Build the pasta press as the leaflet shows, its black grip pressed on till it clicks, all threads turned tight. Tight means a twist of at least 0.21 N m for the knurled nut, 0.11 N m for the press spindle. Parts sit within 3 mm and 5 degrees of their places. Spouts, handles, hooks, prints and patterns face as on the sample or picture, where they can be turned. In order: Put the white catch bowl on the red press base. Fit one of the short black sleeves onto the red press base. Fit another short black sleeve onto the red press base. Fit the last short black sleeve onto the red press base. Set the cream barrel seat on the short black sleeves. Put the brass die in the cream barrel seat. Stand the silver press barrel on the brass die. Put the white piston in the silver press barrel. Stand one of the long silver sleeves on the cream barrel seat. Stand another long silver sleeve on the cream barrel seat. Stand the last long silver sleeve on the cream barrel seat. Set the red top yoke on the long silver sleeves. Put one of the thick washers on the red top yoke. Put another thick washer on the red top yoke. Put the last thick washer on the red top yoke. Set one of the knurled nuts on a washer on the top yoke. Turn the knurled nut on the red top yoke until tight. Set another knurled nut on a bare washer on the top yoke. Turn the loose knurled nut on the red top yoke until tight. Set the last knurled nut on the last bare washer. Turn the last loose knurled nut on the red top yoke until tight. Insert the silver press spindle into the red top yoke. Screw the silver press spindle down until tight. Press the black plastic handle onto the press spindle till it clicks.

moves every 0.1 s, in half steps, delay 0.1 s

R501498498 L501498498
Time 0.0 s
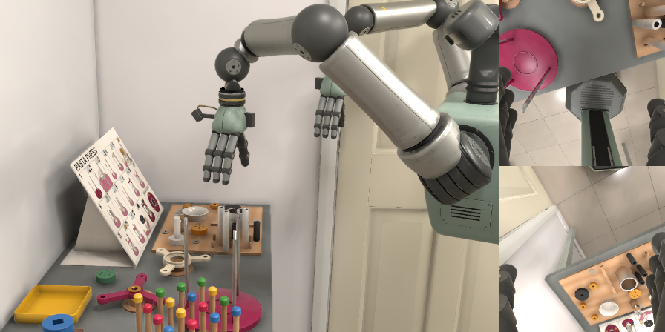C516 R564588658500600500459500409126t500425645i523574647m500574647r477574647e637511680 L495598586499600501542500591126t500576645i523426647m500426647r477426647e535518520

R501496498 L501496498
R502488497e496490499 L502488497e499492504
R504478498e497478500 L504478498e498480503
R504468498e496468502 L504468498e498470503
R501460498e494462501 L502460497e499464504
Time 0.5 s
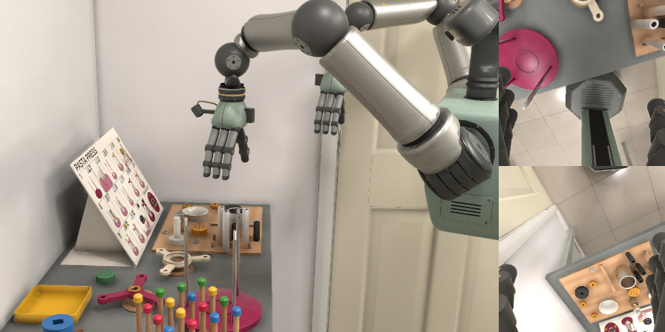C516 R564585658500600500459500409126t500425645i523574647m500574647r477574647e637508680 L496595586500600501542500591126t500576645i523426647m500426647r477426647e535515520

R501452498e495456496 L501450498e501458506
R501446498e497454495 L501446498e502456507
R502452497e497458498 L503454500e501458506
R502454497e496458499 L501456498e501460506
R501456498e496458499 L501456498e499460504
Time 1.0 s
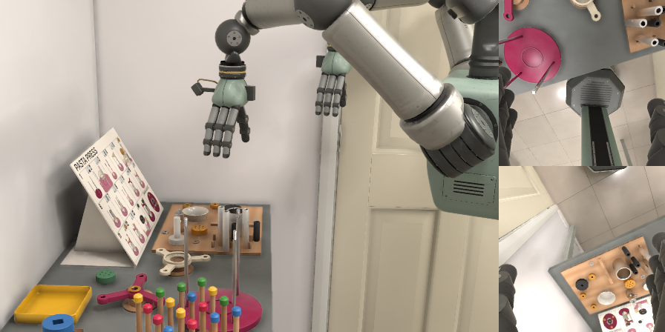C516 R564572657501600500459500409126t500425645i523574647m500574647r477574647e637497679 L496582586500600501542500591126t500576645i523426647m500426647r477426647e536504521

R501460498e494458501 L501458498e498460503
R501456498e496456499 L501456498e499458504
R501456498e496458499 L502458497e499460504
R501456498e496460499 L504456498e499462504
R502458497e494460501 L503458500e498462506
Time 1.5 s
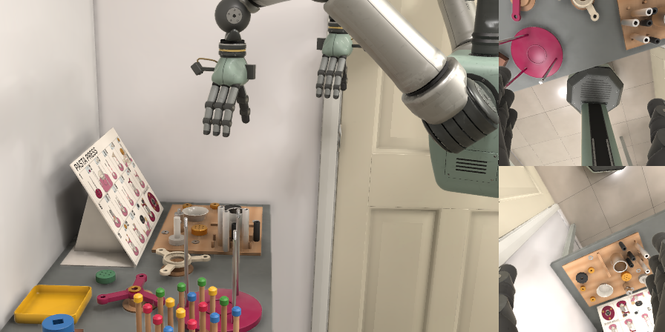C516 R564561658500600500459500409126t500425645i523574647m500574647r477574647e637485679 L496571586500600501542500591126t500576645i523426647m500426647r477426647e536492521

R502456497e496458499 L501458498e498460506
R503460500e494460501 L501462498e498462503
R503460500e494460501 L502460497e498462503
R501460498e496460499 L502458497e499462504
R502458497e496460499 L501458498e499462504
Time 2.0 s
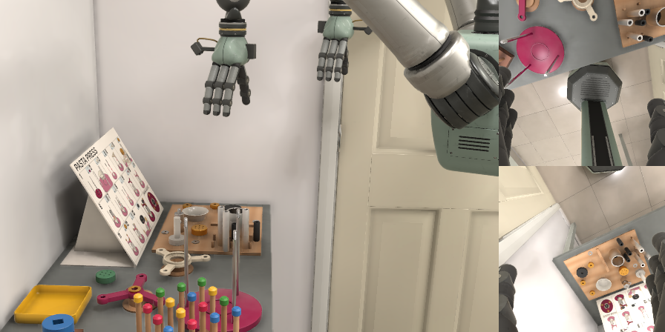C516 R564549658501600500459500409126t500425645i523574647m500574647r477574647e637474680 L495560586500600501542500591126t500576645i523426647m500426647r477426647e536481521

R502456497e496458499 L501456498e498460506
R502456497e494458501 L504458498e498460506
R501458498e494458501 L504458498e499460504
R501458498e496460499 L501458498e499460504
R501460498e496460499 L501458498e498462506
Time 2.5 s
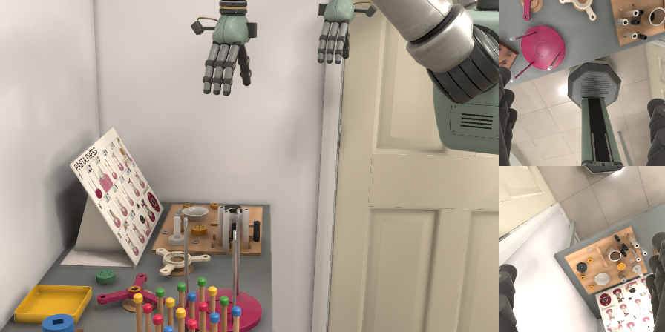C516 R564538658500600500459500409126t500425645i523574647m500574647r477574647e637463680 L496548586500600501542500591126t500576645i523426647m500426647r477426647e536470521

R504466498e494462501 L502466497e495466503
R504474498e493468505 L502476497e493470502
R501484498e493482502 L502484497e495482503
hold
L503498500
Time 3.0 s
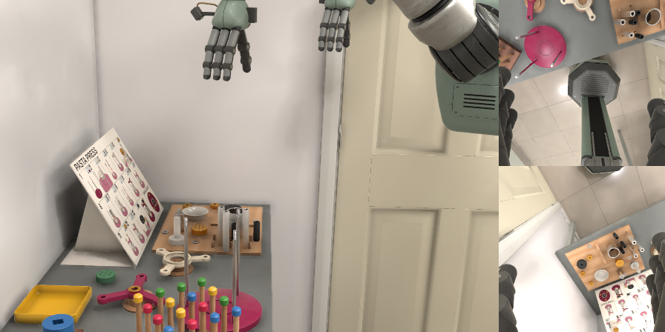C516 R564532658500600500459500409126t500425645i523574647m500574647r477574647e637454680 L496542586500600501542500591126t500576645i523426647m500426647r477426647e535461520

hold
hold
L502496497
B500500502
B501500508
R502498497 B503499518
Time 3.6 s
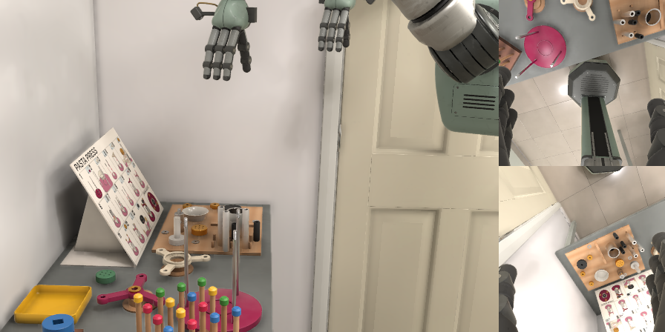C516 R563532658500600500459500409126t500425645i523574647m500574647r477574647e637454680 L495542586500600501542500591126t500576645i523426647m500426647r477426647e535461520

B505499529
B506499540
B507499549
B508499557
B509499564
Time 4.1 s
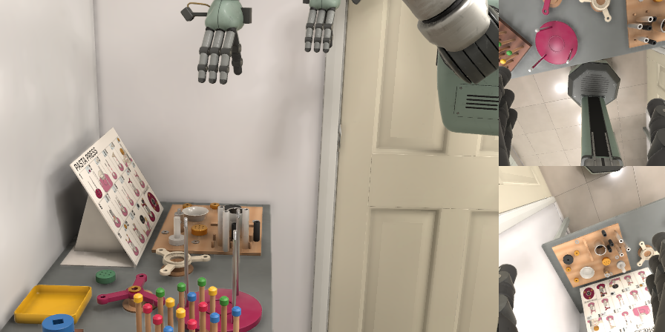C516 R551532650500600500470500405126t500425645i523574647m500574647r477574647e621454680 L492542571500600500531500595126t500576645i523426647m500426647r477426647e539461510

B510499570
B511498574
B512498577
B512498580
B512499581
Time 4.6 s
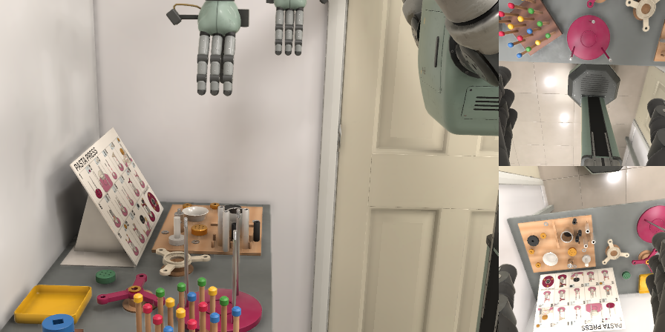C516 R527532626500600500496500400126t500425645i523574647m500574647r477574647e586454674 L490542534499600500504500600126t500576645i523426647m500426647r477426647e552461488

B512499581
B512498578
B511498574
B510499569
B509499565
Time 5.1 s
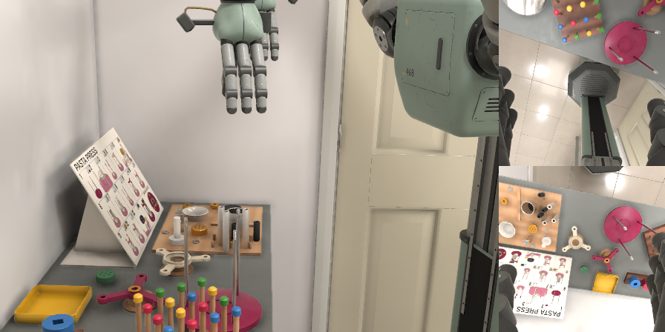C516 R508532593501600500525500403126t500425645i523574647m500574647r477574647e551454657 L500542494499600500475499597126t500576645i523426647m500426647r477426647e572461469

B508499556
B507499548
B506499539
B504499529
B503499519
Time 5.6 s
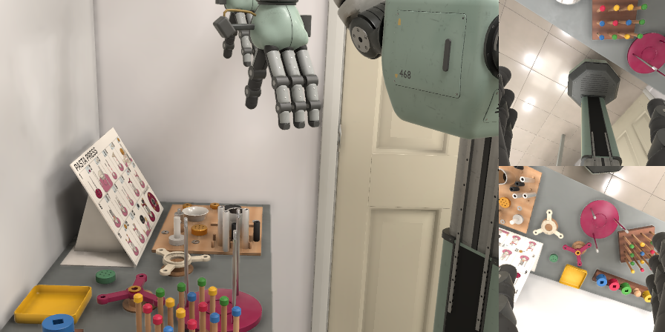C516 R501532568500600501544500410126t500425645i523574647m500574647r477574647e530454639 L513542470499600500456499590126t500576645i523426647m500426647r477426647e589461459

B501500509
hold
hold
hold
hold
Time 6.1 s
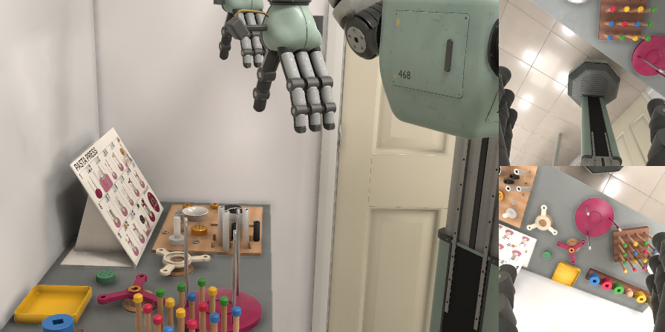C516 R501532564500600500548500412126t500425645i523574647m500574647r477574647e527454635 L516542466499600500453500588126t500576645i523426647m500426647r477426647e593461458

hold
Ri500501499r500501499
Ri500508497r500508497
Ri500517492r500517492
Ri500524486r500524486
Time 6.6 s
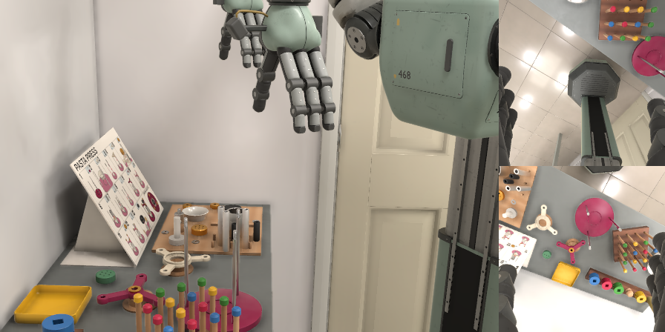C516 R500532563500600500548500412126t500425645i523575646m500574647r477575646e527454635 L516542466499600500453500588126t500576645i523426647m500426647r477426647e592461458

Ri500519487r500519487
Ri500514489r500514489
hold
hold
hold
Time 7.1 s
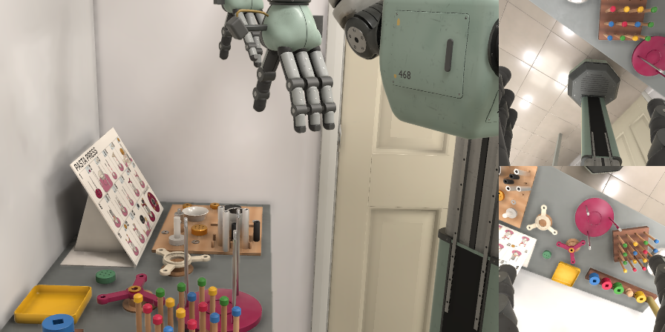C516 R500532563500600500548500412126t500424645i523601630m500574647r477601630e527454635 L516542466499600500453500588126t500576645i523426647m500426647r477426647e592461458

R497508510500498500500t500503500m500498500
R488522521t500506500m500494500
R479540537500496500500t500509500m500491500
R469552549500492500500t500510500m500490500
R463564560500492500500t500510500m500489500
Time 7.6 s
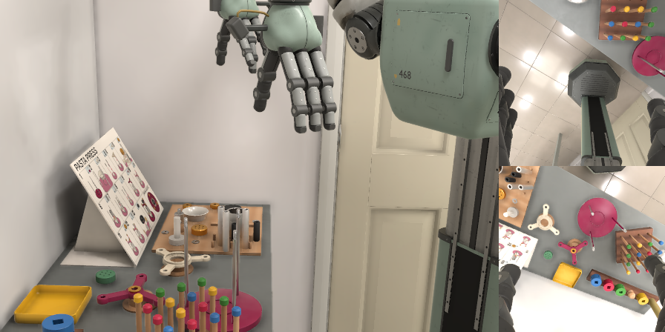C516 R497536567501600500549500413120t500430645i523602629m500568647r477602629e525457638 L516542466499600500453500588126t500576645i523426647m500426647r477426647e592461458

R462568564499492502500t500508500m500490500
R464572568499490502500t500507499m500496499e474556546 L504498498
R466572570502490501500t500506499m500496499e475558544 L507498495500498500500
R468570567502492501500t500500501i500499501m500492501r500499501 L509498492
R468572567502492501500t500516502i500496504m500467498r500496504 L509500489500498500500
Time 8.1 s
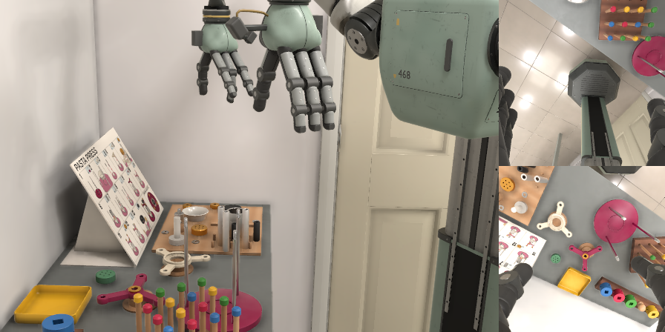C516 R486555585501600500557500417096t500442645i523602629m500556646r477602629e519471651 L516541466499600500453500588126t500576645i523426647m500426647r477426647e593461458

R471572569502490501500t500498500i500501500m500500501r500501500e487566543 L510500487500496500500
R473572570502490501500t500501499i500501499m500508499r500501499 L510498485
R476572570499490502500t500502498m500511499 L511498483500496500500
R476570570499490502500t500501499m500506499e499568540 L512498481500496500500
R480572571502492501500t500499499i500503497m500504499r500503497e500572538 L515500481500496500500
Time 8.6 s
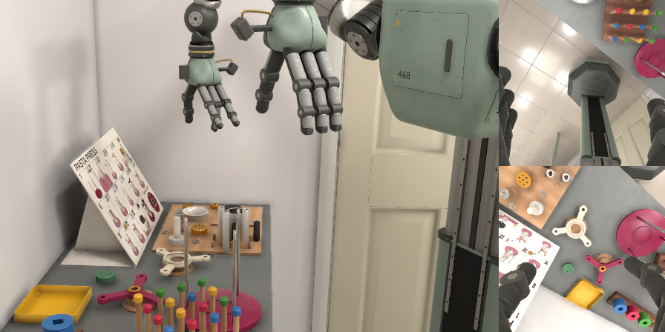C516 R477575603501600500564499423088t500445646i523601631m500550647r477601631e517488664 L518541462499600500450500587126t500576645i523426647m500426647r477426647e594461456

R482572572502492501500m500504500e504574534 L513500480500494500500
R483572570502490501500e512576537 L513500477500494500500
R484572572502490501500e514572531 L513498477499494502500
R488570574502492501500e519564530 L514498478499494502500
R489570575502492501500e519556525 L516500477500494500500
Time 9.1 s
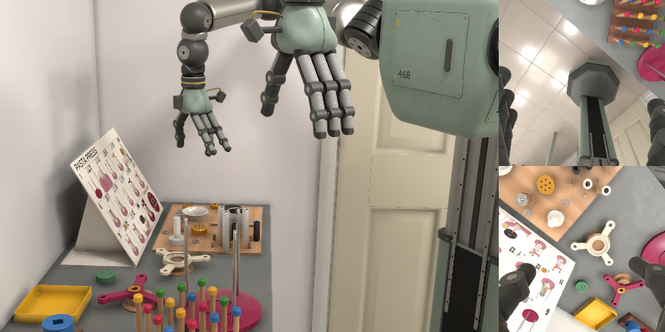C516 R470595623501600500570499429091t500445645i523600631m500554646r477600631e519508674 L520542457499600500446500584126t500576645i523426647m500426647r477426647e597462454

R491570577502490501500e518544522 L515498474500494500500
R492570575500490503500e519534518 L514498476500494500500
R495570575500490503500e516524512 L513498477
R498572577502492501500e513520510 L514500478500496500500
R499570578500492500500e508516506 L513500480500494500500
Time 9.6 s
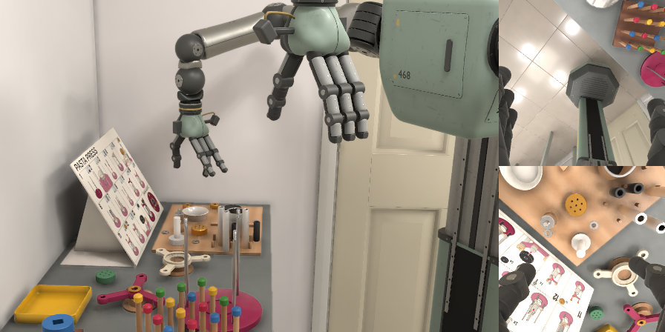C516 R467615643500600500576500435092t500444645i523600631m500554646r477600631e525520681 L523542451499600500442500581126t500576645i523426647m500426647r477426647e600462451

R501566577499490502500e505514504 L513500480500494500500
R502568578500490503500e500512500 L512498481500496500500
R505570578502490501500e495512496 L512498481500496500500
R506564573502492501500e492514494 L511500483500496500500e497502500
R507558569502492501500 L510500485500496500500e501502493
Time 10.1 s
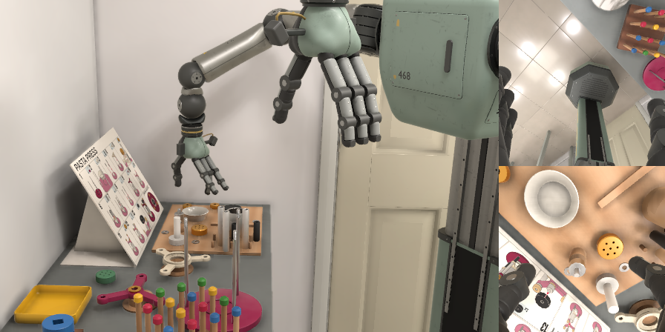C516 R466635664501600500582500442092t500444645i523600631m500554646r477600631e527524682 L526541446499600500438500578126t500576645i523426647m500426647r477426647e602463450

R508550557502494501500e487512490 L509498489e501500493
R507538546500494503500e491516493 L507500491502498501500e500500497
R510528536e494514495 L506500492e497502500
R506516522500498500500 L507498495500498500500
R504506511500498500500
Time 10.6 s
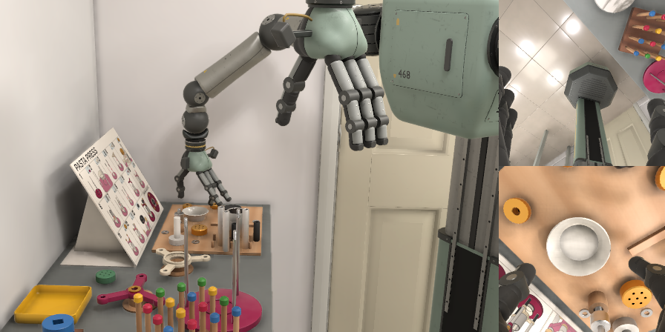C516 R467648679500600500585500447092t500444645i523600631m500554646r477600631e525527680 L527542443499600500436499577126t500576645i523426647m500426647r477426647e603463448

R503500502
R504498501
hold
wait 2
R504496498 L506498499
R505496497 L508498499
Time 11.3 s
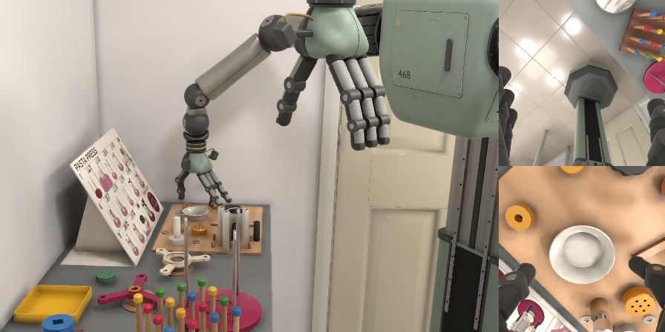C516 R467650680500600500585500448092t500444645i523600631m500554646r477600631e525528680 L527542442499600500436500576126t500576645i523426647m500426647r477426647e603463448

hold
hold
R503496500
hold
R501502498
R498512493
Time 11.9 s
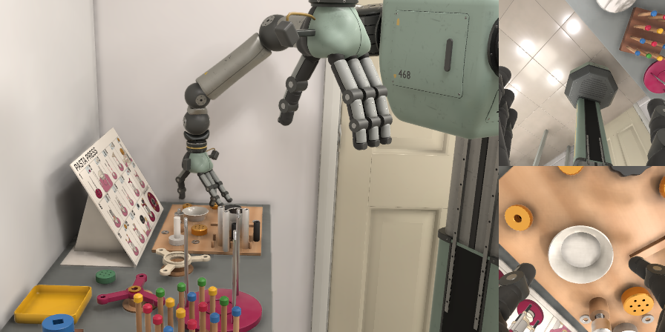C516 R467649680500600500585500448092t500444645i523600631m500554646r477600631e525527680 L528541442499600500436500576126t500576645i523426647m500426647r477426647e604463448

R496520492
R498526496
R501526498
R502520501
R503516500
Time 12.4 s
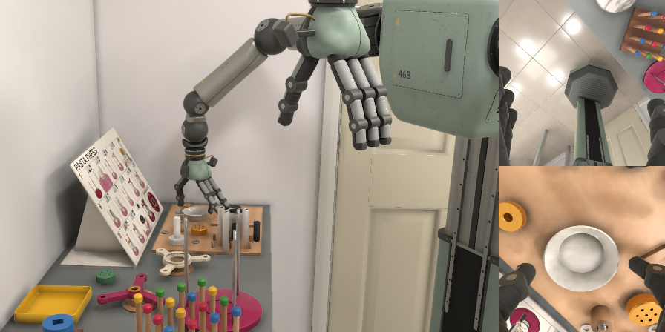C516 R466655679500600500585500447092t500444645i523600631m500554646r477600631e521530677 L528541442499600500436500576126t500576645i523426647m500426647r477426647e604463448

R503512500
R503508500
R501502498
hold
hold
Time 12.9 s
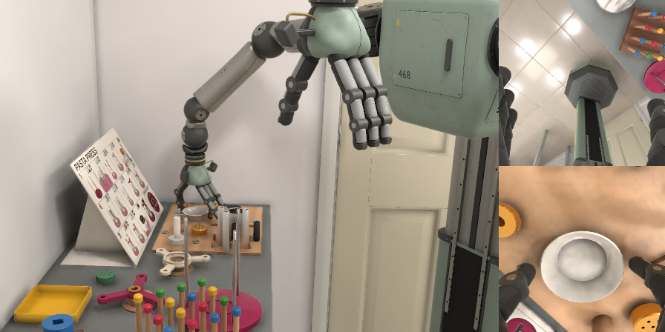C516 R466659679500600500585500447092t500444645i523600631m500554646r477600631e520532675 L528541442499600500436500576126t500576645i523426647m500426647r477426647e604463448

Rt500506500i500502498m500497500r500502498
Rt500508500m500495500
Rt500507500m500495500
Rt500503500m500495500
Ri500503497m500495500r500503497
Rm500495500
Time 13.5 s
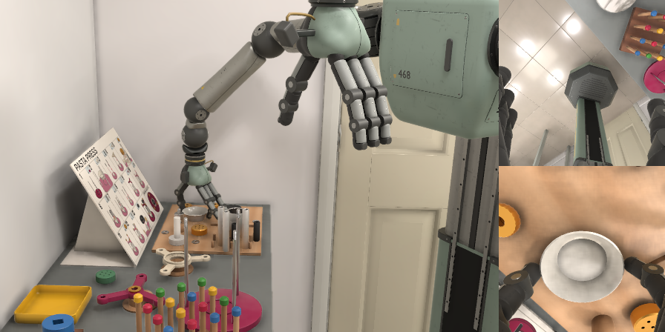C516 R466659679500600500585500448080t500451645i523599632m500548646r477599632e520532675 L528541442499600500436500576126t500576645i523426647m500426647r477426647e604463448

Rt500502500m500495500
Rt500503500m500495500
Rt500504500m500495500
Rt500499500m500499500
Rt500504500i500503498m500492499r500503498
Rt500509500i500499500m500484499r500499500
Rt500514499i500496503m500479497r500496503
Ri500494505r500494505
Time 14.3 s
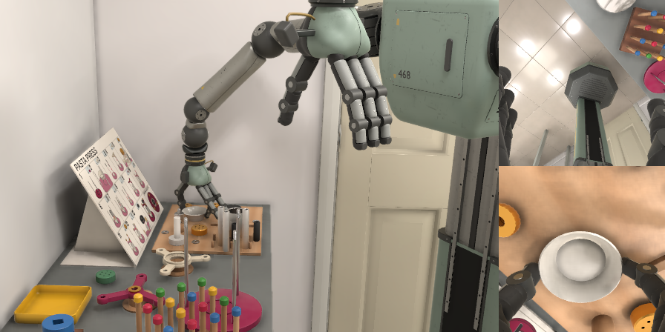C516 R466659679500600500585500447072t500452645i523600632m500541646r477600632e520532675 L528541442499600500436500576126t500576645i523426647m500426647r477426647e604463448

R502490497t500517499i500494505m500479497r500494505
R504476495t500516499i500493505r500493505
R505456487500498500500i500494504r500494504
R507438472500496500500i500494504r500494504
R510430452500492500500i500494504r500494504
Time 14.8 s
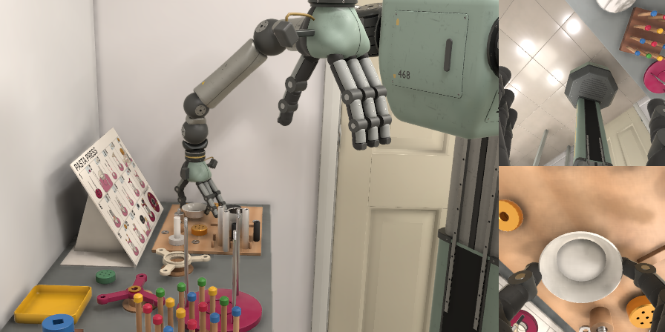C516 R466654678500600500585500448070t500453645i523590639m500541646r477590639e522529677 L527541443499600500436500576126t500576645i523426647m500426647r477426647e604463448

R513428429500488500500
R514432411500486500500
R514438404500484500500
R515444403500482500500i500500499r500500499
R517448401498482499500
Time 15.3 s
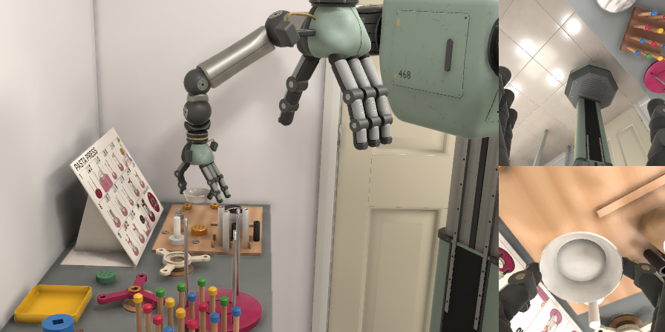C516 R469636659499600500591501458070t500453645i523585643m500541646r477585643e529525683 L528541442499600500436500576126t500576645i523426647m500426647r477426647e604463448

R517452397498482499500i500499500r500499500
R517458394498482499500i500496502r500496502
R518464392500482500500i500494503r500494503
R518466390500482500500e450490460 Le494502501
R517468391498482499500
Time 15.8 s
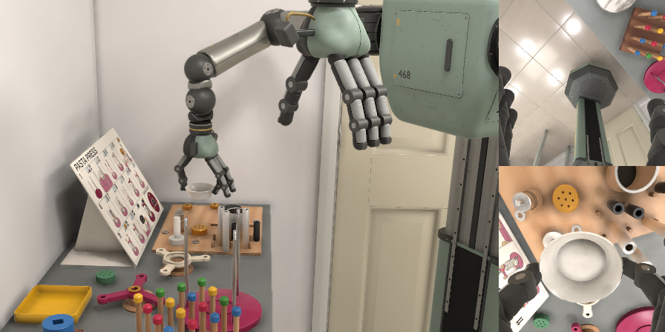C516 R474625632499600500597501474070t500453645i523581644m500541646r477581644e523524679 L528541443499600500436500576126t500576645i523426647m500426647r477426647e604463448

R517466391498480499500
R520468391501480498500
R518466392500480500500
R518466392498482499500e446484430
R520468394498482499500e446470420
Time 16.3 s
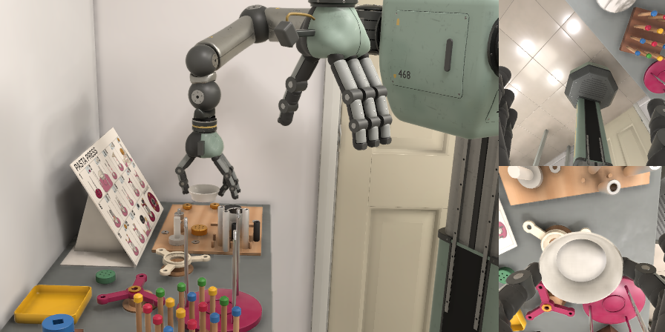C516 R479616603500600500600500492069t500455645i523579645m500541646r477579645e509521665 L528541442499600500436500576126t500576645i523426647m500426647r477426647e604463448

R518468392500480500500e446458410 Le495500503
R517466394500480500500e451454403
R517466391500482500500e458448398
R518468392500482500500e466458397
R517466394500482500500e474470401
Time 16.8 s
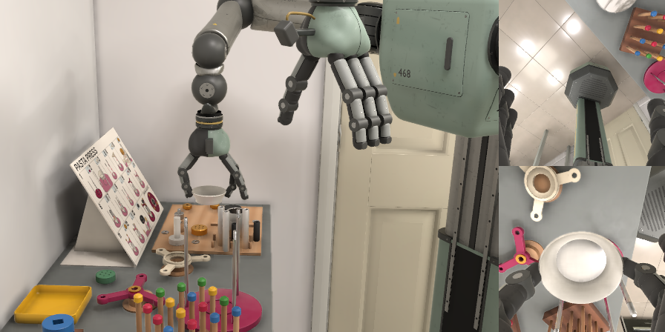C516 R484608574500600501600500510069t500455645i523579645m500541646r477579645e497510641 L528541442499600500436500576126t500576645i523426647m500426647r477426647e604463448

R517468401498482499500e482478407
R516472408497482500500e489474410
R513476421499486502500e497464416
R510480442500490500500e501472434
R508484461500492500500e502484456
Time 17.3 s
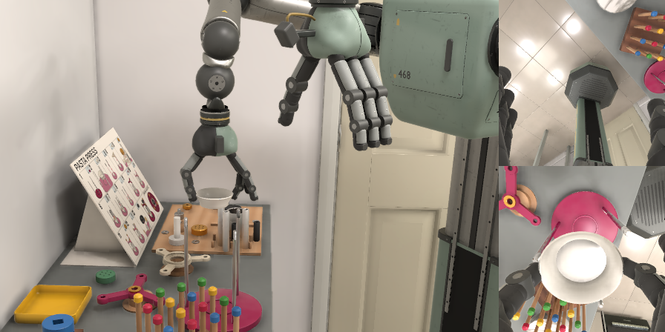C516 R488601548500600500597500525069t500455645i523579645m500541646r477579645e493501617 L528541442499600500436500576126t500576645i523426647m500426647r477426647e604463448

R506490477
hold
R502498501
hold
hold
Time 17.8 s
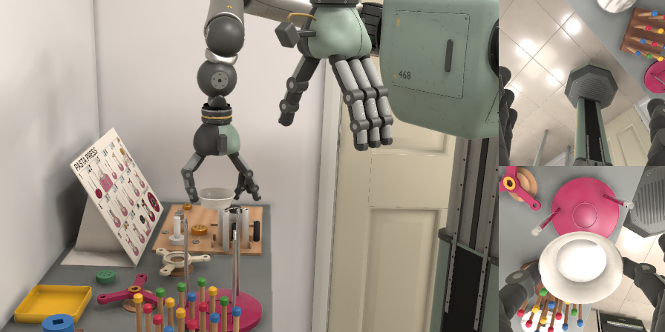C516 R489599542500600501596500529069t500455645i523579645m500541646r477579645e493499610 L528541442499600500436500576126t500576645i523426647m500426647r477426647e604463448

hold
hold
R500500503
hold
R500498503
hold
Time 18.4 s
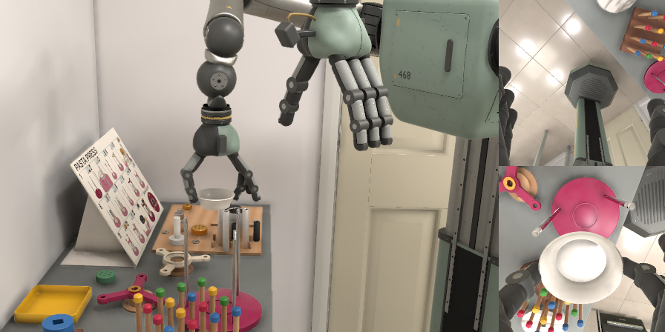C516 R489599542500600500596500529069t500455645i523579645m500541646r477579645e493499611 L528541442499600500436500576126t500576645i523426647m500426647r477426647e604463448

hold
R512510504
R519524508503500500500
R515542507
R506558505 L502498501
R502578504
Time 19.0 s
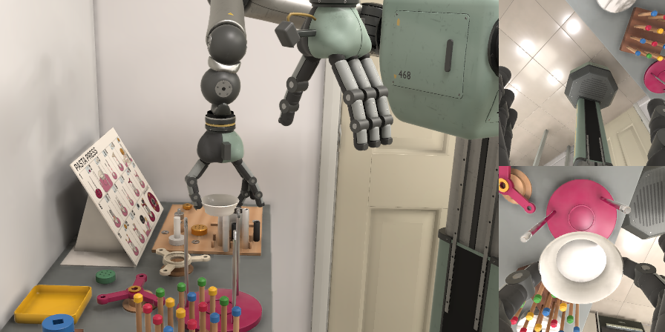C516 R491604543501600502596499529069t500455645i523579645m500541646r477579645e493502610 L528541442499600500436500576126t500576645i523426647m500426647r477426647e604463448

R502592501
R502600501
R502600504e498556470
R502598504e498556473
R503592502
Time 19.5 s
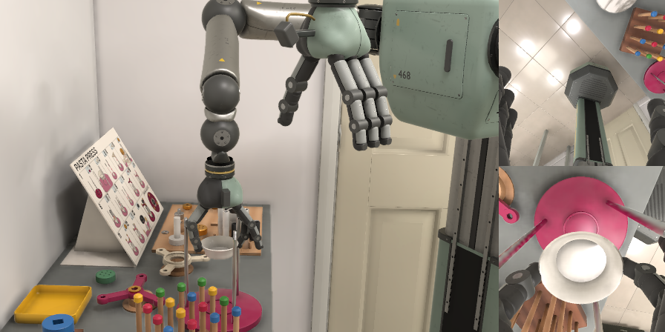C516 R491629543501600502596498529069t500455645i523579645m500541646r477579645e491516604 L528541442499600500436500576126t500576645i523426647m500426647r477426647e604463448

R503582502
R500566503
R500546503
R503532502
R502514501e502520494
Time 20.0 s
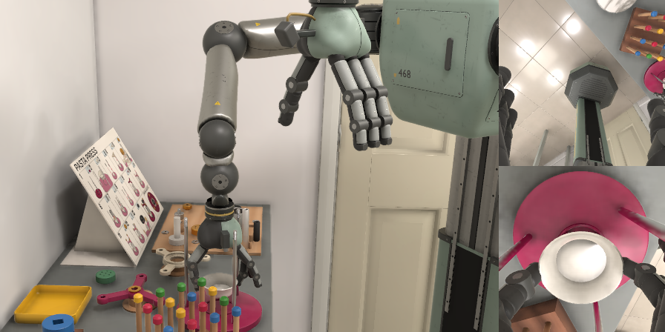C516 R491649543501600502596498529069t500455645i523579645m500541646r477579645e492529600 L528541442499600500436499576126t500576645i523426647m500426647r477426647e604463448

R502502501e501512496
Re500504500
hold
R502500501
R503508500
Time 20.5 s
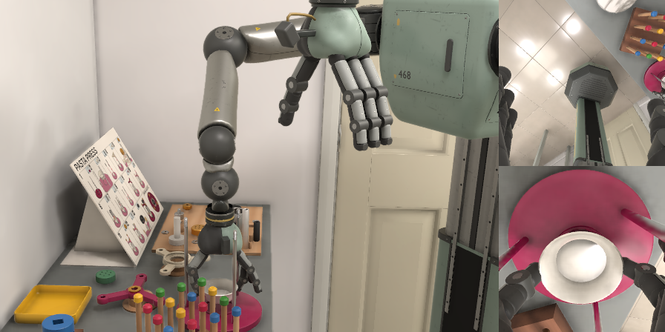C516 R492651543501600501596499529069t500455645i523579645m500541646r477579645e492532600 L528541442499600500436499576126t500576645i523426647m500426647r477426647e604463448

R504518498
R501520498
R500516500
R502514501
R502512504
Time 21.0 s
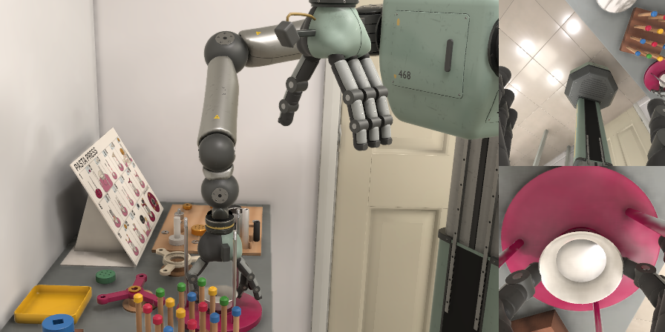C516 R492655542501600501596499529069t500455645i523579645m500541646r477579645e493535599 L528541442499600500436499576126t500576645i523426647m500426647r477426647e604463448

R502506504
R502500501
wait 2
Rt500510500i500499500m500483498
Rt500503500m500494500
R502498501500498500500t500499500i500501500m500501500
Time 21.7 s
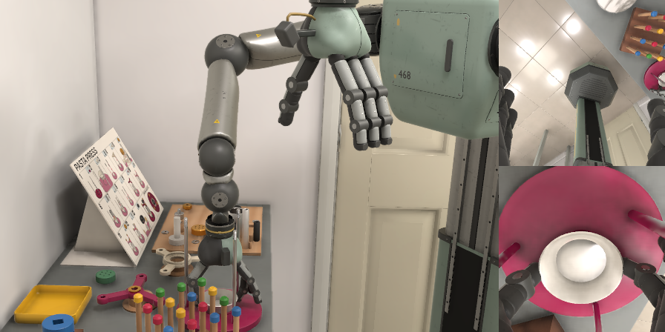C516 R492657543501600501596499529069t500454645i523578645m500541647r477579645e493536598 L528541442499600500436499576126t500576645i523426647m500426647r477426647e604463448

Ri500501500
Rm500501500
Rt500499500
R502496501m500501500
R502484501
R502466501t500499501
R502444501
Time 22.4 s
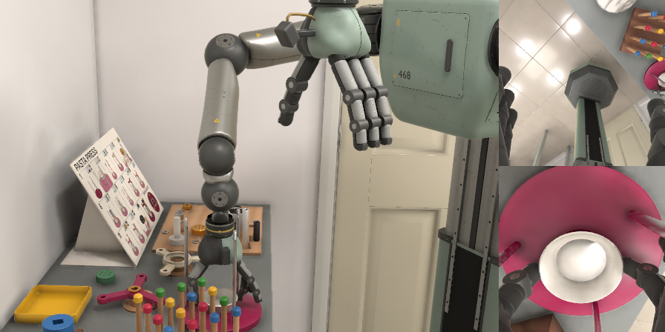C516 R492656542501600501596499530074t500452645i523579645m500544647r477579645e493535599 L528541442499600500436499576126t500576645i523426647m500426647r477426647e604463448

R502426501
R502410501t500497500i500508496m500502500r500508496
R503402502t500495500i500514492m500505500r500514492
R503398500t500494500i500517489m500506500r500516491e498438516
R502398501i500515489m500505500r500513491e501438511
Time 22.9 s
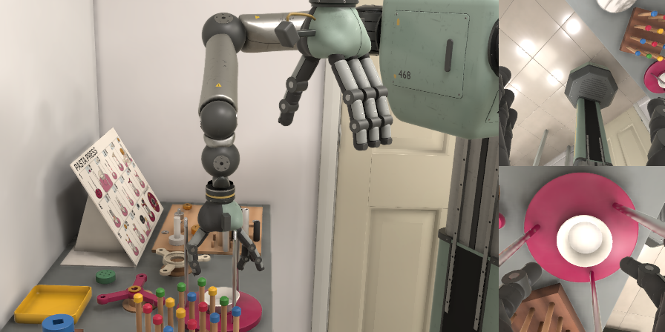C516 R492636543501600501595499530079t500450645i523585642m500546647r477585642e491523604 L528541442499600500436499576126t500576645i523426647m500426647r477426647e604463448

R503404500i500511492r500511491e503440512
R503412500t500499499i500507494r500505496
R502426501t500501499i500504497
R500438500t500502499
R502456501t500502500i500503497r500504496
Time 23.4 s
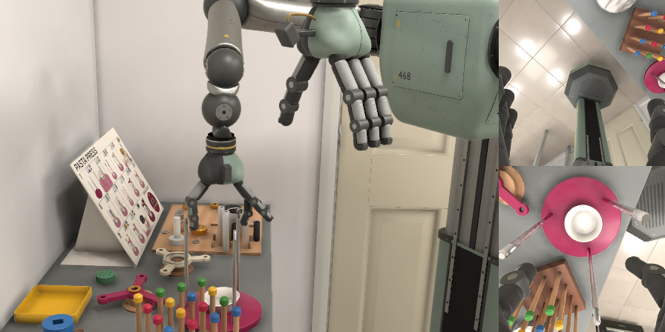C516 R492612542500600501595499530088t500445645i523601631m500551647r477598633e492508609 L528541442499600500436499576126t500576645i523426647m500426647r477426647e604463449

R502472501i500502498r500503497
R502486501r500503497
Ri500502498r500503498
hold
Rr500503497
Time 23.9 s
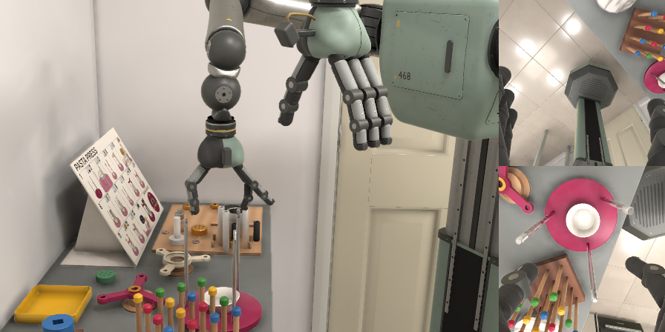C516 R492605543501600502595499530086t500447645i523601631m500551647r477600632e492504610 L528541442499600500436500576126t500576645i523426647m500426647r477426647e604463449

R503502502t500498500m500502500
R503514502500500497500t500495500m500505500
R503530502501500493500m500505500
R503552502502500491500
R503570502502500491500
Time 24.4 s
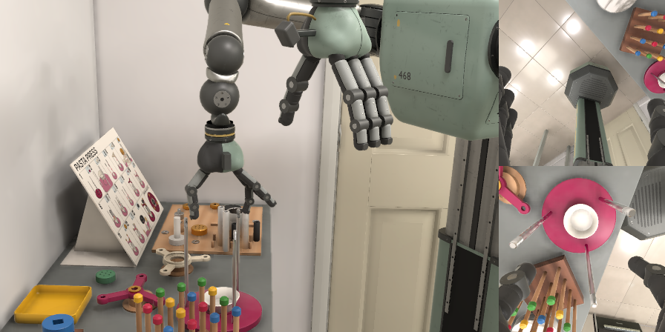C516 R492608543503600502595496530093t500444645i523601631m500554647r477602629e492507609 L528541442499600500436500576126t500576645i523426647m500426647r477426647e604463449

R503582502501500493500
R503586502e497548478
R502588504
R502584501500500500500
R503584502
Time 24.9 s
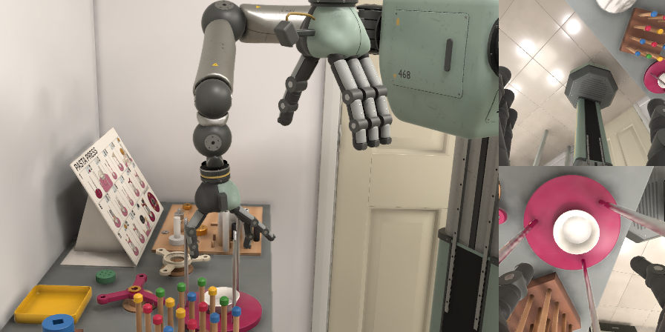C516 R492630543509600503595491530096t500442645i523601631m500556647r477602629e491519604 L528541442499600500436500576126t500576645i523426647m500426647r477426647e604463448

R502578504
R502570504
R502556501
R502540501
R502528501
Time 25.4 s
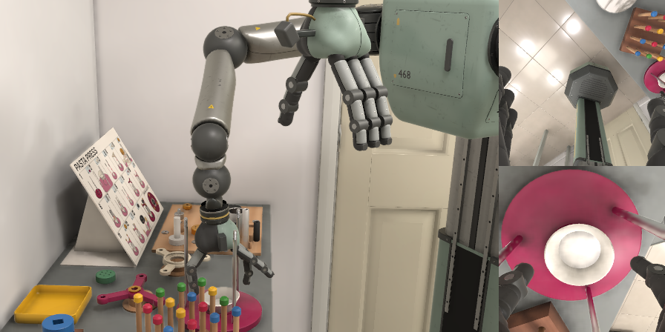C516 R492651543509600503595490529096t500442645i523601631m500556647r477602629e492533599 L528541442499600500436500576126t500576645i523426647m500426647r477426647e604463448

R500520503
R503516502
R502508501
R502502501
hold
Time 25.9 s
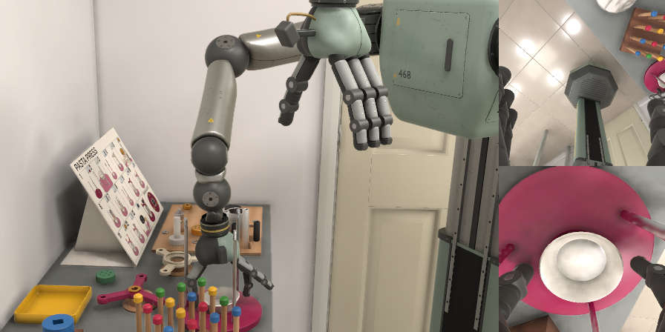C516 R492656543509600503595490529096t500442645i523601631m500556647r477602629e493536598 L528541442499600500436499576126t500576645i523426647m500426647r477426647e604463448

hold
Rt500503500i500502498m500499500
Rt500506500m500496500
hold
Rm500495500
Rm500495500
Rm500495500
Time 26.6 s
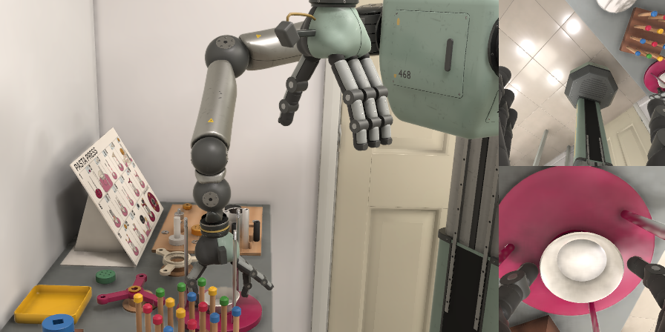C516 R492656543509600503595490529087t500447645i523600631m500552647r477602629e493536598 L528541442499600500436499576126t500576645i523426647m500426647r477426647e604463448

Rt500502500m500495500
Rt500503500m500495500
Rt500504500m500495500
Rt500504500m500495500
Rt500504500m500495500
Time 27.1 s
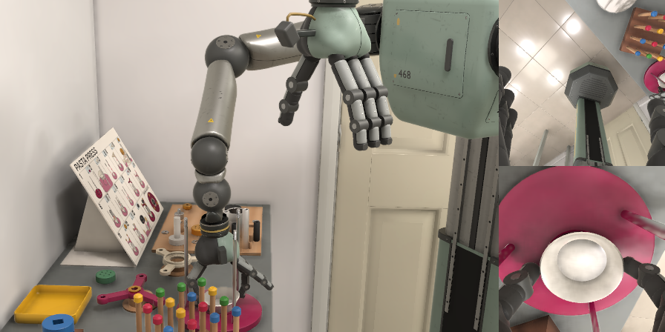C516 R492656543509600503595490529078t500450645i523600631m500545647r477602629e493536598 L528541442499600500436499576126t500576645i523426647m500426647r477426647e604463448

Rm500495500
Rt500499500m500499500
Rt500504500i500501499m500492499r500498502
Rt500510500i500498502m500484498r500494505
Rt500514499i500495504m500479497
Ri500493505m500481497r500494505
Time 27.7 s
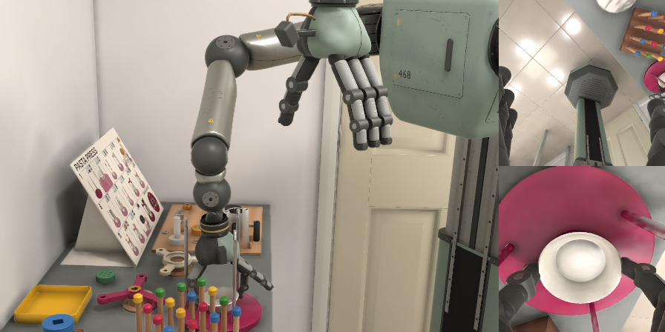C516 R492656543509600503595490529071t500452645i523599632m500541646r477601631e493536598 L528541442499600500436499576126t500576645i523426647m500426647r477426647e604463448

R502494501499500504500t500516499i500493505m500479497r500494505
R500492500497500508500i500493505r500493505
R498492499496500512500i500493504r500493505
R499494502496500512500i500493504r500493504
R499496502497502508500t500514499i500494503m500478496r500493504e498494499
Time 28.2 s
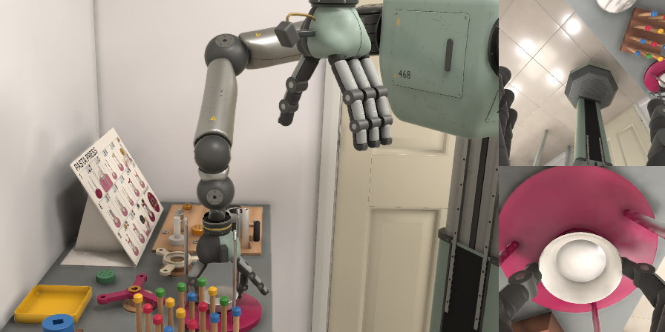C516 R492656543504600501595496530069t500453645i523589639m500540647r477591638e493536599 L528541442499600500436499576126t500576645i523426647m500426647r477426647e604463448

Ri500494503r500494504
Ri500494503r500493504
Ri500494503r500495502
Rr500498501
R503500502500500503500r500499500
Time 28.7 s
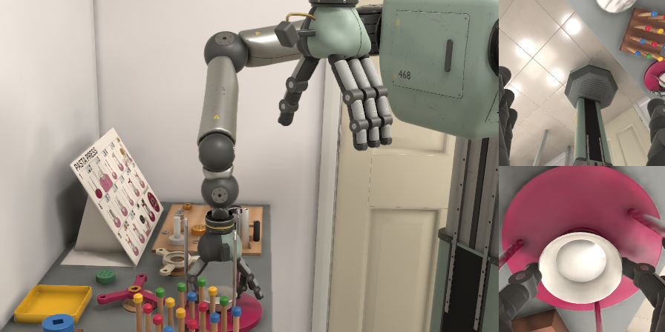C516 R491655542501600500596499529069t500453645i523580644m500540647r477581644e492534600 L528541442499600500436499576126t500576645i523426647m500426647r477426647e604463448

R505500504r500497501
R506502502r500498501
R503502502r500498501
R502504501
R502504501
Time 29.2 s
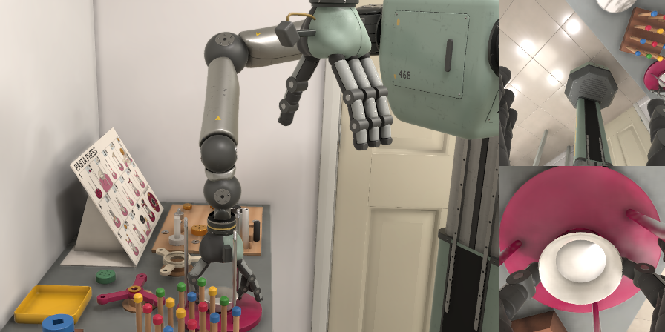C516 R492656543500600500596500529068t500454645i523578645m500540646r477579645e493535600 L528541442499600500436500576126t500576645i523426647m500426647r477426647e604463448

R502504501
R502504501
hold
hold
hold
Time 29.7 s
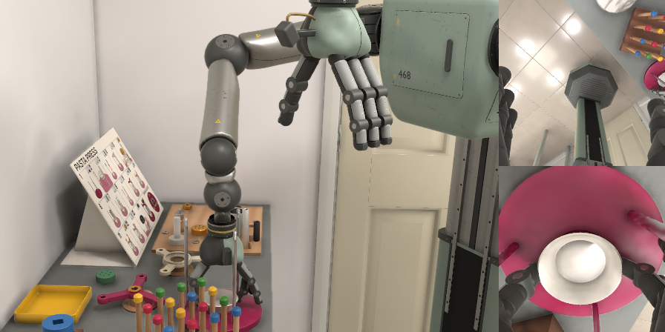C516 R492657543500600500596500529069t500454645i523578645m500541646r477578645e493536599 L528541442499600500436499576126t500576645i523426647m500426647r477426647e604463448

Rt500507500m500489499
Rt500501500m500499500
Rt500499500m500501500
hold
Rt500499500m500501500
Rt500499500
Rt500494501i500502499m500505500r500502499
Rt500484501i500513493m500512500r500513493
Rt500483500i500514492m500514500r500518489
Ri500516490m500511500r500518488
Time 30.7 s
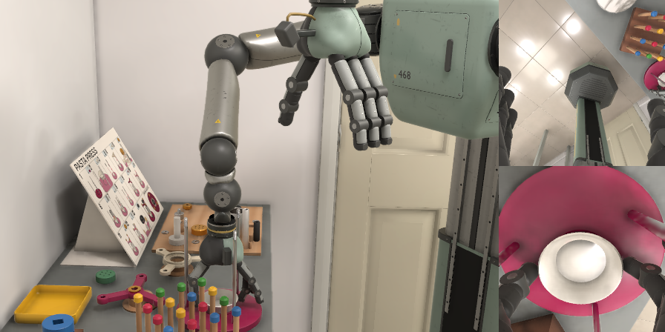C516 R492657543500600500596500529088t500444646i523585642m500550647r477585642e493536599 L528541442499600500436500576126t500576645i523426647m500426647r477426647e604463448

Rt500494499i500513491r500512491
Ri500510492r500508494
R500494503t500500499i500506495r500505496
R500486503t500502500i500503497
R502474501t500502500i500503498
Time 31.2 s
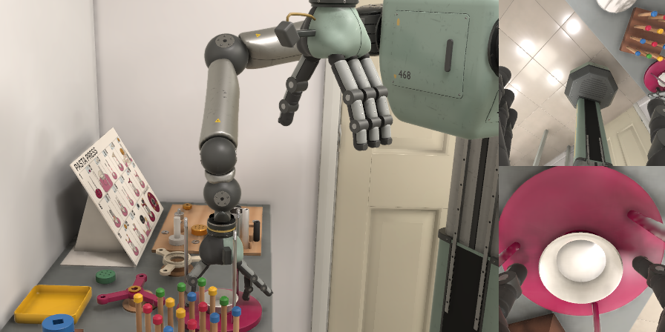C516 R492657543500600500596500529104t500436645i523599632m500557647r477602630e493536600 L528541442499600500436499576126t500576645i523426647m500426647r477426647e604463448

R503460500t500503500r500502498
R503440500t500503500i500503497
R503416500t500503500
R502398501
R502388501e498430516 Le490502503
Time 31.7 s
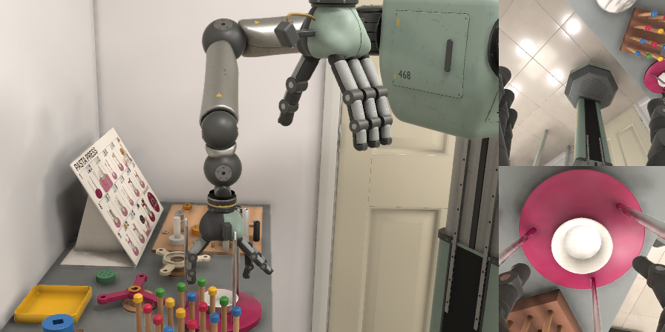C516 R492641543499600500596501529101t500439645i523602630m500557647r477601631e491528603 L528541442499600500436499576126t500576645i523426647m500426647r477426647e604463448

R502390501
R503392500
R503404500
R503418500
R502438501
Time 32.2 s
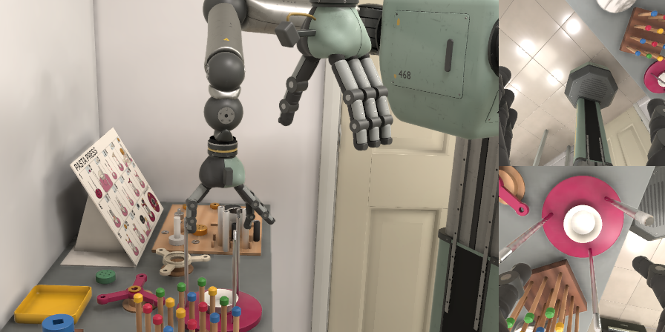C516 R492613543499600500596501529100t500440645i523602629m500557647r477601631e491510609 L528541442499600500436499576126t500576645i523426647m500426647r477426647e604463448

R502456501
R502474501
hold
hold
hold
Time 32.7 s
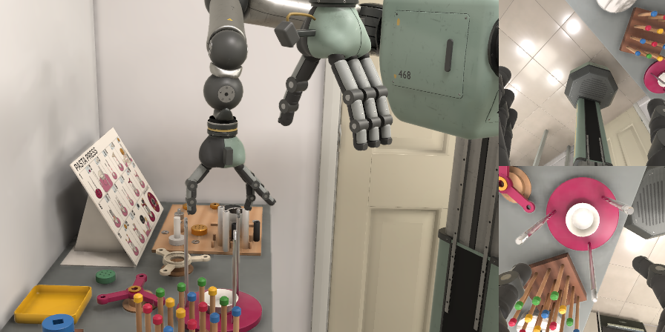C516 R492605543499600500596501529100t500440645i523602629m500557647r477601631e492505611 L528541442499600500436500576126t500576645i523426647m500426647r477426647e604463448

R499494517t500503500m500497500r500502498
R494490536500502500500t500506500m500493500e503488528
R487492561t500509500m500490500
R484498582498504499500t500510500m500489500
R486510596498506499500t500509500m500488500
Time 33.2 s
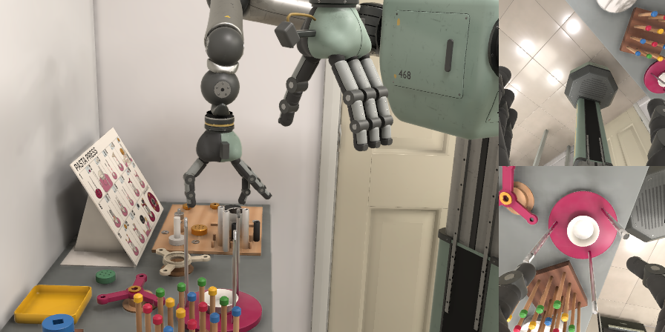C516 R489604552499600500596501528087t500446645i523602629m500550647r477600631e493503618 L528541442499600500436499576126t500576645i523426647m500426647r477426647e604463448

R490520604500506500500t500507500m500488500
R494528608500506500500t500506500m500488500
R501530605500506500500t500507500m500488500
R510532604500506500500t500508500m500488500e535522588
R514530602500504500500t500508500m500488500e542520586
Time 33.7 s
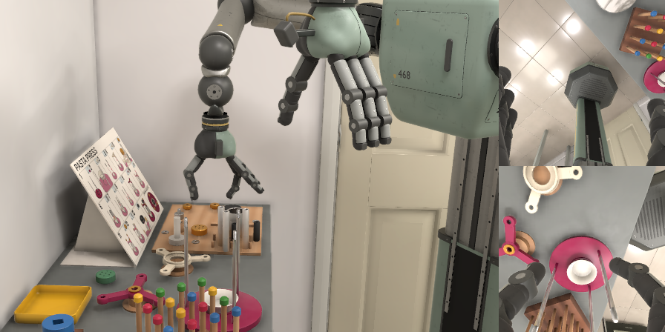C516 R486610580499600499597501522060t500455645i523602629m500533647r477600631e498509644 L528541442499600500436500576126t500576645i523426647m500426647r477426647e604463448

R521530600500504500500t500509500m500495500
R529532602500506500500t500510500m500495500
R535530598500506500500t500512500m500497500
R540530598500506500500t500512500m500497500
R546530594500506500500t500502499m500495499r500502498
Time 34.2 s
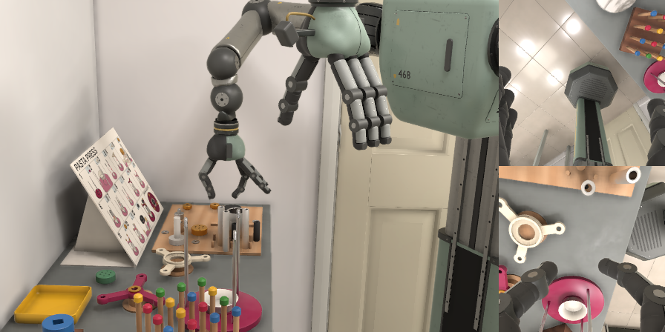C516 R492619607500600499598501518037t500468645i523602629m500523647r477600631e513516669 L528541442499600500436500576126t500576645i523426647m500426647r477426647e604463448

R551530591500506500500t500506498i500497503m500489497r500500499
R556530587501506498500t500503500i500501500m500499500r500503498
R557534580501506498500t500503500i500501500m500499500
R552544566500504500500t500507499i500499501m500495498r500502498e565506533
R543554552t500502500i500500499m500504501r500504496
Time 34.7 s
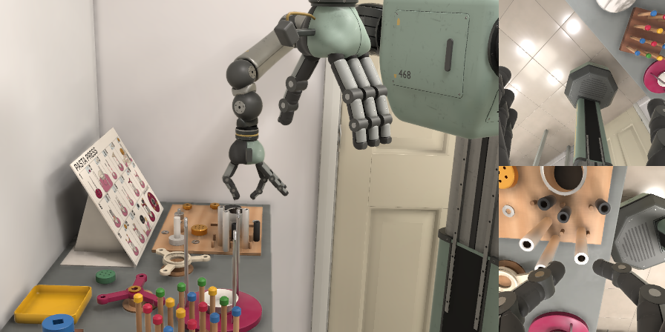C516 R505629631500600498599500512026t500474645i523602630m500518646r477600632e537526688 L528541443499600500436500576126t500576645i523426647m500426647r477426647e604463448

R530556536502502501500
R520554523r500503498
R513542513500502500500i500504497e482494496
R509528507i500504496r500504497e485496493
R509514505r500502498e492500497
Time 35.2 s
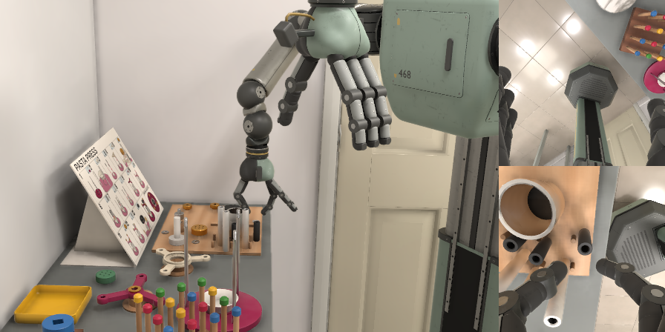C516 R511643639501600499599500511028t500476645i523601631m500522647r477601631e542524690 L527542442499600500436500576126t500576645i523426647m500426647r477426647e603463448

Ri500501499e496498499
Rr500501499
hold
hold
hold
R502498497
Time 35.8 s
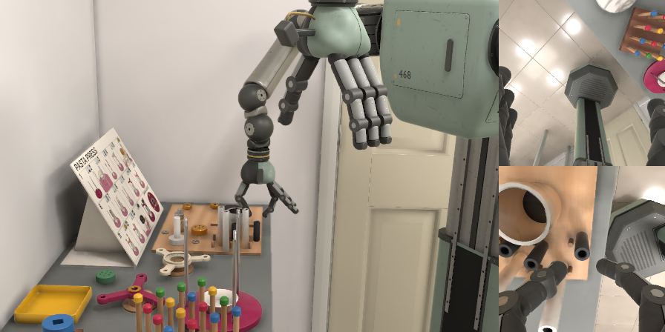C516 R511644639500600498599500511028t500476645i523603629m500522647r477601630e541524690 L528541442499600500436500576126t500576645i523426647m500426647r477426647e604463449

hold
R502498497
hold
hold
hold
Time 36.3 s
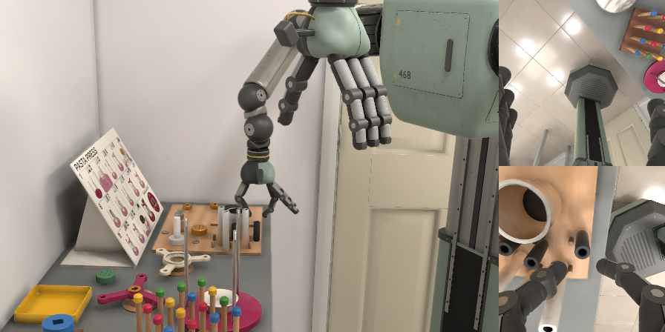C516 R511644638500600498599500511028t500476645i523603629m500522647r477602630e541524690 L528541442499600500436500576126t500576645i523426647m500426647r477426647e604463449

R503510505
R504522508
R502526507
R503522502502500501500
R504518501
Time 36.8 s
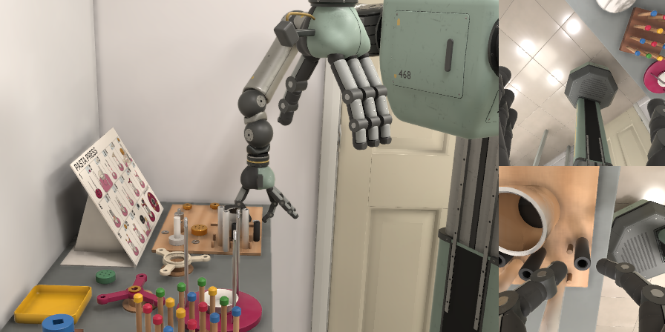C516 R511649640500600499599500511028t500476645i523603629m500522647r477602630e539525689 L528541442499600500436500576126t500576645i523426647m500426647r477426647e604463449

R503514500
R503508500
hold
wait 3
Rt500503500m500496500r500501499
Rt500504500m500495500
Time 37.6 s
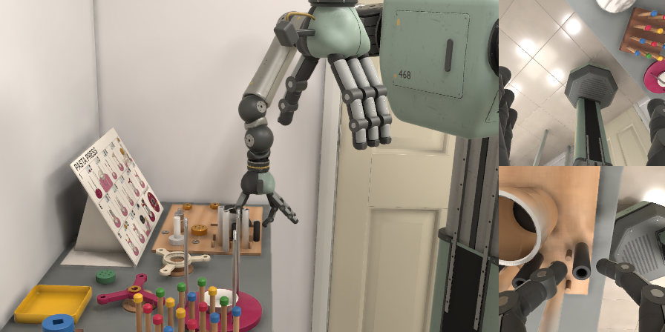C516 R511652640500600499599500511028t500476645i523603629m500522647r477602630e537525688 L528541442499600500436500576126t500576645i523426647m500426647r477426647e604463449

Rm500495500
Rt500504500m500495500
Rt500504500m500495500
Rt500504501m500495500
Rt500504501m500494500
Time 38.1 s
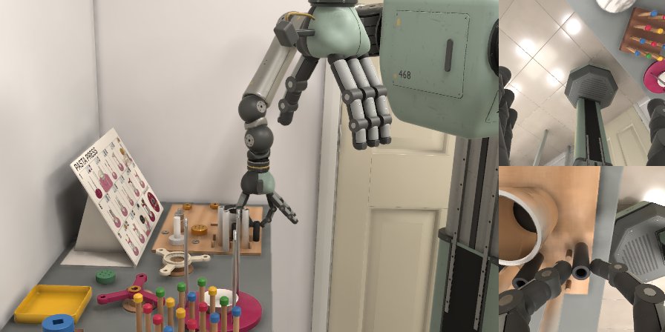C516 R511651640500600499599500511016t500482645i523603629m500515647r477601631e537525688 L528541442499600500436500576126t500576645i523426647m500426647r477426647e604463449

Rt500502499i500499501m500494498r500501499
Rt500506497i500495504m500488495r500498501
Rt500510495i500494505m500483492r500495504
R501490498i500494505m500485493r500493505
R501476498t500511496i500494505m500484493r500495504
R501456496i500494505r500497502
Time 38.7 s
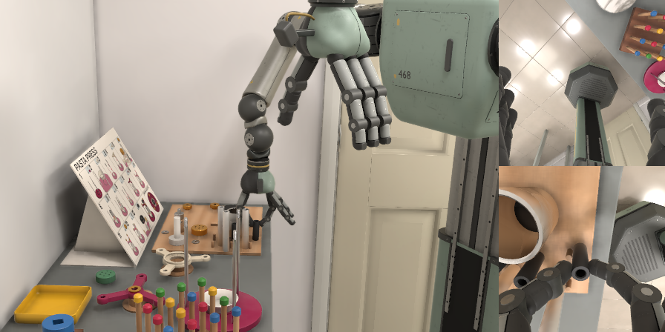C516 R511650640500600499599500511013t500483644i523597634m500513647r477592638e537525688 L527541442499600500436500576126t500576645i523426647m500426647r477426647e604463449

R501438496i500493505r500499501
R496420486500502500500i500493504
R487408475500504500500i500496503r500498501
R479406466500506500500i500495503r500499501
R477410459498506499500i500494503r500499501
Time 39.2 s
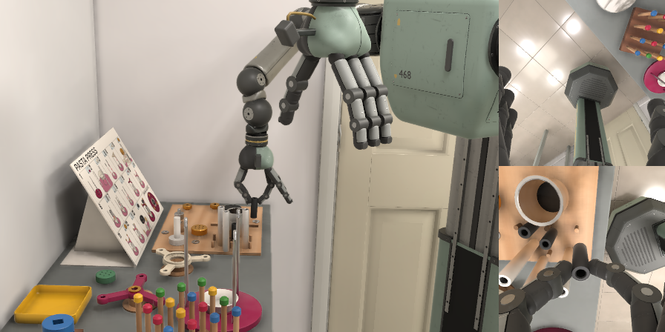C516 R509631636500600499600500509012t500483644i523589640m500513647r477589640e544523691 L528541442499600500436500576126t500576645i523426647m500426647r477426647e604463449

R471426447500508497500i500498501r500498501
R463446433501512498500i500498501r500499500
R459460419501514498500i500497501
R458468408500514500500
R461472404500514500500
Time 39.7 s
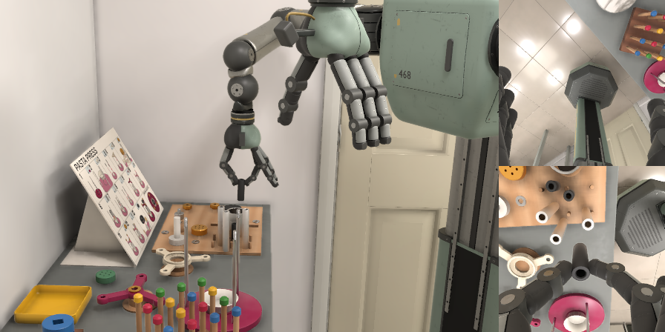C516 R500615619501600499600499498012t500483644i523582643m500513647r477584643e532523685 L527541442499600500436500576126t500576645i523426647m500426647r477426647e603463449

R465472402500516500500i500496502
R472470399500516500500e411478415 Le496500502
R476470397500516500500e418460407 Le496500502
R481468398500516500500e428448400
R487470396500516500500e438440398
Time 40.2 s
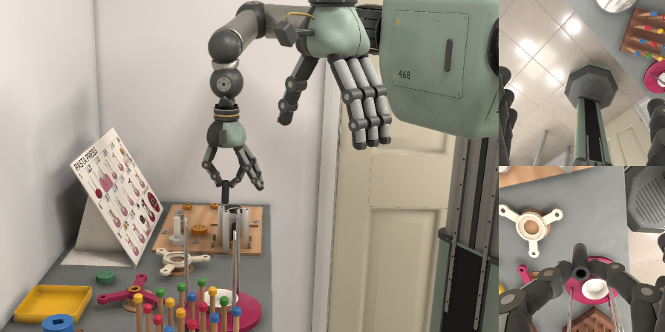C516 R492607592501600499599499484012t500483644i523578645m500513647r477583643e509518664 L528541442499600500436500576126t500576645i523426647m500426647r477426647e604463449

R492470397500516500500e449436394
R496470398500516500500e458444391
R502470397500516500500e467450390
R506470398500516500500e476462395
R510470396500516500500e481476398
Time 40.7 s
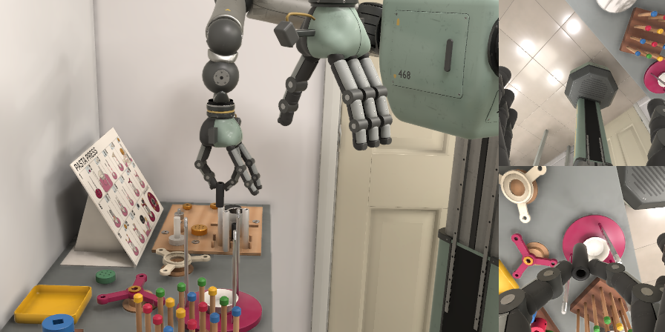C516 R491600564501600500595499469012t500483644i523578645m500513647r477583643e496503636 L528541442499600500436500576126t500576645i523426647m500426647r477426647e604463449

R517472397500516500500e486486398
R521472402500516500500e497474401
R523474406499514502500e505464402
R524476417499512502500e509474418
R523480432498510499500
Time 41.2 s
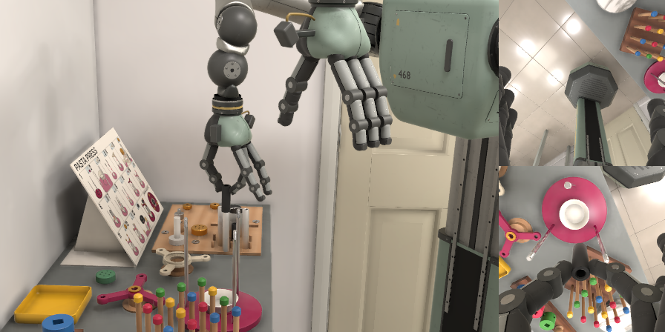C516 R496593537501600500590499456012t500483644i523578645m500513647r477583643e495495609 L528541442499600500436500576126t500576645i523426647m500426647r477426647e604463449

R518486451498508499500
R512488469
R508494483500504500500
R507496495500502500500
hold
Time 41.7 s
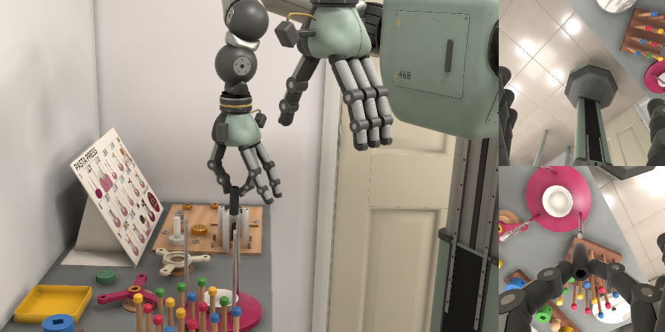C516 R500590526502600500587499451012t500483644i523578645m500513647r477583643e496493597 L528541442499600500436499576126t500576645i523426647m500426647r477426647e604463449

hold
hold
R500500503
hold
R501500506
R499500507
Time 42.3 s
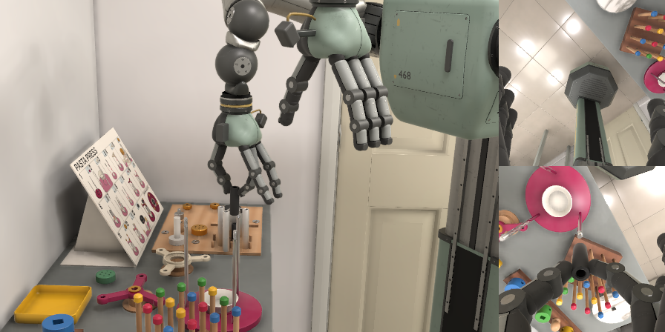C516 R500590526502600500587499451012t500483644i523578645m500513647r477583643e496493597 L528541442499600500436499576126t500576645i523426647m500426647r477426647e604463449

hold
hold
hold
R505512504498500499500
R507526508496500499500
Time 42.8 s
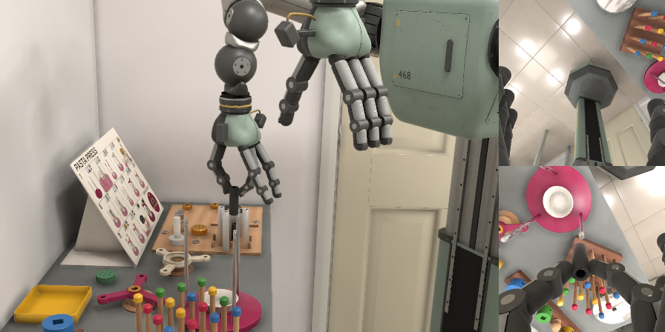C516 R500590527502600500587499451012t500483644i523578645m500513647r477583643e496494597 L528541442499600500436499576126t500576645i523426647m500426647r477426647e604463449

R504532508496500499500
R503530505
R500522503
R502516501
R503514502
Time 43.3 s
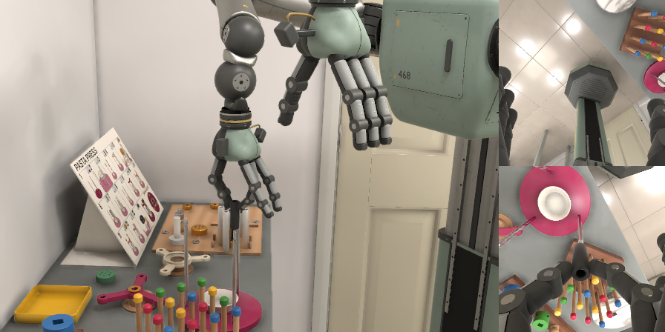C516 R500598528502600498587497451012t500483644i523578645m500513647r477583643e494498599 L528541442499600500436500576126t500576645i523426647m500426647r477426647e604463449

R503518502
R503532502e498516486
R503546502
R502552504491500505500
R502552504479500511500
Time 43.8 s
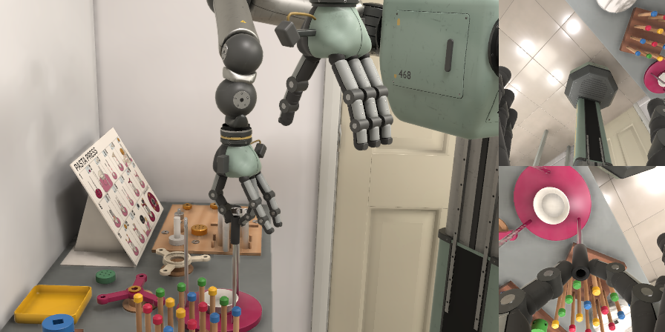C516 R500607528502600497587497451012t500483644i523578645m500513647r477583643e494502597 L528541442499600500436499576126t500576645i523426647m500426647r477426647e604463449

R505552507472500516500
R505552509468500518500
R507550508467500520500
R507550508467500520500e496554560
R507552508468500518500e501560564
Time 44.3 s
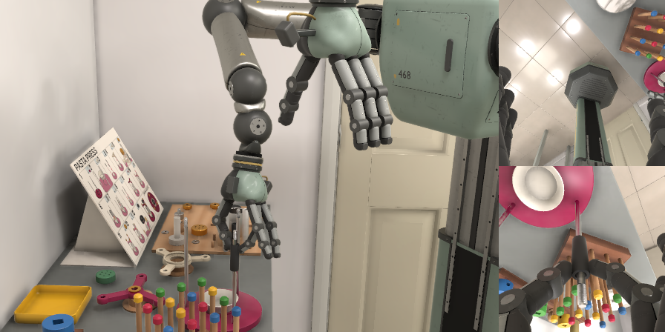C516 R500621528487595471588497452012t500483644i523577645m500513647r477583643e491515610 L528541442499600500436499576126t500576645i523426647m500426647r477426647e604463448

R507554508469500517500e506566563
R505558509477500513500e509564543
R504562508488500509500e509566527
R503568505e512572514
R503568505e509556502
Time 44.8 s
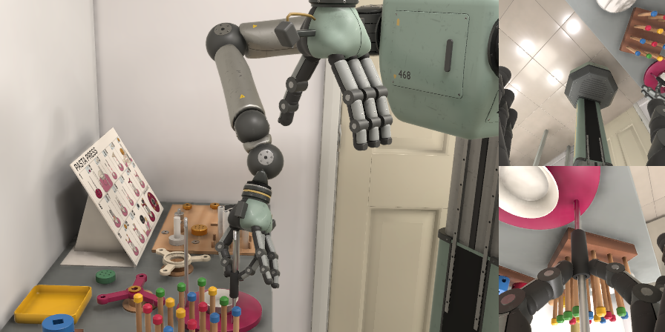C516 R500637528477585453588497452012t500483644i523577645m500513647r477583643e492531623 L528541442499600500436499576126t500576645i523426647m500426647r477426647e604463448

R503558505
R502542504
R503530505
R503522505
hold
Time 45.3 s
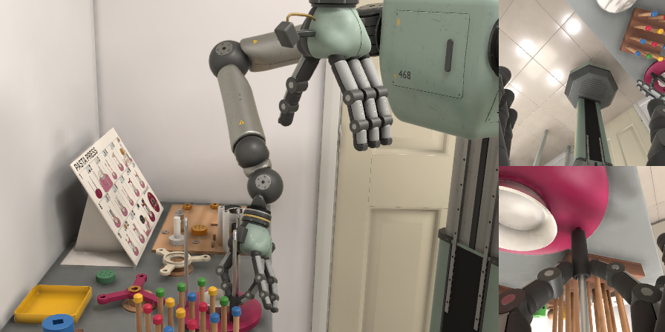C516 R500649528477585452588497452012t500483644i523577645m500513647r477583643e494541622 L528541442499600500436499576126t500576645i523426647m500426647r477426647e604463448

hold
hold
Rt500505498m500492497r500503498
Rt500501500m500499500r500501500
Rt500499500m500501500
Rt500499500
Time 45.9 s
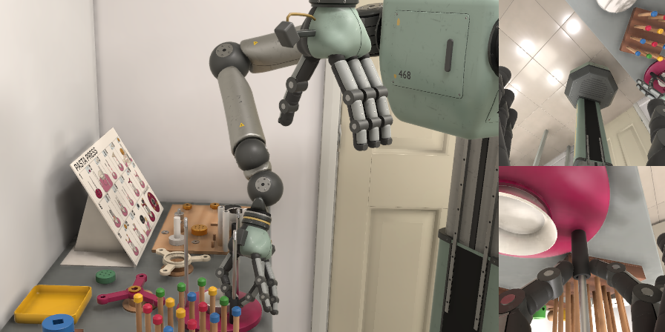C516 R501650529477585453588497452014t500483645i523577645m500514647r477583644e494542622 L528541442499600500436499576126t500576645i523426647m500426647r477426647e604463449

Rt500498500m500501500
Ri500502499m500501500
Rt500495500i500506497m500506500r500504497
Rt500494500i500514492m500507500r500511493
Rt500496500i500516490r500514490
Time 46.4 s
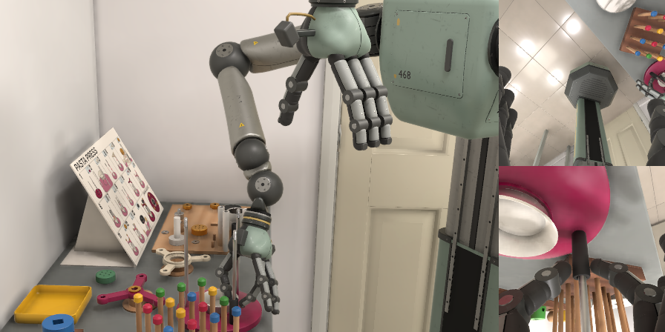C516 R501650529477585453588497452020t500480645i523581644m500517647r477585642e494542622 L528541442499600500436500576126t500576645i523426647m500426647r477426647e604463449

Ri500513491r500513490
R502500501i500511492r500509493
Ri500509493r500506495
Ri500507495
hold
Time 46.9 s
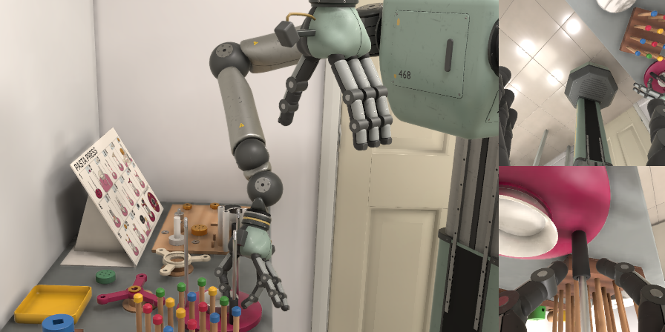C516 R501650529477585453588497452027t500477645i523599631m500522647r477602630e494542622 L528541442499600500436500576126t500576645i523426647m500426647r477426647e604463449

Rr500501499
hold
Rr500502498
hold
hold
R503496500
Rr500503497
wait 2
R503482500
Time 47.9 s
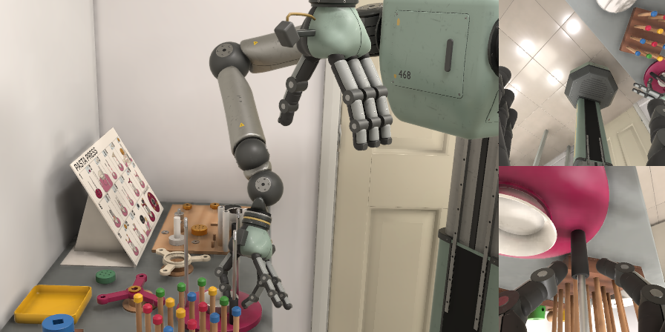C516 R501650529477585453588497452027t500477645i523602629m500522647r477601631e494542622 L528541442499600500436500576126t500576645i523426647m500426647r477426647e604463449

R503462500
R500438500
R503422500e491452511
R501420498501500498500e493446499
R501428498507500495500
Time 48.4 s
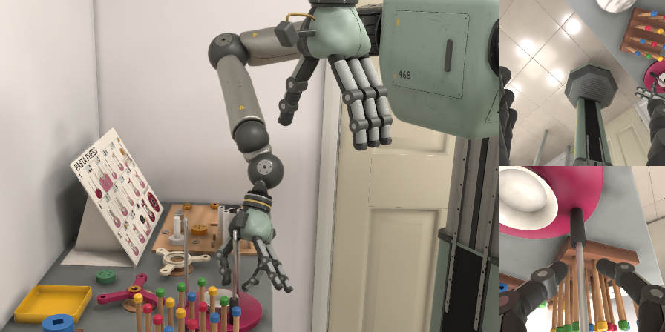C516 R501638529477585452588497452027t500477645i523602629m500522647r477601631e493535625 L528541442499600500436500576126t500576645i523426647m500426647r477426647e604463449

R501436496519500489500
R499444494529500482500
R496442492533500480500
R497442495536500480500
R498442496536500480500e503440418
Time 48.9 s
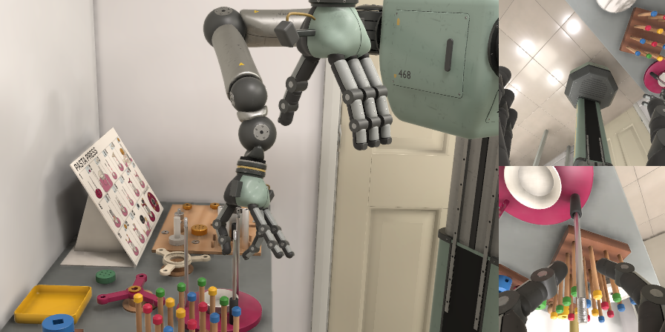C516 R500621528487594469588496452027t500477645i523602629m500522647r477601631e491520615 L528541442499600500436500576126t500576645i523426647m500426647r477426647e604463449

R498442496535500482500
R500446497528500484500
R500452497521500486500
R499466504513498493500
R498480516
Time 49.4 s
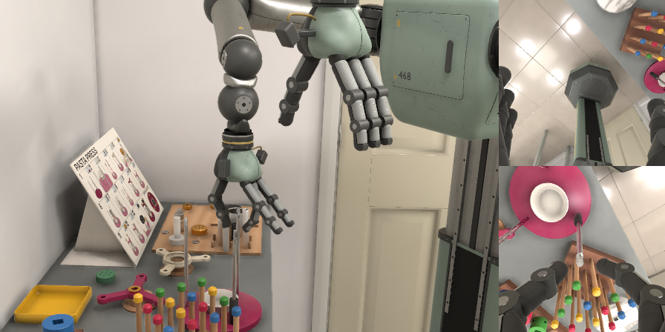C516 R500607528502600496587496451027t500477645i523602629m500522647r477601631e492507599 L528541442499600500436499576126t500576645i523426647m500426647r477426647e604463449

R493488538502494501500
R487492561502490501500
R483494586504486501500
R481494599504484501500e502486575
R482498608506482502500
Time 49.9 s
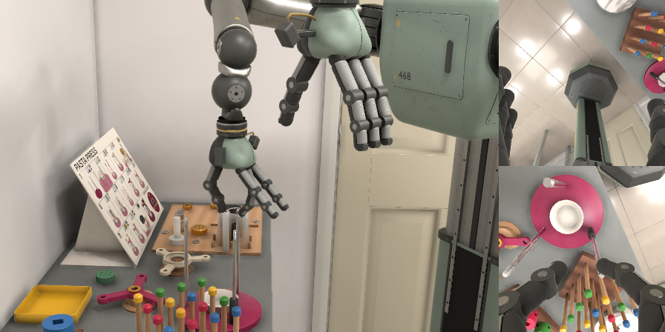C516 R497604540502600500590498457027t500477645i523602629m500522647r477601631e492505609 L528541442499600500436499576126t500576645i523426647m500426647r477426647e604463449

R483502609507480501500
R486514609507480501500
R487524607507482501500
R492530608507482501500
R493534606506482499500e522512573
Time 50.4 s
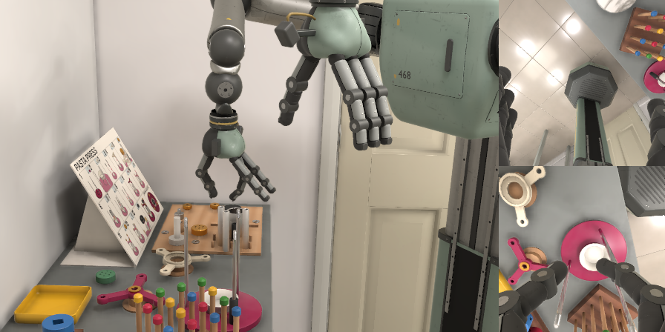C516 R491606569500600506597501474027t500477645i523602629m500522647r477601631e495505632 L528541442499600500436499576126t500576645i523426647m500426647r477426647e604463449

R494536608506482499500e526514571
R497534604507482501500
R500532604507482501500
R500534604507482501500
R503534604507484501500
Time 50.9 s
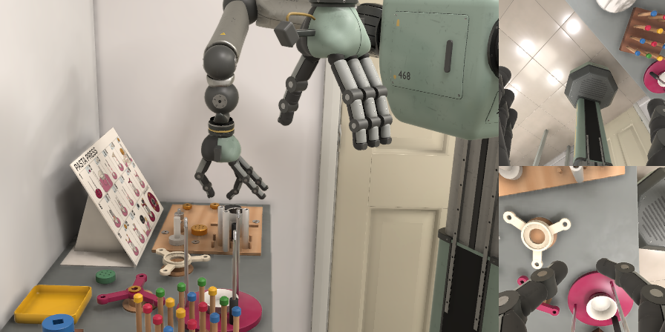C516 R489616597499599511600502491027t500477645i523602629m500522647r477601631e502510653 L528541442499600500436500576126t500576645i523426647m500426647r477426647e604463449

R505534603506484499500
R508534603507482498500e551538568
R509536601508482499500e553542565
R510538594507484501500
R508542580506486499500
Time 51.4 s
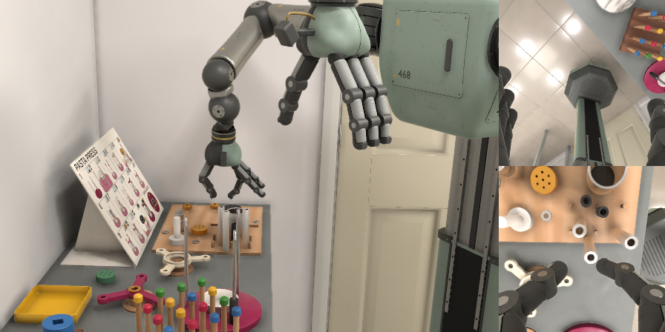C516 R489626625498599517600501507027t500477645i523602629m500522647r477601631e516520672 L528541442499600500436500576126t500576645i523426647m500426647r477426647e604463449

R508548555504490501500
R506552535504494501500e508520503
R504542518
R505530509
R503514502
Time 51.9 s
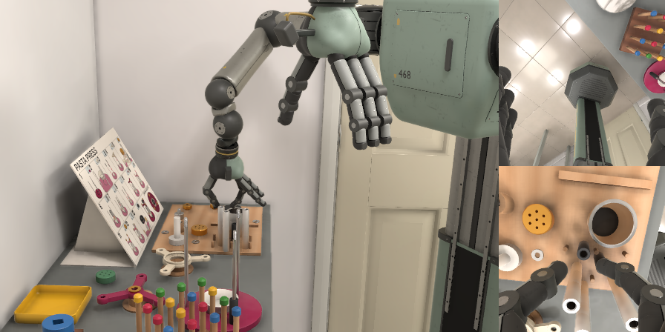C516 R490639640497598520599500515027t500477645i523602629m500522647r477601631e522525677 L528541442499600500436500576126t500576645i523426647m500426647r477426647e604463449

hold
hold
hold
hold
hold
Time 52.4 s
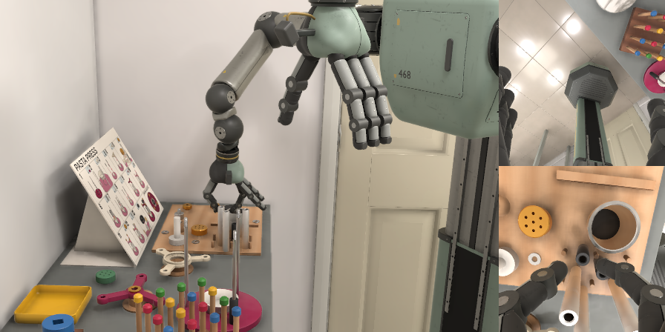C516 R490641640497598520599500515027t500477645i523602629m500522647r477601631e521525677 L528541442499600500436500576126t500576645i523426647m500426647r477426647e604463449

R502498497
R502496497
R502496497
hold
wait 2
R503510500
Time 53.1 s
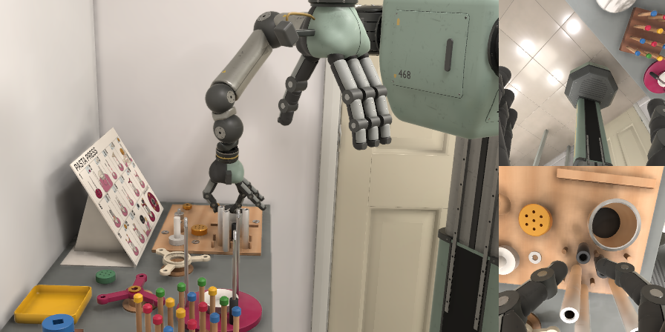C516 R490641640497598520599500515027t500477645i523602629m500522647r477601631e521525677 L528541442499600500436500576126t500576645i523426647m500426647r477426647e604463449

R506522499
R504530501
R503530500e489514489
R503526500e490514490
R503520500
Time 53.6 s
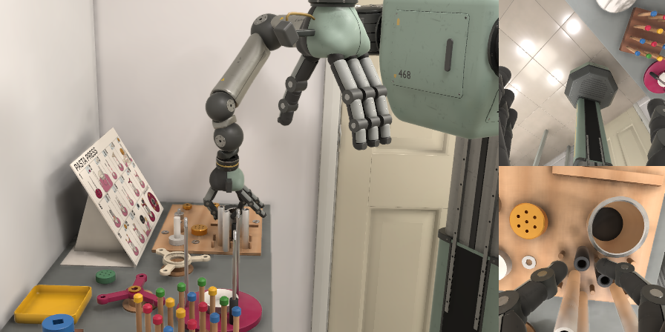C516 R490647640497598520599500515027t500477645i523602629m500522647r477601631e519527675 L528541442499600500436500576126t500576645i523426647m500426647r477426647e604463449

R501514498
R503512500
hold
hold
hold
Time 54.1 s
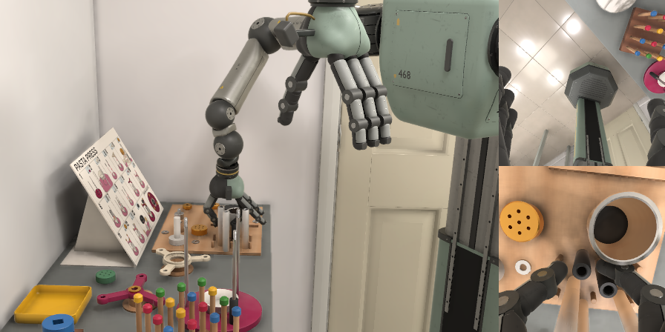C516 R490652640497598520599500515027t500477645i523602629m500522647r477601631e518529673 L528541442499600500436500576126t500576645i523426647m500426647r477426647e604463449

Rt500503500m500495499r500502498
Rt500505500m500494499
Rm500494500
Rt500505500m500495500
R503498500t500504500m500495500
Rt500504500m500495500
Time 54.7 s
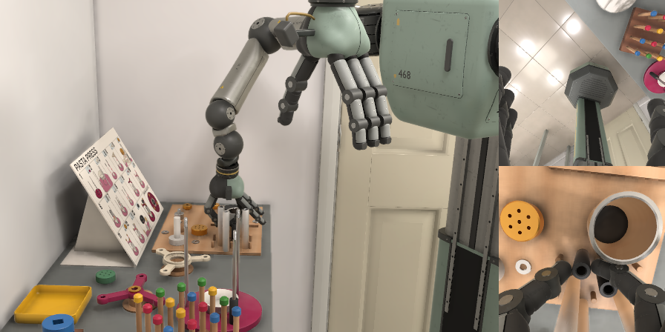C516 R490651639497598520599500515017t500481645i523602629m500516647r477600631e518529673 L528541442499600500436500576126t500576645i523426647m500426647r477426647e604463449

Rt500502499m500496498
Rt500506498i500498502m500490496r500500499
Rt500509496i500494505m500484493r500497503
Rt500510496i500493506r500494505
R503490500t500511496i500493505m500484493r500494505
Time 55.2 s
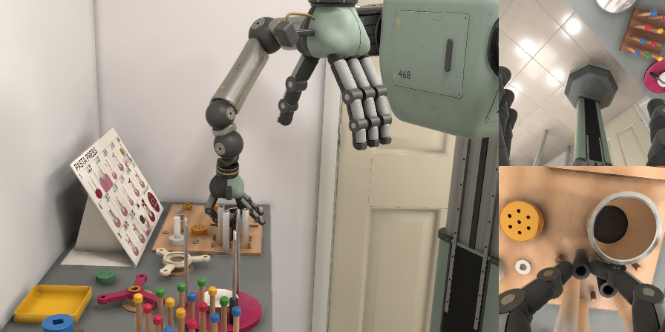C516 R490651640497598520599500515013t500483645i523601631m500514646r477598634e518529673 L528541442499600500436500576126t500576645i523426647m500426647r477426647e604463449

R503476500i500494505r500494504
R501456498i500493505r500495503
R502440497i500493504r500496503
R502420494i500495504r500494504
R502406491500498500500i500495503
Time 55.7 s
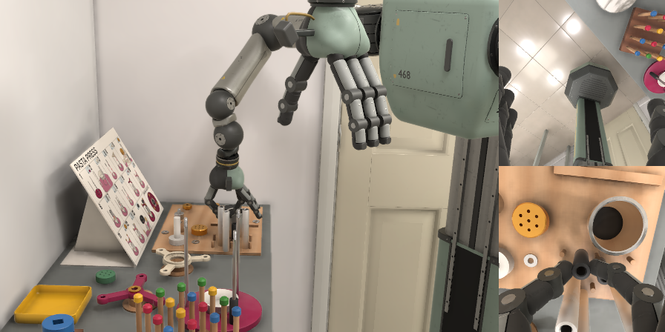C516 R490643639497598520599500515013t500483644i523590639m500514646r477590639e521527677 L527541442499600500436500576126t500576645i523426647m500426647r477426647e604463449

R500404484i500494503r500498501
R499412476501498498500i500497502
R495426458501496498500i500497501r500500499
R489444436500494500500i500497501r500498501e453476463 Le494502501
R487458419500494500500i500498501r500496502e436464442
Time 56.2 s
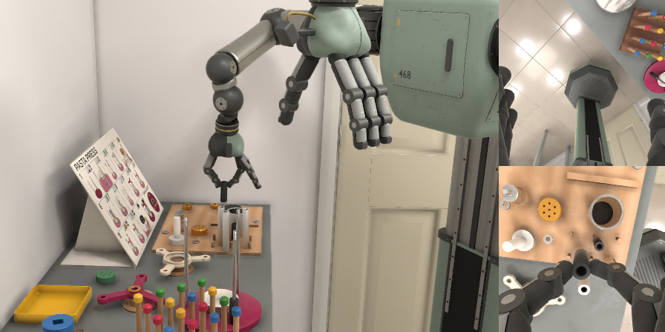C516 R489620634496598519598500517013t500483644i523584643m500514646r477586642e524523679 L528541443499600500436500576126t500576645i523426647m500426647r477426647e604463449

R485464409501494498500i500497501r500495503e426458426
R485468402501492498500e426462416
R483466398500490500500e432456408
R485466399498492499500i500498501r500499500e442448406
R485466402498492499500e450448402
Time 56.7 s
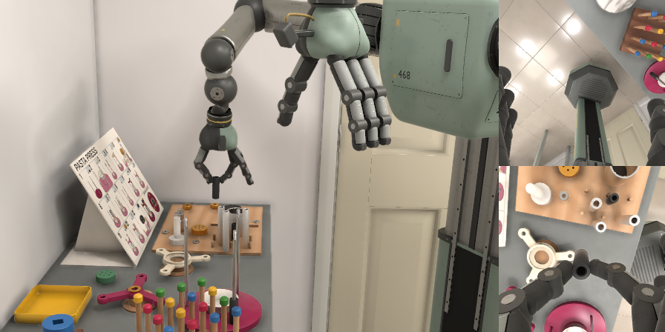C516 R485611609495598520597500524013t500483644i523579644m500514646r477581644e506512660 L527542442499600500436500576126t500576645i523426647m500426647r477426647e604463449

R484468404500492500500e459444399
R482468400499490502500r500498500e467448393
R482466400499492502500e475458399
R482466400500492500500e482460397
R484468401500492500500e489462395
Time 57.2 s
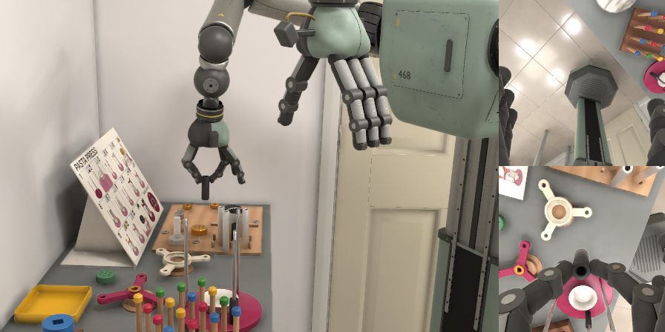C516 R481602582494598519595500532013t500483644i523578645m500514646r477578645e497498633 L528541442499600500436500576126t500576645i523426647m500426647r477426647e604463448

R484468401500490500500e495470402
R484468404499490502500
R485468409499492502500
R485472422500494500500
R488478435500494500500e512482426
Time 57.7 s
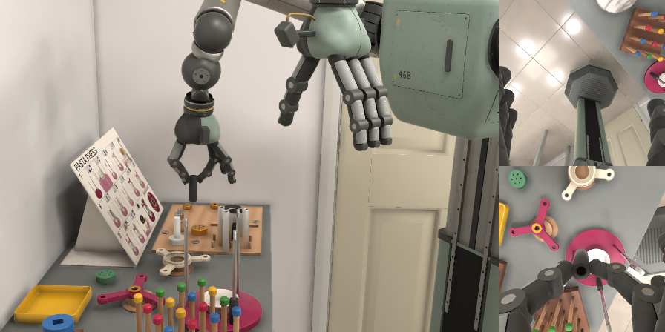C516 R477594556492598519592500539013t500483644i523578645m500514646r477578645e496491608 L528541442499600500436500576126t500576645i523426647m500426647r477426647e604463448

R493484451499494502500e515478438
R494486465e512486459
R496490482
hold
R502498501
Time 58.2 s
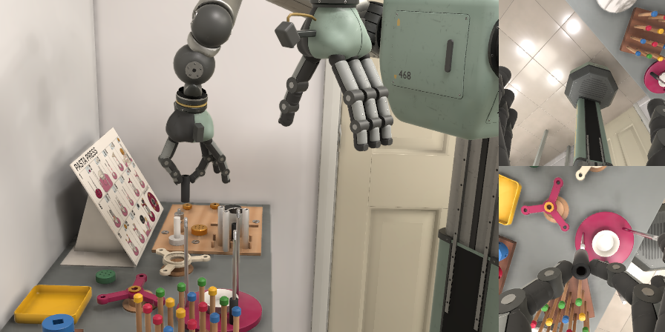C516 R474590543491598518590500543013t500483644i523578645m500514646r477578645e499487595 L528542442499600500436499576126t500576645i523426647m500426647r477426647e604463448

hold
hold
hold
R502498504
R502498507
hold
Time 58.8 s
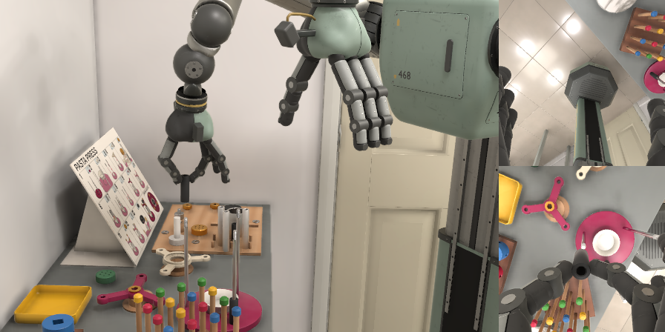C516 R474590543491598518590500543013t500483644i523578645m500514646r477578645e499487595 L528541442499600500436499576126t500576645i523426647m500426647r477426647e604463448

hold
hold
hold
R503516502502500497500
R503530502
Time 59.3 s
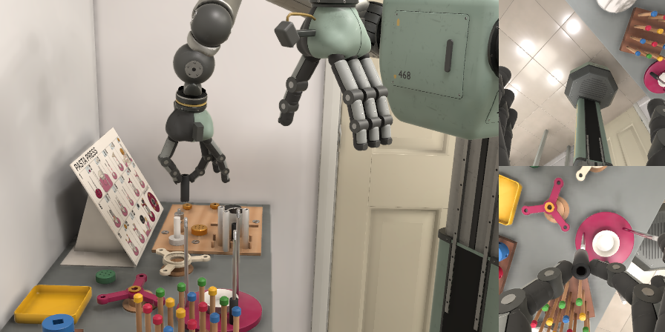C516 R474590543492598518590500543013t500483644i523578645m500514646r477578645e499487596 L528541442499600500436499576126t500576645i523426647m500426647r477426647e604463448

R503534502502500497500
R502530504
R500522503
R503516502
R503516502
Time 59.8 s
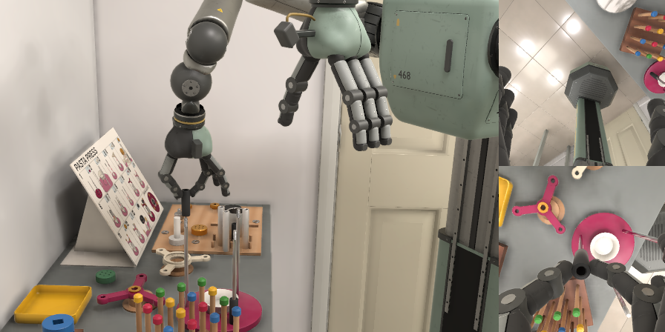C516 R474598543494598520590497542013t500483644i523578645m500514646r477578645e497492593 L528541442499600500436500576126t500576645i523426647m500426647r477426647e604463448

R503520502
R502530501
R502540501497500500500
R500540503491500498500
R502536507485500493500
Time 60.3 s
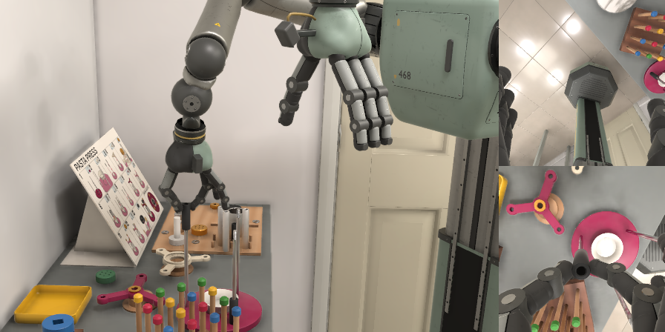C516 R475606543494598519590498543013t500483644i523578645m500514646r477578645e496497592 L528541442499600500436499576126t500576645i523426647m500426647r477426647e604463448

R502534507476500489500e481540559
R501536508470500487500e481548579
R500536510466500486500e486548586
R501538508464500484500
R504540508464500484500
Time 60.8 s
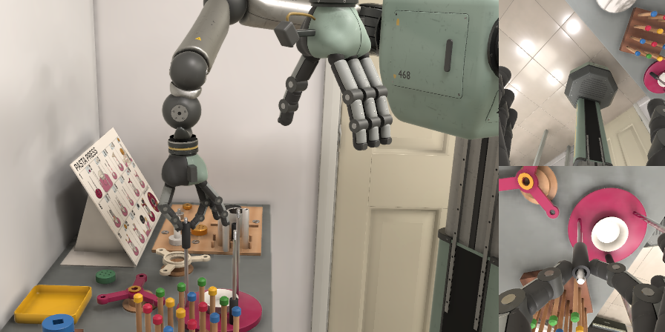C516 R474616544505600494590498543013t500483644i523578645m500513646r477578645e492507609 L528541442499600500436499576126t500576645i523426647m500426647r477426647e604463448

R504540508464500484500
R504540508464500484500
R504540508465500483500
R504538508467500484500
R504538508468500485500m500486494r500500501
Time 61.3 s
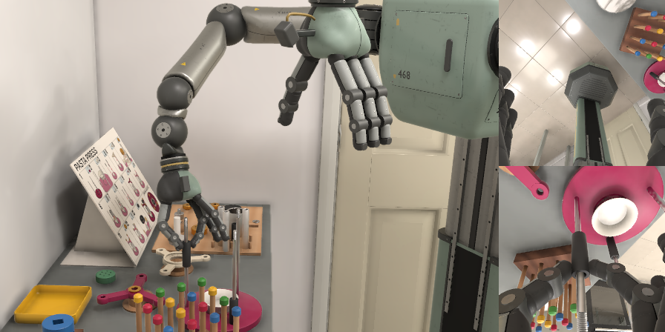C516 R474627544520591463590498543012t500483645i523578645m500513646r477578645e492520627 L528541442499600500436500576126t500576645i523426647m500426647r477426647e604463448

R503544505479500491500
R505550504
R506560502
R506566502
R505558504
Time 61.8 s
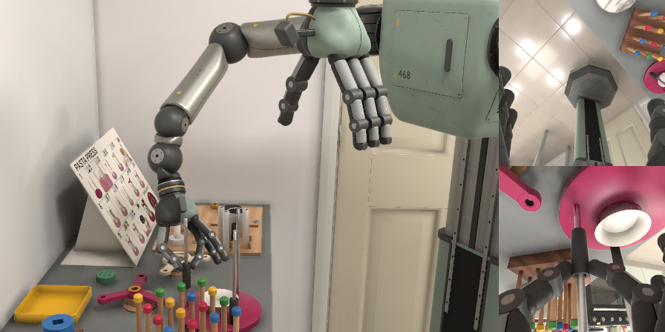C516 R474640544525584452590498543013t500483645i523578645m500513646r477578645e493531630 L528541442499600500436500576126t500576645i523426647m500426647r477426647e604463448

R506546505
R506532505
R505522504
R505512504
hold
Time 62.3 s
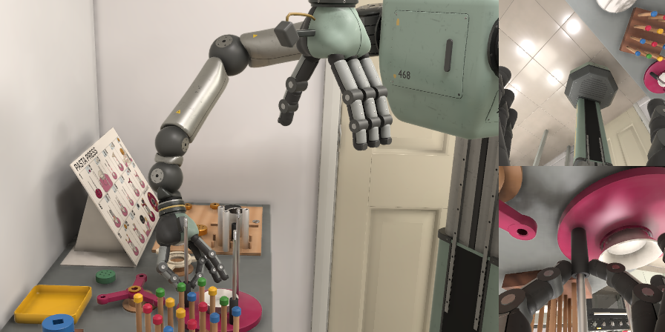C516 R474650544524584452590498543013t500483645i523578645m500513646r477578645e494538626 L528541442499600500436500576126t500576645i523426647m500426647r477426647e604463448

hold
Rt500509497m500490496
Rt500503499m500496499
Rt500499500m500501500
hold
Rt500499500m500501500
Rm500501500
Rt500498500m500503500
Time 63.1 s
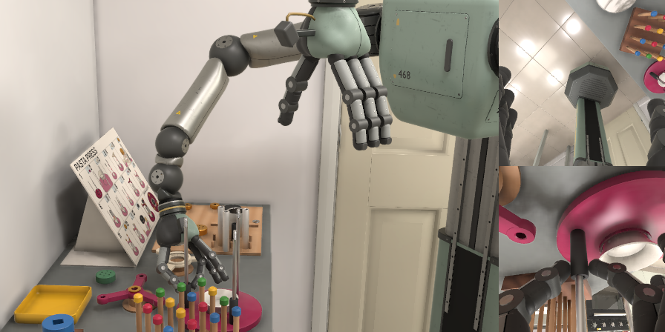C516 R474650545525584452590498543016t500480645i523578645m500514646r477578645e494538626 L528541442499600500436500576126t500576645i523426647m500426647r477426647e604463448

Rt500495499i500508496m500507500r500508496
Rt500494499i500514492r500514492
Ri500514492m500505500r500517489
R503498500t500499500i500513491r500516489
Rt500501500i500512491r500512491
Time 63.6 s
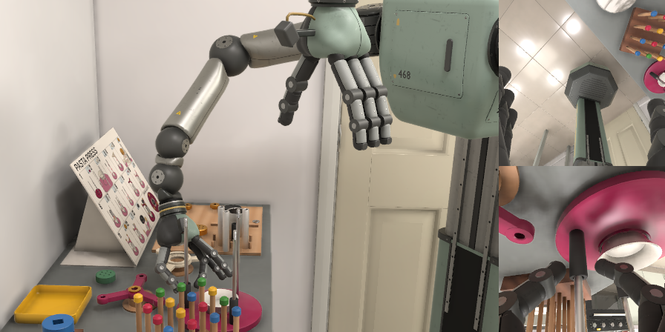C516 R474650545525584453590498543029t500475644i523591638m500521646r477592637e494538626 L528541442499600500436500576126t500576645i523426647m500426647r477426647e604463448

Ri500510493r500508494
hold
Ri500503497r500502498
Ri500501499
hold
Rr500503497
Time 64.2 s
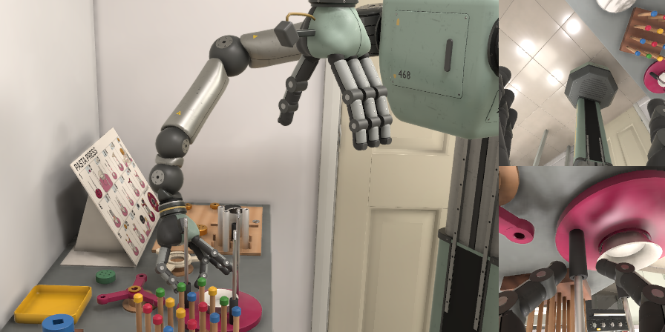C516 R474650545525584452590498543028t500476644i523602630m500521646r477601631e494538626 L528541442499600500436500576126t500576645i523426647m500426647r477426647e604463448

R501496498r500503498
hold
R503498500r500503497
Rr500501499
Rr500501499
R502490501
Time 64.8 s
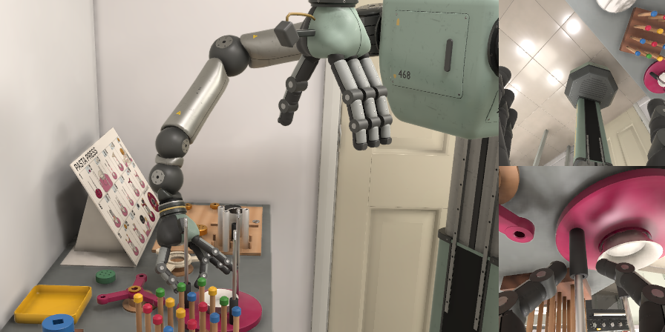C516 R474650544525584452590498543028t500476644i523602629m500521646r477602629e494538626 L528541442499600500436500576126t500576645i523426647m500426647r477426647e604463448

R502474501
R502452501e497468510
R503430500e495456513
R501424498
R503430500
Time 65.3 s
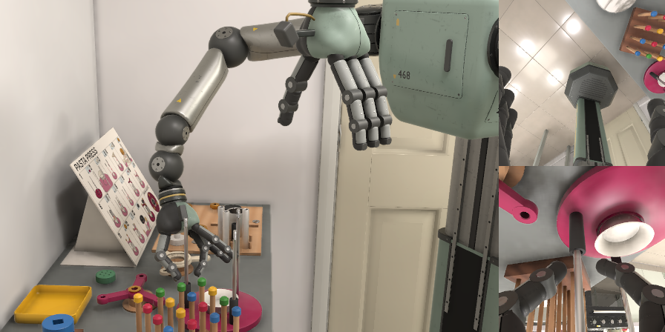C516 R474641545524585452590498543028t500476644i523602629m500522646r477603629e493532629 L528541442499600500436500576126t500576645i523426647m500426647r477426647e604463448

R504442498509500502500
R504450495522500507500
R503456492532498515500
R504458495535498517500
R504458495536500516500
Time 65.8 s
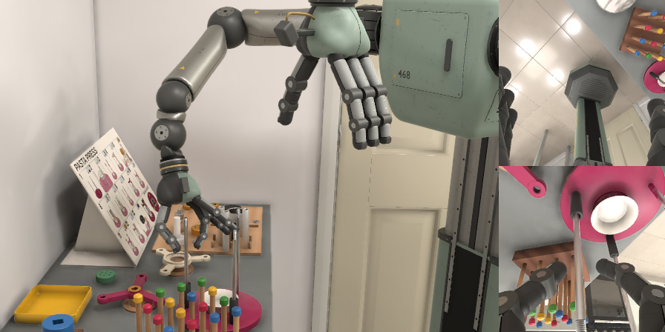C516 R474626544519592465590498543028t500476644i523602629m500522646r477603629e492520628 L528541442499600500436500576126t500576645i523426647m500426647r477426647e604463448

R504458495534500514500
R504458495534500514500e497452419
R504458495536500516500e502452410
R504460495536500516500e507460407
R504460495534498514500
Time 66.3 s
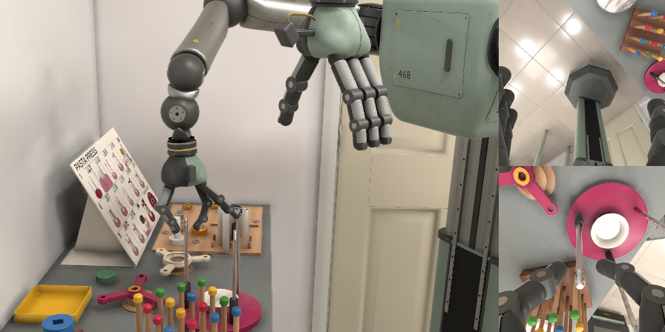C516 R474615544505600496590498543028t500476644i523602629m500522646r477603629e492507610 L528541442499600500436500576126t500576645i523426647m500426647r477426647e604463448

R504460495530498513500
R502460497523500510500
R503468505512502507500
R506480515503502502500
R511488534497504500500
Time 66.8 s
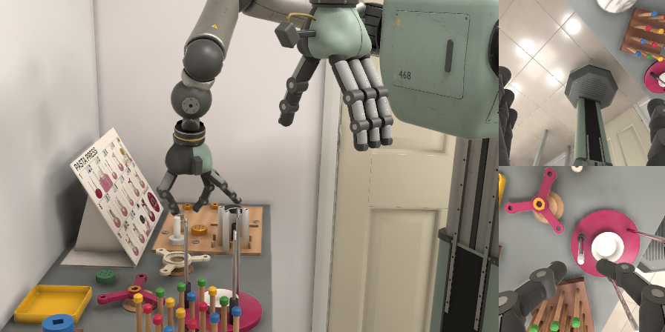C516 R475606543494598519591498542028t500476644i523602629m500522646r477603629e495500594 L528542442499600500436499576126t500576645i523426647m500426647r477426647e604463448

R516490558492510501500
R522496579489514501500
R529504596487516500500
R530516605486518499500e508508626
R530526605486520499500e516520629
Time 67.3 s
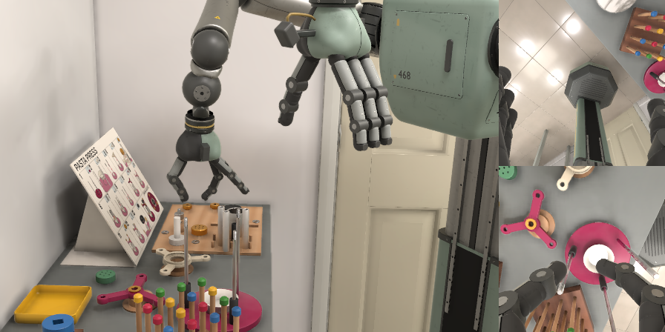C516 R478604559494599512594502534028t500476644i523602629m500522646r477603629e494498615 L528541442499600500436499576126t500576645i523426647m500426647r477426647e604463448

R531530600486518499500e526532629
R531534600486518499500e537554634
R531534600487518500500e551562636
R531534603487518500500e565566627
R529532602487518497500e580558621
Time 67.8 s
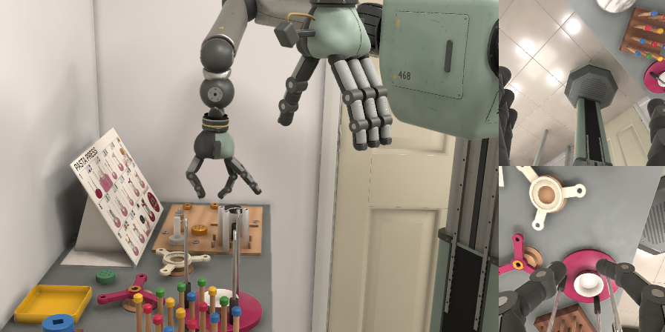C516 R485613587495600500599505516028t500476644i523602629m500522646r477603629e502509653 L528541442499600500436500576126t500576645i523426647m500426647r477426647e604463448

R531532600487518497500e592556613
R529532599487518497500
R529534602487518497500
R527532598487518497500
R528532593488516499500
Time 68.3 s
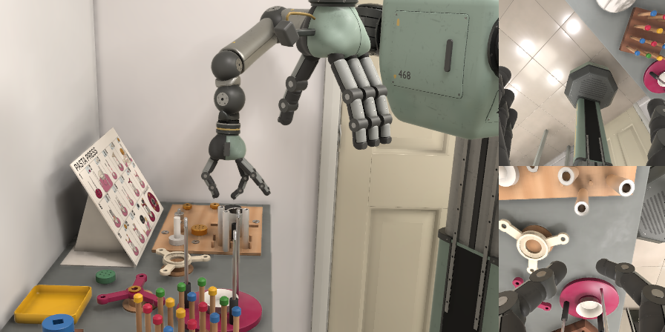C516 R491622614497599488600503499028t500476644i523602629m500522646r477603629e528523683 L528541442499600500436500576126t500576645i523426647m500426647r477426647e604463449

R524530580490514497500
R519532563492512497500
R513530545494508498500
R509524527497506500500
R506514515
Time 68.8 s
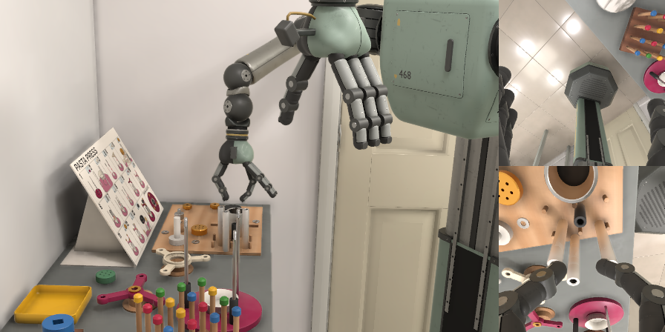C516 R496631634498598479599500487028t500476644i523602629m500522646r477603629e549527693 L528541443499600500436500576126t500576645i523426647m500426647r477426647e604463449

hold
R504498501500500500500
hold
hold
hold
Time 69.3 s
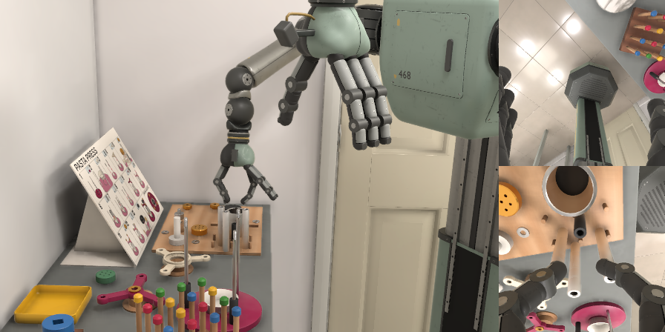C516 R497633636497598479599500486028t500476644i523602629m500522646r477603629e550527693 L528541442499600500436500576126t500576645i523426647m500426647r477426647e604463449

hold
R502498497
hold
R502498497
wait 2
R502510501e485490496
R502526504e473486492
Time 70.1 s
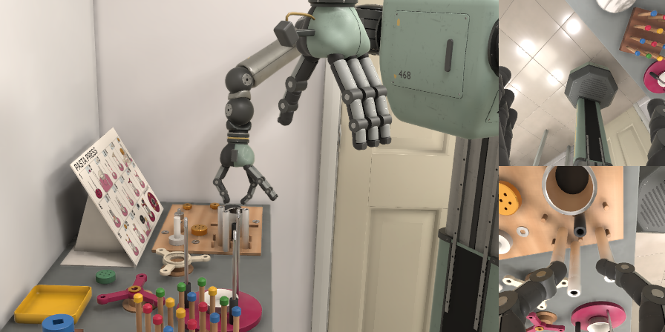C516 R497633636497598479599500486028t500476644i523602629m500522646r477603629e550527693 L528541442499600500436500576126t500576645i523426647m500426647r477426647e604463449

R502540504e466488488
R502548501e463494486
R502548501e460498484
R504542501e464500484
R504532501
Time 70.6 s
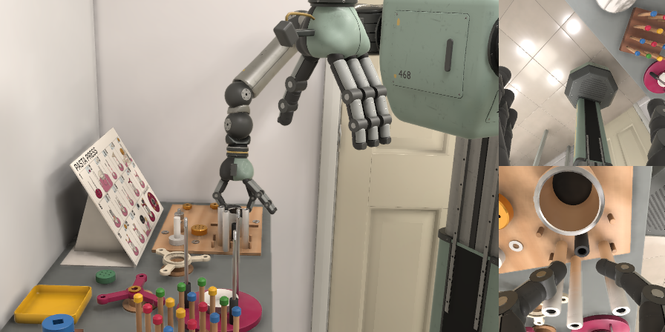C516 R496644636498598478599499486028t500476644i523602629m500522646r477603629e541525690 L527541442499600500436500576126t500576645i523426647m500426647r477426647e604463449

R503522500
R503516500
R503512500
R503506500
hold
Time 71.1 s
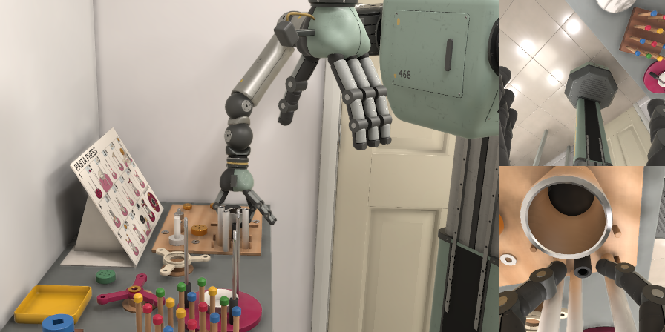C516 R496651637497598478599499486028t500476644i523602629m500522646r477603629e537525688 L528541442499600500436500576126t500576645i523426647m500426647r477426647e604463448

hold
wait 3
R504496501
hold
R503496500
hold
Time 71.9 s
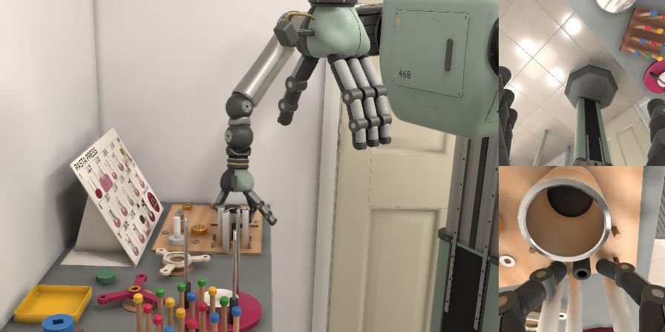C516 R497651637497598478599499486028t500476644i523602629m500522646r477603629e537525688 L528541442499600500436500576126t500576645i523426647m500426647r477426647e604463448

hold
Rm500499500
Rt500504500m500496500
hold
Rm500496500
Rt500504500m500496500
Rt500504500m500496500
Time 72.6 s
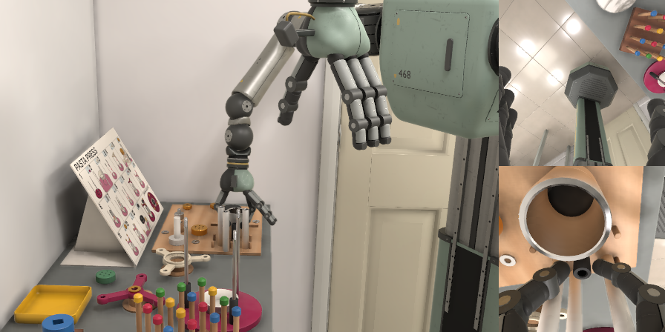C516 R497651637497598478599499486021t500479644i523602629m500518646r477603629e537525688 L528541442499600500436500576126t500576645i523426647m500426647r477426647e604463448

Rm500496500
Rt500504500m500496500
Rt500499500m500499500
Rt500503499i500498502m500494498r500498502
Rt500507497i500494505m500488495r500494505
Rt500509497m500487494
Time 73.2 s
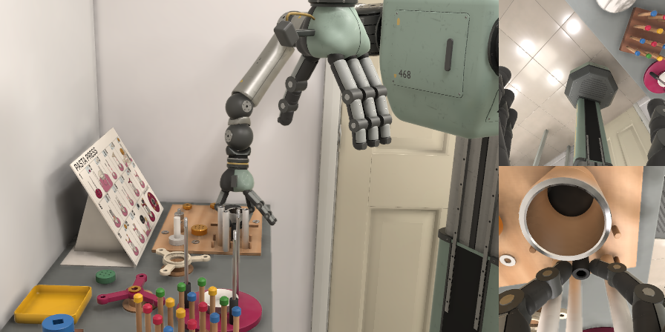C516 R497651637497598478599499486014t500482645i523602630m500514646r477602630e537525688 L528541442499600500436500576126t500576645i523426647m500426647r477426647e604463448

R503496500t500510497i500494505m500487495r500494505
R503482500i500494505m500487495r500494505
R503464500i500493505r500494505
R501444498i500493505r500493505
R501426496i500494504
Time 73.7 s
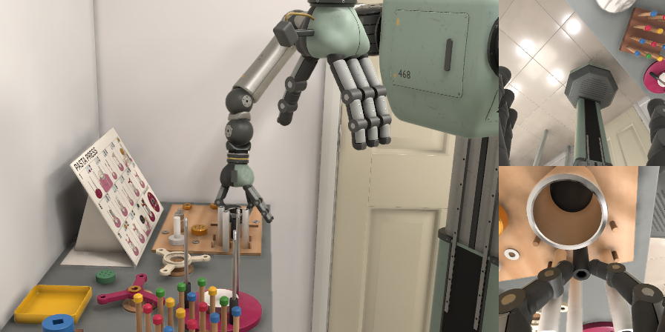C516 R497646637497598478599499486012t500484644i523592638m500513646r477593637e540524689 L527541442499600500436500576126t500576645i523426647m500426647r477426647e604463448

R499410489i500494504m500485494
R492400478r500496502
R483406464r500496502
R475416447t500509496r500496502
R471434427r500495502
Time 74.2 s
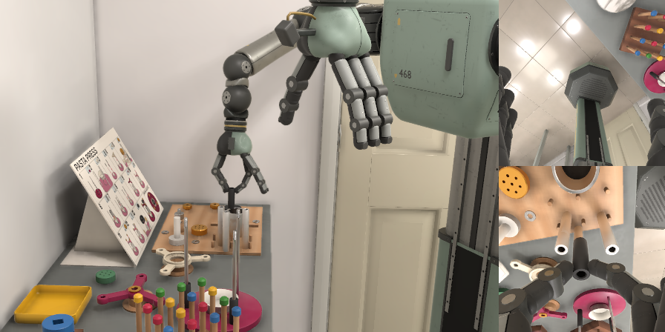C516 R494622631497598478599500485012t500483645i523585642m500513646r477586642e548522693 L528541442499600500436500576126t500576645i523426647m500426647r477426647e604463448

R468450411
R471456401r500495502
R479458400r500496502
R489458397500502500500
R497460396
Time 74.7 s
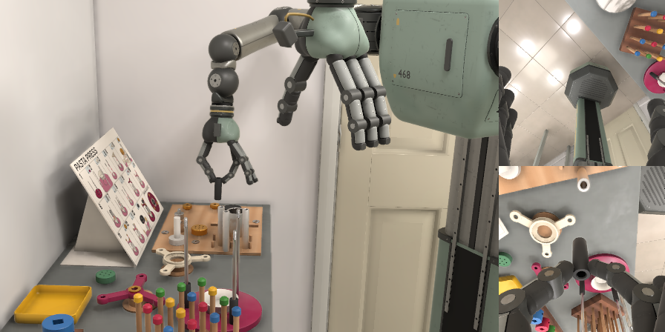C516 R487609607497598479599499485012t500484644i523585642m500513646r477579644e530522684 L527541442499600500436500576126t500576645i523426647m500426647r477426647e604463448

R506460398
R513458399e429486434
R522458398498500499500e434482428
R529460401e438478426
R536462406e444474423
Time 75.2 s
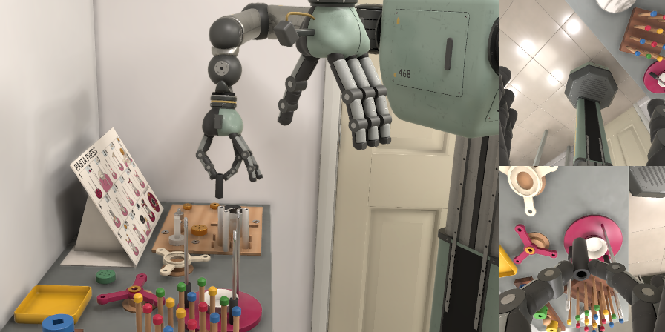C516 R490599579498598479599499484012t500484644i523585642m500513646r477578645e511519667 L528541442499600500436500576126t500576645i523426647m500426647r477426647e604463448

R540464417e452468425
R540470430e463460430
R535476446e474462442
R525482461
R520488475
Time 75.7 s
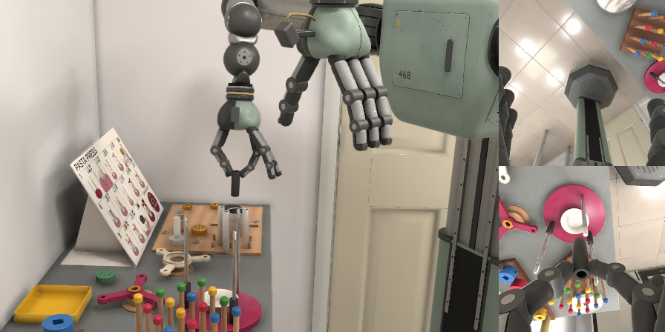C516 R500591560498598479599499484012t500484644i523585642m500513646r477578645e500510649 L528541442499600500436500576126t500576645i523426647m500426647r477426647e604463448

R511494489
R504496498
hold
hold
hold
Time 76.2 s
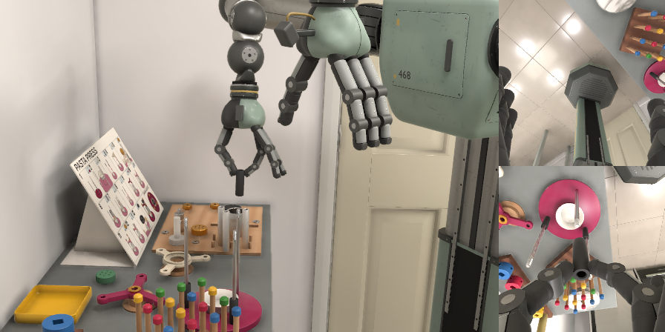C516 R501590558498598479599499484012t500484644i523585642m500513646r477578645e499509645 L528541442499600500436500576126t500576645i523426647m500426647r477426647e604463448

hold
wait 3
R499512507503502500500
R499526512
R498532509
R499530504
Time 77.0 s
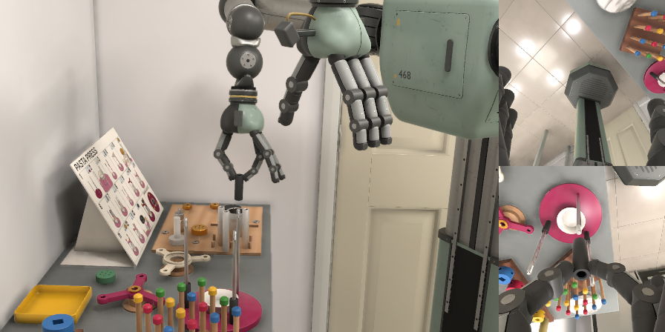C516 R501594559498598480599499484012t500484644i523585642m500513646r477578645e498510645 L528541442499600500436500576126t500576645i523426647m500426647r477426647e604463448

R502522501
R504516501
R504514501
R503516500
R502528501
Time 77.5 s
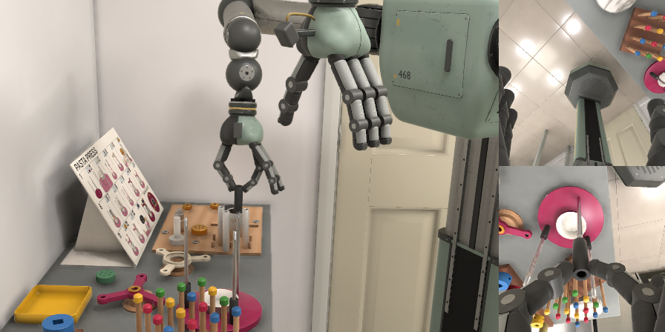C516 R501600559498598480599499484012t500484644i523585642m500513646r477578645e498513645 L528541442499600500436500576126t500576645i523426647m500426647r477426647e604463448

R502542501499500502500
R503556502490500503500
R505568504482500504500e518540539
R503570505473500505500
R505570507468500505500
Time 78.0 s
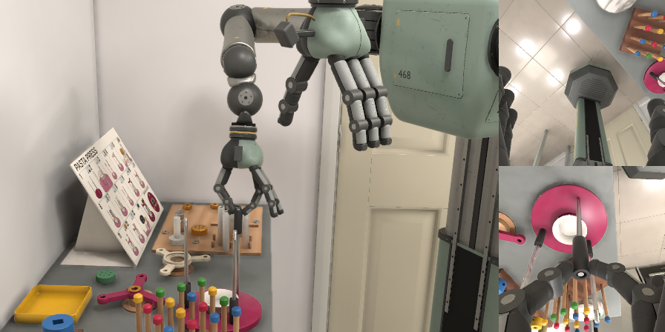C516 R501614559497596471599499484012t500484644i523585642m500513646r477578645e499521649 L528541442499600500436500576126t500576645i523426647m500426647r477426647e604463448

R504574508467500507500
R502572507469500507500
R503572505478500506500
R502572504488500503500
R503570502
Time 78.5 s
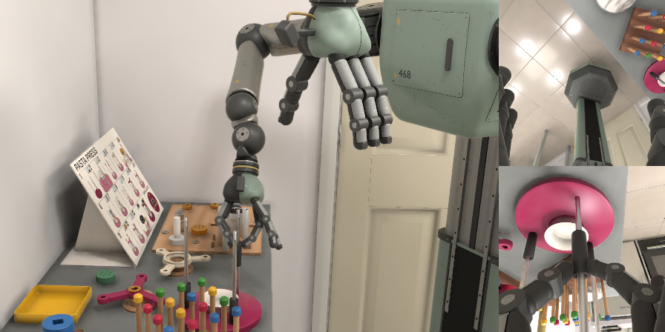C516 R501634560493586449599499484011t500484644i523585642m500512646r477578645e509533663 L528541442499600500435500576126t500576645i523426647m500426647r477426647e604463448

R503564500e489526479
R502550501499500502500t500508497m500488495e489520479
R502536501t500509497m500487494
R502526501t500506499m500492497r500499500
R503518500t500503499i500501499m500495498r500501499
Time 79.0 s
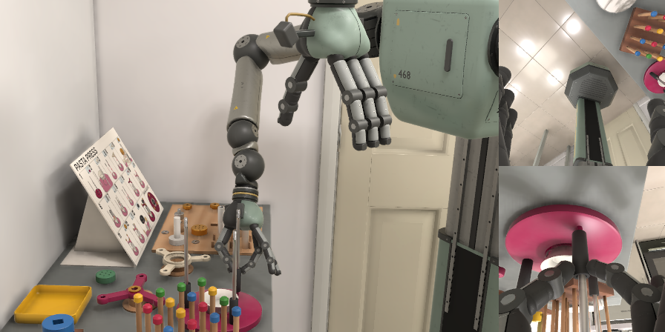C516 R501648560493585448599499484010t500484644i523585642m500512646r477578645e508540659 L528541442499600500436500576126t500576645i523426647m500426647r477426647e604463448

R503508500i500502499r500503498
Ri500502498r500505498
Rr500505498
Ri500502498
Rt500503499i500501500m500496498
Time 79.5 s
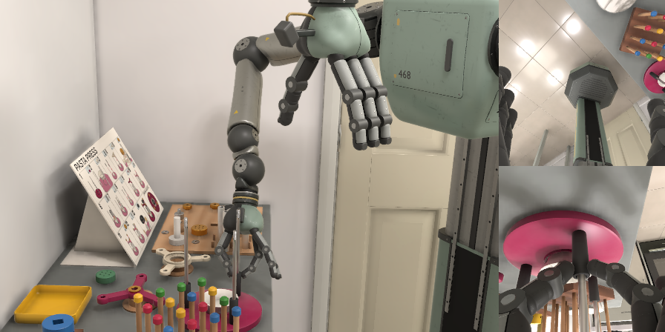C516 R501650560493585447599499484012t500483644i523586641m500513646r477583643e508541658 L528541442499600500436500576126t500576645i523426647m500426647r477426647e604463448

Rt500501500i500500501m500499500r500499500
Rt500499500m500501500r500498501
hold
Rt500499500i500500499m500501500
Rt500498500i500502499m500501500
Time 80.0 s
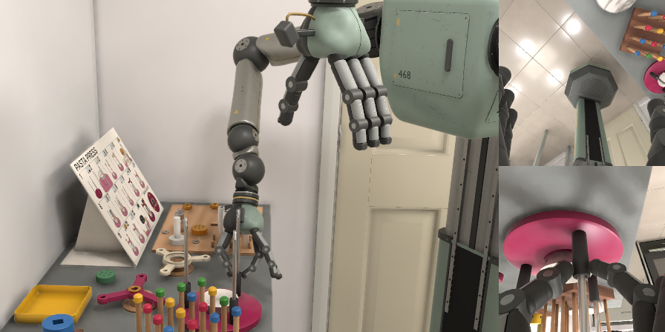C516 R501650560493585448599499484014t500482644i523587641m500514646r477581643e508541658 L528541442499600500436500576126t500576645i523426647m500426647r477426647e604463448

Rt500497500m500503500
Rt500494500i500505497m500507500r500507496
Rt500496500i500511492r500513492
Rt500497500i500509494r500516490
Ri500505496r500514490
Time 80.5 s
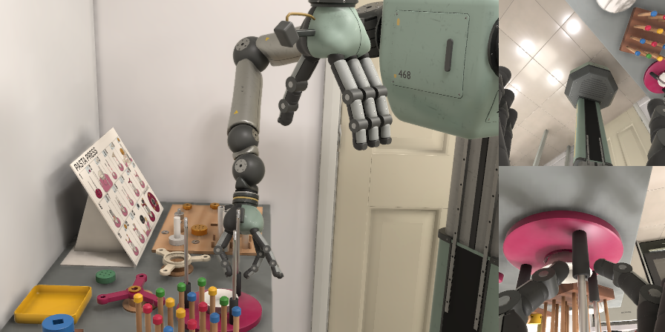C516 R501650560493585448599499484025t500478645i523592638m500520646r477589639e508541658 L528541442499600500436500576126t500576645i523426647m500426647r477426647e604463448

Ri500505495m500501500r500509493
R502496501t500499500r500506495
R502486501
R503470500
R501448498
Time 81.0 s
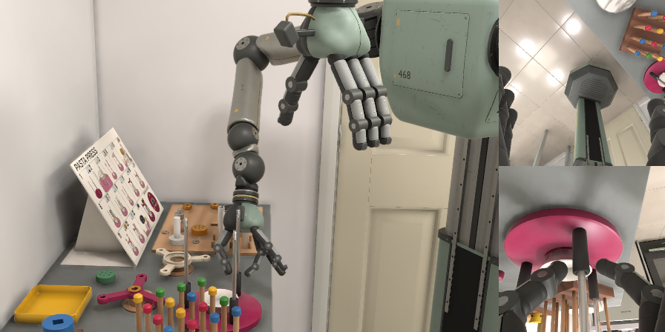C516 R501648560493585447599499484027t500477645i523594636m500521646r477602630e508541659 L528541442499600500436500576126t500576645i523426647m500426647r477426647e604463448

R501430498
R503420500503500500500
R502416497507500498500
R502420494517500495500e478458480
R501422493528500494500
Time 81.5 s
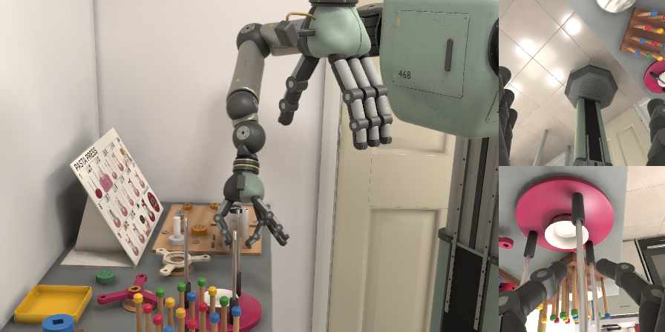C516 R501629560493587451599499484027t500476645i523594636m500522646r477602629e510533664 L528541442499600500436500576126t500576645i523426647m500426647r477426647e604463448

R499422492532498495500
R501426493533500493500
R501434496531500493500
R502444497525500497500
R503456500514500498500
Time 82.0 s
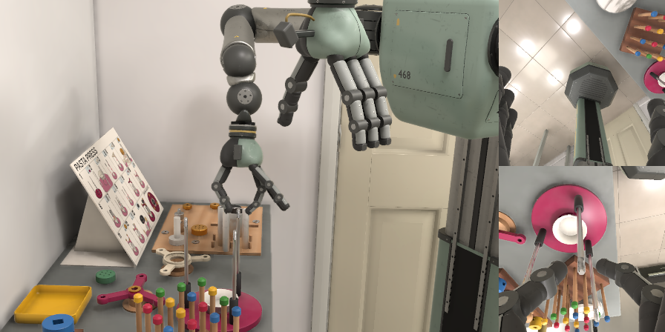C516 R500610559498597476599498484027t500476645i523594636m500522646r477602629e500521649 L527542442499600500436500576126t500576645i523426647m500426647r477426647e604463448

R503470500
R502486501
hold
hold
hold
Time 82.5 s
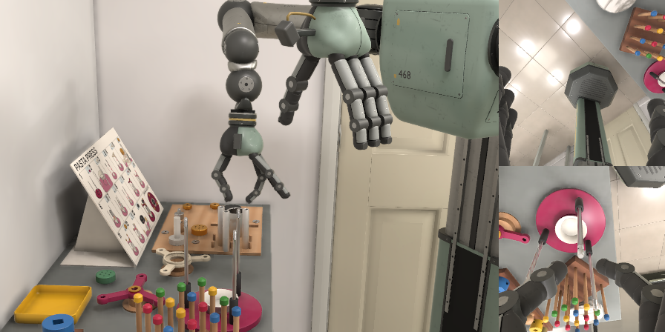C516 R500605559498598480599499484027t500476645i523594636m500522646r477602629e498517645 L528541442499600500436500576126t500576645i523426647m500426647r477426647e604463448

R493496509503502500500t500498500m500502500
R479494524504506498500t500494500m500506500
R461496540507508498500t500491500m500509500
R446504552507510498500t500489500m500511500e511494524
R439514559508514496500t500488500m500512500
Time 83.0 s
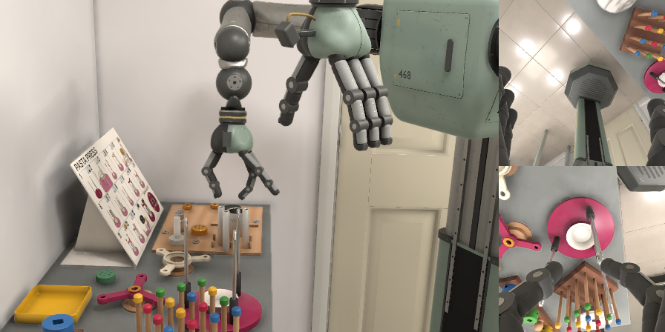C516 R494605565498599483598498480039t500471645i523594636m500528647r477602629e499516648 L528541442499600500436500576126t500576645i523426647m500426647r477426647e604463448

R436526562510514497500t500488500m500512500
R446550556510512497500t500487500m500512500
R452568549508512499500t500487500m500512500
R457578545507510501500t500490500m500509500
R459582542507508501500
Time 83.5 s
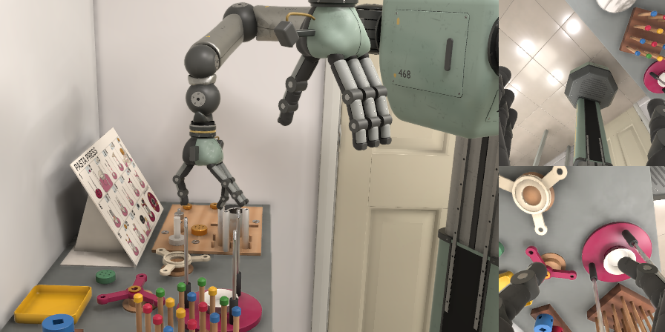C516 R478617579500600491595497468073t500454645i523594636m500545647r477602629e501520652 L528541442499600500436500576126t500576645i523426647m500426647r477426647e604463448

R461584540507508501500e490526480
R461584540507510501500
R459580539507510501500
R464572536504508501500
R471562531504506501500
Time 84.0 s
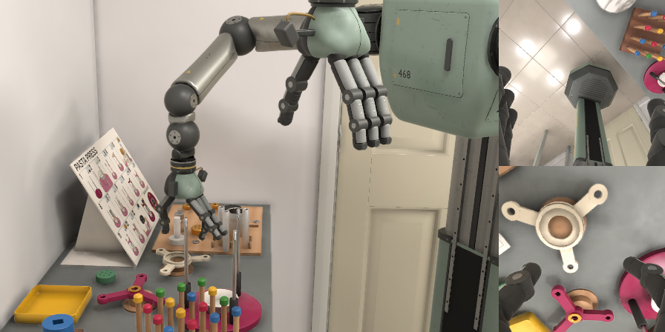C516 R466640590501600497592498460081t500450645i523594636m500548647r477602629e499528647 L528541442499600500436500576126t500576645i523426647m500426647r477426647e604463448

R477548526504506501500
R485532516
R491522511502502501500
R496510505
hold
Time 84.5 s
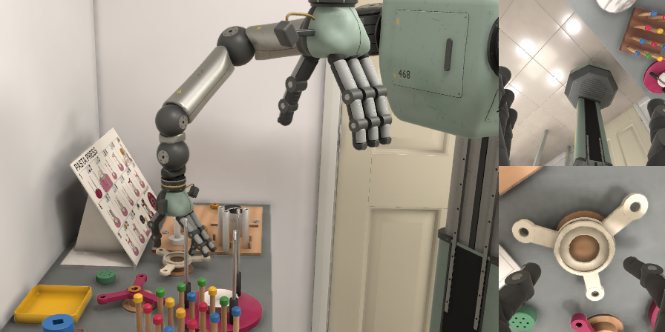C516 R461651595501600500590499456081t500450645i523594636m500548647r477602629e498534643 L528541442499600500436500576126t500576645i523426647m500426647r477426647e604463448

hold
hold
R507510501
R511522499
R508526499
R504524501
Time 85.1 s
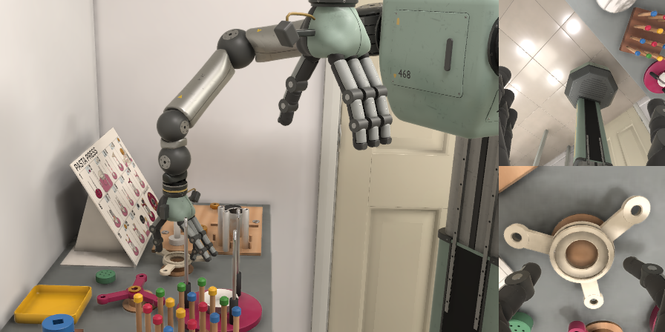C516 R462655595501600500590499456081t500450645i523594636m500548647r477602629e498535642 L528541442499600500436500576126t500576645i523426647m500426647r477426647e604463448

R504520501
R503514500
R503508500
R503502500
hold
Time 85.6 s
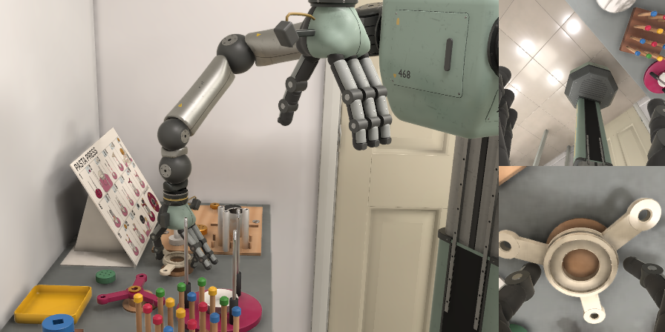C516 R462659595501600500590499456081t500450645i523594636m500548647r477602629e498538640 L528541442499600500436500576126t500576645i523426647m500426647r477426647e604463448

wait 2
Rt500503500i500508493m500498500
Rt500506500m500495500
hold
Rt500503500m500495500
Rt500502500m500495500
Rm500495500
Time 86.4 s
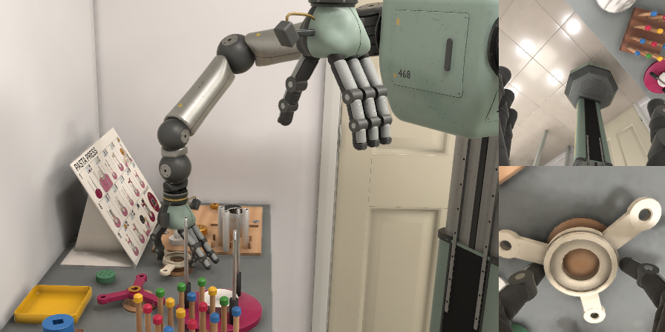C516 R462659595500600500590499456071t500454645i523598633m500543647r477602629e498538640 L528541442499600500436500576126t500576645i523426647m500426647r477426647e604463448

Rt500502500m500495500
Rt500501500m500499500
Rt500512499i500503498m500483497r500498502
Rt500524496i500499500m500466491r500494505
R503496500t500532493i500496503m500454484
R503482500i500494505r500494505
R504464495500498500500t500534492i500494505m500454483r500494505e496478502
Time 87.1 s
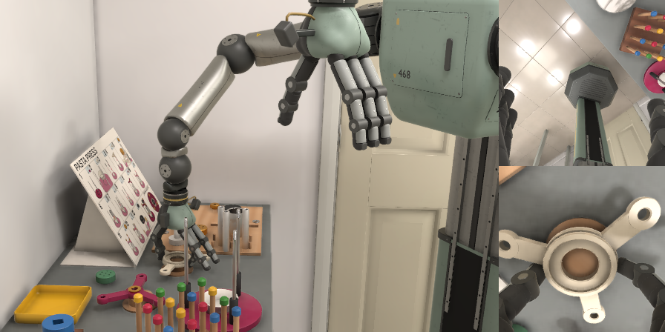C516 R462659595501600500590499456065t500457645i523597633m500539646r477598633e498538640 L528541442499600500436500576126t500576645i523426647m500426647r477426647e604463448

R510444485500494500500i500493505r500493505e495466503
R515426474500490500500t500533492r500493505
R521412463500484500500
R527406453500480500500i500496503r500495503
R531404448500478500500i500495503
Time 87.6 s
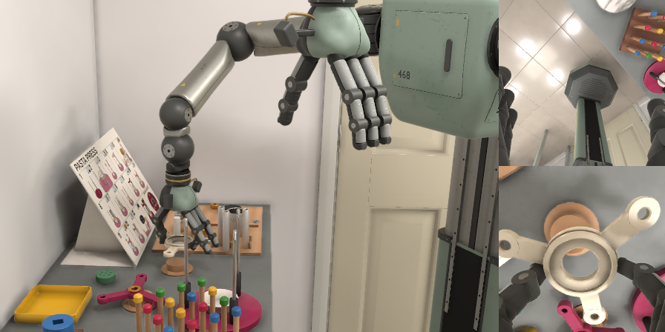C516 R465644590500600500593500463064t500457645i523589640m500539646r477589640e497530643 L528541442499600500436500576126t500576645i523426647m500426647r477426647e604463448

R529402447500478500500i500496502
R528404448501480498500i500500499r500497502
R529404447501478498500i500499500r500497502e488450473
R532406443500476500500i500496502e489436466
R534414438500474500500i500494503r500499500e490426451
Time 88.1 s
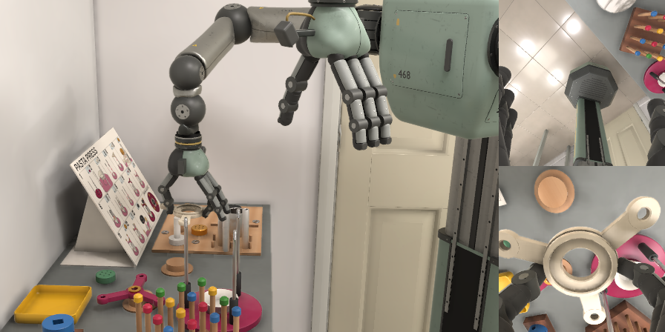C516 R472618576500600500599500483064t500457645i523585642m500539646r477585643e496518641 L528541442499600500436500576126t500576645i523426647m500426647r477426647e604463448

R540434430501472498500e488440437
R545454421501468498500e487458429
R547472415500464497500i500497501r500498501
R544484418500464500500
R541490425500468500500r500496502
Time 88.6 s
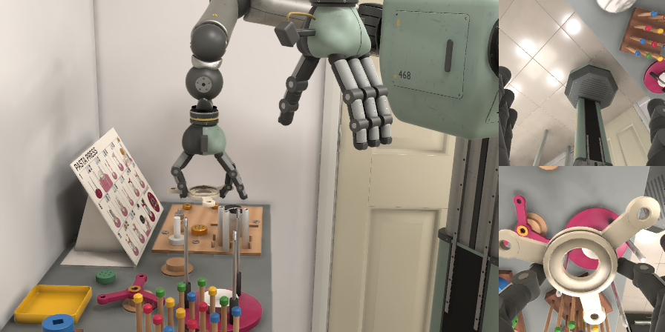C516 R483603557500600500599500511064t500457645i523579644m500539646r477583643e493504626 L528541442499600500436500576126t500576645i523426647m500426647r477426647e604463449

R534492440500474500500
R526492457498480499500
R517494472498488499500
R509496489500494500500
R504498498
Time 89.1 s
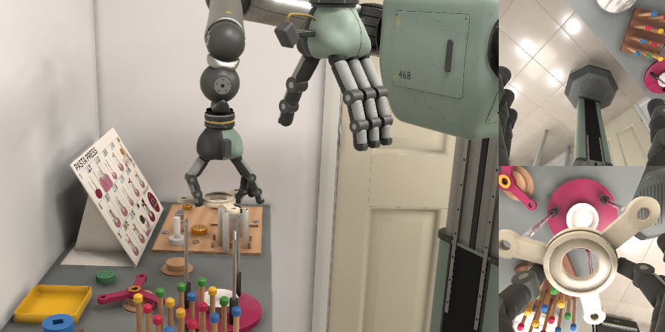C516 R491601542501600500594499533064t500457645i523577645m500539646r477580645e492503612 L528541442499600500436499576126t500576645i523426647m500426647r477426647e604463448

hold
hold
R503512500502502501500
R506526499503502502500
R506532499e499512476
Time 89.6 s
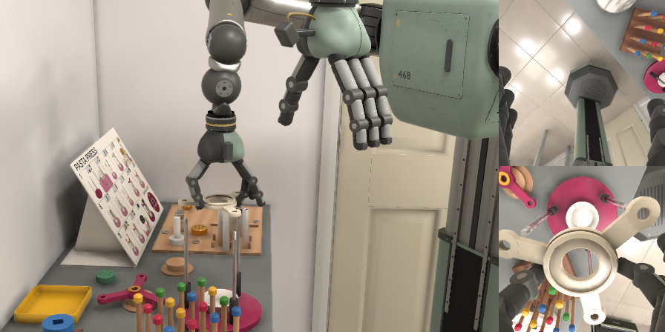C516 R492603542500600501594500533064t500457645i523577645m500539646r477579645e492504610 L528541442499600500436500576126t500576645i523426647m500426647r477426647e604463448

R504526501502500501500
R502520501
R500516503
R502514504
R503518502
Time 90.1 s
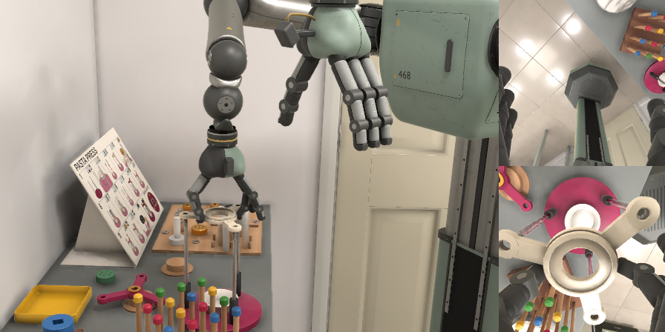C516 R492610542499600503594500533064t500457645i523577645m500539646r477579645e492507607 L528541442499600500436500576126t500576645i523426647m500426647r477426647e604463448

R502530501
R502546501
R503560502
R502568501
R503572502
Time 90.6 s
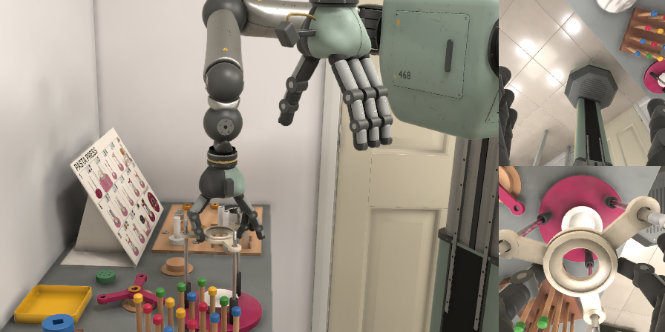C516 R492622542500600503594500533064t500457645i523577645m500539646r477579645e491513605 L528541442499600500436499576126t500576645i523426647m500426647r477426647e604463448

R502570504
R502568504e500542477
R502564501e503538477
R502552501
R502540504
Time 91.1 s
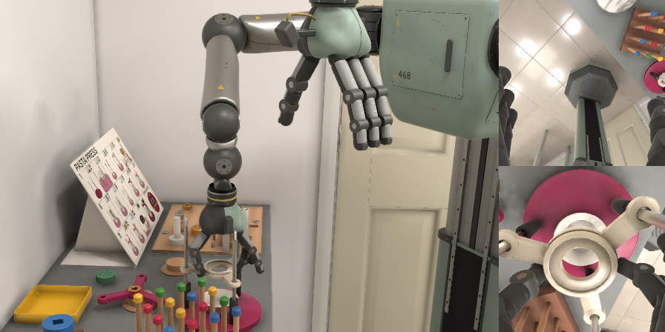C516 R492641541500600503594499533064t500457645i523577645m500539646r477579645e491525601 L528541442499600500436500576126t500576645i523426647m500426647r477426647e604463448

R502526501
R502516501
R502506501
hold
hold
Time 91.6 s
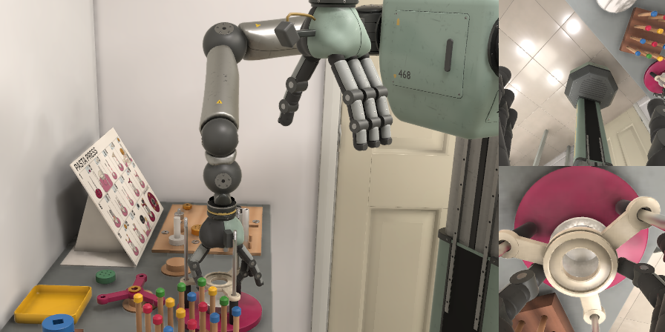C516 R492647541500600502594500533064t500457645i523577645m500539646r477579645e492530599 L528541442499600500436499576126t500576645i523426647m500426647r477426647e604463448

R503498502t500525495m500464490r500499500
Rt500509499m500487498
Rt500499500m500500501r500501500
R500498503m500501500r500501500
Rt500499500
Rm500500499
R502496501t500499501m500501500
R502484501t500499500
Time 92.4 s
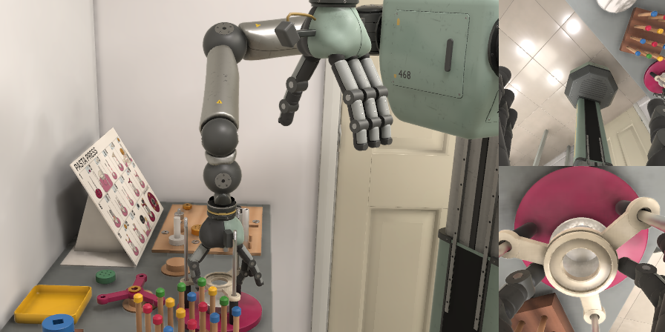C516 R492647542500600502594500533070t500455645i523577645m500542646r477580645e492530600 L528541442499600500436499576126t500576645i523426647m500426647r477426647e604463448

R502466501t500493501i500524485m500491500r500522485
R502444501t500502501i500520489m500484499r500517489
R502424501t500514500i500511494m500470494r500509494
R503410500t500492499i500509493m500512500r500509493
R503402500t500491499e501438508
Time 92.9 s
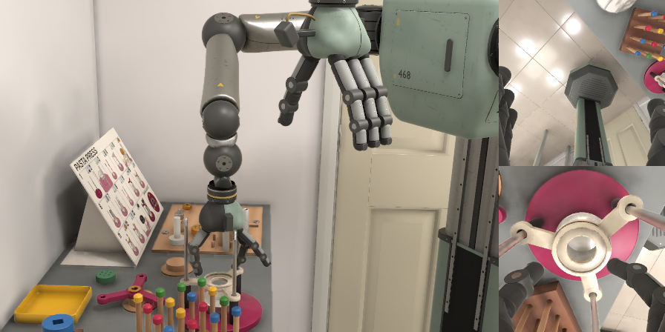C516 R492636542499600502594500533055t500455646i523596635m500528645r477595635e491523603 L528541442499600500436500576126t500576645i523426647m500426647r477426647e604463448

R502404501t500492499i500507494r500507494
R502410501t500504499m500507500
R502424501t500503499m500503500
R502438501t500501499m500502500
R503456500t500499500
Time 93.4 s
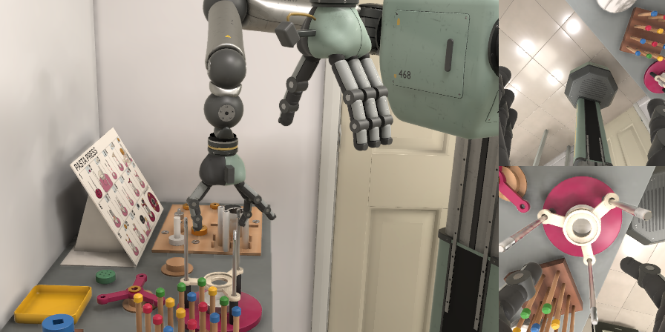C516 R492612542499600502594500533076t500451645i523601630m500545646r477602629e492508607 L528541442499600500436499576126t500576645i523426647m500426647r477426647e604463448

R502470501m500502500
R502484501i500502498
hold
hold
hold
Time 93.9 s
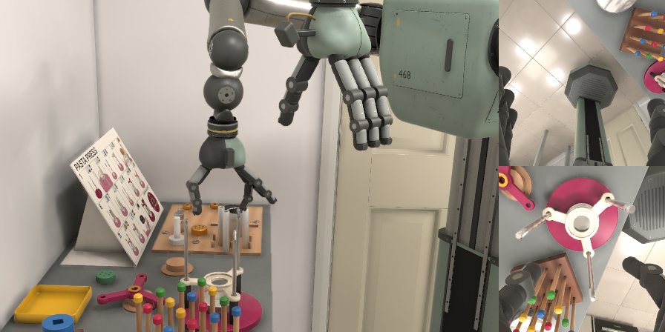C516 R492605542499600503594500533080t500450645i523601631m500548646r477602629e492505608 L528541442499600500436500576126t500576645i523426647m500426647r477426647e604463448

R500496516500496500500t500504500i500502498m500496500
R498494534500492500500t500507500m500493500
R493494558500486500500t500510500m500490500
R489498578498480499500t500502500i500502498m500495500r500500501
R487510591498476499500t500511499i500499500m500482498r500497503e510500581
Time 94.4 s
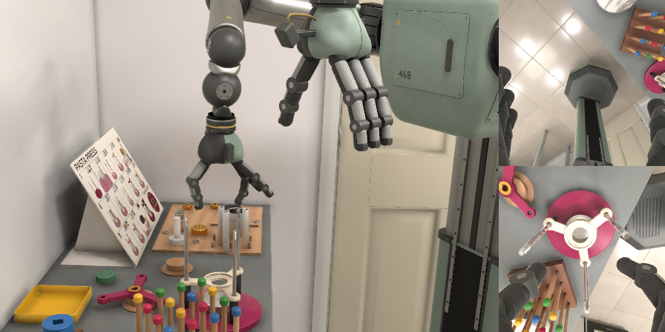C516 R490604550499600503591500541066t500457645i523601631m500541646r477602629e492504615 L528541442499600500436499576126t500576645i523426647m500426647r477426647e604463448

R488522600498474499500t500501500i500502498m500498500r500500501
R488530600500474500500t500504500m500499500
R486534599501474498500t500502500i500503498m500504501r500501499
R486536599501474498500t500502500i500503498
R489536595500474500500i500504496r500502498
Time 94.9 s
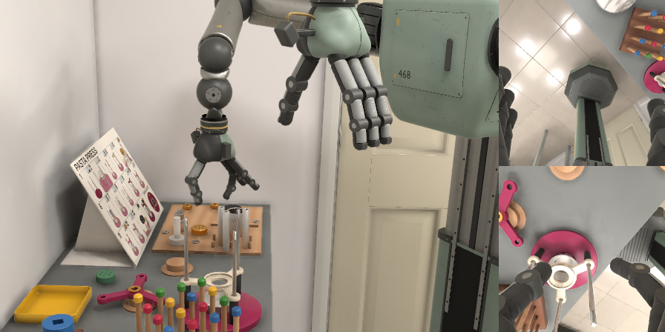C516 R485611576500600501579499561057t500461645i523600632m500536646r477601631e496507639 L528541442499600500436499576126t500576645i523426647m500426647r477426647e604463448

R489534595500474500500i500502498
R487534597500474500500i500503497e539536576
R486534596498474499500e543540575
R486536599500474500500e545536569
R486534596499474502500
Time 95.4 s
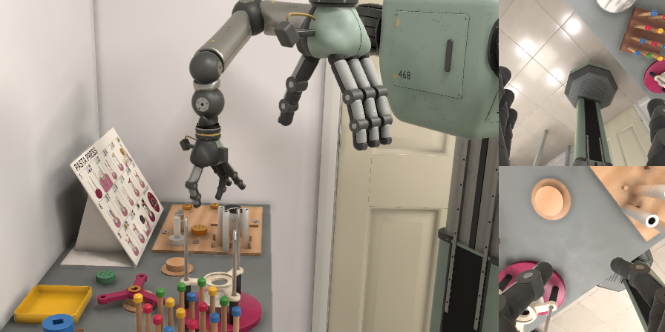C516 R480621602501600500562500579056t500462645i523600631m500536647r477601631e506516661 L528541442499600500436500576126t500576645i523426647m500426647r477426647e604463448

R487536594500474500500
R488540590500474500500
R488550590502474501500
R487554584500476503500e526524523
R490560581500478500500e519524515 Le493504505
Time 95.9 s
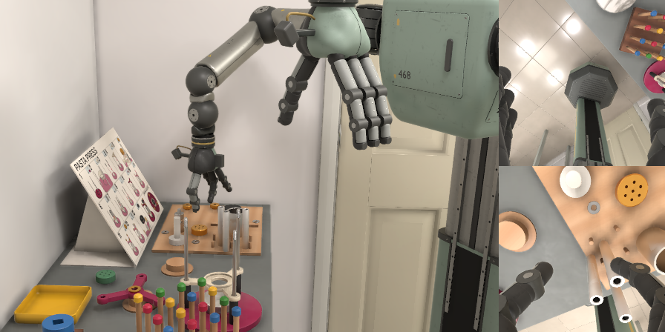C516 R476633627500600500541500591056t500462645i523600631m500536647r477601631e517522674 L528541442499600500436500576126t500576645i523426647m500426647r477426647e604463448

R491560577500480500500
R490554568499482502500
R493546558499484502500
R494534546502486501500
R497524533502490501500
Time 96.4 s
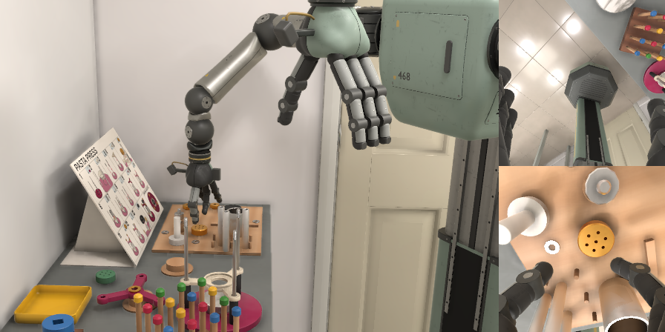C516 R472649646501600499525501597056t500462645i523600631m500536647r477601631e521527676 L527541443499600500436500576126t500576645i523426647m500426647r477426647e604463449

R500516523502494501500
R501506511
hold
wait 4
R502498497
hold
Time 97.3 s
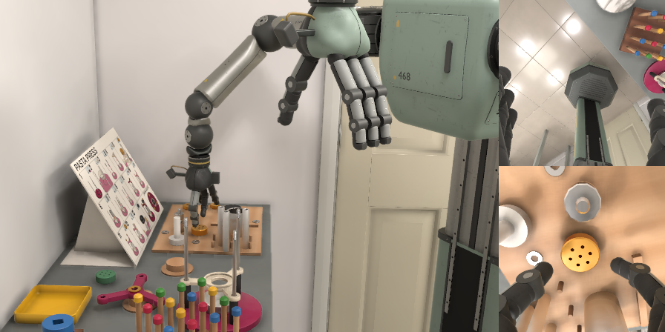C516 R471652650500600500521500598056t500462645i523600631m500536647r477601631e520528676 L528541442499600500436500576126t500576645i523426647m500426647r477426647e604463449

hold
R504496498
hold
R503500500
R503510500
R501520498
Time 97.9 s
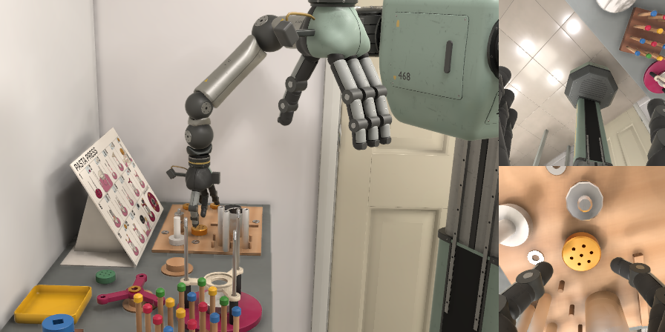C516 R472652649500600500521500598056t500462645i523600631m500536647r477601631e520528676 L528541442499600500436500576126t500576645i523426647m500426647r477426647e604463449

R501522498
R501520498
R504516501
R504514501
hold
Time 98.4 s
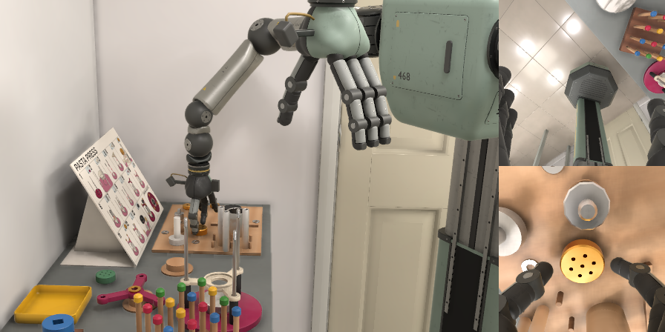C516 R471658649500600500521500598056t500462645i523600631m500536647r477601631e517530673 L527541442499600500436500576126t500576645i523426647m500426647r477426647e604463449

hold
hold
Rt500503500i500502498m500496500r500502498
Rt500505500m500495500
Rm500495500
Rt500505500m500495500
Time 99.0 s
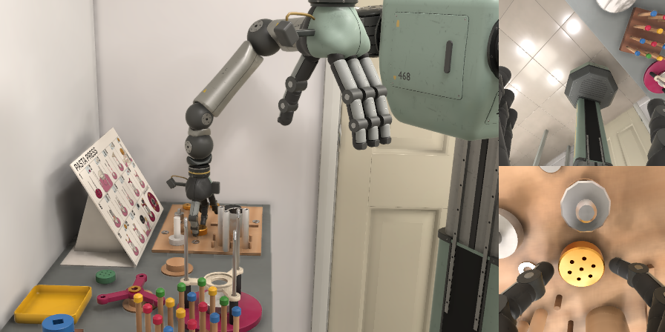C516 R472659649500600500521500598052t500464645i523600632m500534647r477600631e517530673 L528541442499600500436500576126t500576645i523426647m500426647r477426647e604463449

Rt500505500m500495500
Rt500505500m500495500
Rt500502500m500499500
Rt500506499i500502498m500491498r500502498
Rt500512497i500499501m500481494r500499501
Rt500517495i500496503m500474491r500495504
R502490497i500494505r500493505
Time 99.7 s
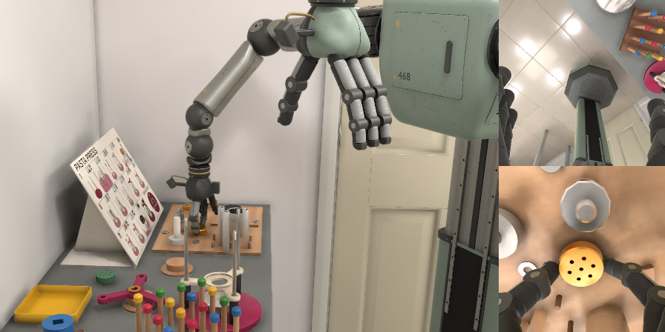C516 R472659649500600500522500598041t500469645i523598633m500528646r477599633e517530673 L528541442499600500436500576126t500576645i523426647m500426647r477426647e604463449

R503474492t500517495i500493505r500493505
R504454482499504502500i500493505m500475492r500493505
R508438468499510502500r500493504
R511430447500516500500i500495503r500493504
R514424427498520499500
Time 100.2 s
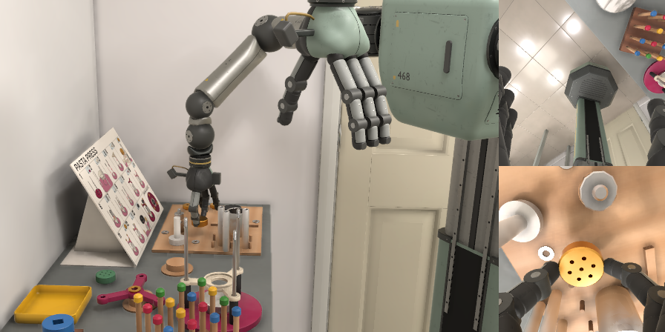C516 R472649645500600499526501596040t500470645i523590640m500528646r477588640e520528676 L528541443499600500436500576126t500576645i523426647m500426647r477426647e604463449

R515426416498524499500i500496502r500494503
R516428411501526498500i500496502r500494503
R516434408501526498500
R518440402498526499500i500496502r500496502
R519448401500528500500
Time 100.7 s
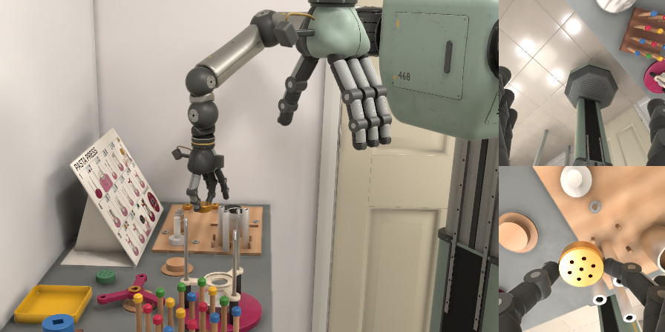C516 R477631622500600499547501588040t500470645i523584643m500528646r477580644e518524675 L527541442499600500436500576126t500576645i523426647m500426647r477426647e604463449

R519454398500530500500i500496502
R517458397498532499500
R519458395498532499500
R520458394501530498500
R520458394501530498500e447478418 Le494500501
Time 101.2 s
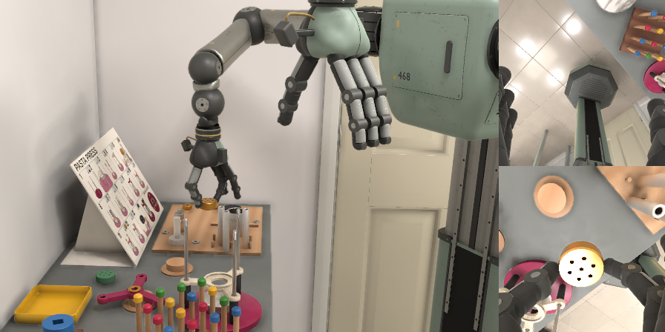C516 R482619595500600499570501571040t500470645i523580645m500527646r477578645e507522662 L527541442499600500436500576126t500576645i523426647m500426647r477426647e604463449

R520456394500530500500e451460410
R521458399500530500500e458450411
R521458399500532500500e464448406
R518460400500532500500e471456404
R516468406500528500500e480460403
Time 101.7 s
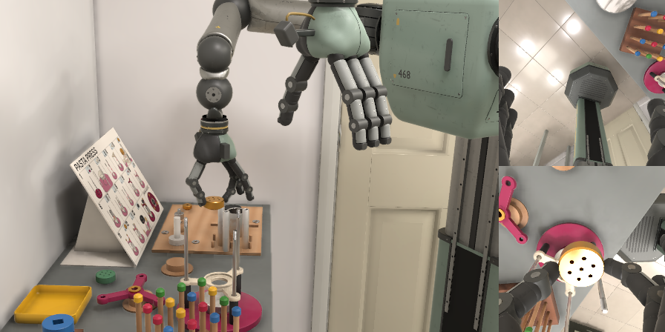C516 R487609566501600500587500549040t500470645i523580645m500527646r477578645e495512638 L528541442499600500436500576126t500576645i523426647m500426647r477426647e604463448

R515484416498524499500e485474415
R513514429498522499500e488500425
R513548439500520500500
R510574452500514500500
R506588469499510502500
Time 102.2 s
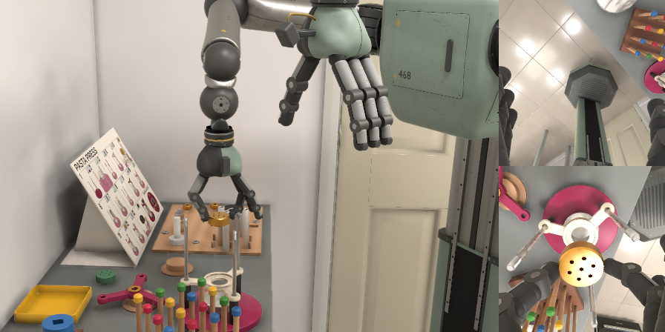C516 R491613546501600500596499529040t500470645i523580645m500527646r477578645e492509615 L528541442499600500436500576126t500576645i523426647m500426647r477426647e604463449

R504586488
R504576498
R503556502
R502538504500500500500
R502520501
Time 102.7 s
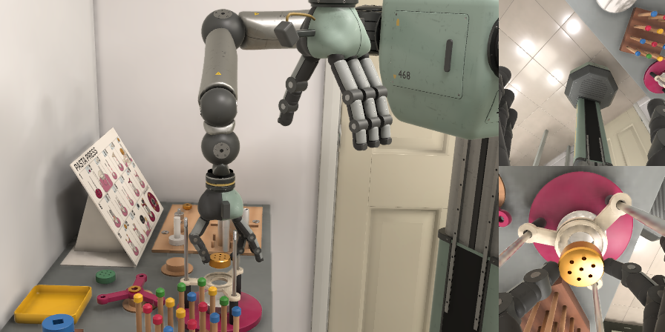C516 R492634543501600499597499526040t500470645i523580645m500527646r477578645e491523607 L528541442499600500436500576126t500576645i523426647m500426647r477426647e604463449

R502506501
hold
hold
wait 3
R502496504
hold
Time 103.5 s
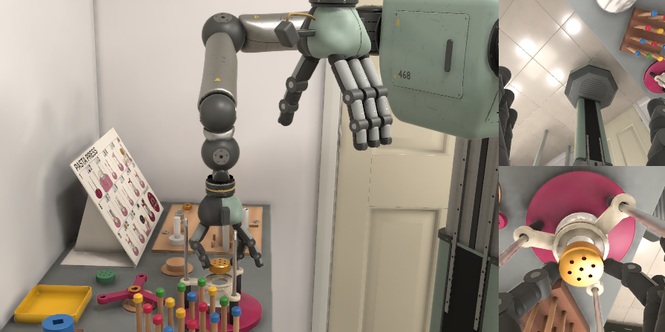C516 R492636543501600499597499526040t500470645i523580645m500527646r477578645e491525607 L528541442499600500436500576126t500576645i523426647m500426647r477426647e604463449

hold
hold
R502506501
R500516500501502498500
R500516500
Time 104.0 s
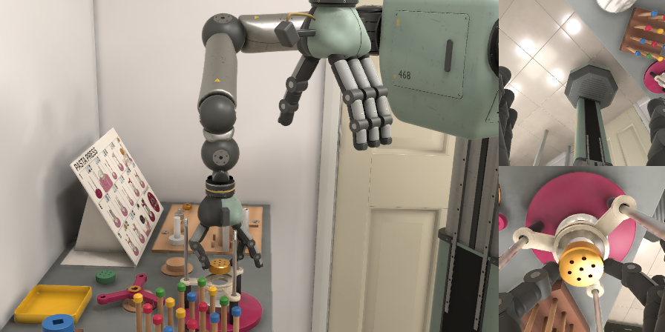C516 R492637543501600500597499526040t500470645i523580645m500527646r477578645e491525607 L528541442499600500436500576126t500576645i523426647m500426647r477426647e604463449

R500512500
R502510501
R503510502
R503510502
R502510501
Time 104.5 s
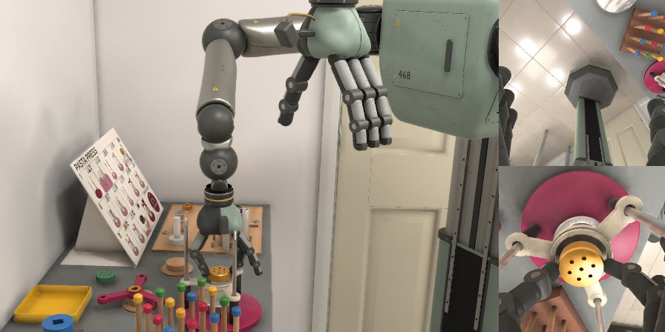C516 R491641543502600500597498525040t500470645i523580645m500527646r477578645e491528605 L528541442499600500436500576126t500576645i523426647m500426647r477426647e604463449

R502504501
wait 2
R502498501t500509498i500499500m500486496
Rt500501500i500499500m500499500
Rt500499500i500501500m500501500
Ri500501500
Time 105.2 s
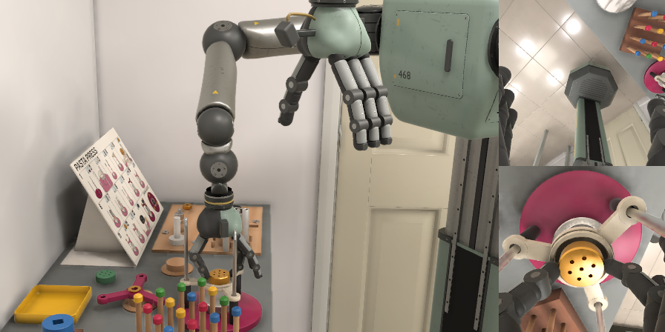C516 R491642543502600500597498525041t500470645i523579645m500529647r477578645e491529605 L528541442499600500436500576126t500576645i523426647m500426647r477426647e604463449

Rt500499500
Rt500499500m500500499
Rt500495500m500504500
Rt500492500i500511494m500507500r500512494
Rt500494500i500516490r500514492
Rt500497500i500516489m500503500r500514492
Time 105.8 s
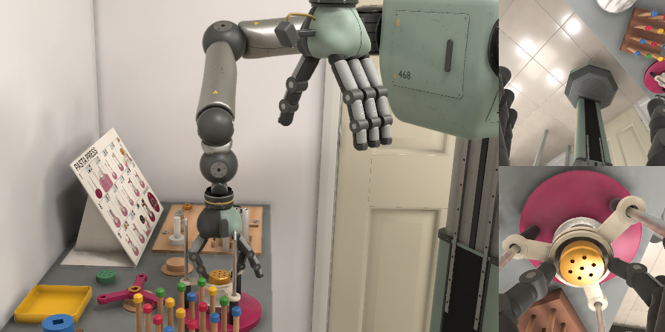C516 R491642543502600500597498525053t500464645i523585642m500534647r477584643e491529605 L528541442499600500436500576126t500576645i523426647m500426647r477426647e604463449

Ri500513490r500511492
Ri500509493r500510492
Rr500507494
Ri500503498r500508493
hold
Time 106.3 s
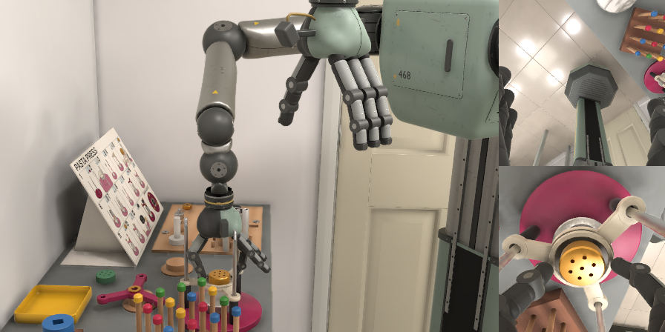C516 R491642543502600500597498525056t500462645i523602630m500536647r477597634e491529605 L528541442499600500436500576126t500576645i523426647m500426647r477426647e604463449

Rr500504496
Ri500501499r500503497
R502492501t500497500i500502498m500503500r500503497
R502476501t500494500m500506500r500503498
R502450501
R502424501r500503497
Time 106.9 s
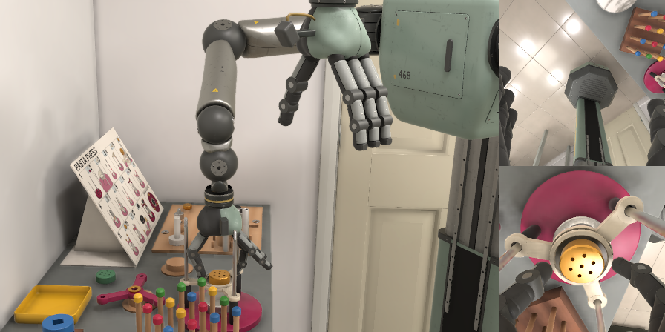C516 R491640543502600500597498525060t500461645i523601631m500538647r477600631e491528606 L528541442499600500436500576126t500576645i523426647m500426647r477426647e604463449

R502406501r500502498
R502394501r500501499
R502394507500502500500
R500408520500506500500e505444529
R493426541500510500500e509438540
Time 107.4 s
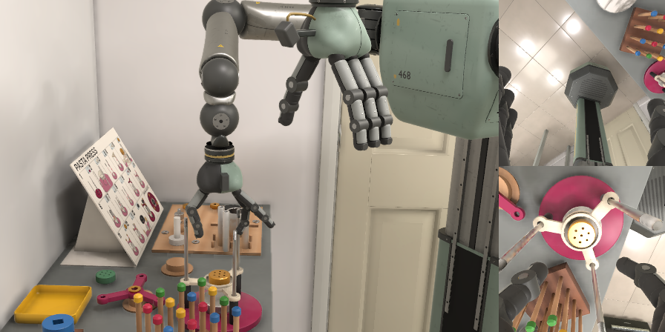C516 R491616543501600500597499525067t500457645i523601631m500542647r477603629e491514612 L528541442499600500436499576126t500576645i523426647m500426647r477426647e604463449

R490448568501516498500e512454563
R488474590501522498500e514482580
R490502604500526500500e518504590
R490520609500526500500
R495528610500528500500
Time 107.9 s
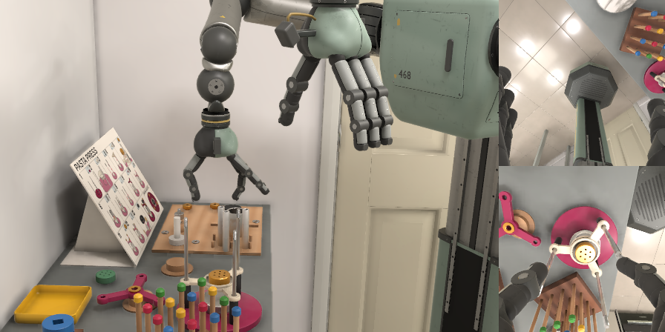C516 R488605562501600499600499508067t500457645i523601631m500542647r477603629e494505631 L528541442499600500436499576126t500576645i523426647m500426647r477426647e604463448

R498528610500528500500
R502530608502526501500
R506530606502526501500
R510530607500528500500
R514530608500528500500
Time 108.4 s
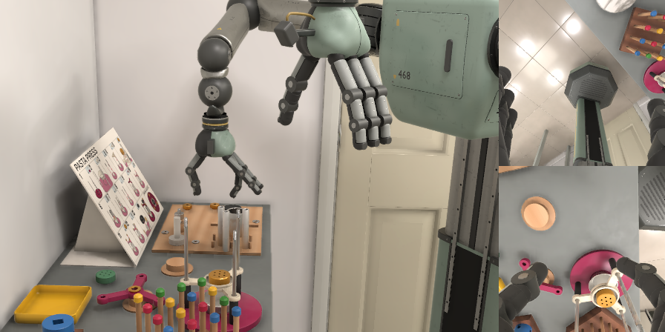C516 R486613591501600499599499483067t500457645i523601631m500542647r477603629e505513658 L528541442499600500436500576126t500576645i523426647m500426647r477426647e604463449

R516528606502526501500
R518530606502526501500
R522530604500528500500
R527528602500528500500
R529528602502526501500
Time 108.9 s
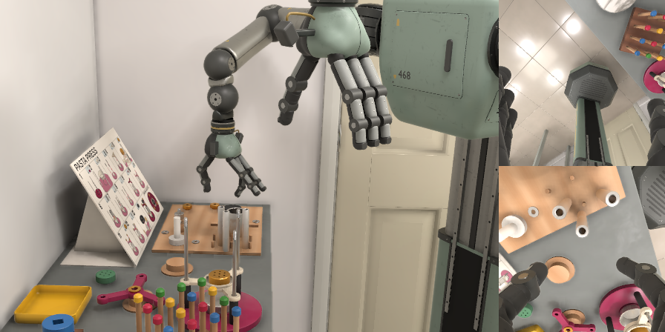C516 R489621621501600499591499458067t500457645i523601631m500542647r477603629e525522680 L528541442499600500436500576126t500576645i523426647m500426647r477426647e604463449

R532532599502524501500
R531534590500524500500e570508534
R527538572500520500500e545498520
R520546549502512501500e519498508
R512548527502506501500
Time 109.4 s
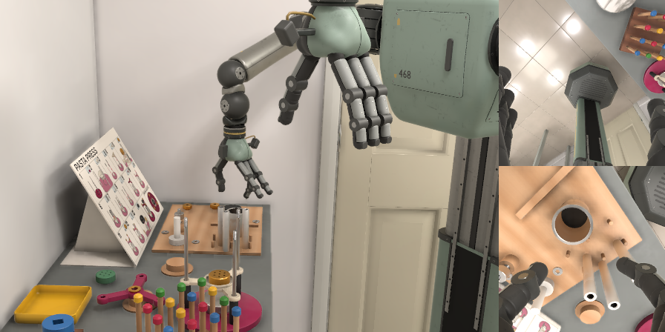C516 R496631646500600498579499439067t500457645i523601631m500542647r477603629e545525691 L528541443499600500436500576126t500576645i523426647m500426647r477426647e604463449

R508538516502504501500
R507522508
R505508504500502500500
hold
hold
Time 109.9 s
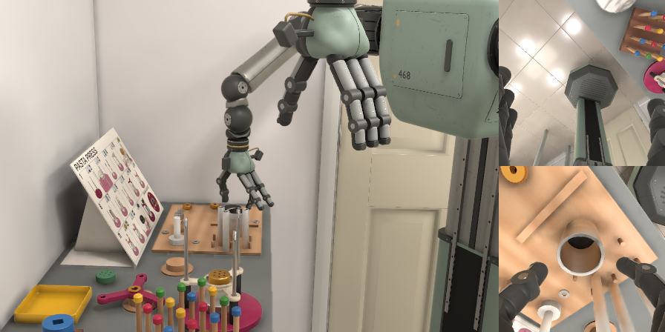C516 R497640651500600499577499436067t500457645i523601631m500542647r477603629e544525691 L527541442499600500436500576126t500576645i523426647m500426647r477426647e604463449

hold
hold
R502498497
R502498494
hold
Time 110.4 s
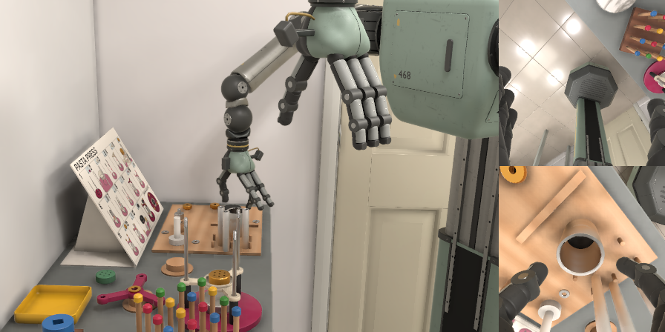C516 R497640650500600499577499436067t500457645i523601631m500542647r477603629e544525691 L527541442499600500436500576126t500576645i523426647m500426647r477426647e604463449

hold
hold
R502512504
R501528506e478494493
R500532503e473494489
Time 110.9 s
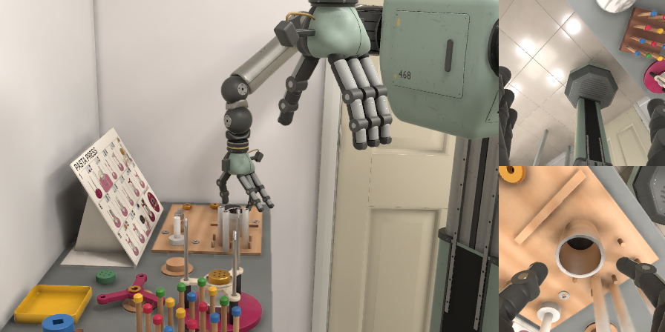C516 R497642651500600499577499436067t500457645i523601631m500542647r477603629e543525691 L528541442499600500436500576126t500576645i523426647m500426647r477426647e604463449

R502528501
R503522500
R503516500
R503508500
hold
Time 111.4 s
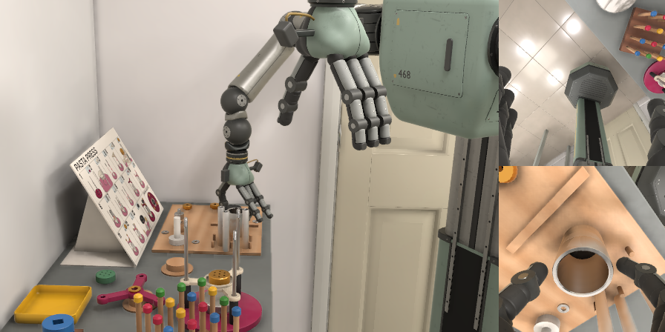C516 R497649651500600499577499436067t500457645i523601631m500542647r477603629e538525688 L527541442499600500436500576126t500576645i523426647m500426647r477426647e604463449

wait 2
Rt500504500i500502498m500497500
Rt500505500m500495500
hold
Rt500505500m500495500
Rt500505500m500495500
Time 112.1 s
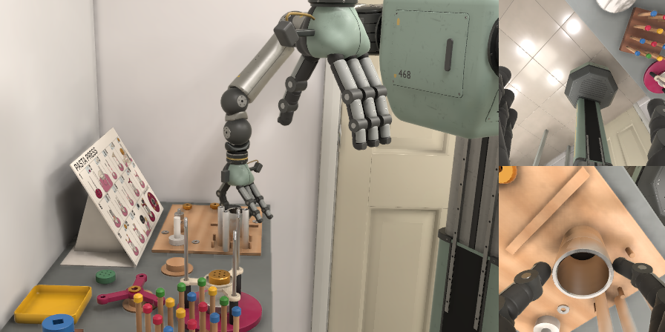C516 R497649651500600499577499436059t500461645i523600631m500538647r477603629e538525688 L528541442499600500436500576126t500576645i523426647m500426647r477426647e604463449

Rt500505500m500495500
Rt500505500m500499500
Rt500501500m500499500
Rt500508498i500501499m500486497r500497502
Rt500516496i500498502m500473493r500494505
Rt500522494i500495504m500466489r500494505
Ri500493505r500494505
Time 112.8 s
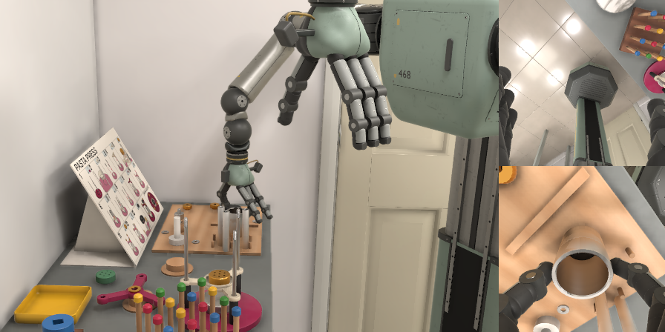C516 R497649651500600499577499436050t500465645i523599633m500533646r477599632e538525688 L528541442499600500436500576126t500576645i523426647m500426647r477426647e604463449

R503488500t500523494i500493505m500466489r500494505
R503472500i500493505r500493505
R501452496i500493504r500493504
R502428491i500493504r500493504
R496412482500498500500i500495503r500493504
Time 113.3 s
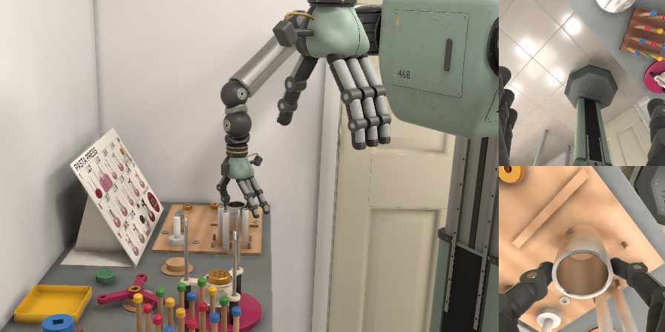C516 R497642651500600499577499436050t500466645i523588640m500533646r477589639e541524690 L527541443499600500436500576126t500576645i523426647m500426647r477426647e604463449

R492402468500496500500i500494503r500493504
R485402450500496500500r500493504
R481412440500494500500r500493503
R477428426500494500500i500496501
R478450411501492498500
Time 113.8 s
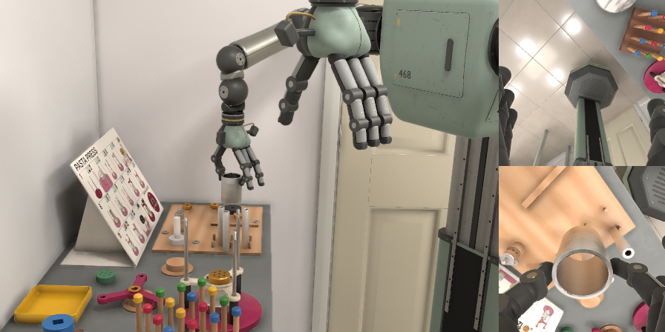C516 R494618639500600499579500439050t500466645i523581644m500533646r477579644e543523691 L528541442499600500436500576126t500576645i523426647m500426647r477426647e604463449

R478464399500490500500
R480474393500490500500
R482476390500490500500
R485476389500490500500
R488476389498490499500e416482419 Le493502502
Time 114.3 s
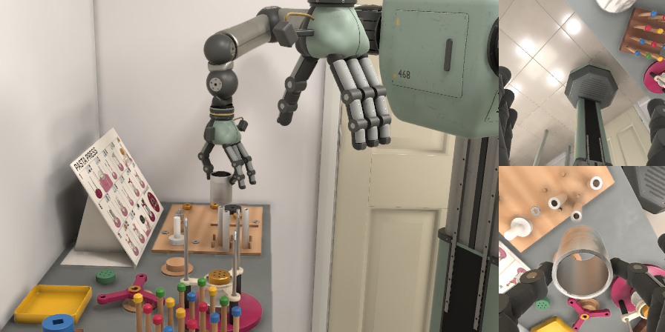C516 R488611612500600499584499446050t500466645i523578644m500533646r477577645e522522678 L527541442499600500436500576126t500576645i523426647m500426647r477426647e604463449

R491476389498492499500e421466410 Le493502502
R494476391500492500500e429450406
R498476389500490500500e436438397
R501476389500490500500e446444391
R505480390499490502500e454468393
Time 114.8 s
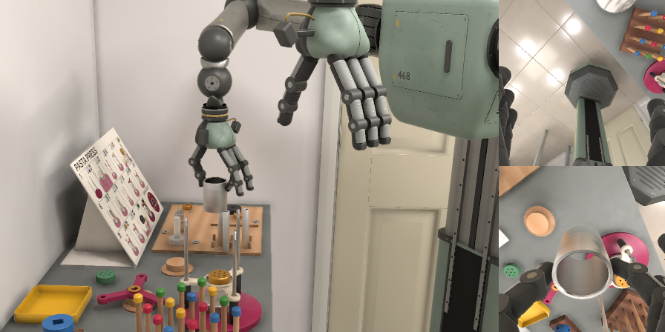C516 R486605582501600499589499454050t500466645i523578644m500533646r477577645e502512653 L527541442499600500436500576126t500576645i523426647m500426647r477426647e604463449

R508494392499490502500e462486394
R512508395500490500500e467496393
R514526401500490500500e474512391
R514544411499492502500e481524401
R513554429499494502500
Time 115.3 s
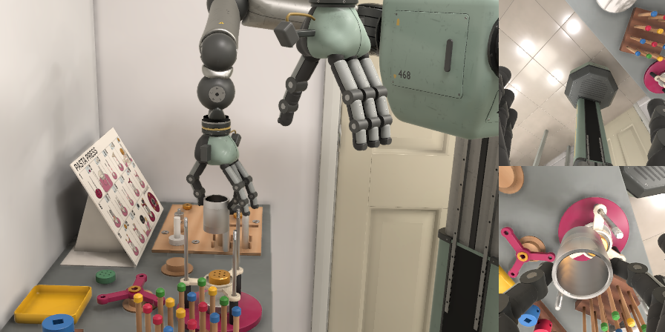C516 R489609553501600500593499462050t500466645i523578644m500533646r477577645e493508624 L528541442499600500436500576126t500576645i523426647m500426647r477426647e604463448

R511554450498496499500
R508544471
R505532487499498502500
R504518495
R503506500
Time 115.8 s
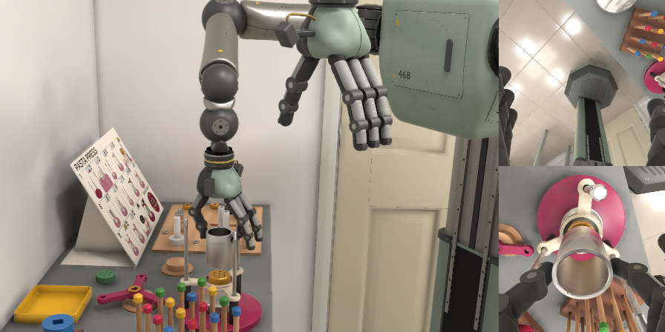C516 R491621543501600500594499465050t500466645i523578644m500533646r477577645e491516609 L528541442499600500436500576126t500576645i523426647m500426647r477426647e604463448

hold
hold
hold
hold
R502494504
hold
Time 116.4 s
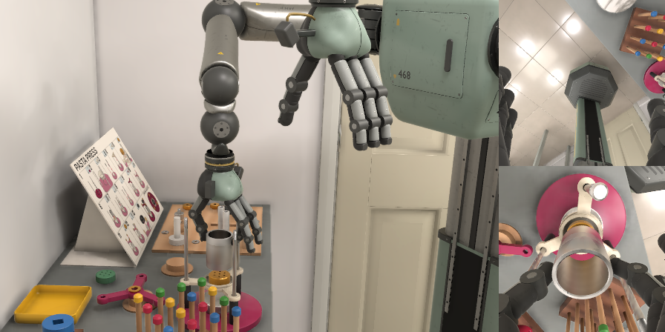C516 R491622542501600500594499465050t500466645i523578644m500533646r477577645e491516609 L528541442499600500436500576126t500576645i523426647m500426647r477426647e604463448

R502496504
hold
hold
hold
R503506502
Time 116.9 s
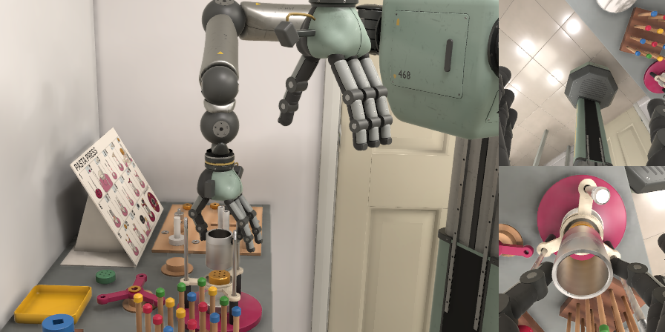C516 R491622543501600499594499465050t500466645i523578644m500533646r477577645e491516610 L528541442499600500436500576126t500576645i523426647m500426647r477426647e604463448

R505516504
R505518504
R502514501
R502512501
R502510501
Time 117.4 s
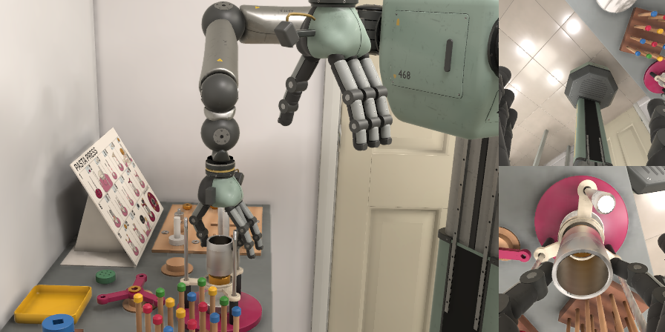C516 R491626543501600500594499465050t500466645i523578644m500533646r477577645e491519609 L528541442499600500436500576126t500576645i523426647m500426647r477426647e604463448

R503510502
R502512501
R502512501
R502510501
R503506502
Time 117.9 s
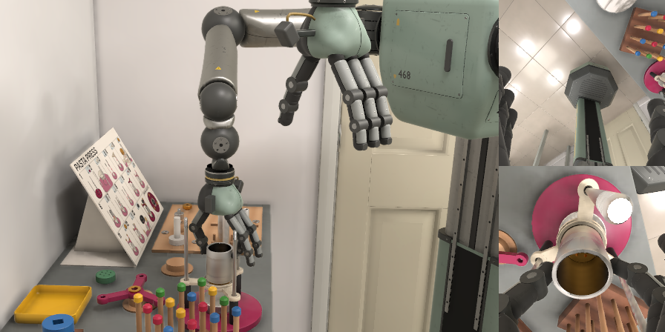C516 R491630543501600499594499465050t500466645i523578644m500533646r477577645e491521608 L528541442499600500436500576126t500576645i523426647m500426647r477426647e604463448

hold
hold
hold
R502498501t500511498m500482496
Rt500501500m500499500
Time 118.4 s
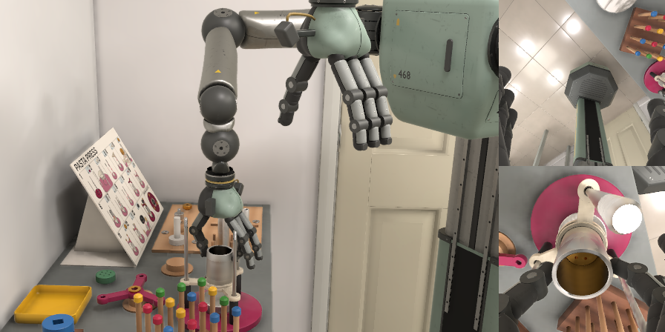C516 R491632543501600499594499465050t500466645i523578644m500533646r477577645e491522608 L528541442499600500436500576126t500576645i523426647m500426647r477426647e604463448

Rt500499500m500501500
hold
Rt500499500
Rt500499500i500502499m500501500r500502499
Rt500495500i500505498m500504500r500505498
Rt500492500i500514493m500507500r500512494
Rt500494500i500515492m500505500r500514492
Ri500513491r500513492
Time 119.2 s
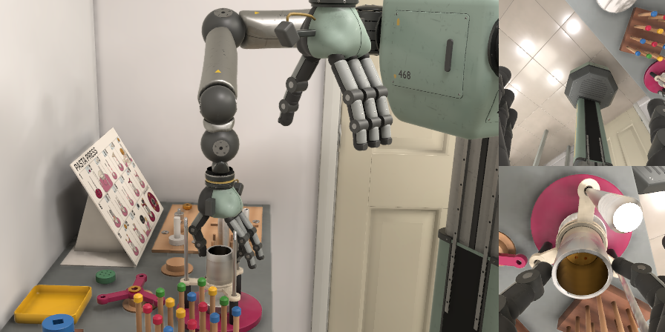C516 R491632543501600499594499465060t500461645i523583642m500539647r477582643e491522608 L528541442499600500436499576126t500576645i523426647m500426647r477426647e604463448

Rt500499500i500512491r500512492
Ri500509493r500509493
R502490501i500506496r500507494
R502478501i500503498r500505496
R502462501i500501499
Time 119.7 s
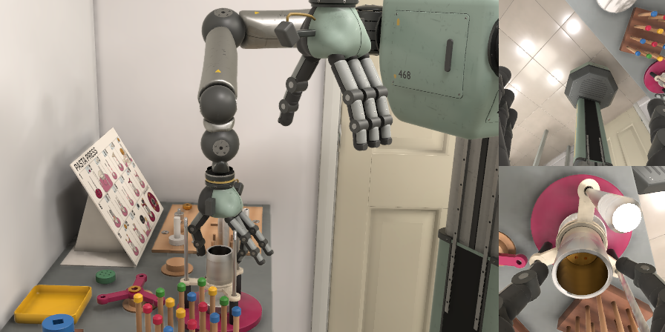C516 R491631543501600499594499465066t500457645i523601630m500541647r477599632e491522608 L528541442499600500436500576126t500576645i523426647m500426647r477426647e604463448

R503444502e501464506
R503430500e501456508
R502424501i500503497e502460514
R502430501498500499500e504460511
R502442501i500504496e504468508
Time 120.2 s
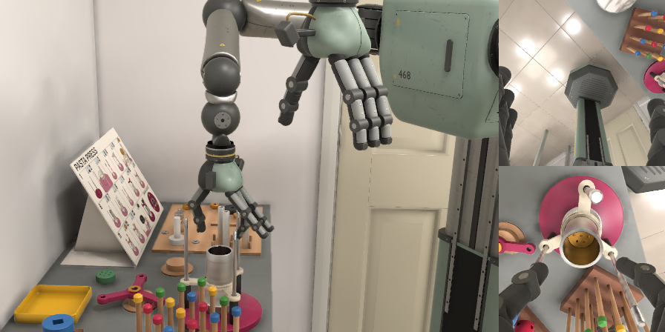C516 R491616543501600499594499465066t500457645i523599632m500541647r477603629e491513611 L528541442499600500436500576126t500576645i523426647m500426647r477426647e604463448

R500454500
R502468501i500504496
R504480501i500504496
hold
R502498501
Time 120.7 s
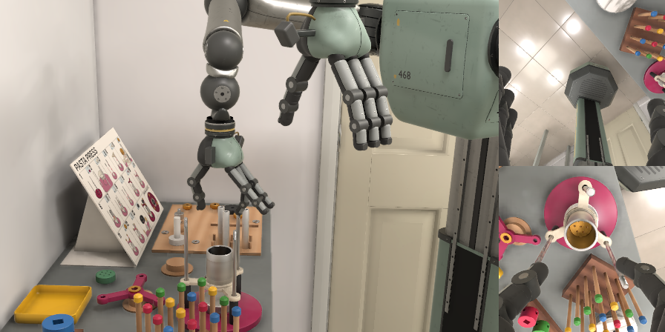C516 R491605543501600499594498465066t500457645i523600632m500541647r477603629e492507614 L528541442499600500436500576126t500576645i523426647m500426647r477426647e604463449

hold
hold
hold
R498498516500502500500t500502500i500503497m500498500
R491496534500506500500t500505500m500495500
R481496559500510500500t500509500m500491500
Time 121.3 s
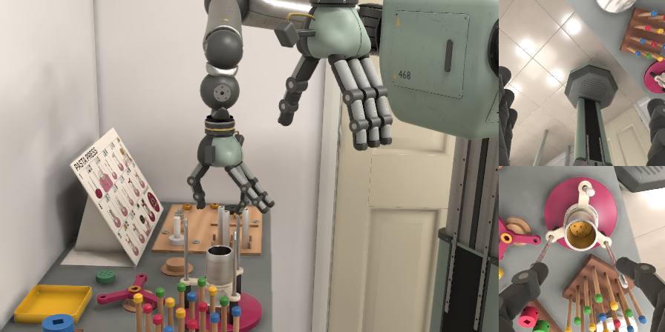C516 R491605544501600499593498464066t500457645i523600632m500541647r477603629e492507614 L528541442499600500436499576126t500576645i523426647m500426647r477426647e604463449

R475496580500512500500t500511500i500503497m500489500
R471500595500514500500t500512500m500488500e515498578
R468504599500516500500m500493500e520500582
R468512599500518500500t500506499i500503498m500491498r500499501
R469524598502518501500t500501500i500504497m500499500r500499500
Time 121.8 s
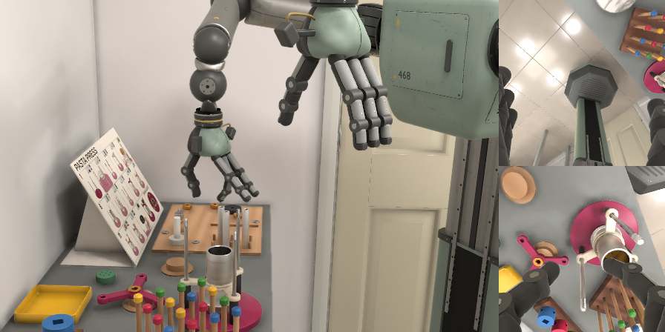C516 R483605565501600499589498454040t500470645i523599632m500528647r477603629e495507634 L528541442499600500436499576126t500576645i523426647m500426647r477426647e604463449

R470536596502516501500t500503500m500497500
R471542592502514501500t500504499m500494499
R471546589502514501500t500513497i500498502m500481494r500499500
R472548590500516500500t500502500i500501499m500499500r500504496
R472548590500516500500t500505499i500501499m500495499r500504496e523518541
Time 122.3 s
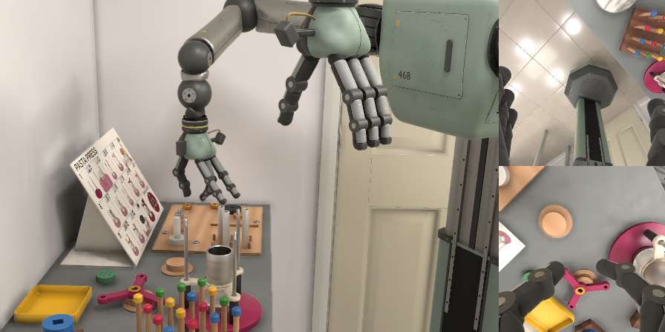C516 R474615590501600499581499441025t500476644i523601631m500518645r477597634e502514653 L528541442499600500436500576126t500576645i523426647m500426647r477426647e604463449

R471548592502516501500t500496501i500502498m500509503r500504496e522516537
R471546589500514503500t500497501i500503497e521524532
R472548590502514501500e519532528
R472546587502514501500e514526518
R475542580502514501500
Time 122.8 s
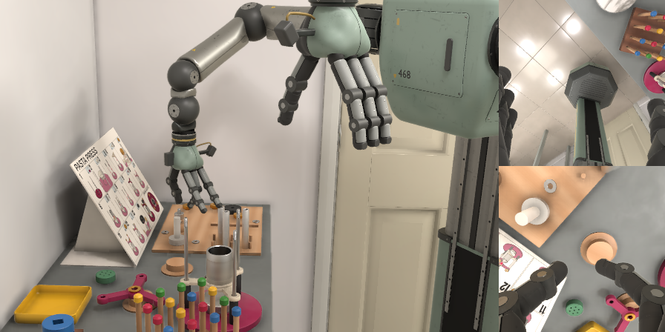C516 R465629615501600499571499430027t500476644i523600631m500521646r477596635e508520664 L528541442499600500436500576126t500576645i523426647m500426647r477426647e604463449

R478534567500512503500
R485528554500510500500
R489518537500506500500
R494512523500504503500
R499504512
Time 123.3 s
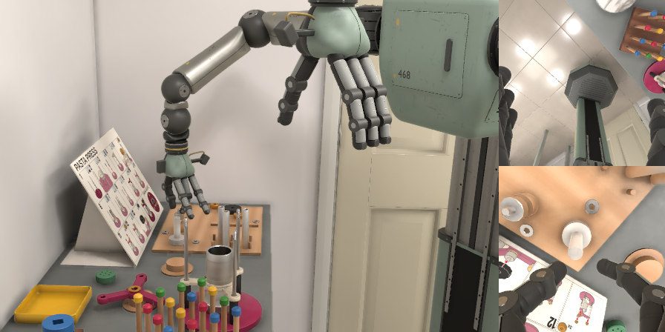C516 R458638631501600499564499423029t500476645i523600631m500522646r477596635e511524666 L528541442499600500436500576126t500576645i523426647m500426647r477426647e604463448

R502500504
R501498498500500500500
hold
hold
hold
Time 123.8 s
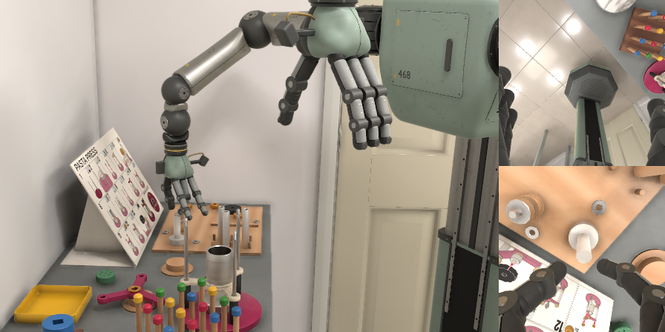C516 R458639633500600499563499422029t500476645i523600631m500522646r477596635e511525666 L528541442499600500436500576126t500576645i523426647m500426647r477426647e604463448

hold
R504496498
R505496497
hold
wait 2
R503510500
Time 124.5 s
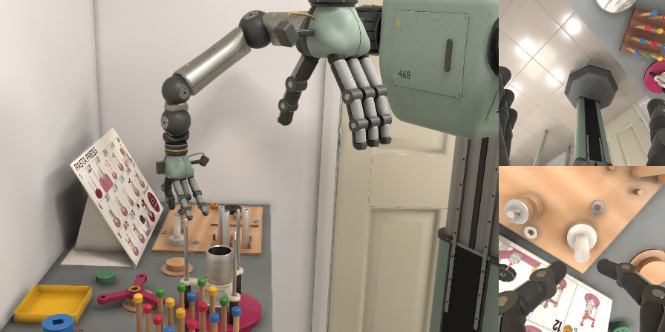C516 R458639633500600499563499422029t500476645i523600631m500522646r477596635e511525667 L528541442499600500436500576126t500576645i523426647m500426647r477426647e604463448

R504522498
R504526498
R503522500
R503518500
R503512500
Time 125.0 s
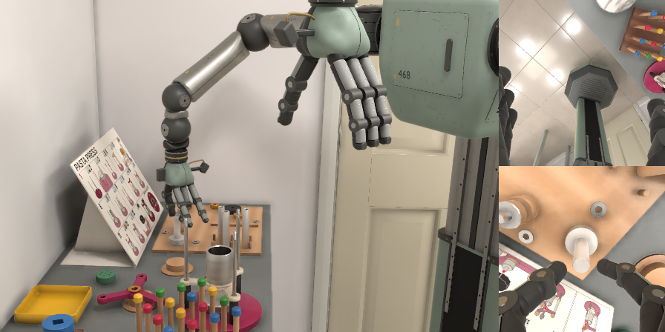C516 R458644632500600499563499422029t500476645i523600631m500522646r477596635e509527665 L527541442499600500436500576126t500576645i523426647m500426647r477426647e604463448

R503506500
hold
hold
hold
Rt500503500i500502498m500497500r500507494
Rt500504500m500496500
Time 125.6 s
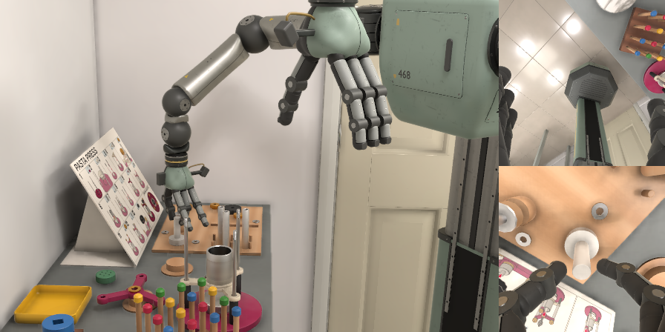C516 R458647632500600499563499422029t500476645i523600631m500522646r477596635e509528664 L528541442499600500436500576126t500576645i523426647m500426647r477426647e604463448

Rm500496500r500506495
Rt500504500m500496500
Rt500504500i500503497m500496500
Rt500504500m500496500
Rt500504500m500496500
Rt500504500m500496500
Rt500502499m500495498
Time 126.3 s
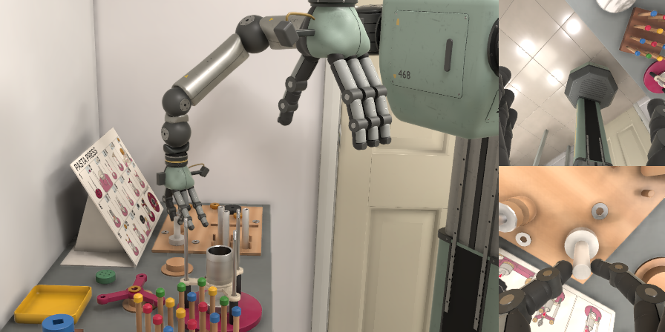C516 R458646633500600499563499422015t500483645i523599632m500515647r477602629e509528664 L528541442499600500436500576126t500576645i523426647m500426647r477426647e604463448

Rt500508497i500501499m500486494r500497502
Rt500513494i500498502m500478489r500494505
Rt500515493i500495504m500478489r500494505
R504490498t500515494i500494505m500478490r500494505
R505476494i500494504r500494505
R508462483500498500500i500495503r500493505
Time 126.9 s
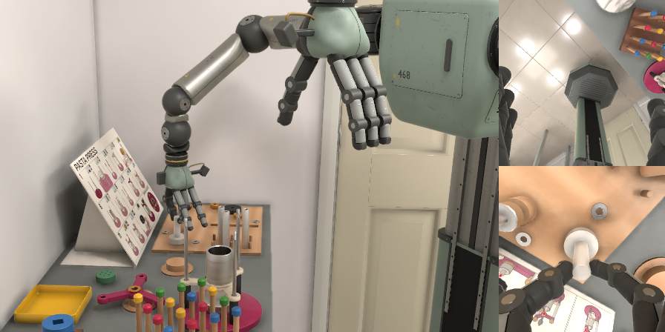C516 R458646632500600499563499422012t500484644i523594637m500514646r477596635e509527664 L527541442499600500436500576126t500576645i523426647m500426647r477426647e604463448

R513450467500494500500i500497502r500493505
R521446448500490500500e497476498
R527446427500488500500
R530444414500486500500
R534446412501484498500
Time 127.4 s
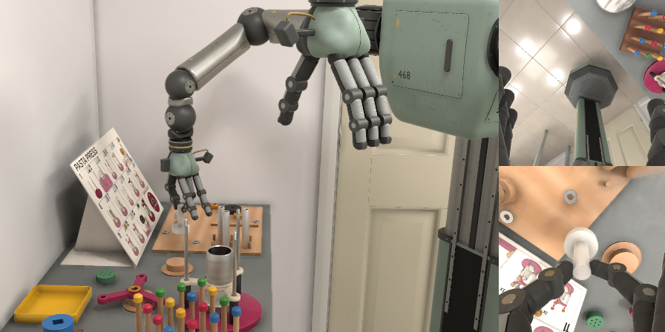C516 R463632619500600499569499428012t500484644i523586642m500514646r477588641e510523665 L528541442499600500436500576126t500576645i523426647m500426647r477426647e604463449

R532448413500484500500
R534448412500486500500
R532448413498486499500
R531448412498484499500e470476451
R532448413501484498500e468472447
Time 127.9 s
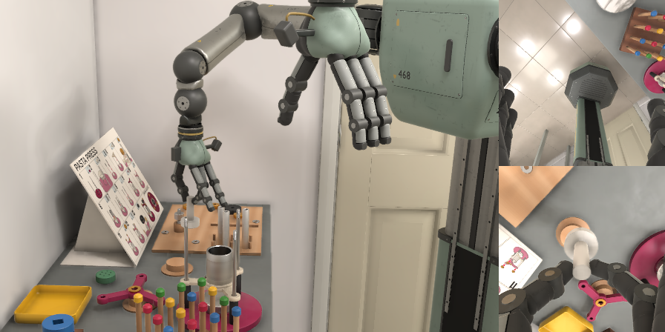C516 R472619596500600499579499438012t500484644i523587642m500514646r477588641e505519658 L528541442499600500436500576126t500576645i523426647m500426647r477426647e604463449

R531446412500486500500e468472437
R534450412500486500500
R533456409500484500500e471466427
R536466406500482500500e471464417
R535476403500484500500e474472411
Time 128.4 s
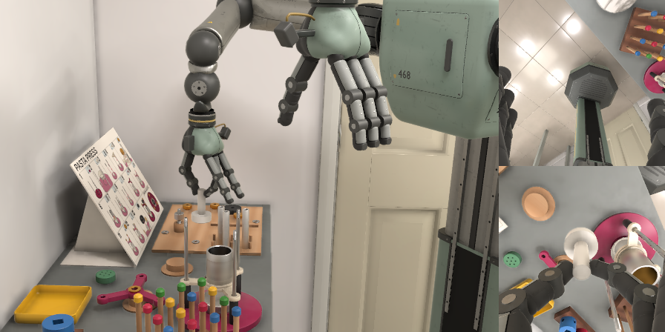C516 R480606573500600499587500450012t500484644i523587642m500514646r477588641e497511643 L528542442499600500436500576126t500576645i523426647m500426647r477426647e604463448

R536490406498484499500e478486411
R533500409498484499500e482496412
R529502421500486500500
R525502436500488500500
R519500454498492499500
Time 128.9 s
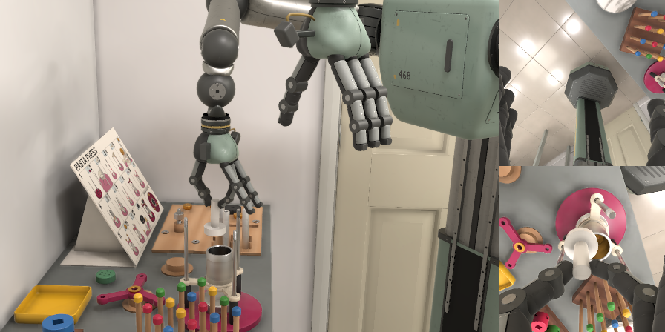C516 R489605549500600500593500463012t500484644i523587641m500514646r477588641e492506620 L528541442499600500436500576126t500576645i523426647m500426647r477426647e604463449

R513500467498494499500
R508500483499496502500
R505500494
hold
hold
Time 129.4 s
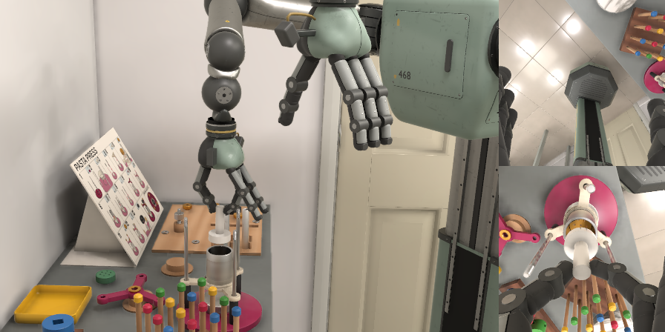C516 R492606542500600499594499467012t500484644i523587641m500514646r477588641e492507612 L528541442499600500436500576126t500576645i523426647m500426647r477426647e604463449

hold
hold
R502498504
R501498506
hold
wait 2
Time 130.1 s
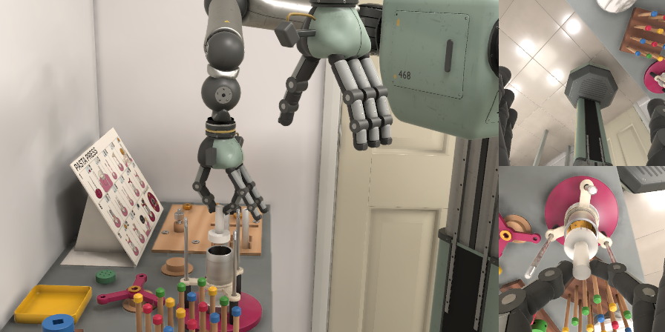C516 R491606543500600499594499467012t500484644i523587641m500514646r477588641e492507613 L528541442499600500436500576126t500576645i523426647m500426647r477426647e604463449

R503510502501500498500
R502522504500500497500
R502524504500500497500
R500520503
R503516502
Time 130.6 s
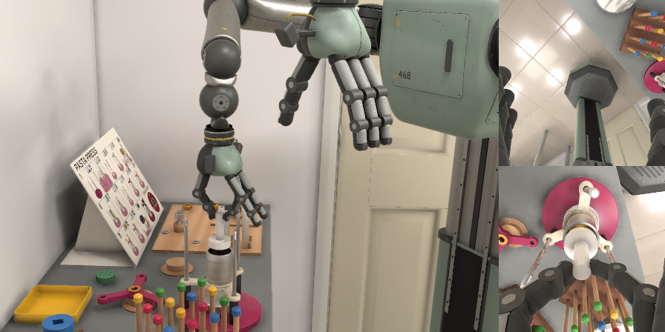C516 R491610543502600499594498467012t500484644i523587641m500514646r477588641e491509612 L528541442499600500436500576126t500576645i523426647m500426647r477426647e604463449

R503514502
R502514501
R502520501
R503532502
R503542502e497520490
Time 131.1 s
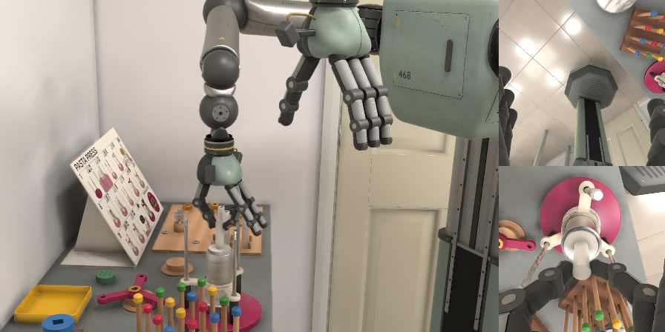C516 R491615543502600499594498467012t500484644i523587641m500514646r477588641e491512611 L528541442499600500436500576126t500576645i523426647m500426647r477426647e604463449

R502540501e498518486
R502532501
R502524501
R502516501
R502506501
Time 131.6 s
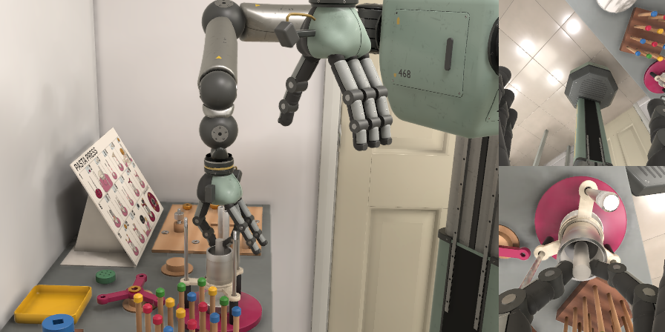C516 R491625543502600499594498467012t500484644i523587641m500514646r477588641e491517609 L528541442499600500436500576126t500576645i523426647m500426647r477426647e604463448

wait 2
Rt500507497i500501499m500488495
Rt500501500i500501500m500499500
Rt500499500m500501500
Ri500501499
Rt500499500m500500499
Rt500499500i500499501m500501500
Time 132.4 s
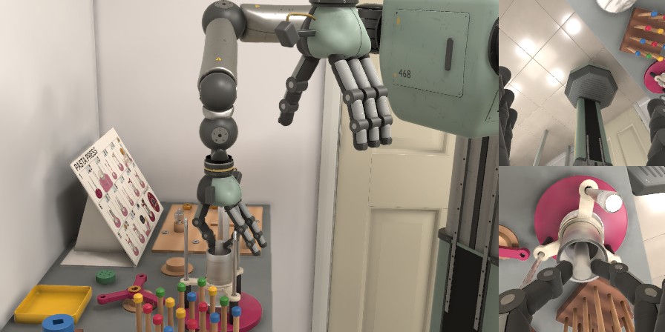C516 R491625543502600499594498467016t500483644i523587641m500516646r477588641e491518609 L528541442499600500436499576126t500576645i523426647m500426647r477426647e604463448

Rt500495500m500505500r500501499
Rt500493500i500508494m500506500r500508495
Rt500495500r500508494
Ri500512491r500510493
Ri500512491r500509493
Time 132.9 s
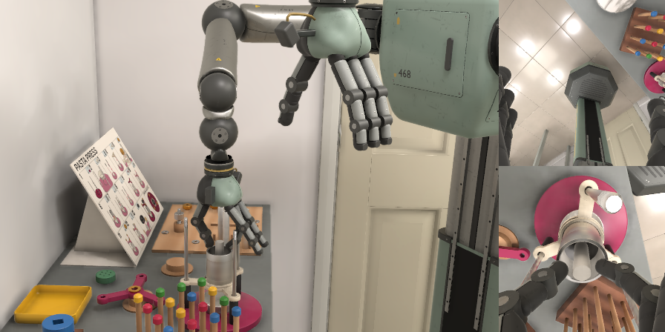C516 R491625543502600499594498467027t500477645i523590639m500521646r477594636e491518609 L528541442499600500436500576126t500576645i523426647m500426647r477426647e604463448

Rr500507494
Ri500504497
Ri500504496r500502498
Rr500504497
R503490502
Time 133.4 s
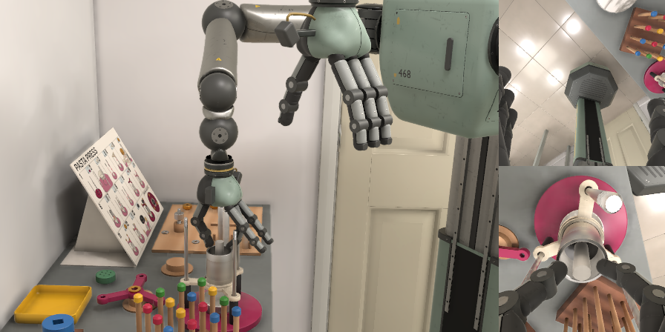C516 R491625543502600499594498467028t500476645i523600631m500522646r477600632e491518609 L528541442499600500436500576126t500576645i523426647m500426647r477426647e604463448

R502474504r500502498
R500456510
R497442523500502500500
R494436546500506500500
R492438572500508500500
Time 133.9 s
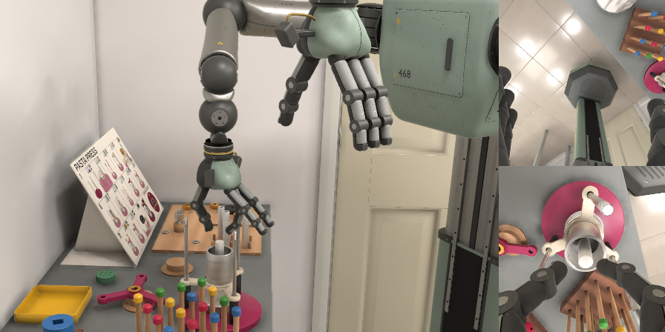C516 R491615547502600499594498466028t500476645i523602629m500522646r477602629e491513613 L528541442499600500436499576126t500576645i523426647m500426647r477426647e604463448

R492448591500510500500
R495460600500512500500e524480595
R498478603500512500500e530488592
R504500602500512500500
R509520601501512498500
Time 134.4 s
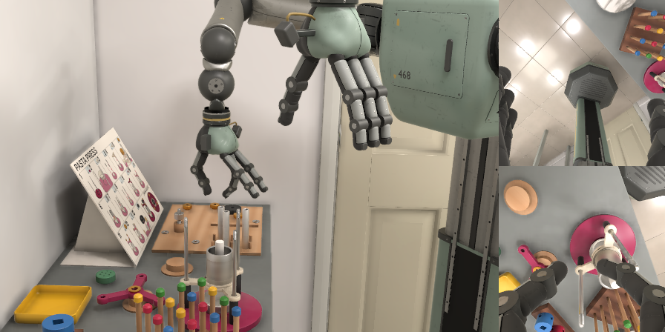C516 R488605572501600498590498457028t500476645i523602629m500522646r477602629e496507639 L528541442499600500436500576126t500576645i523426647m500426647r477426647e604463448

R515536601503512500500
R520542597502510501500
R526544597502510501500
R530544595500512500500
R534544593500512500500
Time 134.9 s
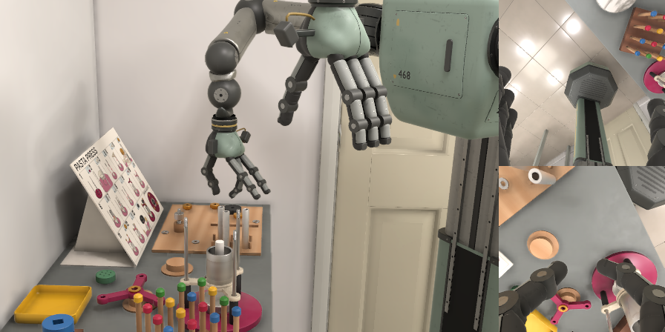C516 R492616599501600499585499448028t500476645i523602629m500522646r477602629e508515663 L528541442499600500436500576126t500576645i523426647m500426647r477426647e604463449

R538542588502510501500
R540540585502510501500
R539536574502510501500
R535528563500508500500
R528520545500506500500
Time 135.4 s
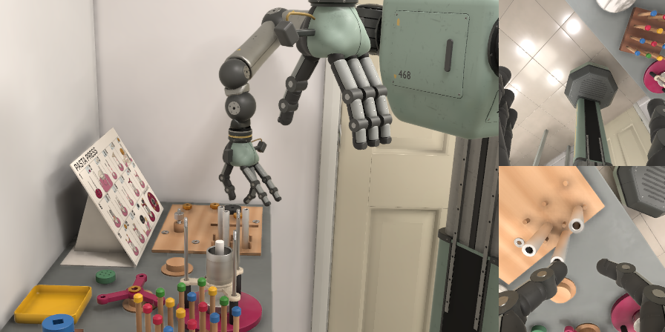C516 R501627621501600499580499440028t500476645i523602629m500522646r477602629e526523681 L528541442499600500436500576126t500576645i523426647m500426647r477426647e604463449

R521514529
R513508515502502501500
R505502507
hold
hold
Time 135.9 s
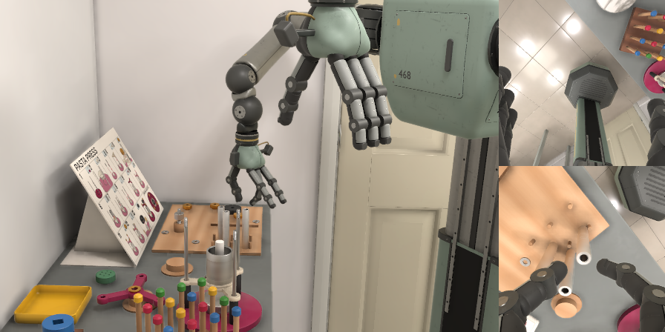C516 R504630628500600500578500438028t500476645i523602629m500522646r477602629e534525686 L528541442499600500436500576126t500576645i523426647m500426647r477426647e604463449

hold
hold
hold
R504496495
hold
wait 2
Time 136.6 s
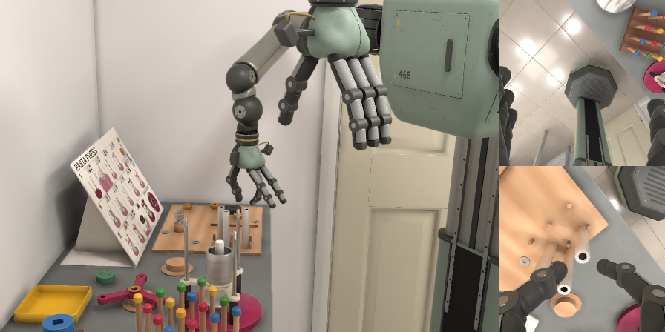C516 R504630627500600500578500438028t500476645i523602629m500522646r477602629e534525686 L528541442499600500436500576126t500576645i523426647m500426647r477426647e604463449

R503512500
R504526498
R503530500
R502524501
R503520500
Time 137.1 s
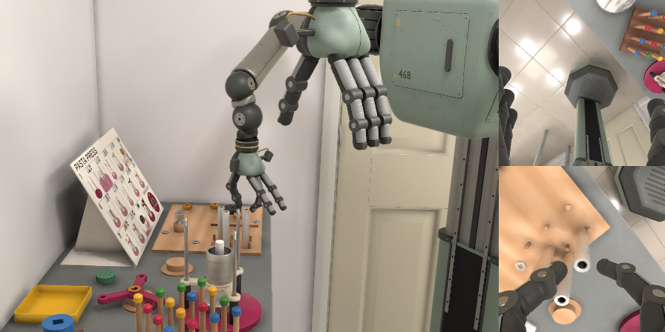C516 R504635627500600500578499438028t500476645i523602629m500522646r477602629e532525685 L528541442499600500436500576126t500576645i523426647m500426647r477426647e604463449

R503514500
R503508500
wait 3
Rt500503500m500498500
Rt500504500m500496500
hold
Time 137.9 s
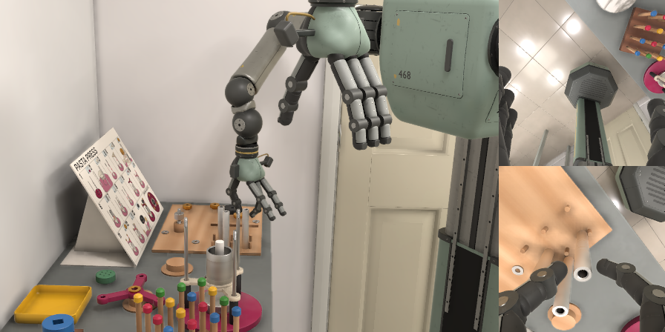C516 R504638627500600500578500438028t500477645i523602629m500522646r477602629e530525684 L528541442499600500436500576126t500576645i523426647m500426647r477426647e604463449

Rt500504500m500496500
Rt500504500m500496500
Rt500504500
Rt500504500m500496500
Rt500501500m500499500
Rt500504498i500499502m500492497r500499501
Rt500510496i500496504m500484493r500494505
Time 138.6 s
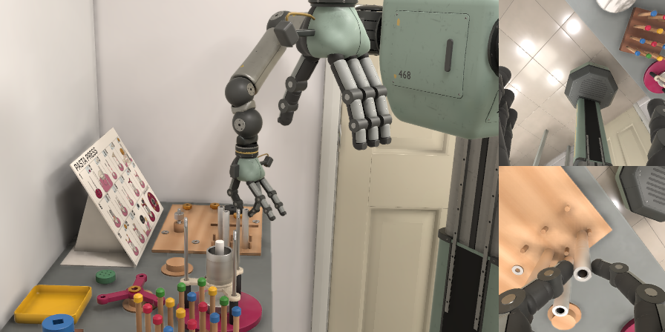C516 R504638627500600499578500438016t500483645i523602629m500516646r477602629e530525684 L528541442499600500436500576126t500576645i523426647m500426647r477426647e604463449

Rt500515493i500494505m500477489
Rt500514494i500492506m500479490r500494505
R503490500t500514494i500492506r500494505
R503476500i500495504m500479491r500494505
R501458496i500498501r500493505
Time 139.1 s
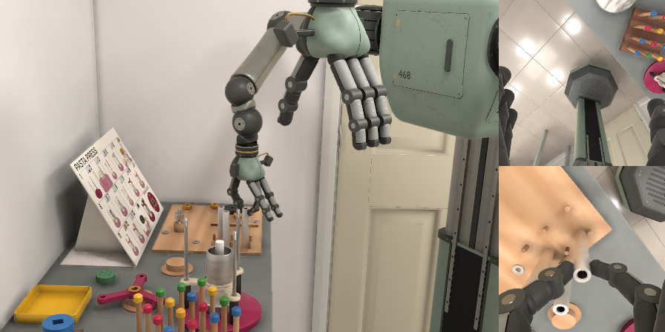C516 R504637627500600499578499438012t500484644i523590639m500514645r477595636e530525684 L527541442499600500436500576126t500576645i523426647m500426647r477426647e604463449

R497442488500498500500
R492436471500494500500
R484440449500486500500i500496502m500479490r500497502
R476446427500480500500i500494503r500496502
R471450414500478500500
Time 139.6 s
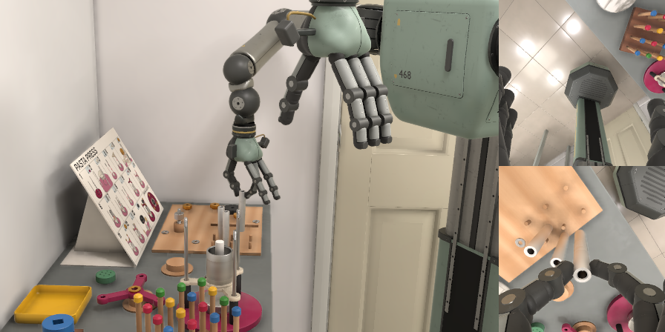C516 R501622619500600499582500443012t500484644i523587641m500514646r477588641e529523683 L528541443499600500436500576126t500576645i523426647m500426647r477426647e604463449

R472448407500476500500i500495503
R477448406500476500500i500495503r500497502
R481448404500476500500r500496502
R486448405500476500500e434456415
R487448403500474500500i500500499r500499500e440440405
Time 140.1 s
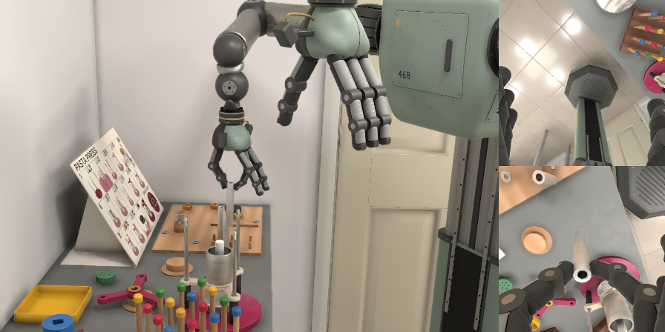C516 R494609594500600499593499463012t500484644i523580645m500514646r477582644e510517665 L527541442499600500436500576126t500576645i523426647m500426647r477426647e604463449

R489448405500474500500i500500499r500499500e451432403
R494448404500476500500r500498501e460442405
R497448404500476500500i500499501r500497501e470440403
R501448404500476500500e479438400
R504446404499474502500e487446403
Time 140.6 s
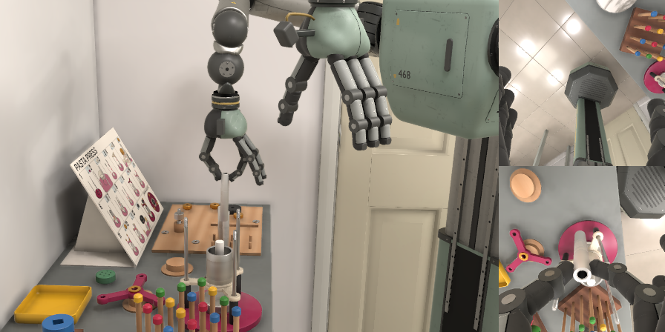C516 R493595568501600500599499486012t500484644i523579645m500514646r477579645e498501640 L527541442499600500436500576126t500576645i523426647m500426647r477426647e604463448

R509448405499474502500e492460407
R511448405500476500500e497462406
R513450406500476500500e509450405
R515452410498476499500e516450408
R518456422500480500500
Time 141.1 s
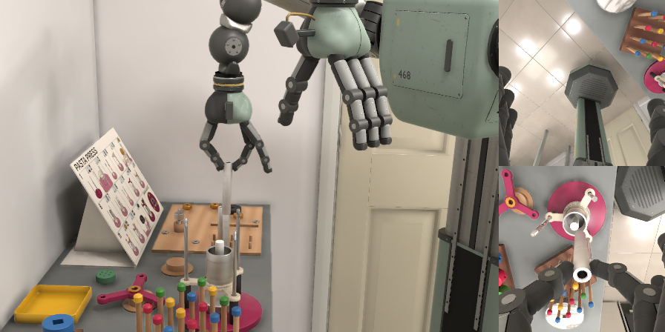C516 R496582542501600500600499509012t500484644i523578645m500514646r477578645e497487615 L528541442499600500436500576126t500576645i523426647m500426647r477426647e604463449

R518464435499484502500
R514472453499488502500
R509480469498490499500
R505488484
hold
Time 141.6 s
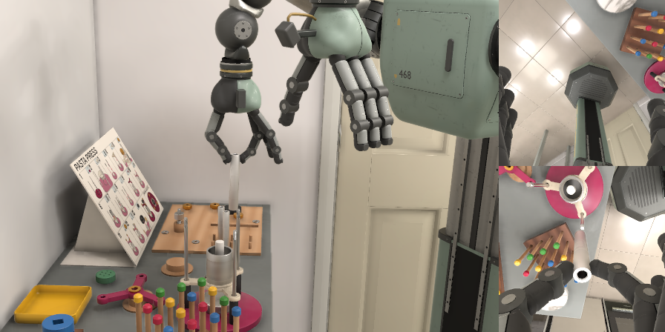C516 R499574527501600500598499521012t500484644i523578645m500514646r477578645e501481600 L528541442499600500436499576126t500576645i523426647m500426647r477426647e604463448

R503498502499500502500
hold
hold
R502514504500500497500
R502532507501500493500
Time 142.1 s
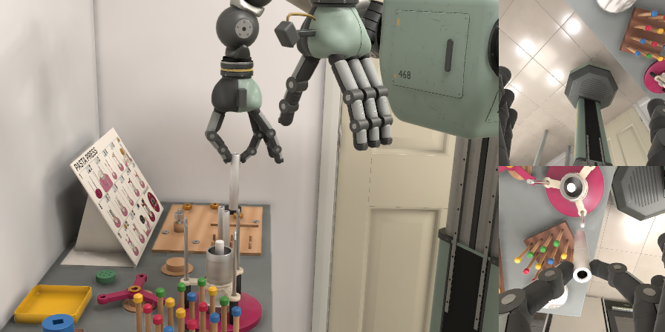C516 R500574527501600500598499522012t500484644i523578645m500514646r477578645e501480599 L528541442499600500436499576126t500576645i523426647m500426647r477426647e604463448

R502540507
R502540504
R502532504
R503520502
R505514504
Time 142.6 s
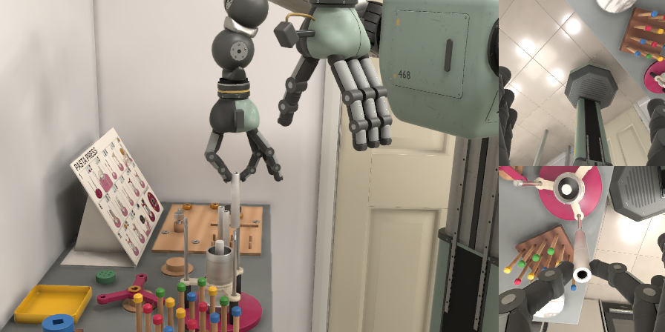C516 R500584528504600500598496522012t500484644i523578645m500514646r477578645e499486598 L528542442499600500436500576126t500576645i523426647m500426647r477426647e604463448

R503516502
R502524501
R500534503e496516489
R502552504
R503566502
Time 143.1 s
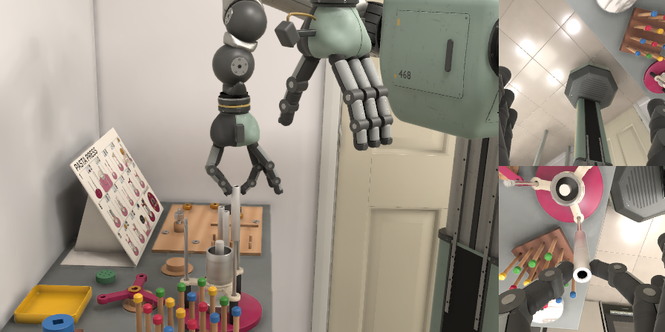C516 R500592528504600500598496521012t500484644i523578645m500514646r477578645e497490597 L528541442499600500436499576126t500576645i523426647m500426647r477426647e604463448

R503572502
R500574503
R500572503
R503566502e495540481
R502552504
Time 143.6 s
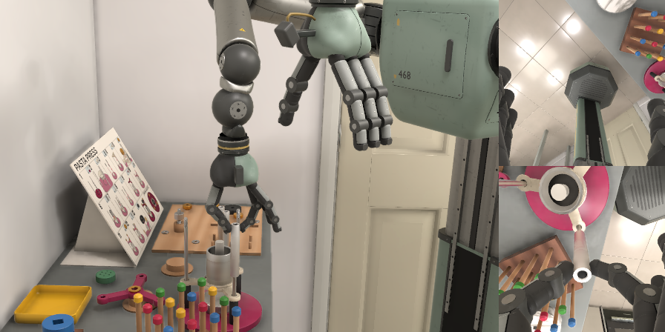C516 R500612528504600500598496521012t500484644i523578645m500514646r477578645e495501593 L528541442499600500436499576126t500576645i523426647m500426647r477426647e604463448

R503540502
R503528502
R503518502
R502508504
hold
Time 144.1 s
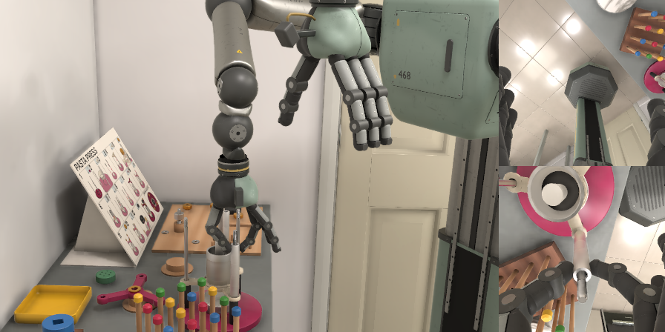C516 R500621528504600500598496522012t500484644i523578645m500514645r477578645e494508591 L528541442499600500436499576126t500576645i523426647m500426647r477426647e604463448

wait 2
Rt500507498m500489496
Rt500501500m500499500
Rt500499500m500501500
R502500501
Rt500499499m500501499
hold
Rt500496500m500504500
Rt500496500
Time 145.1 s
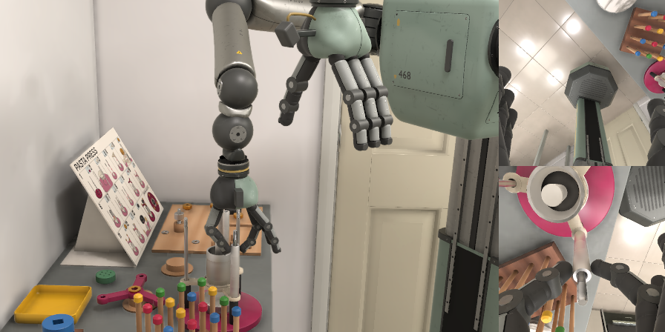C516 R500621528504600500598496522017t500482644i523578645m500516645r477578645e494508591 L528541442499600500436499576126t500576645i523426647m500426647r477426647e604463449

Ri500502499r500502499
Ri500513493m500502500r500512494
Rt500498501i500517489m500502501r500514492
Ri500517489m500502501r500514492
Ri500513490r500513491
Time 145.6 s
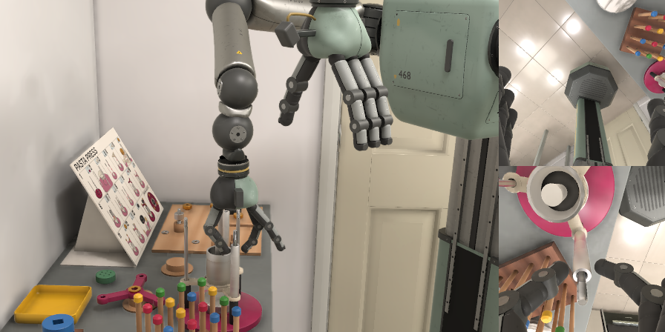C516 R500621528504600500598496522025t500478644i523590639m500520646r477589639e494508591 L528541442499600500436499576126t500576645i523426647m500426647r477426647e604463449

Ri500509493r500511492
Rr500508494
Ri500503497
R502498504
R501498506r500502498
hold
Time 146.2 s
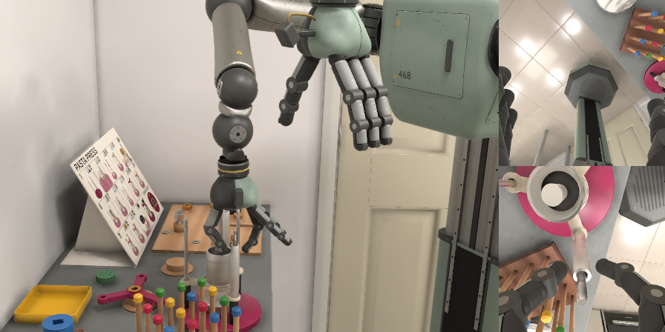C516 R500621528504600500598496522027t500477645i523602630m500521647r477601631e494508591 L528541442499600500436499576126t500576645i523426647m500426647r477426647e604463449

hold
hold
R502482501
R503462502
R501442506
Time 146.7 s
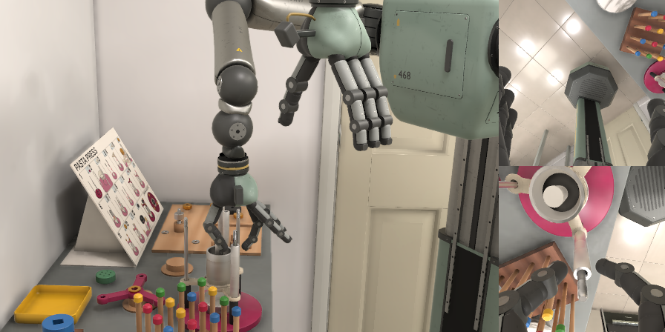C516 R500619528504600500598496522027t500477645i523602629m500521647r477601631e494507592 L528541442499600500436499576126t500576645i523426647m500426647r477426647e604463449

R501432511
R497440526500502500500
R494458546500506500500e501470544
R490476574502510501500e499480563
R486488596500512500500e499490586
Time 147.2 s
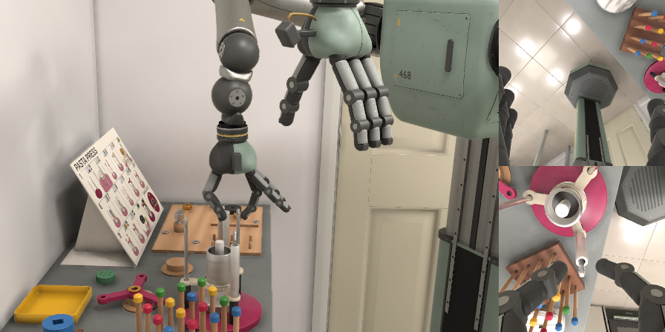C516 R498605535503600500598497519027t500477645i523602629m500521647r477601631e494498600 L528541442499600500436499576126t500576645i523426647m500426647r477426647e604463448

R486494609500512500500
R488498613500512500500
R492512611500512500500e509526601
R493526609502514501500e513542604
R494538608502514501500
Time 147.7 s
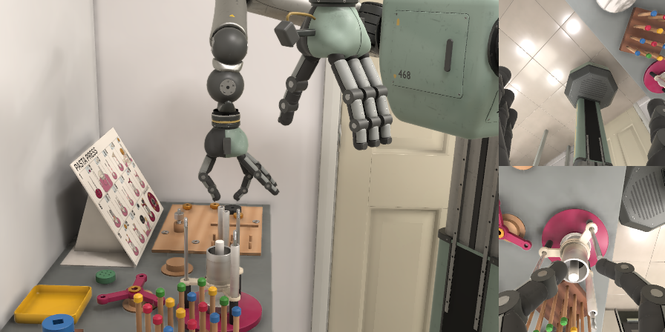C516 R494606564503600499600497507027t500477645i523602629m500521647r477601631e495498628 L528541442499600500436499576126t500576645i523426647m500426647r477426647e604463448

R495542603502512501500e524550593
R497542602502512501500e531552590
R498542603500512500500
R500542604499512502500e550548588
R503542604500512503500e555546582
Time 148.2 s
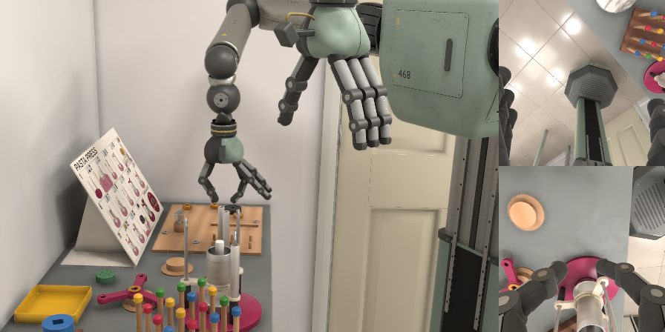C516 R491617592502600499600498495027t500477645i523602629m500521647r477601631e503511655 L528541442499600500436500576126t500576645i523426647m500426647r477426647e604463448

R505540601502512501500e558540576
R503536594502510501500e556532564
R503532581500510503500
R503526564500508503500
R505518545502506501500
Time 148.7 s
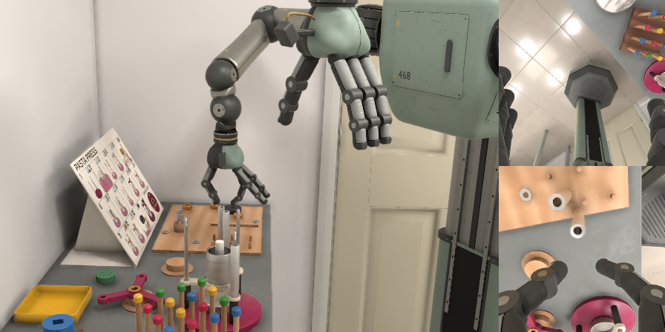C516 R491628617500600499599499485027t500477645i523602629m500521647r477601631e519521675 L528541443499600500436500576126t500576645i523426647m500426647r477426647e604463449

R505512529
R502504514500502500500
R502500504
hold
hold
hold
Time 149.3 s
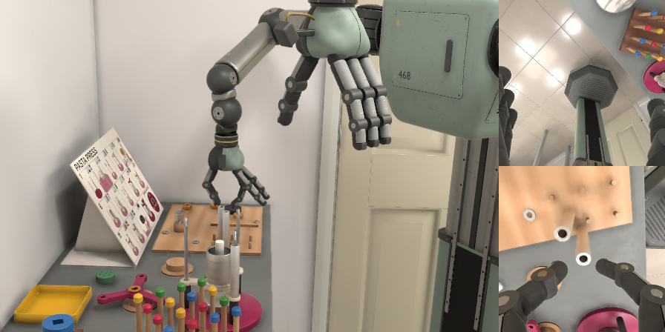C516 R491630623500600499599500483027t500477645i523602629m500521647r477601631e524523680 L528541442499600500436500576126t500576645i523426647m500426647r477426647e604463449

hold
R502496497
R504496495
hold
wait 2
R503512500
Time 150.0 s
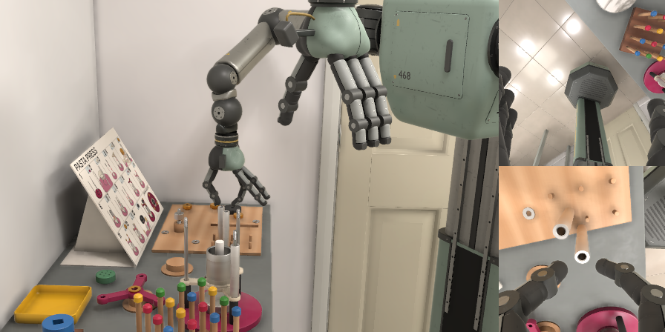C516 R491630622500600499599500483027t500477645i523602629m500521647r477601631e524523679 L528541442499600500436500576126t500576645i523426647m500426647r477426647e604463449

R504526498
R504528498
R503524500
R502518501
R503516500
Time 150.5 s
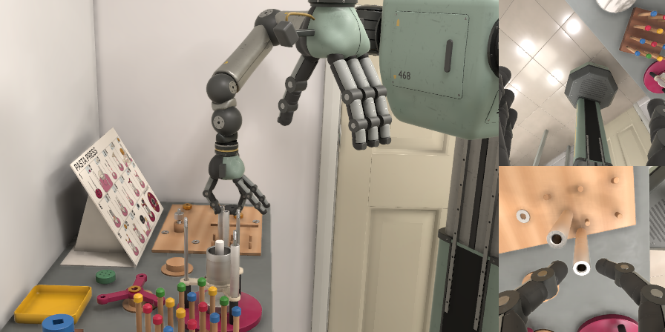C516 R491636622500600499599499483027t500477645i523602629m500521647r477601631e522524677 L527541442499600500436500576126t500576645i523426647m500426647r477426647e604463449

R503508500
hold
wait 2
Rt500504500m500496500r500502498
Rt500505500m500495500
Rt500505500m500495500
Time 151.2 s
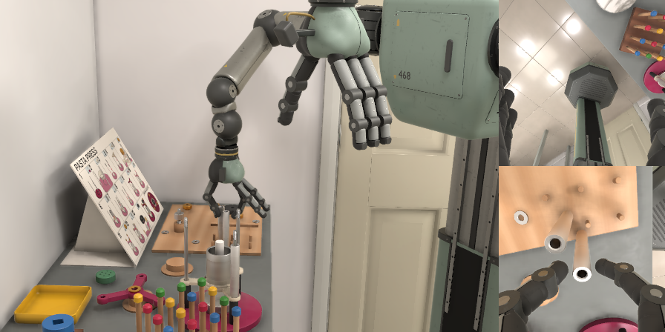C516 R491638622500600499599499483024t500478645i523602629m500520647r477601631e521524677 L528541442499600500436500576126t500576645i523426647m500426647r477426647e604463449

Rt500505500m500495500r500502498
Rt500505500m500495500
Rt500505500m500495500
Rt500503499i500500501m500494498r500502498
Rt500509496i500498502m500485493r500499500
Rt500514493i500494505m500477488r500496503
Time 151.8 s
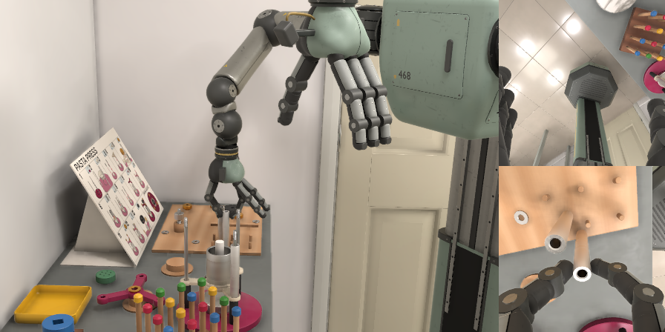C516 R491638622500600499599499483014t500483645i523603629m500515647r477600632e521524677 L528541442499600500436500576126t500576645i523426647m500426647r477426647e604463449

Rt500515493i500494505m500477488r500494505
R503490500t500516493i500494505m500476489r500495504
R503474500i500494505r500497502
R502454494502502501500i500493505r500497502
R501438486502504501500i500493504
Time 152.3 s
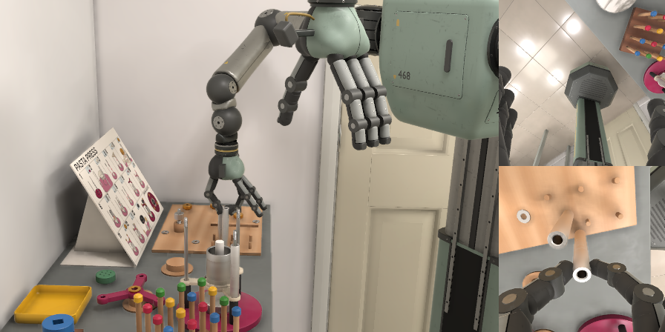C516 R491635622500600499599500483012t500484644i523594636m500514646r477591639e522524678 L527541442499600500436500576126t500576645i523426647m500426647r477426647e604463449

R495432468500510500500i500493504r500497502
R488432445500518500500i500493504
R482434422500524500500i500493504
R481436411501526498500i500493504
R480436406501528498500i500493503
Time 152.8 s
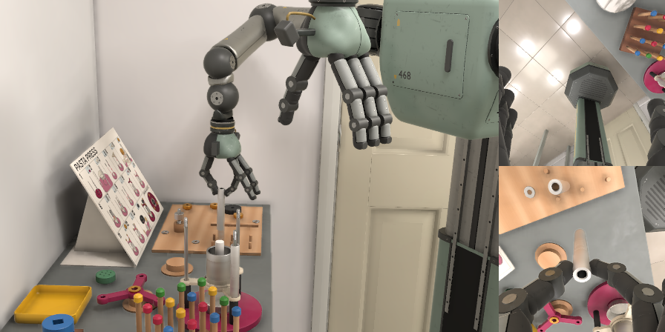C516 R488617609500600499595500468012t500484644i523584642m500514646r477588641e517520674 L528541442499600500436500576126t500576645i523426647m500426647r477426647e604463449

R480438406498530499500
R482438407498530499500e447450422
R480436408500530500500e451432413
R479434407500530500500e459428409
R480436408500530500500e468440411
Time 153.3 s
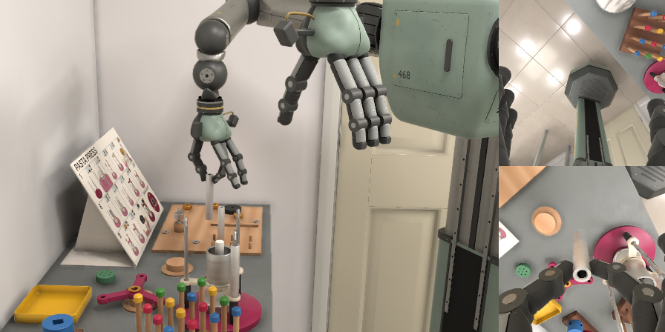C516 R483601583500600499583499444012t500484644i523578645m500514646r477588641e503508653 L528541442499600500436500576126t500576645i523426647m500426647r477426647e604463449

R480436408500530500500e476438407
R479438410500530500500e482446410
R479438410500530500500e489448407
R481440414500528500500e496450411
R482444422499524502500e500460419
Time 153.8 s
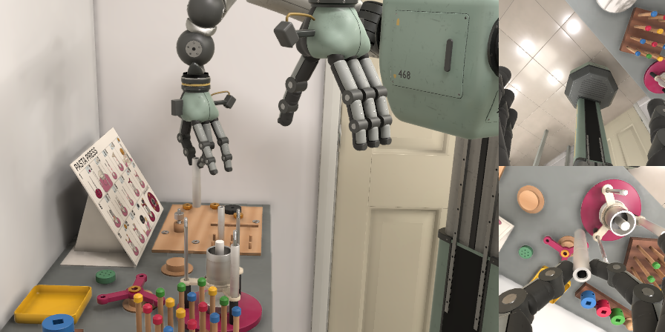C516 R477584559501600500564499423012t500484644i523578645m500514646r477588641e497493630 L528541442499600500436500576126t500576645i523426647m500426647r477426647e604463448

R485454435499520502500e502472433
R490466451500516500500e506474444
R493474467498512499500e508478458
R498484483e505486474
R501492496499502502500
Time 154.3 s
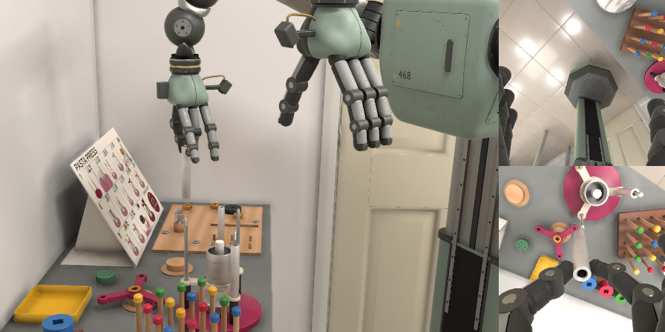C516 R474575544501600499551499414012t500484644i523578645m500514646r477588641e499484613 L528542442499600500436499576126t500576645i523426647m500426647r477426647e604463448

hold
hold
hold
hold
hold
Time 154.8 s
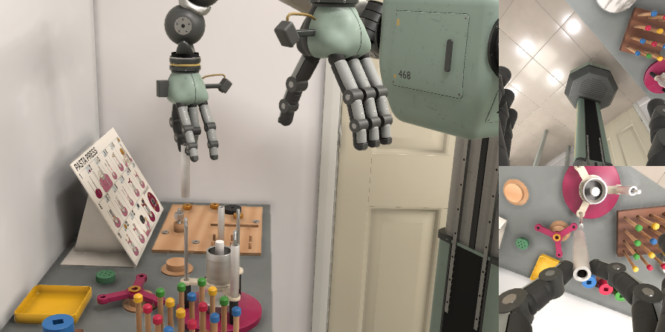C516 R474574544501600499551499414012t500484644i523578645m500514646r477588641e499483613 L528541442499600500436500576126t500576645i523426647m500426647r477426647e604463448

R502500504
R501500506
hold
hold
hold
R503514500497500498500
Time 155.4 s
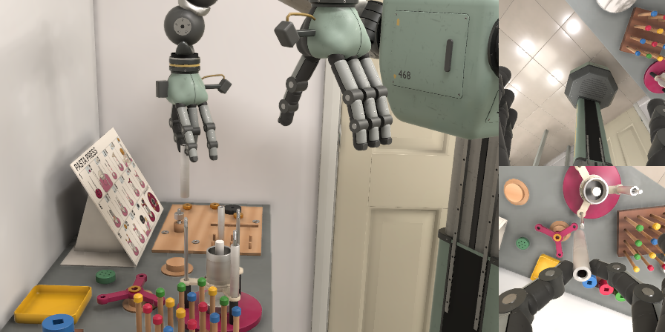C516 R474575544501600499551499414012t500484644i523578645m500514646r477588641e499483613 L528541442499600500436500576126t500576645i523426647m500426647r477426647e604463448

R503530500494500498500
R502540501494500498500
R502540501
R502530501
R502520501
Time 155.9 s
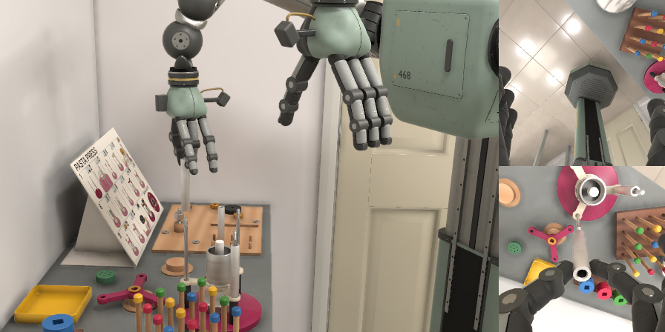C516 R474582544502600496551495414012t500484644i523578645m500514646r477588641e497488615 L528541442499600500436500576126t500576645i523426647m500426647r477426647e604463448

R504514501
R504516501
R503524502
R500534503
R502552501
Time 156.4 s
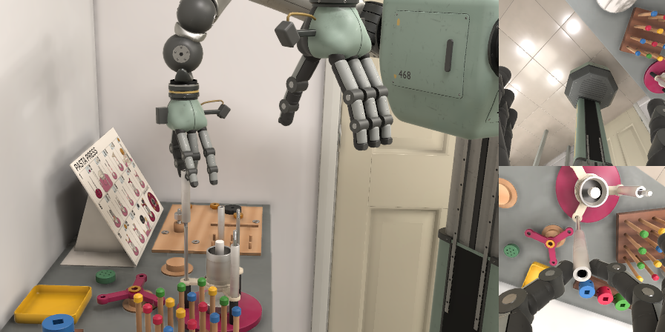C516 R474588544502600496551495414012t500484644i523578645m500514646r477588641e496491614 L528541442499600500436499576126t500576645i523426647m500426647r477426647e604463448

R503566502e489532481
R503572502
R502570501
R503570502
R503568502
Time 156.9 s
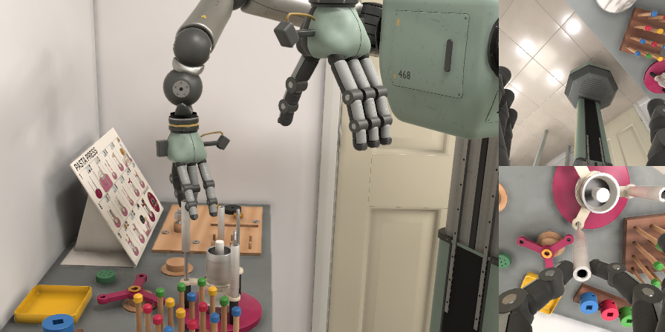C516 R474606544503600496551495414012t500484644i523578645m500514646r477588641e493500611 L528541442499600500436500576126t500576645i523426647m500426647r477426647e604463448

R503554502
R503540502
R500526503
R503518502
R503510502
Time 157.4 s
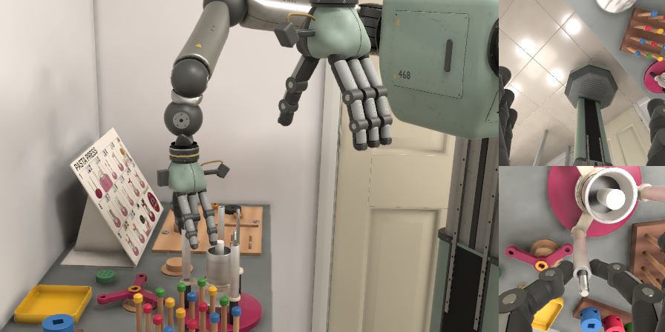C516 R474620543503600495551495414012t500484644i523578645m500514646r477588641e492509609 L528541442499600500436500576126t500576645i523426647m500426647r477426647e604463448

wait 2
Rt500511496m500482492
Rt500504499m500493498
Rt500499500m500500501
Rm500501500
Rt500499500
Rt500499500m500500499
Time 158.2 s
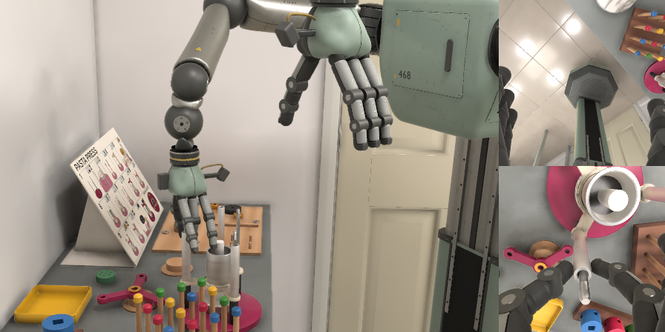C516 R474621544502600495551495414016t500483645i523578645m500516647r477588641e491509609 L528541442499600500436499576126t500576645i523426647m500426647r477426647e604463448

Rt500497499i500502499m500503499r500501499
Rt500493500i500509496m500507500r500506496
Ri500513493m500507500r500509494
Rt500496500i500517490m500504500r500509493
Ri500515490m500501500r500509493
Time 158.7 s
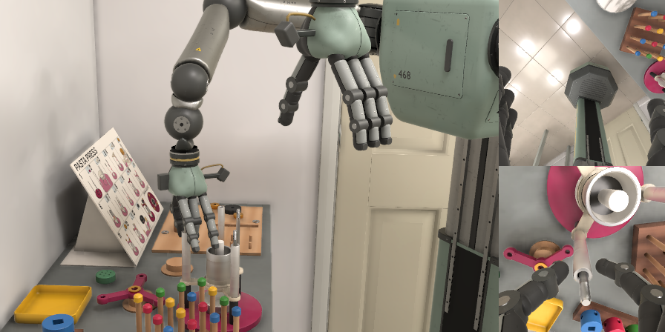C516 R474621544502600495551495414027t500477645i523587640m500522647r477594637e491509609 L528541442499600500436500576126t500576645i523426647m500426647r477426647e604463448

Ri500512491r500508494
Rr500508493
Ri500504497r500504496
Ri500502498r500502498
R502496501i500501499r500501499
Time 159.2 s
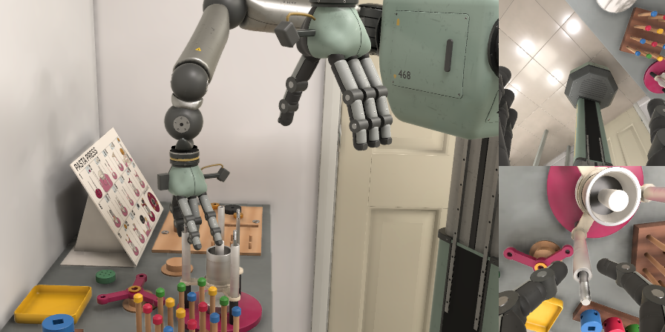C516 R474621544502600495551495414028t500477644i523602630m500522647r477602630e491509609 L528541442499600500436500576126t500576645i523426647m500426647r477426647e604463448

R502482501e502486494
R502464501
R503446502i500503498
R504434508
R507440521i500504496
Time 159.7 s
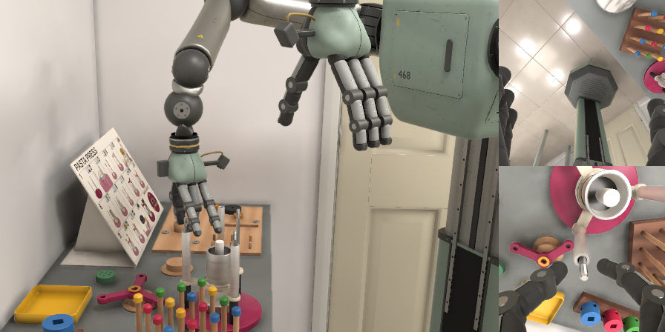C516 R474613544502600495551495414028t500477644i523600632m500522647r477602629e492505610 L528541442499600500436500576126t500576645i523426647m500426647r477426647e604463448

R509456537503496500500i500502498
R513478561503494500500e505498555
R517494582500492500500e508510577
R520506597500490500500e513510587
R521510606502490501500e518514590
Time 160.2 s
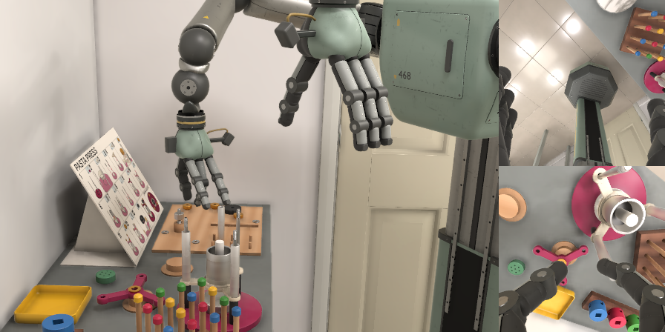C516 R476605559502600496555496417028t500477644i523603629m500522647r477602629e494501624 L528542442499600500436499576126t500576645i523426647m500426647r477426647e604463449

R522516604502490501500e523532594
R522524604502490501500e528536591
R522532601503490500500
R520536597502490501500e536536577
R520540597502490501500e542544579
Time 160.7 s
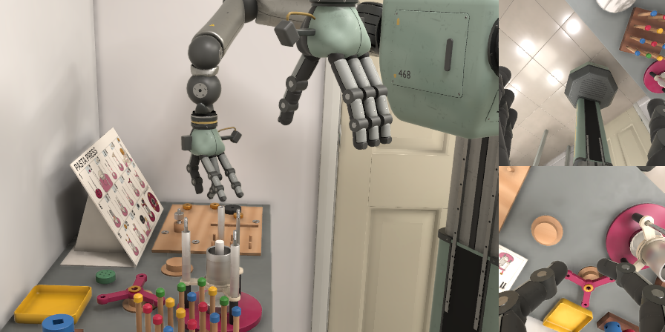C516 R481612587501600497563497422028t500477644i523603629m500522647r477602629e501507650 L528541442499600500436500576126t500576645i523426647m500426647r477426647e604463448

R520538597502490501500e547544573
R521538596502490501500e553542572
R521538596502490501500
R520534592502490501500
R519534586502492501500
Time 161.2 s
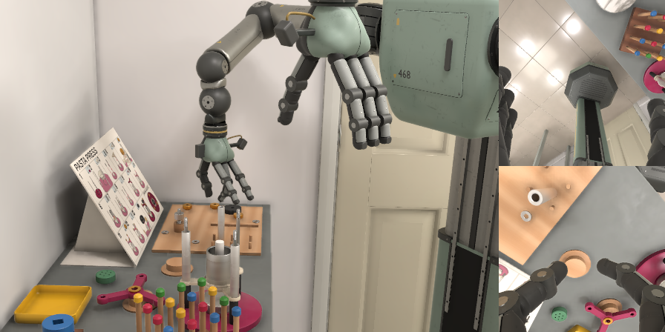C516 R485622613500600498570498429028t500477644i523603629m500522647r477602629e515519672 L528541442499600500436500576126t500576645i523426647m500426647r477426647e604463448

R516530574503492500500
R511522560503494500500
R509514540502496501500
R509510527
R506504512
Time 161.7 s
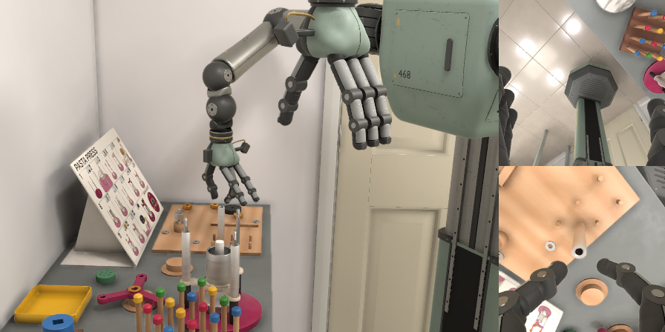C516 R487629630500600499574499433028t500477644i523603629m500522647r477602629e527523682 L528541442499600500436500576126t500576645i523426647m500426647r477426647e604463448

hold
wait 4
R502496497
hold
R502496497
hold
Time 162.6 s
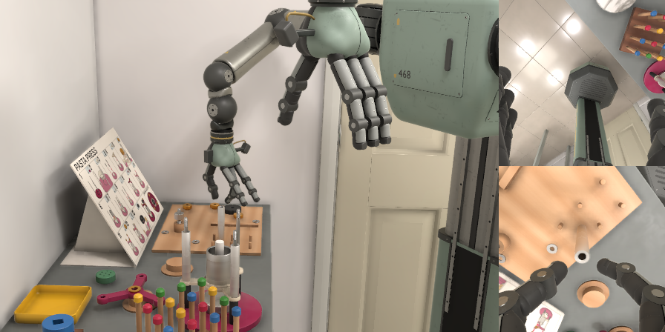C516 R488630631500600500574500433028t500477644i523603629m500522647r477602629e528523683 L528541442499600500436500576126t500576645i523426647m500426647r477426647e604463448

hold
R501512498
R503526500
R504530501
R502526501
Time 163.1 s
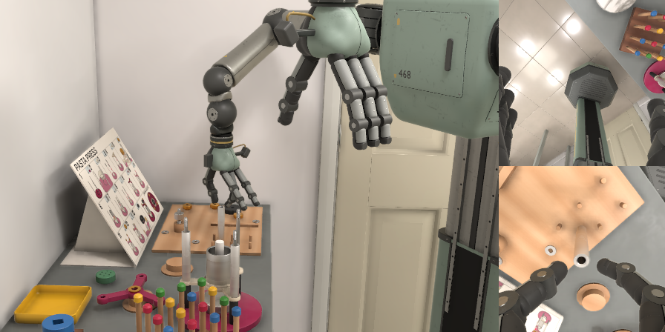C516 R488633631500600500574499433028t500477644i523603629m500522647r477602629e527523682 L528541442499600500436500576126t500576645i523426647m500426647r477426647e604463448

R502520501
R503514500
hold
R504500498
hold
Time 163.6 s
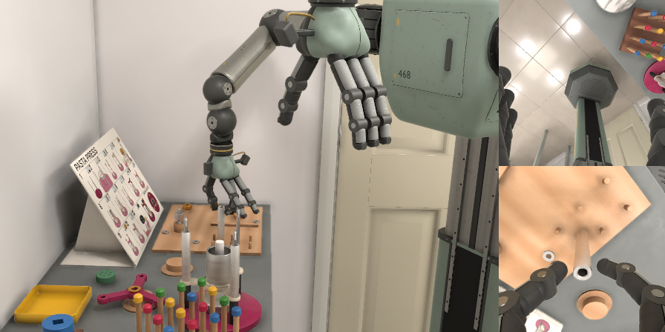C516 R487638631500600499574499433028t500477644i523603629m500522647r477602629e525524680 L528541442499600500436500576126t500576645i523426647m500426647r477426647e604463448

R503498500
Rt500501501m500498500
Rt500504501m500495500
Rm500495500
Rt500505500m500495500
Rt500506500m500495500
Rt500506500m500495500
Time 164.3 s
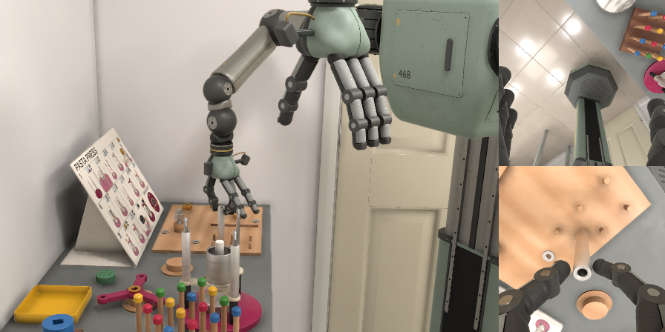C516 R487638631500600499574499433020t500480645i523603629m500518647r477602629e525524680 L528541442499600500436500576126t500576645i523426647m500426647r477426647e604463448

Rt500506500m500495500
Rt500503499m500494498
Rt500509496i500495504m500485493r500496504
Rt500514493i500494505m500477488r500494505
R503496500t500516492i500494505m500476488
R503482500t500516493i500494505m500476489r500494505
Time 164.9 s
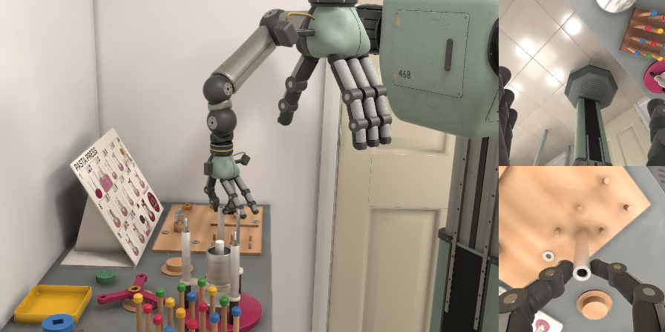C516 R487638631500600499574499433013t500484645i523599632m500514646r477600632e525524680 L528541442499600500436500576126t500576645i523426647m500426647r477426647e604463448

R502466497i500494505r500494505
R502448491500498500500i500493505r500493505
R499434482500494500500i500493504
R494430459500488500500i500493504
R492432435500484500500i500493504r500495503
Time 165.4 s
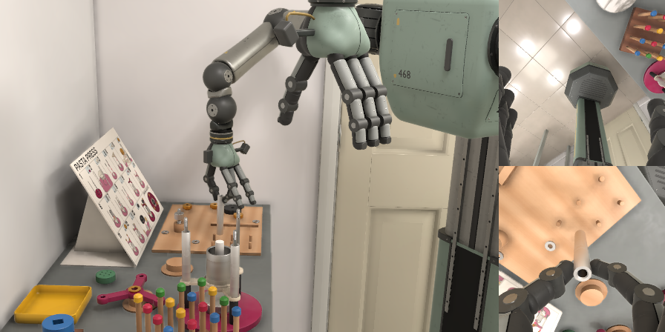C516 R487628629500600499575499434012t500485645i523590639m500514646r477590639e528523682 L528541443499600500436500576126t500576645i523426647m500426647r477426647e604463448

R493434418500478500500i500493504r500494503
R494436411500476500500i500493504
R498436409500474500500r500495502
R503436408500474500500r500495502
R510436409500474500500r500495502e445456434
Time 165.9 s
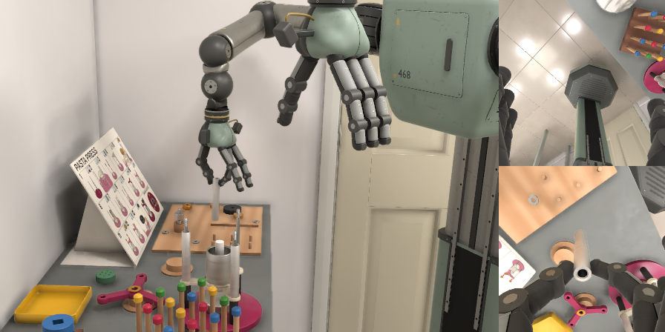C516 R485610608500600499587500451012t500485645i523580644m500514646r477583643e516518672 L527542442499600500436500576126t500576645i523426647m500426647r477426647e604463448

R513436409500474500500e448436424
R516434411500474500500e457426423
R522434410500474500500e465424419
R525436413500474500500e472432422
R530436414498474499500e482432420
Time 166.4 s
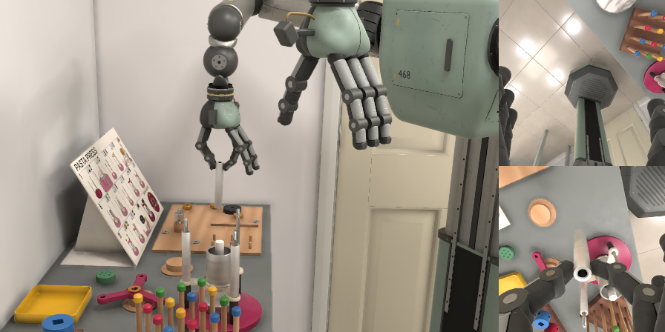C516 R489593584500600500596500473012t500485645i523579645m500514646r477578644e504501653 L528541442499600500436500576126t500576645i523426647m500426647r477426647e604463448

R533438419498476499500e491432421
R532442426500478500500e494444429
R531450438500480500500e496460441
R528460448498484499500e497472452
R521472463498490499500e499480466
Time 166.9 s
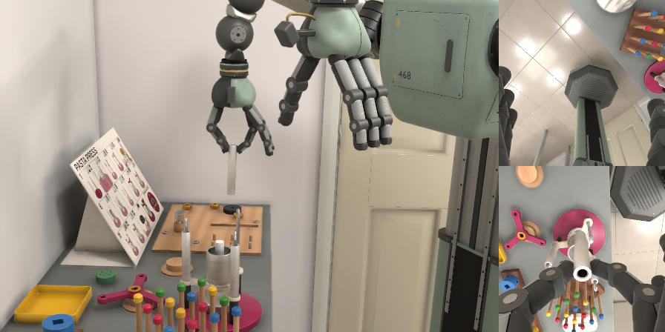C516 R498578563500600500600500495012t500485645i523579645m500514646r477578645e502485634 L528541442499600500436500576126t500576645i523426647m500426647r477426647e604463449

R514482478500492500500
R507490491500496500500
hold
hold
hold
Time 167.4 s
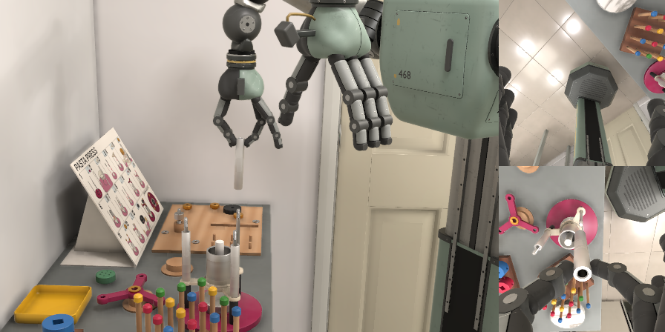C516 R501574557500600500600500501012t500485645i523579645m500514646r477578645e502482629 L528541442499600500436500576126t500576645i523426647m500426647r477426647e604463448

hold
hold
R502500504
hold
hold
hold
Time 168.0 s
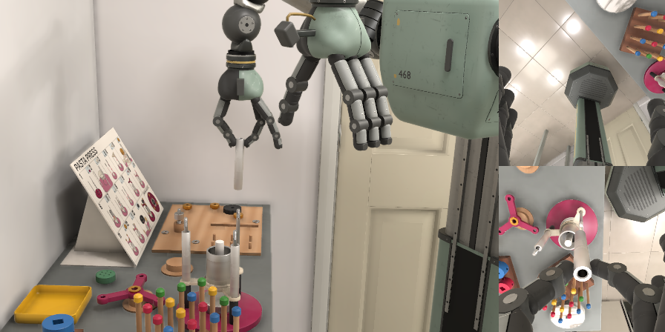C516 R501574558500600500600500501012t500485645i523579645m500514646r477578645e502482630 L528541442499600500436500576126t500576645i523426647m500426647r477426647e604463448

R502514504500500497500
R499530507499500494500
R498540506
R500542503
R503532500
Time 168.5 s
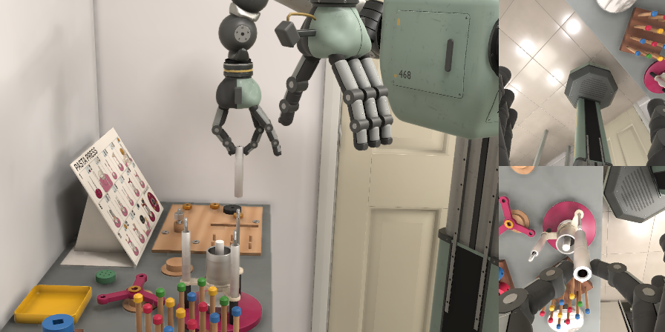C516 R500580558503600500600497501012t500485645i523579645m500514646r477578645e500486630 L528541442499600500436499576126t500576645i523426647m500426647r477426647e604463448

R504520501
R503514502
R503516502
R502524501
R502534501
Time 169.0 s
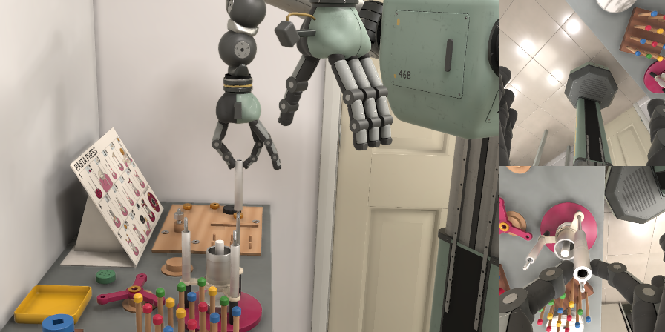C516 R500586558503600500600497501012t500485645i523579645m500514646r477578645e498489629 L528541442499600500436500576126t500576645i523426647m500426647r477426647e604463448

R502552501e488522486
R502564501
R504572501
R504574501
R503574502
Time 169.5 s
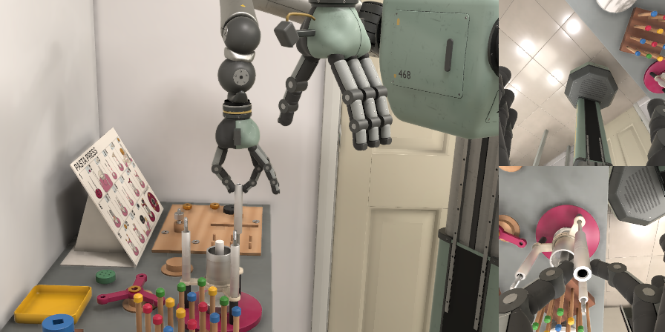C516 R500601558503600500600497501012t500485645i523579645m500514646r477578645e495497625 L528541442499600500436500576126t500576645i523426647m500426647r477426647e604463448

R503568502
R502554504e492528484
R502540504
R503528502
R503518502e496524499
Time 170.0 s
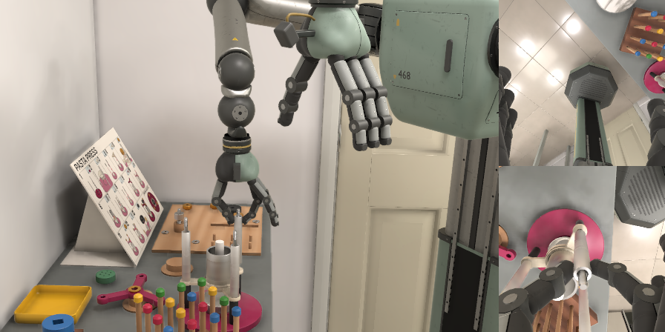C516 R500618558503600499600497501012t500485645i523579645m500514646r477578645e493506621 L528542442499600500436500576126t500576645i523426647m500426647r477426647e604463448

R502508504
R502502504
hold
hold
Rt500512495m500481492
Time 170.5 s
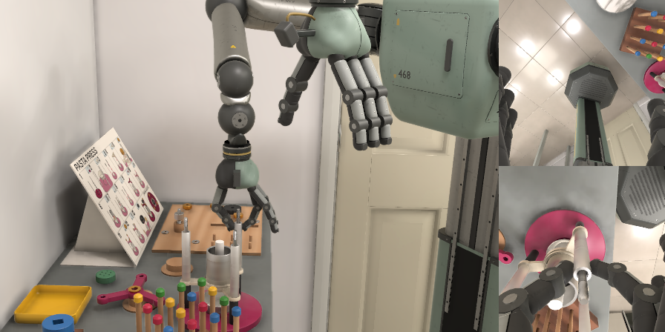C516 R500621558503600499600497501012t500485645i523579645m500514646r477578645e492509621 L528541442499600500436500576126t500576645i523426647m500426647r477426647e604463448

Rt500504499m500493498
Rt500499500m500501500
hold
Rt500499500m500501500
hold
Rt500497500m500502500
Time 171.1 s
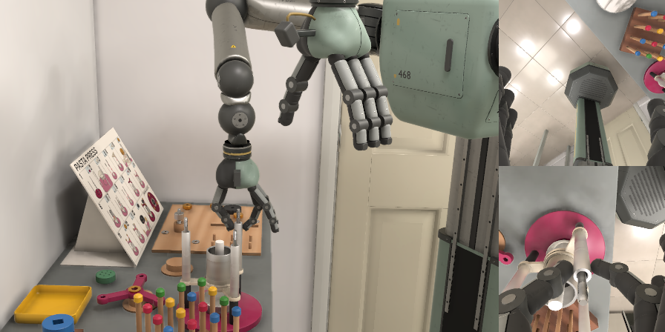C516 R500621558503600499600497501016t500482645i523579645m500516647r477578645e492509621 L528541442499600500436500576126t500576645i523426647m500426647r477426647e604463448

Rt500494499i500508496m500506499r500508496
Rt500494500i500514492m500506500r500513493
Ri500514492m500504500r500514492
Rt500498500i500511493r500513492
Ri500508494r500511493
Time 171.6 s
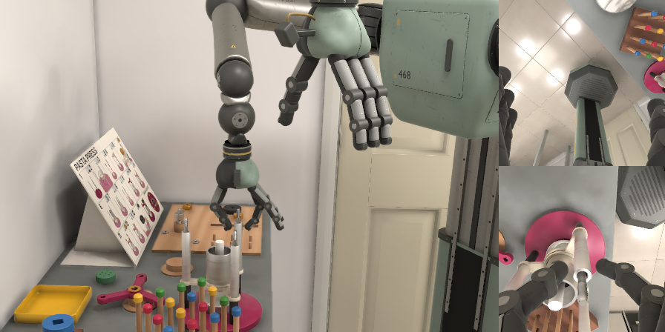C516 R500621558503600499600497501027t500477645i523593637m500522647r477591638e492509621 L528541442499600500436500576126t500576645i523426647m500426647r477426647e604463448

Rr500509493
Ri500505495r500506495
Ri500505496
hold
Rr500501499
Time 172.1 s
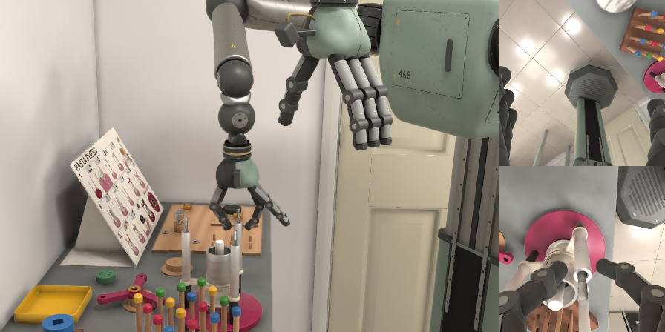C516 R500621558503600499600497501027t500477645i523599633m500522647r477602630e492509621 L528541442499600500436500576126t500576645i523426647m500426647r477426647e604463448

R502496501t500498500i500504496m500502500
R502482501t500495500i500503497m500506500
R502464501t500491500m500509500
R500444500500502500500t500489500i500502498m500511500
R497432500500506500500t500488500i500504497m500512500
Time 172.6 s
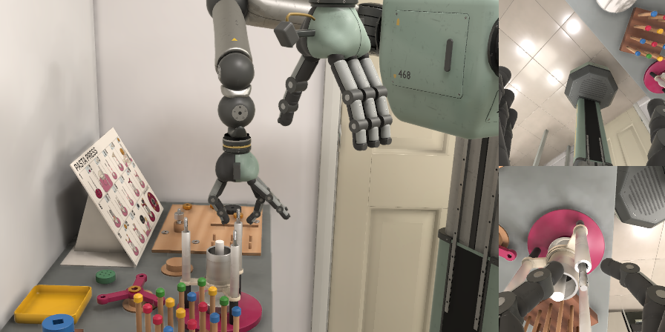C516 R500616558503600499600497501039t500471645i523600631m500528647r477602629e492507623 L528541442499600500436500576126t500576645i523426647m500426647r477426647e604463448

R483436502500516500500t500487500m500512500
R470454502501526498500t500487500i500503498m500512500
R460474502503532500500t500487500m500512500
R455488503502536501500t500487500m500512500
R456496504502538501500t500487500m500512500e500498497
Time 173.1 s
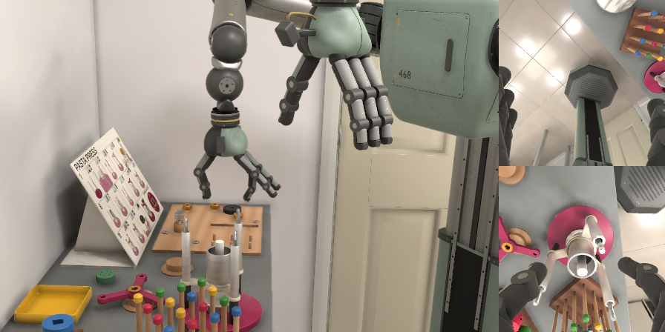C516 R493603558503600500598497480073t500454645i523603629m500545647r477602629e494501626 L528541442499600500436500576126t500576645i523426647m500426647r477426647e604463448

R458498505502538501500t500487500m500512500
R456496504502538501500t500487500m500512500
R458498505502536501500t500487500m500511500
R456498504500536503500
R455500503500536503500
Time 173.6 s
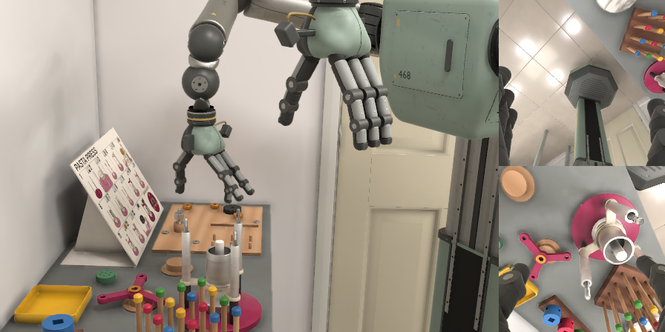C516 R480603559503600500585498447109t500436645i523602630m500563647r477602629e494502626 L528541442499600500436500576126t500576645i523426647m500426647r477426647e604463448

R455500503502538501500
R456498504502538501500
R456498504499538502500
R458500502499536502500
R456504504502538501500e496504479
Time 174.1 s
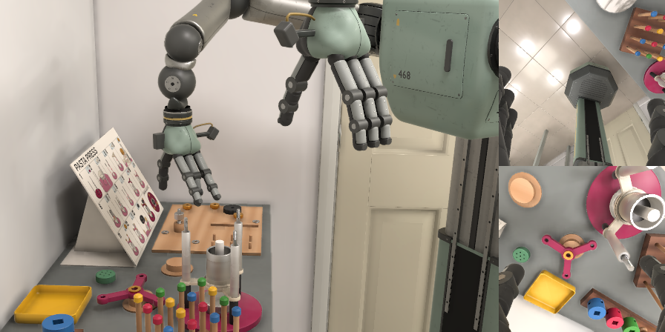C516 R468603559502600499561498421115t500432645i523602630m500565647r477602629e493504624 L528541442499600500436500576126t500576645i523426647m500426647r477426647e604463448

R456508504502538501500
R458520502500536503500
R461538505500534503500
R463564504502532501500
R466584504500528500500
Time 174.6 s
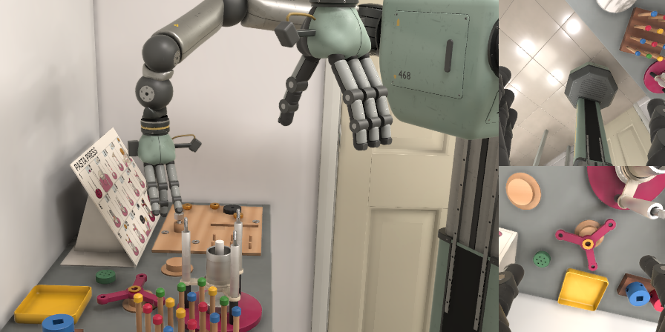C516 R456610560501600500531500405115t500432645i523602630m500565647r477602629e492508619 L528541442499600500436500576126t500576645i523426647m500426647r477426647e604463449

R469596504499526502500
R472600503500526503500
R473598505500524503500e500566452
R475590503500522503500
R478576503500518503500
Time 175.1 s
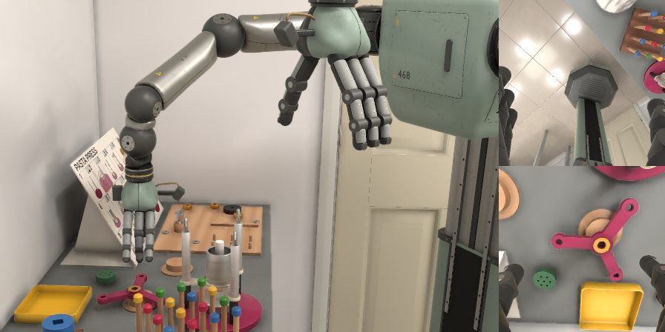C516 R447637560501600500507500400115t500432645i523602630m500565647r477602629e491525609 L528541442499600500436500576126t500576645i523426647m500426647r477426647e604463448

R484562500499516502500
R489542501499512502500
R493526502500506503500
R498512503
R502502501499502502500
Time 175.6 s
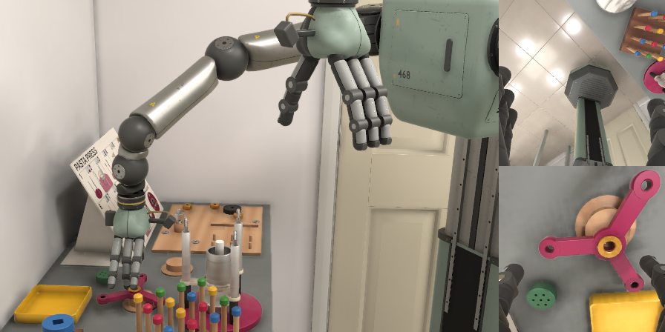C516 R443650560501600500496500400115t500432645i523602630m500565647r477602629e493537601 L528541442499600500436500576126t500576645i523426647m500426647r477426647e604463448

hold
R504498501500500500500
R504500501
R511510499
R517520498
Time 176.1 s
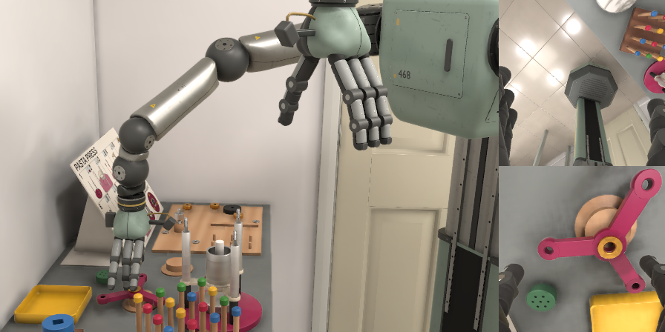C516 R443651560500600500495500400115t500432645i523602630m500565647r477602629e493538600 L528541442499600500436500576126t500576645i523426647m500426647r477426647e604463448

R516526500
R506524502
R503520502
R503516502
hold
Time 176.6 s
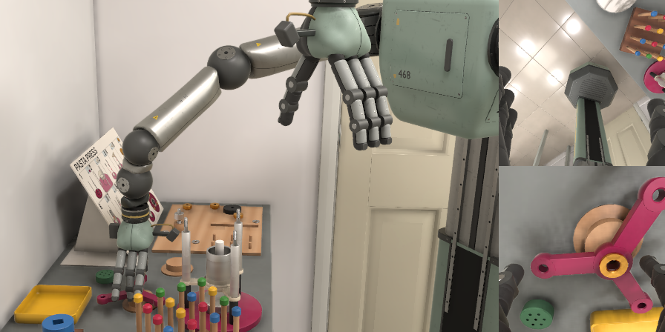C516 R445658560501600500495500400115t500432645i523602630m500565647r477602629e494542599 L528541442499600500436500576126t500576645i523426647m500426647r477426647e604463448

hold
R502498501
hold
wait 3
R504496501
hold
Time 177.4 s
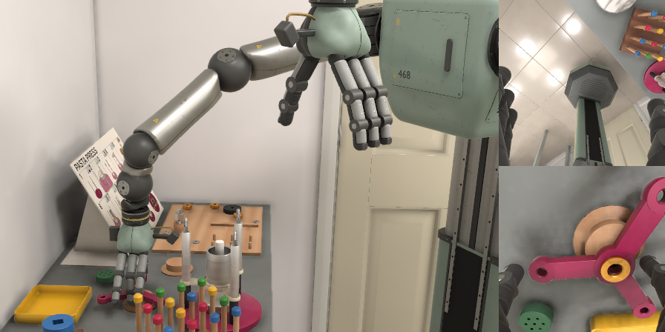C516 R445659560500600500495500400115t500432645i523602630m500565647r477602629e495543598 L528541442499600500436500576126t500576645i523426647m500426647r477426647e604463448

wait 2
Rt500504500m500498500
Rt500506500m500496500
hold
Rm500496500
Rt500502500m500496500
hold
Rt500502500m500496500
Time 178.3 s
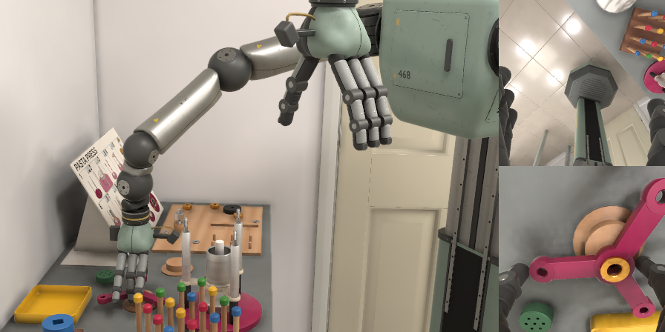C516 R445658560500600500495500400103t500438645i523602630m500559647r477602629e495543598 L528541442499600500436500576126t500576645i523426647m500426647r477426647e604463448

Rt500503500m500496500
Rt500501500m500501500
Rt500507501i500499500m500488501r500498502
Rt500516501i500496503m500473500r500494505
Rt500523501i500494505m500462498
R504488501t500523501i500494505m500465498r500494505
R504474501t500525500i500496503m500463496r500494505
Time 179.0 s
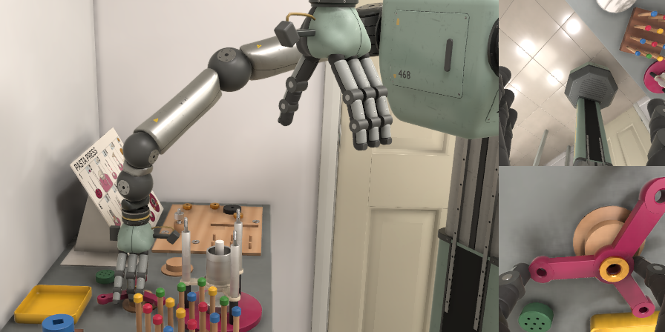C516 R445658560500600500495500400097t500440645i523594636m500555647r477597633e495543598 L528541442499600500436500576126t500576645i523426647m500426647r477426647e604463448

R506452502t500526500i500496502r500493505
R512432501500502500500i500497502r500493505
R517414498500504500500i500496502r500494504e488440531
R522400497500506500500i500494503r500494504e490434535
R525392497498508499500e493434535
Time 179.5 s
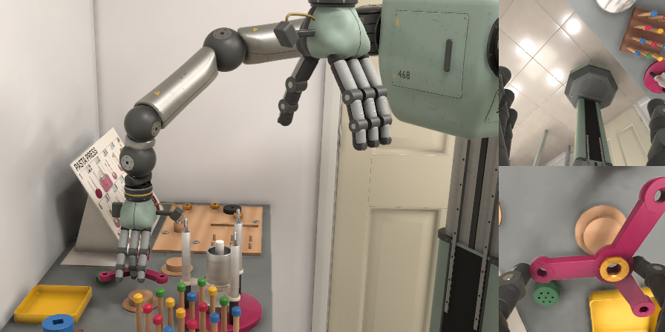C516 R447642559500600500493500400096t500441645i523588640m500555647r477589640e492533606 L528541442499600500436500576126t500576645i523426647m500426647r477426647e604463448

R525390494498508499500i500494503
R528390494498508499500i500494503
R533396493501508498500
R544404489501512498500e504450521
R562420485498518499500e506448515
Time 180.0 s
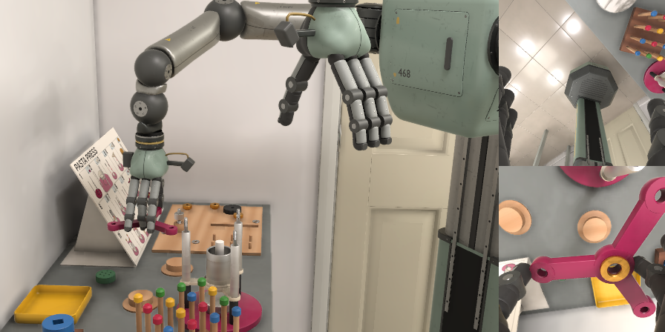C516 R455613558500600500486500401096t500441645i523580644m500555647r477585642e491516617 L528541442499600500436500576126t500576645i523426647m500426647r477426647e604462448

R583440481498524499500e509446512
R600464479501528498500e506462505
R609480478501530498500e503482500
R605490476498530499500e502484494
R593494479498526499500e503478487
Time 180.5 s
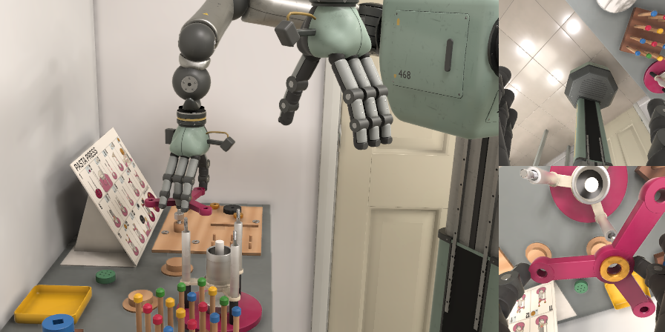C516 R479602553500600500463500407096t500441645i523579645m500555647r477585642e493505621 L528541442499600500436500576126t500576645i523426647m500426647r477426647e604463448

R578494482500522497500
R560494489500518497500
R543496493498512499500
R525496497500508500500
hold
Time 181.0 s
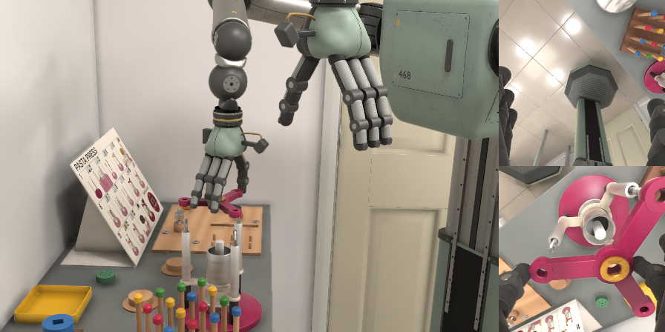C516 R495601550500600500448500415096t500441645i523579645m500555647r477585642e493502619 L528541442499600500436500576126t500576645i523426647m500426647r477426647e604463448

R504498501
hold
hold
R501510498
R500524497499502502500
R500526500
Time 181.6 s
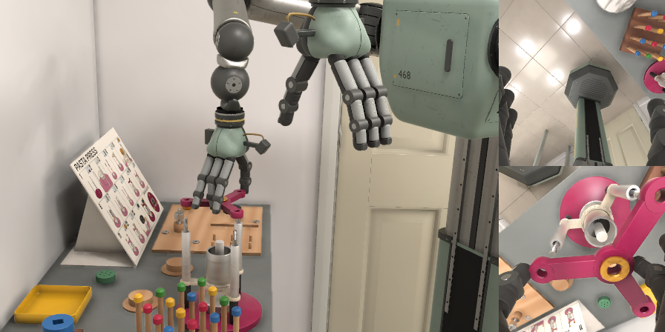C516 R496602550501600500447501415096t500441645i523579645m500555647r477585642e493503618 L528541442499600500436500576126t500576645i523426647m500426647r477426647e604463448

R502520501
R502516501
R502514501
R502514501
R503518502
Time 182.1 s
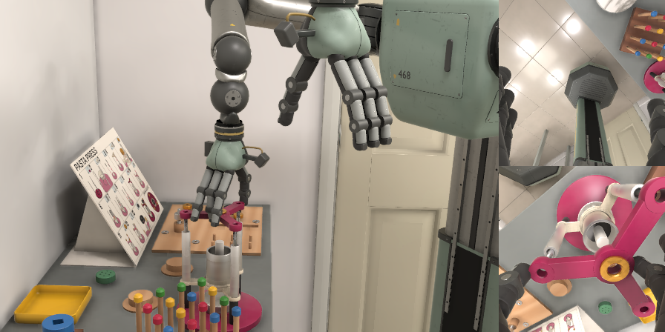C516 R495609549500600500446500416096t500441645i523579645m500555647r477585642e492507617 L528541442499600500436500576126t500576645i523426647m500426647r477426647e604463448

R503522502e499510489
R502526501e498512486
R502522501
R503516502
R502508501
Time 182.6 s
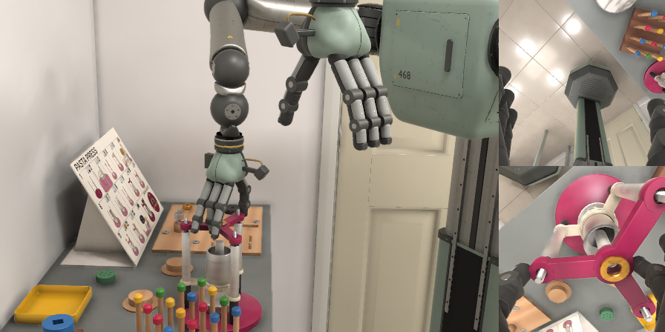C516 R495615549500600500446500416096t500441645i523579645m500555647r477585642e491510615 L528541442499600500436500576126t500576645i523426647m500426647r477426647e604463448

hold
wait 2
Rt500512501m500481500
Rt500501500m500500501
Rt500499500m500501500
hold
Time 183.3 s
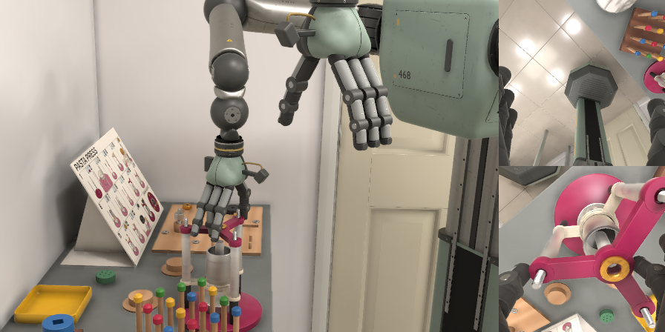C516 R495616549500600500446500416098t500440645i523579645m500556647r477585642e491511615 L528541442499600500436500576126t500576645i523426647m500426647r477426647e604463448

Rt500499500m500499500
Rt500499500m500500501
Rt500496501m500503500
Rt500496501m500504500
Ri500506497m500504500r500504497
Ri500514492m500504500r500509494
R503492502t500500499i500516491r500513490
R503478502t500500499i500514490m500502499r500511492
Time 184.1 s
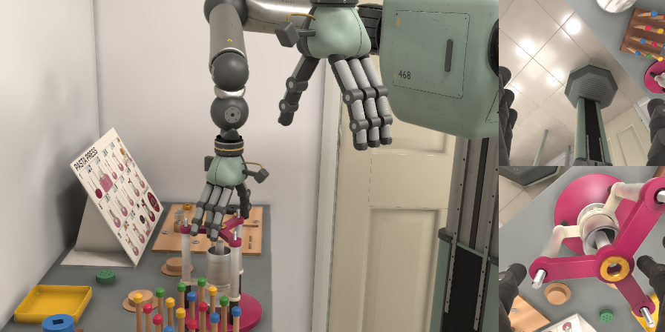C516 R495616549500600500446500416110t500435646i523584642m500563647r477588640e491511615 L528541442499600500436500576126t500576645i523426647m500426647r477426647e604463448

R503464500i500511492r500509492
R503454500t500499500i500505496r500506495
R502456501i500507494
R502466501i500504496r500503498
R502480501
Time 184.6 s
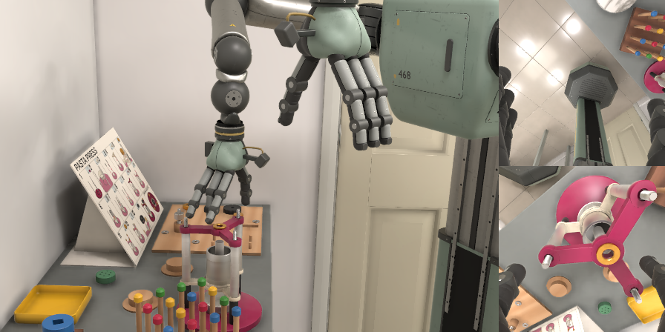C516 R495607549500600500446500416113t500434645i523600632m500564646r477601630e492506617 L528541442499600500436500576126t500576645i523426647m500426647r477426647e604463448

R502492501i500501499
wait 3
Rt500499500
Rt500497500m500503500
Rt500494500m500506500
Rt500492500m500508500
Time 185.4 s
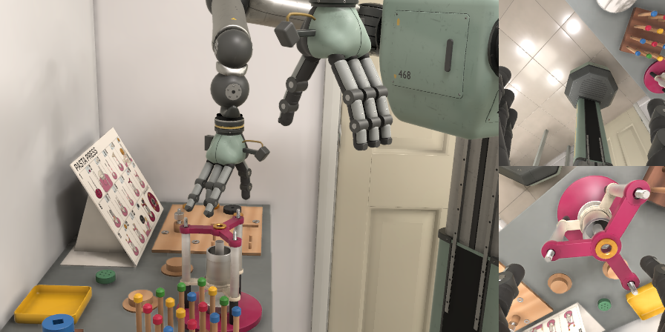C516 R495605549500600500446500416116t500432645i523602629m500566646r477603629e492505618 L528541442499600500436500576126t500576645i523426647m500426647r477426647e604463448

Rt500493500m500507500
hold
hold
hold
hold
R499498517500496500500t500504500m500496500
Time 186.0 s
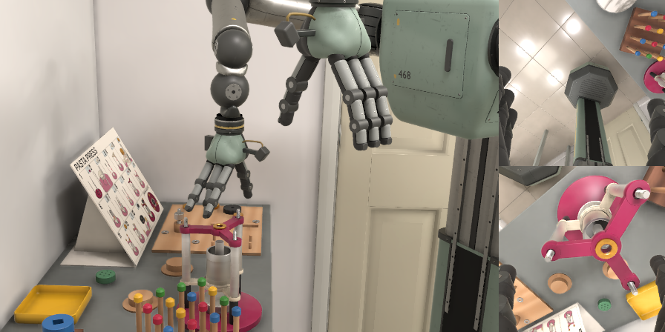C516 R495605549500600500446500416126t500424645i523602629m500575646r477603629e492505618 L528541442499600500436500576126t500576645i523426647m500426647r477426647e604463448

R493498538500490500500t500507500m500492500e505494529
R485502564500484500500t500510500m500490500e509494553
R480506584500478500500t500511500m500489500
R479522595500474500500t500510500m500489500
R476536598500472500500t500508499m500489500
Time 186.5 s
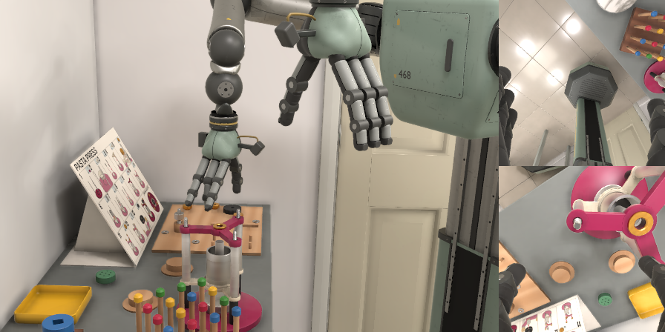C516 R491606564500600500459500409109t500436646i523602629m500562647r477603629e494504629 L528541442499600500436499576126t500576645i523426647m500426647r477426647e604463448

R476548598500472500500t500506499m500489500
R477552594500472500500t500506499m500489500
R478554592502474501500t500506500m500488498e526538564
R478554592502474501500t500508500m500488493e531540565
R477556594500472500500t500508500m500488489e535546563
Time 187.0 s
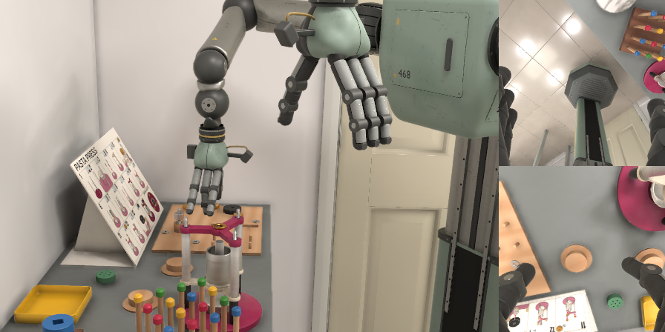C516 R483620590500600500483500401082t500445645i523602629m500545646r477603629e501513651 L528541442499600500436500576126t500576645i523426647m500426647r477426647e604463448

R477554594500472500500t500509499m500489486e534540554
R477552594502474501500t500509496m500490490e534534547 Le493498502
R478552592502474501500t500509493m500490494
R477554594502472501500t500509490m500497498
R476552588499472502500t500510488m500497500
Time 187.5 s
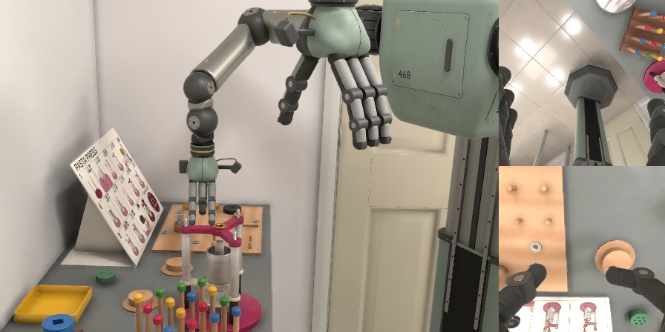C516 R476635615501600500508500400052t500458641i523602629m500527631r477603629e510523666 L528541442499600500436500576126t500576645i523426647m500426647r477426647e604463449

R480554584499476502500t500510490m500497500
R483554573502480501500t500509493
R489554550502486501500t500508497
R496552525500492500500t500496504m500498499
R500544510t500502502i500497503m500491497r500498502
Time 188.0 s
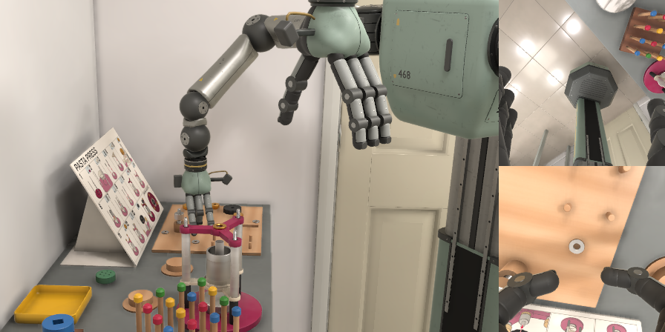C516 R471651633501600500526500403035t500471628i523602629m500524630r477603629e513527669 L528541443499600500436500576126t500576645i523426647m500426647r477426647e604463449

R502528501500498503500t500503500i500500499m500500501r500499500
R503514500m500502501
Ri500501499r500502498
Rt500502499i500504496
Ri500504496r500504496
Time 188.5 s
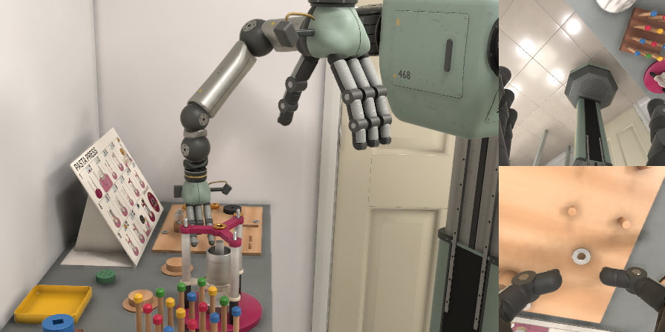C516 R470657634500600500527500404033t500473629i523599632m500524631r477599632e512530667 L528541442499600500436500576126t500576645i523426647m500426647r477426647e604463449

Rr500504496
Ri500503498
R502496497i500502498
R502496497i500503497
hold
hold
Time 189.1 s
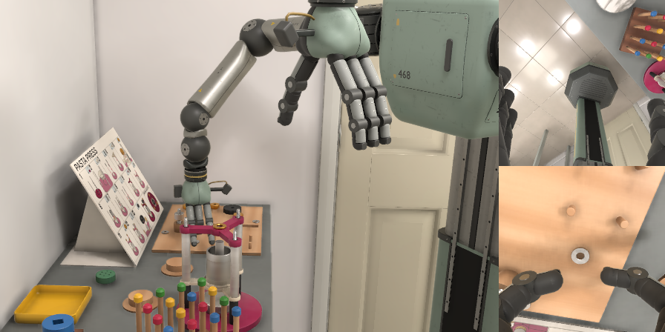C516 R470657633500600500527500404033t500474629i523602630m500524631r477600631e512530667 L528541442499600500436500576126t500576645i523426647m500426647r477426647e604463449

R501514498
R501528498
R503530500
R503526500e494522488
R503522500e497522490
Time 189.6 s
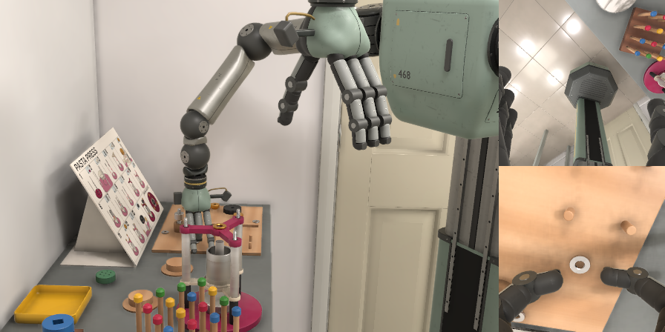C516 R470662633500600500527500404033t500474629i523603629m500524631r477600631e510532664 L527541442499600500436500576126t500576645i523426647m500426647r477426647e604463449

R504516501e498520493
R503506500
R503500500
hold
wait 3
Rm500500501
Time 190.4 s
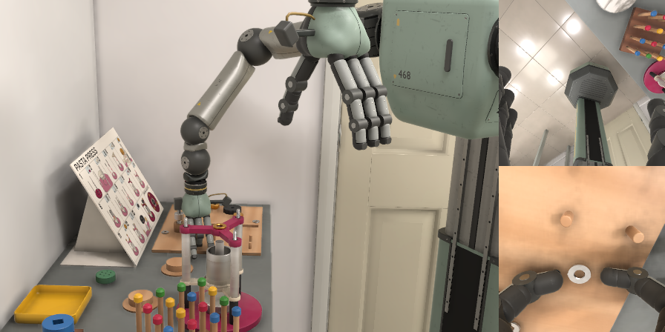C516 R470665633500600500527500404032t500474629i523603629m500524630r477600631e510536664 L528541442499600500436500576126t500576645i523426647m500426647r477426647e604463449

R502500501
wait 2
R503500500
Rt500502500m500499501r500503498
Rt500505500m500495500
hold
Rt500504500m500495500
Rt500503500m500496500
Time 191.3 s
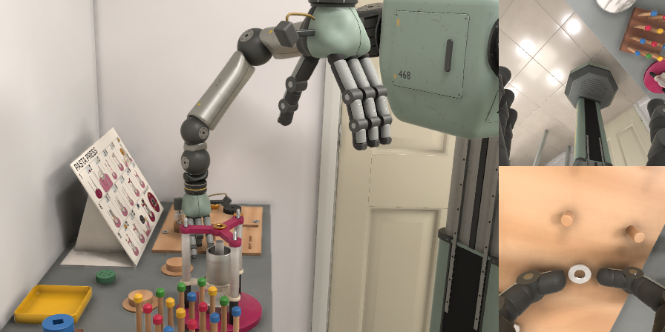C516 R470665633500600500527500404025t500477629i523603629m500520630r477602629e510536664 L528541442499600500436500576126t500576645i523426647m500426647r477426647e604463449

Rm500496500
Rt500503500m500496500
Rt500503500m500496501
Rt500504500m500496501
Rt500499500m500500501
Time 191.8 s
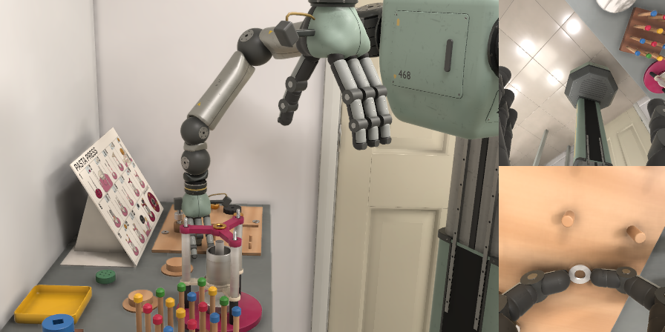C516 R470665633500600500527500404017t500480629i523603629m500515630r477603629e510536664 L528541442499600500436500576126t500576645i523426647m500426647r477426647e604463449

Rt500501499i500498502m500498499r500498501
Rt500502498i500494505m500496497r500494505
R503498500r500494505
R504484498t500504499i500494505m500495498r500494505
R504468495500498500500i500494505r500494505
R505448484500496500500i500494505r500493505
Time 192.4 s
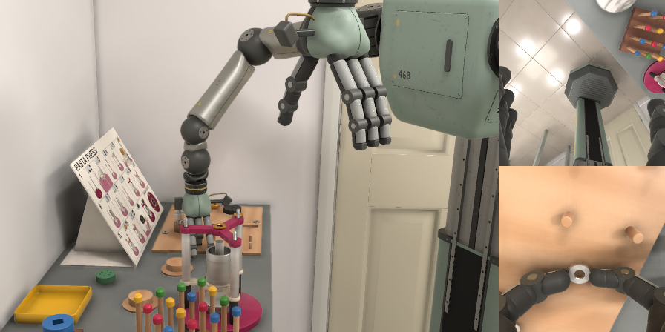C516 R471664633500600500527500404016t500480629i523597633m500514630r477597634e511535664 L527541442499600500436500576126t500576645i523426647m500426647r477426647e604463449

R510434467500492500500i500493505r500493504
R515426446500486500500r500493504
R519424431500480500500i500498501r500493504
R521424422501478498500i500498501r500494503
R521424422501478498500i500497502r500495503
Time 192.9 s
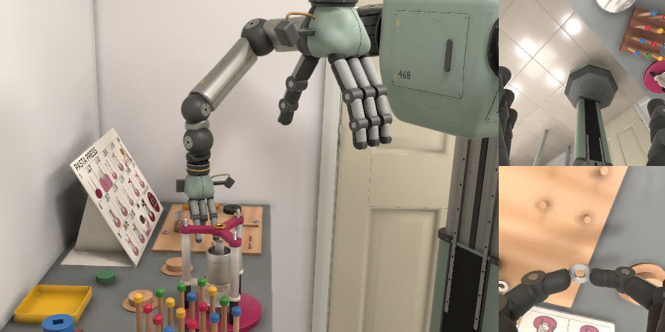C516 R473648623500600499537500407016t500481629i523589640m500514630r477587640e512529668 L528541442499600500436500576126t500576645i523426647m500426647r477426647e604463449

R522424423498478499500e480478480
R521424425498478499500e477476474
R521426425500478500500e473476469
R522424423500478500500
R522424423501478498500
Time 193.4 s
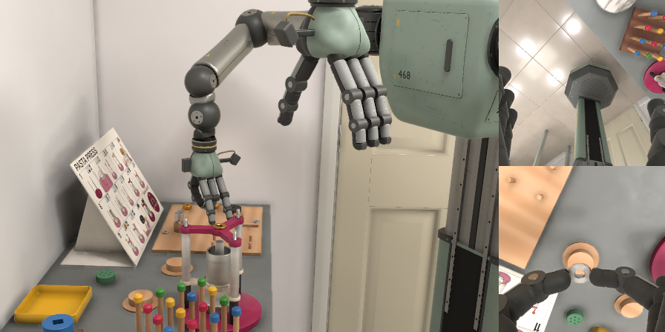C516 R479627603500600499556500417016t500481629i523586641m500514630r477582643e508523663 L528541442499600500436500576126t500576645i523426647m500426647r477426647e604463449

R521424422501478498500
R522430420498476499500e467454441
R523434416498476499500e466434430
R525448410500474500500e464442416
R528468403500470500500e466450404
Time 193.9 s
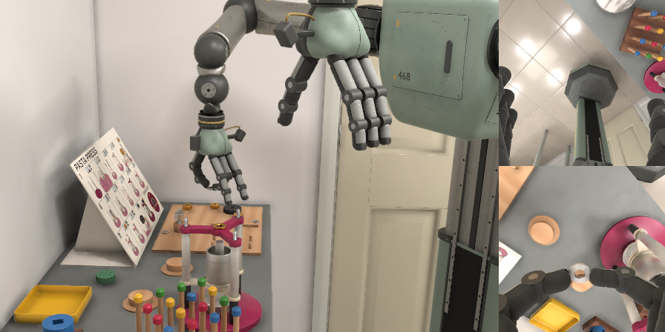C516 R485608582500600499572499431016t500481629i523586642m500514630r477582643e500512650 L528541442499600500436500576126t500576645i523426647m500426647r477426647e604463449

R529488398500470500500e469464394
R526496396500470500500
R527500397500470500500
R527502397500468500500
R528502400498470499500e492498397
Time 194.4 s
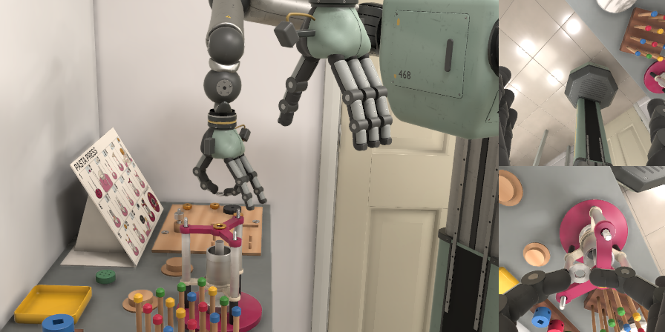C516 R492604554500600500589500454016t500481629i523586642m500514630r477582643e493504623 L528541442499600500436500576126t500576645i523426647m500426647r477426647e604463449

R526500409497472500500e500496406
R522500420499476502500
R517500440500482500500
R513500457498486499500
R508500473497490500500
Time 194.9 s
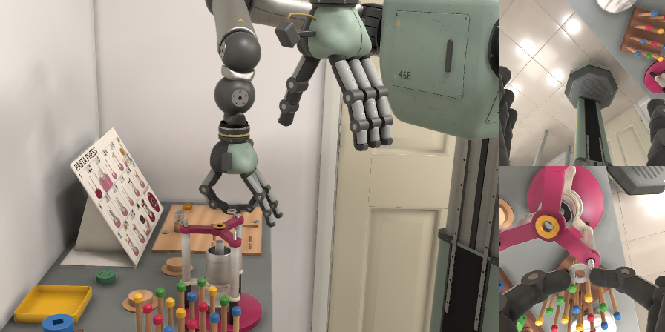C516 R499605531501600500597500476016t500481629i523586642m500514630r477582643e493504599 L528541442499600500436499576126t500576645i523426647m500426647r477426647e604463449

R504498488
hold
hold
hold
hold
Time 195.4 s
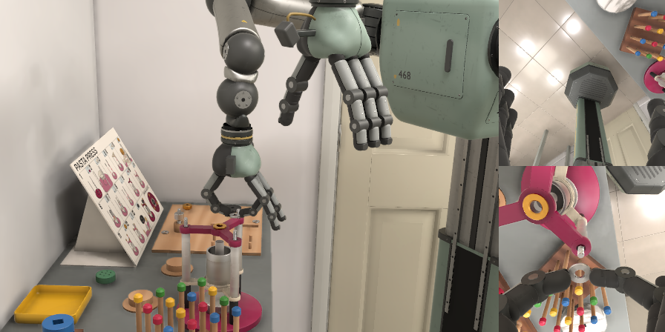C516 R500605527501600499598499481016t500481629i523586642m500514630r477582643e494504596 L528541442499600500436500576126t500576645i523426647m500426647r477426647e604463449

hold
R500500503
R499500504
hold
R502498504
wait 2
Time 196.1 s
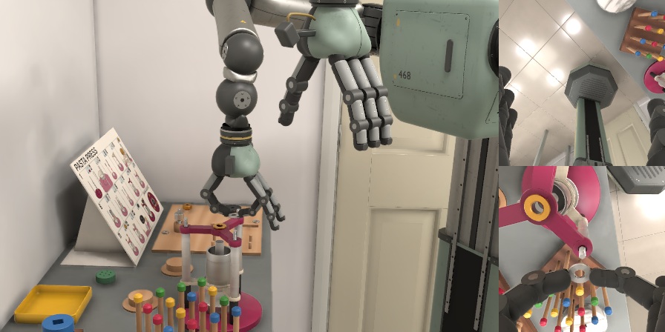C516 R500605527501600499598499480016t500481629i523586642m500514630r477582643e494504596 L528541442499600500436499576126t500576645i523426647m500426647r477426647e604463449

R504512501500500503500
R506526502
R506530502499500502500
R502524501
R502518501
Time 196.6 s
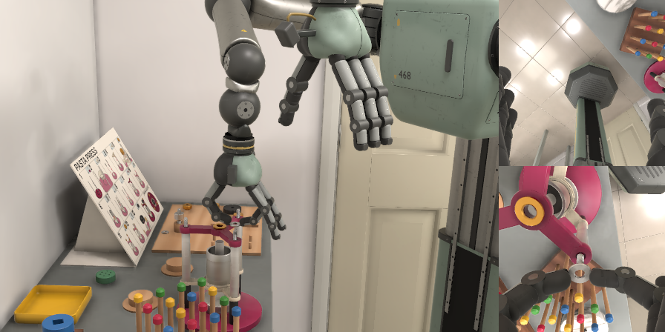C516 R500610527499600499598501480016t500481629i523586642m500514630r477582643e493507595 L528541442499600500436499576126t500576645i523426647m500426647r477426647e604463449

R503516502
R503518502
R500518503
R500518503
R503516502
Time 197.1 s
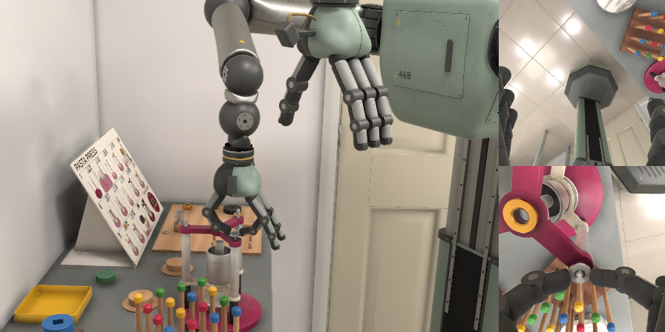C516 R500615527499600499598501480016t500481629i523586642m500514630r477582643e493510594 L528541442499600500436499576126t500576645i523426647m500426647r477426647e604463449

R503510502
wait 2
Rt500502499m500497499
Rt500500499m500499500
Rt500499500m500501500
hold
Rt500498500m500502500
Rt500498500m500502500
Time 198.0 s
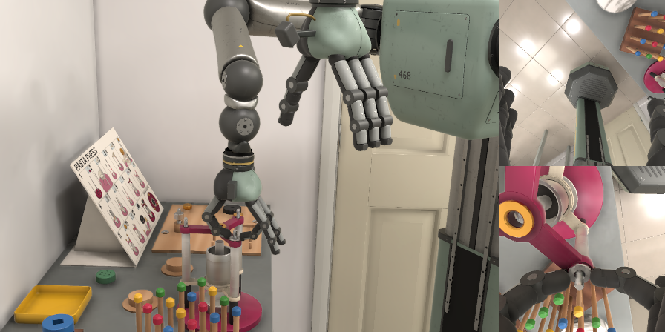C516 R500617527499600499598501480017t500480629i523586642m500515630r477582643e493512594 L528541442499600500436499576126t500576645i523426647m500426647r477426647e604463449

Rt500494500i500501499m500506500r500501499
Rt500493500i500508494m500508500r500511494
Rt500495500i500511493r500515491
Rt500498500i500512491r500515490
Ri500510493
Rr500506495
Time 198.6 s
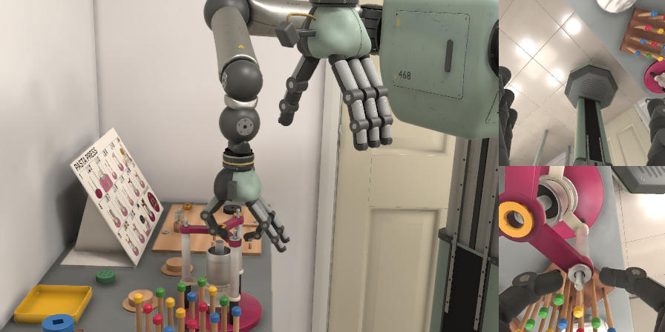C516 R500617527499600499598501480031t500474628i523596635m500523630r477595636e493512594 L528541442499600500436499576126t500576645i523426647m500426647r477426647e604463449

Ri500504497r500505496
Ri500502498
hold
hold
R500482503i500503497r500501499
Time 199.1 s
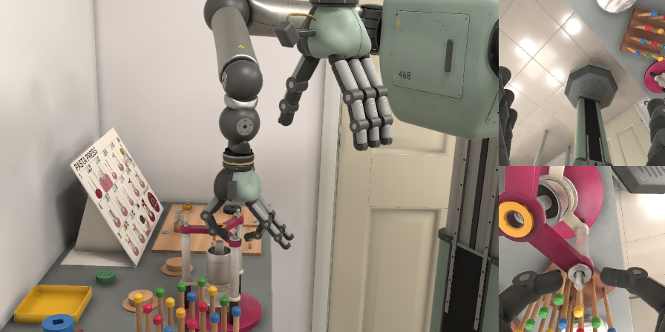C516 R500617527499600499598501480032t500474629i523601631m500524630r477602630e493512594 L528541442499600500436499576126t500576645i523426647m500426647r477426647e604463449

R498464509500502500500i500504496e502472507
R493456525500506500500i500504496e499472527
R485458544500512500500e497478546
R476468570500520500500e496484570
R467478591500524500500e498490587
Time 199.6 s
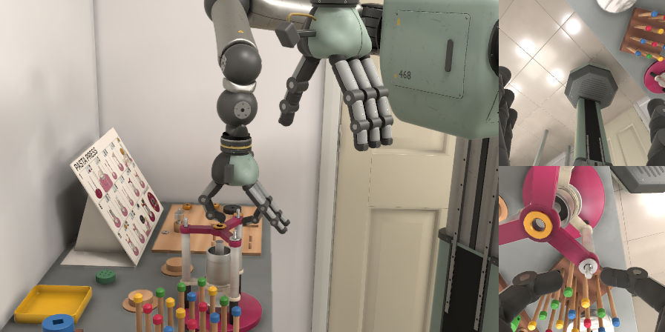C516 R498609532499600499597501476032t500474629i523599632m500524630r477601630e492506600 L528541442499600500436499576126t500576645i523426647m500426647r477426647e604463449

R463484603500528497500e502494601
R458484605500530497500
R460488606500530500500
R461494604500528500500
R463514598501528498500
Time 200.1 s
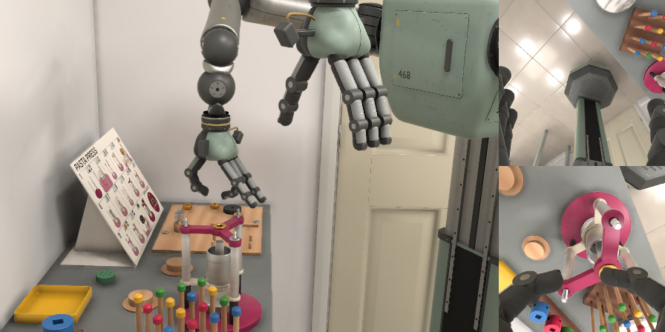C516 R487605558499600498588500452032t500474629i523599633m500524630r477601630e494505627 L528541442499600500436500576126t500576645i523426647m500426647r477426647e604463449

R463532596501528498500e520520569
R466544592500526500500e520524556
R467550591502524501500
R467552591502524501500
R467552591500526500500i500504496
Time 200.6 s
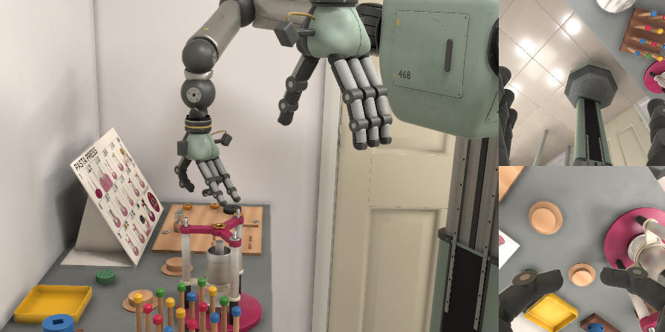C516 R476614584500600499573499432032t500474629i523599633m500524630r477601630e499511648 L528541442499600500436500576126t500576645i523426647m500426647r477426647e604463449

R467552591500526500500
R466552592502526501500e520536539
R466552592502526501500e518536532
R465550590500524500500i500504496e514526521
R465550590500526500500e510522513
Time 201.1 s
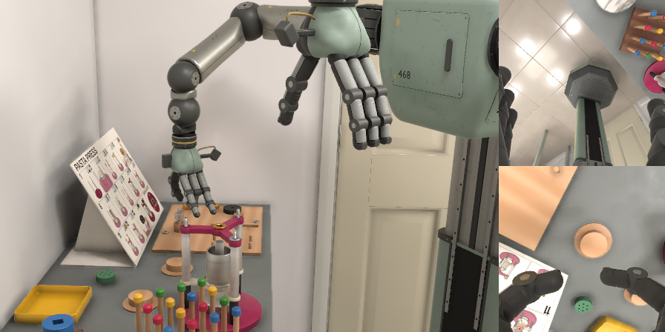C516 R465629608500600499554499416032t500474629i523598633m500524630r477601630e506520660 L528541442499600500436500576126t500576645i523426647m500426647r477426647e604463449

R466550588500526503500e508516509
R467552591500526503500
R467550591502524501500i500504496
R466548588502524501500e496538492
R468548579502522501500
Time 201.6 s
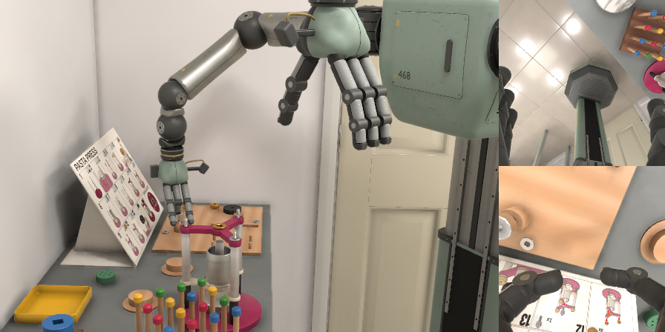C516 R455643633500600499533499405032t500474629i523598633m500524630r477601630e508526662 L528541442499600500436500576126t500576645i523426647m500426647r477426647e604463449

R475546567500518500500
R482538549499514502500i500504496
R490530533502510501500
R495520519502506501500
R499508507
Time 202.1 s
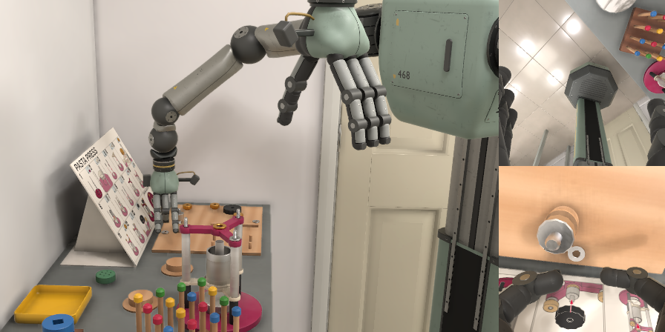C516 R448656649501600499517499401032t500474629i523598633m500524630r477601630e506535658 L527541442499600500436500576126t500576645i523426647m500426647r477426647e604463449

Ri500504496
hold
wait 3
Ri500504496
R504496495
hold
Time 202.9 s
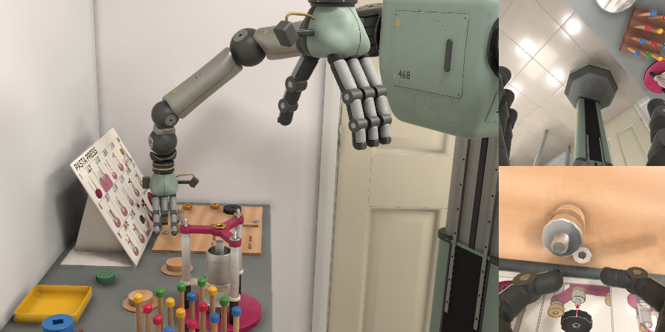C516 R447657650500600499516499401032t500474629i523597634m500524630r477601630e506536657 L527541442499600500436500576126t500576645i523426647m500426647r477426647e604463449

hold
Ri500504497
hold
R504506501
R506520499i500504496
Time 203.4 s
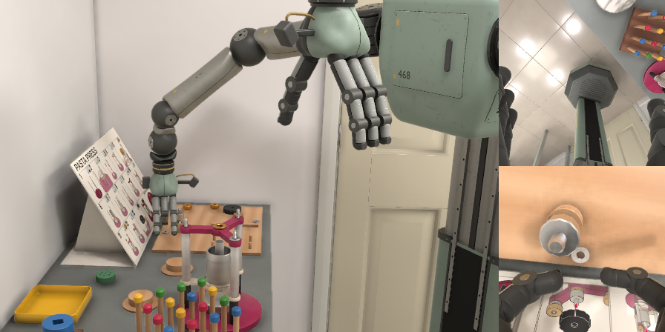C516 R447657649500600499516499401032t500474629i523599633m500524630r477601630e506536657 L528541442499600500436500576126t500576645i523426647m500426647r477426647e604463449

R505528497
R502528497i500504497
R501524498
R503518500
R504510498i500501499
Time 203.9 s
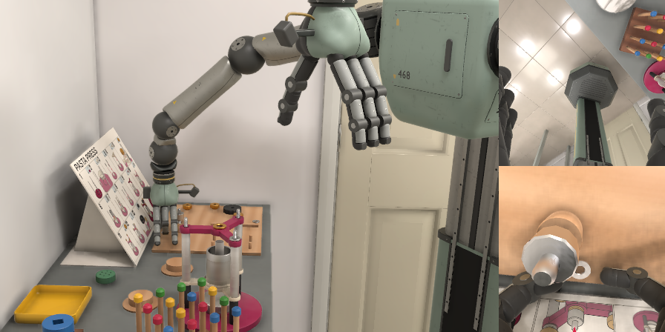C516 R448665649501600499516499401032t500474629i523602630m500524630r477601630e505540654 L527541442499600500436500576126t500576645i523426647m500426647r477426647e604463449

hold
R503498500
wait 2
Rt500504501m500497501
Rt500505501m500496501
Rt500505500
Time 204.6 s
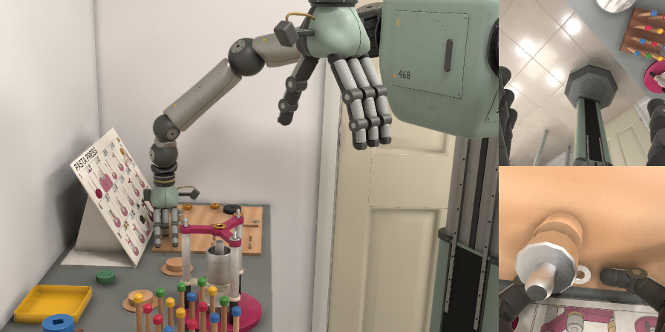C516 R448666649500600499516499401029t500475629i523602629m500523630r477601630e505542653 L528541442499600500436500576126t500576645i523426647m500426647r477426647e604463449

Rt500504500m500495500
Rm500495500
Rt500502500m500495500
Rt500503500m500495500
Rt500503500m500495500
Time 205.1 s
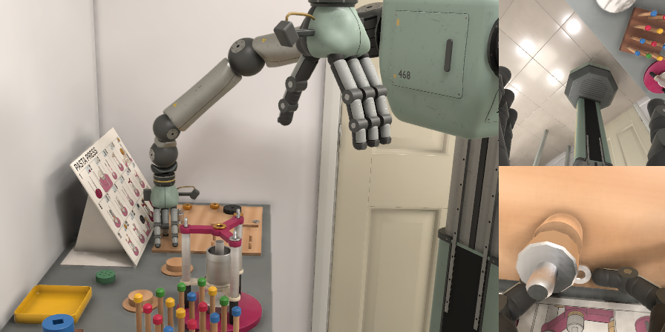C516 R448666649500600499516499401018t500480629i523602629m500516630r477601630e505542653 L528541442499600500436500576126t500576645i523426647m500426647r477426647e604463449

Rt500504500m500495500
Rt500500499i500499501m500498499r500501499
Rt500502498i500495504m500495497r500498502
Ri500494505r500495504
R501490498t500504498i500494505m500494497r500493505
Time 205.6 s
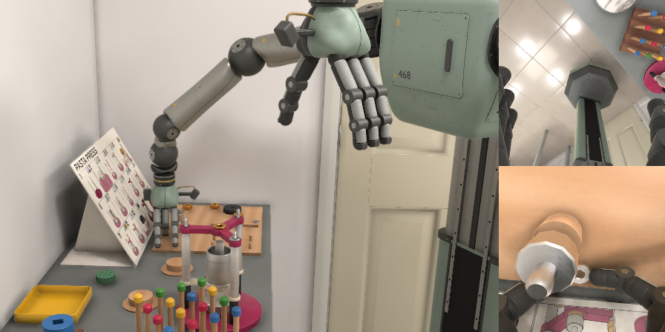C516 R448666649500600499516499401016t500480629i523600631m500514630r477600631e505542653 L528541442499600500436500576126t500576645i523426647m500426647r477426647e604463449

R502476497i500494505m500495498r500493506
R506456489i500494505r500494505
R510438475500498500500i500493505r500493504
R514428453500496500500i500495503r500496503
R520430429500494500500i500498501r500499501e499458512
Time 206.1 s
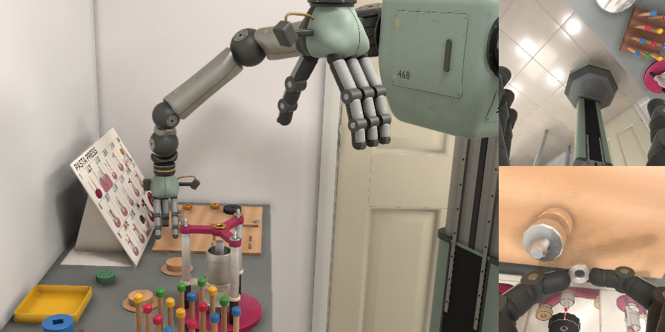C516 R449655645500600499517499402016t500481629i523591638m500514631r477590639e506536658 L527541443499600500436500576126t500576645i523426647m500426647r477426647e604463449

R524434412500492500500i500497502
R524438405500490500500i500495503
R524440405500490497500
R523440403500492497500i500498501
R523440403500492500500i500498501
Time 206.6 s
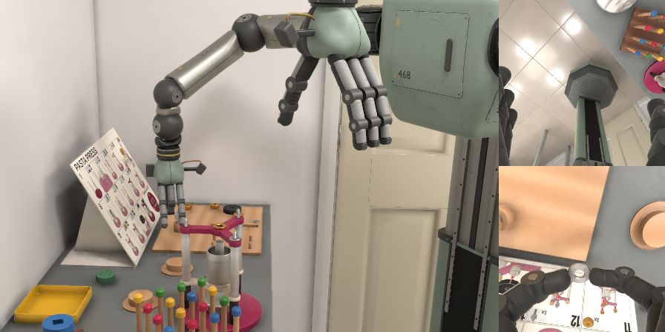C516 R455638622500600499525499403016t500481629i523586642m500514631r477591638e506527660 L528541442499600500436500576126t500576645i523426647m500426647r477426647e604463449

R524442405500492500500
R526442406498490499500e474476462 Le493502502
R524440405498490499500
R523440406500492500500i500498501m500494497
R524440405501492498500
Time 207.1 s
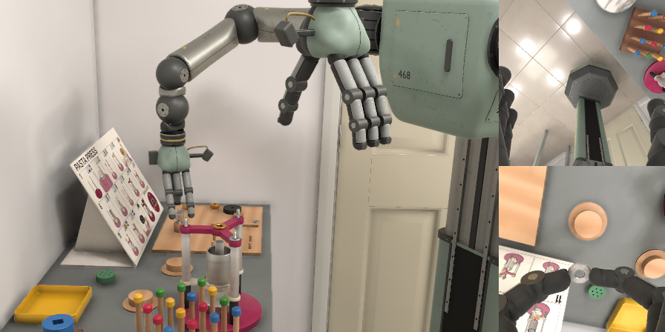C516 R461623597500600499533499406016t500481629i523584642m500514631r477591638e502521653 L528541442499600500436500576126t500576645i523426647m500426647r477426647e604463449

R523440406501490498500e471474439
R523440403498490499500e473458431
R525444403498492499500e475456425
R525448403500490500500e479452417
R524464402500490500500e481466414
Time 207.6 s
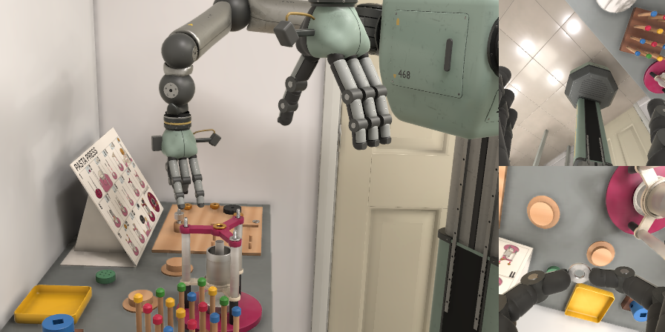C516 R467607571501600499541499409016t500481629i523583643m500514631r477591638e495512638 L528541442499600500436500576126t500576645i523426647m500426647r477426647e604463449

R523482399500490500500e483482408
R523498409498492499500e487498413
R519502424498492499500
R514502443500494500500
R512502461499496502500
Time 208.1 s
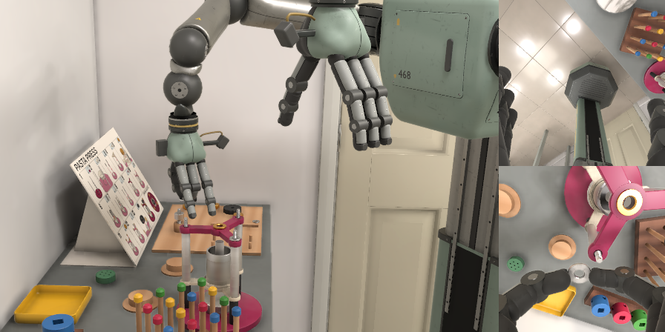C516 R473605547502600500549499413016t500481629i523583643m500514631r477591638e492507616 L528541442499600500436500576126t500576645i523426647m500426647r477426647e604463449

R510500477
hold
hold
R500500503
hold
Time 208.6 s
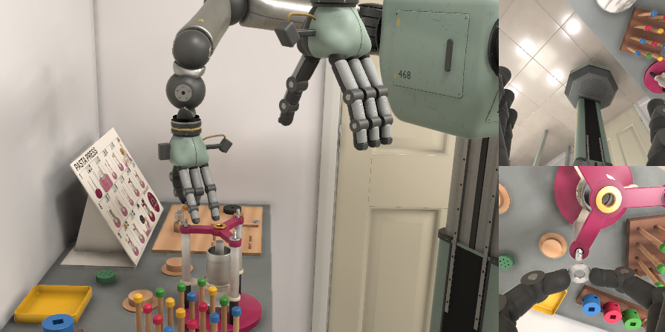C516 R475605543501600499550499413016t500481629i523583643m500514631r477591638e492507611 L528541442499600500436499576126t500576645i523426647m500426647r477426647e604463449

R500506500
R500518500
R499526502
R500526503
R502522501
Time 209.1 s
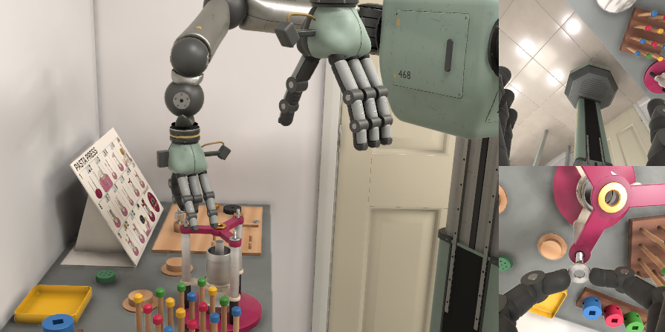C516 R474609543501600499549499413016t500481629i523583643m500514631r477591638e491510610 L528541442499600500436500576126t500576645i523426647m500426647r477426647e604463449

R502516501500500503500
R503516502
R504518501
R502518501
R502516501
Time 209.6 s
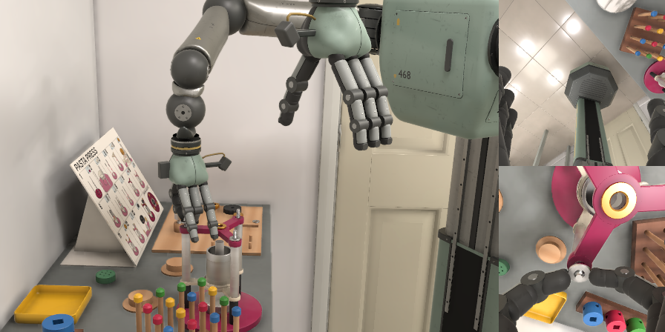C516 R474615543500600499550499413016t500481629i523583643m500514631r477591638e491513609 L528541442499600500436500576126t500576645i523426647m500426647r477426647e604463449

R502512501
hold
R503500502
hold
hold
hold
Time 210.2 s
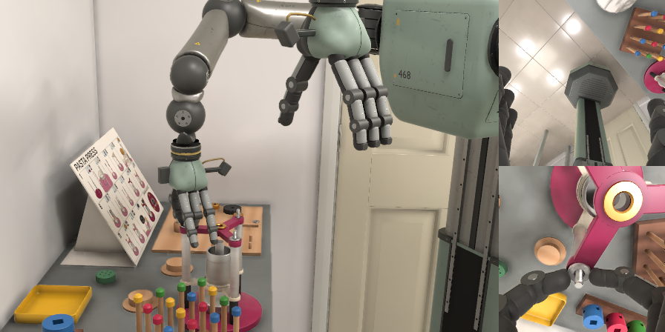C516 R474617543500600499550499413016t500481629i523583643m500514630r477591638e491514609 L528541442499600500436500576126t500576645i523426647m500426647r477426647e604463449

hold
R502500504
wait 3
Rt500502499m500497499
Rt500499500m500499500
Rm500501500
hold
Rt500498500m500502500
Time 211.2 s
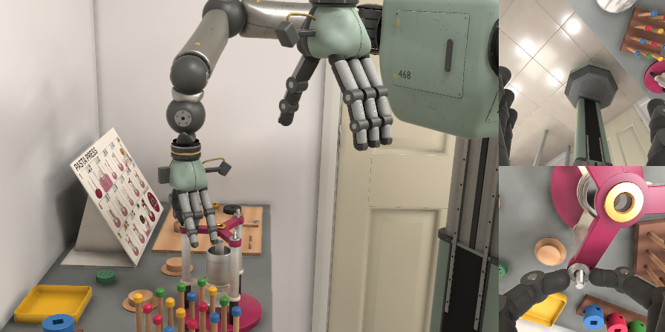C516 R474617543500600499550499413016t500480629i523583643m500514630r477591638e491514609 L528541442499600500436499576126t500576645i523426647m500426647r477426647e604463449

Rt500498500m500502500
Rt500495500i500501499m500506500
Rt500494500i500510494m500509500r500506496
R502498501t500496500i500513491r500506495
Ri500515490
Ri500511492r500504497
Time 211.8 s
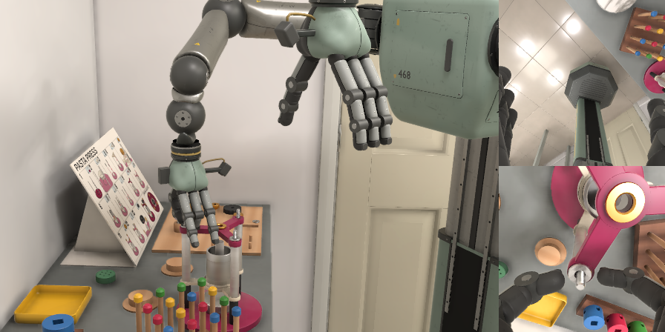C516 R474617543500600499550499413030t500475629i523590639m500522631r477594636e491514609 L528541442499600500436500576126t500576645i523426647m500426647r477426647e604463449

Ri500508494r500505496
hold
Rr500504497
Rr500504497
Rr500504496
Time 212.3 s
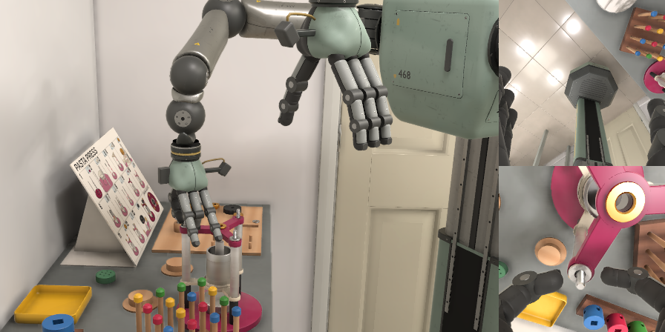C516 R474617543500600499550499413033t500474629i523602630m500524631r477598633e491514609 L528541442499600500436500576126t500576645i523426647m500426647r477426647e604463449

Rr500504496
R503490502
R502474504500498500500
R503458515500496500500e503472512
R506452535500492500500
R509458560500484500500
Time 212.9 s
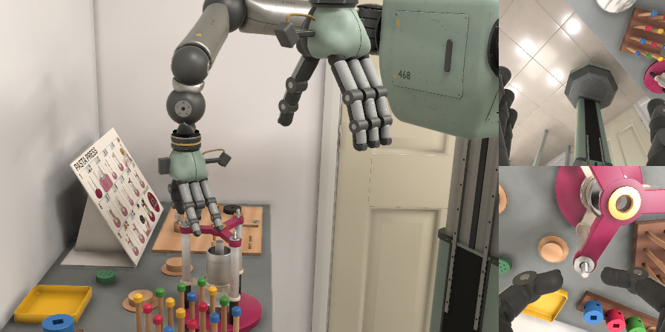C516 R474611545500600499551499414033t500474629i523602629m500524631r477599633e491511611 L528542442499600500436499576126t500576645i523426647m500426647r477426647e604463449

R512474588498478499500
R515488604498474499500
R518498610501470498500
R520512610503470500500e526502589
R521528606500472500500e530512585
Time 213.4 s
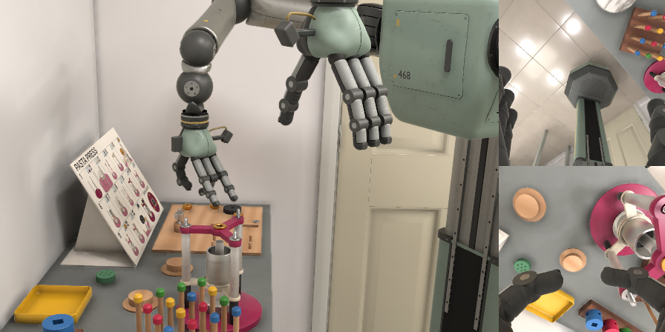C516 R477607570500600499570499429033t500474629i523602629m500524631r477599633e495507635 L528541442499600500436500576126t500576645i523426647m500426647r477426647e604463449

R524538603500472500500
R526544599500474500500
R528548601500474500500
R529546599500472500500e551542581
R531546600502472501500
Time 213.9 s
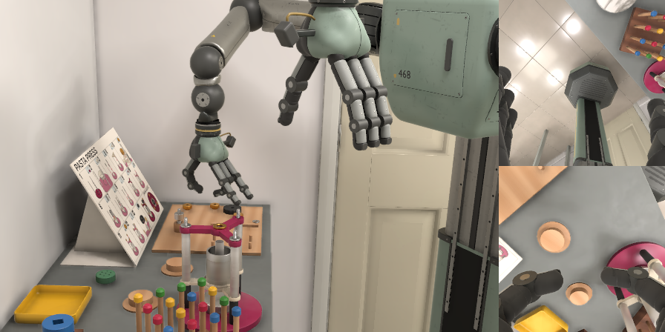C516 R482619598501600499586499448033t500474629i523602629m500524631r477599633e505513659 L528541442499600500436500576126t500576645i523426647m500426647r477426647e604463448

R532546599502472501500
R534546596502472501500
R537546595500472500500e571530561
R537544595500472500500
R539544596502474501500
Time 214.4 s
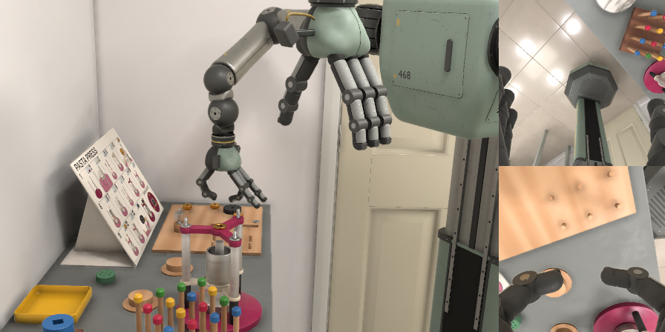C516 R490632625501600499596499472033t500474629i523602629m500524631r477599633e523523678 L528542442499600500436500576126t500576645i523426647m500426647r477426647e604463449

R540544595500474503500
R544546593500472503500e563500537
R546546594500472500500e555492528
R545544591500472500500e544486522
R545542589502474501500e543494516
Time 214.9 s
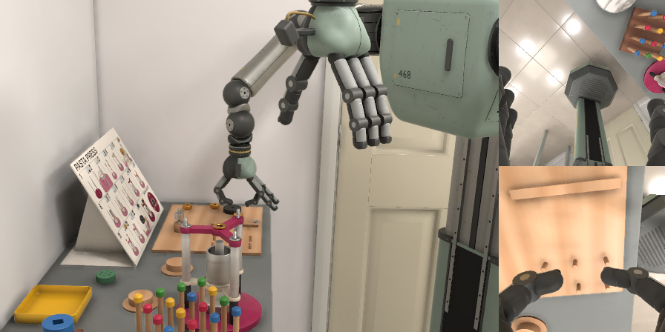C516 R500644651500600499600500497033t500474629i523602629m500524631r477599633e541525690 L528541442499600500436500576126t500576645i523426647m500426647r477426647e604463449

R548542588502474501500e533490513
R542536576500476503500e519486508
R538530565502480501500e508486503
R529522548500486500500e499494502
R521514532500490500500e497496500
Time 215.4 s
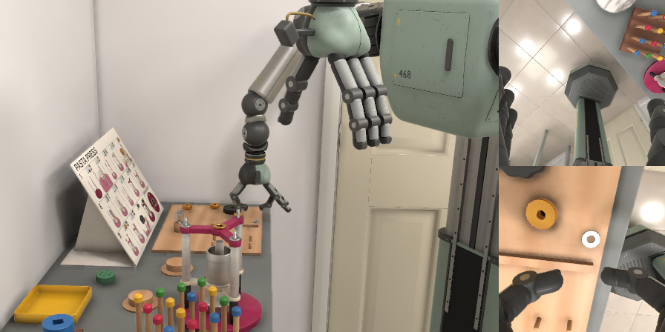C516 R510655672500600499598501519033t500474629i523602629m500524631r477599633e549521693 L528541443499600500436500576126t500576645i523426647m500426647r477426647e604463449

R512508517e497498500
R507502508502498501500e497500500
Re497500500
hold
hold
hold
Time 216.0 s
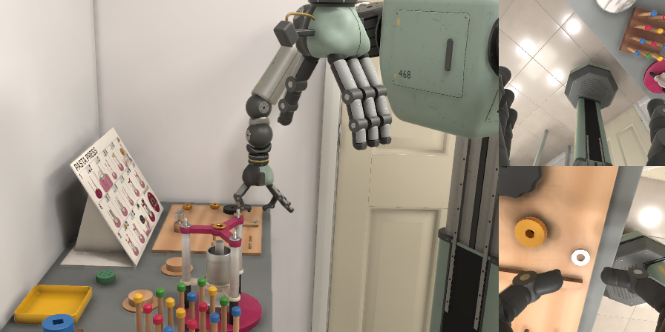C516 R512657675499600500598501522033t500474629i523602629m500524631r477599633e549520693 L528541442499600500436500576126t500576645i523426647m500426647r477426647e604463449

hold
R502498497
hold
R502498497
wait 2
R503512500
R502526501
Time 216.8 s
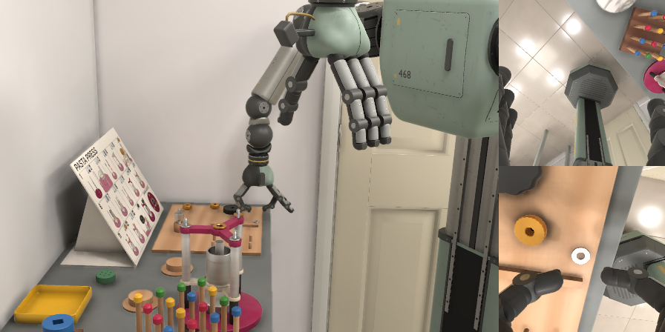C516 R512657675499600500598501522033t500474629i523602629m500524631r477599633e549520693 L528541442499600500436500576126t500576645i523426647m500426647r477426647e604463449

R502530501
R502526501
R502522501
R503516500
R504508498
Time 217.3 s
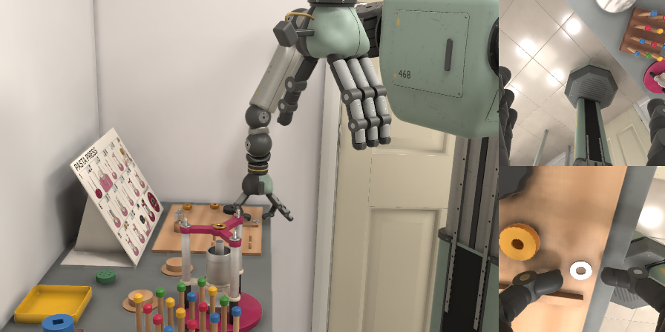C516 R512664675499600500598501522033t500474629i523602629m500524631r477599633e542523690 L527541442499600500436500576126t500576645i523426647m500426647r477426647e604463449

hold
hold
Rt500503500m500497500
Rt500505500m500495500
hold
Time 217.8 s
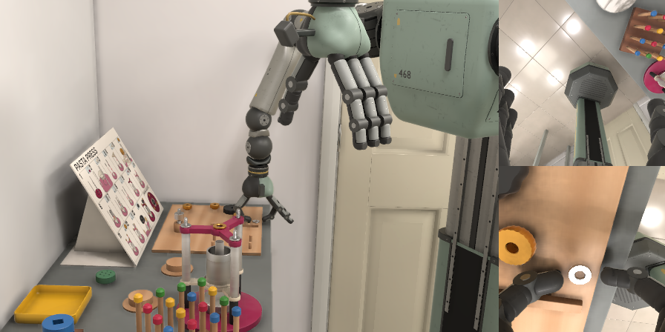C516 R512666675499600500598501522031t500475629i523602629m500523631r477599633e541524690 L528541442499600500436500576126t500576645i523426647m500426647r477426647e604463449

Rm500500499
Rt500503500m500501499
hold
Rt500503500
Rt500503500
hold
Rt500502500
Rt500502500
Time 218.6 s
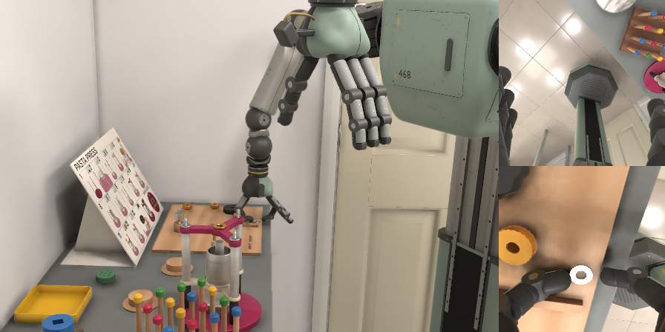C516 R512666675499600500598501522024t500482629i523602629m500524630r477599633e541524690 L528541442499600500436500576126t500576645i523426647m500426647r477426647e604463449

Rt500502500
Rt500502500
Rt500502500
Rt500502500
Rt500502500
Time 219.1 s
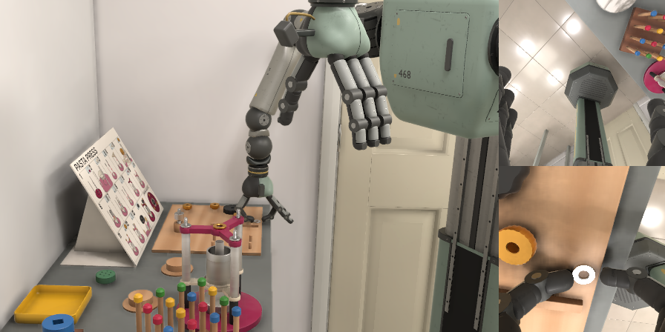C516 R512666675499600500598501522022t500484629i523602629m500523630r477599633e541524690 L528541442499600500436500576126t500576645i523426647m500426647r477426647e604463449

Rt500502500
hold
Rt500502500
hold
Rt500502500
Rt500502500
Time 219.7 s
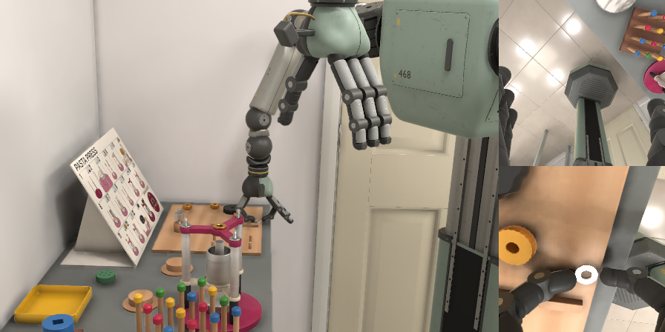C516 R512666675499600500598501522020t500486629i523602629m500523630r477599633e541524690 L528541442499600500436500576126t500576645i523426647m500426647r477426647e604463449

hold
Rt500502500
hold
Rt500502500
hold
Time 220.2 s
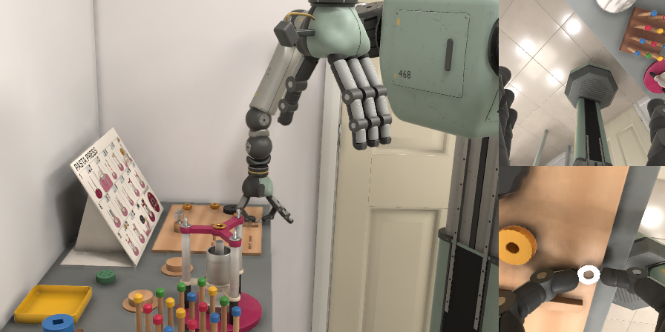C516 R512666675499600500598501522017t500488629i523602629m500523630r477599633e541524690 L528541442499600500436500576126t500576645i523426647m500426647r477426647e604463449

Rt500502500
Rt500497500m500499500
Rt500499499i500499501m500496499r500502498
Rt500500498i500495504m500495498r500498501
Ri500493506r500496503
R501490498i500493506m500497499r500496503
R498474496i500494505r500498501
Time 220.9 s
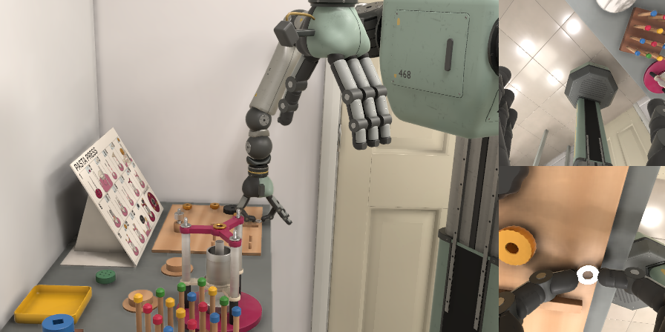C516 R512666675499600500598501522016t500488628i523598634m500521629r477593637e541524690 L528541442499600500436500576126t500576645i523426647m500426647r477426647e604463449

R490460487
R481452472i500497502r500501499
R464450452
R449454432498500499500i500499501
R442456419i500498502
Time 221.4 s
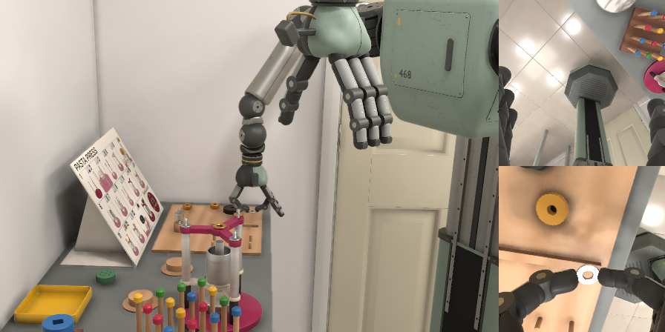C516 R506654667499600499598501522016t500488628i523592638m500521629r477587641e545521692 L528541442499600500436500576126t500576645i523426647m500426647r477426647e604463449

R444458410i500497502
R449458409i500499500
R455456409
R460454405
R465452402
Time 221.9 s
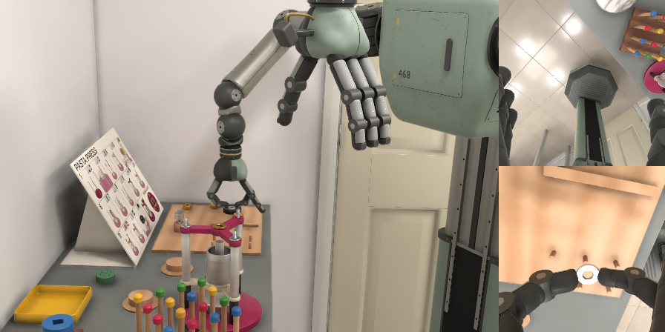C516 R492643643500600499598500522016t500488628i523586642m500521629r477587641e535524687 L527541442499600500436500576126t500576645i523426647m500426647r477426647e604463449

R471454401
R478454399
R485454396
R490452396e436498445
R497452396
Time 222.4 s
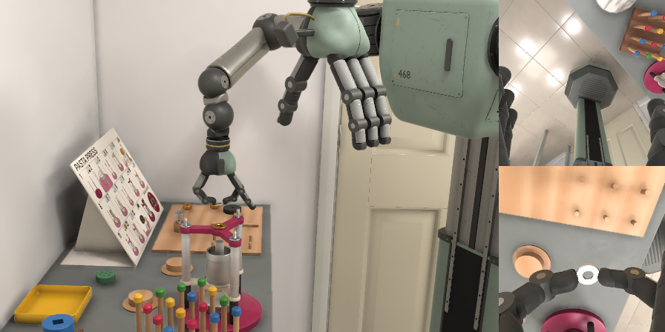C516 R485631616500600499598500522016t500488628i523586642m500521629r477587641e520527676 L527541442499600500436500576126t500576645i523426647m500426647r477426647e604463449

R505452397
R512454397
R517454397e442482424
R525454397e443462417
R529454398e448446408
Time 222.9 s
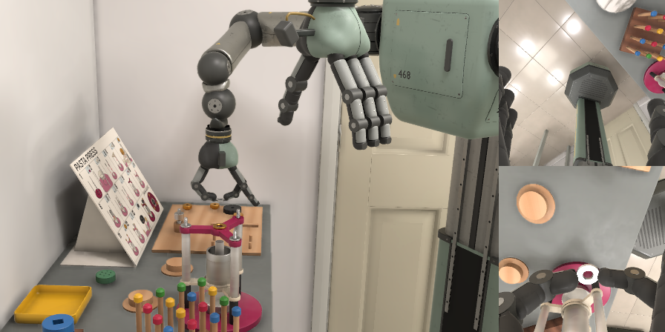C516 R488618588500600499598500522016t500488628i523586642m500521629r477587641e505524658 L528541442499600500436500576126t500576645i523426647m500426647r477426647e604463449

R534458405e456442407
R539458408e465450409
R537464420e474456416
R533470432e482462430
R527478450e488478447
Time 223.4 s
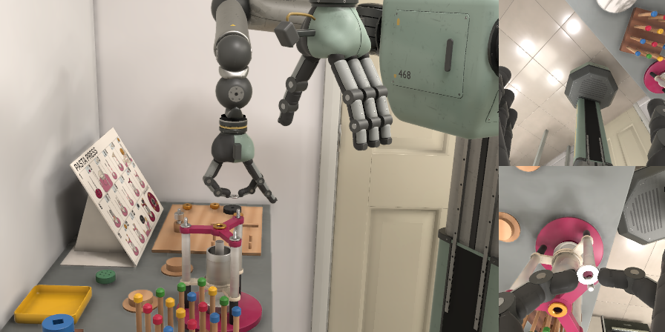C516 R497608564500600500598500522016t500488628i523586642m500521629r477587641e495510635 L528541442499600500436500576126t500576645i523426647m500426647r477426647e604463449

R520484468500498497500e493490467
R512488481
hold
hold
hold
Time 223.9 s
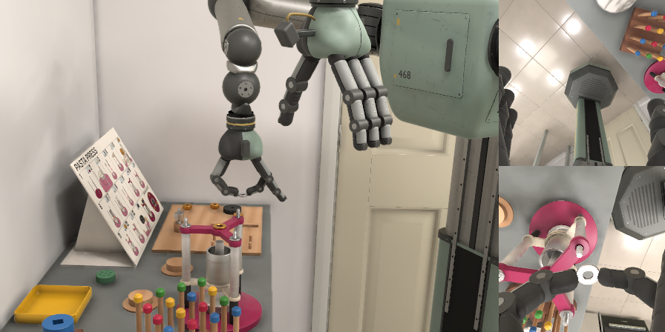C516 R501605557501600500597499523016t500488628i523586642m500521629r477587641e493507626 L528541442499600500436500576126t500576645i523426647m500426647r477426647e604463449

hold
hold
hold
R502500504
hold
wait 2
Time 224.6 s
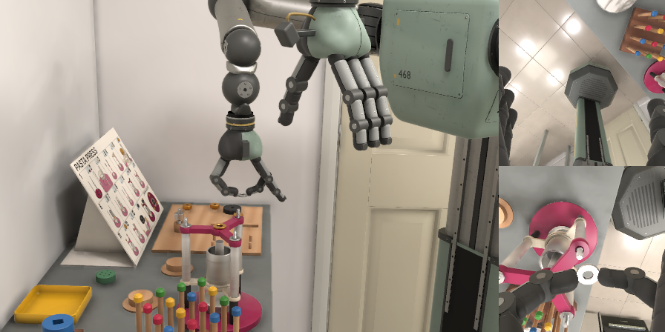C516 R501605558501600500597499523016t500488628i523586642m500521629r477587641e493507626 L528541442499600500436500576126t500576645i523426647m500426647r477426647e604463449

R494512501502500497500
R487526500503500492500
R490528500
R497524500501502498500
R502520501
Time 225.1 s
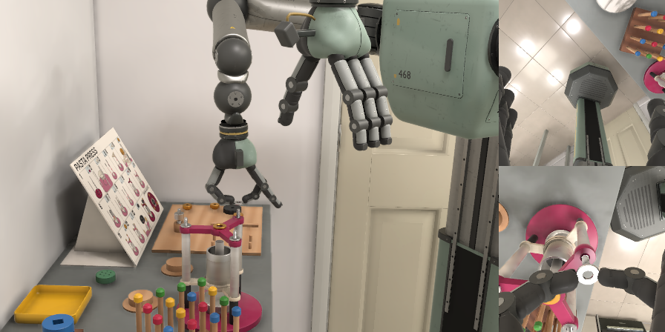C516 R499610558505600502597495523016t500488628i523586642m500521629r477587641e492509625 L528541442499600500436500576126t500576645i523426647m500426647r477426647e604463449

R502518501500500500500
R504516501
R504518501
R502520501
R502518501
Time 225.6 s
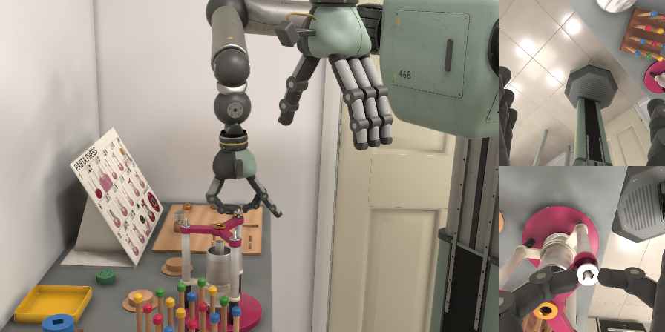C516 R499616558505600502597495522016t500488628i523586642m500521629r477587641e492513623 L528541442499600500436499576126t500576645i523426647m500426647r477426647e604463449

R502510501
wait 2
Rt500501500i500504497r500503498
Ri500501499m500499500r500501499
Rt500499500i500501500m500501500r500501500
hold
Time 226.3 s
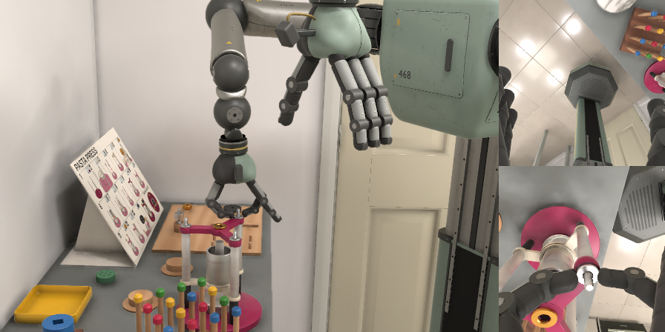C516 R499618558505600502597495522016t500487628i523585642m500521629r477587642e492514623 L528541442499600500436500576126t500576645i523426647m500426647r477426647e604463449

Rt500498500m500502500r500502499
Rt500498500m500502500
R502498501t500494500i500502499m500504500r500502499
Rt500493501
Rt500493501m500502500
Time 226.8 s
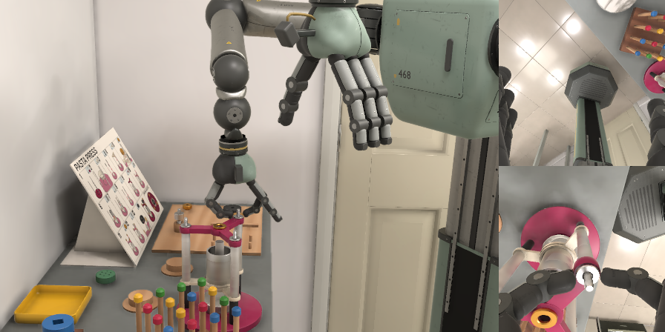C516 R499618558505600502597495522023t500484628i523587641m500525629r477588640e492514623 L528541442499600500436500576126t500576645i523426647m500426647r477426647e604463449

Ri500503498r500503498
R502496501t500496500m500498500
R502484501
R503468500t500497501i500505497r500504497
R503454500t500496501i500506495m500499501r500506495
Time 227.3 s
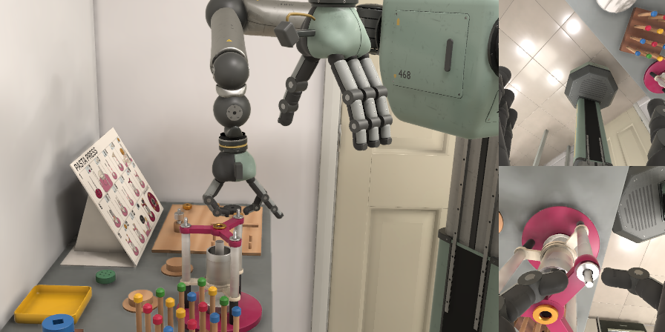C516 R499615558505600502597495522028t500478628i523590639m500524629r477591639e492514623 L528541442499600500436500576126t500576645i523426647m500426647r477426647e604463449

R503448500i500509493r500509493e504466501
R502456501e504466501
R502468501i500506495r500506495e504472498
R502484501i500504496r500504496
Ri500504496r500504497
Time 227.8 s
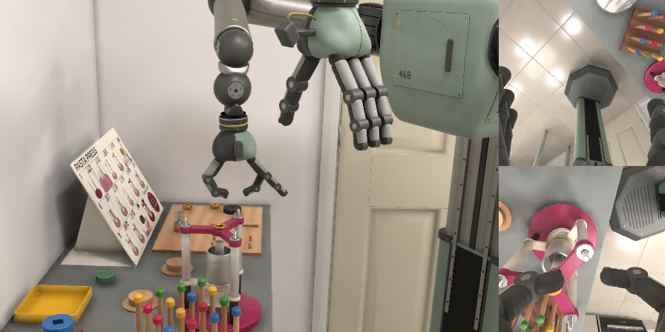C516 R499605558505600502597495522031t500475629i523598633m500524630r477599632e493506625 L528541442499600500436499576126t500576645i523426647m500426647r477426647e604463449

Ri500504496
hold
Rm500501501
Rt500494506m500506506
Rt500481515m500521515
Rt500462517m500538516
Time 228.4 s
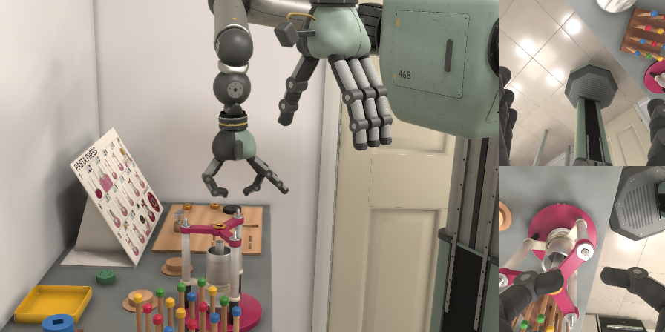C516 R499605558505600502597495522034t500474630i523602629m500525632r477602629e493505625 L528541442499600500436500576126t500576645i523426647m500426647r477426647e604463449

Rt500460512m500542510
Rt500467503m500530502
Rt500480498
hold
hold
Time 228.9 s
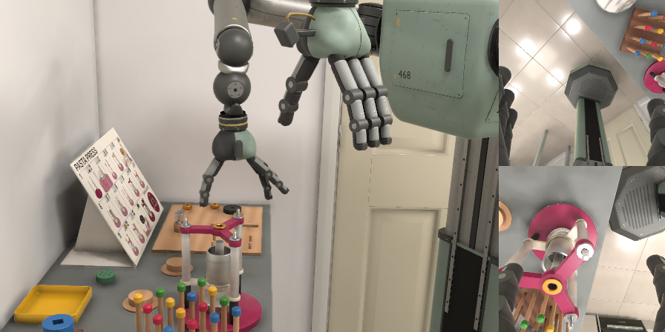C516 R499605558505600502597495522126t500428646i523602629m500573647r477602629e493505625 L528541442499600500436500576126t500576645i523426647m500426647r477426647e604463449

R500504516500502500500t500501500m500499500
R494510533500506500500t500505500m500495500
R487518559500512500500t500509500m500492500
R483524580499516502500t500510500m500490500
R479530595500520503500t500510499m500490499
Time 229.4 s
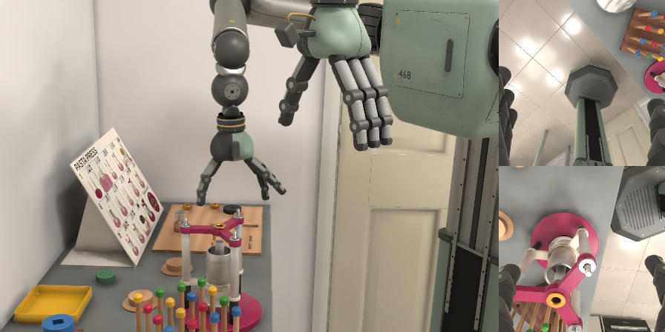C516 R497607564505600502598495518121t500430645i523602629m500568647r477602629e494507631 L528541442499600500436499576126t500576645i523426647m500426647r477426647e604463449

R477532601502522501500t500508499m500490499e530520582
R475532603502522501500t500507500m500490500e536518584
R477532601500520503500t500506500m500489500e539522576
R478532600500520503500t500506500m500489500
R477534601502522501500t500507500m500488500
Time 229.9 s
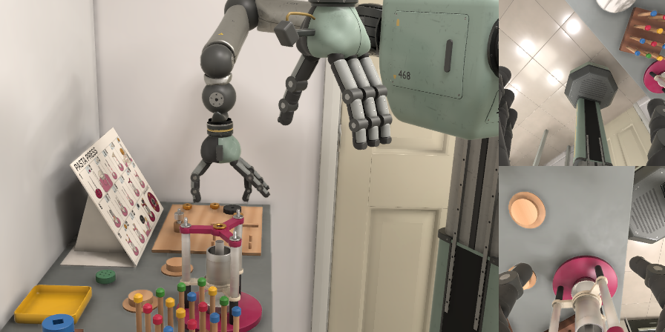C516 R489616591504600501600496498094t500442645i523602629m500553647r477602629e503513655 L528541442499600500436500576126t500576645i523426647m500426647r477426647e604463449

R475534603502522501500t500508500m500489500
R477532601500520503500t500508500m500488500
R477532601500520503500t500509500m500488500
R477532601502522501500t500509500m500488500
R478532600502522501500t500509500m500495500
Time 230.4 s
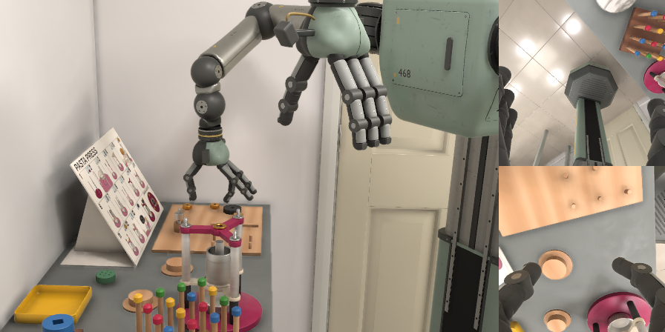C516 R481626618503600500598498479067t500451645i523602629m500536647r477602629e516520673 L528541442499600500436500576126t500576645i523426647m500426647r477426647e604462448

R475532600500520503500t500509500m500495500e536518528
R475532603500520503500t500509500m500498500e531518522
R475530600500522503500t500510500
R477530601502522501500t500501500m500498500
R477532601502522501500t500503499i500499502m500493498r500498502
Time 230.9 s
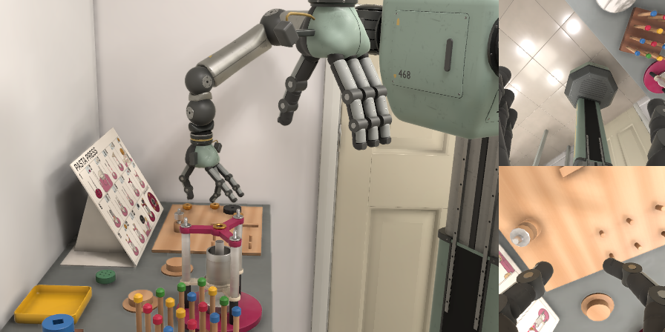C516 R474635646502600500591498460047t500463645i523602629m500528647r477602629e526524681 L528541442499600500436500576126t500576645i523426647m500426647r477426647e604463449

R475532600500520503500i500501500m500499500r500501500
R475530600500520503500t500506499m500501500
R475530603500522503500t500505500
R477530601502522501500t500501500i500499501m500499500
R477528597503520502500t500503499i500497502m500493498r500498501
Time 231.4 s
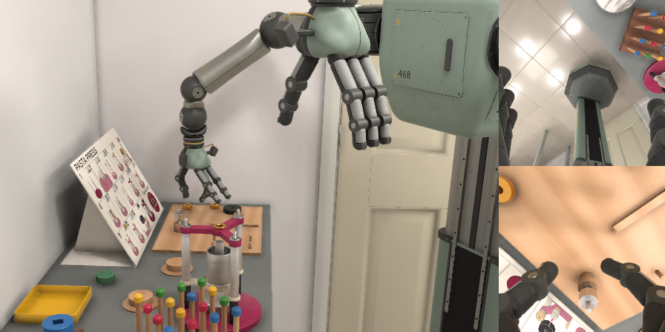C516 R466644673501600499581498442041t500468645i523603629m500527646r477602630e525526680 L528541442499600500436500576126t500576645i523426647m500426647r477426647e604463449

R477526591502518504500t500502500i500500499m500501500r500501499
R479522578500516503500i500501499r500502498
R485520562502512501500r500503498
R491516544502508501500r500504496
R495510529502506501500r500502498
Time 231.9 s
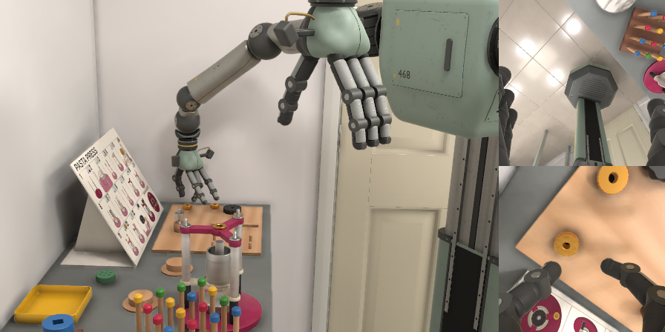C516 R459652695500600499571499430039t500471645i523603629m500527646r477600631e517534672 L527541442499600500436500576126t500576645i523426647m500426647r477426647e604463448

hold
R502498501
hold
hold
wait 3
R504496498
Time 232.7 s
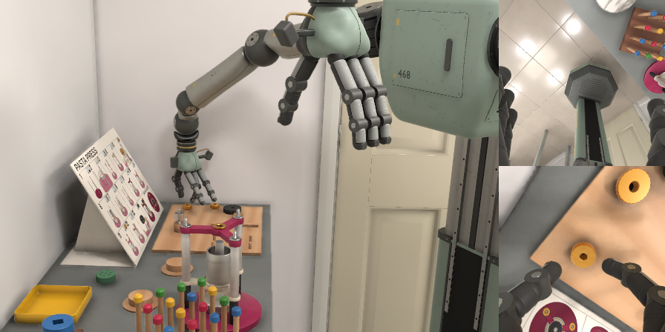C516 R458654699500600500569500428039t500471645i523603629m500527646r477602629e515537669 L528541442499600500436500576126t500576645i523426647m500426647r477426647e604463448

hold
R504496498
hold
hold
R502508497
R502518497
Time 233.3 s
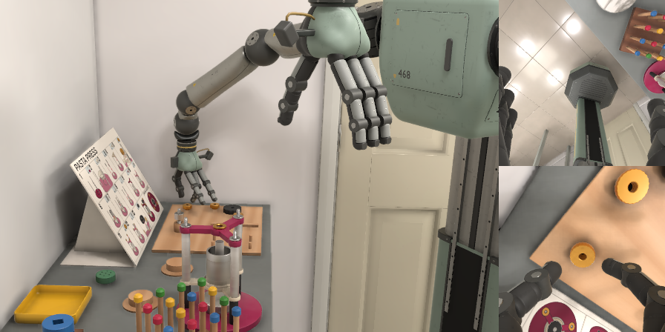C516 R458654699500600500569500428039t500471645i523603629m500527646r477602629e515537670 L528541442499600500436500576126t500576645i523426647m500426647r477426647e604463448

R504522498
R504518498
R504516498
R503512500
R504506498
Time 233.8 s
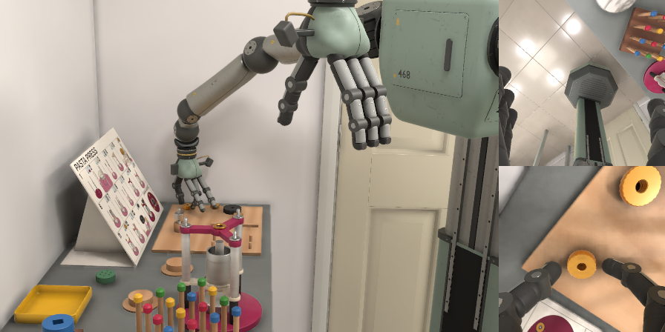C516 R458660699500600500569500428039t500471645i523603629m500527646r477602629e514541667 L527541442499600500436500576126t500576645i523426647m500426647r477426647e604463448

hold
hold
R501496498
hold
hold
R503498500
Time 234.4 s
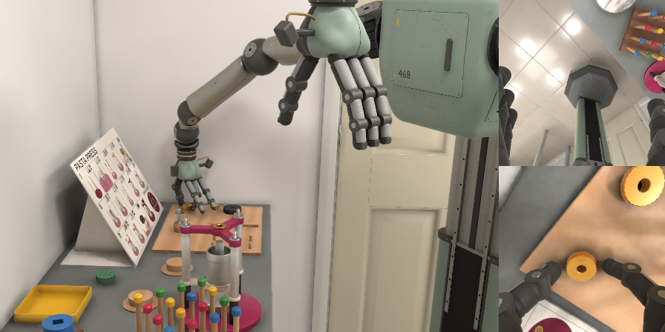C516 R458661699500600500569500428039t500471645i523603629m500527646r477602629e514543666 L528541442499600500436500576126t500576645i523426647m500426647r477426647e604463448

R501500498
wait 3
Rt500503500m500497500
Rt500504500m500496500
Rt500504500m500496500
Rt500504500m500496500
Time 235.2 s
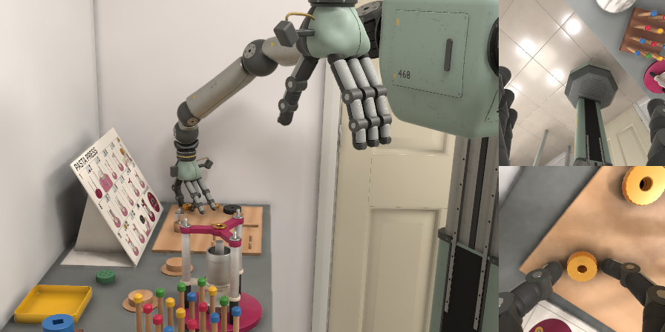C516 R458661699500600500569500428035t500473645i523603629m500526646r477602629e514543666 L528541442499600500436500576126t500576645i523426647m500426647r477426647e604463448

Rt500504500m500496500
Rt500504500m500496500
Rt500504500m500496500
Rt500502500m500496499
Rt500508497i500496504m500486495r500495504
Rt500514495i500494505m500478491r500494505
R502490497t500515494i500494505m500477490r500494505
R505474494499498502500t500516495i500494505m500477491r500494505
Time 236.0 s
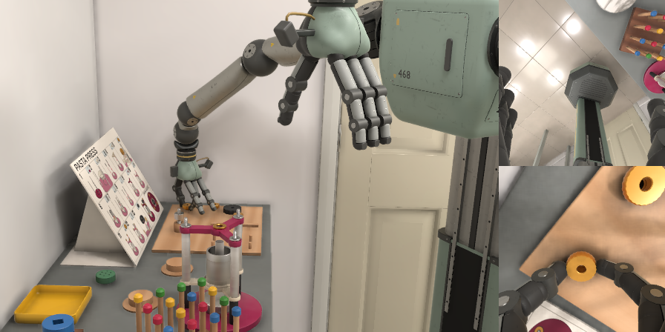C516 R458662699500600500569500428025t500478644i523600632m500520646r477599632e514543666 L528541442499600500436500576126t500576645i523426647m500426647r477426647e604463448

R509462479499492502500i500494505r500494505
R515456461500482500500i500494505r500493505
R519458441500472500500i500494504r500493504
R520462426500466500500
R520470419500464500500i500497502r500494504
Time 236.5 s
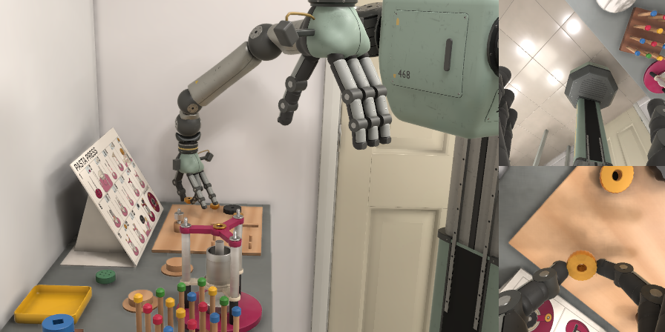C516 R460653691499600499578500437024t500479645i523591639m500520646r477590639e519532674 L528541442499600500436500576126t500576645i523426647m500426647r477426647e604463448

R520472416498462499500i500496502r500493504
R520472419500462497500
R520472419500462500500i500497502r500497501
R519470418500462500500i500496502r500498501
R520470419498462499500r500497501
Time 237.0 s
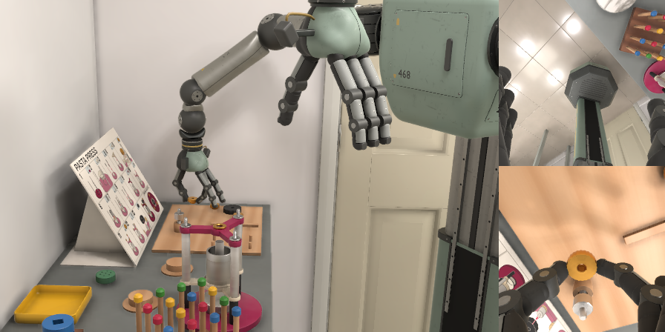C516 R465645669499600500595501468024t500479645i523586642m500520646r477581644e525526680 L527541442499600500436500576126t500576645i523426647m500426647r477426647e604463449

R520472419498462499500
R522472420500462500500i500498501r500497501
R520472419500462500500i500497501
R519472418498462499500
R519470418498462499500
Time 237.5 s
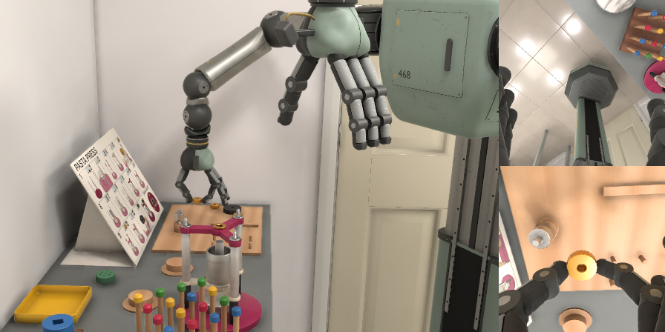C516 R471638648500600500600500504024t500479645i523581644m500520646r477578645e525525680 L528541442499600500436500576126t500576645i523426647m500426647r477426647e604463449

R520470419500464500500i500498501
R521470418500462500500
R520472419500462500500
R519472418498462499500
R519472421498462499500e462488468
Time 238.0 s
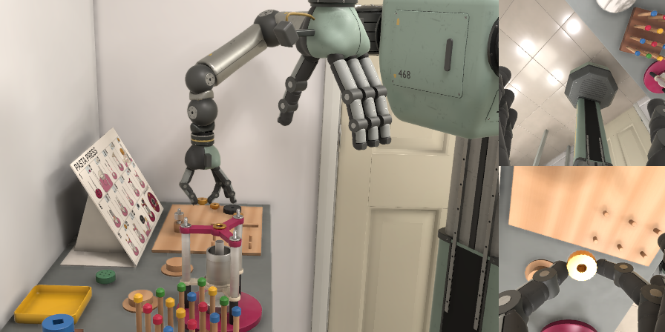C516 R476630626500600499592501539024t500479645i523578645m500520646r477578645e520524676 L528541442499600500436500576126t500576645i523426647m500426647r477426647e604463449

R520470419500462500500e461488462
R520468419500462500500e461490459
R520472419500462500500
R520472419500462500500
R520470419500462500500
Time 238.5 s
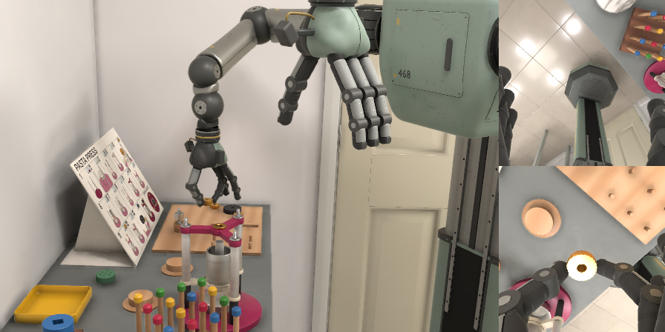C516 R481623605500600499573500569024t500479645i523578645m500520646r477578645e511522666 L528541442499600500436500576126t500576645i523426647m500426647r477426647e604463449

R520470419500462500500
R520472419498462499500
R520470419498462499500e462482435 Le493502502
R519472421500462500500e463478430
R519472421500462500500e466470427
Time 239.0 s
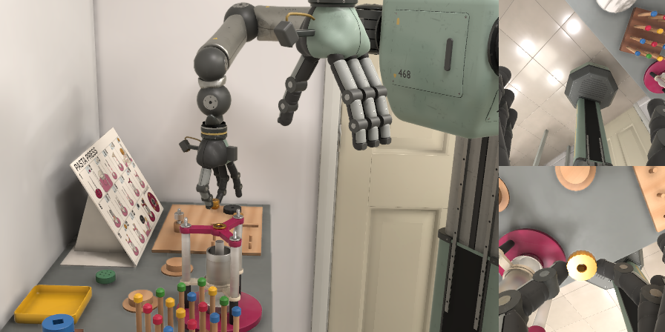C516 R486616583501600499544500590024t500479645i523578645m500520646r477578645e501519651 L528541442499600500436500576126t500576645i523426647m500426647r477426647e604463448

R520470419500462500500e470466425
R519470421499462502500e475466425
R521472422500462500500e480458418
R518472422500462500500e484460416
R519474421500462500500e488472415
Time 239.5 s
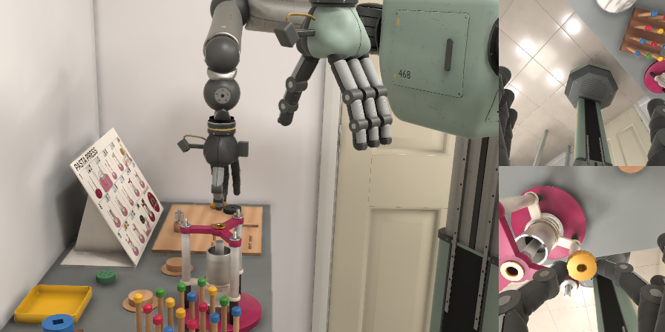C516 R491609562501600499509500600024t500479645i523578645m500520646r477578645e494510631 L528541442499600500436500576126t500576645i523426647m500426647r477426647e604463448

R519476421500462500500
R519476421499462502500
R518476422499462502500
R517478427500464500500
R516482434498468499500
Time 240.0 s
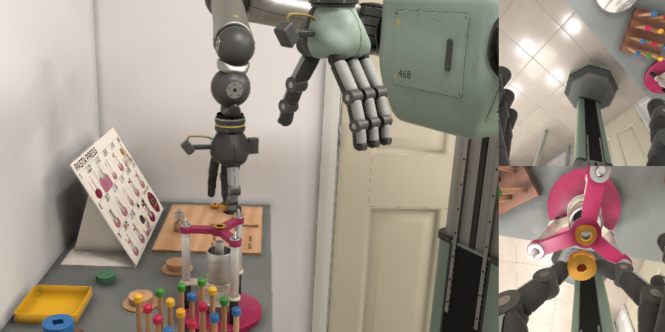C516 R496602540500600500473500596024t500479645i523578645m500520646r477578645e492503609 L528541442499600500436500576126t500576645i523426647m500426647r477426647e604463448

R514484447497474500500
R511488463499482502500
R506492479500488500500
hold
R502498501
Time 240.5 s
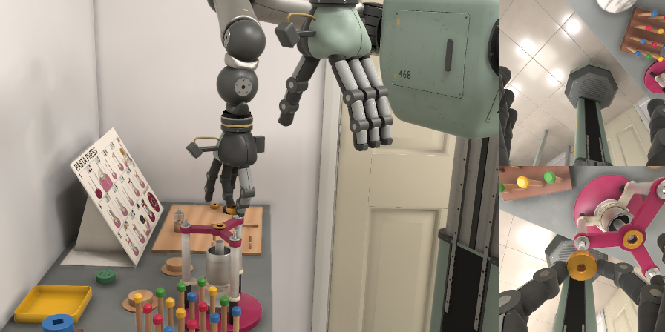C516 R500599527501600500453501588024t500479645i523578645m500520646r477578645e494501597 L528541442499600500436499576126t500576645i523426647m500426647r477426647e604463448

hold
hold
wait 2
R501500506
hold
hold
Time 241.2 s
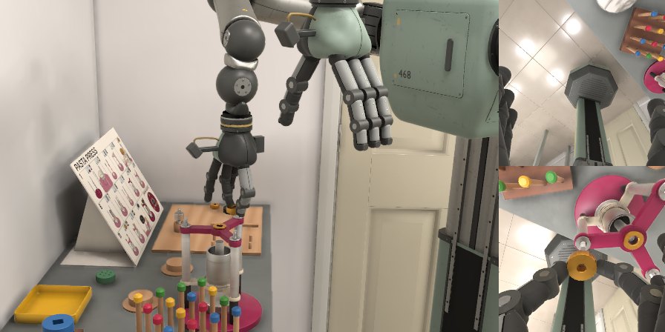C516 R500599527501600499453501588024t500479645i523578645m500520646r477578645e494501597 L528541442499600500436499576126t500576645i523426647m500426647r477426647e604463448

R500498503
hold
R502500501
R506510502501500506500
R509522505501500508500
R509530505501500506500
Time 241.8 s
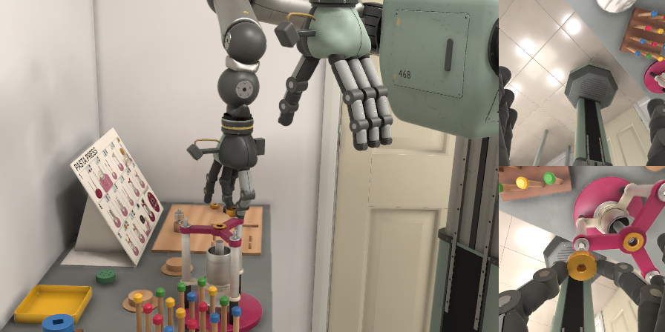C516 R500601528498600500453500588024t500479645i523578645m500520646r477578645e494502597 L528541442499600500436499576126t500576645i523426647m500426647r477426647e604463448

R505528504
R500522503499500502500
R502516501
R503512502
R502512504
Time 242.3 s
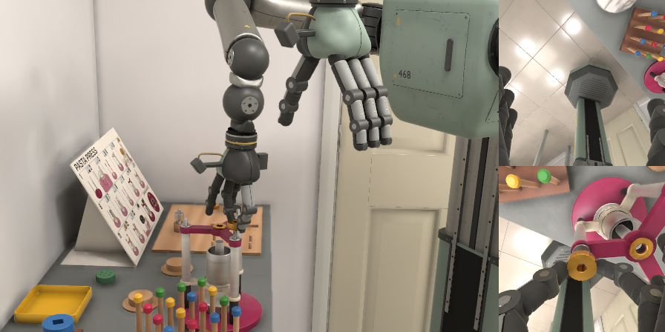C516 R500608528497600500453499588024t500479645i523578645m500520646r477578645e493506595 L528541442499600500436499576126t500576645i523426647m500426647r477426647e604463448

R500512503
R502512501
R502508501
hold
hold
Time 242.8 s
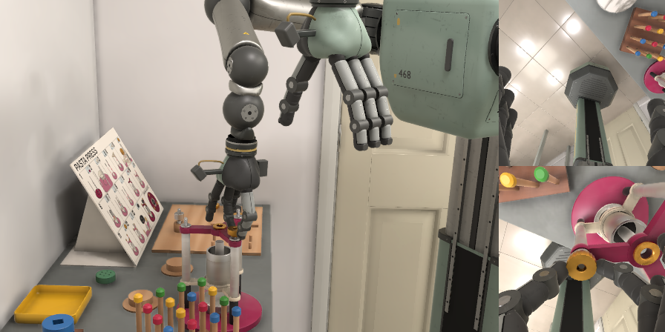C516 R500611528497600500453499588024t500479645i523578645m500520646r477578645e493508595 L528541442499600500436499576126t500576645i523426647m500426647r477426647e604463448

R502498501500524500500e502500491
R502498501500552500500
R502498501500576500500
R500498500500594500500e503502487
R500498500500604500500
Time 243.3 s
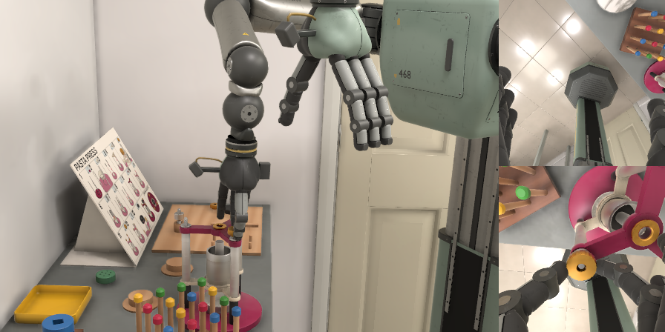C516 R500611527497600501493498600024t500478645i523578645m500520646r477578645e493509594 L528541442499600500436499576126t500576645i523426647m500426647r477426647e604463448

R500498500502606501500e503496487
R499498502502604501500e504492485
R499498502500604500500e502500491
R499498502500604500500e501498496
R499498502500606500500
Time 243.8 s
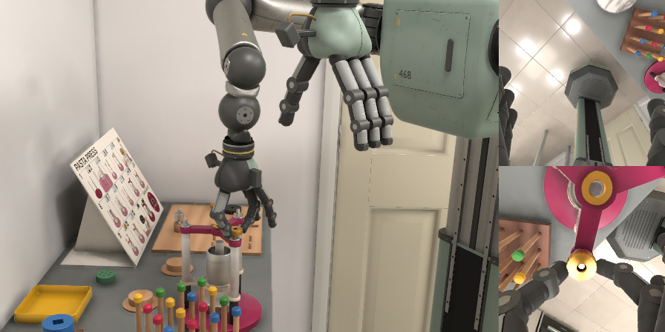C516 R500611527500600504579497562024t500479645i523578645m500520646r477578645e494508591 L528541442499600500436499576126t500576645i523426647m500426647r477426647e604463449

R499498502500606500500e501504496
R498498503500606500500e500502500
R499498504502604501500
R499498504500604500500e498510506
R499500504500604500500e498500509
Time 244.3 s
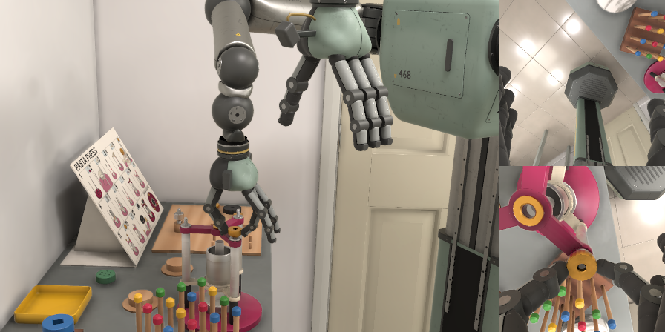C516 R499611527504600504595497470024t500479645i523578645m500520646r477578645e493510592 L528541442499600500436499576126t500576645i523426647m500426647r477426647e604463448

R501498506499606502500
R501498506500604500500e495516516
R501500506500606500500e498504509
R501498506500604500500
R503498505500604500500e496518515
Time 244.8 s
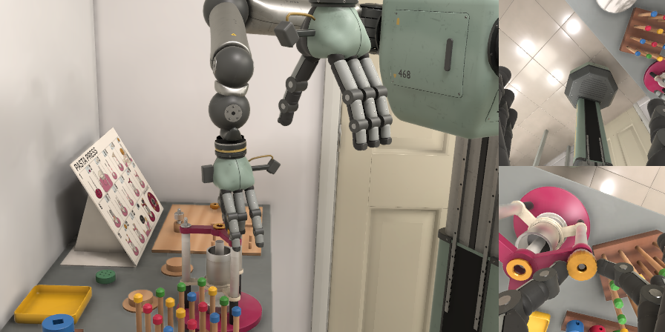C516 R499611527505600499528498404023t500479645i523578645m500520646r477578645e492511596 L528542442499600500436500576126t500576645i523426647m500426647r477426647e604463448

R503500505500604500500e498506509
R503500505500606500500e499498507
R503498505500606500500
R505498504500602500500
R505500504500584500500e499514502
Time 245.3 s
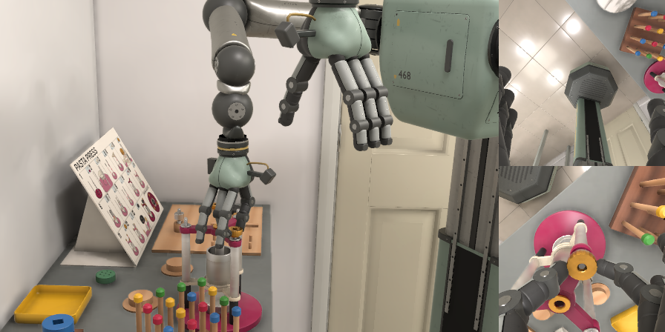C516 R499611528503600496437499422024t500479645i523578645m500520646r477578645e492513600 L528541442499600500436499576126t500576645i523426647m500426647r477426647e604463449

R503498502500566500500
R503498502500536500500
R503498502500512500500
hold
hold
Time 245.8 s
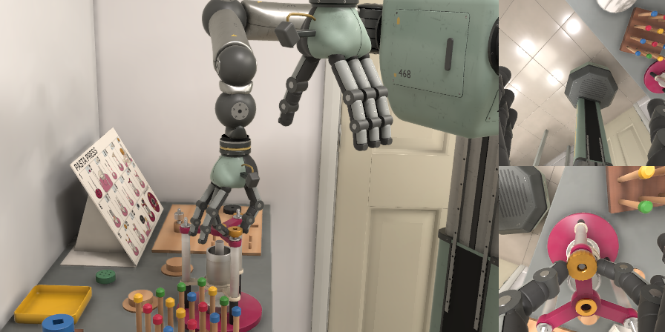C516 R499611528501600496412499453024t500479645i523578645m500520646r477578645e491515601 L528541442499600500436499576126t500576645i523426647m500426647r477426647e604462448

Rt500512495m500483494
Rt500504499m500494499
Rt500499500m500501500
hold
R502500501t500499500
Rt500499500m500500499
Rt500497500m500502500
Rt500493500i500508496m500505500r500508496
Ri500514492m500505500r500516491
Rt500496500i500519488r500517490
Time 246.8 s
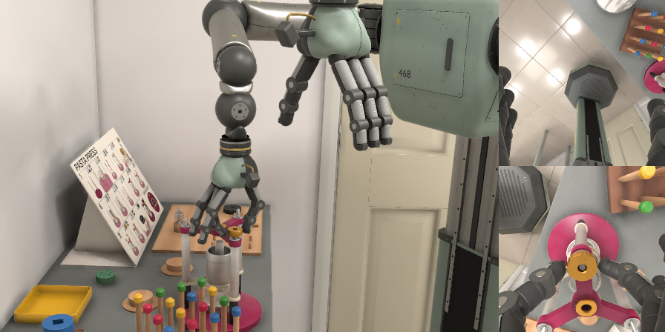C516 R499611528501600496412499453034t500474645i523581644m500525646r477581643e491515601 L528541442499600500436499576126t500576645i523426647m500426647r477426647e604462448

R502498501500494500500i500515490m500501500r500516490
R500498503500468500500i500511492r500510492
R499498502500440500500i500507494r500507494
R500498500500414500500i500505496r500504496
R500498497500398500500e504480482
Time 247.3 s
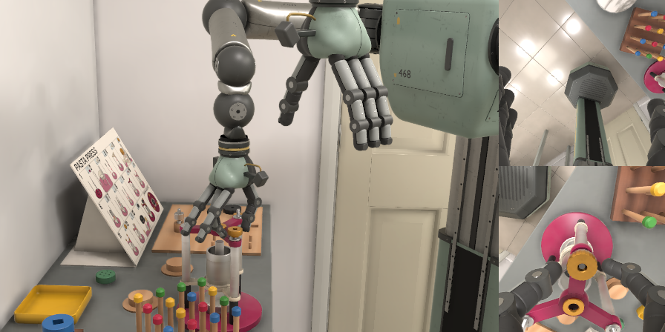C516 R499611528503600496430499428038t500471645i523600631m500527646r477600631e491515600 L528541442499600500436499576126t500576645i523426647m500426647r477426647e604462448

R501498498501392498500r500502499
R501496498501392498500e507470475
R500498500500390500500
R501498498498390499500
R501498498500390497500
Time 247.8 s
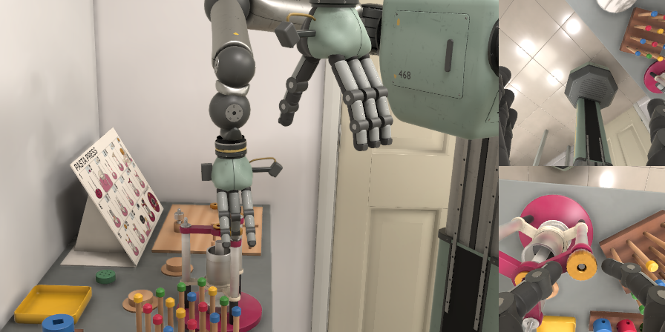C516 R499611527505600500523499403038t500471645i523603629m500527646r477603629e493508595 L528541442499600500436499576126t500576645i523426647m500426647r477426647e604463449

R501498498501390498500e512472466
R503498500500390500500
R506498499498392499500
R504498501500390497500e515472471
R503496500500392497500
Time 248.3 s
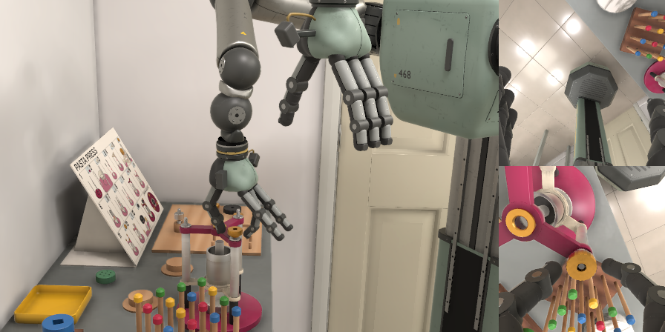C516 R500611526504600505595497469038t500471645i523603629m500527646r477603629e496501589 L528541442499600500436499576126t500576645i523426647m500426647r477426647e604463448

R504498501500392497500e510482480
R505498504500390497500e505492487
R505498504500390497500e502498494
R505498504498392499500e502500494
R505498504498392499500e500502500
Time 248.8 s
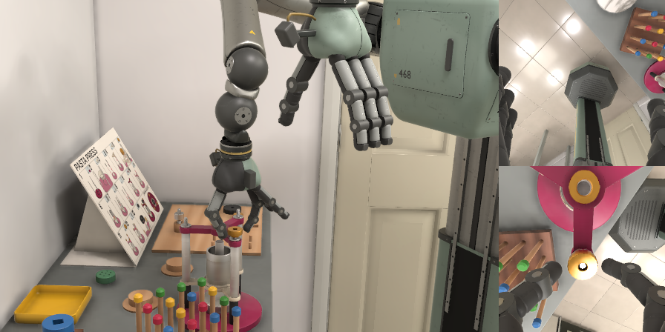C516 R500611527501600507576495565038t500471645i523603629m500527646r477603629e498496584 L528542442499600500436499576126t500576645i523426647m500426647r477426647e604463448

R502498504500392497500e500500500
R502500504500390497500e498504503
R502498504500390497500e498500506
R502498507498392496500e496504512
R501498506498392496500e497502510
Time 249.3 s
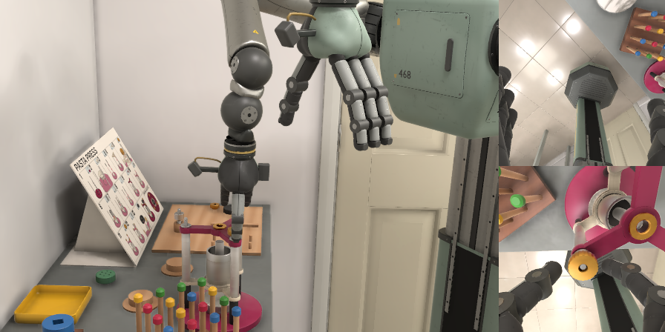C516 R500611527497600504486495599038t500471645i523603629m500527646r477603629e498496586 L528541442499600500436499576126t500576645i523426647m500426647r477426647e604463448

R502500504498390496500
R499498504500390497500e498502506
R499498504500392497500
R498498503499394494500
R499498502498404496500
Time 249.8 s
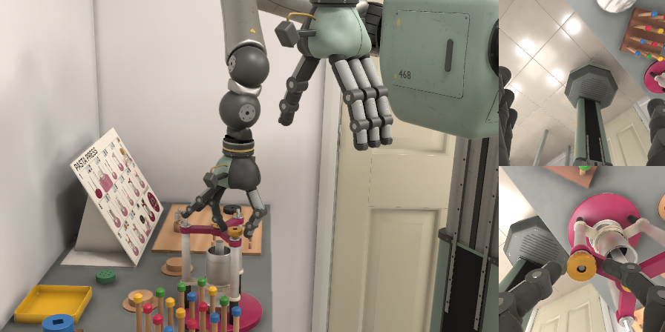C516 R500611528499600501408499540038t500471645i523603629m500527646r477603629e498495588 L528541442499600500436499576126t500576645i523426647m500426647r477426647e604463449

R499498502500424497500
R500498503500456497500
R500498503500484500500
R503498502
hold
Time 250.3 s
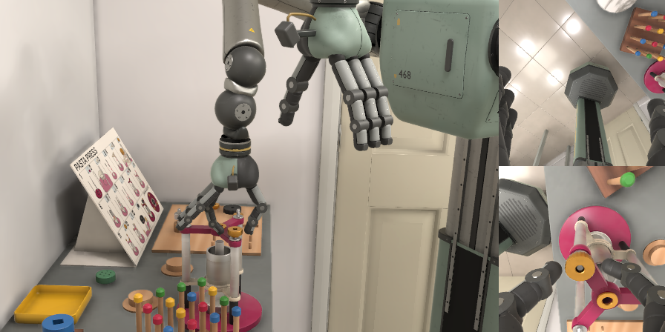C516 R499611528501600500400501494038t500471645i523603629m500527646r477603629e499492587 L528541442499600500436499576126t500576645i523426647m500426647r477426647e604463449

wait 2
Rt500504500m500497500
Rt500505500m500496500
Rt500505500m500496500
Rt500505500m500496500
Rt500505500m500496500
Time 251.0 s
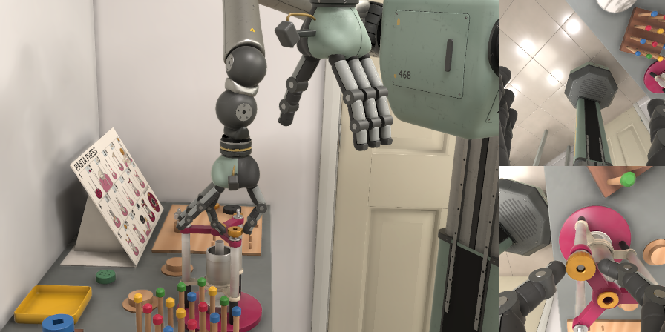C516 R500611527501600501400501495031t500475645i523603629m500523646r477603629e499492587 L528541442499600500436499576126t500576645i523426647m500426647r477426647e604463449

Rt500501500m500496500
Rt500499500m500496500
Rt500505499m500495499
Rt500511496i500497503m500486495r500497503
Rt500518494i500494505m500479491r500494505
R500498503500514500500t500518493i500493506m500478490r500492506
R500498503500540500500i500494505m500478491r500493505
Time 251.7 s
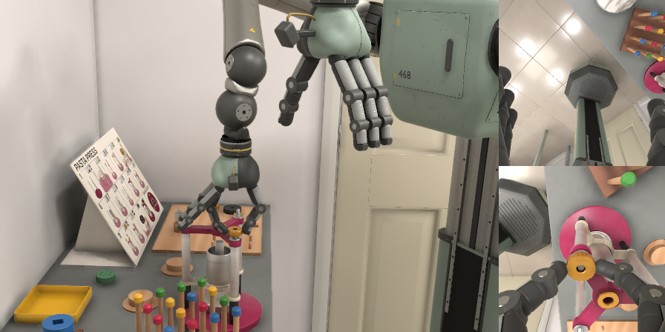C516 R500611527501600501400501495025t500477645i523600631m500520646r477600631e499492587 L528541442499600500436499576126t500576645i523426647m500426647r477426647e604463449

R500498503500568500500t500517494i500494505r500494505
R502498504500590500500i500493505r500493504
R503498502499604502500r500493504
R503498502499610502500r500496503
R503498502500610500500i500496502m500477491e491526508
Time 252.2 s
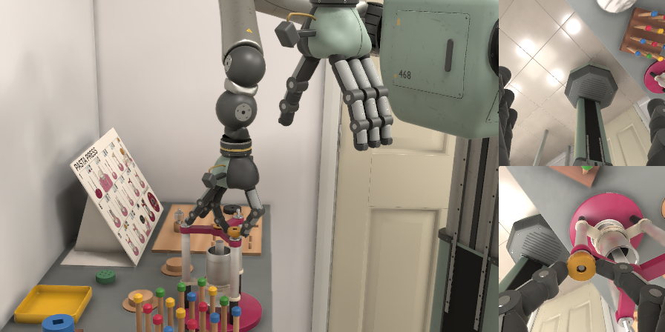C516 R500611528501600500418500557024t500478645i523591639m500520646r477588640e497497590 L528541442499600500436499576126t500576645i523426647m500426647r477426647e604463449

R503498502500610500500
R503498502500610500500i500496502
R503500502500610500500i500495503
R503500502500610500500i500494503e495524503
R504500501500608500500
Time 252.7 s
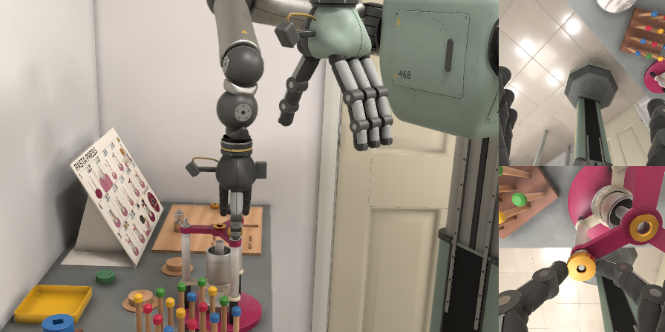C516 R500611527501600500506500600024t500478645i523585642m500520646r477589640e494504593 L528541442499600500436499576126t500576645i523426647m500426647r477426647e604463448

R504500501500608500500
R503498500500608500500i500497501
R503500500500610500500
R503500500500608500500e500504497
R503498500500610500500e501496496
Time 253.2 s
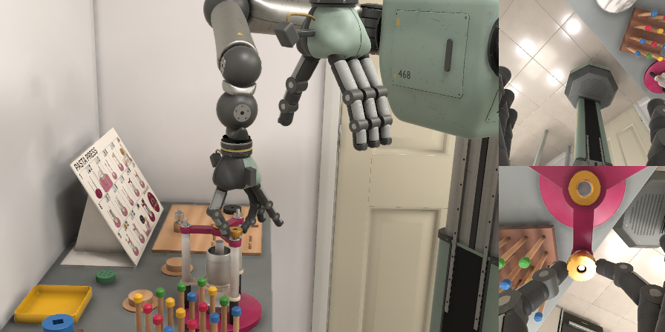C516 R500611527501600500588499548024t500478645i523579645m500520646r477589640e493511595 L528541442499600500436499576126t500576645i523426647m500426647r477426647e604463448

R503498500500610500500e500506497
R503500500500608500500e501498496
R503500500500608500500
R503498500500610500500e500506497
R502500501500610500500e501498496
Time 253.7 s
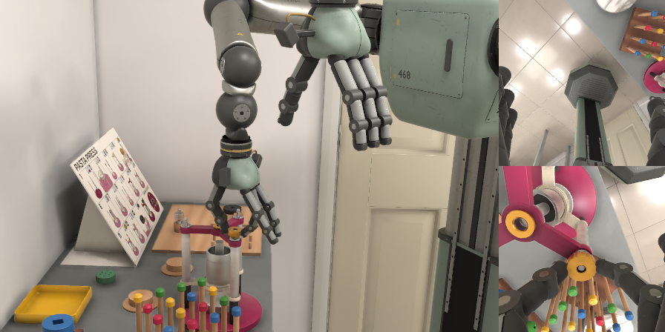C516 R500611527501600500587499451024t500478645i523578645m500520646r477589640e493510595 L528541442499600500436500576126t500576645i523426647m500426647r477426647e604463449

R500500500500608500500
R502498501500608500500e502496494
R502498501500610500500
R500500500500610500500e501500496
R502500501500610500500e501498496
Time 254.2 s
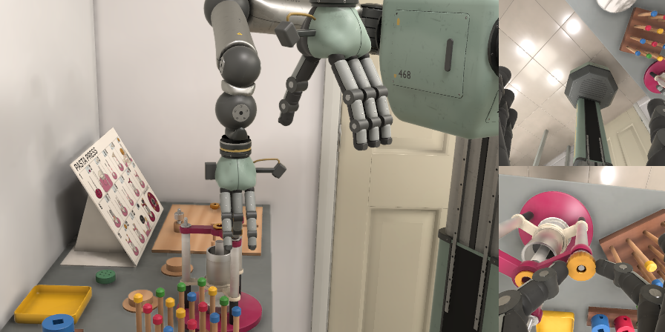C516 R500611527501600500504500400024t500478645i523578645m500519646r477589640e493510595 L528541442499600500436499576126t500576645i523426647m500426647r477426647e604463448

R502498501500610503500
R502500501499600502500
R502500501500580500500e498516503
R502498501500554500500
R502498501500524500500
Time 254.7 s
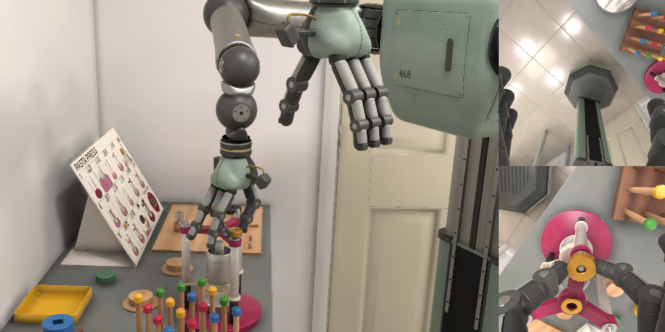C516 R500611527501600500423501437024t500478645i523578645m500520646r477589640e492513596 L528541442499600500436499576126t500576645i523426647m500426647r477426647e604463448

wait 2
Rt500512496m500483494
Rt500504499m500494498
Rt500499500m500501500
hold
Rt500499500
Rm500501500
Rt500497500m500503500
Rt500495500i500508496m500506500r500504497
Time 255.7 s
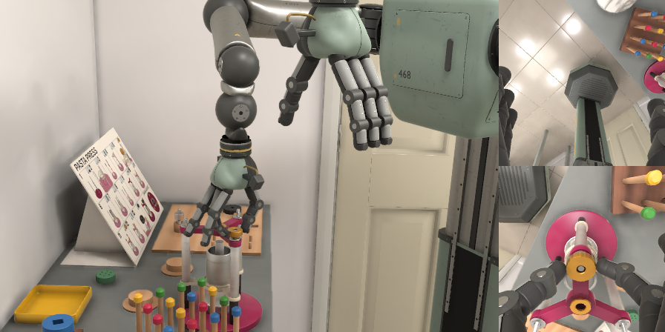C516 R499611527501600500416501445029t500476645i523578645m500522646r477589640e492513596 L528541442499600500436499576126t500576645i523426647m500426647r477426647e604463448

Rt500494499i500514492m500505500r500509493
Rt500497500i500514492
Ri500513491r500506495
Ri500511492
R500500503500496500500i500509494r500504497
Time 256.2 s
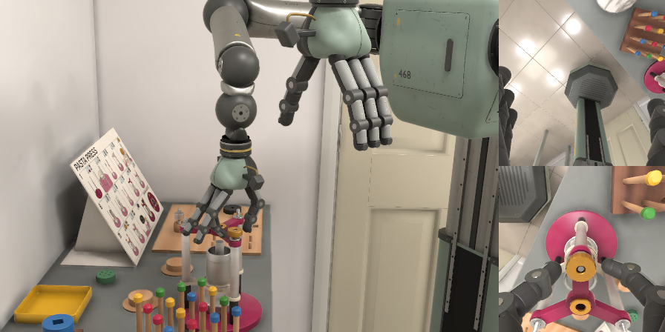C516 R499611527501600500416501445039t500471645i523594636m500527646r477593637e492513596 L528541442499600500436499576126t500576645i523426647m500426647r477426647e604463448

R502500501500472500500r500511491
R502498501500442500500i500503497
R502496501500416500500r500507494e504480488
R502498501500398500500r500502498
R502498501500394500500
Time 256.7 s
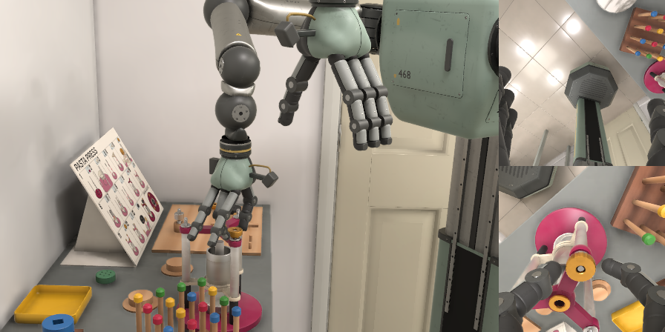C516 R499611527501600500452501412039t500471645i523601630m500527646r477603629e493511595 L528541442499600500436500576126t500576645i523426647m500426647r477426647e604463448

R504500501498392499500e505480491
R503498500498392499500
R502498501500390500500
R502498501500392500500e507474488
R503498502500390500500
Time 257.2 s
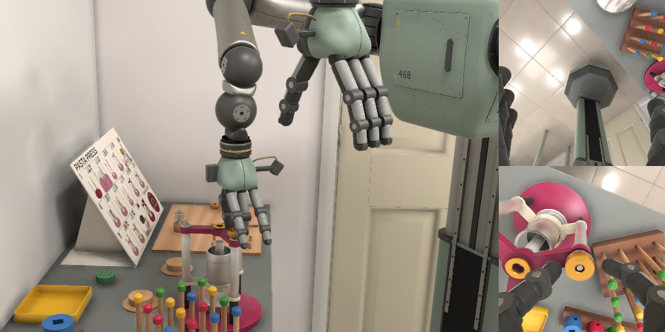C516 R500611527501600500549500413039t500471645i523602629m500527646r477602629e494505593 L528541442499600500436499576126t500576645i523426647m500426647r477426647e604463448

R503498502499392502500e510472485
R503498502498392499500
R503498502498390499500
R503498502500390500500
R502498504499392502500e505494491
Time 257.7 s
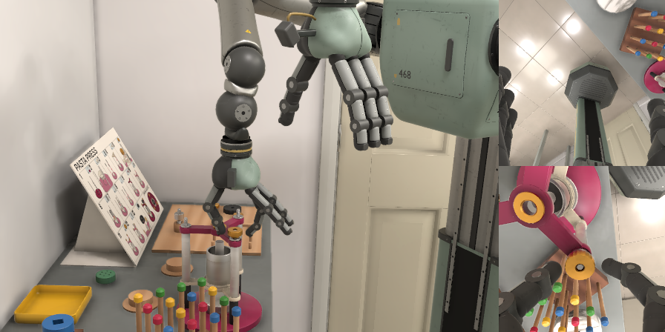C516 R500611527501600500600499495039t500471645i523602629m500527646r477602629e496498590 L528541442499600500436499576126t500576645i523426647m500426647r477426647e604463448

R500498503499390502500e499504502
R502500504500390500500e498506499
R502498504500392500500e498506499
R502498504500392500500
R502500504500390500500e500504497
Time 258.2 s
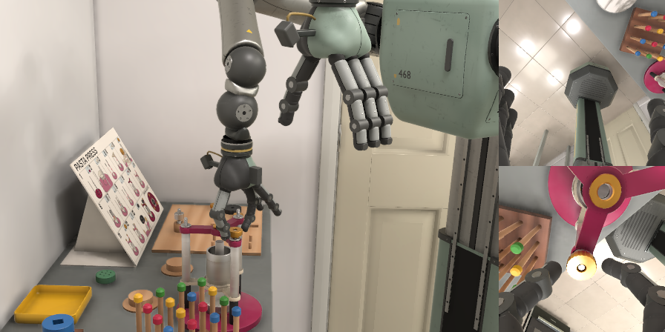C516 R500611527501600500557499582039t500471645i523602629m500527646r477602629e497497590 L528541442499600500436499576126t500576645i523426647m500426647r477426647e604463448

R502498501500390500500e498506499
R500498503498390499500e496508505
R500498503497390500500
R500500503499390502500e500504497
R502498501500392500500e498506499
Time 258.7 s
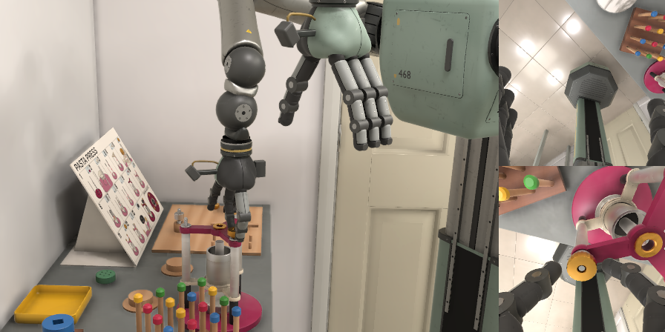C516 R500611527501600500459501591039t500471645i523602629m500527646r477602629e497496590 L528541442499600500436499576126t500576645i523426647m500426647r477426647e604463448

R500498503500392500500
R499498502500392500500e501500496
R500498503500392500500
R500500503500406500500
R502498501499426502500
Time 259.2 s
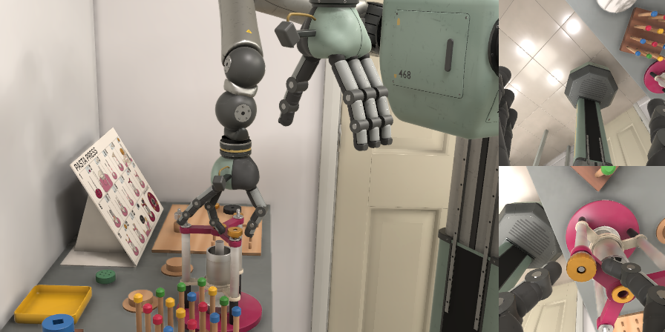C516 R500611527501600500401501516039t500471645i523602629m500527646r477602629e497496589 L528541442499600500436499576126t500576645i523426647m500426647r477426647e604463448

R502498501500456500500
hold
R502498501
hold
Rt500502500i500501500m500499500
Rt500505500m500495500
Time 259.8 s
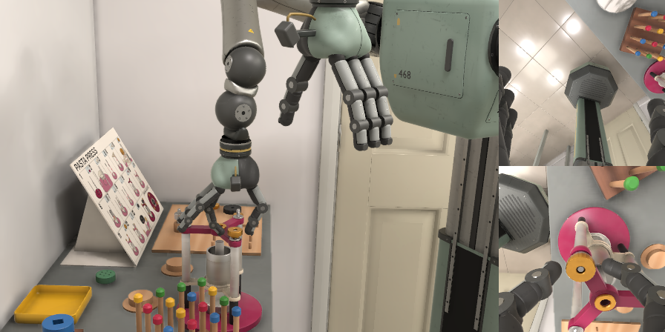C516 R500611527501600501401501489039t500471645i523602629m500527646r477602629e498493588 L528541442499600500436499576126t500576645i523426647m500426647r477426647e604463448

Rt500505500
Rt500505500m500495500
Rt500505500m500495500
Rt500505500m500495500
Rt500500499m500495500
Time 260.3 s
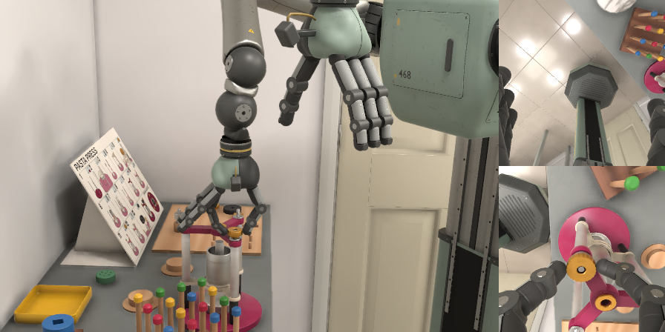C516 R500611527501600501401501489027t500476645i523603629m500521647r477602629e498493588 L528541442499600500436499576126t500576645i523426647m500426647r477426647e604463448

Rt500506498i500499501m500492497r500499501
Rt500512496i500496504m500483494r500494505
Rt500518494i500493506m500477490
R503498502498504499500i500492506r500494505
R502498504499530502500i500494505m500477490r500494505
R500498503500560500500t500517494i500494505r500494505
R500498503500586500500i500493504r500493505
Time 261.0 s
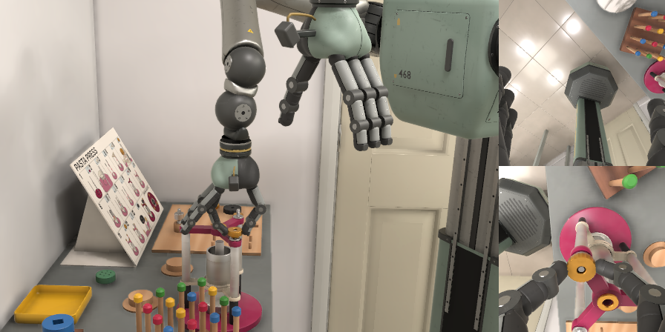C516 R500611527501600500400501498024t500478645i523595636m500519646r477596635e498494589 L528541442499600500436499576126t500576645i523426647m500426647r477426647e604463448

R502498504500602500500i500494504
R502498504500608500500i500495503
R503500502500610500500i500493504r500497502
R503500502500610500500i500495503r500496502e493524505
R503498502500608500500
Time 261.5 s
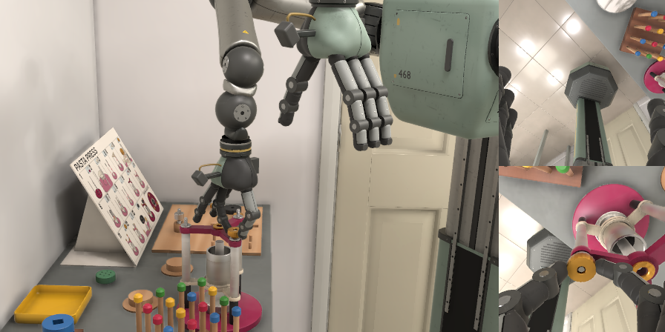C516 R500611527501600500438501578024t500478645i523587641m500520646r477589640e495501592 L528541442499600500436499576126t500576645i523426647m500426647r477426647e604463448

R503500502500608500500i500497501
R503500502500610500500r500496502
R504498501500610500500
R504500501500608500500i500496501r500496502
R504500501500610500500e497522500
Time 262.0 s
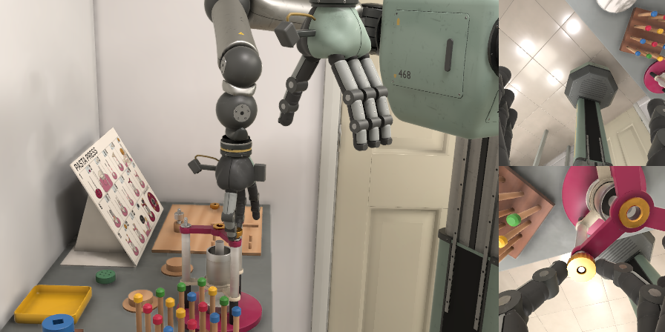C516 R500611527501600500533500594024t500478645i523581644m500520646r477583643e493508595 L528541442499600500436499576126t500576645i523426647m500426647r477426647e604463448

R504498501500610500500e502504491
R504500501500608500500i500499501r500497501e503496490
R504500501500610500500
R503498500500608500500e500504497
R503500500500610500500e502500491
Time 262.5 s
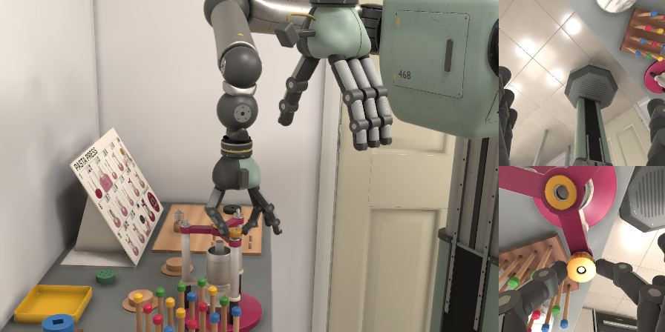C516 R500611527500600500598500521024t500478645i523578645m500519646r477579645e493510595 L528541442499600500436499576126t500576645i523426647m500426647r477426647e604463449

R503500500500608500500e502500491
R503498500500610500500e500504497
R503500500500610500500e500508497
R501500498500610500500e500502497
R501498498500608500500e500502497
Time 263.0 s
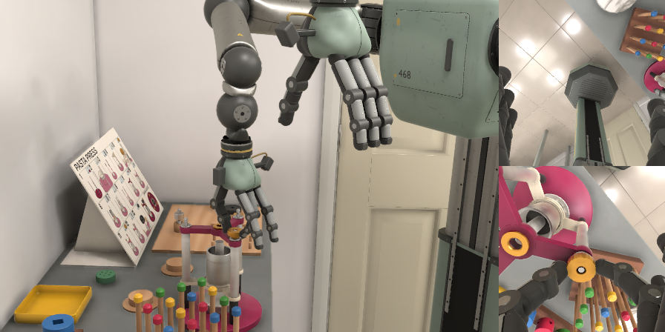C516 R500611527501600500569500428024t500478645i523577645m500519646r477578645e493511595 L528541442499600500436499576126t500576645i523426647m500426647r477426647e604463448

R501498498500610500500e500508497
R500500500499608502500e500498500
R500500500499608502500
R500498500500610500500e501502496
R500498500500608500500e501498496
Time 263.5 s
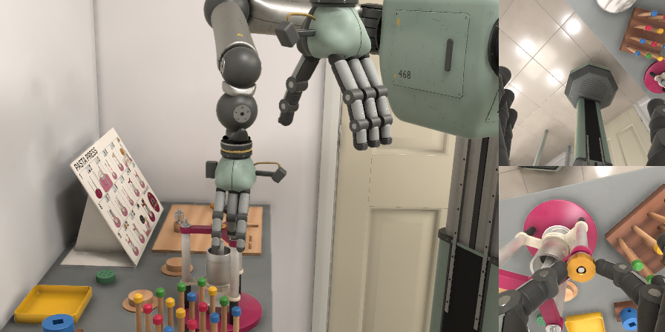C516 R500611527501600500476500403024t500478645i523577645m500519646r477578645e493511595 L528541442499600500436499576126t500576645i523426647m500426647r477426647e604463448

R502500501500594500500
R502500501500576500500
R500498503500544500500
R502500501499518502500
hold
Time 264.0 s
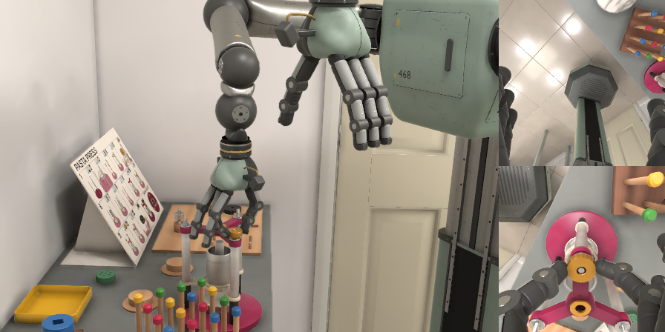C516 R500611527501600500416501446024t500478645i523577645m500519646r477578645e492513596 L528541442499600500436500576126t500576645i523426647m500426647r477426647e604463448

R502498501500500500500
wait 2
Rt500513495m500482493
Rt500504499m500494498
Rt500499500m500501500
hold
Rt500499500
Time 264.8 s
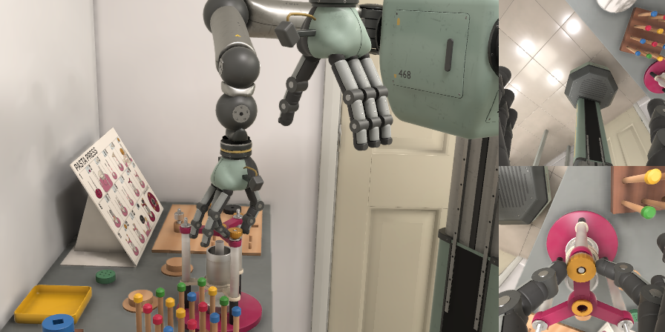C516 R500611527501600500415501447027t500477645i523577645m500521646r477578645e492513596 L528541442499600500436499576126t500576645i523426647m500426647r477426647e604463448

Rm500501500
Rt500497500m500503500
Rt500494500i500508496m500506500r500508496
Rt500494499i500516491r500514492
Rt500497500i500519488r500514492
Ri500515490r500513491
Ri500511492r500511492
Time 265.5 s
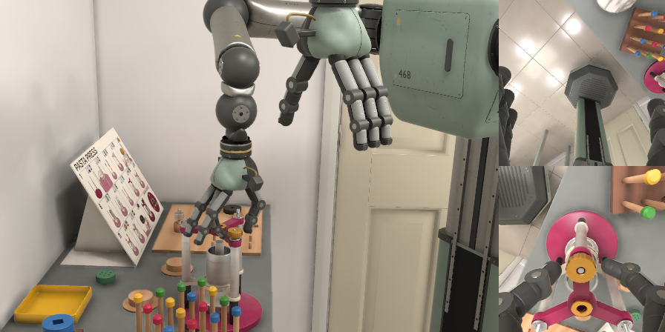C516 R500611527501600500415501447039t500470645i523593637m500527647r477591638e492513596 L528541442499600500436499576126t500576645i523426647m500426647r477426647e604463448

R500500503500494500500i500507495r500509493e501494496
R500498503500470500500e502488494
R502498501500440500500i500502498r500504497
R503498502500414500500
R502498501500398500500e503478492
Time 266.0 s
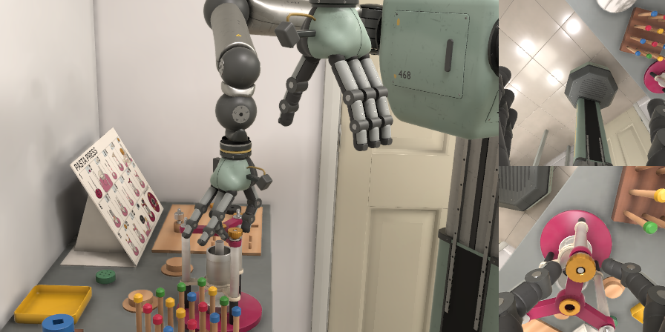C516 R500611527501600500435501424039t500471645i523602630m500527647r477602629e493511595 L528541442499600500436499576126t500576645i523426647m500426647r477426647e604463448

R503498502500392500500i500503497
R504498501500390500500e507474485
R503498502498392499500
R502498501498390499500
R502500501500390500500e508472486
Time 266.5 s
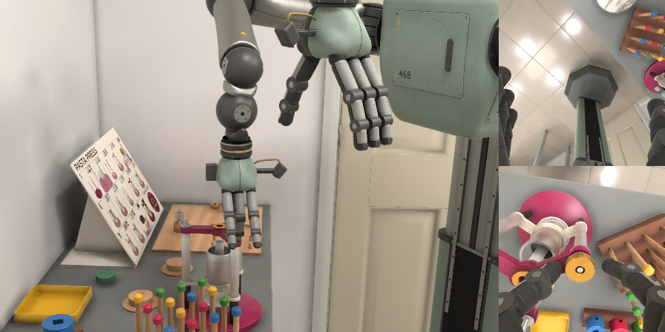C516 R500611527501600500529500404039t500471645i523601631m500527647r477603629e494505593 L528541442499600500436499576126t500576645i523426647m500426647r477426647e604463448

R502498504500392500500
R502498504500392500500
R503498502500392500500e510476485
R503498502499390502500e507484488
R503498502498392499500e501496498
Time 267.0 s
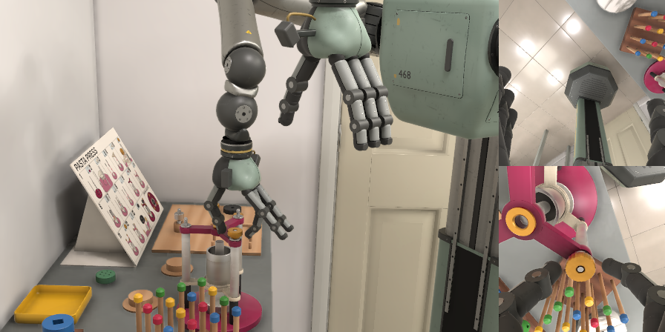C516 R500611527501600501597499474039t500471645i523601631m500527647r477603629e496498590 L528541442499600500436499576126t500576645i523426647m500426647r477426647e604463448

R500498503498390499500e499504502
R498498503499392502500e501502496
R500500503499390502500e500504497
R503498502500392500500e500504497
R503498502500390500500e498506499
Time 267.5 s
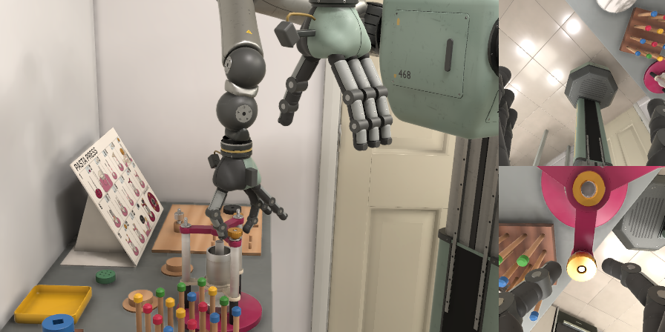C516 R500612527501600500573499569039t500471645i523601631m500527647r477603629e497497590 L528541442499600500436499576126t500576645i523426647m500426647r477426647e604463448

R500498503500390500500
R500500503500392500500e498504499
R500498503499392502500
R500500503500390500500e498506503
R502498501500390500500e498508499
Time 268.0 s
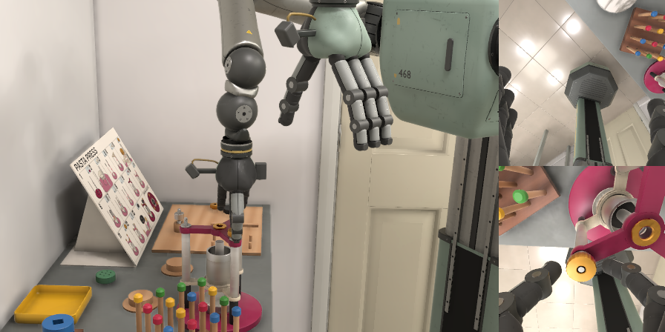C516 R500611527500600500480500598039t500471645i523601631m500527647r477603629e497496590 L528541442499600500436499576126t500576645i523426647m500426647r477426647e604463448

R500498503500390500500
R502496501498392499500e501498498
R502498501500390500500
R500500503500392500500
R502498501499406502500
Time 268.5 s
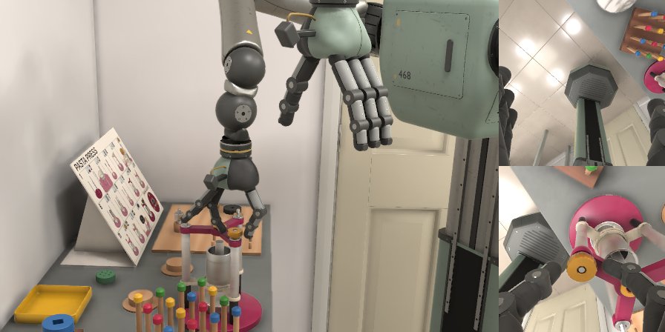C516 R500611527501600500406501534039t500471645i523601631m500527647r477603629e497496589 L528541442499600500436499576126t500576645i523426647m500426647r477426647e604463449

R502498501499424502500
R502498501500456500500
R500498503500484500500
hold
hold
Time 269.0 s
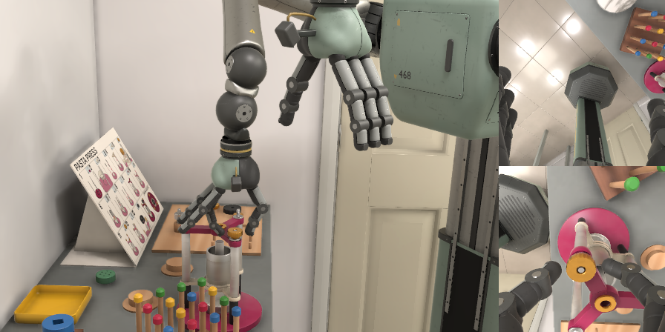C516 R500611527500600500401500489039t500471645i523601631m500527647r477603629e499492587 L528541442499600500436499576126t500576645i523426647m500426647r477426647e604463449

Rt500502500i500502498m500498500
Rt500506500m500495500
hold
Rt500506500m500495500
Rt500506500m500495500
Rt500501500m500495500
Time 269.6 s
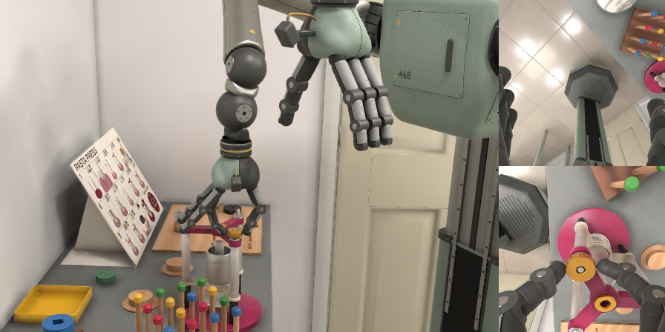C516 R500611527500600500401500489029t500476645i523600632m500522646r477603629e499492587 L528541442499600500436499576126t500576645i523426647m500426647r477426647e604463449

Rm500499500
Rt500507497i500502498m500491497r500499501
Rt500514495i500499501m500483493r500496504
Rt500519493i500495504m500476490r500494505
R502498501500506500500i500493505m500477491r500493506
R502498501500530500500t500517494i500493505r500494505
R500498503498558499500i500493505r500494505
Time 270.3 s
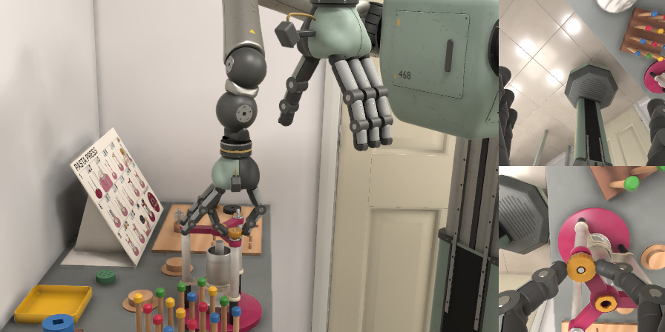C516 R500611527500600500400500491024t500478645i523595635m500519646r477598634e499492587 L528541442499600500436499576126t500576645i523426647m500426647r477426647e604463449

R500498503498584499500i500493504r500493505
R502498504500600500500i500493504
R503498502502608501500
R503500502500610500500i500494503r500497502
R503500502500608500500e492524507
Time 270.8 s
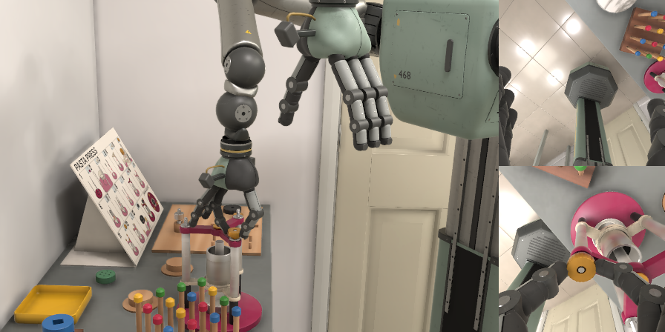C516 R500611527500600500423500563024t500478645i523585642m500520646r477590639e496498591 L528541442499600500436499576126t500576645i523426647m500426647r477426647e604463449

R503498502500608500500i500495503m500477490r500497502
R503500502500608500500i500496502
R503500502500610500500
R503500502500610500500
R504500501500608500500i500499500r500501499e496524502
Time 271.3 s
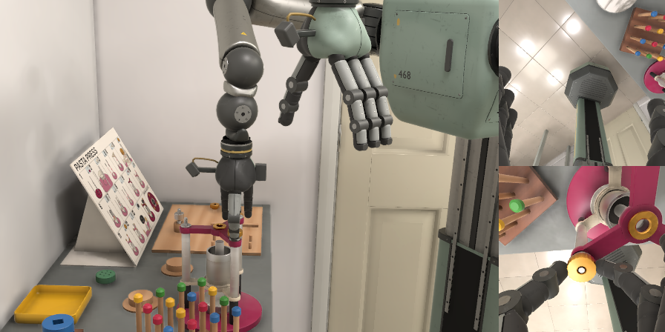C516 R500611527500600500513500599024t500478645i523579645m500520646r477587642e494505594 L528541442499600500436499576126t500576645i523426647m500426647r477426647e604463449

R504498501500610500500
R504498501500610500500
R504500501500608500500r500498501e498510499
R504500501500610500500r500496502e501496496
R504498501500608500500
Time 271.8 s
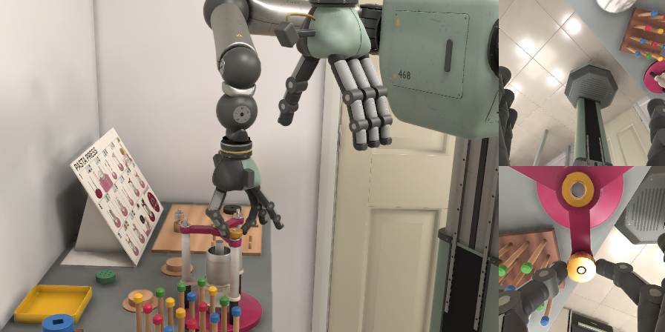C516 R500612527501600500591499541024t500478645i523578645m500520646r477587641e493511595 L528541442499600500436500576126t500576645i523426647m500426647r477426647e604463448

R503498500500610500500e501500496
R503500500500610500500r500496502
R503500500500610500500e500508497
R503500500500610500500e501498496
R503498500500608500500
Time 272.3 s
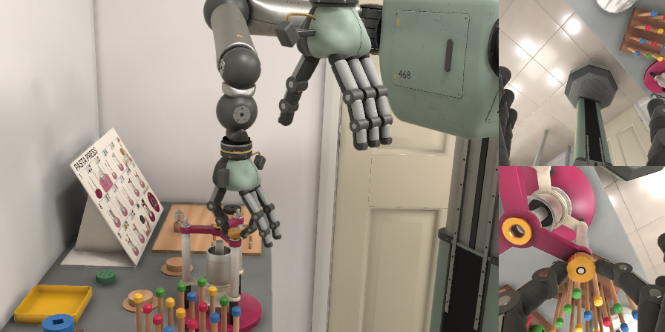C516 R500612527501600500583499444024t500478645i523578645m500519646r477581644e493511595 L528541442499600500436500576126t500576645i523426647m500426647r477426647e604463449

R502498501500608500500e501500496
R502500501500610500500e501498496
R502500501500608500500e501504496
R502498501500610500500e501504496
R502498501500612500500
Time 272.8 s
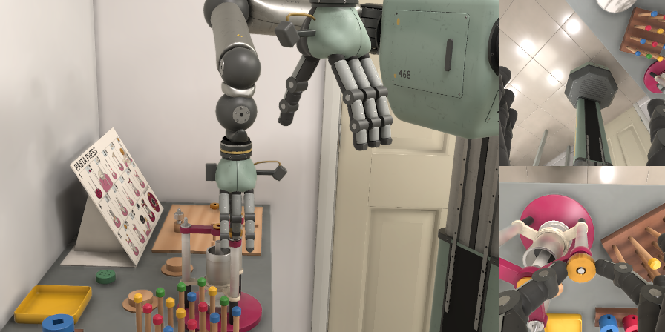C516 R500612527501600500497500400024t500478645i523578645m500519646r477580644e493511595 L528541442499600500436500576126t500576645i523426647m500426647r477426647e604463448

R502500501500606500500e498518503
R502500501499592502500
R502500501502574501500
R502498501500544500500
hold
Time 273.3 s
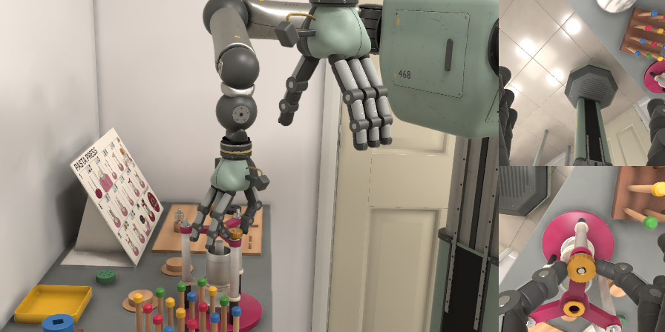C516 R500612527501600500420501440024t500478645i523578645m500519646r477580644e492514596 L528541442499600500436500576126t500576645i523426647m500426647r477426647e604463448

hold
R502500501500500500500
Rt500513496m500483494r500499500
Rt500504499m500494499
Rt500499500m500500501r500501500
Rm500501500r500501500
Rt500499500
Rm500501499
Rt500497500m500503500
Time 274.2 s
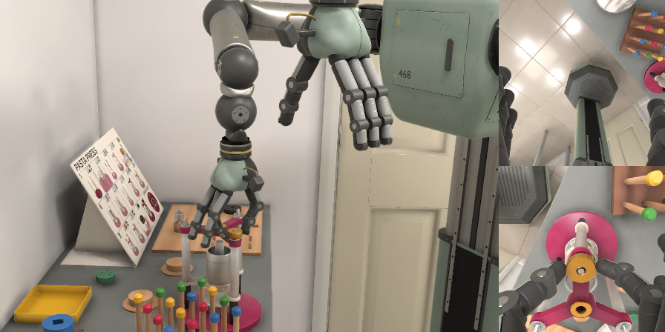C516 R500612527501600500416501446028t500476645i523578645m500521646r477581644e492515596 L528541442499600500436499576126t500576645i523426647m500426647r477426647e604463448

Rt500495500i500508496m500506500r500507496
Rt500494499i500516491m500505500r500512493
Rt500497500i500517490r500516489
R503498502500496500500i500515490r500515489
R503498502500472500500i500510492e501490496
R502498501500444500500i500507494r500507495
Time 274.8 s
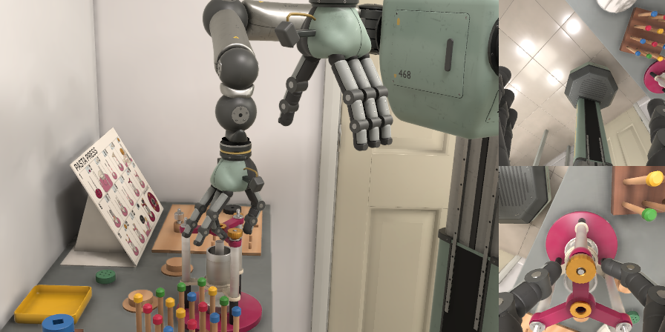C516 R500612527501600500417501445039t500471645i523595636m500527646r477595635e492515596 L528541442499600500436499576126t500576645i523426647m500426647r477426647e604463448

R502498501500416500500i500505496
R502498501500400500500e504478488
R502498504500394500500r500500499
R500496503500390500500r500502498
R503498502498390499500e505478491
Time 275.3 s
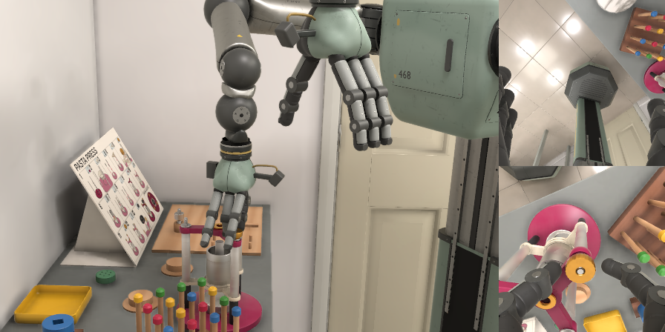C516 R500612527501600500478501402039t500471645i523603629m500527646r477601631e493510594 L528541442499600500436499576126t500576645i523426647m500426647r477426647e604463449

R503498502498390499500
R503498502500390500500e508474483
R502498501500392500500r500503497
R500498503500392500500
R502498504498392499500e510474485
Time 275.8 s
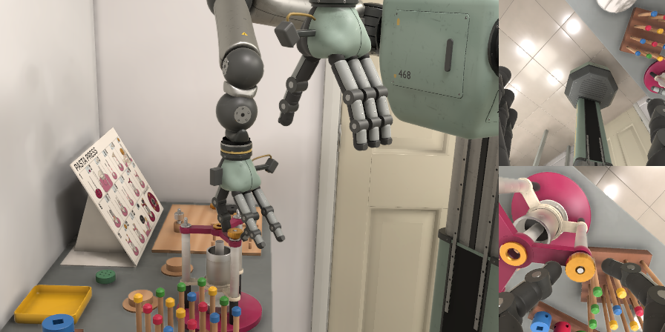C516 R500612527501600501572500430039t500471645i523603629m500527646r477601631e495503592 L528541442499600500436499576126t500576645i523426647m500426647r477426647e604463448

R502498504498392499500
R502498504499390502500
R503500502499390502500e502496494
R500498503500390500500
R500498503498392499500e501504496
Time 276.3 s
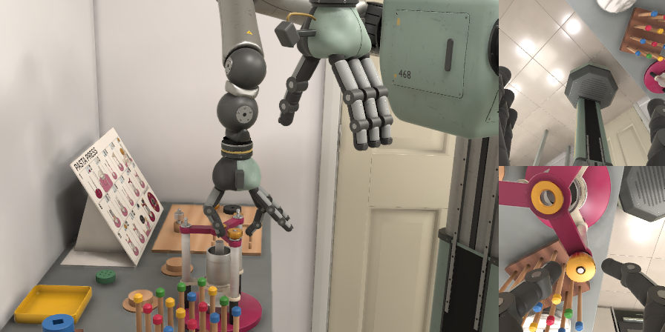C516 R500612527500600501597499524039t500471645i523603629m500527646r477600631e496497590 L528541442499600500436499576126t500576645i523426647m500426647r477426647e604463448

R500498503498390499500
R502500504500390500500e498506499
R500498503499390502500
R500500503500390500500e497508500
R502496501500392500500
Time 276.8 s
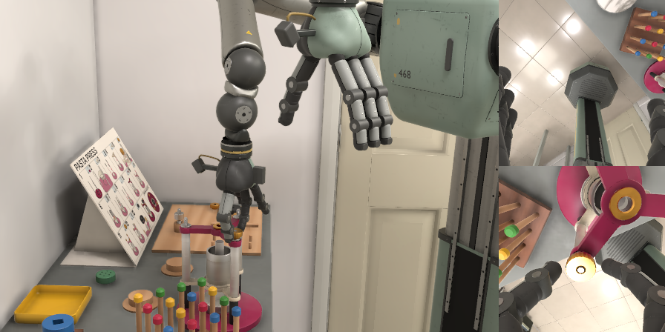C516 R500612528501600500530500595039t500471645i523603629m500527646r477600631e497496589 L528541442499600500436499576126t500576645i523426647m500426647r477426647e604463448

R502498501500392500500e498506503
R502498501497390500500
R500500503500392500500e498508499
R500498503500394500500
R500500503500410500500e498506499
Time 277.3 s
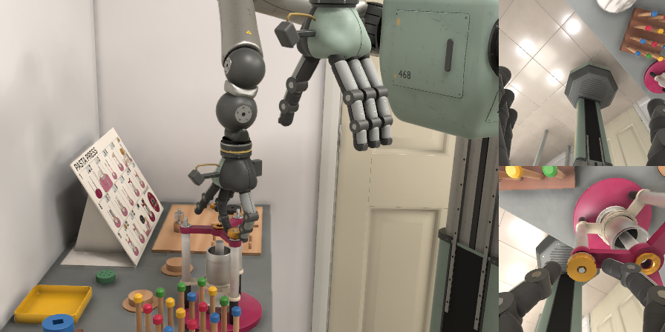C516 R500612527501600500434500575039t500471645i523603629m500527646r477600631e497497590 L528541442499600500436499576126t500576645i523426647m500426647r477426647e604463448

R502498501497426500500e498506503
R502498501500458500500
R502498501
hold
hold
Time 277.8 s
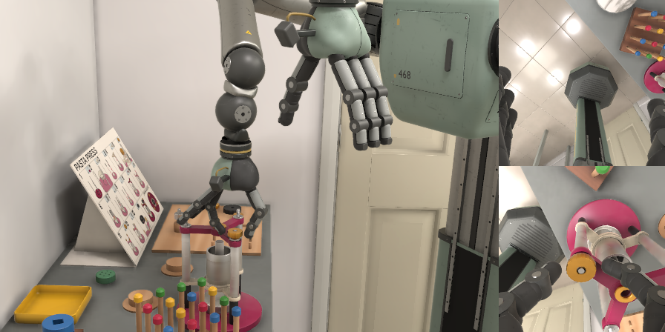C516 R500612527501600500405501531039t500471645i523603629m500527646r477600631e497497590 L528541442499600500436499576126t500576645i523426647m500426647r477426647e604463448

Rt500502500m500499501r500502498
Rt500505500m500496501
Rt500505500m500496500
Rt500505500m500494500
Rt500505500m500494500r500503497
Rt500505500m500495500
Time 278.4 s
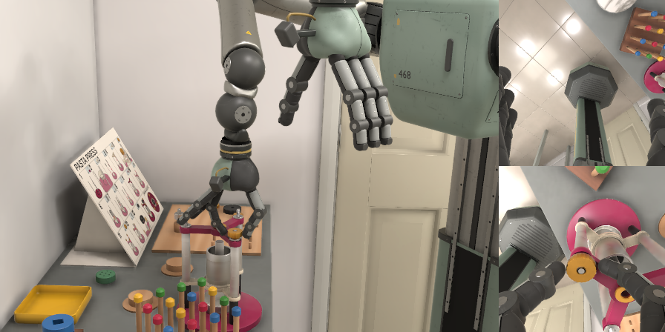C516 R500612527501600500405501532031t500475645i523603629m500523647r477599632e497497590 L528541442499600500436499576126t500576645i523426647m500426647r477426647e604463448

Rt500501500m500499500
Rt500516494i500497502m500475489r500502498
Rt500531484i500494505m500455472r500499501
Rt500541474i500494505m500445455r500496503
R502498501500504500500i500494505r500494504
R500496503500522500500t500540475i500494505r500494504
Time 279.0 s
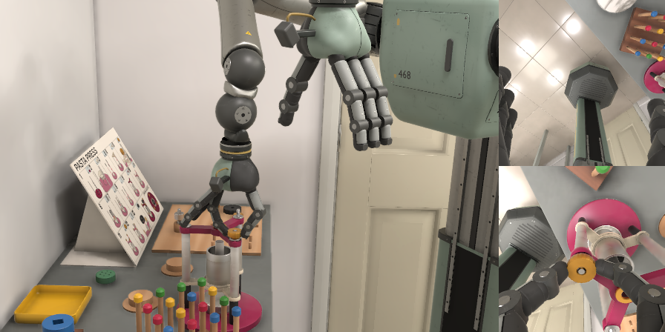C516 R500612527501600500405501532022t500479644i523597634m500519646r477596635e497497590 L528541442499600500436499576126t500576645i523426647m500426647r477426647e604463448

R500496503500546500500i500493505r500493504
R502496504497574500500t500539476i500493504m500446456r500493504
R502496504499594502500i500493504r500493504
R502496504500598500500i500493504r500493504
R503498502500602500500i500493504r500493504
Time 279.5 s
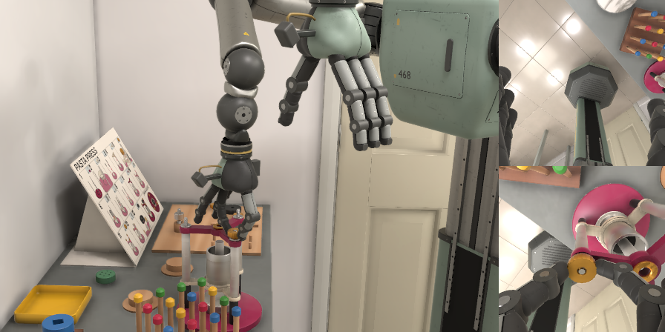C516 R500612527500600500440500580022t500479644i523587640m500519646r477586641e495501592 L528541442499600500436499576126t500576645i523426647m500426647r477426647e604463448

R503498502500600500500i500493504r500493504
R503496502498600499500
R503498502498602499500
R503498502500602500500
R503496502500600500500e498518499
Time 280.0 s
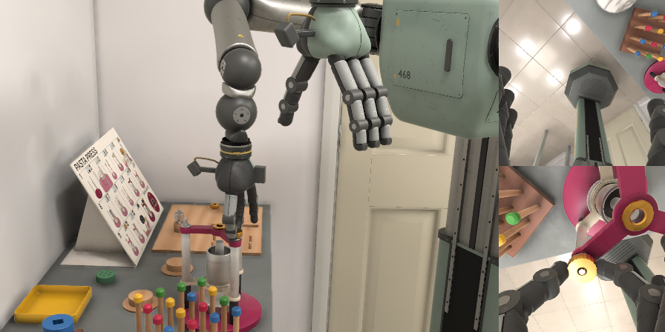C516 R500612527501600500529500596022t500479644i523580644m500519646r477578645e493508595 L528541442499600500436499576126t500576645i523426647m500426647r477426647e604463448

R504498501500602500500
R504498501500602500500e501500496
R504496501499602502500
R504498501499600502500e501504496
R504498501500602500500e501496496
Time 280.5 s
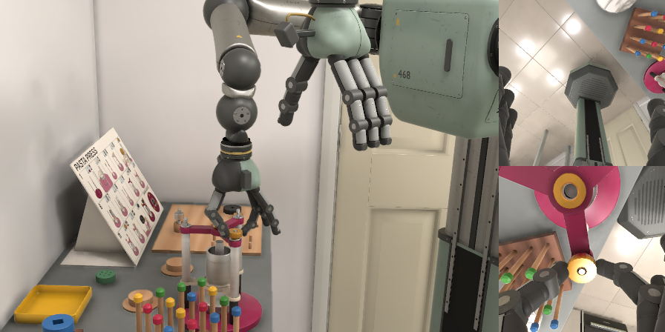C516 R500612527501600500595499532022t500479644i523580645m500519646r477578645e493511595 L528541442499600500436500576126t500576645i523426647m500426647r477426647e604463448

R504496501500602500500
R503496500500598500500e501502496
R503498500500582500500e503492490
R503496500499562502500
R503496500499536502500
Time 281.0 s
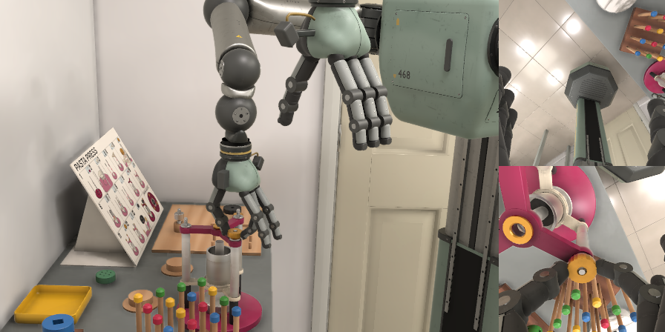C516 R500612527501600500587499451022t500479644i523580645m500519646r477578645e493510595 L528541442499600500436500576126t500576645i523426647m500426647r477426647e604463448

hold
hold
hold
R503496500500528500500
R503496500500558500500e501504496
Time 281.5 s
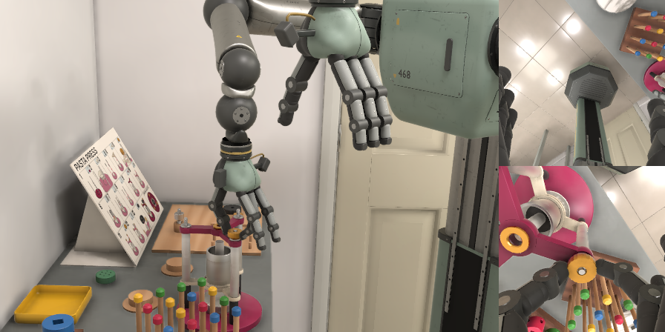C516 R500612527501600500580499440022t500479644i523580645m500519646r477578645e493511595 L528541442499600500436500576126t500576645i523426647m500426647r477426647e604463448

R503498500502570501500e502494491
R503496500502564501500e502494491
R503496500500540500500
R501496498500516500500
hold
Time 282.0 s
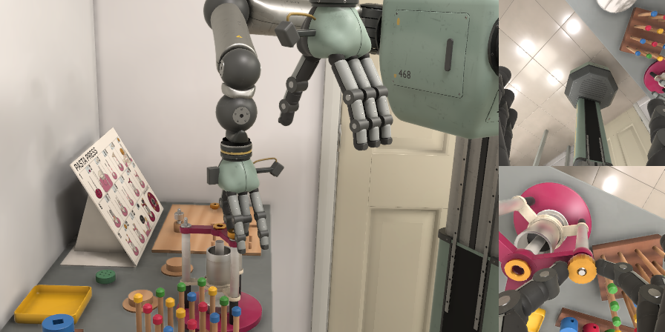C516 R500612527502600500542500409022t500479644i523580645m500519646r477578645e493511595 L528541442499600500436500576126t500576645i523426647m500426647r477426647e604463448

hold
R501496498499540502500
R501496498499572502500e502496494
R500496500500554500500
Re503490490
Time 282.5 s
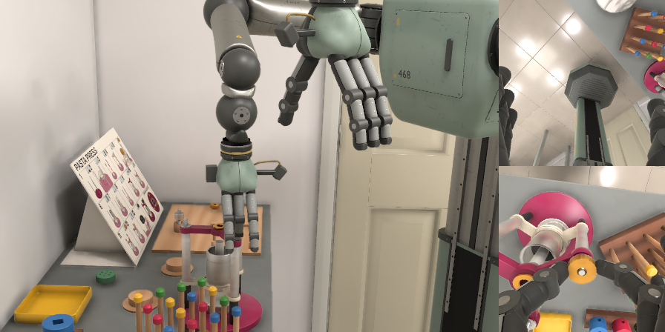C516 R500612527501600500512500401022t500479644i523580645m500519646r477578645e493511595 L528541442499600500436500576126t500576645i523426647m500426647r477426647e604463448

hold
hold
R500496500499526502500
R500496500500548503500
R498496499502536501500
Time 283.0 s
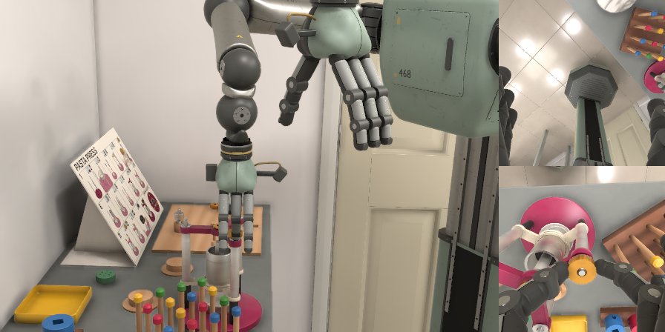C516 R500612527501600500496500400022t500479644i523580645m500519646r477578645e493510595 L528541442499600500436500576126t500576645i523426647m500426647r477426647e604462448

R498498499500514500500
hold
hold
R497496500500510500500
R497496500502514501500
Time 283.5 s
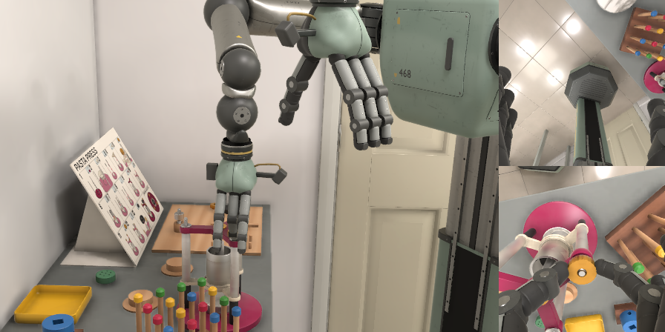C516 R500612527502600500486500401022t500479644i523580645m500519646r477578645e492512595 L528541442499600500436499576126t500576645i523426647m500426647r477426647e604462448

R497498500502512501500
hold
hold
hold
R500496500499510502500
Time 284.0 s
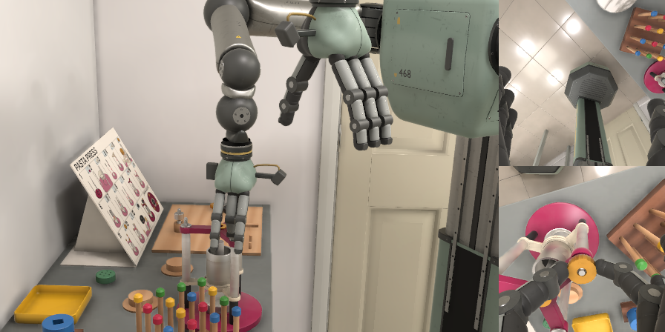C516 R500612527501600500480501402022t500479644i523580645m500519646r477578645e492512595 L528541442499600500436500576126t500576645i523426647m500426647r477426647e604462448

R500496500499516502500
R499498502500512500500
hold
hold
hold
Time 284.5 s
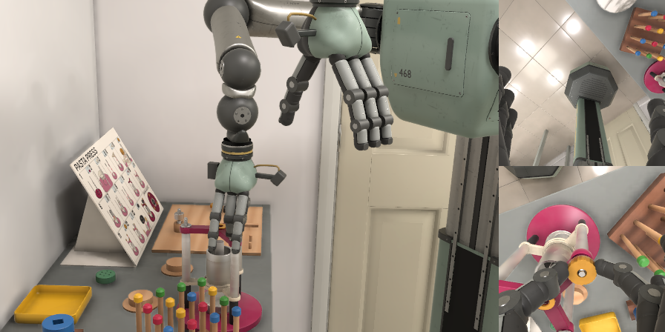C516 R500612527501600500473500404022t500479644i523580645m500519646r477578645e492513595 L528541442499600500436499576126t500576645i523426647m500426647r477426647e604462448

R496496502500510500500
R496496502500518500500
R496498502502514501500
hold
hold
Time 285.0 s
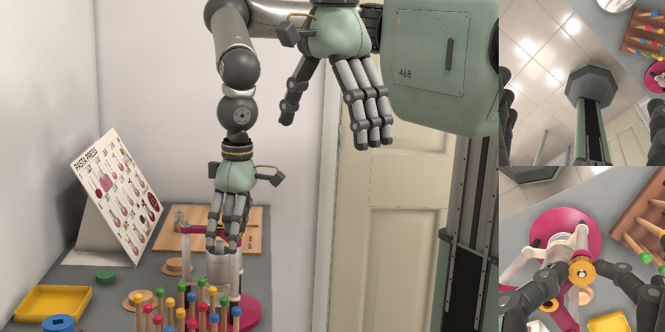C516 R501612527502600500465501406022t500479644i523580645m500518646r477578645e492513595 L528541442499600500436499576126t500576645i523426647m500426647r477426647e604462448

hold
Rt500531484i500499500m500455471
Rt500511496m500482493
Rt500499500i500501500m500499500
Ri500501500m500501500
hold
Rt500501500
Rt500499500m500502500
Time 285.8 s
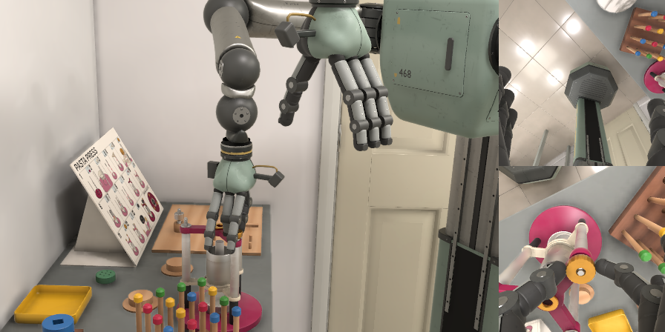C516 R500612527501600500464501407027t500476645i523580645m500521646r477578645e492513595 L528541442499600500436499576126t500576645i523426647m500426647r477426647e604462448

R500498503t500495500i500507496m500506500r500508496
Rt500494500i500512493m500508500r500514492
Rt500494500i500517489m500505500r500517489
Rt500498500i500515489r500516489
Ri500510492r500512491
Rt500501500i500507494
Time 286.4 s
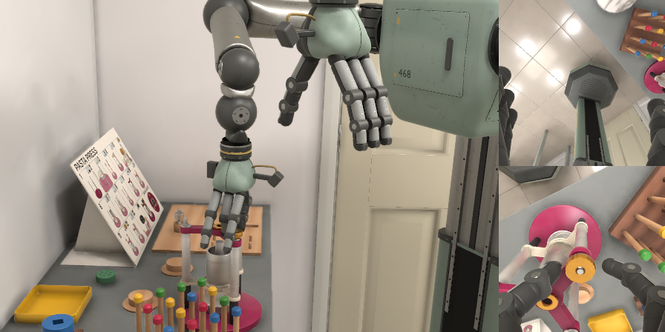C516 R500612527501600501464501407040t500470645i523595635m500528647r477594636e492513595 L528541442499600500436499576126t500576645i523426647m500426647r477426647e604462448

Rr500504497
hold
Rr500501499
hold
Rr500502498
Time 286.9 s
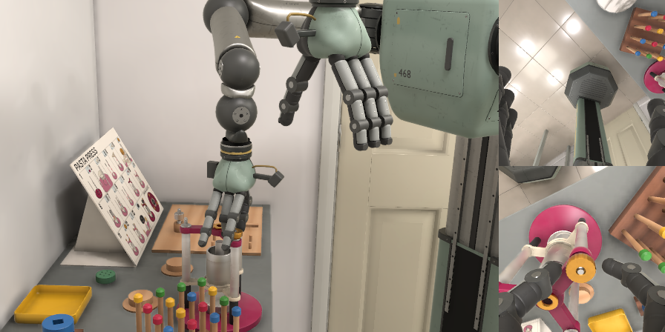C516 R500612527501600501464501407039t500471645i523602629m500528647r477601631e492513595 L528541442499600500436499576126t500576645i523426647m500426647r477426647e604462448

hold
R502498501500496500500
R500498503498472499500e502486497
R500498503497446500500
R502498504499432502500
R503498502500434500500
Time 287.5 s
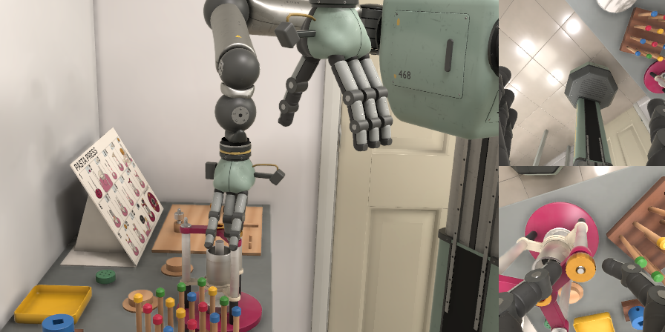C516 R500612527501600500484500401039t500471645i523602629m500528647r477601631e493511595 L528542442499600500436499576126t500576645i523426647m500426647r477426647e604463448

R503498502500458500500
hold
hold
hold
Rt500503500m500497500r500502498
Rt500505500m500495500
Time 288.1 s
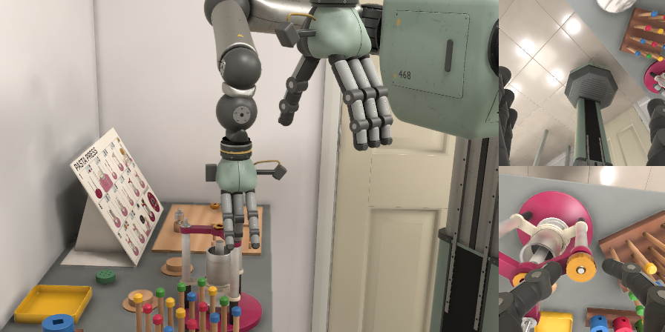C516 R500612527501600500516500401039t500471645i523602629m500528647r477601631e493509595 L528541442499600500436499576126t500576645i523426647m500426647r477426647e604463449

hold
Rt500505500m500495500r500502498
Rt500504500m500495500
Rt500502500m500495500
Rt500501500m500499500
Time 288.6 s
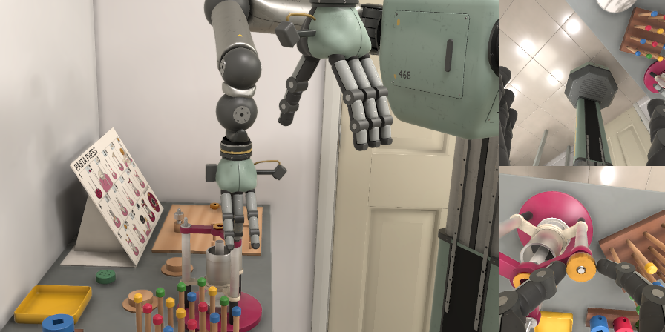C516 R500612527501600500515500401028t500476645i523602629m500522647r477600631e493509595 L528541442499600500436499576126t500576645i523426647m500426647r477426647e604463449

Rt500516494i500498502m500476490r500501499
Rt500531485i500494505m500456473r500498502
Rt500541475m500446456r500495504
R502498501500508500500i500494505m500447457r500493505
R502498501500524500500i500494505m500447457r500493505
R502498501500526500500i500493505r500493505
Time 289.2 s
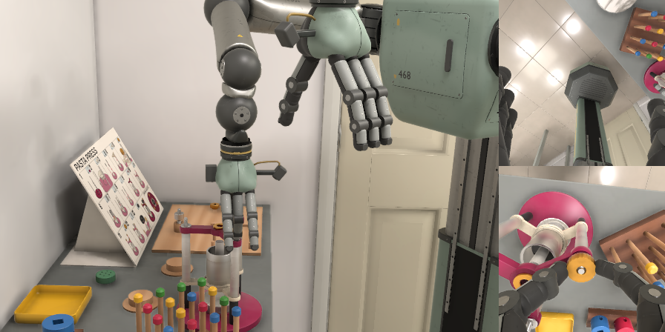C516 R500612527501600500513500401022t500479644i523597634m500519646r477595635e493510595 L528541442499600500436499576126t500576645i523426647m500426647r477426647e604463449

R502496501500514500500i500493505r500493504
Ri500494504r500493504
Ri500494504
Rr500494503
R502498501500506500500
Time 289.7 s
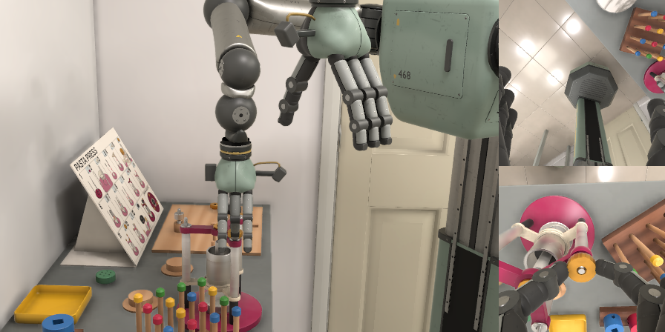C516 R500612527501600500502500400022t500479644i523588641m500519646r477585642e493511595 L528541442499600500436500576126t500576645i523426647m500426647r477426647e604463449

R502498501500512500500r500495502
R502496501500514500500r500496502
hold
hold
hold
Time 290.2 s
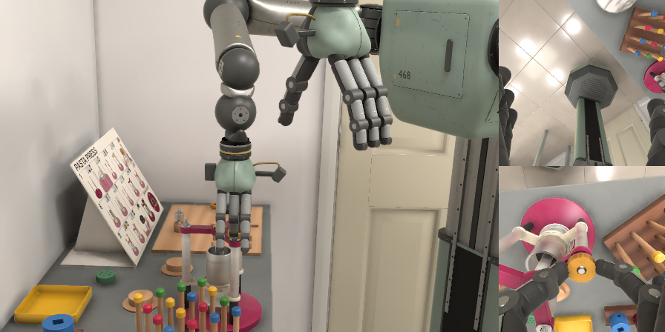C516 R500612527502600499497500400022t500479644i523585643m500519646r477579645e492511596 L528541442499600500436500576126t500576645i523426647m500426647r477426647e604463449

hold
Rt500522491m500467484
Rt500499500m500499500
Rm500500501
Rm500500499
Rt500500499m500500499
Rm500500499
Rt500496500i500501499m500504500r500502499
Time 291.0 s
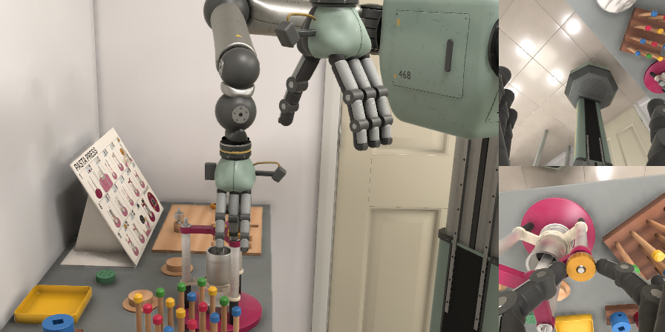C516 R500612527501600500496500400028t500476644i523585643m500521646r477578645e493511596 L528541442499600500436499576126t500576645i523426647m500426647r477426647e604463449

Rt500494500i500509494m500507500r500513493
Rt500493501i500510493r500518489
Rt500496501i500511492r500518488
Rt500499501i500510492r500512491
Ri500508493r500508494
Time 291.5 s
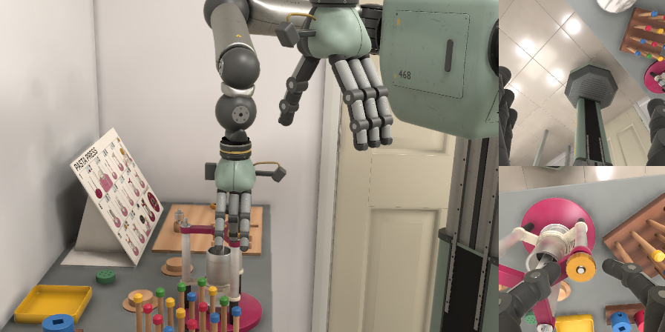C516 R500612527501600500495500400041t500470645i523595635m500528646r477595635e493511595 L528541442499600500436499576126t500576645i523426647m500426647r477426647e604463449

Ri500506495r500505496
hold
Rr500501499
R503490502r500501499
R502474504
R499462514
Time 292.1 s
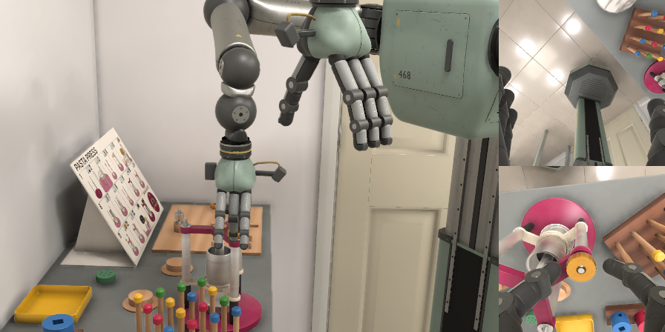C516 R500611527501600500495500400040t500470645i523602629m500528646r477602630e493511596 L528541442499600500436499576126t500576645i523426647m500426647r477426647e604463449

R497458533e501464531
R491466557500498500500e503452548
R489482583e500468574
R485494603500496500500e501488592
R484502612500496500500e505498601
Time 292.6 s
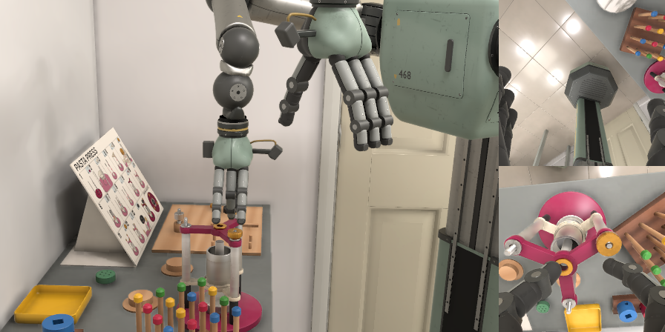C516 R497603538501600500496500400040t500470645i523602629m500528646r477602629e493502607 L528541442499600500436499576126t500576645i523426647m500426647r477426647e604463448

R484504614500496500500e511504605
R484504614500496500500e518508606
R486506611500496500500e525512601
R488510610500496500500e531524603
R488518610501496498500
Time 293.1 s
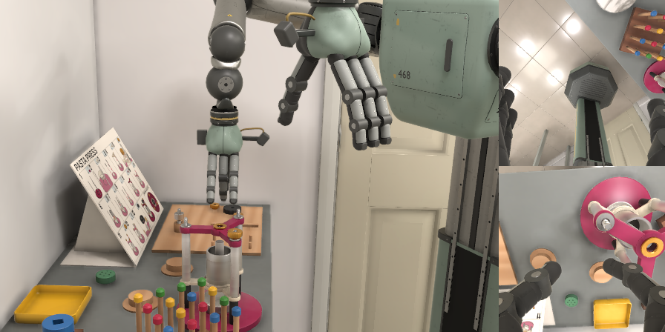C516 R492604568501600499500499400040t500470645i523602629m500528646r477602629e496503637 L528541442499600500436500576126t500576645i523426647m500426647r477426647e604463448

R488528605500496500500
R490536607
R491540605502496501500
R491538605
R493538603502496501500
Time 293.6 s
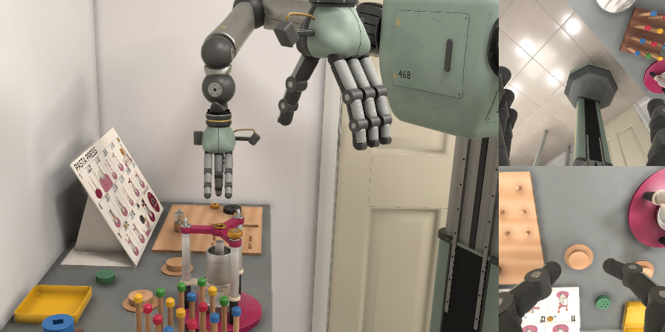C516 R487612597501600498504498400040t500470645i523602629m500528646r477602629e508513663 L528541442499600500436500576126t500576645i523426647m500426647r477426647e604463449

R494538602500496500500
R494540602500496500500
R493540603502496501500
R494538605
R496538606502496501500
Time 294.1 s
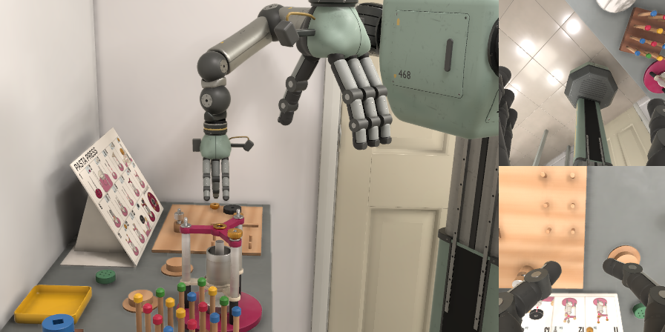C516 R484624626501600498508498400040t500470645i523602629m500528646r477602629e525521680 L528541442499600500436500576126t500576645i523426647m500426647r477426647e604463449

R494538605
R497538604502496501500
R497538604502496501500
R498538606502496501500
R500536604502496501500e511496509
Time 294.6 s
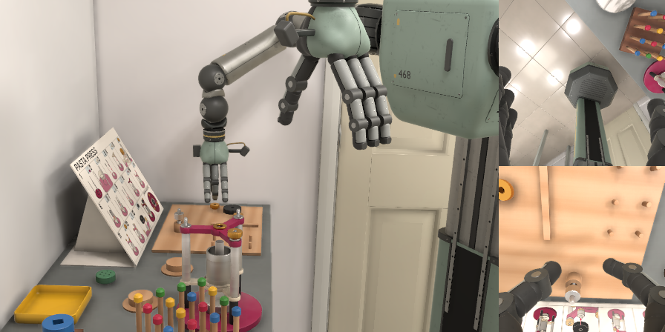C516 R481635655501600499511499401040t500470645i523602629m500528646r477602629e537525688 L528541442499600500436500576126t500576645i523426647m500426647r477426647e604463449

R501536605e503494502
R500538607500496500500e492496497
R498536603e483500492
R501534600502496501500
R501532590
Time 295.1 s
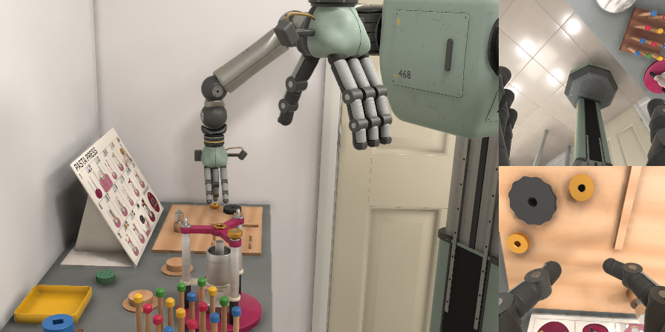C516 R480646683501600498514498401040t500470645i523602629m500528646r477602629e537525688 L528541442499600500436500576126t500576645i523426647m500426647r477426647e604463448

R502528575502496501500
R502520555
R503512538
R503508522
hold
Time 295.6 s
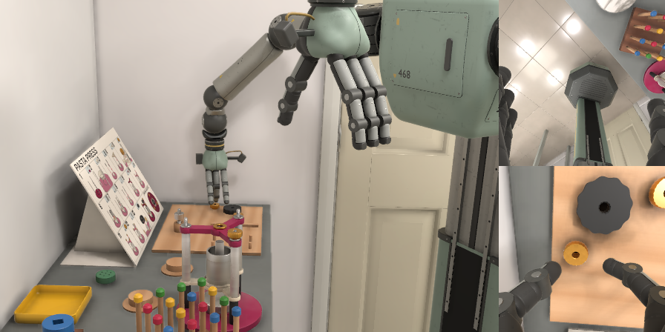C516 R479653701501600498516498401040t500470645i523602629m500528646r477602629e531527684 L527541442499600500436500576126t500576645i523426647m500426647r477426647e604463448

hold
hold
hold
hold
R504498495
hold
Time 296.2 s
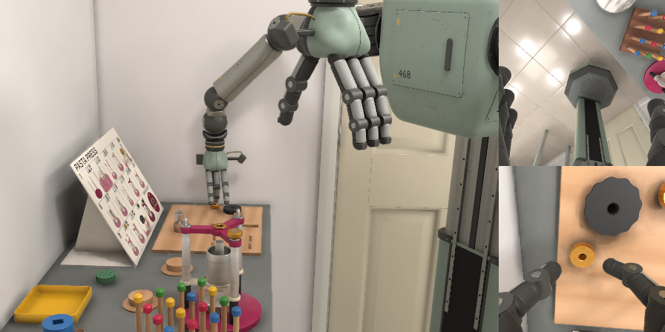C516 R479654702501600499516499401040t500470645i523602629m500528646r477602629e531527684 L528541442499600500436500576126t500576645i523426647m500426647r477426647e604463448

hold
hold
R501508498
R500520500
R500522500
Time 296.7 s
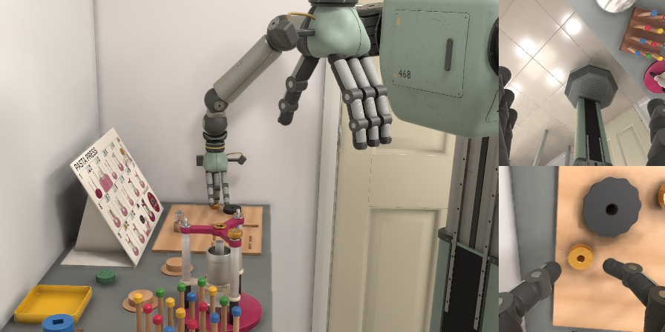C516 R480655702501600499516499401040t500470645i523602629m500528646r477602629e530528684 L528541442499600500436500576126t500576645i523426647m500426647r477426647e604463448

R503518500
R503514500500500503500
R503512500
R501506498
hold
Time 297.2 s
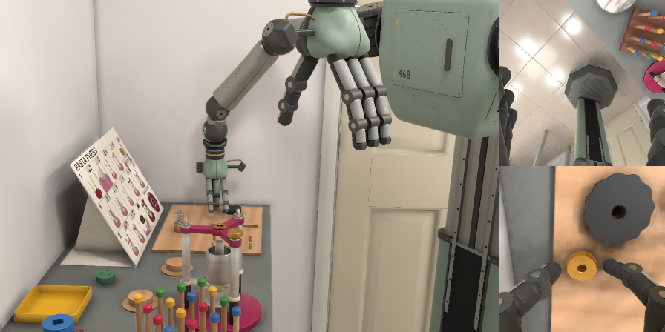C516 R479661702500600499516499401040t500470645i523602629m500528646r477602629e527530681 L528541442499600500436500576126t500576645i523426647m500426647r477426647e604463448

R503498500
hold
Rt500502500m500499501
Rt500505500m500496501
hold
Rt500505500m500495500
Rt500505500m500494500
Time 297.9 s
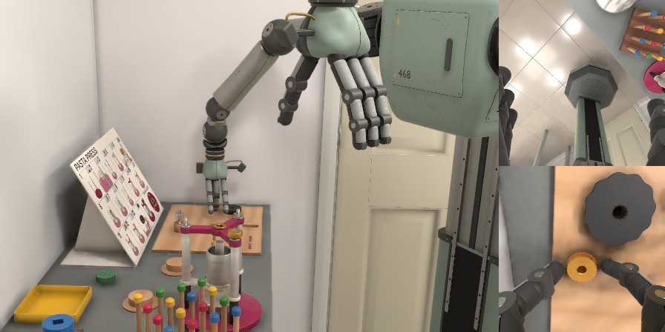C516 R479661702500600499516499401033t500474645i523602629m500525647r477602629e527530681 L528541442499600500436500576126t500576645i523426647m500426647r477426647e604463448

Rt500505500m500494500
Rt500505500m500494500
Rt500503499m500494498
Rt500509497i500495504m500485494r500495504
Rt500515494i500494505m500477490r500494505
R504494498t500516494i500494505m500476490r500494505
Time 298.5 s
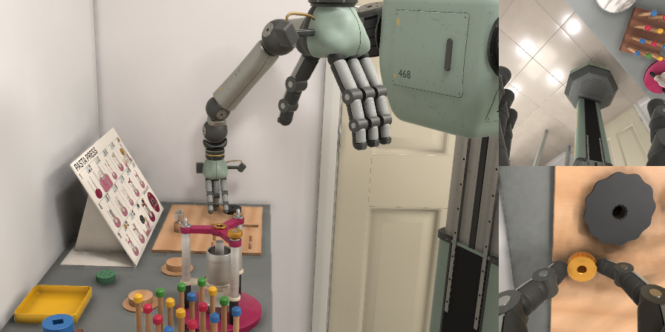C516 R479661702500600499516499401026t500477645i523602630m500521647r477602630e527530681 L528541442499600500436500576126t500576645i523426647m500426647r477426647e604463448

R502482494500498500500t500517494i500494505m500476490r500494505
R501468488500494500500i500494505r500494505
R501458470500484500500i500493505r500493505
R501456450500476500500i500493504r500493504
R499462433500468500500i500495504r500494504
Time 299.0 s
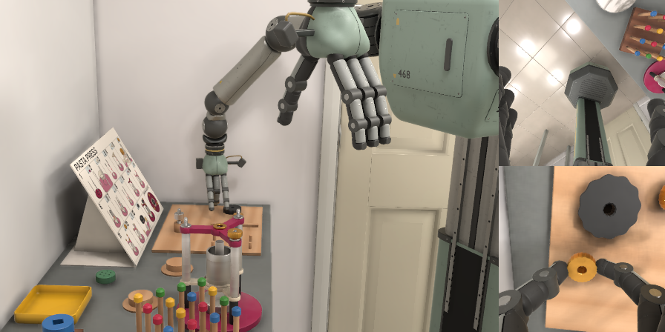C516 R479655699500600499522499402024t500479645i523592638m500520646r477592637e531527684 L527541442499600500436500576126t500576645i523426647m500426647r477426647e604463448

R498468425500464500500i500494504r500493504
R499470420500462500500i500494504r500493504
R498472422501462498500i500497501r500495502
R498470422498460499500r500497502
R498470422498462499500i500500499r500497501
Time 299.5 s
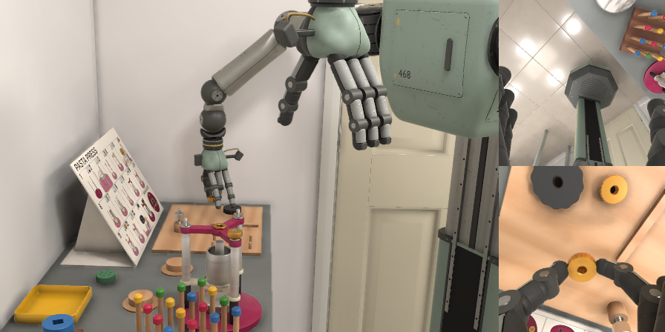C516 R479647680500600500553500415024t500479645i523583643m500520646r477582643e535525687 L528541442499600500436500576126t500576645i523426647m500426647r477426647e604463448

R501472422500462500500i500497502r500496501
R499472420500462500500i500495503r500498501
R498472422500462500500r500498501
R496470421500460500500i500498500
R497470419498460499500
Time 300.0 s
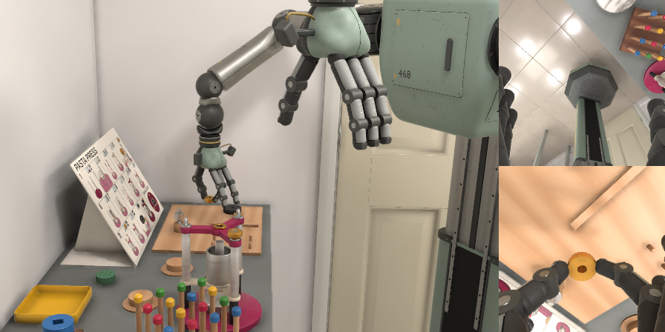C516 R478639659500600500579500439024t500479645i523580645m500520646r477579645e533524686 L528541442499600500436500576126t500576645i523426647m500426647r477426647e604463448

R498472422498462499500i500499500
R498472422500462500500
R499470423500462500500
R498470422500462500500
R498472422500462500500
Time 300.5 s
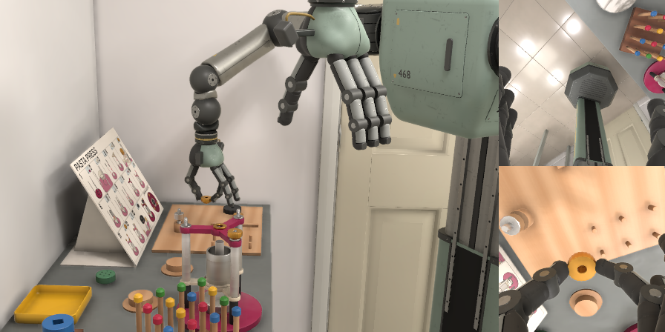C516 R477632638501600500596499472024t500479645i523578645m500520646r477578645e526524681 L527541442499600500436500576126t500576645i523426647m500426647r477426647e604463448

R498472422500462500500
R499472423498462499500
R498470422498462499500
R499470423500462500500
R499470423500462500500
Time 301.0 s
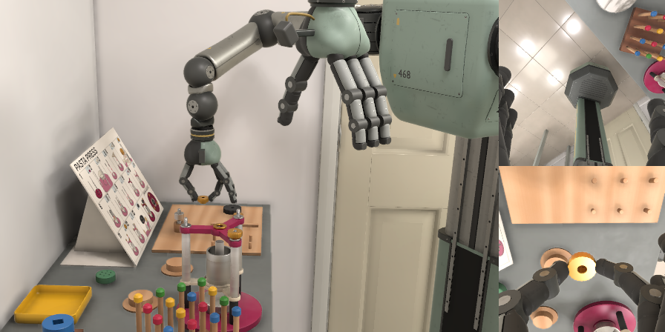C516 R476625617501600499600499508024t500479645i523578645m500520646r477578645e516524672 L527541442499600500436500576126t500576645i523426647m500426647r477426647e604463449

R498470422500460500500
R498472422500462500500
R499470420500462500500
R498470422500462500500e457478438
R499472423500462500500e458460434
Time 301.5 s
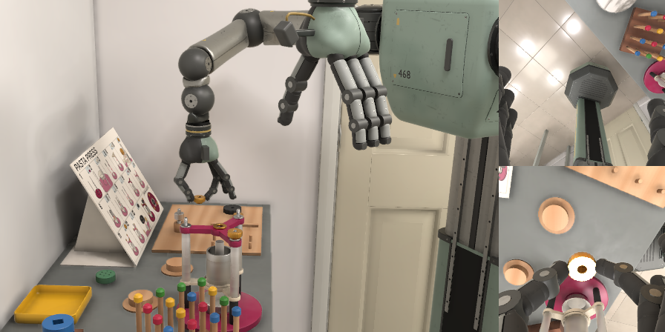C516 R476617596501600500590499543024t500479645i523578645m500520646r477578645e505523659 L528541442499600500436500576126t500576645i523426647m500426647r477426647e604463448

R498470422500460500500e461456426
R499470423500462500500e467458426
R498472425500462500500e471460424
R496470424499462502500e477458426
R496470424497462500500
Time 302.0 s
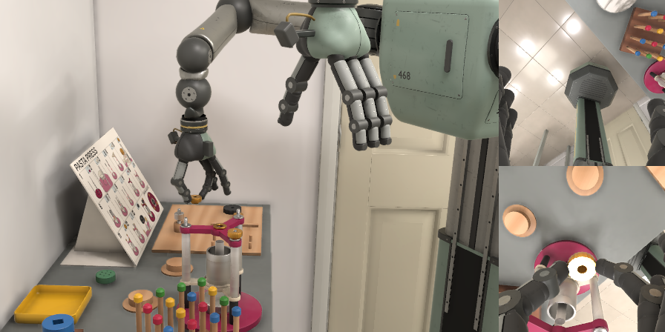C516 R475610575501600501569499572024t500479645i523578645m500520646r477578645e496512640 L528541442499600500436500576126t500576645i523426647m500426647r477426647e604463449

R498472425500462500500
R498470425500462500500
R498470425500462500500
R497472429500464500500
R498476438500468500500
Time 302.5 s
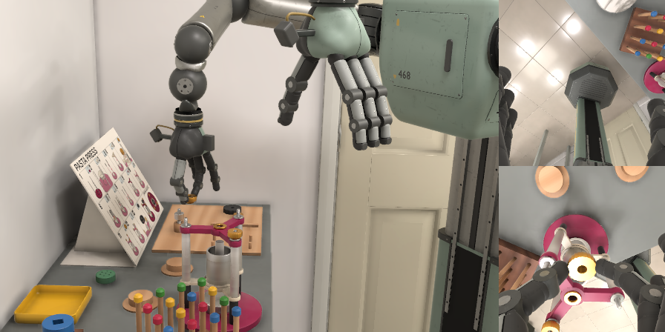C516 R474603554501600501539499592024t500479645i523578645m500520646r477578645e493506621 L528541442499600500436500576126t500576645i523426647m500426647r477426647e604463449

R499482453499476502500
R501486470499484502500
R503492487
hold
hold
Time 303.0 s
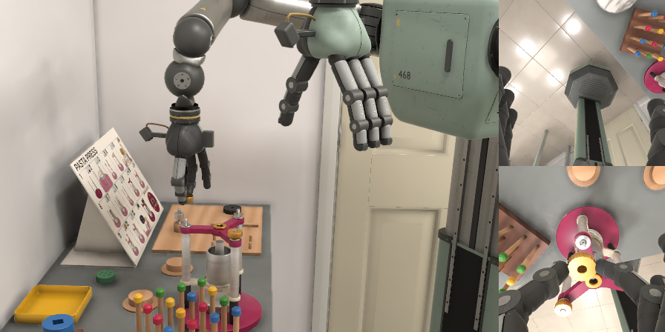C516 R474599543501600501520499598024t500479645i523578645m500520646r477578645e492503610 L528541442499600500436500576126t500576645i523426647m500426647r477426647e604463449

R500498503500498500500
hold
hold
hold
hold
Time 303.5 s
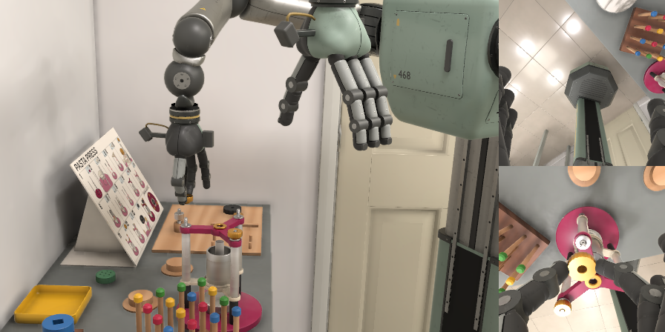C516 R474599543501600501520499598024t500479645i523578645m500520646r477578645e492503610 L528541442499600500436500576126t500576645i523426647m500426647r477426647e604463449

R502498504
hold
R502498504
hold
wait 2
R502510501501500498500
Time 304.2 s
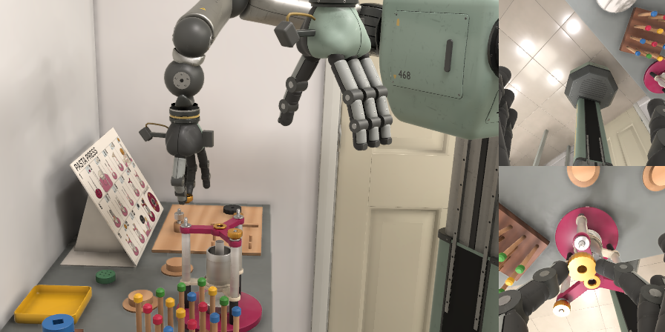C516 R474599543501600501520499598024t500479645i523578645m500520646r477578645e492503611 L528541442499600500436500576126t500576645i523426647m500426647r477426647e604463449

R502524501505500497500
R500530503
R502528501
R503520502
R503514502
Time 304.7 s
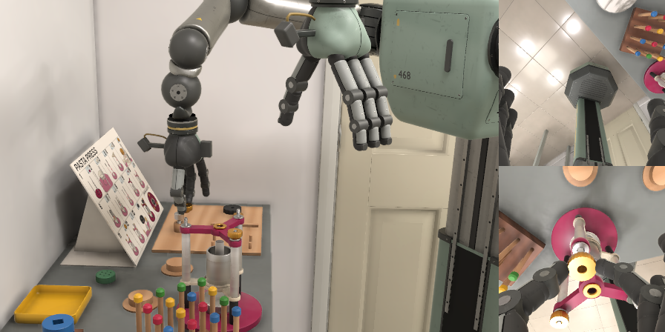C516 R474605543503600503520496598024t500479645i523578645m500520646r477578645e492506608 L528541442499600500436500576126t500576645i523426647m500426647r477426647e604463449

R503512502
R502512501
R502512501
R502512501
R502508501
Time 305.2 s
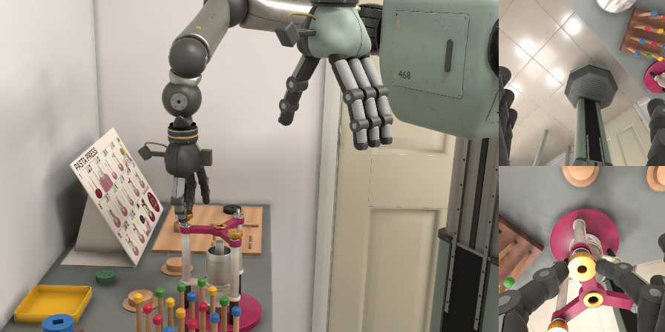C516 R474609543502600503520497598024t500479645i523578645m500520646r477578645e492509607 L528541442499600500436499576126t500576645i523426647m500426647r477426647e604463449

hold
hold
R502498504500526500500
R502498504500552500500e498510499
R502498504500578500500e499508502
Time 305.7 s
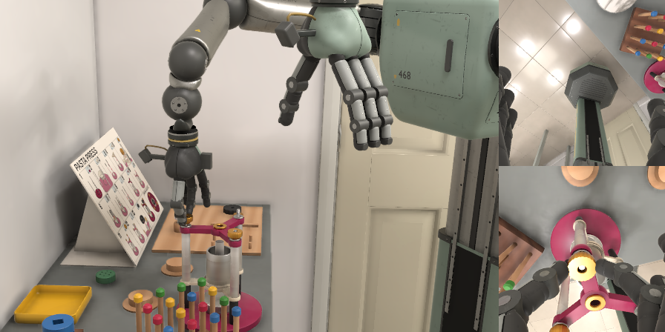C516 R474610543503600503526497596024t500479645i523578645m500520646r477578645e491510607 L528541442499600500436499576126t500576645i523426647m500426647r477426647e604463449

R502498504500596500500e500500500
R503498502500606500500
R503498502500608500500e499508504
R502498504500606500500e499502507
R503498502500608500500
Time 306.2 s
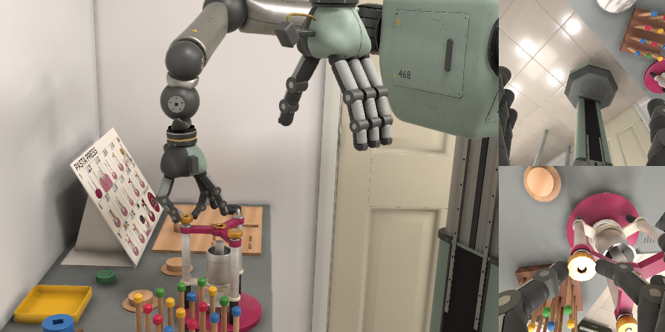C516 R474610543505600500590496543024t500479645i523578645m500520646r477578645e491511610 L528541442499600500436500576126t500576645i523426647m500426647r477426647e604463448

R503498502500606500500e499506507
R503498502500606500500e500500503
R503498502500606500500
R503498502500608500500e499514504
R503498502500606500500e500500500
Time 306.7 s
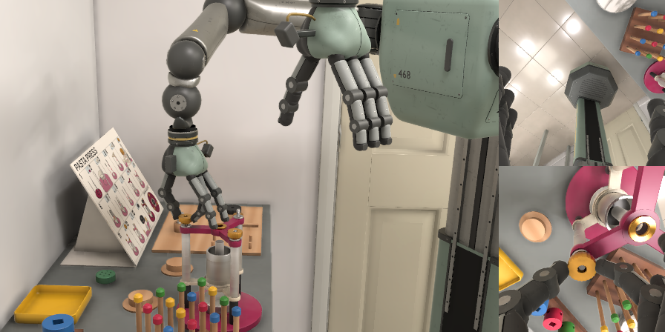C516 R474610543503600497585496447024t500479645i523578645m500520646r477578645e491513613 L528541442499600500436499576126t500576645i523426647m500426647r477426647e604463448

R504498501500608500500
R504498501500608500500e500504497
R504498501500608500500e500498490
R504498501500606500500
R504498501500608500500e500500487
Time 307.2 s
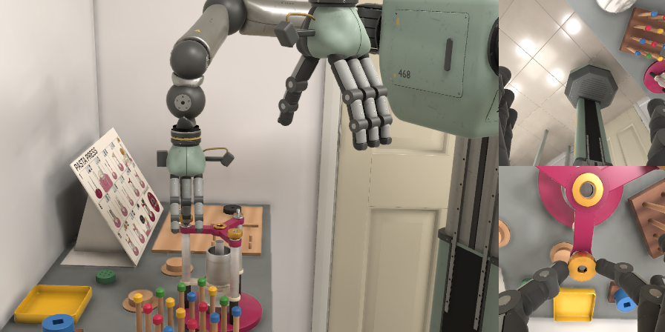C516 R474610543500600496503496400024t500479645i523578645m500520646r477578645e491513614 L528541442499600500436500576126t500576645i523426647m500426647r477426647e604463448

R502498501500606500500e500498487
R502498501500608500500e501488483
R502498501500606500500
R502498501500604500500e499508489
R502498501500588500500
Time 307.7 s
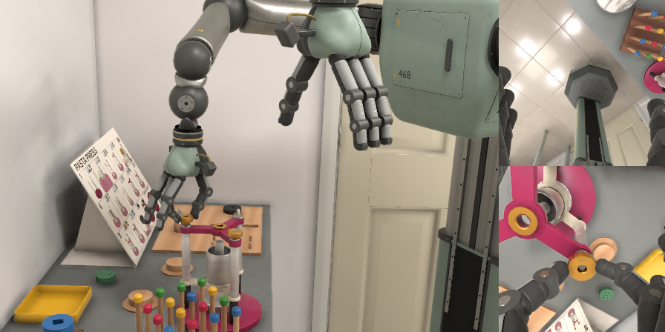C516 R474610543498600499418497443024t500479645i523578645m500520646r477578645e491512612 L528541442499600500436499576126t500576645i523426647m500426647r477426647e604463448

R502498501500564500500
R502498501500536500500
hold
hold
Rt500513496m500482494
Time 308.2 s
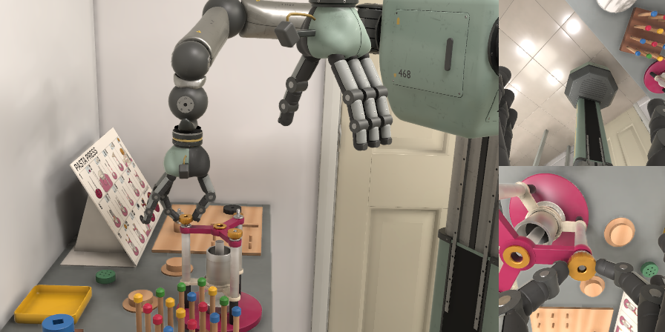C516 R474610543498600500401498490024t500479645i523578645m500520646r477578645e491515611 L528541442499600500436500576126t500576645i523426647m500426647r477426647e604463448

Rt500504499m500494499
Rt500499500m500501500
hold
Rt500499500
Rm500500499
Rt500497500m500503500
Rt500494500i500508496m500506500r500508496
Rt500493499i500514492r500514492
Rt500496500i500514492m500503500r500514492
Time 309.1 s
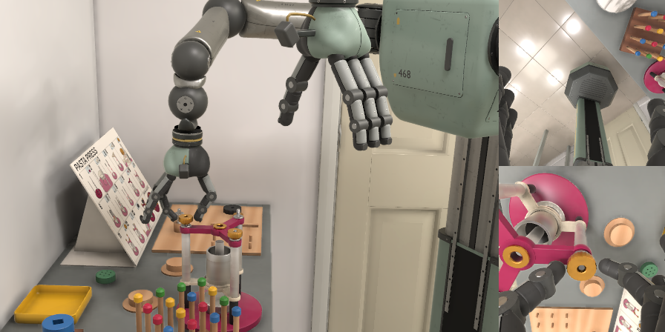C516 R474610543498600500401498489035t500473645i523582643m500525647r477581644e491514611 L528541442499600500436500576126t500576645i523426647m500426647r477426647e604463448

Rt500499500i500513491r500513491
Ri500511492r500512492
R503500502500496500500i500509493r500510493
R503500502500470500500i500506495r500507495
R503498502500438500500i500504497e501488496
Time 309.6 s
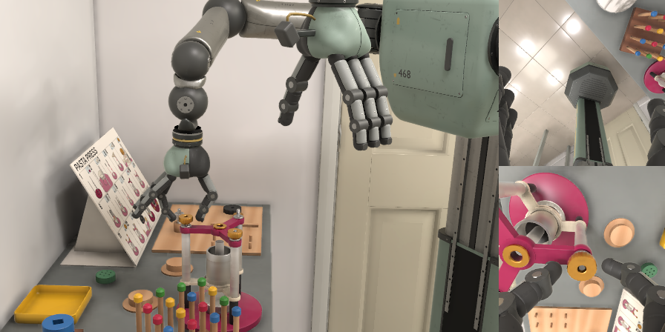C516 R474611543498600500401498486039t500471645i523600631m500527647r477601631e491514611 L528541442499600500436500576126t500576645i523426647m500426647r477426647e604463448

R502496501497412500500r500501499
R502498501497398500500r500501499
R502500504500394500500e502482494
R503498502500392500500
R502498501498390499500
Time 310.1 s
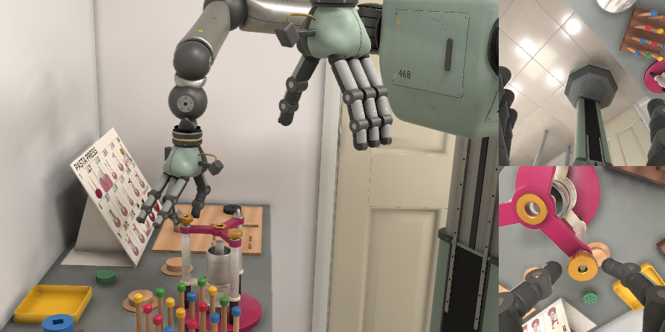C516 R474611544499600497447497415038t500471645i523603629m500527647r477602629e491510612 L528541442499600500436500576126t500576645i523426647m500426647r477426647e604463448

R500498503498392499500e502482494
R500498503497390500500
R502498501497392500500e504476485
R503498502499392502500
R502498501499392502500e501494486
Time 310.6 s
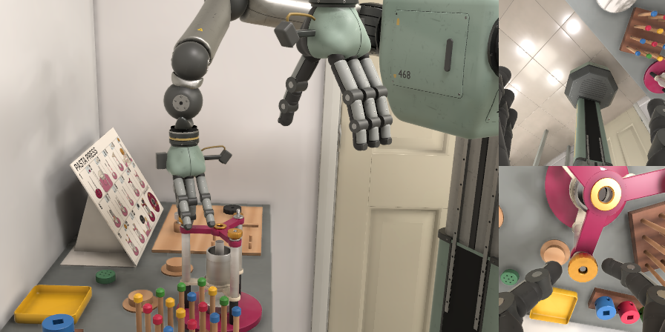C516 R474611544503600496544495410038t500471645i523603629m500527647r477603629e492505611 L528541442499600500436500576126t500576645i523426647m500426647r477426647e604463448

R502498501497390500500
R500500503497390500500e498506486
R499498502499390502500
R502500501499392502500e499506482
R503498500497392500500e500506484
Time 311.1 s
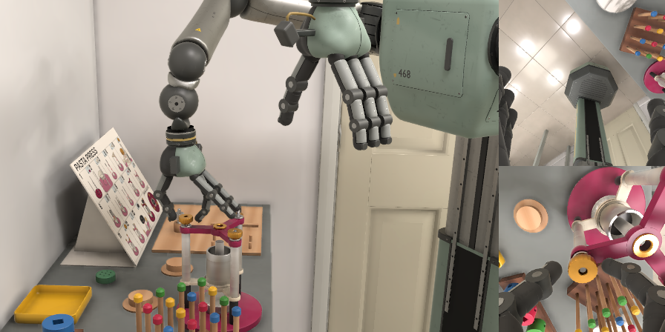C516 R474611544506600498599494490038t500471645i523603629m500527647r477603629e492503609 L528541442499600500436500576126t500576645i523426647m500426647r477426647e604462448

R502498501497390500500e499508489
R500496500496390502500
R502498501497390500500e501500483
R502498501499390502500e501502483
R503500500498390503500e500504487
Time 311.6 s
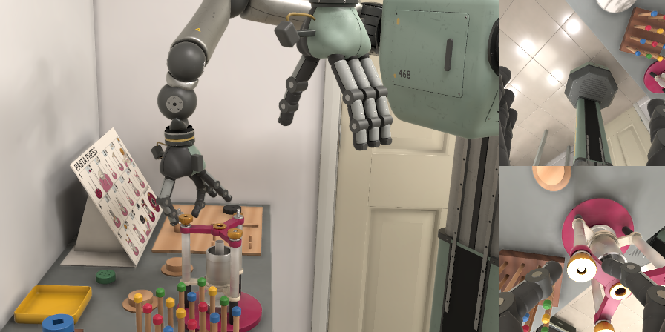C516 R474610544506600500560496580038t500471645i523603629m500527647r477603629e493503606 L528541442499600500436500576126t500576645i523426647m500426647r477426647e604463448

R502498501496392502500
R503498502497390500500e499504494
R503498502497390500500e498510499
R503500502496392502500e498508499
R502498501496392502500
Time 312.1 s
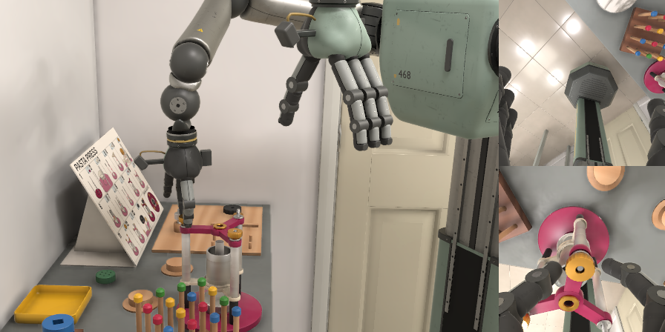C516 R474611544504600502464499593038t500471645i523603629m500527647r477603629e493503605 L528541442499600500436499576126t500576645i523426647m500426647r477426647e604463448

R503498500496392502500
R504498501496404502500
R503498502497422500500
R503498502499456502500
R502498501
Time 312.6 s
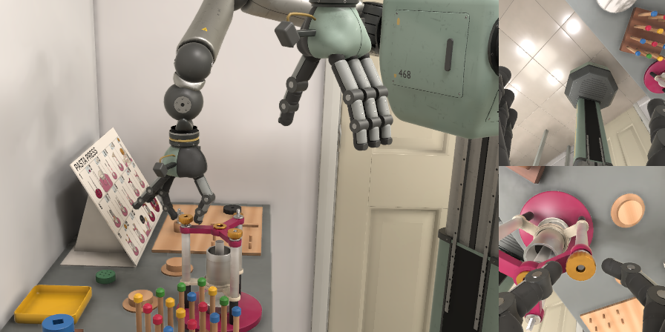C516 R474611544501600500406501535038t500471645i523603629m500527647r477603629e493499605 L528541442499600500436499576126t500576645i523426647m500426647r477426647e604463448

R502498501500498500500
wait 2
Rt500502500m500498500
Rt500505500m500495500
Rt500505500
Rt500505500m500495500
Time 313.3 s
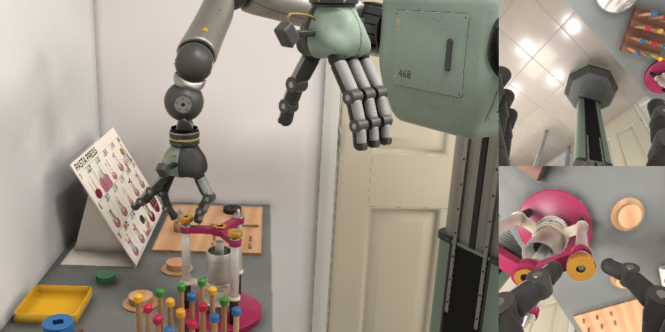C516 R474611543501600500405501533035t500473645i523603629m500526647r477603629e494499605 L528541442499600500436500576126t500576645i523426647m500426647r477426647e604463448

Rt500505500m500495500
Rt500501500m500495500
Rt500501500m500499500
Rt500507498i500499501m500490497r500498502
Rt500513496i500495504m500482493r500495504
Rt500517494i500492506m500476490r500494505
R502498501500504500500r500494505
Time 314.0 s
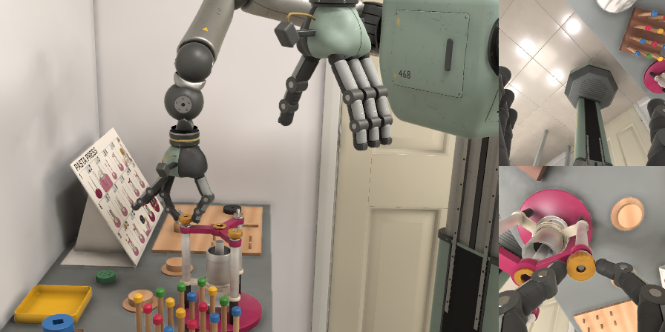C516 R474611543501600500405501533025t500477645i523601630m500520647r477601631e494499605 L528541442499600500436499576126t500576645i523426647m500426647r477426647e604463448

R502498501500526500500t500517494i500494505m500476490r500494505
R503498502500552500500i500493504r500494505
R503498502500578500500i500493504r500493505
R503498502500598500500i500493504
R503498502500606500500i500493504e495522506
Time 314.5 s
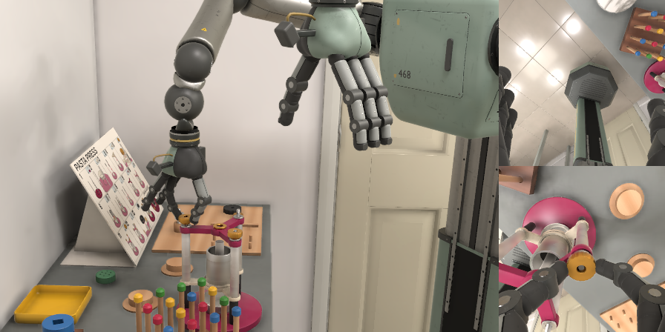C516 R474611543501600500423501564024t500478645i523589639m500519646r477592638e493501606 L528541442499600500436499576126t500576645i523426647m500426647r477426647e604463448

R503500502500608500500i500493504r500497502
R503498502500610500500i500493504r500497502
R503498502500610500500i500494503
R504500501500610500500
R504498501502608501500
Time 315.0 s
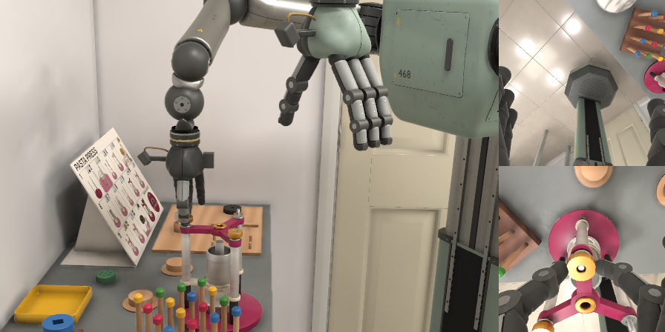C516 R474611543501600499513500599024t500478645i523581644m500519646r477587641e492508610 L528541442499600500436499576126t500576645i523426647m500426647r477426647e604463448

R504498501501608498500e498518496
R504500501500608500500
R504498501500610500500e500502490
R504498501500610500500
R503498500500610500500e500498490
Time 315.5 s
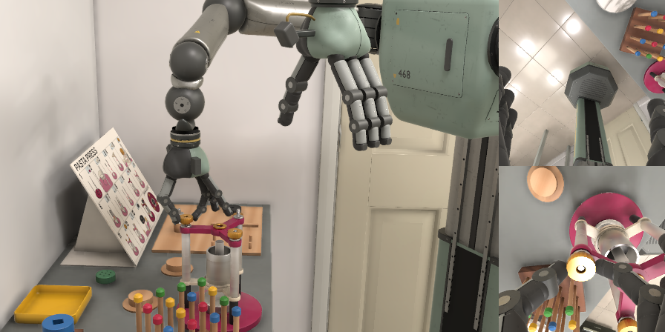C516 R474611543501600499591499542024t500478645i523578645m500519646r477586642e491512611 L528541442499600500436500576126t500576645i523426647m500426647r477426647e604463448

R503498500500610500500
R503498500500610500500e500500490
R503498500500608500500e500498490
R503498500500608500500
R503500500500608500500e500502490
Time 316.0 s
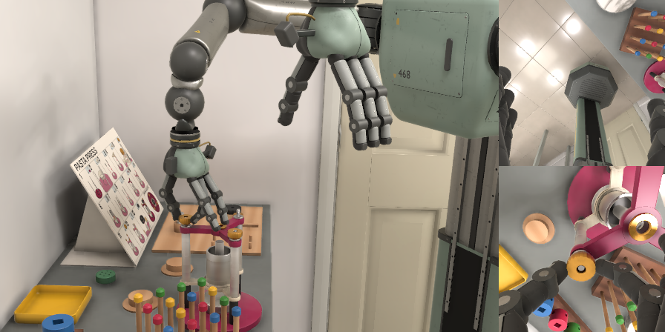C516 R474611543501600500583499444024t500478645i523578645m500519646r477586642e491512610 L528541442499600500436500576126t500576645i523426647m500426647r477426647e604463448

R502498501500608500500
R502498501500610500500e501496493
R502500501500610500500e500498490
R502498501500610500500e500502490
R502498501500608500500e500502497
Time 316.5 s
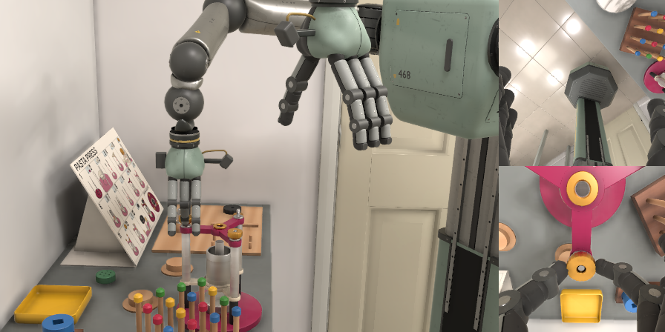C516 R474611543501600500496500400024t500478645i523578645m500519646r477586642e491512610 L528541442499600500436500576126t500576645i523426647m500426647r477426647e604463448

R502498501500610500500e500504497
R502498501500610500500e500498497
R502498501500606500500
R502498501500588500500e499510494
R502498501500568500500
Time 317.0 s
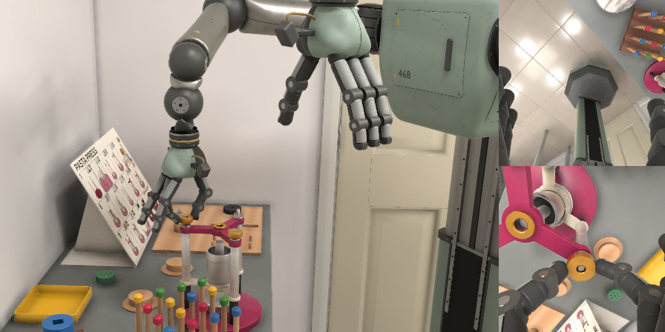C516 R474611543501600500414501449024t500478645i523578645m500519646r477586642e491512610 L528541442499600500436500576126t500576645i523426647m500426647r477426647e604463448

R502498501500538500500
hold
hold
hold
Rt500509497m500488496
Rt500499500m500499500
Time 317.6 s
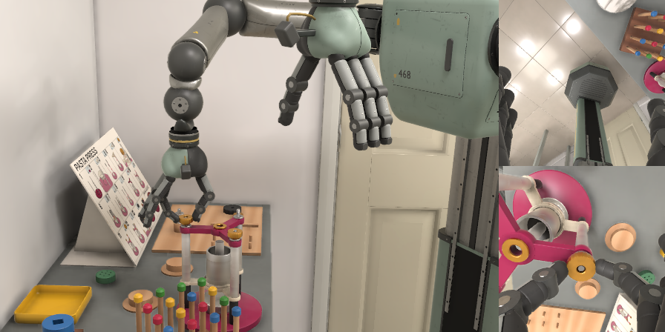C516 R474611543502600500402501479025t500477645i523578645m500520646r477586642e491514611 L528541442499600500436500576126t500576645i523426647m500426647r477426647e604463448

Rm500501500
hold
Rt500500499m500501500
Rt500499500
Rt500496500i500502499m500505500r500501499
Rt500494500i500512494m500506500r500508494
Rt500495500i500517491r500512491
Rt500498500i500516490r500513490
Ri500511492r500510492
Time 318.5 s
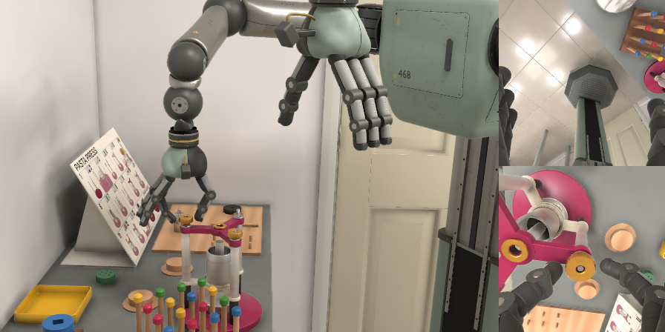C516 R474611543502600500402501479038t500471645i523588640m500526647r477592638e491514611 L528541442499600500436500576126t500576645i523426647m500426647r477426647e604463448

Ri500508493
R503500502500484500500i500506495r500504497
R502500501499454502500i500504496
R503498500499424502500e501484488
R503498500500404500500
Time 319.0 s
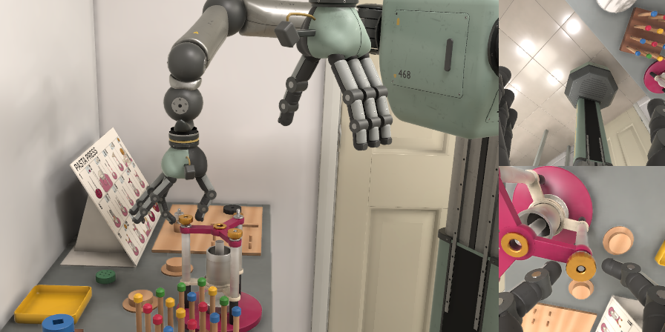C516 R474611543501600499407501464039t500471645i523601630m500527647r477603629e491513611 L528541442499600500436500576126t500576645i523426647m500426647r477426647e604463448

R503496500500396500500i500501499
R503498500500392500500e503480487
R502498501500390500500
R502498501500392500500e504476485
R504498501500392500500
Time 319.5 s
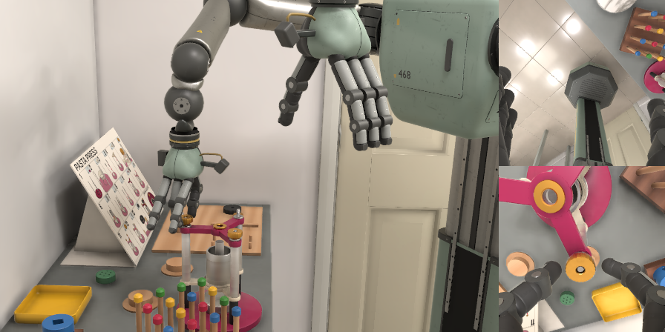C516 R474611543501600500476500403039t500471645i523602629m500527647r477603629e492507608 L528541442499600500436499576126t500576645i523426647m500426647r477426647e604463448

R504498501500390500500
R503498502498390499500e502492491
R503498502498390499500
R503498502499390502500e500504497
R502498501499390502500
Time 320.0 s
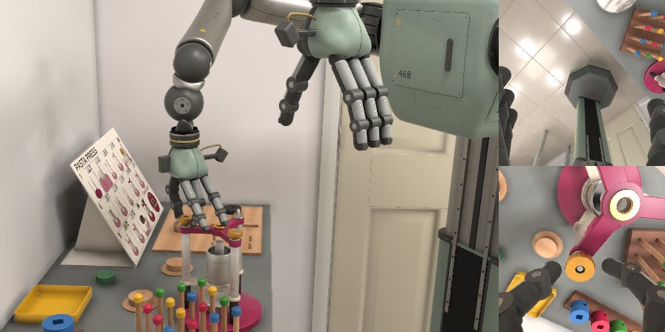C516 R474611543502600500569499428039t500471645i523602629m500527647r477603629e493502607 L528541442499600500436500576126t500576645i523426647m500426647r477426647e604463448

R503500502500392500500e498508496
R504498501500390500500
R503500502500390500500e498508499
R502498501500390500500
R502500504500392500500e500504497
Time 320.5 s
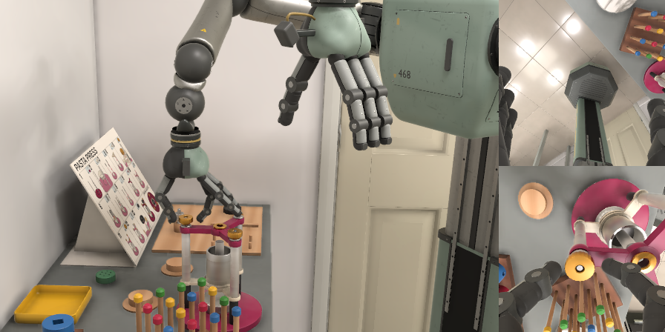C516 R474611543501600500598499522039t500471645i523602629m500527647r477603629e492503607 L528541442499600500436500576126t500576645i523426647m500426647r477426647e604463448

R500496503497392500500
R502498504498392499500e498506499
R502498501500390500500
R503500502499392502500e499504494
R502498501499392502500e500502497
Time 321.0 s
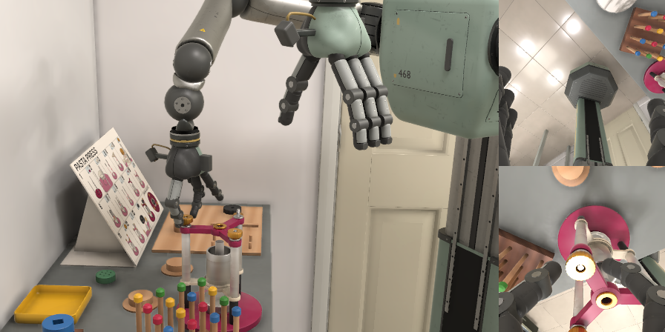C516 R474611544502600500533499594039t500471645i523602629m500527647r477603629e493503607 L528541442499600500436500576126t500576645i523426647m500426647r477426647e604463448

R500500503500392500500e498508499
R500498500500390500500
R502498501500390500500e500502497
R502496501499390502500
R502500501500400500500
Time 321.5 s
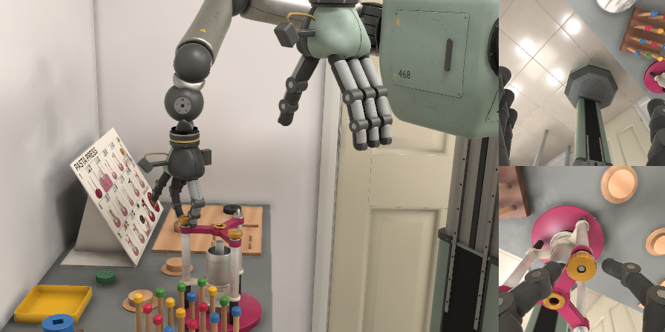C516 R474611543501600500437501578039t500471645i523602629m500527647r477603629e493503607 L528541442499600500436500576126t500576645i523426647m500426647r477426647e604463448

R500498500500412500500
R500498500498438499500
R503498502498472499500
hold
hold
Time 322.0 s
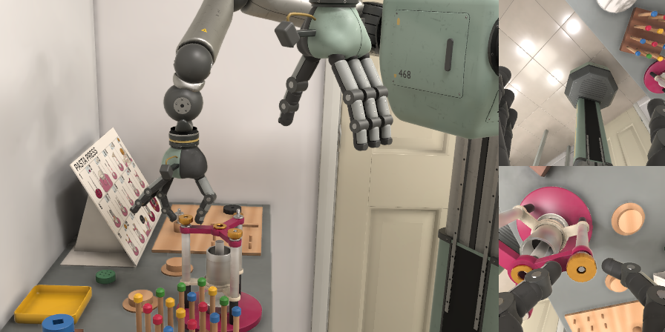C516 R474611543502600500403502523039t500471645i523602629m500527647r477603629e493500605 L528541442499600500436499576126t500576645i523426647m500426647r477426647e604463448

R502498501
Rt500504500m500496500
Rt500505500m500495500
Rt500505500m500495500
Rt500505500m500495500
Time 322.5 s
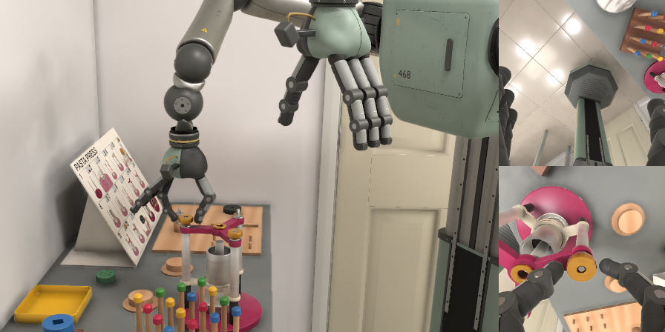C516 R474611543502600500403502523033t500474645i523602629m500524647r477603629e493500605 L528541442499600500436500576126t500576645i523426647m500426647r477426647e604463448

Rt500505500m500495500
Rt500505500m500495500
Rt500503499i500500501m500494498
Rt500509497i500498502m500485495r500497502
Rt500515494i500494505m500477490r500494505
Rt500516494i500494505m500476490r500494505
R502498501500516500500t500517494i500494505m500475490r500494505
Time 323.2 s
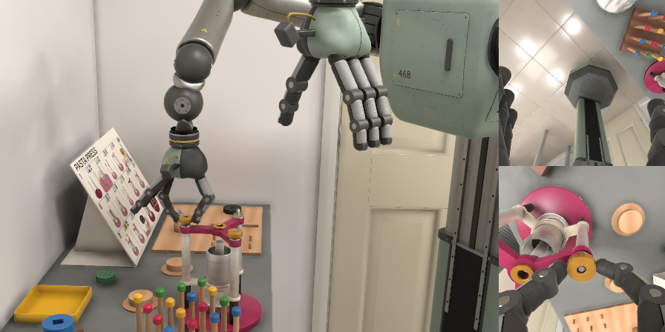C516 R474611543502600500403502523025t500478645i523600631m500520647r477600632e493500605 L528541442499600500436500576126t500576645i523426647m500426647r477426647e604463448

R502498501502546501500i500494505r500494505
R502498501502574501500i500493505r500493505
R502498501500594500500i500493504r500493505
R502498501500606500500i500493504
R503498502500610500500i500493504r500496503
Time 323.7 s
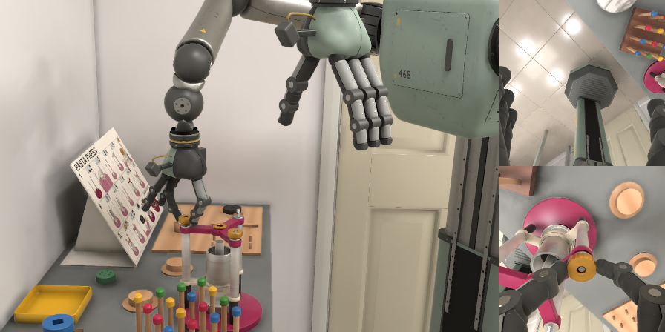C516 R474611543501600500425501566024t500478645i523591638m500520647r477591639e492503607 L528541442499600500436499576126t500576645i523426647m500426647r477426647e604463448

R503498502500610500500i500493504
R502498501500610500500i500493504r500499500
R502498501502608501500i500493503r500501499
R503498500502608501500e497520500
R503498500500610500500
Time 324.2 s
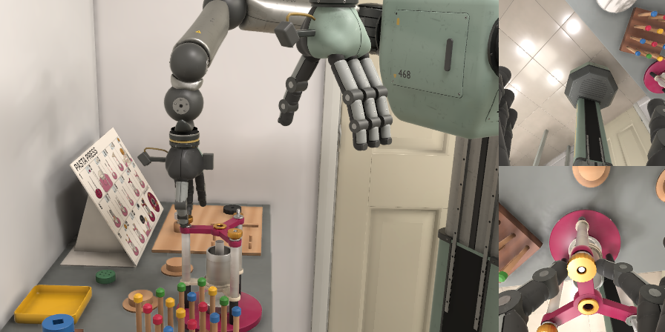C516 R474611543501600500517500599024t500478645i523581644m500520647r477585642e491510610 L528541442499600500436500576126t500576645i523426647m500426647r477426647e604463448

R502498501500610500500e500504497
R502498501500610500500e501496493
R503498500500610500500e500500490
R503498500500610500500e499502494
R502498501500608500500
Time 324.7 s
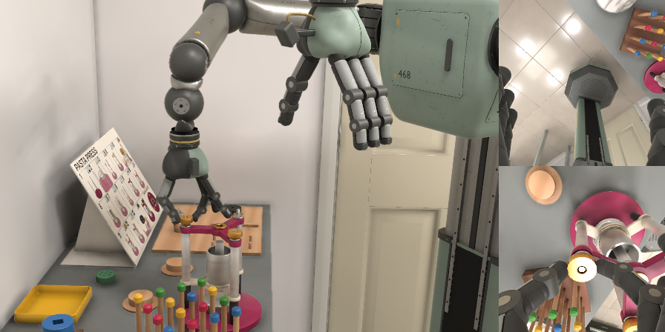C516 R474611543501600500593499537024t500478645i523578645m500520647r477584643e491512610 L528541442499600500436500576126t500576645i523426647m500426647r477426647e604463448

R502498501500610500500e501500493
R503498500500610500500
R503498500502610501500e500496490
R502498501500608500500e500500490
R502498501500610500500e500500490
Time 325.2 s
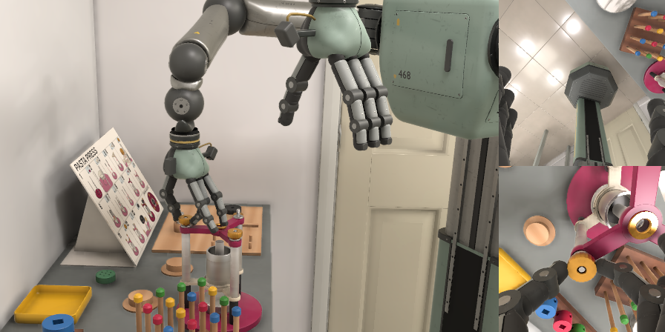C516 R474611543501600500581499441024t500478645i523578645m500520647r477584643e491512610 L528541442499600500436500576126t500576645i523426647m500426647r477426647e604463448

R502498501500612500500e500500497
R502498501500610500500
R502498501500610500500e501498493
R502498501500608500500
R502498501502608501500e500498490
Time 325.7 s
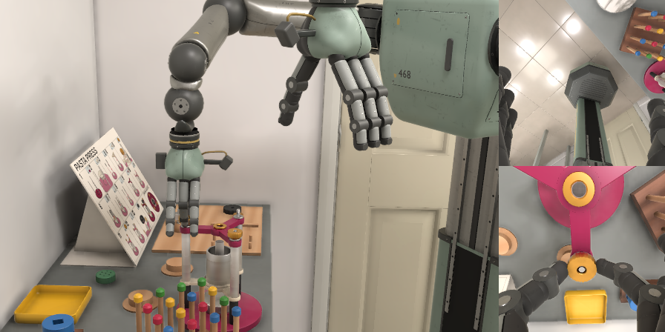C516 R474611543501600500491500400024t500478645i523578645m500520647r477584643e491512610 L528541442499600500436500576126t500576645i523426647m500426647r477426647e604463448

R502498501500608500500e500500490
R502498501500608500500
R502498501500602500500
R502498501500588500500e500514497
R502498501500564500500
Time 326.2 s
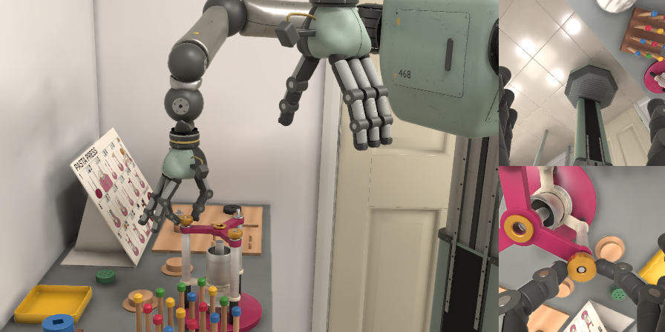C516 R474611543501600500412501452024t500478645i523578645m500520647r477584643e491514611 L528541442499600500436500576126t500576645i523426647m500426647r477426647e604463448

R502498501500530500500
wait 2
Rt500512496m500481493r500503498
Rt500504499m500493498r500501499
Rt500499500m500501500r500501500
hold
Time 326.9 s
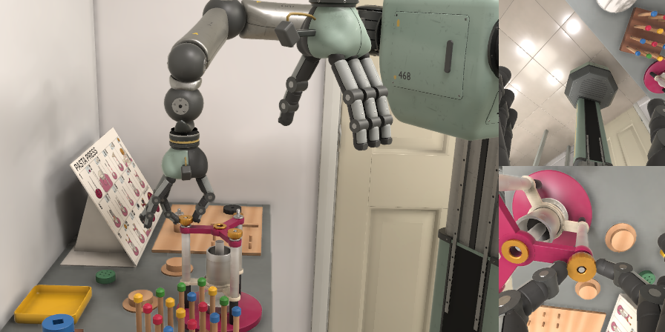C516 R474611543501600500402501479025t500478645i523578645m500520647r477584643e491515611 L528541442499600500436500576126t500576645i523426647m500426647r477426647e604463449

Rm500501500r500502499
Rt500499500
Rt500497500i500505498m500503500r500504498
Rt500494500i500511495m500507500r500508495
Ri500514492m500506500r500507496
Rt500497500i500514492m500503500r500511492
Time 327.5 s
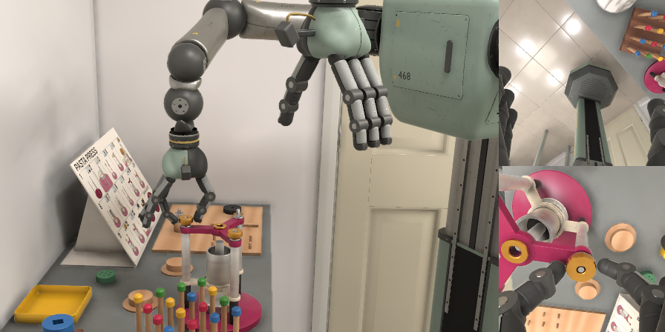C516 R474611543501600500402501479033t500474645i523582643m500524647r477587642e491515611 L528541442499600500436500576126t500576645i523426647m500426647r477426647e604463449

Ri500513491r500507495
Ri500510492r500508494
R503498502500494500500i500506495r500507494
R502498501500470500500
R502498501500440500500i500503497
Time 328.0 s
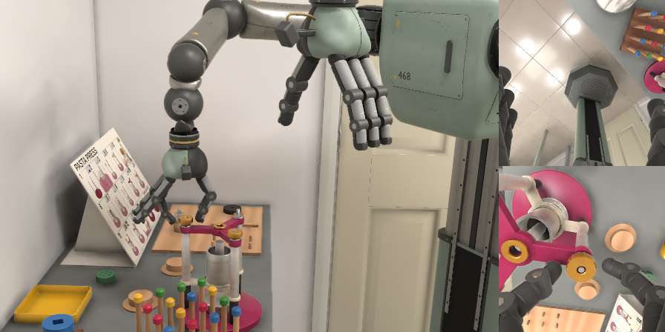C516 R474611543502600500403501478039t500471645i523598633m500527647r477598633e491515611 L528541442499600500436500576126t500576645i523426647m500426647r477426647e604463449

R502498501499414502500i500503497r500504496
R504498501499398502500e501480488
R503498502500392500500
R502498501500390500500r500503498
R502500501500392500500e502482484
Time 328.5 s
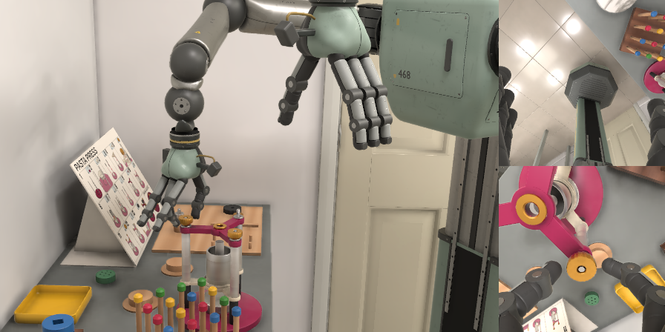C516 R474611543501600500447500415039t500471645i523602629m500527647r477599632e491511610 L528541442499600500436500576126t500576645i523426647m500426647r477426647e604463448

R502498501500392500500r500503497
R502498501500390500500e504476485
R502498501500392500500
R504498501500390500500
R503498502498392499500e502492491
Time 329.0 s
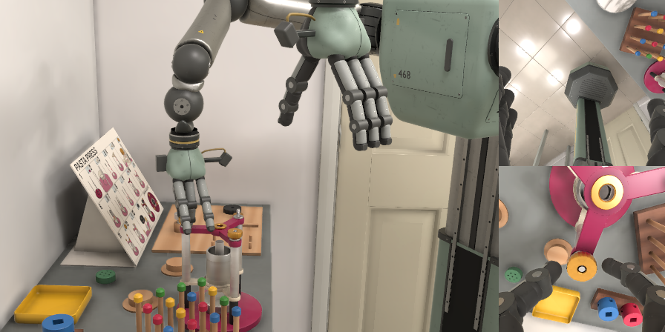C516 R474611543501600500545500410039t500471645i523603629m500527647r477602629e492505607 L528541442499600500436500576126t500576645i523426647m500426647r477426647e604463448

R502498501498392499500e501498493
R502498501499392502500e500502497
R502498501499392502500e499504494
R503498502500390500500e499504494
R502498501500390500500e499504494
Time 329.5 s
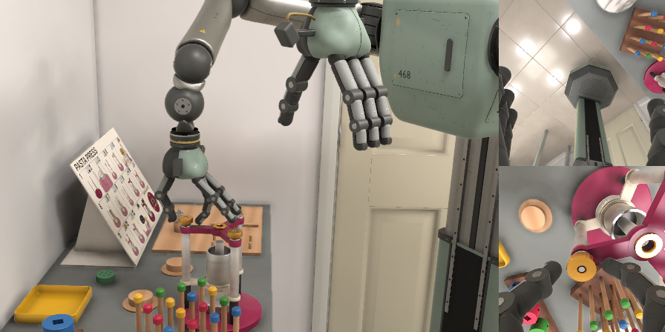C516 R474611543501600500600499490039t500471645i523603629m500527647r477603629e492503607 L528541442499600500436500576126t500576645i523426647m500426647r477426647e604463448

R502498501500390500500e499504494
R502498501500392500500
R503498502500392500500e500504497
R503498502499390502500
R503500502500390500500e498506499
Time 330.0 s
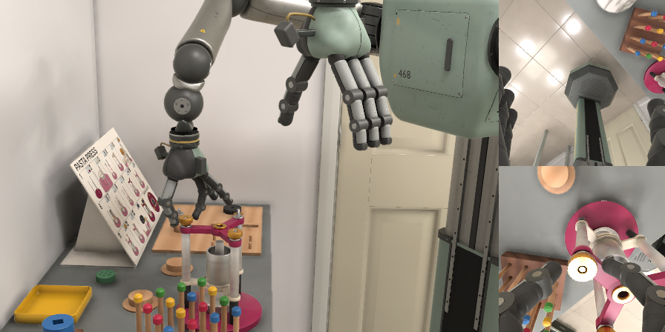C516 R474611543501600500561499579039t500471645i523603629m500527647r477603629e492503607 L528541442499600500436499576126t500576645i523426647m500426647r477426647e604463448

R502498501500392500500
R502500501500392500500e498508499
R500498500498390499500
R500498503500392500500e500504497
R502496501499390502500
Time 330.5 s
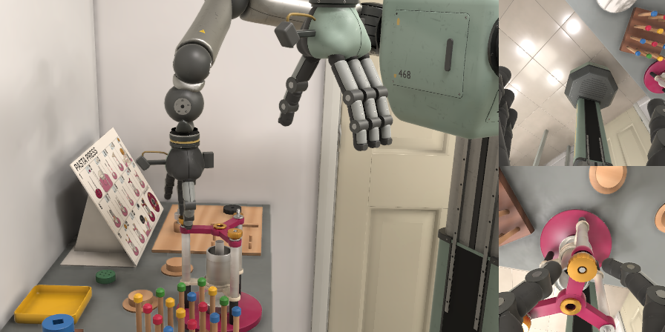C516 R474612543501600500464501593039t500471645i523603629m500527647r477603629e492503607 L528541442499600500436499576126t500576645i523426647m500426647r477426647e604463448

R503500502500394500500
R502498501500406500500
R502498501500424500500
R502498501500454500500
R503498502
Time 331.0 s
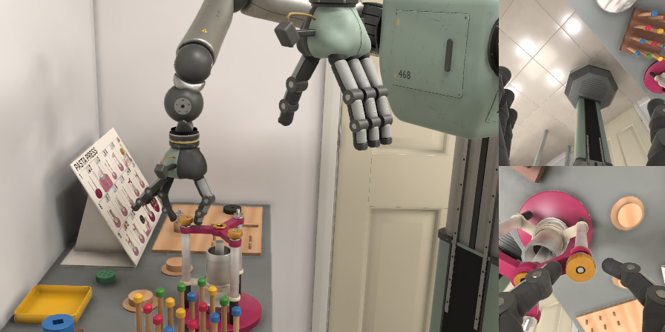C516 R474611543501600500405501530039t500471645i523603629m500527647r477603629e493500605 L528541442499600500436500576126t500576645i523426647m500426647r477426647e604463448

hold
hold
R502498501t500503500m500497500
Rt500506500m500494500
hold
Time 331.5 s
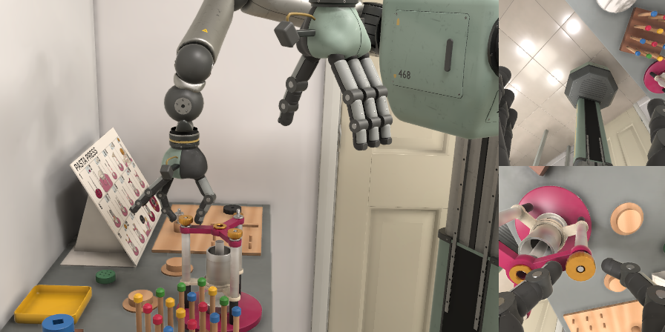C516 R474611543501600500403501523037t500472645i523603629m500526647r477603629e493499605 L528541442499600500436500576126t500576645i523426647m500426647r477426647e604463448

Rt500506500m500494500
Rt500506500m500494500
Rt500501499m500494499
Rt500505499i500499501m500494498r500499501
Rt500511496i500495504m500485494r500495504
Rt500517494i500494505m500477490r500494505
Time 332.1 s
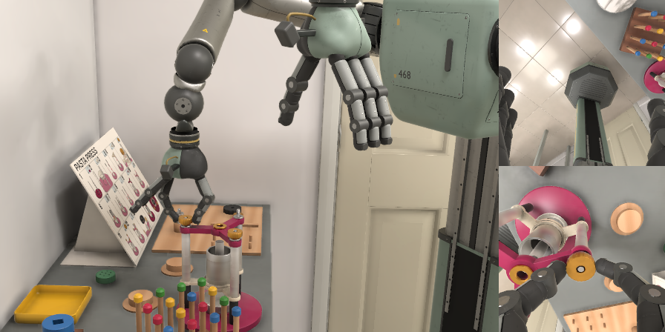C516 R474611543501600500403501523026t500476646i523602629m500520647r477602629e493499605 L528541442499600500436499576126t500576645i523426647m500426647r477426647e604463448

Rt500518493i500494505m500476489r500494505
R502498501500504500500i500494505m500476490r500494505
R502498501500530500500i500494505r500494505
R502498501500562500500i500493505r500493505
R503498502500586500500i500493504r500493504
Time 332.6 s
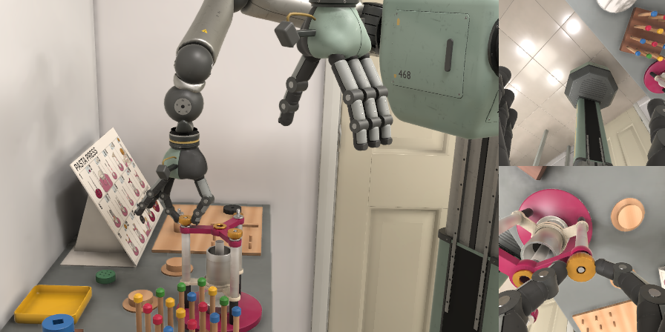C516 R474611543501600500407501537024t500478645i523594637m500519646r477594637e493500605 L528541442499600500436499576126t500576645i523426647m500426647r477426647e604463448

R503498502500602500500i500493504r500493504
R503498502500608500500i500493504r500493504
R503498502500610500500i500493504r500493504
R503498502500608500500i500493503r500493504e496522505
R504498501500608500500
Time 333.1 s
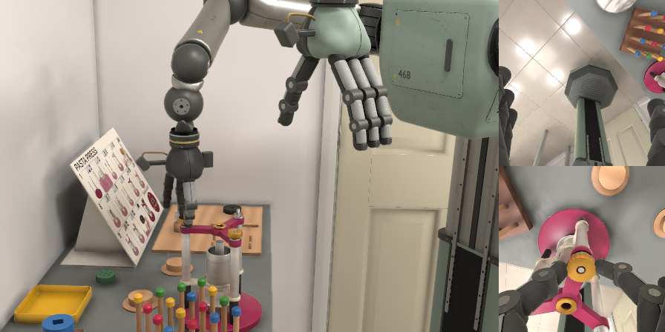C516 R474611543501600500477501597024t500478645i523583643m500519646r477583643e492507609 L528541442499600500436500576126t500576645i523426647m500426647r477426647e604463448

R504498501502610501500i500496502
R504498501502610501500
R503498500500610500500e498518499
R503498500500610500500e500502497
R504498501500608500500
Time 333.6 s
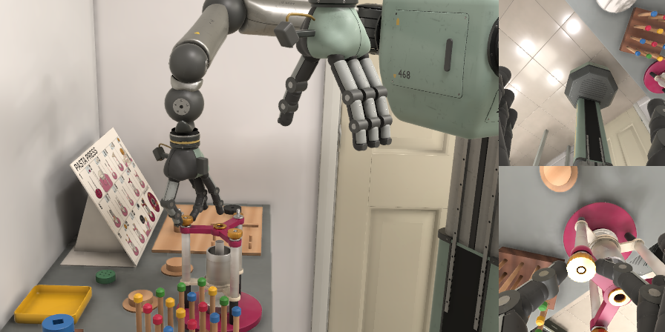C516 R474611543501600500571499571024t500478645i523578645m500519646r477579645e491512610 L528541442499600500436500576126t500576645i523426647m500426647r477426647e604463448

R503498500500610500500e500500490
R503498500500610500500e500498490
R503498500500610500500
R503498500500610500500e500502497
R503498500500610500500
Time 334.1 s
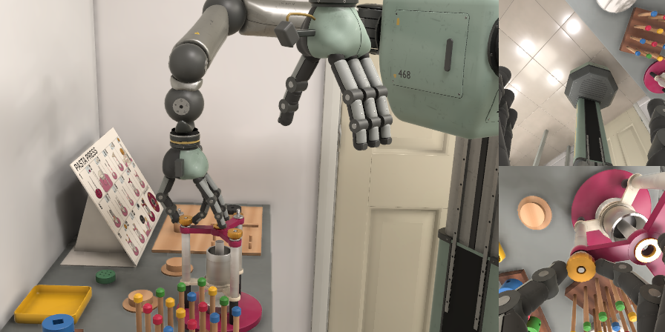C516 R474612543501600499597498476024t500478645i523578645m500519646r477579645e491513611 L528541442499600500436500576126t500576645i523426647m500426647r477426647e604463448

R503498500502608501500e500496490
R503498500500610500500e500498490
R503498500500610500500e499504494
R503498500500610500500e500502490
R500498500500610500500
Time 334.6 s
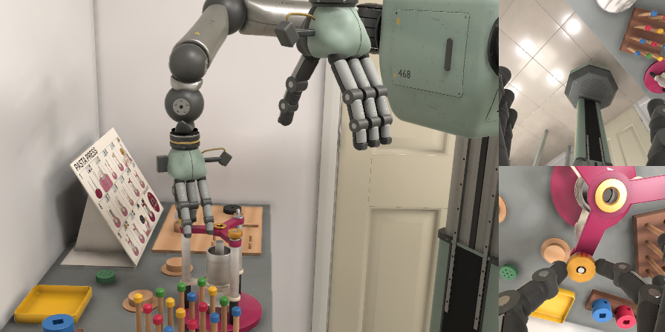C516 R474612543501600500531499405024t500478645i523578645m500519646r477579645e491512610 L528541442499600500436500576126t500576645i523426647m500426647r477426647e604463448

R500498500500610500500e501498493
R502498501500608500500
R502498501500610500500e501496493
R502498501500612500500e501496493
R502498501502606501500
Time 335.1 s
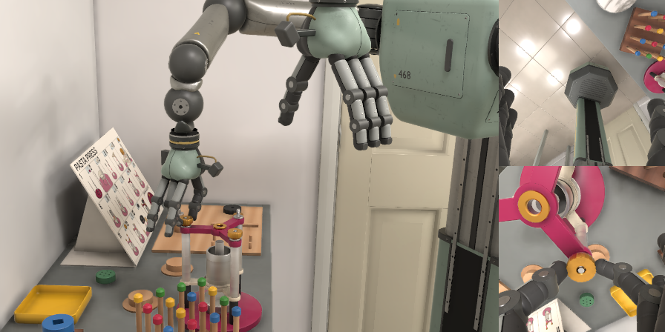C516 R474612543501600499436500423024t500478645i523578645m500519646r477579645e491512610 L528541442499600500436500576126t500576645i523426647m500426647r477426647e604463448

R502498501500594500500
R502498501500578500500
R502498501500546500500
hold
R502498501500502500500
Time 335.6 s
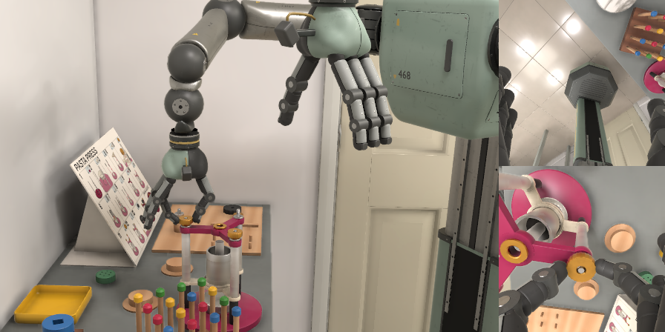C516 R474612543501600500402501479024t500478645i523578645m500519646r477579645e491515611 L528541442499600500436500576126t500576645i523426647m500426647r477426647e604463449

hold
Rt500513496m500481493
Rt500504499m500493498
Rt500499500m500501500
hold
Rm500501500
Rt500500499
Rt500498500m500503500
Rt500494500i500508496m500507500r500508496
Rt500493500i500514492m500506500r500514492
Rt500496500i500517489r500514492
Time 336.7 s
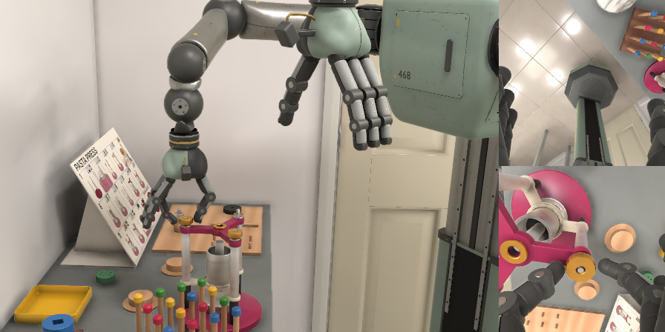C516 R474612543501600500402501479035t500473645i523581644m500525647r477583643e491515611 L528541442499600500436500576126t500576645i523426647m500426647r477426647e604463449

Rt500499500i500515490m500501500r500511492
Rt500501500i500511492r500508493
R503498500500496500500i500507494r500508494
R503498500500476500500i500505496r500507494
R502498501500450500500r500505496e500488490
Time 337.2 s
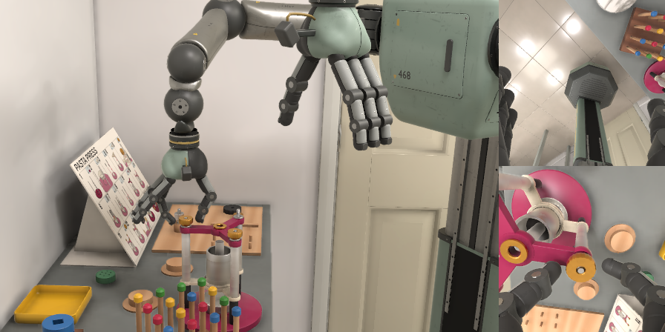C516 R474612543501600500403501476039t500470645i523599631m500527647r477599632e491515611 L528541442499600500436500576126t500576645i523426647m500426647r477426647e604463449

R502498501500422500500
R502498501499402502500
R504500501499394502500e503478487
R504498501500392500500
R503496500500392500500
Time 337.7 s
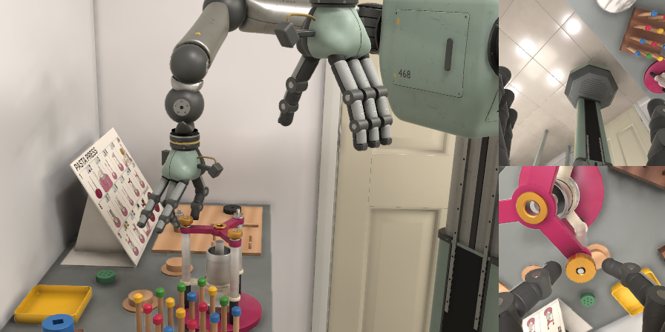C516 R474612543501600500451500413039t500471645i523602629m500527647r477603629e491511610 L528541442499600500436500576126t500576645i523426647m500426647r477426647e604463448

R502498501500392500500e503478490
R503498502500390500500
R503498502500392500500
R503498502498390499500
R502498501500392500500
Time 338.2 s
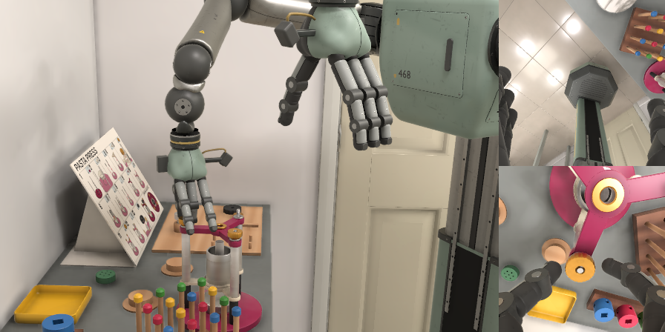C516 R474612543501600500548499412039t500471645i523602629m500527647r477603629e492505607 L528541442499600500436500576126t500576645i523426647m500426647r477426647e604463448

R503498502500392500500e501498493
R504498501500392500500e498508499
R502500504500390500500
R500498503499390502500e500502497
R502498501497392500500
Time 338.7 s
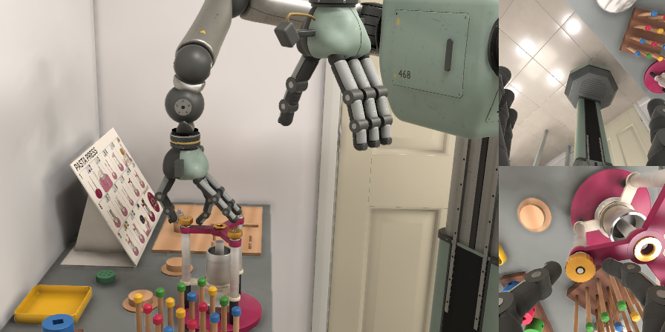C516 R474612543501600500600499494039t500471645i523602629m500527647r477603629e492503607 L528541442499600500436500576126t500576645i523426647m500426647r477426647e604463448

R503500502500392500500e499504494
R502496501500392500500
R503498502500392500500e499504494
R502498501499390502500e498508499
R500500503499392502500e498508499
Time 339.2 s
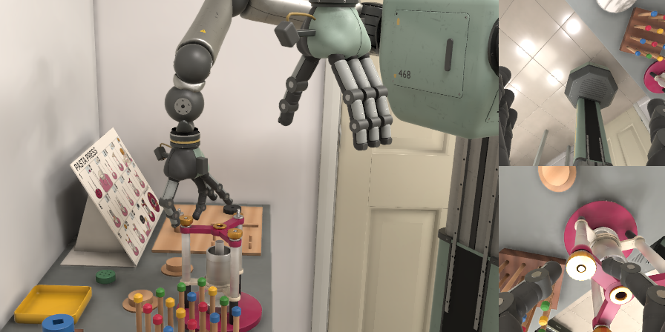C516 R474611543501600500558499582039t500471645i523602629m500527647r477603629e493503607 L528541442499600500436499576126t500576645i523426647m500426647r477426647e604463448

R500498503500392500500e499504494
R502498501500392500500e499504494
R502498501500392500500
R502498501500390500500e500502497
R502498501499392502500
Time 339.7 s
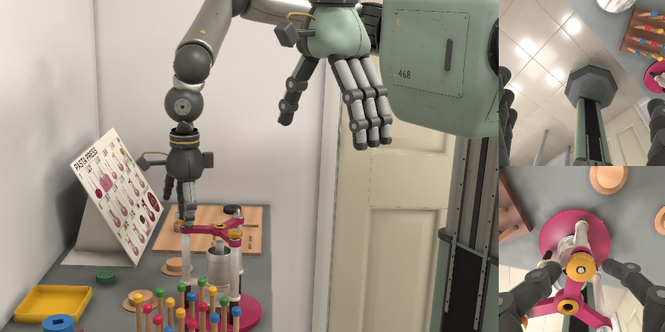C516 R474612543501600500461500592039t500471645i523602629m500527647r477603629e493503607 L528541442499600500436500576126t500576645i523426647m500426647r477426647e604463448

R502500501498396499500
R500496500500410500500
R502498501499434502500
R502498501499464502500
R503498502500488500500
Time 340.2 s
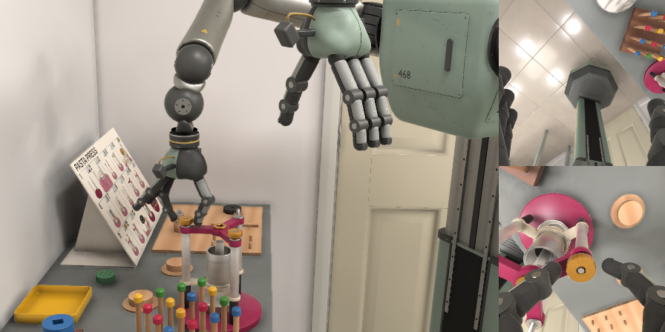C516 R474612543501600499407501538039t500471645i523602629m500527647r477603629e493500605 L528541442499600500436499576126t500576645i523426647m500426647r477426647e604463448

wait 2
Rt500502500m500498500
Rt500505500m500494500
Rt500505500
Rt500505500m500494500
Rt500505500m500494500
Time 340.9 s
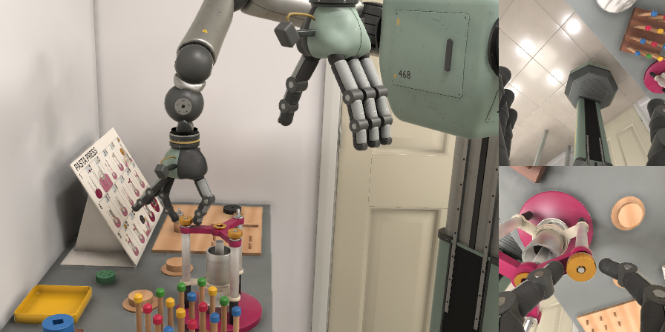C516 R474611543501600500407501536032t500474645i523602629m500523647r477603629e493500605 L528541442499600500436500576126t500576645i523426647m500426647r477426647e604463448

Rt500505500m500494500
Rt500508498m500488496r500499501
R502500501t500524490i500497503m500465481r500495504
Rt500537478i500494505m500449461r500494505
Rt500540474i500494505m500446455r500494505
R503498502500504500500t500540475i500494505m500446456r500494505
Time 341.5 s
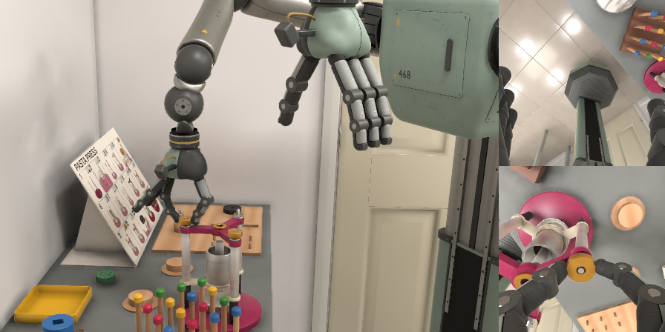C516 R474612543501600500407501536023t500478645i523600631m500519646r477599632e493500605 L528541442499600500436500576126t500576645i523426647m500426647r477426647e604463448

R502496504500526500500t500536480i500494505m500450464r500494505
R502496504500554500500t500530485i500494505m500455472r500493505
R502498504500580500500t500525489i500493505m500461479r500493504
R503498502500598500500t500519492i500493505m500469485r500493504
R503498502500608500500t500523490i500497502m500463481r500493504
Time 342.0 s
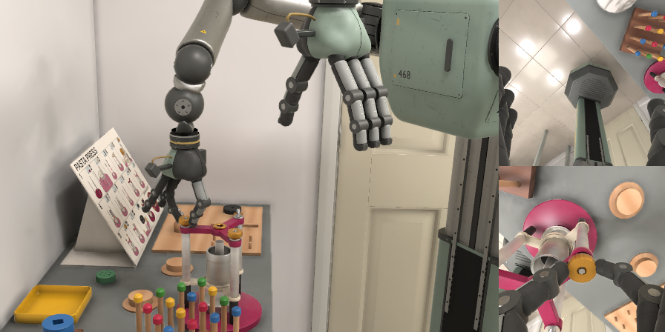C516 R474612543501600500426501567023t500479644i523591639m500519646r477590639e493502606 L528541442499600500436499576126t500576645i523426647m500426647r477426647e604463448

R503498502500608500500t500528487m500458475r500493504e496520505
R503498502500608500500t500532484i500501499m500454470r500494503
R504498501500608500500t500535480m500450464
R504498501500610500500t500538477m500447458r500497501
R504498501500610500500t500540475i500498501m500445455r500497501
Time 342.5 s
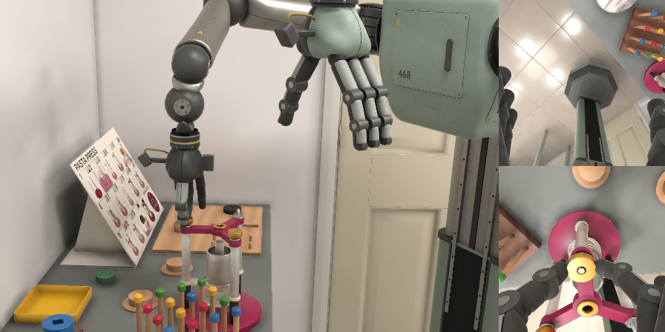C516 R474612543501600500517500599023t500479644i523587641m500519646r477580644e491509609 L528541442499600500436499576126t500576645i523426647m500426647r477426647e604463448

R504498501500610500500t500539476i500497502
R504498501500608500500i500496502e499508494
R504498501500610500500e500498497
R503498500499610502500e501498493
R503498500500608500500i500498501e500500490
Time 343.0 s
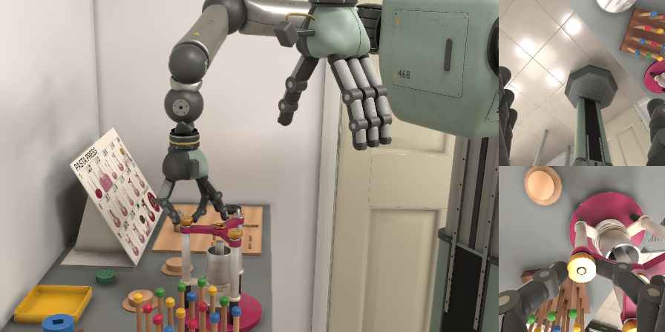C516 R474612543501600500593499537022t500479644i523584643m500519646r477578645e491512610 L528541442499600500436500576126t500576645i523426647m500426647r477426647e604463448

R503498500500610500500i500497501
R503498500500608500500e500500497
R503498500502606501500
R503498500502592501500i500497501e499506494
R503498500500570500500e500500497
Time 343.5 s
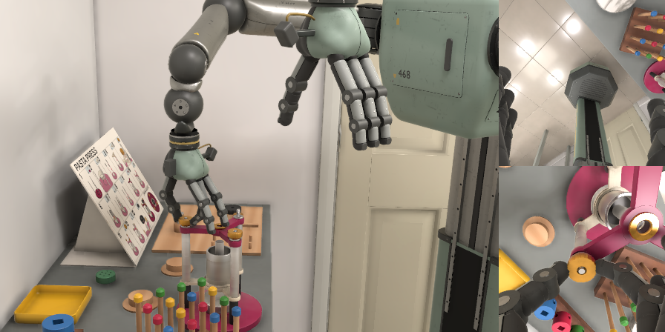C516 R474612543502600500581499441022t500479644i523580644m500519646r477578645e491513610 L528541442499600500436500576126t500576645i523426647m500426647r477426647e604463448

R503498500499540502500
hold
hold
hold
R503498500500524500500
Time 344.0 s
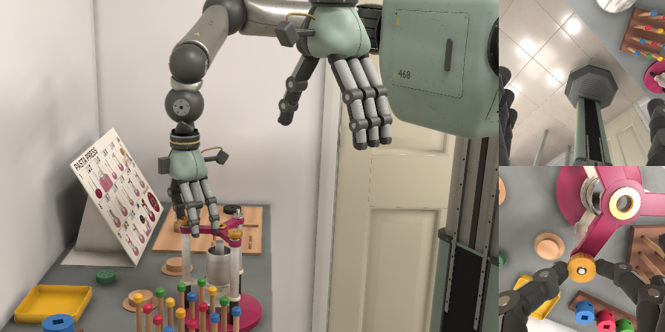C516 R474612543501600499558499418022t500479644i523578645m500519646r477578645e491513611 L528541442499600500436500576126t500576645i523426647m500426647r477426647e604463448

R503498500500546500500e500500490
R503498500502556501500e501488486
R503498500502554501500
R503496500500534500500
hold
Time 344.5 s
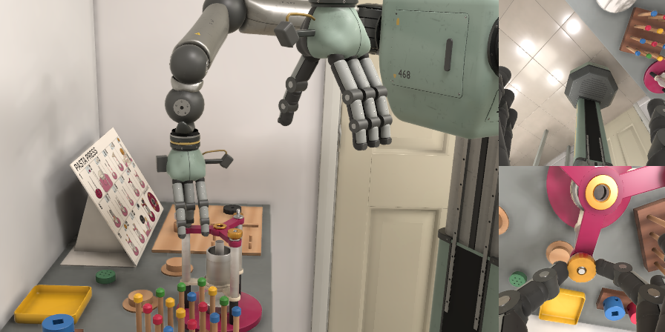C516 R474612543501600500524500403022t500479644i523578645m500519646r477578645e491512610 L528541442499600500436500576126t500576645i523426647m500426647r477426647e604463448

hold
hold
R503498500502526501500
R501498498502552501500
R500498500500560500500e500496490
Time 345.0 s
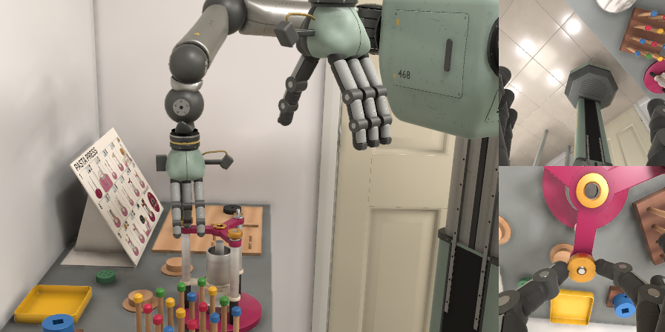C516 R474612543501600499513499401022t500479644i523578645m500519646r477578645e491513610 L528541442499600500436500576126t500576645i523426647m500426647r477426647e604463448

R502498501500556500500
R502498501500538500500
hold
hold
R503496500502526501500e500500490
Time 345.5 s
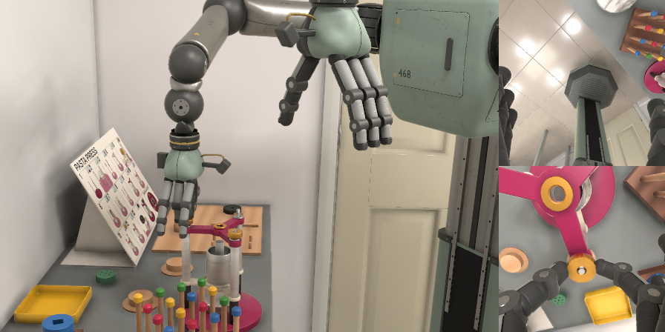C516 R474612543501600499475499403022t500479644i523578645m500519646r477578645e491513611 L528541442499600500436500576126t500576645i523426647m500426647r477426647e604463448

R503498500502552501500
R502498501500562500500e501498493
R502496501500558500500e501490493
R502496501501538498500
hold
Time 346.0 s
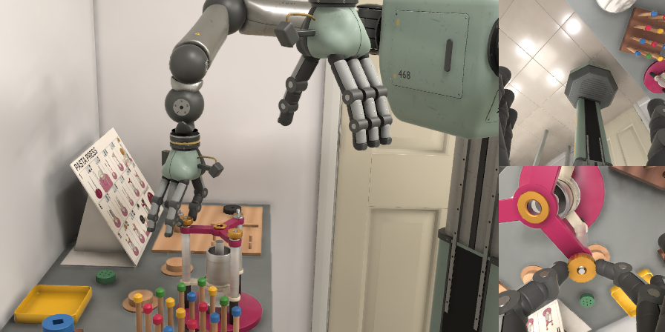C516 R474612543501600499440500420022t500479644i523578645m500519646r477578645e491512611 L528541442499600500436500576126t500576645i523426647m500426647r477426647e604463448

hold
hold
hold
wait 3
R500496500502510501500
R500496500502514501500
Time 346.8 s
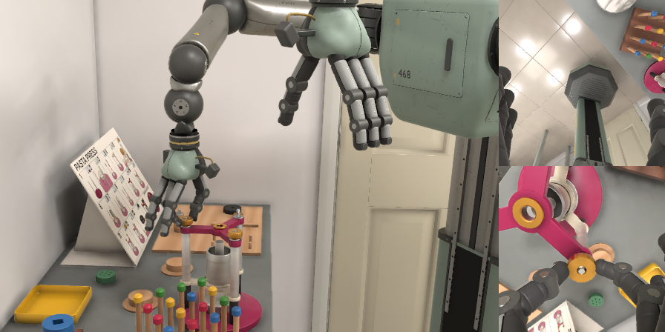C516 R474612543502600499435500424022t500479644i523578645m500519646r477578645e491512610 L528541442499600500436500576126t500576645i523426647m500426647r477426647e604463448

R503496500500512500500
hold
hold
hold
R502496501500508500500
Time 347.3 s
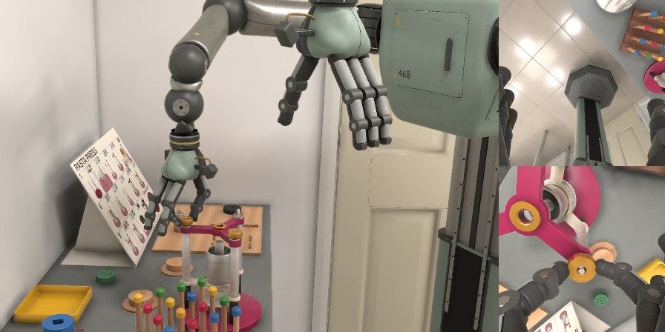C516 R474612543501600499430500428022t500479644i523578645m500519646r477578645e491513611 L528541442499600500436500576126t500576645i523426647m500426647r477426647e604463448

R502496501500514500500
R502496501500512500500
hold
hold
Rt500531484m500454470
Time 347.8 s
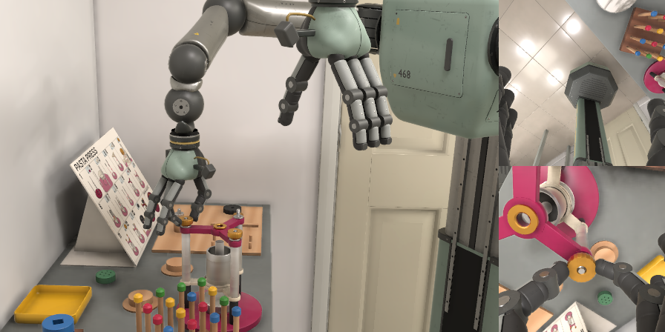C516 R474612543501600499427500432023t500479644i523578645m500519646r477578645e491513611 L528541442499600500436500576126t500576645i523426647m500426647r477426647e604463448

Rt500511496m500482493
Rt500499500m500500501
hold
R503496500m500501500
R503498500t500500499
Rt500498500m500502499
Rt500494500i500508496m500507499r500508496
Rt500493500i500514493r500516491
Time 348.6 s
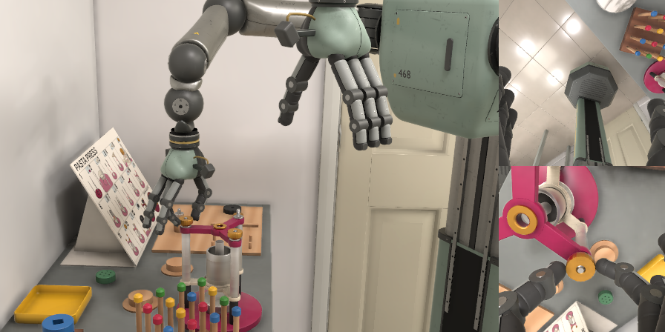C516 R474612543501600499426500433029t500475644i523578645m500521647r477578645e491513611 L528541442499600500436500576126t500576645i523426647m500426647r477426647e604463448

Ri500514492m500505500r500517490
Rt500498500i500513491r500516490
Rt500501500i500512491r500510492
Rr500507494
Ri500506495r500504496
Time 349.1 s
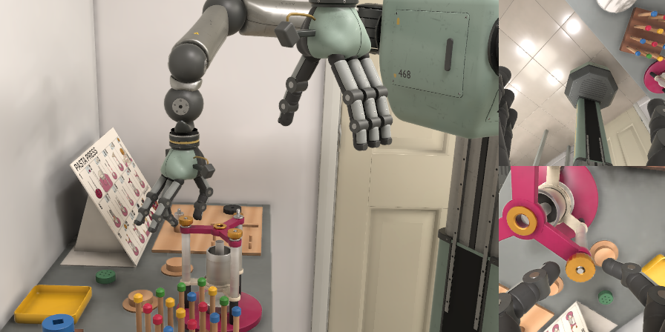C516 R474612543501600499426500433041t500469644i523596634m500528646r477598633e491513611 L528541442499600500436500576126t500576645i523426647m500426647r477426647e604463448

hold
Rr500502499
Ri500501499
hold
R503500502
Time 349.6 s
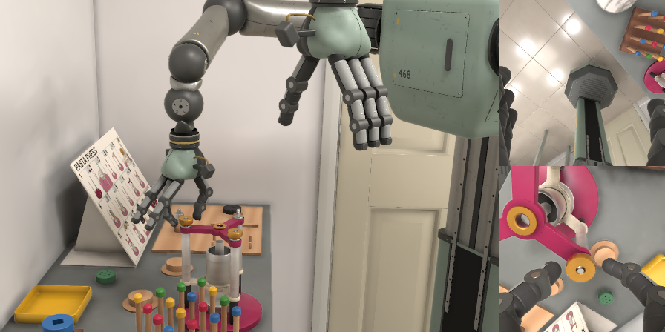C516 R474612543501600499426500433039t500471644i523602629m500528646r477603629e491513611 L528541442499600500436500576126t500576645i523426647m500426647r477426647e604463448

hold
hold
hold
R502482504
R502466507500498500500e504468495
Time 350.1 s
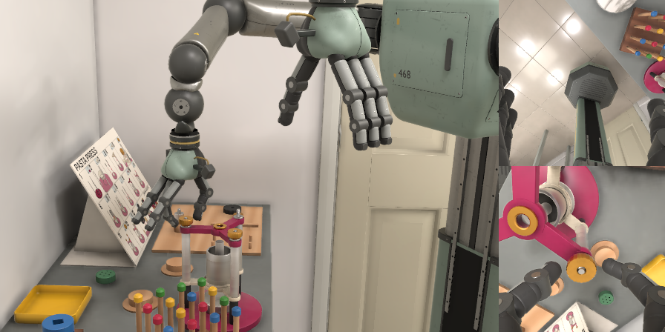C516 R474612543501600499426500433039t500471644i523602629m500528646r477603629e491513611 L528541442499600500436500576126t500576645i523426647m500426647r477426647e604463448

R505458519500492500500e506454505
R510460533500486500500e507460523
R514472557500476500500
R516486574500468500500
R516498584500464500500
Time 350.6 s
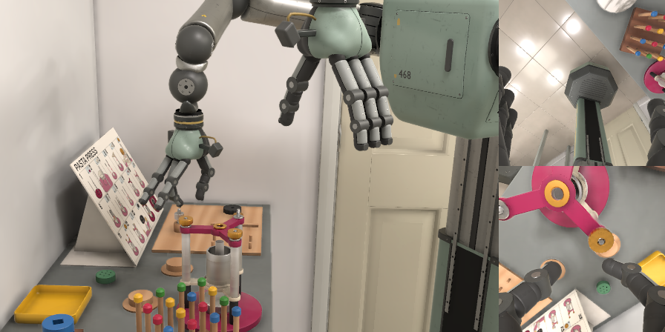C516 R476603552501600500436500423039t500471644i523602629m500528646r477603629e492504618 L528541442499600500436499576126t500576645i523426647m500426647r477426647e604463448

R516504584500464500500
R517512585500464500500
R519520583500462500500
R520528582501462498500
R519532583501464498500
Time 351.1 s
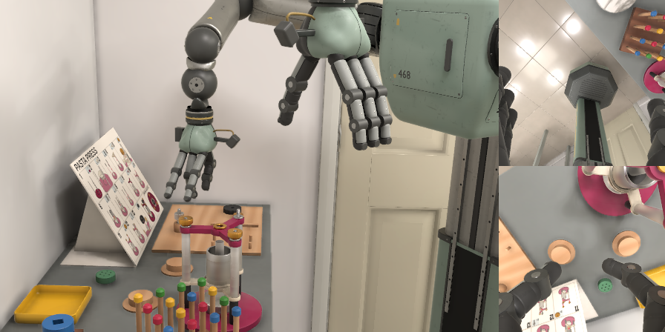C516 R479606575501600499466499406039t500471644i523602629m500528646r477603629e497505639 L528541442499600500436500576126t500576645i523426647m500426647r477426647e604463448

R519536583500464500500
R519536583500464500500
R519536583500464500500
R519536583500462500500
R520536582500462500500e545540566
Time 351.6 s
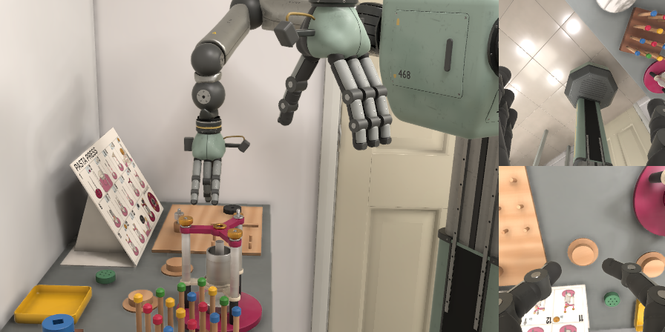C516 R483616598501600499499499400039t500471644i523602629m500528646r477603629e505512659 L528541442499600500436500576126t500576645i523426647m500426647r477426647e604463448

R518534580499464502500
R520534582499464502500
R520534582502462501500
R518534580502462501500
R520536582500462500500
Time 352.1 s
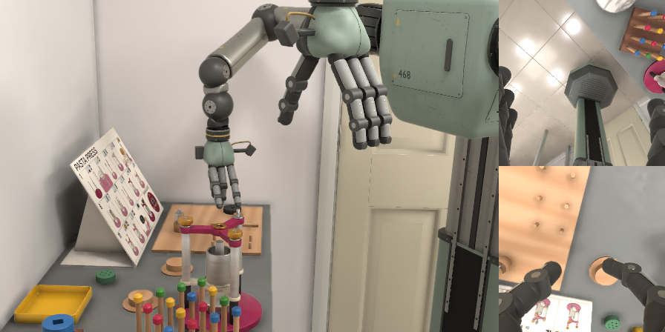C516 R486626620501600499534499406039t500471644i523602629m500528646r477603629e519520675 L528541442499600500436500576126t500576645i523426647m500426647r477426647e604463448

R520536582499464502500
R519536583502464501500
R520534582502462501500
R520534582502462501500
R521534583499462502500e538500522
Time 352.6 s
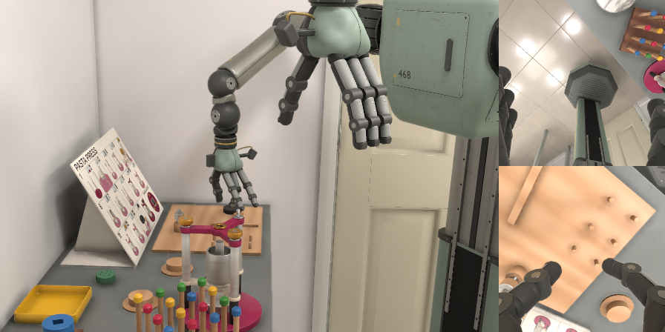C516 R490637642501600499564499423039t500471644i523602629m500528646r477603629e534525686 L528541443499600500436500576126t500576645i523426647m500426647r477426647e604463448

R520534582499464502500
R520534582502464501500
R519534579502462501500
R521534580502462501500
R521532577499466502500
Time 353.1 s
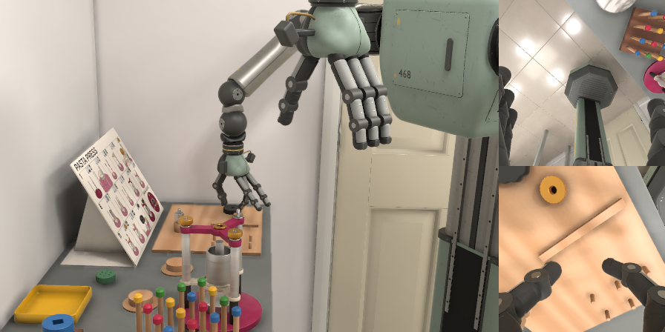C516 R495647665501600499586499449039t500471644i523602629m500528646r477603629e543524691 L528541442499600500436500576126t500576645i523426647m500426647r477426647e604463448

R517528569499470502500
R516522558502474501500e497492500
R511516541502480501500e490492497
R509510525500486500500e488494496
R504502511e494498498
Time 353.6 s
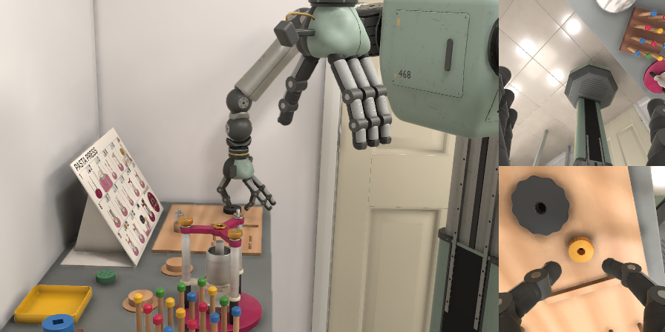C516 R498654680500600499596499471039t500471644i523602629m500528646r477603629e545523692 L528541443499600500436500576126t500576645i523426647m500426647r477426647e604463448

hold
R503498500
hold
R503500500
R501508498502500501500
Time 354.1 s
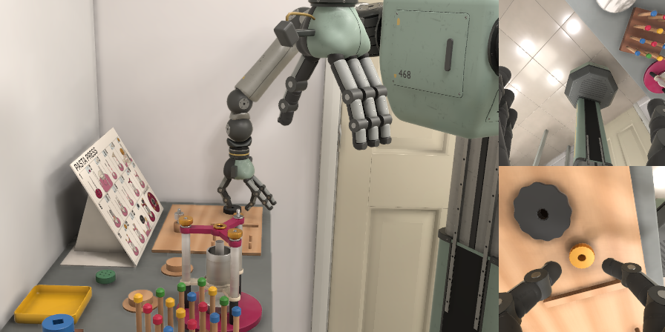C516 R498654681500600499596499473039t500471644i523602629m500528646r477603629e544522691 L528541442499600500436500576126t500576645i523426647m500426647r477426647e604463448

R501518498
R503522500
R504518501
R503516500
R503512500
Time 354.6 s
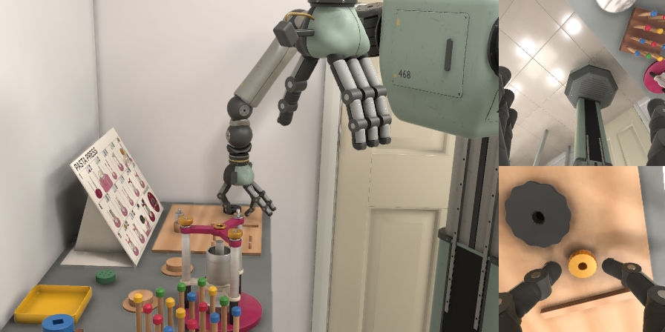C516 R498659681500600499596500473039t500471644i523602629m500528646r477603629e541524690 L527541442499600500436500576126t500576645i523426647m500426647r477426647e604463448

R503506500
hold
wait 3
R502498497
hold
R502498497
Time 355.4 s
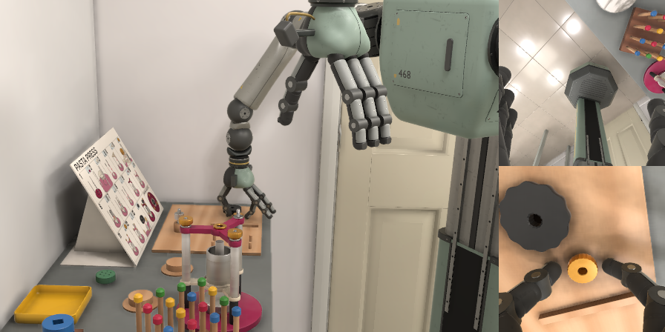C516 R498661681500600499596500473039t500471644i523602629m500528646r477603629e539525689 L528541442499600500436500576126t500576645i523426647m500426647r477426647e604463448

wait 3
Rt500502500m500497500
Rt500504500m500495500
hold
Rt500504500m500495500
Rt500504500m500495500
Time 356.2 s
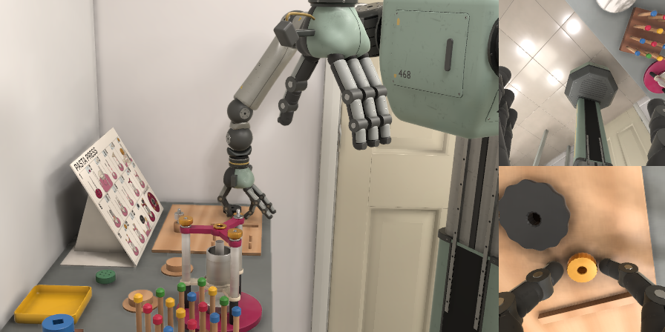C516 R498661681500600499596500473033t500473644i523602629m500524646r477603629e539525689 L528541442499600500436500576126t500576645i523426647m500426647r477426647e604463448

hold
Rt500504500m500495500
Rt500502500m500495499
Rt500508498i500497503m500486495r500497502
Rt500514495i500494505m500478490r500494505
R502490497t500515495m500477490r500494505
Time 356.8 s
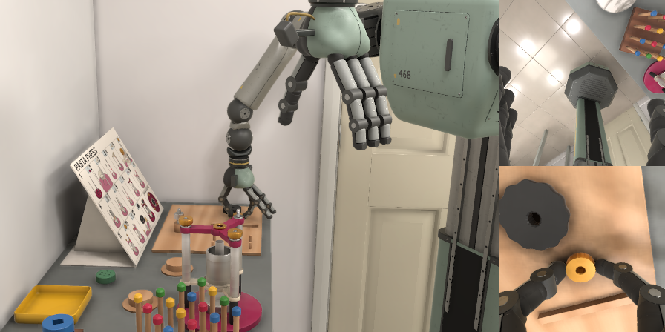C516 R498661681500600499596500473025t500476645i523601630m500519646r477601631e539525689 L528541442499600500436500576126t500576645i523426647m500426647r477426647e604463448

R501474493500498500500t500517494i500494505m500477490r500494505
R495460481499492502500i500494505r500494505
R488452463500484500500i500493505m500477491r500493505
R480452441500474500500i500493505r500493505
R474456426500468500500i500493504
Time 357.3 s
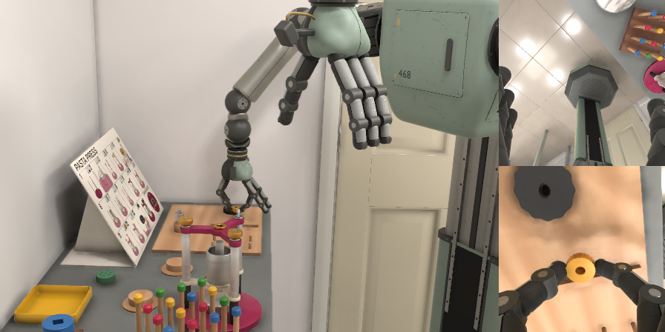C516 R496652675500600499598500481024t500477644i523591638m500519646r477592638e543523691 L528541443499600500436500576126t500576645i523426647m500426647r477426647e604463448

R471460417500464500500t500515494i500493504r500496503
R473462415500462500500
R477462416500462500500i500495503r500499500
R481460417500462500500t500515495i500495502m500476490r500501499
R484460414500462500500
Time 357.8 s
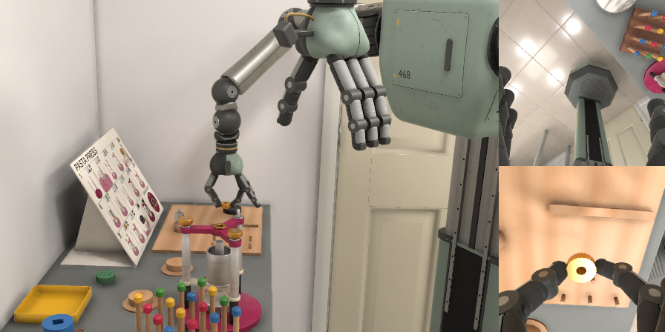C516 R489642653500600499599500515024t500478644i523583643m500519646r477586642e538523688 L527541442499600500436500576126t500576645i523426647m500426647r477426647e604463449

R487462416500462500500
R488462415500462500500i500497501
R491462414500462500500
R494460414500462500500
R497460416498462499500
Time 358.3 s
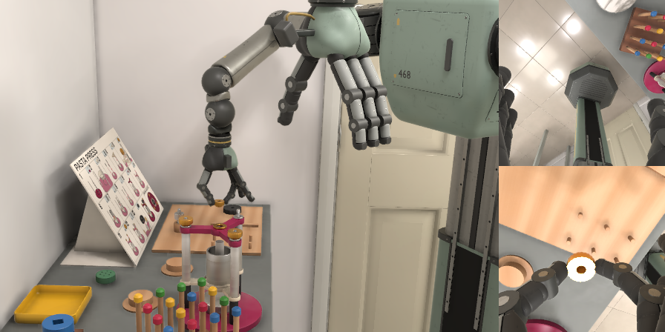C516 R486632630500600499587500549024t500478644i523578645m500519646r477584643e528525682 L527541442499600500436500576126t500576645i523426647m500426647r477426647e604463448

R500462416498462499500
R503462416500464500500
R507460414500462500500e447494454
R508460415500462500500
R510462416500462500500
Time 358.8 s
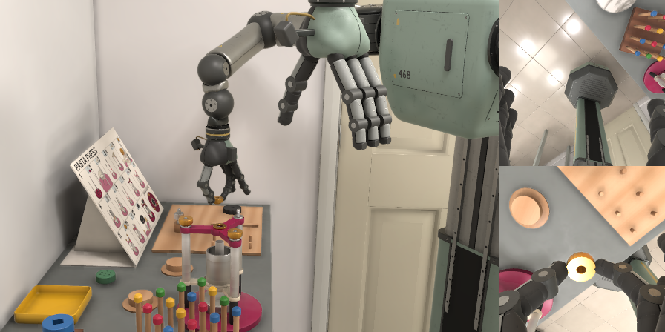C516 R486622608501600499564500577024t500478644i523578645m500519646r477584643e516525672 L528541442499600500436500576126t500576645i523426647m500426647r477426647e604463448

R515462416500462500500e449490439
R515460416499464502500e450472438
R518462415497462500500e452452429 Le493502502
R523462416498462499500e455444421
R526460419500464500500e460446418
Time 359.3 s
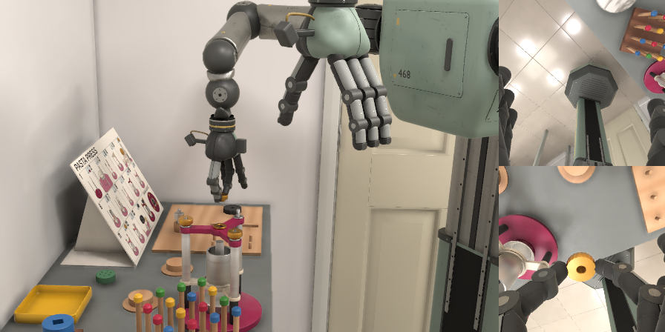C516 R490612585500600499533501594024t500478644i523578645m500519646r477584643e503519656 L528541442499600500436500576126t500576645i523426647m500426647r477426647e604463448

R527460417500462500500e465446414
R529462418500462500500e471448417
R528464425500466500500e479462420
R526468434500470500500e484474429
R522476449498478499500e490484449
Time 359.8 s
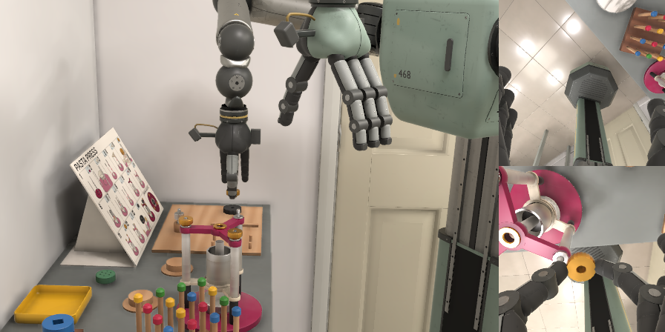C516 R498602564500600500500500600024t500478644i523578645m500519646r477584643e495505635 L528542442499600500436500576126t500576645i523426647m500426647r477426647e604463448

R517482465498484499500
R511490483
R507494495499496502500
R503498500
R502498501500500500500
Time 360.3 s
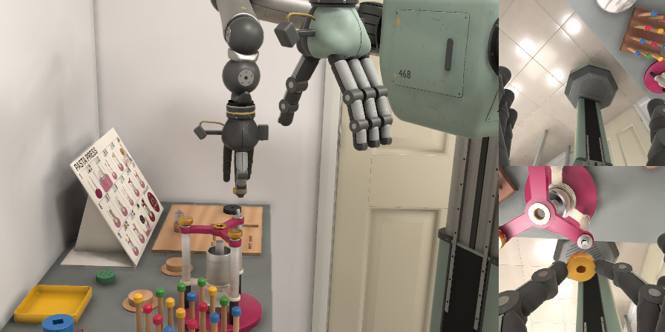C516 R501599557500600499489501599024t500478644i523578645m500519646r477584643e494502626 L528541442499600500436500576126t500576645i523426647m500426647r477426647e604463448

hold
hold
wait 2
R500500503
hold
hold
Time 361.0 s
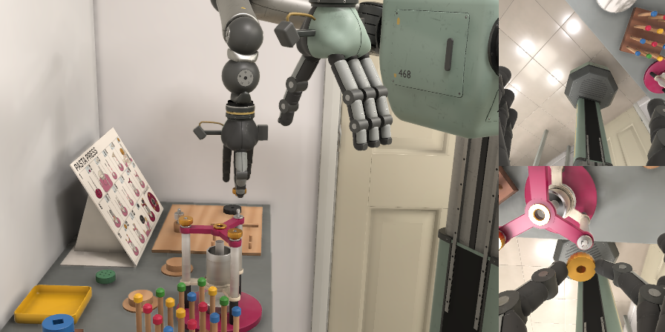C516 R501599557501600499490501599024t500478644i523578645m500519646r477584643e494502626 L528541442499600500436500576126t500576645i523426647m500426647r477426647e604463448

R503498502
hold
R502500501
R500510503503500500500
R501522506506500499500
R500528503506500499500
R502526501
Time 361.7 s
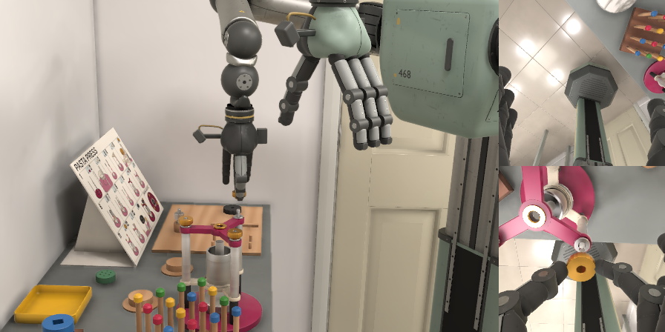C516 R500602558501600501490499599024t500478644i523578645m500519646r477584643e493503625 L528541442499600500436500576126t500576645i523426647m500426647r477426647e604463448

R503522502
R503516502
R503512502
R502510501
R502512501
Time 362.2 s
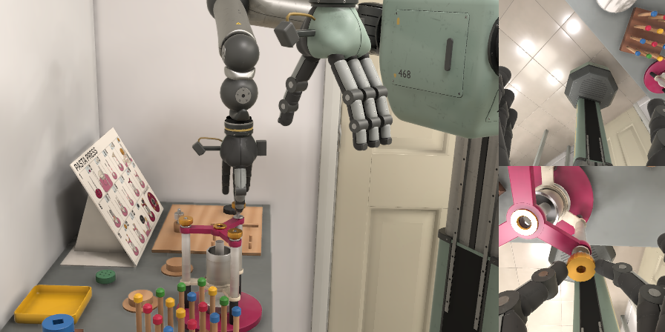C516 R500608558501600503490498599024t500478644i523578645m500519646r477584643e493507623 L528541442499600500436500576126t500576645i523426647m500426647r477426647e604463448

R502512501
R502508501
hold
hold
R502500501500524500500
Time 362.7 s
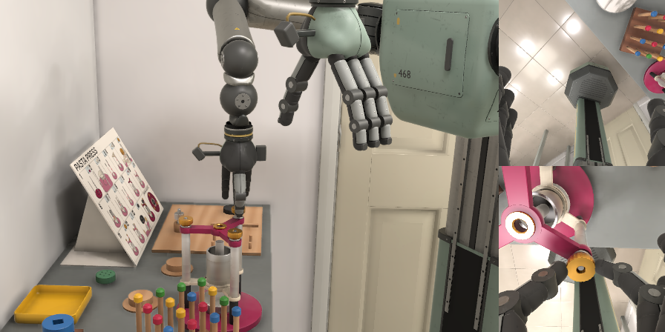C516 R500610558501600503490498599024t500478644i523578645m500519646r477584643e492508623 L528541442499600500436500576126t500576645i523426647m500426647r477426647e604463448

R502500501500552500500
R502500501500578500500e500508500
R502500501500596500500
R503500502500604500500
R504500501502606501500e500500500
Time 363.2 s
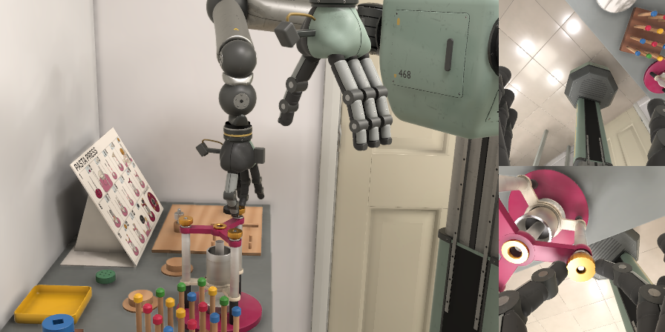C516 R500610558503600502542497591024t500478644i523578645m500519646r477584643e492510624 L528541442499600500436500576126t500576645i523426647m500426647r477426647e604463448

R503500500503608500500e499490494
R503500500500608500500
R502500501500608500500e501510506
R502500501500606500500
R502500501500608500500
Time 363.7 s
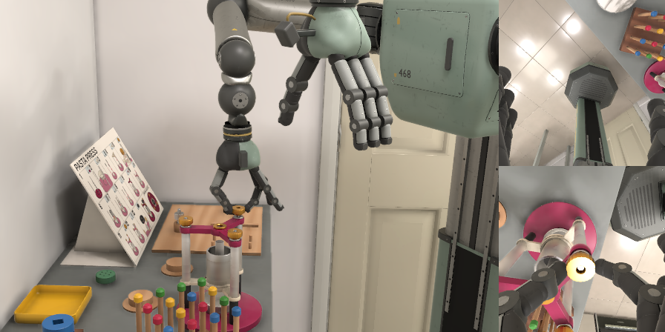C516 R500611558504600500599496515024t500478644i523578645m500519646r477584643e492511626 L528541442499600500436500576126t500576645i523426647m500426647r477426647e604463448

R502500501500608500500
R502500501501606498500e500510503
R502500501501606498500e501502496
R503500500502606501500e499490494
R502500501502608501500
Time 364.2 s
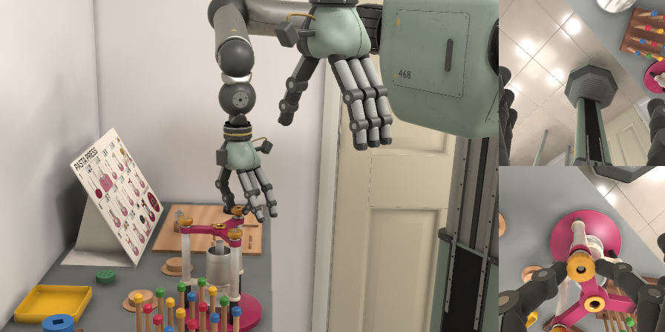C516 R500611558503600498567496425024t500478644i523578645m500519646r477584643e493513628 L528541442499600500436500576126t500576645i523426647m500426647r477426647e604463448

R502500501500606500500e500504497
R502500501500606500500
R502500501500608500500e499496492
R502500501500606500500e499488492
R502500501500606500500
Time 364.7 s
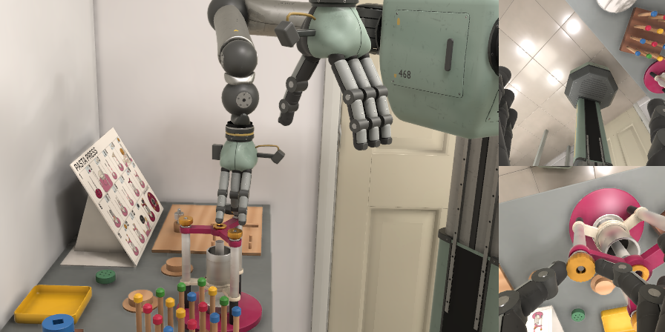C516 R500611558500600497473497404024t500478644i523578645m500519646r477584643e493513628 L528541442499600500436500576126t500576645i523426647m500426647r477426647e604463448

R503500502500604500500e499506492
R502500501501588498500
R502500501501564498500
R503500502500536500500
hold
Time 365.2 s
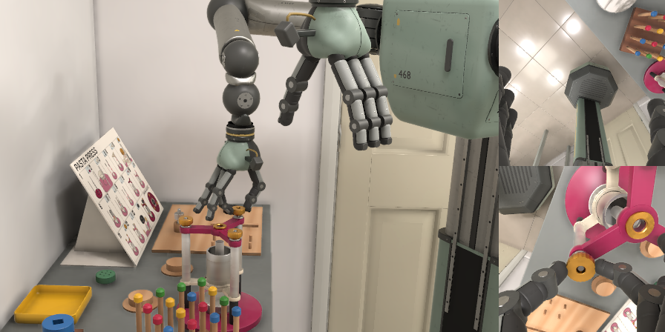C516 R500611558499600499410499456024t500478644i523578645m500519646r477584643e492513627 L528541442499600500436500576126t500576645i523426647m500426647r477426647e604463448

R504500501500502500500
hold
hold
Rt500512496m500482493r500503498
Rt500504499m500494498r500501499
Rt500499500m500500501r500501500
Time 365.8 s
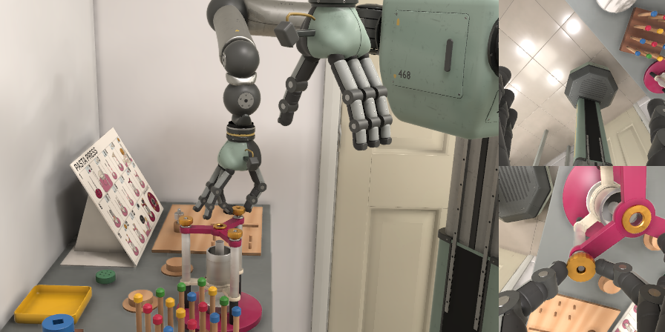C516 R500611558499600499408498461024t500478644i523578645m500519646r477584643e492514627 L528541442499600500436500576126t500576645i523426647m500426647r477426647e604463448

R502500501m500501500
Rt500499500r500502499
Rt500499500m500500499
Rt500496500i500505498m500503499r500504498
Rt500493500i500511494m500506500r500508495
Ri500514492m500506500r500507496
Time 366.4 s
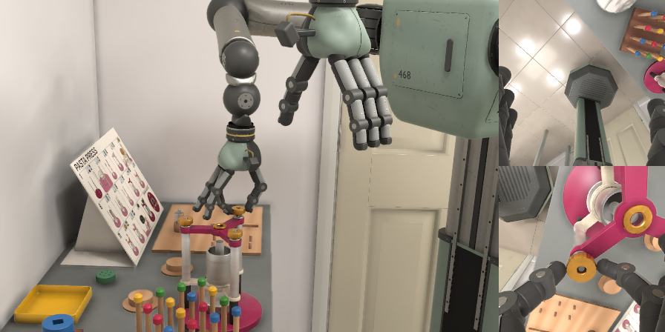C516 R500611558499600499408499461031t500475645i523580644m500523646r477586642e492514627 L528541442499600500436500576126t500576645i523426647m500426647r477426647e604463449

Rt500497500i500514492m500504500r500511492
R503498500500494500500i500511493m500501500r500507495
R503498500500468500500t500501500i500510493r500508494
R502498501500438500500i500507494r500507494
R502498501499414502500i500506495e501488498
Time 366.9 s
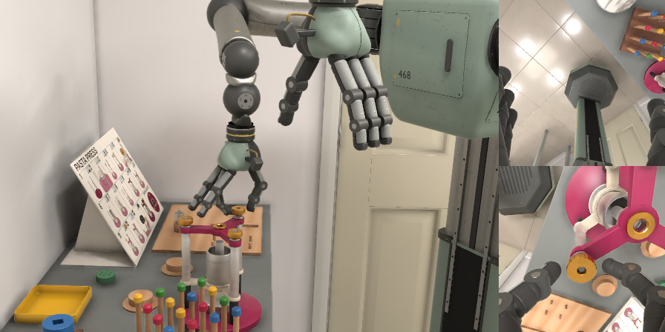C516 R500611558499600499416499446039t500470645i523598633m500527646r477597634e492514627 L528541442499600500436500576126t500576645i523426647m500426647r477426647e604463449

R502498501497400500500
R503498502498392499500r500504496
R503498502500392500500e500490497
R502498501499392502500
R503500500497390500500e501486496
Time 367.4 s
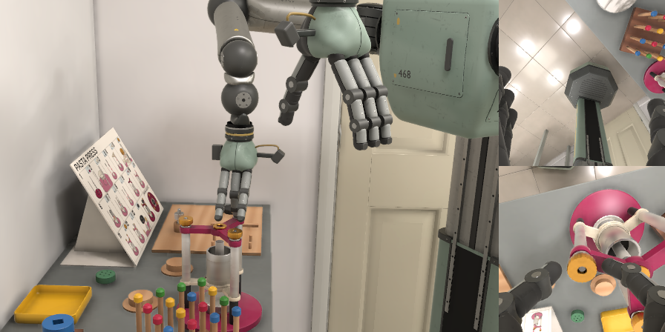C516 R500611558501600497494497400039t500471645i523603629m500527646r477599632e493511627 L528541442499600500436500576126t500576645i523426647m500426647r477426647e604463448

R502500501498390499500
R502498501498390499500
R503498502497390500500e500488490
R503500502497390500500
R502498501497390500500
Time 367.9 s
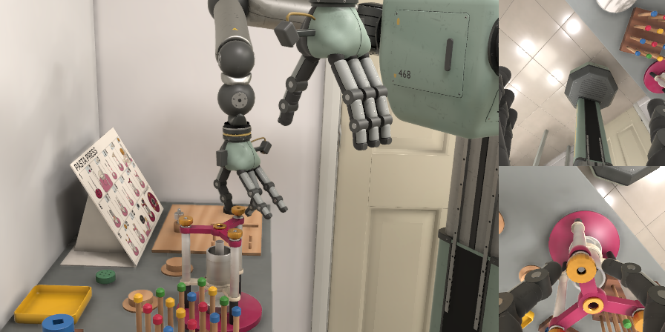C516 R500611558504600498582495443039t500471645i523603629m500527646r477599632e493508627 L528541442499600500436500576126t500576645i523426647m500426647r477426647e604463448

R502498501497390500500e501484483
R502498501497390500500
R502498501497392500500
R502498501497392500500e500482480
R502498501497392500500
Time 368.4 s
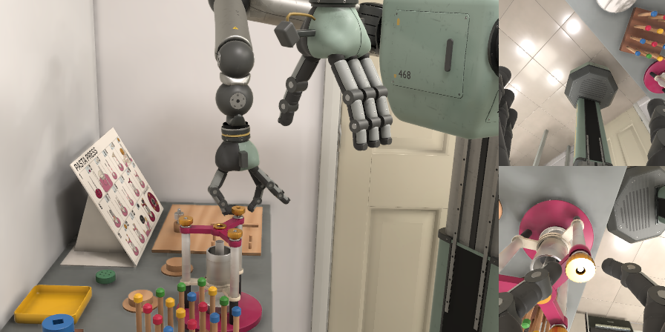C516 R501611558506600500591495540039t500471645i523603629m500527646r477599632e493504624 L528541442499600500436500576126t500576645i523426647m500426647r477426647e604463448

R502498501497392500500
R502500501496392502500
R502498501496390502500e499504492
R502498501497392500500
R502498501497392500500
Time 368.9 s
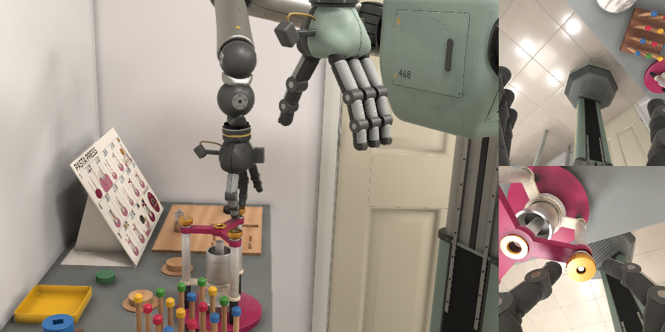C516 R500611558504600502514498599039t500471645i523603629m500527646r477599632e493500620 L528541442499600500436500576126t500576645i523426647m500426647r477426647e604463448

R502498501497390500500e498506499
R503500500497390500500
R502500501496392499500
R502498501494390501500
R503498502496394502500
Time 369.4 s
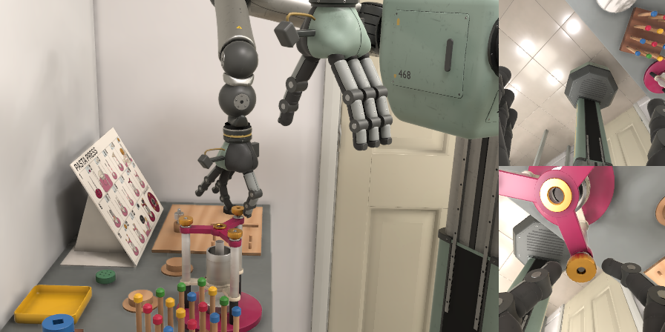C516 R500611558502600501424501564039t500471645i523603629m500527646r477599632e494500620 L528541442499600500436500576126t500576645i523426647m500426647r477426647e604463448

R503498500497404500500e502484494
R502498501497422500500
R502498501497456500500
hold
R502498501500498500500
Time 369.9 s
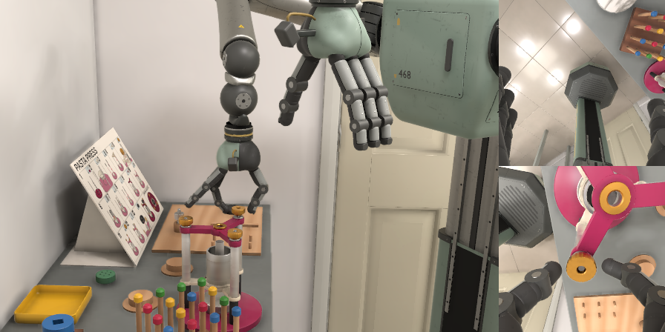C516 R500611558501600500400501503039t500471645i523603629m500527646r477599632e494497620 L528541442499600500436500576126t500576645i523426647m500426647r477426647e604463448

hold
Rt500501500m500499500r500503497
Rt500504500m500496500
hold
Rt500504500m500496500
Rt500504500m500496500
Rt500504500m500496500
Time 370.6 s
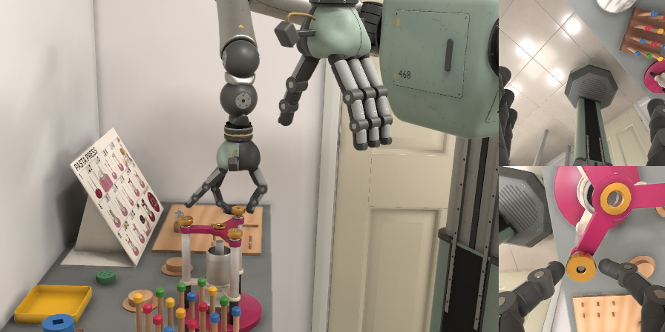C516 R500611558501600500400501503032t500474645i523603629m500524646r477598633e494497620 L528541442499600500436500576126t500576645i523426647m500426647r477426647e604463448

Rt500504500m500496500
Rt500499500m500499500
Rt500505499i500498501m500492498r500503497
Rt500511496i500495504m500483493r500500499
R502500501500506500500t500516494i500494505m500476490r500497502
R502500501500530500500i500494505m500478491r500495504
R503498502500558500500t500516494i500494505m500478491r500496503
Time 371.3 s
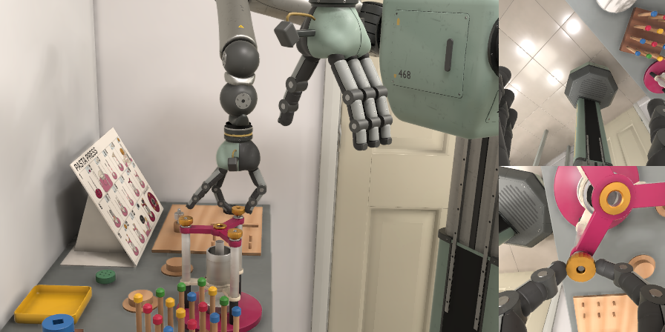C516 R500611558501600500400501505024t500477644i523599632m500519646r477595636e494497620 L528541442499600500436500576126t500576645i523426647m500426647r477426647e604463448

R503498502500584500500i500494505r500498502e498510499
R502498501500600500500i500493504r500498501
R502498501500606500500i500493504
R503498502501610498500i500495503r500498501
R504498501501610498500i500493504r500496502e497514500
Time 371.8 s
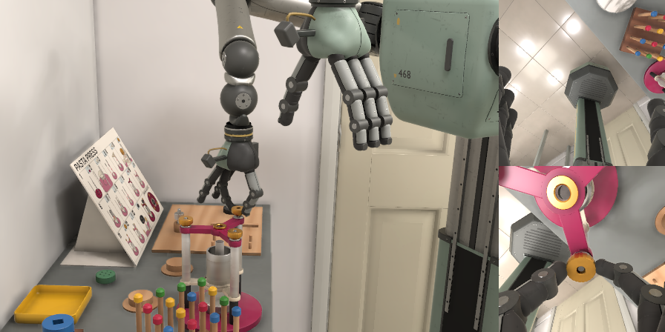C516 R500611558501600499432501573024t500478644i523589640m500519646r477589640e494501622 L528541442499600500436500576126t500576645i523426647m500426647r477426647e604463448

R503498500502608501500i500493504r500495503
R504498501502610501500
R504498501500610500500t500515495i500495502r500495502
R502500501500610500500e498514499
R502498501501610498500
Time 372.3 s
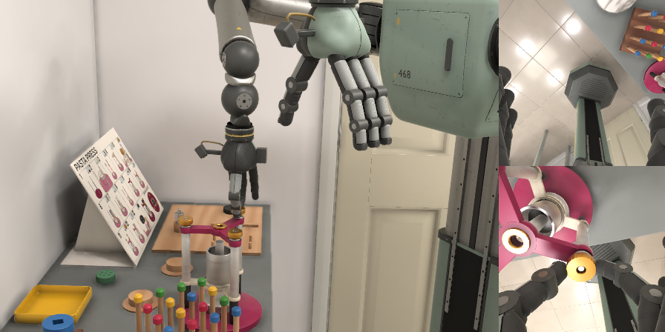C516 R500611558501600500526500597024t500478644i523581644m500519646r477584643e493505624 L528541442499600500436500576126t500576645i523426647m500426647r477426647e604463448

R504498501501610498500i500498501r500496502
R503498500500610500500
R502498501502608501500e498510496
R503498500502608501500
R503498500500608500500
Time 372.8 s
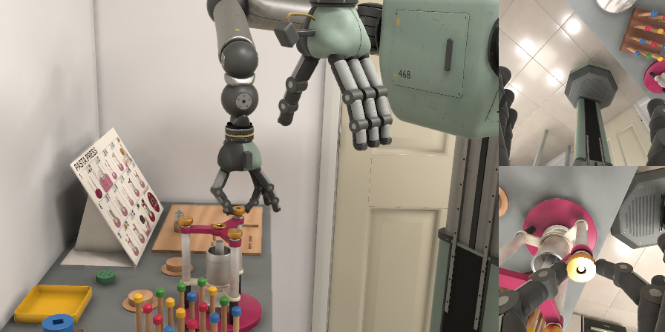C516 R500611558501600500596499528024t500478644i523578645m500519646r477578645e493509625 L528541442499600500436500576126t500576645i523426647m500426647r477426647e604463448

R503498500500610500500e499512502
R502500501501608498500
R503498500501608498500
R503498500500610500500e499512502
R502500501500610500500e501490493
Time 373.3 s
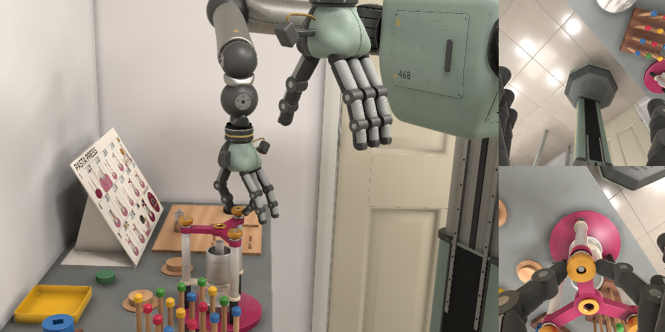C516 R500611558501600500575499434024t500478644i523577645m500519646r477578645e492512625 L528541442499600500436500576126t500576645i523426647m500426647r477426647e604463449

R502498501500608500500
R502498501502610501500e498502499
R502500501501610498500
R502498501501608498500e499504502
R502498501500610500500e501490493
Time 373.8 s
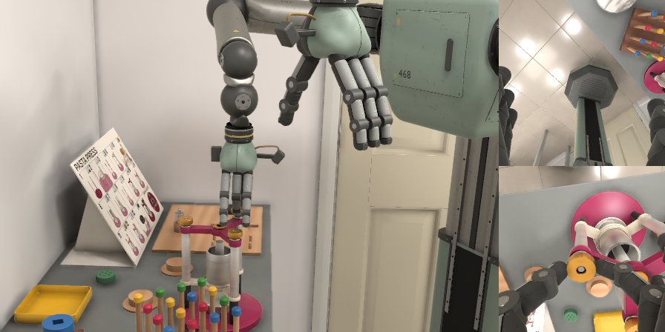C516 R500611558501600500482500402024t500478644i523577645m500519646r477578645e492512625 L528541442499600500436499576126t500576645i523426647m500426647r477426647e604463448

R502500501502606501500
R502498501502594501500e499502502
R502498501500574500500
R502498501500544500500
hold
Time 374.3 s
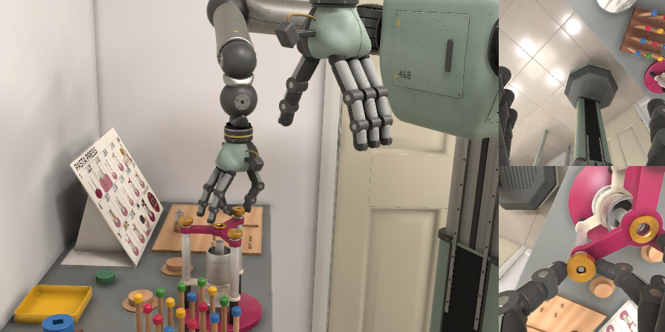C516 R500611558501600500413501452024t500478644i523577645m500519646r477578645e492512626 L528542442499600500436499576126t500576645i523426647m500426647r477426647e604463449

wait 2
Rt500508497m500488496
Rt500499500m500499500
Rm500501500
hold
Rt500499500m500501500
hold
Rt500496500m500504500
Rt500496500
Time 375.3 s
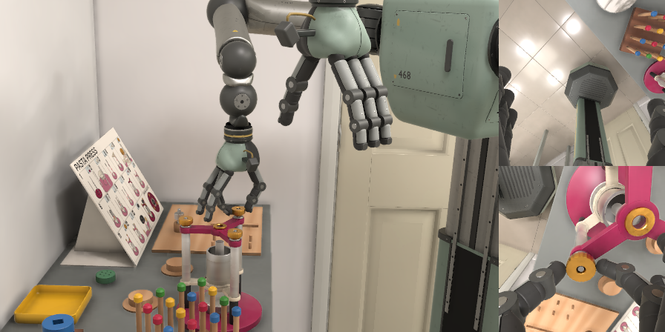C516 R500611558501600500409501458029t500475645i523577645m500522646r477578645e492512626 L528541442499600500436500576126t500576645i523426647m500426647r477426647e604463449

Ri500502499r500502499
Ri500513493m500503500r500513493
R504500501500484500500i500517491r500517490
R504500501500454500500i500518489r500517489
R503498500500424500500i500513491r500513491e499488492
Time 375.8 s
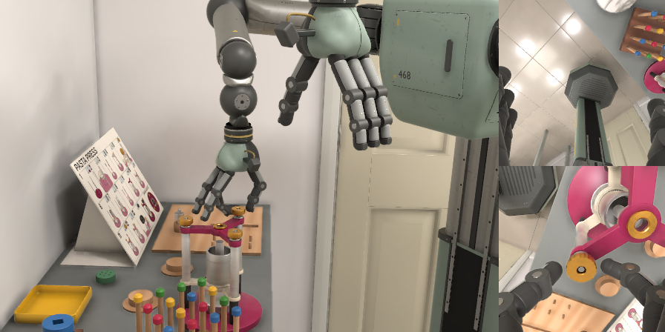C516 R500611558502600500414501450037t500471645i523591638m500526646r477590639e492512626 L528541442499600500436500576126t500576645i523426647m500426647r477426647e604463449

R503498500497404500500i500506495r500509493
R502498501497396500500i500506495r500506495
R503498502500390500500e500486487
R502498501500390500500i500503497r500504496
R503498500500392500500r500504496
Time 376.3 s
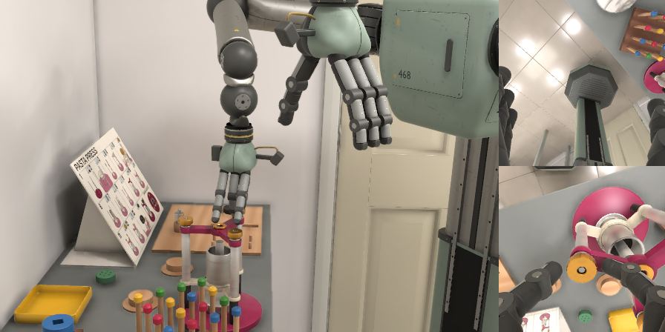C516 R500611558501600500488500401038t500471645i523602630m500527646r477599632e492509625 L528541442499600500436500576126t500576645i523426647m500426647r477426647e604463449

R504500501500390500500i500501499e500486487
R504498501497390500500i500503497
R502498501497392500500
R500498503499390502500e502484491
R502498501500390500500
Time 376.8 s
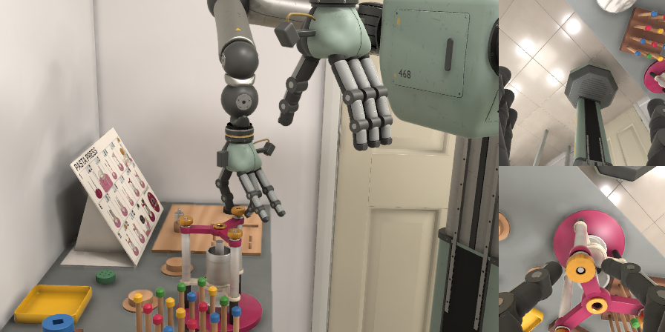C516 R501611558501600500578499437038t500471645i523601631m500527646r477599632e493506623 L528541442499600500436500576126t500576645i523426647m500426647r477426647e604463448

R502498501500392500500
R503500502500390500500e502484491
R503498502499390502500
R502498501497390500500
R502498501498392499500e500500497
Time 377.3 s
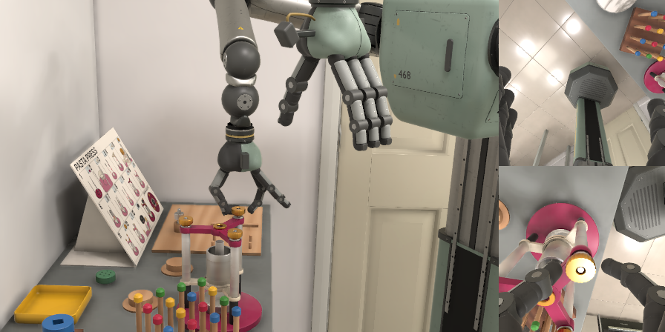C516 R501611558501600500594500534038t500471645i523600631m500527646r477599632e493501621 L528541442499600500436500576126t500576645i523426647m500426647r477426647e604463448

R500498503500392500500
R502498501499390502500
R502498501499392502500
R502498501500392500500e498512503
R502498501500390500500
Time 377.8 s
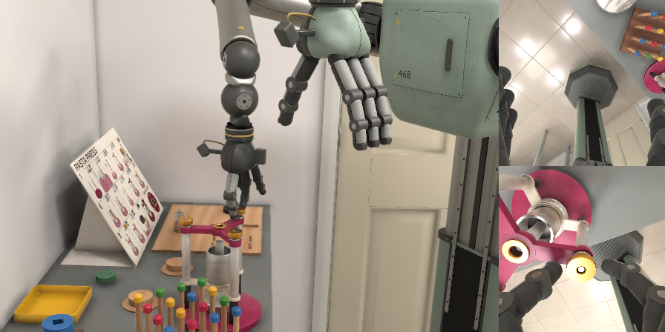C516 R500611558501600500521500598038t500471645i523600631m500527646r477599632e494500621 L528541442499600500436500576126t500576645i523426647m500426647r477426647e604463448

R502500501498392499500
R502498501497388500500
R502500501499390502500e498506503
R503498500499392502500
R502498501500392500500
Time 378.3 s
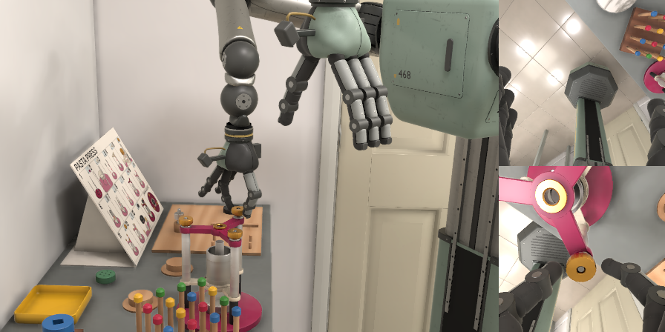C516 R500611558501600500428501570038t500471645i523600631m500527646r477599632e494501622 L528541442499600500436500576126t500576645i523426647m500426647r477426647e604463448

R502498501500398500500
R503498500498410499500
R503498500498438499500
R502498501500472500500
hold
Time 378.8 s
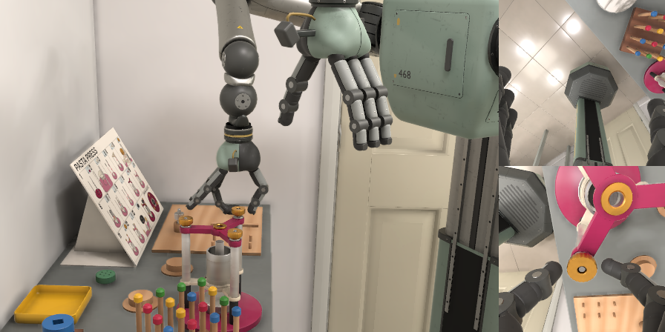C516 R500611558502600500400502501038t500471645i523600631m500527646r477599632e494499621 L528541442499600500436500576126t500576645i523426647m500426647r477426647e604463448

hold
R502500501t500501500i500502498m500499500r500503497
Rt500504500m500496500
hold
R502498501t500504500m500496500
Rt500504500m500496500
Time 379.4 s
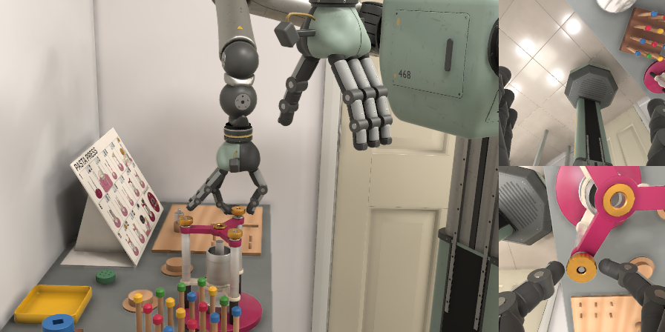C516 R500611558502600500400502500032t500474645i523600632m500524646r477599633e494499620 L528541442499600500436500576126t500576645i523426647m500426647r477426647e604463448

Rt500504500m500496500
Rt500504500m500496500
Rt500502499m500496499
Rt500508498i500500499m500487496r500501499
Rt500514495i500497502m500479491r500498501
R502498501499504502500t500515494i500495504m500477490r500495504
R502498501500530500500t500517494i500495504m500477490r500495504
R502498501500562500500t500516494i500497502m500477491r500496503e498506499
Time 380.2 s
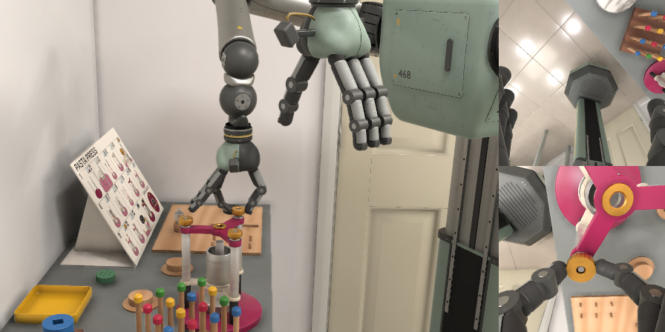C516 R500611558501600500400501501024t500477645i523594636m500519646r477594636e494499621 L528541442499600500436500576126t500576645i523426647m500426647r477426647e604463448

R502498501502586501500i500497502
R502498501502602501500r500498501
R502498501500608500500i500497502r500498501
R502498501500610500500e498514506
R502498501500610500500i500497502r500497502
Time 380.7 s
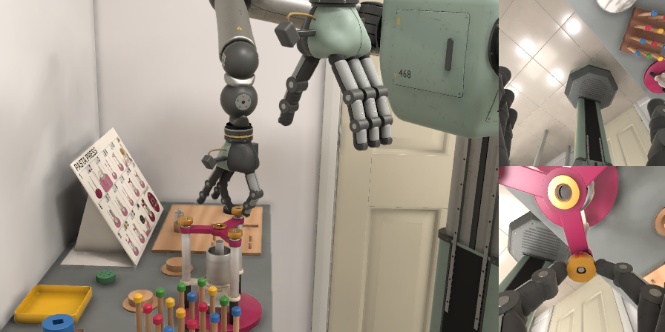C516 R500611558501600500430501572024t500478644i523589640m500519646r477589640e493502622 L528541442499600500436499576126t500576645i523426647m500426647r477426647e604463448

R502498501500608500500r500495503
R502498501501610498500
R502498501501610498500r500498501e498512499
R502498501502610501500i500501500r500499501
R502498501502610501500
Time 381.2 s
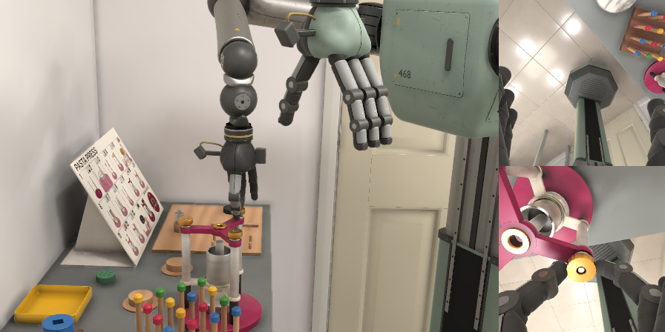C516 R500611558502600499524500597024t500478644i523587642m500519646r477584643e493506624 L528541442499600500436500576126t500576645i523426647m500426647r477426647e604463448

R502498501500612500500i500502499r500499500
R502498501500608500500r500503498e500510497
R503498502501610498500
R503498502503608500500r500499500
R503498502502608501500r500499501
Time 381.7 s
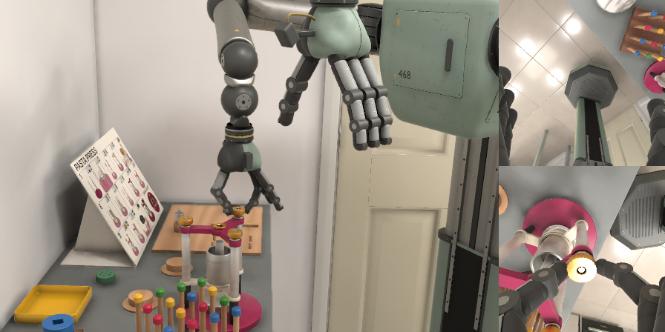C516 R500611558501600500595499530024t500478644i523588641m500520646r477587641e493510625 L528541442499600500436500576126t500576645i523426647m500426647r477426647e604463448

R503498502500608500500e500510500
R503498502500610500500r500498501
R503498502500610500500r500502499e500498497
R502498501500610500500e500490490
R502498501501610498500t500515495r500502499
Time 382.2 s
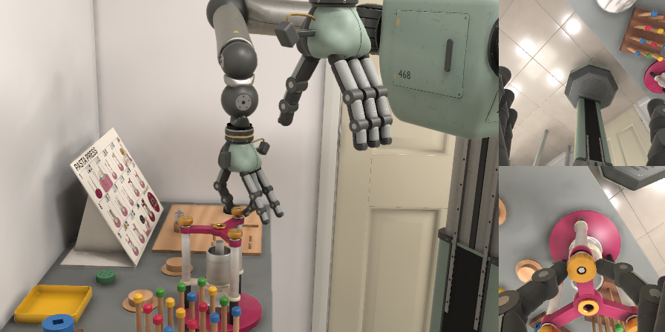C516 R500611558501600500576499435024t500478644i523589640m500520646r477584643e492512626 L528541442499600500436500576126t500576645i523426647m500426647r477426647e604463448

R503498502501610498500r500502499
R503498502502610501500e498510499
R502498501502610501500e499488492
R502498501500610500500e501486493
R502498501500608500500
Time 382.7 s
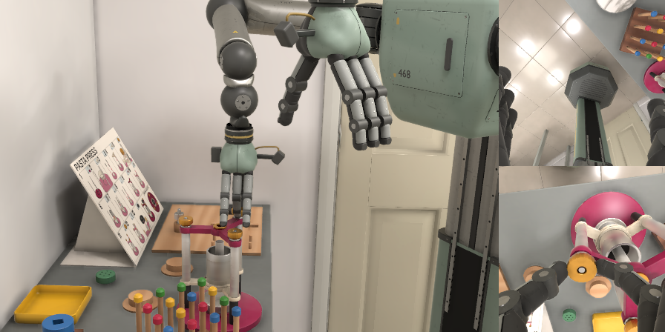C516 R500612558501600500484500401024t500478644i523589640m500520646r477588641e492512625 L528541442499600500436500576126t500576645i523426647m500426647r477426647e604463448

R502498501500606500500
R502500501500596500500e500508497
R502498501500578500500
R502498501500546500500
hold
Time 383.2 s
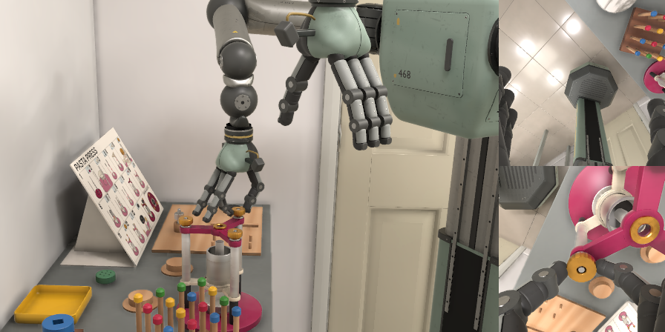C516 R500612558501600500413501451024t500478644i523589640m500520646r477588641e492513626 L528541442499600500436500576126t500576645i523426647m500426647r477426647e604463448

hold
hold
Rt500508498m500488496r500501500
Rt500499500m500499500
Rm500501500
hold
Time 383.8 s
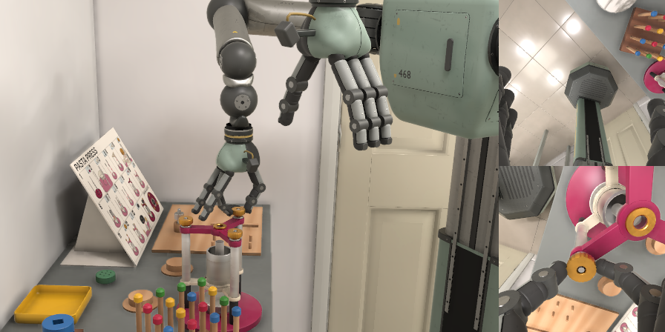C516 R500612558501600499409501457026t500477645i523589640m500520646r477587641e492513626 L528541442499600500436500576126t500576645i523426647m500426647r477426647e604463448

Rt500500499m500501500r500499501
Rt500499500r500498502
Rt500495500i500501499m500505500r500500501
Rt500494500i500507495m500505500r500508494
Rr500508494
Rt500498500i500508494r500512491
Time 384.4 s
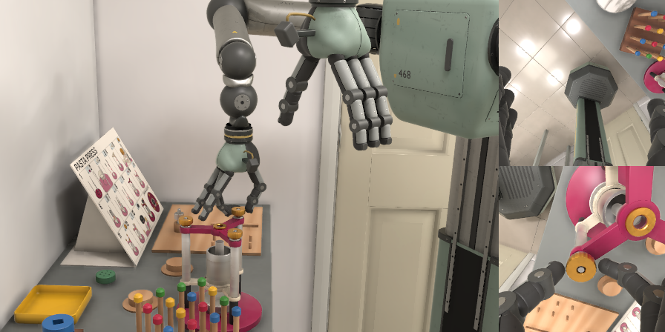C516 R500612558501600500410501457034t500473645i523590639m500525647r477589640e492513626 L528541442499600500436500576126t500576645i523426647m500426647r477426647e604463448

R504498501500484500500i500506495
R504498501500454500500r500509493
R502498501500424500500i500504497
R502498501500406500500r500504497
R502498501500396500500i500504497e500486487
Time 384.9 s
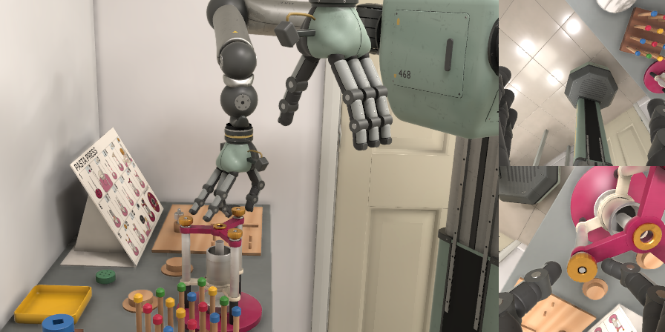C516 R500612558501600500427501431039t500471645i523597634m500527647r477600632e492513626 L528541442499600500436500576126t500576645i523426647m500426647r477426647e604463448

R503500500499390502500i500504496
R503498500497392500500r500502498
R503498502500390500500i500503497e500486490
R503498502500390500500
R502498501500390500500r500503497
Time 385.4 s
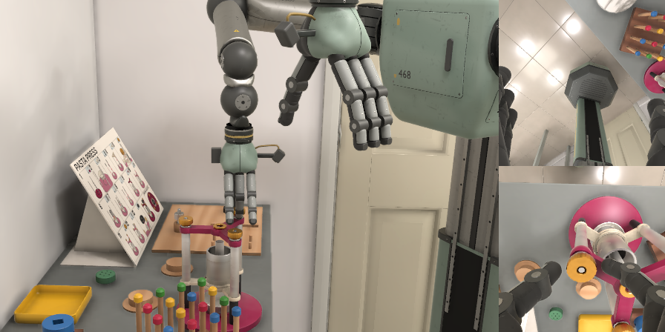C516 R500612558501600500518500402039t500471645i523599632m500527647r477601631e492509625 L528541442499600500436500576126t500576645i523426647m500426647r477426647e604463448

R502500501498390499500e501486496
R502500501497392500500i500504496
R502498501499392502500
R503498502499390502500e501486488
R503498502500392500500
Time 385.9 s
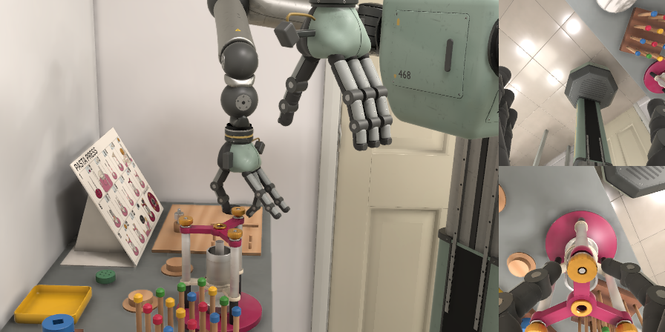C516 R500612558501600500593499464039t500471645i523600632m500527647r477601631e493506624 L528541442499600500436500576126t500576645i523426647m500426647r477426647e604463448

R502498501500392500500
R500498500500392500500e501486493
R500498500499390502500
R502498501497388500500
R503498502498390499500e500502500
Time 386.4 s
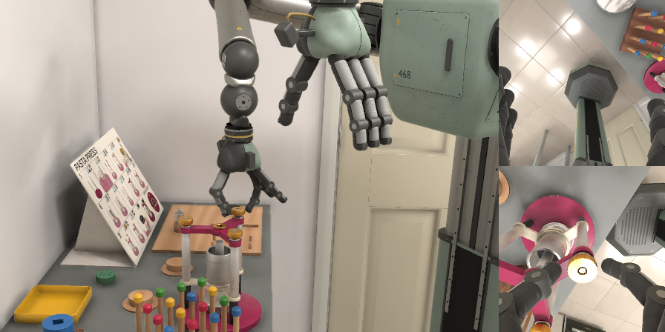C516 R500612558501600500580500560039t500471645i523600632m500527647r477601631e493502622 L528541442499600500436500576126t500576645i523426647m500426647r477426647e604463448

R500498503500390500500
R502500501499392502500
R502498501499390502500
R502498501499390502500e499508502
R503498500500392500500
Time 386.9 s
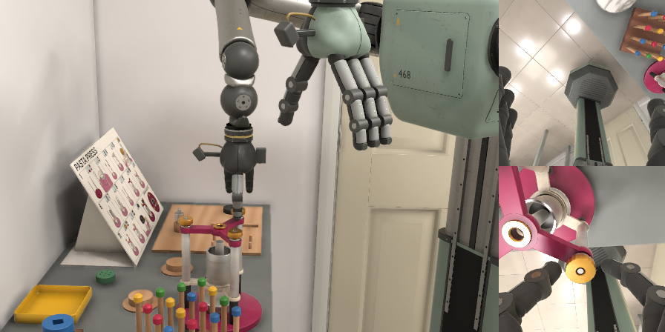C516 R500612558501600500491500600039t500471645i523600632m500527647r477601631e494500621 L528541442499600500436500576126t500576645i523426647m500426647r477426647e604463448

R502500501500392500500
R500498500499390502500e499502494
R502498501498390499500
R503498502498398499500
R502498501499412502500
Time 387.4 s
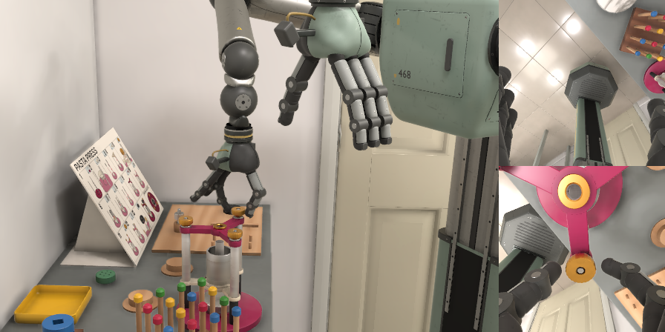C516 R500612558501600500410501544039t500471645i523600632m500527647r477601631e493501622 L528541442499600500436500576126t500576645i523426647m500426647r477426647e604463448

R503498500499438502500
R503500500500470500500
hold
hold
hold
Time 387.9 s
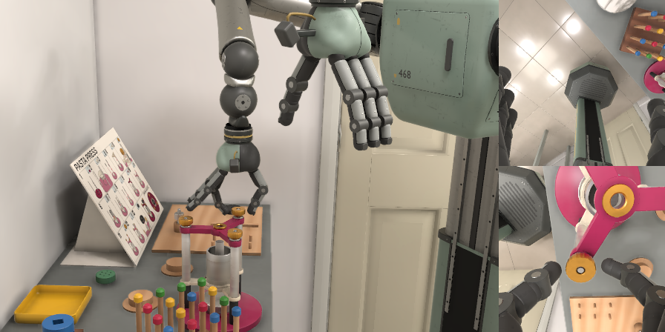C516 R500612558501600500400501499039t500471645i523600632m500527647r477601631e494500621 L528541442499600500436500576126t500576645i523426647m500426647r477426647e604463448

Rt500503500i500503497m500496500r500502498
Rt500504500m500495500
Rt500504500m500495500
Rt500504500i500503497m500495500
Rt500504500m500495500
Rt500504500m500495500
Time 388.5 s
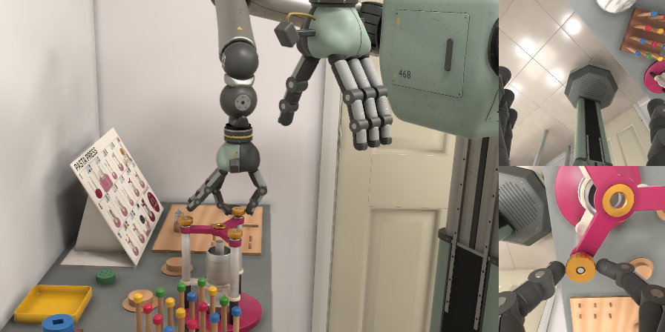C516 R500612558501600500400501500029t500475645i523599632m500521647r477600631e494500621 L528541442499600500436500576126t500576645i523426647m500426647r477426647e604463448

Rt500502500m500496499
Rt500507498i500501499m500487495r500500499
Rt500513495i500498501m500479491r500497502
Rt500515494i500495504m500476489r500494505
R503498502500518500500t500516494i500495504m500476490r500495504
R503496502500546500500i500496503r500496503
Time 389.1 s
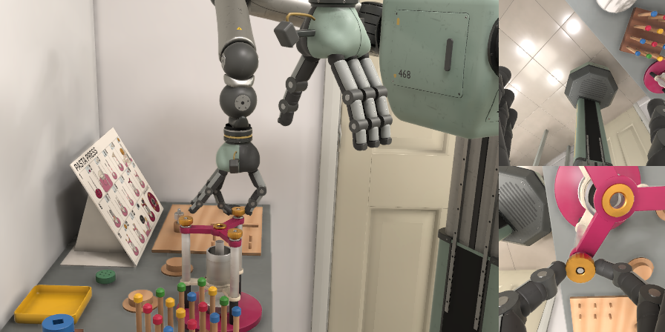C516 R500612558501600500400501501024t500477644i523593637m500519646r477594637e494500621 L528541442499600500436500576126t500576645i523426647m500426647r477426647e604463448

R503496502500576500500t500515495r500497502
R503498502502596501500i500498502r500497502
R503498502502606501500
R504498501500608500500r500498501
R504498501500610500500e498512506
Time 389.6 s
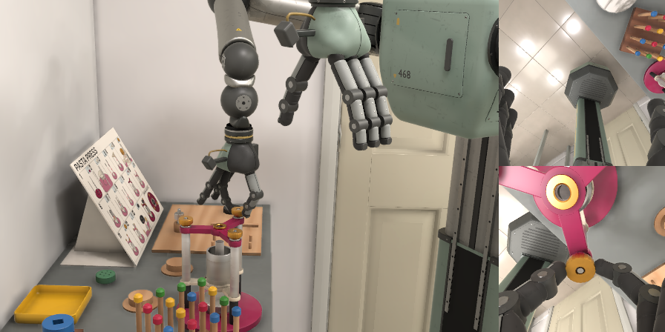C516 R500612558501600500430500572024t500477644i523589640m500519646r477589640e493504623 L528541442499600500436500576126t500576645i523426647m500426647r477426647e604463448

R503498500501610498500r500497502
R503498500501610498500i500501499r500496502
R503498500500608500500e499510502
R503498500502608501500
R503498500502610501500r500497501
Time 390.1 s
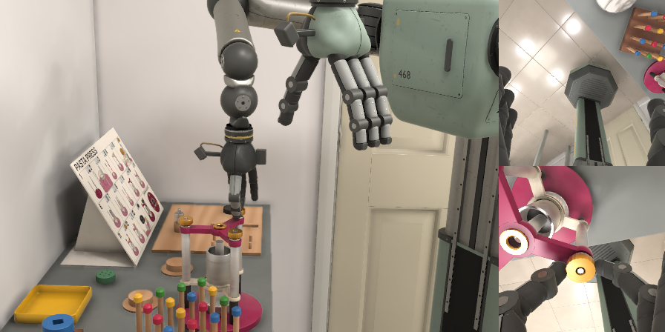C516 R500612558501600500525500597024t500477644i523586642m500519646r477584642e493507624 L528541442499600500436500576126t500576645i523426647m500426647r477426647e604463448

R503498500500610500500
R503498500500610500500r500496502
R502498501500610500500r500496502e500510497
R502498501500610500500
R502498501501610498500
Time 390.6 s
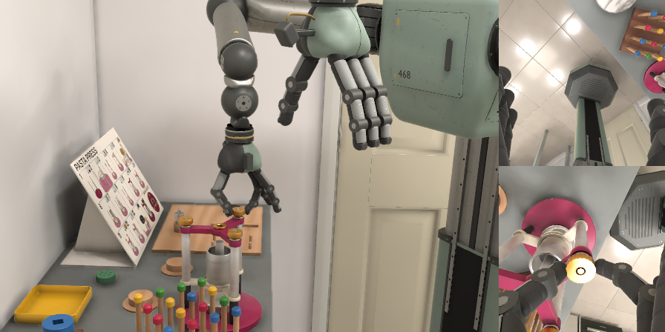C516 R501612558501600500595499530024t500477644i523585643m500519646r477580644e492511625 L528541442499600500436500576126t500576645i523426647m500426647r477426647e604463448

R502498501501610498500
R502498501502610501500e499494492
R502498501502608501500e499484492
R502498501500610500500
R502498501501610498500
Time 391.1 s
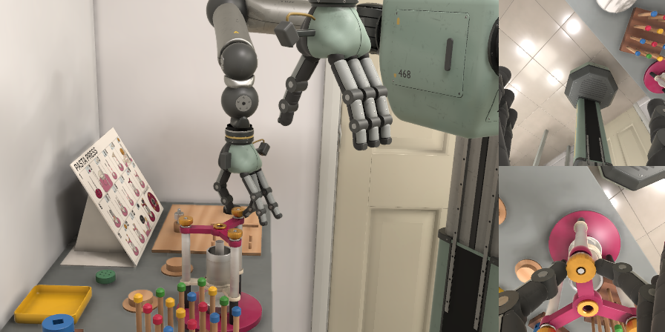C516 R500612558501600500576499435024t500477644i523585643m500519646r477578645e492512625 L528541442499600500436500576126t500576645i523426647m500426647r477426647e604463448

R502498501501608498500e499506494
R502498501500608500500e501486493
R502498501502610501500
R502498501502608501500e498504499
R500498503500610500500
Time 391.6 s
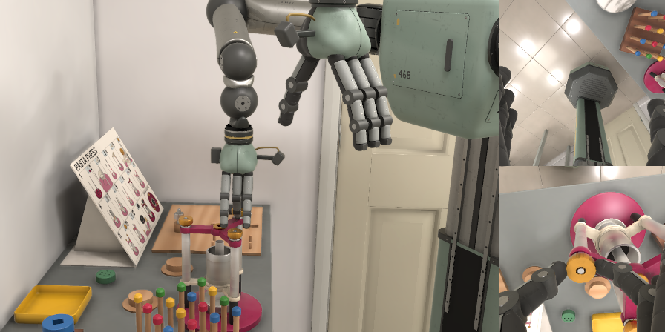C516 R500612557501600500485500401024t500477644i523585643m500519646r477578645e492512625 L528541442499600500436499576126t500576645i523426647m500426647r477426647e604463448

R500498503500610500500
R502498501500602500500e500510497
R502498501500588500500
R503498502500562500500
R503498502500530500500
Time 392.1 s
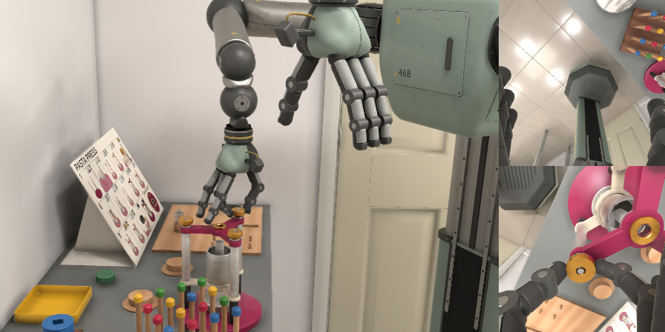C516 R500612558501600499413501451024t500477644i523585643m500519646r477578645e492515626 L528541442499600500436500576126t500576645i523426647m500426647r477426647e604462448

hold
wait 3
Rt500508498i500502499m500487496
Rt500499500i500501500m500499500
Rm500501500
R502498501t500499500
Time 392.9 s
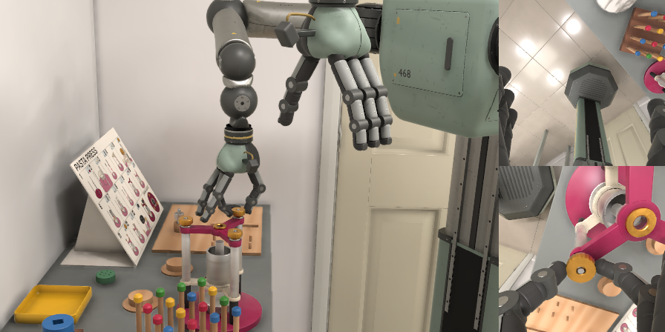C516 R500612558501600499409501458025t500477644i523585642m500520647r477578645e492515627 L528541442499600500436500576126t500576645i523426647m500426647r477426647e604462448

Rt500499500i500499500m500500499
Rt500499500i500501500m500501500r500502499
Rt500495500i500502499m500505500r500504498
Rt500494500i500510493m500507500r500514492
Rt500495500i500510493m500505500r500514492
Rt500498500i500507495r500513491
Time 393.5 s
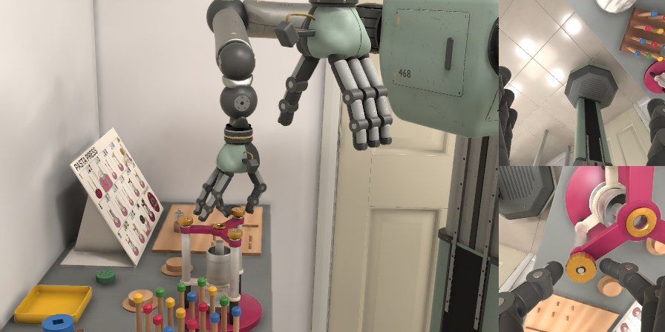C516 R500612558501600499409501458037t500471645i523590640m500526647r477586641e492515627 L528541442499600500436500576126t500576645i523426647m500426647r477426647e604462448

R503498500500486500500t500501500i500512491r500512491
R503498500500462500500t500501500i500509493r500509493
R502498501500436500500i500507494r500507495e499492494
R502498501500412500500
R503498500499398502500i500503497r500502499e499486494
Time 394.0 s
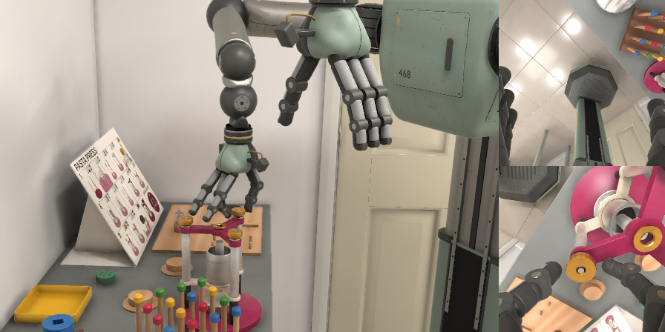C516 R500612558501600500430501429039t500471645i523600631m500527647r477602630e492515626 L528542442499600500436500576126t500576645i523426647m500426647r477426647e604463448

R504498501499392502500
R503498502500392500500
R503500500500392500500r500501499e499486492
R503500500498392499500
R502498501500392500500
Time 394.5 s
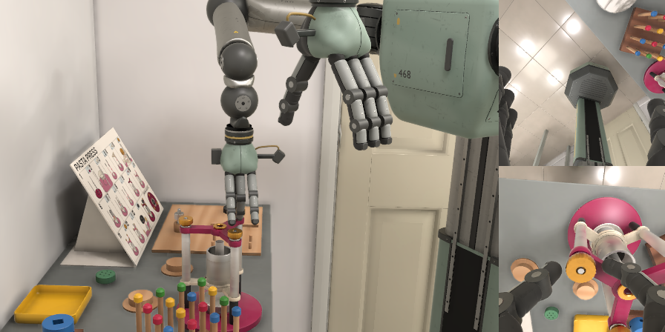C516 R500612558501600500522500402039t500471645i523603629m500527647r477601630e492511625 L528541442499600500436500576126t500576645i523426647m500426647r477426647e604463448

R503498502500392500500e500486490
R503498502500390500500
R502498501497392500500
R504498501497390500500e502488491
R503498502500392500500
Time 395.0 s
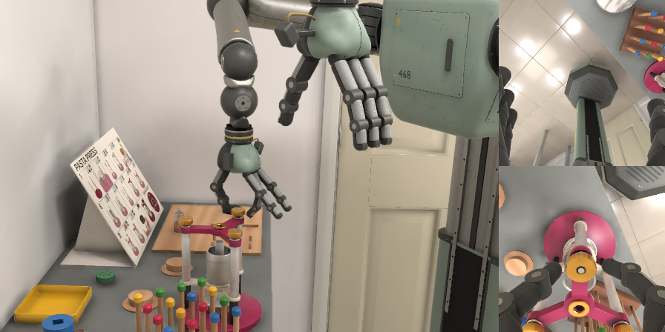C516 R500612558501600500594499467039t500471645i523603629m500527647r477601630e493508624 L528541442499600500436500576126t500576645i523426647m500426647r477426647e604463448

R502498501500392500500e501482486
R502500501499394502500
R502498501499392502500
R503498502500392500500e501486493
R500498503498392499500
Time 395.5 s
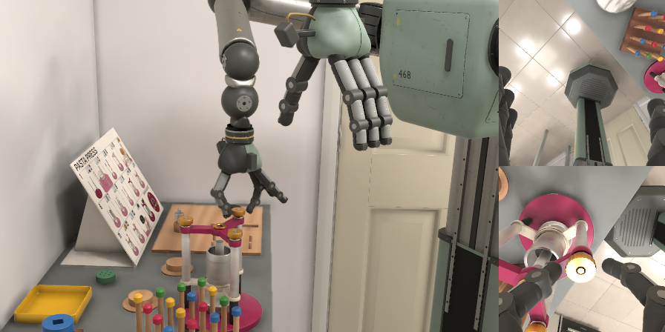C516 R501612558501600500579499562039t500471645i523603629m500527647r477601630e493504622 L528541442499600500436500576126t500576645i523426647m500426647r477426647e604463448

R500498503498392499500
R502498501499392502500e500502497
R502498501499392502500
R502500501500392500500
R502498501500392500500e499498494
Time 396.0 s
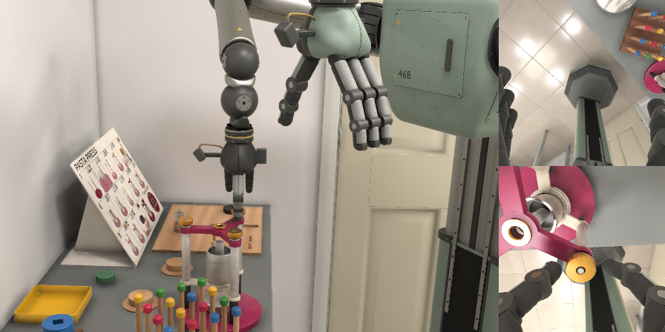C516 R500612558501600500489500599039t500471645i523603629m500527647r477601630e493502622 L528541442499600500436500576126t500576645i523426647m500426647r477426647e604463448

R502498501497392500500e499510504
R502498501497392500500
R502500501500392500500
R502498501500402500500
R502498501500422500500
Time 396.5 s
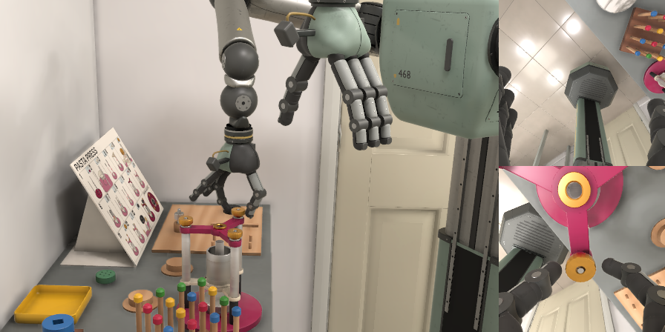C516 R500612558501600500411501545039t500471645i523603629m500527647r477601630e493501621 L528541442499600500436500576126t500576645i523426647m500426647r477426647e604463448

R503498500499448502500
R503498500500478500500
R502498501500494500500
hold
hold
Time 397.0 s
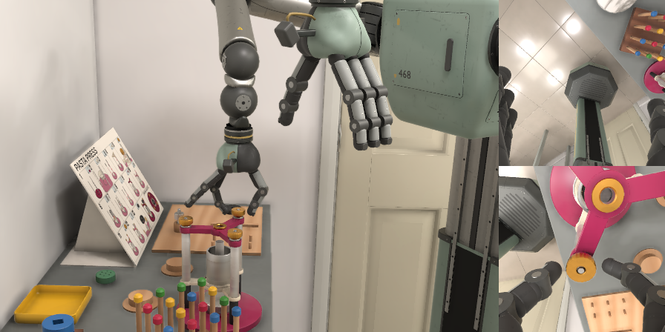C516 R500612558501600500401501514039t500471645i523603629m500527647r477601630e494500620 L528541442499600500436500576126t500576645i523426647m500426647r477426647e604463448

Rt500503500m500496500
Rt500504500m500495500
Rt500504500m500495500
Rt500504500m500495500
Rt500504500m500495500
Rt500504500m500495500
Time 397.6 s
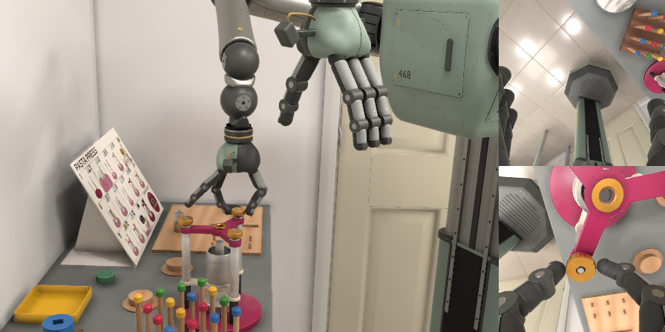C516 R500612558501600500401501515029t500475645i523603629m500522647r477601630e494500621 L528541442499600500436500576126t500576645i523426647m500426647r477426647e604463448

Rt500501500m500498499
Rt500516494i500497503m500475489r500499500
Rt500531485i500494505m500455472r500497503
Rt500540476m500446456r500494505
R502498501500514500500i500494505m500447457r500494505
R502498501500536500500t500540476i500494505m500447457r500493505
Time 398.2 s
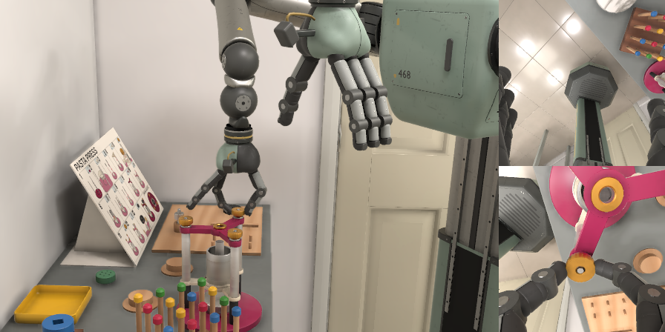C516 R500612558501600500401501516023t500478644i523597634m500518646r477597634e494500621 L528541442499600500436500576126t500576645i523426647m500426647r477426647e604463448

R502498501500564500500i500493505r500494504e499506502
R502498501500590500500i500493505r500496503
R502498501500604500500r500495503
R502498501500606500500i500494503
R502498501500608500500i500496503r500498501e498514503
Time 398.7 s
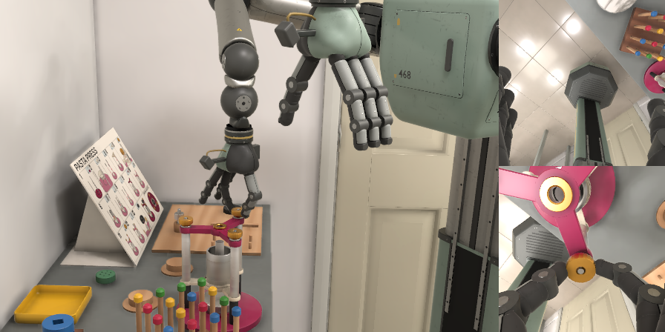C516 R500612558501600500437501578022t500478644i523589640m500518646r477588640e493503622 L528541442499600500436499576126t500576645i523426647m500426647r477426647e604463448

R502498501500608500500i500496502r500497501
R502498501500608500500i500496502r500497502
R502498501500608500500i500499500r500496502e499514502
R502498501501610498500i500498501r500496502
R503498502501610498500i500497501r500498501
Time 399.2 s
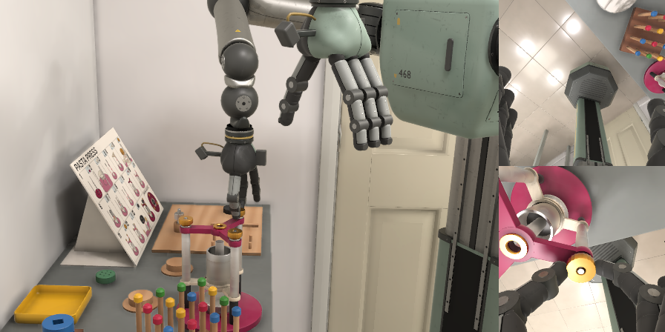C516 R500612558501600500531500595022t500478644i523584643m500518646r477583643e493506624 L528541442499600500436499576126t500576645i523426647m500426647r477426647e604463448

R503498502500608500500r500498501e499512504
R502498501502608501500
R502498501502608501500i500497501
R503498502500608500500
R503498502500608500500e500510500
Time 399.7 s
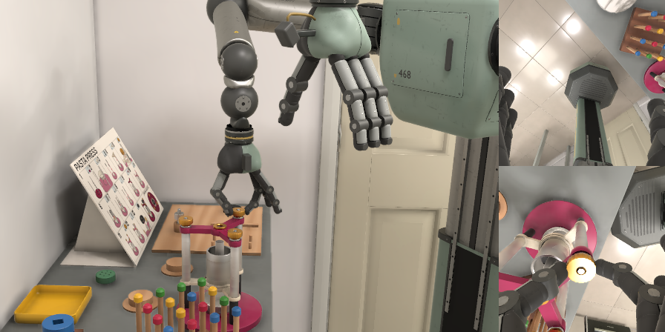C516 R500612558501600500597499525022t500478644i523579644m500518646r477581644e492510625 L528541442499600500436499576126t500576645i523426647m500426647r477426647e604463448

R502498501500608500500
R502498501500596500500
R503498502500578500500
R503498502502552501500
R503498502502524501500
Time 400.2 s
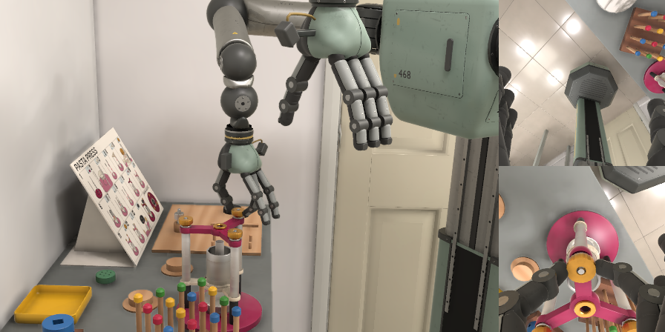C516 R500612558501600499582499443022t500479644i523578645m500518646r477581644e492514626 L528541442499600500436500576126t500576645i523426647m500426647r477426647e604463448

hold
R503498502500500500500
hold
R503498502500512500500
R502498501500536500500e499494494
R502498501500552500500e500480490
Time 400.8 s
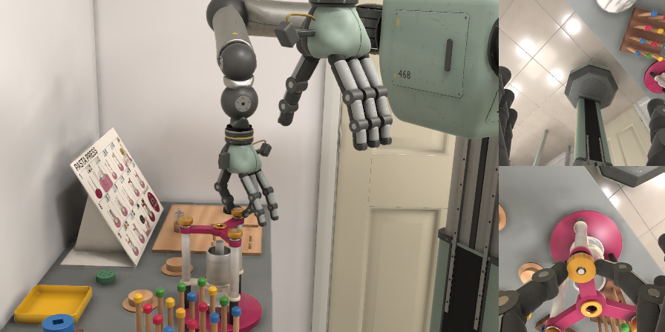C516 R500612558501600500577499436022t500479644i523578645m500518646r477581644e492514626 L528541442499600500436500576126t500576645i523426647m500426647r477426647e604463448

R503498502500556500500
R503498502500544500500
R503498502500524500500
hold
hold
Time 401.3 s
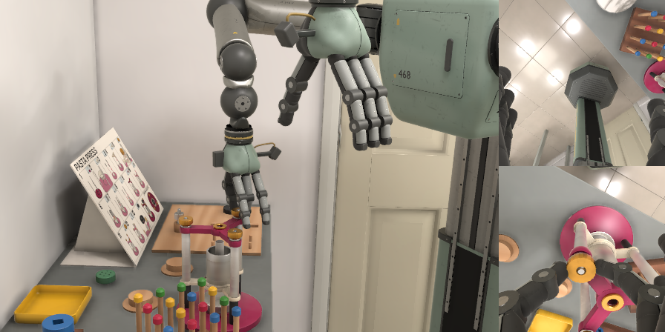C516 R500612558501600499547499412022t500479644i523578645m500518646r477581644e492512626 L528541442499600500436500576126t500576645i523426647m500426647r477426647e604463448

R503498502502528501500
R502498501503558500500e498502493
R502498501501570498500
R502498501500568500500
R503498502500544500500
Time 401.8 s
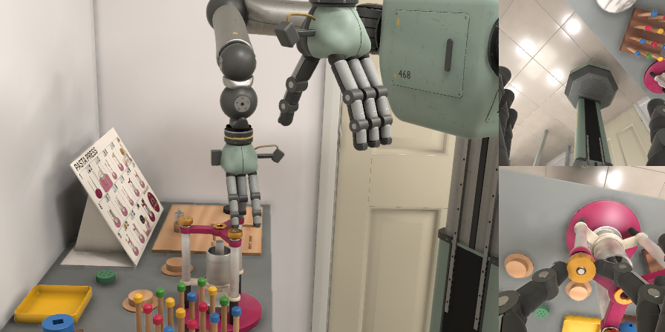C516 R500612558502600500515500401022t500479644i523578645m500518646r477581644e492513626 L528541442499600500436499576126t500576645i523426647m500426647r477426647e604463448

hold
hold
hold
R502498501502524501500
R502498501502544501500e499490489
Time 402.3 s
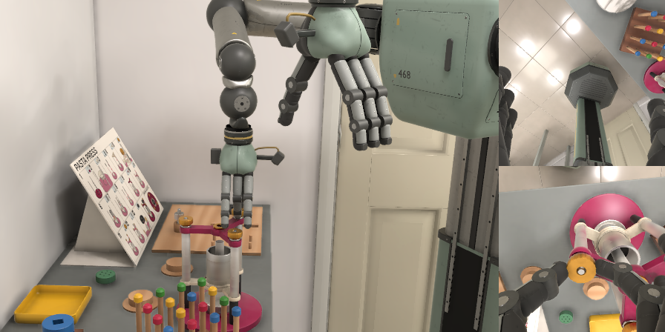C516 R500612558502600499497500400022t500479644i523578645m500519646r477581644e492514626 L528541442499600500436500576126t500576645i523426647m500426647r477426647e604463448

R502498501500534500500
R502498501500516500500
hold
hold
R502498501500508500500
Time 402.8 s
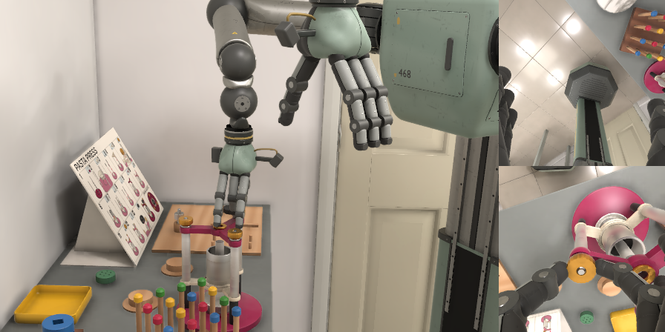C516 R500612558501600500476500403022t500479644i523578645m500518646r477581644e492513626 L528541442499600500436500576126t500576645i523426647m500426647r477426647e604463448

R502498501500514500500
R502498501502512501500
hold
hold
Rt500531485m500455471r500499500
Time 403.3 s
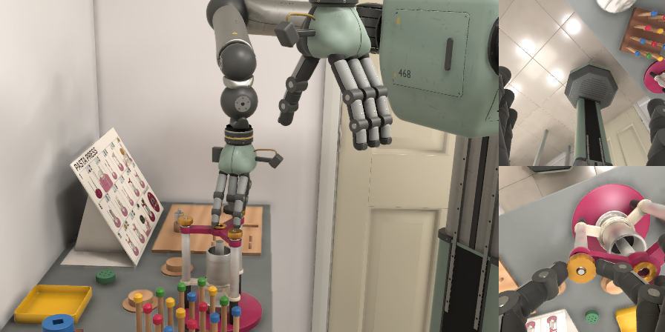C516 R500612558501600500471500404022t500479644i523578645m500518646r477581644e492513626 L528541442499600500436500576126t500576645i523426647m500426647r477426647e604463448

Rt500511496m500482493
Rt500499500m500500501r500501500
Rr500501500
Rm500500499
Rt500500499m500500499
Rt500498500m500501499
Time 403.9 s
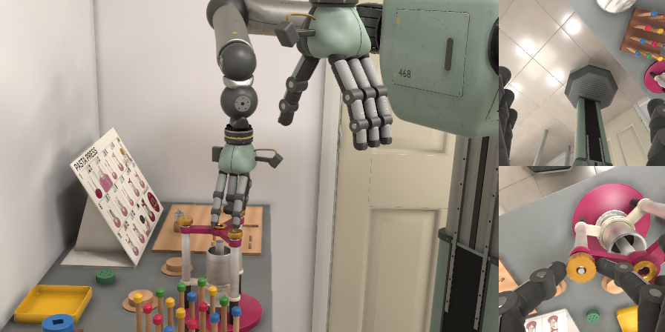C516 R500612558501600500470500405027t500476644i523578645m500521647r477581644e492513626 L528541442499600500436500576126t500576645i523426647m500426647r477426647e604463448

Rt500494500i500508496m500506500r500507496
Rt500492501i500514492m500507500r500512493
Rt500494501i500514492r500512492
Rt500498501i500513492m500502500r500510493
Ri500510493r500508494
Ri500509493r500509493
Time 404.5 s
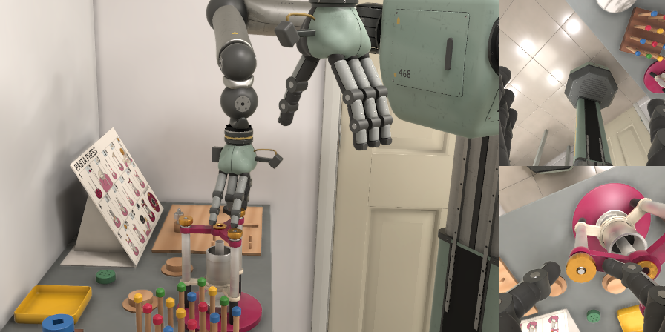C516 R500612558501600500469500405041t500469645i523593637m500528646r477593637e492513625 L528541442499600500436500576126t500576645i523426647m500426647r477426647e604463448

Rt500501500i500507495r500507494
hold
R502494501t500501500m500499500
R503482502t500506499i500499501m500492498r500501499
R501468506t500501500i500501500m500499500r500502498e503470505
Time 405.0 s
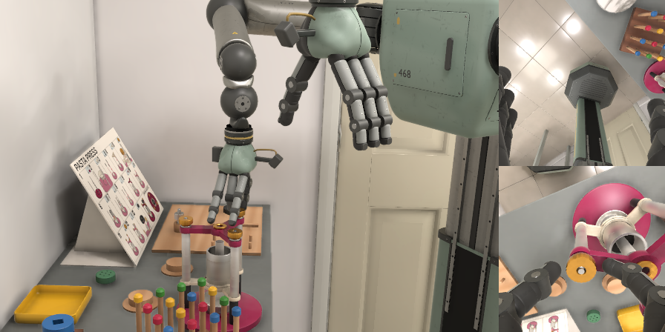C516 R500612558501600500469500405040t500470645i523602629m500528646r477601631e492513625 L528541442499600500436500576126t500576645i523426647m500426647r477426647e604463448

R496460518500496500500t500507498i500498501m500490497r500501499e509452515
R491462531500492500500t500499500i500501499m500503501r500503497e512460530
R481474554498486499500
R471490576500482500500t500497501i500503498
R465504590500480500500i500504497r500504496
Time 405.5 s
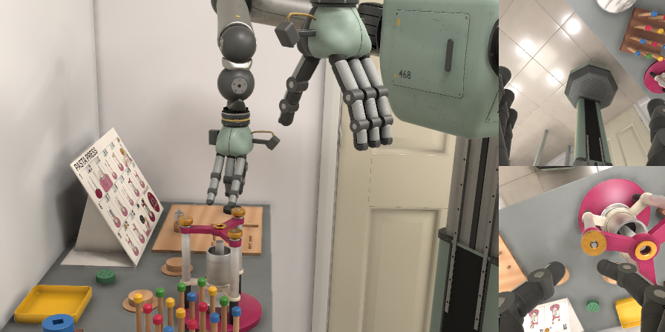C516 R498604564501600500475500403033t500474644i523600632m500524646r477600632e495505633 L528541442499600500436499576126t500576645i523426647m500426647r477426647e604463448

R462514594500478500500i500502498
R462526594500478500500r500503497
R463534593500478500500
R466540588500478500500i500502498
R465542590500478503500r500503498
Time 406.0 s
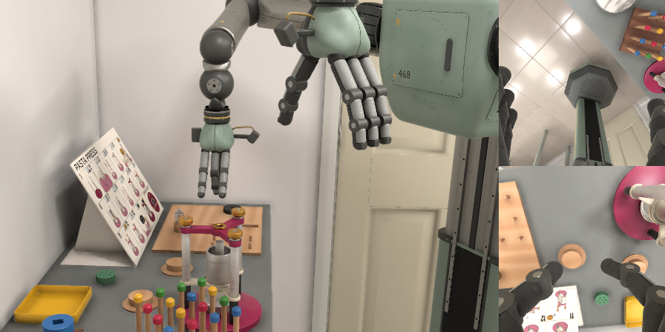C516 R486609589502600499495499400037t500472645i523601631m500526646r477600632e504511655 L528541442499600500436500576126t500576645i523426647m500426647r477426647e604463448

R466542588500478503500
R465540590502478501500r500503497
R465540590502476501500
R466542588499476502500r500501499
R465542587499478502500
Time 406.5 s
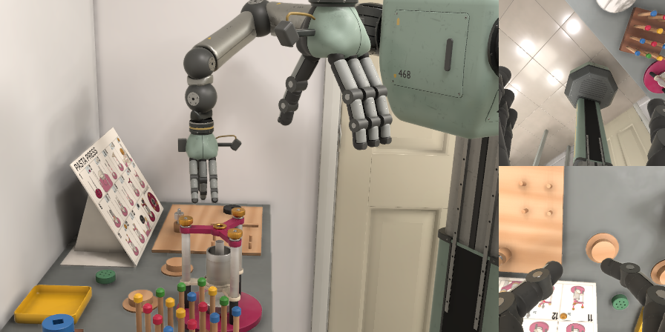C516 R476620613501600499515499401037t500472645i523601631m500526646r477602629e513518669 L528541442499600500436500576126t500576645i523426647m500426647r477426647e604463448

R466540588502478501500
R465538590502478501500
R465540590502478501500
R467538584500480503500
R469534578500480503500e500518497
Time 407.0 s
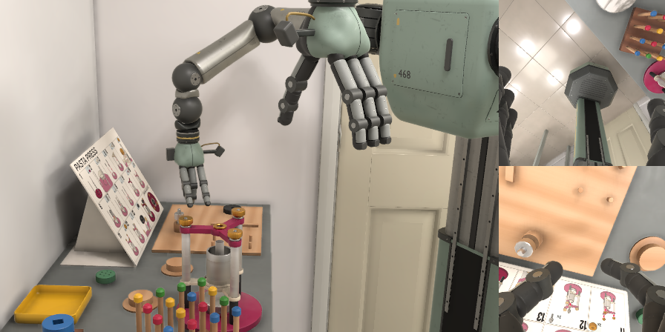C516 R465632636502600499535498406037t500472645i523601631m500526646r477603629e517522673 L528541442499600500436500576126t500576645i523426647m500426647r477426647e604463448

R475528567502484501500
R479524552502486501500
R486516537502490501500
R493508522500494500500
R497502510
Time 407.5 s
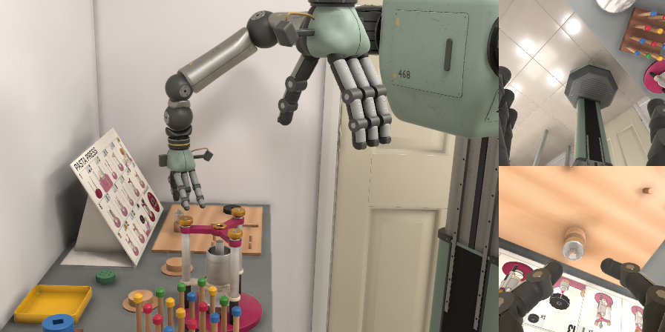C516 R458640653501600499548499412037t500472645i523601631m500526646r477603629e516525672 L527541443499600500436500576126t500576645i523426647m500426647r477426647e604463448

R500498503
hold
hold
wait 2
R504498498
R504496495
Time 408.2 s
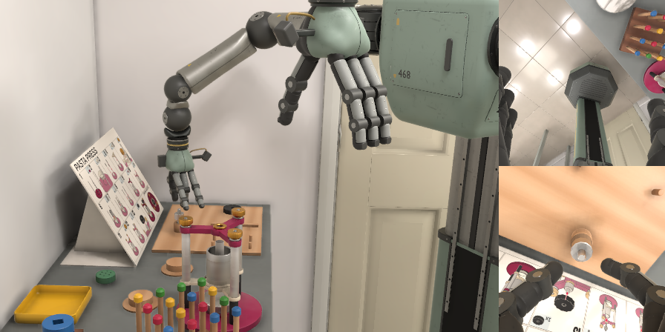C516 R457641654501600499549498413037t500472645i523601631m500526646r477603629e516525672 L528541442499600500436500576126t500576645i523426647m500426647r477426647e604463448

hold
hold
hold
R502510501
R503522502
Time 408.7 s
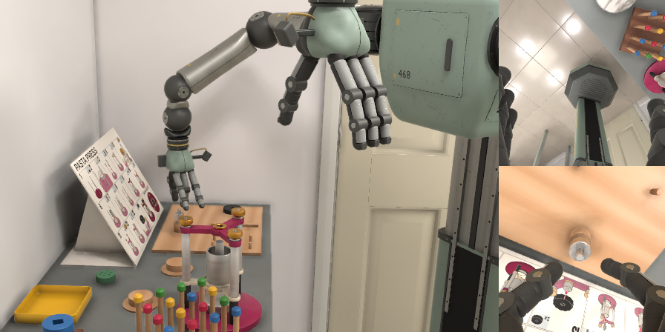C516 R457641654501600499549498413037t500472645i523601631m500526646r477603629e516525672 L528541442499600500436500576126t500576645i523426647m500426647r477426647e604463448

R503530502
R503530500500500503500
R503524500
R503518500
R503514500
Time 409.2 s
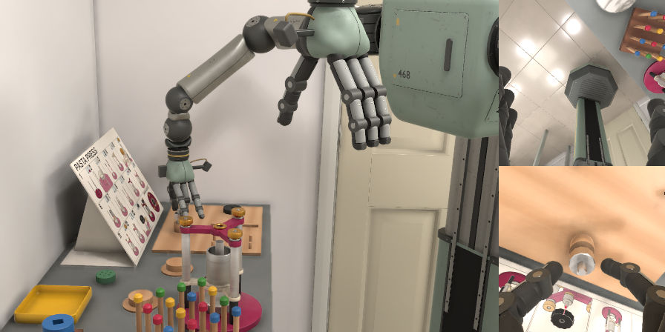C516 R457649654500600499549499413037t500472645i523601631m500526646r477603629e514528669 L527541442499600500436500576126t500576645i523426647m500426647r477426647e604463448

R503512500
hold
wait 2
Rt500501500i500502498m500499500
Rt500505500m500496500
hold
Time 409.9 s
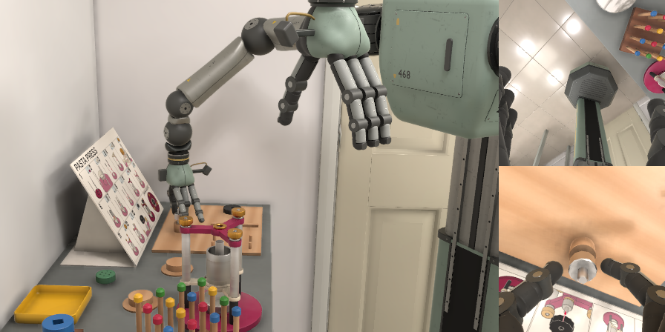C516 R457651654500600499549499413036t500472645i523601631m500526646r477603629e513529668 L528541442499600500436500576126t500576645i523426647m500426647r477426647e604463448

Rt500505500m500496500
Rt500505500m500496500
Rt500505500m500496500
Rt500505500m500496500
R504498498t500503499i500502498m500495499r500499501
Rt500508497i500499500m500486495r500495504
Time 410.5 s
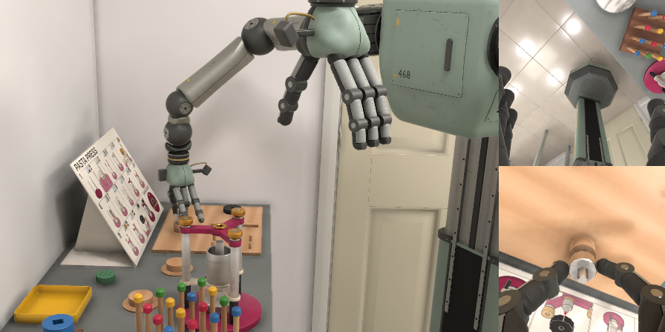C516 R457651654500600499549499413025t500479645i523600631m500521647r477603629e513529668 L528541442499600500436500576126t500576645i523426647m500426647r477426647e604463448

Rt500513494i500496503m500477490r500494505
R503496500t500514494i500494505m500476490r500494505
R503482500t500515494i500495504m500476490r500494505
R501464498i500497502r500494505
R502442497i500497502r500493505
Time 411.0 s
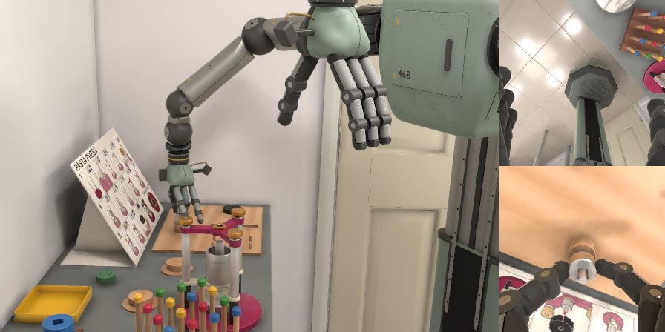C516 R457650654500600499549499413022t500480644i523593637m500520646r477596635e513529669 L527541442499600500436500576126t500576645i523426647m500426647r477426647e604463448

R506428492500498500500r500493504
R510430477500492500500i500497502r500494504
R513442457500488500500i500497502r500493504
R522450430501480498500r500493504
R525456410501474498500r500496502
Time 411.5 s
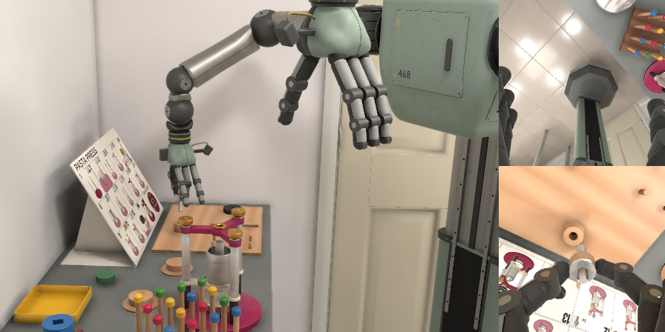C516 R458634650500600499553499415022t500480644i523589640m500520646r477587641e518524675 L528541443499600500436500576126t500576645i523426647m500426647r477426647e604463448

R529460398498470499500r500497502e481486485
R530460397498468499500r500497501e476482479
R532458398500468500500
R532458398500468500500
R531460399498470499500i500499500r500498501
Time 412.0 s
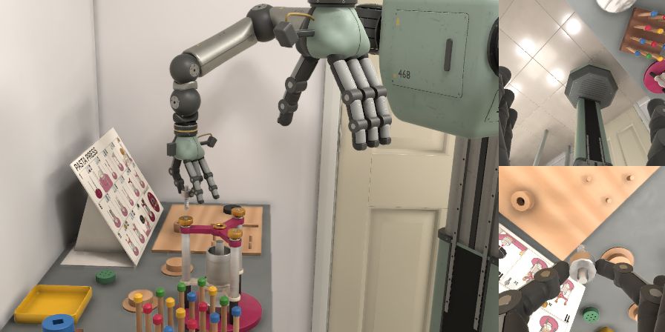C516 R466624624500600499574499433022t500480644i523587641m500520646r477580644e515520671 L527541442499600500436500576126t500576645i523426647m500426647r477426647e604463448

R532460398498470499500
R530460397500468500500
R529460398500468500500i500496502e457476441
R530458397500470500500e456472433
R531458399500470500500i500495503e458470424
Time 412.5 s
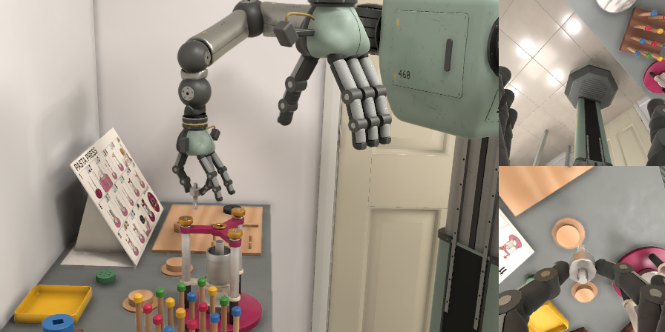C516 R474613597500600499591499458022t500480644i523586641m500520646r477578645e505516659 L527541442499600500436500576126t500576645i523426647m500426647r477426647e604463449

R533458396498468499500e462458419
R531460399498468499500e465460414
R529462398500468500500e468470411
R531466399500470500500e474464406
R529468401498470499500e484454401
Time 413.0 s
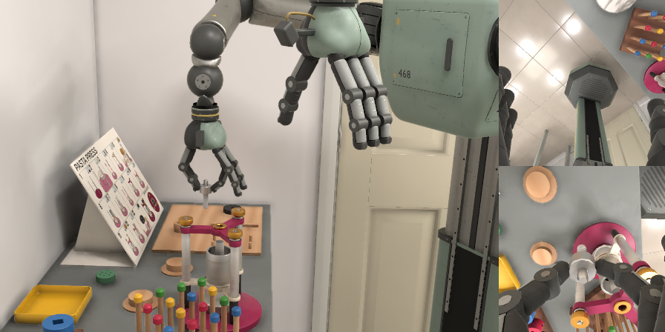C516 R482603570501600500599499486022t500480644i523581644m500520646r477578645e496506638 L528541442499600500436500576126t500576645i523426647m500426647r477426647e604462448

R527466407498472499500
R525470420500476500500
R521478438500480500500
R515484456499484502500
R509490472499490502500
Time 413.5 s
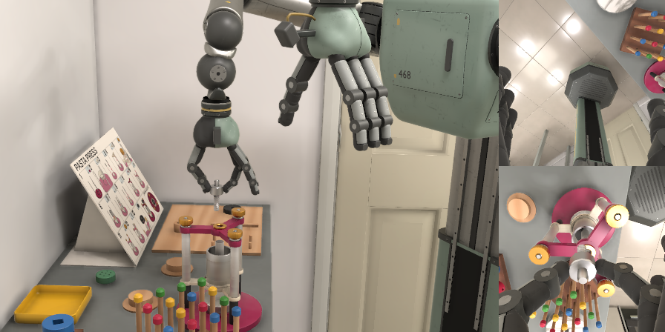C516 R490596547501600500599499510022t500480644i523581644m500520646r477578645e494498616 L528541442499600500436500576126t500576645i523426647m500426647r477426647e604463448

R505494487
hold
R502496501498500499500
hold
hold
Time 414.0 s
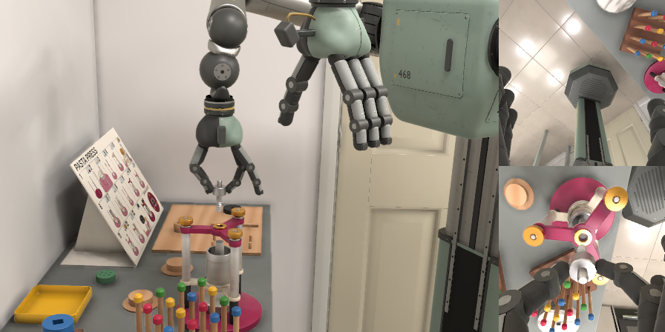C516 R491594542501600500599499515022t500480644i523581644m500520646r477578645e494498613 L528541442499600500436500576126t500576645i523426647m500426647r477426647e604463448

R503498502
hold
R503498502500506500500
R502498504498516499500
R502498504500524497500
R505498504500524497500
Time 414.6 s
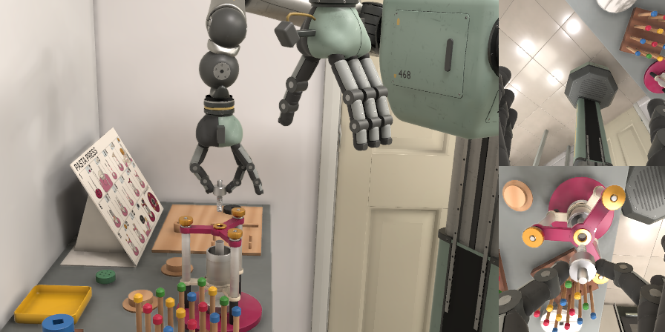C516 R491594543502600499600498509022t500480644i523581644m500520646r477578645e494498613 L528541442499600500436499576126t500576645i523426647m500426647r477426647e604463448

R503498502500516497500
hold
R503498502500502500500
hold
hold
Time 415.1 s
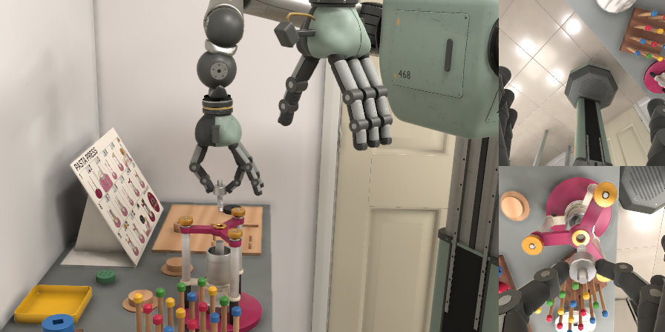C516 R491594543503600499600497497022t500480644i523581644m500520646r477578645e493499614 L528541442499600500436500576126t500576645i523426647m500426647r477426647e604463448

R502512501499498502500
R502526501e497510490
R503530502500498500500
R503524502
R503518500
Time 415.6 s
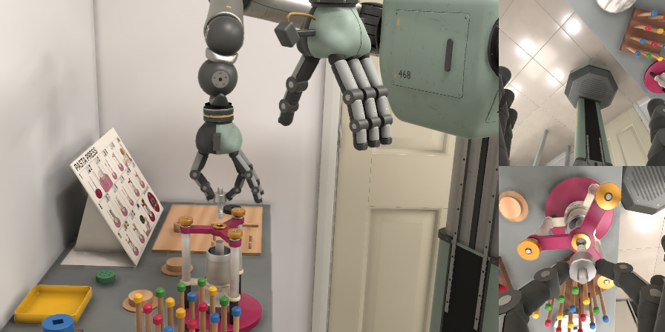C516 R491599543503600499600497498022t500480644i523581644m500520646r477578645e493501614 L528541442499600500436500576126t500576645i523426647m500426647r477426647e604463448

R502514501
R503514502
R503512502
R502506501
hold
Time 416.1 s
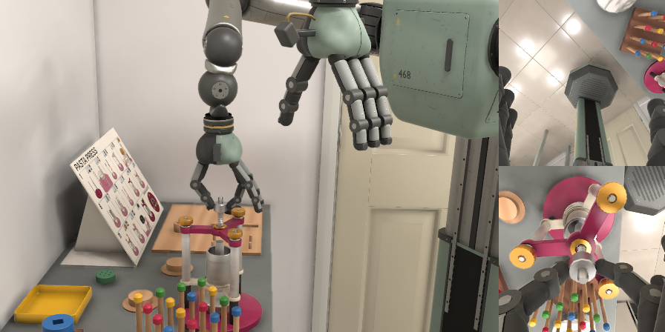C516 R491604543503600499600497498022t500480644i523581644m500520646r477578645e492504613 L528541442499600500436500576126t500576645i523426647m500426647r477426647e604463448

hold
R503498502
hold
R505498504
R503500505
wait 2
R503500505500524500500
R503500505500552500500
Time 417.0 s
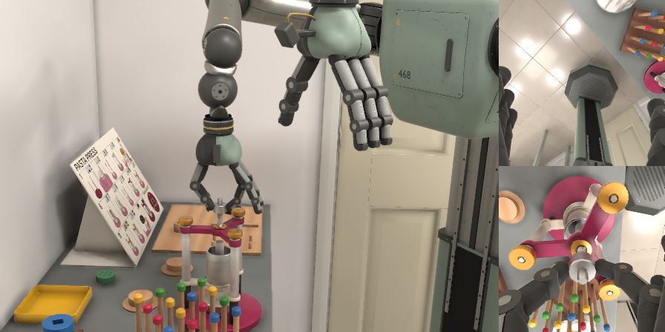C516 R491604543503600498600497496022t500480644i523581644m500519646r477578645e492504613 L528541442499600500436499576126t500576645i523426647m500426647r477426647e604463448

R503500505500576500500
R503500505501596498500e498514503
R506500505501606498500e498508499
R506500505500606500500e501496496
R506500505500608500500e500500500
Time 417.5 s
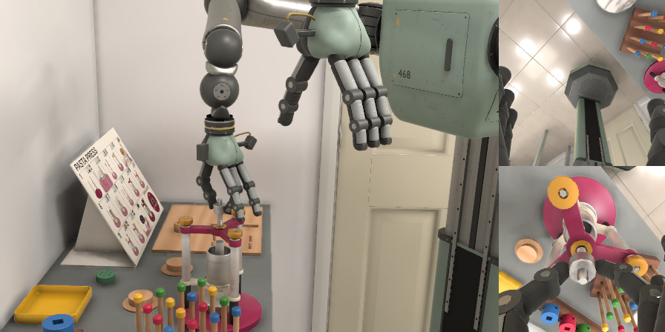C516 R491604543501600497567497426022t500480644i523581644m500519646r477578645e492507615 L528541442499600500436500576126t500576645i523426647m500426647r477426647e604463448

R506500505501608498500e498510499
R505500504501608498500e499496494
R505500504500606500500
R506500505500608500500e499506492
R505500504500608500500e500498490
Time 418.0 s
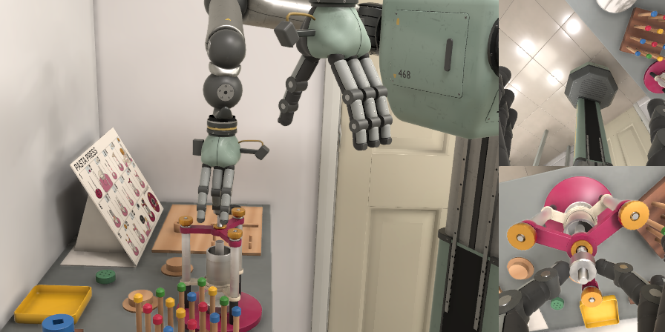C516 R492605543499600498476497403022t500480644i523581644m500520646r477578645e492506614 L528541442499600500436500576126t500576645i523426647m500426647r477426647e604463448

R505500504501606498500e501492486
R505500504500602500500
R505500504500586500500
R505500504500566500500
R505500504500538500500
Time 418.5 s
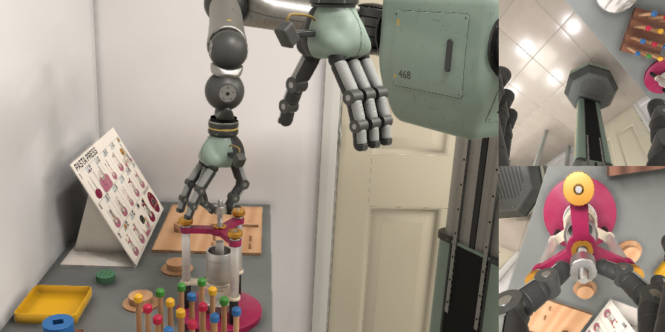C516 R492605543498600499410498457022t500481644i523581644m500520646r477578645e492507613 L528541442499600500436499576126t500576645i523426647m500426647r477426647e604463448

R505500504500514500500
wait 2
Rt500507498m500487496
Rt500501500m500499500
Rt500499500m500501500
Rt500499500
Rt500498500m500499500
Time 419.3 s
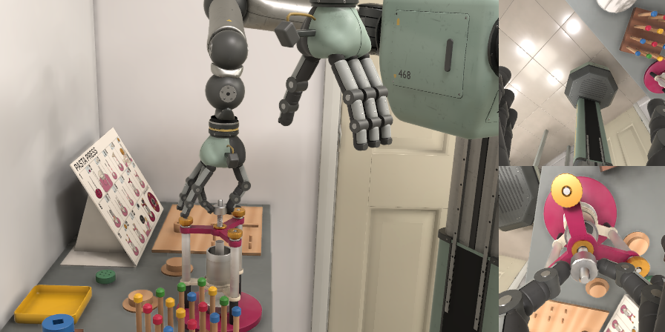C516 R492605543498600499406498467025t500480644i523581644m500522647r477578645e492508613 L528541442499600500436499576126t500576645i523426647m500426647r477426647e604463448

Rm500499500
Rt500495500i500501499m500503499r500502499
Rt500494500i500511493m500504499r500513493
Ri500513492r500514492
R502498501i500513491m500501500r500514492
R502498501500484500500i500513491r500513491e501492496
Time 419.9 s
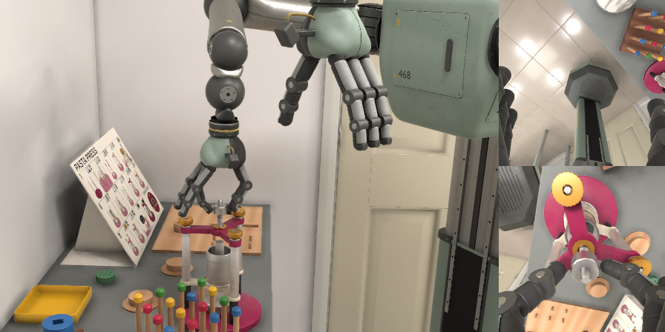C516 R492605544498600500406498467034t500474644i523588640m500526646r477587641e492508613 L528541442499600500436500576126t500576645i523426647m500426647r477426647e604463448

R502498501500454500500i500510492r500511492
R500498503500426500500t500499501
R500498503500406500500i500502498r500504496e502486501
R500498503500394500500r500503497
R502498501500392500500i500503498r500504497e502482497
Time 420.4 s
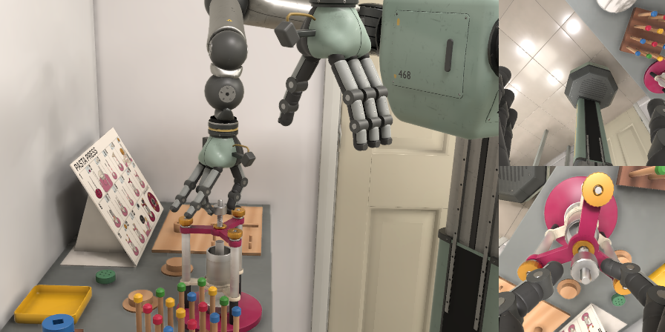C516 R492605544499600499433498426036t500472645i523599632m500526646r477600632e492505613 L528541442499600500436500576126t500576645i523426647m500426647r477426647e604463448

R500498503500392500500i500504496r500503498
R500498503498390499500i500503497r500503497e504482495
R500498503498390499500
R502498501499390502500
R500498500499390502500r500503497e504480488
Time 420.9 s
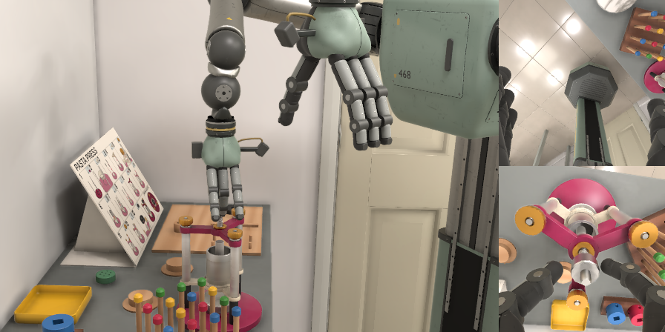C516 R492605544502600497528497404037t500472645i523602629m500526646r477600631e493501613 L528541442499600500436500576126t500576645i523426647m500426647r477426647e604463448

R500498503499390502500
R500496500497390500500
R502498501498392499500
R502498501499390502500e500498490
R500500500499390502500
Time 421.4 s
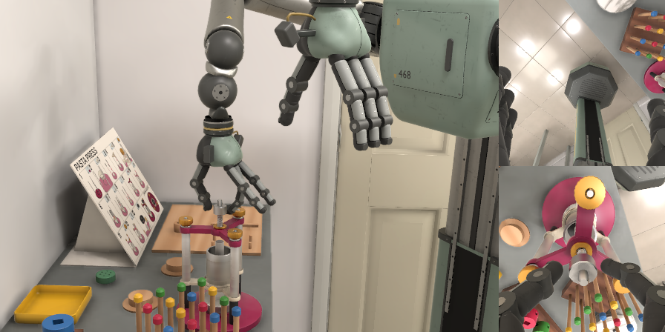C516 R491605544504600498596496473037t500472645i523602629m500526646r477600632e494496611 L528541442499600500436500576126t500576645i523426647m500426647r477426647e604463448

R502500501499392502500e499506489
R502498501499392502500
R502498501499392502500e499506489
R501498498497392500500
R503500502497392500500
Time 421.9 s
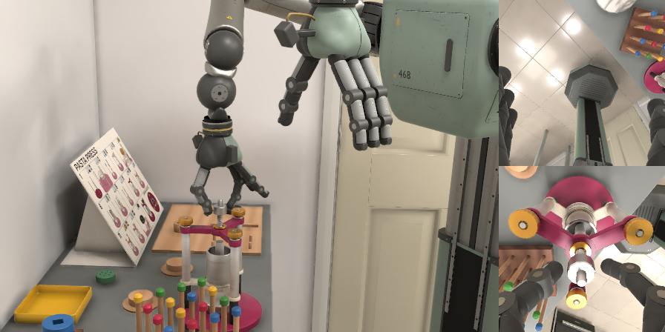C516 R491605543504600500573497568037t500472645i523602629m500526646r477600632e494496609 L528541442499600500436500576126t500576645i523426647m500426647r477426647e604463448

R502498501499390502500e499502492
R503498500499390502500
R504498501497392500500e498508496
R504498501497392500500
R503498502497392500500e501496496
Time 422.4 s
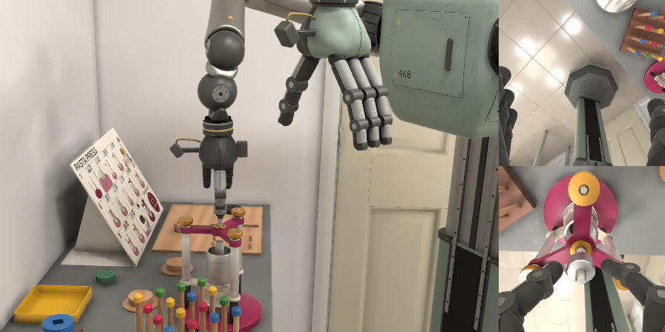C516 R491605543503600501480500598037t500472645i523602629m500526646r477600632e494496608 L528541442499600500436499576126t500576645i523426647m500426647r477426647e604463448

R502496501496390502500e500504497
R502498504498390503500
R502500504499398502500
R503498502497412500500
R503498500497438500500
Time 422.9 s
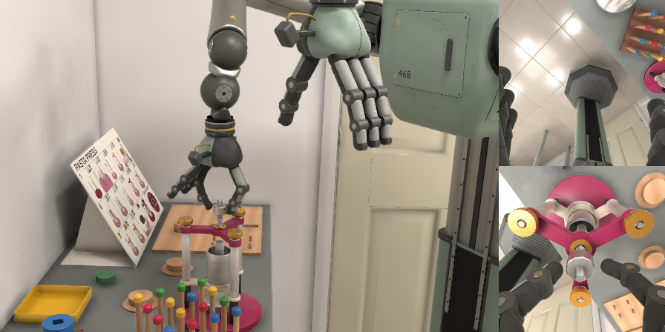C516 R491605544501600500407501537037t500472645i523602629m500526646r477600632e495494608 L528541442499600500436500576126t500576645i523426647m500426647r477426647e604463448

R503498502499470502500
R502498501
hold
hold
hold
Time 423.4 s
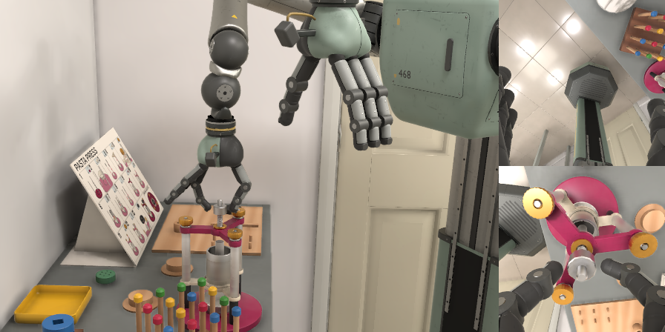C516 R491605543501600499400501510037t500472645i523602629m500526646r477600632e495492608 L528541442499600500436500576126t500576645i523426647m500426647r477426647e604463448

hold
R501498498
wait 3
Rt500504500m500498501r500503498
Rt500506500m500496501
Rm500496500
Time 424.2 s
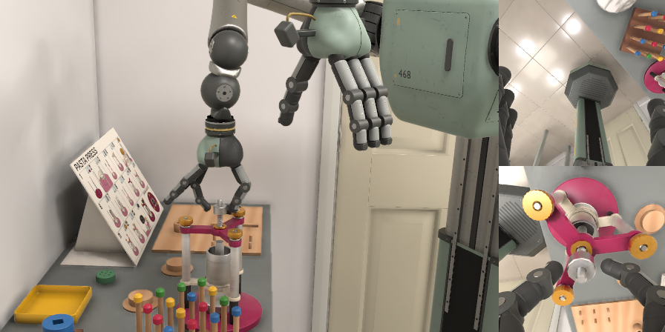C516 R491605543501600499400501510036t500473645i523602629m500526646r477600631e495493607 L528541442499600500436500576126t500576645i523426647m500426647r477426647e604463448

Rt500506500m500494500
Rt500506500m500494500
Rt500501500m500495500
Rt500504498m500495498
Rt500510496i500496504m500486495r500496503
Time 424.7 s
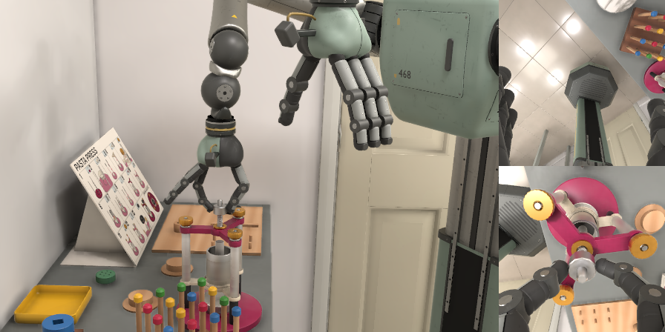C516 R491605543501600499400501510025t500478646i523602629m500521647r477602629e495493607 L528541442499600500436499576126t500576645i523426647m500426647r477426647e604463448

Rt500516494i500494505m500478491r500494505
Rt500518493i500494505m500476490r500494505
R502498501500516500500i500494505r500494505
R502498501500540500500i500494505r500494505
R500498503500568500500i500493505r500493505
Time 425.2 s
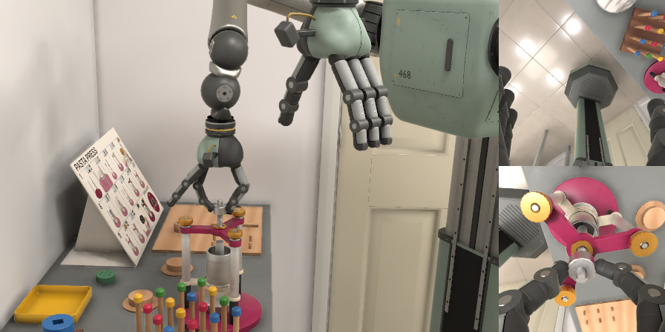C516 R491605543501600500402501518022t500479645i523596635m500519646r477595635e495493607 L528541442499600500436499576126t500576645i523426647m500426647r477426647e604463448

R500500503500592500500i500494504r500493504
R503500502500606500500r500493504
R502500504500608500500i500495503r500493504
R502500504501608498500i500495503r500493504e495520503
R502500504501608498500i500495503r500493504
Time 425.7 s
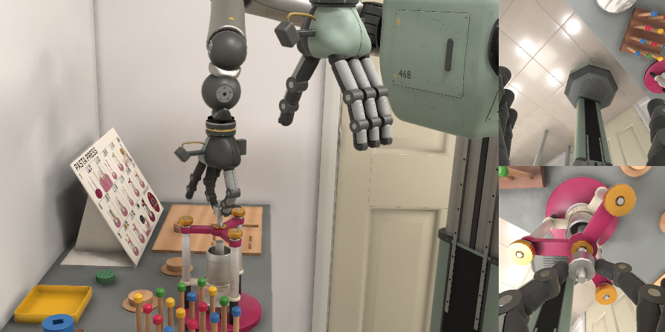C516 R491605543500600499452501588022t500479645i523588640m500519646r477585642e493499610 L528541442499600500436499576126t500576645i523426647m500426647r477426647e604463448

R503500502500610500500
R503500502500610500500i500497501r500496502
R503500502500610500500e496520502
R503500502500610500500i500498501
R503500502500610500500i500496502
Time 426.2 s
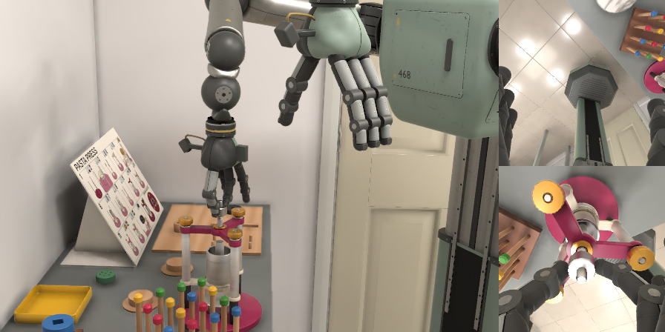C516 R491605543501600500549500587022t500479645i523582643m500519646r477579645e492504612 L528541442499600500436500576126t500576645i523426647m500426647r477426647e604463448

R503500502500610500500e497514500
R503500502500610500500e500496497
R503500502500610500500e501496493
R503500502500610500500
R503500502500610500500e500498497
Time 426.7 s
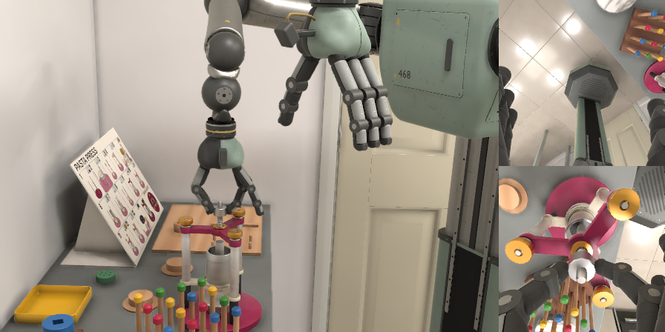C516 R491606543500600500600500503022t500479645i523579645m500519646r477578645e492506612 L528541442499600500436499576126t500576645i523426647m500426647r477426647e604463448

R503500502500608500500
R504500501500610500500e498508496
R504500501498610499500e501496496
R503500502498610499500
R504500501500608500500e498508499
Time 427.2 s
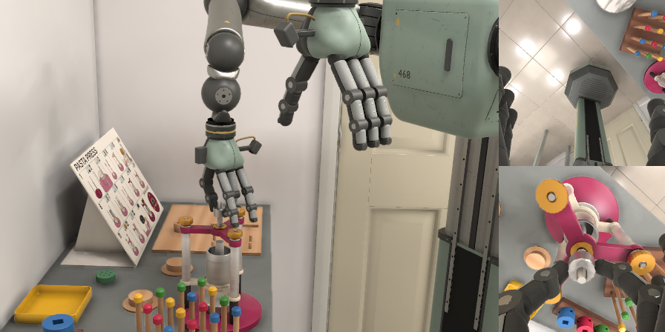C516 R491606543500600500556499417022t500479645i523579645m500519646r477578645e492506612 L528542442499600500436500576126t500576645i523426647m500426647r477426647e604463448

R503500500500610500500e499498494
R502500501500610500500e501494493
R502500501500610500500
R503500500500608500500e498506499
R502500501498610499500e501498493
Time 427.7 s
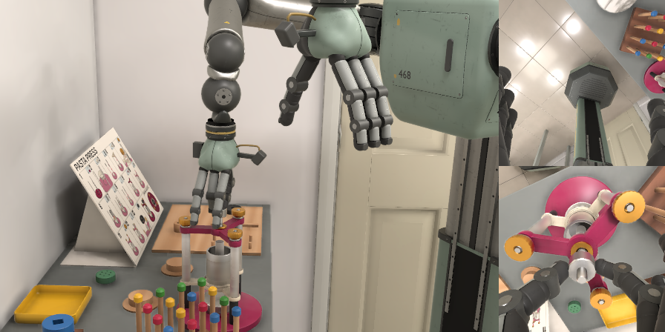C516 R491606543500600500459500409022t500479645i523579645m500519646r477578645e492507612 L528541442499600500436499576126t500576645i523426647m500426647r477426647e604463448

R502500501500600500500
R502500501500580500500
R502498501500556500500
R502498501500526500500
hold
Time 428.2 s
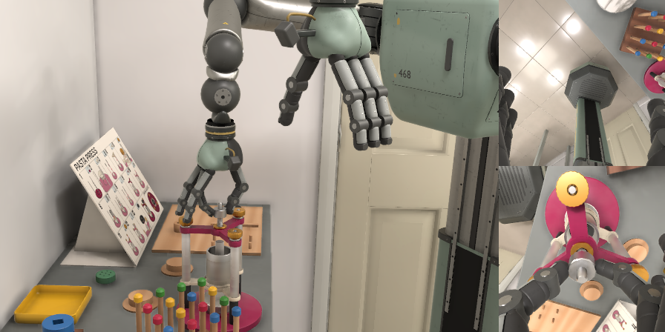C516 R491607543501600500409501459022t500479645i523579645m500519646r477578645e491509612 L528541442499600500436500576126t500576645i523426647m500426647r477426647e604463448

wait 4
R500498500
hold
hold
Rt500509498m500488496
Rt500499500m500499500
Rm500501500
hold
Rt500500499m500501500
Rm500501500
Rt500496500i500502499m500505500r500502499
Rt500495500i500512493m500505500r500513493
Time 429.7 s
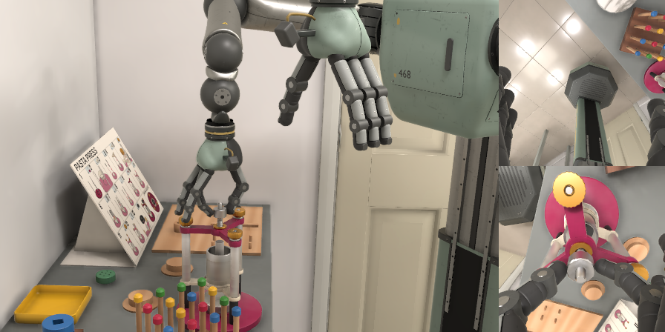C516 R491606543501600500408501460027t500476645i523579645m500521647r477578645e491509612 L528541442499600500436500576126t500576645i523426647m500426647r477426647e604463448

Rt500494500i500516490r500514492
Rt500497500i500516489r500514492
Rt500499500i500512492m500501500r500511492
Rt500501500i500508494m500501500r500510492
R503498502500484500500i500506495r500508493e501492496
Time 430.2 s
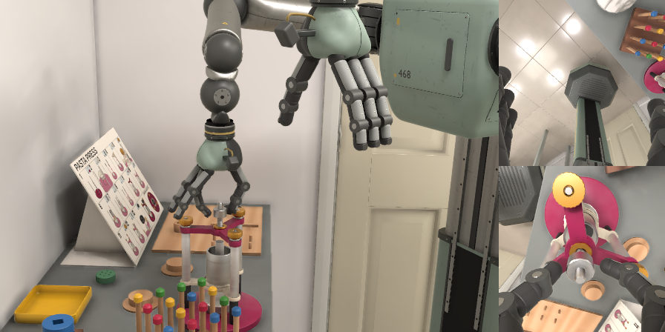C516 R491606543501600500408501460037t500471645i523596634m500526647r477594636e491509612 L528541442499600500436500576126t500576645i523426647m500426647r477426647e604463448

R503498502500454500500
R503498500500424500500i500502498
R503498500500404500500i500502498e502484491
R502498501500396500500
R503498500499390502500i500505495e504478488
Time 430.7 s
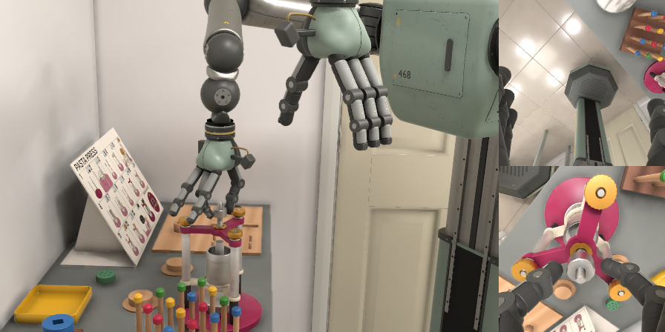C516 R491606543501600500439501421037t500472645i523598634m500526647r477602629e492506611 L528541442499600500436500576126t500576645i523426647m500426647r477426647e604463448

R503498502499390502500
R503498502500390500500i500506495
R503498502502392501500e504480488
R502498501502390501500i500503497
R502498501500392500500i500502498e505478487
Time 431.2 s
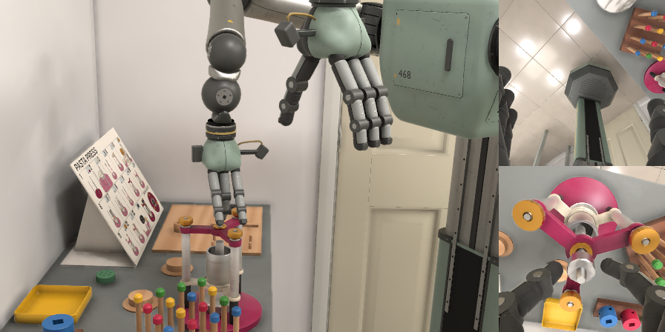C516 R492606543500600500535500406037t500472645i523600631m500526647r477602629e493500609 L528541442499600500436500576126t500576645i523426647m500426647r477426647e604463448

R503498502500390500500
R503498502500390503500
R503500502500392503500i500501499e501498496
R503498502502392501500
R502498501501390498500e501498496
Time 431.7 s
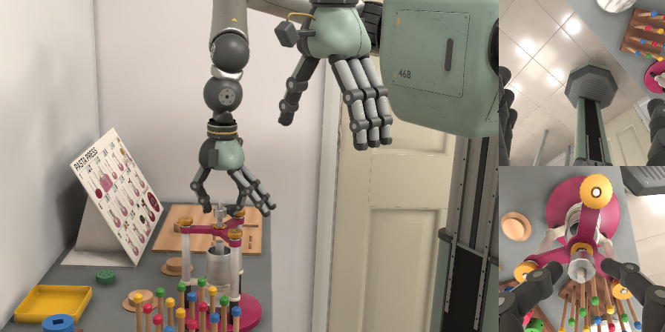C516 R492606543499600500598501481037t500472645i523602630m500526647r477602629e494495608 L528541442499600500436499576126t500576645i523426647m500426647r477426647e604463448

R502498501500390500500e499504502
R500500503502392501500
R500498503502392501500e497508500
R502498501502392501500
R503500502502390501500e500502497
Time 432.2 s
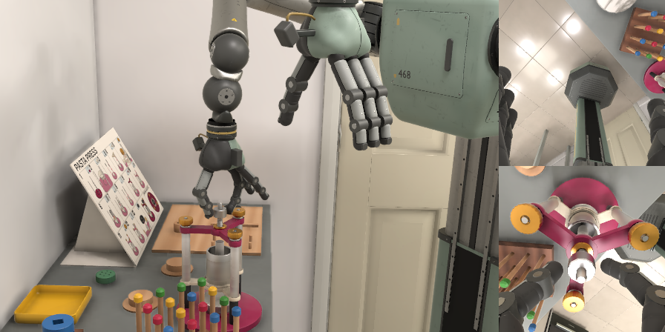C516 R491606543499600500568501573037t500472645i523603629m500526647r477602629e494495608 L528541442499600500436500576126t500576645i523426647m500426647r477426647e604463448

R502498501502388501500e500502497
R502498501502390501500
R502498501502392501500e499502494
R502498501502392501500
R502498501502390501500e498504499
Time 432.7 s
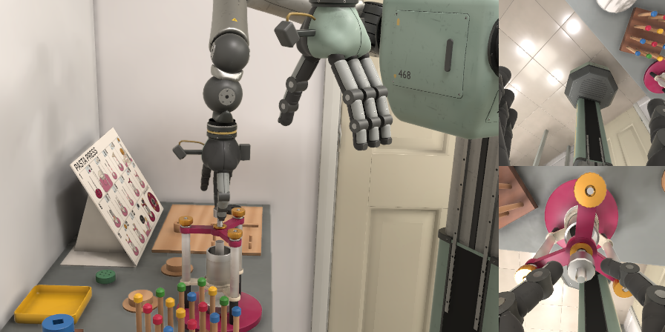C516 R491606543499600500473500596037t500472645i523603629m500526647r477602629e494495607 L528541442499600500436500576126t500576645i523426647m500426647r477426647e604463448

R502498501502390501500e497508500
R502500501503392500500
R502500501503398500500
R502498501502412501500
R502498501500440500500
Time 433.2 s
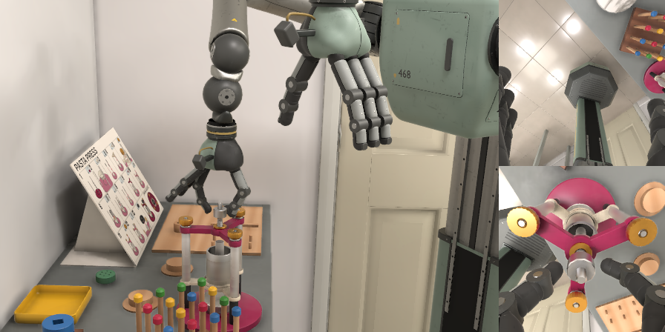C516 R491607543499600500404499529037t500472645i523603629m500526647r477602629e495494606 L528541442499600500436500576126t500576645i523426647m500426647r477426647e604463448

R502496501500472500500
hold
hold
R502500501
hold
hold
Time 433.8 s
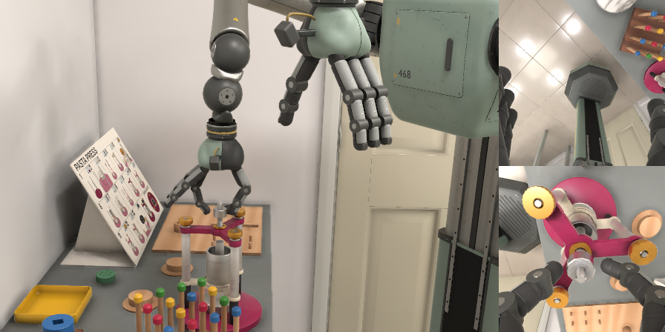C516 R491606543499600500400499502037t500472645i523603629m500526647r477602629e495493606 L528541442499600500436500576126t500576645i523426647m500426647r477426647e604463448

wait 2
Rt500504500m500496500
R502500501t500505500m500495500
Rt500505500m500495500
Rt500505500m500495500
Rt500505500m500495500
Rt500500499m500495500
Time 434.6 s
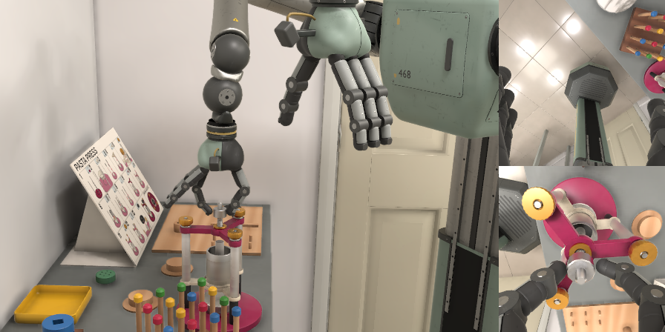C516 R491607543499600500400499502027t500476645i523603629m500521647r477602629e495493606 L528541442499600500436499576126t500576645i523426647m500426647r477426647e604463448

Rt500502499m500498499
Rt500508498i500497502m500489496r500498502
Rt500514495i500494505m500481492r500495504
Rt500518494i500494505m500476490r500494505
R503498502500516500500i500494505r500494505
R503498502500544500500i500494505m500477490r500494505
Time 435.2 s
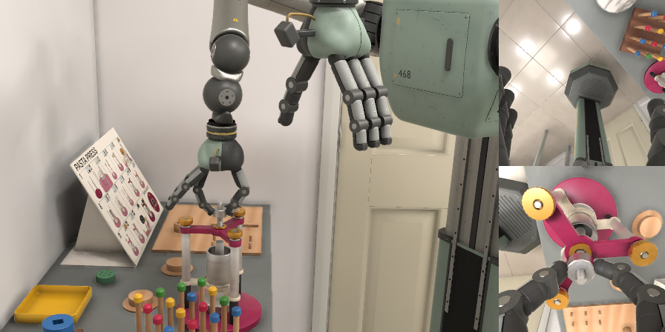C516 R491607543499600500400499502022t500478645i523598633m500518646r477598632e495493606 L528541442499600500436499576126t500576645i523426647m500426647r477426647e604463448

R503498502500574500500i500493505r500493505
R503498502500596500500i500493504r500493505
R503500502500606500500i500493504r500493504e494520501
R503500502500608500500i500493504r500493504
R503498502500608500500i500493504r500493504
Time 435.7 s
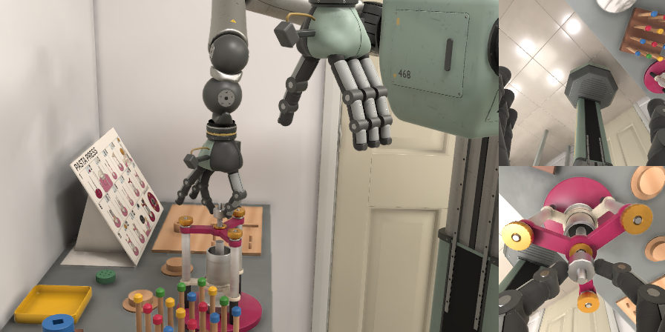C516 R491607543499600501425498566022t500479645i523588640m500518646r477589639e494497607 L528541442499600500436500576126t500576645i523426647m500426647r477426647e604463448

R503500502500608500500i500493504r500493504
R503500502500610500500i500493503r500493503e495522503
R503498502500610500500
R504500501500608500500
R504500501500610500500
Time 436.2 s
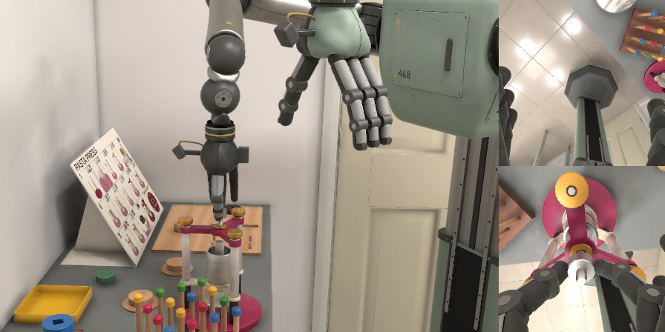C516 R491607543501600502516498599022t500479645i523578645m500518646r477579644e492503609 L528541442499600500436500576126t500576645i523426647m500426647r477426647e604463448

R504500501500608500500e496520505
R504500501500608500500
R506500499500610500500e499508502
R504500501500610500500e500498500
R503500500500610500500
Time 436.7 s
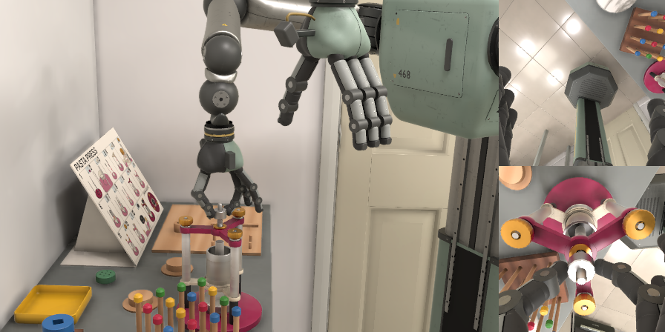C516 R492607543502600501592498538022t500479645i523577645m500518646r477578645e492508611 L528541442499600500436500576126t500576645i523426647m500426647r477426647e604463448

R504500498498608499500
R503500500498608499500e500502503
R503500500500610500500e501494496
R504500498500608500500
R503500500500610500500e498514506
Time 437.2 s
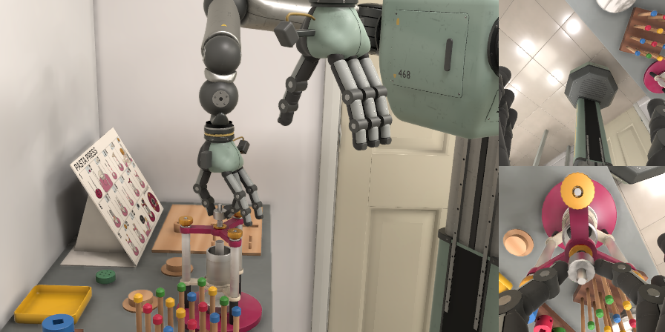C516 R492608543502600498581497442022t500479645i523577645m500518646r477578645e491508613 L528541442499600500436500576126t500576645i523426647m500426647r477426647e604463448

R501500498500608500500e500498497
R501500498500610500500e501496493
R503500500500610500500
R502500501500610500500e500496497
R500500500498608499500
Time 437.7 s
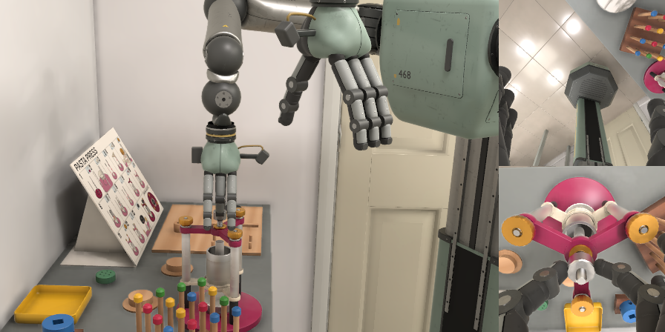C516 R492608543500600498493498400022t500479645i523577645m500518646r477578645e491510613 L528541442499600500436500576126t500576645i523426647m500426647r477426647e604463448

R502500501500608500500e499504494
R502500501500602500500
R502500501500588500500
R502498501500560500500
R502498501500528500500
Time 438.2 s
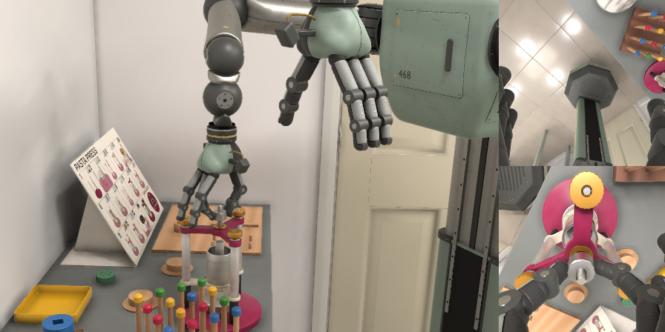C516 R491608543499600499415498447022t500479645i523577645m500518646r477578645e491511613 L528541442499600500436499576126t500576645i523426647m500426647r477426647e604463448

hold
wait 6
Rt500508498m500488496
Rt500501500m500499500
Rt500499500m500501500
hold
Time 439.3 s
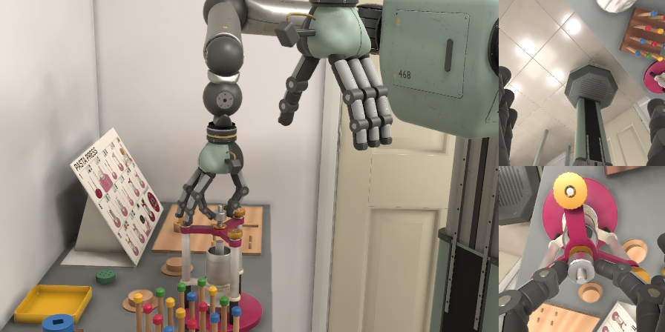C516 R491608543499600499409499458025t500477645i523577645m500520647r477578645e491512613 L528541442499600500436500576126t500576645i523426647m500426647r477426647e604463448

R502498501t500499500m500500499
Ri500502499m500501500r500502499
Rt500495500i500503499m500505500r500503499
Rt500494499i500514493m500506500r500513493
Ri500517491r500517490
Rt500498500i500516490r500516490
Ri500511492r500512491
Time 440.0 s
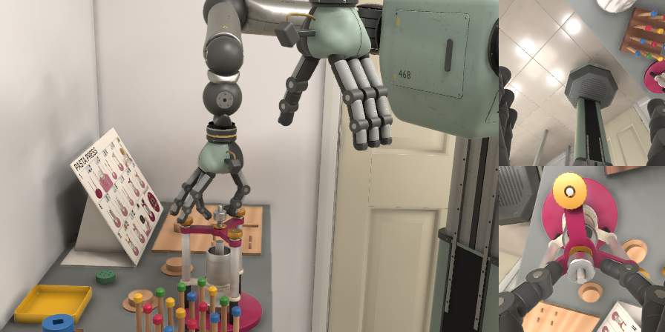C516 R491608543499600499409499458037t500472645i523592638m500526647r477591638e491512613 L528541442499600500436500576126t500576645i523426647m500426647r477426647e604463448

Rr500508494
R503498502499482502500t500501500r500505496
R503498502499454502500i500504497
R502498501500426503500i500504496r500501499e502486491
R502498501502404501500
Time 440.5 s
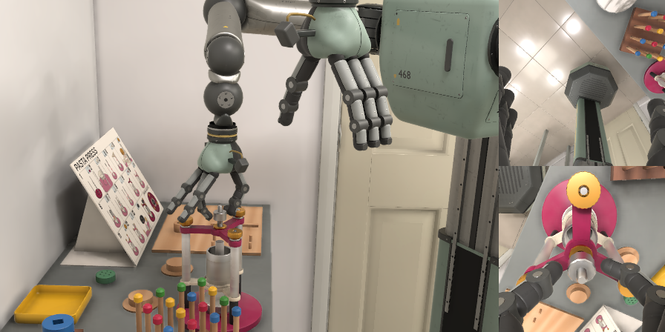C516 R491608543499600498421498438037t500472645i523599632m500526647r477602630e491512614 L528541442499600500436500576126t500576645i523426647m500426647r477426647e604463448

R504500501502394501500i500503497
R502500501502392501500e502480494
R502498501500390503500
R502496501500390503500
R503498502502392501500e503480490
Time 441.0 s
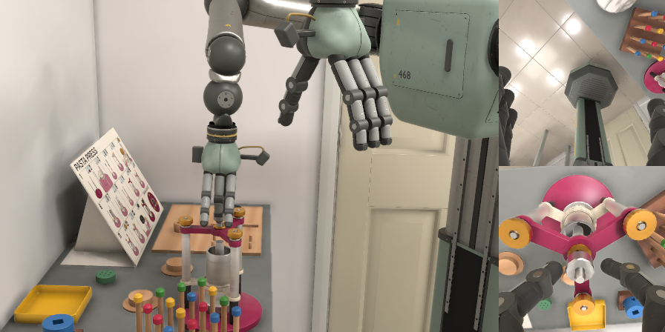C516 R491608542499600497508497400037t500472645i523602629m500526647r477603629e492506613 L528541442499600500436499576126t500576645i523426647m500426647r477426647e604463448

R503498502503392502500
R503498502503392502500
R504500501503390502500
R503498502503392502500e505478481
R503498502504390501500
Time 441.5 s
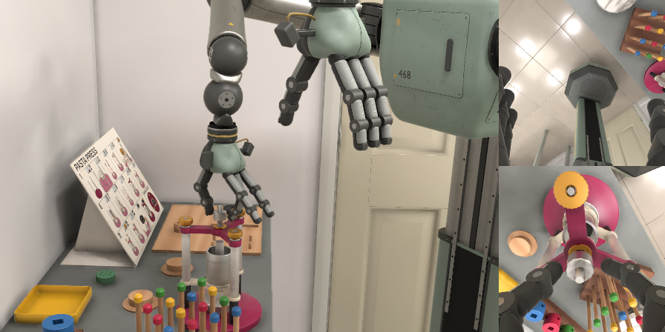C516 R492608543499600499589500455037t500472645i523602629m500526647r477603629e493502610 L528541442499600500436500576126t500576645i523426647m500426647r477426647e604463448

R502498501504392501500
R502500501503390502500
R502498501503390502500e503492490
R502498504506392502500
R502498504506392502500e499504492
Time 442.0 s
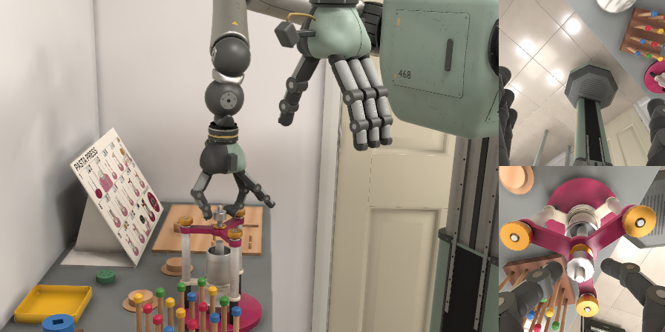C516 R492608543498600501586501551037t500472645i523602629m500526647r477603629e494496607 L528542442499600500436499576126t500576645i523426647m500426647r477426647e604463448

R502498501504390501500
R502500501504390501500
R502498501506390502500e499502494
R502498501506392502500
R502498504506392502500e501500496
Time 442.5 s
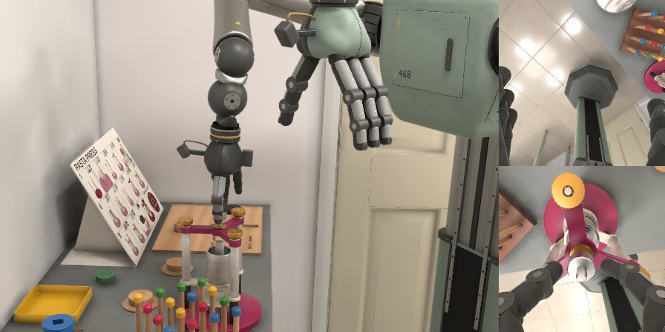C516 R492608543495600502502498600037t500472645i523602629m500526647r477603629e494496605 L528541442499600500436499576126t500576645i523426647m500426647r477426647e604463448

R502496501506390502500e500502497
R502500501506392502500
R502500501508392503500e498506499
R502498501508390503500
R502498501507400501500
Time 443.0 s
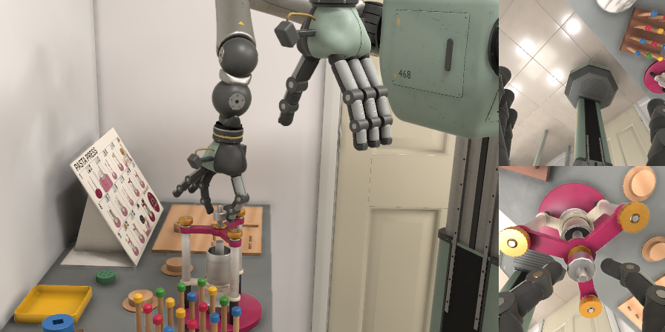C516 R492608543491600501416492554037t500472645i523602629m500526647r477603629e494495605 L528541442499600500436499576126t500576645i523426647m500426647r477426647e604463448

R502498501506414502500
R503498502504438501500
R502498501503470500500
hold
hold
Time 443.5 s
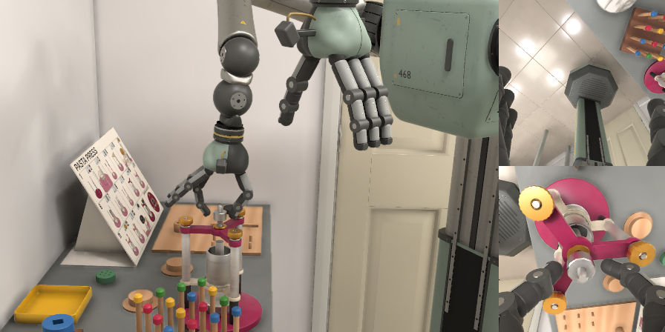C516 R491608543491600500400490500037t500472645i523602629m500526647r477603629e495493604 L528541442499600500436499576126t500576645i523426647m500426647r477426647e604463448

hold
Rt500504500m500497500
R503498502t500505500m500495500
Rt500505500
Rt500505500m500495500
Rt500505500m500495500
Rt500502500m500495500
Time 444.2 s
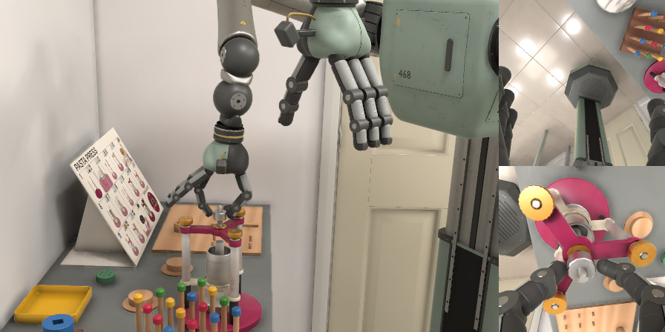C516 R492608543491600500400491500027t500477645i523602629m500522646r477603629e495493604 L528541442499600500436500576126t500576645i523426647m500426647r477426647e604463448

Rt500503499m500496499
Rt500509497i500496504m500487495r500496504
Rt500515494i500494505m500479491r500494505
Rt500517494m500477490r500494505
R502498501499514502500t500517494i500494505m500477490r500494505
R502498501499542502500i500494505r500494505
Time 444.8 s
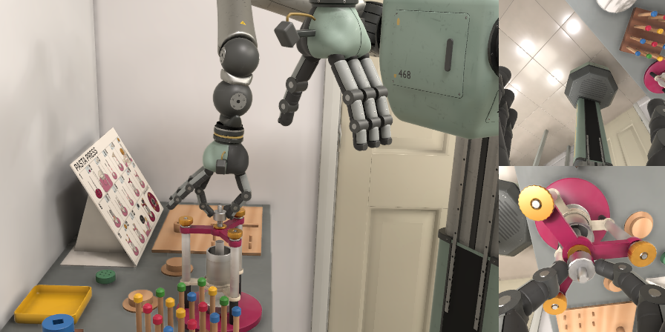C516 R491608543491600500400491500022t500479645i523597634m500519646r477598633e495493604 L528541442499600500436499576126t500576645i523426647m500426647r477426647e604463448

R502498501500570500500i500493505r500493505
R500498500501592498500i500493505r500494504
R500500500500606500500
R502498501502610501500i500495503r500495503
R500498503500608500500i500497502r500495503e496522489
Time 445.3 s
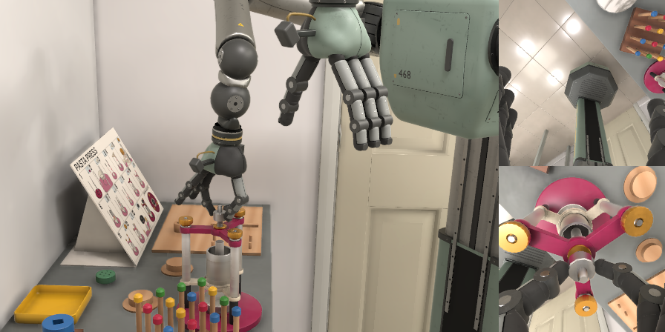C516 R492608543493600506423491563022t500479645i523589640m500519646r477589640e494498602 L528541442499600500436499576126t500576645i523426647m500426647r477426647e604463448

R500500503500608500500
R500500503500608500500i500498501r500496502
R500500503500610500500i500499500
R500500503500610500500
R500500503500610500500i500498501r500497501e498510506
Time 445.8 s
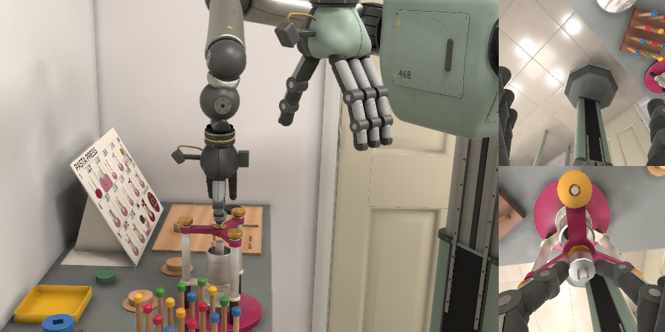C516 R491609543502600510512490599022t500479645i523585642m500519646r477583643e493504603 L528541442499600500436499576126t500576645i523426647m500426647r477426647e604463448

R503500502500610500500i500496502e499502507
R503500502500610500500
R503500502501608498500r500497501
R503500502501608498500i500497501e496524528
R503500502500610500500
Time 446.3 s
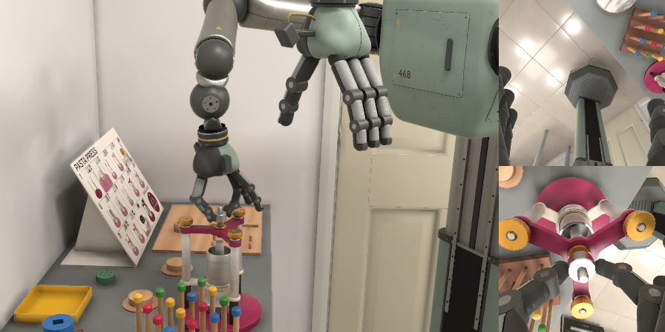C516 R491609543510599504590489541022t500479645i523582644m500519646r477580644e491509608 L528541442499600500436499576126t500576645i523426647m500426647r477426647e604463448

R503500502500610500500
R504500501500608500500i500498501
R504500501500608500500e500520526
R504500501498608499500
R504500501498608499500e502512520
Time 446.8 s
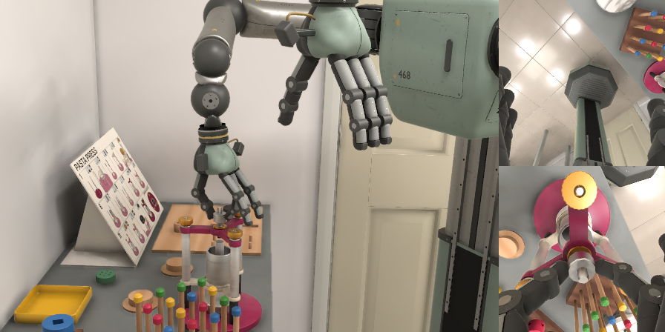C516 R491609543509599494582489444022t500479645i523578645m500519646r477578645e491515617 L528541442499600500436500576126t500576645i523426647m500426647r477426647e604463448

R504500501500610500500e500498513
R506500499500610500500
R504500498500610500500e500508497
R504500498498610499500
R503500500498608499500e499494489
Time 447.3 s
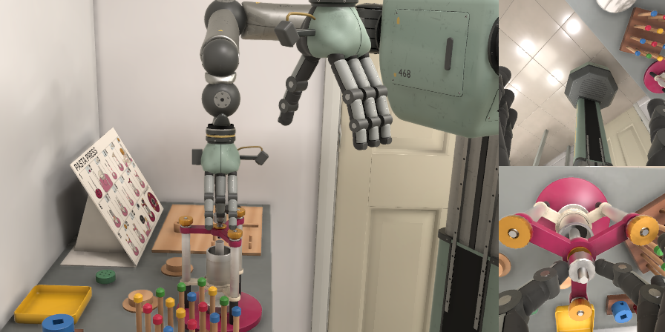C516 R491609543500599490496490401022t500479645i523578645m500519646r477578645e491517621 L528541442499600500436500576126t500576645i523426647m500426647r477426647e604463448

R503500500500610500500
R503500500500600500500e498494473
R503500500500586500500
R503498500500556500500e499496482
R503498500499526502500
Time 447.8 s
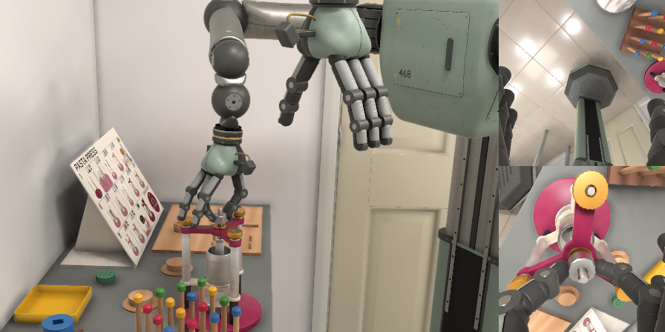C516 R491610543492600494418490443022t500479645i523578645m500519646r477578645e491516617 L528541442499600500436499576126t500576645i523426647m500426647r477426647e604463448

hold
R502498501
R502498501500500500500
Rt500508497m500488496
Rt500501500m500499500
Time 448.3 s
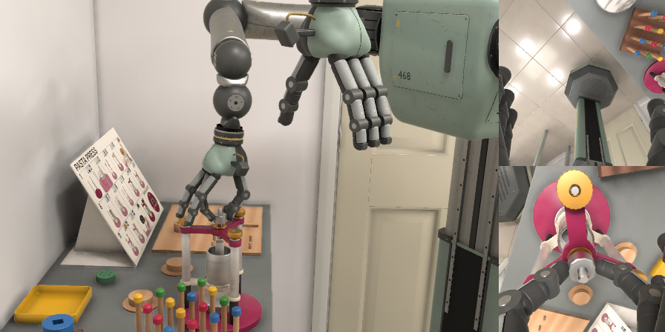C516 R491610543491599495412490453022t500479645i523578645m500519646r477578645e491515616 L528541442499600500436500576126t500576645i523426647m500426647r477426647e604463449

Rt500499500m500501500
hold
Rt500499500m500500499
Rt500499500m500501500
Rt500495500i500502499m500505500r500502499
Rt500494500i500513493m500505500r500512494
Ri500518489r500517491
Rt500498500i500519488r500516490
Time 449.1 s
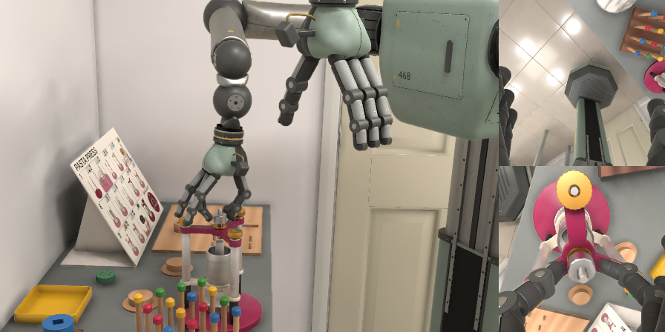C516 R491610543491599495412490453034t500473645i523584642m500525646r477584642e491515616 L528541442499600500436500576126t500576645i523426647m500426647r477426647e604463449

R502500501500484500500i500513491r500512491
R502500501500454500500i500508494r500508493
R502498501500426500500i500504497r500509492e501490511
R503498502499404502500
R502498501499394502500r500507494
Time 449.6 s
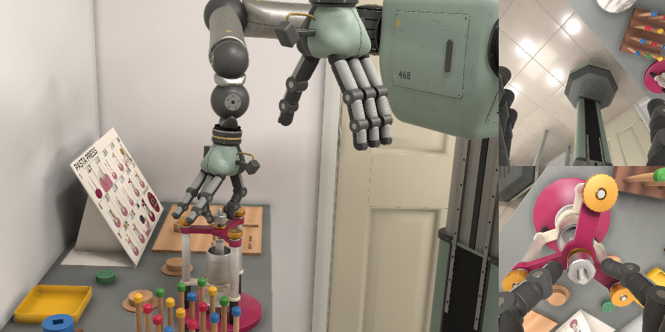C516 R491610543494599491437489423037t500472645i523601631m500526646r477598633e491514618 L528541442499600500436500576126t500576645i523426647m500426647r477426647e604463449

R500500503502392501500i500502498r500504496e502488501
R499498502502392501500
R502498501500390503500r500501499
R503498500500390503500e501482483
R502498501502390501500i500503497
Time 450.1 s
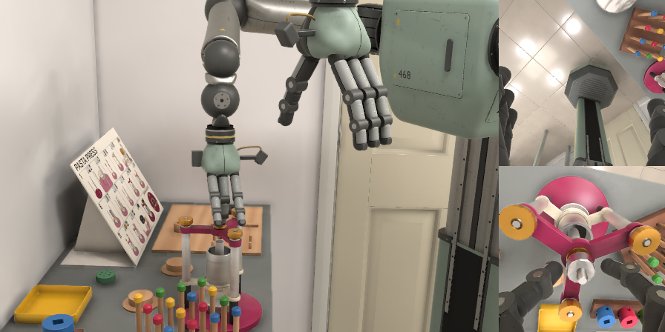C516 R492610543502599489532489406037t500472645i523601631m500526646r477603629e492511620 L528541442499600500436500576126t500576645i523426647m500426647r477426647e604463448

R502498501502390501500
R502498501503390502500e501476463
R501498498503392502500
R503498500503392502500
R503498500503392502500e505474458
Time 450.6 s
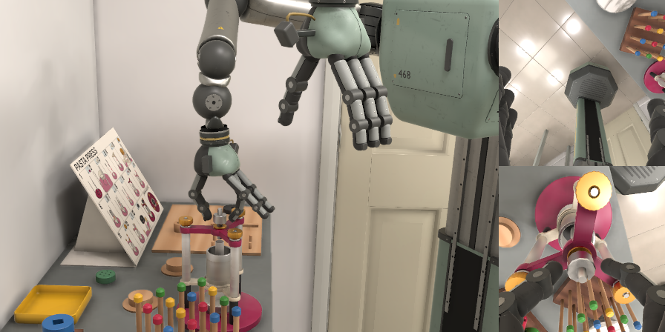C516 R491610543508600497597491478037t500472645i523601631m500526646r477603629e492505612 L528541442499600500436500576126t500576645i523426647m500426647r477426647e604463448

R502498501503388502500
R502498501503390502500
R502498501503392502500e504490465
R503498502504392501500
R503498502506392502500e503498474
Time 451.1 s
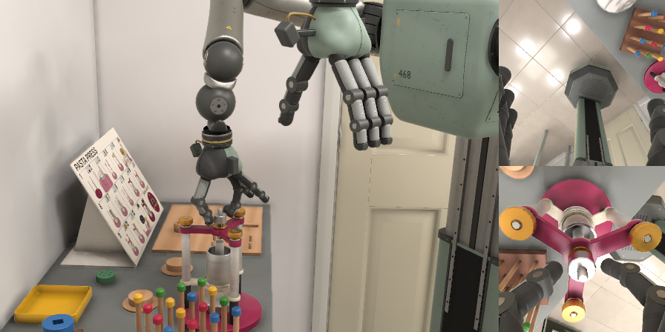C516 R492610543504600507570493571037t500472645i523601631m500526646r477603629e494499603 L528541442499600500436500576126t500576645i523426647m500426647r477426647e604463448

R504498501505390504500
R504498501504392501500
R502498501506392502500e504490488
R503498502506390502500e501500496
R503500502506392502500
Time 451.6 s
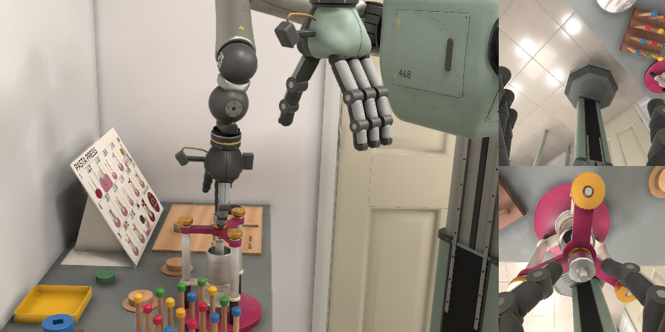C516 R492610543492599510476489596037t500472645i523601631m500526646r477603629e495496598 L528542442499600500436499576126t500576645i523426647m500426647r477426647e604463448

R503498502504392501500e498504509
R503498502506392502500
R502500504506392502500e494512523
R502498504506398502500
R502498504506412502500
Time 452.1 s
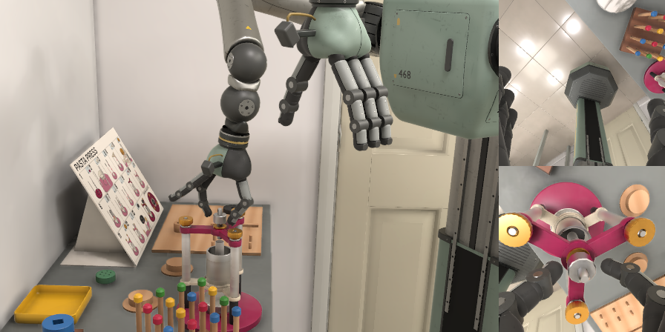C516 R492610543484599502406484531037t500472645i523601631m500526646r477603629e495496601 L528541442499600500436499576126t500576645i523426647m500426647r477426647e604463448

R502498501504440501500
R503500502503472500500
R503498500500492500500
hold
hold
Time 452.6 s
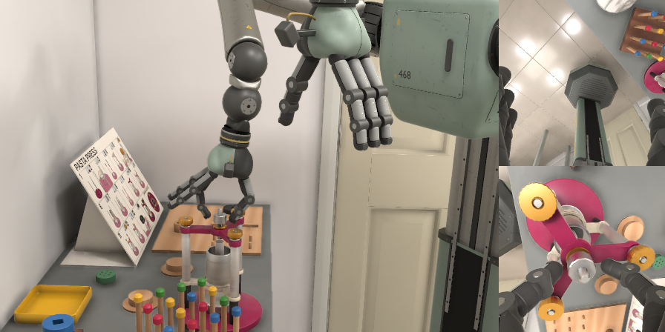C516 R492610543483599499402483494037t500472645i523601631m500526646r477603629e495495604 L528541442499600500436499576126t500576645i523426647m500426647r477426647e604463448

Rt500504500i500502498m500497500
Rt500505500m500496500
Rt500505500m500496500
Rt500505500m500496500
Rt500505500m500496500
Rt500503500m500496500
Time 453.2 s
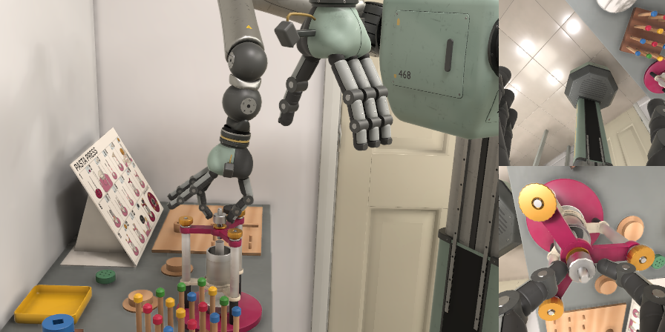C516 R492610543483599499402483495027t500477645i523600632m500522646r477603629e495495604 L528541442499600500436500576126t500576645i523426647m500426647r477426647e604463448

Rt500500499m500499500
Rt500514495i500501499m500481493r500497502
Rt500527487i500498501m500463479r500494505
Rt500536479i500495504m500452466r500494505
R502498501500514500500t500535480i500494505m500453467r500494505
R502498501500536500500i500496503r500494505
R502498501500562500500t500534481i500497502r500493505
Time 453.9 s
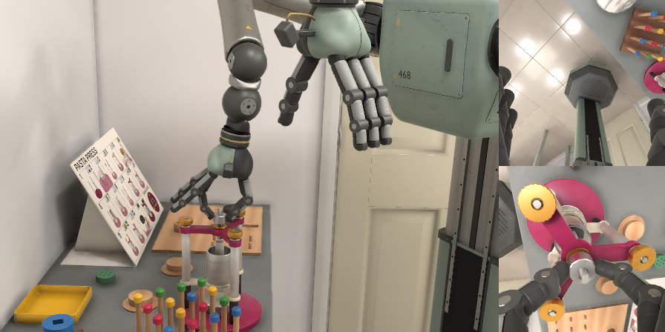C516 R492610543484599499401483499021t500480644i523593637m500519645r477597634e495495603 L528541442499600500436500576126t500576645i523426647m500426647r477426647e604463448

R500498500500586500500i500497502r500493504
R500498500500600500500i500497502r500493504
R499498502502606501500i500497502r500493504
R499498502502606501500r500493504
R500498503500606500500r500493504e497520488
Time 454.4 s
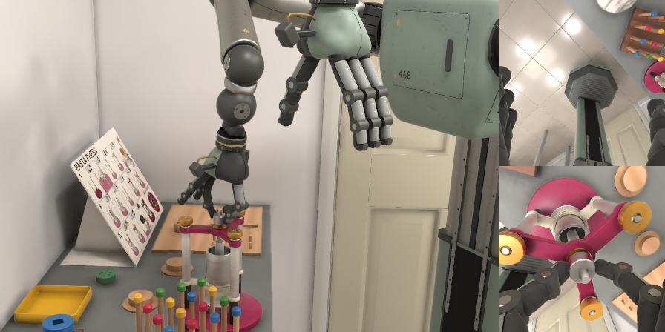C516 R492610543489599512430484569021t500480644i523589640m500519645r477587640e494500597 L528541442499600500436499576126t500576645i523426647m500426647r477426647e604463448

R500498503500608500500r500494503e501504486
R500498503500608500500
R500498503502606501500
R500498503500606500500e497512508
R502498504500606500500e497506513
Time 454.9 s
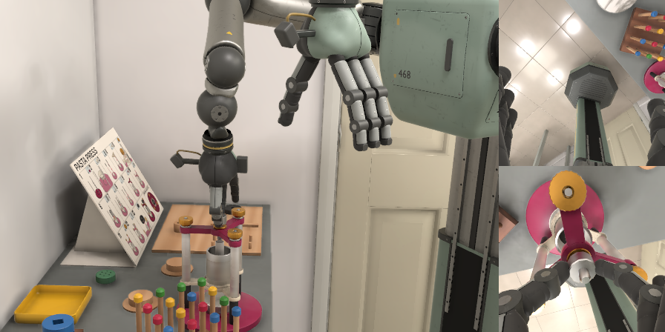C516 R491610543504598517519483597021t500480644i523588641m500519645r477579644e493505596 L528541442499600500436499576126t500576645i523426647m500426647r477426647e604463448

R502500504500604500500
R502500504500606500500
R503500502500606500500
R503500502500606500500e495526545
R503500502500606500500
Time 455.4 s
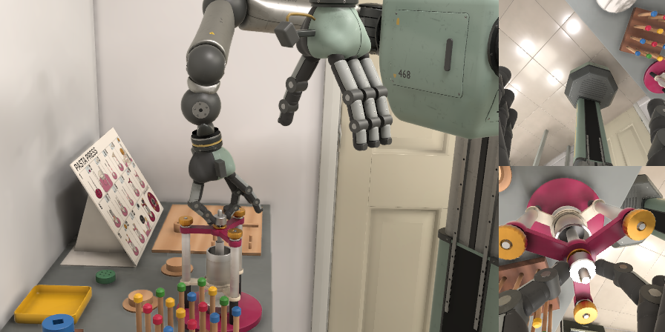C516 R491611543517598506591482537021t500480644i523588641m500519645r477579645e491510606 L528541442499600500436499576126t500576645i523426647m500426647r477426647e604463448

R504500501500606500500
R504500501501606498500
R504500501500606497500
R506500499498608499500e507524543
R506500499500606500500
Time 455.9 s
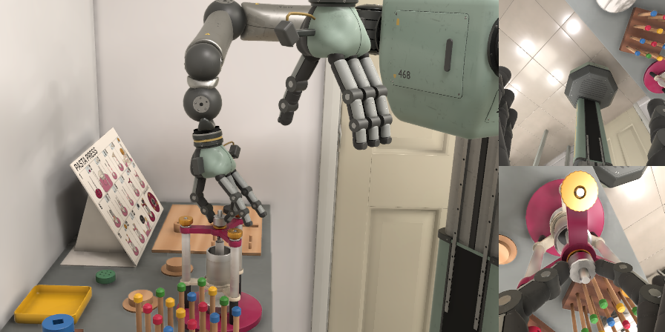C516 R491611543515598490581482444021t500481644i523588641m500519645r477579645e491518620 L528541442499600500436500576126t500576645i523426647m500426647r477426647e604463448

R506500499500604500500
R506500499500606500500e504516518
R506500499500608500500
R504500498500596500500
R504498498498578499500
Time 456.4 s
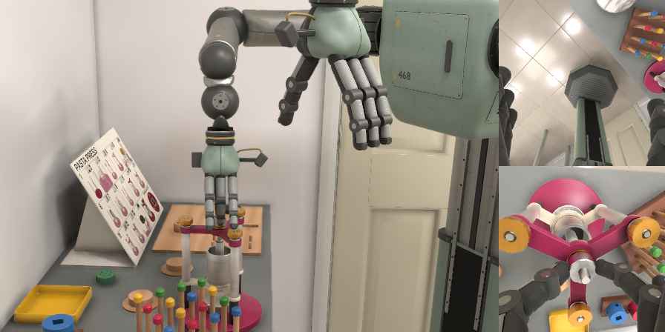C516 R491611543500598483498483402021t500481644i523588641m500519645r477579645e492522627 L528541442499600500436500576126t500576645i523426647m500426647r477426647e604463449

R504498498498550499500e499502492
R502498497500524500500
hold
R501498498499502502500
hold
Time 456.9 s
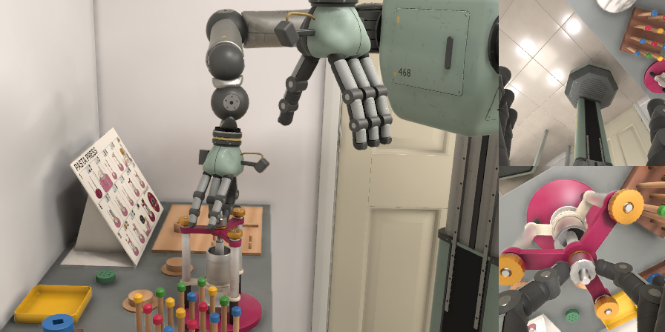C516 R492611543494599484460483410021t500481644i523588641m500519645r477579645e492523626 L528541442499600500436500576126t500576645i523426647m500426647r477426647e604462448

hold
R500498500500512500500
R500498500500520500500
R500498500499516502500t500533482m500452466r500498501
hold
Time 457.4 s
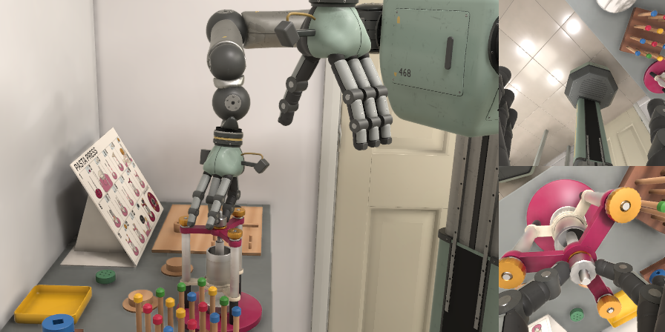C516 R492611543493599485455483413020t500481644i523588641m500519645r477579645e492523625 L528541442499600500436500576126t500576645i523426647m500426647r477426647e604462448

hold
Rt500526488m500461477
Rt500509497m500485495r500501500
Rt500499500m500500501
Rm500501500
hold
Rt500500499m500500499
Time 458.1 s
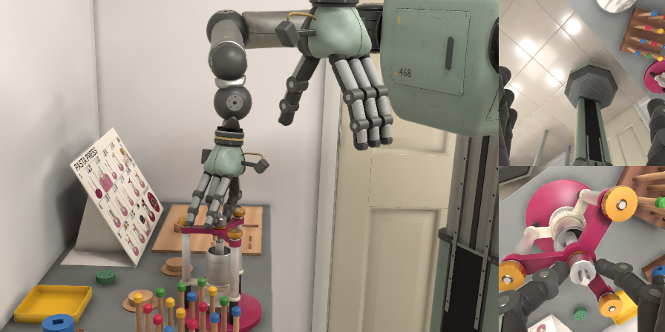C516 R492611543492598484452482414024t500478644i523588641m500521647r477579645e492523625 L528541442499600500436499576126t500576645i523426647m500426647r477426647e604462448

Rt500498500m500502500
R500500500500500500500t500495500i500505497m500505500r500508496
Rt500494501i500508494m500506500r500512493
Rt500493501i500511491m500504500r500513492
R503496502t500496501i500510492r500511492
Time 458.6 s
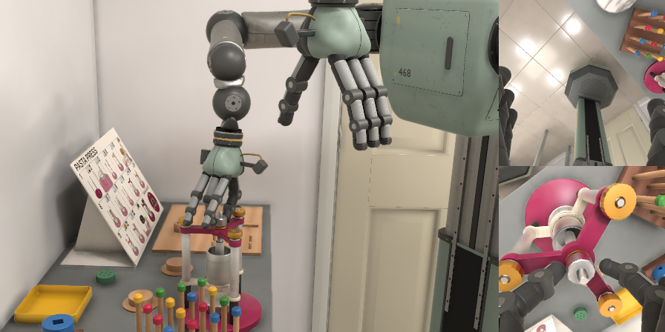C516 R491611543492598484452482414034t500474644i523592638m500526646r477587641e492524625 L528541442499600500436500576126t500576645i523426647m500426647r477426647e604462448

R503484502t500499500i500508494r500512491e498480496
R502470501i500505496r500510492e498462496 Le495506503
R504458501e500460497
R504454501r500504497e501458498
R502462501i500502498e501466498
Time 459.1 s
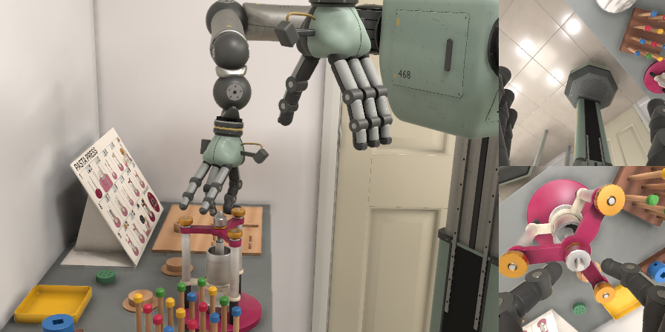C516 R492605543492598484452482414037t500471645i523601631m500526646r477601630e492517625 L528541442499600500436499576126t500576645i523426647m500426647r477426647e604463448

R502472501e501472498
R503486500
hold
R502498501
hold
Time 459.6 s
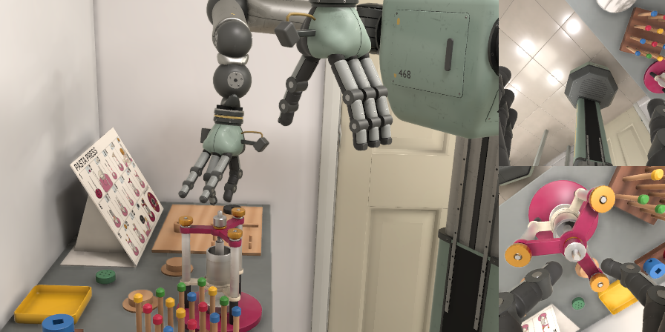C516 R491600543492598484452482414037t500472644i523601631m500526646r477603629e492511625 L528541442499600500436500576126t500576645i523426647m500426647r477426647e604463448

R502498504t500498500m500503500
R499500517500498500500t500494500m500506500
R497502536500494500500t500491500m500509500
R496506560503490500500t500488500m500511500
R494512582504486501500t500488500m500511500
R493518596504484501500
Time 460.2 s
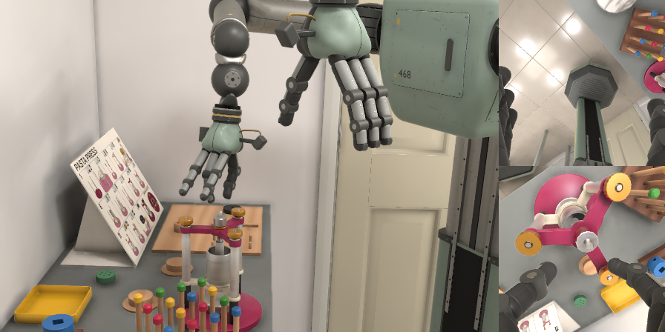C516 R490601550493599485455483412052t500464645i523601631m500534646r477603629e494512632 L528541442499600500436499576126t500576645i523426647m500426647r477426647e604463448

R492524601504482501500e532510586
R493528603504482501500
R495532603504482501500
R498538603504482501500
R497538602504482501500
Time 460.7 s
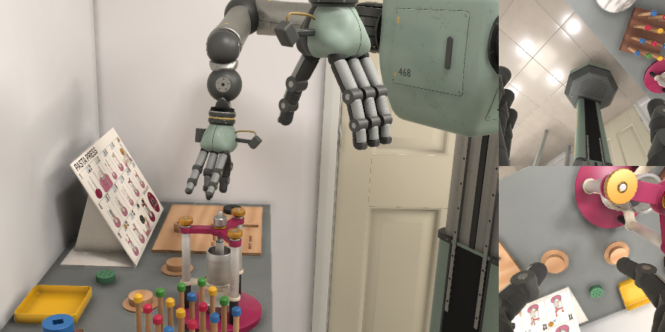C516 R487608577494599487471486405068t500456645i523601631m500542646r477603629e503516656 L528541442499600500436500576126t500576645i523426647m500426647r477426647e604462448

R498536600504482501500
R499536601504482501500
R502536601504482501500
R503536599504482501500
R505538603504482501500
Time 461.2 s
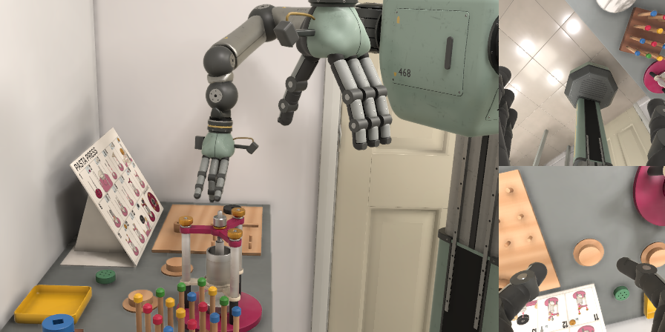C516 R486618604495599490487489401068t500456645i523601631m500542646r477603629e518521675 L528541442499600500436500576126t500576645i523426647m500426647r477426647e604462448

R505536601504482501500
R507536602506482499500
R508536600504482501500e548510530
R509536601504482501500e550510527
R511536600504482501500e544510519
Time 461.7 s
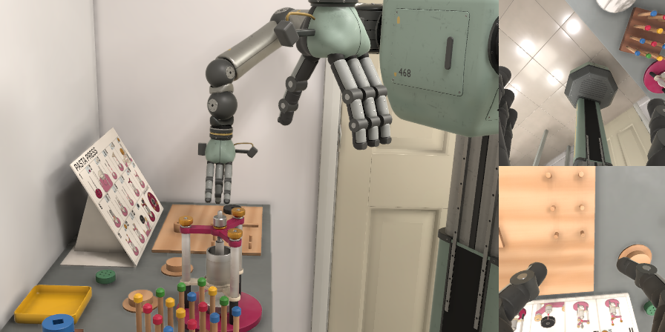C516 R486629632497600493504493400068t500456645i523601631m500542646r477603629e533523686 L528541442499600500436500576126t500576645i523426647m500426647r477426647e604463448

R511534600504482501500
R513536600503482500500
R517536602504482498500
R515534598506482499500
R516536599504480501500
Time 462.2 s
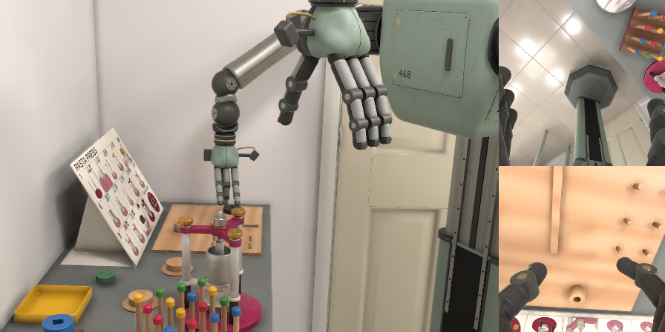C516 R488639659498600495520495402068t500456645i523601631m500542646r477603629e544524691 L528541442499600500436500576126t500576645i523426647m500426647r477426647e604463448

R517534598503482500500
R520532597504484501500
R519530589504484501500
R516526574503486500500
R513522561503488500500e478498493
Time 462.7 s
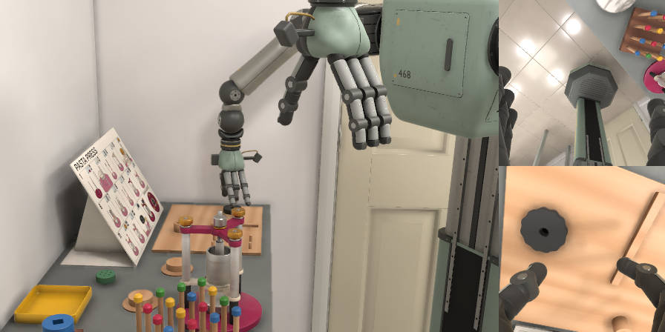C516 R492649686499600498536498407068t500456645i523601631m500542646r477603629e546523692 L528541443499600500436500576126t500576645i523426647m500426647r477426647e604463448

R509516543503492500500e478494493
R509512527503496500500
R506506512
hold
hold
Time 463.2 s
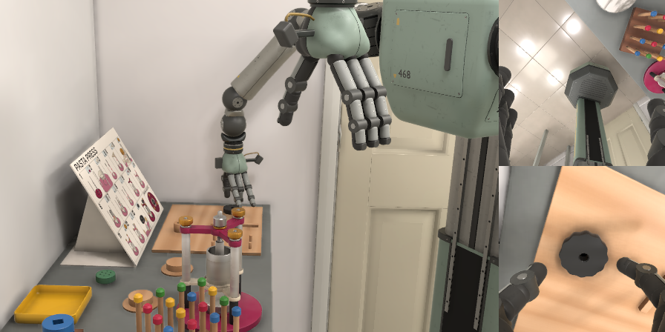C516 R493654696500600499542499409068t500456645i523601631m500542646r477603629e542523690 L527541442499600500436500576126t500576645i523426647m500426647r477426647e604463448

hold
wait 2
R502498497
hold
R502498497
hold
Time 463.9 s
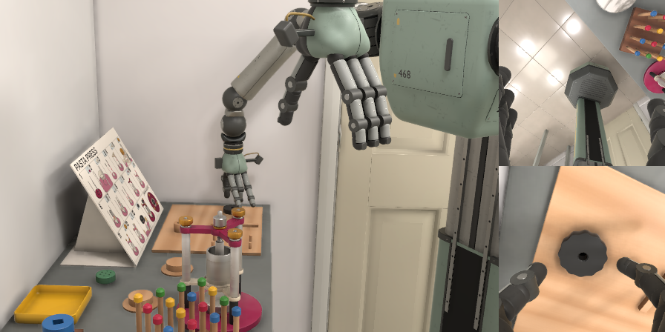C516 R493654696500600499542500409068t500456645i523601631m500542646r477603629e542523690 L528541442499600500436500576126t500576645i523426647m500426647r477426647e604463448

hold
hold
R501508498
R501520498
R501524498
R503520500
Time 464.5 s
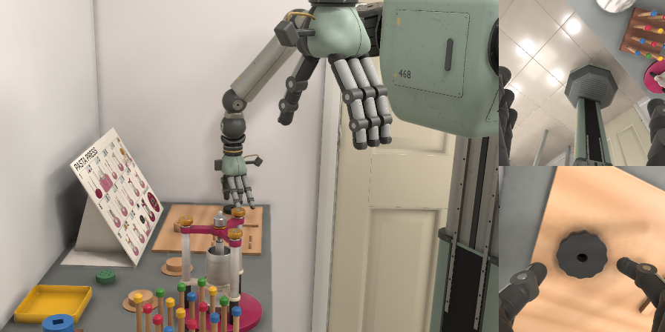C516 R493656696500600499542499409068t500456645i523601631m500542646r477603629e540524689 L528541442499600500436500576126t500576645i523426647m500426647r477426647e604463448

R503516500
R504512501
R503506500
hold
hold
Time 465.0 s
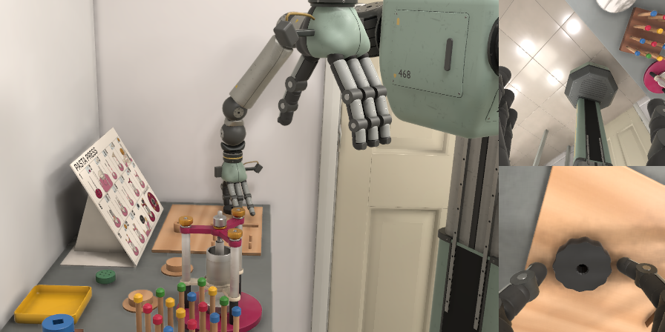C516 R493661696500600499542499409068t500456645i523601631m500542646r477603629e537526688 L528541442499600500436500576126t500576645i523426647m500426647r477426647e604463448

Rt500502500i500502498m500498500
Rt500505500m500495500
hold
Rt500505500m500495500
Rt500505500m500495500
Rt500505500m500495500
Rt500505500m500495500
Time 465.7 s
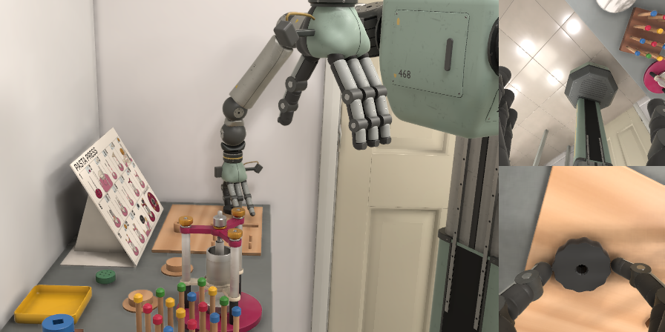C516 R493661696500600499542499409056t500462645i523600632m500535646r477603629e537526688 L528541442499600500436500576126t500576645i523426647m500426647r477426647e604463448

Rt500505500m500492499
Rt500517497i500499500m500474493r500497502
Rt500528492i500497503m500458484r500494505
R501496498t500532489i500494505m500454479r500494505
R502484494500498500500t500534488i500494504m500453479r500494505
R501470488i500494504r500494505
R498458473500494500500t500533489i500496503r500493505
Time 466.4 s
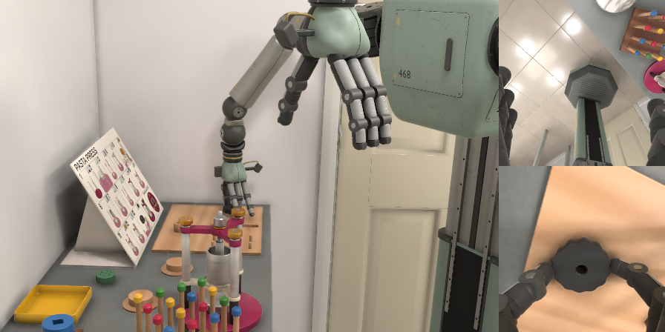C516 R493660695500600499542499409051t500465644i523594636m500533646r477596634e537525688 L527541442499600500436500576126t500576645i523426647m500426647r477426647e604463448

R493454454500488500500i500494504r500493505
R488454427500482500500
R486456410500478500500i500497502r500496502
R485456402500478500500i500498501r500498501
R485458399500476500500
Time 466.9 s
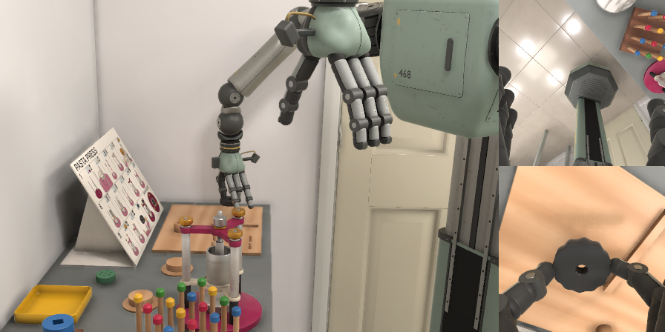C516 R491649681500600500553500415051t500465644i523587641m500533646r477588641e543522691 L528541442499600500436500576126t500576645i523426647m500426647r477426647e604463448

R487458400500476500500i500499500r500496502
R489458400498476499500i500498501
R491458399498476499500
R491458401500478500500i500496502r500497502
R492456400500478500500
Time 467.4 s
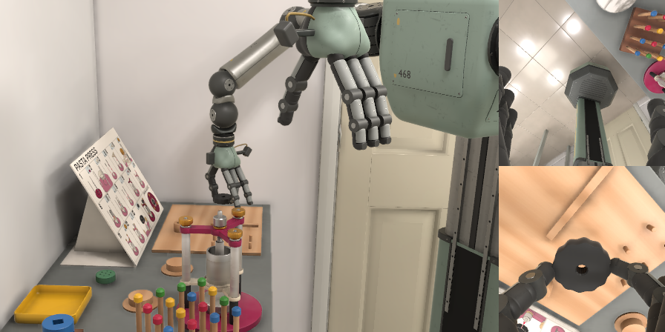C516 R488637654500600499571499430051t500465644i523584642m500533646r477583643e538522689 L528541442499600500436500576126t500576645i523426647m500426647r477426647e604463448

R493456398498476499500
R495458399500476500500i500498501r500500499
R497458401500476500500
R497458401500476500500
R498456399500476500500i500499500r500497501
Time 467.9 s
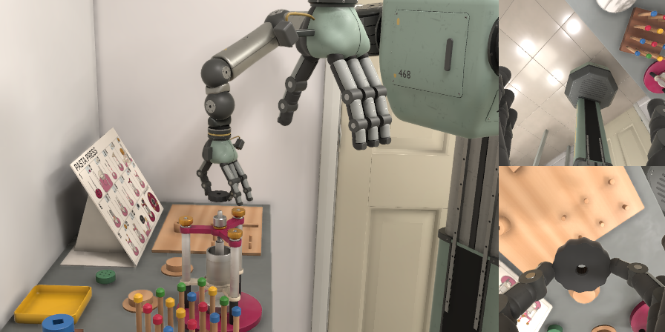C516 R486626627500600500585500447050t500465644i523581644m500533646r477581644e527524681 L527541442499600500436500576126t500576645i523426647m500426647r477426647e604463448

R499456400498476499500
R501458399498476499500e437498441
R505460400500476500500i500498501r500498501e433484430
R505456400500476500500e434468423
R503456398500476500500e437454415 Le494498498
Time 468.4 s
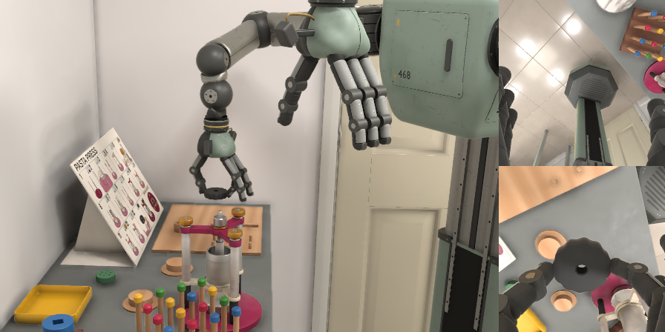C516 R486615600500600499595500467050t500465644i523579644m500533646r477578645e511524666 L527541442499600500436500576126t500576645i523426647m500426647r477426647e604463448

R505458400500476500500e444442410
R507458401500476500500e453436405
R507454401500476500500e461430401
R508454402500478500500e471430398
R511456402498478499500e479438400
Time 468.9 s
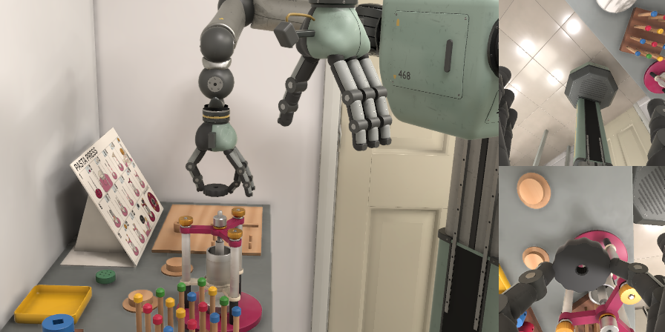C516 R487604573500600500599500490050t500465644i523578645m500533646r477578645e497508642 L528541442499600500436500576126t500576645i523426647m500426647r477426647e604463448

R512460407498478499500e486458408
R510462413500478500500
R510468426500482500500
R509474441499486502500
R508480458497490500500
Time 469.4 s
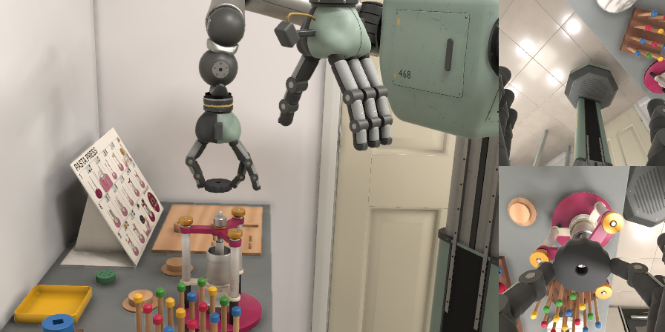C516 R490594549501600501600499509050t500465644i523578645m500533646r477578645e494497619 L528541442499600500436500576126t500576645i523426647m500426647r477426647e604463448

R507486475498492499500
R503492490
R501496498
hold
hold
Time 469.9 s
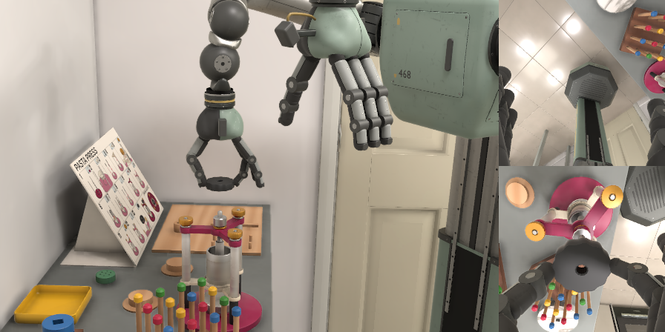C516 R491591542501600500599499515050t500465644i523578645m500533646r477578645e494495613 L528541442499600500436500576126t500576645i523426647m500426647r477426647e604463448

hold
hold
R503500505
hold
R502498504
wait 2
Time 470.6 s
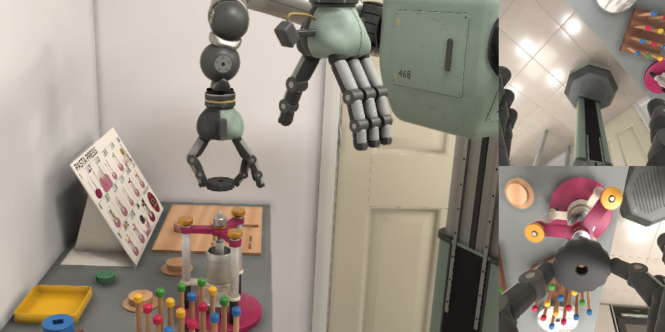C516 R491591543501600500599499515050t500465644i523578645m500533646r477578645e494496613 L528541442499600500436500576126t500576645i523426647m500426647r477426647e604463448

R502514504500502503500
R503532505
R505544504
R502544501
R500536503e496514492
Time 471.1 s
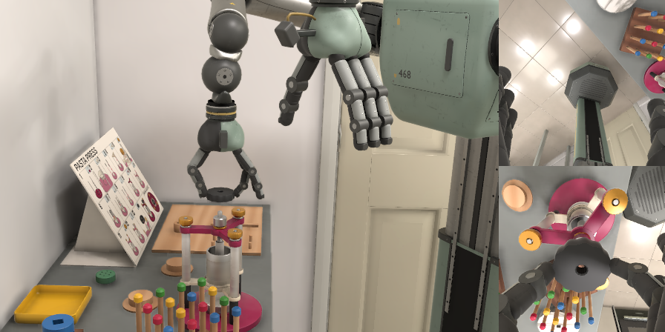C516 R492598543500600500599500514050t500465644i523578645m500533646r477578645e493499613 L528541442499600500436499576126t500576645i523426647m500426647r477426647e604463448

R503524502
R504514501
R503514502
R502514501
R502514501
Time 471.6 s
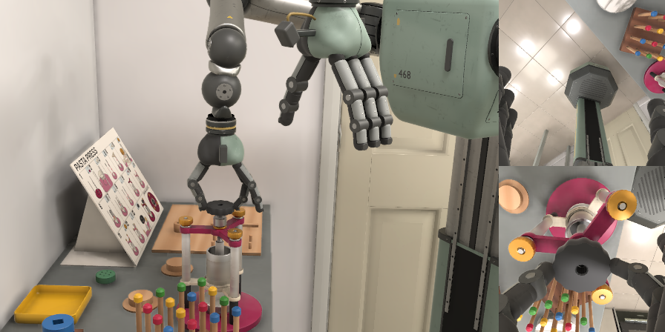C516 R491605543500600500599500514050t500465644i523578645m500533646r477578645e493502611 L528541442499600500436500576126t500576645i523426647m500426647r477426647e604463448

hold
hold
hold
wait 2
R500504503t500534488m500451477
R500508503
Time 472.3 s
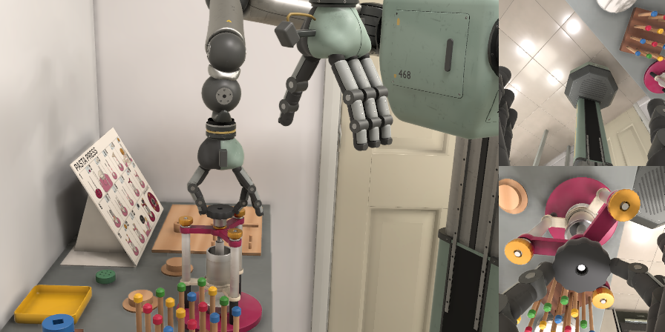C516 R491606543500600500599500514050t500465644i523578645m500533646r477578645e492503611 L528541442499600500436499576126t500576645i523426647m500426647r477426647e604463448

R503510502
R503512502
R502516504
R502520504
R502526504
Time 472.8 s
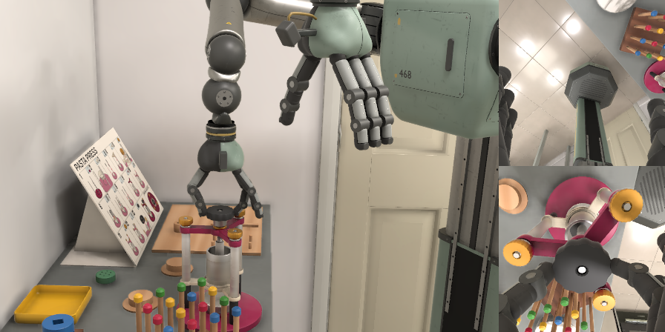C516 R491607543500600499599500514050t500465644i523578645m500533646r477578645e492504611 L528541442499600500436499576126t500576645i523426647m500426647r477426647e604463448

R502528504
hold
R503528505
hold
hold
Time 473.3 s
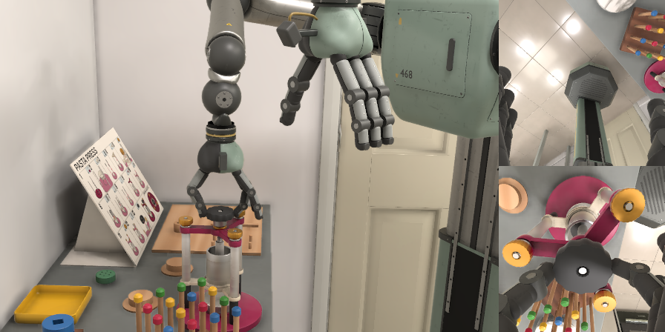C516 R491608543500600499599500514050t500466644i523578645m500534645r477578645e492505611 L528541442499600500436499576126t500576645i523426647m500426647r477426647e603463448

R503520505
R503514505
R503510505
R503504505
R505498504
R505496504
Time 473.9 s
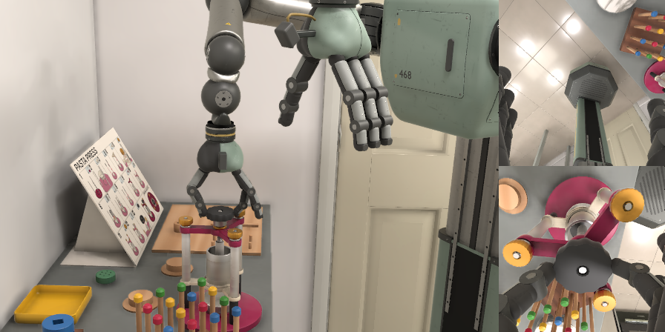C516 R491607543500600500599500514050t500466644i523578645m500534646r477578645e492504611 L528542442499600500436499576126t500576645i523426647m500426647r477426647e604463448

R503494502
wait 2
R503496502t500518496m500472492
Rt500501500m500499500
Rt500499500m500501500
hold
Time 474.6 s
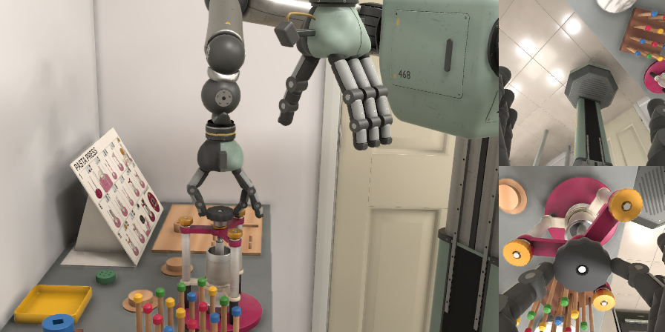C516 R491607543500600500599500514053t500464644i523578645m500535646r477578645e492504611 L528541442499600500436500576126t500576645i523426647m500426647r477426647e604463448

Rt500500499
Rm500501500
Rt500496500i500502499m500504500r500502499
Rt500493500i500513493m500507500r500512494
Rt500492501i500516491m500505500r500514492
Rt500496501i500516491r500514492
Ri500513491r500513491
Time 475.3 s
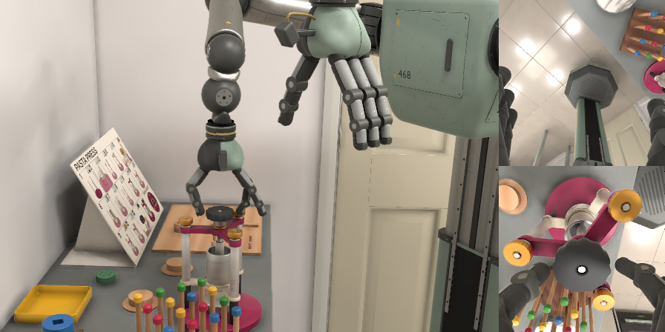C516 R491607543500600500599500514065t500458644i523587641m500541646r477586641e492504611 L528541442499600500436500576126t500576645i523426647m500426647r477426647e604463448

Ri500509493r500510492
Ri500504496r500508493
Rt500501500i500504496r500505496
R503490502
R503474502
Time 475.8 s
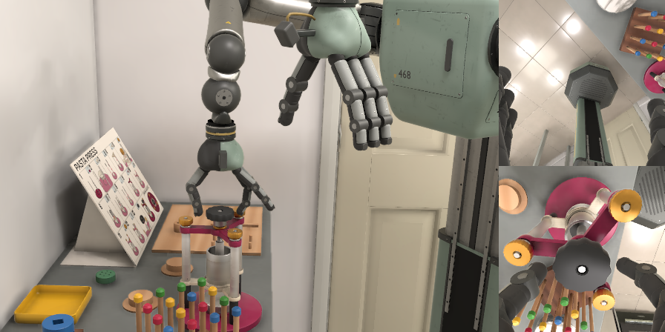C516 R491607543500600500599500514068t500456645i523600631m500542646r477601630e492504611 L528541442499600500436500576126t500576645i523426647m500426647r477426647e604463448

R503452502
R506436505
R522428514e511460521
R541428529e517446534
R552438538e521442534
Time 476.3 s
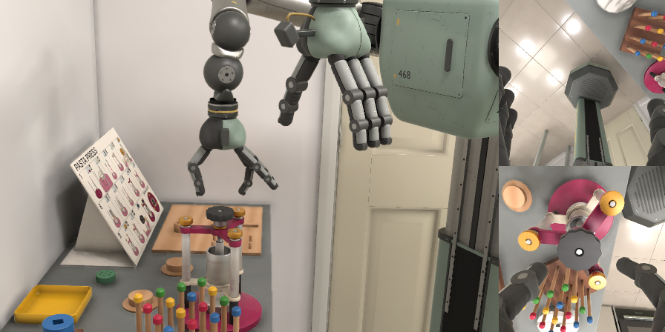C516 R493594545500600500599500514068t500456645i523602629m500542646r477602629e494497615 L528541442499600500436500576126t500576645i523426647m500426647r477426647e604463448

R553452539e517460536
R544468532500500497500e512482527
R531480522
R517490514
R508496506
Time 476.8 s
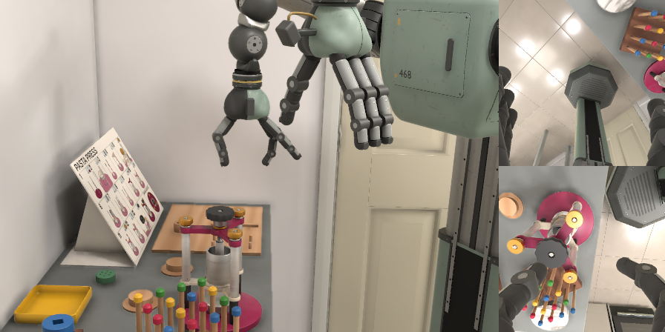C516 R504583553500600499599500514068t500456645i523602629m500542646r477602629e498488624 L528541442499600500436499576126t500576645i523426647m500426647r477426647e604463448

hold
hold
hold
hold
hold
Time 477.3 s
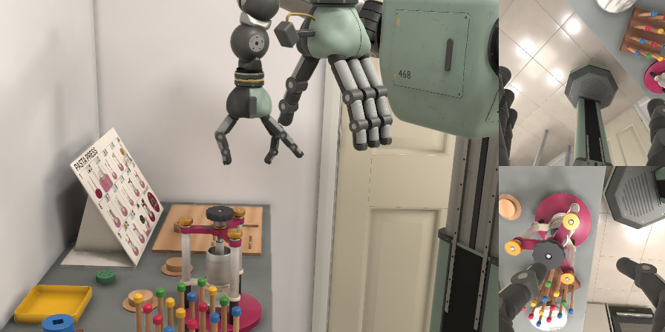C516 R505582554501600499599499514068t500456645i523602629m500542646r477602629e498487625 L528541442499600500436500576126t500576645i523426647m500426647r477426647e604463448

hold
hold
hold
hold
hold
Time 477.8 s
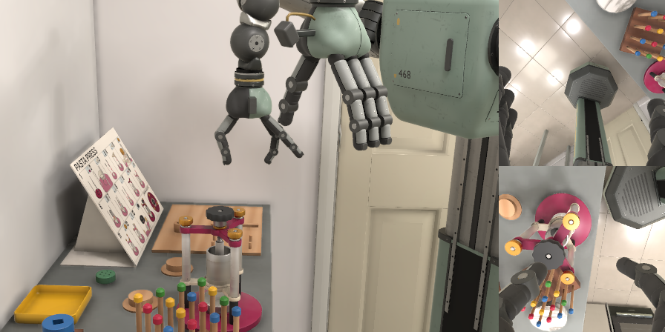C516 R505582554501600499599499514068t500456645i523602629m500542646r477602629e498487625 L528541442499600500436500576126t500576645i523426647m500426647r477426647e604463448

hold
hold
hold
hold
hold
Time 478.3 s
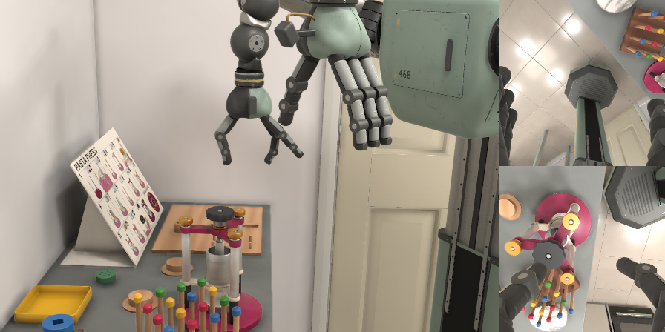C516 R505582554501600499599499514068t500456645i523602629m500542646r477602629e498487625 L528541442499600500436500576126t500576645i523426647m500426647r477426647e604463448

done
